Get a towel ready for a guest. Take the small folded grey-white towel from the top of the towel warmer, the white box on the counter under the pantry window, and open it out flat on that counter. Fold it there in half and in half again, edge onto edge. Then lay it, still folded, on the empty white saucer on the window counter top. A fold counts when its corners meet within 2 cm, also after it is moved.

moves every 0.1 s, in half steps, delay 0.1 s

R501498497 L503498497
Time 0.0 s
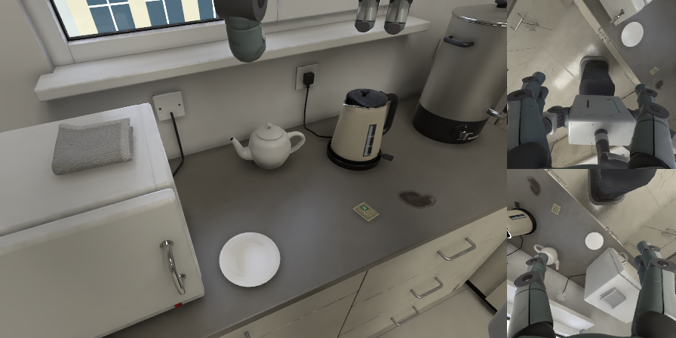C540 R532512330500600500461500408126t500425646i512574647m488574647e612498353 L491508270500600500539500592126t500575645i512426647m488426647e516495191

R496500500501500502500t500506500i500494500m500494500
R484506502501500504500t500512500i500489500m500489500
R460514506502502510500t500511500i500489500m500489500 L501498497
R437524513502502516500t500509499i500490499m500490499e467512521
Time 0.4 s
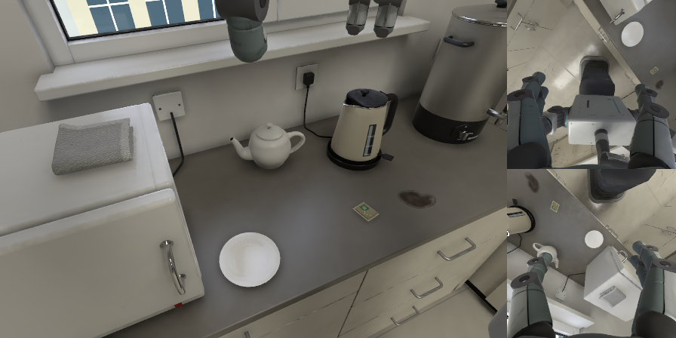C540 R529513331498600500461500408114t500434646i512565647m488565647e612498353 L491508270500600500539500592126t500575645i512426647m488426647e516495191

R421532517501502519500t500507500i500489500m500489500e457518533
R412536522501502521500t500506500i500489500m500489500e457516529
R412534522502502523500t500506500i500488500m500488500e457518527
R413534519502502523500t500506500i500489500m500489500e455522528
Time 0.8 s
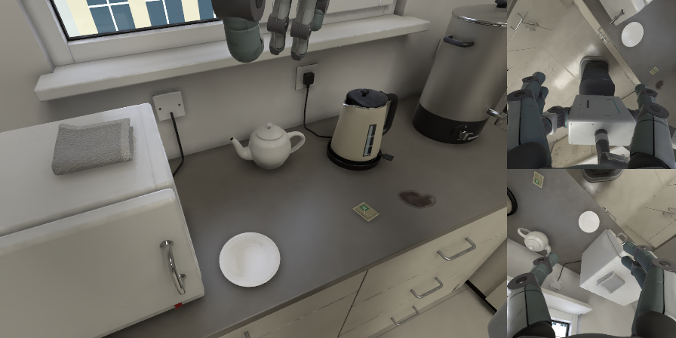C540 R511521336484599502460495409092t500443646i512552647m488552647e604501358 L491508270500600500539500592126t500575645i512426647m488426647e516495191

R411534518502502523500t500507500i500489500m500489500e451526529
R413534518502502523500t500508500i500488500m500488500e454526526
R411536520502502523500t500509500i500488500m500488500e454530526
R406538522503502525500t500509500i500488500m500488500e455528521
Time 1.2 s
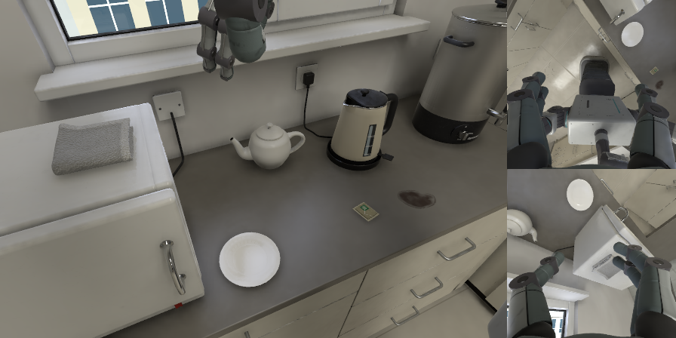C540 R491529341468595504459490409069t500452646i512538647m488538647e595506364 L491508270500600500539500592126t500575645i512426647m488426647e516495191

R406538522503502525500t500509500i500488500m500488500e457520512
R409536519503502525500t500509500i500488500m500488500e459516505
R413534518504502522500t500512500i500493500m500493500e460516502
R413536519504502522500t500512500i500494500m500494500e452526509
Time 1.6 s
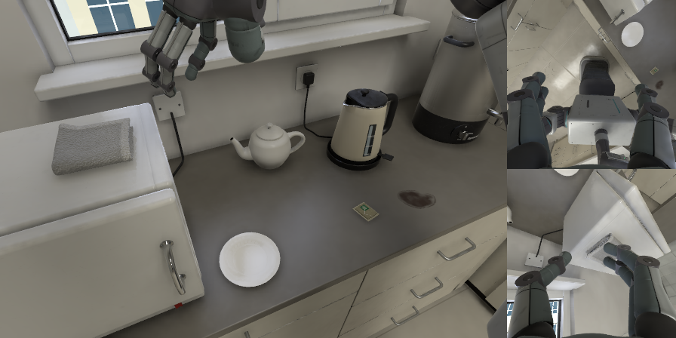C540 R469538346453588506460485410044t500463646i512524647m488524647e586511367 L491508270500600500539500592126t500575645i512426647m488426647e516495191

R413534519502502523500t500513500i500496500m500496500e452534514
R417534518501502521500t500504499i500498499m500498499e453530507
R435526514503502518500t500510497i500491497m500491497e462520501
R460514506502502512500t500504500i500499500m500499500
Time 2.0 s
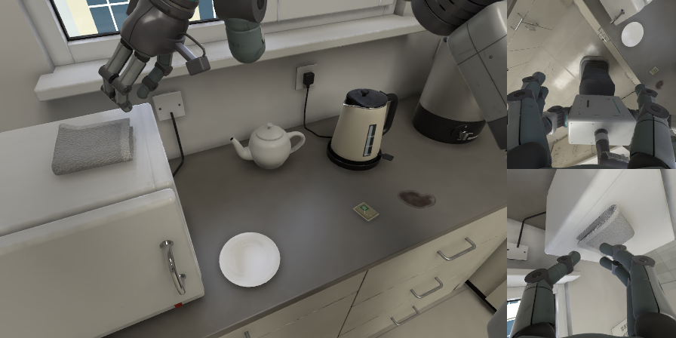C540 R452545351441581508461481410028t500475646i512520647m488520647e576516369 L491508270500600500539500592126t500575645i512426647m488426647e516495191

R482504503t500504501
R496500500t500503499i500498500m500498500
R501496497501500502500t500501500i500501500m500501500
hold
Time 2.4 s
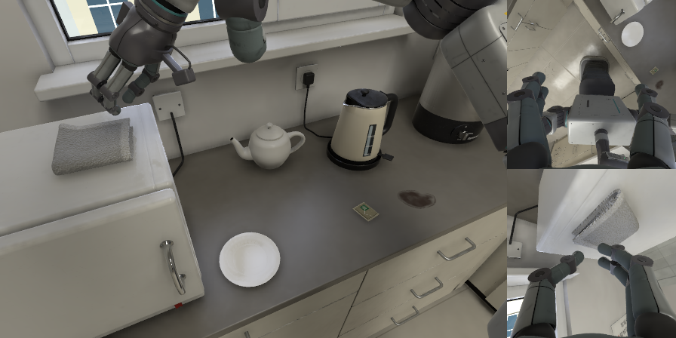C540 R446547352437577509462480410018t500481645i512516646m488516646e573518369 L491508270500600500539500592126t500575645i512426647m488426647e516495191

hold
hold
hold
R505496496
R505494496
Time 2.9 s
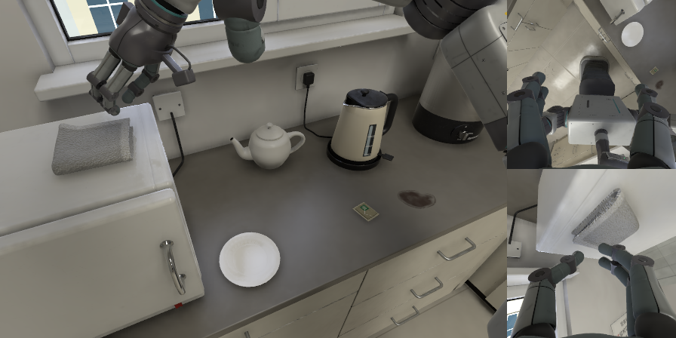C540 R446547352437577509462480410021t500480645i512518646m488518646e573518369 L491508270500600500539500592126t500575645i512426647m488426647e516495191

hold
hold
hold
R494510500
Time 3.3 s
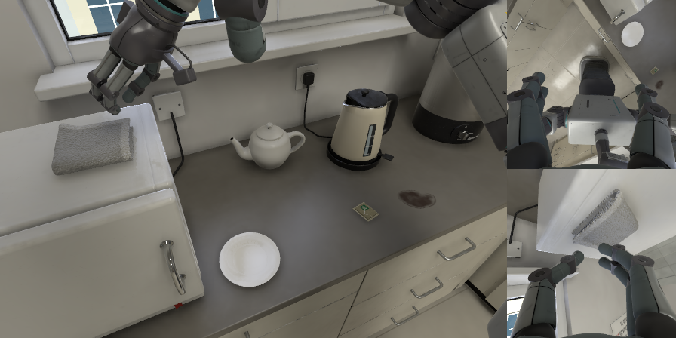C540 R446547352437577509462480410021t500480645i512518646m488518646e573517369 L491508270500600500539500592126t500575645i512426647m488426647e516495191

R486520503
R483526506
R485524506e479522508
R493514503
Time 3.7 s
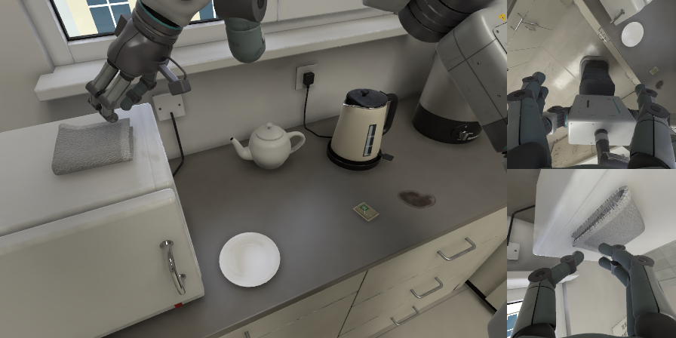C540 R443552354437577509462480410021t500480645i512518646m488518646e571519369 L491508270500600500539500592126t500575645i512426647m488426647e516495191

hold
hold
hold
hold
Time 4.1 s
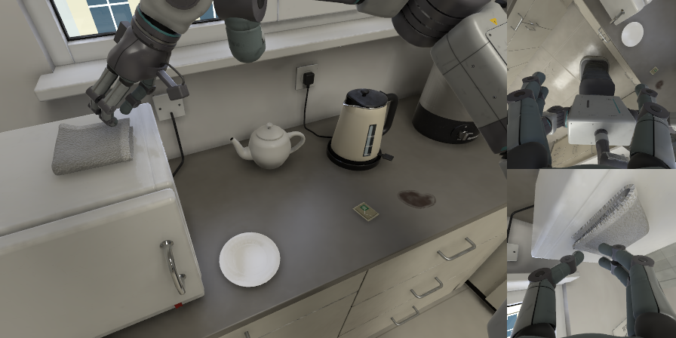C540 R442553354437577509462480410021t500480645i512518646m488518646e570521370 L491508270500600500539500592126t500575645i512426647m488426647e516495191

hold
hold
R501502497
R501506497
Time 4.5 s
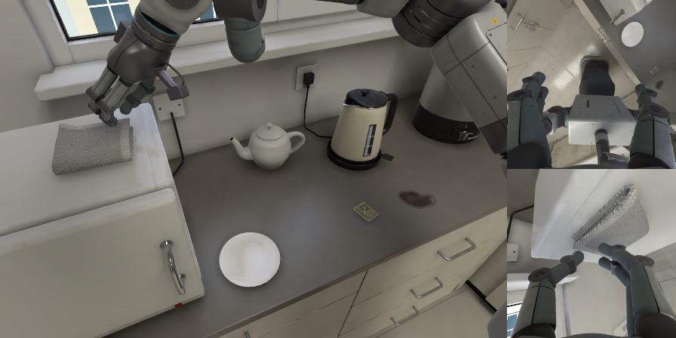C540 R442553354437577509462480410021t500480645i512518646m488518646e570521370 L491508270500600500539500592126t500575645i512426647m488426647e516495191

R501508497
R504506499
R504506499
R501506497
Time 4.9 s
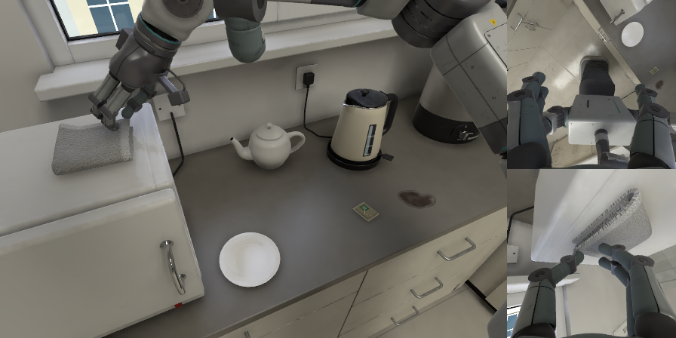C540 R442556354437577509461480410021t500480645i512518646m488518646e570521370 L491508270500600500539500592126t500575645i512426647m488426647e516495191

R501508497
R503508497
R503508497
R501508497
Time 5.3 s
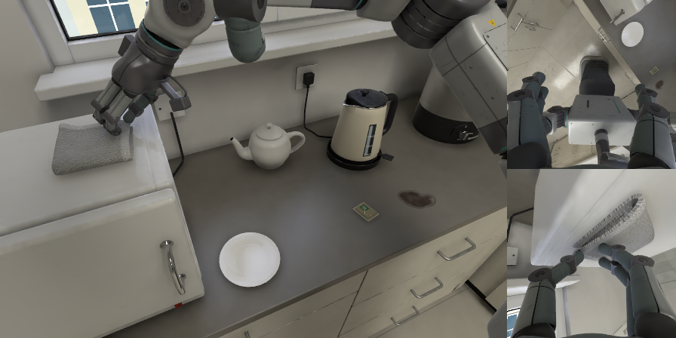C540 R442558354437577509462480410021t500480645i512518646m488518646e570522371 L491508270500600500539500592126t500575645i512426647m488426647e516495191

R501508497
R503508497
R501496497i500501501
R501494497
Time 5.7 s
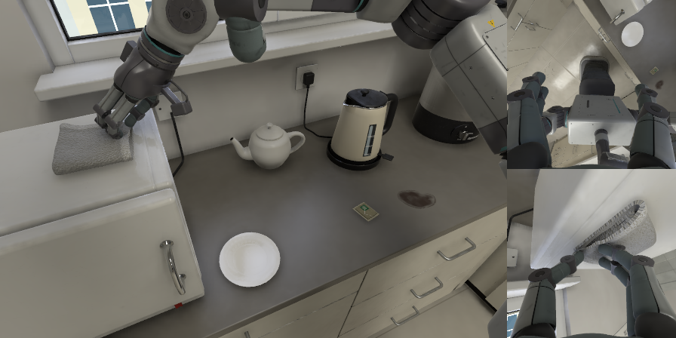C540 R442559354437577509462479410021t500480645i512518646m488518646e570522371 L491508270500600500539500592126t500575645i512426647m488426647e516495191

Ri500501501
hold
Ri500502501
hold
Ri500501500
Rt500504500i500495500m500496500
hold
Rt500504500i500495500m500496500
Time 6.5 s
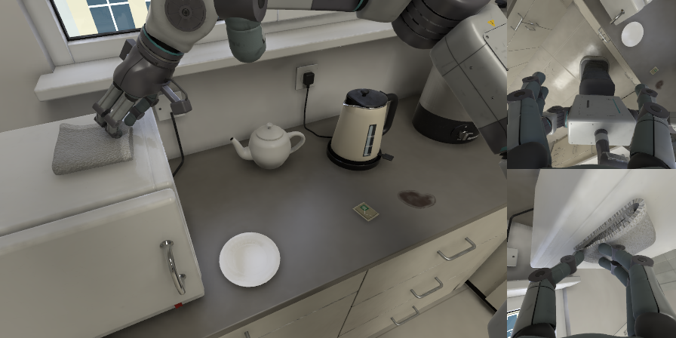C540 R442559354437577509462479410019t500481645i512518647m488517646e570522371 L491508270500600500539500592126t500575645i512426647m488426647e516495191

R502498499t500505500i500494499m500496500
Ri500494499m500496500
Rt500505500i500494499m500496500
Rt500505500i500494500m500496500
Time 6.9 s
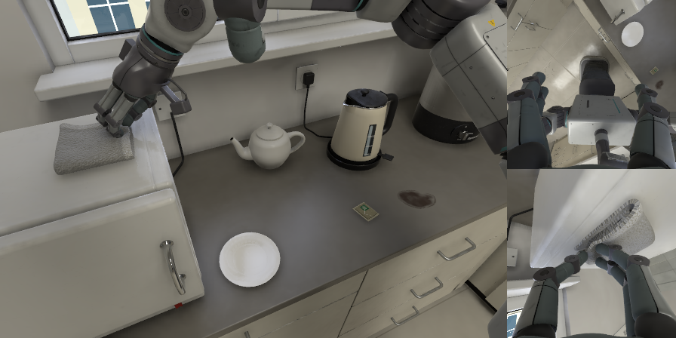C540 R442559354437577509462479410009t500487645i512514647m488512646e570522371 L491508270500600500539500592126t500575645i512426647m488426647e516495191

Rt500505500i500494500m500496500
Rt500505500i500494499m500496500
Rt500505500i500492499m500495500
R502500499500500500500t500506500i500497499m500495500
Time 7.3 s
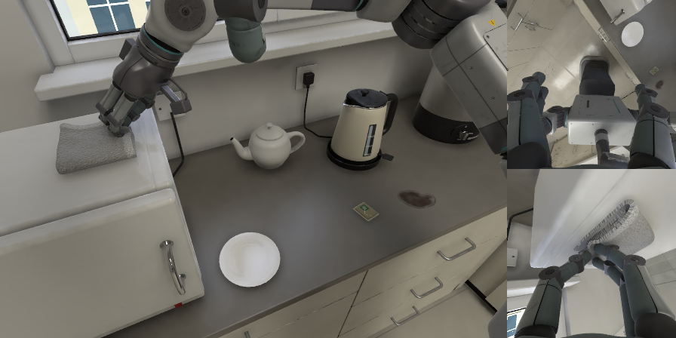C540 R442559354437577509462479410001t500492646i512511648m488508647e570522371 L491508270500600500539500592126t500575645i512426647m488426647e516495191

Rt500506499m500495500
Rt500506499m500494500
Rt500505497i500492497m500497498
Rt500509495i500488496m500495497
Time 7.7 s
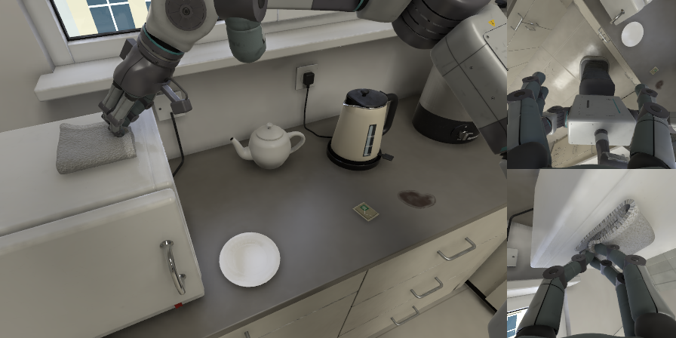C540 R442559354437577509462479410000t500495647i512512648m488503647e570522371 L491508270500600500539500592126t500575645i512426647m488426647e516495191

Rt500513494i500485495m500493496
R501494497t500513494
R502486499m500493497
R504468499
R505448496503500501500e495492491
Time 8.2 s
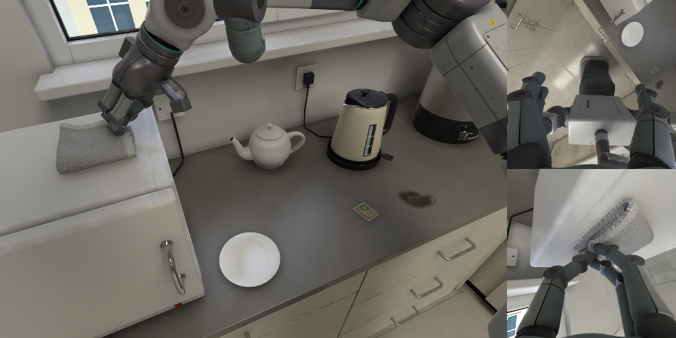C540 R442558354437577509462479410000t500496646i512511648m488502646e570522371 L491508270500600500539500592126t500575645i512426647m488426647e516495191

R512430491508500505500e499490492
R522420485514500508500e509484490
R532410482519502510500e519476487
R537406478523502511500e522470483
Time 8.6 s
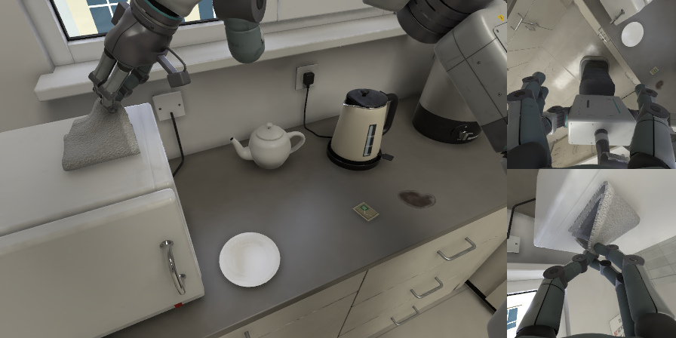C540 R444545353435575513462483409000t500496646i512511648m488502646e572519369 L491508270500600500539500592126t500575645i512426647m488426647e516495191

R543404478526502512500e528466483
R549412484523502511500e535468485
R562426494517502506500e542476493
R574444509509502501500e550490507
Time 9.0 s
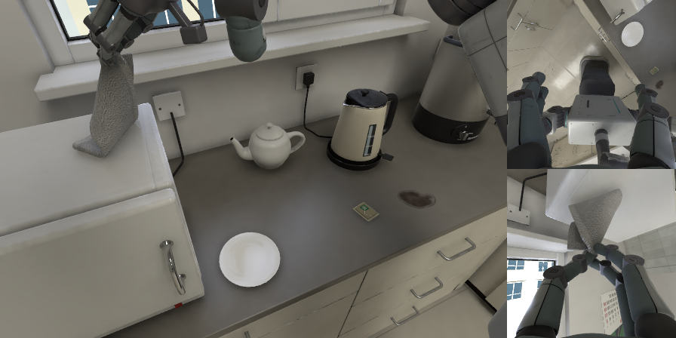C540 R453525349429566526462496408000t500496646i512511648m488502646e579511366 L491508270500600500539500592126t500575645i512426647m488426647e516494190

R587458521502502495500e556500520
R596470528498500490500e558510525
R597476530498498488500e557516528
R588482529498496488500
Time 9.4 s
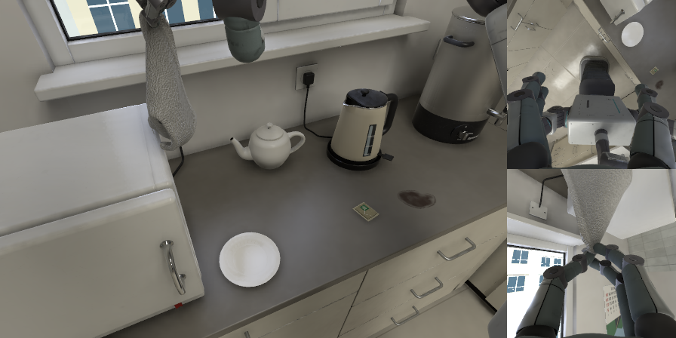C540 R471516353431566529461500408000t500496646i512511648m488502646e593511369 L491508270500600500539500592126t500575645i512426647m488426647e516495191

R569490524501492487500
R547504519504484483500
R526516514508478482500
R516524513512474481500
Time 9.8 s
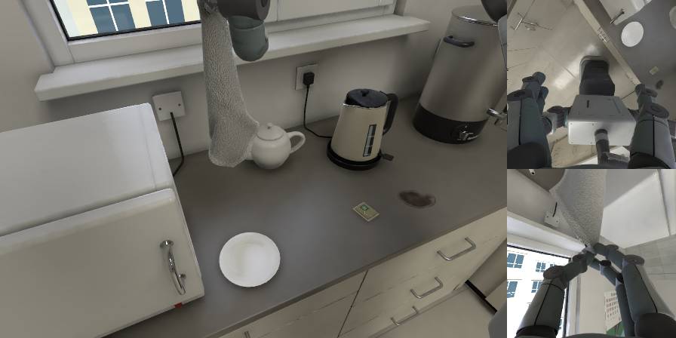C540 R486515359436573525468504405000t500496646i512511648m488502646e602515374 L491508270500600500539500592126t500575645i512426647m488426647e516495191

R513528512512472481500
R513528512512472481500
R512528510512472481500
R511526511512472481500i500486494
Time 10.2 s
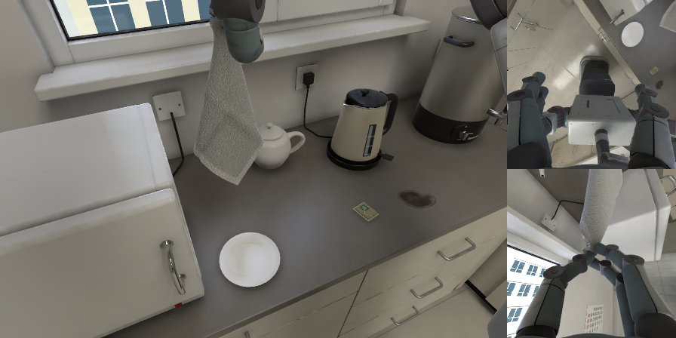C540 R489521363442580519489515402000t500496646i512511648m488502646e602518377 L491508270500600500539500592126t500575645i512426647m488426647e516495191

R511526511512472481500e487516511
R511528511512470481500
R511530511512470481500
R512528510512472481500
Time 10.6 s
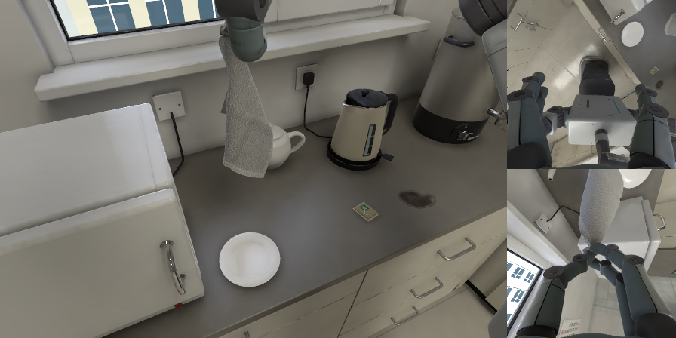C540 R492528366451586514514524404000t500496646i512511649m488502646e601521379 L491508270500600500539500592126t500575645i512426647m488426647e516495191

R510518505510480486500
R506506500
R501498497502498499500
hold
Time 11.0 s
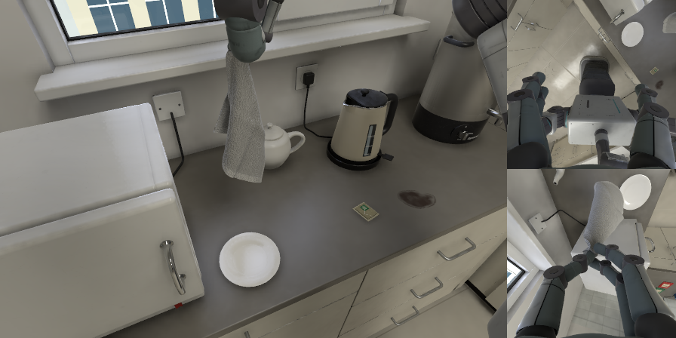C540 R494533368458590513531527409000t500496646i512511649m488502646e600522380 L491508270500600500539500592126t500575645i512426647m488426647e516495191

hold
R505510502505488492500
R509522507509476484500
R509526512511472483500
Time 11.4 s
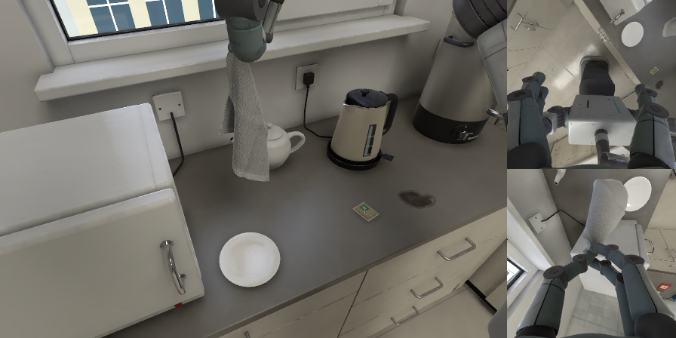C540 R494534368460591513535528411000t500496646i512511649m488502646e599522380 L491508270500600500539500592126t500575645i512426647m488426647e516495191

R507526512511470483500
R501522515512468485500
R497518516510466488500e481512505
R494516517507466491500
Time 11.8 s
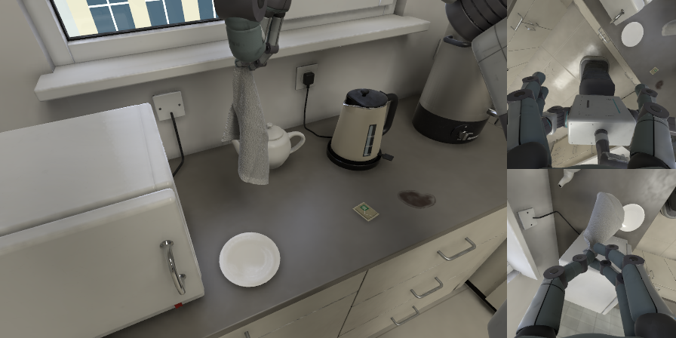C540 R495540372469594512558529424000t500496646i512511649m488502646e598524381 L491508270500600500539500592126t500575645i512426647m488426647e516495191

R490518519507466491500
R488516519507466491500
R488518519507466489500
R490516519507466491500
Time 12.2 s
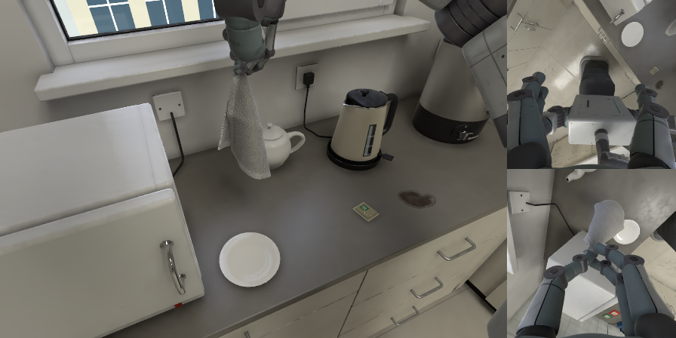C540 R493545377473596509577527443000t500496646i512511649m488502646e594526382 L491508270500600500539500592126t500575645i512426647m488426647e516495191

R490516519507466491500
R490516519507466491500
R489516517507466491500
R489516517507466491500
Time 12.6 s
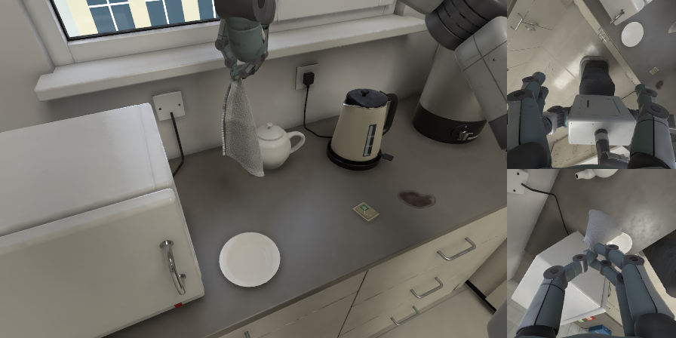C540 R490549382478597508591523466000t500497646i512511648m488502646e591527382 L491508270500600500539500592126t500575645i512426647m488426647e516495191

R490516519507466491500e473512502
R489518521507464491500
R490516519507466491500
R490516519507464491500
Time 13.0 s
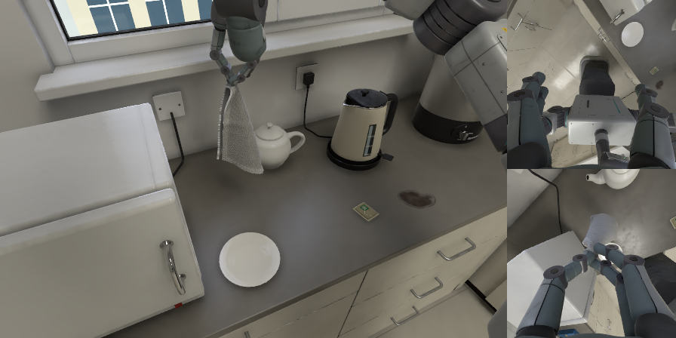C540 R488554386483598507598517492000t500497646i512511648m488502646e586529382 L491508270500600500539500592126t500575645i512426647m488426647e516495191

R489516517507464491500
R489516517507466491500
R490516519508468493500
R490516519508466493500
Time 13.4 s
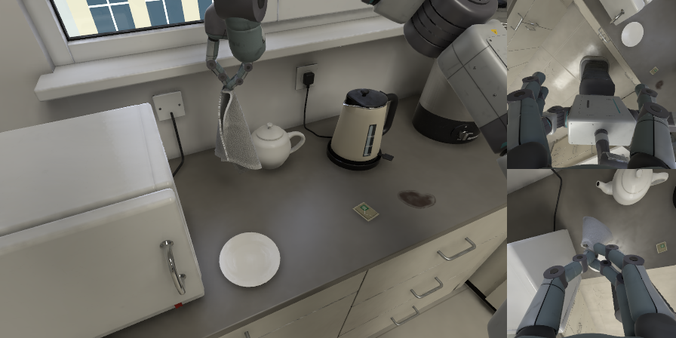C540 R485558391489599508598510520000t500497646i512511648m488502646e581529381 L491508270500600500539500592126t500575645i512426647m488426647e516495191

R489516517507466491500
R489516517507468491500
R491514516507470491500
R493508511504478494500
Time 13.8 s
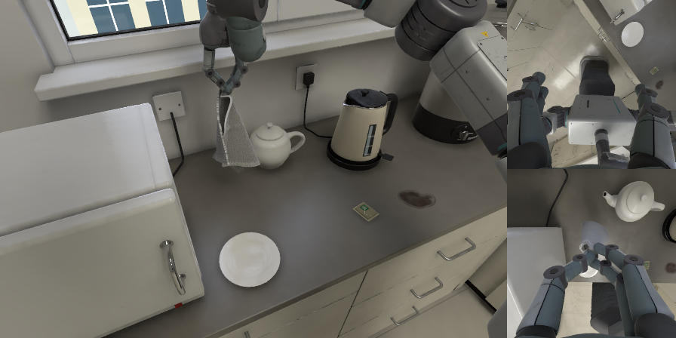C540 R483563396493599511590502544000t500497646i512511648m488502646e577530380 L491508270500600500539500592126t500575645i512426647m488426647e516495191

R498504505503486497500
R500500500
hold
hold
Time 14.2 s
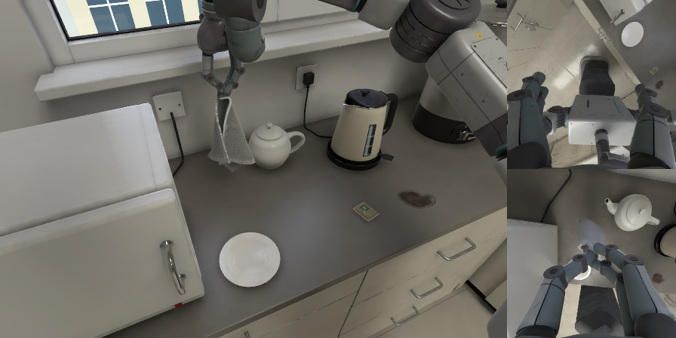C540 R481565398495599513584498554000t500497646i512511648m488502646e575530379 L491508270500600500539500592126t500575645i512426647m488426647e516495190

hold
hold
R502496495500498500500
hold
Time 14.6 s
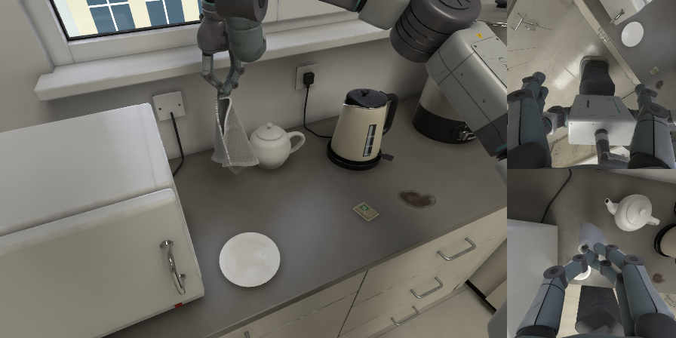C540 R481565398495599513584498554000t500497646i512511648m488502646e575530379 L491508270500600500539500592126t500575645i512426647m488426647e516495190

hold
R501496497
hold
hold
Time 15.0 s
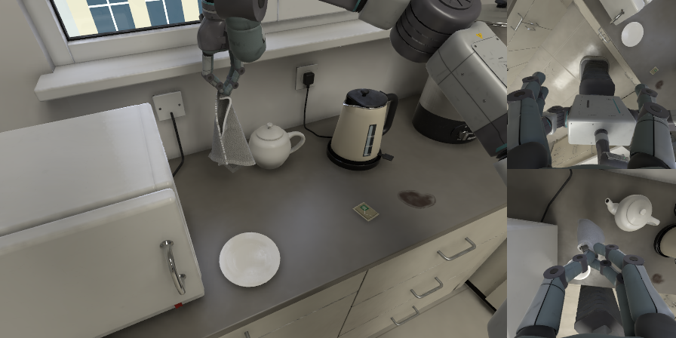C540 R481565398495599512584498555000t500497646i512511648m488502646e575530379 L491508270500600500539500592126t500575645i512426647m488426647e516495191

hold
R507510495495500498500e493514505
R515526494490500495500e498522511
R527546492485500495500e508528521
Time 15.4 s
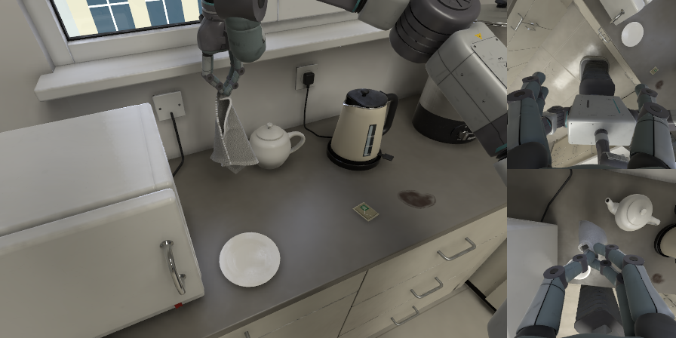C540 R482566398495599511584498555000t500497646i512511648m488502646e575531380 L491508270500600500539500592126t500575645i512426647m488426647e516495191

R536560489483500494500e522534526
R546562485488500496500e536534529
R551556483496500500500e549530529
R552550480499500503500
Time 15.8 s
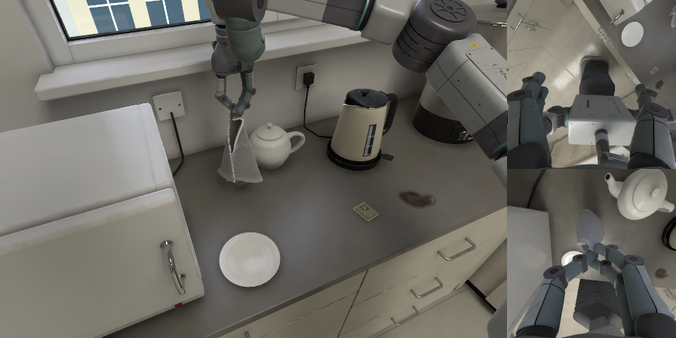C540 R489579396499600500584500555000t500497646i512511648m488502646e582538385 L491508270500600500539500592126t500575645i512426647m488426647e516495191

R552552480501500502500
R553554482501500502500
R551550483501500504500
R555554482
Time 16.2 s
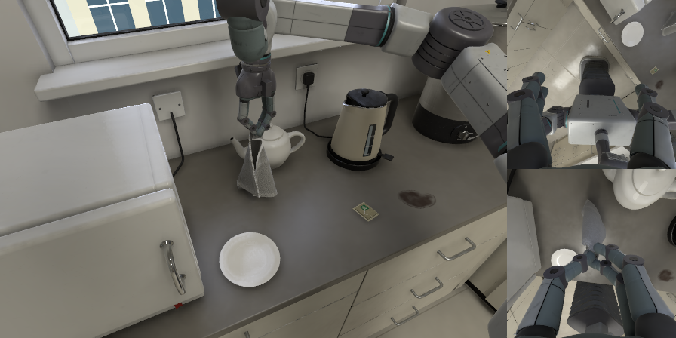C540 R500591392497600501584502555000t500497646i512511648m488502646e595544391 L491508270500600500539500592126t500575645i512426647m488426647e516495190

R557556481499500503500
R555554482499500503500
R553552482501500502500
R551550481501500502500
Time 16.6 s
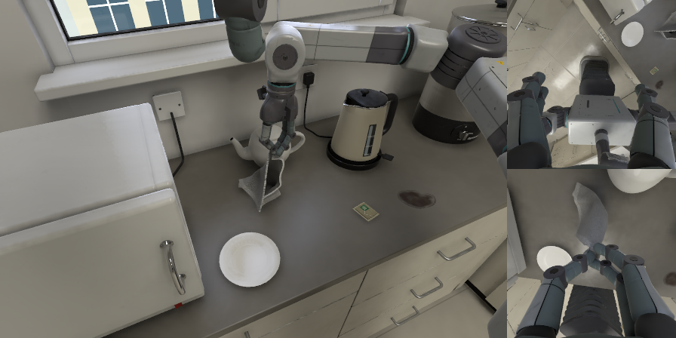C540 R512604389495600501584504555000t500497646i512511648m488502646e609552393 L491508270500600500539500592126t500575645i512426647m488426647e516495190

R552552480501500502500
R553552482501500502500
R553552482501500502500
R555554482501500502500
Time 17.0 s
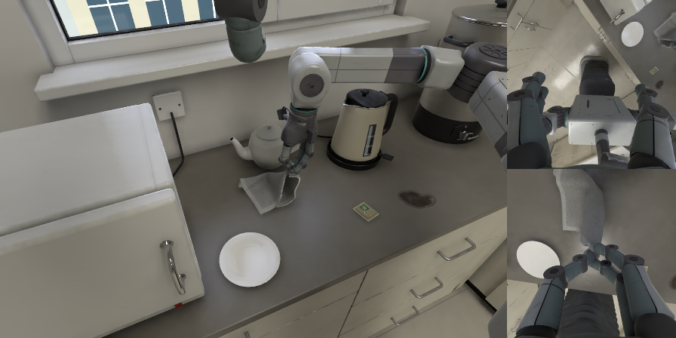C540 R523616385493600502584505555000t500497646i512511648m488502646e621562393 L491508270500600500539500592126t500575645i512426647m488426647e516495190

R555554482501500502500
R553552482501500502500
R553550482501500504500
R551544483501500504500e555544475
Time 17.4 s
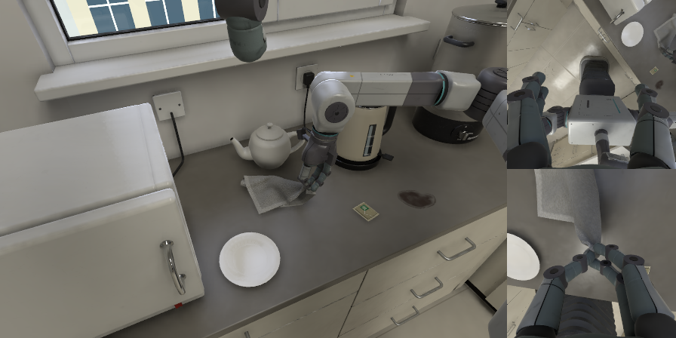C540 R533627382491600502583506555000t500497646i512511648m488502646e633574390 L491508270500600500539500592126t500575645i512426647m488426647e516495191

R549538484501500504500
R545530483501500504500
R543524484502500506500
R546522485502500506500
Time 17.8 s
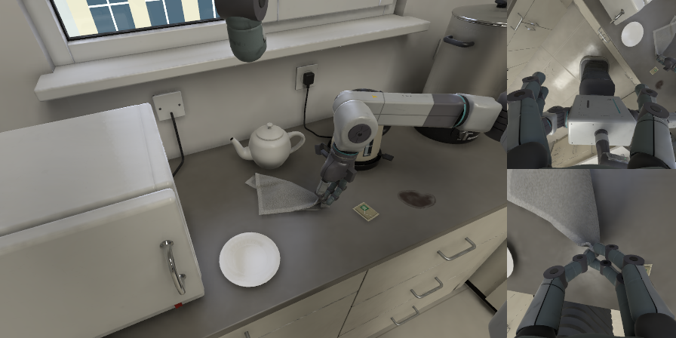C540 R545637379488599503583509555000t500497646i512511648m488502646e646584383 L491508270500600500539500592126t500575645i512426647m488426647e516495190

R544520486501500504500
R534514487501500504500e537540461
R522510492e523536470
Re510516488
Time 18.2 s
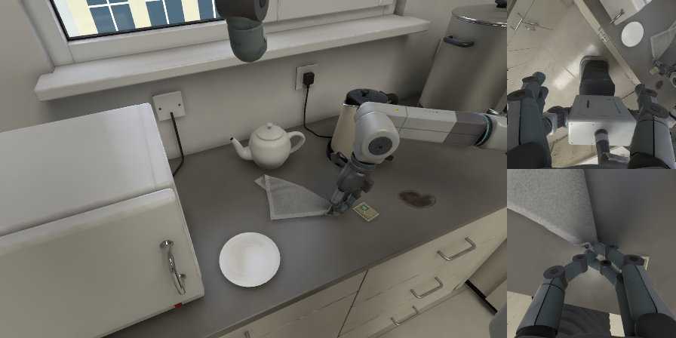C540 R554642376484599505583511555000t500497646i512511648m488502646e656593374 L491508270500600500539500592126t500575645i512426647m488426647e516495191

hold
R501496497
hold
hold
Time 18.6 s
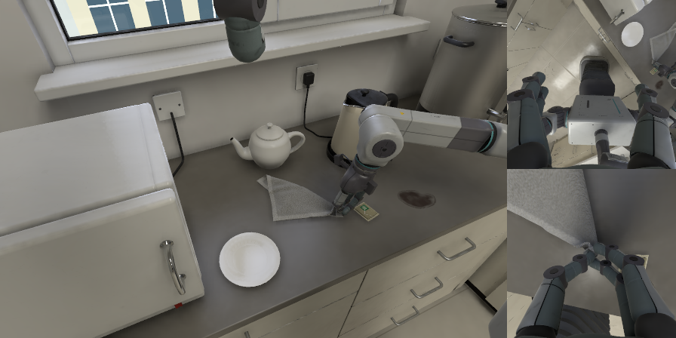C540 R555643376484599505583511555000t500497646i512511648m488502646e658595372 L491508270500600500539500592126t500575645i512426647m488426647e516495191

Rt500504496i500492496m500500498
Rt500490499i500504498m500512500
Rt500481500i500511499m500519501
Rt500480501i500513499m500518501
R501498497501500502500t500487501
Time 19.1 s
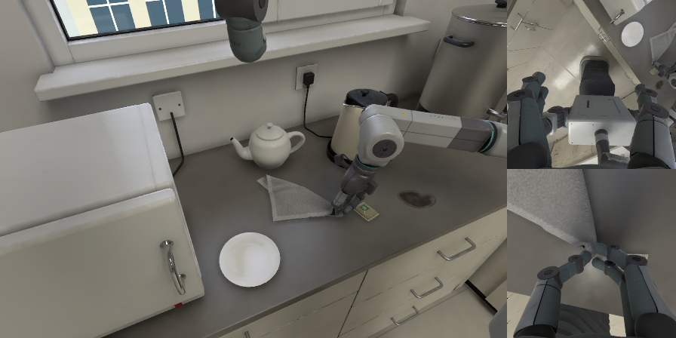C540 R555643376484599505583511555008t500488645i512513647m488511646e658595372 L491508270500600500539500592126t500575645i512426647m488426647e516495191

Rt500496500m500505500
Ri500501500
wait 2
R503496497
hold
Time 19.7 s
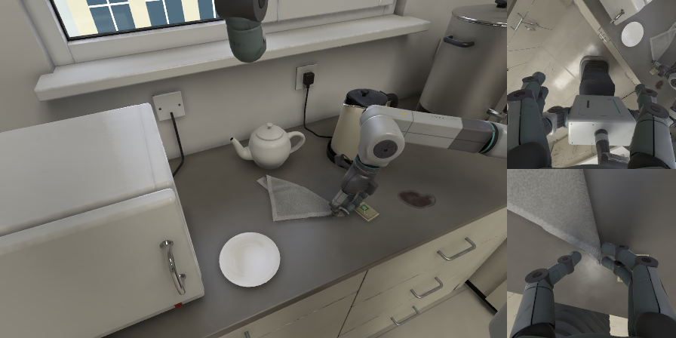C540 R555643376483598505583512555029t500476645i512522646m488522646e658596371 L491508270500600500539500592126t500575645i512426647m488426647e516495191

hold
hold
R503496497
R505484496
R507470495
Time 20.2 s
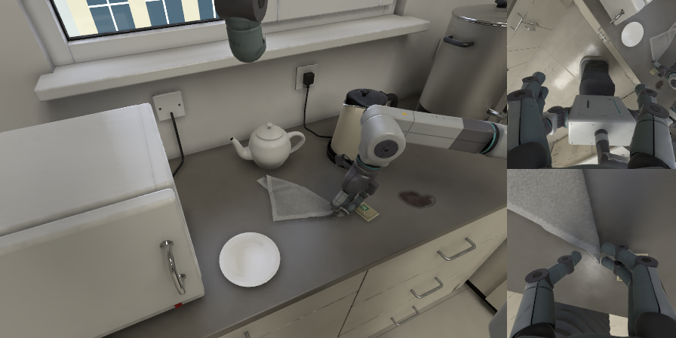C540 R556643375483598505583512555029t500476645i512522646m488522646e659596371 L491508270500600500539500592126t500575645i512426647m488426647e516495191

R507450495500502500500
R503436497499508498500
R484440497495530493500
R466452500492550490500
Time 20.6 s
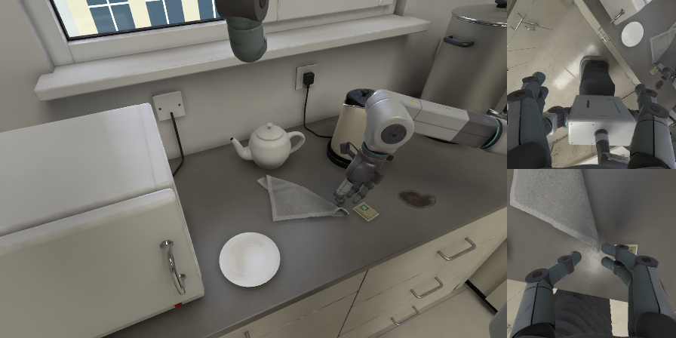C540 R556632375484599505586511550029t500476645i512522646m488522646e658596372 L491508270500600500539500592126t500575645i512426647m488426647e516495191

R456462502492558490500
R456464502491562488500
R453462500491566488500
R453460500492570490500
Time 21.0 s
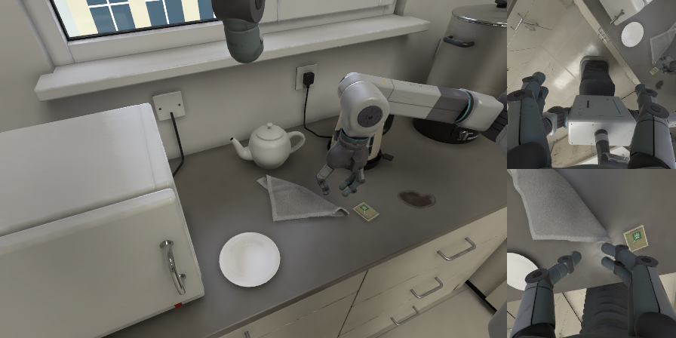C540 R547624376495600503600505507029t500476645i512522646m488522646e643584385 L491508270500600500539500592126t500575645i512426647m488426647e516495191

R463466497493568494500
R469470497497566497500
R473472495497566499500
R474474493500566500500
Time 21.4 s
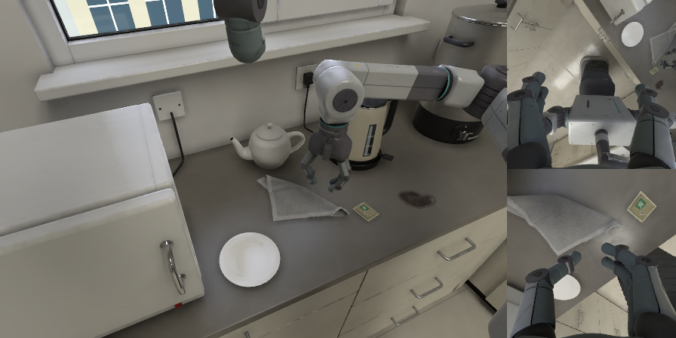C540 R538617376500600500590500457029t500476645i512522646m488522646e631571391 L491508270500600500539500592126t500575645i512426647m488426647e516495191

R476474492500566500500
R476474494500564500500
R479478495501558502500e474480505
R483482494501548502500e478488504
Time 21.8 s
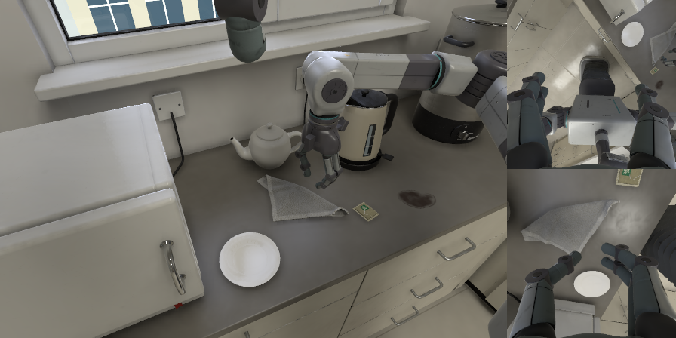C540 R533612375500600500560500420029t500476645i512522646m488522646e625564393 L491508270500600500539500592126t500575645i512426647m488426647e516495191

R490488495500528500500
hold
hold
hold
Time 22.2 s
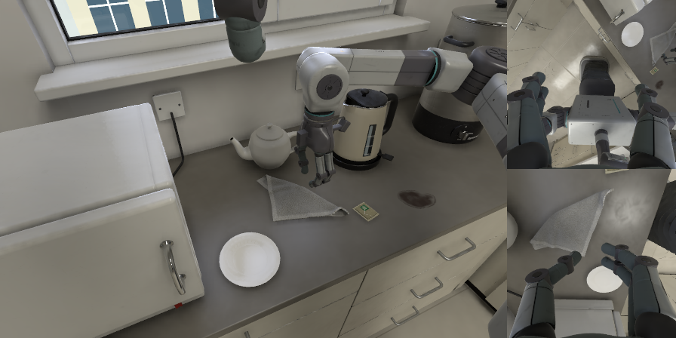C540 R531611375500600500545500411029t500476645i512522646m488522646e622562393 L491508270500600500539500592126t500575645i512426647m488426647e516495191

hold
R489516498501510502500t500496500i500504500m500504500
R476538498503520501500
R465552498502526499500
R459556498503530501500
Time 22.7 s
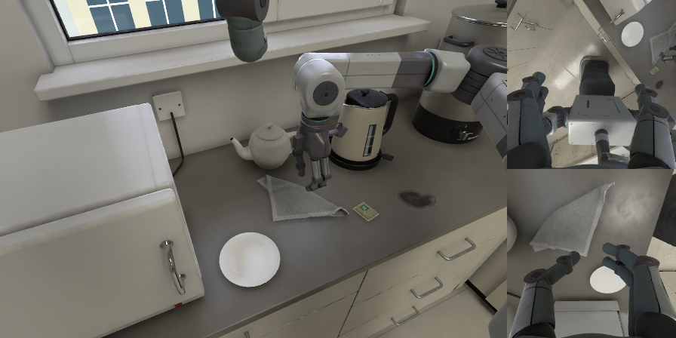C540 R529614375499600500541500409033t500474645i512524646m488524646e620561393 L491508270500600500539500592126t500575645i512426647m488426647e516495191

R459560498503532501500
R463560499503530501500
R468560499503526503500
R474562499503522503500
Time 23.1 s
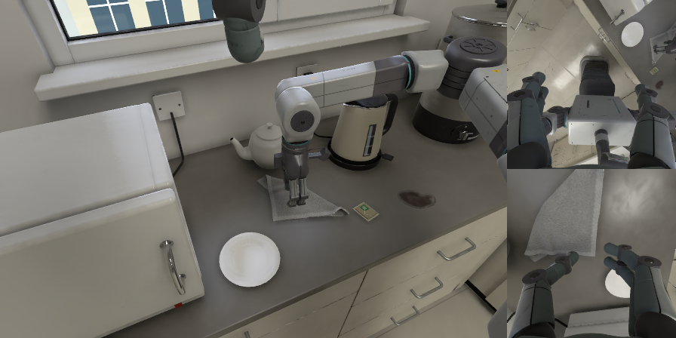C540 R519629375500600502517502401037t500472645i512526646m488526646e610557394 L491508270500600500539500592126t500575645i512426647m488426647e516495191

R485556499501512502500e465492498
R497550497500504500500
R501526497
hold
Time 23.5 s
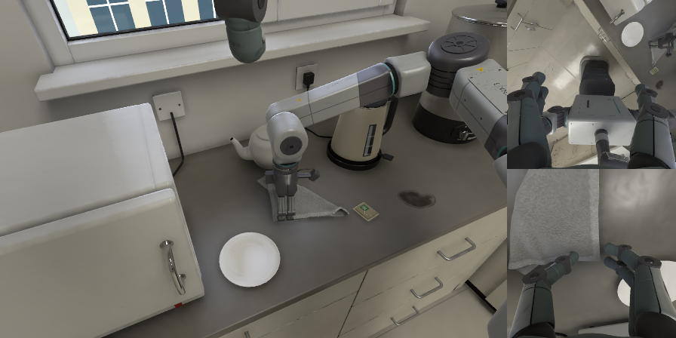C540 R515642376500600503506503400037t500472645i512526646m488526646e603556394 L491508270500600500539500592126t500575645i512426647m488426647e516495191

hold
hold
hold
hold
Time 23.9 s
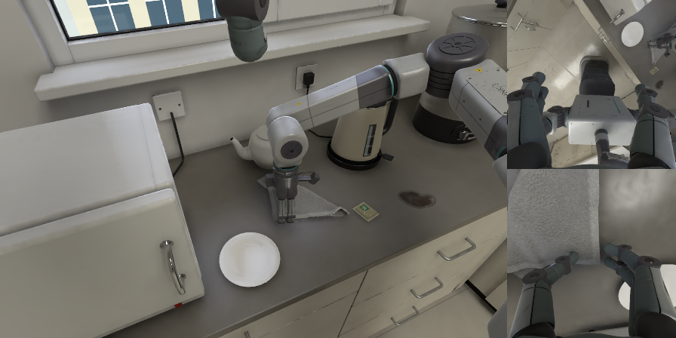C540 R515643376500600503506503400037t500472645i512526646m488526646e602556394 L491508270500600500539500592126t500575645i512426647m488426647e516495191

hold
hold
R499496498
hold
hold
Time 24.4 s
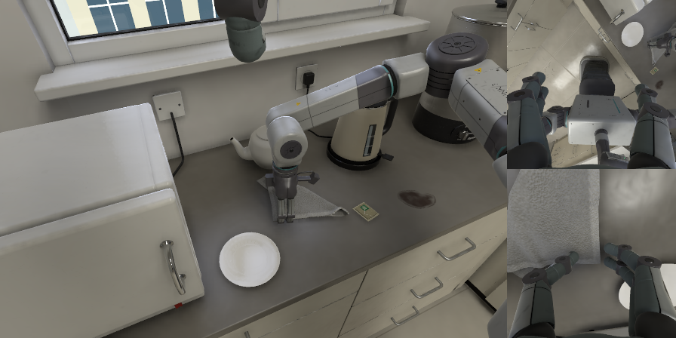C540 R515643376500600503506503400037t500472645i512526646m488526646e602556394 L491508270500600500539500592126t500575645i512426647m488426647e516495191

hold
R501500497
R501504497
R501508497e489492498
R501508497e493488498
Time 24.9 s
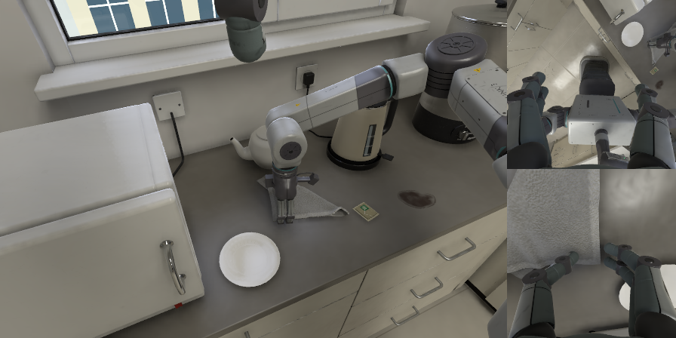C540 R515644376500600503506503400037t500472645i512526646m488526646e602556394 L491508270500600500539500592126t500575645i512426647m488426647e516495191

R501506497e489494498
R503508497e491498499
R501508497
R502510499
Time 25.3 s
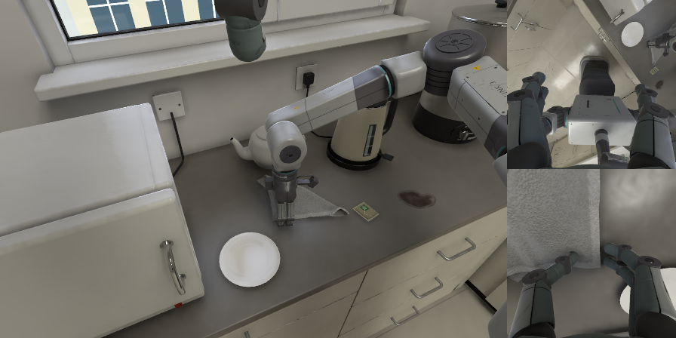C540 R515646376500600503506503400037t500472645i512526646m488526646e601554394 L491508270500600500539500592126t500575645i512426647m488426647e516494190

R501494497
R501494497
hold
L503496497
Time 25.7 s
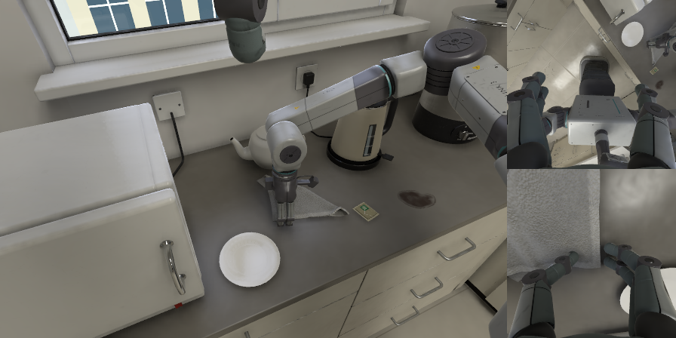C540 R515646376500600504506504400037t500472645i512526646m488526646e600554394 L491508270500600500539500592126t500575645i512426647m488426647e516494191

hold
hold
R502502499t500503500i500497500m500497500
R501504504t500504500i500496500m500495500
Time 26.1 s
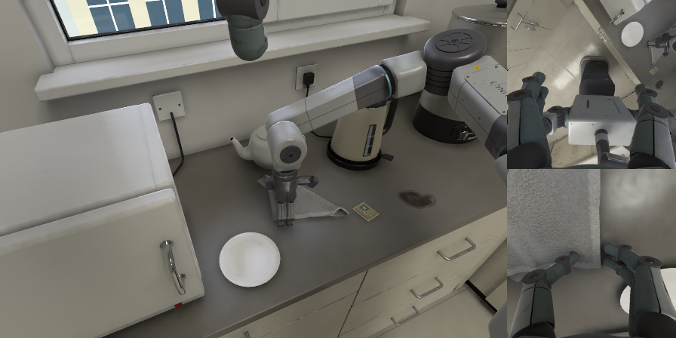C540 R515646376500600503506503400037t500473645i512526646m488526646e600554394 L491508270500600500539500592126t500575645i512426647m488426647e516494191

R502504506t500504500i500496500
R501504504t500504500i500496500m500495500
R501502504t500504500i500496500m500496500
R501502504i500496500m500496500
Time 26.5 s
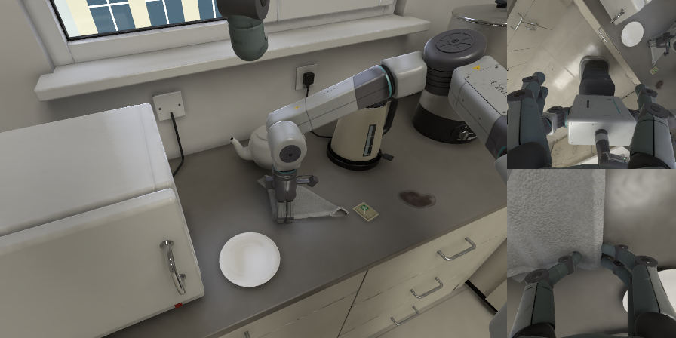C540 R515647377500600504506504400026t500478645i512521646m488520646e601554394 L491508270500600500539500592126t500575645i512426647m488426647e516494191

R502502506t500503501i500496500m500495500
R501502504t500503501i500496500
R501502504t500503501i500496500m500495500
R501502504t500503501i500496500m500495500
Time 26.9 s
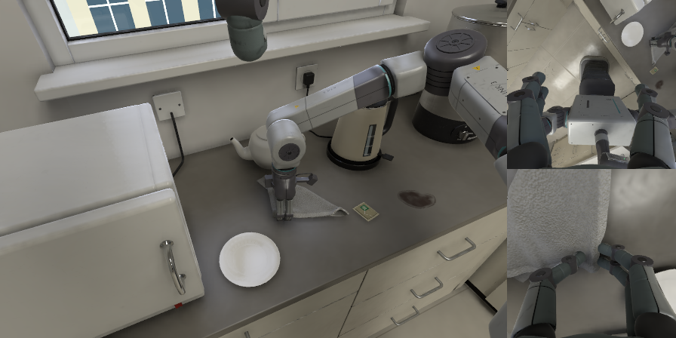C540 R515647378500600504506504400016t500483645i512517646m488516646e601554394 L491508270500600500539500592126t500575645i512426647m488426647e516494191

R501502504t500503501i500496500m500495500
R501504504t500503501i500495500m500495500
Rt500503501i500495500m500495500
Rt500503501i500495500m500494500
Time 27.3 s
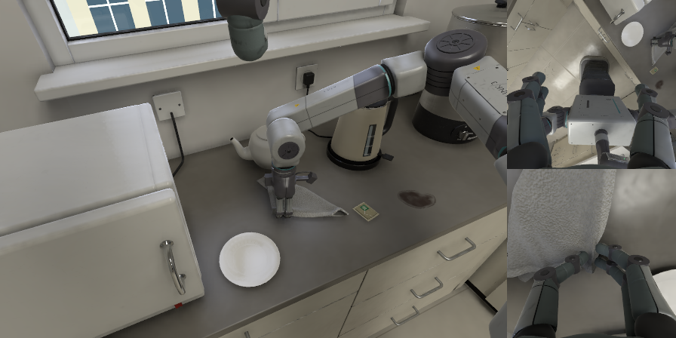C540 R514646380500600504506504400008t500487645i512513647m488511647e601554394 L491508270500600500539500592126t500575645i512426647m488426647e516494191

R502504499t500499501i500494500m500494500
Ri500493499m500493499
Ri500493499m500492499
R503502501t500499500i500493499
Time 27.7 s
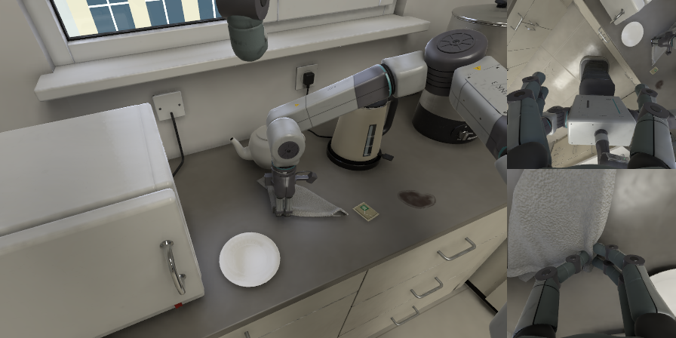C540 R514646380500600504506504400004t500487646i512509647m488507648e601554394 L491508270500600500539500592126t500575645i512426647m488426647e516494191

R503488507i500494500
R500470513i500493499m500497498
R499456515t500505498i500496498m500494497
R501454515t500511496i500494496m500491496
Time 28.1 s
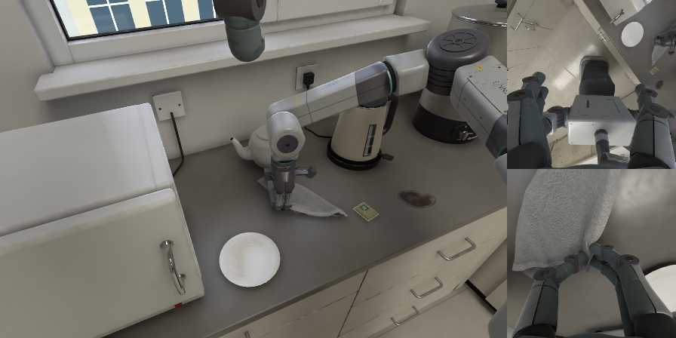C540 R514643382500600503506503400002t500485646i512504648m488504648e602554394 L491508271500600500539500592126t500575645i512426647m488426647e516494191

R503468507t500515494i500491495m500488495
Rt500515494i500490495m500487494
hold
hold
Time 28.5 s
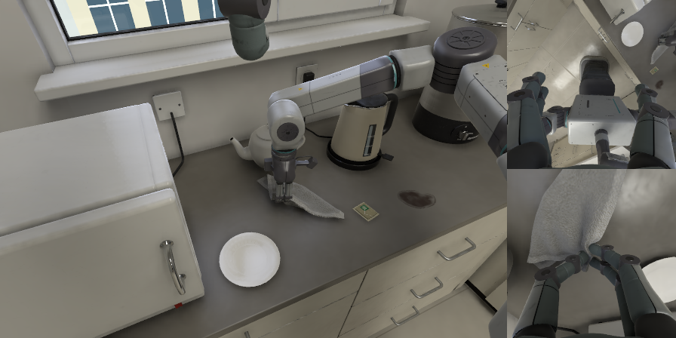C540 R514638384500600503506503400000t500487646i512504647m488503647e604553393 L491508270500600500539500592126t500575645i512426647m488426647e516494190

R510484509500504500500
R519468523502508499500
R530452536503514497500
R539440547502518495500e539512501
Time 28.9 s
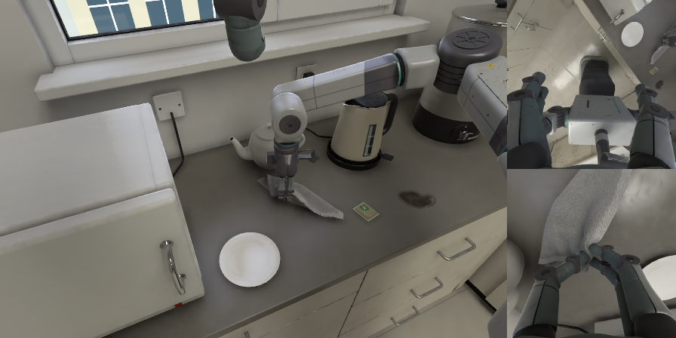C540 R517634387500600504502504400000t500487646i512504647m488503647e607554394 L491508270500600500539500592126t500575645i512426647m488426647e516494191

R542440557505520496500
R545454558507520495500
R545482558509524495500
R544512556511528494500
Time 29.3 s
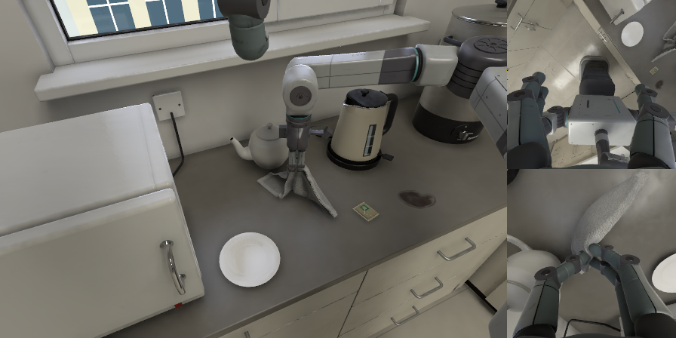C540 R527623400504600507487507401000t500487646i512504647m488503647e617557393 L491508270500600500539500592126t500575645i512426647m488426647e516494190

R540540551512528493500
R535558547513526495500
R532562541511522496500
R530554536509516497500
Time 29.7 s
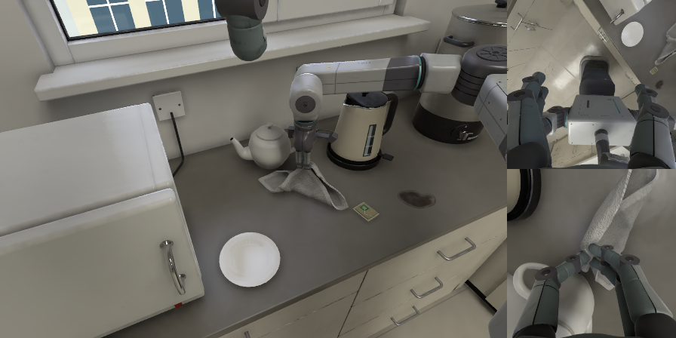C540 R535634412510599514468516407000t500487646i512504647m488503647e621561393 L491508270500600500539500592126t500575645i512426647m488426647e516494190

R530544534506510500500
R526532531
R519520523
R514512516
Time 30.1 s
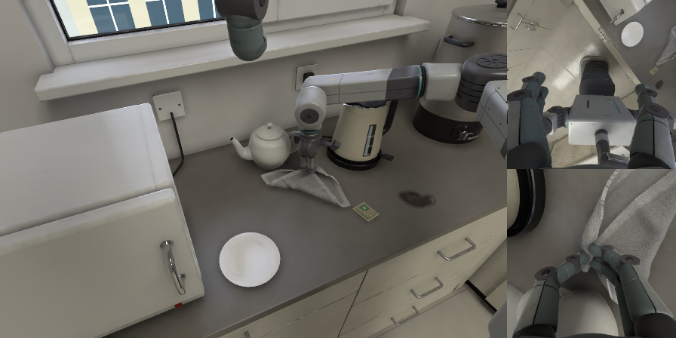C540 R541643419512598516462519410000t500487646i512503646m488503647e624565393 L491508270500600500539500592126t500575645i512426647m488426647e516494190

R507504506502500499500
R504500500
hold
hold
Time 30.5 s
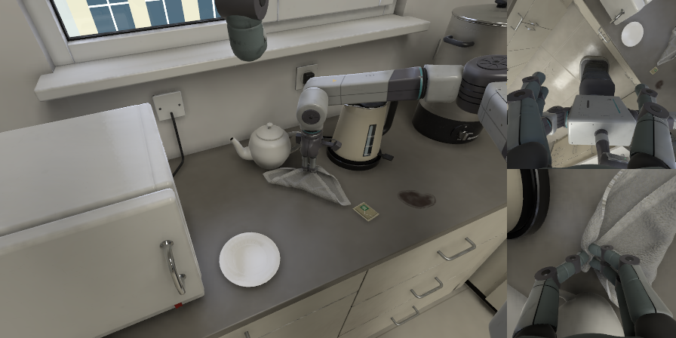C540 R542644421512598517462520410000t500487646i512503646m488503647e625566393 L491508270500600500539500592126t500575645i512426647m488426647e516494190

hold
Rt500512495i500493496m500490495
Rt500504497i500502498m500500497
Rt500495499i500513500m500513499
Rt500490500i500517501m500517500
Rt500489501i500516501m500518501
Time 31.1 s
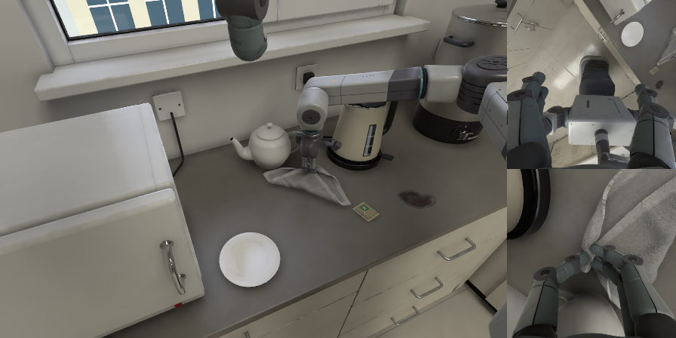C540 R542644421512598517462520410001t500487645i512506646m488505646e625566393 L491508270500600500539500592126t500575645i512426647m488426647e516494191

Rt500494501i500508501m500516502
Ri500503500m500514501
Ri500501500m500513502
R501500497t500501500
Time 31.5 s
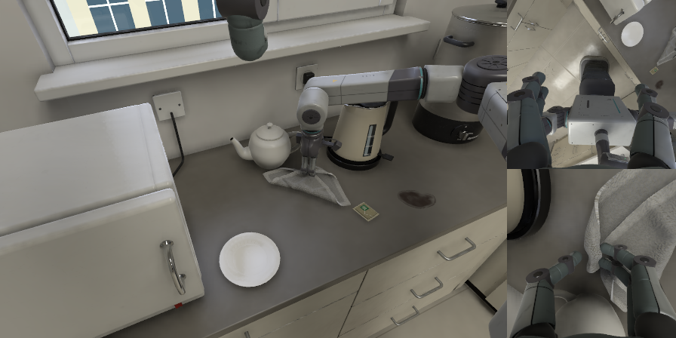C540 R542644421512598517462520410026t500477646i512521647m488519645e625566393 L491508270500600500539500592126t500575645i512426647m488426647e516494190

Rm500510503
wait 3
R503500497m500508503
R507500502
R513498512m500508504
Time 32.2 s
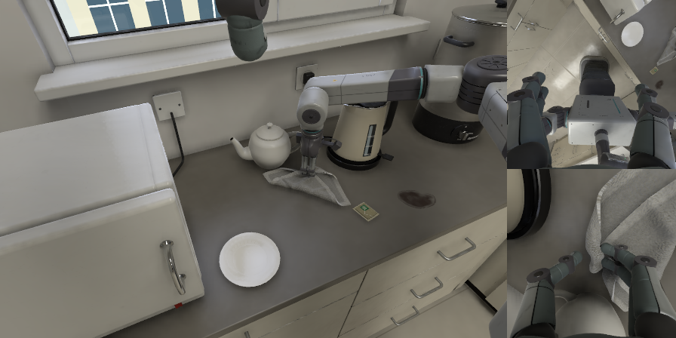C540 R542644421512598517462520410027t500478646i512522647m488522645e625566393 L491508270500600500539500592126t500575645i512426647m488426647e516494190

R518496521m500507503
R524490525m500503502
R523474521499500498500m500500501
R512444510499496498500m500497501
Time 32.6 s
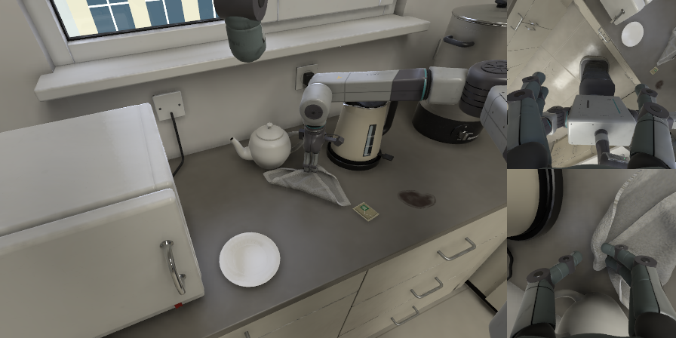C540 R545643425511598516462520410031t500478646i512522647m488529648e628569392 L491508270500600500539500592126t500575645i512426647m488426647e516494191

R502420489497484499500m500495500
R494414460492460501500m500494498
R491420441488442502500m500495498
R488420434486434503500
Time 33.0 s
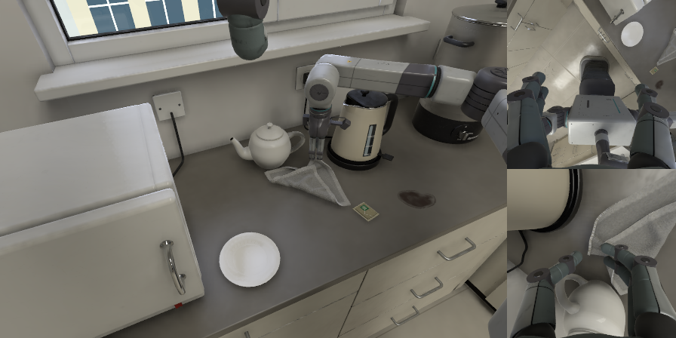C540 R546629424509599514476516404029t500478646i512522647m488525649e632572391 L491508270500600500539500592126t500575645i512426647m488426647e516494190

R489424436485434501500m500498499
R486422435485432501500
R486428439485436501500
R488436445487444500500
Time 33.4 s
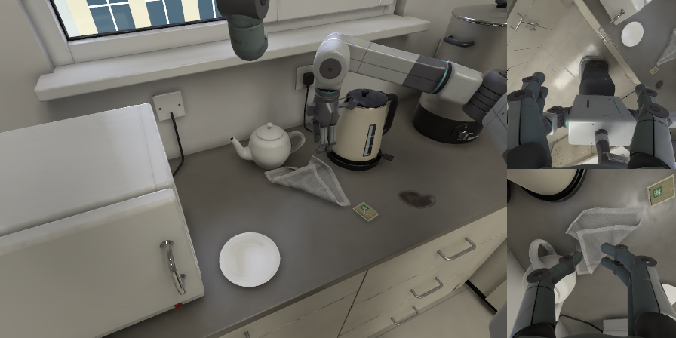C540 R543613410501600507525506403027t500478646i512522647m488521647e632573391 L491508270500600500539500592126t500575645i512426647m488426647e516494190

R493452458490460502500
R498476477
R502492493498496501500
hold
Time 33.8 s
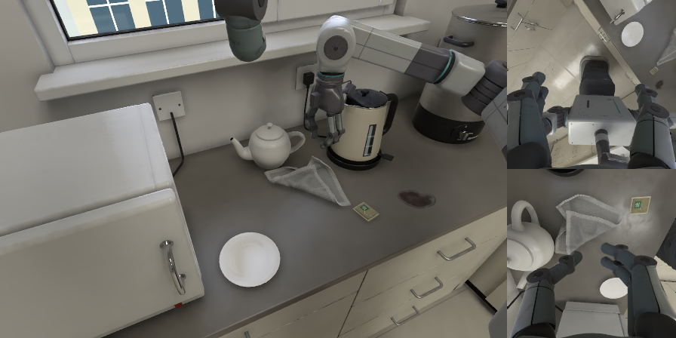C540 R540603401499600500553500415027t500478646i512522647m488521647e631569391 L491508270500600500539500592126t500575645i512426647m488426647e516494190

hold
hold
hold
R501510504500482500500t500499500i500501500m500501500
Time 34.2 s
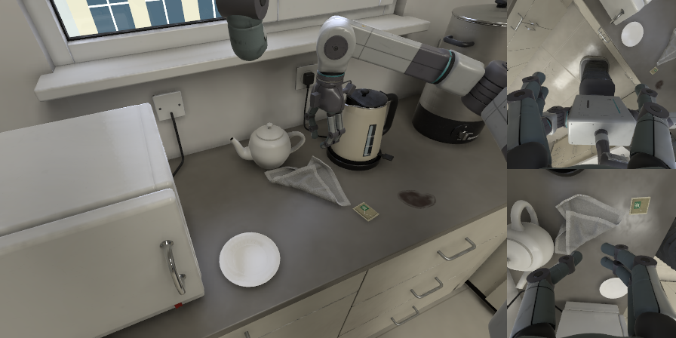C540 R541603401500600500553500415027t500478646i512522647m488521647e631569391 L491508270500600500539500592126t500575645i512426647m488426647e516494190

R505524513500464500500
R508536521500450500500
R509542524500440500500t500499500
R509546524503434501500
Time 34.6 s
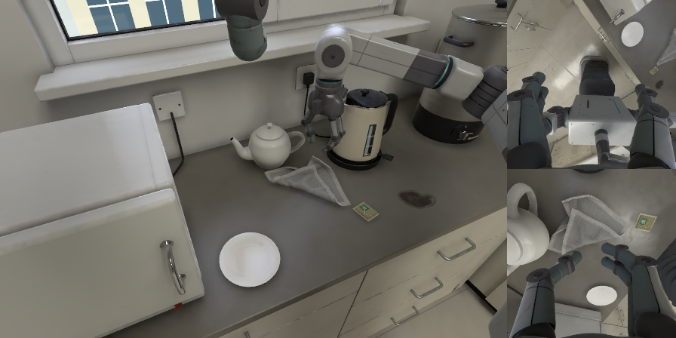C540 R541610405500600499575499434029t500477646i512523647m488522647e632571391 L491508270500600500539500592126t500575645i512426647m488426647e516494190

R509548524503432501500e508512499
R509548524500430500500e506504498
R508548527500430500500e502504499
R508546527501434502500e506504500
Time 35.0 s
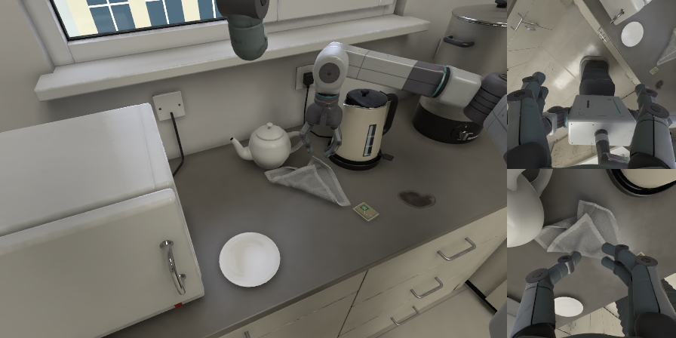C540 R543621411500600499598500480029t500476646i512523647m488522647e634575390 L491508270500600500539500592126t500575645i512426647m488426647e516494190

R509546524503434501500e504504499
R508538521503444501500
R506526515500456500500
R504512505500476500500
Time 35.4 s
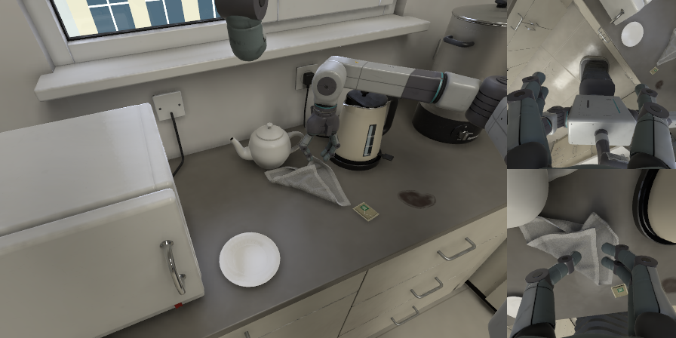C540 R544631417500600500597500524029t500476646i512523647m488522647e635576390 L491508270500600500539500592126t500575645i512426647m488426647e516495190

R502502499
hold
hold
hold
R505516490
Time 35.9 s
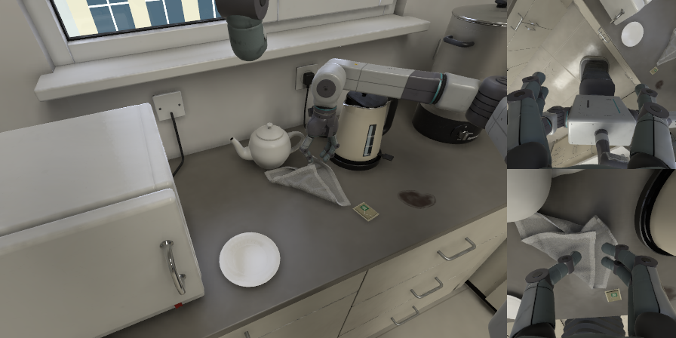C540 R545632418500600500595500531029t500476646i512523647m488522647e635576390 L491508270500600500539500592126t500575645i512426647m488426647e516495190

R508536480
R511544477500502500500
R509540479
R508522486
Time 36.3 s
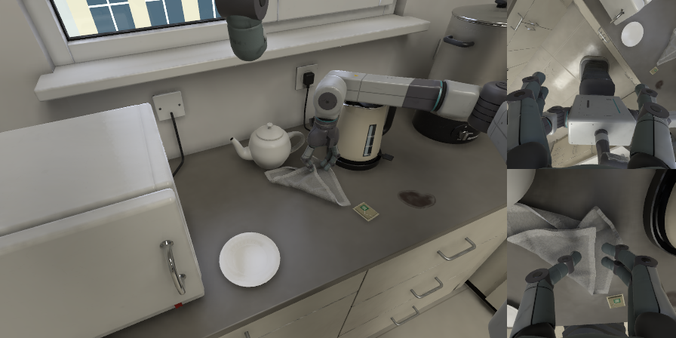C540 R546640414500600500595500530029t500476646i512523647m488522647e636579389 L491508270500600500539500592126t500575645i512426647m488426647e516495190

R504504492
hold
hold
hold
R501500497
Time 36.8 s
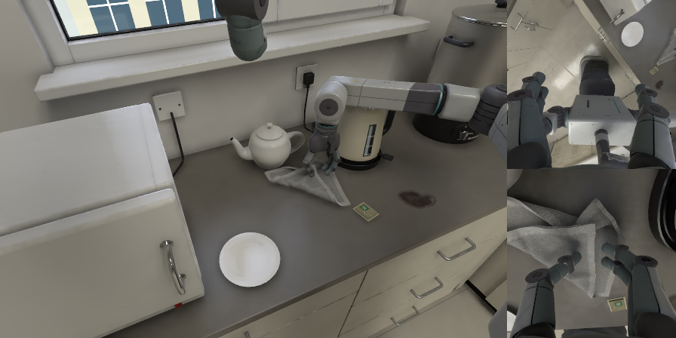C540 R546642413500600500595500530029t500476646i512523647m488522647e637580388 L491508270500600500539500592126t500575645i512426647m488426647e516495190

R501504497
R501506497
R501506497
R501506497
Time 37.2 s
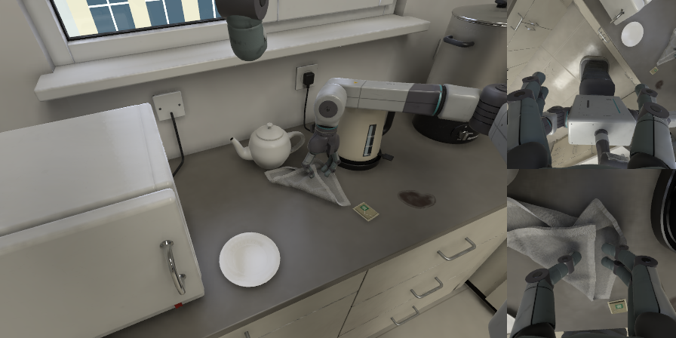C540 R546644413500600500595500530029t500476646i512523647m488522647e637580388 L491508270500600500539500592126t500575645i512426647m488426647e516495190

R501506497
R501506497
R501506497
R503506497
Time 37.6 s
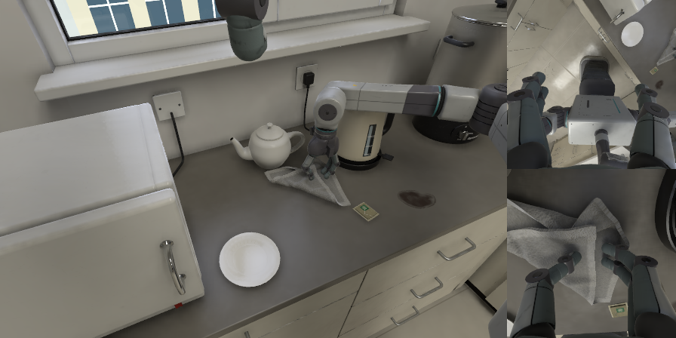C540 R546646413500600500595500530029t500476646i512523647m488522647e637580388 L491508270500600500539500592126t500575645i512426647m488426647e516495190

R501496497
hold
hold
hold
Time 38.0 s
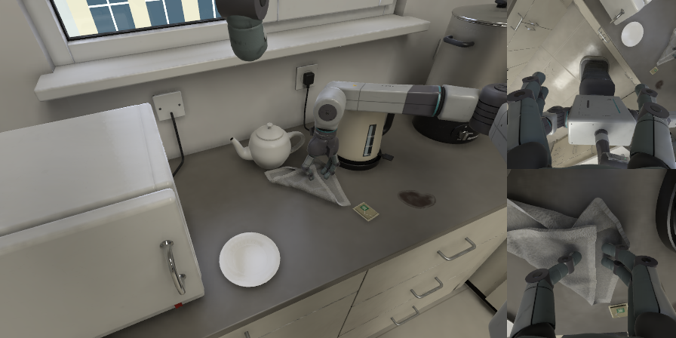C540 R546646413500600500595500530029t500477645i512523647m488522647e637579388 L491508270500600500539500592126t500575645i512426647m488426647e516495191

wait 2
Rt500502500i500498500m500498500
R499498496t500505500i500495500m500495500
R496498495i500495500
R496498495t500505500i500495500m500495500
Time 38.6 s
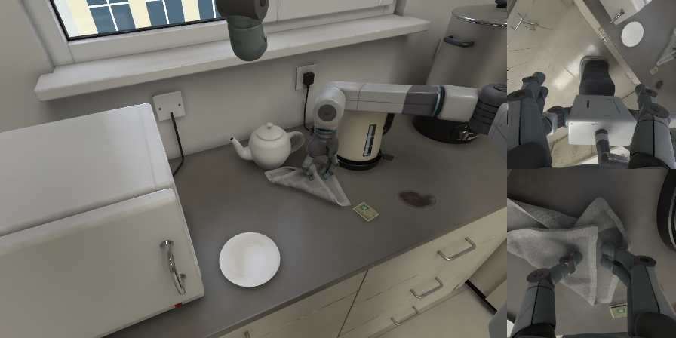C540 R546646413500600500595500530024t500479645i512520647m488519647e637579389 L491508270500600500539500592126t500575645i512426647m488426647e516495191

R496496495t500505500i500495500m500495500
R496496495t500505500i500495500m500495500
R494498496t500505500i500494500m500495500
R495498498t500505500i500494500m500494500
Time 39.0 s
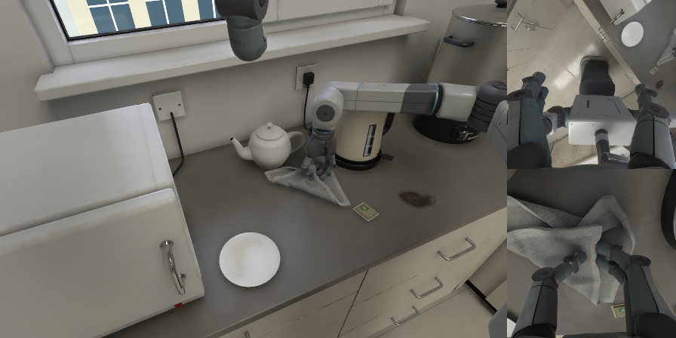C540 R544646412500600500595500530013t500485645i512514647m488514647e636578389 L491508270500600500539500592126t500575645i512426647m488426647e516495191

R497498497t500505500i500494500m500494500
R497498497t500505500i500494500m500494500
R499498496t500505500i500494500m500494500
Rt500506500i500493499m500493499
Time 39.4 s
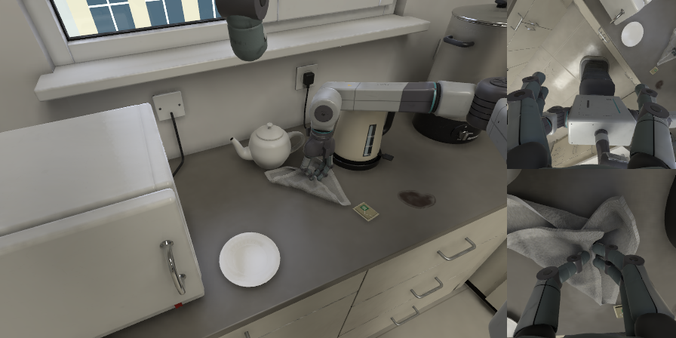C540 R543646412500600500595500530003t500489646i512509648m488509648e634577390 L491508270500600500539500592126t500575645i512426647m488426647e516495191

R501498497t500506499i500492499m500493499
Rt500504498i500495498m500496498
Rt500509496i500491496m500492497
R500496496t500513494i500488494m500489495
R495480487t500514494i500488495m500489495
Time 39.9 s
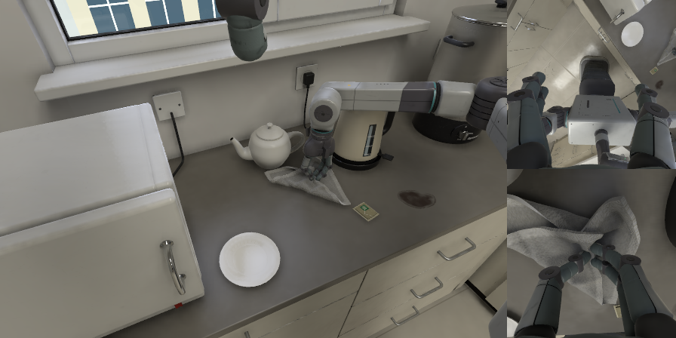C540 R543646412500600500595500530000t500490646i512506648m488505647e634576390 L491508270500600500539500592126t500575645i512426647m488426647e516495191

R489462476
R487452471
R490456472
R494472483
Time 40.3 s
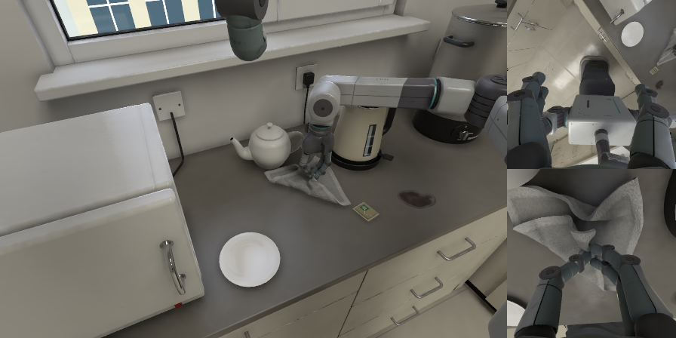C540 R541639408500600500595500530000t500491646i512506648m488505647e633575390 L491508270500600500539500592126t500575645i512426647m488426647e516495191

R500488494
hold
hold
hold
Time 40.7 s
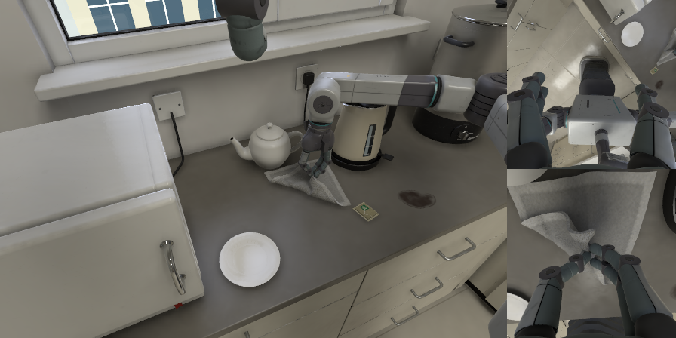C540 R540637407500600500595500530000t500491646i512506648m488505647e633575390 L491508270500600500539500592126t500575645i512426647m488426647e516495191

hold
hold
R493488486500486500500
R484480474500468500500
R477470462502448499500
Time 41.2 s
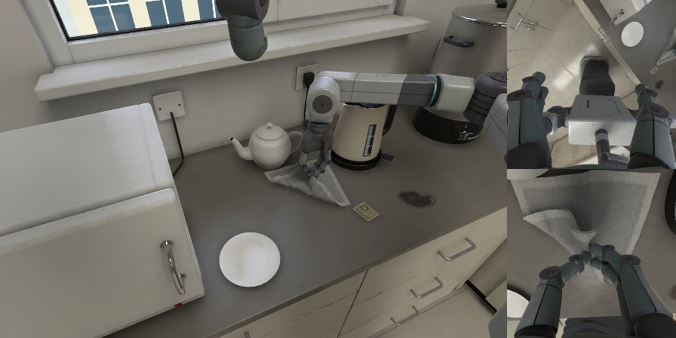C540 R539635405500600500593500537000t500491646i512506648m488505647e633574390 L491508270500600500539500592126t500575645i512426647m488426647e516495190

R472466453502438499500
R468474448500432500500t500513494
R468488448500434500500
R470502447500436500500
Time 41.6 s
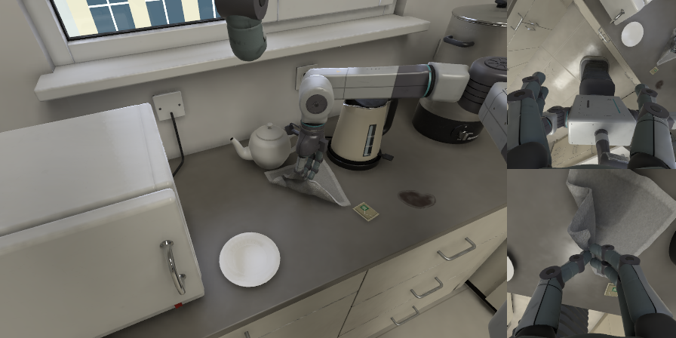C540 R532630395500600500566499575000t500492646i512505648m488504647e627567392 L491508270500600500539500592126t500575645i512426647m488426647e516495190

R469512445500434500500e455466506
R469516445498436501500e453474505
R469518445498436501500
R476520447499444503500
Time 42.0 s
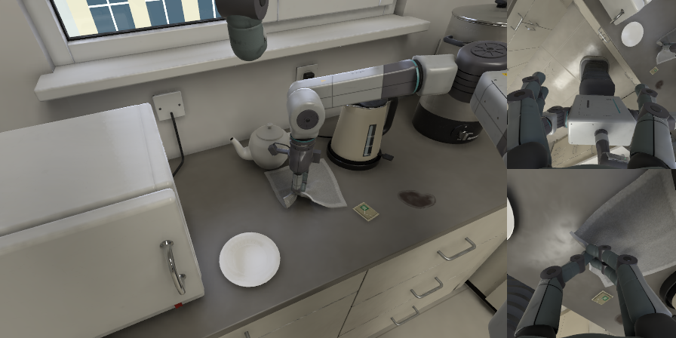C540 R525634384501600500523500597000t500493646i512500646m488505647e618559393 L491508270500600500539500592126t500575645i512426647m488426647e516494191

R483522449501452502500
R488522451500458500500
R491520452500464500500
R502516452498474501500
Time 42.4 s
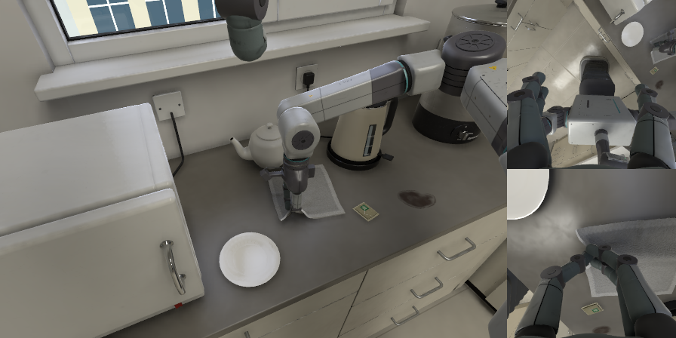C540 R521639374500600501487500599000t500494645i512500646m488505647e610555394 L491508270500600500539500592126t500575645i512426647m488426647e516494190

R512512453498484501500
R519510453501488502500
R521510454501490502500
R518508461500494500500
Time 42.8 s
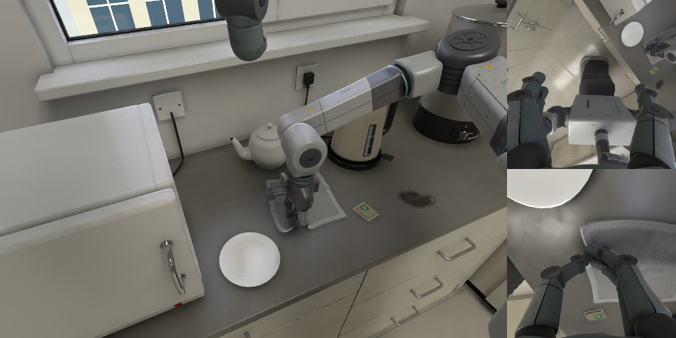C540 R523642365500600500475500597000t500494645i512500646m488505647e607554394 L491508270500600500539500592126t500575645i512426647m488426647e516494191

R510504471499496498500
R506500483
hold
hold
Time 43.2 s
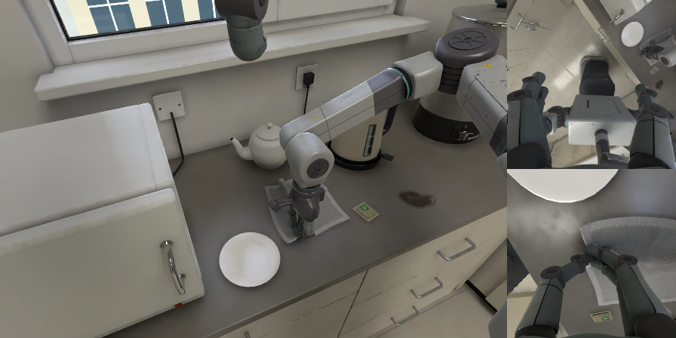C540 R525644359500600500471500596000t500494645i512500646m488505647e606553394 L491508270500600500539500592126t500575645i512426647m488426647e516494191

hold
Rt500508495i500496497m500492496
Rt500500498i500505499m500501498
Rt500490500i500515501m500510499
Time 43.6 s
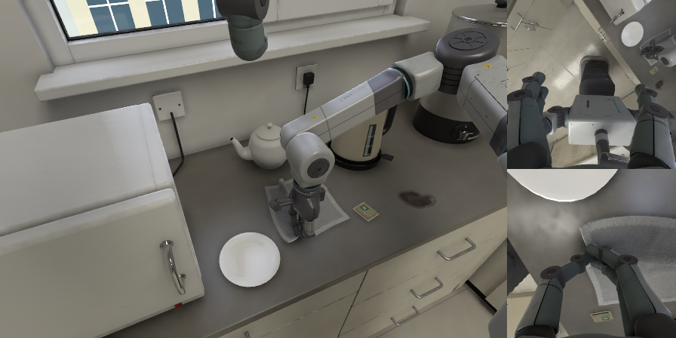C540 R525644359500600500471500596000t500494645i512501645m488505647e606554394 L491508270500600500539500592126t500575645i512426647m488426647e516494191

Rt500487501i500517502m500513500
R501498497t500488502m500512501
Rt500494500
Rt500498500m500503500
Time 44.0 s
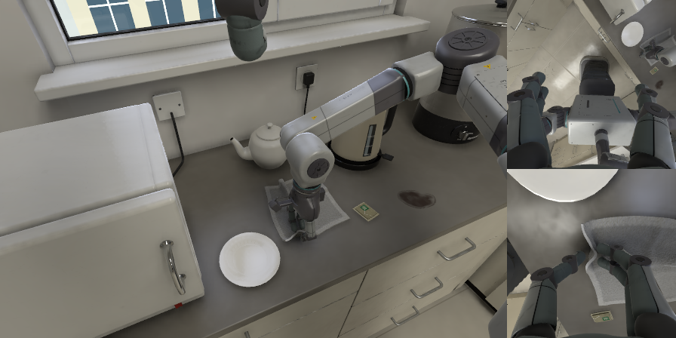C540 R525644359500600500471500596019t500482646i512517647m488517647e606554394 L491508270500600500539500592126t500575645i512426647m488426647e516494191

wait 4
R500496496
R502496495
hold
R504492492
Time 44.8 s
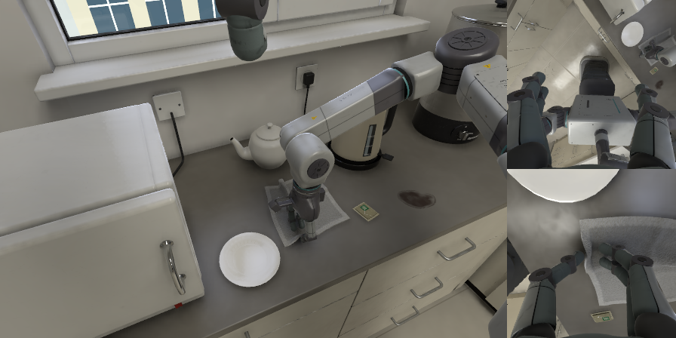C540 R525644359500600500471500596021t500481645i512518647m488519647e606553394 L491508270500600500539500592126t500575645i512426647m488426647e516494191

R507486485e503504501
R506466483
R505440490
R493426509501502502500
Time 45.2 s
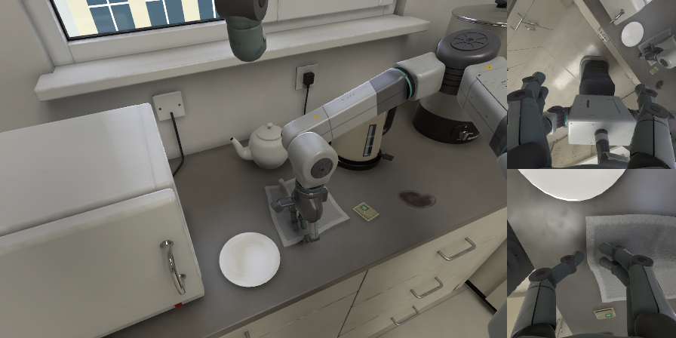C540 R526641356500600500471500596021t500481645i512518647m488519647e607554394 L491508270500600500539500592126t500575645i512426647m488426647e516495191

R476432539500504500500
R463442561500506500500
R456444572500508500500
R459450567502508499500
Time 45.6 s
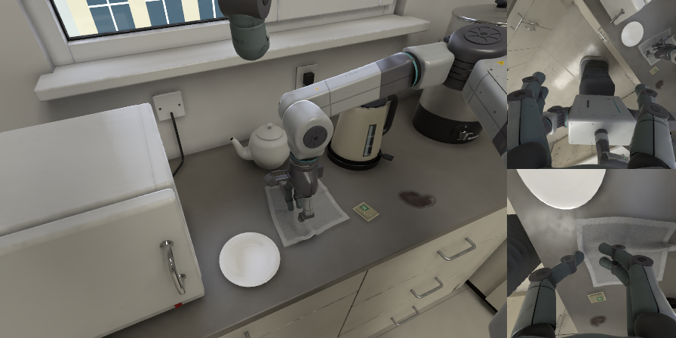C540 R521627364500600500474500597021t500481645i512518647m488519647e609551393 L491508270500600500539500592126t500575645i512426647m488426647e516495191

R464454558502508499500e478488498
R477468536e485494499
R491484516500502500500
hold
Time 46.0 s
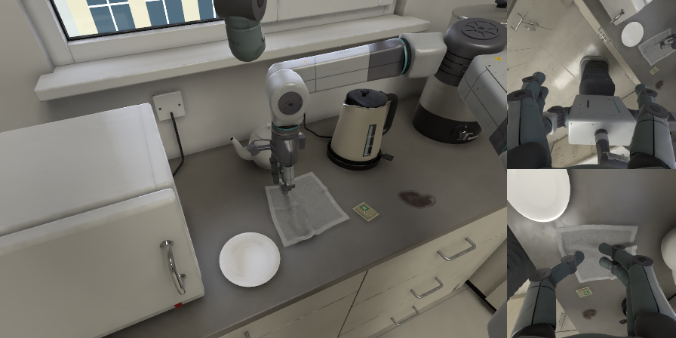C540 R514618377500600500479500598021t500481645i512518647m488519647e606549392 L491508270500600500539500592126t500575645i512426647m488426647e516495191

hold
hold
R498516518
R496536540500502500500
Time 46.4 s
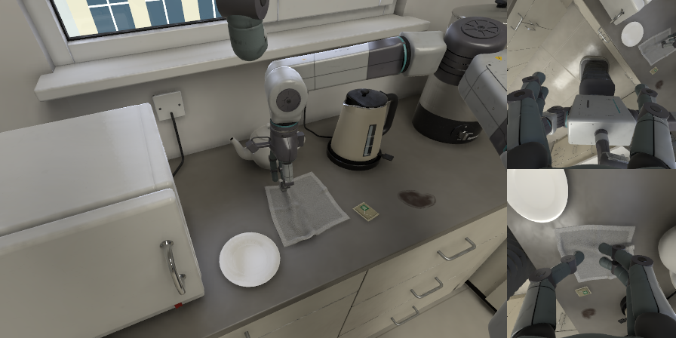C540 R513618378500600500479500598021t500481645i512518647m488519647e606548392 L491508270500600500539500592126t500575645i512426647m488426647e516494190

R494554560500504500500
R490564572501504502500
R490568572503504501500
R491566563
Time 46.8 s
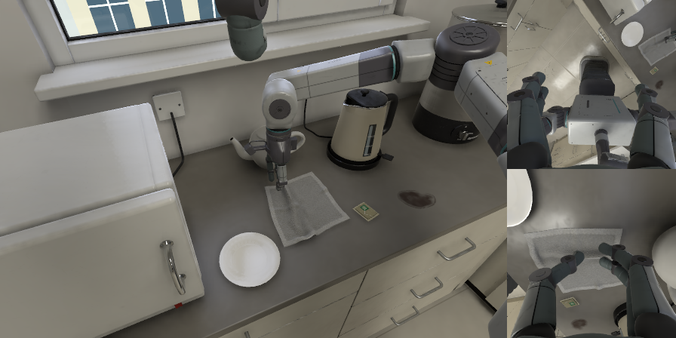C540 R512629390500600500481500598021t500481645i512518647m488519647e604551393 L491508270500600500539500592126t500575645i512426647m488426647e516494191

R497558537
R500546513
R501532502
R501524497
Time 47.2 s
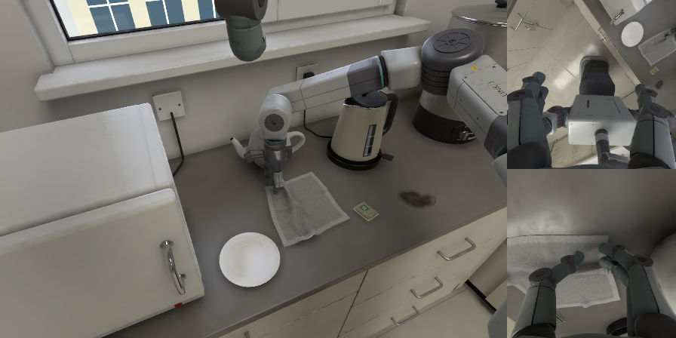C540 R511644399500600500482500598021t500481645i512518647m488519647e600554393 L491508270500600500539500592126t500575645i512426647m488426647e516494190

R501512497500502500500
R499502496500500500500
R488500492500492500500
R476500488500486500500i500500499e464492494
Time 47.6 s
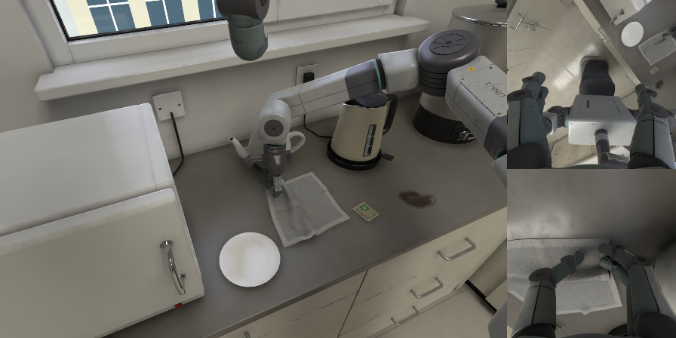C540 R510646399500600500482500598021t500481645i512518647m488519646e598554394 L491508270500600500539500592126t500575645i512426647m488426647e516494190

R469498486500484500500e459488492
R467498485500484500500i500501500
R467498485500484500500t500499500
R469494486501484502500i500502501m500500501e462492491
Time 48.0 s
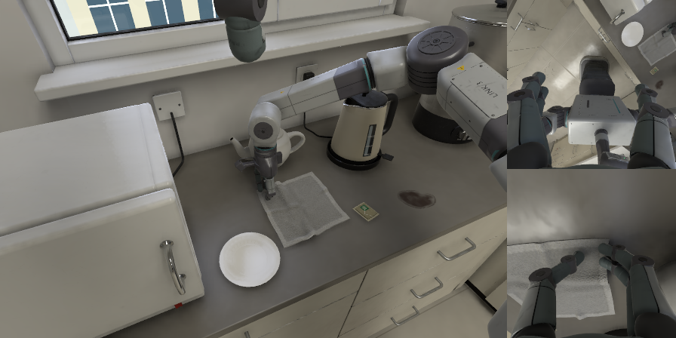C540 R503646397501600500471500596021t500481645i512518646m488519646e591552392 L491508270500600500539500592126t500575645i512426647m488426647e516495191

R482478492501490502500e477478489
R496454495500496500500e497474493
R507426495
R514408497i500499500
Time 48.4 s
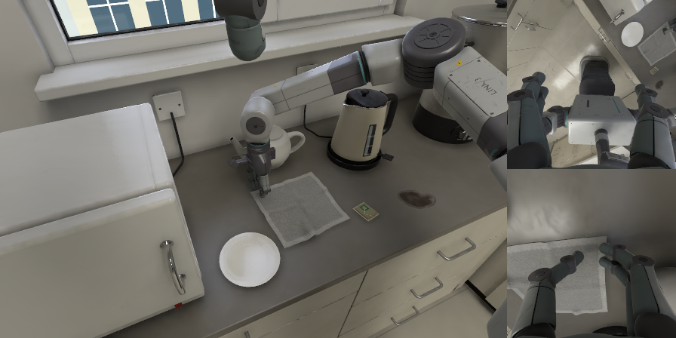C540 R500640396500600500465500594022t500480645i512519647m488519647e588548391 L491508270500600500539500592126t500575645i512426647m488426647e516495191

R515412499m500500499
R512436498
R506466498
R502486499
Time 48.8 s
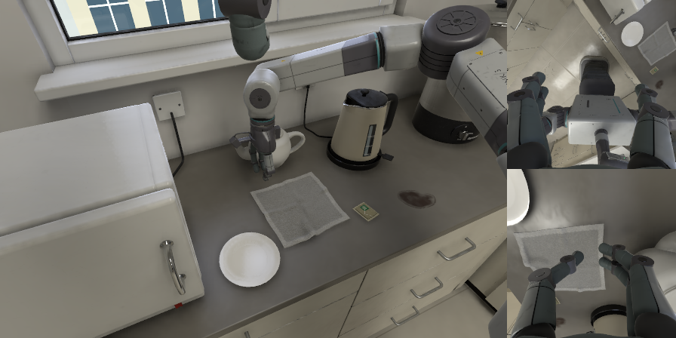C540 R503624396500600500465500594022t500480645i512518647m488518646e594543390 L491508270500600500539500592126t500575645i512426647m488426647e516494190

R499496498500500500500
R501496497
hold
hold
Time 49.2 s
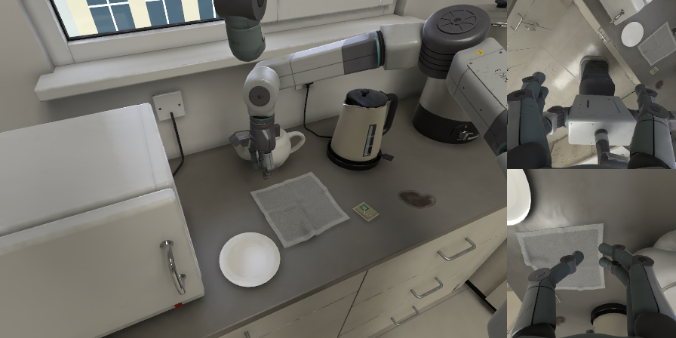C540 R502624396500600500465500594022t500480645i512518647m488519646e594543390 L491508270500600500539500592126t500575645i512426647m488426647e516495191

R516504481t500497500i500503500m500503500
R531512463t500494500i500507500m500507500
R546518446
R555522437
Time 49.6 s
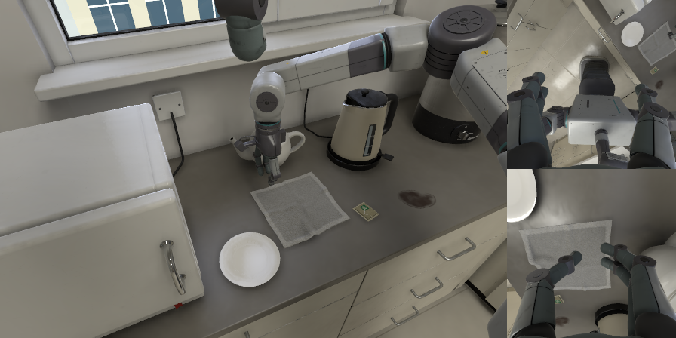C540 R507626391500600500465500594030t500476645i512522647m488523646e597543390 L491508270500600500539500592126t500575645i512426647m488426647e516495190

R561524430
R563524429e543526507
R563526429e543528507
R561528430e536530506
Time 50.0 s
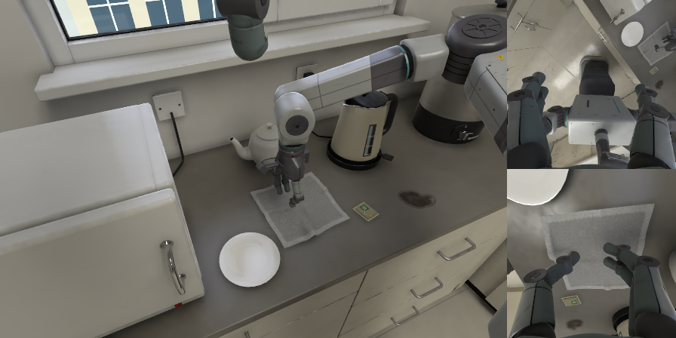C540 R520632376500600501465499594034t500474645i512525647m488525646e608547392 L491508270500600500539500592126t500575645i512426647m488426647e516495191

R555528437
R548534446
R529534468
R512534487
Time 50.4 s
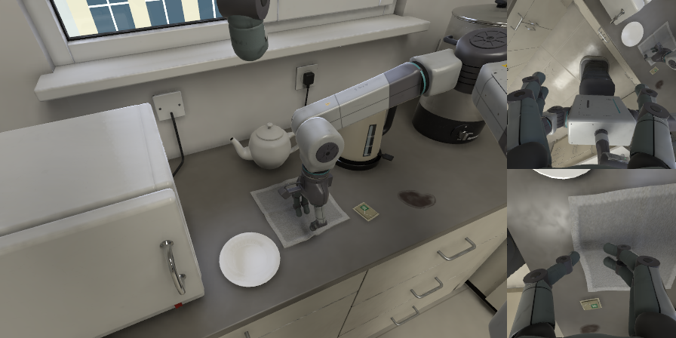C540 R531640364500600501465499594034t500474645i512525647m488525646e615554393 L491508270500600500539500592126t500575645i512426647m488426647e516494191

R502530495
R501524497
R501514497
hold
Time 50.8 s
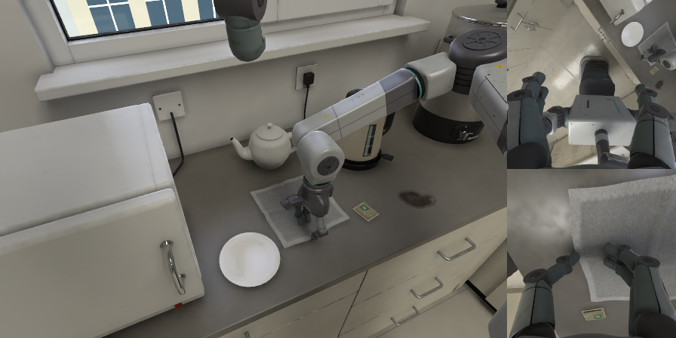C540 R531646363500600500465500594034t500474645i512525647m488525646e614554393 L491508270500600500539500592126t500575645i512426647m488426647e516494191

R499500496
hold
R496498495m500500501
R496496495
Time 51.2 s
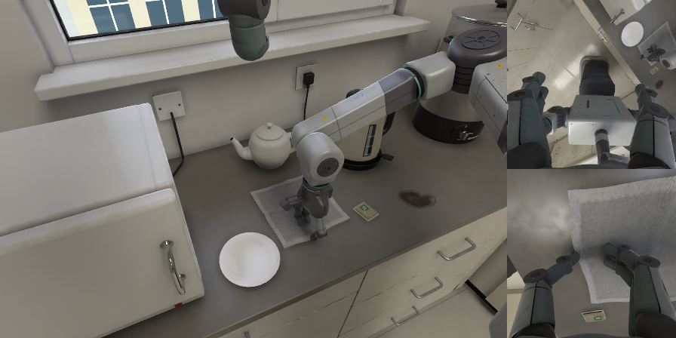C540 R531647363500600501465499594034t500474645i512525646m488525646e613553393 L491508270500600500539500592126t500575645i512426647m488426647e516494191

R499478496
R496458501
R481446518
R463446539
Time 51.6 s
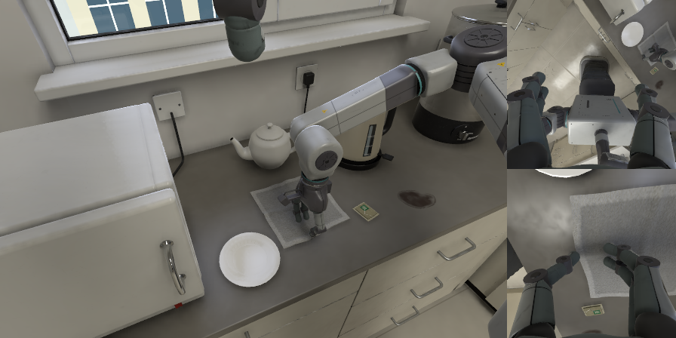C540 R530643363500600500465500594034t500474645i512525647m488525647e613552393 L491508270500600500539500592126t500575645i512426647m488426647e516494191

R448450556
R439454565
R438458568e457476495
R437462571e451484495
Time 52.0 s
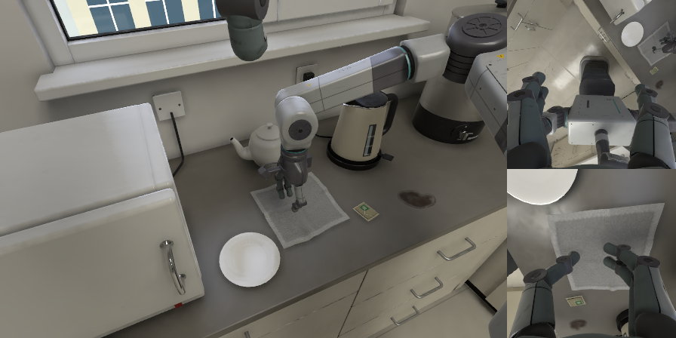C540 R518631376500600500465500594034t500474645i512525647m488525647e608547392 L491508270500600500539500592126t500575645i512426647m488426647e516494191

R437478572
R439494572
R448504562
R460504547
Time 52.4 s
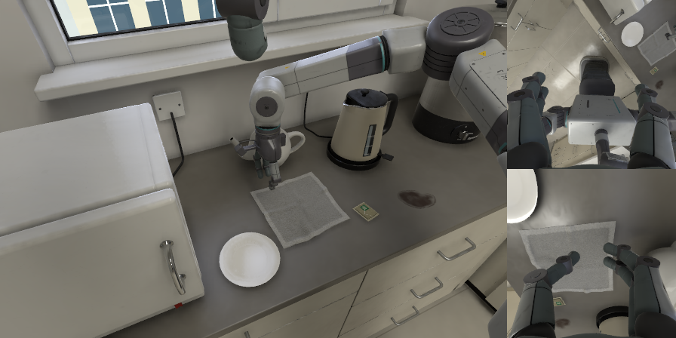C540 R504628393501600500465500594034t500474645i512525647m488525647e596544391 L491508270500600500539500592126t500575645i512426647m488426647e516494191

R479502525
hold
hold
hold
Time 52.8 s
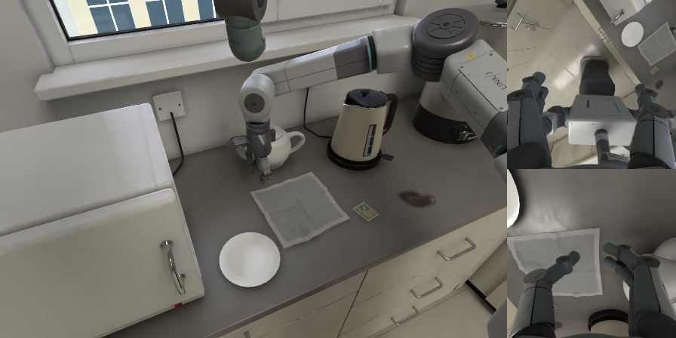C540 R500629398500600500465500594034t500474645i512525647m488525647e590544390 L491508270500600500539500592126t500575645i512426647m488426647e516494190

hold
hold
R498520501
R497544503497500499500
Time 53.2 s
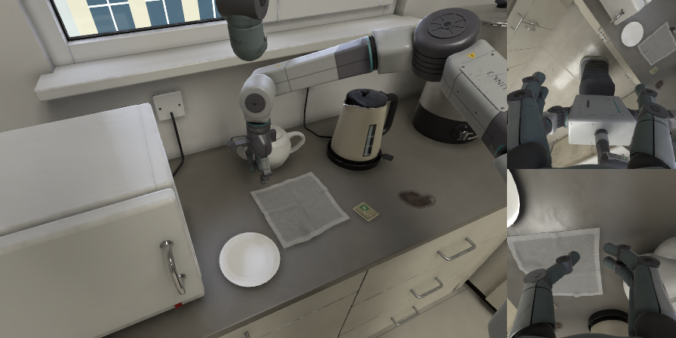C540 R500630398500600500465500594034t500474645i512525647m488525647e591544390 L491508270500600500539500592126t500575645i512426647m488426647e516494190

R498560505495500498500
R496560506496500500500
R497546503
R500530500500500500500
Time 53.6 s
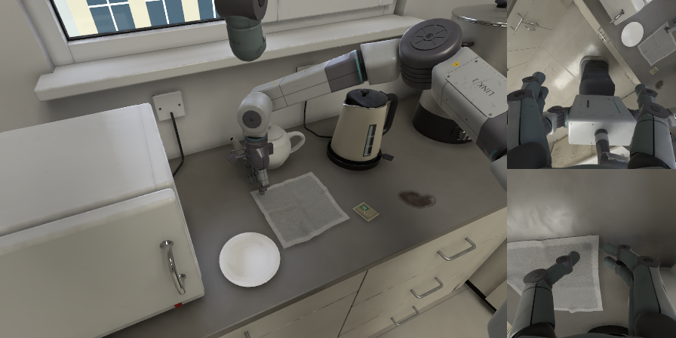C540 R499643399501600497465503593034t500474645i512525647m488525647e586548390 L491508270500600500539500592126t500575645i512426647m488426647e516495191

R501516497
R503512497
hold
hold
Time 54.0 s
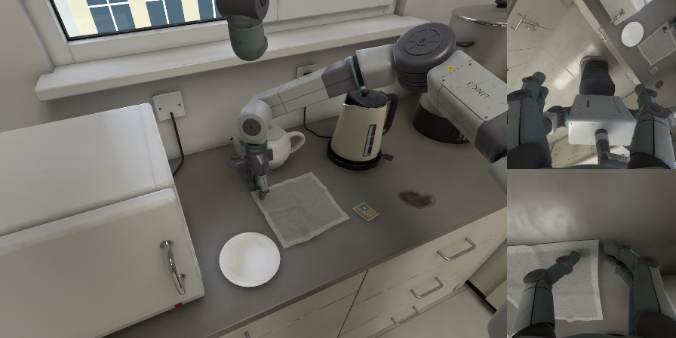C540 R499647399501600497465503593034t500474645i512525647m488525647e584550390 L491508270500600500539500592126t500575645i512426647m488426647e516494190

hold
R502502495t500502500i500497500m500496500
R504504492t500505500i500495500m500494500
R505504490i500495500
R507504489t500505500i500495500m500495500
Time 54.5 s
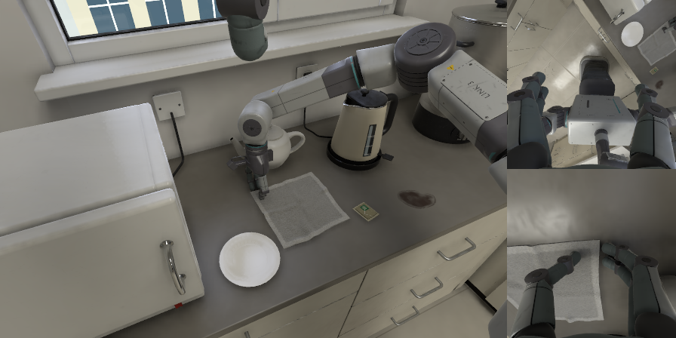C540 R499647399501600497465503593029t500477645i512522647m488523647e584550390 L491508270500600500539500592126t500575645i512426647m488426647e516494191

R507502491t500504500i500495500m500495500
R505502492t500504500i500495500m500495500
R505502492t500504500i500495500m500495500
R507502489t500504500i500495500m500495500
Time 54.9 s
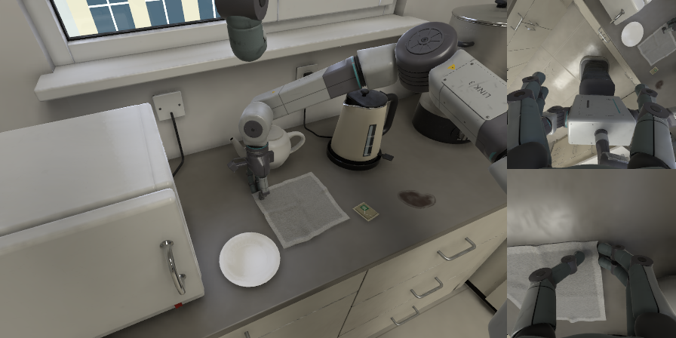C540 R499647397501600497465503593018t500482645i512517647m488518647e585550390 L491508270500600500539500592126t500575645i512426647m488426647e516495191

R507502489t500504501i500495500m500495500
R505502490t500503501i500495500m500495500
Rt500503501i500495500m500495500
Rt500504501i500494500m500494500
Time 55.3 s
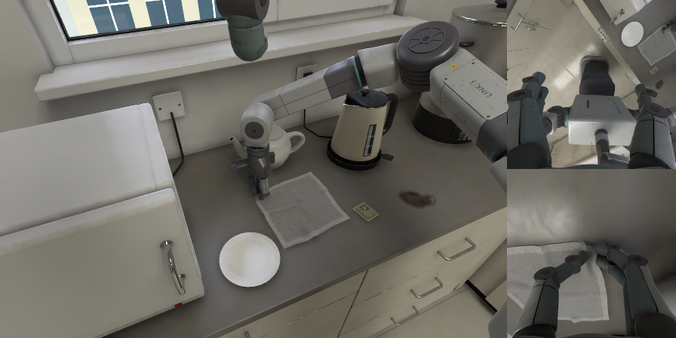C540 R500647396501600497465503593008t500487645i512512647m488514647e585550390 L491508270500600500539500592126t500575645i512426647m488426647e516495191

R505504496t500504500i500494499m500494499
R503504497t500500499i500494499m500493499
Rt500499499i500494499m500493499
R503500497i500494500
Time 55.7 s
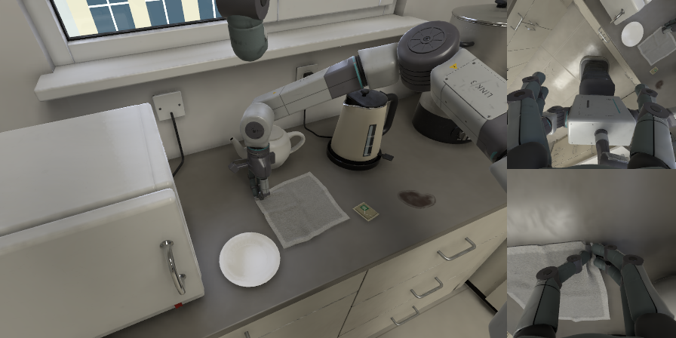C540 R500647396501600497465503593003t500488645i512508647m488509647e585550390 L491508270500600500539500592126t500575645i512426647m488426647e516495191

R507482489503500501500t500499500i500494499m500493499e511498502
R509460479505500502500i500494499m500493499
R513444465507500502500i500498499m500498499
R517440453507500502500t500505498i500496498m500497498
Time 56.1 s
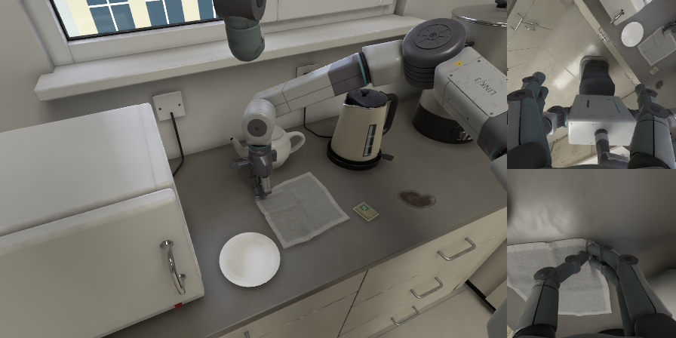C540 R501642393500600499465501594000t500487645i512502647m488503647e588548391 L491508271500600500539500592126t500575645i512426647m488426647e516495191

R523450440507498502500t500509497i500494497m500495497
R524462433507498502500t500510496i500492497m500493497
R525478431505500502500i500494497
R527492428505500502500t500507497i500496497
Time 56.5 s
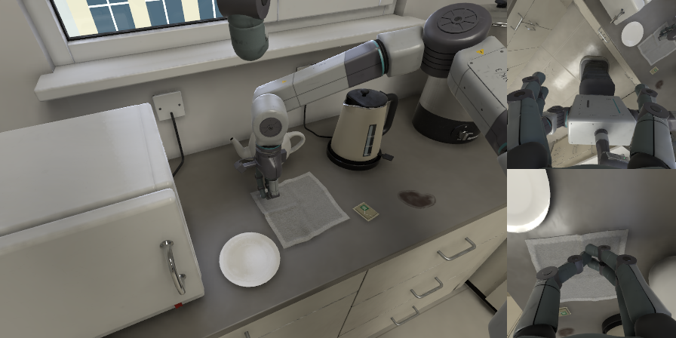C540 R505632380498600505464495593000t500492644i512499645m488500645e594542390 L491508270500600500539500592126t500575645i512426647m488426647e516494190

R527510428507500502500
R525524431508498504500t500504499i500499499m500498499e485494495
R518532446507498502500t500499501i500502501m500502501e480502499
R512536464505500502500e475502496
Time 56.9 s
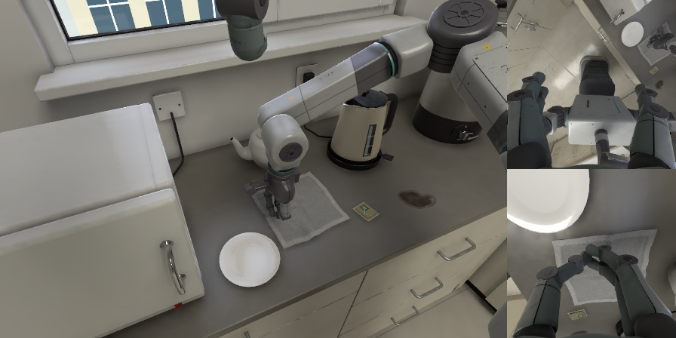C540 R511636366496599510463489592000t500492644i512500645m488500645e594540389 L491508270500600500539500592126t500575645i512426647m488426647e516494191

R509536478503500503500m500501500
R506530487503500501500
R504514492
Rt500504498i500497498m500497498
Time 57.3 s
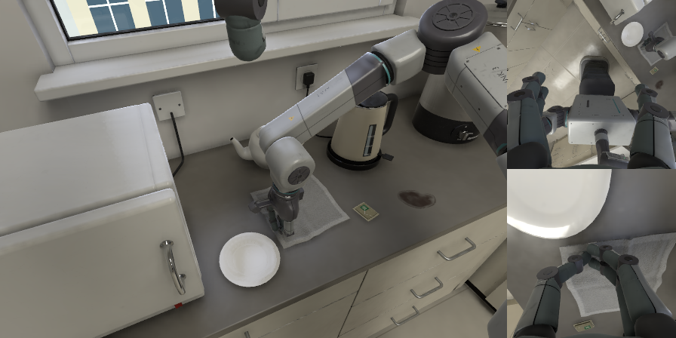C540 R512644362495599513464486592000t500491645i512502646m488502646e590540388 L491508270500600500539500592126t500575645i512426647m488426647e516495191

Rt500508496i500494497m500494497
Rt500505498i500496498m500496499
Rt500499501i500501501m500501501
hold
R501494502t500499500i500501500
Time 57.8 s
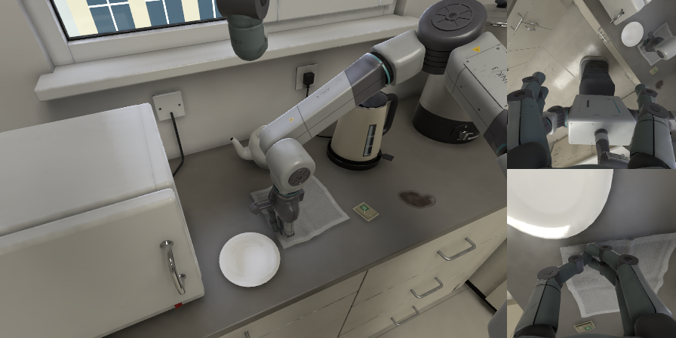C540 R512644362495599513464486592000t500492644i512501646m488501646e590540388 L491508270500600500539500592126t500575645i512426647m488426647e516495191

R494480524492500496500t500495501i500506501m500506501
R484466549483502494500t500487501i500517501m500517501
R474464574480502492500t500482501i500524501m500523501
R470472590483502494500m500520500
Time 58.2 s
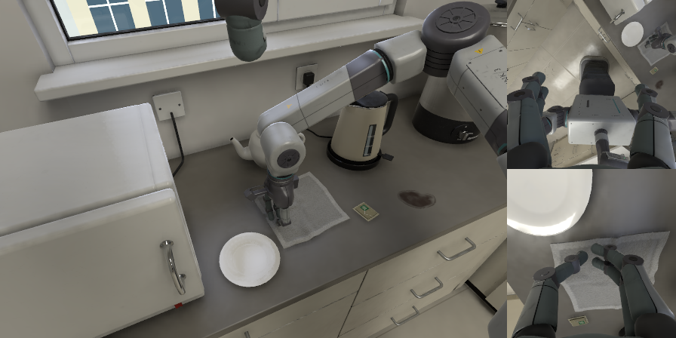C540 R510639369498600505464495593011t500483646i512511647m488511647e593542389 L491508270500600500539500592126t500575645i512426647m488426647e516495191

R467484595t500492500m500512500
R470496592
R471504588
R475512576500500500500
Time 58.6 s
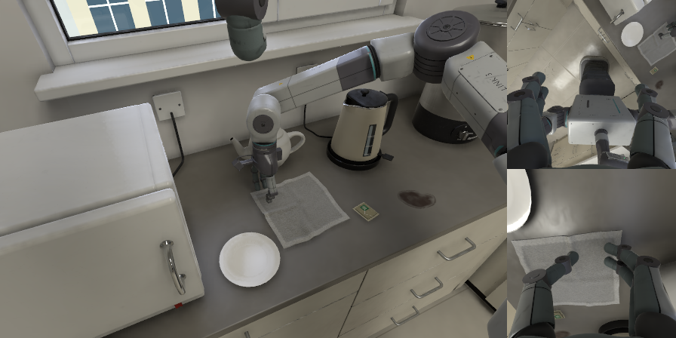C540 R503638390501600498465502594038t500472646i512526647m488527647e592545390 L491508270500600500539500592126t500575645i512426647m488426647e516495191

R485524546
R497534516
R502522499
hold
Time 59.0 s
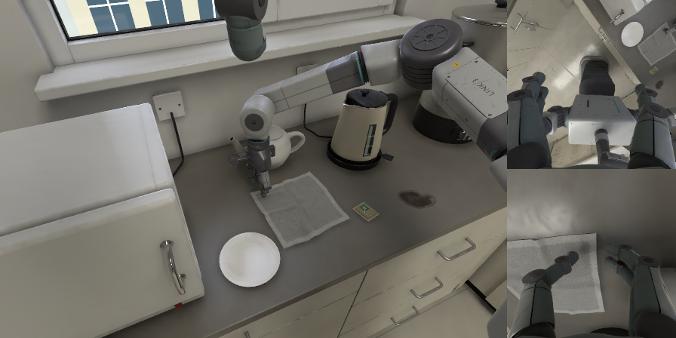C540 R500644399501600498465502593038t500472646i512527647m488527647e587549390 L491508270500600500539500592126t500575645i512426647m488426647e516495191

R500496496
hold
hold
hold
R501500497
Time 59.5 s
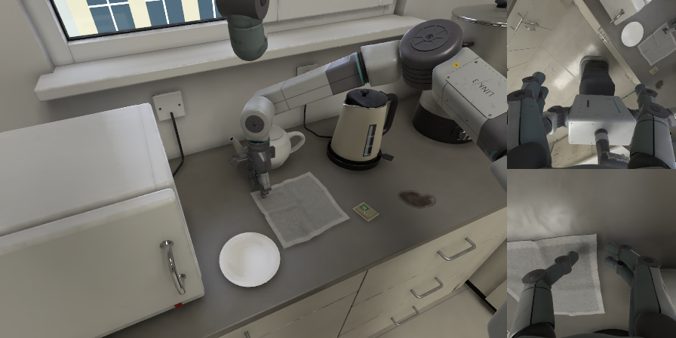C540 R500644399501600498465502593038t500472646i512527647m488527647e587549390 L491508270500600500539500592126t500575645i512426647m488426647e516495191

R501502497
R501504497
R501506497
R503508497
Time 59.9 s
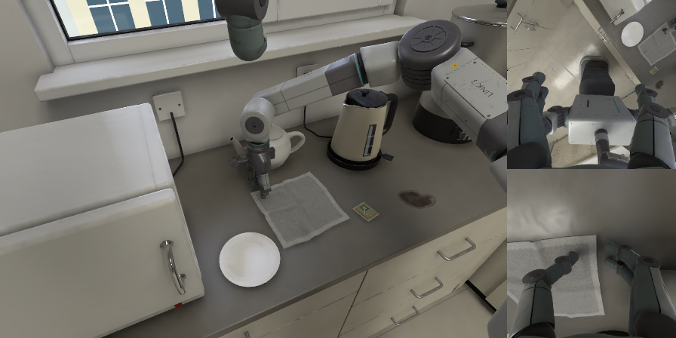C540 R500645399501600498465502594038t500472646i512527647m488527647e586549391 L491508270500600500539500592126t500575645i512426647m488426647e516495191

R503506497
R501506497
R501508497
R501496497i500501500
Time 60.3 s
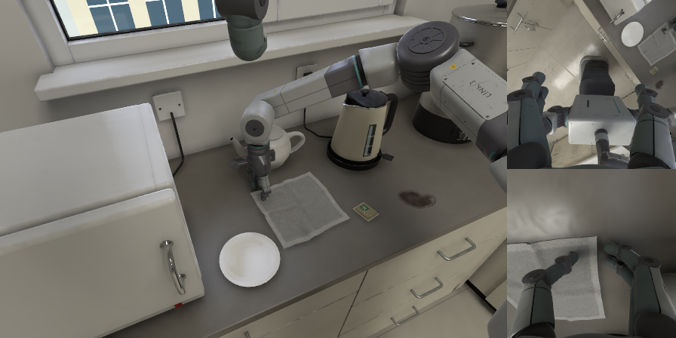C540 R500647399501600498465502594038t500472645i512526647m488527647e586550391 L491508270500600500539500592126t500575645i512426647m488426647e516495191

hold
Rt500499500
hold
hold
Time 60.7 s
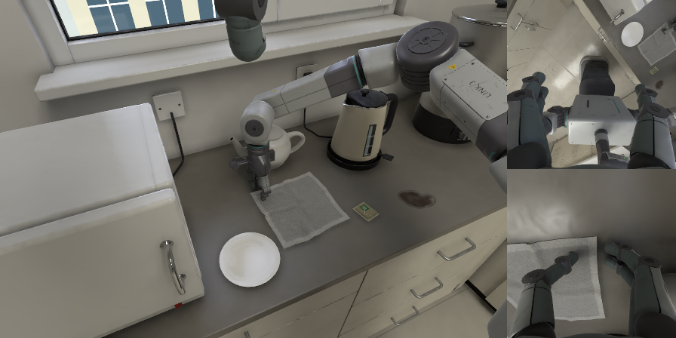C540 R500647399501600498465502593038t500472645i512527647m488527647e586550390 L491508270500600500539500592126t500575645i512426647m488426647e516495191

hold
R503500497t500503500i500496500m500496500
R503504497t500504500i500495500m500495500
R503504497t500504500i500495500m500495500
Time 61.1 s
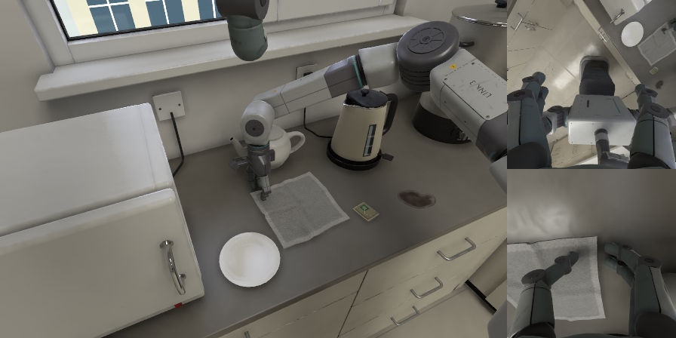C540 R500647399501600498465502594037t500472645i512527647m488526647e586550391 L491508270500600500539500592126t500575645i512426647m488426647e516495191

R504504494t500504500i500495500m500495500
R504504492t500504500i500495500m500495500
R504504492t500504500i500495500m500495500
R505504492t500504500i500495500m500495500
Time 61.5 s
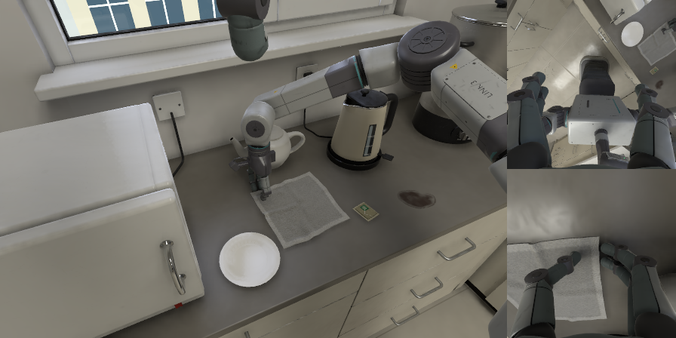C540 R500647398500600498465502594028t500476645i512521647m488521647e586550391 L491508270500600500539500592126t500575645i512426647m488426647e516495191

R505504492t500504500i500495500m500495500
R505504492t500504501i500495500m500495500
R505504492t500503501i500495500m500495500
R505504492t500504501i500495500m500495500
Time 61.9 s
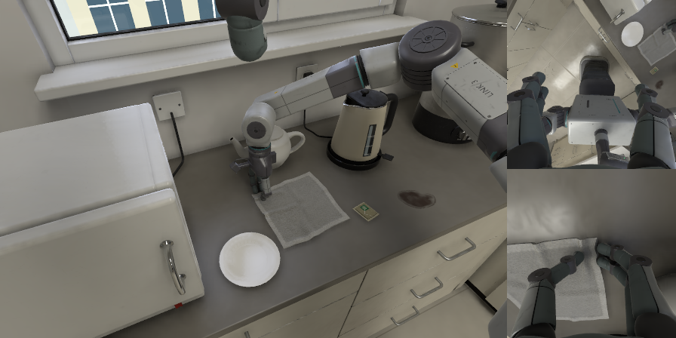C540 R501647397500600498465502594018t500481645i512516647m488516647e586549391 L491508270500600500539500592126t500575645i512426647m488426647e516495191

R505504492t500504501i500495500m500495500
R505504492t500504501i500495500m500495500
R505504492t500504501i500494500m500494500
Rt500505500i500494499m500494499
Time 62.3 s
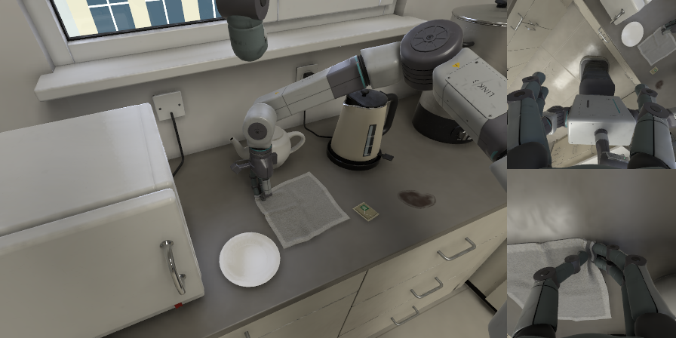C540 R501647395500600498465502593007t500487645i512510647m488511647e587549391 L491508270500600500539500592126t500575645i512426647m488426647e516495191

Rt500505500i500493499m500493499
Rt500500499i500493499m500493499
Ri500493499m500492499
Rt500501500i500495499m500494499
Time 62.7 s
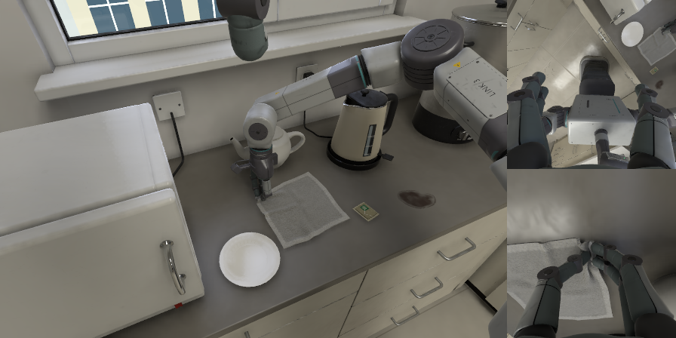C540 R501647395500600498465502594002t500489646i512507648m488508648e587549391 L491508270500600500539500592126t500575645i512426647m488426647e516495191

R504504494t500507498i500494497m500494497
R508486486t500512496i500491495m500491495
R511466479t500515494i500488494m500488494
R510454475
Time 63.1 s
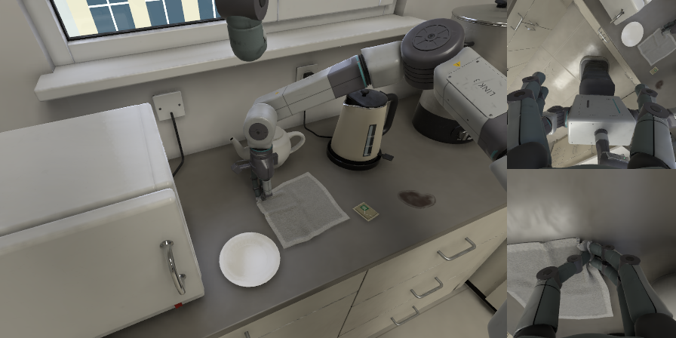C540 R502646394501600498465502594000t500490645i512505647m488505647e588548391 L491508270500600500539500592126t500575645i512426647m488426647e516495191

R509454478m500490495
R507470485
R504488492
hold
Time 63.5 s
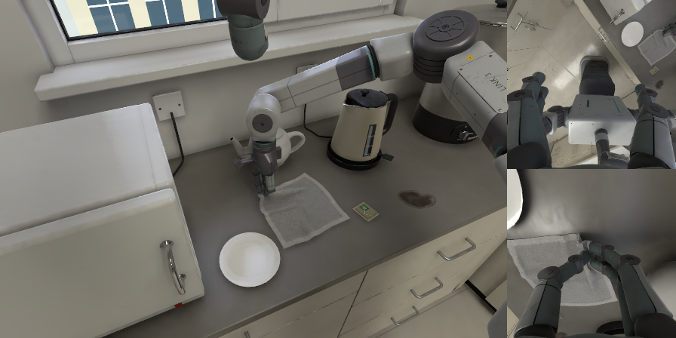C540 R504638390500600498465502594000t500491645i512505647m488504647e591545390 L491508270500600500539500592126t500575645i512426647m488426647e516495191

hold
hold
R510480475
R519466453
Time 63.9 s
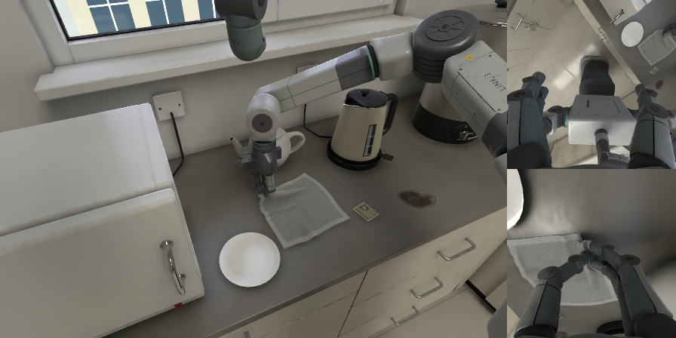C540 R503638390501600498465502594000t500491645i512505647m488504647e591545390 L491508270500600500539500592126t500575645i512426647m488426647e516495191

R525468435
R532478424502500499500
R531500422512498504500
R528522426520498508500e495484493
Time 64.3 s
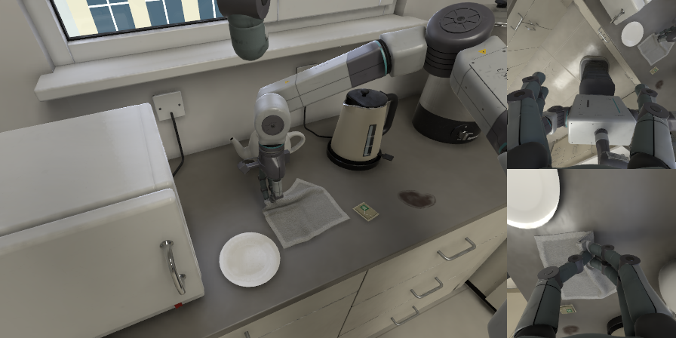C540 R508633378500600499465501594000t500491645i512505647m488504647e596542390 L491508270500600500539500592126t500575645i512426647m488426647e516495190

R522536438520498508500e480488492
R517540453515498505500
R513538465
R511532477
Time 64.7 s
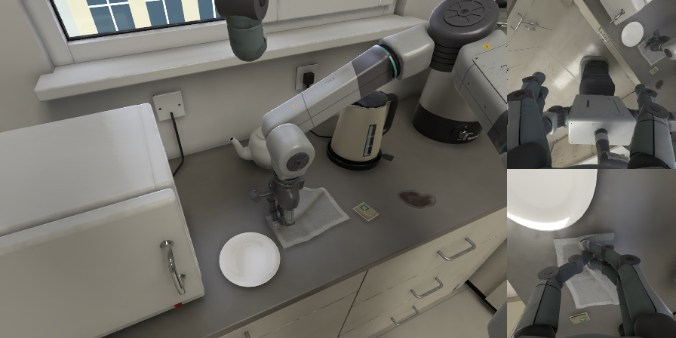C540 R513640365495599513463486592000t500491645i512505647m488504647e593538388 L491508270500600500539500592126t500575645i512426647m488426647e516495191

R506516487
hold
hold
hold
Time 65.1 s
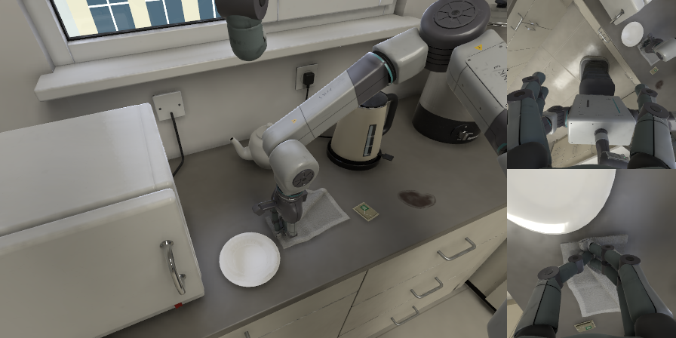C540 R514644362495599513463486592000t500491645i512505647m488504647e591539388 L491508270500600500539500592126t500575645i512426647m488426647e516495191

hold
Rt500510495i500492495m500493496
Rt500499498i500503498m500504499
Rt500487500i500515499m500516500
Rt500483501i500519500m500520500
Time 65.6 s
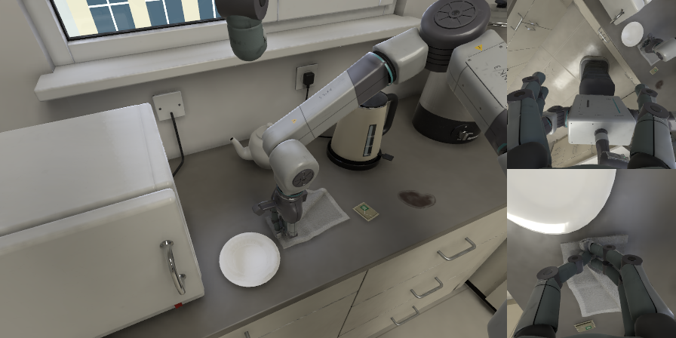C540 R514644362495599513463486592000t500490644i512507646m488507646e591539388 L491508270500600500539500592126t500575645i512426647m488426647e516495191

Rt500483501i500517500m500519500
Rt500492500i500509500m500510500
Rm500503500
hold
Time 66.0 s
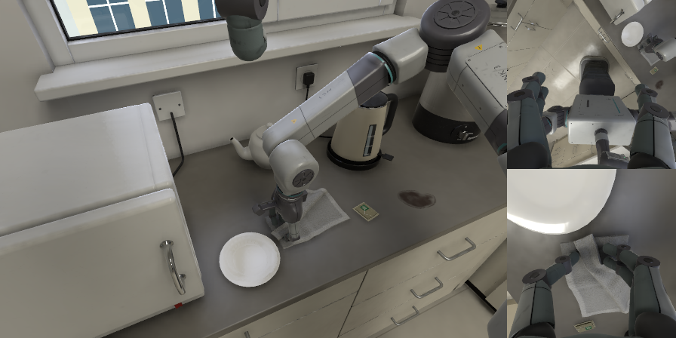C540 R514645362495599513463486592035t500473645i512525646m488526646e591539388 L491508270500600500539500592126t500575645i512426647m488426647e516495191

Rt500503500i500499500m500498500
R503498497t500507498i500495499m500495499
Rt500511497i500491498m500492498
Rt500508498i500493499
R503496490496500500500t500503500i500497500m500497500
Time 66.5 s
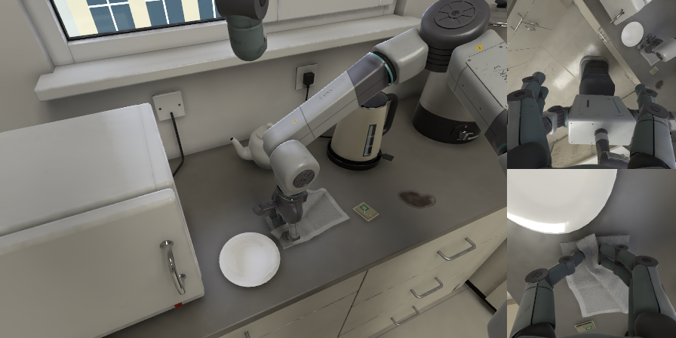C540 R514645362495599513463486592021t500481643i512519645m488520645e591539388 L491508270500600500539500592126t500575645i512426647m488426647e516495191

R508496480485500495500
R512496470482500492500t500498501
R515496465485500495500t500493502i500506501m500505501
R518494461490500497500t500491502i500507501m500506501
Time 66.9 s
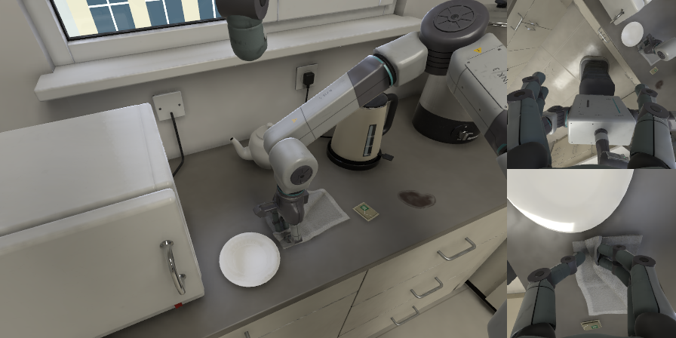C540 R516645357499600503463496593020t500482644i512518645m488519645e592541389 L491508270500600500539500592126t500575645i512426647m488426647e516495191

R518490461i500506501
R513472472
R507446489
R503436520
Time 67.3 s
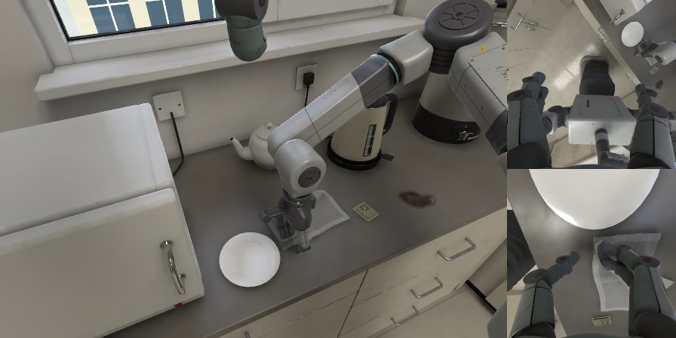C540 R519641351500600501463499593034t500474645i512524646m488524646e593540389 L491508270500600500539500592126t500575645i512426647m488426647e516495191

R502444557
R502454580
R501458587
R506460590e540526509
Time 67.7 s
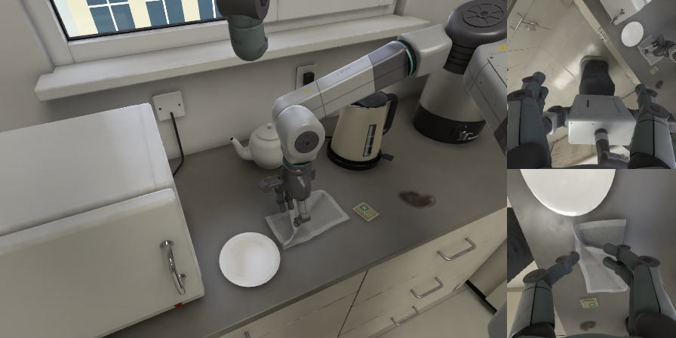C540 R519629364499600500463500593034t500474645i512525646m488524646e604541390 L491508270500600500539500592126t500575645i512426647m488426647e516495191

R512464589e537528508
R516468584e534522505
R517474575e525522504
R513480553
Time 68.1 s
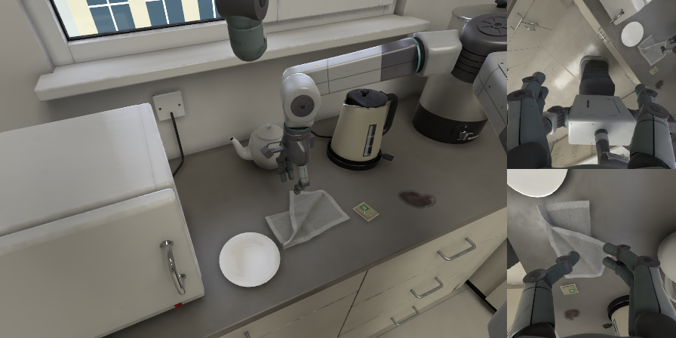C540 R521623383499600500463500593034t500474645i512525646m488524646e613547391 L491508270500600500539500592126t500575645i512426647m488426647e516495191

R507488525
hold
hold
hold
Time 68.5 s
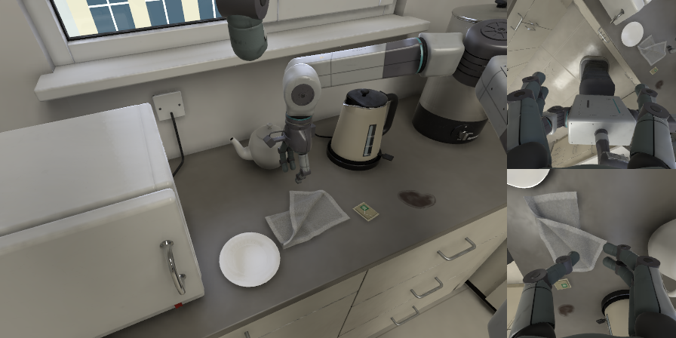C540 R523621389500600500463500593034t500474645i512525646m488524646e616549392 L491508270500600500539500592126t500575645i512426647m488426647e516495191

hold
hold
R503512503499478498500t500499500i500502500m500502500
R507526508499454498500
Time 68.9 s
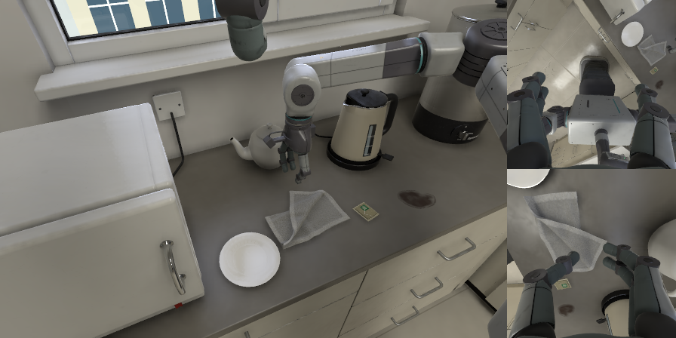C540 R523621389500600500461500592034t500474645i512525646m488525646e616549392 L491508270500600500539500592126t500575645i512426647m488426647e516495191

R508534510499440498500
R509538512499434498500
R509540512499432498500
R509540512499436498500
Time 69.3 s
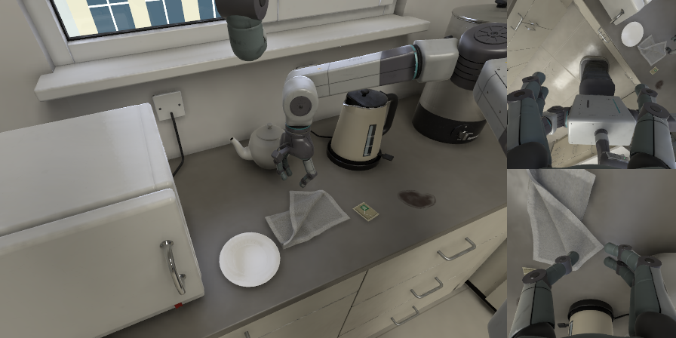C540 R524630392502600500424502565037t500473645i512526646m488526646e615551392 L491508270500600500539500592126t500575645i512426647m488426647e516495191

R507550508500450500500
R506558504500466500500
R504552500500482500500
R502538499
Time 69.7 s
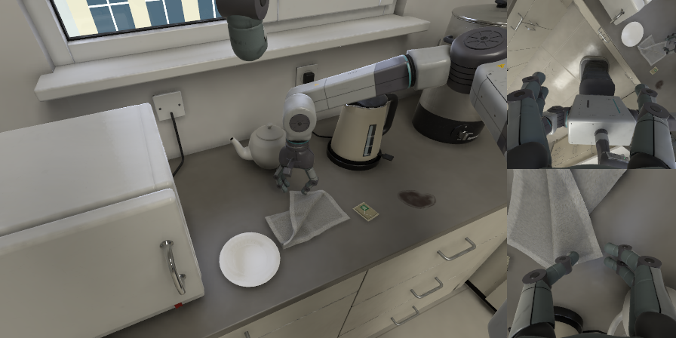C540 R525642394503600500407503537037t500473645i512526646m488526646e614553393 L491508270500600500539500592126t500575645i512426647m488426647e516495191

R501528497
R501518497
R501506497
hold
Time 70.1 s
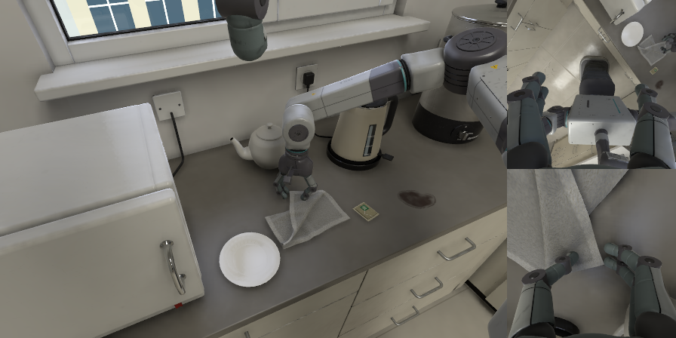C540 R525647394502600500407502536037t500472645i512526646m488526646e611554393 L491508270500600500539500592126t500575645i512426647m488426647e516495191

Ri500500501
Rm500500501
hold
R503504497i500500501
R505504496t500504500i500495500m500495500
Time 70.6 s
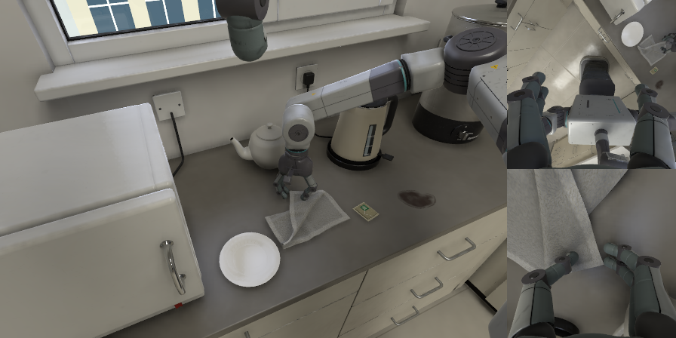C540 R525647394502600500407502536037t500472645i512526646m488526647e611554393 L491508270500600500539500592126t500575645i512426647m488426647e516495191

R507504495
R509504495t500505500i500495500m500495500
R511504494t500505500i500495500m500495500
R511504494i500495500m500495500
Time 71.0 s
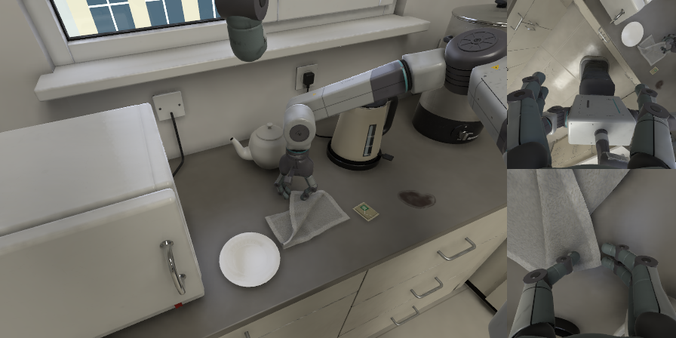C540 R526647394502600500407502536030t500475645i512522646m488522647e612554393 L491508270500600500539500592126t500575645i512426647m488426647e516495191

R511504494t500504500i500495500m500495500
R511504494t500504500i500495500m500495500
R511504494t500504501i500495500m500495500
R509504495t500503501i500495500m500495500
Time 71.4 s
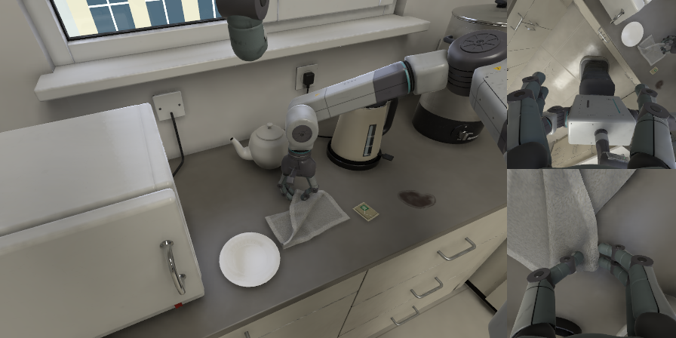C540 R527647393502600500407502536020t500480645i512517646m488517647e614555393 L491508270500600500539500592126t500575645i512426647m488426647e516495191

R509504495t500503501i500495500m500495500
R509504495t500504501i500495500m500495500
R509504495t500504501i500495500m500495500
R509504495t500504501i500495500m500495500
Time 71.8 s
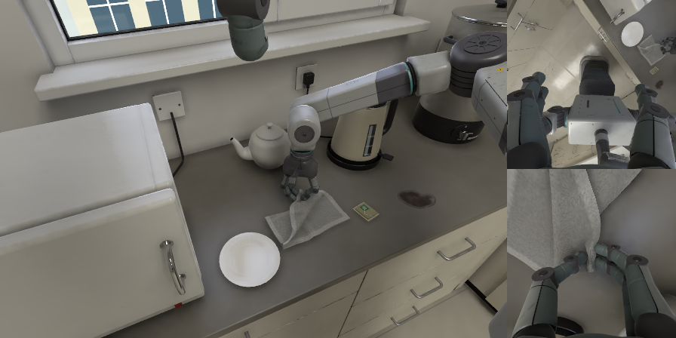C540 R528647392502600500407502536009t500486645i512512647m488511647e615556393 L491508270500600500539500592126t500575645i512426647m488426647e516495191

Rt500499501i500494500m500495500
Rt500498500i500493499m500494499
Ri500492499m500494499
Ri500492499m500494499
Ri500493499m500494499
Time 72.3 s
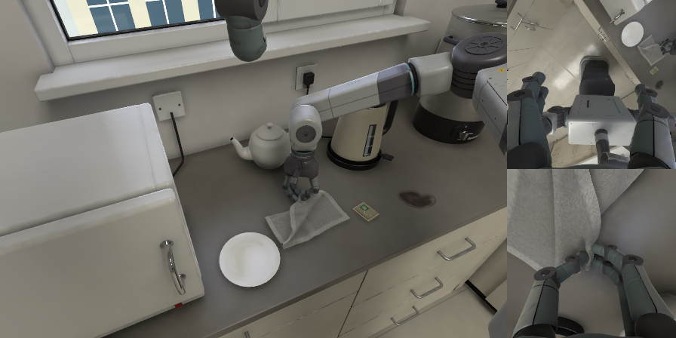C540 R529647392502600500407502536003t500486645i512507648m488505647e616556393 L491508270500600500539500592126t500575645i512426647m488426647e516495191

R511494494t500501500i500497499m500498499e509510501
R517476489t500507498i500493497m500494497
R517458487t500512495i500490495m500491495
R516450486t500514494i500489494m500489494
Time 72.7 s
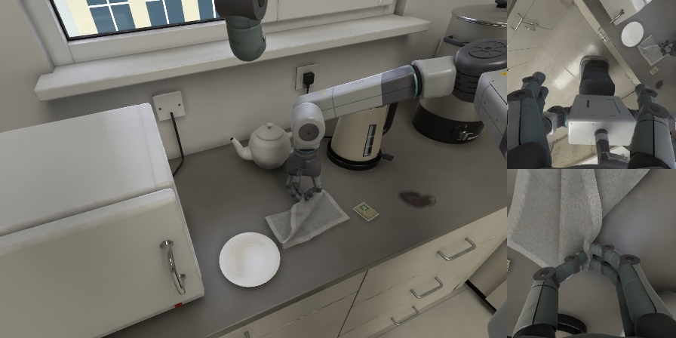C540 R531644391502600500407502536001t500486645i512505647m488504647e619559393 L491508270500600500539500592126t500575645i512426647m488426647e516495191

R513464489m500489495
R504484494
hold
hold
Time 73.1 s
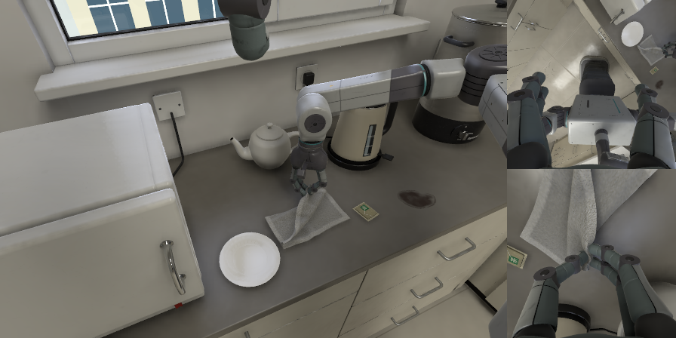C540 R532638390502600500407502536000t500487645i512504647m488503647e623561393 L491508270500600500539500592126t500575645i512426647m488426647e516495191

hold
hold
R517486489501518502500
R532478482501538504500
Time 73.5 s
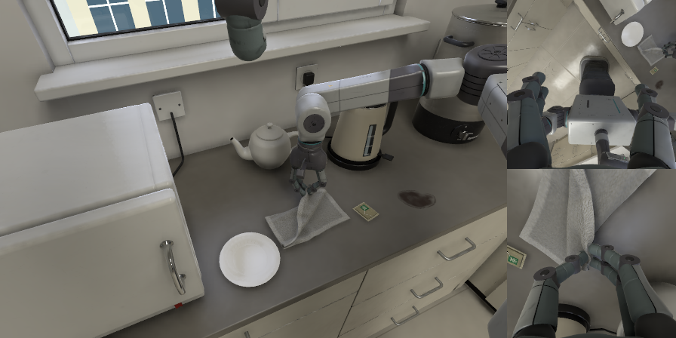C540 R532638390502600500407502538000t500487645i512504647m488503647e623561393 L491508270500600500539500592126t500575645i512426647m488426647e516495191

R540480475504554505500
R543486473507564506500
R543498473509566507500e543596473
R539510473509564507500
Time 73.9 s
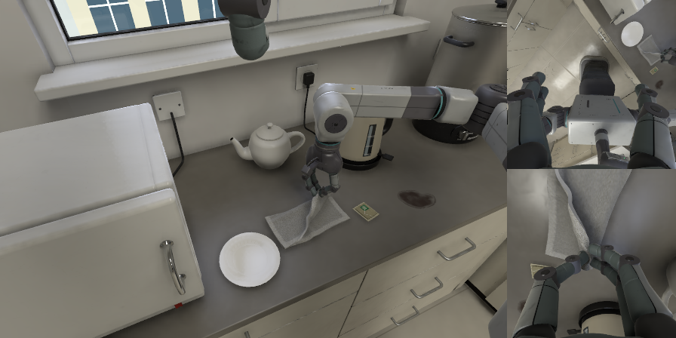C540 R541635385498600503431496573000t500487645i512503646m488504647e634580389 L491508270500600500539500592126t500575645i512426647m488426647e516495191

R533524475508558505500
R528532479509552507500
R522530485507542506500i500491496
R517526487506534504500
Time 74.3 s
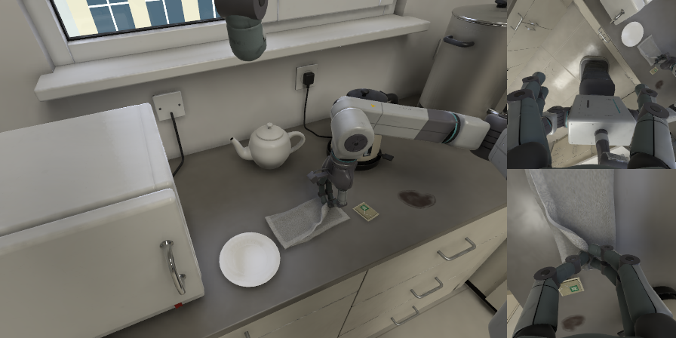C540 R547641380495599511467488594000t500488645i512503646m488504647e642595383 L491508270500600500539500592126t500575645i512426647m488426647e516495191

R510514492503518503500
hold
hold
hold
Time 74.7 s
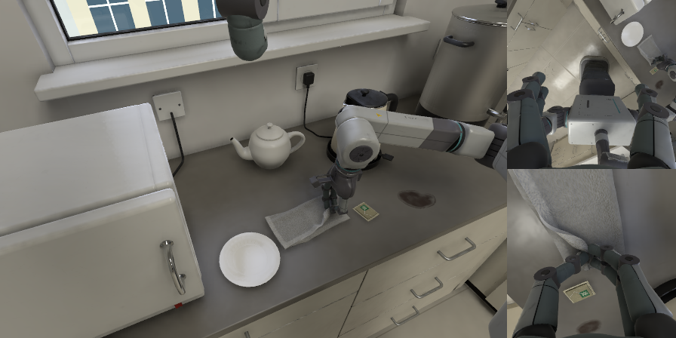C540 R549644379495599513478486597000t500488645i512503646m488504647e645600380 L491508270500600500539500592126t500575645i512426647m488426647e516495191

hold
Rt500510496i500494497m500492496
Rt500500498i500506499m500504498
Rt500489500i500518500m500517499
Rt500485501i500521501m500521500
Rt500486502i500518501m500518501
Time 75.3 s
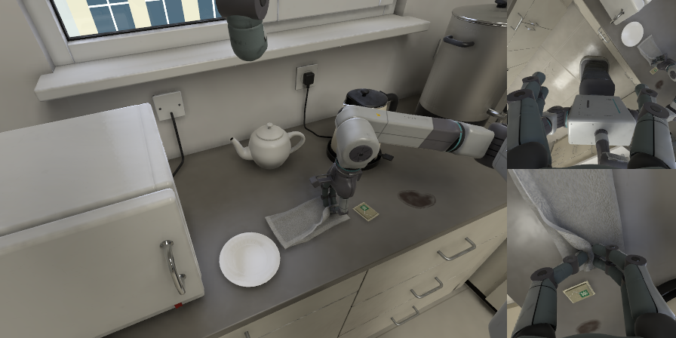C540 R549644380495599513478486597014t500482644i512513646m488513646e645599380 L491508270500600500539500592126t500575645i512426647m488426647e516495191

Rt500494501i500510501m500509501
Ri500504500m500503500
Ri500501500
hold
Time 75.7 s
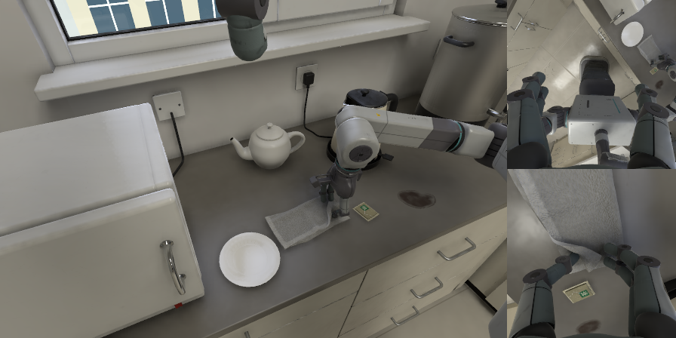C540 R549644380495599513478486597036t500473646i512526647m488526647e645599380 L491508270500600500539500592126t500575645i512426647m488426647e516495191

hold
hold
R502498495
R504496488495500498500
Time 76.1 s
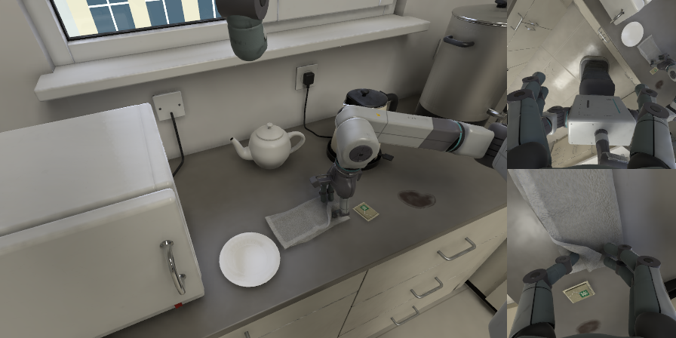C540 R549644379495599513478486597036t500473646i512526647m488526647e645599380 L491508270500600500539500592126t500575645i512426647m488426647e516495191

R510496475483500494500
R515496467479500491500
R519498459485500495500
R518492457493500498500
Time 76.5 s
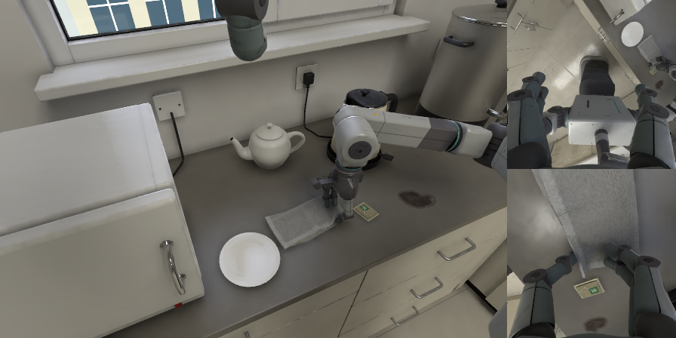C540 R551644374499600503478497597036t500473646i512526647m488526647e644599380 L491508270500600500539500592126t500575645i512426647m488426647e516495191

R518480461
R510460475500506500500e496470512
R498442490500518500500
R489438504499534498500
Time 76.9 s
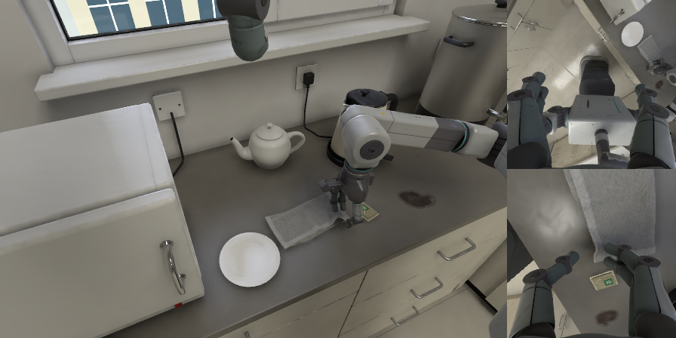C540 R554639367499600501481499598036t500473646i512526647m488526647e645599379 L491508270500600500539500592126t500575645i512426647m488426647e516495191

R480446516500554500500
R477456519500566500500
R477458519500568500500
R477462517500570500500
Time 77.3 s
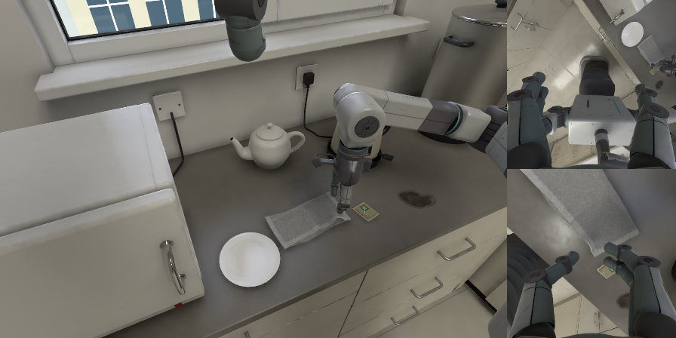C540 R549628371500600500523500597036t500473646i512526647m488526647e640592385 L491508270500600500539500592126t500575645i512426647m488426647e516495191

R478468515500570500500
R478470515501568502500
R478472515501570502500
R480474514500566500500
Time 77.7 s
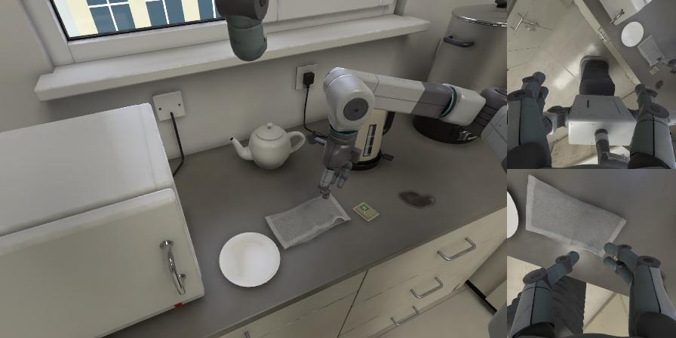C540 R544621375500600500569500573036t500473646i512526647m488526647e635583389 L491508270500600500539500592126t500575645i512426647m488426647e516495191

R481474513500562500500
R486480509501546502500
R494490502501520502500
R501496497500504500500
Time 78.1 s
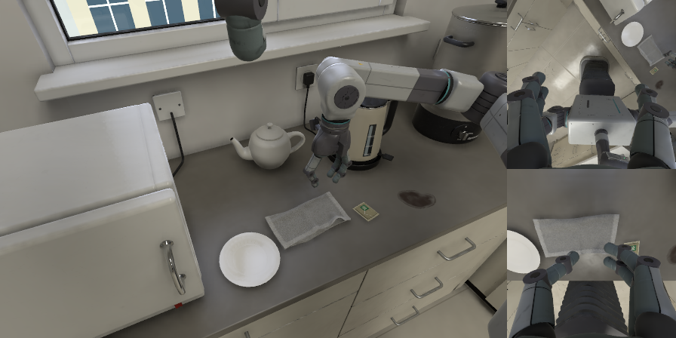C540 R540617378500600500591500541036t500473646i512526647m488526647e632574391 L491508270500600500539500592126t500575645i512426647m488426647e516495191

hold
hold
hold
R518516497499502503500t500499500i500501500m500502500
R537538497498502507500e538592475
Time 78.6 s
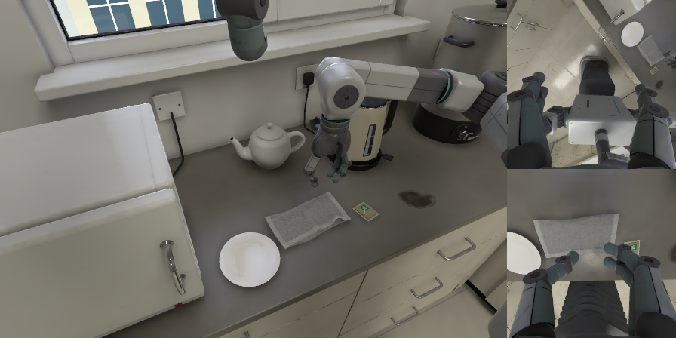C540 R540618378500600500591500541036t500473646i512526647m488526647e632574391 L491508270500600500539500592126t500575645i512426647m488426647e516495191

R554558495497502510500m500501500e557620453
R563568496497504510500e570610436
R556560496497504510500e568570436
R544544497498502505500e559530452
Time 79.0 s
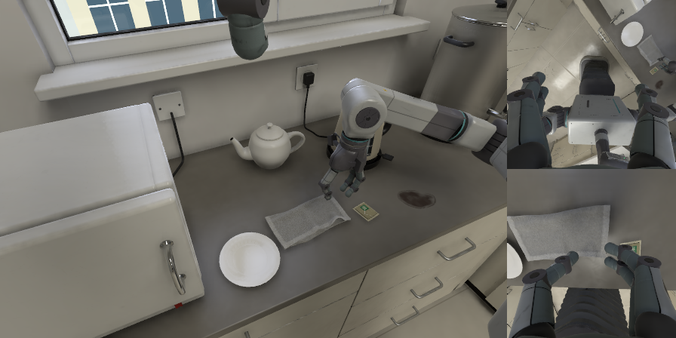C540 R552631378492600498592508538038t500472646i512527647m488527647e644598381 L491508270500600500539500592126t500575645i512426647m488426647e516495191

R522522496499502503500e530508476
R507506497e511496494
hold
hold
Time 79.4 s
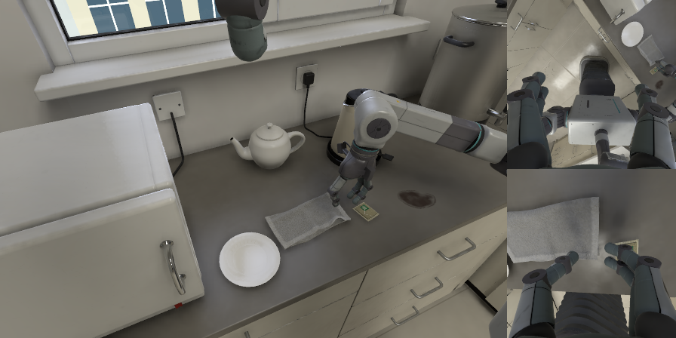C540 R556636377490599497592510537038t500472646i512527647m488527647e652602373 L491508270500600500539500592126t500575645i512426647m488426647e516495191

hold
hold
R499520498
R496544501500502500500
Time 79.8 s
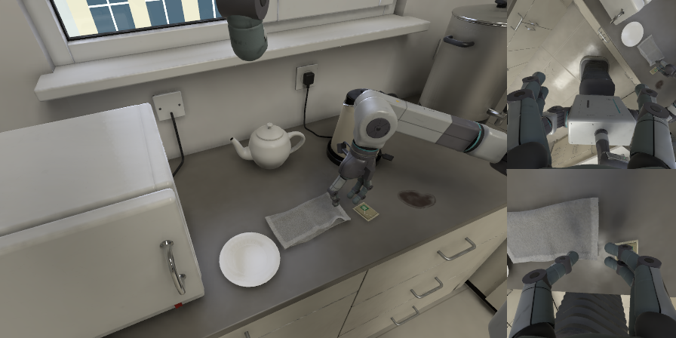C540 R556636378490599497592510537038t500472646i512527647m488527647e652602374 L491508270500600500539500592126t500575645i512426647m488426647e516495191

R497544503500504500500
R498530501
R499522498
R501516497
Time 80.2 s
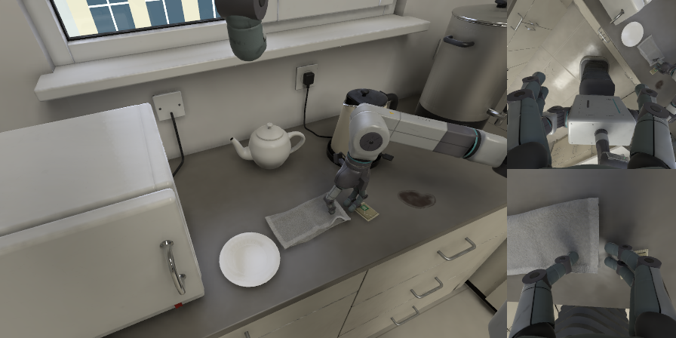C540 R555646378491599497593510535038t500472646i512527647m488527647e653603372 L491508270500600500539500592126t500575645i512426647m488426647e516495191

hold
R501506497
hold
hold
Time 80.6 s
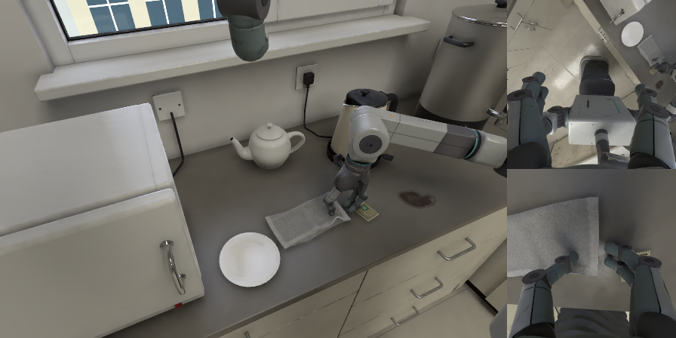C540 R555647378491600497593510535038t500472646i512526646m488527646e653603372 L491508270500600500539500592126t500575645i512426647m488426647e516495191

R499504496t500503500i500498501m500498501
R496502495t500505500i500496501m500496501
R494502496t500506500i500495500
R494504496t500506500i500494500m500495500
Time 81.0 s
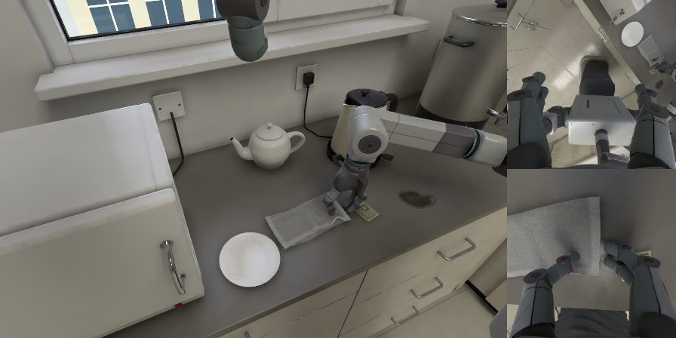C540 R555646378491600497593510535033t500475646i512525647m488525647e653602373 L491508270500600500539500592126t500575645i512426647m488426647e516495191

R493504494t500506500i500494500m500494500
R493502494t500506500i500495500
R495502493t500506500i500495500m500495500
R496502495t500506500i500495500m500495500
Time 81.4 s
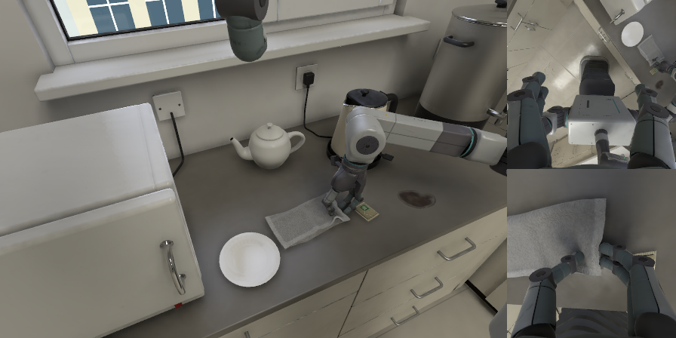C540 R553647378491600497593510535021t500481646i512519647m488520647e651602374 L491508270500600500539500592126t500575645i512426647m488426647e516495191

R496502495t500506500i500495500m500495500
R496502495t500506500i500495500m500495500
R496502495t500505500i500494500m500495500
R496502495t500499500i500494500m500495500
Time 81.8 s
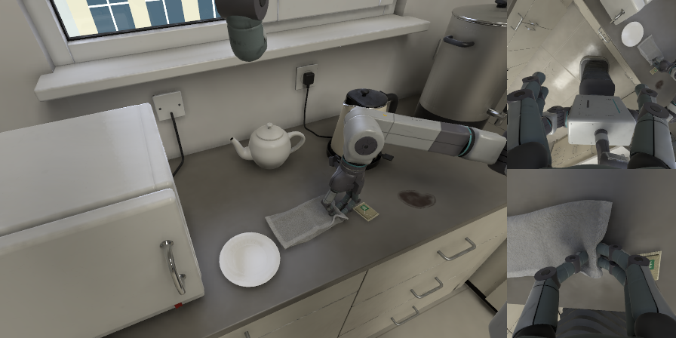C540 R552647377490599497593511535010t500487646i512514647m488515647e651601375 L491508270500600500539500592126t500575645i512426647m488426647e516495191

Rt500498500i500494500m500494500
Ri500493499m500493499
Ri500492499m500493499
Ri500492499m500493499
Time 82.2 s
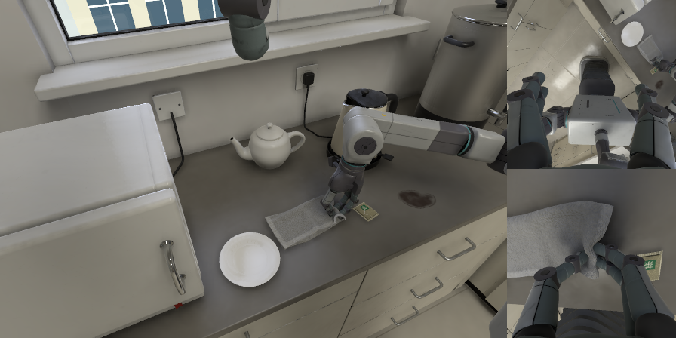C540 R551647377490599497593510535007t500487645i512509648m488511647e650601376 L491508270500600500539500592126t500575645i512426647m488426647e516495191

Ri500492499m500493499
R499500496i500492499m500493499
R493484492i500496499m500493499
R488468490i500495498m500495499
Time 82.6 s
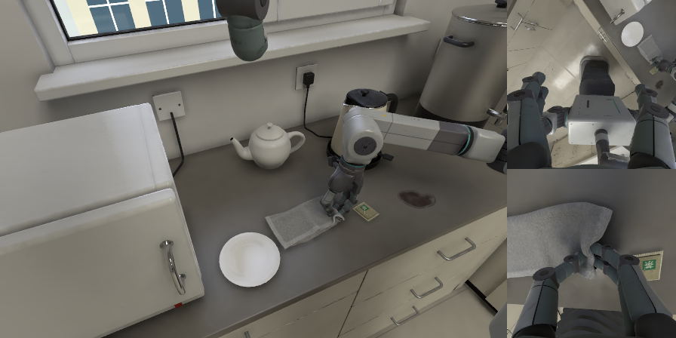C540 R551646377490599497593510535005t500484646i512505649m488507648e650601376 L491508270500600500539500592126t500575645i512426647m488426647e516495191

R486458490t500507498i500492497m500495498
R488460490t500511495i500490495m500493496
R495474493t500514494i500488494m500491495
R500490496
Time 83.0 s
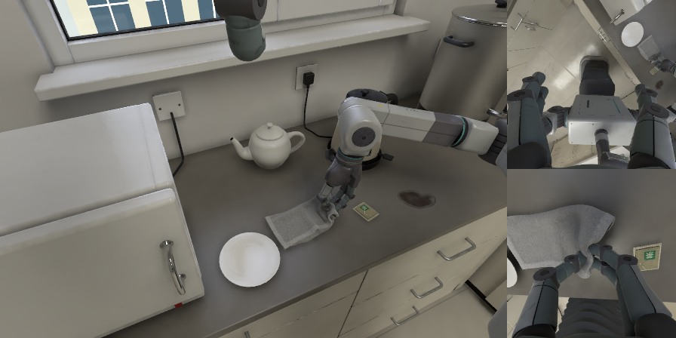C540 R548639375490599497593510535000t500485646i512502647m488503646e646597380 L491508270500600500539500592126t500575645i512426647m488426647e516495191

hold
hold
R489480487
R476464475
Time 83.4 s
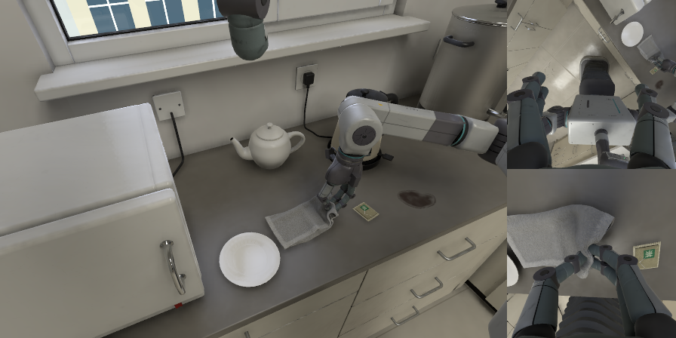C540 R548638375490599497593510535000t500486646i512502647m488503646e646597380 L491508270500600500539500592126t500575645i512426647m488426647e516495191

R460458466
R448464464
R448480470502496495500
R457500476506494487500
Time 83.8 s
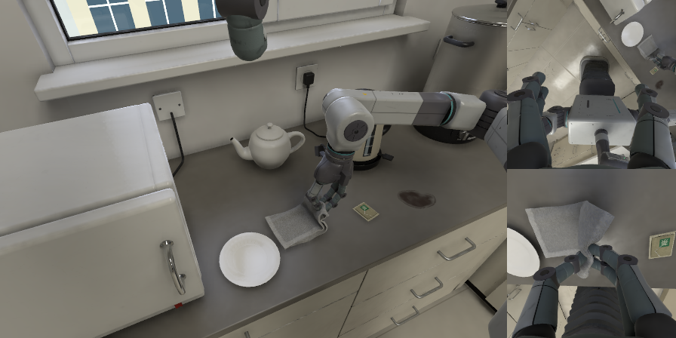C540 R538631368491600497593509536000t500486646i512502647m488503646e637583388 L491508270500600500539500592126t500575645i512426647m488426647e516495191

R460512479508494482500e394350518
R460520479509490478500
R461528476508490480500
R467530480505494490500
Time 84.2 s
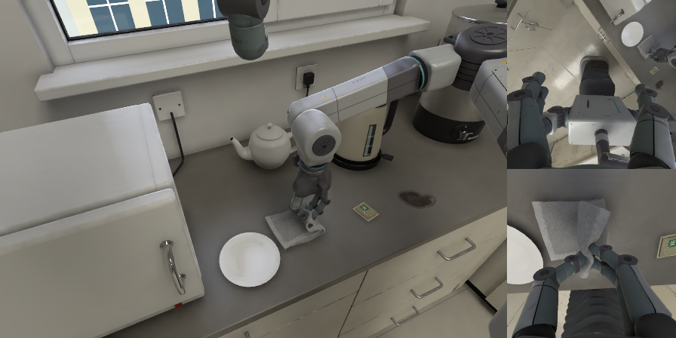C540 R529635364507600503591493542000t500486645i512502647m488503646e614552393 L491508270500600500539500592126t500575645i512426647m488426647e516494191

R475530484
R481528488
R488518492501500502500
R495506493
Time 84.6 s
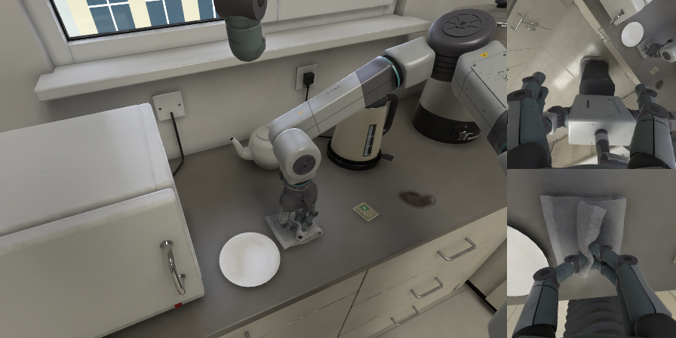C540 R524642362510599505590489543000t500486645i512502647m488503646e598545391 L491508270500600500539500592126t500575645i512426647m488426647e516494191

hold
hold
hold
hold
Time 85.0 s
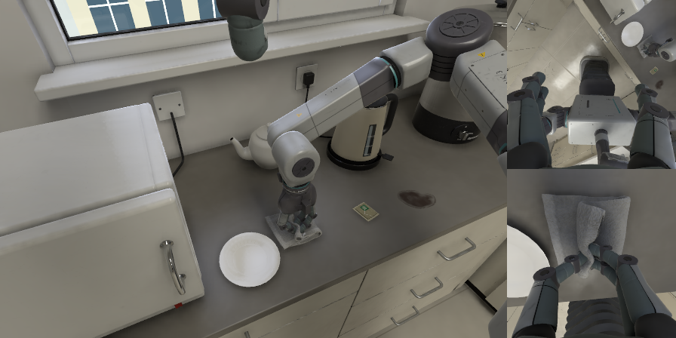C540 R523642361509599505590490543000t500486645i512502647m488503646e597545391 L491508270500600500539500592126t500575645i512426647m488426647e516494191

R499498492
R495498487
R496496489
R500496494
hold
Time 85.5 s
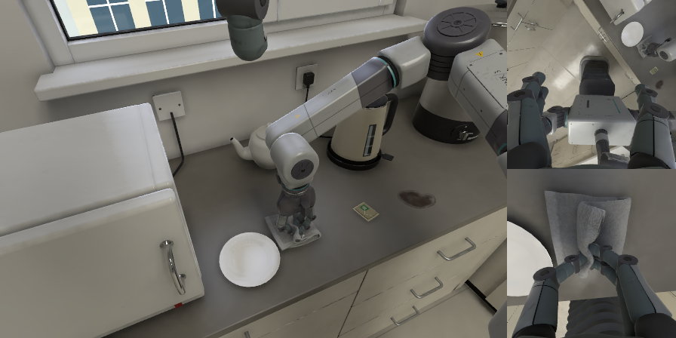C540 R522642360509599505590490543000t500486645i512502647m488503646e595544390 L491508270500600500539500592126t500575645i512426647m488426647e516495191

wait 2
Rm500493497
Rt500508497i500495497m500497498
Rt500498499i500508499m500510500
Rt500489500i500521500m500521501
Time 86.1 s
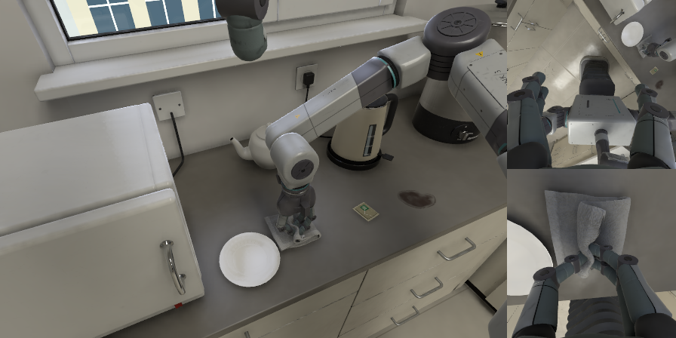C540 R522642360509599505590490543000t500486645i512503647m488504646e595544390 L491508270500600500539500592126t500575645i512426647m488426647e516495191

R501498497t500486501i500523500m500522501
Rt500487500
Rt500494500i500508500
Rt500499500
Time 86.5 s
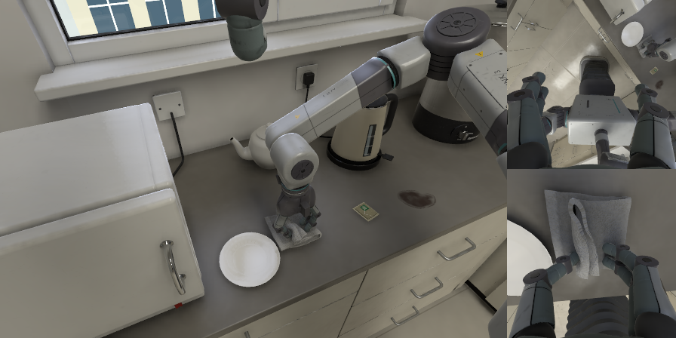C540 R522642360509599505590490543036t500472645i512525647m488525647e595544390 L491508270500600500539500592126t500575645i512426647m488426647e516495191

Rm500501500
hold
hold
R499496496
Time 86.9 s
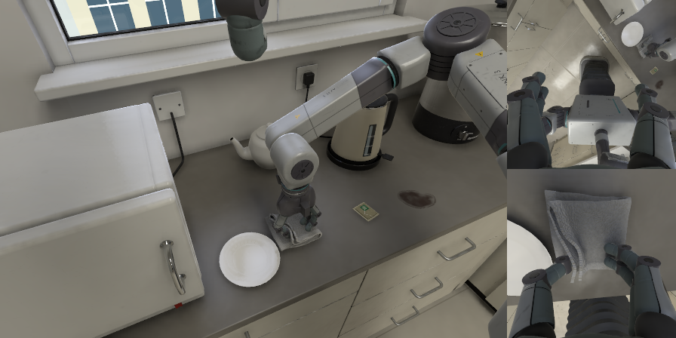C540 R522642360509599505590490543037t500472645i512526647m488526647e595544390 L491508270500600500539500592126t500575645i512426647m488426647e516495191

hold
R491496493498500505500
R481498488493500515500
R470498483493500515500
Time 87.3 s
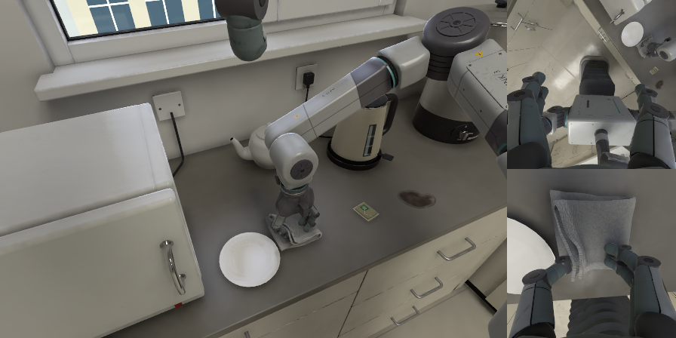C540 R520642359506600504590493543037t500473645i512526647m488527647e595544390 L491508270500600500539500592126t500575645i512426647m488426647e516495191

R464496479495500508500
R464488477
R468480482501500502500
R485460495
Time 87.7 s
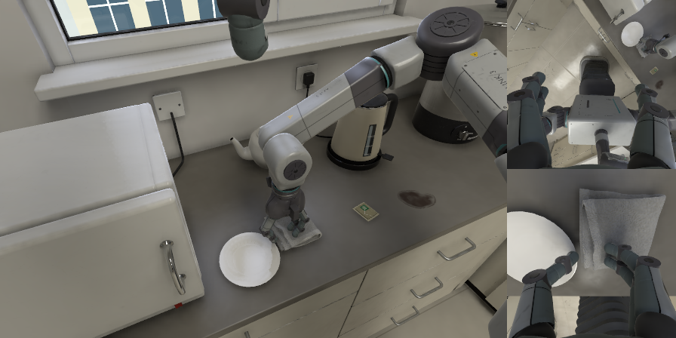C540 R513641355501600500590499543037t500473645i512526647m488527647e591544390 L491508270500600500539500592126t500575645i512426647m488426647e516495191

R506438511e531494503
R528432530e559506510
R545442552500502500500e578520514
R551450558e581530512
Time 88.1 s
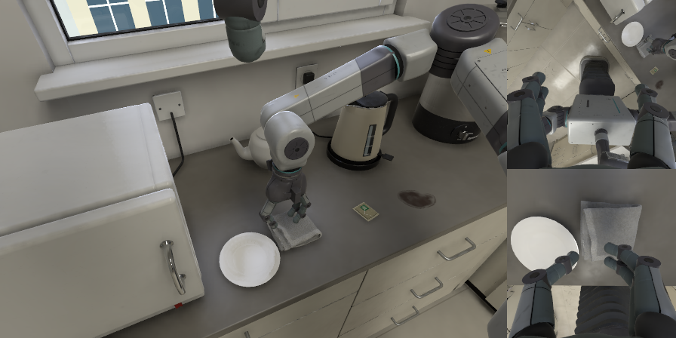C540 R515629359500600501590500543037t500473645i512526647m488527647e597543390 L491508270500600500539500592126t500575645i512426647m488426647e516495191

R551458551
R533472530
R514488508
R501496497
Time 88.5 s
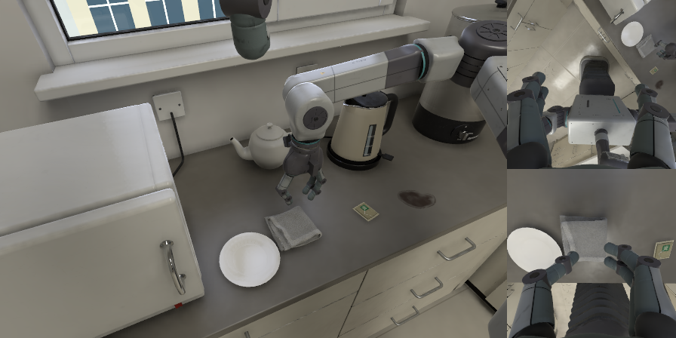C540 R524622369499600500591500542037t500473645i512526647m488527647e614550392 L491508270500600500539500592126t500575645i512426647m488426647e516495191

hold
hold
hold
R504496499
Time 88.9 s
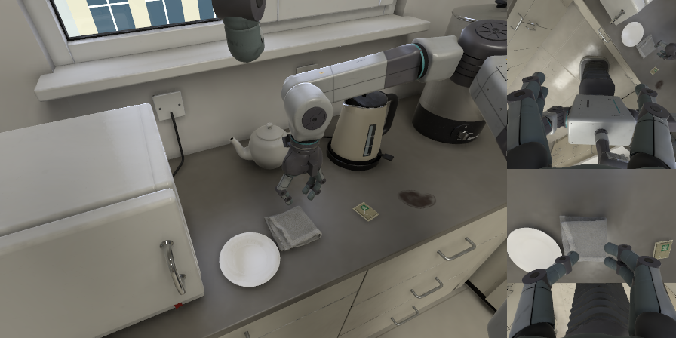C540 R523622369500600501591500542037t500473645i512526647m488527647e613550392 L491508270500600500539500592126t500575645i512426647m488426647e516495191

hold
R502500495
R508510486
R516522475
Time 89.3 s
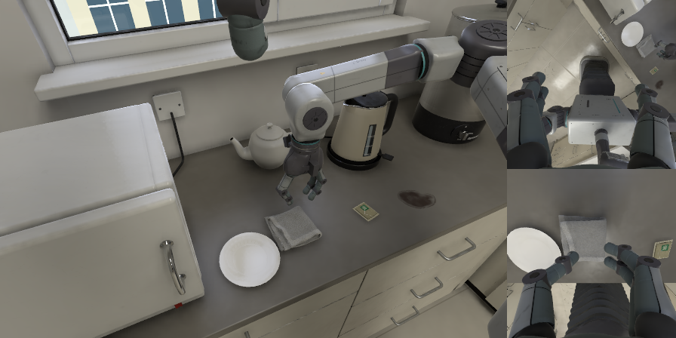C540 R524623368500600501591500542037t500473645i512526647m488527647e614550392 L491508270500600500539500592126t500575645i512426647m488426647e516495191

R526534460
R532542454
R527536462
R517524472
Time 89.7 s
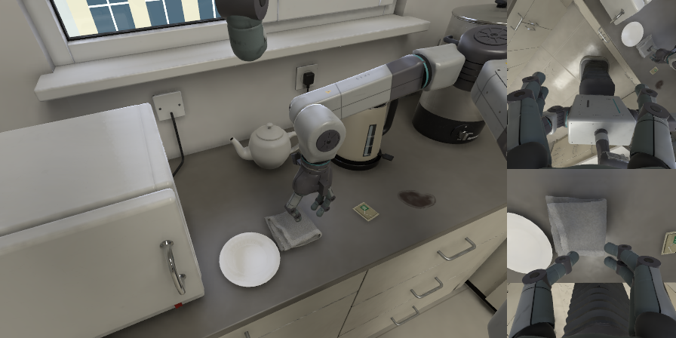C540 R529631361500600501591500542037t500473645i512526647m488527647e615552393 L491508270500600500539500592126t500575645i512426647m488426647e516495191

R510510486
hold
R501496497
hold
hold
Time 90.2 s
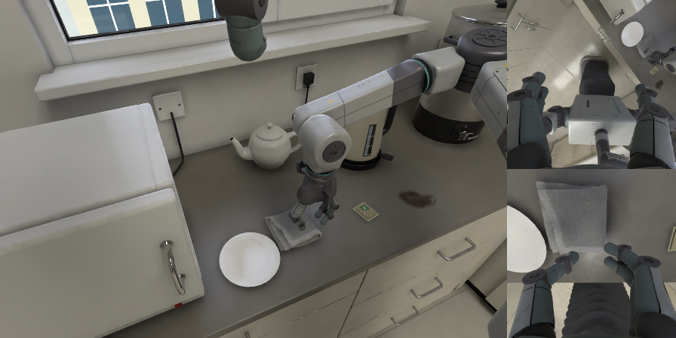C540 R531634358500600501591500542037t500473645i512526647m488527647e615553393 L491508270500600500539500592126t500575645i512426647m488426647e516495191

R479500491500502500500t500504500i500496500m500496500
R455504483t500505500i500495500m500495500
R440508477502502499500t500505500i500495500m500495500
R438514478t500503499i500497499m500497499
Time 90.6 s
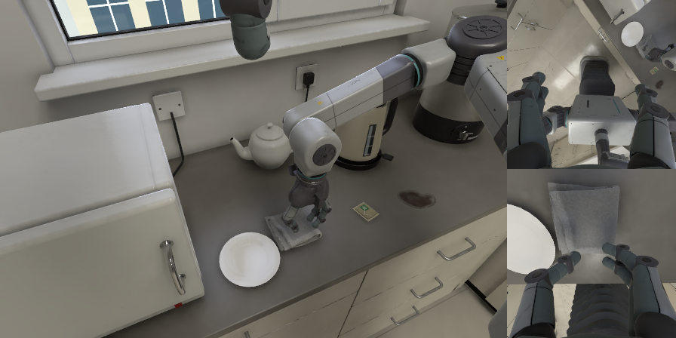C540 R524635356500600501591499541030t500476645i512523647m488523647e608548392 L491508270500600500539500592126t500575645i512426647m488426647e516495191

R458524484500502500500t500501500i500498500m500498500e438492493
R481528490i500499500
R497518497
R502504499
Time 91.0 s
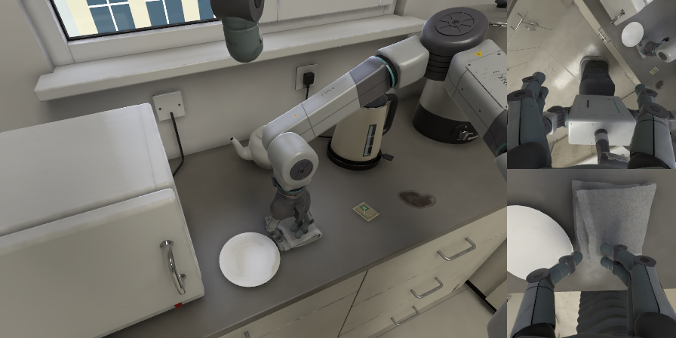C540 R516640354501600501592499540026t500478645i512520647m488521647e594544390 L491508270500600500539500592126t500575645i512426647m488426647e516495191

hold
hold
hold
R501498497
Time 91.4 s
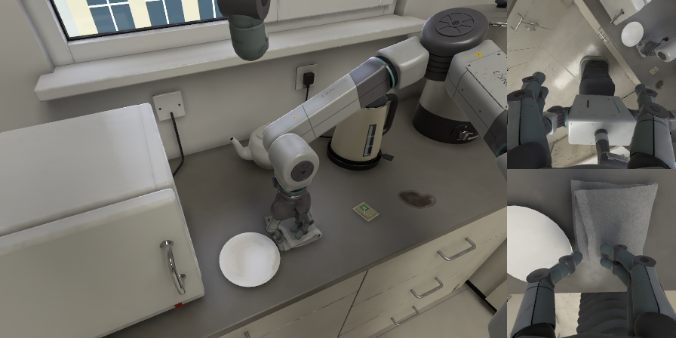C540 R516641354501600501592499540026t500478645i512520647m488521647e594544390 L491508270500600500539500592126t500575645i512426647m488426647e516495191

R501502497
R501506497
R501508497
R501506497
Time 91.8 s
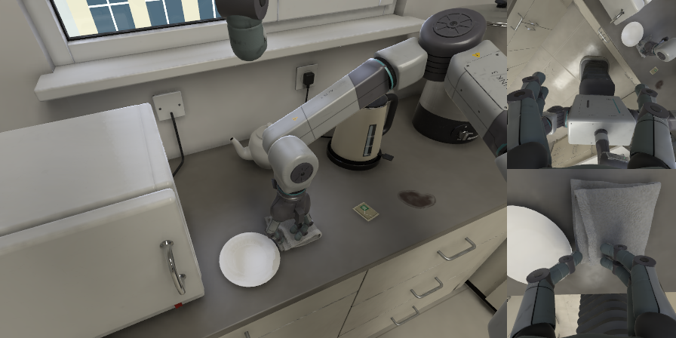C540 R516642354501600501592499540026t500478645i512520647m488521647e593544390 L491508270500600500539500592126t500575645i512426647m488426647e516495191

R501506497
R501506497
R504506499
R501496497
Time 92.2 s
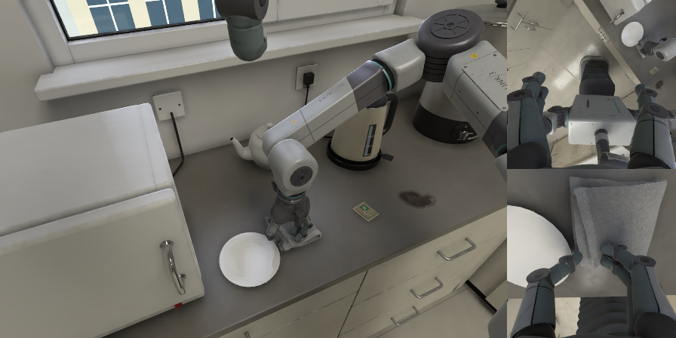C540 R516644354501600501592499540026t500478645i512520647m488520647e592545390 L491508270500600500539500592126t500575645i512426647m488426647e516495191

R501494497
Ri500501500
hold
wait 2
R504494499495500510500m500501500
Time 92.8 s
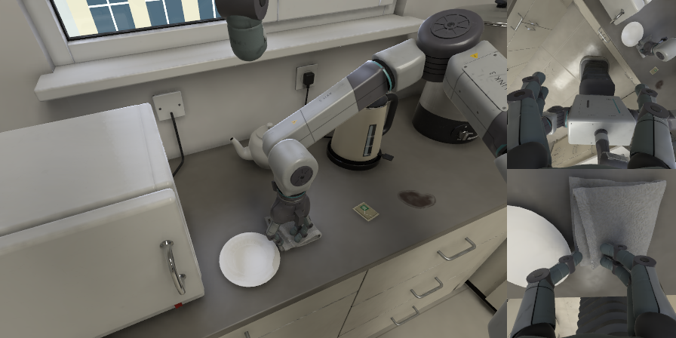C540 R516644354501600501592499540025t500478645i512520646m488520647e592545390 L491508270500600500539500592126t500575645i512426647m488426647e516495191

R506494498490498519500i500501501
R504494499
hold
R499498498
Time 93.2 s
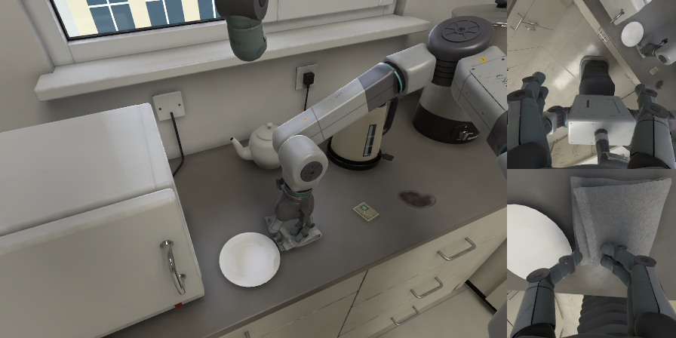C540 R517643354492600496591508541026t500478645i512521647m488521647e600548392 L491508270500600500539500592126t500575645i512426647m488426647e516495191

hold
hold
hold
R504498499
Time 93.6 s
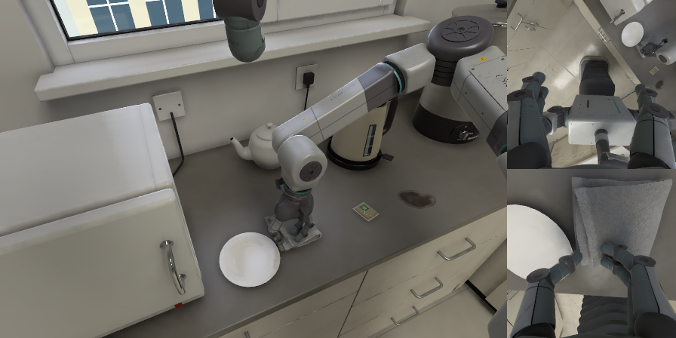C540 R516643354493600497591508541026t500478645i512521647m488521647e599548392 L491508270500600500539500592126t500575645i512426647m488426647e516495191

hold
R502498499i500500499
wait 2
Rm500499500
R504498499t500505500i500496500m500495500
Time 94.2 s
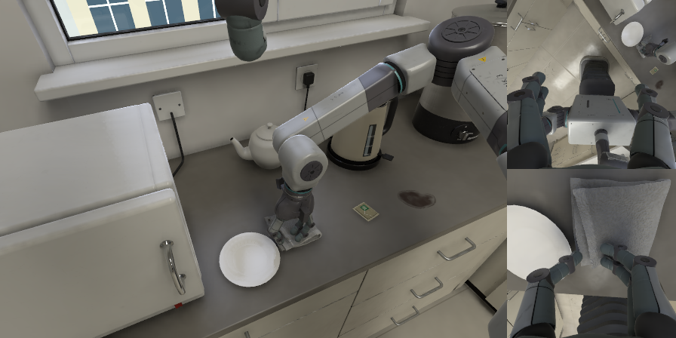C540 R517643354493600497591508541026t500478645i512520646m488521646e600548392 L491508270500600500539500592126t500575645i512426647m488426647e516495191

R506500500
R506500500t500505500m500495500
R506498500t500505500i500496501m500495500
R506496500t500505500m500495500
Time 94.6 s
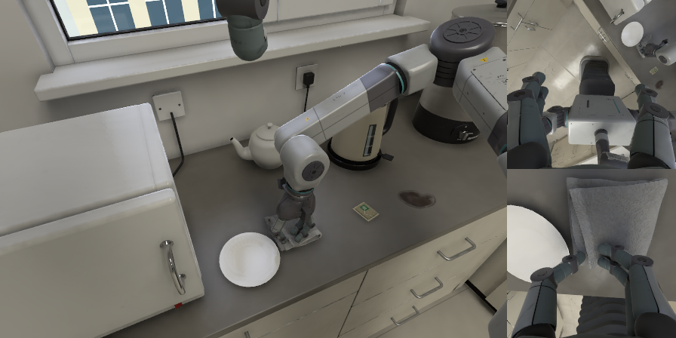C540 R518644355493600496591508541016t500483645i512516646m488516646e601549392 L491508270500600500539500592126t500575645i512426647m488426647e516495191

R506496500t500505500i500496501m500495500
R507498502t500505500i500495500m500495500
R507498502t500505500i500495500m500495500
R506498500t500505500i500495500m500495500
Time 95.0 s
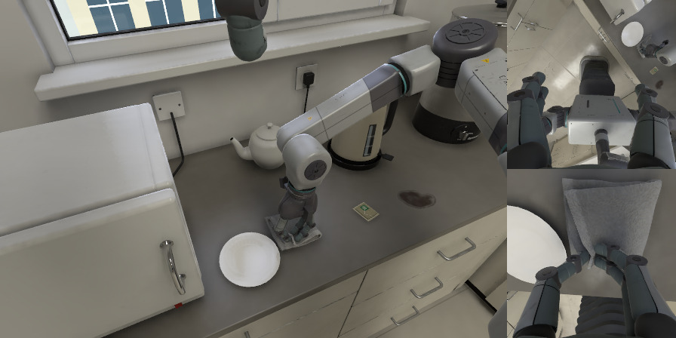C540 R519644355493600497591508541006t500488646i512511647m488510647e603549393 L491508270500600500539500592126t500575645i512426647m488426647e516495191

Rt500506500i500494500m500495500
Rt500502499i500493499m500495500
Ri500492499m500494500
Ri500493499m500493499
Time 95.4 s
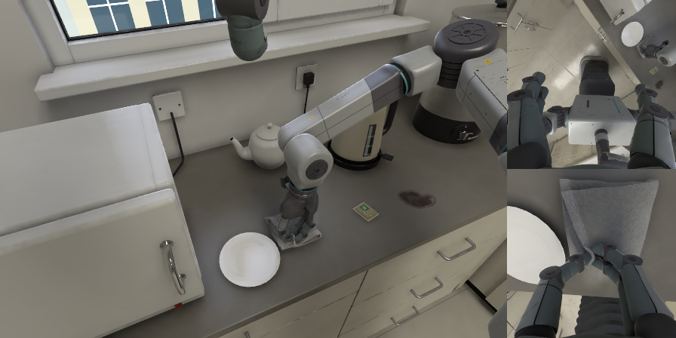C540 R519644355493600497591508541000t500491646i512507648m488506647e603550393 L491508270500600500539500592126t500575645i512426647m488426647e516495191

Rt500504499i500497499m500498499
R497494497t500509497i500496497m500496497
R489486493t500512495i500494496m500494496
R482488492t500512495i500492496m500492496
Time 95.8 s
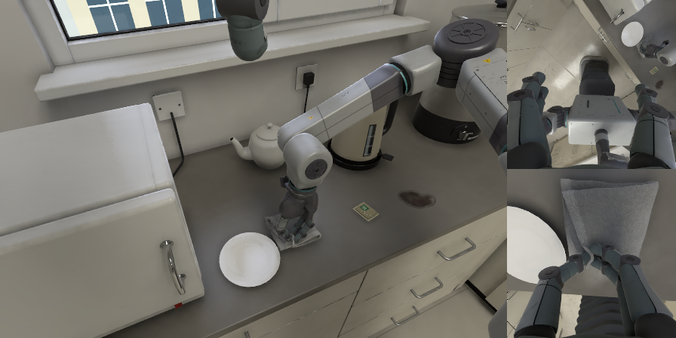C540 R519643355493600496591508541000t500491646i512505647m488505647e603549393 L491508270500600500539500592126t500575645i512426647m488426647e516495191

R480496492
R485500495
hold
R501498497
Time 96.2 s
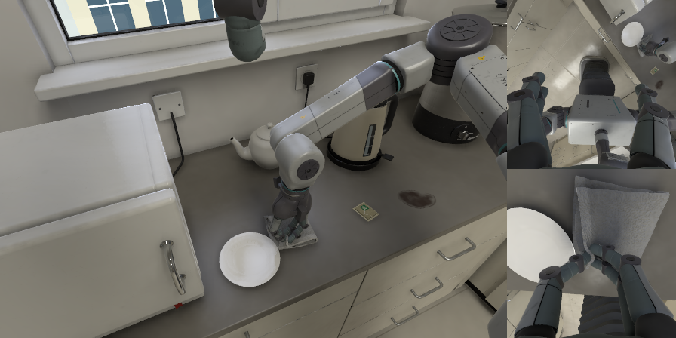C540 R515643354493600497591508541000t500492646i512505647m488505647e599547392 L491508270500600500539500592126t500575645i512426647m488426647e516495191

hold
hold
Rt500508496i500495497m500494497
Rt500499498i500504499m500504499
Rt500488500i500513500m500514500
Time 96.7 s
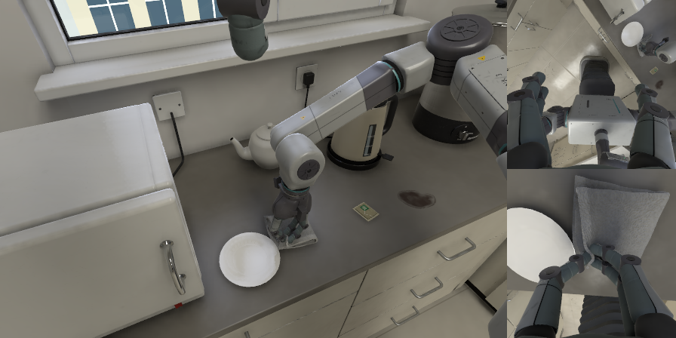C540 R515643354493600497591508541000t500492646i512505647m488505647e599547392 L491508270500600500539500592126t500575645i512426647m488426647e516495191

R501498497t500485500i500516500m500517500
Rt500487501i500514501m500515501
Ri500508500m500508500
Ri500505500m500504500
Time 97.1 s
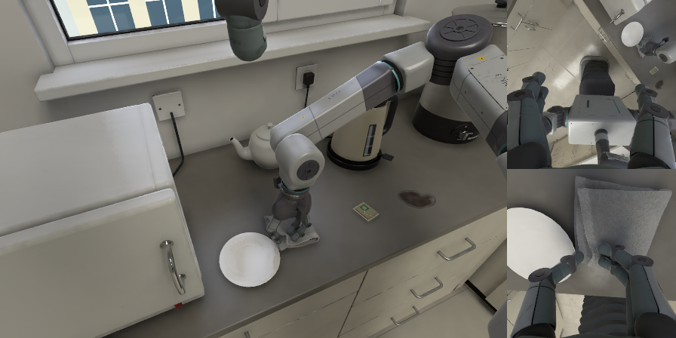C540 R515643354493600497591508541024t500479645i512519646m488520646e598547392 L491508270500600500539500592126t500575645i512426647m488426647e516495191

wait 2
R501498497
Ri500501501
R499498498
R494498496501500497500m500501501
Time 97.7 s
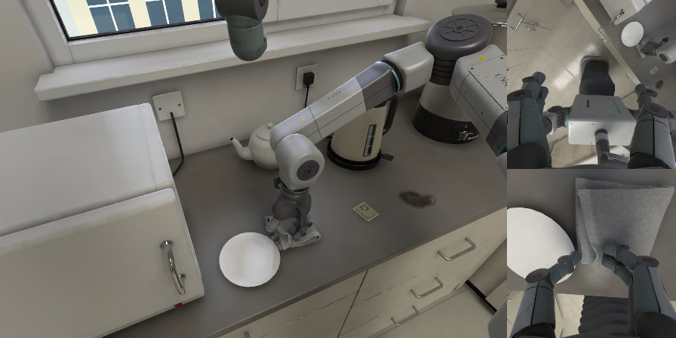C540 R515643354493600497591508541030t500476646i512523646m488523646e598547392 L491508270500600500539500592126t500575645i512426647m488426647e516495191

R486498492505500490500
R478498487508500486500
R472496483
R478486487501502497500i500499500
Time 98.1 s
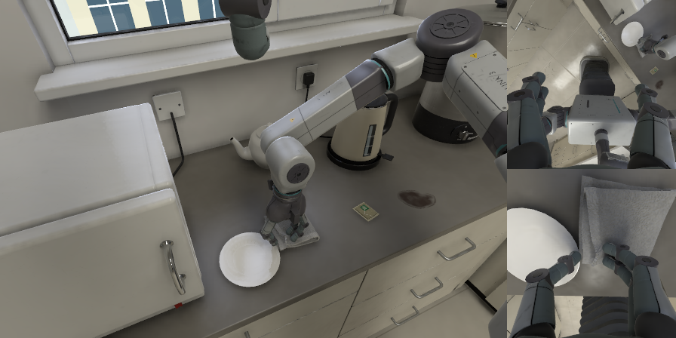C540 R512643353499600500591501541031t500476646i512524647m488524647e590544390 L491508270500600500539500592126t500575645i512426647m488426647e516495191

R489466493m500499500
R513456500500498500500m500498499
R543460507500494500500
R564468517500494500500e578522520
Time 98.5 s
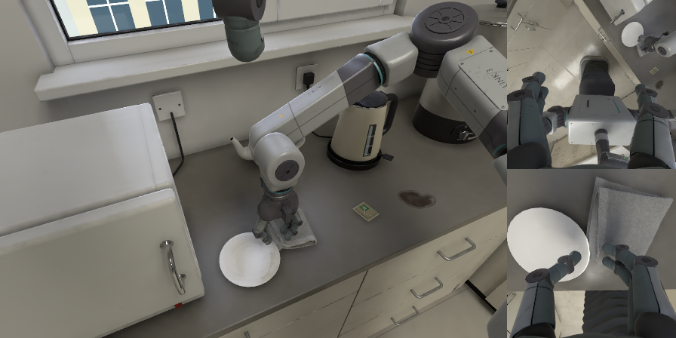C540 R510638352500600500591500541031t500476646i512523647m488524647e588541388 L491508270500600500539500592126t500575645i512426647m488426647e516495191

R572474520500494500500
R554482514500494500500
R525490504
hold
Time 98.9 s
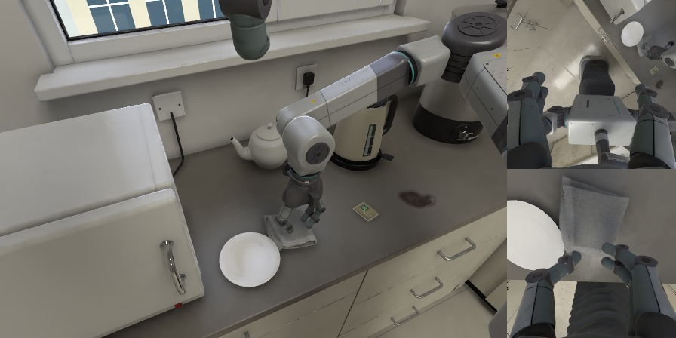C540 R523632356499600500589501545030t500476646i512523647m488522646e606547392 L492508270500600500539500592126t500575645i512426647m488426647e516495191

hold
hold
hold
hold
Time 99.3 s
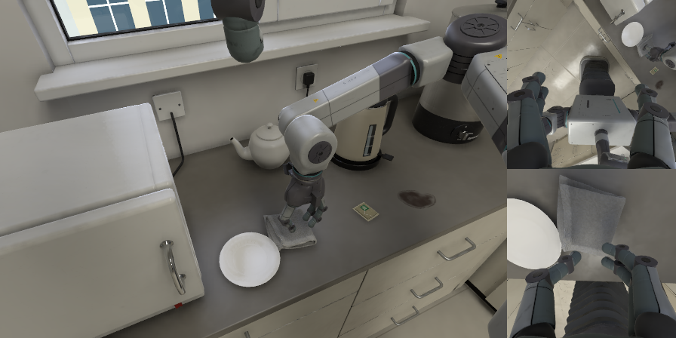C540 R524632356500600500589500546030t500476646i512523647m488522646e606547392 L491508270500600500539500592126t500575645i512426647m488426647e516495191

hold
R509502512498510507500t500498499i500502499m500503500
R519506527495518515500t500494499i500505499m500506500
R527510537492524520500t500495500i500505500
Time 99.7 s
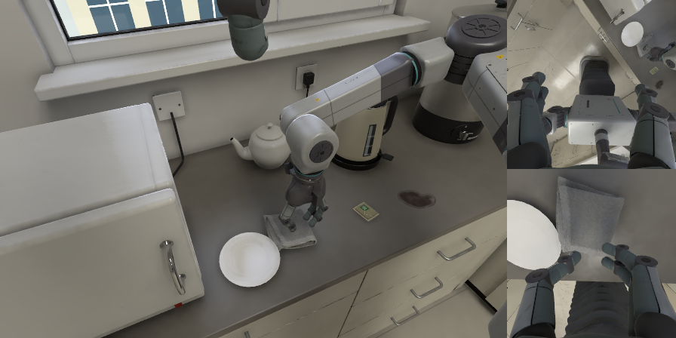C540 R524633357498600499590502543031t500476646i512523647m488523646e609549392 L491508270500600500539500592126t500575645i512426647m488426647e516495191

R530514540493526522500
R525524531494522517500
R517536523494516513500
R509542512498508507500
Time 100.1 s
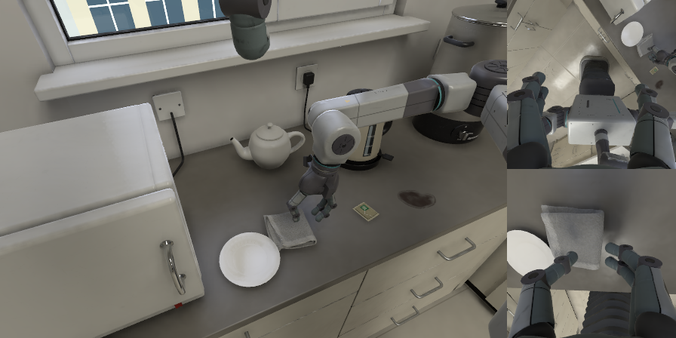C540 R530637365483598495595518526040t500471646i512528647m488528646e630571391 L492508271500600500539500592126t500575645i512426647m488426647e516495191

R503538501
R499528498
R501520497
hold
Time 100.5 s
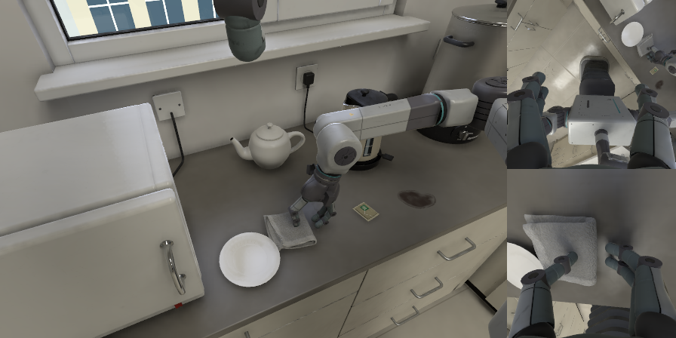C540 R530645367480598495595521523041t500471646i512528647m488528646e633576390 L491508270500600500539500592126t500575645i512426647m488426647e516495191

hold
R501504497
Ri500502501m500502501
Rt500503500i500499501m500499501
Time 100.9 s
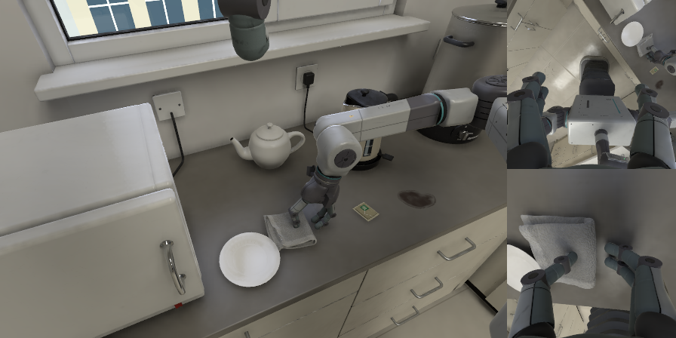C540 R530646367480598495595521523040t500470646i512527646m488527646e633576390 L491508270500600500539500592126t500575645i512426647m488426647e516495191

R499504498t500505500i500496501m500496501
R497504497t500505500
R497504497t500505500i500495500m500496500
R497504497t500506500i500495500m500495500
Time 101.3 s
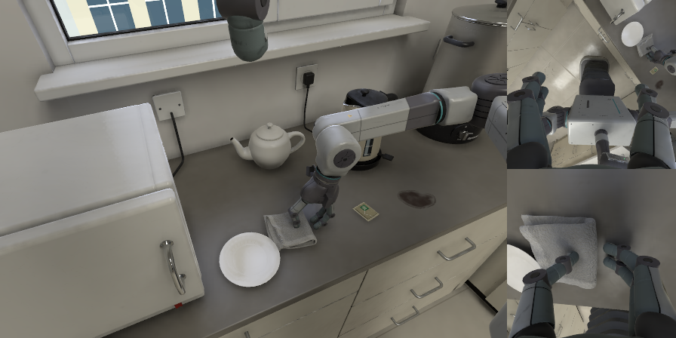C540 R530646367480598495595521523034t500473646i512524647m488524646e632574391 L491508270500600500539500592126t500575645i512426647m488426647e516495191

R497504497i500495500
R497502497t500506499i500496500m500496500
R497502497t500506499i500496500m500496500
R499502496t500505500i500495500m500496500
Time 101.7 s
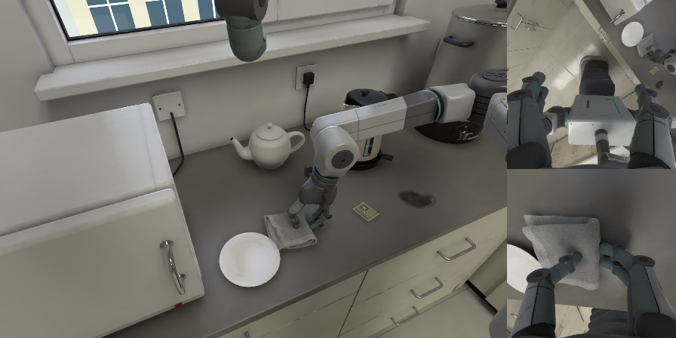C540 R529646366479598495595521523024t500478646i512519646m488520646e630573391 L491508270500600500539500592126t500575645i512426647m488426647e516495191

R499502496t500502500m500496500
R499502496t500499500i500495500m500496500
R497502497i500495500m500496500
Ri500495500m500495500
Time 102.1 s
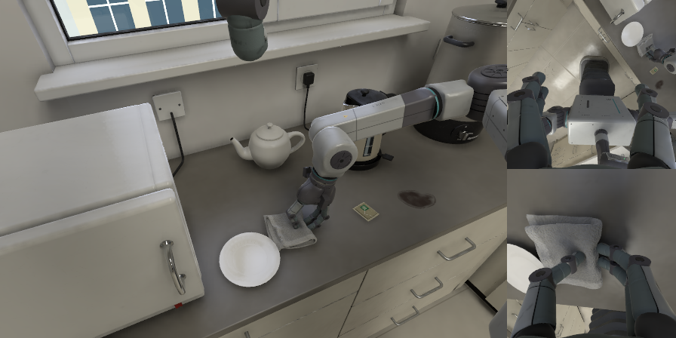C540 R528646366479598495595522523017t500481645i512515647m488516646e629570392 L491508270500600500539500592126t500575645i512426647m488426647e516495191

R499500496i500494500m500495500
Ri500494500m500495500
Ri500494500m500495500
Ri500493499m500494500
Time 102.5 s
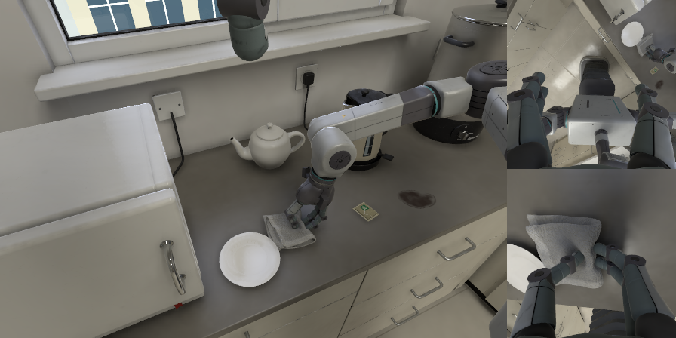C540 R527646366479598495595521523014t500480645i512510647m488512647e628569392 L491508270500600500539500592126t500575645i512426647m488426647e516495191

Ri500492499m500494500
R501498497t500499501i500492499m500493499
R499484498m500492499
R497466497t500501500i500496498m500497498
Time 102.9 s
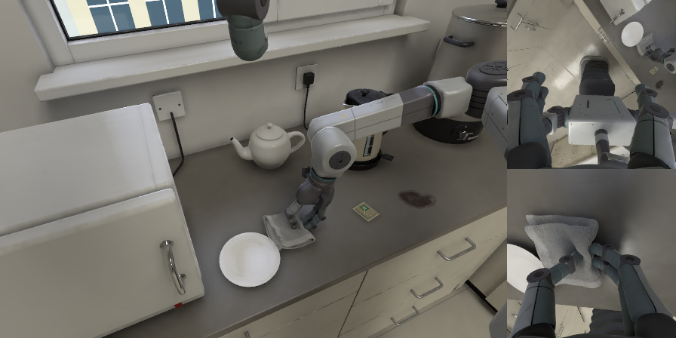C540 R527646366479598495595521523011t500479645i512505648m488507648e628569392 L491508270500600500539500592126t500575645i512426647m488426647e516495191

R496446495500500500500t500506498i500494497m500495497
R493430494500500504500t500511497i500491496m500493497
R489422493497500514500t500513496i500490495m500491496
R482418492495500526500
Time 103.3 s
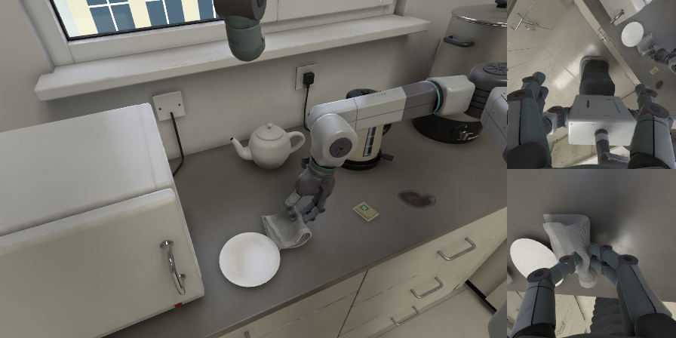C540 R526636366478597495595522522007t500479645i512502647m488503646e629570392 L491508270500600500539500592126t500575645i512426647m488426647e516495191

R473428484493500526500
R461442476494500524500m500493497
R446466465497500514500
R436486454e427376516
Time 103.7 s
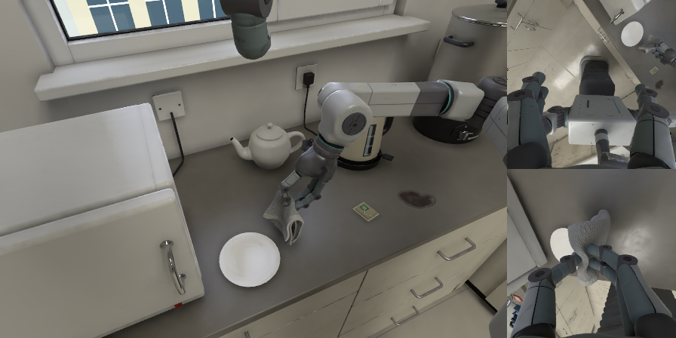C540 R519621363461591490589540521005t500480646i512501647m488502646e633575390 L491507270500600500539500592126t500575645i512426647m488426647e516495191

R432496449
R432500444
R430496445
R432496444
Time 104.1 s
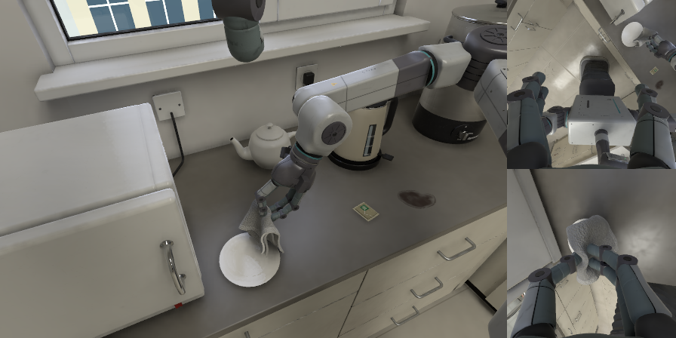C540 R504620353460591490589542521005t500480646i512501646m488502646e614549392 L491508270500600500539500592126t500575645i512426647m488426647e516495191

R444498453
R460498466
R479496482
R495496491
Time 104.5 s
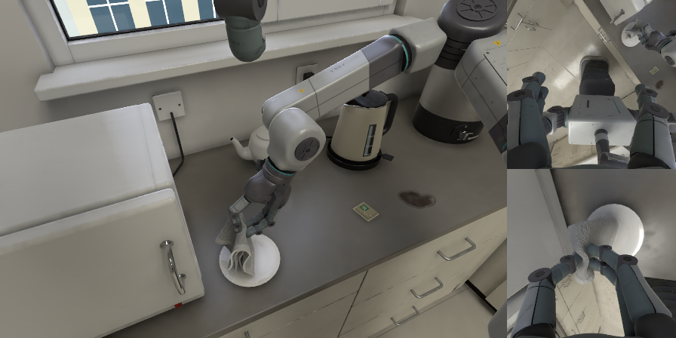C540 R491620343459591490589542521005t500480646i512501646m488502646e596537388 L491508270500600500539500592126t500575645i512426647m488426647e516495191

hold
hold
hold
hold
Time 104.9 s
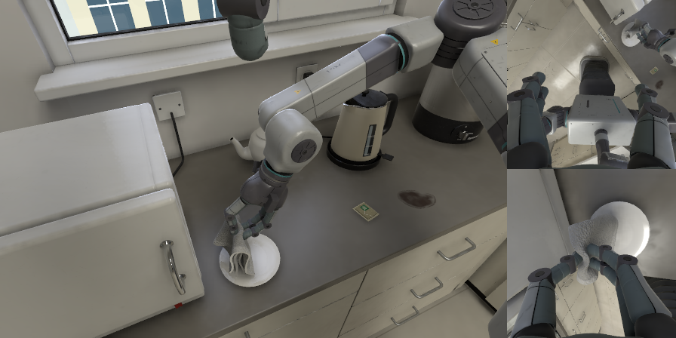C540 R491620343459591490588542521005t500480646i512501646m488502646e595537388 L491508270500600500539500592126t500575645i512426647m488426647e516495191

hold
hold
hold
hold
hold
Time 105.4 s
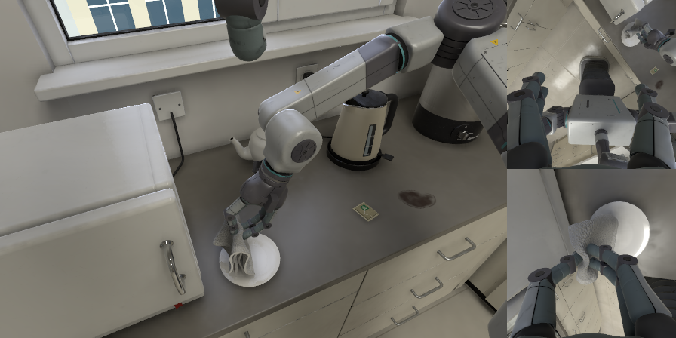C540 R491620343459591490588542521005t500480646i512501646m488502646e595537388 L491508270500600500539500592126t500575645i512426647m488426647e516495191

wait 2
R499498496501500502500
R483500494497500510500
R466502489496500518500
R452504486495502526500e479510501
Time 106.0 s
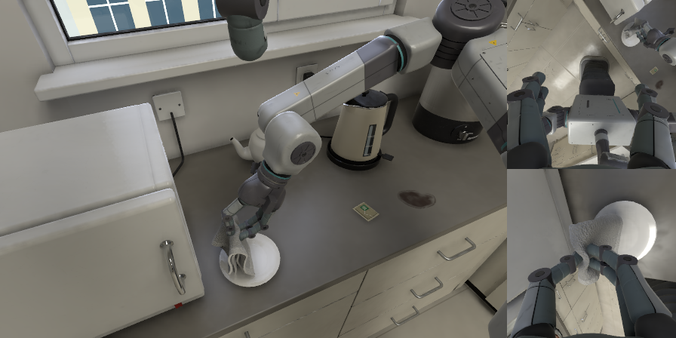C540 R488620342455589489586547520005t500479646i512501646m488502646e594537388 L491508270500600500539500592126t500575645i512426647m488426647e516495191

R447508484494500530500e475514501
R462516489495500526500e482512503
R485522495495500521500e493514505
R510522498496500517500e512514508
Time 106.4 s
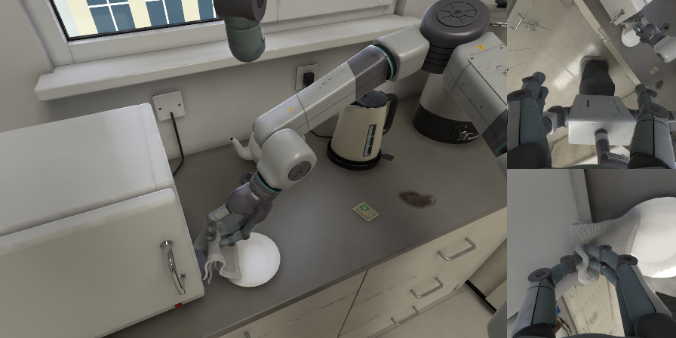C540 R478623340439578486576563518005t500479646i512501646m488502646e590539388 L491508270500600500539500592126t500575645i512426647m488426647e516495191

R529520504497500514500e528518511
R541518506498500511500e539522513
R546518509498500507500e546530515
R546518509
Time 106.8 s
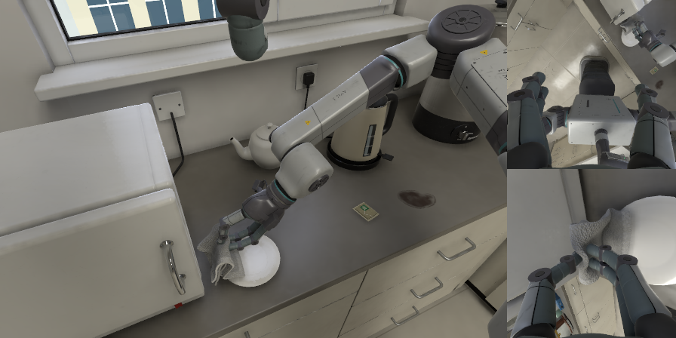C540 R484628341432571484570570516005t500479646i512501646m488502646e596543390 L491508270500600500539500592126t500575645i512426647m488426647e516495191

R546520509
R543524507
R541526506
R536526506
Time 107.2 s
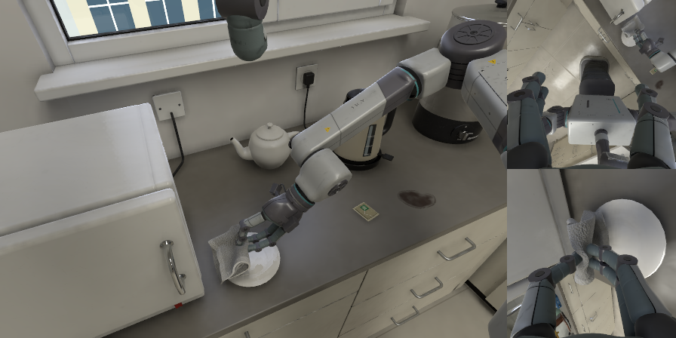C540 R493634343431571484569571516005t500479646i512501646m488501646e607550393 L491508270500600500539500592126t500575645i512426647m488426647e516495191

R534526505
R527520503
R520516501
hold
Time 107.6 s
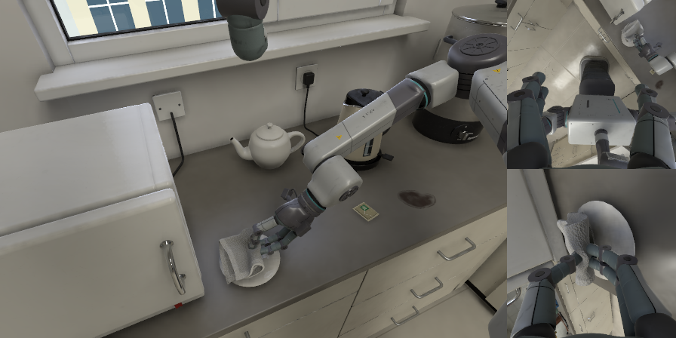C540 R500639345431571484569571516005t500479646i512501646m488501646e614556394 L491508270500600500539500592126t500575645i512426647m488426647e516495191

R503500497
hold
hold
hold
hold
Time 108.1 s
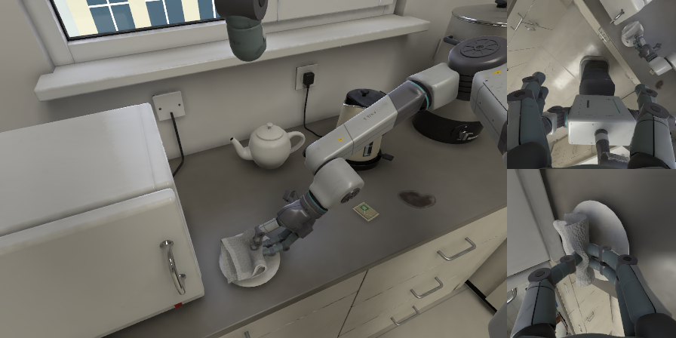C540 R500640345432571484569570516005t500479646i512501646m488501646e616558394 L491508270500600500539500592126t500575645i512426647m488426647e516495191

R502494499t500511496i500495497m500496498
R504492499t500505498i500505500m500506500
R504492499t500499499i500517501m500517501
R504492499t500497500i500520501m500519501
R504492499t500496500i500519500m500517500
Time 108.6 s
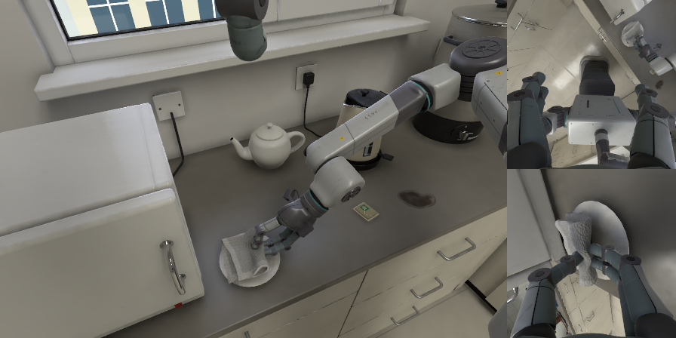C540 R501639345431571484569570516011t500480645i512507646m488508646e617558393 L491508270500600500539500592126t500575645i512426647m488426647e516495191

R506494500i500509500m500508500
R516494503t500499500i500503500
R526492505
R534492505
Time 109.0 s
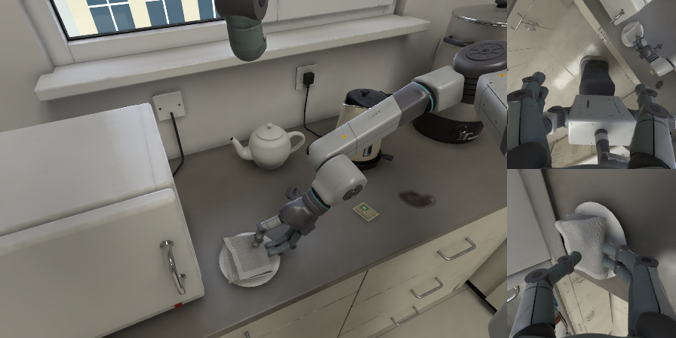C540 R502639346432571484569570516030t500476645i512523647m488523646e620561393 L491508270500600500539500592126t500575645i512426647m488426647e516495191

R540490504501500502500e588624472
R540480504e586632457
R539470507501500497500
R527456503502500489500
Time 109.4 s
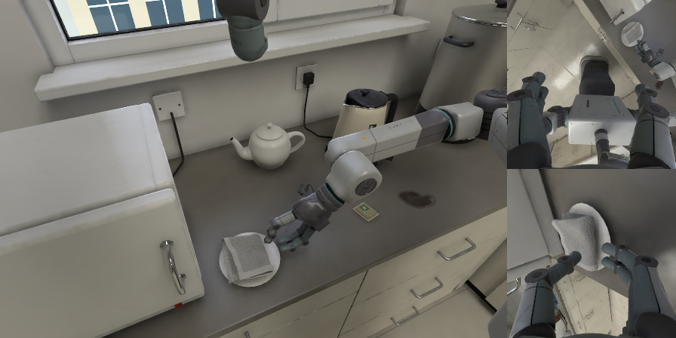C540 R510637347431571484569571516030t500476645i512523647m488523646e639585387 L491508270500600500539500592126t500575645i512426647m488426647e516495191

R514452497505500479500e472448523
R498456490508500469500
R489462489509500462500
R485462488511500462500e388350527
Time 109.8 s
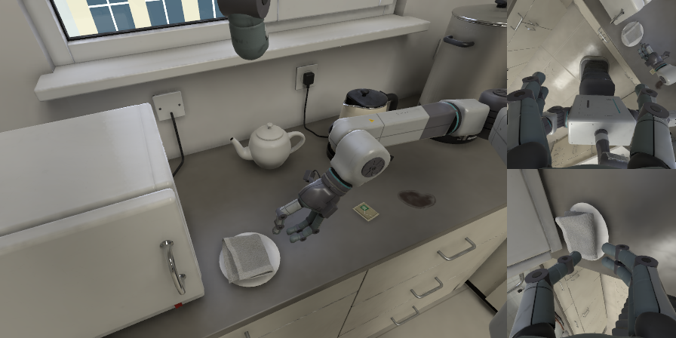C540 R514628347442580486578560518030t500476645i512523647m488523646e635578390 L491508270500600500539500592126t500575645i512426647m488426647e516495191

R475464484511500460500e377368507
R463468475509500456500e354386492
R455470472511500455500e349410477
R447474466510500453500e342426461
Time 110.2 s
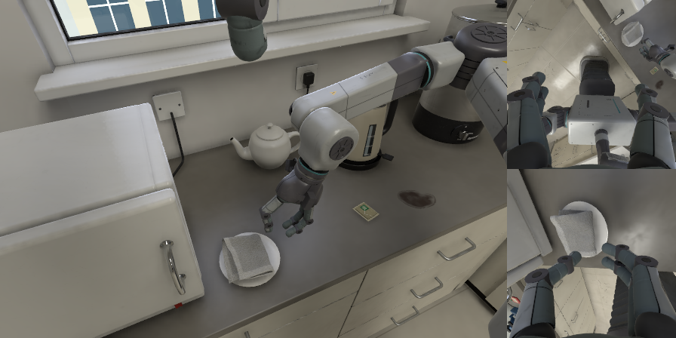C540 R509621345470595493593531521030t500476645i512523647m488523646e608549392 L491508270500600500539500592126t500575645i512426647m488426647e516495191

R442478466511500455500e345440445
R461486476507498472500
R487492488503498490500
hold
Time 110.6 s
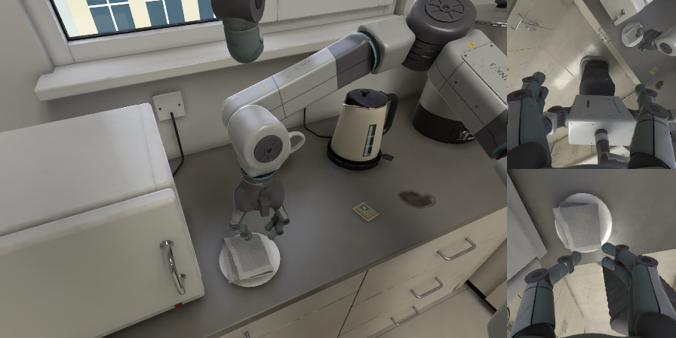C540 R499617339499600499597501522030t500476645i512523647m488523646e579536383 L491508270500600500539500592126t500575645i512426647m488426647e516495191

hold
hold
hold
hold
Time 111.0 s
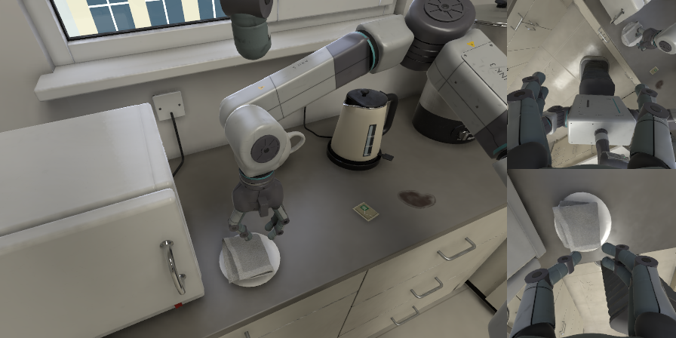C540 R499617339500600500597500523030t500476645i512523647m488523646e578536383 L492507270500600500539500592126t500575645i512426647m488426647e516495191

hold
R499508485500500504500
R496520472499500509500
R491534454499500513500
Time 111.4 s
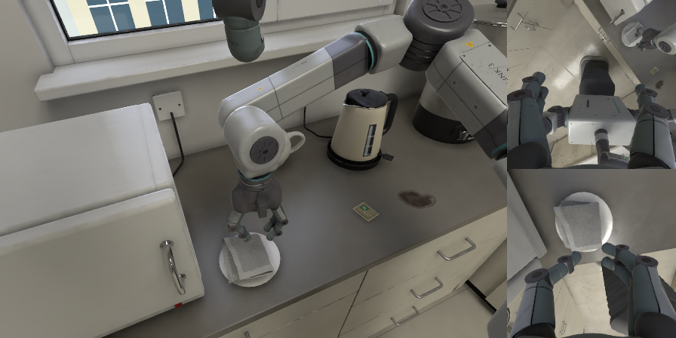C540 R498618338499600499597501523030t500476645i512523647m488523646e578536383 L491508270500600500539500592126t500575645i512426647m488426647e516495191

R487542443496500517500
R488538451495500515500
R491526465497500510500
R497510482e487512500
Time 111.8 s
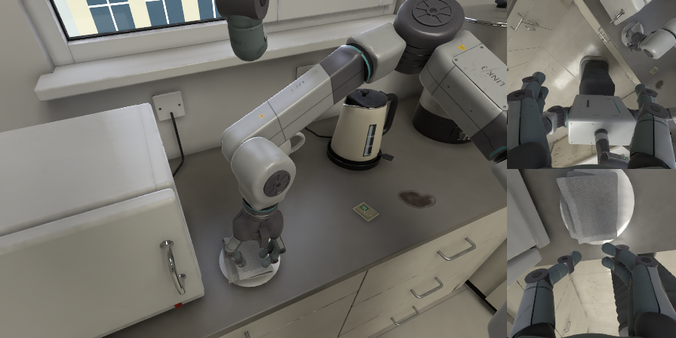C540 R495626329490599497597510523030t500476645i512523647m488523646e573537382 L491508270500600500539500592126t500575645i512426647m488426647e516495191

R502502493499500503500e494512502
hold
hold
hold
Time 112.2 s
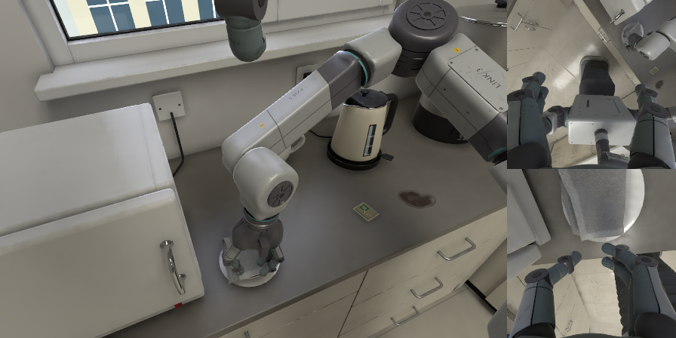C540 R494629326487599497596514522030t500476645i512523647m488523646e572538382 L491508270500600500539500592126t500575645i512426647m488426647e516495191

hold
R503498497499518498500t500495500i500505500m500505500
R506498493500536496500
R507498491499552492500
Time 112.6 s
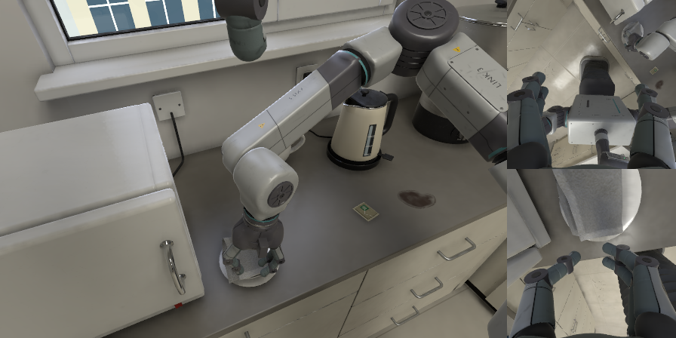C540 R495629326487599497598513513034t500474645i512525647m488525646e572537381 L491508270500600500539500592126t500575645i512426647m488426647e516495191

R509500490497562493500
R509500490497566493500e482492485
R510500492497566491500
R510500492497566491500e481504490
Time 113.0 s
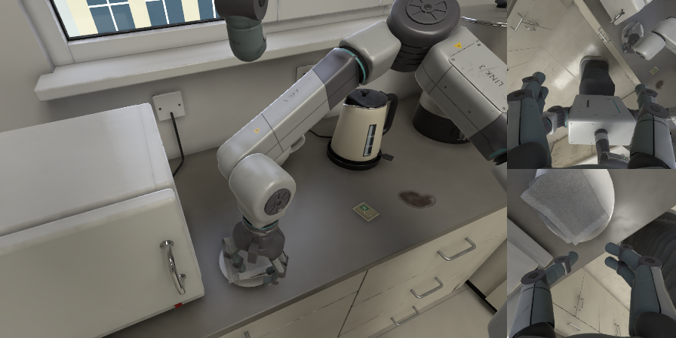C540 R496629324492600500596508474039t500471645i512528647m488528646e569534378 L491508270500600500539500592126t500575645i512426647m488426647e516495191

R509500490498568490500e484510497
R509502490499570492500e486508497
R510502492499570496500e491498493
R510504492499568498500e496502500
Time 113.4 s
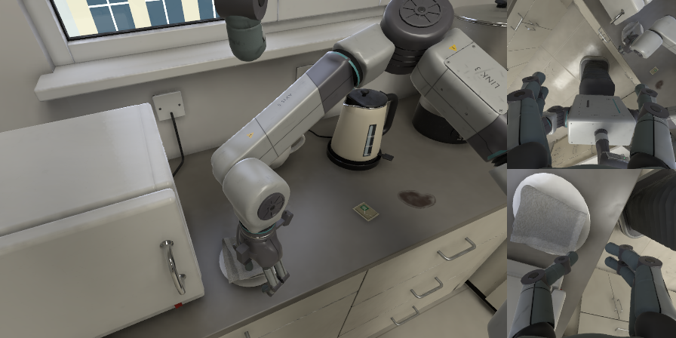C540 R498630322499600500567501425040t500471645i512528647m488528646e566534377 L491508270500600500539500592126t500575645i512426647m488426647e516495191

R509506490499570498500e496512506
R511508489500568500500e494508500
R510508492500566500500e493496494
R510506492500566500500e496504500
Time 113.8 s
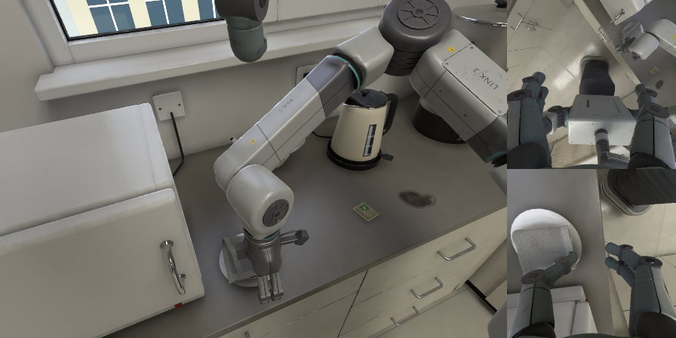C540 R500632321500600500521500402040t500471645i512528647m488528646e565535377 L491508270500600500539500592126t500575645i512426647m488426647e516495191

R509506490500566500500e496514506
R508506493500556500500e494512502
R506502493500544500500
R504500494500524500500
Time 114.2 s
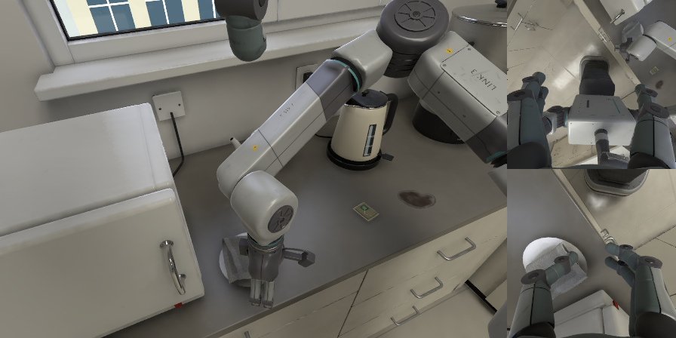C540 R501634319500600500476500403040t500471645i512528647m488528646e565536377 L491508270500600500539500592126t500575645i512426647m488426647e516495191

hold
hold
hold
hold
R501492508500484500500t500494500i500506500m500506500
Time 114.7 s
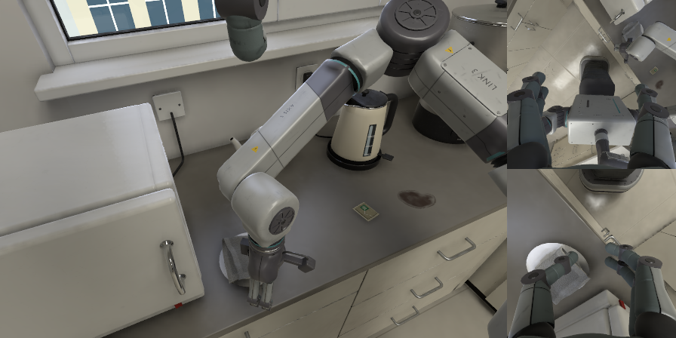C540 R502634319500600500469500405040t500471645i512528647m488528646e564535376 L491508270500600500539500592126t500575645i512426647m488426647e516495191

R501486519500464500500t500490500i500510500m500510500
R498480529500446500500
R498476535500434500500e525516523
R499474537501430502500e528518524
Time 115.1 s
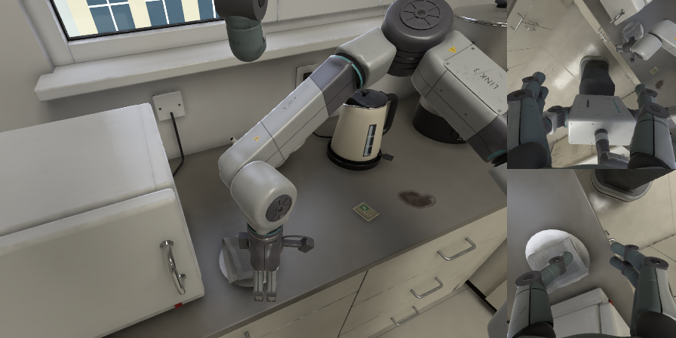C540 R501631324500600500500500400057t500463645i512536647m488536647e567536379 L491508270500600500539500592126t500575645i512426647m488426647e516495191

R499476537500430500500e524514519
R499474537500430500500e523514517
R498476535500430500500e521516516
R493480539498432501500e520514514
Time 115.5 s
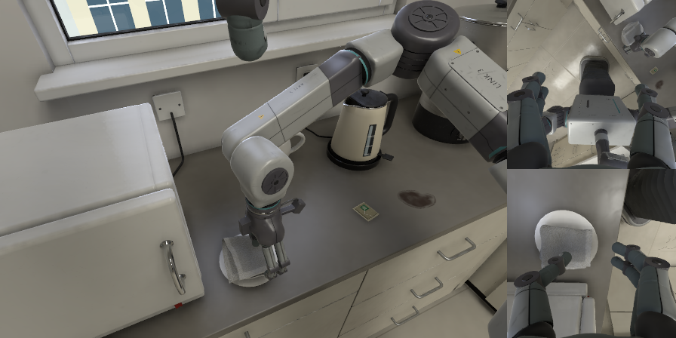C540 R501626332500600499550499413059t500462645i512537647m488537646e574539383 L491508270500600500539500592126t500575645i512426647m488426647e516495191

R488484543496430501500e519522516
R480492550491432503500e514530516
R472500557484430502500e508520510
R468504557482432503500e496504500
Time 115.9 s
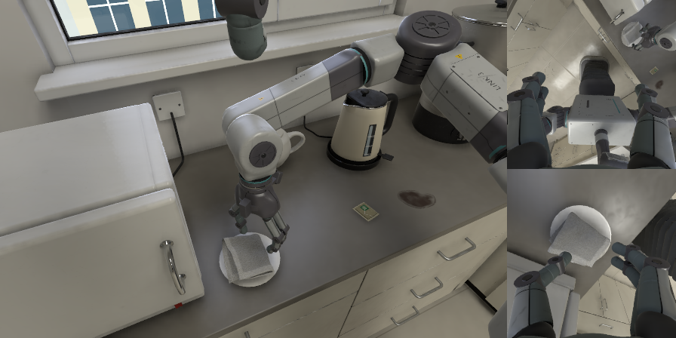C540 R497624343500600493587496450059t500462645i512537647m488537646e579544387 L491508270500600500539500592126t500575645i512426647m488426647e516494191

R466504558482432503500e486504497
R464504558482432503500e474512495
R465508556480434503500e465516492
R464526552471438502500e448530487
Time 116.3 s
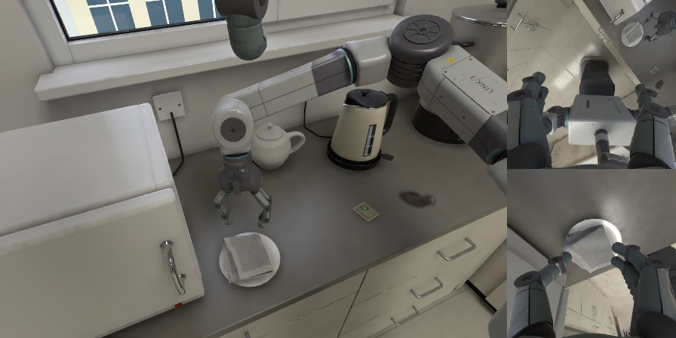C540 R490626356506598480600494499059t500462645i512537647m488537646e577546387 L491508270500600500539500592126t500575645i512426647m488426647e516494191

R462542546464446501500e436544483
R468550535466462500500e436556483
R476546522472476500500e443544479
R486526509485488499500
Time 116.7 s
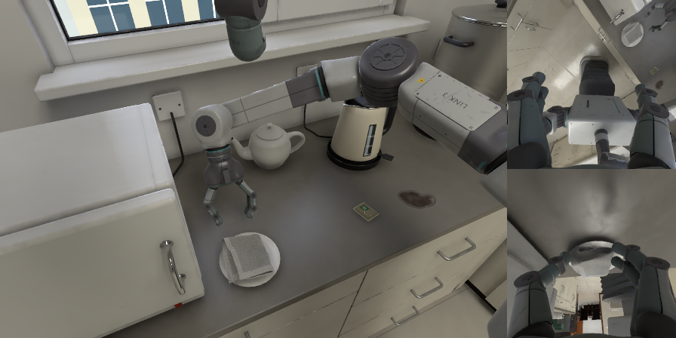C540 R482635365516590460594498534059t500462645i512537647m488537646e565554384 L491508270500600500539500592126t500575645i512426647m488426647e516495191

hold
R503494497501500502500
hold
hold
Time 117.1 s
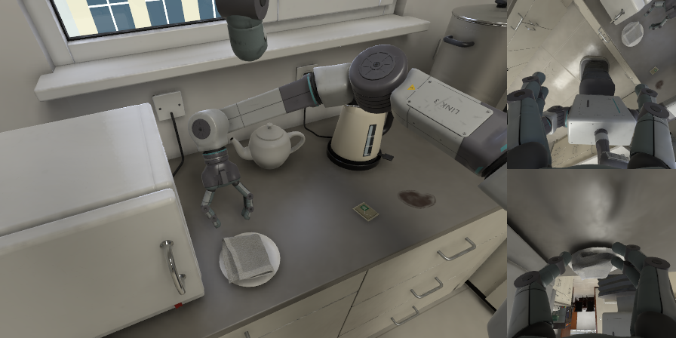C540 R481637366518588456593500537059t500462645i512537647m488537646e561557382 L491508270500600500539500592126t500575645i512426647m488426647e516494190

hold
hold
hold
R503496497
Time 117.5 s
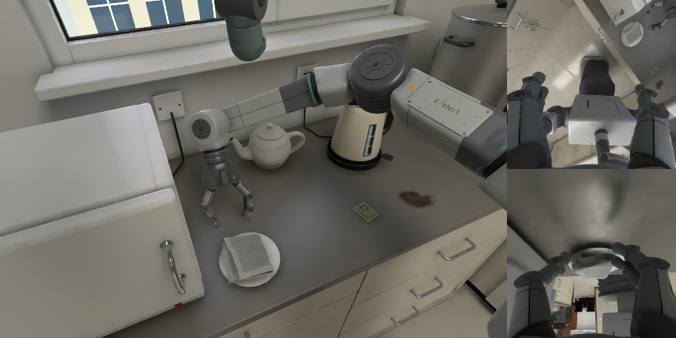C540 R481637366517588456593500537059t500462645i512537647m488537646e561557382 L491508270500600500539500592126t500575645i512426647m488426647e516495191

hold
R503496497
hold
hold
R511486489508500505500t500503500i500497500m500497500
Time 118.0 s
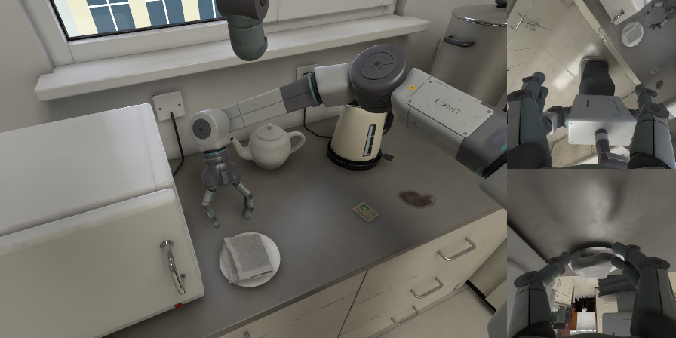C540 R481637366517588456593500537059t500462645i512537647m488537646e561557382 L491508270500600500539500592126t500575645i512426647m488426647e516495191

R522476483517502511500t500508500i500491500m500492500
R528468479523504515500t500501500i500499500m500499500
R533466475528506517500t500505499i500496499m500496499
R536468470529506519500t500504500i500496500m500496500
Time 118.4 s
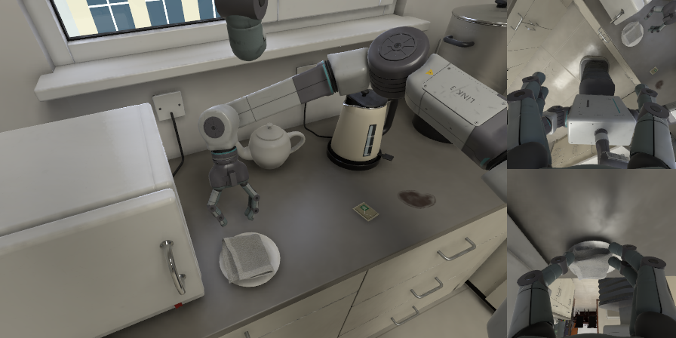C540 R486633363509594468593503535051t500466645i512533647m488533647e569550385 L491508270500600500539500592126t500575645i512426647m488426647e516495190

R538474464526504518500i500495500
R546494446524504519500t500504500i500495500m500496500
R553512429520504520500t500502500i500499500m500499500
R553526429515504518500t500506499i500496499m500496499e523484500
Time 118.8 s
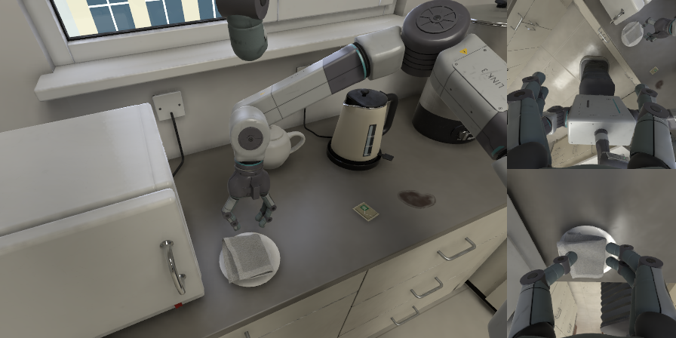C540 R494631354493599488594510533041t500471645i512528647m488529646e581540386 L491508270500600500539500592126t500575645i512426647m488426647e516495191

R541532444511504513500t500500501i500499500m500500501e506492498
R522536468507502506500t500504500i500496500m500497500
R508536488t500499501i500500501m500499501
R501522497t500499500m500499500
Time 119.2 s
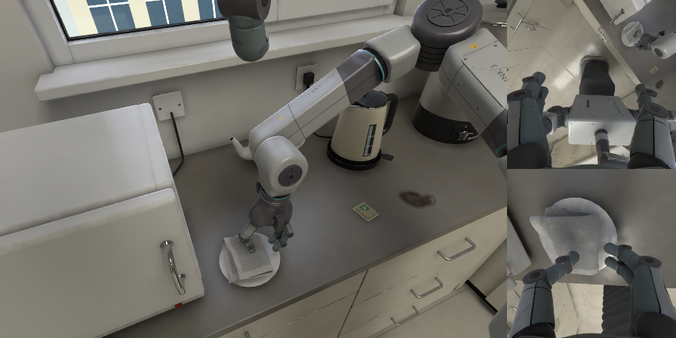C540 R501638344485599495593516532035t500474645i512525646m488527647e584537386 L491508270500600500539500592126t500575645i512426647m488426647e516495191

Ri500501500
hold
hold
hold
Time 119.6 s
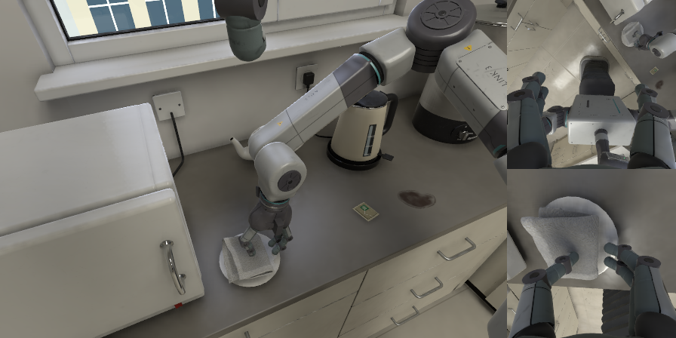C540 R501640344485599495593516532037t500472645i512526647m488526647e583538386 L491508270500600500539500592126t500575645i512426647m488426647e516495191

hold
hold
R501498497
R501498497
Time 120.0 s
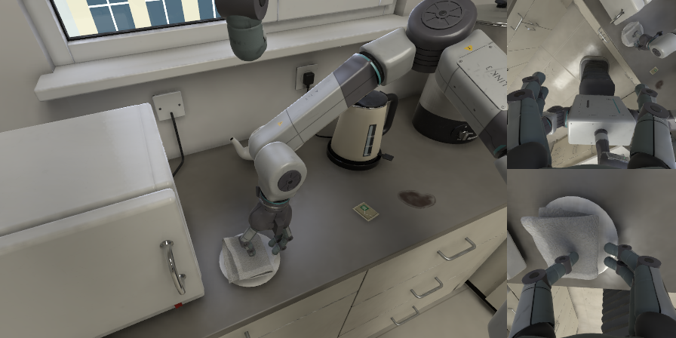C540 R501640344485599495593516532037t500472645i512526647m488526647e583538386 L491508270500600500539500592126t500575645i512426647m488426647e516495191

R499498498
R499498498
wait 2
R501500497
R501504497
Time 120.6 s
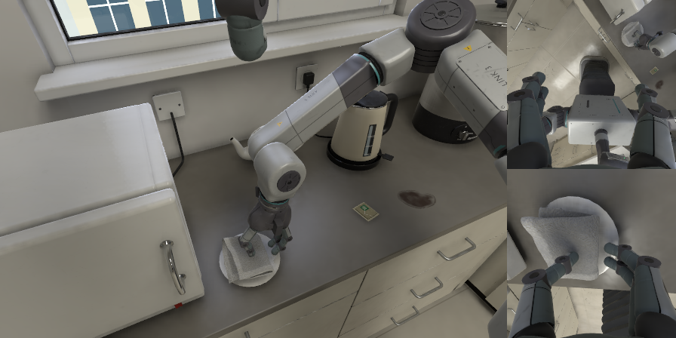C540 R501641344485599495593515532037t500472645i512526647m488526647e583538386 L491508270500600500539500592126t500575645i512426647m488426647e516495191

R501506497
R501508497
R501510497
R502508499
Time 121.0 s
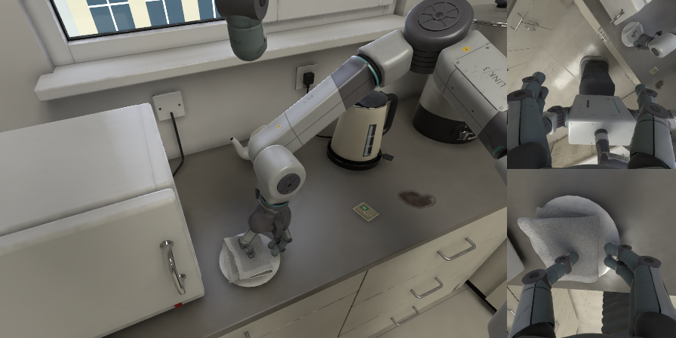C540 R500642344485599495593516532037t500472645i512526647m488526647e582538386 L491508270500600500539500592126t500575645i512426647m488426647e516495191

R501496497
hold
hold
hold
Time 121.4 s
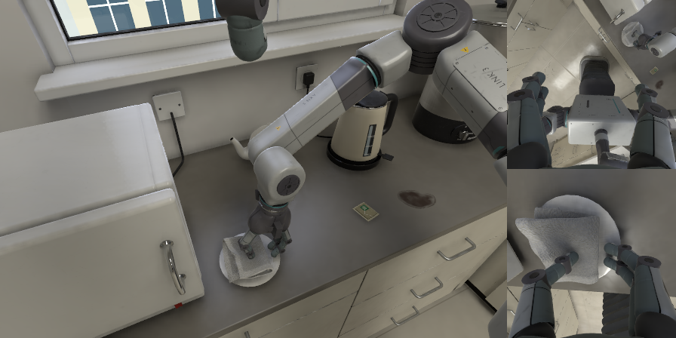C540 R500643344485599495593516532037t500472645i512526647m488526646e581539386 L491508270500600500539500592126t500575645i512426647m488426647e516495191

hold
Rt500501500
Ri500499500m500499500
R501500497t500505500i500495500m500495500
R499506498
R497506497t500505500i500495500m500495500
Rt500505500i500495500m500495500
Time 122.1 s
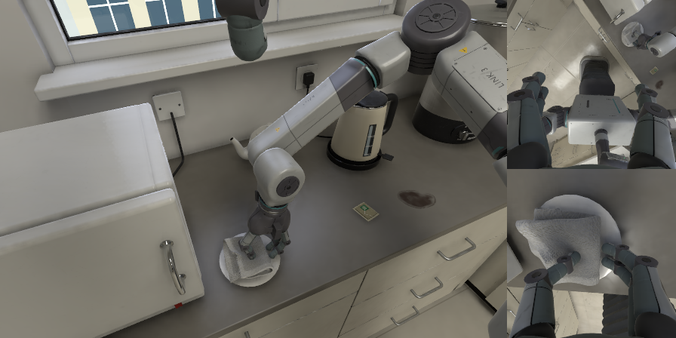C540 R500644344485599495593516532030t500476645i512522647m488522646e581539386 L491508270500600500539500592126t500575645i512426647m488426647e516495191

R499500496t500505500i500495500m500495500
R499500496t500505500i500495500m500495500
R499502496t500505500i500495500m500495500
R499502496t500505500i500495500m500495500
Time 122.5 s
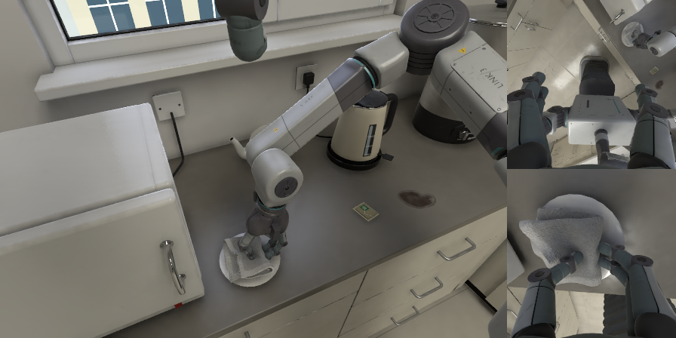C540 R499644344485599495593516532020t500480646i512517647m488517647e580539385 L491508270500600500539500592126t500575645i512426647m488426647e516495191

R499502496t500505500i500495500m500495500
R499502496t500506500i500494500m500495500
R497502497t500500499i500494500m500495500
Ri500493499m500494499
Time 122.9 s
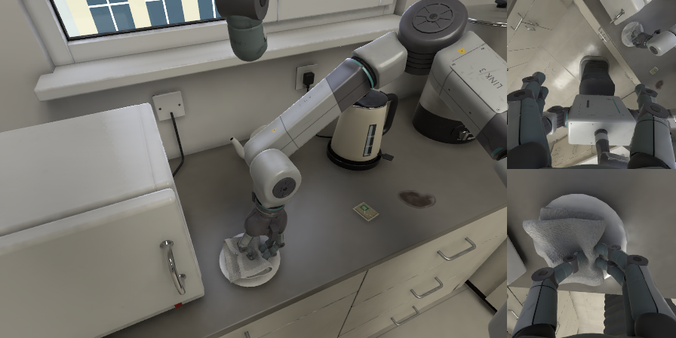C540 R498644343485599495593516532013t500483646i512513647m488513647e579539385 L491508270500600500539500592126t500575645i512426647m488426647e516495191

R499504498t500499500i500493499m500493499
Rt500499500i500493499
Ri500493499m500494499
Ri500493499m500494499
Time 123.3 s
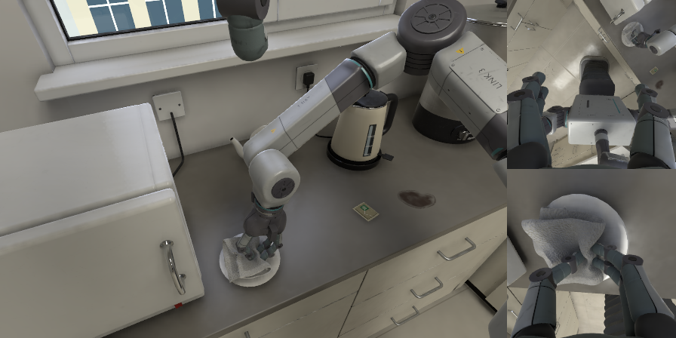C540 R498644343485599495593516532010t500481645i512508648m488508647e578539385 L491508270500600500539500592126t500575645i512426647m488426647e516495191

Rt500499500i500493499m500494499
Rm500494499
R499490496t500503500i500496498m500497499
R496472495t500508498i500494496m500496497
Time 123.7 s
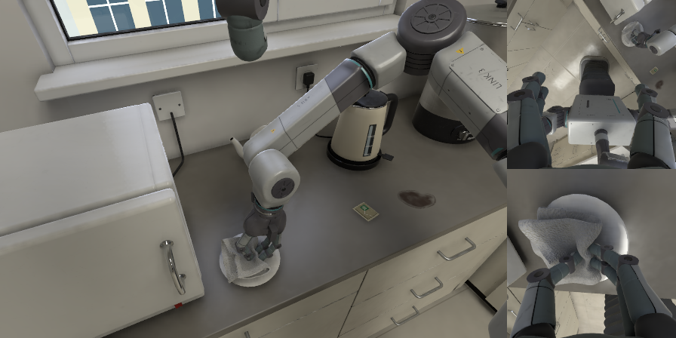C540 R498644343485599495593516532009t500478645i512504648m488504647e578539385 L491508270500600500539500592126t500575645i512426647m488426647e516495191

R492454495t500511497i500492496m500494497
R490438495500502500500m500493497
R490438497500512504500
R487442500499522509500
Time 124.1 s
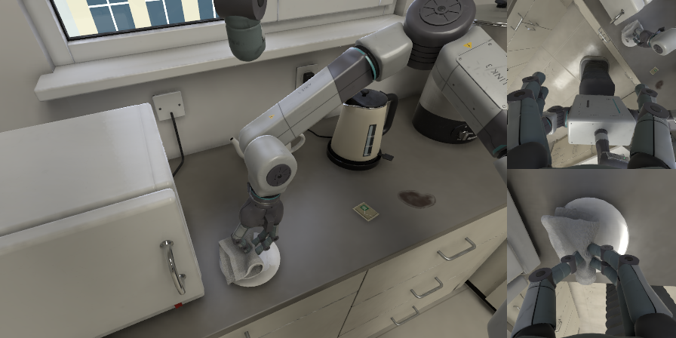C540 R496634343485599495594516531006t500481645i512503647m488504646e580536384 L491508270500600500539500592126t500575645i512426647m488426647e516495191

R487450505499530509500t500509497
R486456507499532509500
R483458506500534511500e509484495
R483458506500534511500
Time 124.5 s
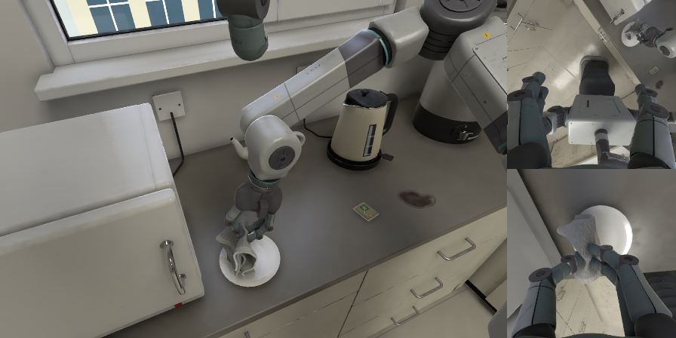C540 R492624345477597498597523509005t500481645i512503647m488503646e584531383 L491508270500600500539500592126t500575645i512426647m488426647e516495191

R485468510502534510500
R487484516503534509500
R485492518503534509500e488494492
R484496519503536509500e487504499
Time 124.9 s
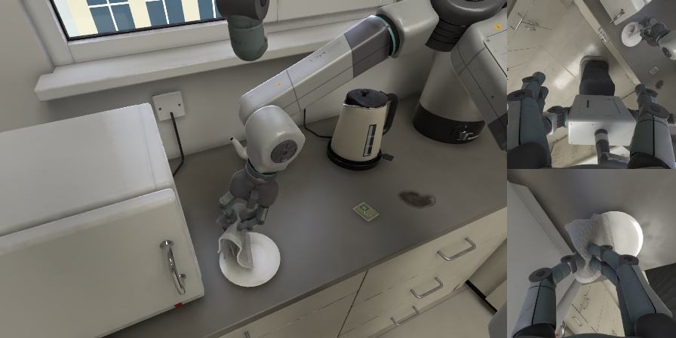C540 R488619348470595506594530484005t500481645i512503647m488503646e585526380 L491508270500600500539500592126t500575645i512426647m488426647e516494191

R484498521505536509500e482506498
R484498521506534511500e480506497
R484498521506536511500e480508499
R485498518505536509500e476512498
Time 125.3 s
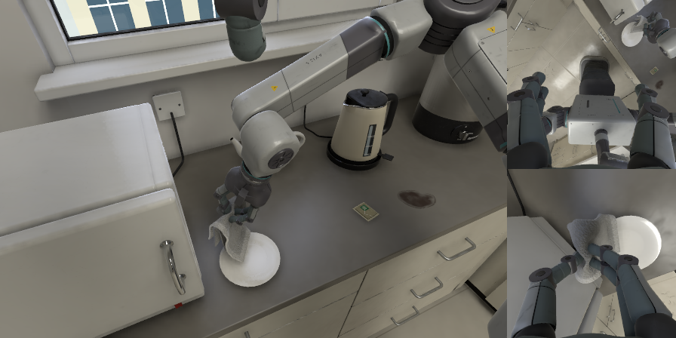C540 R485619353467593517586537464005t500481645i512503647m488503646e583527380 L491508270500600500539500592126t500575645i512426647m488426647e516495191

R485498518505534509500e474514499
R484498521505534509500i500493497e474514499
R484496521506536511500e474514499
R485498518506536511500e472520500
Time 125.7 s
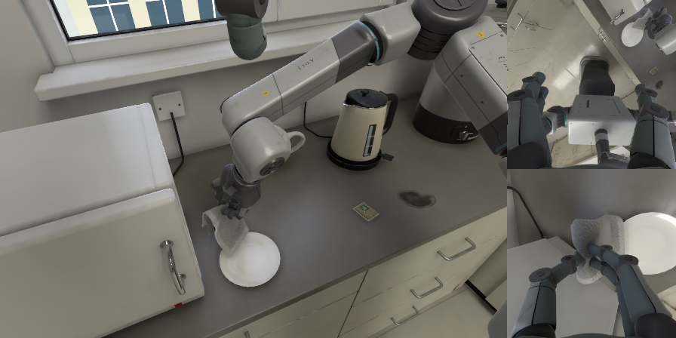C540 R481619359467589530569545443005t500481645i512502647m488503646e578530380 L491508270500600500539500592126t500575645i512426647m488426647e516495191

R485498516505530509500t500509497e473514497
R488498513502524506500
R494496507501514504500
hold
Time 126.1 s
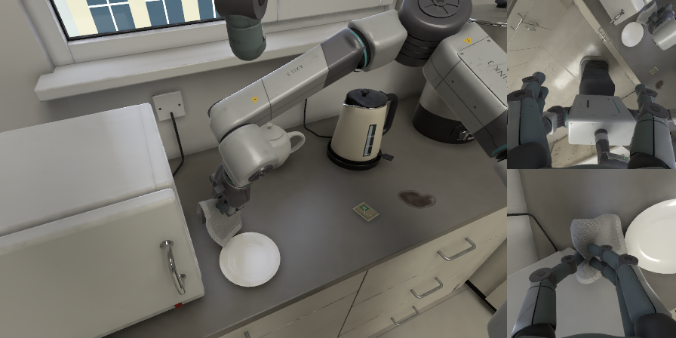C540 R478619363470587539553550431004t500481645i512502647m488503646e573532379 L491508270500600500539500592126t500575645i512426647m488426647e516495191

hold
hold
hold
hold
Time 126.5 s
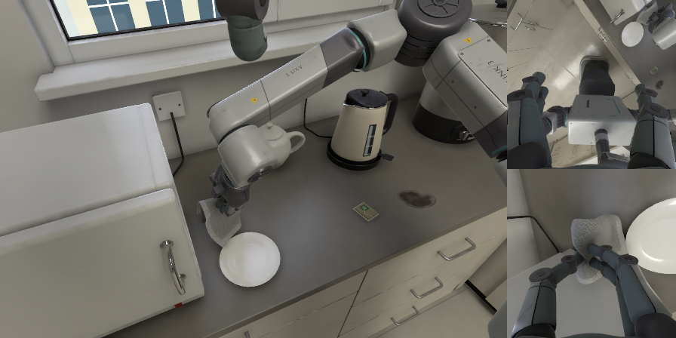C540 R478619363470587540552550431004t500481645i512502647m488503646e573532379 L491508270500600500539500592126t500575645i512426647m488426647e516495191

hold
R501496497500502500500
hold
hold
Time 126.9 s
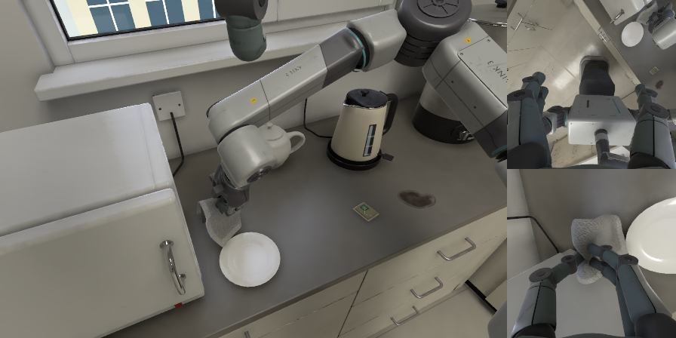C540 R478619363470587540552550431004t500481645i512502647m488503646e573532379 L491508270500600500539500592126t500575645i512426647m488426647e516495191

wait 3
R495500508503500503500
R487504518507500506500
R484508521508500505500e491516505
R485510518508500505500e491526510
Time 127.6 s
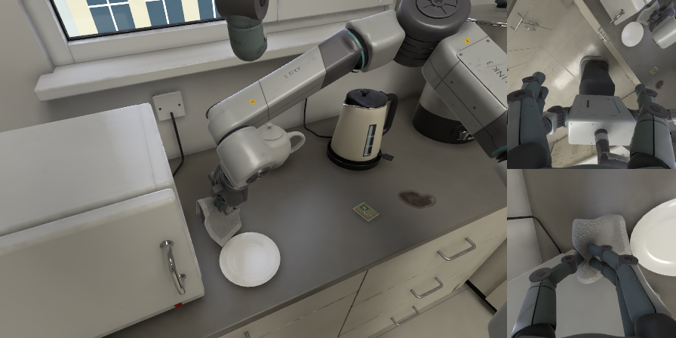C540 R476620365469585542551552432004t500481645i512502647m488503646e572532379 L491508270500600500539500592126t500575645i512426647m488426647e516495191

R492516512506500504500e490524508
R499520503503500503500
R502520499
R503516497501500502500
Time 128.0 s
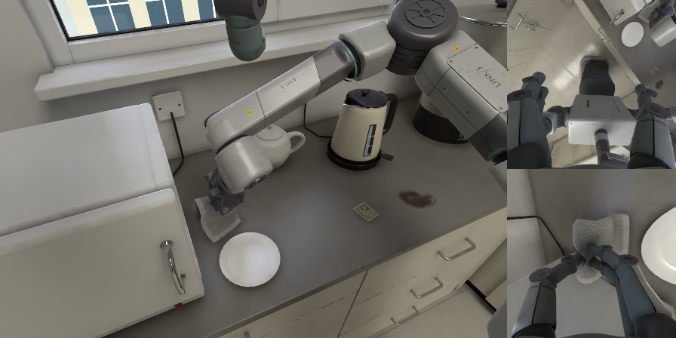C540 R474624368466583545550556434004t500481645i512502647m488503646e570536380 L491508270500600500539500592126t500575645i512426647m488426647e516495191

R501508497501500502500
hold
hold
hold
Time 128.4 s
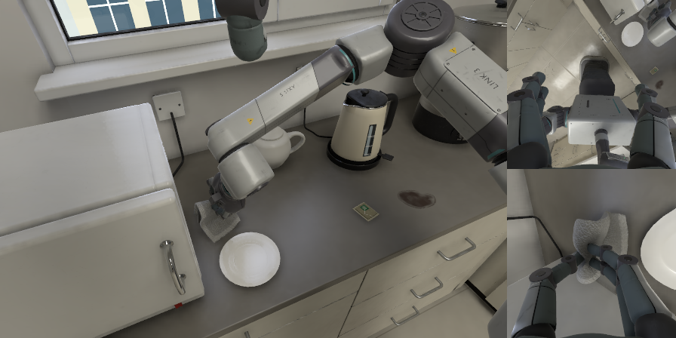C540 R474627368466582546549557434004t500481645i512502647m488503646e569537380 L491508270500600500539500592126t500575645i512426647m488426647e516495191

hold
hold
R501494497
hold
hold
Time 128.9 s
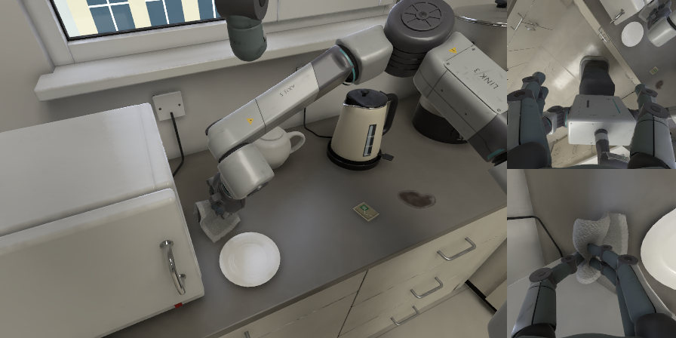C540 R474626368466582546549557434004t500481645i512502647m488503646e570537380 L491508270500600500539500592126t500575645i512426647m488426647e516495191

hold
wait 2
R508494488
R516490479
R521486475
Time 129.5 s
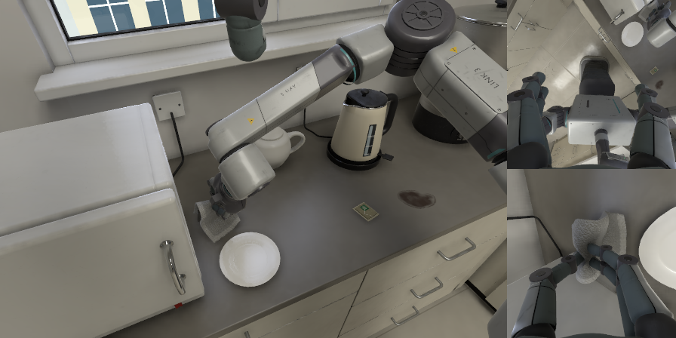C540 R475626367466582546549557434004t500481645i512502647m488503646e570537380 L491508270500600500539500592126t500575645i512426647m488426647e516495191

R520488473
R522492473
R522496473
R522496473
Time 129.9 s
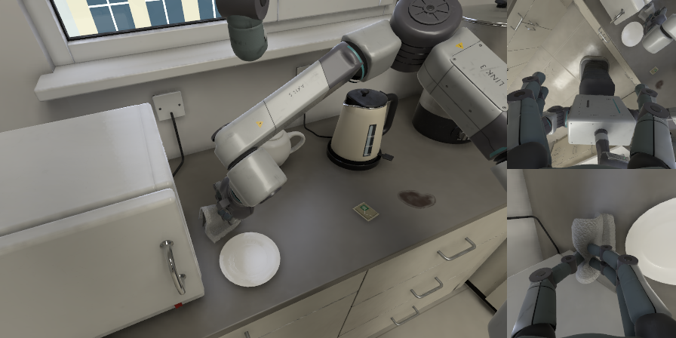C540 R479624361465582546549557434004t500481645i512502647m488503646e571535380 L491508270500600500539500592126t500575645i512426647m488426647e516495191

R520498473
R521500471499500498500
R521504471
R520506473497500499500e494508500
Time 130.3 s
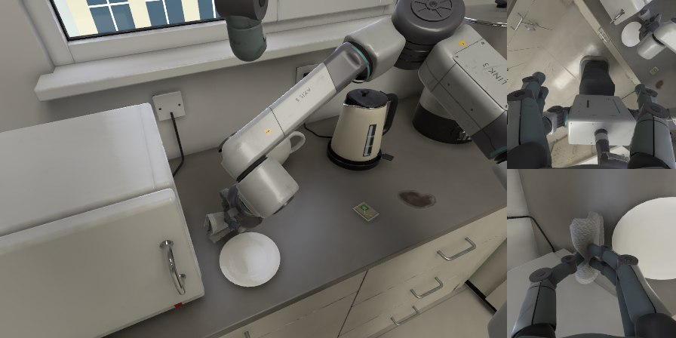C540 R483625356466582545550557434004t500481645i512502647m488503646e571533379 L491508270500600500539500592126t500575645i512426647m488426647e516495191

R520508473495500498500
R521510475494502496500
R519510476
R519512476497500497500
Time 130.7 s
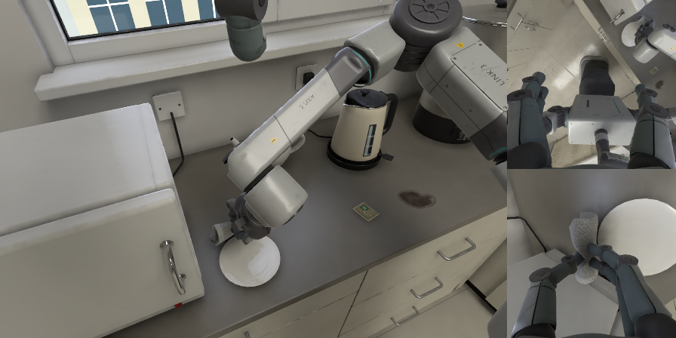C540 R487628350468584543550554432004t500481645i512502647m488503646e570534379 L491508270500600500539500592126t500575645i512426647m488426647e516495191

R519514476494500496500
R516514479492500495500
R516518479492500495500
R515518482492500495500
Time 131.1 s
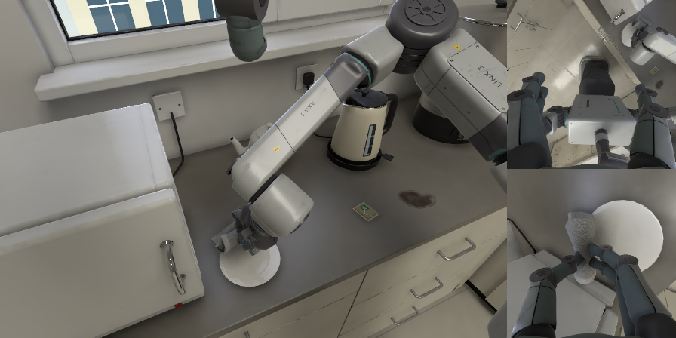C540 R491631346470587540552549430004t500481645i512502647m488503646e569535379 L491508270500600500539500592126t500575645i512426647m488426647e516495191

R512516485493500494500
R507508491496500495500
Ri500492496
hold
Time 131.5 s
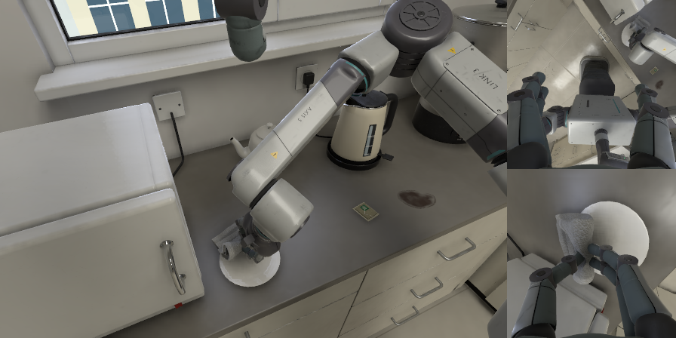C540 R493635343474590535554544428004t500482645i512502647m488503646e568537379 L491508270500600500539500592126t500575645i512426647m488426647e516495191

hold
R508502488495500498500
R516508479492500495500
R522510473488500492500
R521512471486500490500
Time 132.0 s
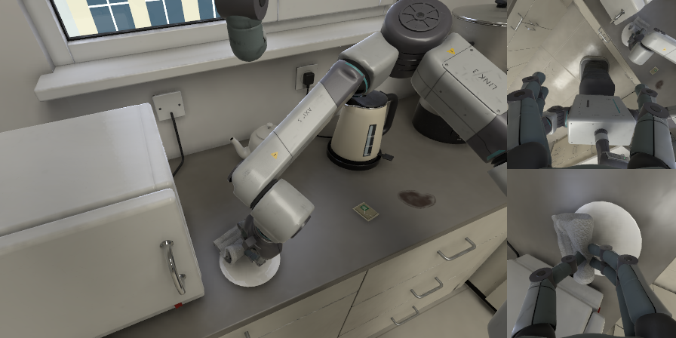C540 R494636341476592532555540427004t500482645i512502647m488503647e568537379 L491508270500600500539500592126t500575645i512426647m488426647e516495191

R520514473482500487500
R518514479482500485500e503528514
R515514482482500487500
R512512485485500488500
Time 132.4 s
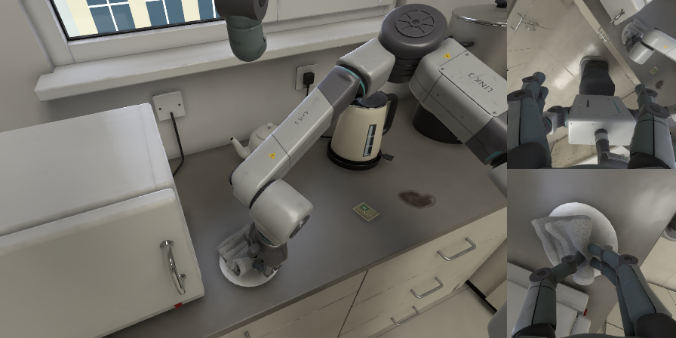C540 R499640335485597521558526423004t500482645i512503647m488503647e568541381 L491508270500600500539500592126t500575645i512426647m488426647e516495191

R507506491491500493500
hold
Ri500492496
hold
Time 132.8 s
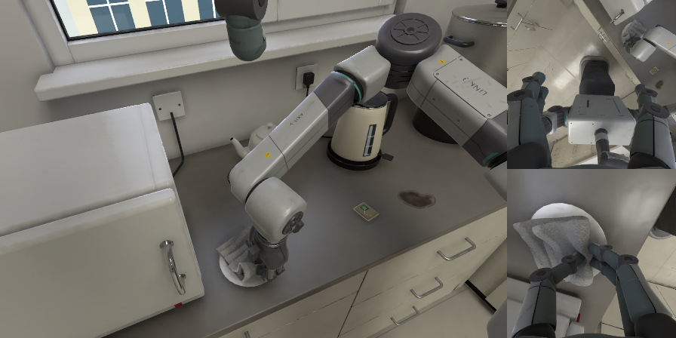C540 R500642333490599514559517421004t500482645i512503647m488503647e569544383 L491508270500600500539500592126t500575645i512426647m488426647e516495191

hold
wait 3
R503498497
hold
hold
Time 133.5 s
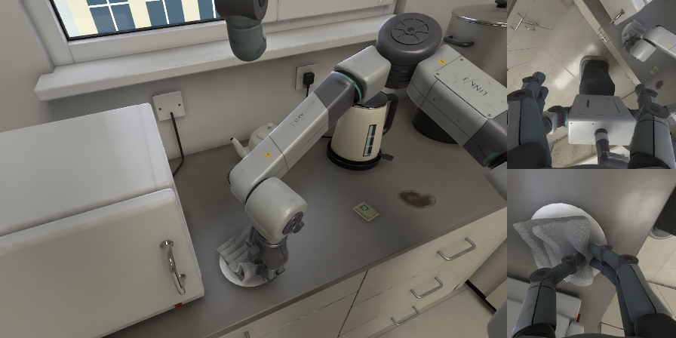C540 R500642333490599514559517421004t500482645i512503647m488503647e569544383 L491508270500600500539500592126t500575645i512426647m488426647e516495191

hold
R500476500503500503500
R501450502507500506500
R499428503512500508500
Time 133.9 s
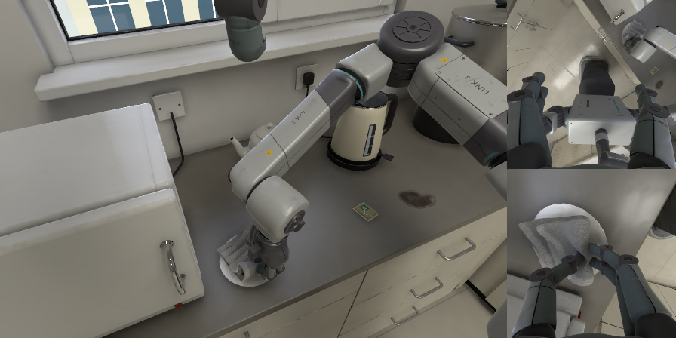C540 R500639334488598515559519421004t500482645i512503647m488503647e569543383 L491508270500600500539500592126t500575645i512426647m488426647e516495191

R499418509514500508500e519468495
R502420529512500508500e539478507
R506430549512500508500e552486515
R509438565512500508500
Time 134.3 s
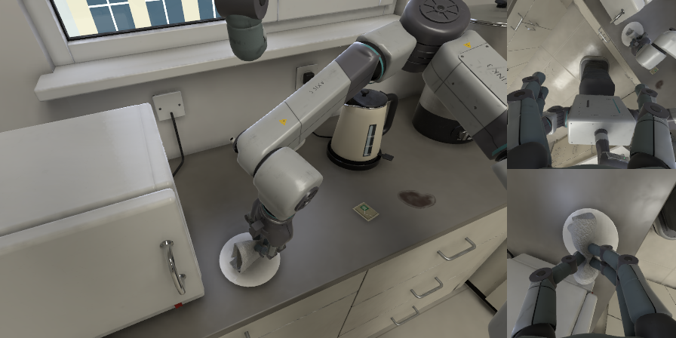C540 R500622338482595524557530424004t500482645i512503647m488503647e576536383 L491508270500600500539500592126t500575645i512426647m488426647e516495191

R511444575512500508500
R514466582509500507500
R521486590506502504500
R524498593505502502500e570542527
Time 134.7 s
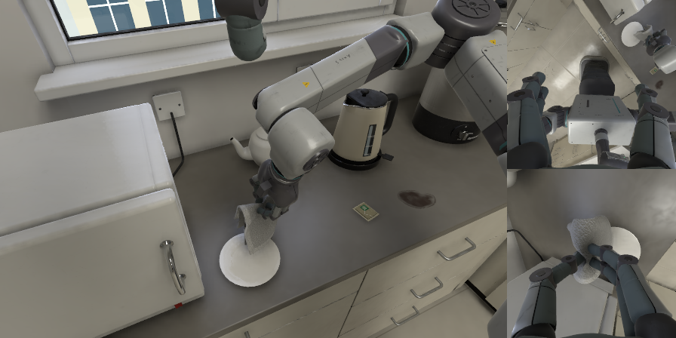C540 R503614356477592530555538426004t500482645i512503647m488503646e591536387 L491508270500600500539500592126t500575645i512426647m488426647e516495191

R523500592506500504500e566548522
R524502593506500504500e568546517
R525504585505500502500e557544511
R531510565504500500500e552546508
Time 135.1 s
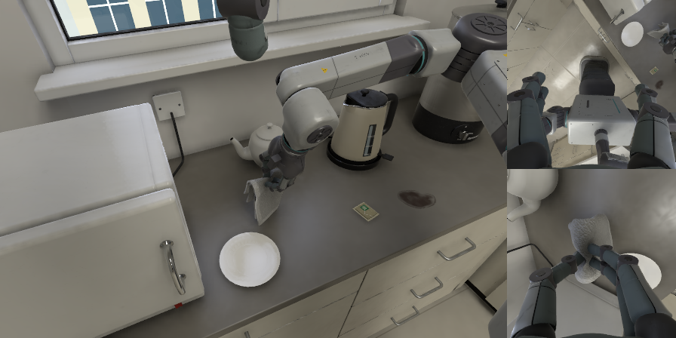C540 R508614377474591533554542427004t500482645i512502647m488503646e607547392 L491508270500600500539500592126t500575645i512426647m488426647e516495191

R538520539504500500500
R541532508502500499500
R541540485497500499500
R538544469497502497500
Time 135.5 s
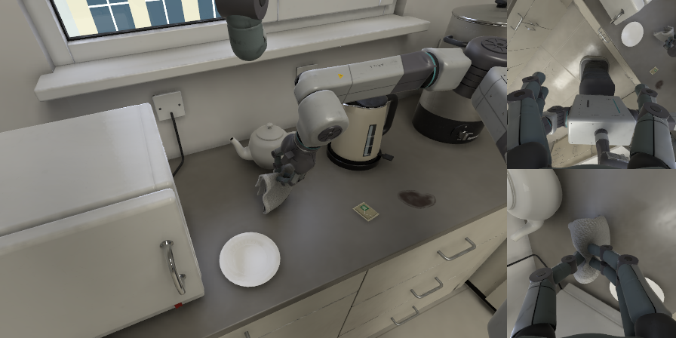C540 R516621384474591534555543428004t500482645i512502647m488503646e619557393 L491508270500600500539500592126t500575645i512426647m488426647e516495191

R534548460496502495500
R531548457493500494500
R531548457492500495500
R528540462491500493500
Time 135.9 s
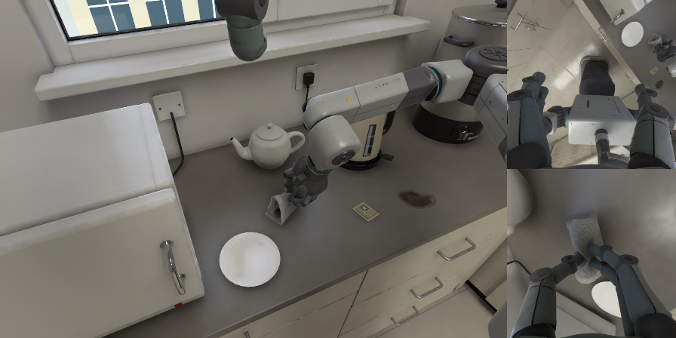C540 R523632375478593530556538426004t500482645i512503647m488503646e622561393 L491508270500600500539500592126t500575645i512426647m488426647e516495191

R528536466488500490500
R525532469482500487500
R520524473480500486500
R517518477482500485500
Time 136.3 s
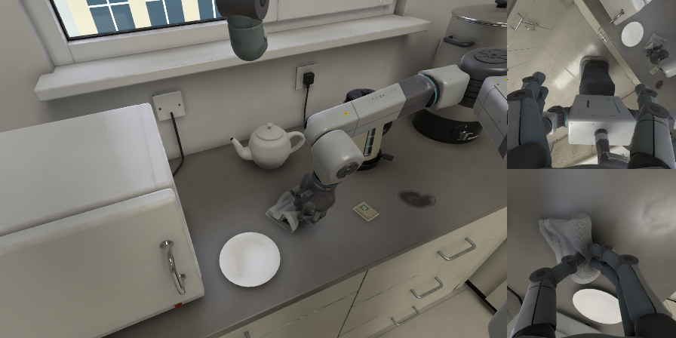C540 R529640368485597520558525422004t500482645i512503647m488503647e621563393 L491508270500600500539500592126t500575645i512426647m488426647e516495191

R512514481485500488500
R507506489492500495500
hold
hold
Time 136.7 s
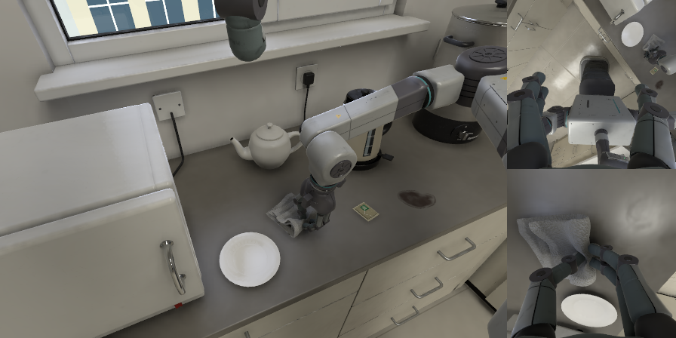C540 R531643365492599511559514421004t500482645i512503647m488503647e620562393 L491508270500600500539500592126t500575645i512426647m488426647e516495191

hold
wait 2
Rt500505498i500499498m500500498
R503496497t500499500i500511500m500511500
R503494497t500494501i500518500m500518500
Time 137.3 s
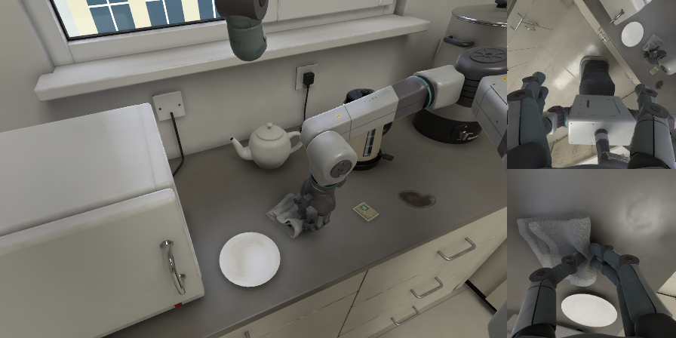C540 R531643365492599511559514421005t500483645i512505647m488505646e620562393 L491508270500600500539500592126t500575645i512426647m488426647e516495191

R501494497t500493501i500517499m500517500
R501492497m500511500
R499480498494500496500t500498500i500505500m500504500
R500468500488500490500
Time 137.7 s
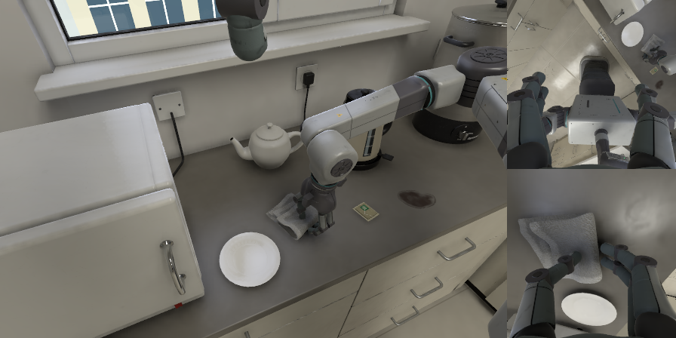C540 R531642365492599510559513421029t500476645i512522646m488522646e620562393 L491508270500600500539500592126t500575645i512426647m488426647e516495191

R493462505487500488500
R486460507488500490500e477484502
R469462514492500495500
R457468522
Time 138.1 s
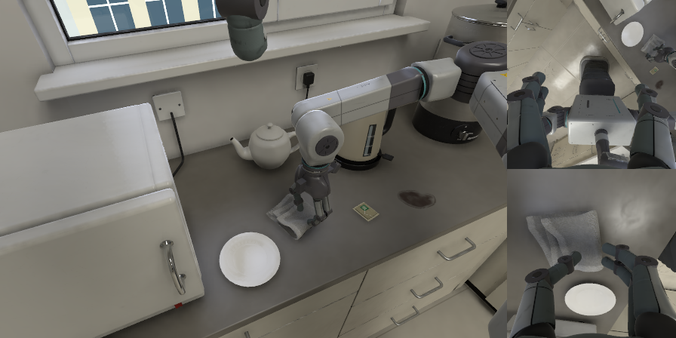C540 R528635367500600501560501420030t500476645i512523647m488522647e618560394 L491508270500600500539500592126t500575645i512426647m488426647e516495191

R453474524
R458478520
R476486511
R494492502
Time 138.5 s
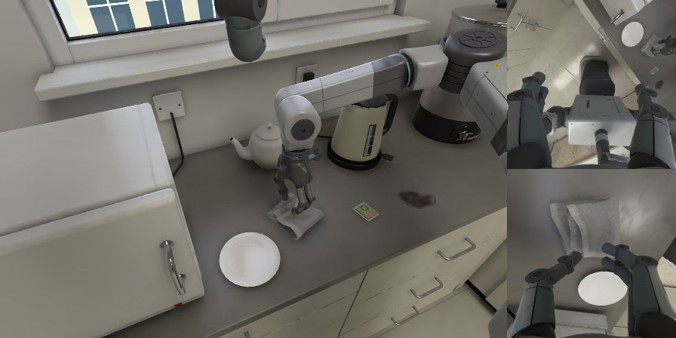C540 R520630371500600500560500420030t500476645i512523647m488522647e609553393 L491508270500600500539500592126t500575645i512426647m488426647e516495191

hold
hold
hold
hold
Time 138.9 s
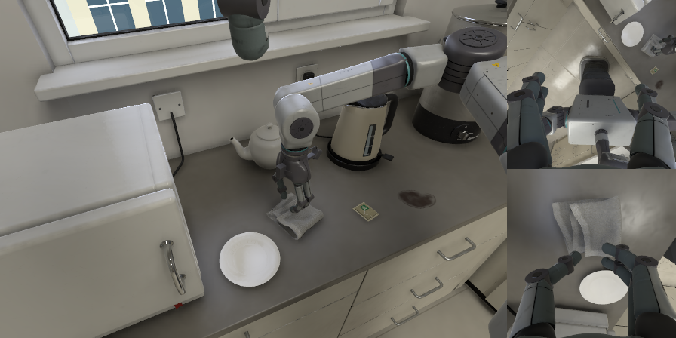C540 R519630372500600500560500420030t500476645i512523647m488522647e609553393 L491508270500600500539500592126t500575645i512426647m488426647e516494191

R504518505499500498500
R507538512497500499500
R508548516497500499500
R507546514497500499500
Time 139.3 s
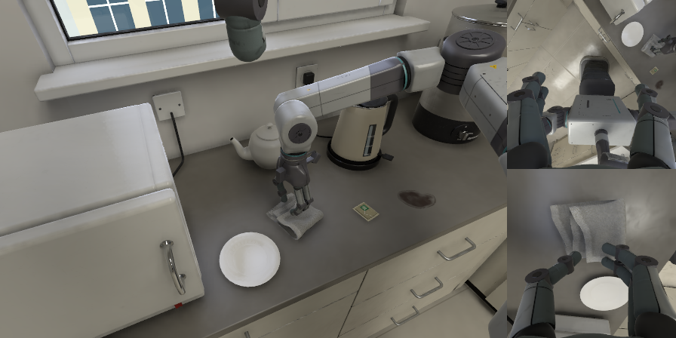C540 R520635374501600499560499420030t500476645i512523647m488522647e609554394 L491508270500600500539500592126t500575645i512426647m488426647e516495191

R505526507
R502506499
hold
hold
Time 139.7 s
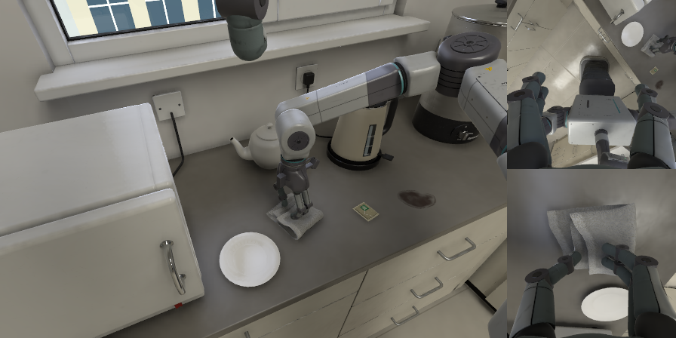C540 R520641376501600498560497420030t500476645i512523647m488522647e608555394 L491508270500600500539500592126t500575645i512426647m488426647e516495190

hold
hold
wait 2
R501494497
hold
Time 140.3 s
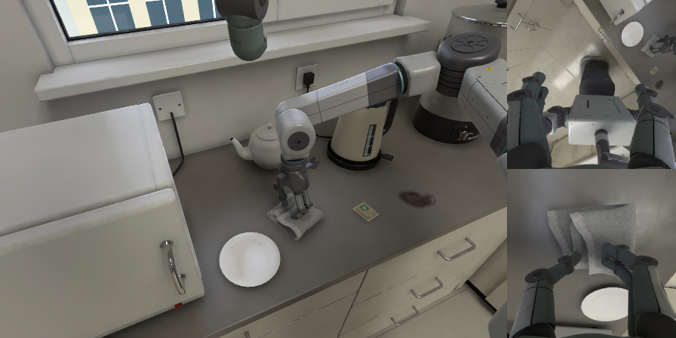C540 R520641376501600498560498420030t500476645i512523647m488522647e608555394 L491508270500600500539500592126t500575645i512426647m488426647e516495191

hold
hold
R501498497
R501502497
R501506497
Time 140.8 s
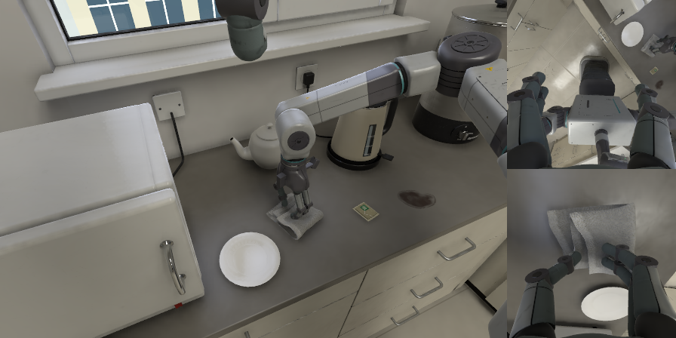C540 R520641376501600498560498420030t500476645i512523647m488522647e608555394 L491508270500600500539500592126t500575645i512426647m488426647e516495190

R501506497
R501506497
R501506497
R501506497
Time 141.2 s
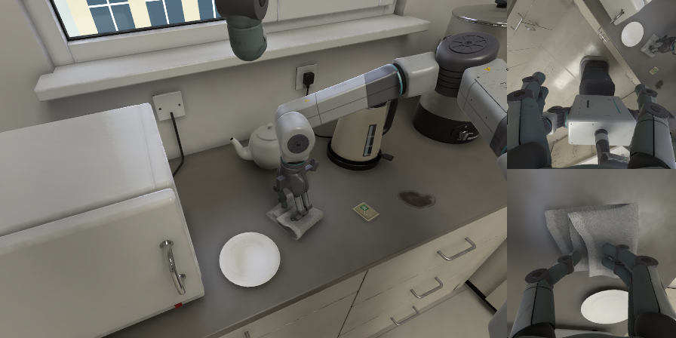C540 R520643376501600498560498420030t500476645i512523647m488522647e608556394 L491508270500600500539500592126t500575645i512426647m488426647e516495190

R501508497
R501508497e492506501
R501496497i500499500e496498500
hold
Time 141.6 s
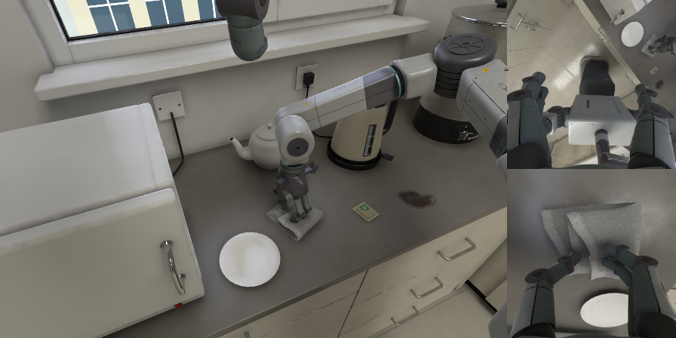C540 R520644376501600498560497420029t500476645i512523647m488522646e607556394 L491508270500600500539500592126t500575645i512426647m488426647e516495191

hold
hold
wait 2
R503498497t500501500i500498500
R504498494t500505500i500495500m500495500
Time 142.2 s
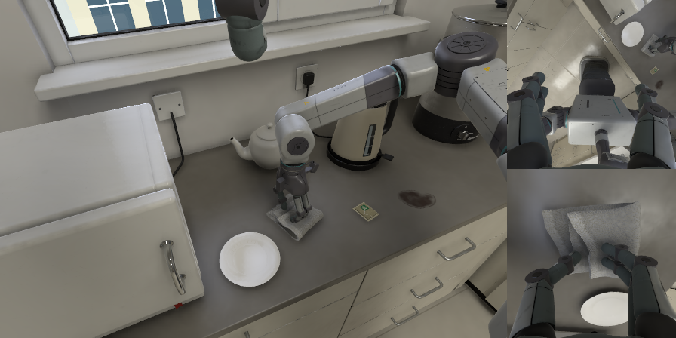C540 R520644376501600498560497420029t500476645i512522647m488522646e607555394 L491508270500600500539500592126t500575645i512426647m488426647e516494191

R505498492i500495500
R505498492t500505500i500495500m500496500
R506498493t500505500i500495500m500495500
R504498494t500505500i500495500m500496500
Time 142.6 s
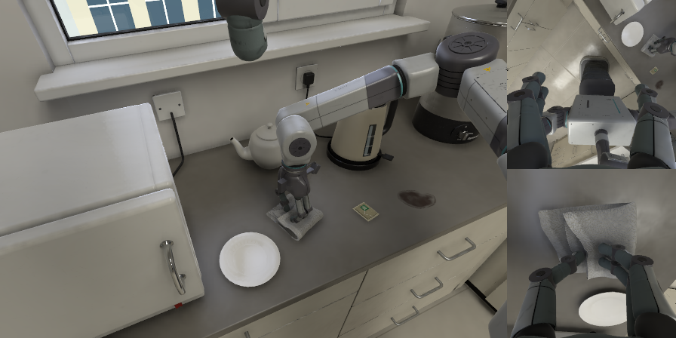C540 R521644375501600498560498420019t500482645i512517647m488517646e608556394 L491508270500600500539500592126t500575645i512426647m488426647e516494191

R504498494t500505500i500495500m500496500
R506498493t500505500i500495500m500496500
R505498492t500505500i500494500m500496500
R504498492t500505500i500494500m500496500
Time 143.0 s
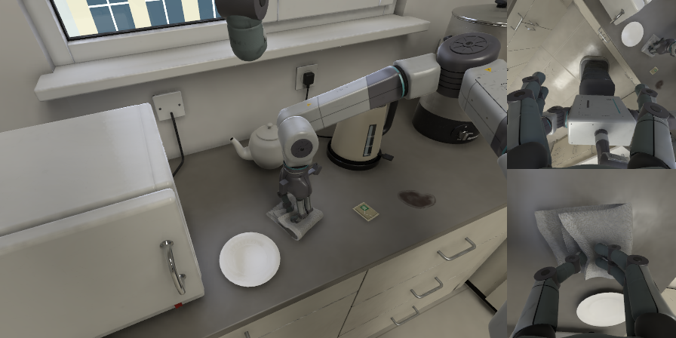C540 R522644374501600498560498420009t500487645i512513647m488513646e608556394 L491508270500600500539500592126t500575645i512426647m488426647e516494191

Rt500505500i500494500m500496501
Rt500505500i500494500m500496501
Rt500506500i500493499m500495500
R501498497t500506499i500493499m500493499
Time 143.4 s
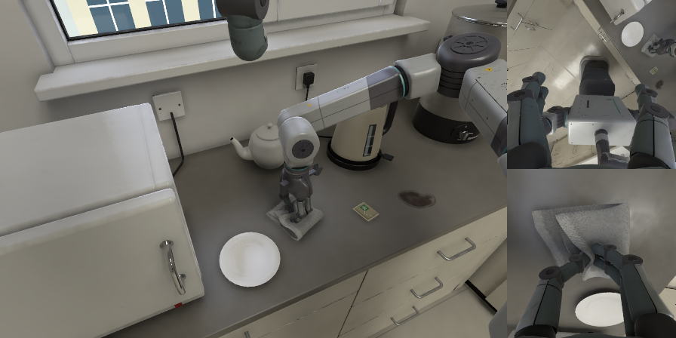C540 R522644373501600498560498420000t500491646i512508648m488509647e608556394 L491508270500600500539500592126t500575645i512426647m488426647e516494191

Rt500502499i500496499m500493499
R502496499m500492499
R498482501t500508497i500493497m500495498
R495468504t500513495i500490496m500492496
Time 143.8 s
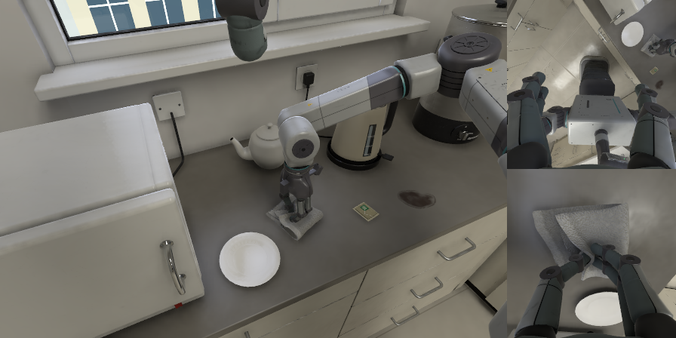C540 R522643373501600498560497420000t500491647i512507648m488506648e609556394 L491508270500600500539500592126t500575645i512426647m488426647e516494191

R493460509t500516493i500488495m500490495
R493464511m500490495
R487476516
R481494522
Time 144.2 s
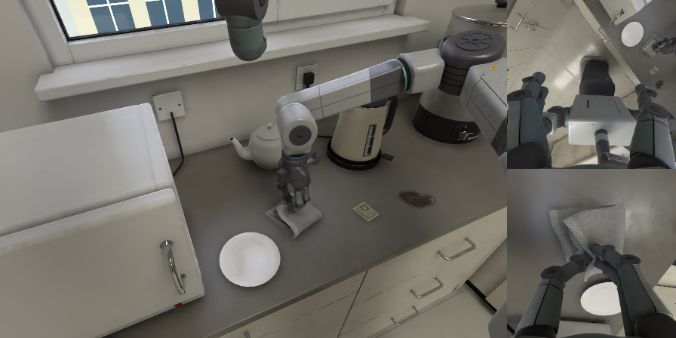C540 R520636376501600498560498420000t500492647i512506648m488507648e609555394 L491508270500600500539500592126t500575645i512426647m488426647e516494191

R482508521
R487516516
R490520512
R493518509
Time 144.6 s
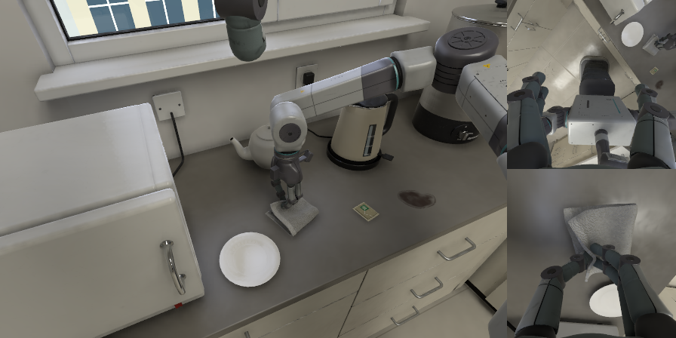C540 R516639380501600498560497420000t500492647i512506648m488507648e606553393 L491508270500600500539500592126t500575645i512426647m488426647e516494190

R497508503
hold
R501498497
hold
hold
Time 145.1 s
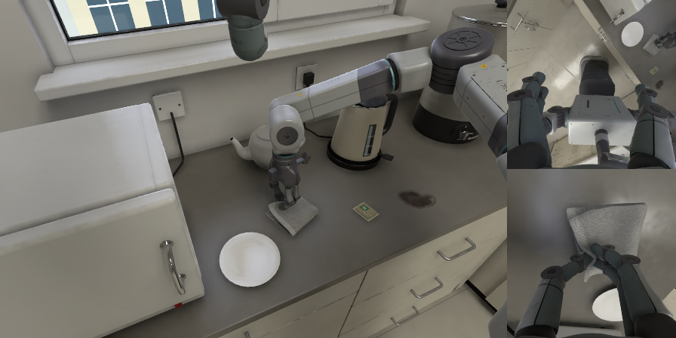C540 R516641381501600498560498420000t500492647i512506648m488507648e604553394 L491508270500600500539500592126t500575645i512426647m488426647e516494190

hold
Rt500511494i500491495m500492496
Rt500499497i500503498m500504498
Rt500484499i500517499m500516499
Rt500479500i500521500m500520500
Rt500482500i500520500m500517500
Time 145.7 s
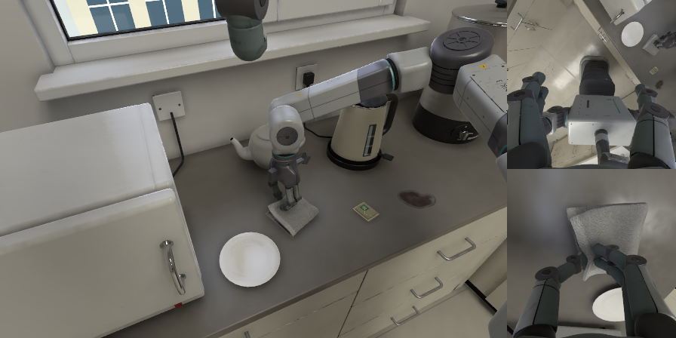C540 R516641382501600498560498420014t500484645i512514647m488515646e604553394 L491508270500600500539500592126t500575645i512426647m488426647e516494190

Rt500491500i500510500m500509500
hold
hold
R501498497
hold
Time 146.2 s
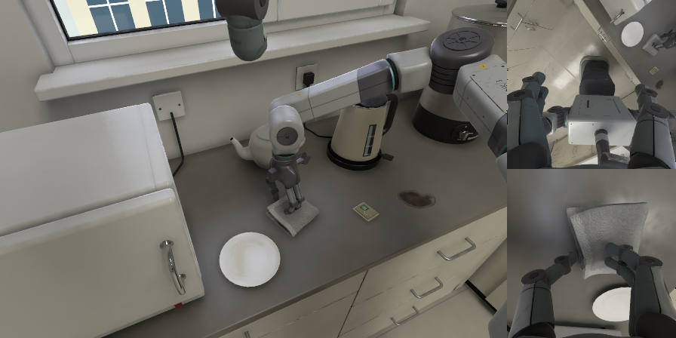C540 R516642382501600498560498420040t500471646i512528647m488527647e604553394 L491508270500600500539500592126t500575645i512426647m488426647e516494190

hold
hold
R499498503
R493500509
R487500516
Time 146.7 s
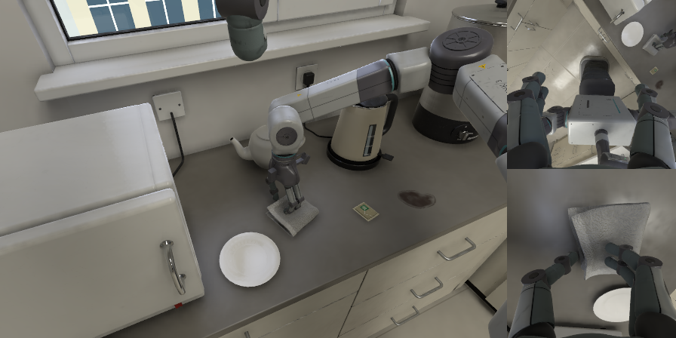C540 R515642382501600498560498420040t500471646i512528647m488527647e603553394 L491508270500600500539500592126t500575645i512426647m488426647e516494190

R484498521
R484490521e483504500
R488476515503500501500i500499500
R496464501
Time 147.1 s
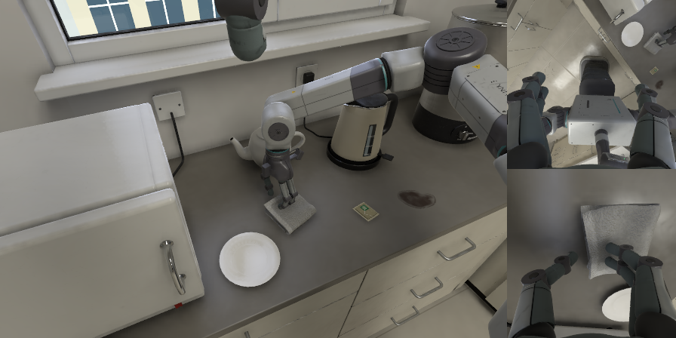C540 R512641387501600498560498420040t500471646i512528647m488528647e600553393 L491508270500600500539500592126t500575645i512426647m488426647e516494190

R504454483503500501500
R510452469503500501500
R515460460
R515474465
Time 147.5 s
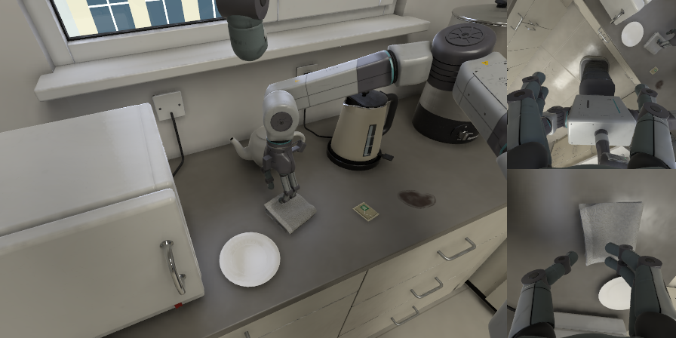C540 R512632383500600500560500420040t500471646i512528647m488528647e603551393 L491508270500600500539500592126t500575645i512426647m488426647e516494190

R508488482
hold
hold
hold
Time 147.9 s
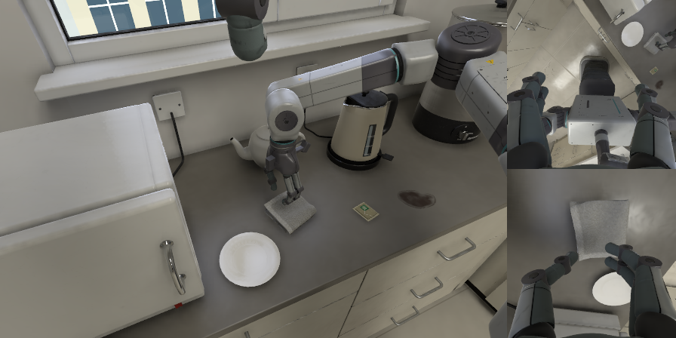C540 R514631380500600500560500420040t500471646i512528647m488528647e604551393 L491508270500600500539500592126t500575645i512426647m488426647e516494190

R516502481506500504500
R532508467512498508500
R544512458516498513500
R547514455518498513500
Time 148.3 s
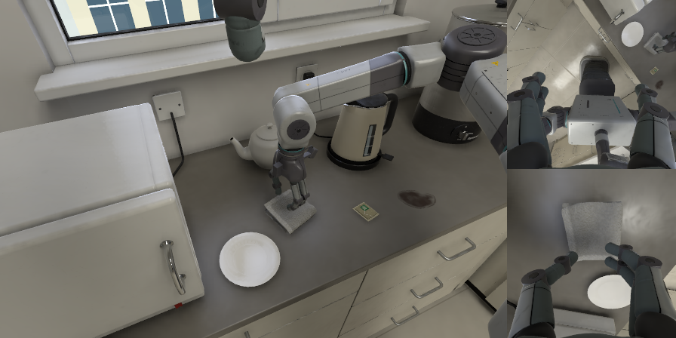C540 R518632376496600505560507421040t500471646i512528647m488528647e608552393 L491508270500600500539500592126t500575645i512426647m488426647e516494190

R543512456517500511500e535528502
R534510464512500510500
R520506480507500506500
hold
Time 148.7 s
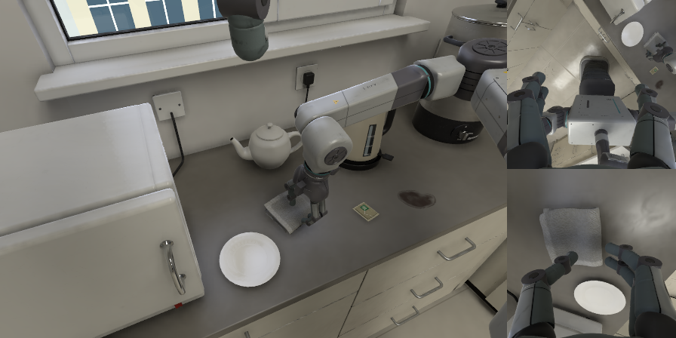C540 R526635368487598516560520422040t500471646i512528647m488528647e618558393 L491508270500600500539500592126t500575645i512426647m488426647e516494191

hold
hold
hold
R502520499500496500500
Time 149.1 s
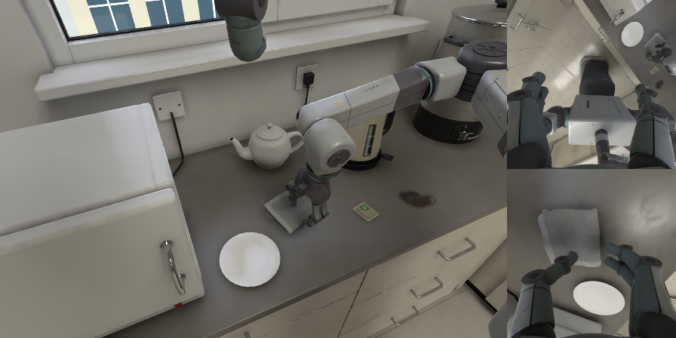C540 R526635368487598516560521422040t500471646i512528647m488528647e618559393 L491508270500600500539500592126t500575645i512426647m488426647e516494191

R502542499500494500500
R504542499
R502530499
R502522499
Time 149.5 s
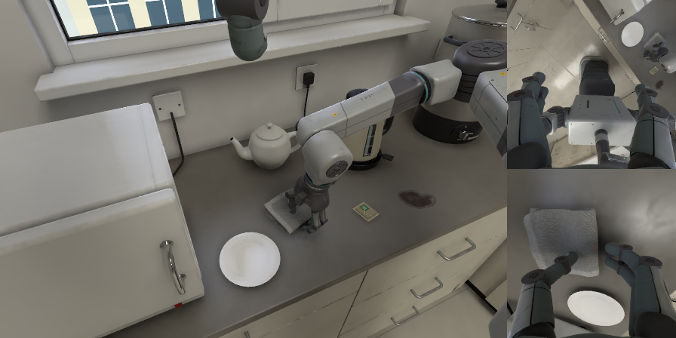C540 R526643368487598516562520424040t500471646i512528647m488528647e617559394 L491508270500600500539500592126t500575645i512426647m488426647e516494191

R501514497
R503506497
Ri500501500
hold
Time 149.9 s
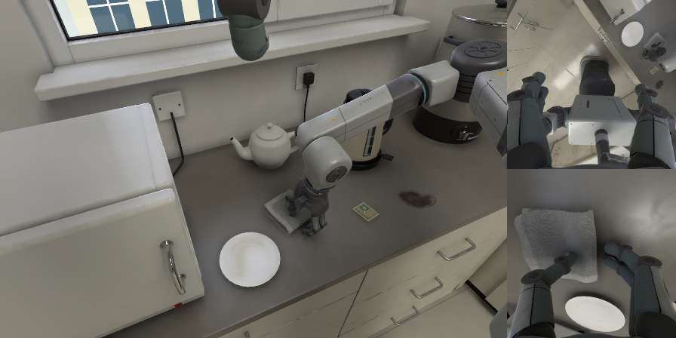C540 R526646368487598516562521424039t500471646i512526646m488527646e616559394 L491508270500600500539500592126t500575645i512426647m488426647e516494191

hold
R500504500t500505500i500496501m500496501
R499502503
R497502503t500505500
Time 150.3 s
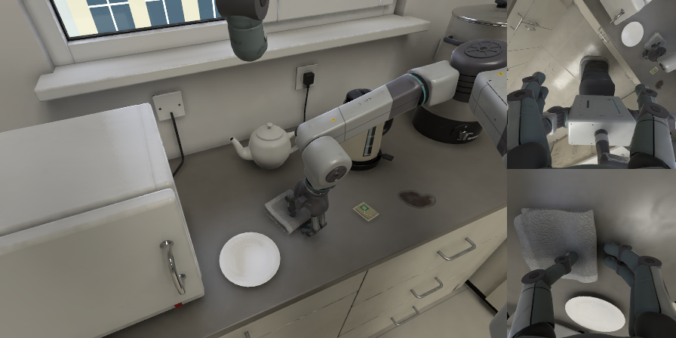C540 R526646369487598516562520424036t500472646i512525646m488525646e616559394 L491508270500600500539500592126t500575645i512426647m488426647e516494191

R499504503t500505500i500495500m500495500
R499502503t500505500i500495500m500495500
R499502503t500505500i500495500m500495500
R498502501t500505500i500495500m500495500
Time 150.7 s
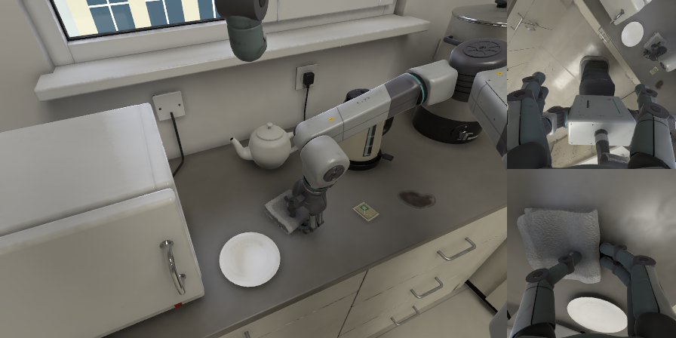C540 R525646370487598516561521424025t500477646i512519647m488520647e615559394 L491508270500600500539500592126t500575645i512426647m488426647e516495191

R500502500t500505500i500495500m500495500
R500500500t500505500i500495500m500495500
R500502500t500501500i500495500m500495500
R498502501t500499500i500494500m500494500
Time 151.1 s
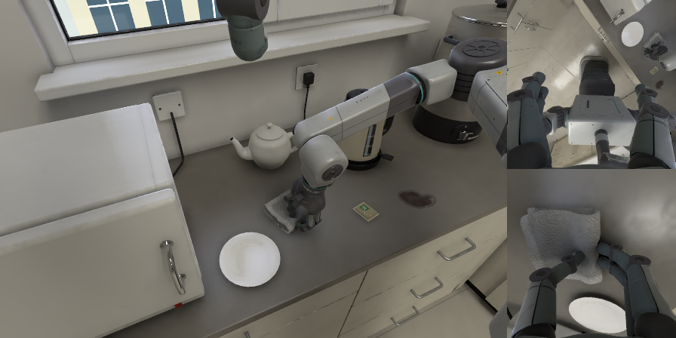C540 R525646370487598516561521424017t500481646i512515647m488515647e615558394 L491508270500600500539500592126t500575645i512426647m488426647e516494191

R499502503i500494500m500494500
Ri500494499m500494499
Ri500493499m500493499
Ri500493499m500493499
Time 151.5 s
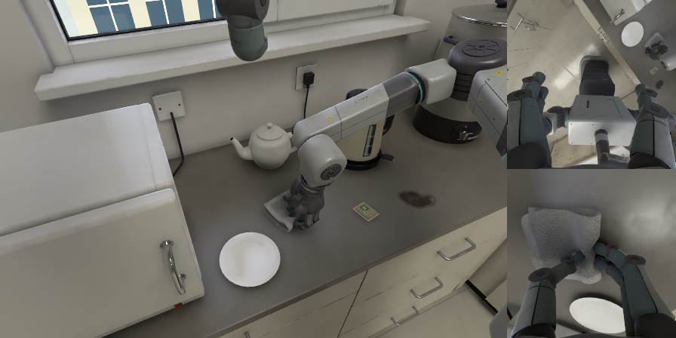C540 R524646371487598516562521424013t500480645i512510647m488510647e615558394 L491508270500600500539500592126t500575645i512426647m488426647e516494191

hold
Ri500494499m500493499
R500498500i500493499m500493499
R499486503t500503500i500497499m500497499
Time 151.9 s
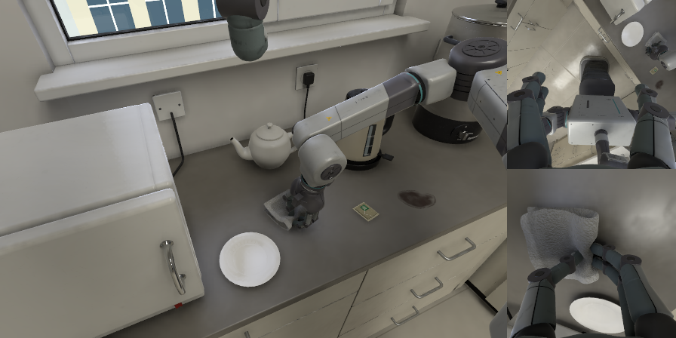C540 R524646371487598516562521424010t500479646i512506647m488506648e615558394 L491508270500600500539500592126t500575645i512426647m488426647e516494191

R496472506t500508498i500494497m500494497
R493454509t500513496i500492496m500492496
R490438508503500501500t500513495i500491495m500491495
R486426503506502504500i500491496m500492496
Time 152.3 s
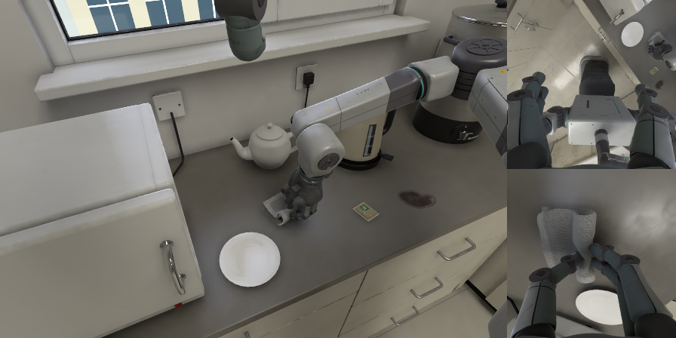C540 R523639373487598516561521424006t500481646i512504647m488503647e616558394 L491508271500600500539500592126t500575645i512426647m488426647e516495191

R480420497511502507500
R476420494514504510500e489476498
R471424492512504510500
R460446483512504508500
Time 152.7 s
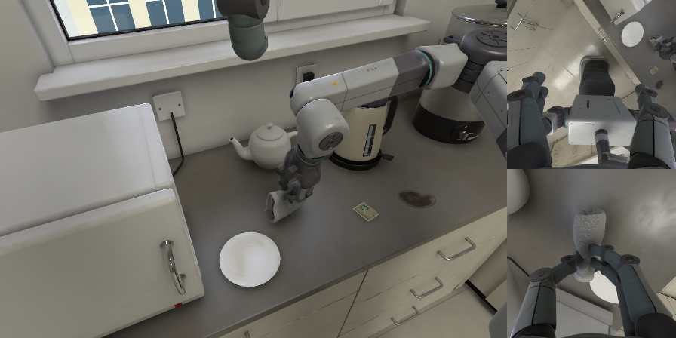C540 R518623373482595524558530425006t500481646i512504647m488503646e615553393 L491508270500600500539500592126t500575645i512426647m488426647e516494190

R443464472512502510500
R428478463512500510500
R425488460512500508500
R424490456512500508500
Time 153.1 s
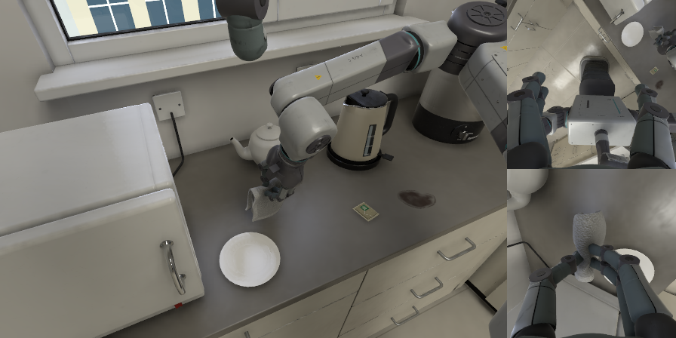C540 R504616367476591533555541427006t500481646i512503646m488503646e602542390 L491508270500600500539500592126t500575645i512426647m488426647e516494191

R429494454510500509500
R441498451507500508500e418478469
R457502452506500504500
R468502461503500503500
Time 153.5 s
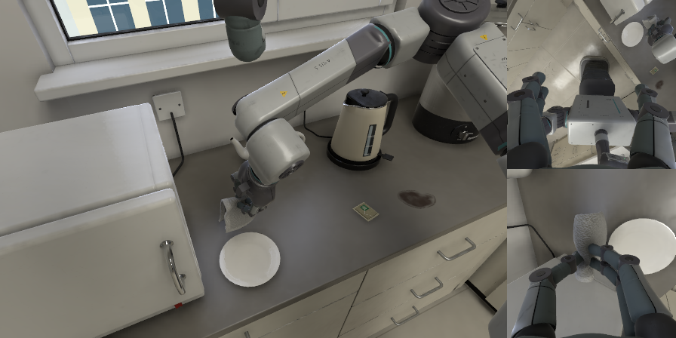C540 R489616358472588539553548430005t500480646i512503646m488502646e583533383 L491508270500600500539500592126t500575645i512426647m488426647e516494191

R477500468501498504500
R489498483
R497498493501500502500
hold
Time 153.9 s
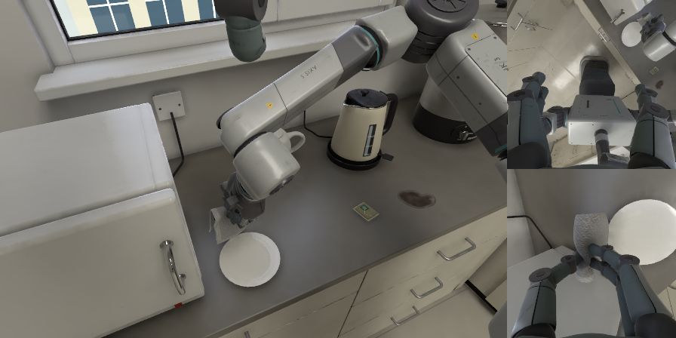C540 R485616353470587540552550431005t500480646i512503646m488502646e575531379 L491508270500600500539500592126t500575645i512426647m488426647e516494190

hold
hold
hold
hold
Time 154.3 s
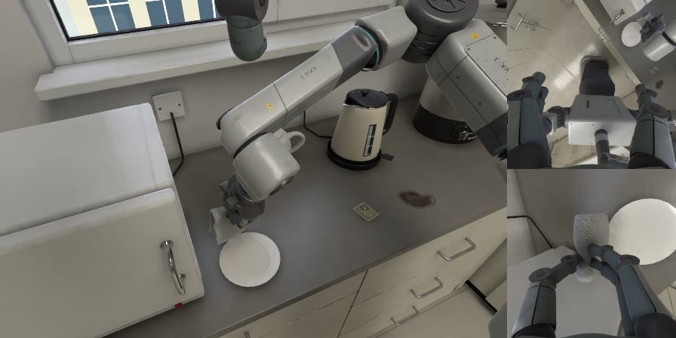C540 R485617353470587540552550431005t500480646i512503646m488502646e574531379 L491508270500600500539500592126t500575645i512426647m488426647e516494190

R504496500
hold
hold
R501498497
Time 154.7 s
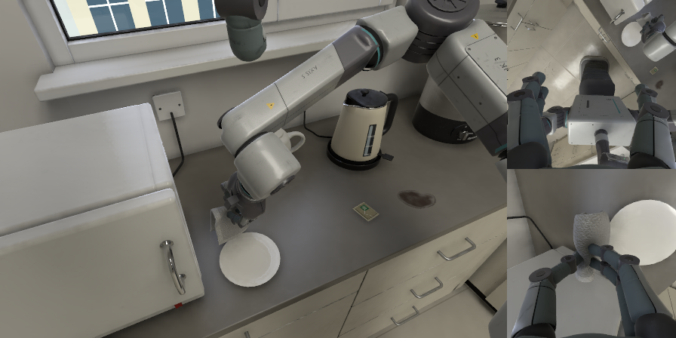C540 R485617353470587540552550431005t500480646i512503646m488502646e575531379 L491508270500600500539500592126t500575645i512426647m488426647e516494190

hold
hold
hold
hold
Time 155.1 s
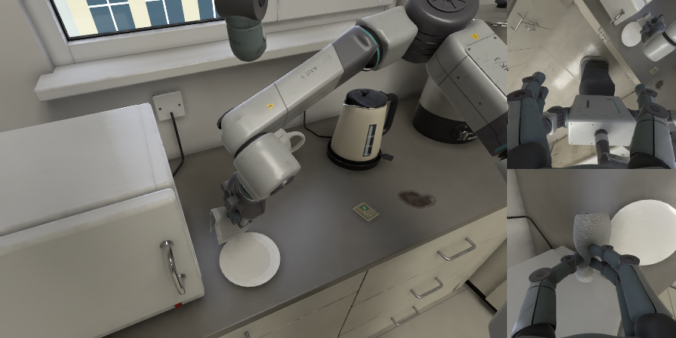C540 R485617353470587540552550431005t500480646i512503646m488502646e575531379 L491508270500600500539500592126t500575645i512426647m488426647e516494190

hold
hold
hold
hold
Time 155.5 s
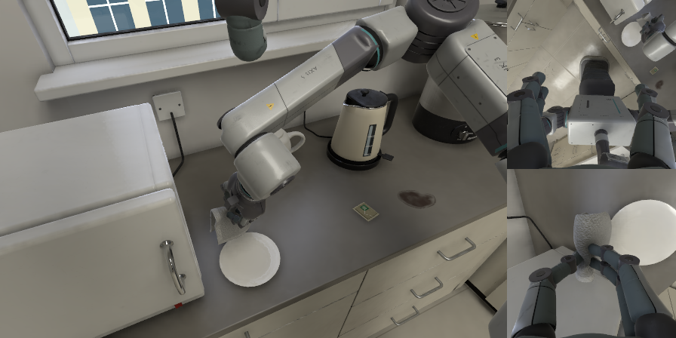C540 R485617353470587540552550431005t500480646i512503646m488502646e575531379 L491508270500600500539500592126t500575645i512426647m488426647e516494190

hold
hold
hold
hold
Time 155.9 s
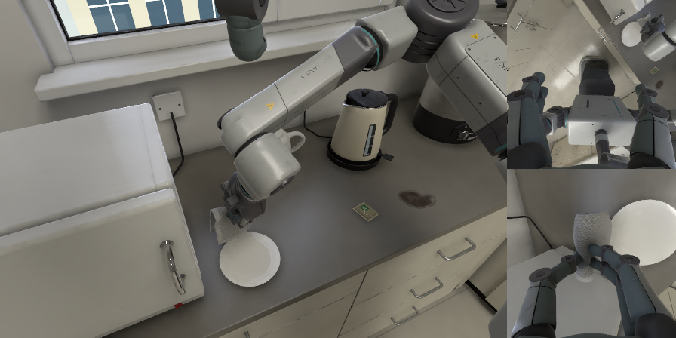C540 R485617353470587540552550431005t500480646i512503646m488502646e575531379 L491508270500600500539500592126t500575645i512426647m488426647e516494190

hold
R503508497
R505522492
R513528482499500498500
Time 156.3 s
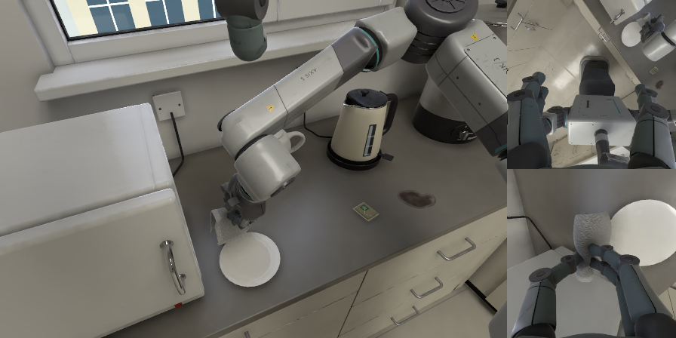C540 R485618353470587540552550431005t500480646i512503646m488502646e574531379 L491508270500600500539500592126t500575645i512426647m488426647e516494190

R521528475499500496500
R525528469497500497500
R525530465495500498500e485516501
R526528467494500496500
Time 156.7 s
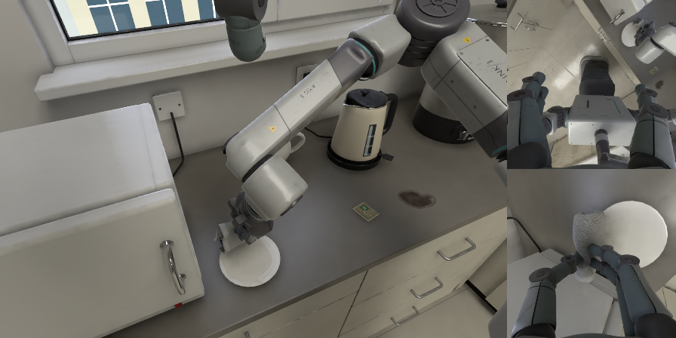C540 R490625347472588538553547430005t500480646i512503646m488502646e572532379 L491508270500600500539500592126t500575645i512426647m488426647e516494190

R526528467491500493500
R523526470488500492500
R521528471488500492500
R522528473488500490500
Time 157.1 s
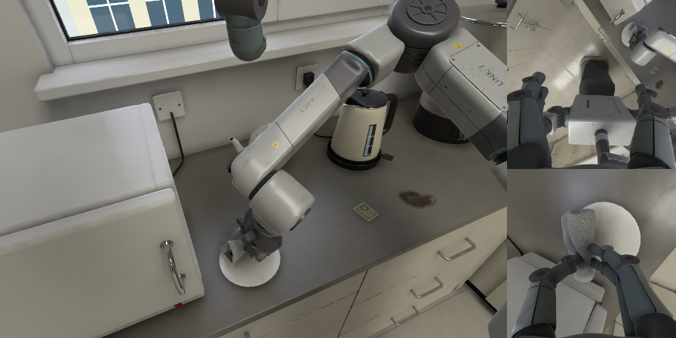C540 R495632341477592531555539426005t500481646i512503646m488503646e570535379 L491508270500600500539500592126t500575645i512426647m488426647e516494191

R519526476486500490500
R515524482483500489500
R512524487484500487500t500512496
R508522488485500488500
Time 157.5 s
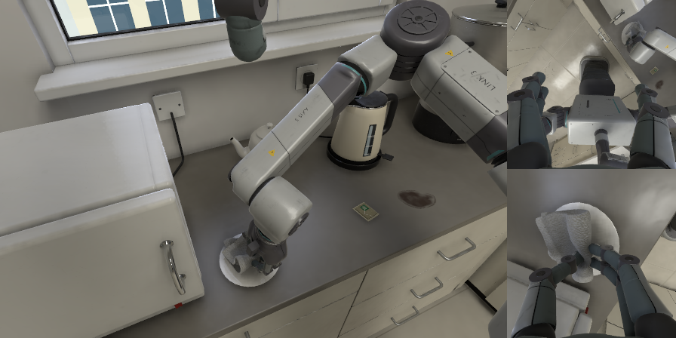C540 R498639336484596521558526423005t500481645i512504647m488503646e569539380 L491508270500600500539500592126t500575645i512426647m488426647e516494191

R508518488486500492500
hold
R503500497497500499500
hold
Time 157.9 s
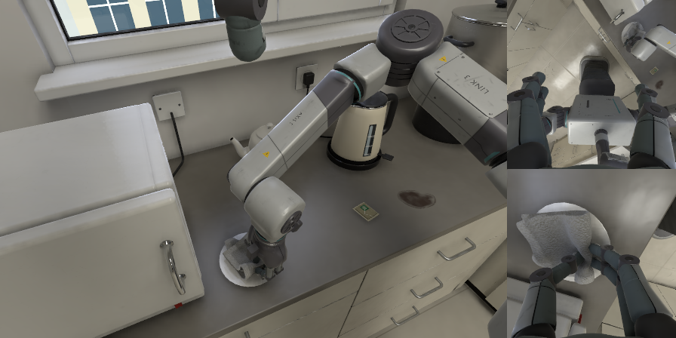C540 R499642334489598514559517421005t500481645i512504647m488503646e568542382 L491508270500600500539500592126t500575645i512426647m488426647e516494191

hold
hold
R502496499502500499500t500510496i500493496m500494497
Rt500503498i500504498m500505499
R501494497t500496500i500515500m500516501
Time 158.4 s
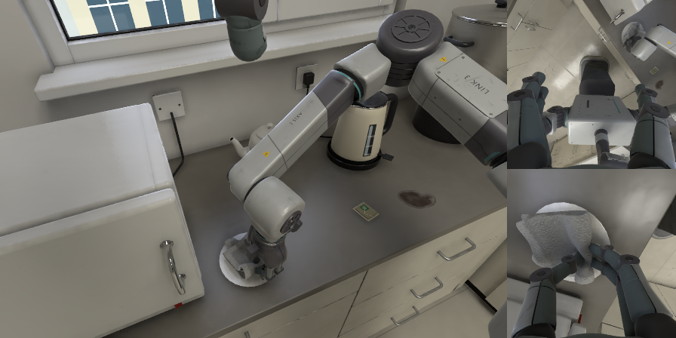C540 R499642334490598514559517421006t500481645i512504647m488503646e568542382 L491508270500600500539500592126t500575645i512426647m488426647e516494191

Rt500493500i500518500m500519500
R501494497t500493501i500517500m500517500
R502492499i500509500m500508500
R501480497t500499500i500503500
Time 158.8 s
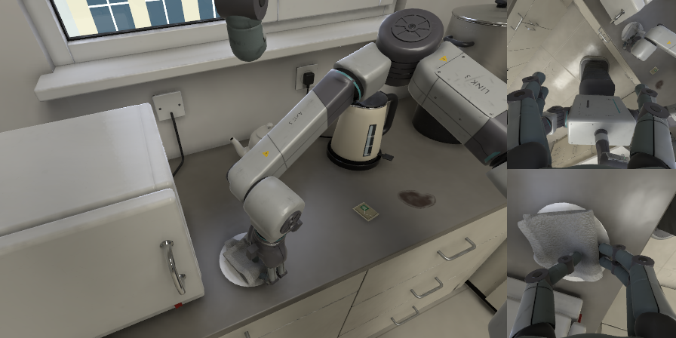C540 R499642334490598514559517421028t500476645i512521647m488521646e568542382 L491508270500600500539500592126t500575645i512426647m488426647e516494191

R501464497e510496503
R494456502
R485458510503500501500
R465462521506500504500
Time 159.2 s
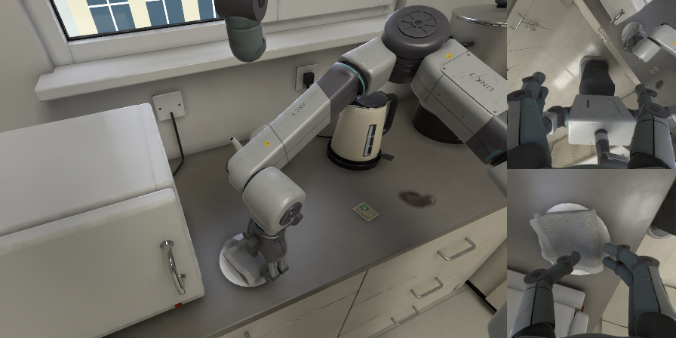C540 R499636334490598514559517421032t500475645i512524647m488524647e571541382 L491508270500600500539500592126t500575645i512426647m488426647e516495191

R455472529506500504500
R451476533506500504500
R457480529506500504500e485502493
R476486515
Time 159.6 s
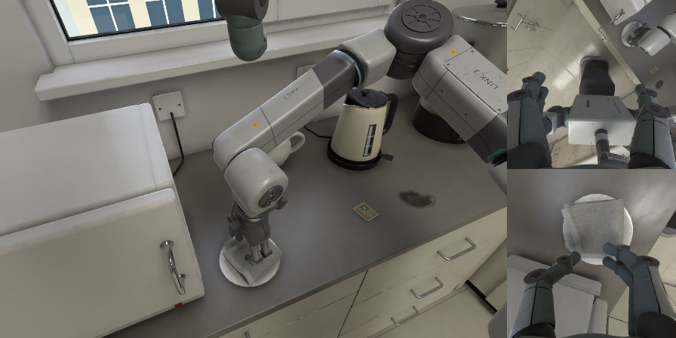C540 R490629341487598518559522422032t500475645i512524647m488524647e569538381 L491508270500600500539500592126t500575645i512426647m488426647e516495191

R493494505
hold
hold
hold
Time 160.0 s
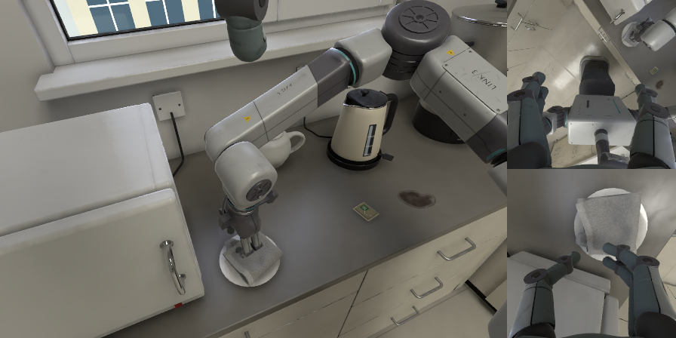C540 R486628343486597519558524422032t500475645i512524647m488524647e569539380 L491508270500600500539500592126t500575645i512426647m488426647e516494191

R499496515491480499500t500497500i500503500m500503500
R495496534480458497500t500492500i500508500m500508500
R494496547473446495500i500507500m500507500
R494496553468438495500e534530523
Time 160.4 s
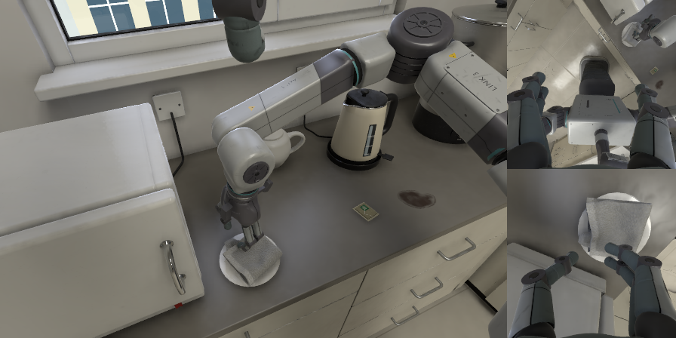C540 R486628347485598510570518431038t500472645i512527647m488527647e574542384 L491508270500600500539500592126t500575645i512426647m488426647e516494191

R491496557466434494500e519514512
R489496551468434495500e494508500
R486506544473432497500e475516496
R485518533478432498500e453522490
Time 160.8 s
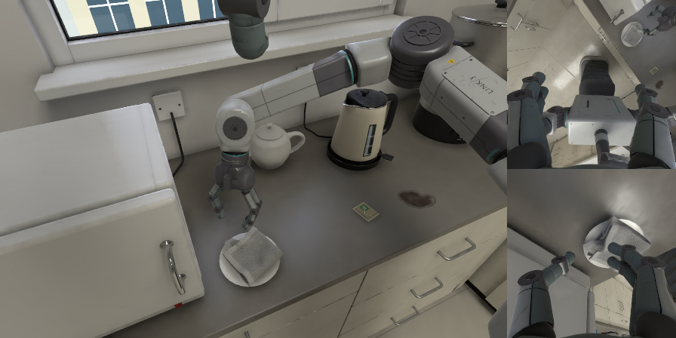C540 R484628359494597477597500474047t500467645i512532647m488531647e578546387 L491508270500600500539500592126t500575645i512426647m488426647e516494191

R484526527480432497500e438534483
R484530525480432499500e430544479
R485526523481438501500e435542475
R490522519485448499500e437528468
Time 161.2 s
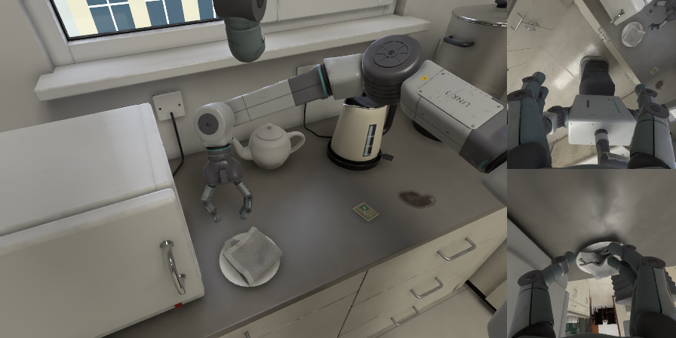C540 R480634366511592462597498524047t500467645i512532647m488532647e567553385 L491508270500600500539500592126t500575645i512426647m488426647e516495191

R496512508494470500500e457514477
R500500500498490501500e479504489
hold
hold
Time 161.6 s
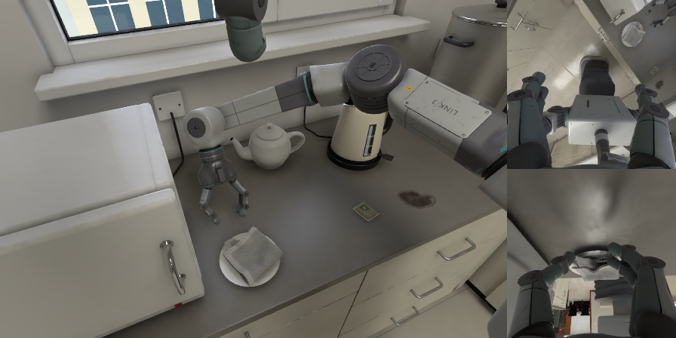C540 R479637368519590460591500542047t500467645i512532647m488532647e559556381 L491508270500600500539500592126t500575645i512426647m488426647e516494190

hold
hold
hold
hold
hold
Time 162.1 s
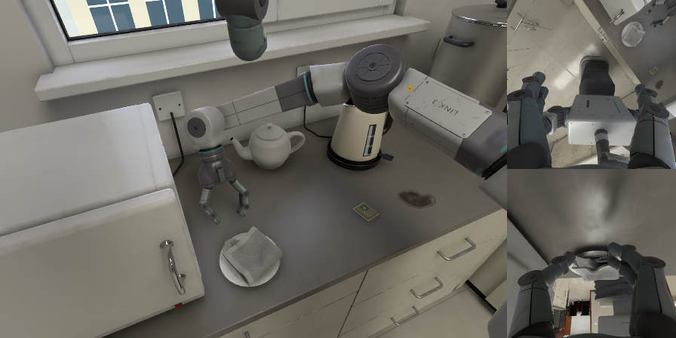C540 R479637368519590460591500542047t500467645i512532647m488532647e559556381 L491508270500600500539500592126t500575645i512426647m488426647e516494190

R501496497
R505490492505510502500t500501500i500499500m500499500
R513478478514530503500t500505499i500496499m500496499
R522466466520546503500t500501500i500499500m500499500
R528458460525556504500t500505499i500496499m500496499
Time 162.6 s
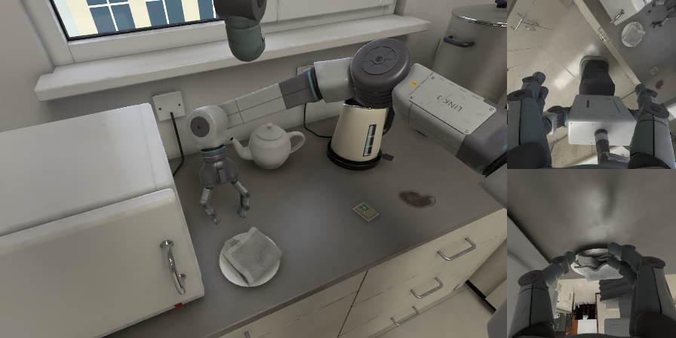C540 R480635366514592463595499533045t500469645i512531646m488530647e563553382 L491508270500600500539500592126t500575645i512426647m488426647e516494190

R531464452527562503500t500499500i500501500m500501500
R534476442524568502500t500503500i500497500m500497500e541442495
R538488435523570500500t500499501i500501501m500501501e527446488
R541496433522568496500t500499501e510452481
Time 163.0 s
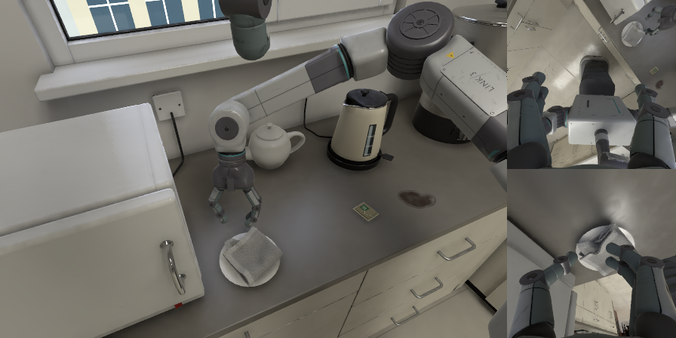C540 R486629356498598478599499487041t500471645i512529646m488529646e575539383 L491508270500600500539500592126t500575645i512426647m488426647e516494190

R543498431520568497500i500501500m500501500e499466481
R541498431520568497500e488482485
R539504434518564497500e477492485
R533510441516556496500e467498485
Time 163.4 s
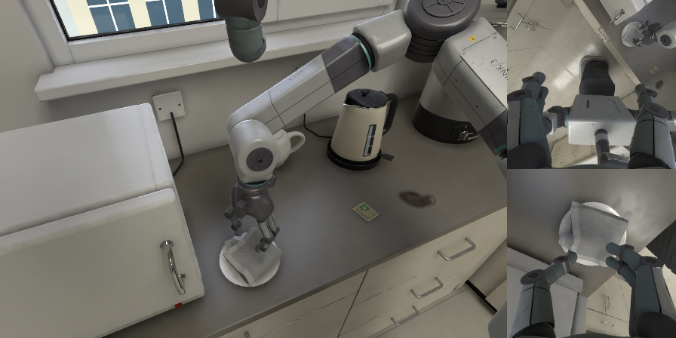C540 R495629343493600497581504441042t500470646i512529646m488529647e577531380 L491508270500600500539500592126t500575645i512426647m488426647e516495191

R528526455511540496500e464518494
R517542472e469532503
R512548485e478538510
R504536494e485536510
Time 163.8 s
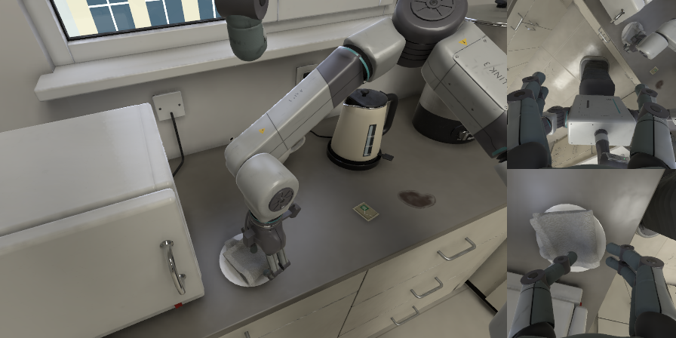C540 R500635333495600507560509421042t500470646i512529646m488529647e570533379 L491508270500600500539500592126t500575645i512426647m488426647e516494191

R502524499e489524506
R502520499501502502500e491518503
R501510497e494506500
R503502497500500500500
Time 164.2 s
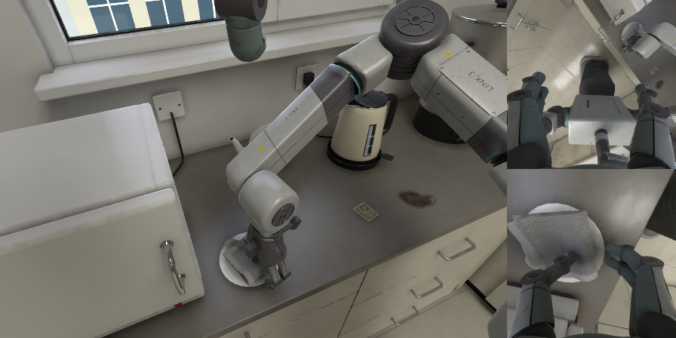C540 R501642333495600507560509420042t500470646i512529646m488529647e568539380 L491508270500600500539500592126t500575645i512426647m488426647e516495191

hold
hold
R500498500
Rt500502500i500498500m500498500
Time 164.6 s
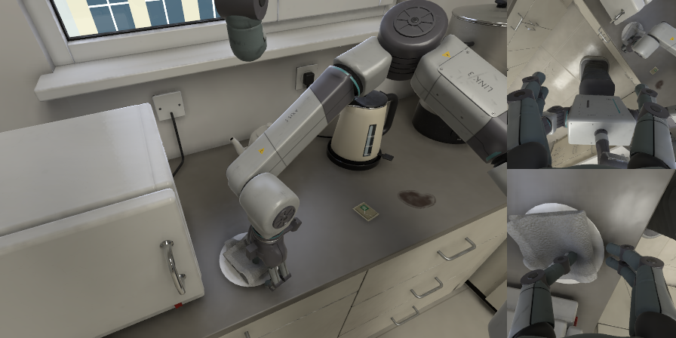C540 R501643333495600507560509420042t500470646i512529646m488529647e568539380 L491508270500600500539500592126t500575645i512426647m488426647e516495191

R500498500t500505500i500495500m500495500
R500498500t500505500
R499498503t500505500i500496500m500495500
R499498503t500505500i500496500m500495500
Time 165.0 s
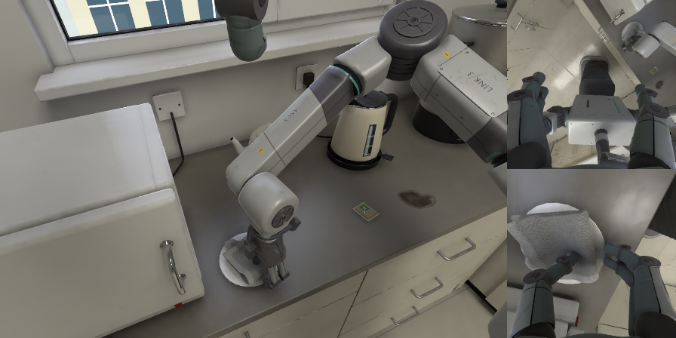C540 R500643333495600507560509420034t500474646i512525646m488525647e568539380 L491508270500600500539500592126t500575645i512426647m488426647e516495191

R499498503t500505500i500496500m500495500
R498498501t500505500i500496500m500495500
R498500501t500506500i500496500m500495500
R499500503t500506500i500496500m500495500
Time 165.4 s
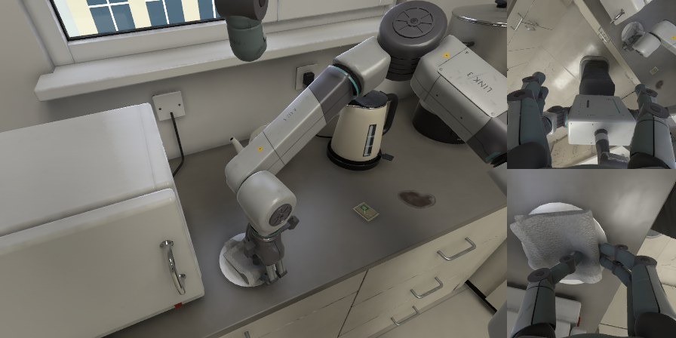C540 R500643334495600507560509420024t500479646i512521646m488519647e568539380 L491508270500600500539500592126t500575645i512426647m488426647e516495191

R499500503t500506500i500496500m500495500
R499500503t500506499i500496500m500495500
R499500503t500506499i500496500m500495500
R499500503t500506499i500496500m500495500
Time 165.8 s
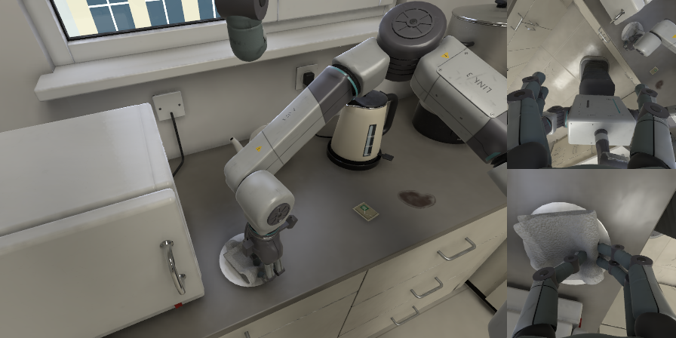C540 R499643335495600507560509420013t500485646i512516646m488514647e568539380 L491508270500600500539500592126t500575645i512426647m488426647e516495191

R499500503i500495500m500495500
R499500503t500505500i500495500m500494500
Rt500501500i500494500m500493500
Ri500494500m500492499
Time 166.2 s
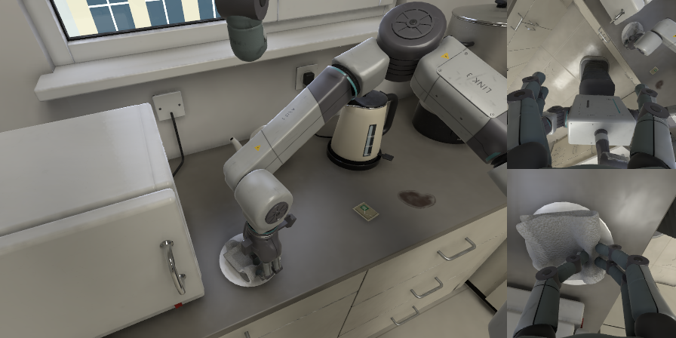C540 R498643336495600507560509420008t500487646i512514647m488511648e568539380 L491508270500600500539500592126t500575645i512426647m488426647e516495191

Rt500500499i500493499m500491498
R500502500i500492499m500491498
Ri500492499m500497499
R502498499i500492499
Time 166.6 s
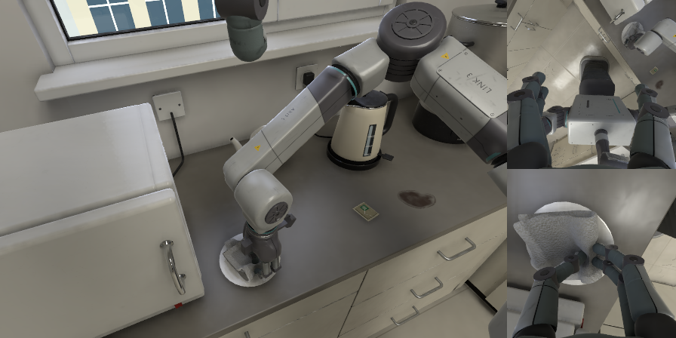C540 R498643336495600507560509420008t500484647i512510648m488507648e568540380 L491508270500600500539500592126t500575645i512426647m488426647e516495191

R500480500506500504500i500491499
R499460503509500507500t500507497i500494497m500493497
R497438503514500510500t500511496i500492496m500489496
R498428505518500513500t500515494i500490494m500487495e520474497
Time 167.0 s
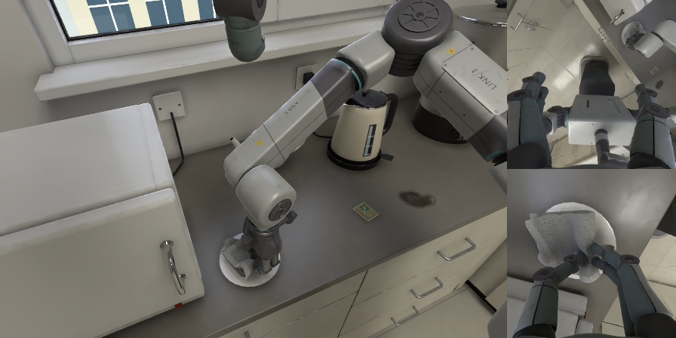C540 R498638337492599512559514421006t500484647i512506648m488506648e569537380 L491508270500600500539500592126t500575645i512426647m488426647e516495191

R501450502e514494503
R502482499503500503500
hold
hold
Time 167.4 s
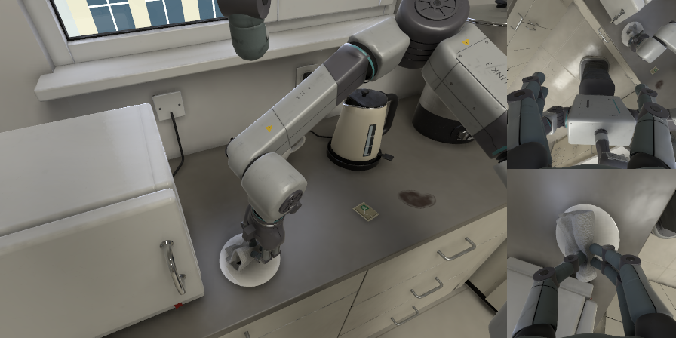C540 R497630337486597518559523422004t500484646i512505647m488505647e572533379 L491508270500600500539500592126t500575645i512426647m488426647e516495191

hold
hold
R506468521508500505500
R507442547518500513500
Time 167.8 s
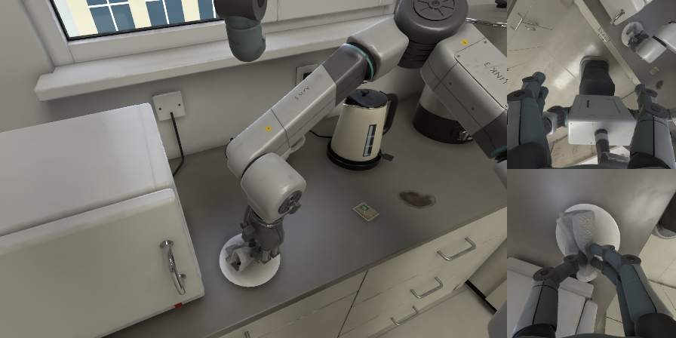C540 R497630337486597518559523422004t500484646i512505647m488505647e572533379 L491508270500600500539500592126t500575645i512426647m488426647e516495191

R510434560518500515500
R514442567518500515500
R522462575515500512500e566508522
R526486580511500507500e564526529
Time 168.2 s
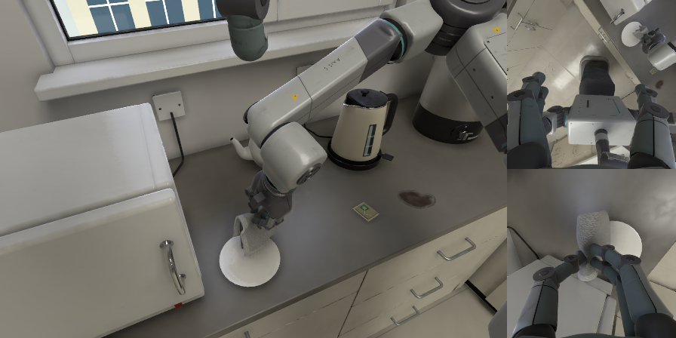C540 R499617352476592531555540427004t500484646i512505647m488504647e585528381 L491508270500600500539500592126t500575645i512426647m488426647e516495191

R530498587508500505500e571534529
R532502586508502505500e572538527
R534502586508502505500e573548524
R536502580508500504500
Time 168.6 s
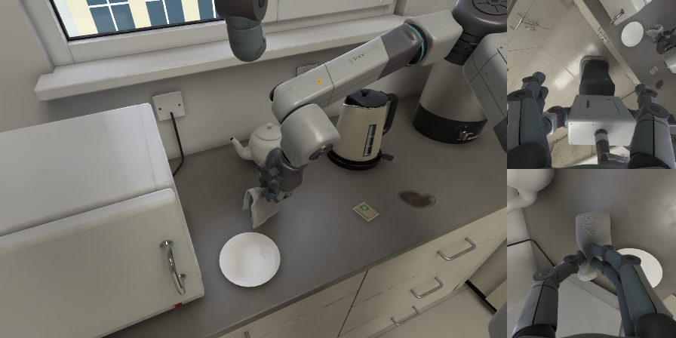C540 R506617371472589537553546429004t500484646i512505647m488504647e601536388 L491508270500600500539500592126t500575645i512426647m488426647e516495191

R541512557505500502500
R544522533505500502500
R545528507502500499500
R541530485
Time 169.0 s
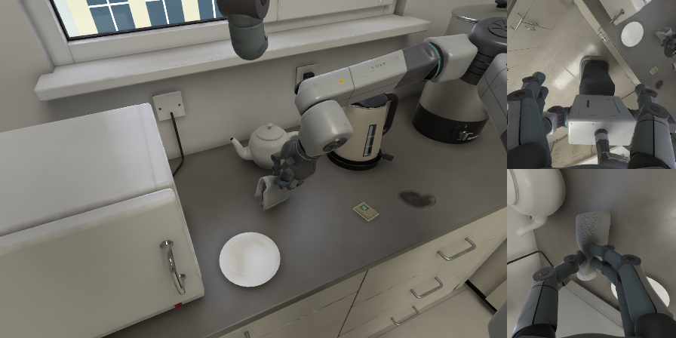C540 R515621383470587539552549431004t500484647i512505647m488504647e617549391 L491508270500600500539500592126t500575645i512426647m488426647e516495191

R536532470497500497500
R535534461496502495500
R531534458493502492500
R530536461488500492500
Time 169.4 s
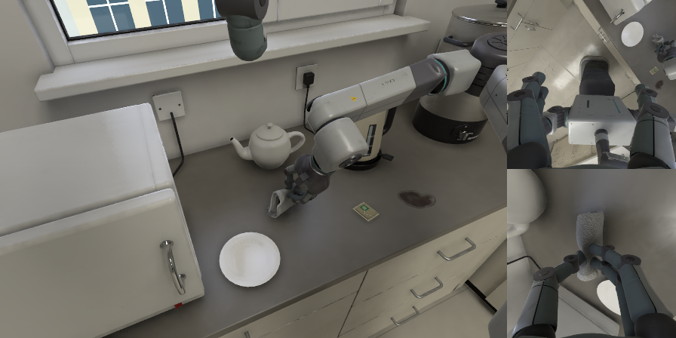C540 R522629376473589537553546429004t500484646i512505647m488504647e622556392 L491508270500600500539500592126t500575645i512426647m488426647e516495191

R529536464485500488500
R527534464482500487500
R519530471482500485500
R516530479477500483500
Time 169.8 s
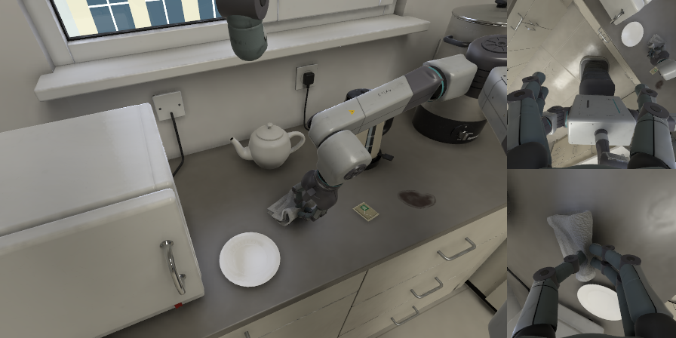C540 R528637369481595526557533424004t500484646i512505647m488504648e621557392 L491508270500600500539500592126t500575645i512426647m488426647e516495191

R513528482477500483500
R510522488482500485500
R505510492491500493500
hold
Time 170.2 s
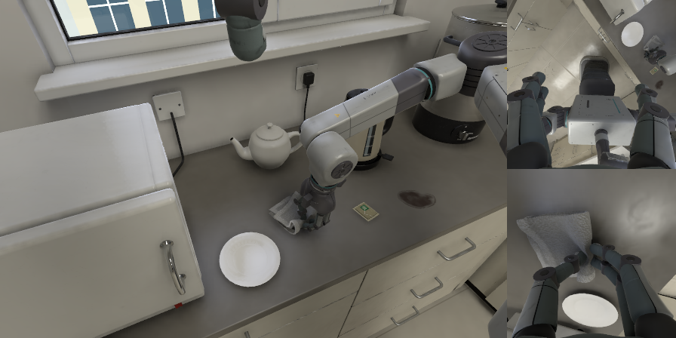C540 R530643366492599512559515421004t500485646i512506647m488505648e618555393 L491508270500600500539500592126t500575645i512426647m488426647e516495191

hold
hold
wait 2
Rt500511495i500493496m500492495
R504494499t500503498i500503499m500503498
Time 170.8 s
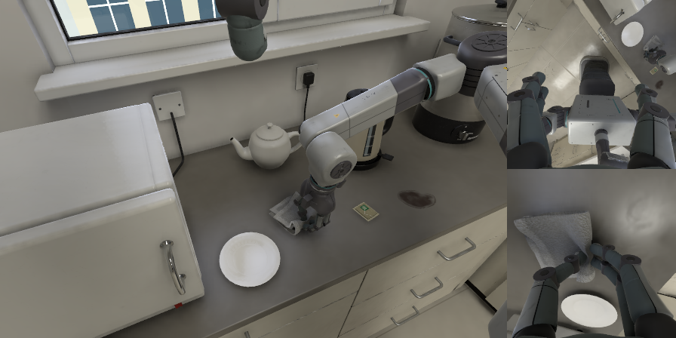C540 R530643365492599512559514421004t500485646i512506647m488505648e617555393 L491508270500600500539500592126t500575645i512426647m488426647e516495191

Rt500492500i500515500m500515499
R501494497t500489500i500518500m500518499
Rt500488500i500516499m500518499
R501492497497500499500t500494500i500508500m500509500
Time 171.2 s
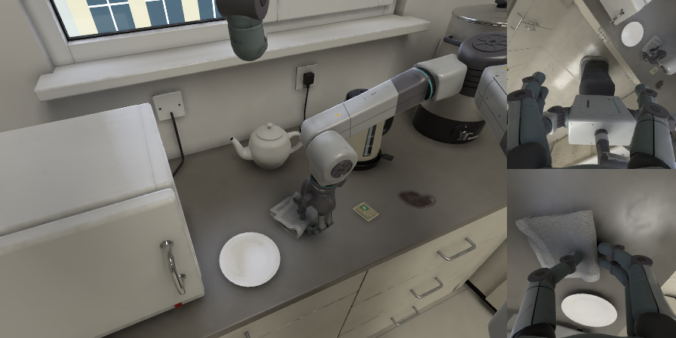C540 R531643365492599512559514421026t500477646i512520647m488520647e618555393 L491508270500600500539500592126t500575645i512426647m488426647e516495191

R501478497491500493500t500498500i500503500
R497462503485500488500
R487458518485500488500
R475462531488500492500
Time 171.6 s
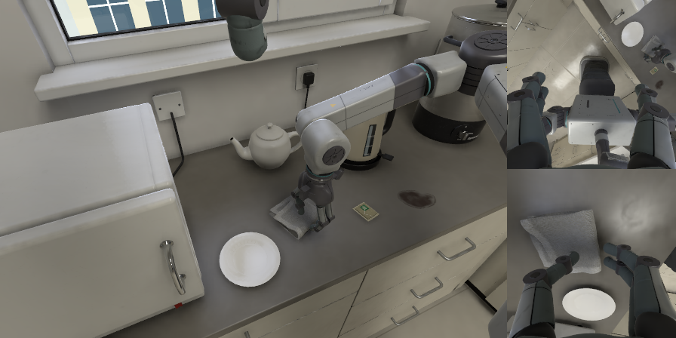C540 R530638366497600504560504420035t500473646i512525647m488526647e618555393 L491508270500600500539500592126t500575645i512426647m488426647e516495191

R465468543e472480500
R459472551
R459476551
R465478545
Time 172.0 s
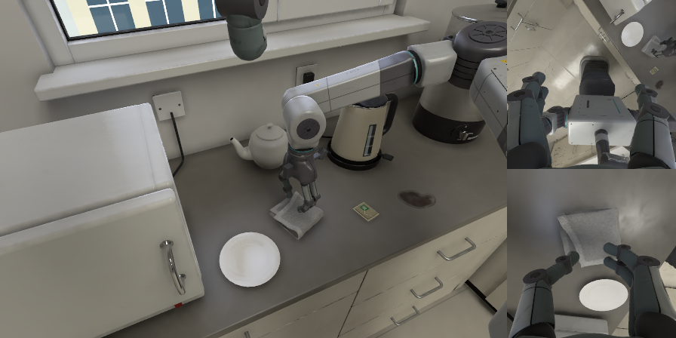C540 R522632376500600500560499420035t500473646i512525647m488526647e613551392 L491508270500600500539500592126t500575645i512426647m488426647e516494191

R480484527
hold
hold
hold
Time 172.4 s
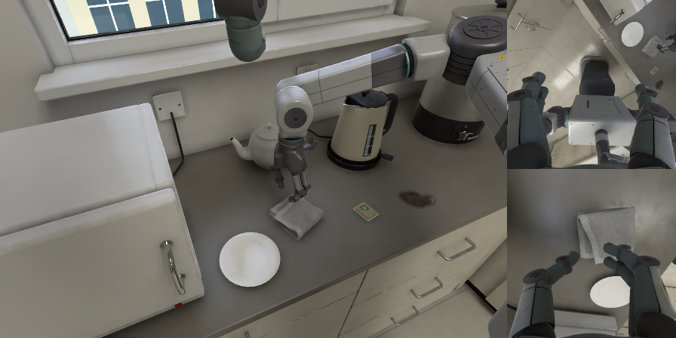C540 R519630381500600500560500420035t500473646i512525647m488526647e609548392 L491508270500600500539500592126t500575645i512426647m488426647e516494190

hold
R494520502493500494500t500498500i500503500m500502500
R489544506485500488500
R488554507482500485500i500502500
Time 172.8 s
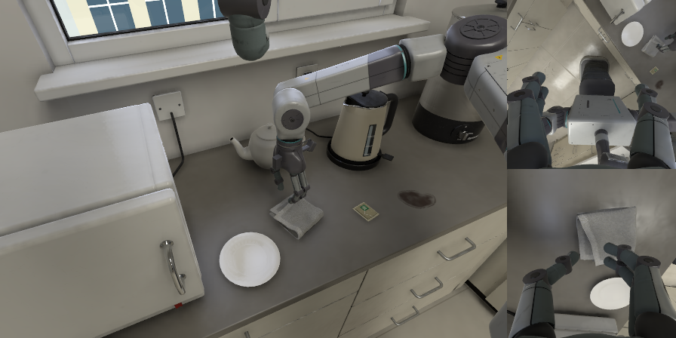C540 R518633382503600496560495420037t500472646i512527647m488526647e607548392 L491508270500600500539500592126t500575645i512426647m488426647e516494190

R489548506482500487500
R494528502
R499506498497500499500
hold
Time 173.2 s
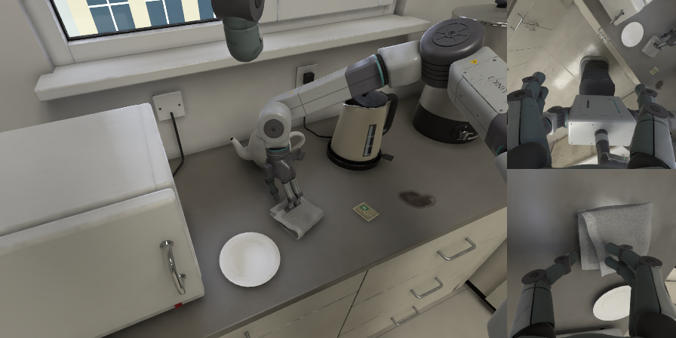C540 R516642383511598486559483421039t500471646i512528647m488528647e598549392 L491508271500600500539500592126t500575645i512426647m488426647e516494190

R503494497
hold
hold
hold
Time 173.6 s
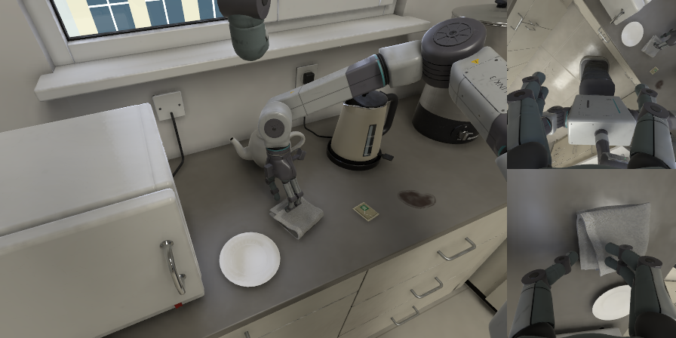C540 R516642383511598486559482421039t500471646i512528647m488528647e598549392 L491508270500600500539500592126t500575645i512426647m488426647e516494190

R501500497
R501504497
R501506497
R503506497
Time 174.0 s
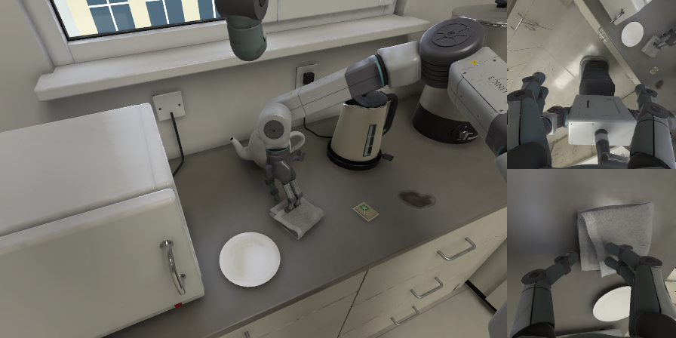C540 R516643383511598486559482421039t500471646i512528647m488528647e597549392 L491508270500600500539500592126t500575645i512426647m488426647e516494190

R503506497
R501506497
R502506499
R502506499
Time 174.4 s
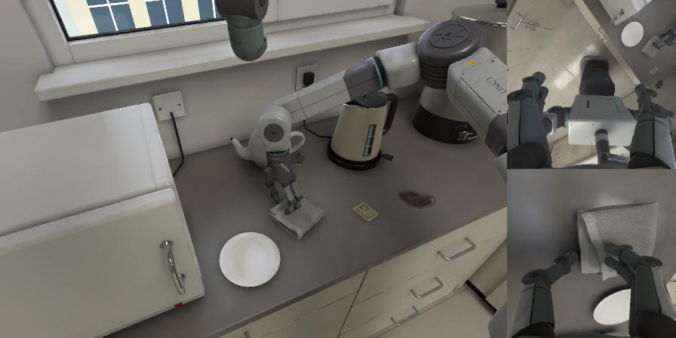C540 R516645383511598486559482421039t500471646i512528647m488528647e597550392 L491508270500600500539500592126t500575645i512426647m488426647e516494190

R501506497
R501494497
hold
hold
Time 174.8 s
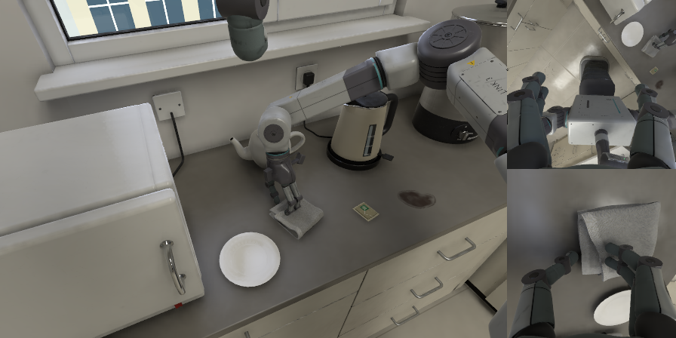C540 R516645383511598486559482421040t500471646i512528647m488528647e596550392 L491508270500600500539500592126t500575645i512426647m488426647e516494190

hold
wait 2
R502496495t500505500i500496500m500496500
R506496493i500495500m500495500
R506496493t500505500i500495500m500495500
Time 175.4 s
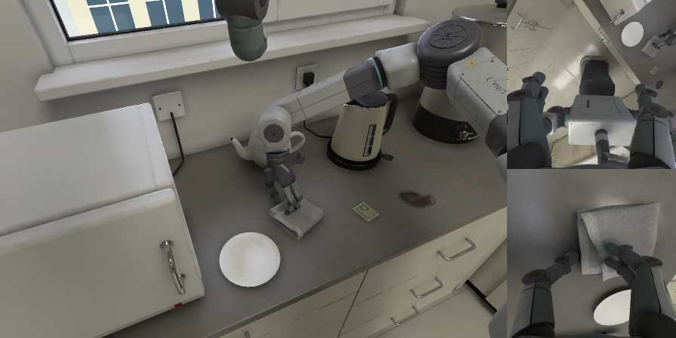C540 R516645383511598486559482421038t500472646i512527647m488527647e596550392 L491508270500600500539500592126t500575645i512426647m488426647e516494190

R505496492t500505500i500495500m500495500
R505496492t500505500i500495500m500495500
R505496492t500505500i500495500m500495500
R505496492t500505500i500495500m500495500
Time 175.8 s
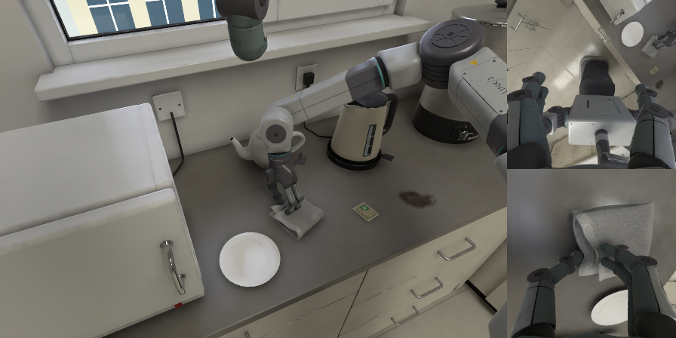C540 R517645382511598486559482421027t500478646i512522646m488522646e598549392 L491508270500600500539500592126t500575645i512426647m488426647e516494190

R505496492t500505500i500495500m500495500
R506496493t500505500i500495500m500495500
R506496493t500505500i500495500m500495500
R505496492t500505500i500495500m500495500
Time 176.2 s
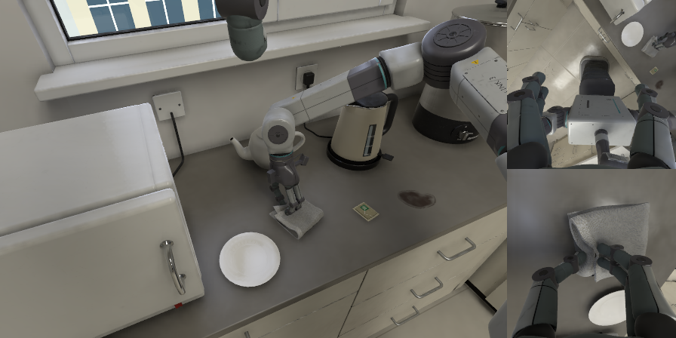C540 R518645381511598486559482421014t500485646i512516647m488515647e599549392 L491508270500600500539500592126t500575645i512426647m488426647e516494190

R505498492t500506500i500495500m500495500
Rt500506500i500495500m500495500
Rt500507499i500494500m500495500
Rt500502499i500494500m500494500
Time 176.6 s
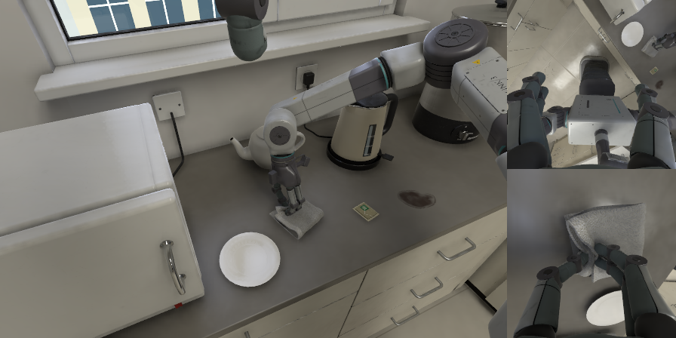C540 R519644380511598486559482421006t500488647i512511647m488511647e599549392 L491508270500600500539500592126t500575645i512426647m488426647e516494190

Ri500493499m500493499
Ri500497499m500492499
R501494497t500505498i500496498m500496498
R506480493506500504500t500510496i500493497m500494497
R508464488512500508500t500514494i500490496m500491495
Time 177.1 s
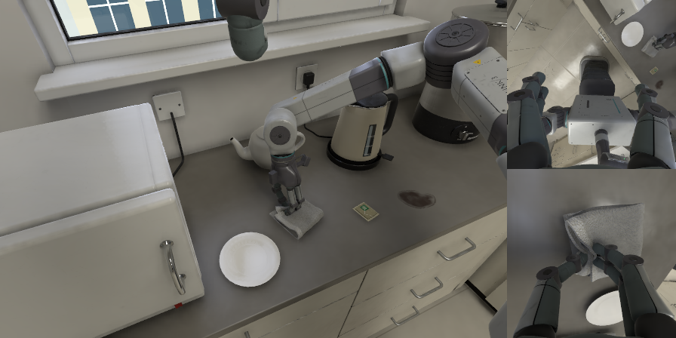C540 R519644379511598486559482421005t500487647i512509648m488509648e599549392 L491508270500600500539500592126t500575645i512426647m488426647e516494190

R510456486512500508500t500515493i500489495m500489495
R510458486511500507500
R507474489506500504500
hold
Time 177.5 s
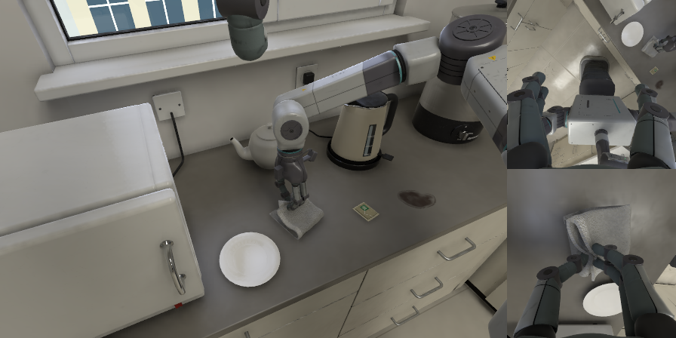C540 R520637377505600494560492420003t500488646i512508647m488508647e606547392 L491508270500600500539500592126t500575645i512426647m488426647e516494190

hold
hold
hold
hold
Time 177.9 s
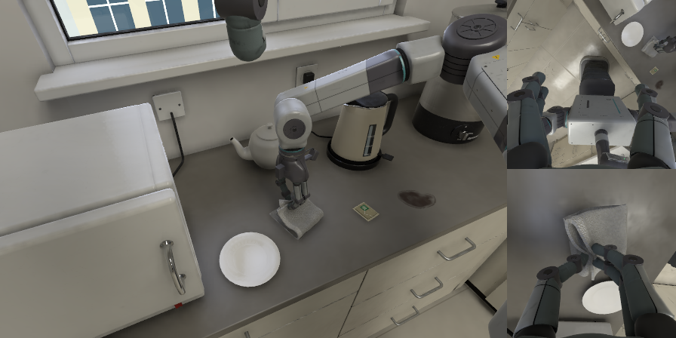C540 R520636377504600494560493420003t500488646i512508647m488508647e607547392 L491508270500600500539500592126t500575645i512426647m488426647e516494191

hold
hold
R513486484505500502500
R525474469508500505500
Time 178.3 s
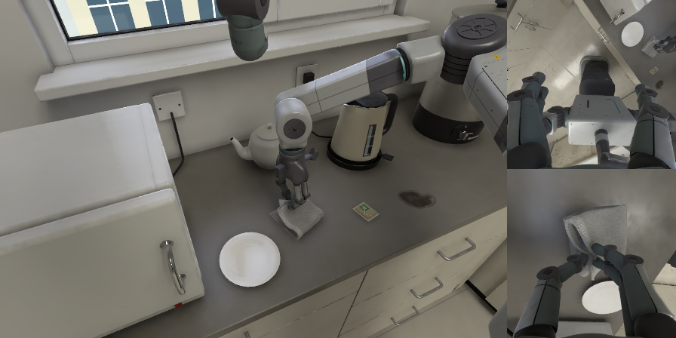C540 R521636377504600494560493420003t500488646i512508647m488508647e607547392 L491508270500600500539500592126t500575645i512426647m488426647e516494190

R535468455507500506500
R541470449506500504500e537520501
R542480446i500490496
R543492443
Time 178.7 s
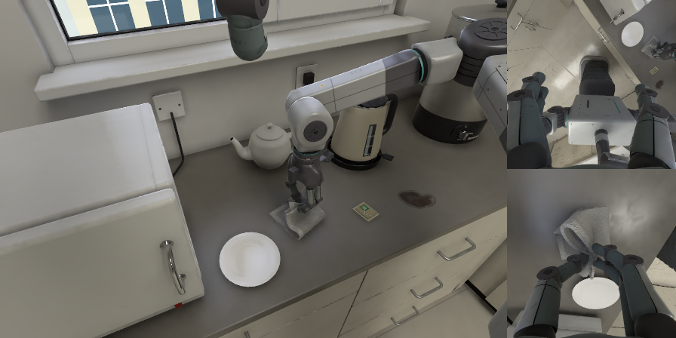C540 R527630369500600500560499420003t500488646i512508647m488508647e615550392 L491508270500600500539500592126t500575645i512426647m488426647e516494190

R540512447494498496500
R536528453491498493500
R533534458490500491500
R530534461490500491500
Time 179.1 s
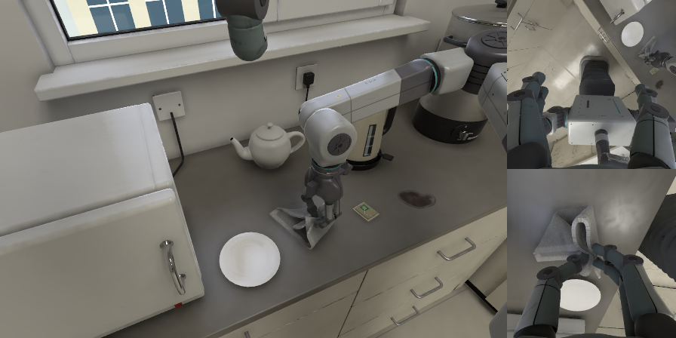C540 R535633358503600497560496420003t500488646i512508647m488508647e620554392 L491508270500600500539500592126t500575645i512426647m488426647e516494191

R523534470492500495500
R517532477494500496500
R511526483497500497500t500514494
R508520488497500499500
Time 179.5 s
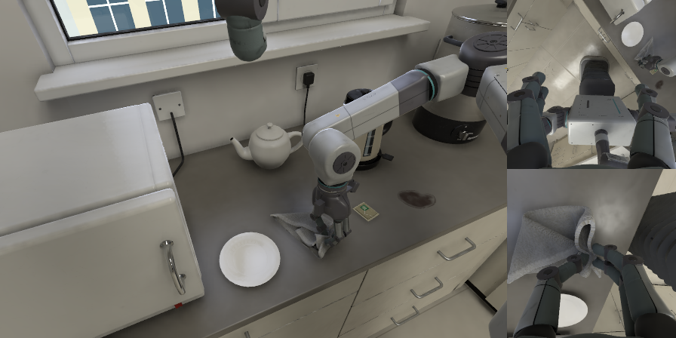C540 R540641351508599491560488421002t500489646i512508647m488508647e618555393 L491508270500600500539500592126t500575645i512426647m488426647e516494191

R506512493
hold
R503498497
hold
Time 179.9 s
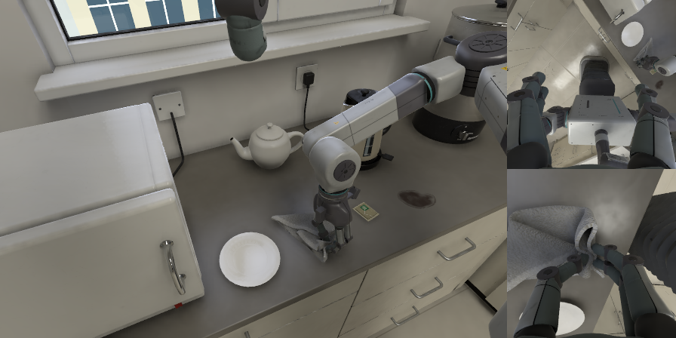C540 R541644350508599490560487421002t500489646i512508647m488508647e617555393 L491508270500600500539500592126t500575645i512426647m488426647e516494191

hold
Rt500507496i500496497m500497497
R501496497t500495498i500508499m500508499
R501494497t500486500i500516500m500516500
R501494497t500485500i500516500m500516500
R501494497t500486500i500512500
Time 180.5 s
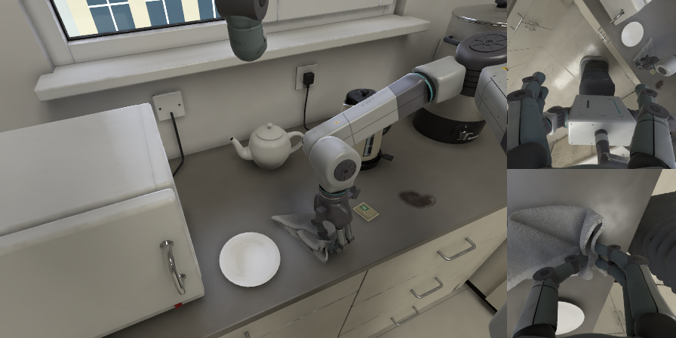C540 R541644350508599490560487421014t500484645i512515646m488515646e617555393 L491508270500600500539500592126t500575645i512426647m488426647e516494191

R503494497t500490500i500505500m500505500
R509494490t500493500i500501500m500501500
R515494482503500501500t500497500
R520494473512500508500t500506499i500496499m500497499
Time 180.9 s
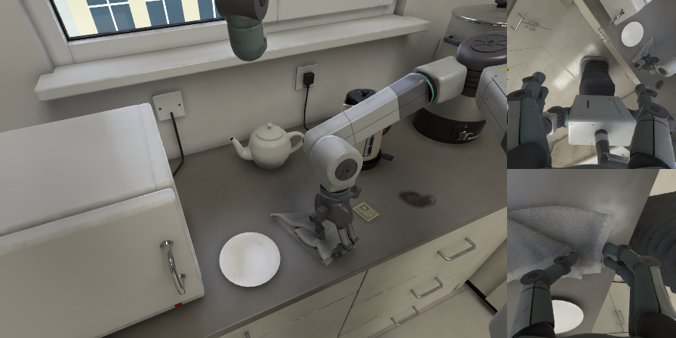C540 R542643349508599490560487421038t500471645i512526647m488525646e618556393 L491508270500600500539500592126t500575645i512426647m488426647e516494191

R521488471518500515500t500512498i500493498m500493498e516516498
R516468479515500512500t500513497i500492498m500493498
R506450493t500509498i500494499m500494499
R490444514503500501500t500494503i500505502m500505502
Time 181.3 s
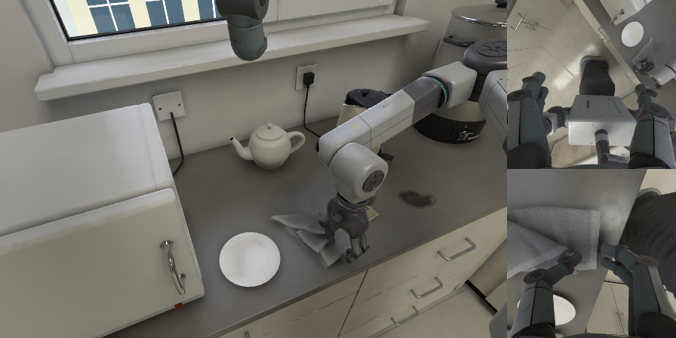C540 R545640344501600499560499420023t500480643i512520645m488520645e622559393 L491508270500600500539500592126t500575645i512426647m488426647e516494190

R474448533t500491503i500507502
R464452547
R459454556
R463460554t500499500
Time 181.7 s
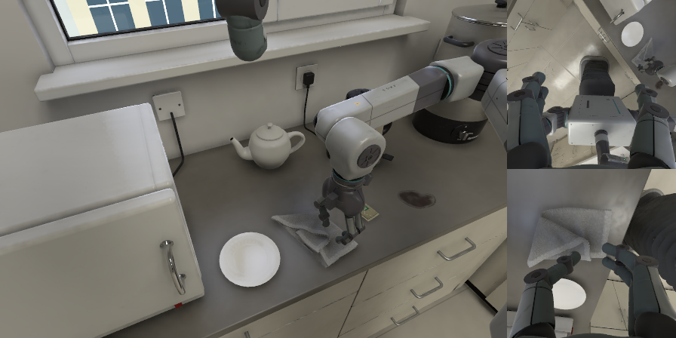C540 R541629351500600500560500420032t500474645i512524647m488524646e624558392 L491508270500600500539500592126t500575645i512426647m488426647e516494191

R468464546
R480476527
hold
hold
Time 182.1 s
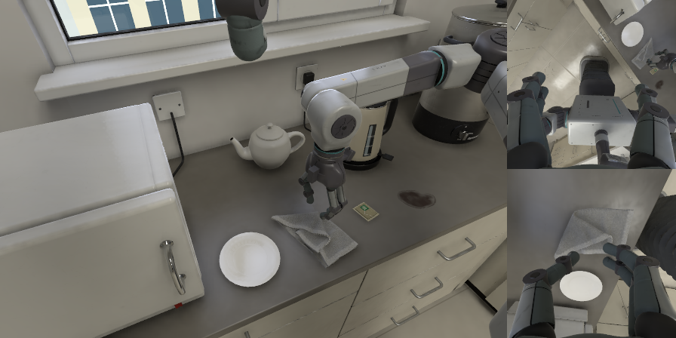C540 R534622361500600500560500420034t500474645i512525647m488525647e622553392 L491508270500600500539500592126t500575645i512426647m488426647e516494190

hold
hold
hold
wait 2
R505518474i500499500m500499500
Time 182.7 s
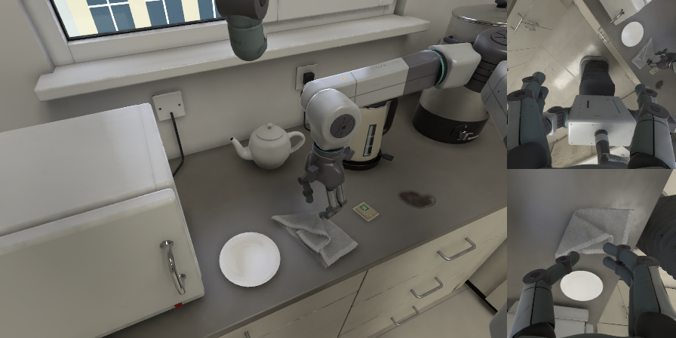C540 R534622361500600500560500420034t500474645i512525647m488525647e622553392 L491508270500600500539500592126t500575645i512426647m488426647e516494190

R510542452t500504499i500497499m500497499
R512556436500498500500t500502500i500498500m500498500
R513562433t500502500i500498500m500498500
R510562453t500505499i500495499m500495499e458486501
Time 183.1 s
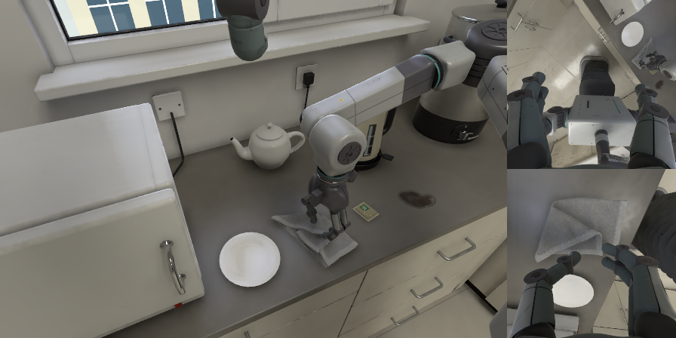C540 R535632351500600500561500421030t500476645i512523646m488523646e617550392 L491508270500600500539500592126t500575645i512426647m488426647e516494190

R507554478t500501500i500499500m500499500e469502503
R504530494i500501501m500501501
R501506497501498502500t500498501i500502501
Rm500502500
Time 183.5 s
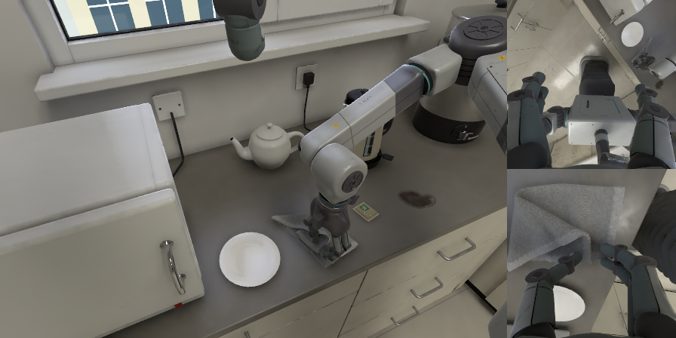C540 R536642347500600500561500421027t500477645i512521647m488521647e610548392 L491508270500600500539500592126t500575645i512426647m488426647e516494191

R501496497500500500500
hold
hold
hold
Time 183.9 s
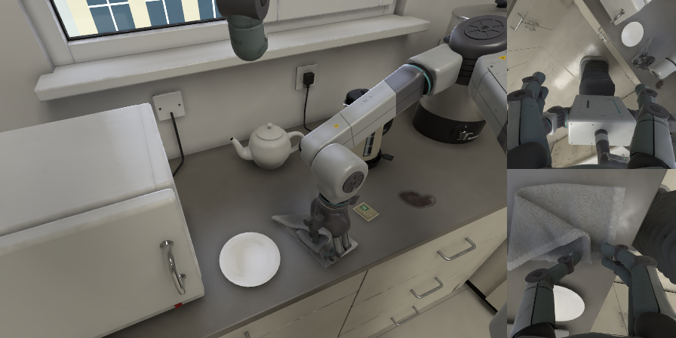C540 R536642346500600500562500421029t500476645i512522647m488523646e610548392 L491508270500600500539500592126t500575645i512426647m488426647e516494190

R501500497
R501504497
R501506497
R501508497
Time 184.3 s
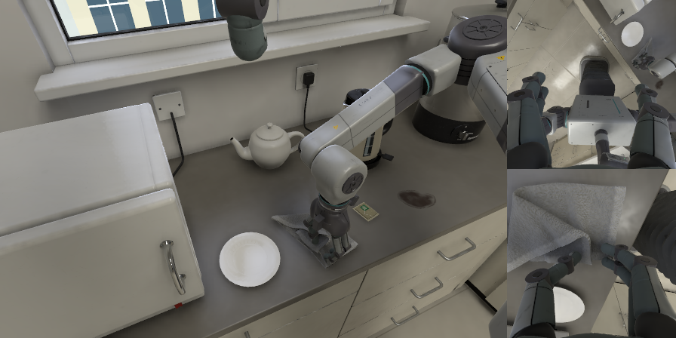C540 R536643346500600500562500421029t500476645i512522647m488523646e610548392 L491508270500600500539500592126t500575645i512426647m488426647e516494191

R502508499
R502506499
R501506497
R501506497
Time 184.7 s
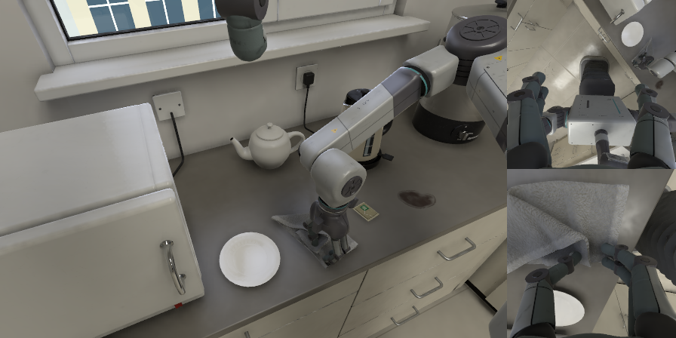C540 R536645346500600500562500421029t500477645i512522647m488523646e609548392 L491508270500600500539500592126t500575645i512426647m488426647e516494191

R501496497
hold
hold
hold
hold
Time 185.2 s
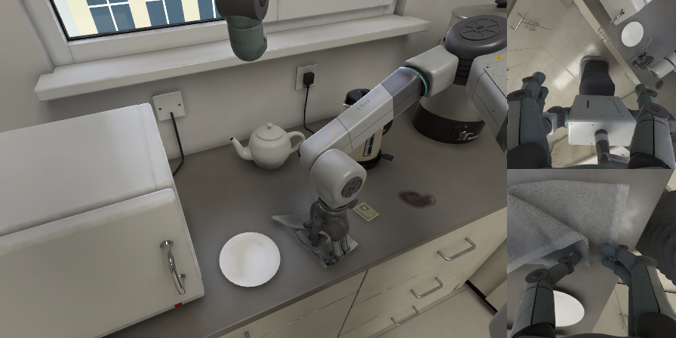C540 R536645346500600500562500421029t500477645i512522647m488523646e608548392 L491508270500600500539500592126t500575645i512426647m488426647e516494191

hold
R500498500t500503500i500496500m500497500
R499498503t500505500i500494500m500496500
R497498503m500496500
R497498503t500505500i500494499m500496500
R497498503t500505500i500494499m500496500
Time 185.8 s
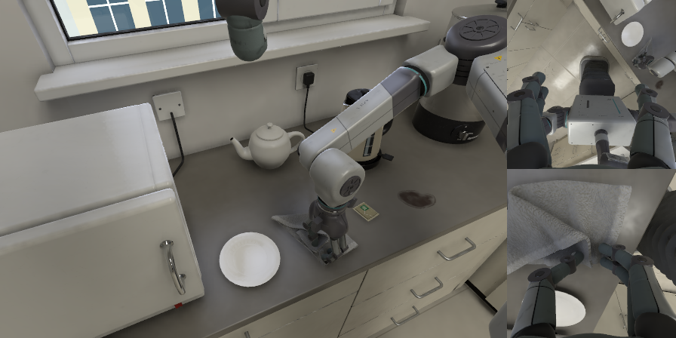C540 R536645347500600500562500421021t500480645i512518647m488520646e608548392 L491508270500600500539500592126t500575645i512426647m488426647e516494191

Rt500504500m500496500
R498498501t500504500i500495500m500496500
R497498503t500505500i500496500m500496500
R497498503t500505500i500495500m500495500
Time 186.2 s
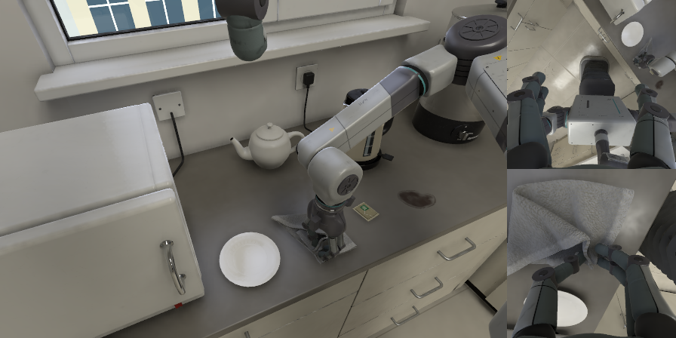C540 R535645348500600500562500421012t500485645i512513646m488516646e608548392 L491508270500600500539500592126t500575645i512426647m488426647e516494191

R499498503t500505500i500495500m500495500
R498498501t500505500i500494500m500495500
Rt500506499i500493499m500494499
Rt500502499i500492498m500493499
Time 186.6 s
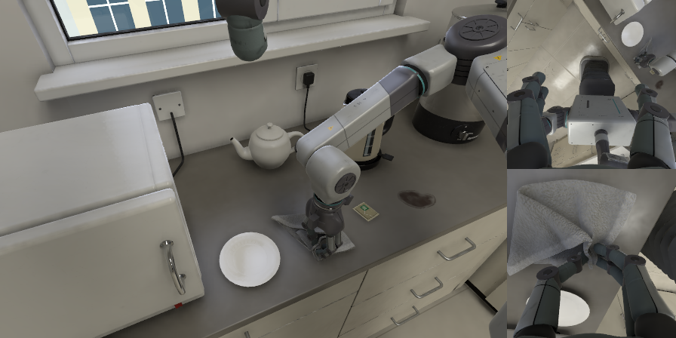C540 R534645349500600500562500421006t500489646i512511648m488513647e608548392 L491508270500600500539500592126t500575645i512426647m488426647e516494191

Ri500497498m500493499
Rm500493499
R501496502m500493499
R500484511t500504498i500496498m500497498
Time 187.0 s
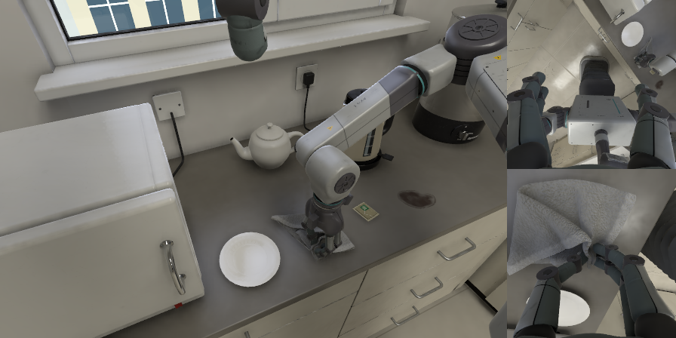C540 R534645349500600500562500421005t500488646i512510648m488509648e608548392 L491508270500600500539500592126t500575645i512426647m488426647e516494191

R496470518t500508497i500492497m500494497
R496462523t500512495i500490496m500491496
R496462525t500513494i500489496m500490496
R497474514
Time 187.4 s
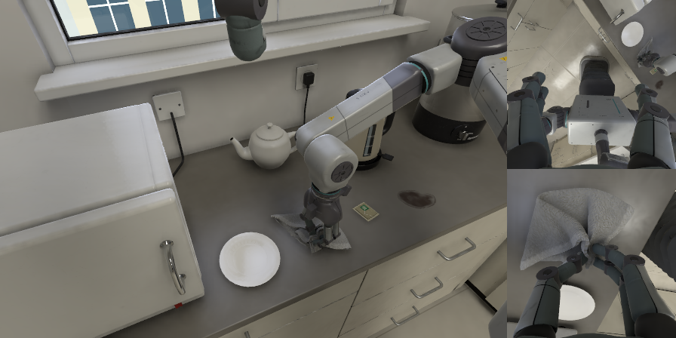C540 R533640353500600500562500421003t500488646i512509647m488508647e612549392 L491508270500600500539500592126t500575645i512426647m488426647e516494191

R499488503
hold
hold
hold
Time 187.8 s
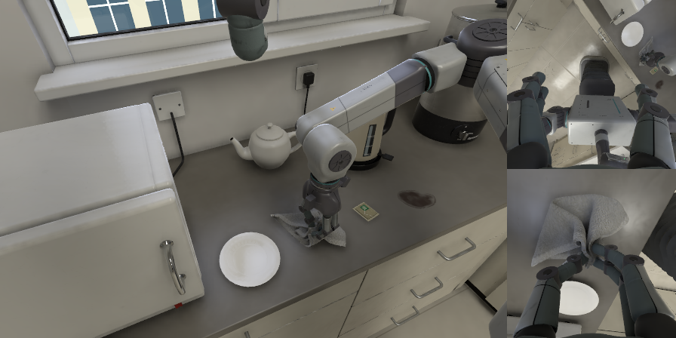C540 R533637355500600500562500421003t500489646i512509647m488508647e614549392 L491508270500600500539500592126t500575645i512426647m488426647e516494190

hold
R505504485
R507514474
R508520469
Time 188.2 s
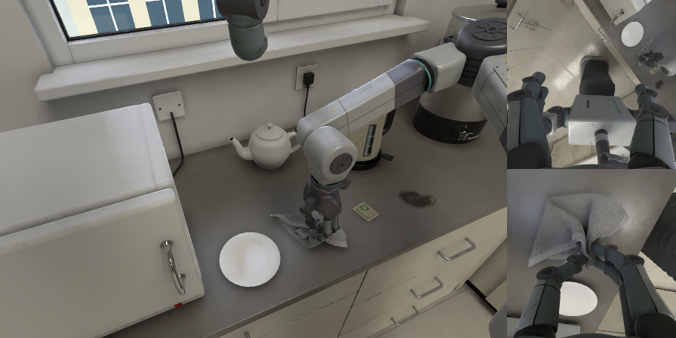C540 R533638353500600500562500421003t500489646i512509647m488508647e613549392 L491508270500600500539500592126t500575645i512426647m488426647e516494191

R508520469
R509520478
R507518489
R504510494
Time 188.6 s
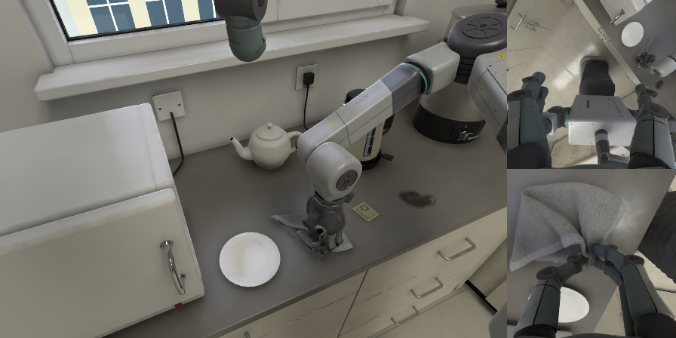C540 R535643348500600501562500421003t500489646i512509647m488508647e609547392 L491508270500600500539500592126t500575645i512426647m488426647e516494191

hold
hold
hold
R504500494t500510496i500493497m500494497
R507502491t500499498i500503499m500504499
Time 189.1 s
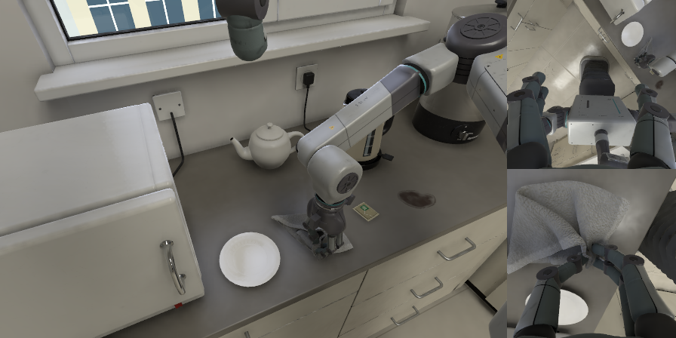C540 R535644348500600501562500421003t500489646i512509647m488508647e608547392 L491508270500600500539500592126t500575645i512426647m488426647e516494191

R509500490t500487500i500515500m500516500
R508498488t500483500i500518500m500519500
R507498489t500483500i500516500m500517500
R507498491t500487500i500508500m500509500
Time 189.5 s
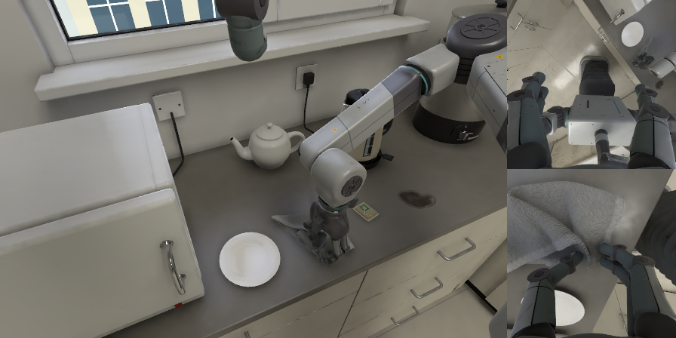C540 R536645346500600500562500421029t500476645i512523647m488523647e608547392 L491508270500600500539500592126t500575645i512426647m488426647e516494191

R507498491t500491500m500503500
R507498491
R507498489
R507498489t500499500
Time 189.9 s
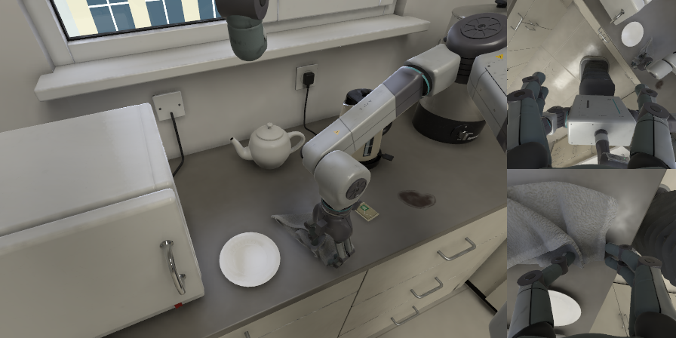C540 R538645345500600501562500421045t500466645i512527647m488528647e609547392 L491508270500600500539500592126t500575645i512426647m488426647e516494191

R508498488t500501500
R508496488t500503500
R508488488t500504500
R509476490t500505500e513508501
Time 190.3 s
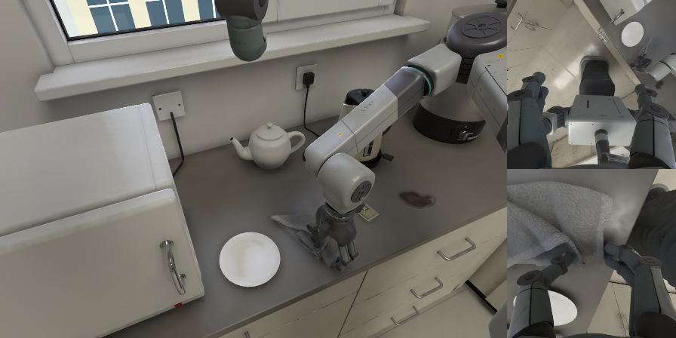C540 R539645343500600501562501421045t500466645i512527647m488528647e608547392 L491508270500600500539500592126t500575645i512426647m488426647e516494191

R506460493t500504500
R502446499500502500500
R498440511
R495442527500502500500
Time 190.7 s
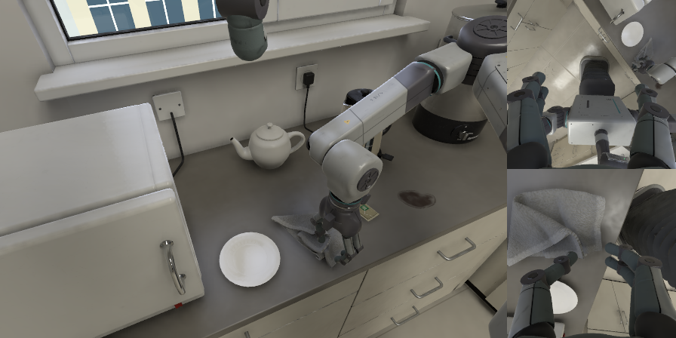C540 R540635342500600500561500421040t500471645i512527647m488528647e613548392 L491508270500600500539500592126t500575645i512426647m488426647e516494191

R493446545
R490450559
R490456559
R494462551
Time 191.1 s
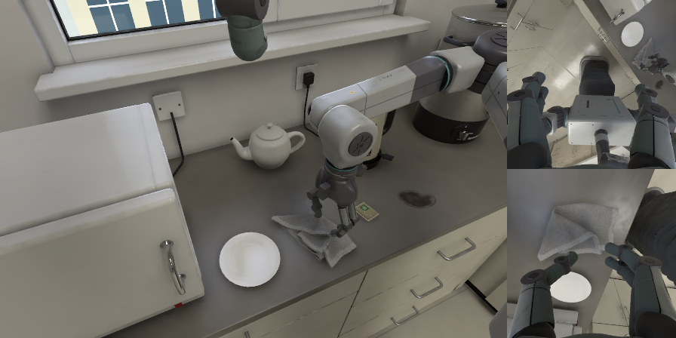C540 R538625353500600500560500420040t500471645i512527647m488528647e622554392 L491508270500600500539500592126t500575645i512426647m488426647e516494191

R496476529
hold
R501496497
R501496497500500500500
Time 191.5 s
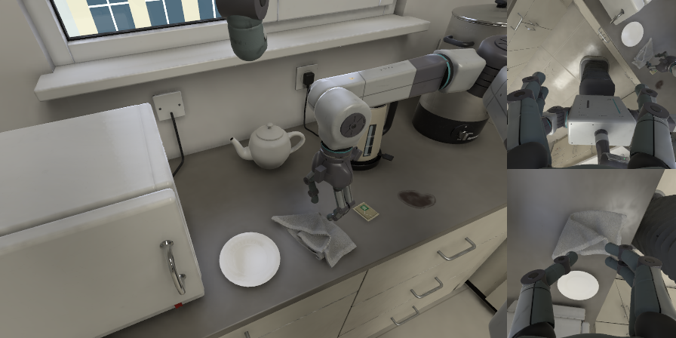C540 R537621359500600500560500420040t500471645i512527647m488528647e625557392 L491508270500600500539500592126t500575645i512426647m488426647e516494190

hold
hold
R502512489t500502500i500497500m500497500
R502526478t500505500i500495500m500495500
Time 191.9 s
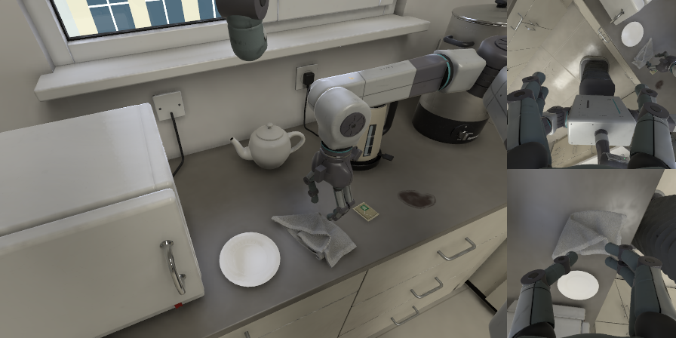C540 R537621359500600500560500420040t500471645i512527647m488528647e625557392 L491508270500600500539500592126t500575645i512426647m488426647e516494191

R501536470i500495500m500495500
R501538468t500505500i500496500m500495500
R501538468t500502500m500498500e473482502
R501538470t500506499i500495499m500496499e468484501
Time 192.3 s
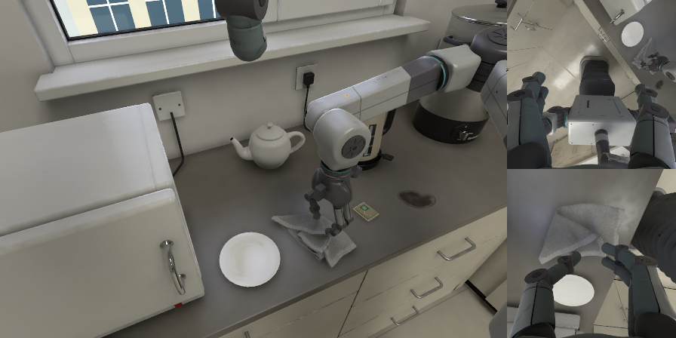C540 R537630353500600500560500420029t500477645i512522647m488522647e621553392 L491508270500600500539500592126t500575645i512426647m488426647e516494191

R502534471t500501500i500499500m500499500e468486501
R502528476e472482500
R501516485e480488499
Ri500501500
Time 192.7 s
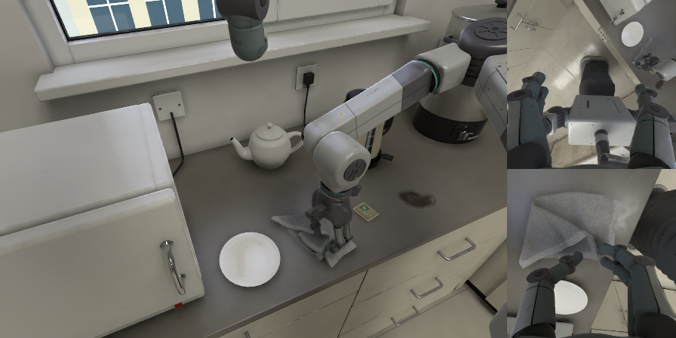C540 R537637348500600500560500420025t500478645i512520647m488521646e614549392 L491508270500600500539500592126t500575645i512426647m488426647e516494190

R501496497
hold
hold
hold
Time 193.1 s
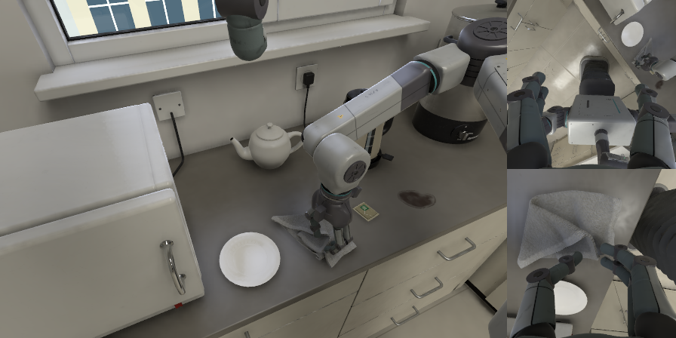C540 R537637348500600500560500420026t500478645i512521647m488521646e614549392 L491508270500600500539500592126t500575645i512426647m488426647e516495191

R500504500494500496500
R501512502488500492500
R500514504487500488500
R501514502487500488500
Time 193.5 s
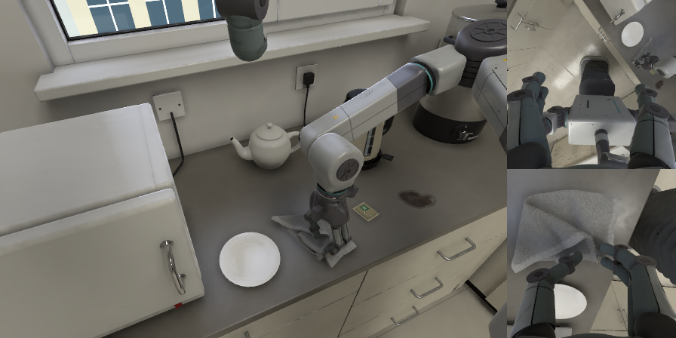C540 R537639348504600494560493420026t500478645i512521647m488521646e613550392 L491508270500600500539500592126t500575645i512426647m488426647e516495191

R502508499492500495500
hold
R501496497
hold
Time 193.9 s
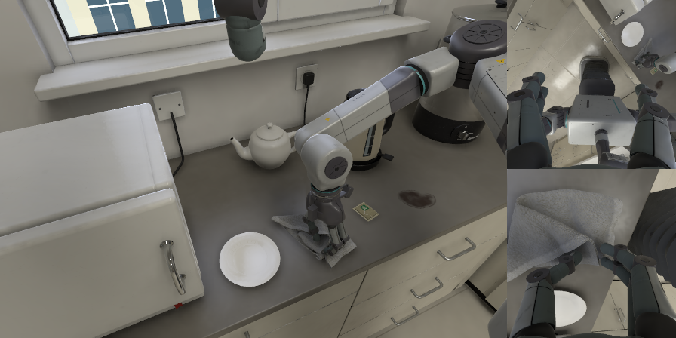C540 R537641348508599489560486421026t500478645i512521647m488521646e612550392 L491508270500600500539500592126t500575645i512426647m488426647e516495191

Rt500502500i500497500m500498500
R500500500t500504500i500495500m500495500
R499502503t500504500
R497502503t500504500i500495500m500495500
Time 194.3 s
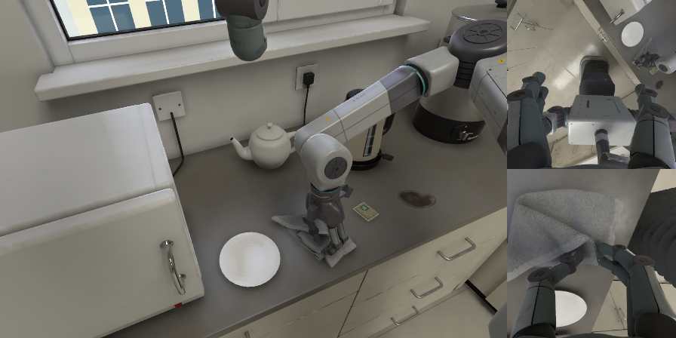C540 R536642349508599489560486421020t500481645i512518647m488518646e611550392 L491508270500600500539500592126t500575645i512426647m488426647e516495191

R497502503t500504500i500495500m500495500
R497502503t500504500i500495500m500495500
R497504503t500504500i500495500m500495500
R497502503t500504500i500495500m500495500
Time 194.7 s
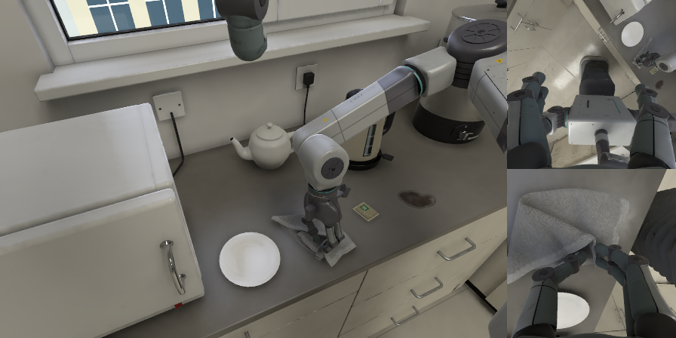C540 R536643350508599489560486421010t500485645i512513647m488513647e610550392 L491508270500600500539500592126t500575645i512426647m488426647e516495191

R497498503t500504500i500495500m500495500
Rt500504500i500494500m500495500
Rt500504500i500494500m500495500
Rt500504500i500494499m500495500
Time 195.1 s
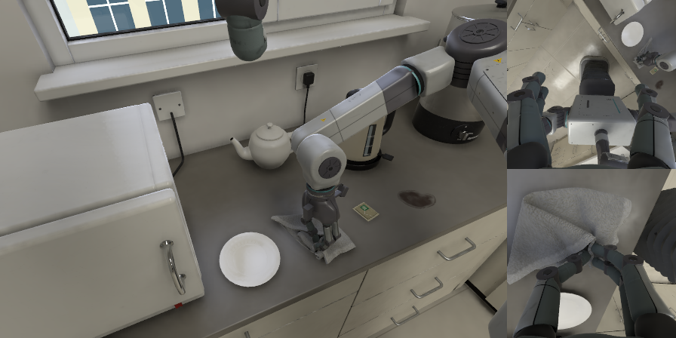C540 R535643351508599489560486421000t500490645i512507647m488507647e610550392 L491508270500600500539500592126t500575645i512426647m488426647e516495191

Rt500505500i500493499m500494500
Rt500506500m500494499
R500494500t500504498i500495498m500495498
R496480508506500504500t500510496i500491496m500491496
R493464515512500508500t500514493i500488494m500488494
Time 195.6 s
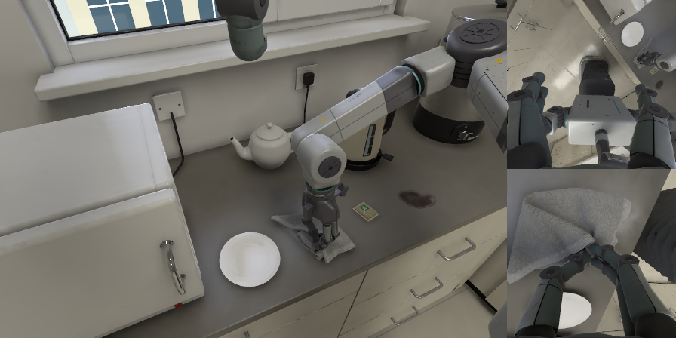C540 R535642351508599489560487421000t500491647i512505648m488506648e610550392 L491508270500600500539500592126t500575645i512426647m488426647e516495191

R494454517515500512500t500515493i500488494m500487494
R496456517515500512500i500488495
R497472510m500488495
hold
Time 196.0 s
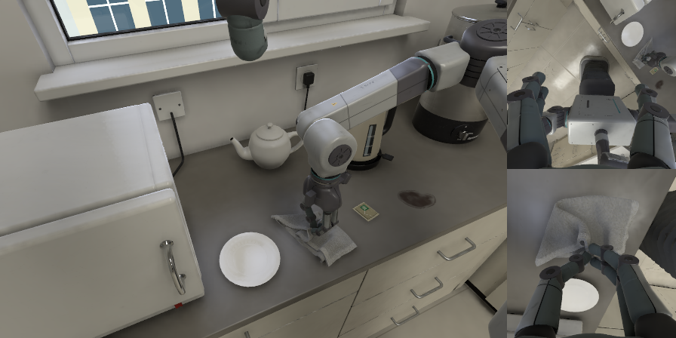C540 R533634356500600499560500420000t500491646i512504648m488505648e616550392 L491508270500600500539500592126t500575645i512426647m488426647e516495191

R499498498502500499500
hold
hold
hold
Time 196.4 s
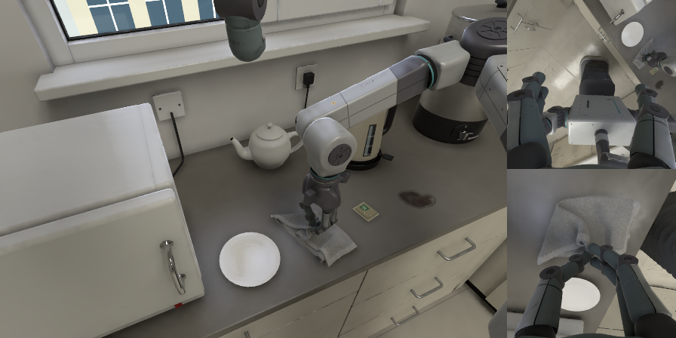C540 R532634356500600500560500420000t500491646i512503648m488504648e615549392 L491508270500600500539500592126t500575645i512426647m488426647e516495191

R505478513
R507460531
R507446542e539536502
R509444546
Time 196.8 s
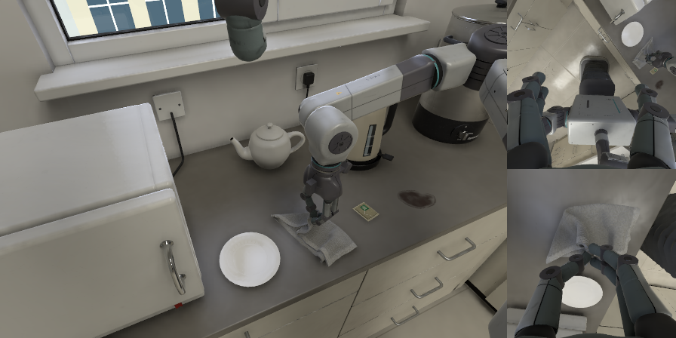C540 R533629360500600500560500420000t500491646i512503648m488504648e619552392 L491508270500600500539500592126t500575645i512426647m488426647e516495191

R515454552
R523472556
R529492555
R533508554
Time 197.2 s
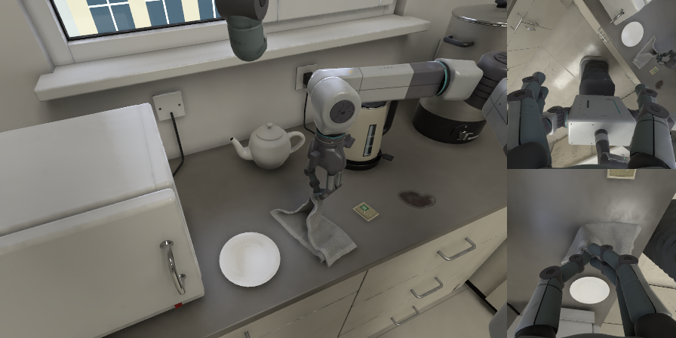C540 R537621372499600500560500420000t500491646i512503648m488504648e628564392 L491508270500600500539500592126t500575645i512426647m488426647e516495191

R535516553
R530520553e523572483
R521534544
R507544530
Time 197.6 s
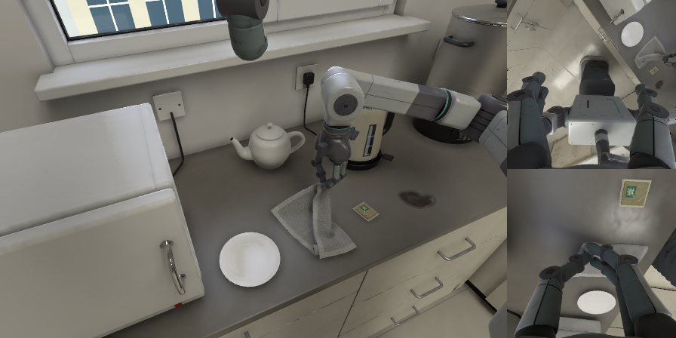C540 R544625385500600499560500420000t500491646i512503648m488504648e635586388 L491508270500600500539500592126t500575645i512426647m488426647e516495190

R501550525
R500546523
R499542522
R500534517
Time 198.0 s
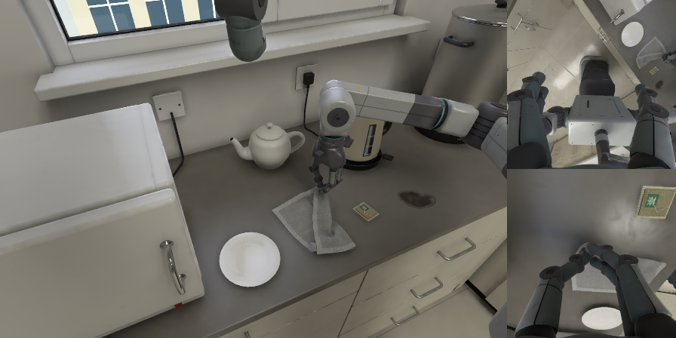C540 R544636391500600500560500420000t500491646i512503648m488504648e637590387 L491508270500600500539500592126t500575645i512426647m488426647e516495190

R501518508
hold
hold
hold
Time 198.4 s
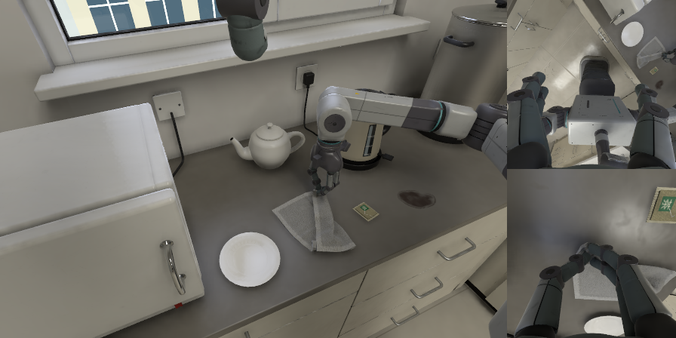C540 R544640393500600500560500420000t500491646i512503648m488504648e637590386 L491508270500600500539500592126t500575645i512426647m488426647e516495190

hold
hold
R480486492
R457476488
R453470490e449336534
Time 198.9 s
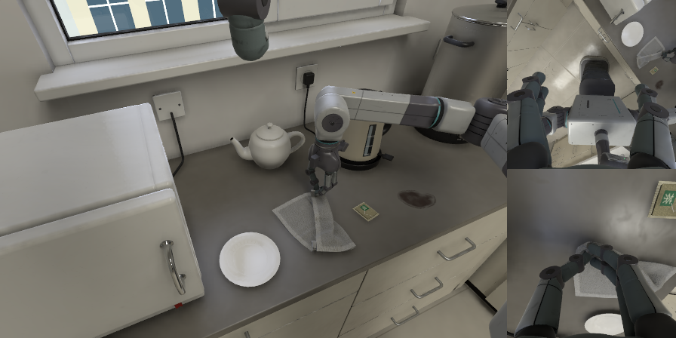C540 R540639392500600500561500420000t500491646i512503648m488504648e635588388 L491508270500600500539500592126t500575645i512426647m488426647e516495190

R459474492e446346516
R457478488
R449490485499502503500
R442502481499504503500
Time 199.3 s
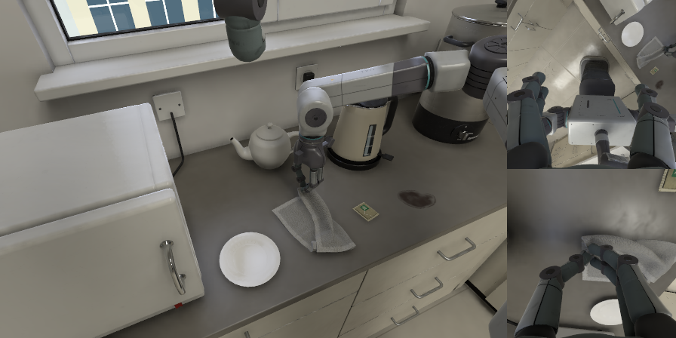C540 R532635391501600500560500420000t500491646i512503648m488504648e624557392 L491508270500600500539500592126t500575645i512426647m488426647e516494190

R439512480500506500500
R446518480
R456524480
R470524483499500503500
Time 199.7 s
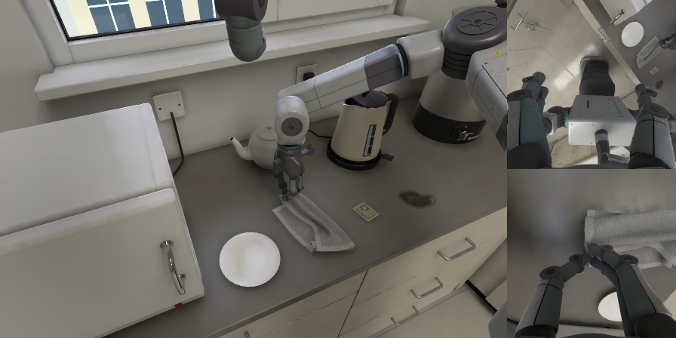C540 R518639386501600500558500418000t500491646i512503648m488504648e606544391 L491508270500600500539500592126t500575645i512426647m488426647e516494190

R478524487
R483518489
R489510493
hold
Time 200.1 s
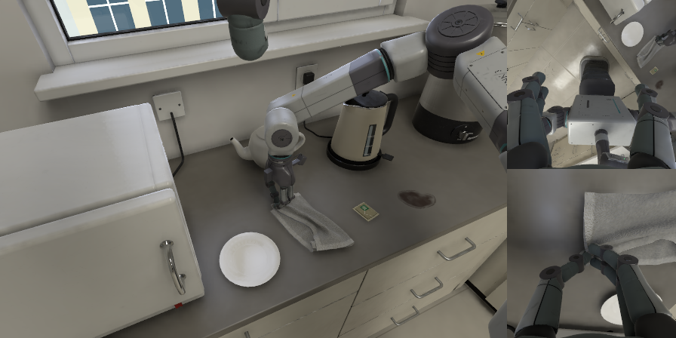C540 R513644384500600500558499418000t500491646i512503648m488504648e597543391 L491508270500600500539500592126t500575645i512426647m488426647e516494190

hold
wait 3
Rt500512494i500491495m500490495
Rt500503497i500500498m500499498
Rt500492499i500512499m500511499
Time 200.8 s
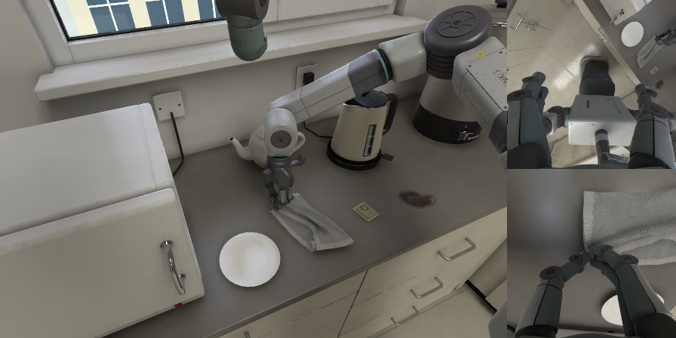C540 R512644384500600500558500418000t500491646i512504647m488505648e596544390 L491508270500600500539500592126t500575645i512426647m488426647e516494190

Rt500488499i500516499m500515499
Rt500488500i500516500m500515500
Rt500493500i500509500m500508500
Rt500498500i500503500
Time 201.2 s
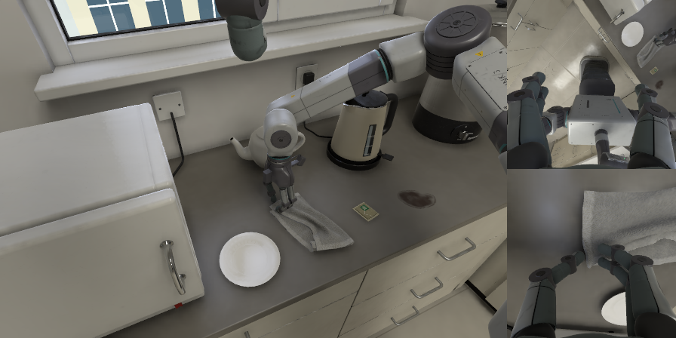C540 R512644384500600500558500418022t500480645i512519646m488519646e596544390 L491508270500600500539500592126t500575645i512426647m488426647e516494190

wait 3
R499496498
hold
R498492501
R496482506
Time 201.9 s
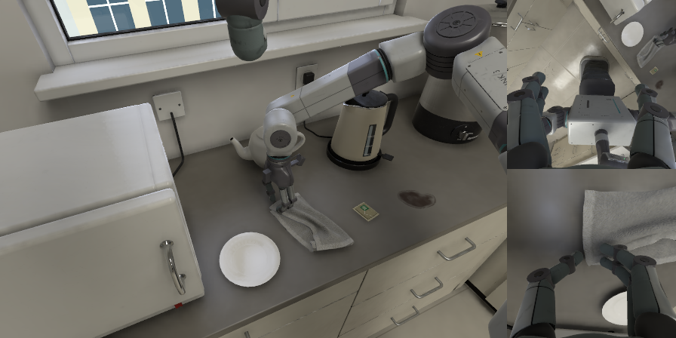C540 R512644384500600500558500418024t500479645i512520646m488520646e596543390 L491508270500600500539500592126t500575645i512426647m488426647e516494190

R497468503500498500500
R501452497500492500500
R510448488502478499500
R521460475502456499500e527502503
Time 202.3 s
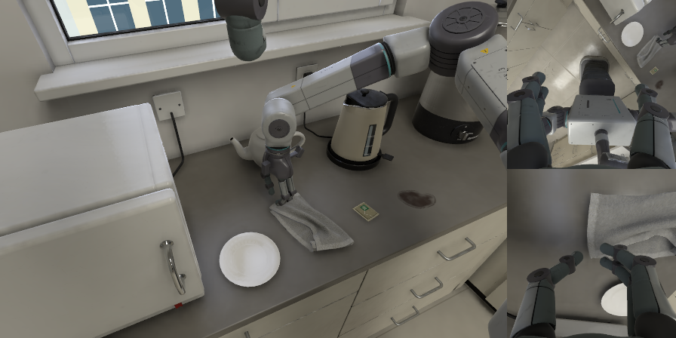C540 R511637385500600500561500421024t500479645i512520646m488520646e598542390 L491508270500600500539500592126t500575645i512426647m488426647e516494190

R528470466500440500500
R531474463500434500500
R532474460500432500500
R532478460500432500500
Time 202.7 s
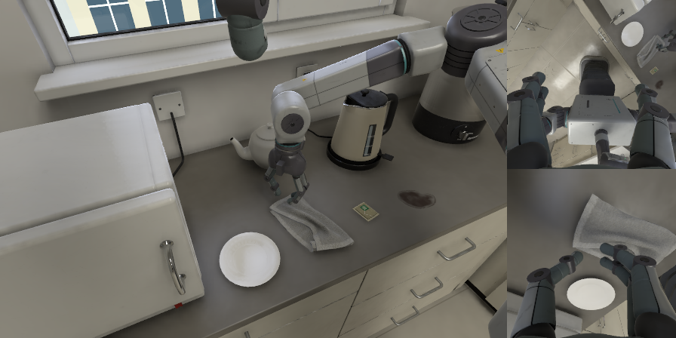C540 R517631378500600500590500455024t500479645i512520646m488520646e605543391 L491508270500600500539500592126t500575645i512426647m488426647e516494190

R531484463500430500500
R530494465500432500500
R530500465500432500500
R530500467500432500500e518522504
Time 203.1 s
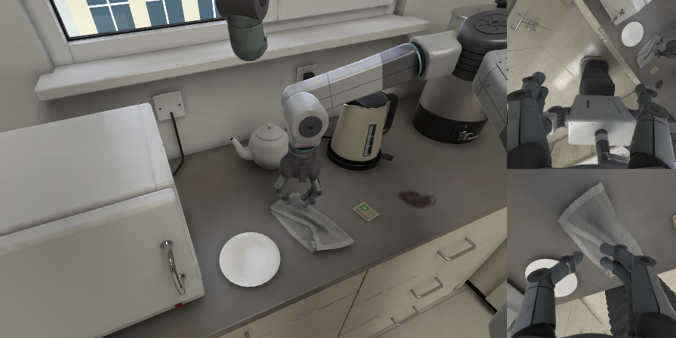C540 R524629371499600500600501506024t500479645i512520646m488520646e612546391 L491508270500600500539500592126t500575645i512426647m488426647e516495190

R529500468499436498500e519522506
R527500471500442500500
R519498478500456500500
R510498488502478499500
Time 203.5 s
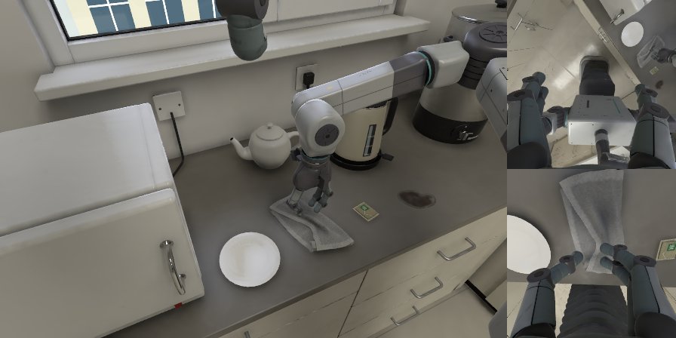C540 R529630364499600500587501550024t500479645i512520646m488520646e617551392 L491508270500600500539500592126t500575645i512426647m488426647e516494190

hold
R501498497500500500500
R501496497
hold
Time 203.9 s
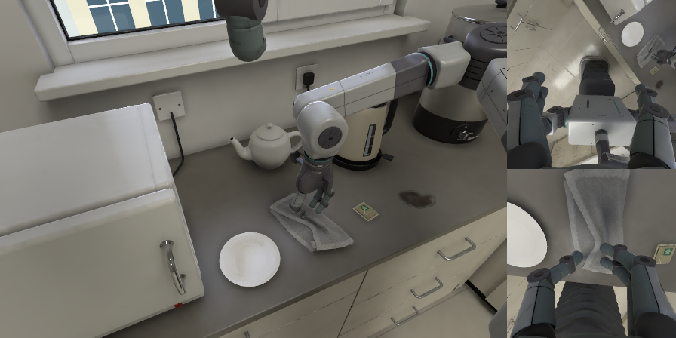C540 R530630364500600500584500555024t500479645i512520646m488520646e617551392 L491508270500600500539500592126t500575645i512426647m488426647e516494190

hold
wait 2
R504522500505498492500t500499500i500501500m500501500
R509546501510496486500
R509554501512494485500
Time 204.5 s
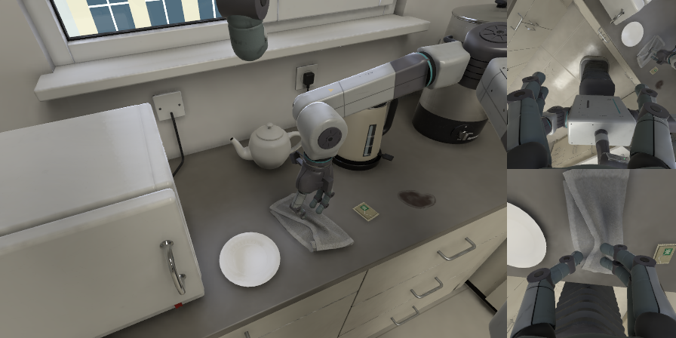C540 R530632364502600501584498555025t500479645i512520646m488520646e615550392 L491508270500600500539500592126t500575645i512426647m488426647e516494190

R509548501510496488500
R506536500505498492500
R504522499
R502514499
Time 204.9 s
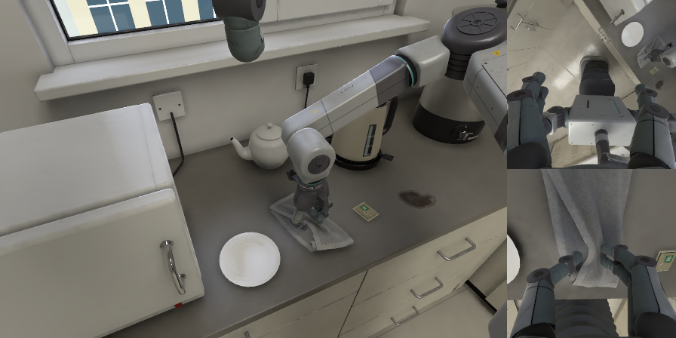C540 R532642365512599508581486557026t500478645i512521646m488521646e605544391 L491508270500600500539500592126t500575645i512426647m488426647e516494191

R501510497
R501506497
hold
R501498497
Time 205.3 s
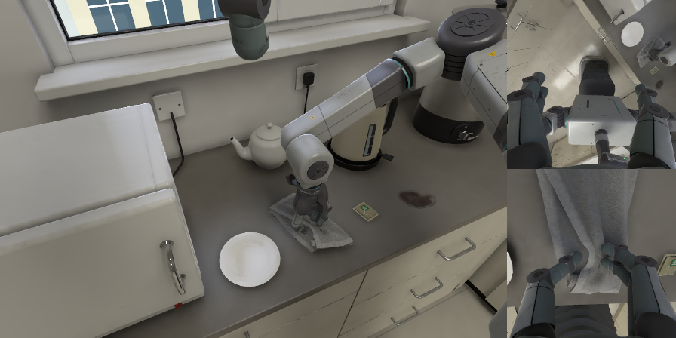C540 R532645365512599508581486557026t500478645i512521646m488521646e603545391 L491508270500600500539500592126t500575645i512426647m488426647e516494190

hold
Rt500502500i500498500m500498500
R504498499t500504500i500496500m500496500
R506496500t500504500m500496500
R507496502t500504500i500496500m500496500
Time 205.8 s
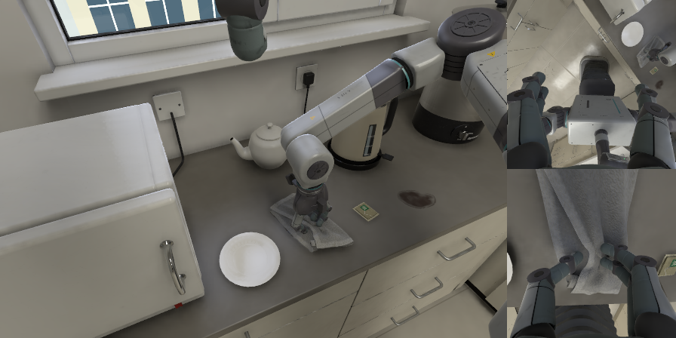C540 R532646365512599508581486557023t500480645i512520646m488519646e603545391 L491508270500600500539500592126t500575645i512426647m488426647e516494191

R507498502t500504500i500496500m500495500
R507498502t500504500i500496500
R507498502t500504500i500496500m500496500
R507498502t500504500i500496500m500496500
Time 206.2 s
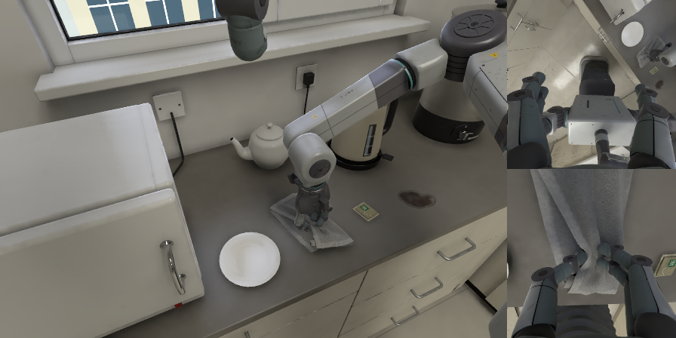C540 R533645366512599508581486557013t500485645i512515646m488514646e605546392 L491508270500600500539500592126t500575645i512426647m488426647e516494191

R507496502t500504500i500496500m500496500
Rt500504500i500496500m500496500
R504498499t500505500i500496500m500496500
Rt500505500i500496500m500496500
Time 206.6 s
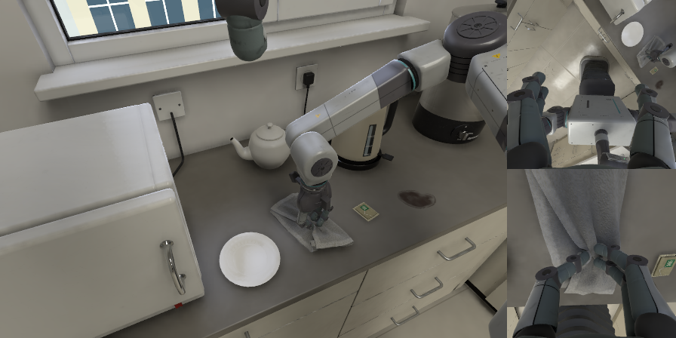C540 R534645366511599508581486557005t500489645i512511646m488510646e607546392 L491508270500600500539500592126t500575645i512426647m488426647e516494191

Rt500505500i500495500m500495500
Rt500506499i500495500m500495500
R501494497499500503500t500502499i500494500m500494500
R496484495493500511500i500493499m500493499
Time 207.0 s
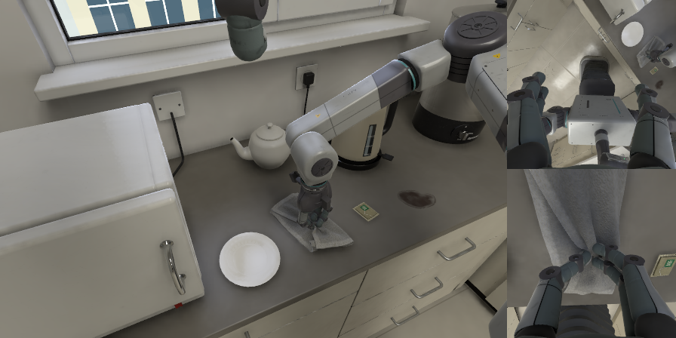C540 R534645366512599508581486557000t500491647i512510648m488507647e607546392 L491508270500600500539500592126t500575645i512426647m488426647e516494191

R490474491487500518500t500501499i500491499
R486480486488500515500t500505498i500496498m500496498
R480492482493500511500t500509497i500495497m500495498
R478500481t500512495i500493496m500492496
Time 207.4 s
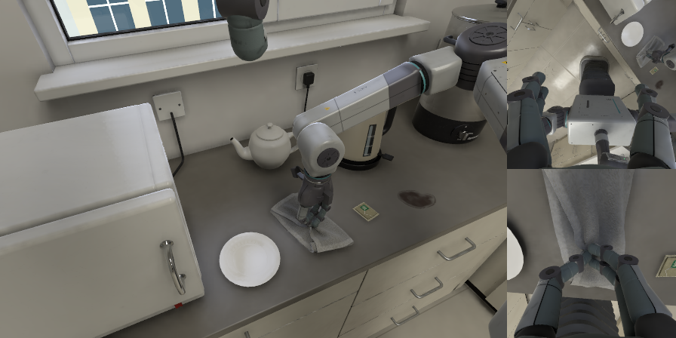C540 R532642365502600501582498557000t500492646i512503647m488502647e615551392 L491508270500600500539500592126t500575645i512426647m488426647e516494191

R479502482t500512495
R487500488
Rt500510495m500492496
Ri500493497
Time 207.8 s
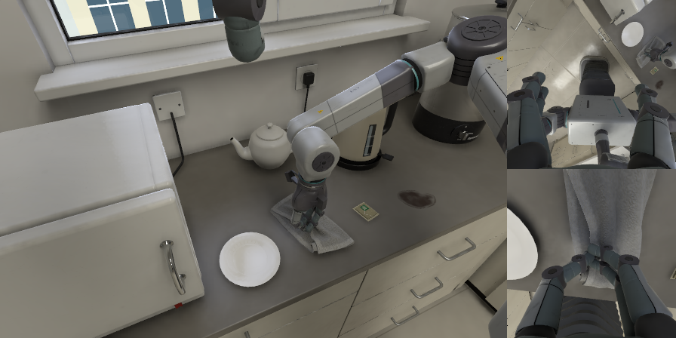C540 R528643362500600500582500558000t500496645i512502646m488502647e609548392 L491508270500600500539500592126t500575645i512426647m488426647e516495190

hold
Rt500500501i500501500m500502500
Rt500499500
hold
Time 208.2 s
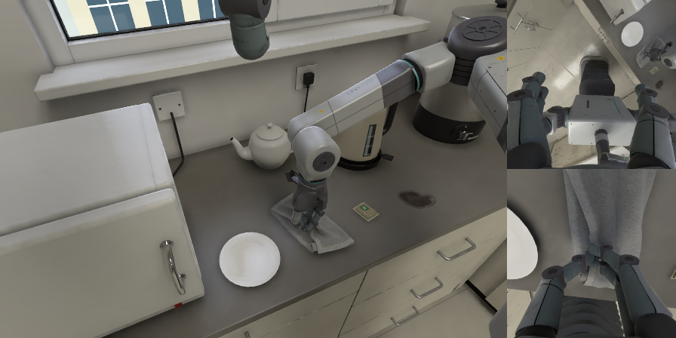C540 R528643362500600500582500557000t500495645i512503646m488502647e610548392 L491508270500600500539500592126t500575645i512426647m488426647e516494191

Rt500501499
Rt500502499i500498499m500498499
Rt500503499
hold
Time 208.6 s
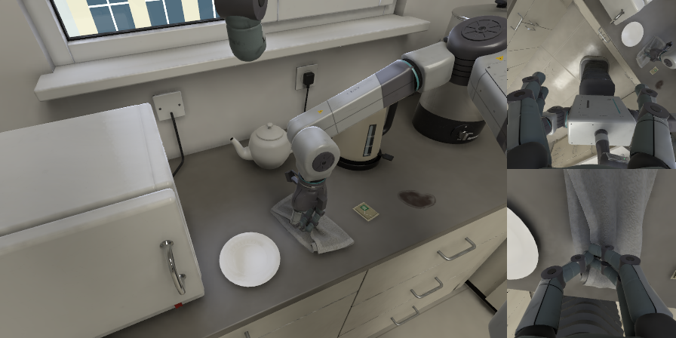C540 R528643362500600500582500557000t500495645i512504646m488504647e610548392 L491508270500600500539500592126t500575645i512426647m488426647e516494190

hold
hold
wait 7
R501486497t500500499i500500499m500500499
R504474499t500493500i500507500m500508500
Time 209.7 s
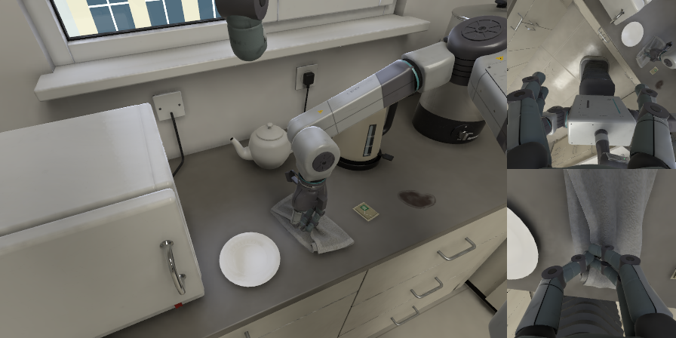C540 R528642362500600500582500557000t500495645i512504646m488504647e610548392 L491508270500600500539500592126t500575645i512426647m488426647e516494191

R510478505t500484501i500516501m500516501e513510500
R516492509501500497500t500482501i500519501m500519501e516516503
R519498510t500487500
R521498509501500497500i500507500
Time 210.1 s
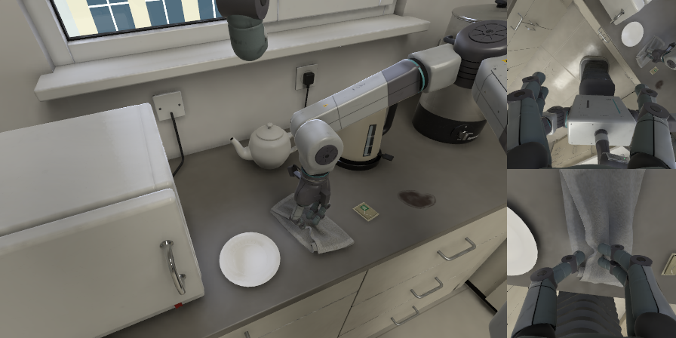C540 R530640363500600500582499557023t500479646i512519647m488519647e613550392 L491508270500600500539500592126t500575645i512426647m488426647e516494190

R519496510503500497500
R516498509
R510498503
hold
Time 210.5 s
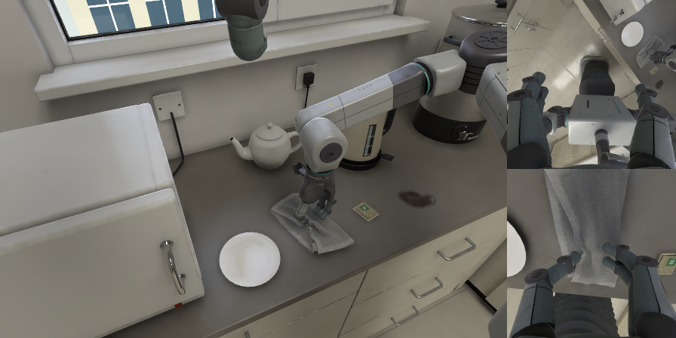C540 R534640366502600501582498557031t500475645i512524647m488524647e618554393 L491508270500600500539500592126t500575645i512426647m488426647e516495191

hold
R497508514
R492518524502500499500
R496514517
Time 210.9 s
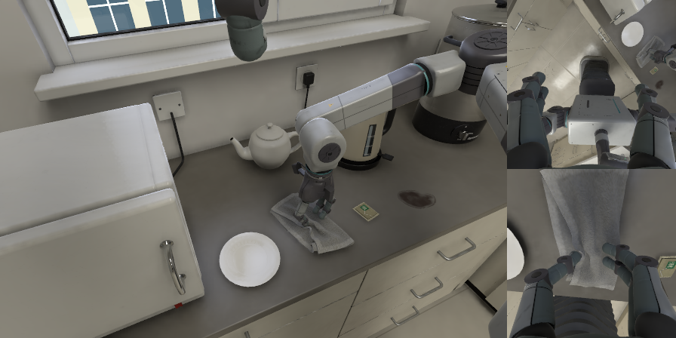C540 R533641368502600501582497557032t500475645i512524647m488524647e618554393 L491508270500600500539500592126t500575645i512426647m488426647e516495191

R500502504
hold
hold
hold
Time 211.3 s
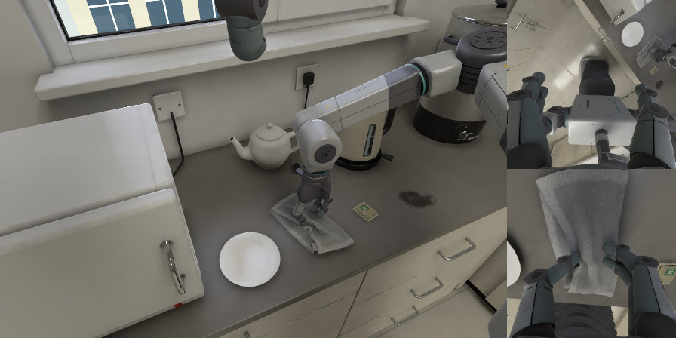C540 R532643370502600502582497557032t500475645i512524647m488524647e617554393 L491508270500600500539500592126t500575645i512426647m488426647e516495191

hold
hold
R501502497
R501504497
R501506497
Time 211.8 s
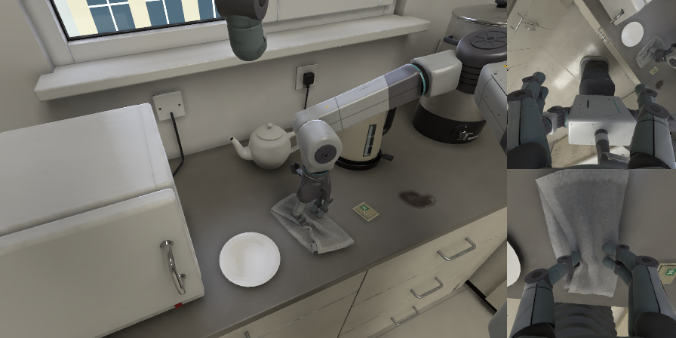C540 R532643370502600502582497557032t500475645i512524647m488524647e616554393 L491508270500600500539500592126t500575645i512426647m488426647e516495191

R501506497
R501506497
R501506497
R501506497
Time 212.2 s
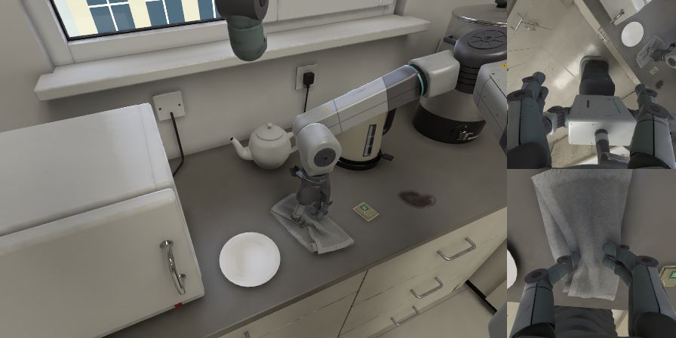C540 R532645370502600502582497557032t500475645i512524647m488524647e615553393 L491508270500600500539500592126t500575645i512426647m488426647e516495191

R501506497
R501496497
Rt500498501
Rm500499500
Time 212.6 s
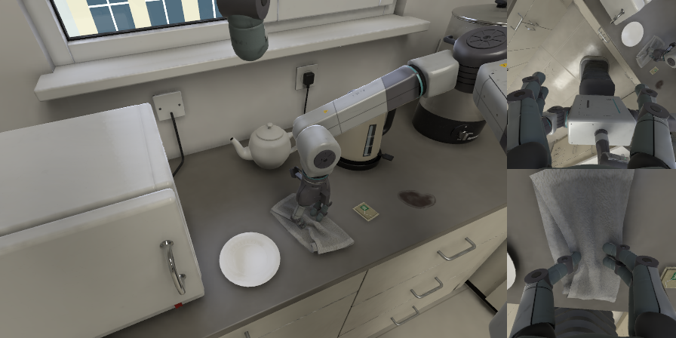C540 R532646369502600502582497557031t500476645i512524647m488524647e615553393 L491508270500600500539500592126t500575645i512426647m488426647e516495191

Rm500499499
hold
hold
R501498497498500501500t500495501i500503500m500503500
R499500496497500503500t500488500i500510499m500510500
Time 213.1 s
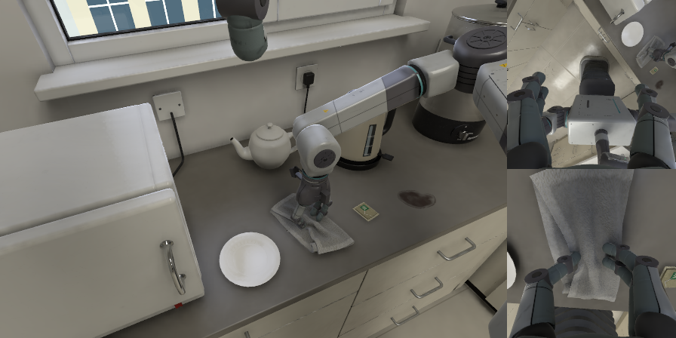C540 R532646369502600502582497557031t500475645i512524647m488524646e615553393 L491508270500600500539500592126t500575645i512426647m488426647e516495191

R496500495t500481500i500517499m500517500
R496498495t500477499i500522499m500521500
R496498495t500480498i500520499m500519499
R498498494t500487498i500515499m500514499
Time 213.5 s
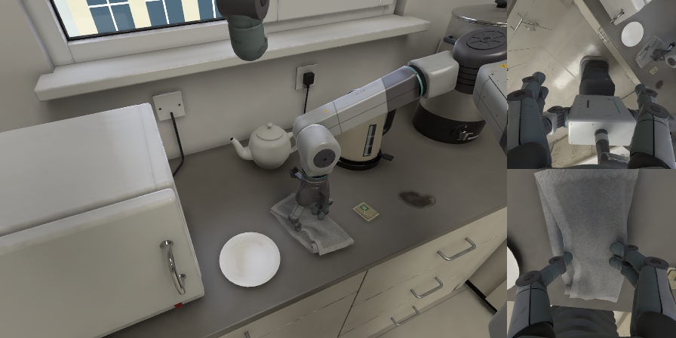C540 R531646369501600500582499558061t500459646i512537646m488537646e615553393 L491508270500600500539500592126t500575645i512426647m488426647e516495191

R498498494t500499500i500504500m500504500
R498498494t500511501i500492501m500492501
R498498494t500516501i500486501m500486501
R495496493t500503501i500497501m500497501
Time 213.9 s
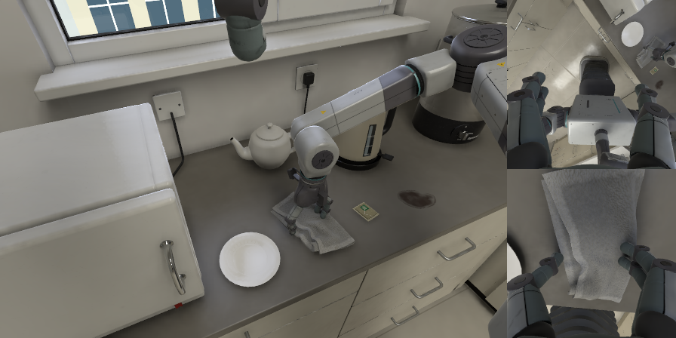C540 R530646368501600501582499557079t500452645i512548646m488547646e613552393 L491508270500600500539500592126t500575645i512426647m488426647e516495191

R495496493t500501500i500498500m500499500
R496498495t500505500i500495500m500496500
Rt500508500i500493500m500493500
Rt500505500i500495500m500495500
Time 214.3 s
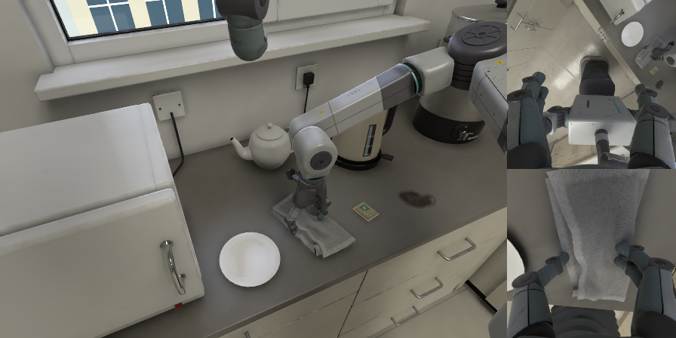C540 R529646368501600501582498557065t500459645i512541646m488541647e611551393 L491508270500600500539500592126t500575645i512426647m488426647e516495191

Rt500503500i500495500m500495500
R500494496
R500478496
R499460498m500497500
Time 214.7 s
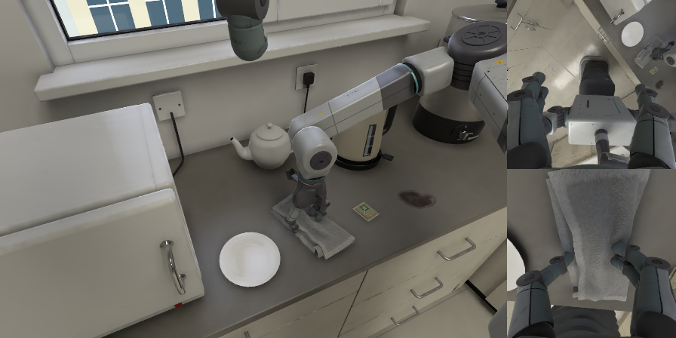C540 R529646367501600501582499557054t500465645i512536646m488536647e611551393 L491508270500600500539500592126t500575645i512426647m488426647e516495191

R501442502t500501500i500498500
R500430506t500494500i500505500m500505500
R499428509498500501500t500492500i500507500m500508500
R499436509m500507500
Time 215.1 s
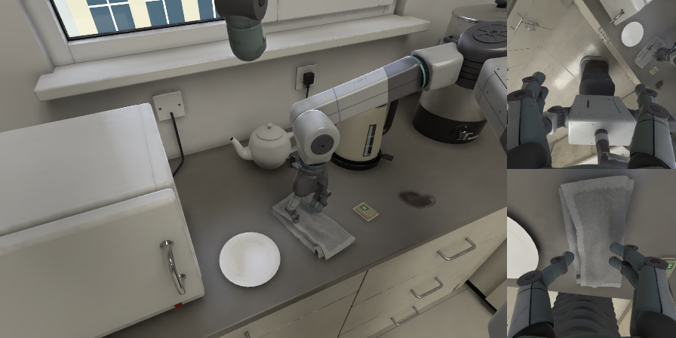C540 R529635368501600501582499558053t500465645i512535646m488535647e616550392 L491508270500600500539500592126t500575645i512426647m488426647e516495191

R500458504
R502484499
hold
hold
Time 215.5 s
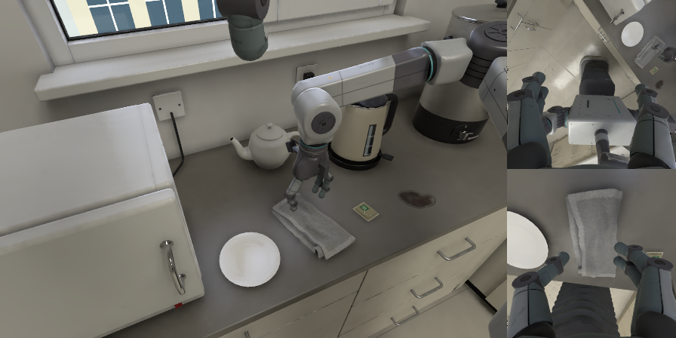C540 R529626370500600500582500557066t500458645i512541646m488541647e618550392 L491508270500600500539500592126t500575645i512426647m488426647e516495191

hold
R501502485500482500500t500503500i500497500m500497500
R499504468501460502500t500509500i500492500m500492500
R498506456501444502500t500512500i500488500m500488500e478490499
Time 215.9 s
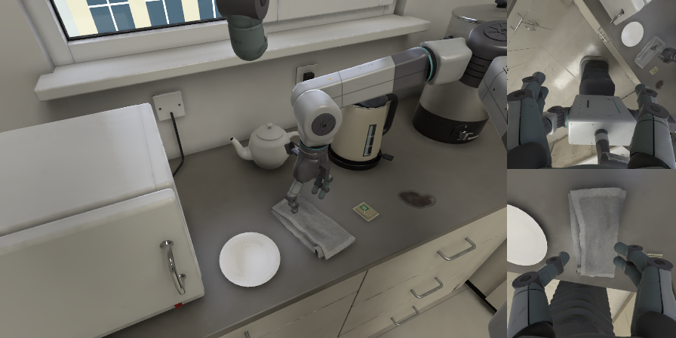C540 R529627368501600500576500565064t500459645i512540646m488540647e618550392 L491508270500600500539500592126t500575645i512426647m488426647e516495191

R497506452500436500500t500501500i500499500m500499500e472486500
R499508451500432500500t500504499i500496499m500496499e470486499
R499508451500432500500t500503500i500498500m500497500
R498510454500436496500t500505500i500495500m500495500
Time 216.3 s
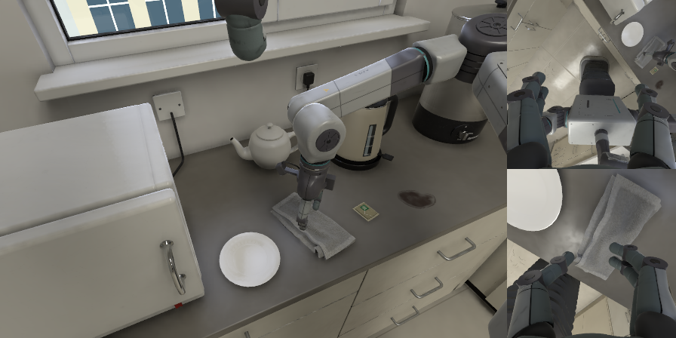C540 R528629358500600500537500593049t500467645i512533646m488533646e613547391 L491508270500600500539500592126t500575645i512426647m488426647e516495191

R497514456501438491500m500496500
R496520461503438484500t500503500
R496522465503438480500t500501500
R496524465504438477500t500503500i500498500m500498500
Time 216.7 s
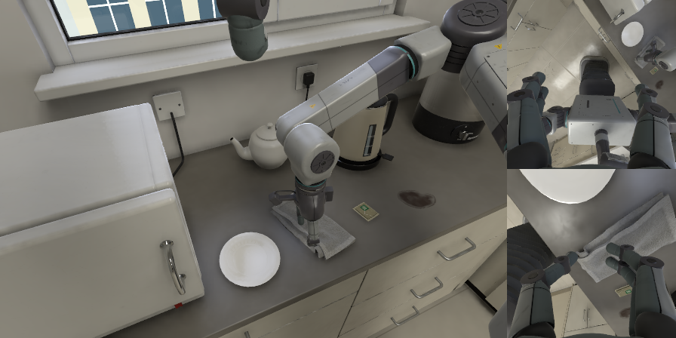C540 R527633350509600504489497599041t500471645i512529646m488529646e601540390 L491508270500600500539500592126t500575645i512426647m488426647e516495191

R496526467505440479500t500500501i500499500m500499500e410488476
R497522469506446481500t500499500
R499518475504456483500
R501506485501476491500
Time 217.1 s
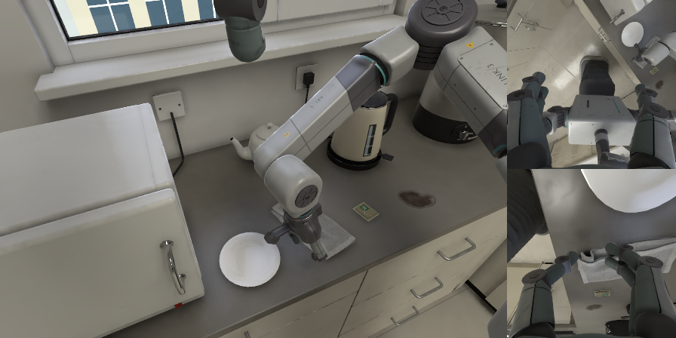C540 R526639343522597514448499586040t500471646i512528646m488528646e581536384 L491508270500600500539500592126t500575645i512426647m488426647e516495191

hold
hold
R502498499
hold
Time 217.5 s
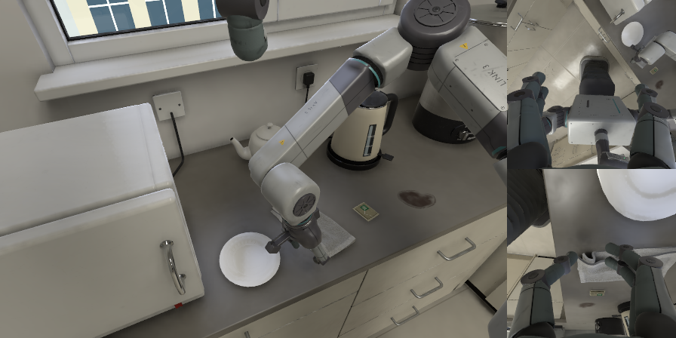C540 R526639342523596515443501582040t500471645i512528646m488528646e577535383 L491508270500600500539500592126t500575645i512426647m488426647e516495191

hold
hold
hold
R511496507501498515500t500503500i500498500m500498500
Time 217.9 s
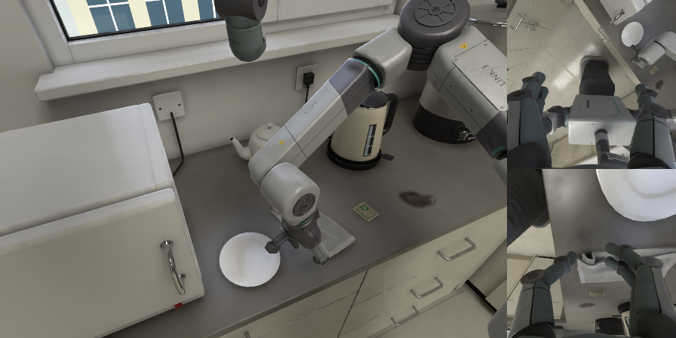C540 R526640342523596515443501582040t500471645i512528646m488528646e577536383 L491508270500600500539500592126t500575645i512426647m488426647e516495191

R519496516502498527500t500501500i500499500m500499500
R525494521502498533500t500505499i500497500m500496500
R522494519502498533500t500503500i500497500m500497500
R519498516500498530500t500504500i500498500
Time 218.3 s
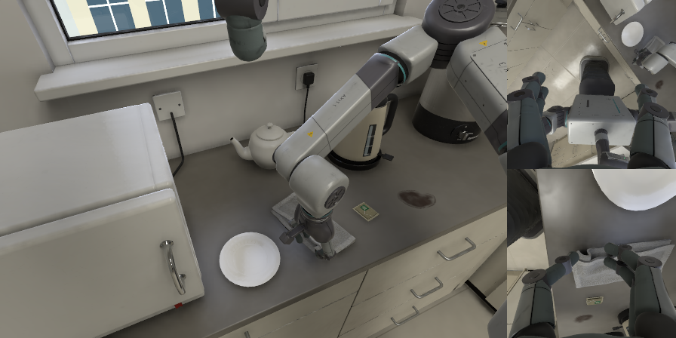C540 R529639346503599517443488581035t500474645i512526646m488525646e590536387 L491508270500600500539500592126t500575645i512426647m488426647e516495191

R515504512501498525500t500500501
R508510504501498515500t500502500i500498500m500498500
R502514499t500499500i500499500m500500501
R499516498m500501500
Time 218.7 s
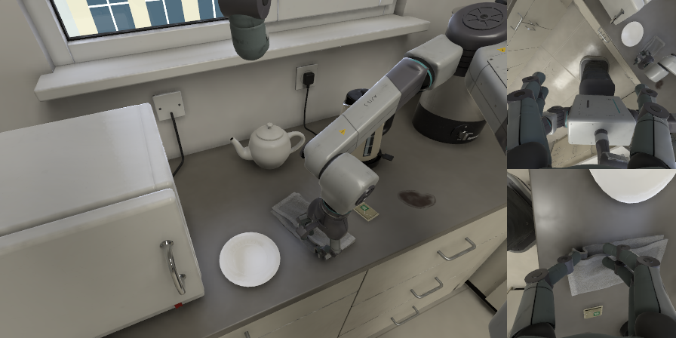C540 R531641348488598517444479580031t500476645i512524646m488523646e605542390 L491508270500600500539500592126t500575645i512426647m488426647e516495191

R501516497m500501500
R504516499e491508503
R504514499
R501506497
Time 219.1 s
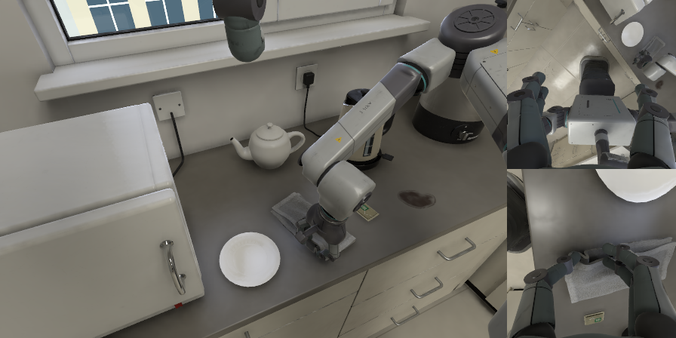C540 R531645348488598517444480580032t500475645i512524646m488524647e603543391 L491508270500600500539500592126t500575645i512426647m488426647e516495191

hold
R505500492
R510500486t500499501
R514500480
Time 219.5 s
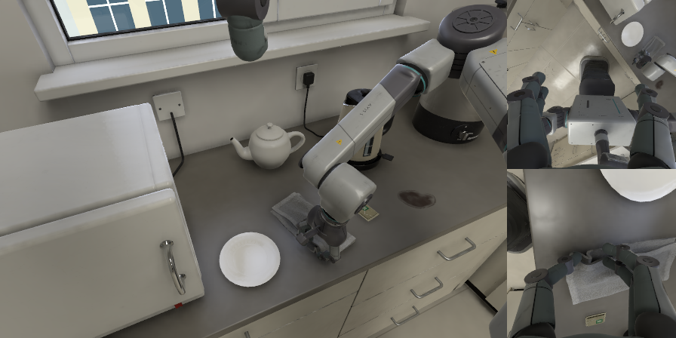C540 R532646347488598517444480580030t500477645i512524646m488524647e602543391 L491508270500600500539500592126t500575645i512426647m488426647e516495191

R516498479t500496502
R516498479
R515498482t500494502
R508500488
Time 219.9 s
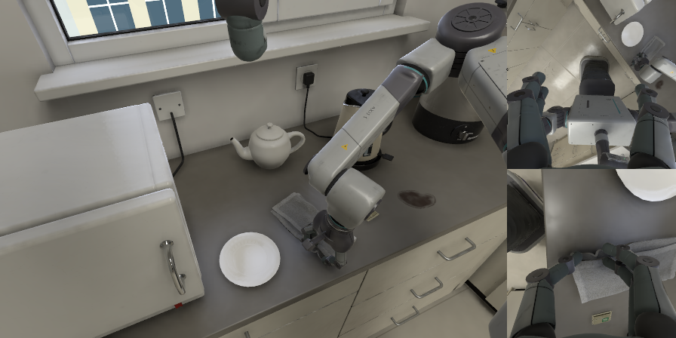C540 R534646344488598517444479580029t500478645i512524646m488524647e601543390 L491508270500600500539500592126t500575645i512426647m488426647e516495191

R504496494t500494501
R502482495
R500466500t500494501
R489460517497506499500t500499500
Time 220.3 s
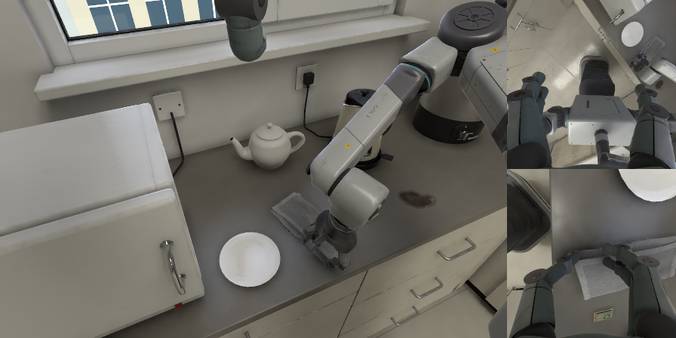C540 R535643343488598517444480580034t500473646i512524646m488524647e601542390 L491508270500600500539500592126t500575645i512426647m488426647e516495191

R477464534495512498500t500502500
R464476552492518495500t500503499
R454486566491522493500
R453492573492522495500e493512503
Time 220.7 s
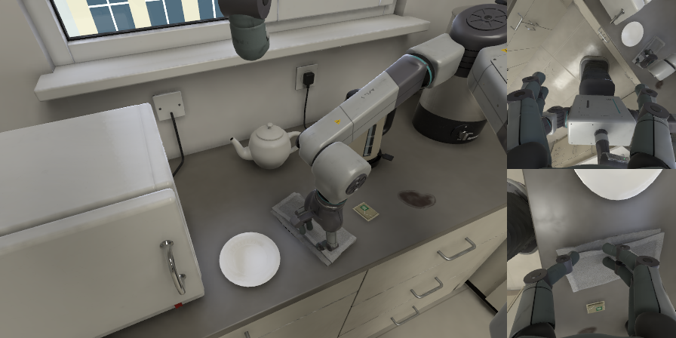C540 R529637352493599513452485587033t500474646i512524646m488524647e607543391 L491508270500600500539500592126t500575645i512426647m488426647e516495191

R455496568494516496500t500501500e486510503
R460504560497510499500
R465508554
R470510545
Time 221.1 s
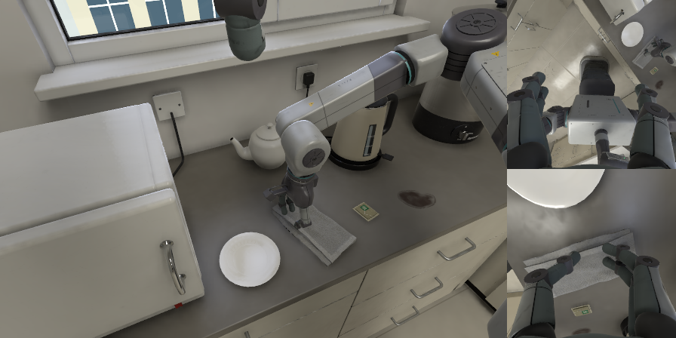C540 R520638367497600509462490592032t500475645i512524646m488524647e604545391 L491508270500600500539500592126t500575645i512426647m488426647e516495191

R475510537
R484504521
hold
R501496497
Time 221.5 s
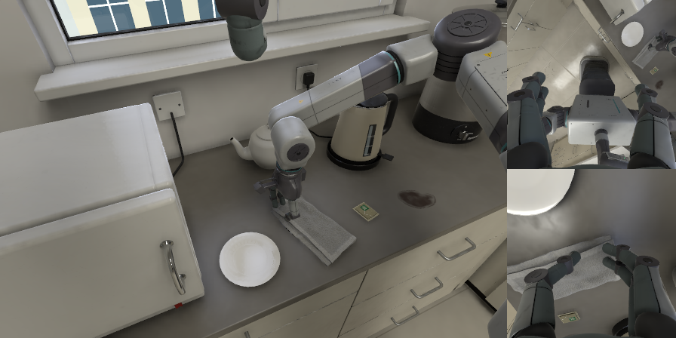C540 R515640374496600509462490592032t500475645i512524646m488524647e601545391 L491508270500600500539500592126t500575645i512426647m488426647e516495191

R503496497500500500500
hold
hold
R501504497
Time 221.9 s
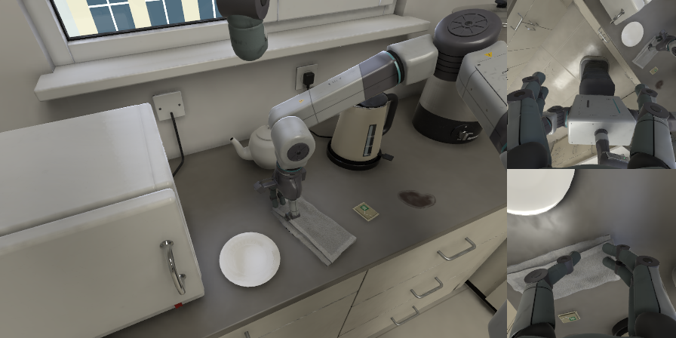C540 R515640374496600509462490592032t500475645i512524646m488524647e601545391 L491508270500600500539500592126t500575645i512426647m488426647e516495191

R501510497500498500500
R501512497
R503512497
R503512497500498500500
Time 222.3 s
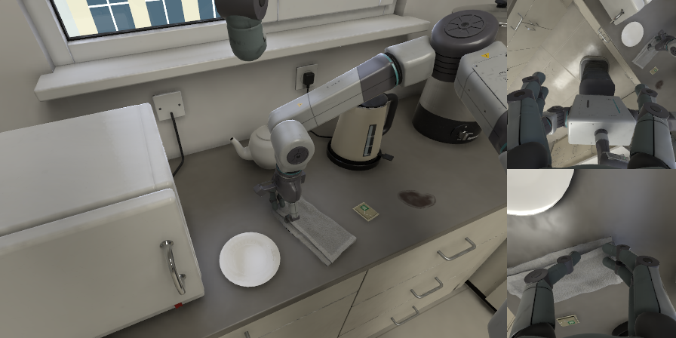C540 R515642374496600509461490591032t500475645i512524646m488524647e600545391 L491508270500600500539500592126t500575645i512426647m488426647e516495191

R503512497
R504512499
R502510499
hold
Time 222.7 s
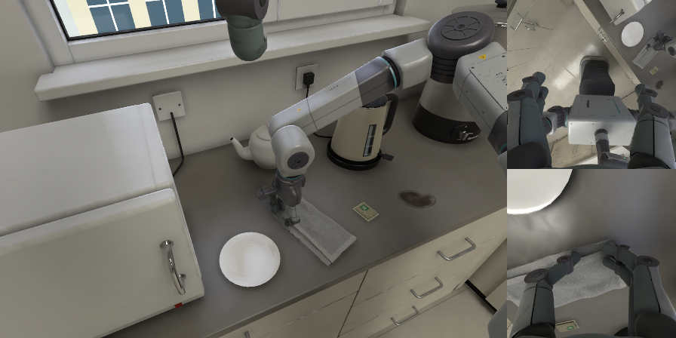C540 R515646374496600509460490591032t500475645i512524646m488524647e599546391 L491508270500600500539500592126t500575645i512426647m488426647e516495191

R503502497
Ri500500501
R502502499
Rm500499500
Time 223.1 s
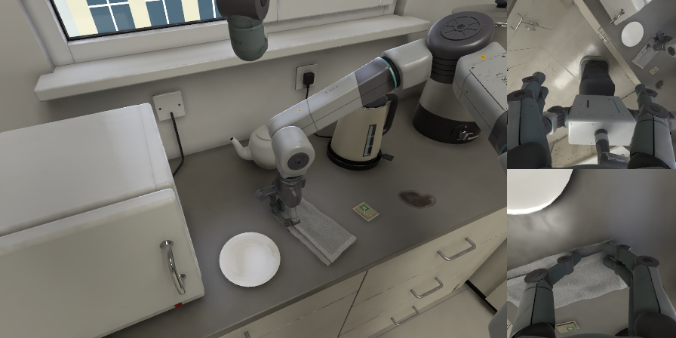C540 R515646374496600509460491591031t500476645i512524647m488524647e599546391 L491508270500600500539500592126t500575645i512426647m488426647e516495191

R502498499500500500500t500499501
R501494497500498500500i500501500
R496494495499490498500
R492496495497482499500t500499500
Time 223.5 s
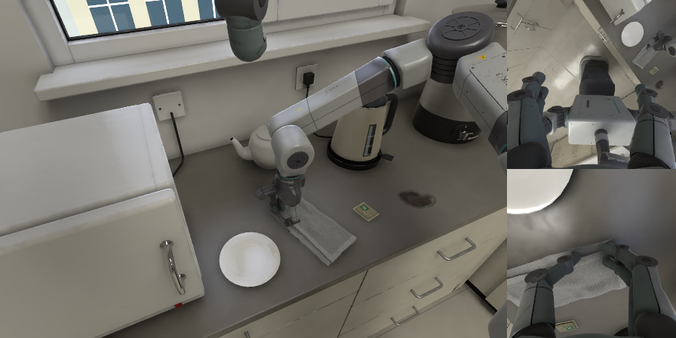C540 R515646374496600508458491590032t500475646i512524647m488524647e599546392 L491508270500600500539500592126t500575645i512426647m488426647e516495191

R492496496497480499500
R497498497498482501500
R501502497500488500500
R501504497
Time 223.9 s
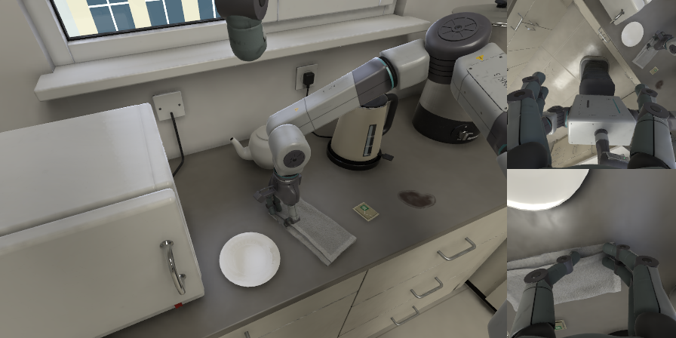C540 R514646373496600506446493584032t500475646i512524647m488523646e598547392 L491508270500600500539500592126t500575645i512426647m488426647e516495191

R501502497m500501500
hold
hold
R500502500t500493500i500505500m500507501
R499502503t500491500i500506500m500509501
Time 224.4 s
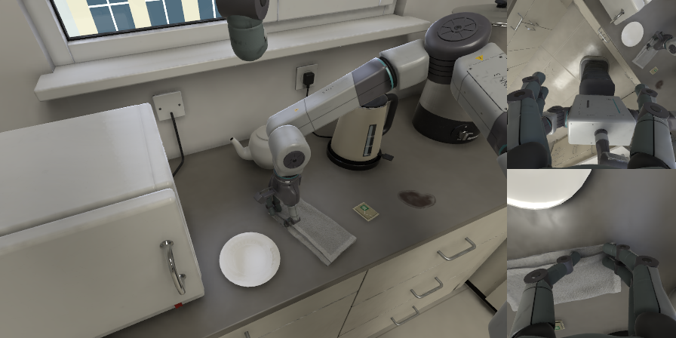C540 R514646373496600506446493584032t500475645i512524647m488524646e598547391 L491508270500600500539500592126t500575645i512426647m488426647e516495191

R499502503t500491500m500510500
R499502503t500492501m500509501
Rt500493501m500508501
R500500500m500507501
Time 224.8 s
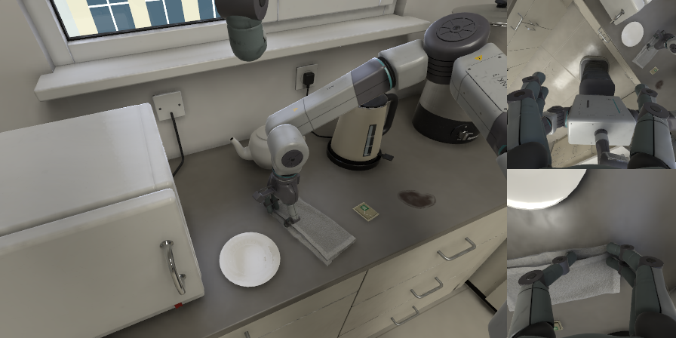C540 R513646374496600506445493584044t500469645i512530647m488530646e597547392 L491508270500600500539500592126t500575645i512426647m488426647e516495191

Rm500506500
hold
R503490497t500497501i500499500m500502500
R503478497t500503500i500496499m500496500
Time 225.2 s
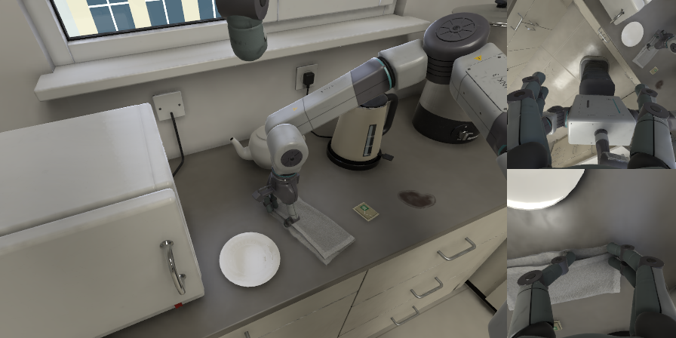C540 R513646375497600506445493584047t500467645i512530647m488533646e597547391 L491508270500600500539500592126t500575645i512426647m488426647e516495191

R508468499497500499500t500509498i500493498m500492499
R515462499495500498500t500512497i500492498m500490498
R521464499492500495500t500498501i500504501m500500501
R523470498492500495500m500504501e523512504
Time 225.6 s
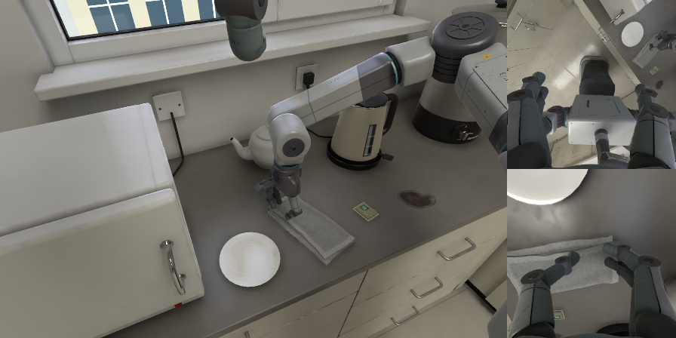C540 R515640375498600503445496584032t500475643i512523645m488526645e601546392 L491508270500600500539500592126t500575645i512426647m488426647e516495191

R515482499t500494502
R506494498499500498500
Ri500501500
hold
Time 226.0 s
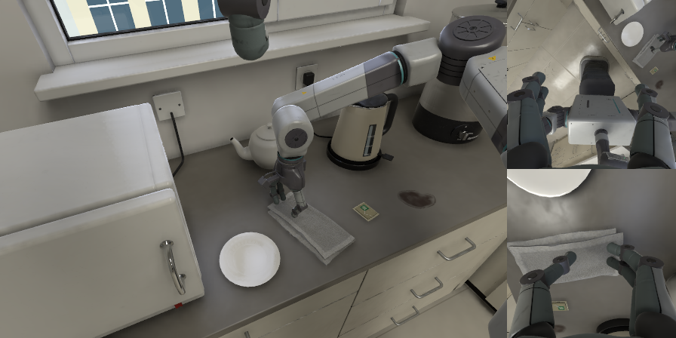C540 R517637375500600500445500584045t500469646i512530647m488530646e605548392 L491508270500600500539500592126t500575645i512426647m488426647e516495191

R501496497
hold
hold
hold
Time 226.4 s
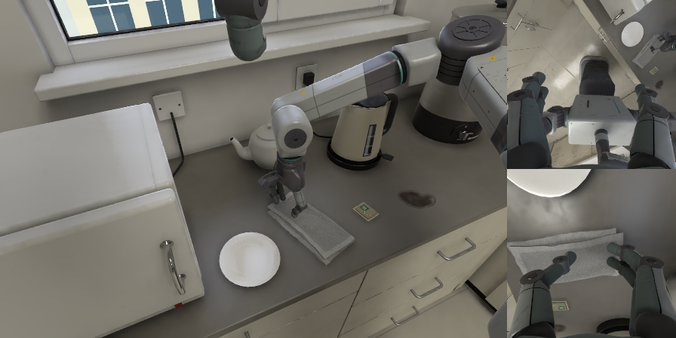C540 R517637375500600500445500584045t500469646i512530647m488531646e605548392 L491508270500600500539500592126t500575645i512426647m488426647e516495191

R507494491500522500500t500501500i500499500
R513490484500544500500t500505499i500496499m500497500
R518486479500558500500t500503500i500497500m500498500
R521484475500568500500t500503500i500498500
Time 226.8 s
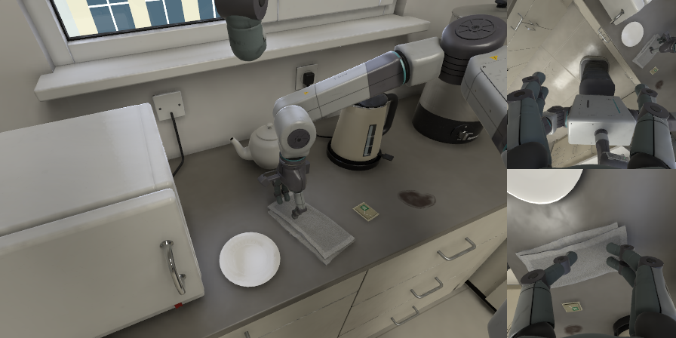C540 R519636373500600500465500594041t500471645i512528646m488529646e606548392 L491508270500600500539500592126t500575645i512426647m488426647e516495191

R523484475500570500500t500506499i500495499m500495499
R521484475500570500500t500499500i500499500m500498500e515504501
R521484475500570500500t500498500i500501500
R521486477502570499500
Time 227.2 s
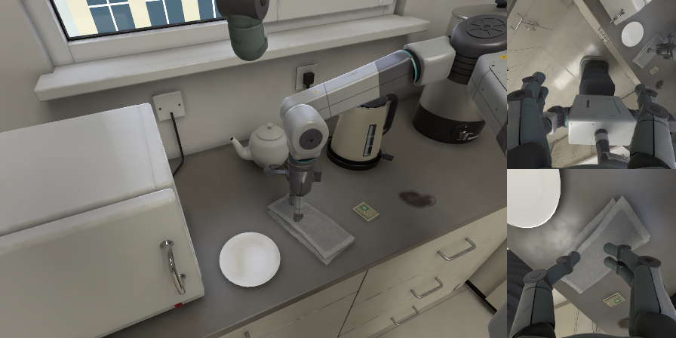C540 R523633368500600500517500599035t500474645i512526646m488526646e610548392 L491508270500600500539500592126t500575645i512426647m488426647e516495191

R521484475502572499500
R523484475500572500500
R523486475500572500500
R523488475500572500500e511506500
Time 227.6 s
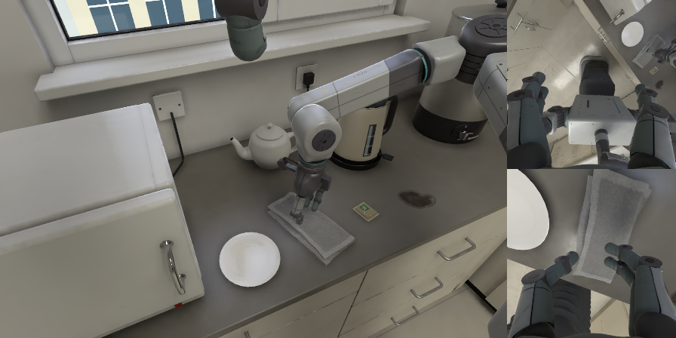C540 R528631363500600500565500576038t500472645i512527646m488527646e614547392 L491508270500600500539500592126t500575645i512426647m488426647e516495191

R521496475500570500500
R521502475501570502500
R521506475501570502500
R522506473499572503500
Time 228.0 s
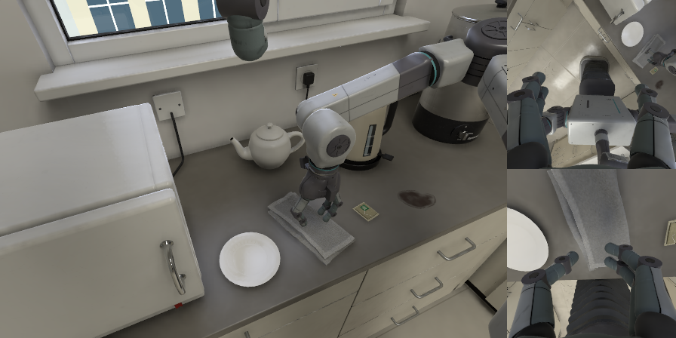C540 R532631358499600501595501532038t500472645i512527646m488527646e617549392 L491508270500600500539500592126t500575645i512426647m488426647e516495191

R522506473501572504500
R523506475501570502500e509506501
R521504475501570502500e505510502
R521506475501572502500e503506501
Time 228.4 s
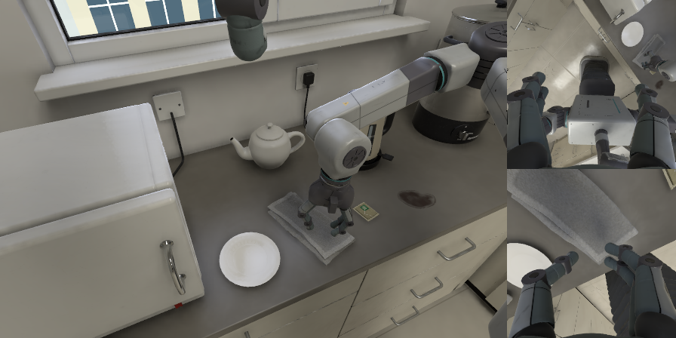C540 R537633352498600502598503479038t500472645i512527646m488527646e619551392 L491508270500600500539500592126t500575645i512426647m488426647e516495191

R521506475501570502500
R522506473501572502500
R519504476501564504500
R516504481501552502500
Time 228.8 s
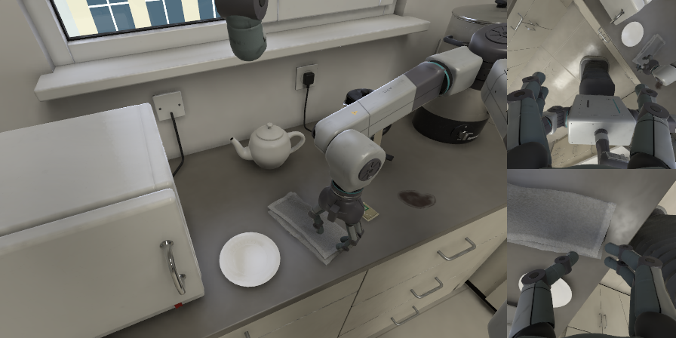C540 R541635347497600504574505433038t500472645i512527646m488527646e620551392 L491508270500600500539500592126t500575645i512426647m488426647e516495191

R510500488498530501500
R504498494
hold
hold
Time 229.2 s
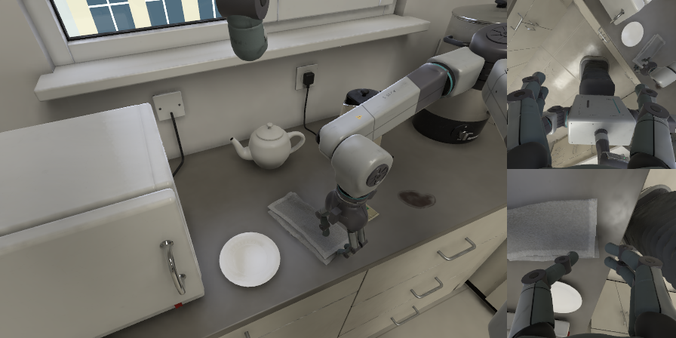C540 R542635346497600504560505420038t500472645i512527646m488527646e620551391 L491508270500600500539500592126t500575645i512426647m488426647e516495191

hold
R503522497505498502500
R505544496508498505500
R503546497507498506500
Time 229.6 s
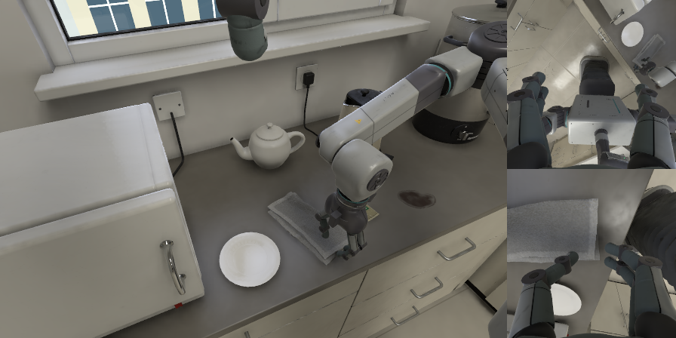C540 R543639346496600506560507421038t500472645i512527646m488527646e619550391 L491508270500600500539500592126t500575645i512426647m488426647e516495191

R502534499503500503500
R502524499
R501516497
hold
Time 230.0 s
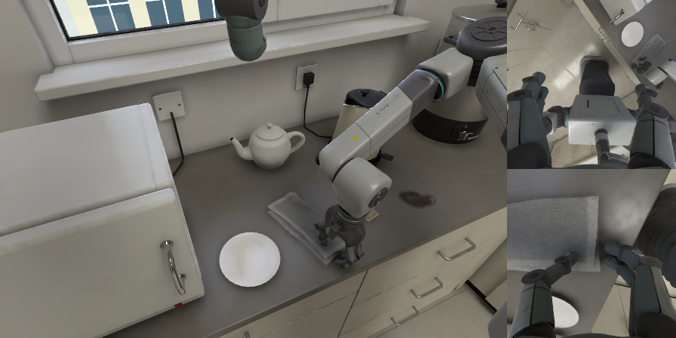C540 R543647346494600508560510421038t500472645i512527646m488527646e614549392 L491508270500600500539500592126t500575645i512426647m488426647e516495191

Rm500501501
R500504500i500501501
Rm500502501
Rt500502500i500499501m500499501
R498502501t500505500i500497501m500497501
R497502503i500496501m500496501
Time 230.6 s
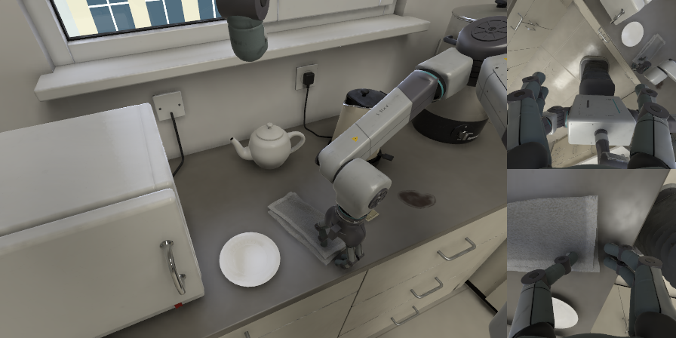C540 R543647345495600508561509421038t500472645i512526646m488526646e614549392 L491508270500600500539500592126t500575645i512426647m488426647e515495191

R496502506t500505500i500496500m500496500
R496502508t500505500i500495500m500495500
R498502505t500505500i500495500m500495500
R498502505t500504500
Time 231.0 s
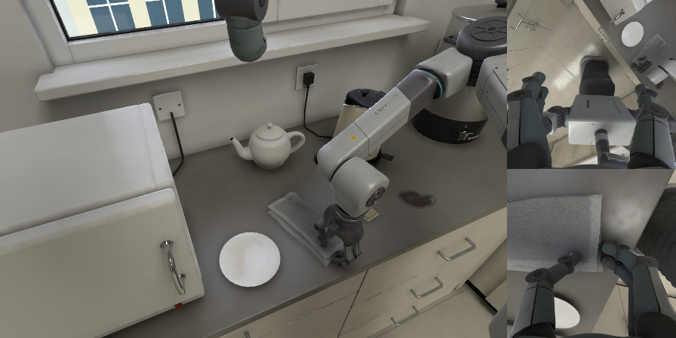C540 R542647346494600508560509421028t500478645i512523646m488522646e614549392 L491508270500600500539500592126t500575645i512426647m488426647e515495191

R498502505t500504500i500496500m500496500
R498502505t500504500i500496500m500496500
R498502505t500504500i500496500m500496500
R498500505i500496500m500496500
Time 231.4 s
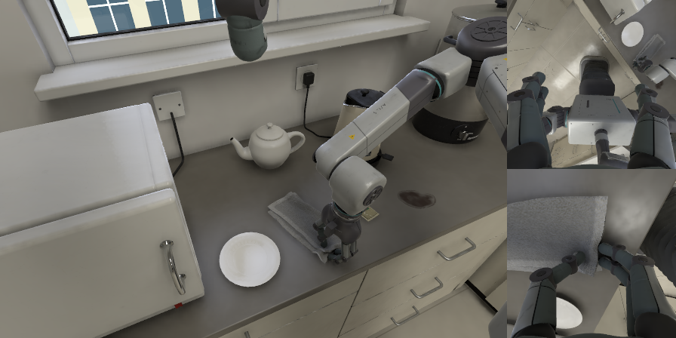C540 R541647348494599508560510421017t500483645i512518646m488517646e614549392 L491508270500600500539500592126t500575645i512426647m488426647e516495191

R497500503t500503501i500496500m500496500
R497502503t500502501i500496500m500495500
Rt500502501i500496500
Rt500503501i500495500m500495500
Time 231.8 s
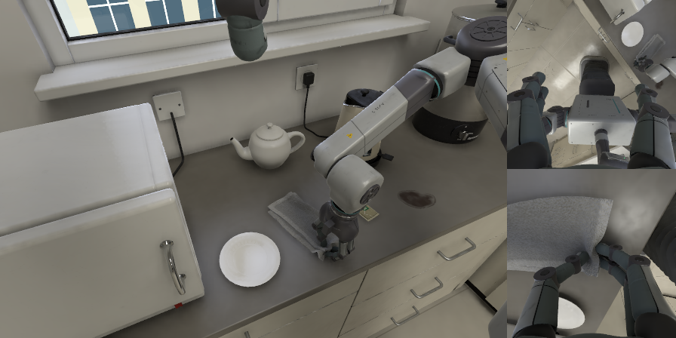C540 R540647349494599508560510421009t500488644i512514647m488514647e614549392 L491508270500600500539500592126t500575645i512426647m488426647e516495191

Ri500495500m500494500
R502502499t500498501i500494500
R502502499500500500500t500498500i500494499m500493499
R501500502i500493499m500492499
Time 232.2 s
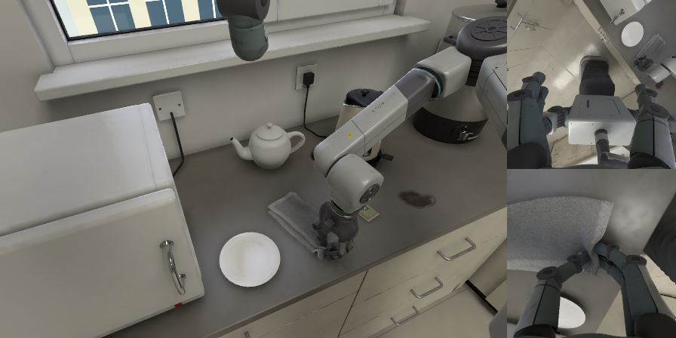C540 R540646349494599508560510421006t500489646i512511648m488512648e614549392 L491508270500600500539500592126t500575645i512426647m488426647e515495191

R496486506i500493499m500492499
R492466512i500493499m500492499
R484448519i500493499m500492498
R477440525t500506498i500496498m500494497
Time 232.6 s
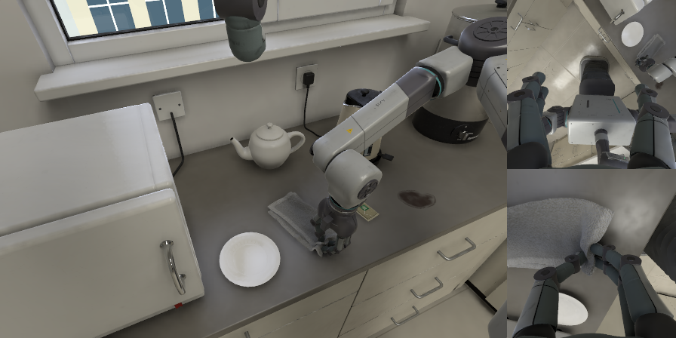C540 R539644350494599508560510421004t500485646i512506647m488507648e616549392 L491508270500600500539500592126t500575645i512426647m488426647e515495191

R468442535t500511496i500493496m500493496e504498499
R461450544t500514494i500491495m500491495e496492500
R461472549496500495500
R459492551491500493500
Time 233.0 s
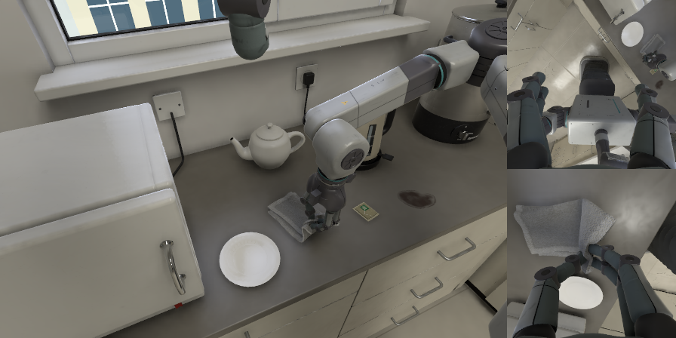C540 R532632359494599508560510421001t500487646i512504647m488504647e618549391 L491507270500600500539500592126t500575645i512426647m488426647e516495191

R459512551482500487500
R462526548477500483500
R470534539482500487500
R478534527492500495500
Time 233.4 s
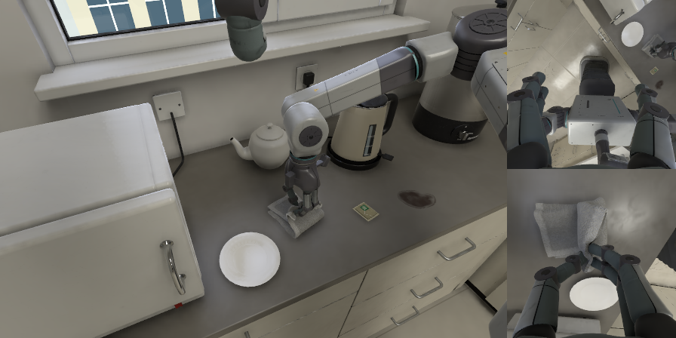C540 R524633369502600498561497421000t500487645i512504647m488504647e608545391 L491508270500600500539500592126t500575645i512426647m488426647e516495191

R484530521
R490524514
R494514507
hold
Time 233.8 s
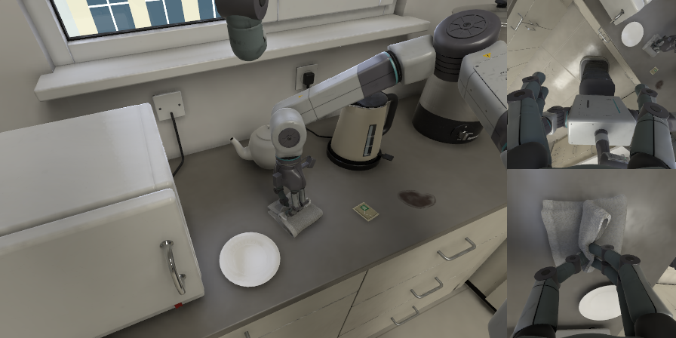C540 R519642375507599491560489421000t500487645i512504647m488504647e601546391 L491508270500600500539500592126t500575645i512426647m488426647e516494190

hold
hold
R498496505
R493496509
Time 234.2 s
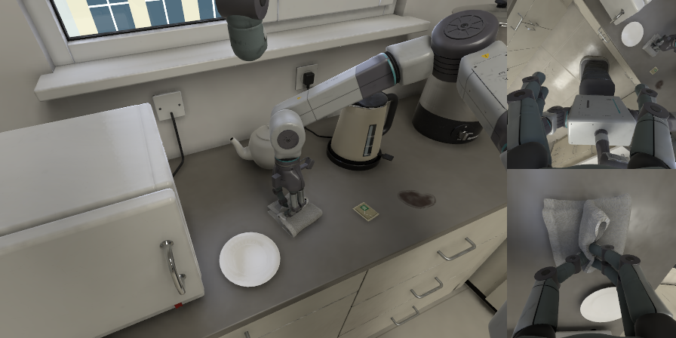C540 R519642376506599491560489421000t500487645i512504647m488504647e601546391 L491508270500600500539500592126t500575645i512426647m488426647e516495190

hold
R500498500
hold
hold
Rm500491496
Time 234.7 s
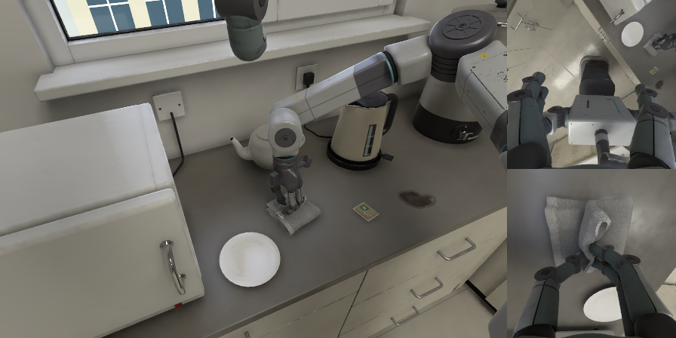C540 R518642377506599492560490421000t500487645i512504647m488504647e600546391 L491508270500600500539500592126t500575645i512426647m488426647e516495190

Rt500505497i500499498m500499498
Rt500493500i500513500m500513500
Rt500485500i500522500m500522500
Rt500483501i500522500m500522500
R501496497t500488500i500514500m500514500
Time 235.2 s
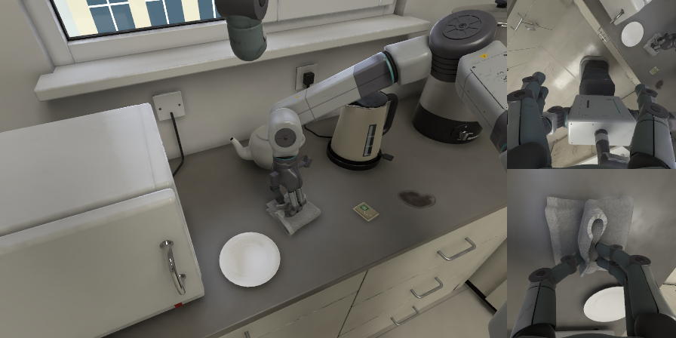C540 R518642377506599492560490421024t500478645i512519647m488519647e600546391 L491508270500600500539500592126t500575645i512426647m488426647e516495190

Rt500496500i500506500m500506500
Rm500501500
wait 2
R499498498
hold
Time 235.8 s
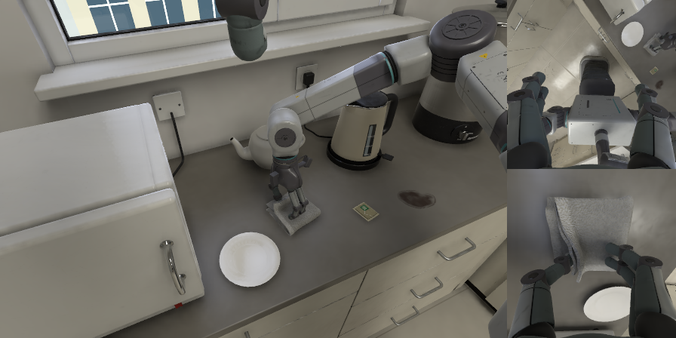C540 R518642377506599492560490421040t500471645i512528647m488528647e600546391 L491508270500600500539500592126t500575645i512426647m488426647e516495190

R498496501
R492496512508500505500
R482496521515500512500
R477496530512500510500
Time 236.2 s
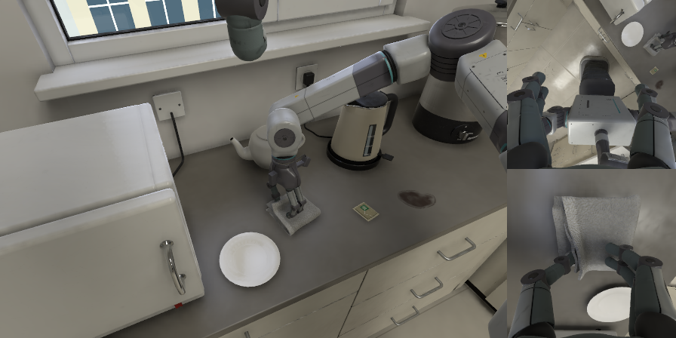C540 R516642379504600495561494421040t500471645i512528647m488528647e599545391 L491508270500600500539500592126t500575645i512426647m488426647e516495190

R474492533
R480474527503500501500
R488454515e501492497
R511444489e523494500
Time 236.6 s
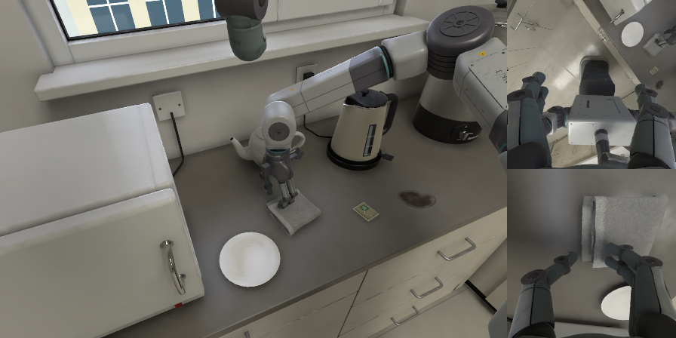C540 R511639386500600500561500421040t500471645i512528647m488528647e598544391 L491508270500600500539500592126t500575645i512426647m488426647e516495190

R537452467503502501500e543498501
R553476448511502507500e556506502
R562500436518500513500e563514502
R559510435521500516500e558518502
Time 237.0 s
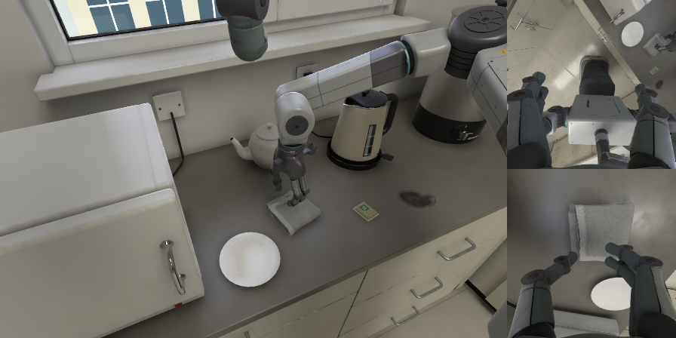C540 R517632381498600503560504420040t500471645i512528647m488528647e607544391 L491508270500600500539500592126t500575645i512426647m488426647e516495190

R547510444520500514500e541518502
R530506465512500508500e519510499
R510502488e502502499
R501498497
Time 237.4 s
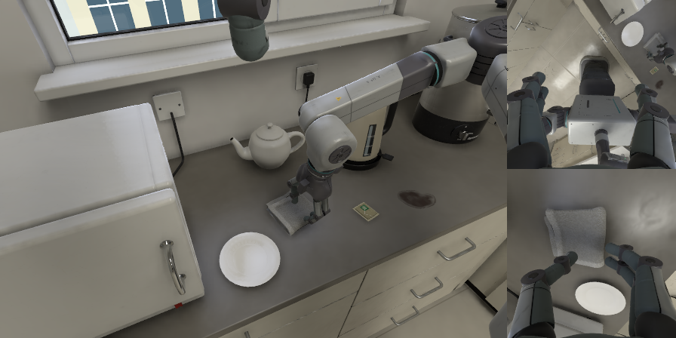C540 R527634370487598516559521422040t500471645i512528647m488528647e618548391 L491508270500600500539500592126t500575645i512426647m488426647e516495191

hold
hold
hold
hold
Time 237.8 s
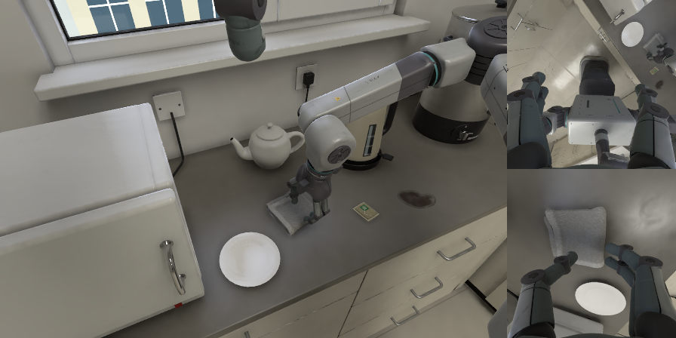C540 R527635370488598516559520422040t500471645i512528647m488528647e618548391 L491508270500600500539500592126t500575645i512426647m488426647e516495191

hold
R487498516496500495500t500503500i500497500m500497500
R472500534488500492500t500505500i500495500m500495500
R461500544482500487500t500505500i500495500
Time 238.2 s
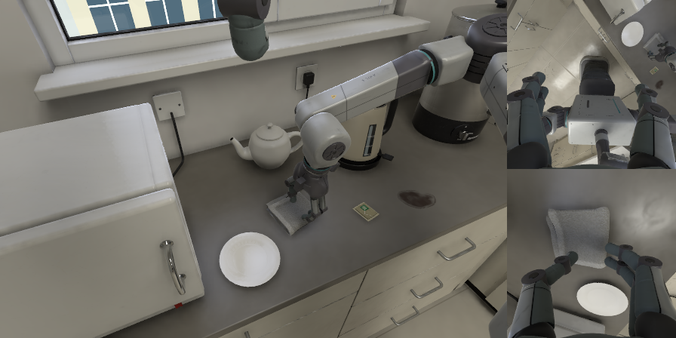C540 R525635372490599514559517421037t500472645i512527647m488526647e616547391 L491508270500600500539500592126t500575645i512426647m488426647e516495191

R457500550482500485500t500503499i500498499
R458500548482500487500t500501500i500498500
R466498536486500490500t500503499i500498499m500497499
R482496520t500500501i500499501m500499500
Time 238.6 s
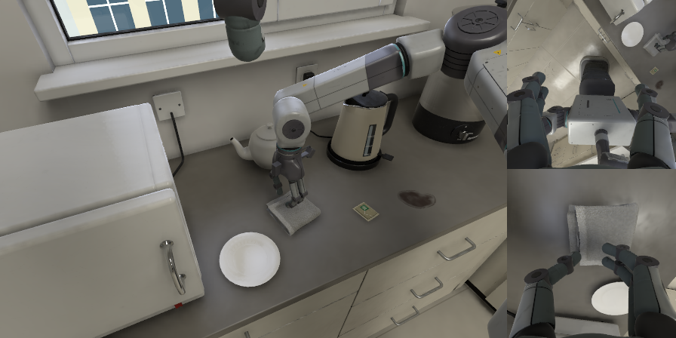C540 R516636383500600500560500420030t500476645i512523646m488523647e605544391 L491508270500600500539500592126t500575645i512426647m488426647e516495191

R495496504497500499500t500502500i500498500m500497500
Rt500499501i500500501m500501501
Rm500501500
Rt500499500i500501500
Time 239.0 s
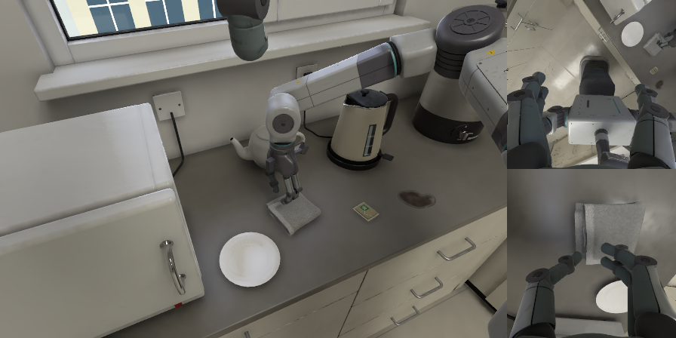C540 R515635384502600497560497420028t500477646i512522647m488522647e602544391 L491508270500600500539500592126t500575645i512426647m488426647e516495190

hold
R501500497
R501516497
R501532497
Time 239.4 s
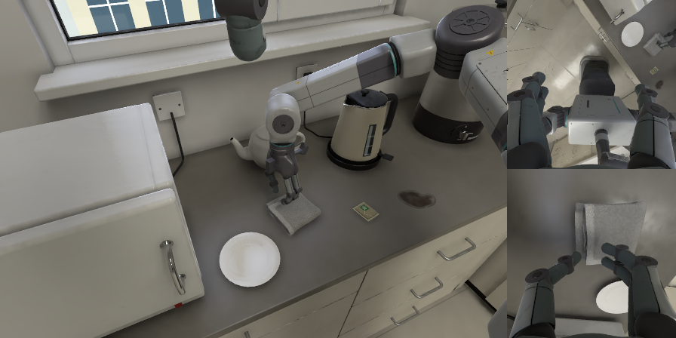C540 R514636384502600497560497420029t500476645i512522647m488522646e602544391 L491508270500600500539500592126t500575645i512426647m488426647e516495191

R502524499
hold
R501496497
hold
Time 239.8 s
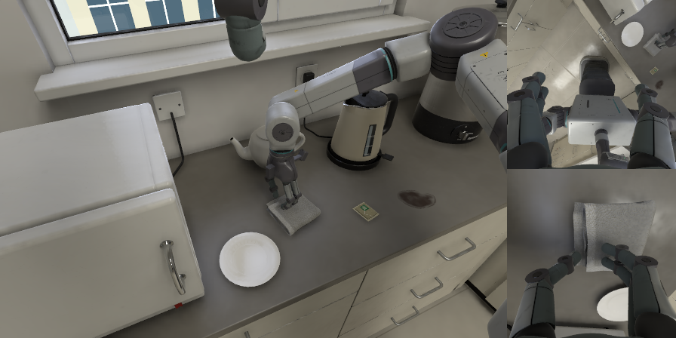C540 R515641384502600497560497420029t500476645i512523647m488522646e600545391 L491508270500600500539500592126t500575645i512426647m488426647e516495191

hold
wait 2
R501500497
R501504497
R501506497
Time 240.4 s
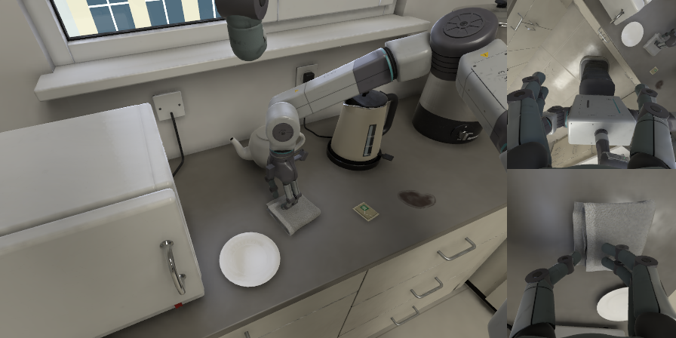C540 R515641384502600497560497420029t500476645i512523647m488522646e600545391 L491508270500600500539500592126t500575645i512426647m488426647e516495191

R501506497
R503506497
R503506497
R501506497
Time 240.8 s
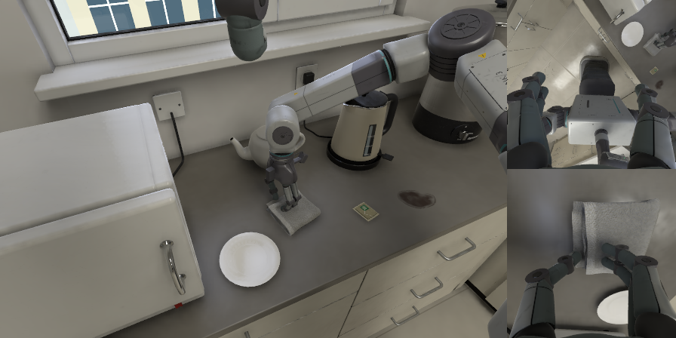C540 R515643384502600497560497420029t500476645i512522647m488522646e599545391 L491508270500600500539500592126t500575645i512426647m488426647e516495191

R501496497
hold
hold
hold
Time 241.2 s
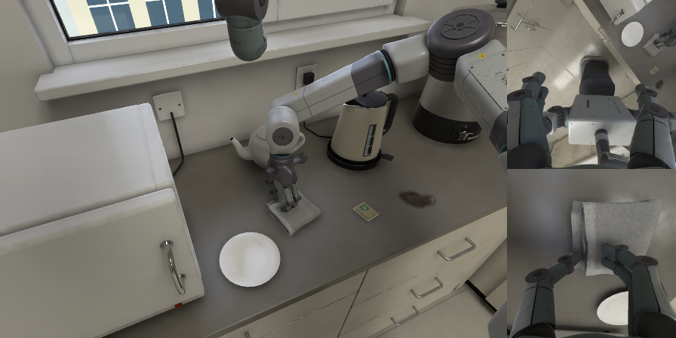C540 R515644384502600497560497420029t500476645i512522646m488522646e599545391 L491508270500600500539500592126t500575645i512426647m488426647e516495191

hold
Rm500501501
hold
R503498497t500505500i500496500m500496500
R504498494m500495500
R504498494t500505500i500496500m500495500
R504496494t500505500i500495500m500495500
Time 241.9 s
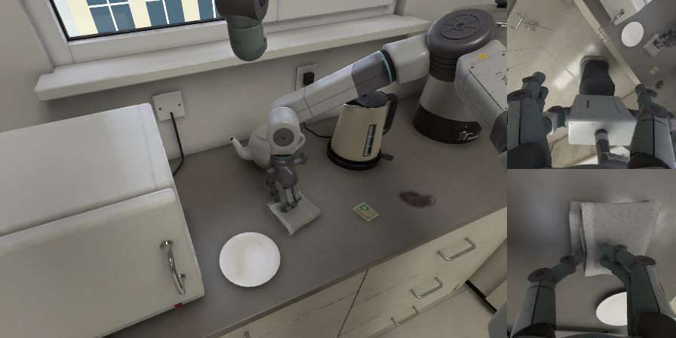C540 R515644384502600497560497420022t500480645i512519646m488519647e599545391 L491508270500600500539500592126t500575645i512426647m488426647e516495191

R506496493t500505500m500495500
R506498493t500505500i500495500m500494500
R505498492t500505500i500495500m500494500
R505498492t500505500i500495500m500494500
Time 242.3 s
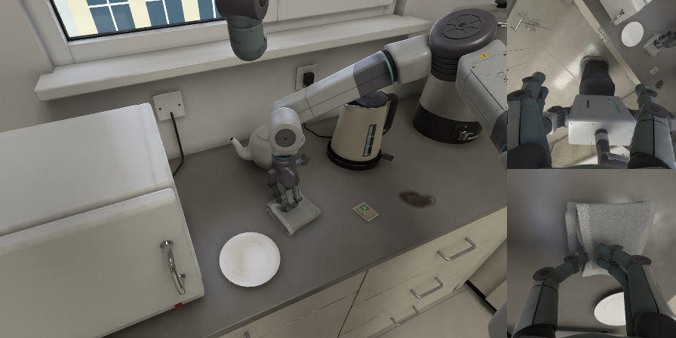C540 R516644383502600497560497420011t500486645i512515646m488514647e600545391 L491508270500600500539500592126t500575645i512426647m488426647e516495191

Rt500505500i500495500m500494499
R504496494t500505500i500495500m500494499
R504496494t500506499i500495500m500494499
Rt500506500i500495500m500494500
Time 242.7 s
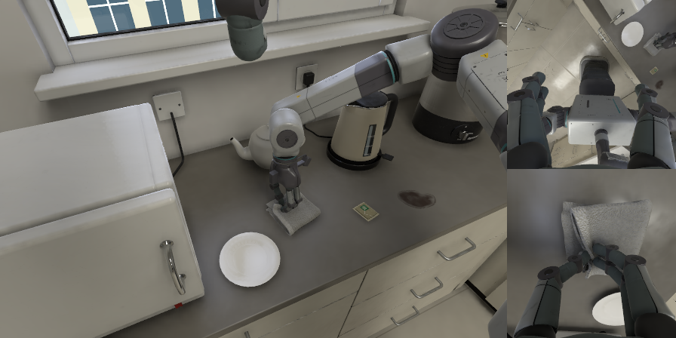C540 R516644382502600497560497420002t500490646i512509647m488509647e600545391 L491508270500600500539500592126t500575645i512426647m488426647e516495191

Rt500507499i500494499m500494499
Rt500502499i500494500m500493499
R503498497i500493499m500496498
Rt500506498i500497499m500496498
R500494500t500511496i500495497m500493497
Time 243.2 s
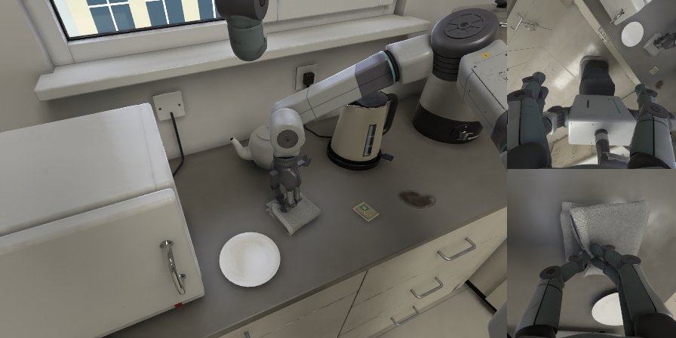C540 R517644382502600497560497420000t500490647i512506648m488507648e601545391 L491508270500600500539500592126t500575645i512426647m488426647e516495191

R498486501t500515494i500493496m500490496
R498478501t500516493i500490495m500488495
R500476500
R500482500
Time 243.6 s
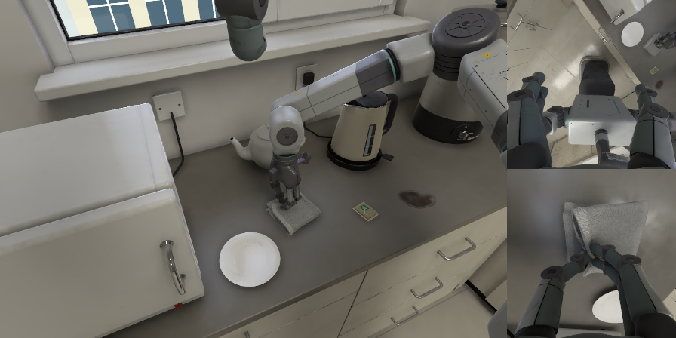C540 R516641382502600497560497420000t500492647i512506648m488507648e601544391 L491508270500600500539500592126t500575645i512426647m488426647e516495191

hold
R501494497
hold
hold
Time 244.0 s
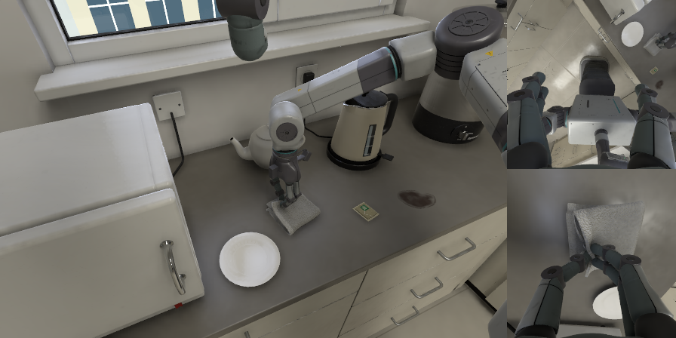C540 R516639382502600497560497420000t500492647i512506648m488507648e602544391 L491508270500600500539500592126t500575645i512426647m488426647e516495191

hold
R497490503
R493484509
R490492512
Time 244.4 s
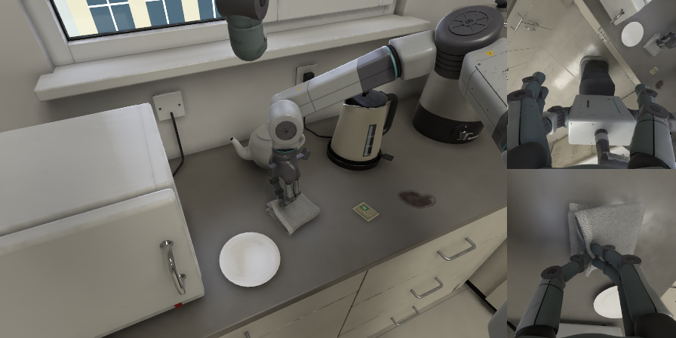C540 R516638383502600497560497420000t500492647i512506648m488507648e602544391 L491508270500600500539500592126t500575645i512426647m488426647e516495191

R488506513
R494516507m500489495
R500518500
R501510497
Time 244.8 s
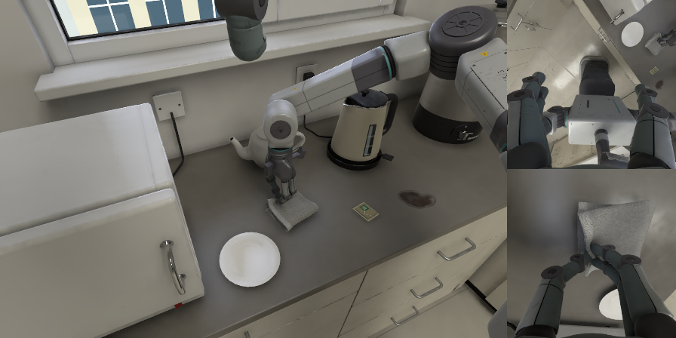C540 R514641386502600497560497420000t500493647i512506648m488507648e599544391 L491508270500600500539500592126t500575645i512426647m488426647e516495191

hold
hold
hold
R500498500t500514493i500490495
R499500503t500507496i500496497m500495497
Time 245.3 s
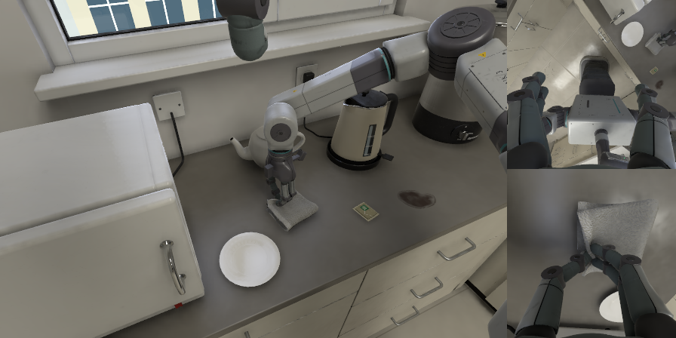C540 R514642386502600497560497420000t500493647i512506648m488507648e598544391 L491508270500600500539500592126t500575645i512426647m488426647e516495191

R497498503t500494498i500508499m500507499
R497498503t500485499i500515499m500514499
R497498503t500483500i500516500m500515500
R496498501t500488500i500511500
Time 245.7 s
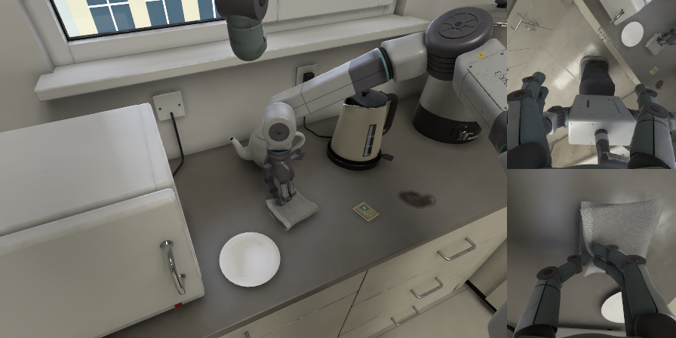C540 R513642387502600497560497420009t500487645i512512646m488513646e598544391 L491508270500600500539500592126t500575645i512426647m488426647e516495191

R496498501t500496500i500505500m500505500
R497498503i500501500
R495498508
R488496515
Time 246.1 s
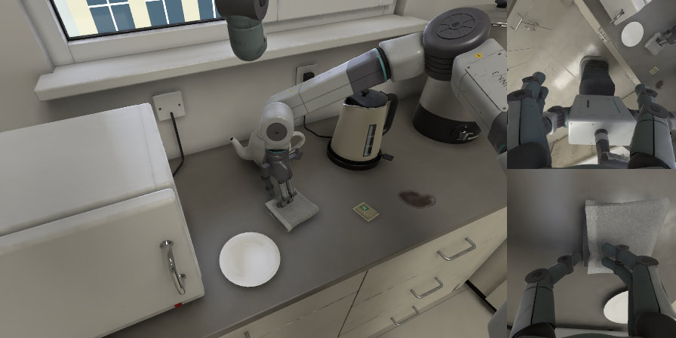C540 R512643388502600497560497420030t500476646i512523646m488523647e596544391 L491508270500600500539500592126t500575645i512426647m488426647e516495191

R485496518
R484496519
R487494518
R490486514
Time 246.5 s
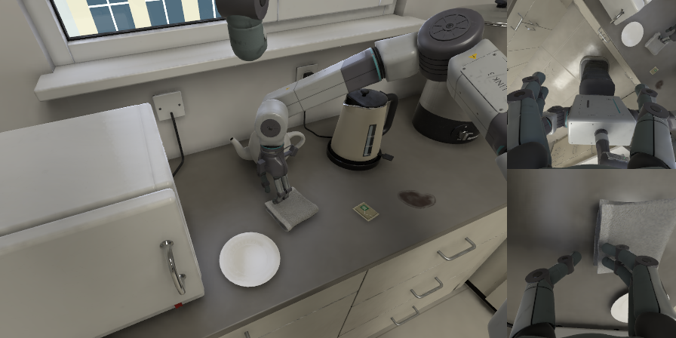C540 R509643392502600497560497420030t500476646i512523646m488523647e593545390 L491508270500600500539500592126t500575645i512426647m488426647e516495191

R499470498
R512458481
R526458467e530492501
R532464460e535496502
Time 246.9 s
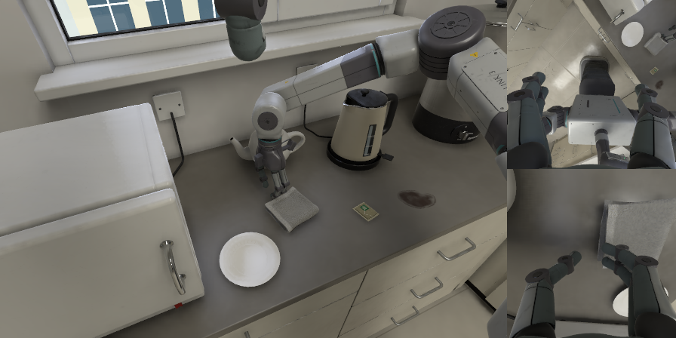C540 R508638392502600497560497420030t500476646i512523646m488523647e595543390 L491508270500600500539500592126t500575645i512426647m488426647e516495190

R521478471e517496500
Re500500500
hold
hold
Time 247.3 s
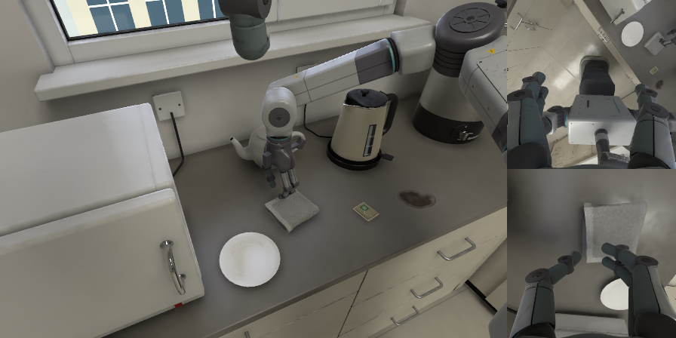C540 R512633387502600498560497420030t500476646i512522646m488523647e600542390 L491507270500600500539500592126t500575645i512426647m488426647e516495191

hold
hold
R503496497
hold
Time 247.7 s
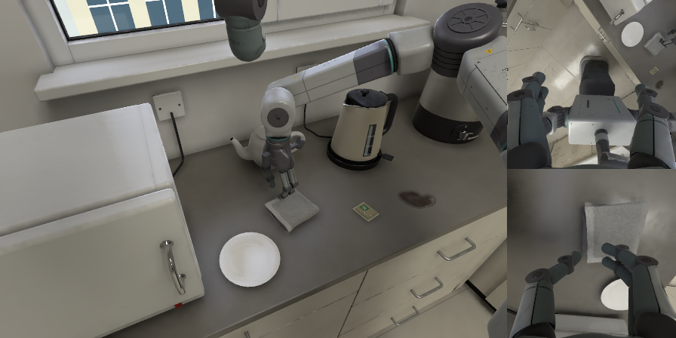C540 R512633387502600497560497420030t500476646i512522646m488523647e600543390 L491508270500600500539500592126t500575645i512426647m488426647e516495191

R512500487505500502500t500494500i500506500m500505500
R530504467511500507500
R547508448515502512500
R560510437518504515500m500502500
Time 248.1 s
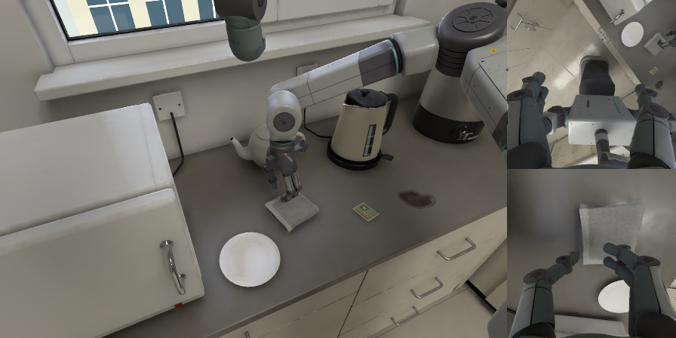C540 R515634384500600501560501420037t500472646i512526646m488526647e604543390 L491508270500600500539500592126t500575645i512426647m488426647e516495191

R562512436518504515500e556520502
R553512442518502513500e544520503
R537508461512502508500
R516502481
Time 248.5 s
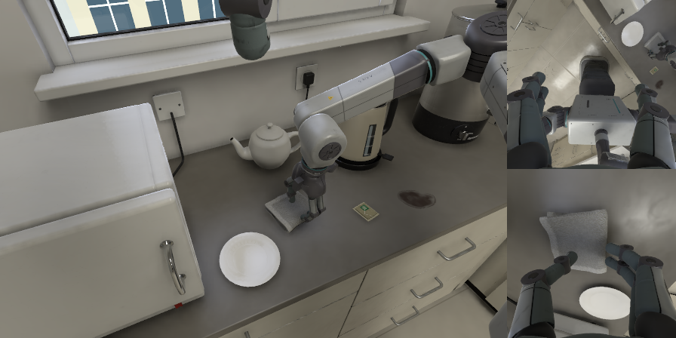C540 R527637372489598515557519420041t500470646i512528646m488528647e617547391 L491507270500600500539500592126t500575645i512426647m488426647e516495190

R504498494502500499500
hold
hold
hold
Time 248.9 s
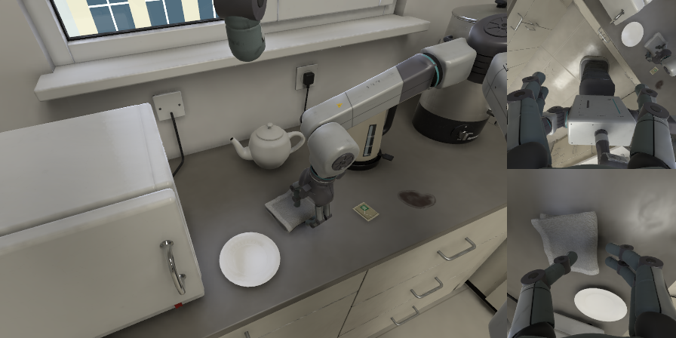C540 R529638370488598518556521420041t500470646i512528646m488528647e618547391 L491508270500600500539500592126t500575645i512426647m488426647e515495191

hold
hold
R496516501
R493532505500498500500
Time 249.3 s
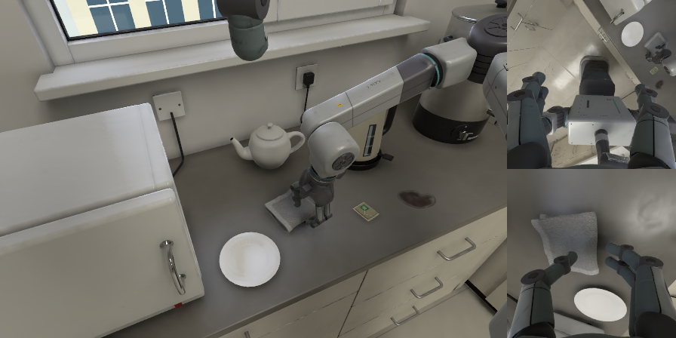C540 R529638370488598517556521420041t500470646i512528646m488528647e618547391 L491508270500600500539500592126t500575645i512426647m488426647e516495191

R497532503
R500522500
R501516497
R501512497
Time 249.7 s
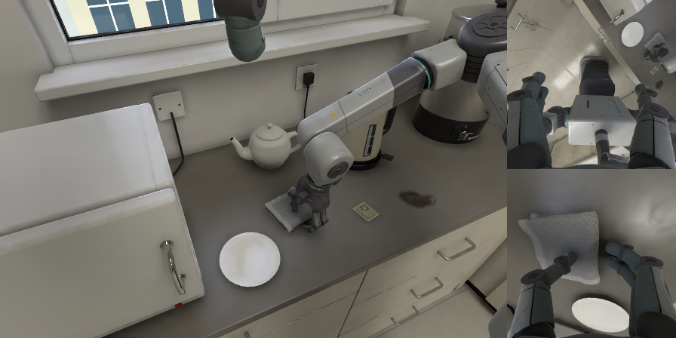C540 R528645371488598517557521421041t500471646i512528646m488528647e614546391 L491508270500600500539500592126t500575645i512426647m488426647e516495191

hold
hold
Rm500502501
R502504499i500502501
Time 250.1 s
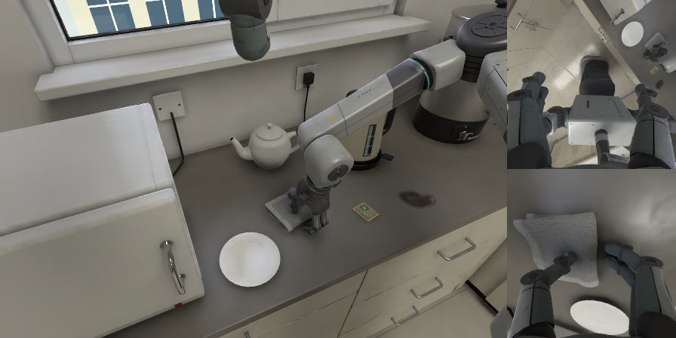C540 R528646370488598517557521421040t500470646i512527646m488527646e613546391 L491508270500600500539500592126t500575645i512426647m488426647e516495191

Rm500503501
Rt500501500
R500504500t500505500i500497501m500497501
R499504503m500496501
Rt500505500i500496501
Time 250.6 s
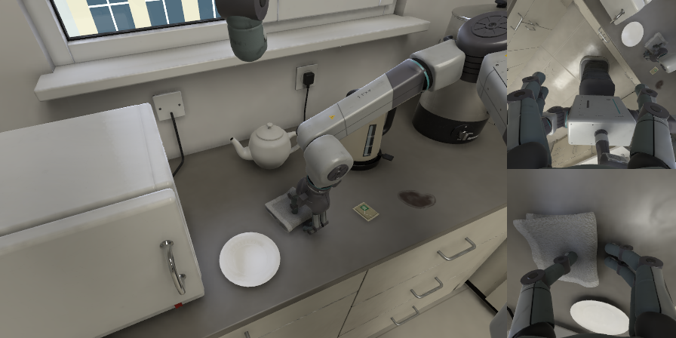C540 R528646370488598517557521421039t500471646i512527646m488527646e613546391 L491508270500600500539500592126t500575645i512426647m488426647e515495191

R500504504t500506500i500496501m500496501
R498504505i500496500m500495500
Rt500506500i500495500m500495500
R499502503t500506500i500495500m500495500
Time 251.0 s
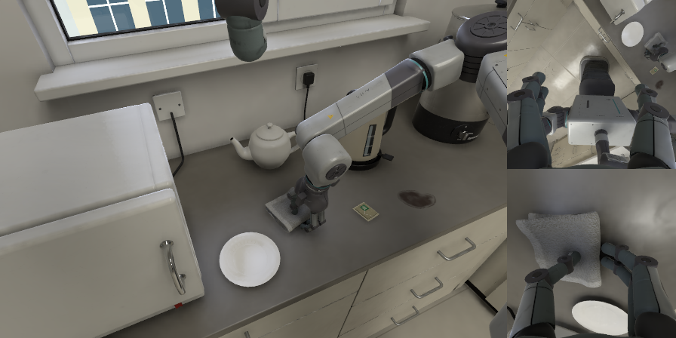C540 R527646371488598517557521421029t500476646i512522646m488521647e612546391 L491508270500600500539500592126t500575645i512426647m488426647e515495191

R499502503m500495500
R501502502t500506500i500495500m500495500
R501502502t500506500i500495500m500495500
R501502502t500501500i500495500m500494500
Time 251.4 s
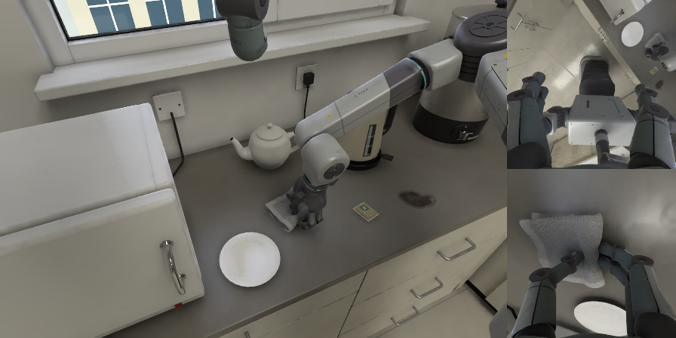C540 R526646372487598518557522421019t500481646i512517647m488516647e612546391 L491508270500600500539500592126t500575645i512426647m488426647e516495191

R501502502i500495500m500494500
R501504502i500495500m500493500
Rt500499500i500494500m500493499
Ri500494500m500492499
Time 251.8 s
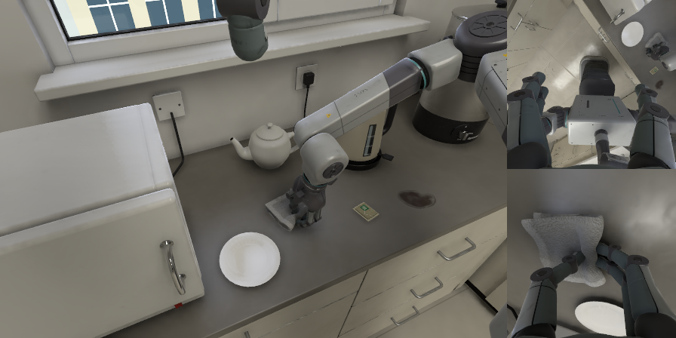C540 R526646373487598517557522421013t500482645i512513647m488512648e612546391 L491508270500600500539500592126t500575645i512426647m488426647e516495191

Ri500493499m500492498
Ri500493499m500492499
Ri500493499m500492499
R501496502i500493499m500497498
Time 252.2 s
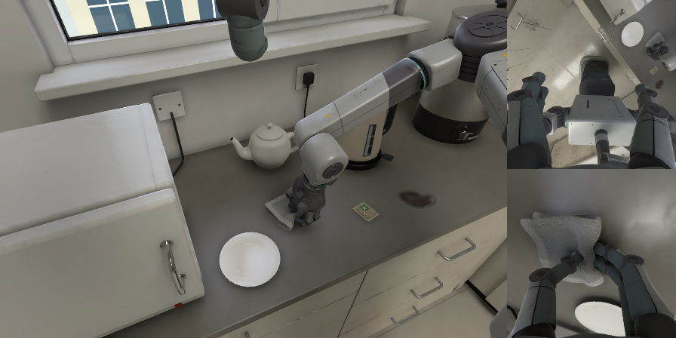C540 R526646373487598517557522421011t500480646i512508647m488508648e612546391 L491508270500600500539500592126t500575645i512426647m488426647e516495191

R498482505i500495499m500495498
R495464508t500506498i500495498m500492497
R493444509t500511496i500493496m500489496
R489430506503500503500t500514495i500490495m500488495
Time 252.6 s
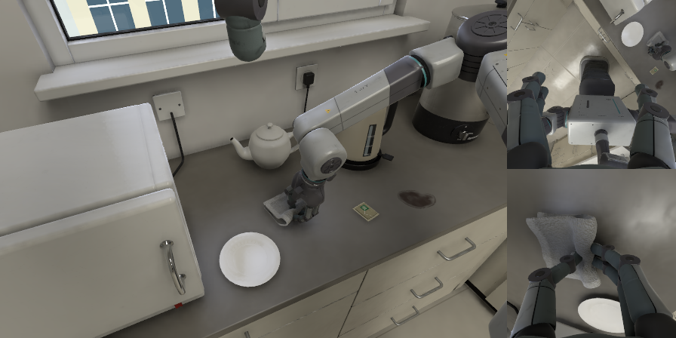C540 R525643374488598517557521421010t500479646i512506648m488506648e613546391 L491508270500600500539500592126t500575645i512426647m488426647e516495191

R485422499508498505500
R481422494512498508500i500492496
R476422494514498510500
R470434488514498508500
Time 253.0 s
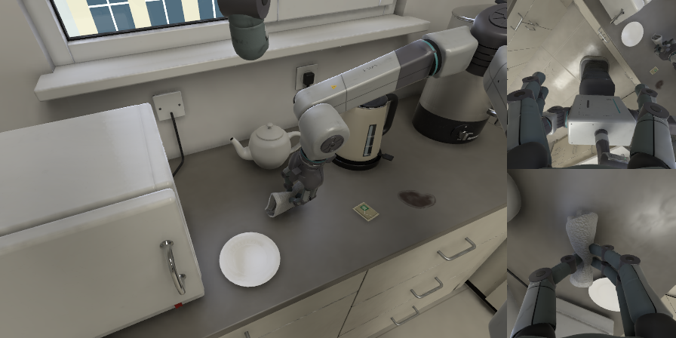C540 R521627375484596522557527422007t500480646i512504646m488504647e616542390 L491508270500600500539500592126t500575645i512426647m488426647e516495190

R456454474512498508500
R443474461509498507500
R438488453509500507500
R434494450509500507500
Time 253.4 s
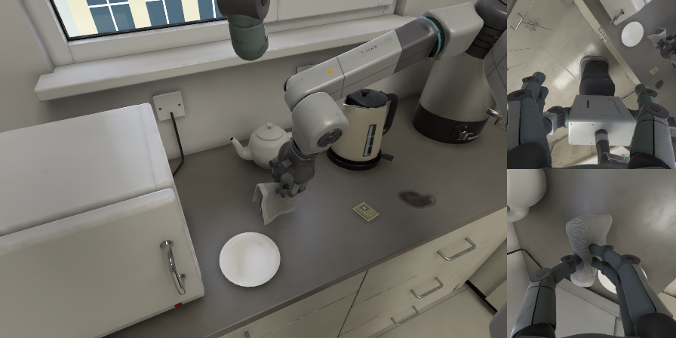C540 R512617371478593530556537426007t500480646i512504646m488504647e607531386 L491508270500600500539500592126t500575645i512426647m488426647e516495191

R436496449509500507500e410472470
R436496449507500508500e416500482
R434498448507500508500e416522493
R440496454507498508500e425528494
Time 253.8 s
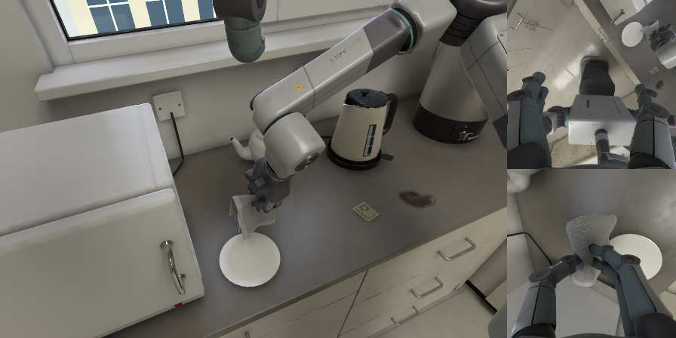C540 R497617360474589536554545429007t500480646i512503646m488504647e587525380 L491508270500600500539500592126t500575645i512426647m488426647e516495191

R454496464507498506500e440526493
R469496475504500505500e460520496
R486496486e480512499
R499496496
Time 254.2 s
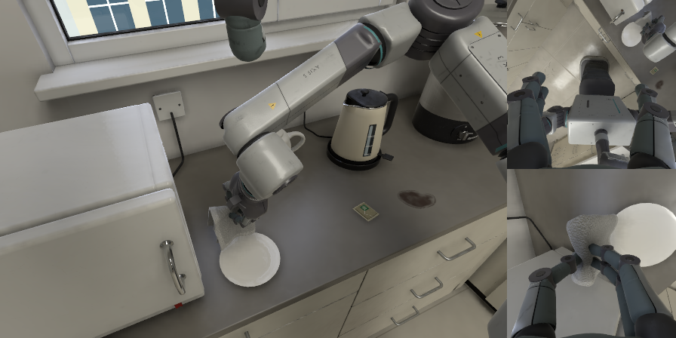C540 R486617353470587540552550431007t500480646i512503646m488504647e575529379 L491508270500600500539500592126t500575645i512426647m488426647e516495191

hold
hold
hold
hold
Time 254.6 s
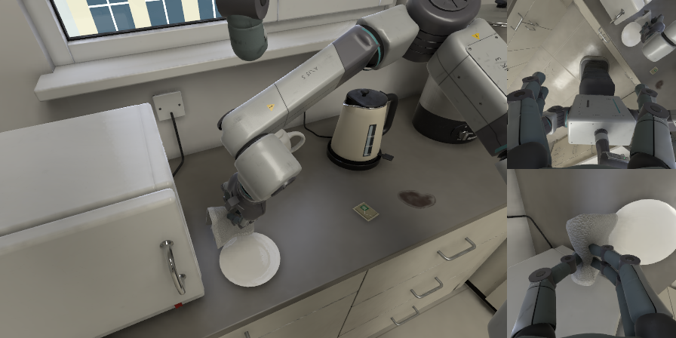C540 R485617353470587540552550431007t500480646i512503646m488504647e575530379 L491508270500600500539500592126t500575645i512426647m488426647e516495191

hold
hold
R502496499
R503496501
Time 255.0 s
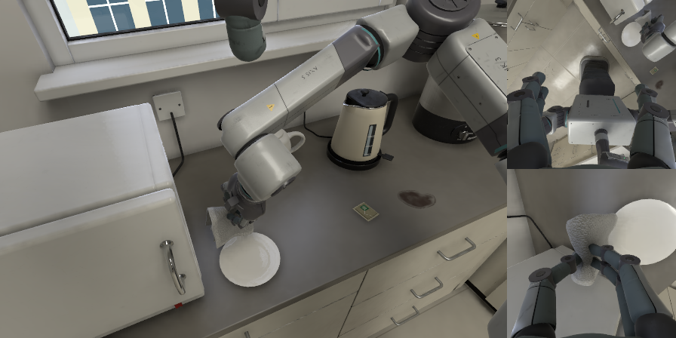C540 R485617353470587540552550431007t500480646i512503646m488504647e575530379 L491508270500600500539500592126t500575645i512426647m488426647e516495191

hold
hold
hold
hold
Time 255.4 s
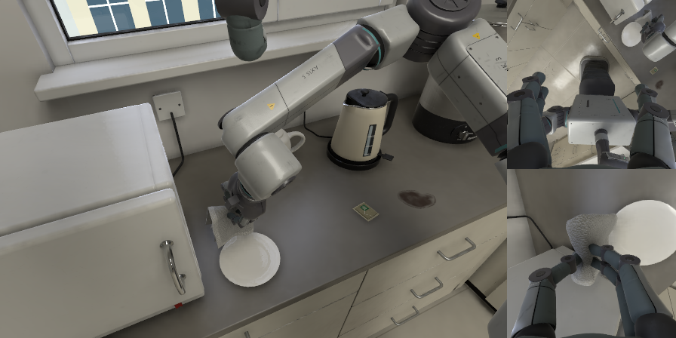C540 R485617353470587540552550431007t500480646i512503646m488504647e575530379 L491508270500600500539500592126t500575645i512426647m488426647e516495191

hold
hold
hold
hold
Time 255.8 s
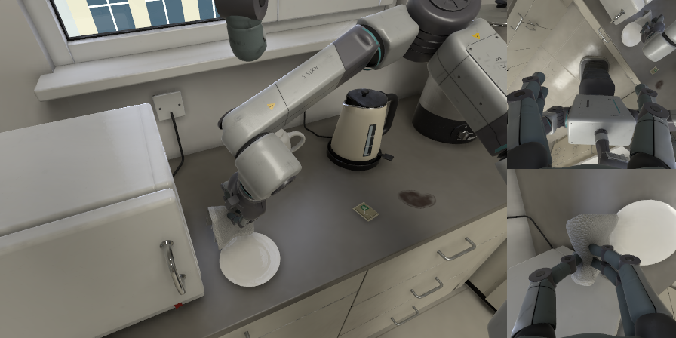C540 R485617353470587540552550431007t500480646i512503646m488504647e575530379 L491508270500600500539500592126t500575645i512426647m488426647e516495191

hold
hold
R502508495
R505520492
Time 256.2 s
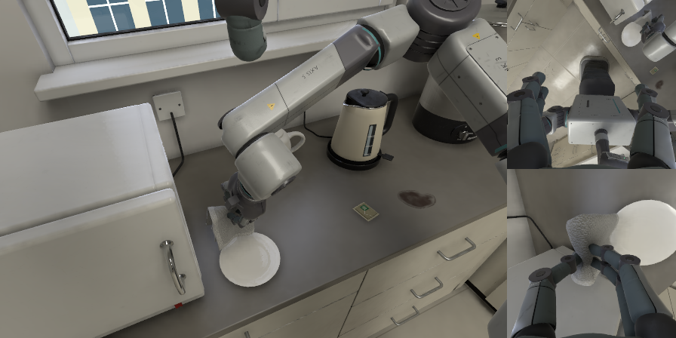C540 R485617353470587540552550431007t500480646i512503646m488504647e575530379 L491508270500600500539500592126t500575645i512426647m488426647e516495191

R512528485499500498500
R519530476
R525530469497500497500
R527528464494500496500e488522507
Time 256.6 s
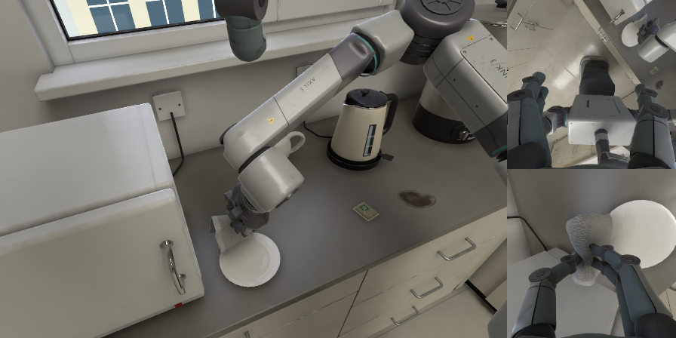C540 R487623350470587539553549431007t500480646i512503646m488504647e572531378 L491508270500600500539500592126t500575645i512426647m488426647e516495191

R528528466494500496500e488538515
R527530469492500495500e490534512
R523528470488500492500e489524506
R521526471488500492500
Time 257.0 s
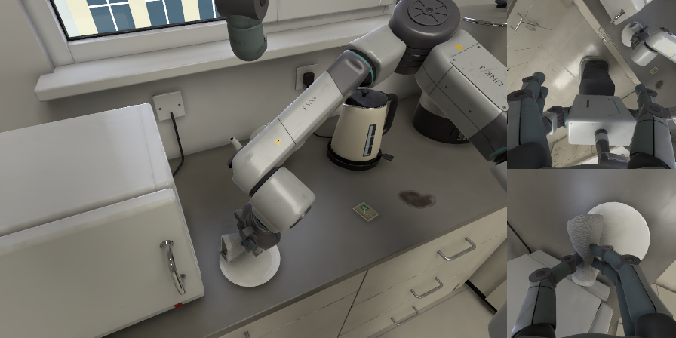C540 R492629344473589536554545429007t500480646i512503646m488504647e570536380 L491508270500600500539500592126t500575645i512426647m488426647e516495191

R522528473488500490500
R519526476485500488500
R515526482482500487500e495516504
R512524485482500487500
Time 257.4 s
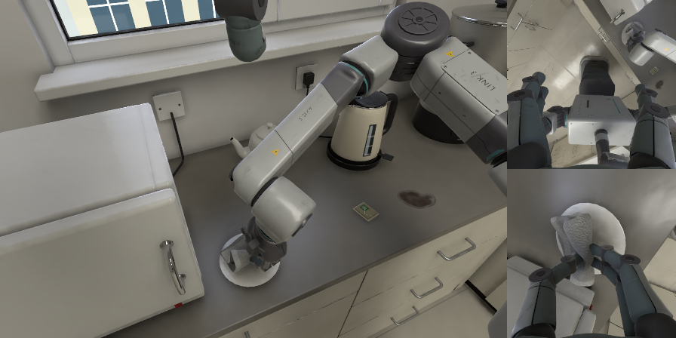C540 R497636337481595526557532425007t500480646i512504646m488504647e569540381 L491508270500600500539500592126t500575645i512426647m488426647e516495191

R508520488486500490500
R507516491488500492500
R506508493
hold
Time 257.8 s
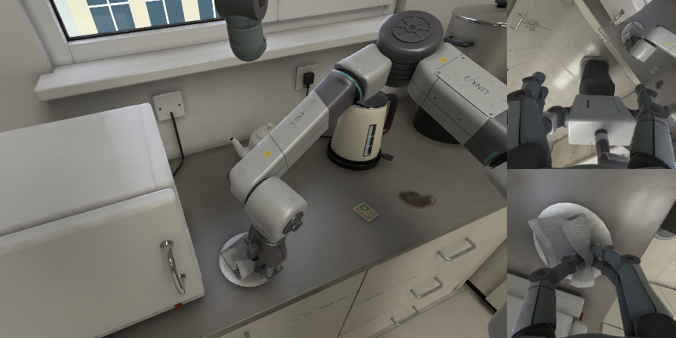C540 R499642334489598515559519422006t500481645i512504646m488504648e569543382 L491508270500600500539500592126t500575645i512426647m488426647e516495191

hold
hold
Rt500510497i500495497m500492496
R501494497t500504498i500505499m500503498
Rt500497500i500515500m500515499
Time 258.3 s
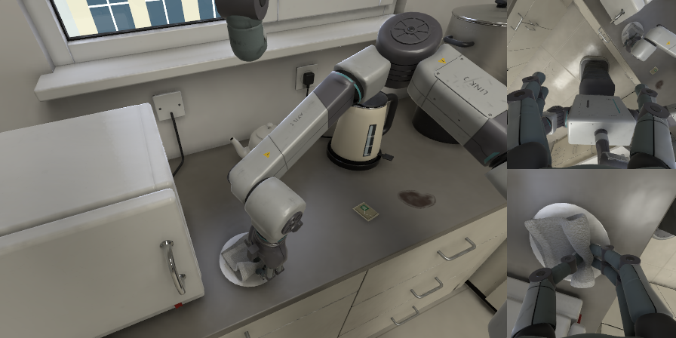C540 R500642334489598514559518422007t500481645i512504646m488504648e569544383 L491508270500600500539500592126t500575645i512426647m488426647e516495191

R501494497t500494500i500518500m500518499
R502494499t500493500i500516500m500517499
R502492499i500508500m500509500
Rt500499500m500503500
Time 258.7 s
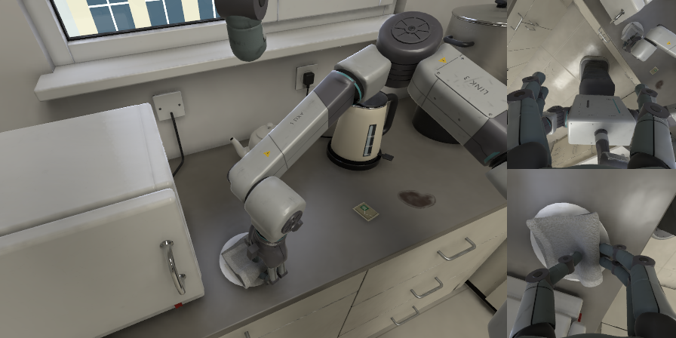C540 R500642334489598514559518422025t500477645i512519646m488519647e569543383 L491508270500600500539500592126t500575645i512426647m488426647e516495191

R501492497
R501480497i500499500m500499500
R501468497
R500460500
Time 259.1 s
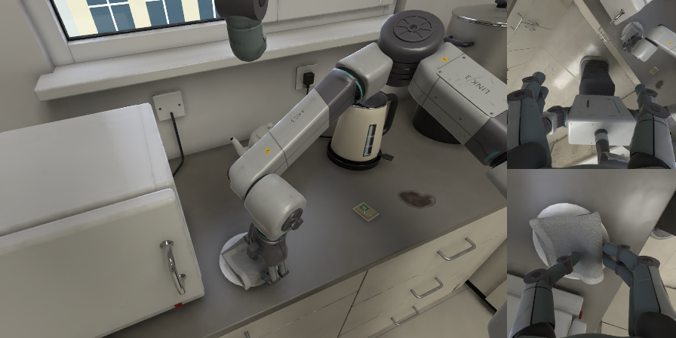C540 R500640334489598514559518421032t500475645i512524646m488524646e570543383 L491508270500600500539500592126t500575645i512426647m488426647e516495191

R495458504
R473464519503500501500
R450472531508500504500e485500493
R442478534508500505500e479502491
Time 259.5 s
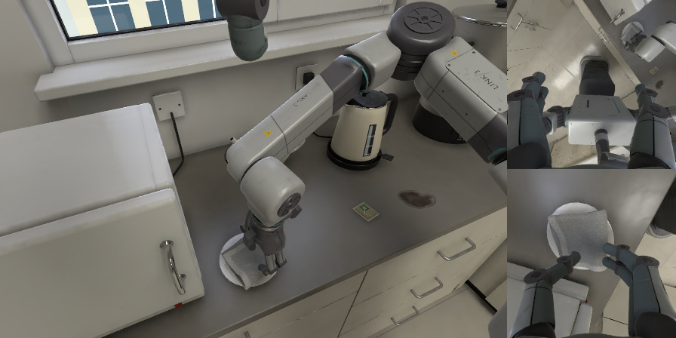C540 R497632336489598515559519422032t500475645i512524646m488524646e572540382 L491508270500600500539500592126t500575645i512426647m488426647e516495191

R452482531507500506500
R471486519
hold
hold
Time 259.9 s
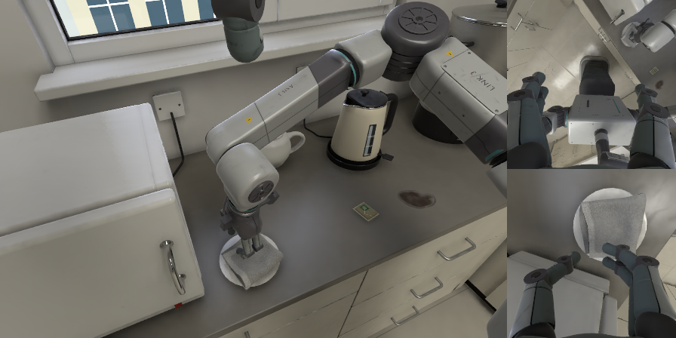C540 R486628343485597519559524423032t500475645i512523646m488524646e569539381 L491508270500600500539500592126t500575645i512426647m488426647e516495191

hold
hold
hold
hold
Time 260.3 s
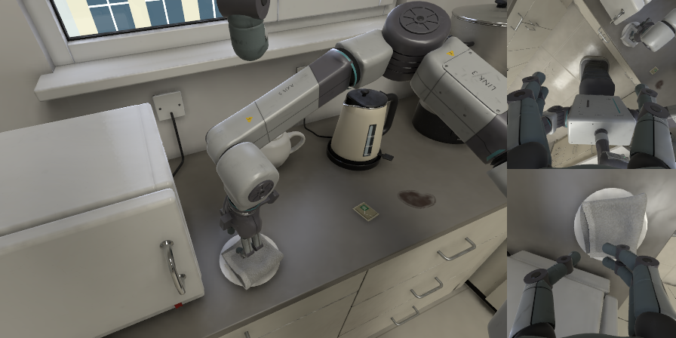C540 R487628343485597519558524423032t500475645i512523646m488524646e569539381 L491508270500600500539500592126t500575645i512426647m488426647e516495191

R499496509495486498500t500496500i500504500m500503500
R499494520487470494500t500492500i500508500m500508500
R495494534480456492500
R495496543475446490500
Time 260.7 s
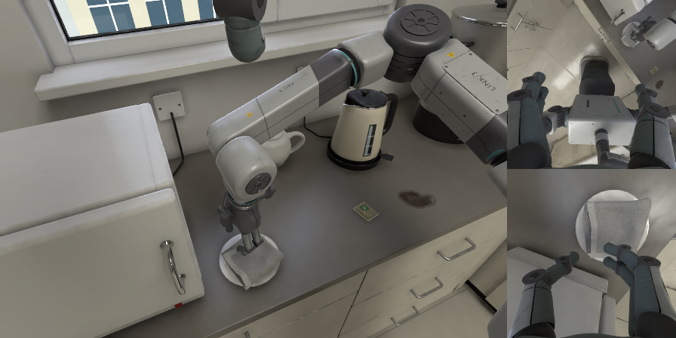C540 R486628345486598514567520428038t500472645i512527646m488527646e572541383 L491508270500600500539500592126t500575645i512426647m488426647e516495191

R493498545474442488500e516520513
R493496543474440488500e499510503
R491494540475442490500e489506498
R491500540473442491500e474516495
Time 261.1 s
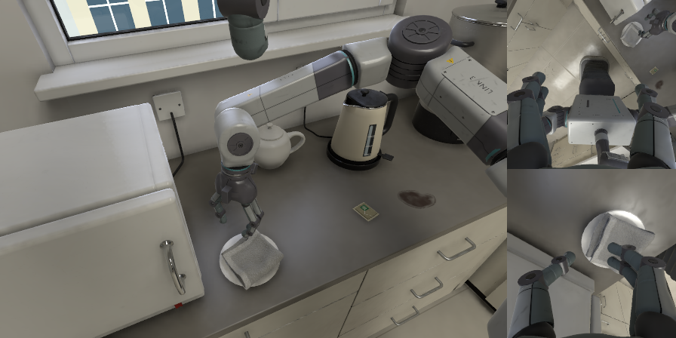C540 R485628354493599490592502460047t500467645i512531646m488532646e576546387 L491508271500600500539500592126t500575645i512426647m488426647e516495191

R487508535475442496500e464520490
R486522531477440500500
R483526530477440502500e449534485
R484530527477440502500e445534478
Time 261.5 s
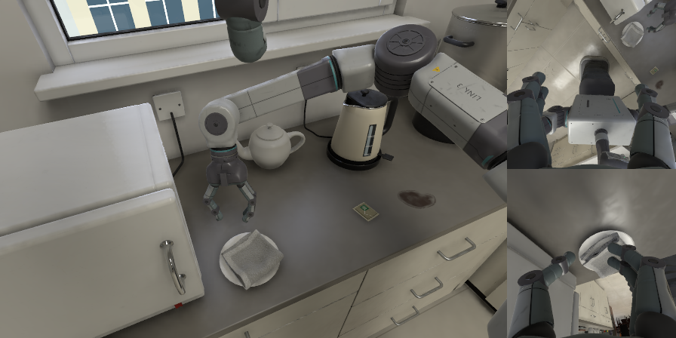C540 R482630362506595470600494503047t500467645i512531646m488532646e570551385 L491508270500600500539500592126t500575645i512426647m488426647e516495191

R488524519482450503500e449530476
R492520514486462503500e456528480
R496508508493480503500e474514486
R501500502e486504492
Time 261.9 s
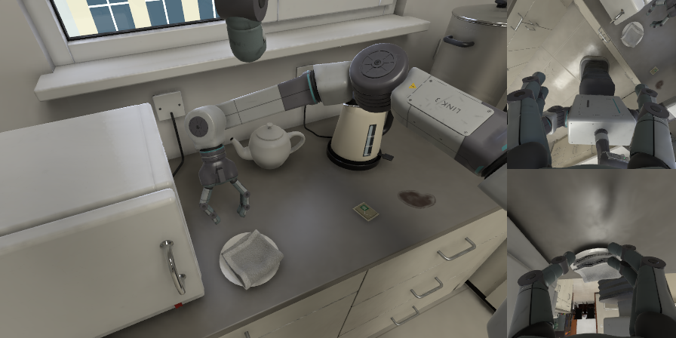C540 R479636367518590461592499540047t500467645i512531646m488532646e560557382 L491508270500600500539500592126t500575645i512426647m488426647e516495191

Re492498495
hold
hold
hold
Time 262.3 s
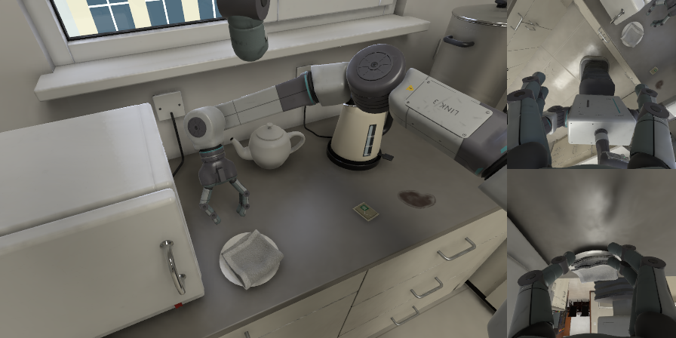C540 R479637368519590460591500542047t500467645i512531646m488532646e559556381 L491508270500600500539500592126t500575645i512426647m488426647e516495191

hold
hold
R500496496
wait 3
R507488489508516499500t500504500i500495500m500495500
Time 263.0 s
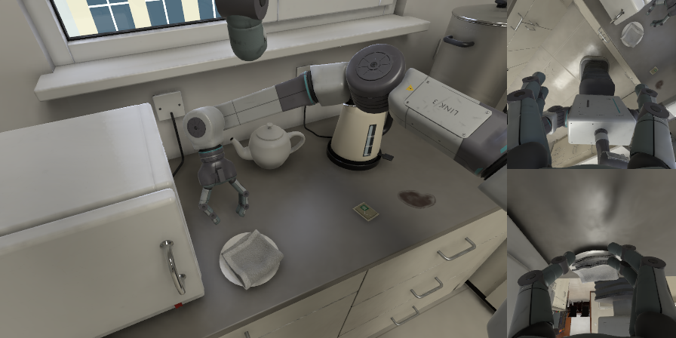C540 R479636368518590461591500542047t500467645i512531646m488532646e559556381 L491508270500600500539500592126t500575645i512426647m488426647e516495191

R512478481518534497500
R516468475525548497500t500504500
R516466468528558496500t500504500i500495500m500495500
R515466467530566495500t500504500e523446493
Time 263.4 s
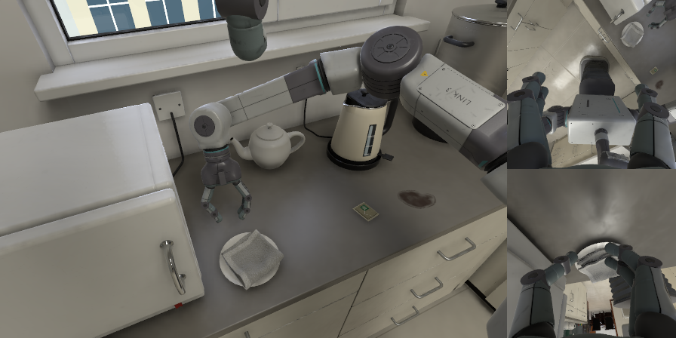C540 R481633365512594468598495521040t500471645i512527646m488527646e564549382 L491508270500600500539500592126t500575645i512426647m488426647e516495191

R515472465530566493500t500504500i500496500m500496500e512448485
R512488459526568495500i500498500m500498500e502458482
R512506451522570496500e495478487
R511518449518570497500t500502500i500498500m500498500e488496492
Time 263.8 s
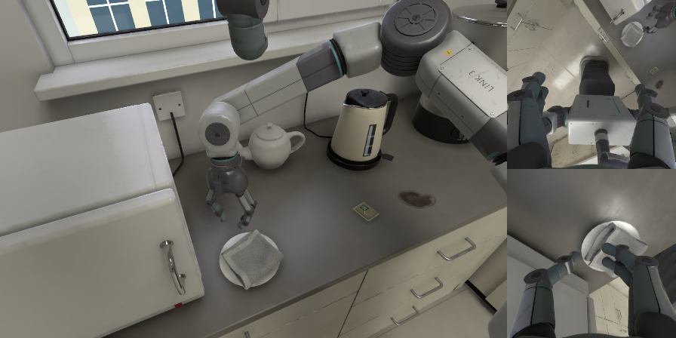C540 R484629356503599487593493464030t500476645i512523646m488523646e569537380 L491508270500600500539500592126t500575645i512426647m488426647e516495191

R507518450517570500500t500506498i500495499m500495499e481500490
R509516454515560499500t500501500i500499500m500499500e476502488
R508512465510546498500t500499501i500502501m500501501e477506489
R503504480506528500500i500503501m500502501e485506495
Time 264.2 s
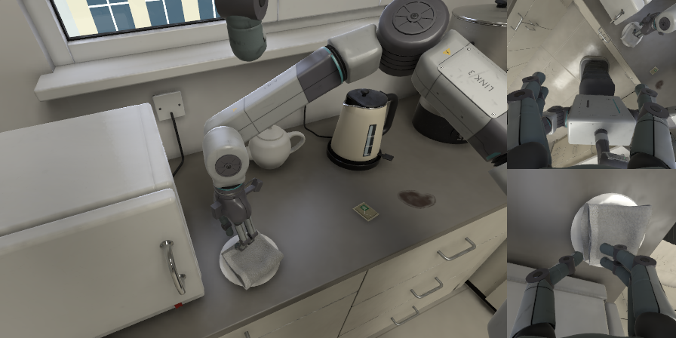C540 R485633347500600498566498425025t500479645i512520646m488520646e566536378 L491508270500600500539500592126t500575645i512426647m488426647e516495191

R502500493
hold
hold
hold
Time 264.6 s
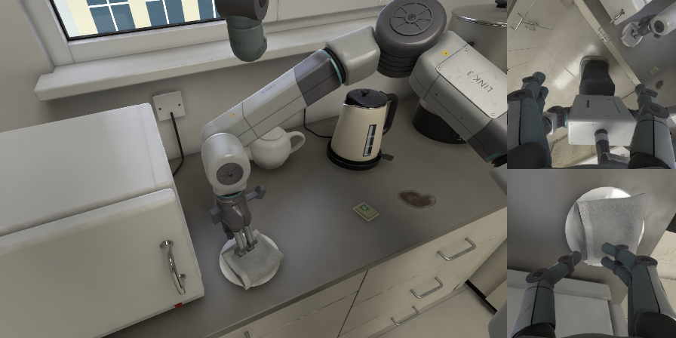C540 R485634345500600500560500420029t500477646i512522647m488522647e565536377 L491508270500600500539500592126t500575645i512426647m488426647e516494190

R501516497
R501534497
R502526499
hold
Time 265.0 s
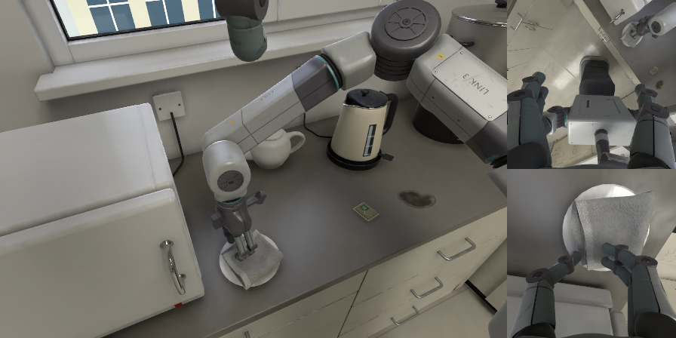C540 R485639345501600500560500420029t500477646i512523647m488522647e563538377 L491508270500600500539500592126t500575645i512426647m488426647e516495190

hold
hold
R503498497
R501502497
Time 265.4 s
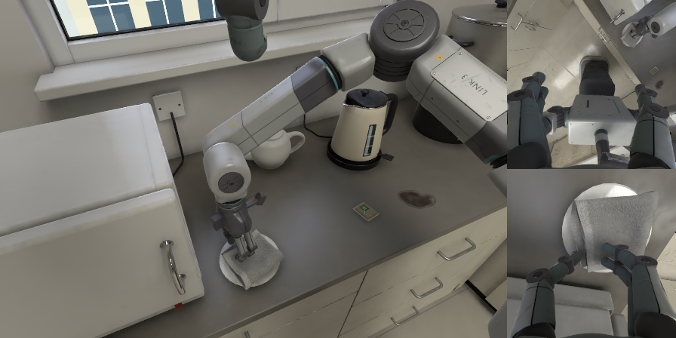C540 R485639346500600500560500420029t500477646i512523647m488522647e563538377 L491508270500600500539500592126t500575645i512426647m488426647e516494190

R501506497
R502508499
R502506499
R501506497
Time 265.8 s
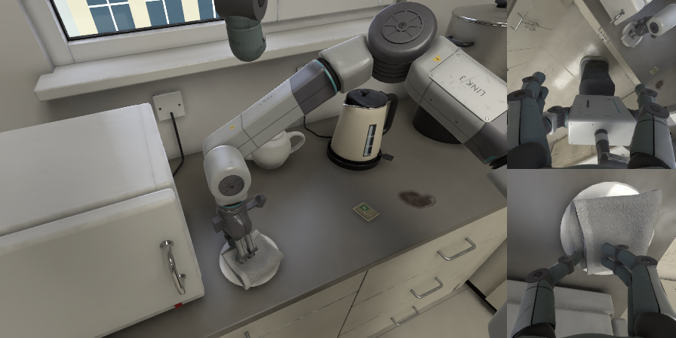C540 R485641346500600500560500420029t500477646i512523647m488522647e563539377 L491508270500600500539500592126t500575645i512426647m488426647e516495190

R501506497
R502508499
R502508499m500501500
R501494497
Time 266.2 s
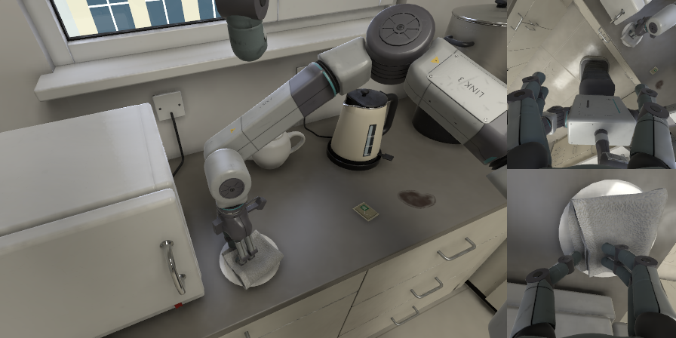C540 R485643345500600500560500420029t500477646i512523647m488522647e562539377 L491508270500600500539500592126t500575645i512426647m488426647e516494190

Rm500501500
hold
hold
Rm500501500
hold
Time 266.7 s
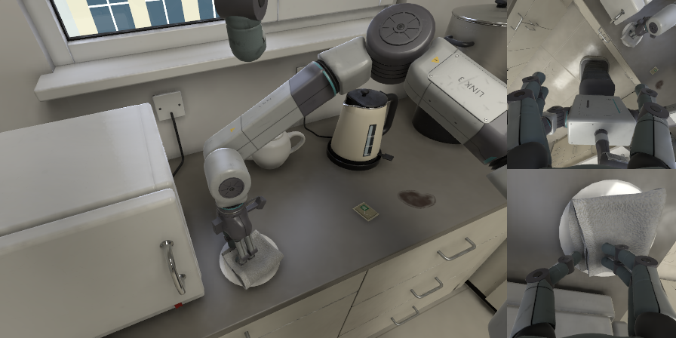C540 R485642345500600500560500420029t500477646i512523647m488522646e562539377 L491508270500600500539500592126t500575645i512426647m488426647e516495190

Rt500506500i500495500m500496500
R505498496
R506498493t500506500i500495500m500496500
R504498494t500506500i500494500m500495500
R504498494t500506500i500495500
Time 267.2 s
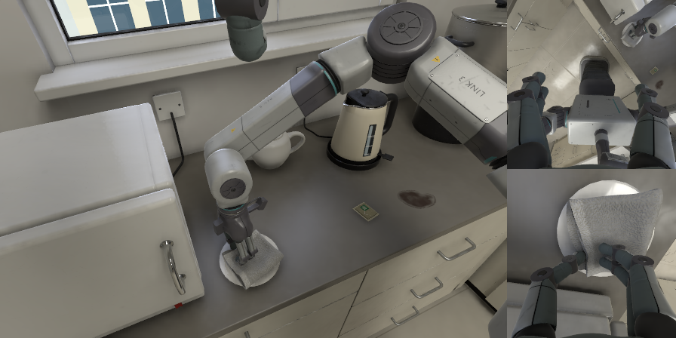C540 R486642345500600500560500420019t500483646i512518647m488518646e562539377 L491508270500600500539500592126t500575645i512426647m488426647e516495190

R506498493t500506500i500494500m500496501
R506498493t500506500i500494500m500496501
R504498494t500506500i500494500m500495500
R504498494t500506500i500494500m500494500
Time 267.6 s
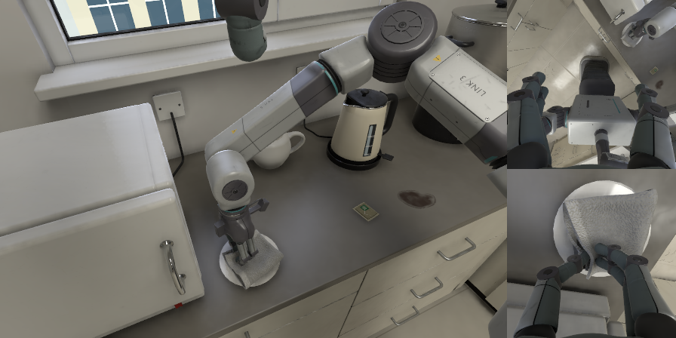C540 R487642344500600500560500420006t500490646i512512647m488513647e562539377 L491508270500600500539500592126t500575645i512426647m488426647e516495190

R506498493t500506499i500493499m500494499
Rt500507499i500493499m500494499
R503498497t500503499i500492499m500494500
Ri500492499m500494500
Ri500497498m500493499
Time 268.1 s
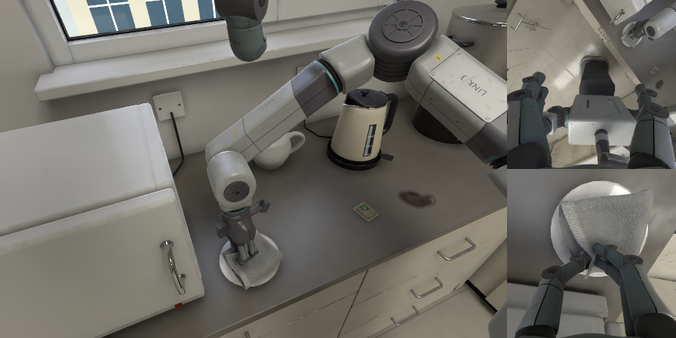C540 R487642343500600500560500420000t500491647i512508648m488509648e563538377 L491508270500600500539500592126t500575645i512426647m488426647e516495191

Rt500506498i500495498m500496498
Rt500510496i500492497m500494497
R502496499t500514494i500489496m500491496
R500488500t500516492i500487494m500488495
R499480503
R497476503m500489495
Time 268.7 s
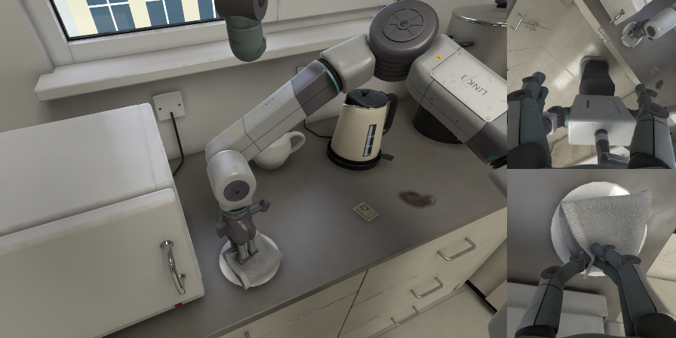C540 R487641343500600500560500420000t500492647i512507648m488507648e563538377 L491508270500600500539500592126t500575645i512426647m488426647e516495191

R498480501t500515493
R500488500
hold
hold
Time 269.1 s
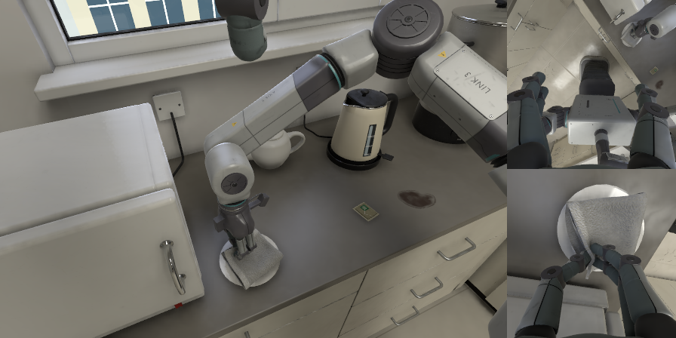C540 R487638344500600500560500420000t500492647i512507648m488507648e564537377 L491508270500600500539500592126t500575645i512426647m488426647e516494190

hold
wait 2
R499490503
R496486508
R493494511
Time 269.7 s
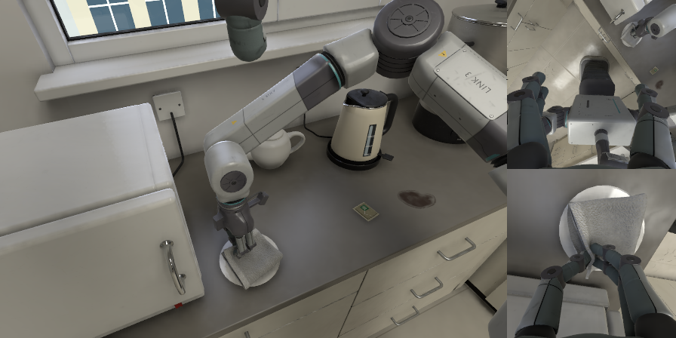C540 R486637344500600500560500420000t500492647i512507648m488507648e564536377 L491508270500600500539500592126t500575645i512426647m488426647e516495190

R492506514
R496514508
R500516500
R503510497
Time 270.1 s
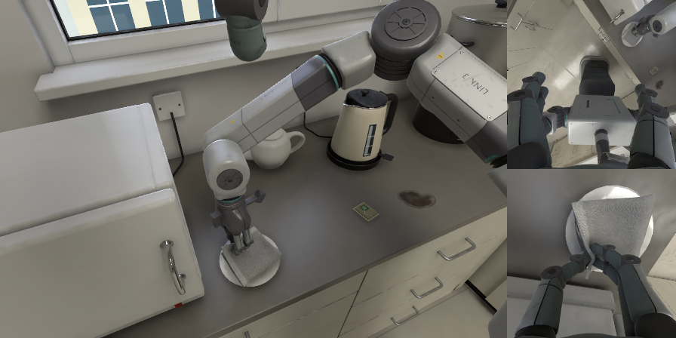C540 R485639347500600500560500420000t500492647i512507648m488507648e564538377 L491508270500600500539500592126t500575645i512426647m488426647e516495190

hold
hold
hold
R500498500i500488495
R497498503t500508496i500495497m500496497
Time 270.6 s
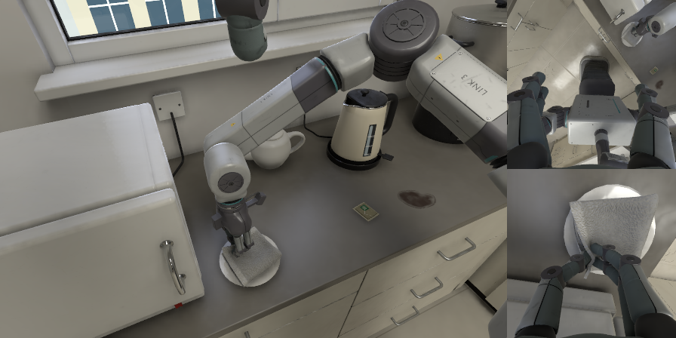C540 R485640347500600500560500420000t500492647i512507648m488507648e563538377 L491508270500600500539500592126t500575645i512426647m488426647e516494190

R497500503t500494498i500507498m500507498
R497500503t500485499i500515499m500514499
R497500503t500484499i500516499m500515500
R497498503t500489500i500511500
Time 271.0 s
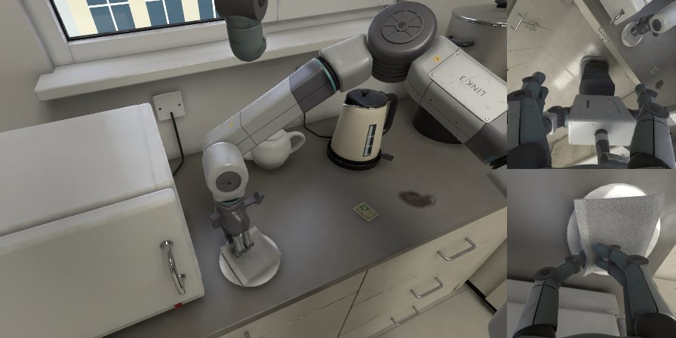C540 R484641348500600500560500420016t500483646i512515647m488516646e563539377 L491508270500600500539500592126t500575645i512426647m488426647e516495190

R497498503t500496500m500505500
R497498503i500501500m500501500
R491498505
R486496507
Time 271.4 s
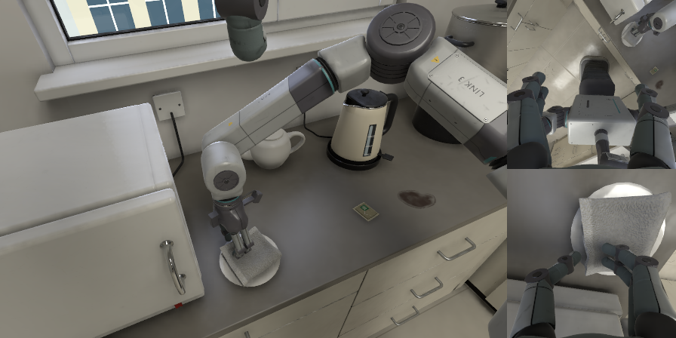C540 R483641349500600500560500420030t500476645i512523646m488523646e562539377 L491508270500600500539500592126t500575645i512426647m488426647e516494190

R484496508
R483496511
R483494511
R480492510e486514497
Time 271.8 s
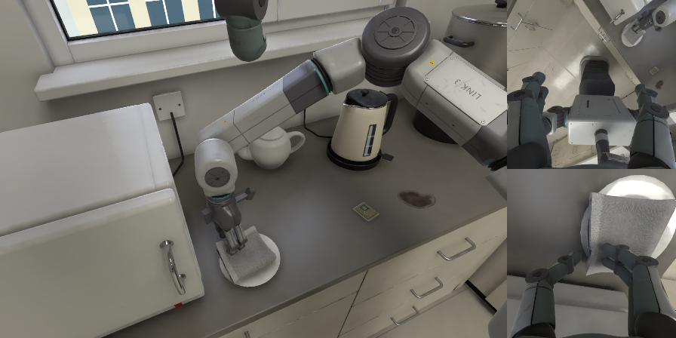C540 R479641352500600500560499420030t500476646i512523646m488523647e560540376 L491508270500600500539500592126t500575645i512426647m488426647e516495190

R483482506
R493472503
R508462488507500506500e510482498
R527458471515500512500e524480506
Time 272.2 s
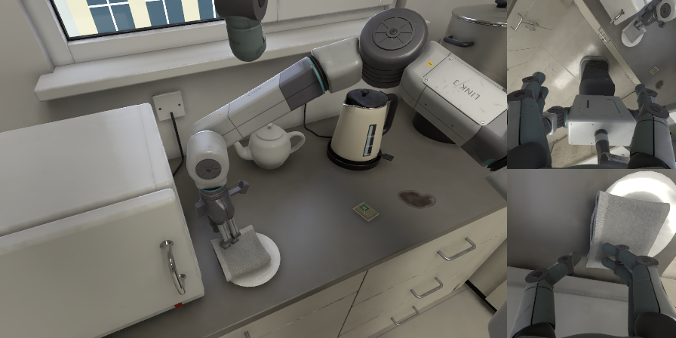C540 R476637353500600500560500420030t500476646i512523646m488523646e559541376 L491508270500600500539500592126t500575645i512426647m488426647e516494190

R538458460518500515500e530474506
R538462458518500515500e522478502
R524478474512500508500e509492501
R509490490
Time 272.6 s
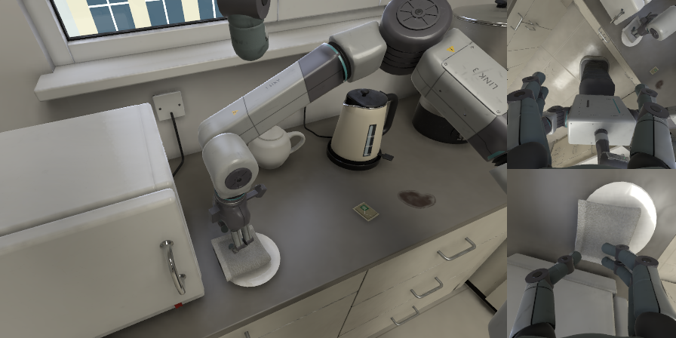C540 R483629345490599513560517421030t500476646i512523646m488523646e566535377 L491507270500600500539500592126t500575645i512426647m488426647e516495190

hold
R499498498500500500500
R501498497
hold
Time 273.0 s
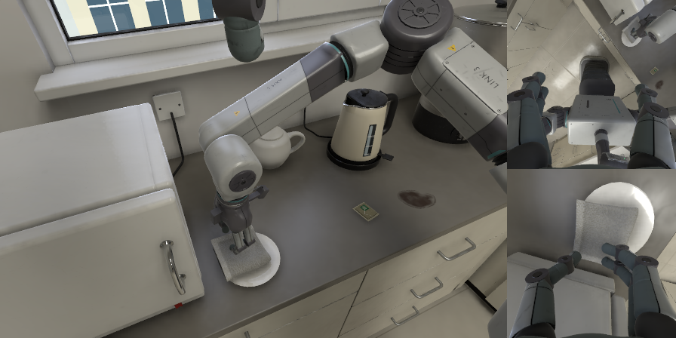C540 R483629345489599514559517421030t500476646i512523646m488523646e566534377 L491508270500600500539500592126t500575645i512426647m488426647e516495191

hold
hold
R507518497493500494500
R514538497484500487500
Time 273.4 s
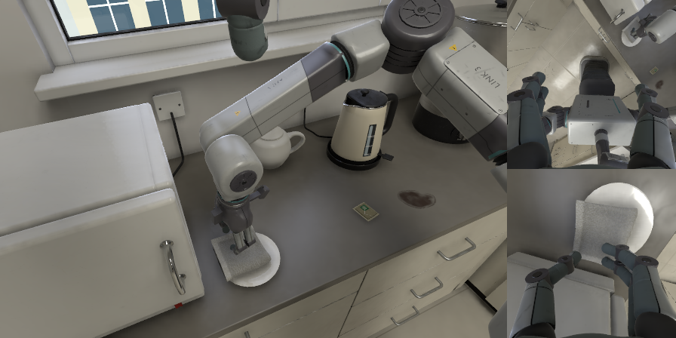C540 R483629345490599513559517421030t500476646i512523646m488523646e567534377 L491508270500600500539500592126t500575645i512426647m488426647e516494190

R516546498479500484500
R516540498482500487500
R512522498489500493500
hold
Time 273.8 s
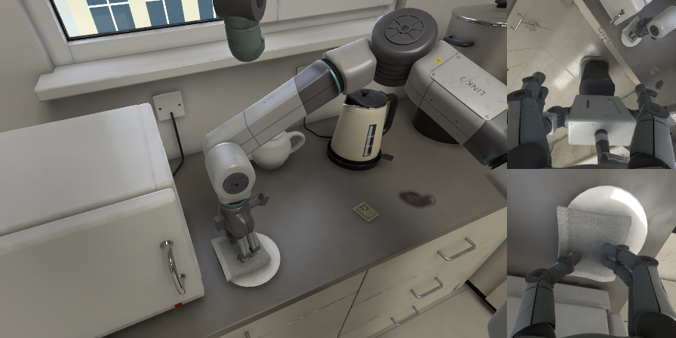C540 R487639345500600500560500420030t500476646i512523646m488523646e565542380 L491508270500600500539500592126t500575645i512426647m488426647e516495190

hold
hold
hold
hold
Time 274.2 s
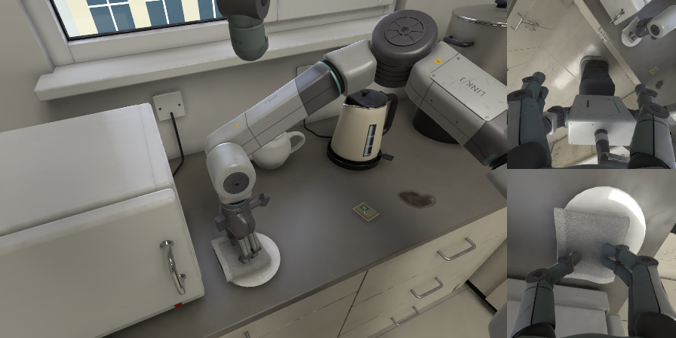C540 R487639344500600499560499420030t500476646i512523646m488523646e566542381 L491508270500600500539500592126t500575645i512426647m488426647e516494190

hold
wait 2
R502500499
R502506499
R501508497
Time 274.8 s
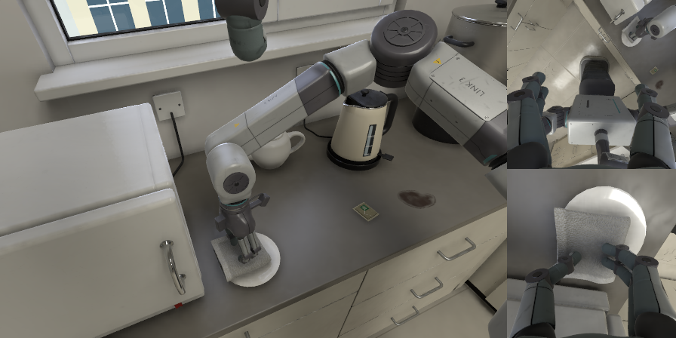C540 R487639345500600499560499420030t500476646i512523646m488523646e566542381 L491508270500600500539500592126t500575645i512426647m488426647e516494190

R501506497
R502506499e494510500
R502506499e494510500
R501506497e494510500
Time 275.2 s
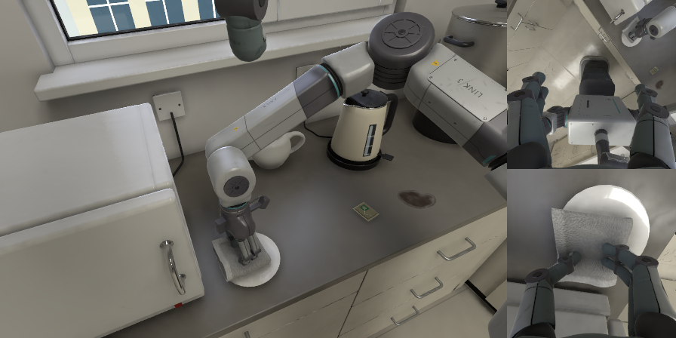C540 R487641345500600499560499420030t500476646i512523646m488523646e565544381 L491508270500600500539500592126t500575645i512426647m488426647e516494190

R501496497e495502498
hold
hold
hold
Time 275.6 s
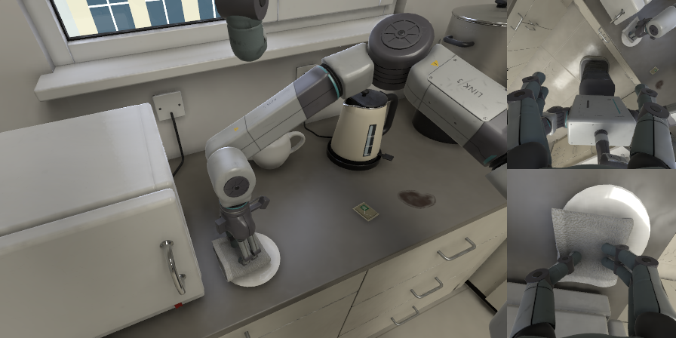C540 R487641345500600499560499420029t500477645i512523646m488522646e565544381 L491508270500600500539500592126t500575645i512426647m488426647e516494190

hold
hold
R509498497
R518500496
R521500494
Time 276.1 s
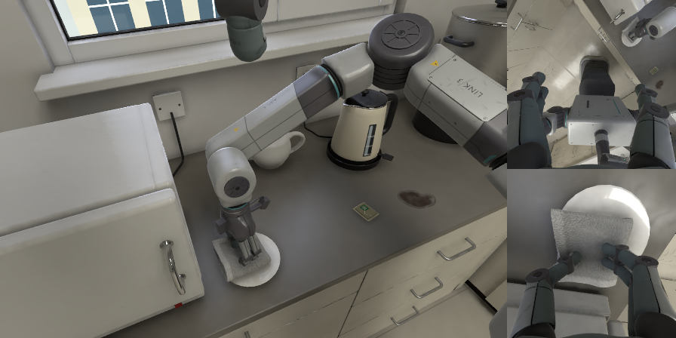C540 R487642344500600499560499420029t500477645i512523646m488522646e565543381 L491508270500600500539500592126t500575645i512426647m488426647e516494190

R522500496
R520498497m500501501
R521498494
R518492496i500500501
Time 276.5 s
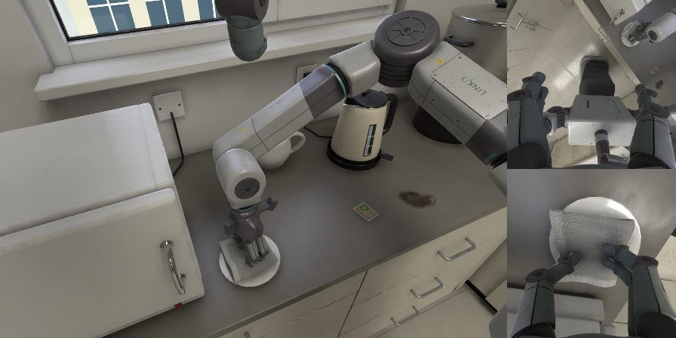C540 R492642344500600499560499420029t500477645i512522646m488522646e568543382 L491508270500600500539500592126t500575645i512426647m488426647e516494190

R516484496
R507468497502500499500
R497456499504498500500
R481456501512490508500m500500499
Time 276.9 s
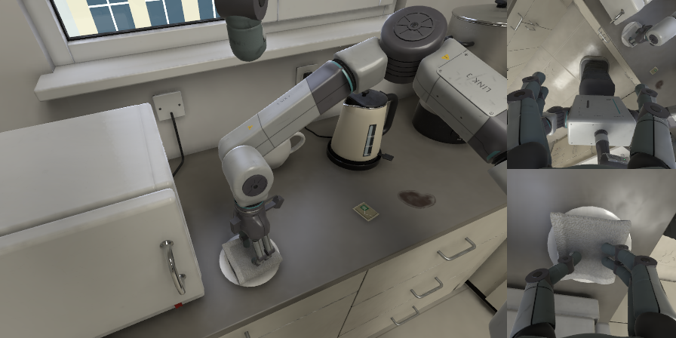C540 R494639344500600499560499420029t500477645i512522647m488523647e571541383 L491508270500600500539500592126t500575645i512426647m488426647e516494190

R469460503519484512500i500500499e485478482
R465462504525484514500
R470468505522486513500
R483478500514490508500
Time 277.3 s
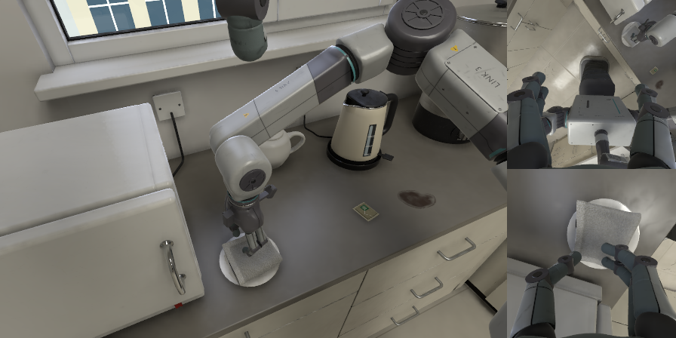C540 R488630345492599512567514427029t500477645i512522646m488523646e569535379 L491508270500600500539500592126t500575645i512426647m488426647e516494190

R496490500
hold
hold
hold
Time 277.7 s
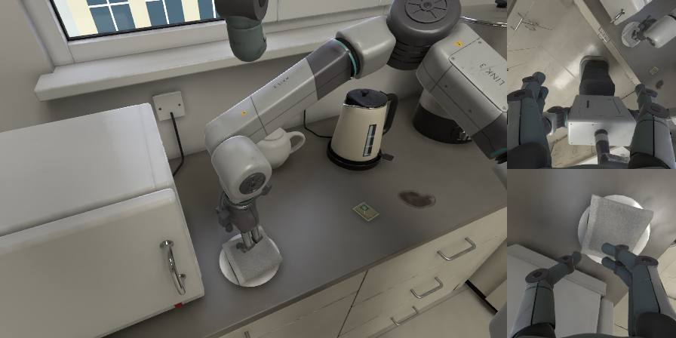C540 R486628346488598517570520431029t500477645i512522646m488523646e568533377 L491508270500600500539500592126t500575645i512426647m488426647e516494190

hold
R499496509491486499500t500497500i500503500m500503500
R498496522483468494500t500491500i500509500m500509500
R494498536475454490500t500490500i500510500m500510500
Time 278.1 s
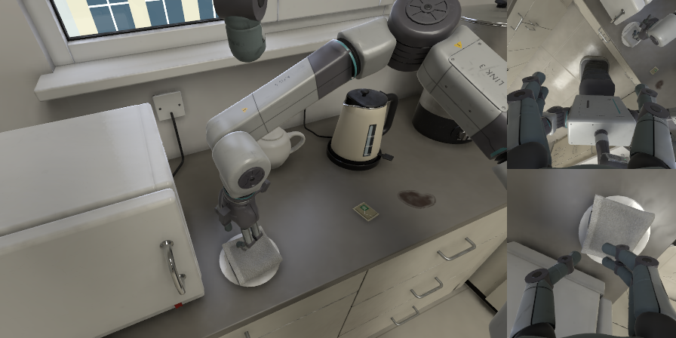C540 R485628347488599512575517436032t500475646i512524646m488524646e570534379 L491508270500600500539500592126t500575645i512426647m488426647e516494190

R491498544469446490500
R492498548466440489500
R490500547466436489500
R485510540469436492500e467532497
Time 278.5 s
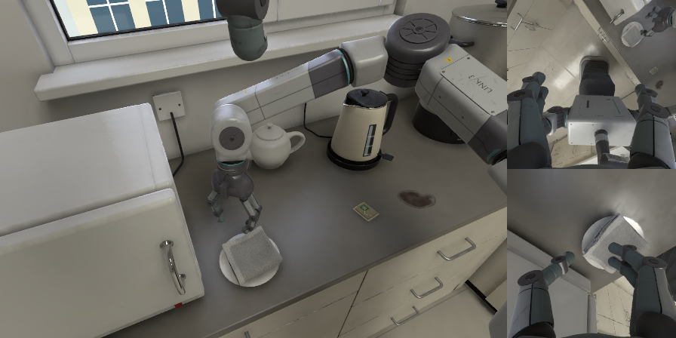C540 R484628356497599485595498470050t500466646i512533646m488533646e575545386 L491508270500600500539500592126t500575645i512426647m488426647e516494190

R482518537471436498500e456526486
R480524533473436502500e451538484
R482530532475436503500e442538477
R484526527480446503500e443532472
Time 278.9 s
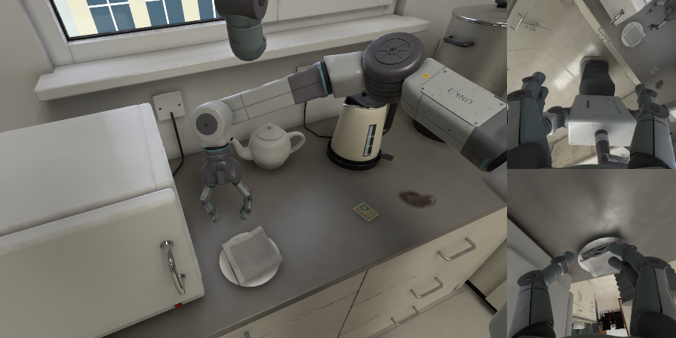C540 R480633364511593466598495518050t500466646i512533646m488533646e567552384 L491508270500600500539500592126t500575645i512426647m488426647e516494190

R486518520484460504500e446514469
R493508509491478503500e466506478
Re481504490
hold
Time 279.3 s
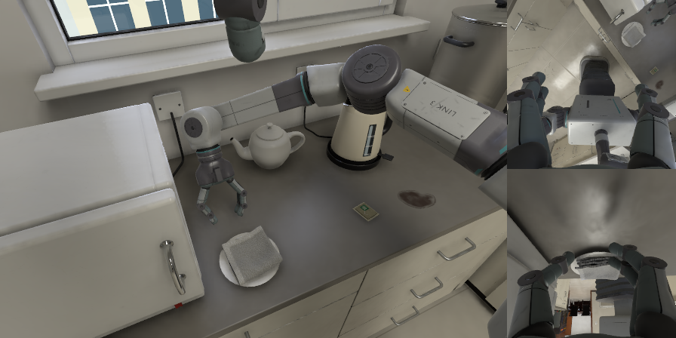C540 R478637368519590460591500542050t500466646i512533646m488533646e557556379 L491508270500600500539500592126t500575645i512426647m488426647e516494190

hold
R502496499
hold
hold
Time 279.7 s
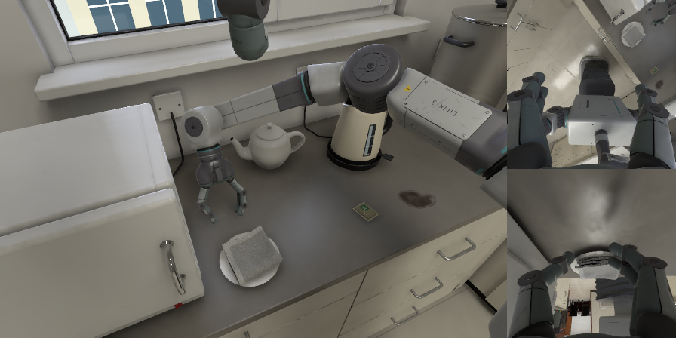C540 R478636368519590460591500542050t500466646i512533646m488533646e557555379 L491508270500600500539500592126t500575645i512426647m488426647e516494190

hold
R511494479504504500500
R520490461509510501500
R522488451511516500500
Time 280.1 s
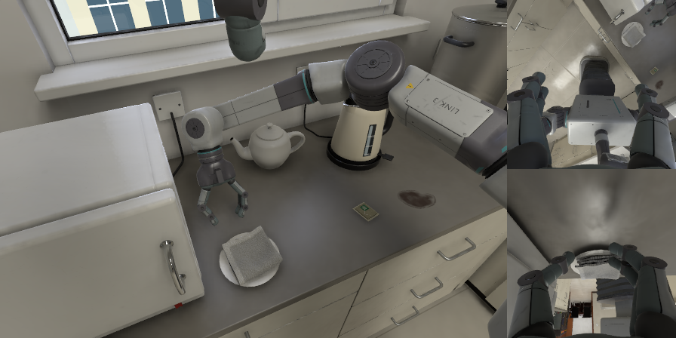C540 R479636366517591462592499540050t500466646i512533646m488533646e558554380 L491508270500600500539500592126t500575645i512426647m488426647e516494190

R523488447511518500500
R523490447511516500500
R520496452508512499500
R516506462504508499500
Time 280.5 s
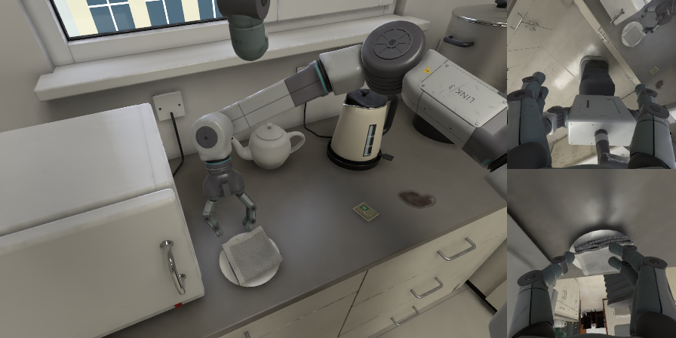C540 R483635356513593467596497529050t500466646i512533646m488533646e564547381 L491508270500600500539500592126t500575645i512426647m488426647e516494190

R512512474
R506508487
hold
hold
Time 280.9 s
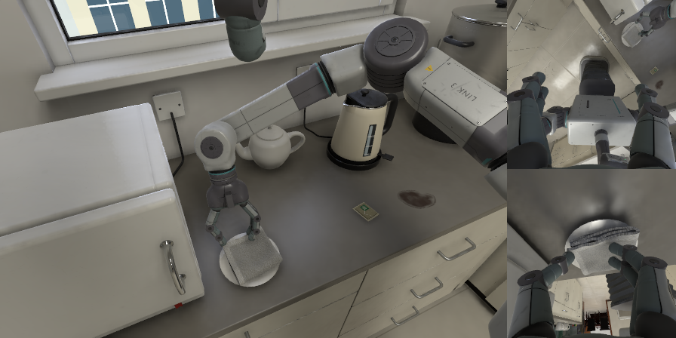C540 R485637351513594468597496526050t500466646i512533646m488533646e565545381 L491508270500600500539500592126t500575645i512426647m488426647e516494190

R503496497
hold
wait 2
R501500497
R501504497
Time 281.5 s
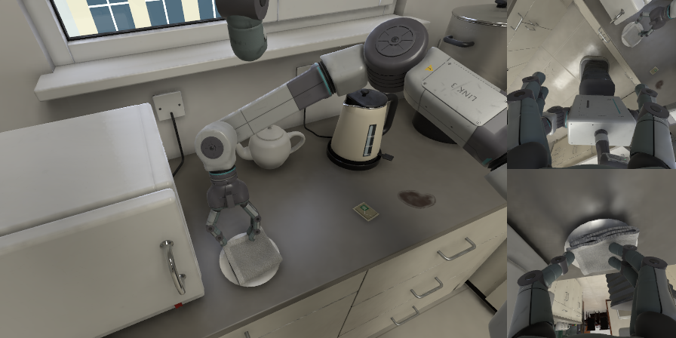C540 R485637351513594468597496526050t500466646i512533646m488533646e565545381 L491508270500600500539500592126t500575645i512426647m488426647e516494190

R501508497
R501508497
R501506497
R501506497
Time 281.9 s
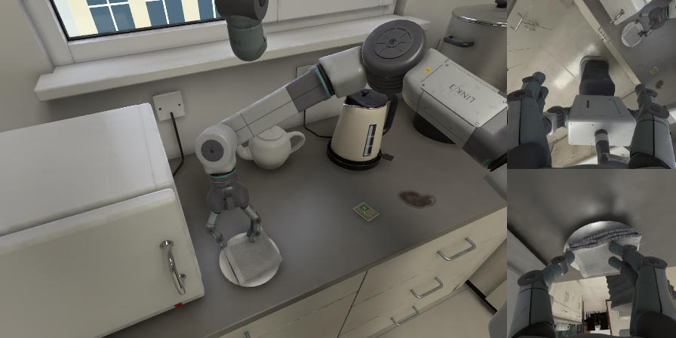C540 R485639351513594468597496526050t500466646i512533646m488533646e564546381 L491508270500600500539500592126t500575645i512426647m488426647e516494190

R501508497
R501506497
R501502497
hold
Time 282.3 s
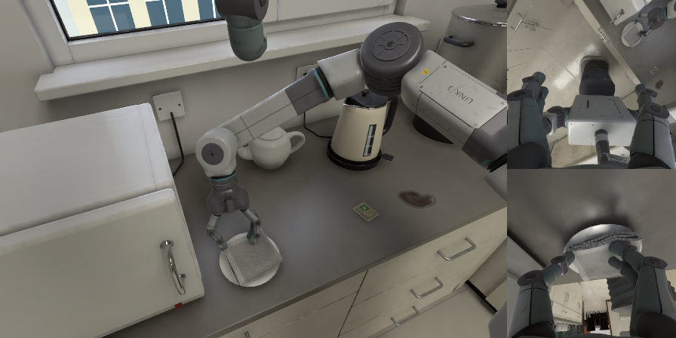C540 R485641351513594468597496526050t500466645i512533646m488533646e564547381 L491508270500600500539500592126t500575645i512426647m488426647e516494190

hold
Ri500501501
hold
R501498497501500497500t500499500
R501500497502500495500
R501500497502500495500
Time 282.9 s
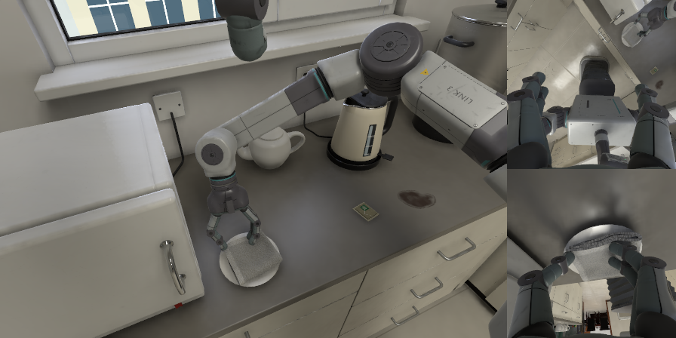C540 R485641351513594468597495526050t500466645i512533647m488533646e563547381 L491508270500600500539500592126t500575645i512426647m488426647e516494190

R501496497
R502488499
R502478499
R500472504498498501500
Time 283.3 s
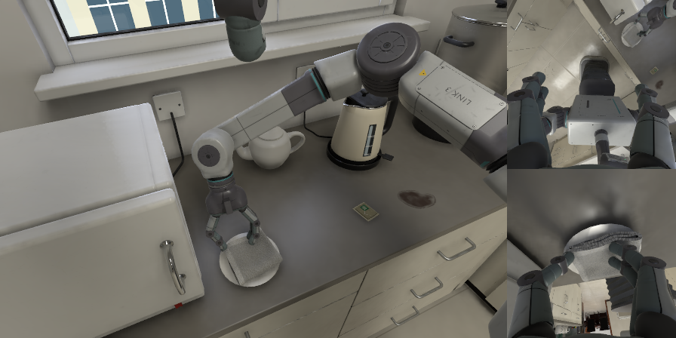C540 R485641351516594469596493526051t500466645i512533647m488533646e562547380 L491508270500600500539500592126t500575645i512426647m488426647e516494190

R496472512497494503500
R490476529492490507500
R483482545488486507500i500500499e496532508
R478494551489484504500
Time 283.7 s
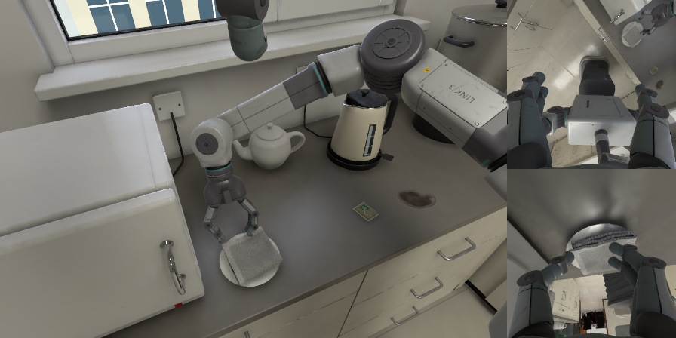C540 R484636354514593467595496530051t500466645i512533647m488533646e563546381 L491508270500600500539500592126t500575645i512426647m488426647e516494190

R478502551492486501500
R480506544493488498500
R484504536495490498500
R492500518
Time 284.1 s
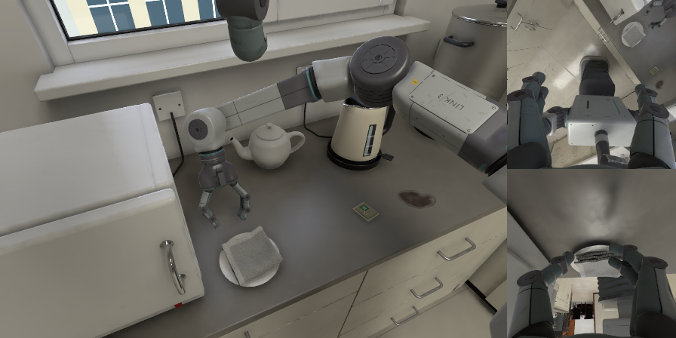C540 R479636366517590461592500540051t500466645i512533646m488533646e559553380 L491508270500600500539500592126t500575645i512426647m488426647e516494190

R500498504
hold
hold
R501496497
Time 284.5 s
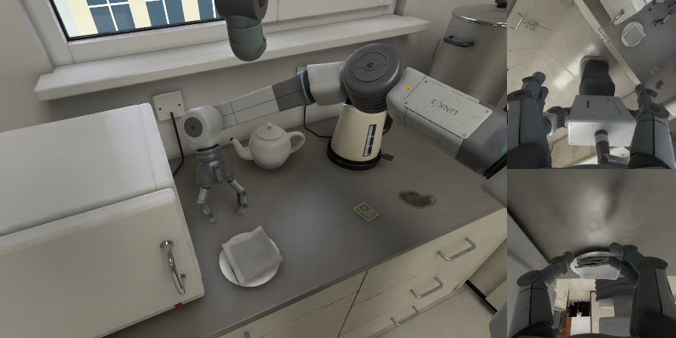C540 R478636368519590461591499542051t500465645i512533646m488533646e557555379 L491508270500600500539500592126t500575645i512426647m488426647e516494190

hold
hold
hold
R508484499503504501500t500494500i500506500m500506500
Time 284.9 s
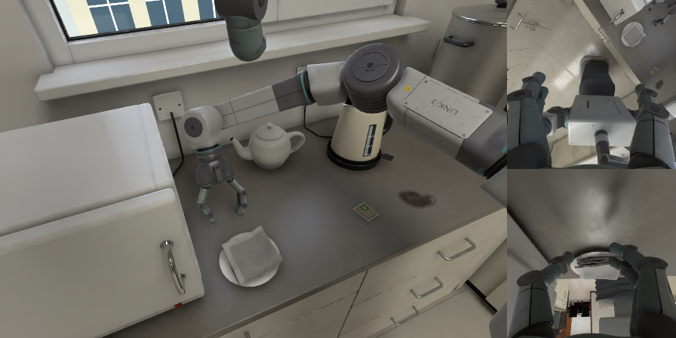C540 R478636368519590461591499542051t500465645i512533646m488533646e557555379 L491508270500600500539500592126t500575645i512426647m488426647e516494190

R518470502505510502500t500489500i500511500m500512500
R527452505508518504500t500484500i500516500m500516500
R539436507510526503500t500483500i500518500m500518500
R545430507512528504500t500482500i500518500m500518500
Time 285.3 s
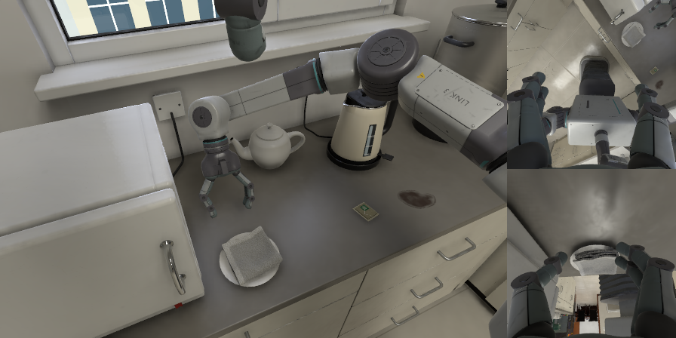C540 R482629369513592463595500532077t500452646i512546647m488546647e563550382 L491508270500600500539500592126t500575645i512426647m488426647e516494190

R551432506514530503500t500484500i500518500m500518500
R558440506513530501500t500482500i500515501m500518500
R562444505513530501500t500488501i500513500m500513500e583478516
R564446506513532501500
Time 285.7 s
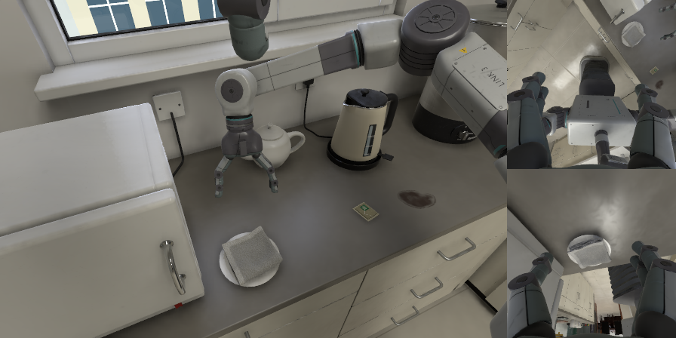C540 R493616371503596471599500510123t500430646i512569647m488570647e581540386 L491508270500600500539500592126t500575645i512426647m488426647e516494190

R566446505513532501500t500497500m500502500
R563446504511530502500t500498499i500501500
R559452504511528500500
R546462502508522499500
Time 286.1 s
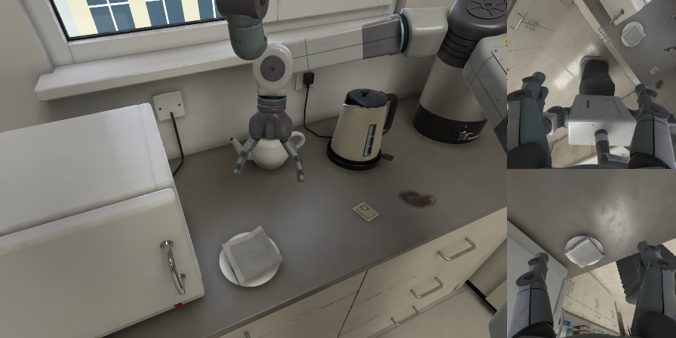C540 R507605373495598480599502486126t500425646i512574647m488574647e602537389 L491508270500600500539500592126t500575645i512426647m488426647e516494190

R530474500506514500500
R515486499
hold
hold
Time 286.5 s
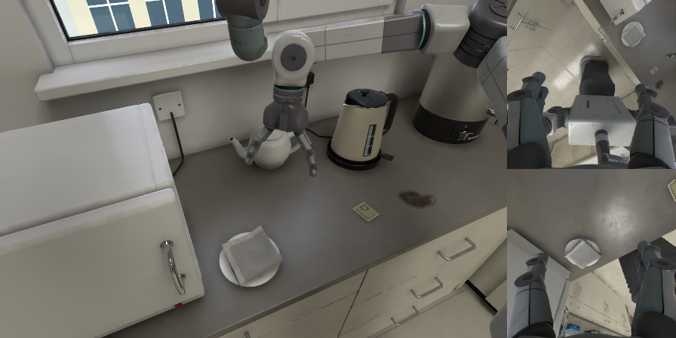C540 R512601374493599484597503477126t500425646i512574647m488574647e610538389 L491508270500600500539500592126t500575645i512426647m488426647e515494190

hold
hold
hold
hold
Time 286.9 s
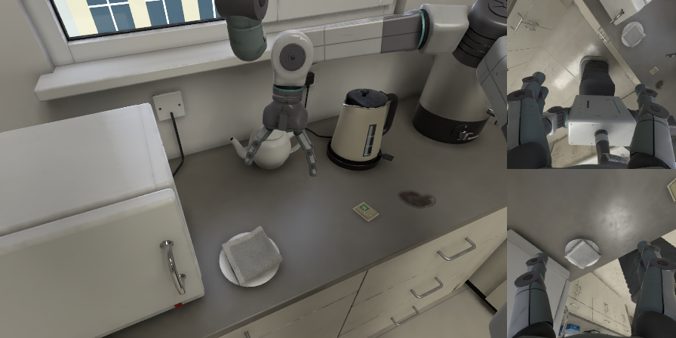C540 R512601374493599484597503478126t500425646i512574647m488574647e610538389 L491508270500600500539500592126t500575645i512426647m488426647e516494190

hold
hold
hold
hold
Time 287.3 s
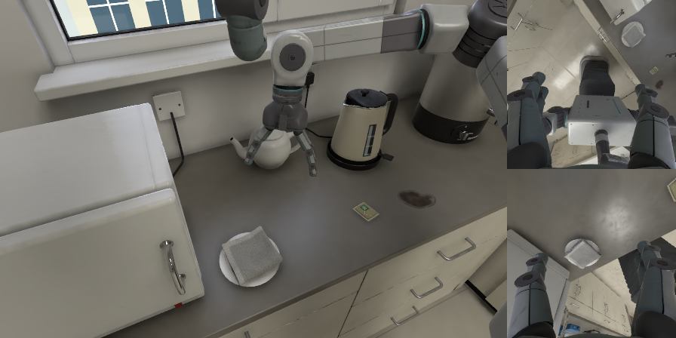C540 R512601374493599484597503478126t500425646i512574647m488574647e610538389 L491508270500600500539500592126t500575645i512426647m488426647e516494190

hold
hold
hold
hold
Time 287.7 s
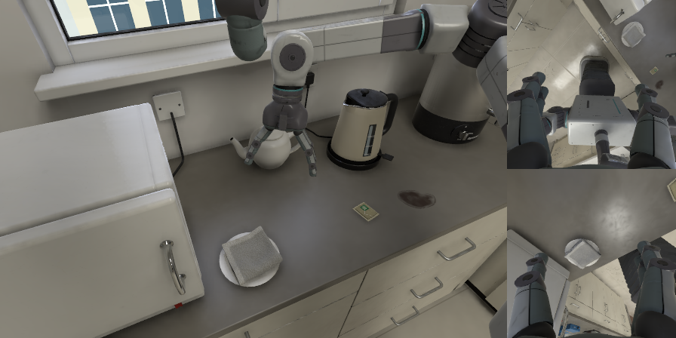C540 R512601374493599484597503478126t500425646i512574647m488574647e610538389 L491508270500600500539500592126t500575645i512426647m488426647e516494190

done
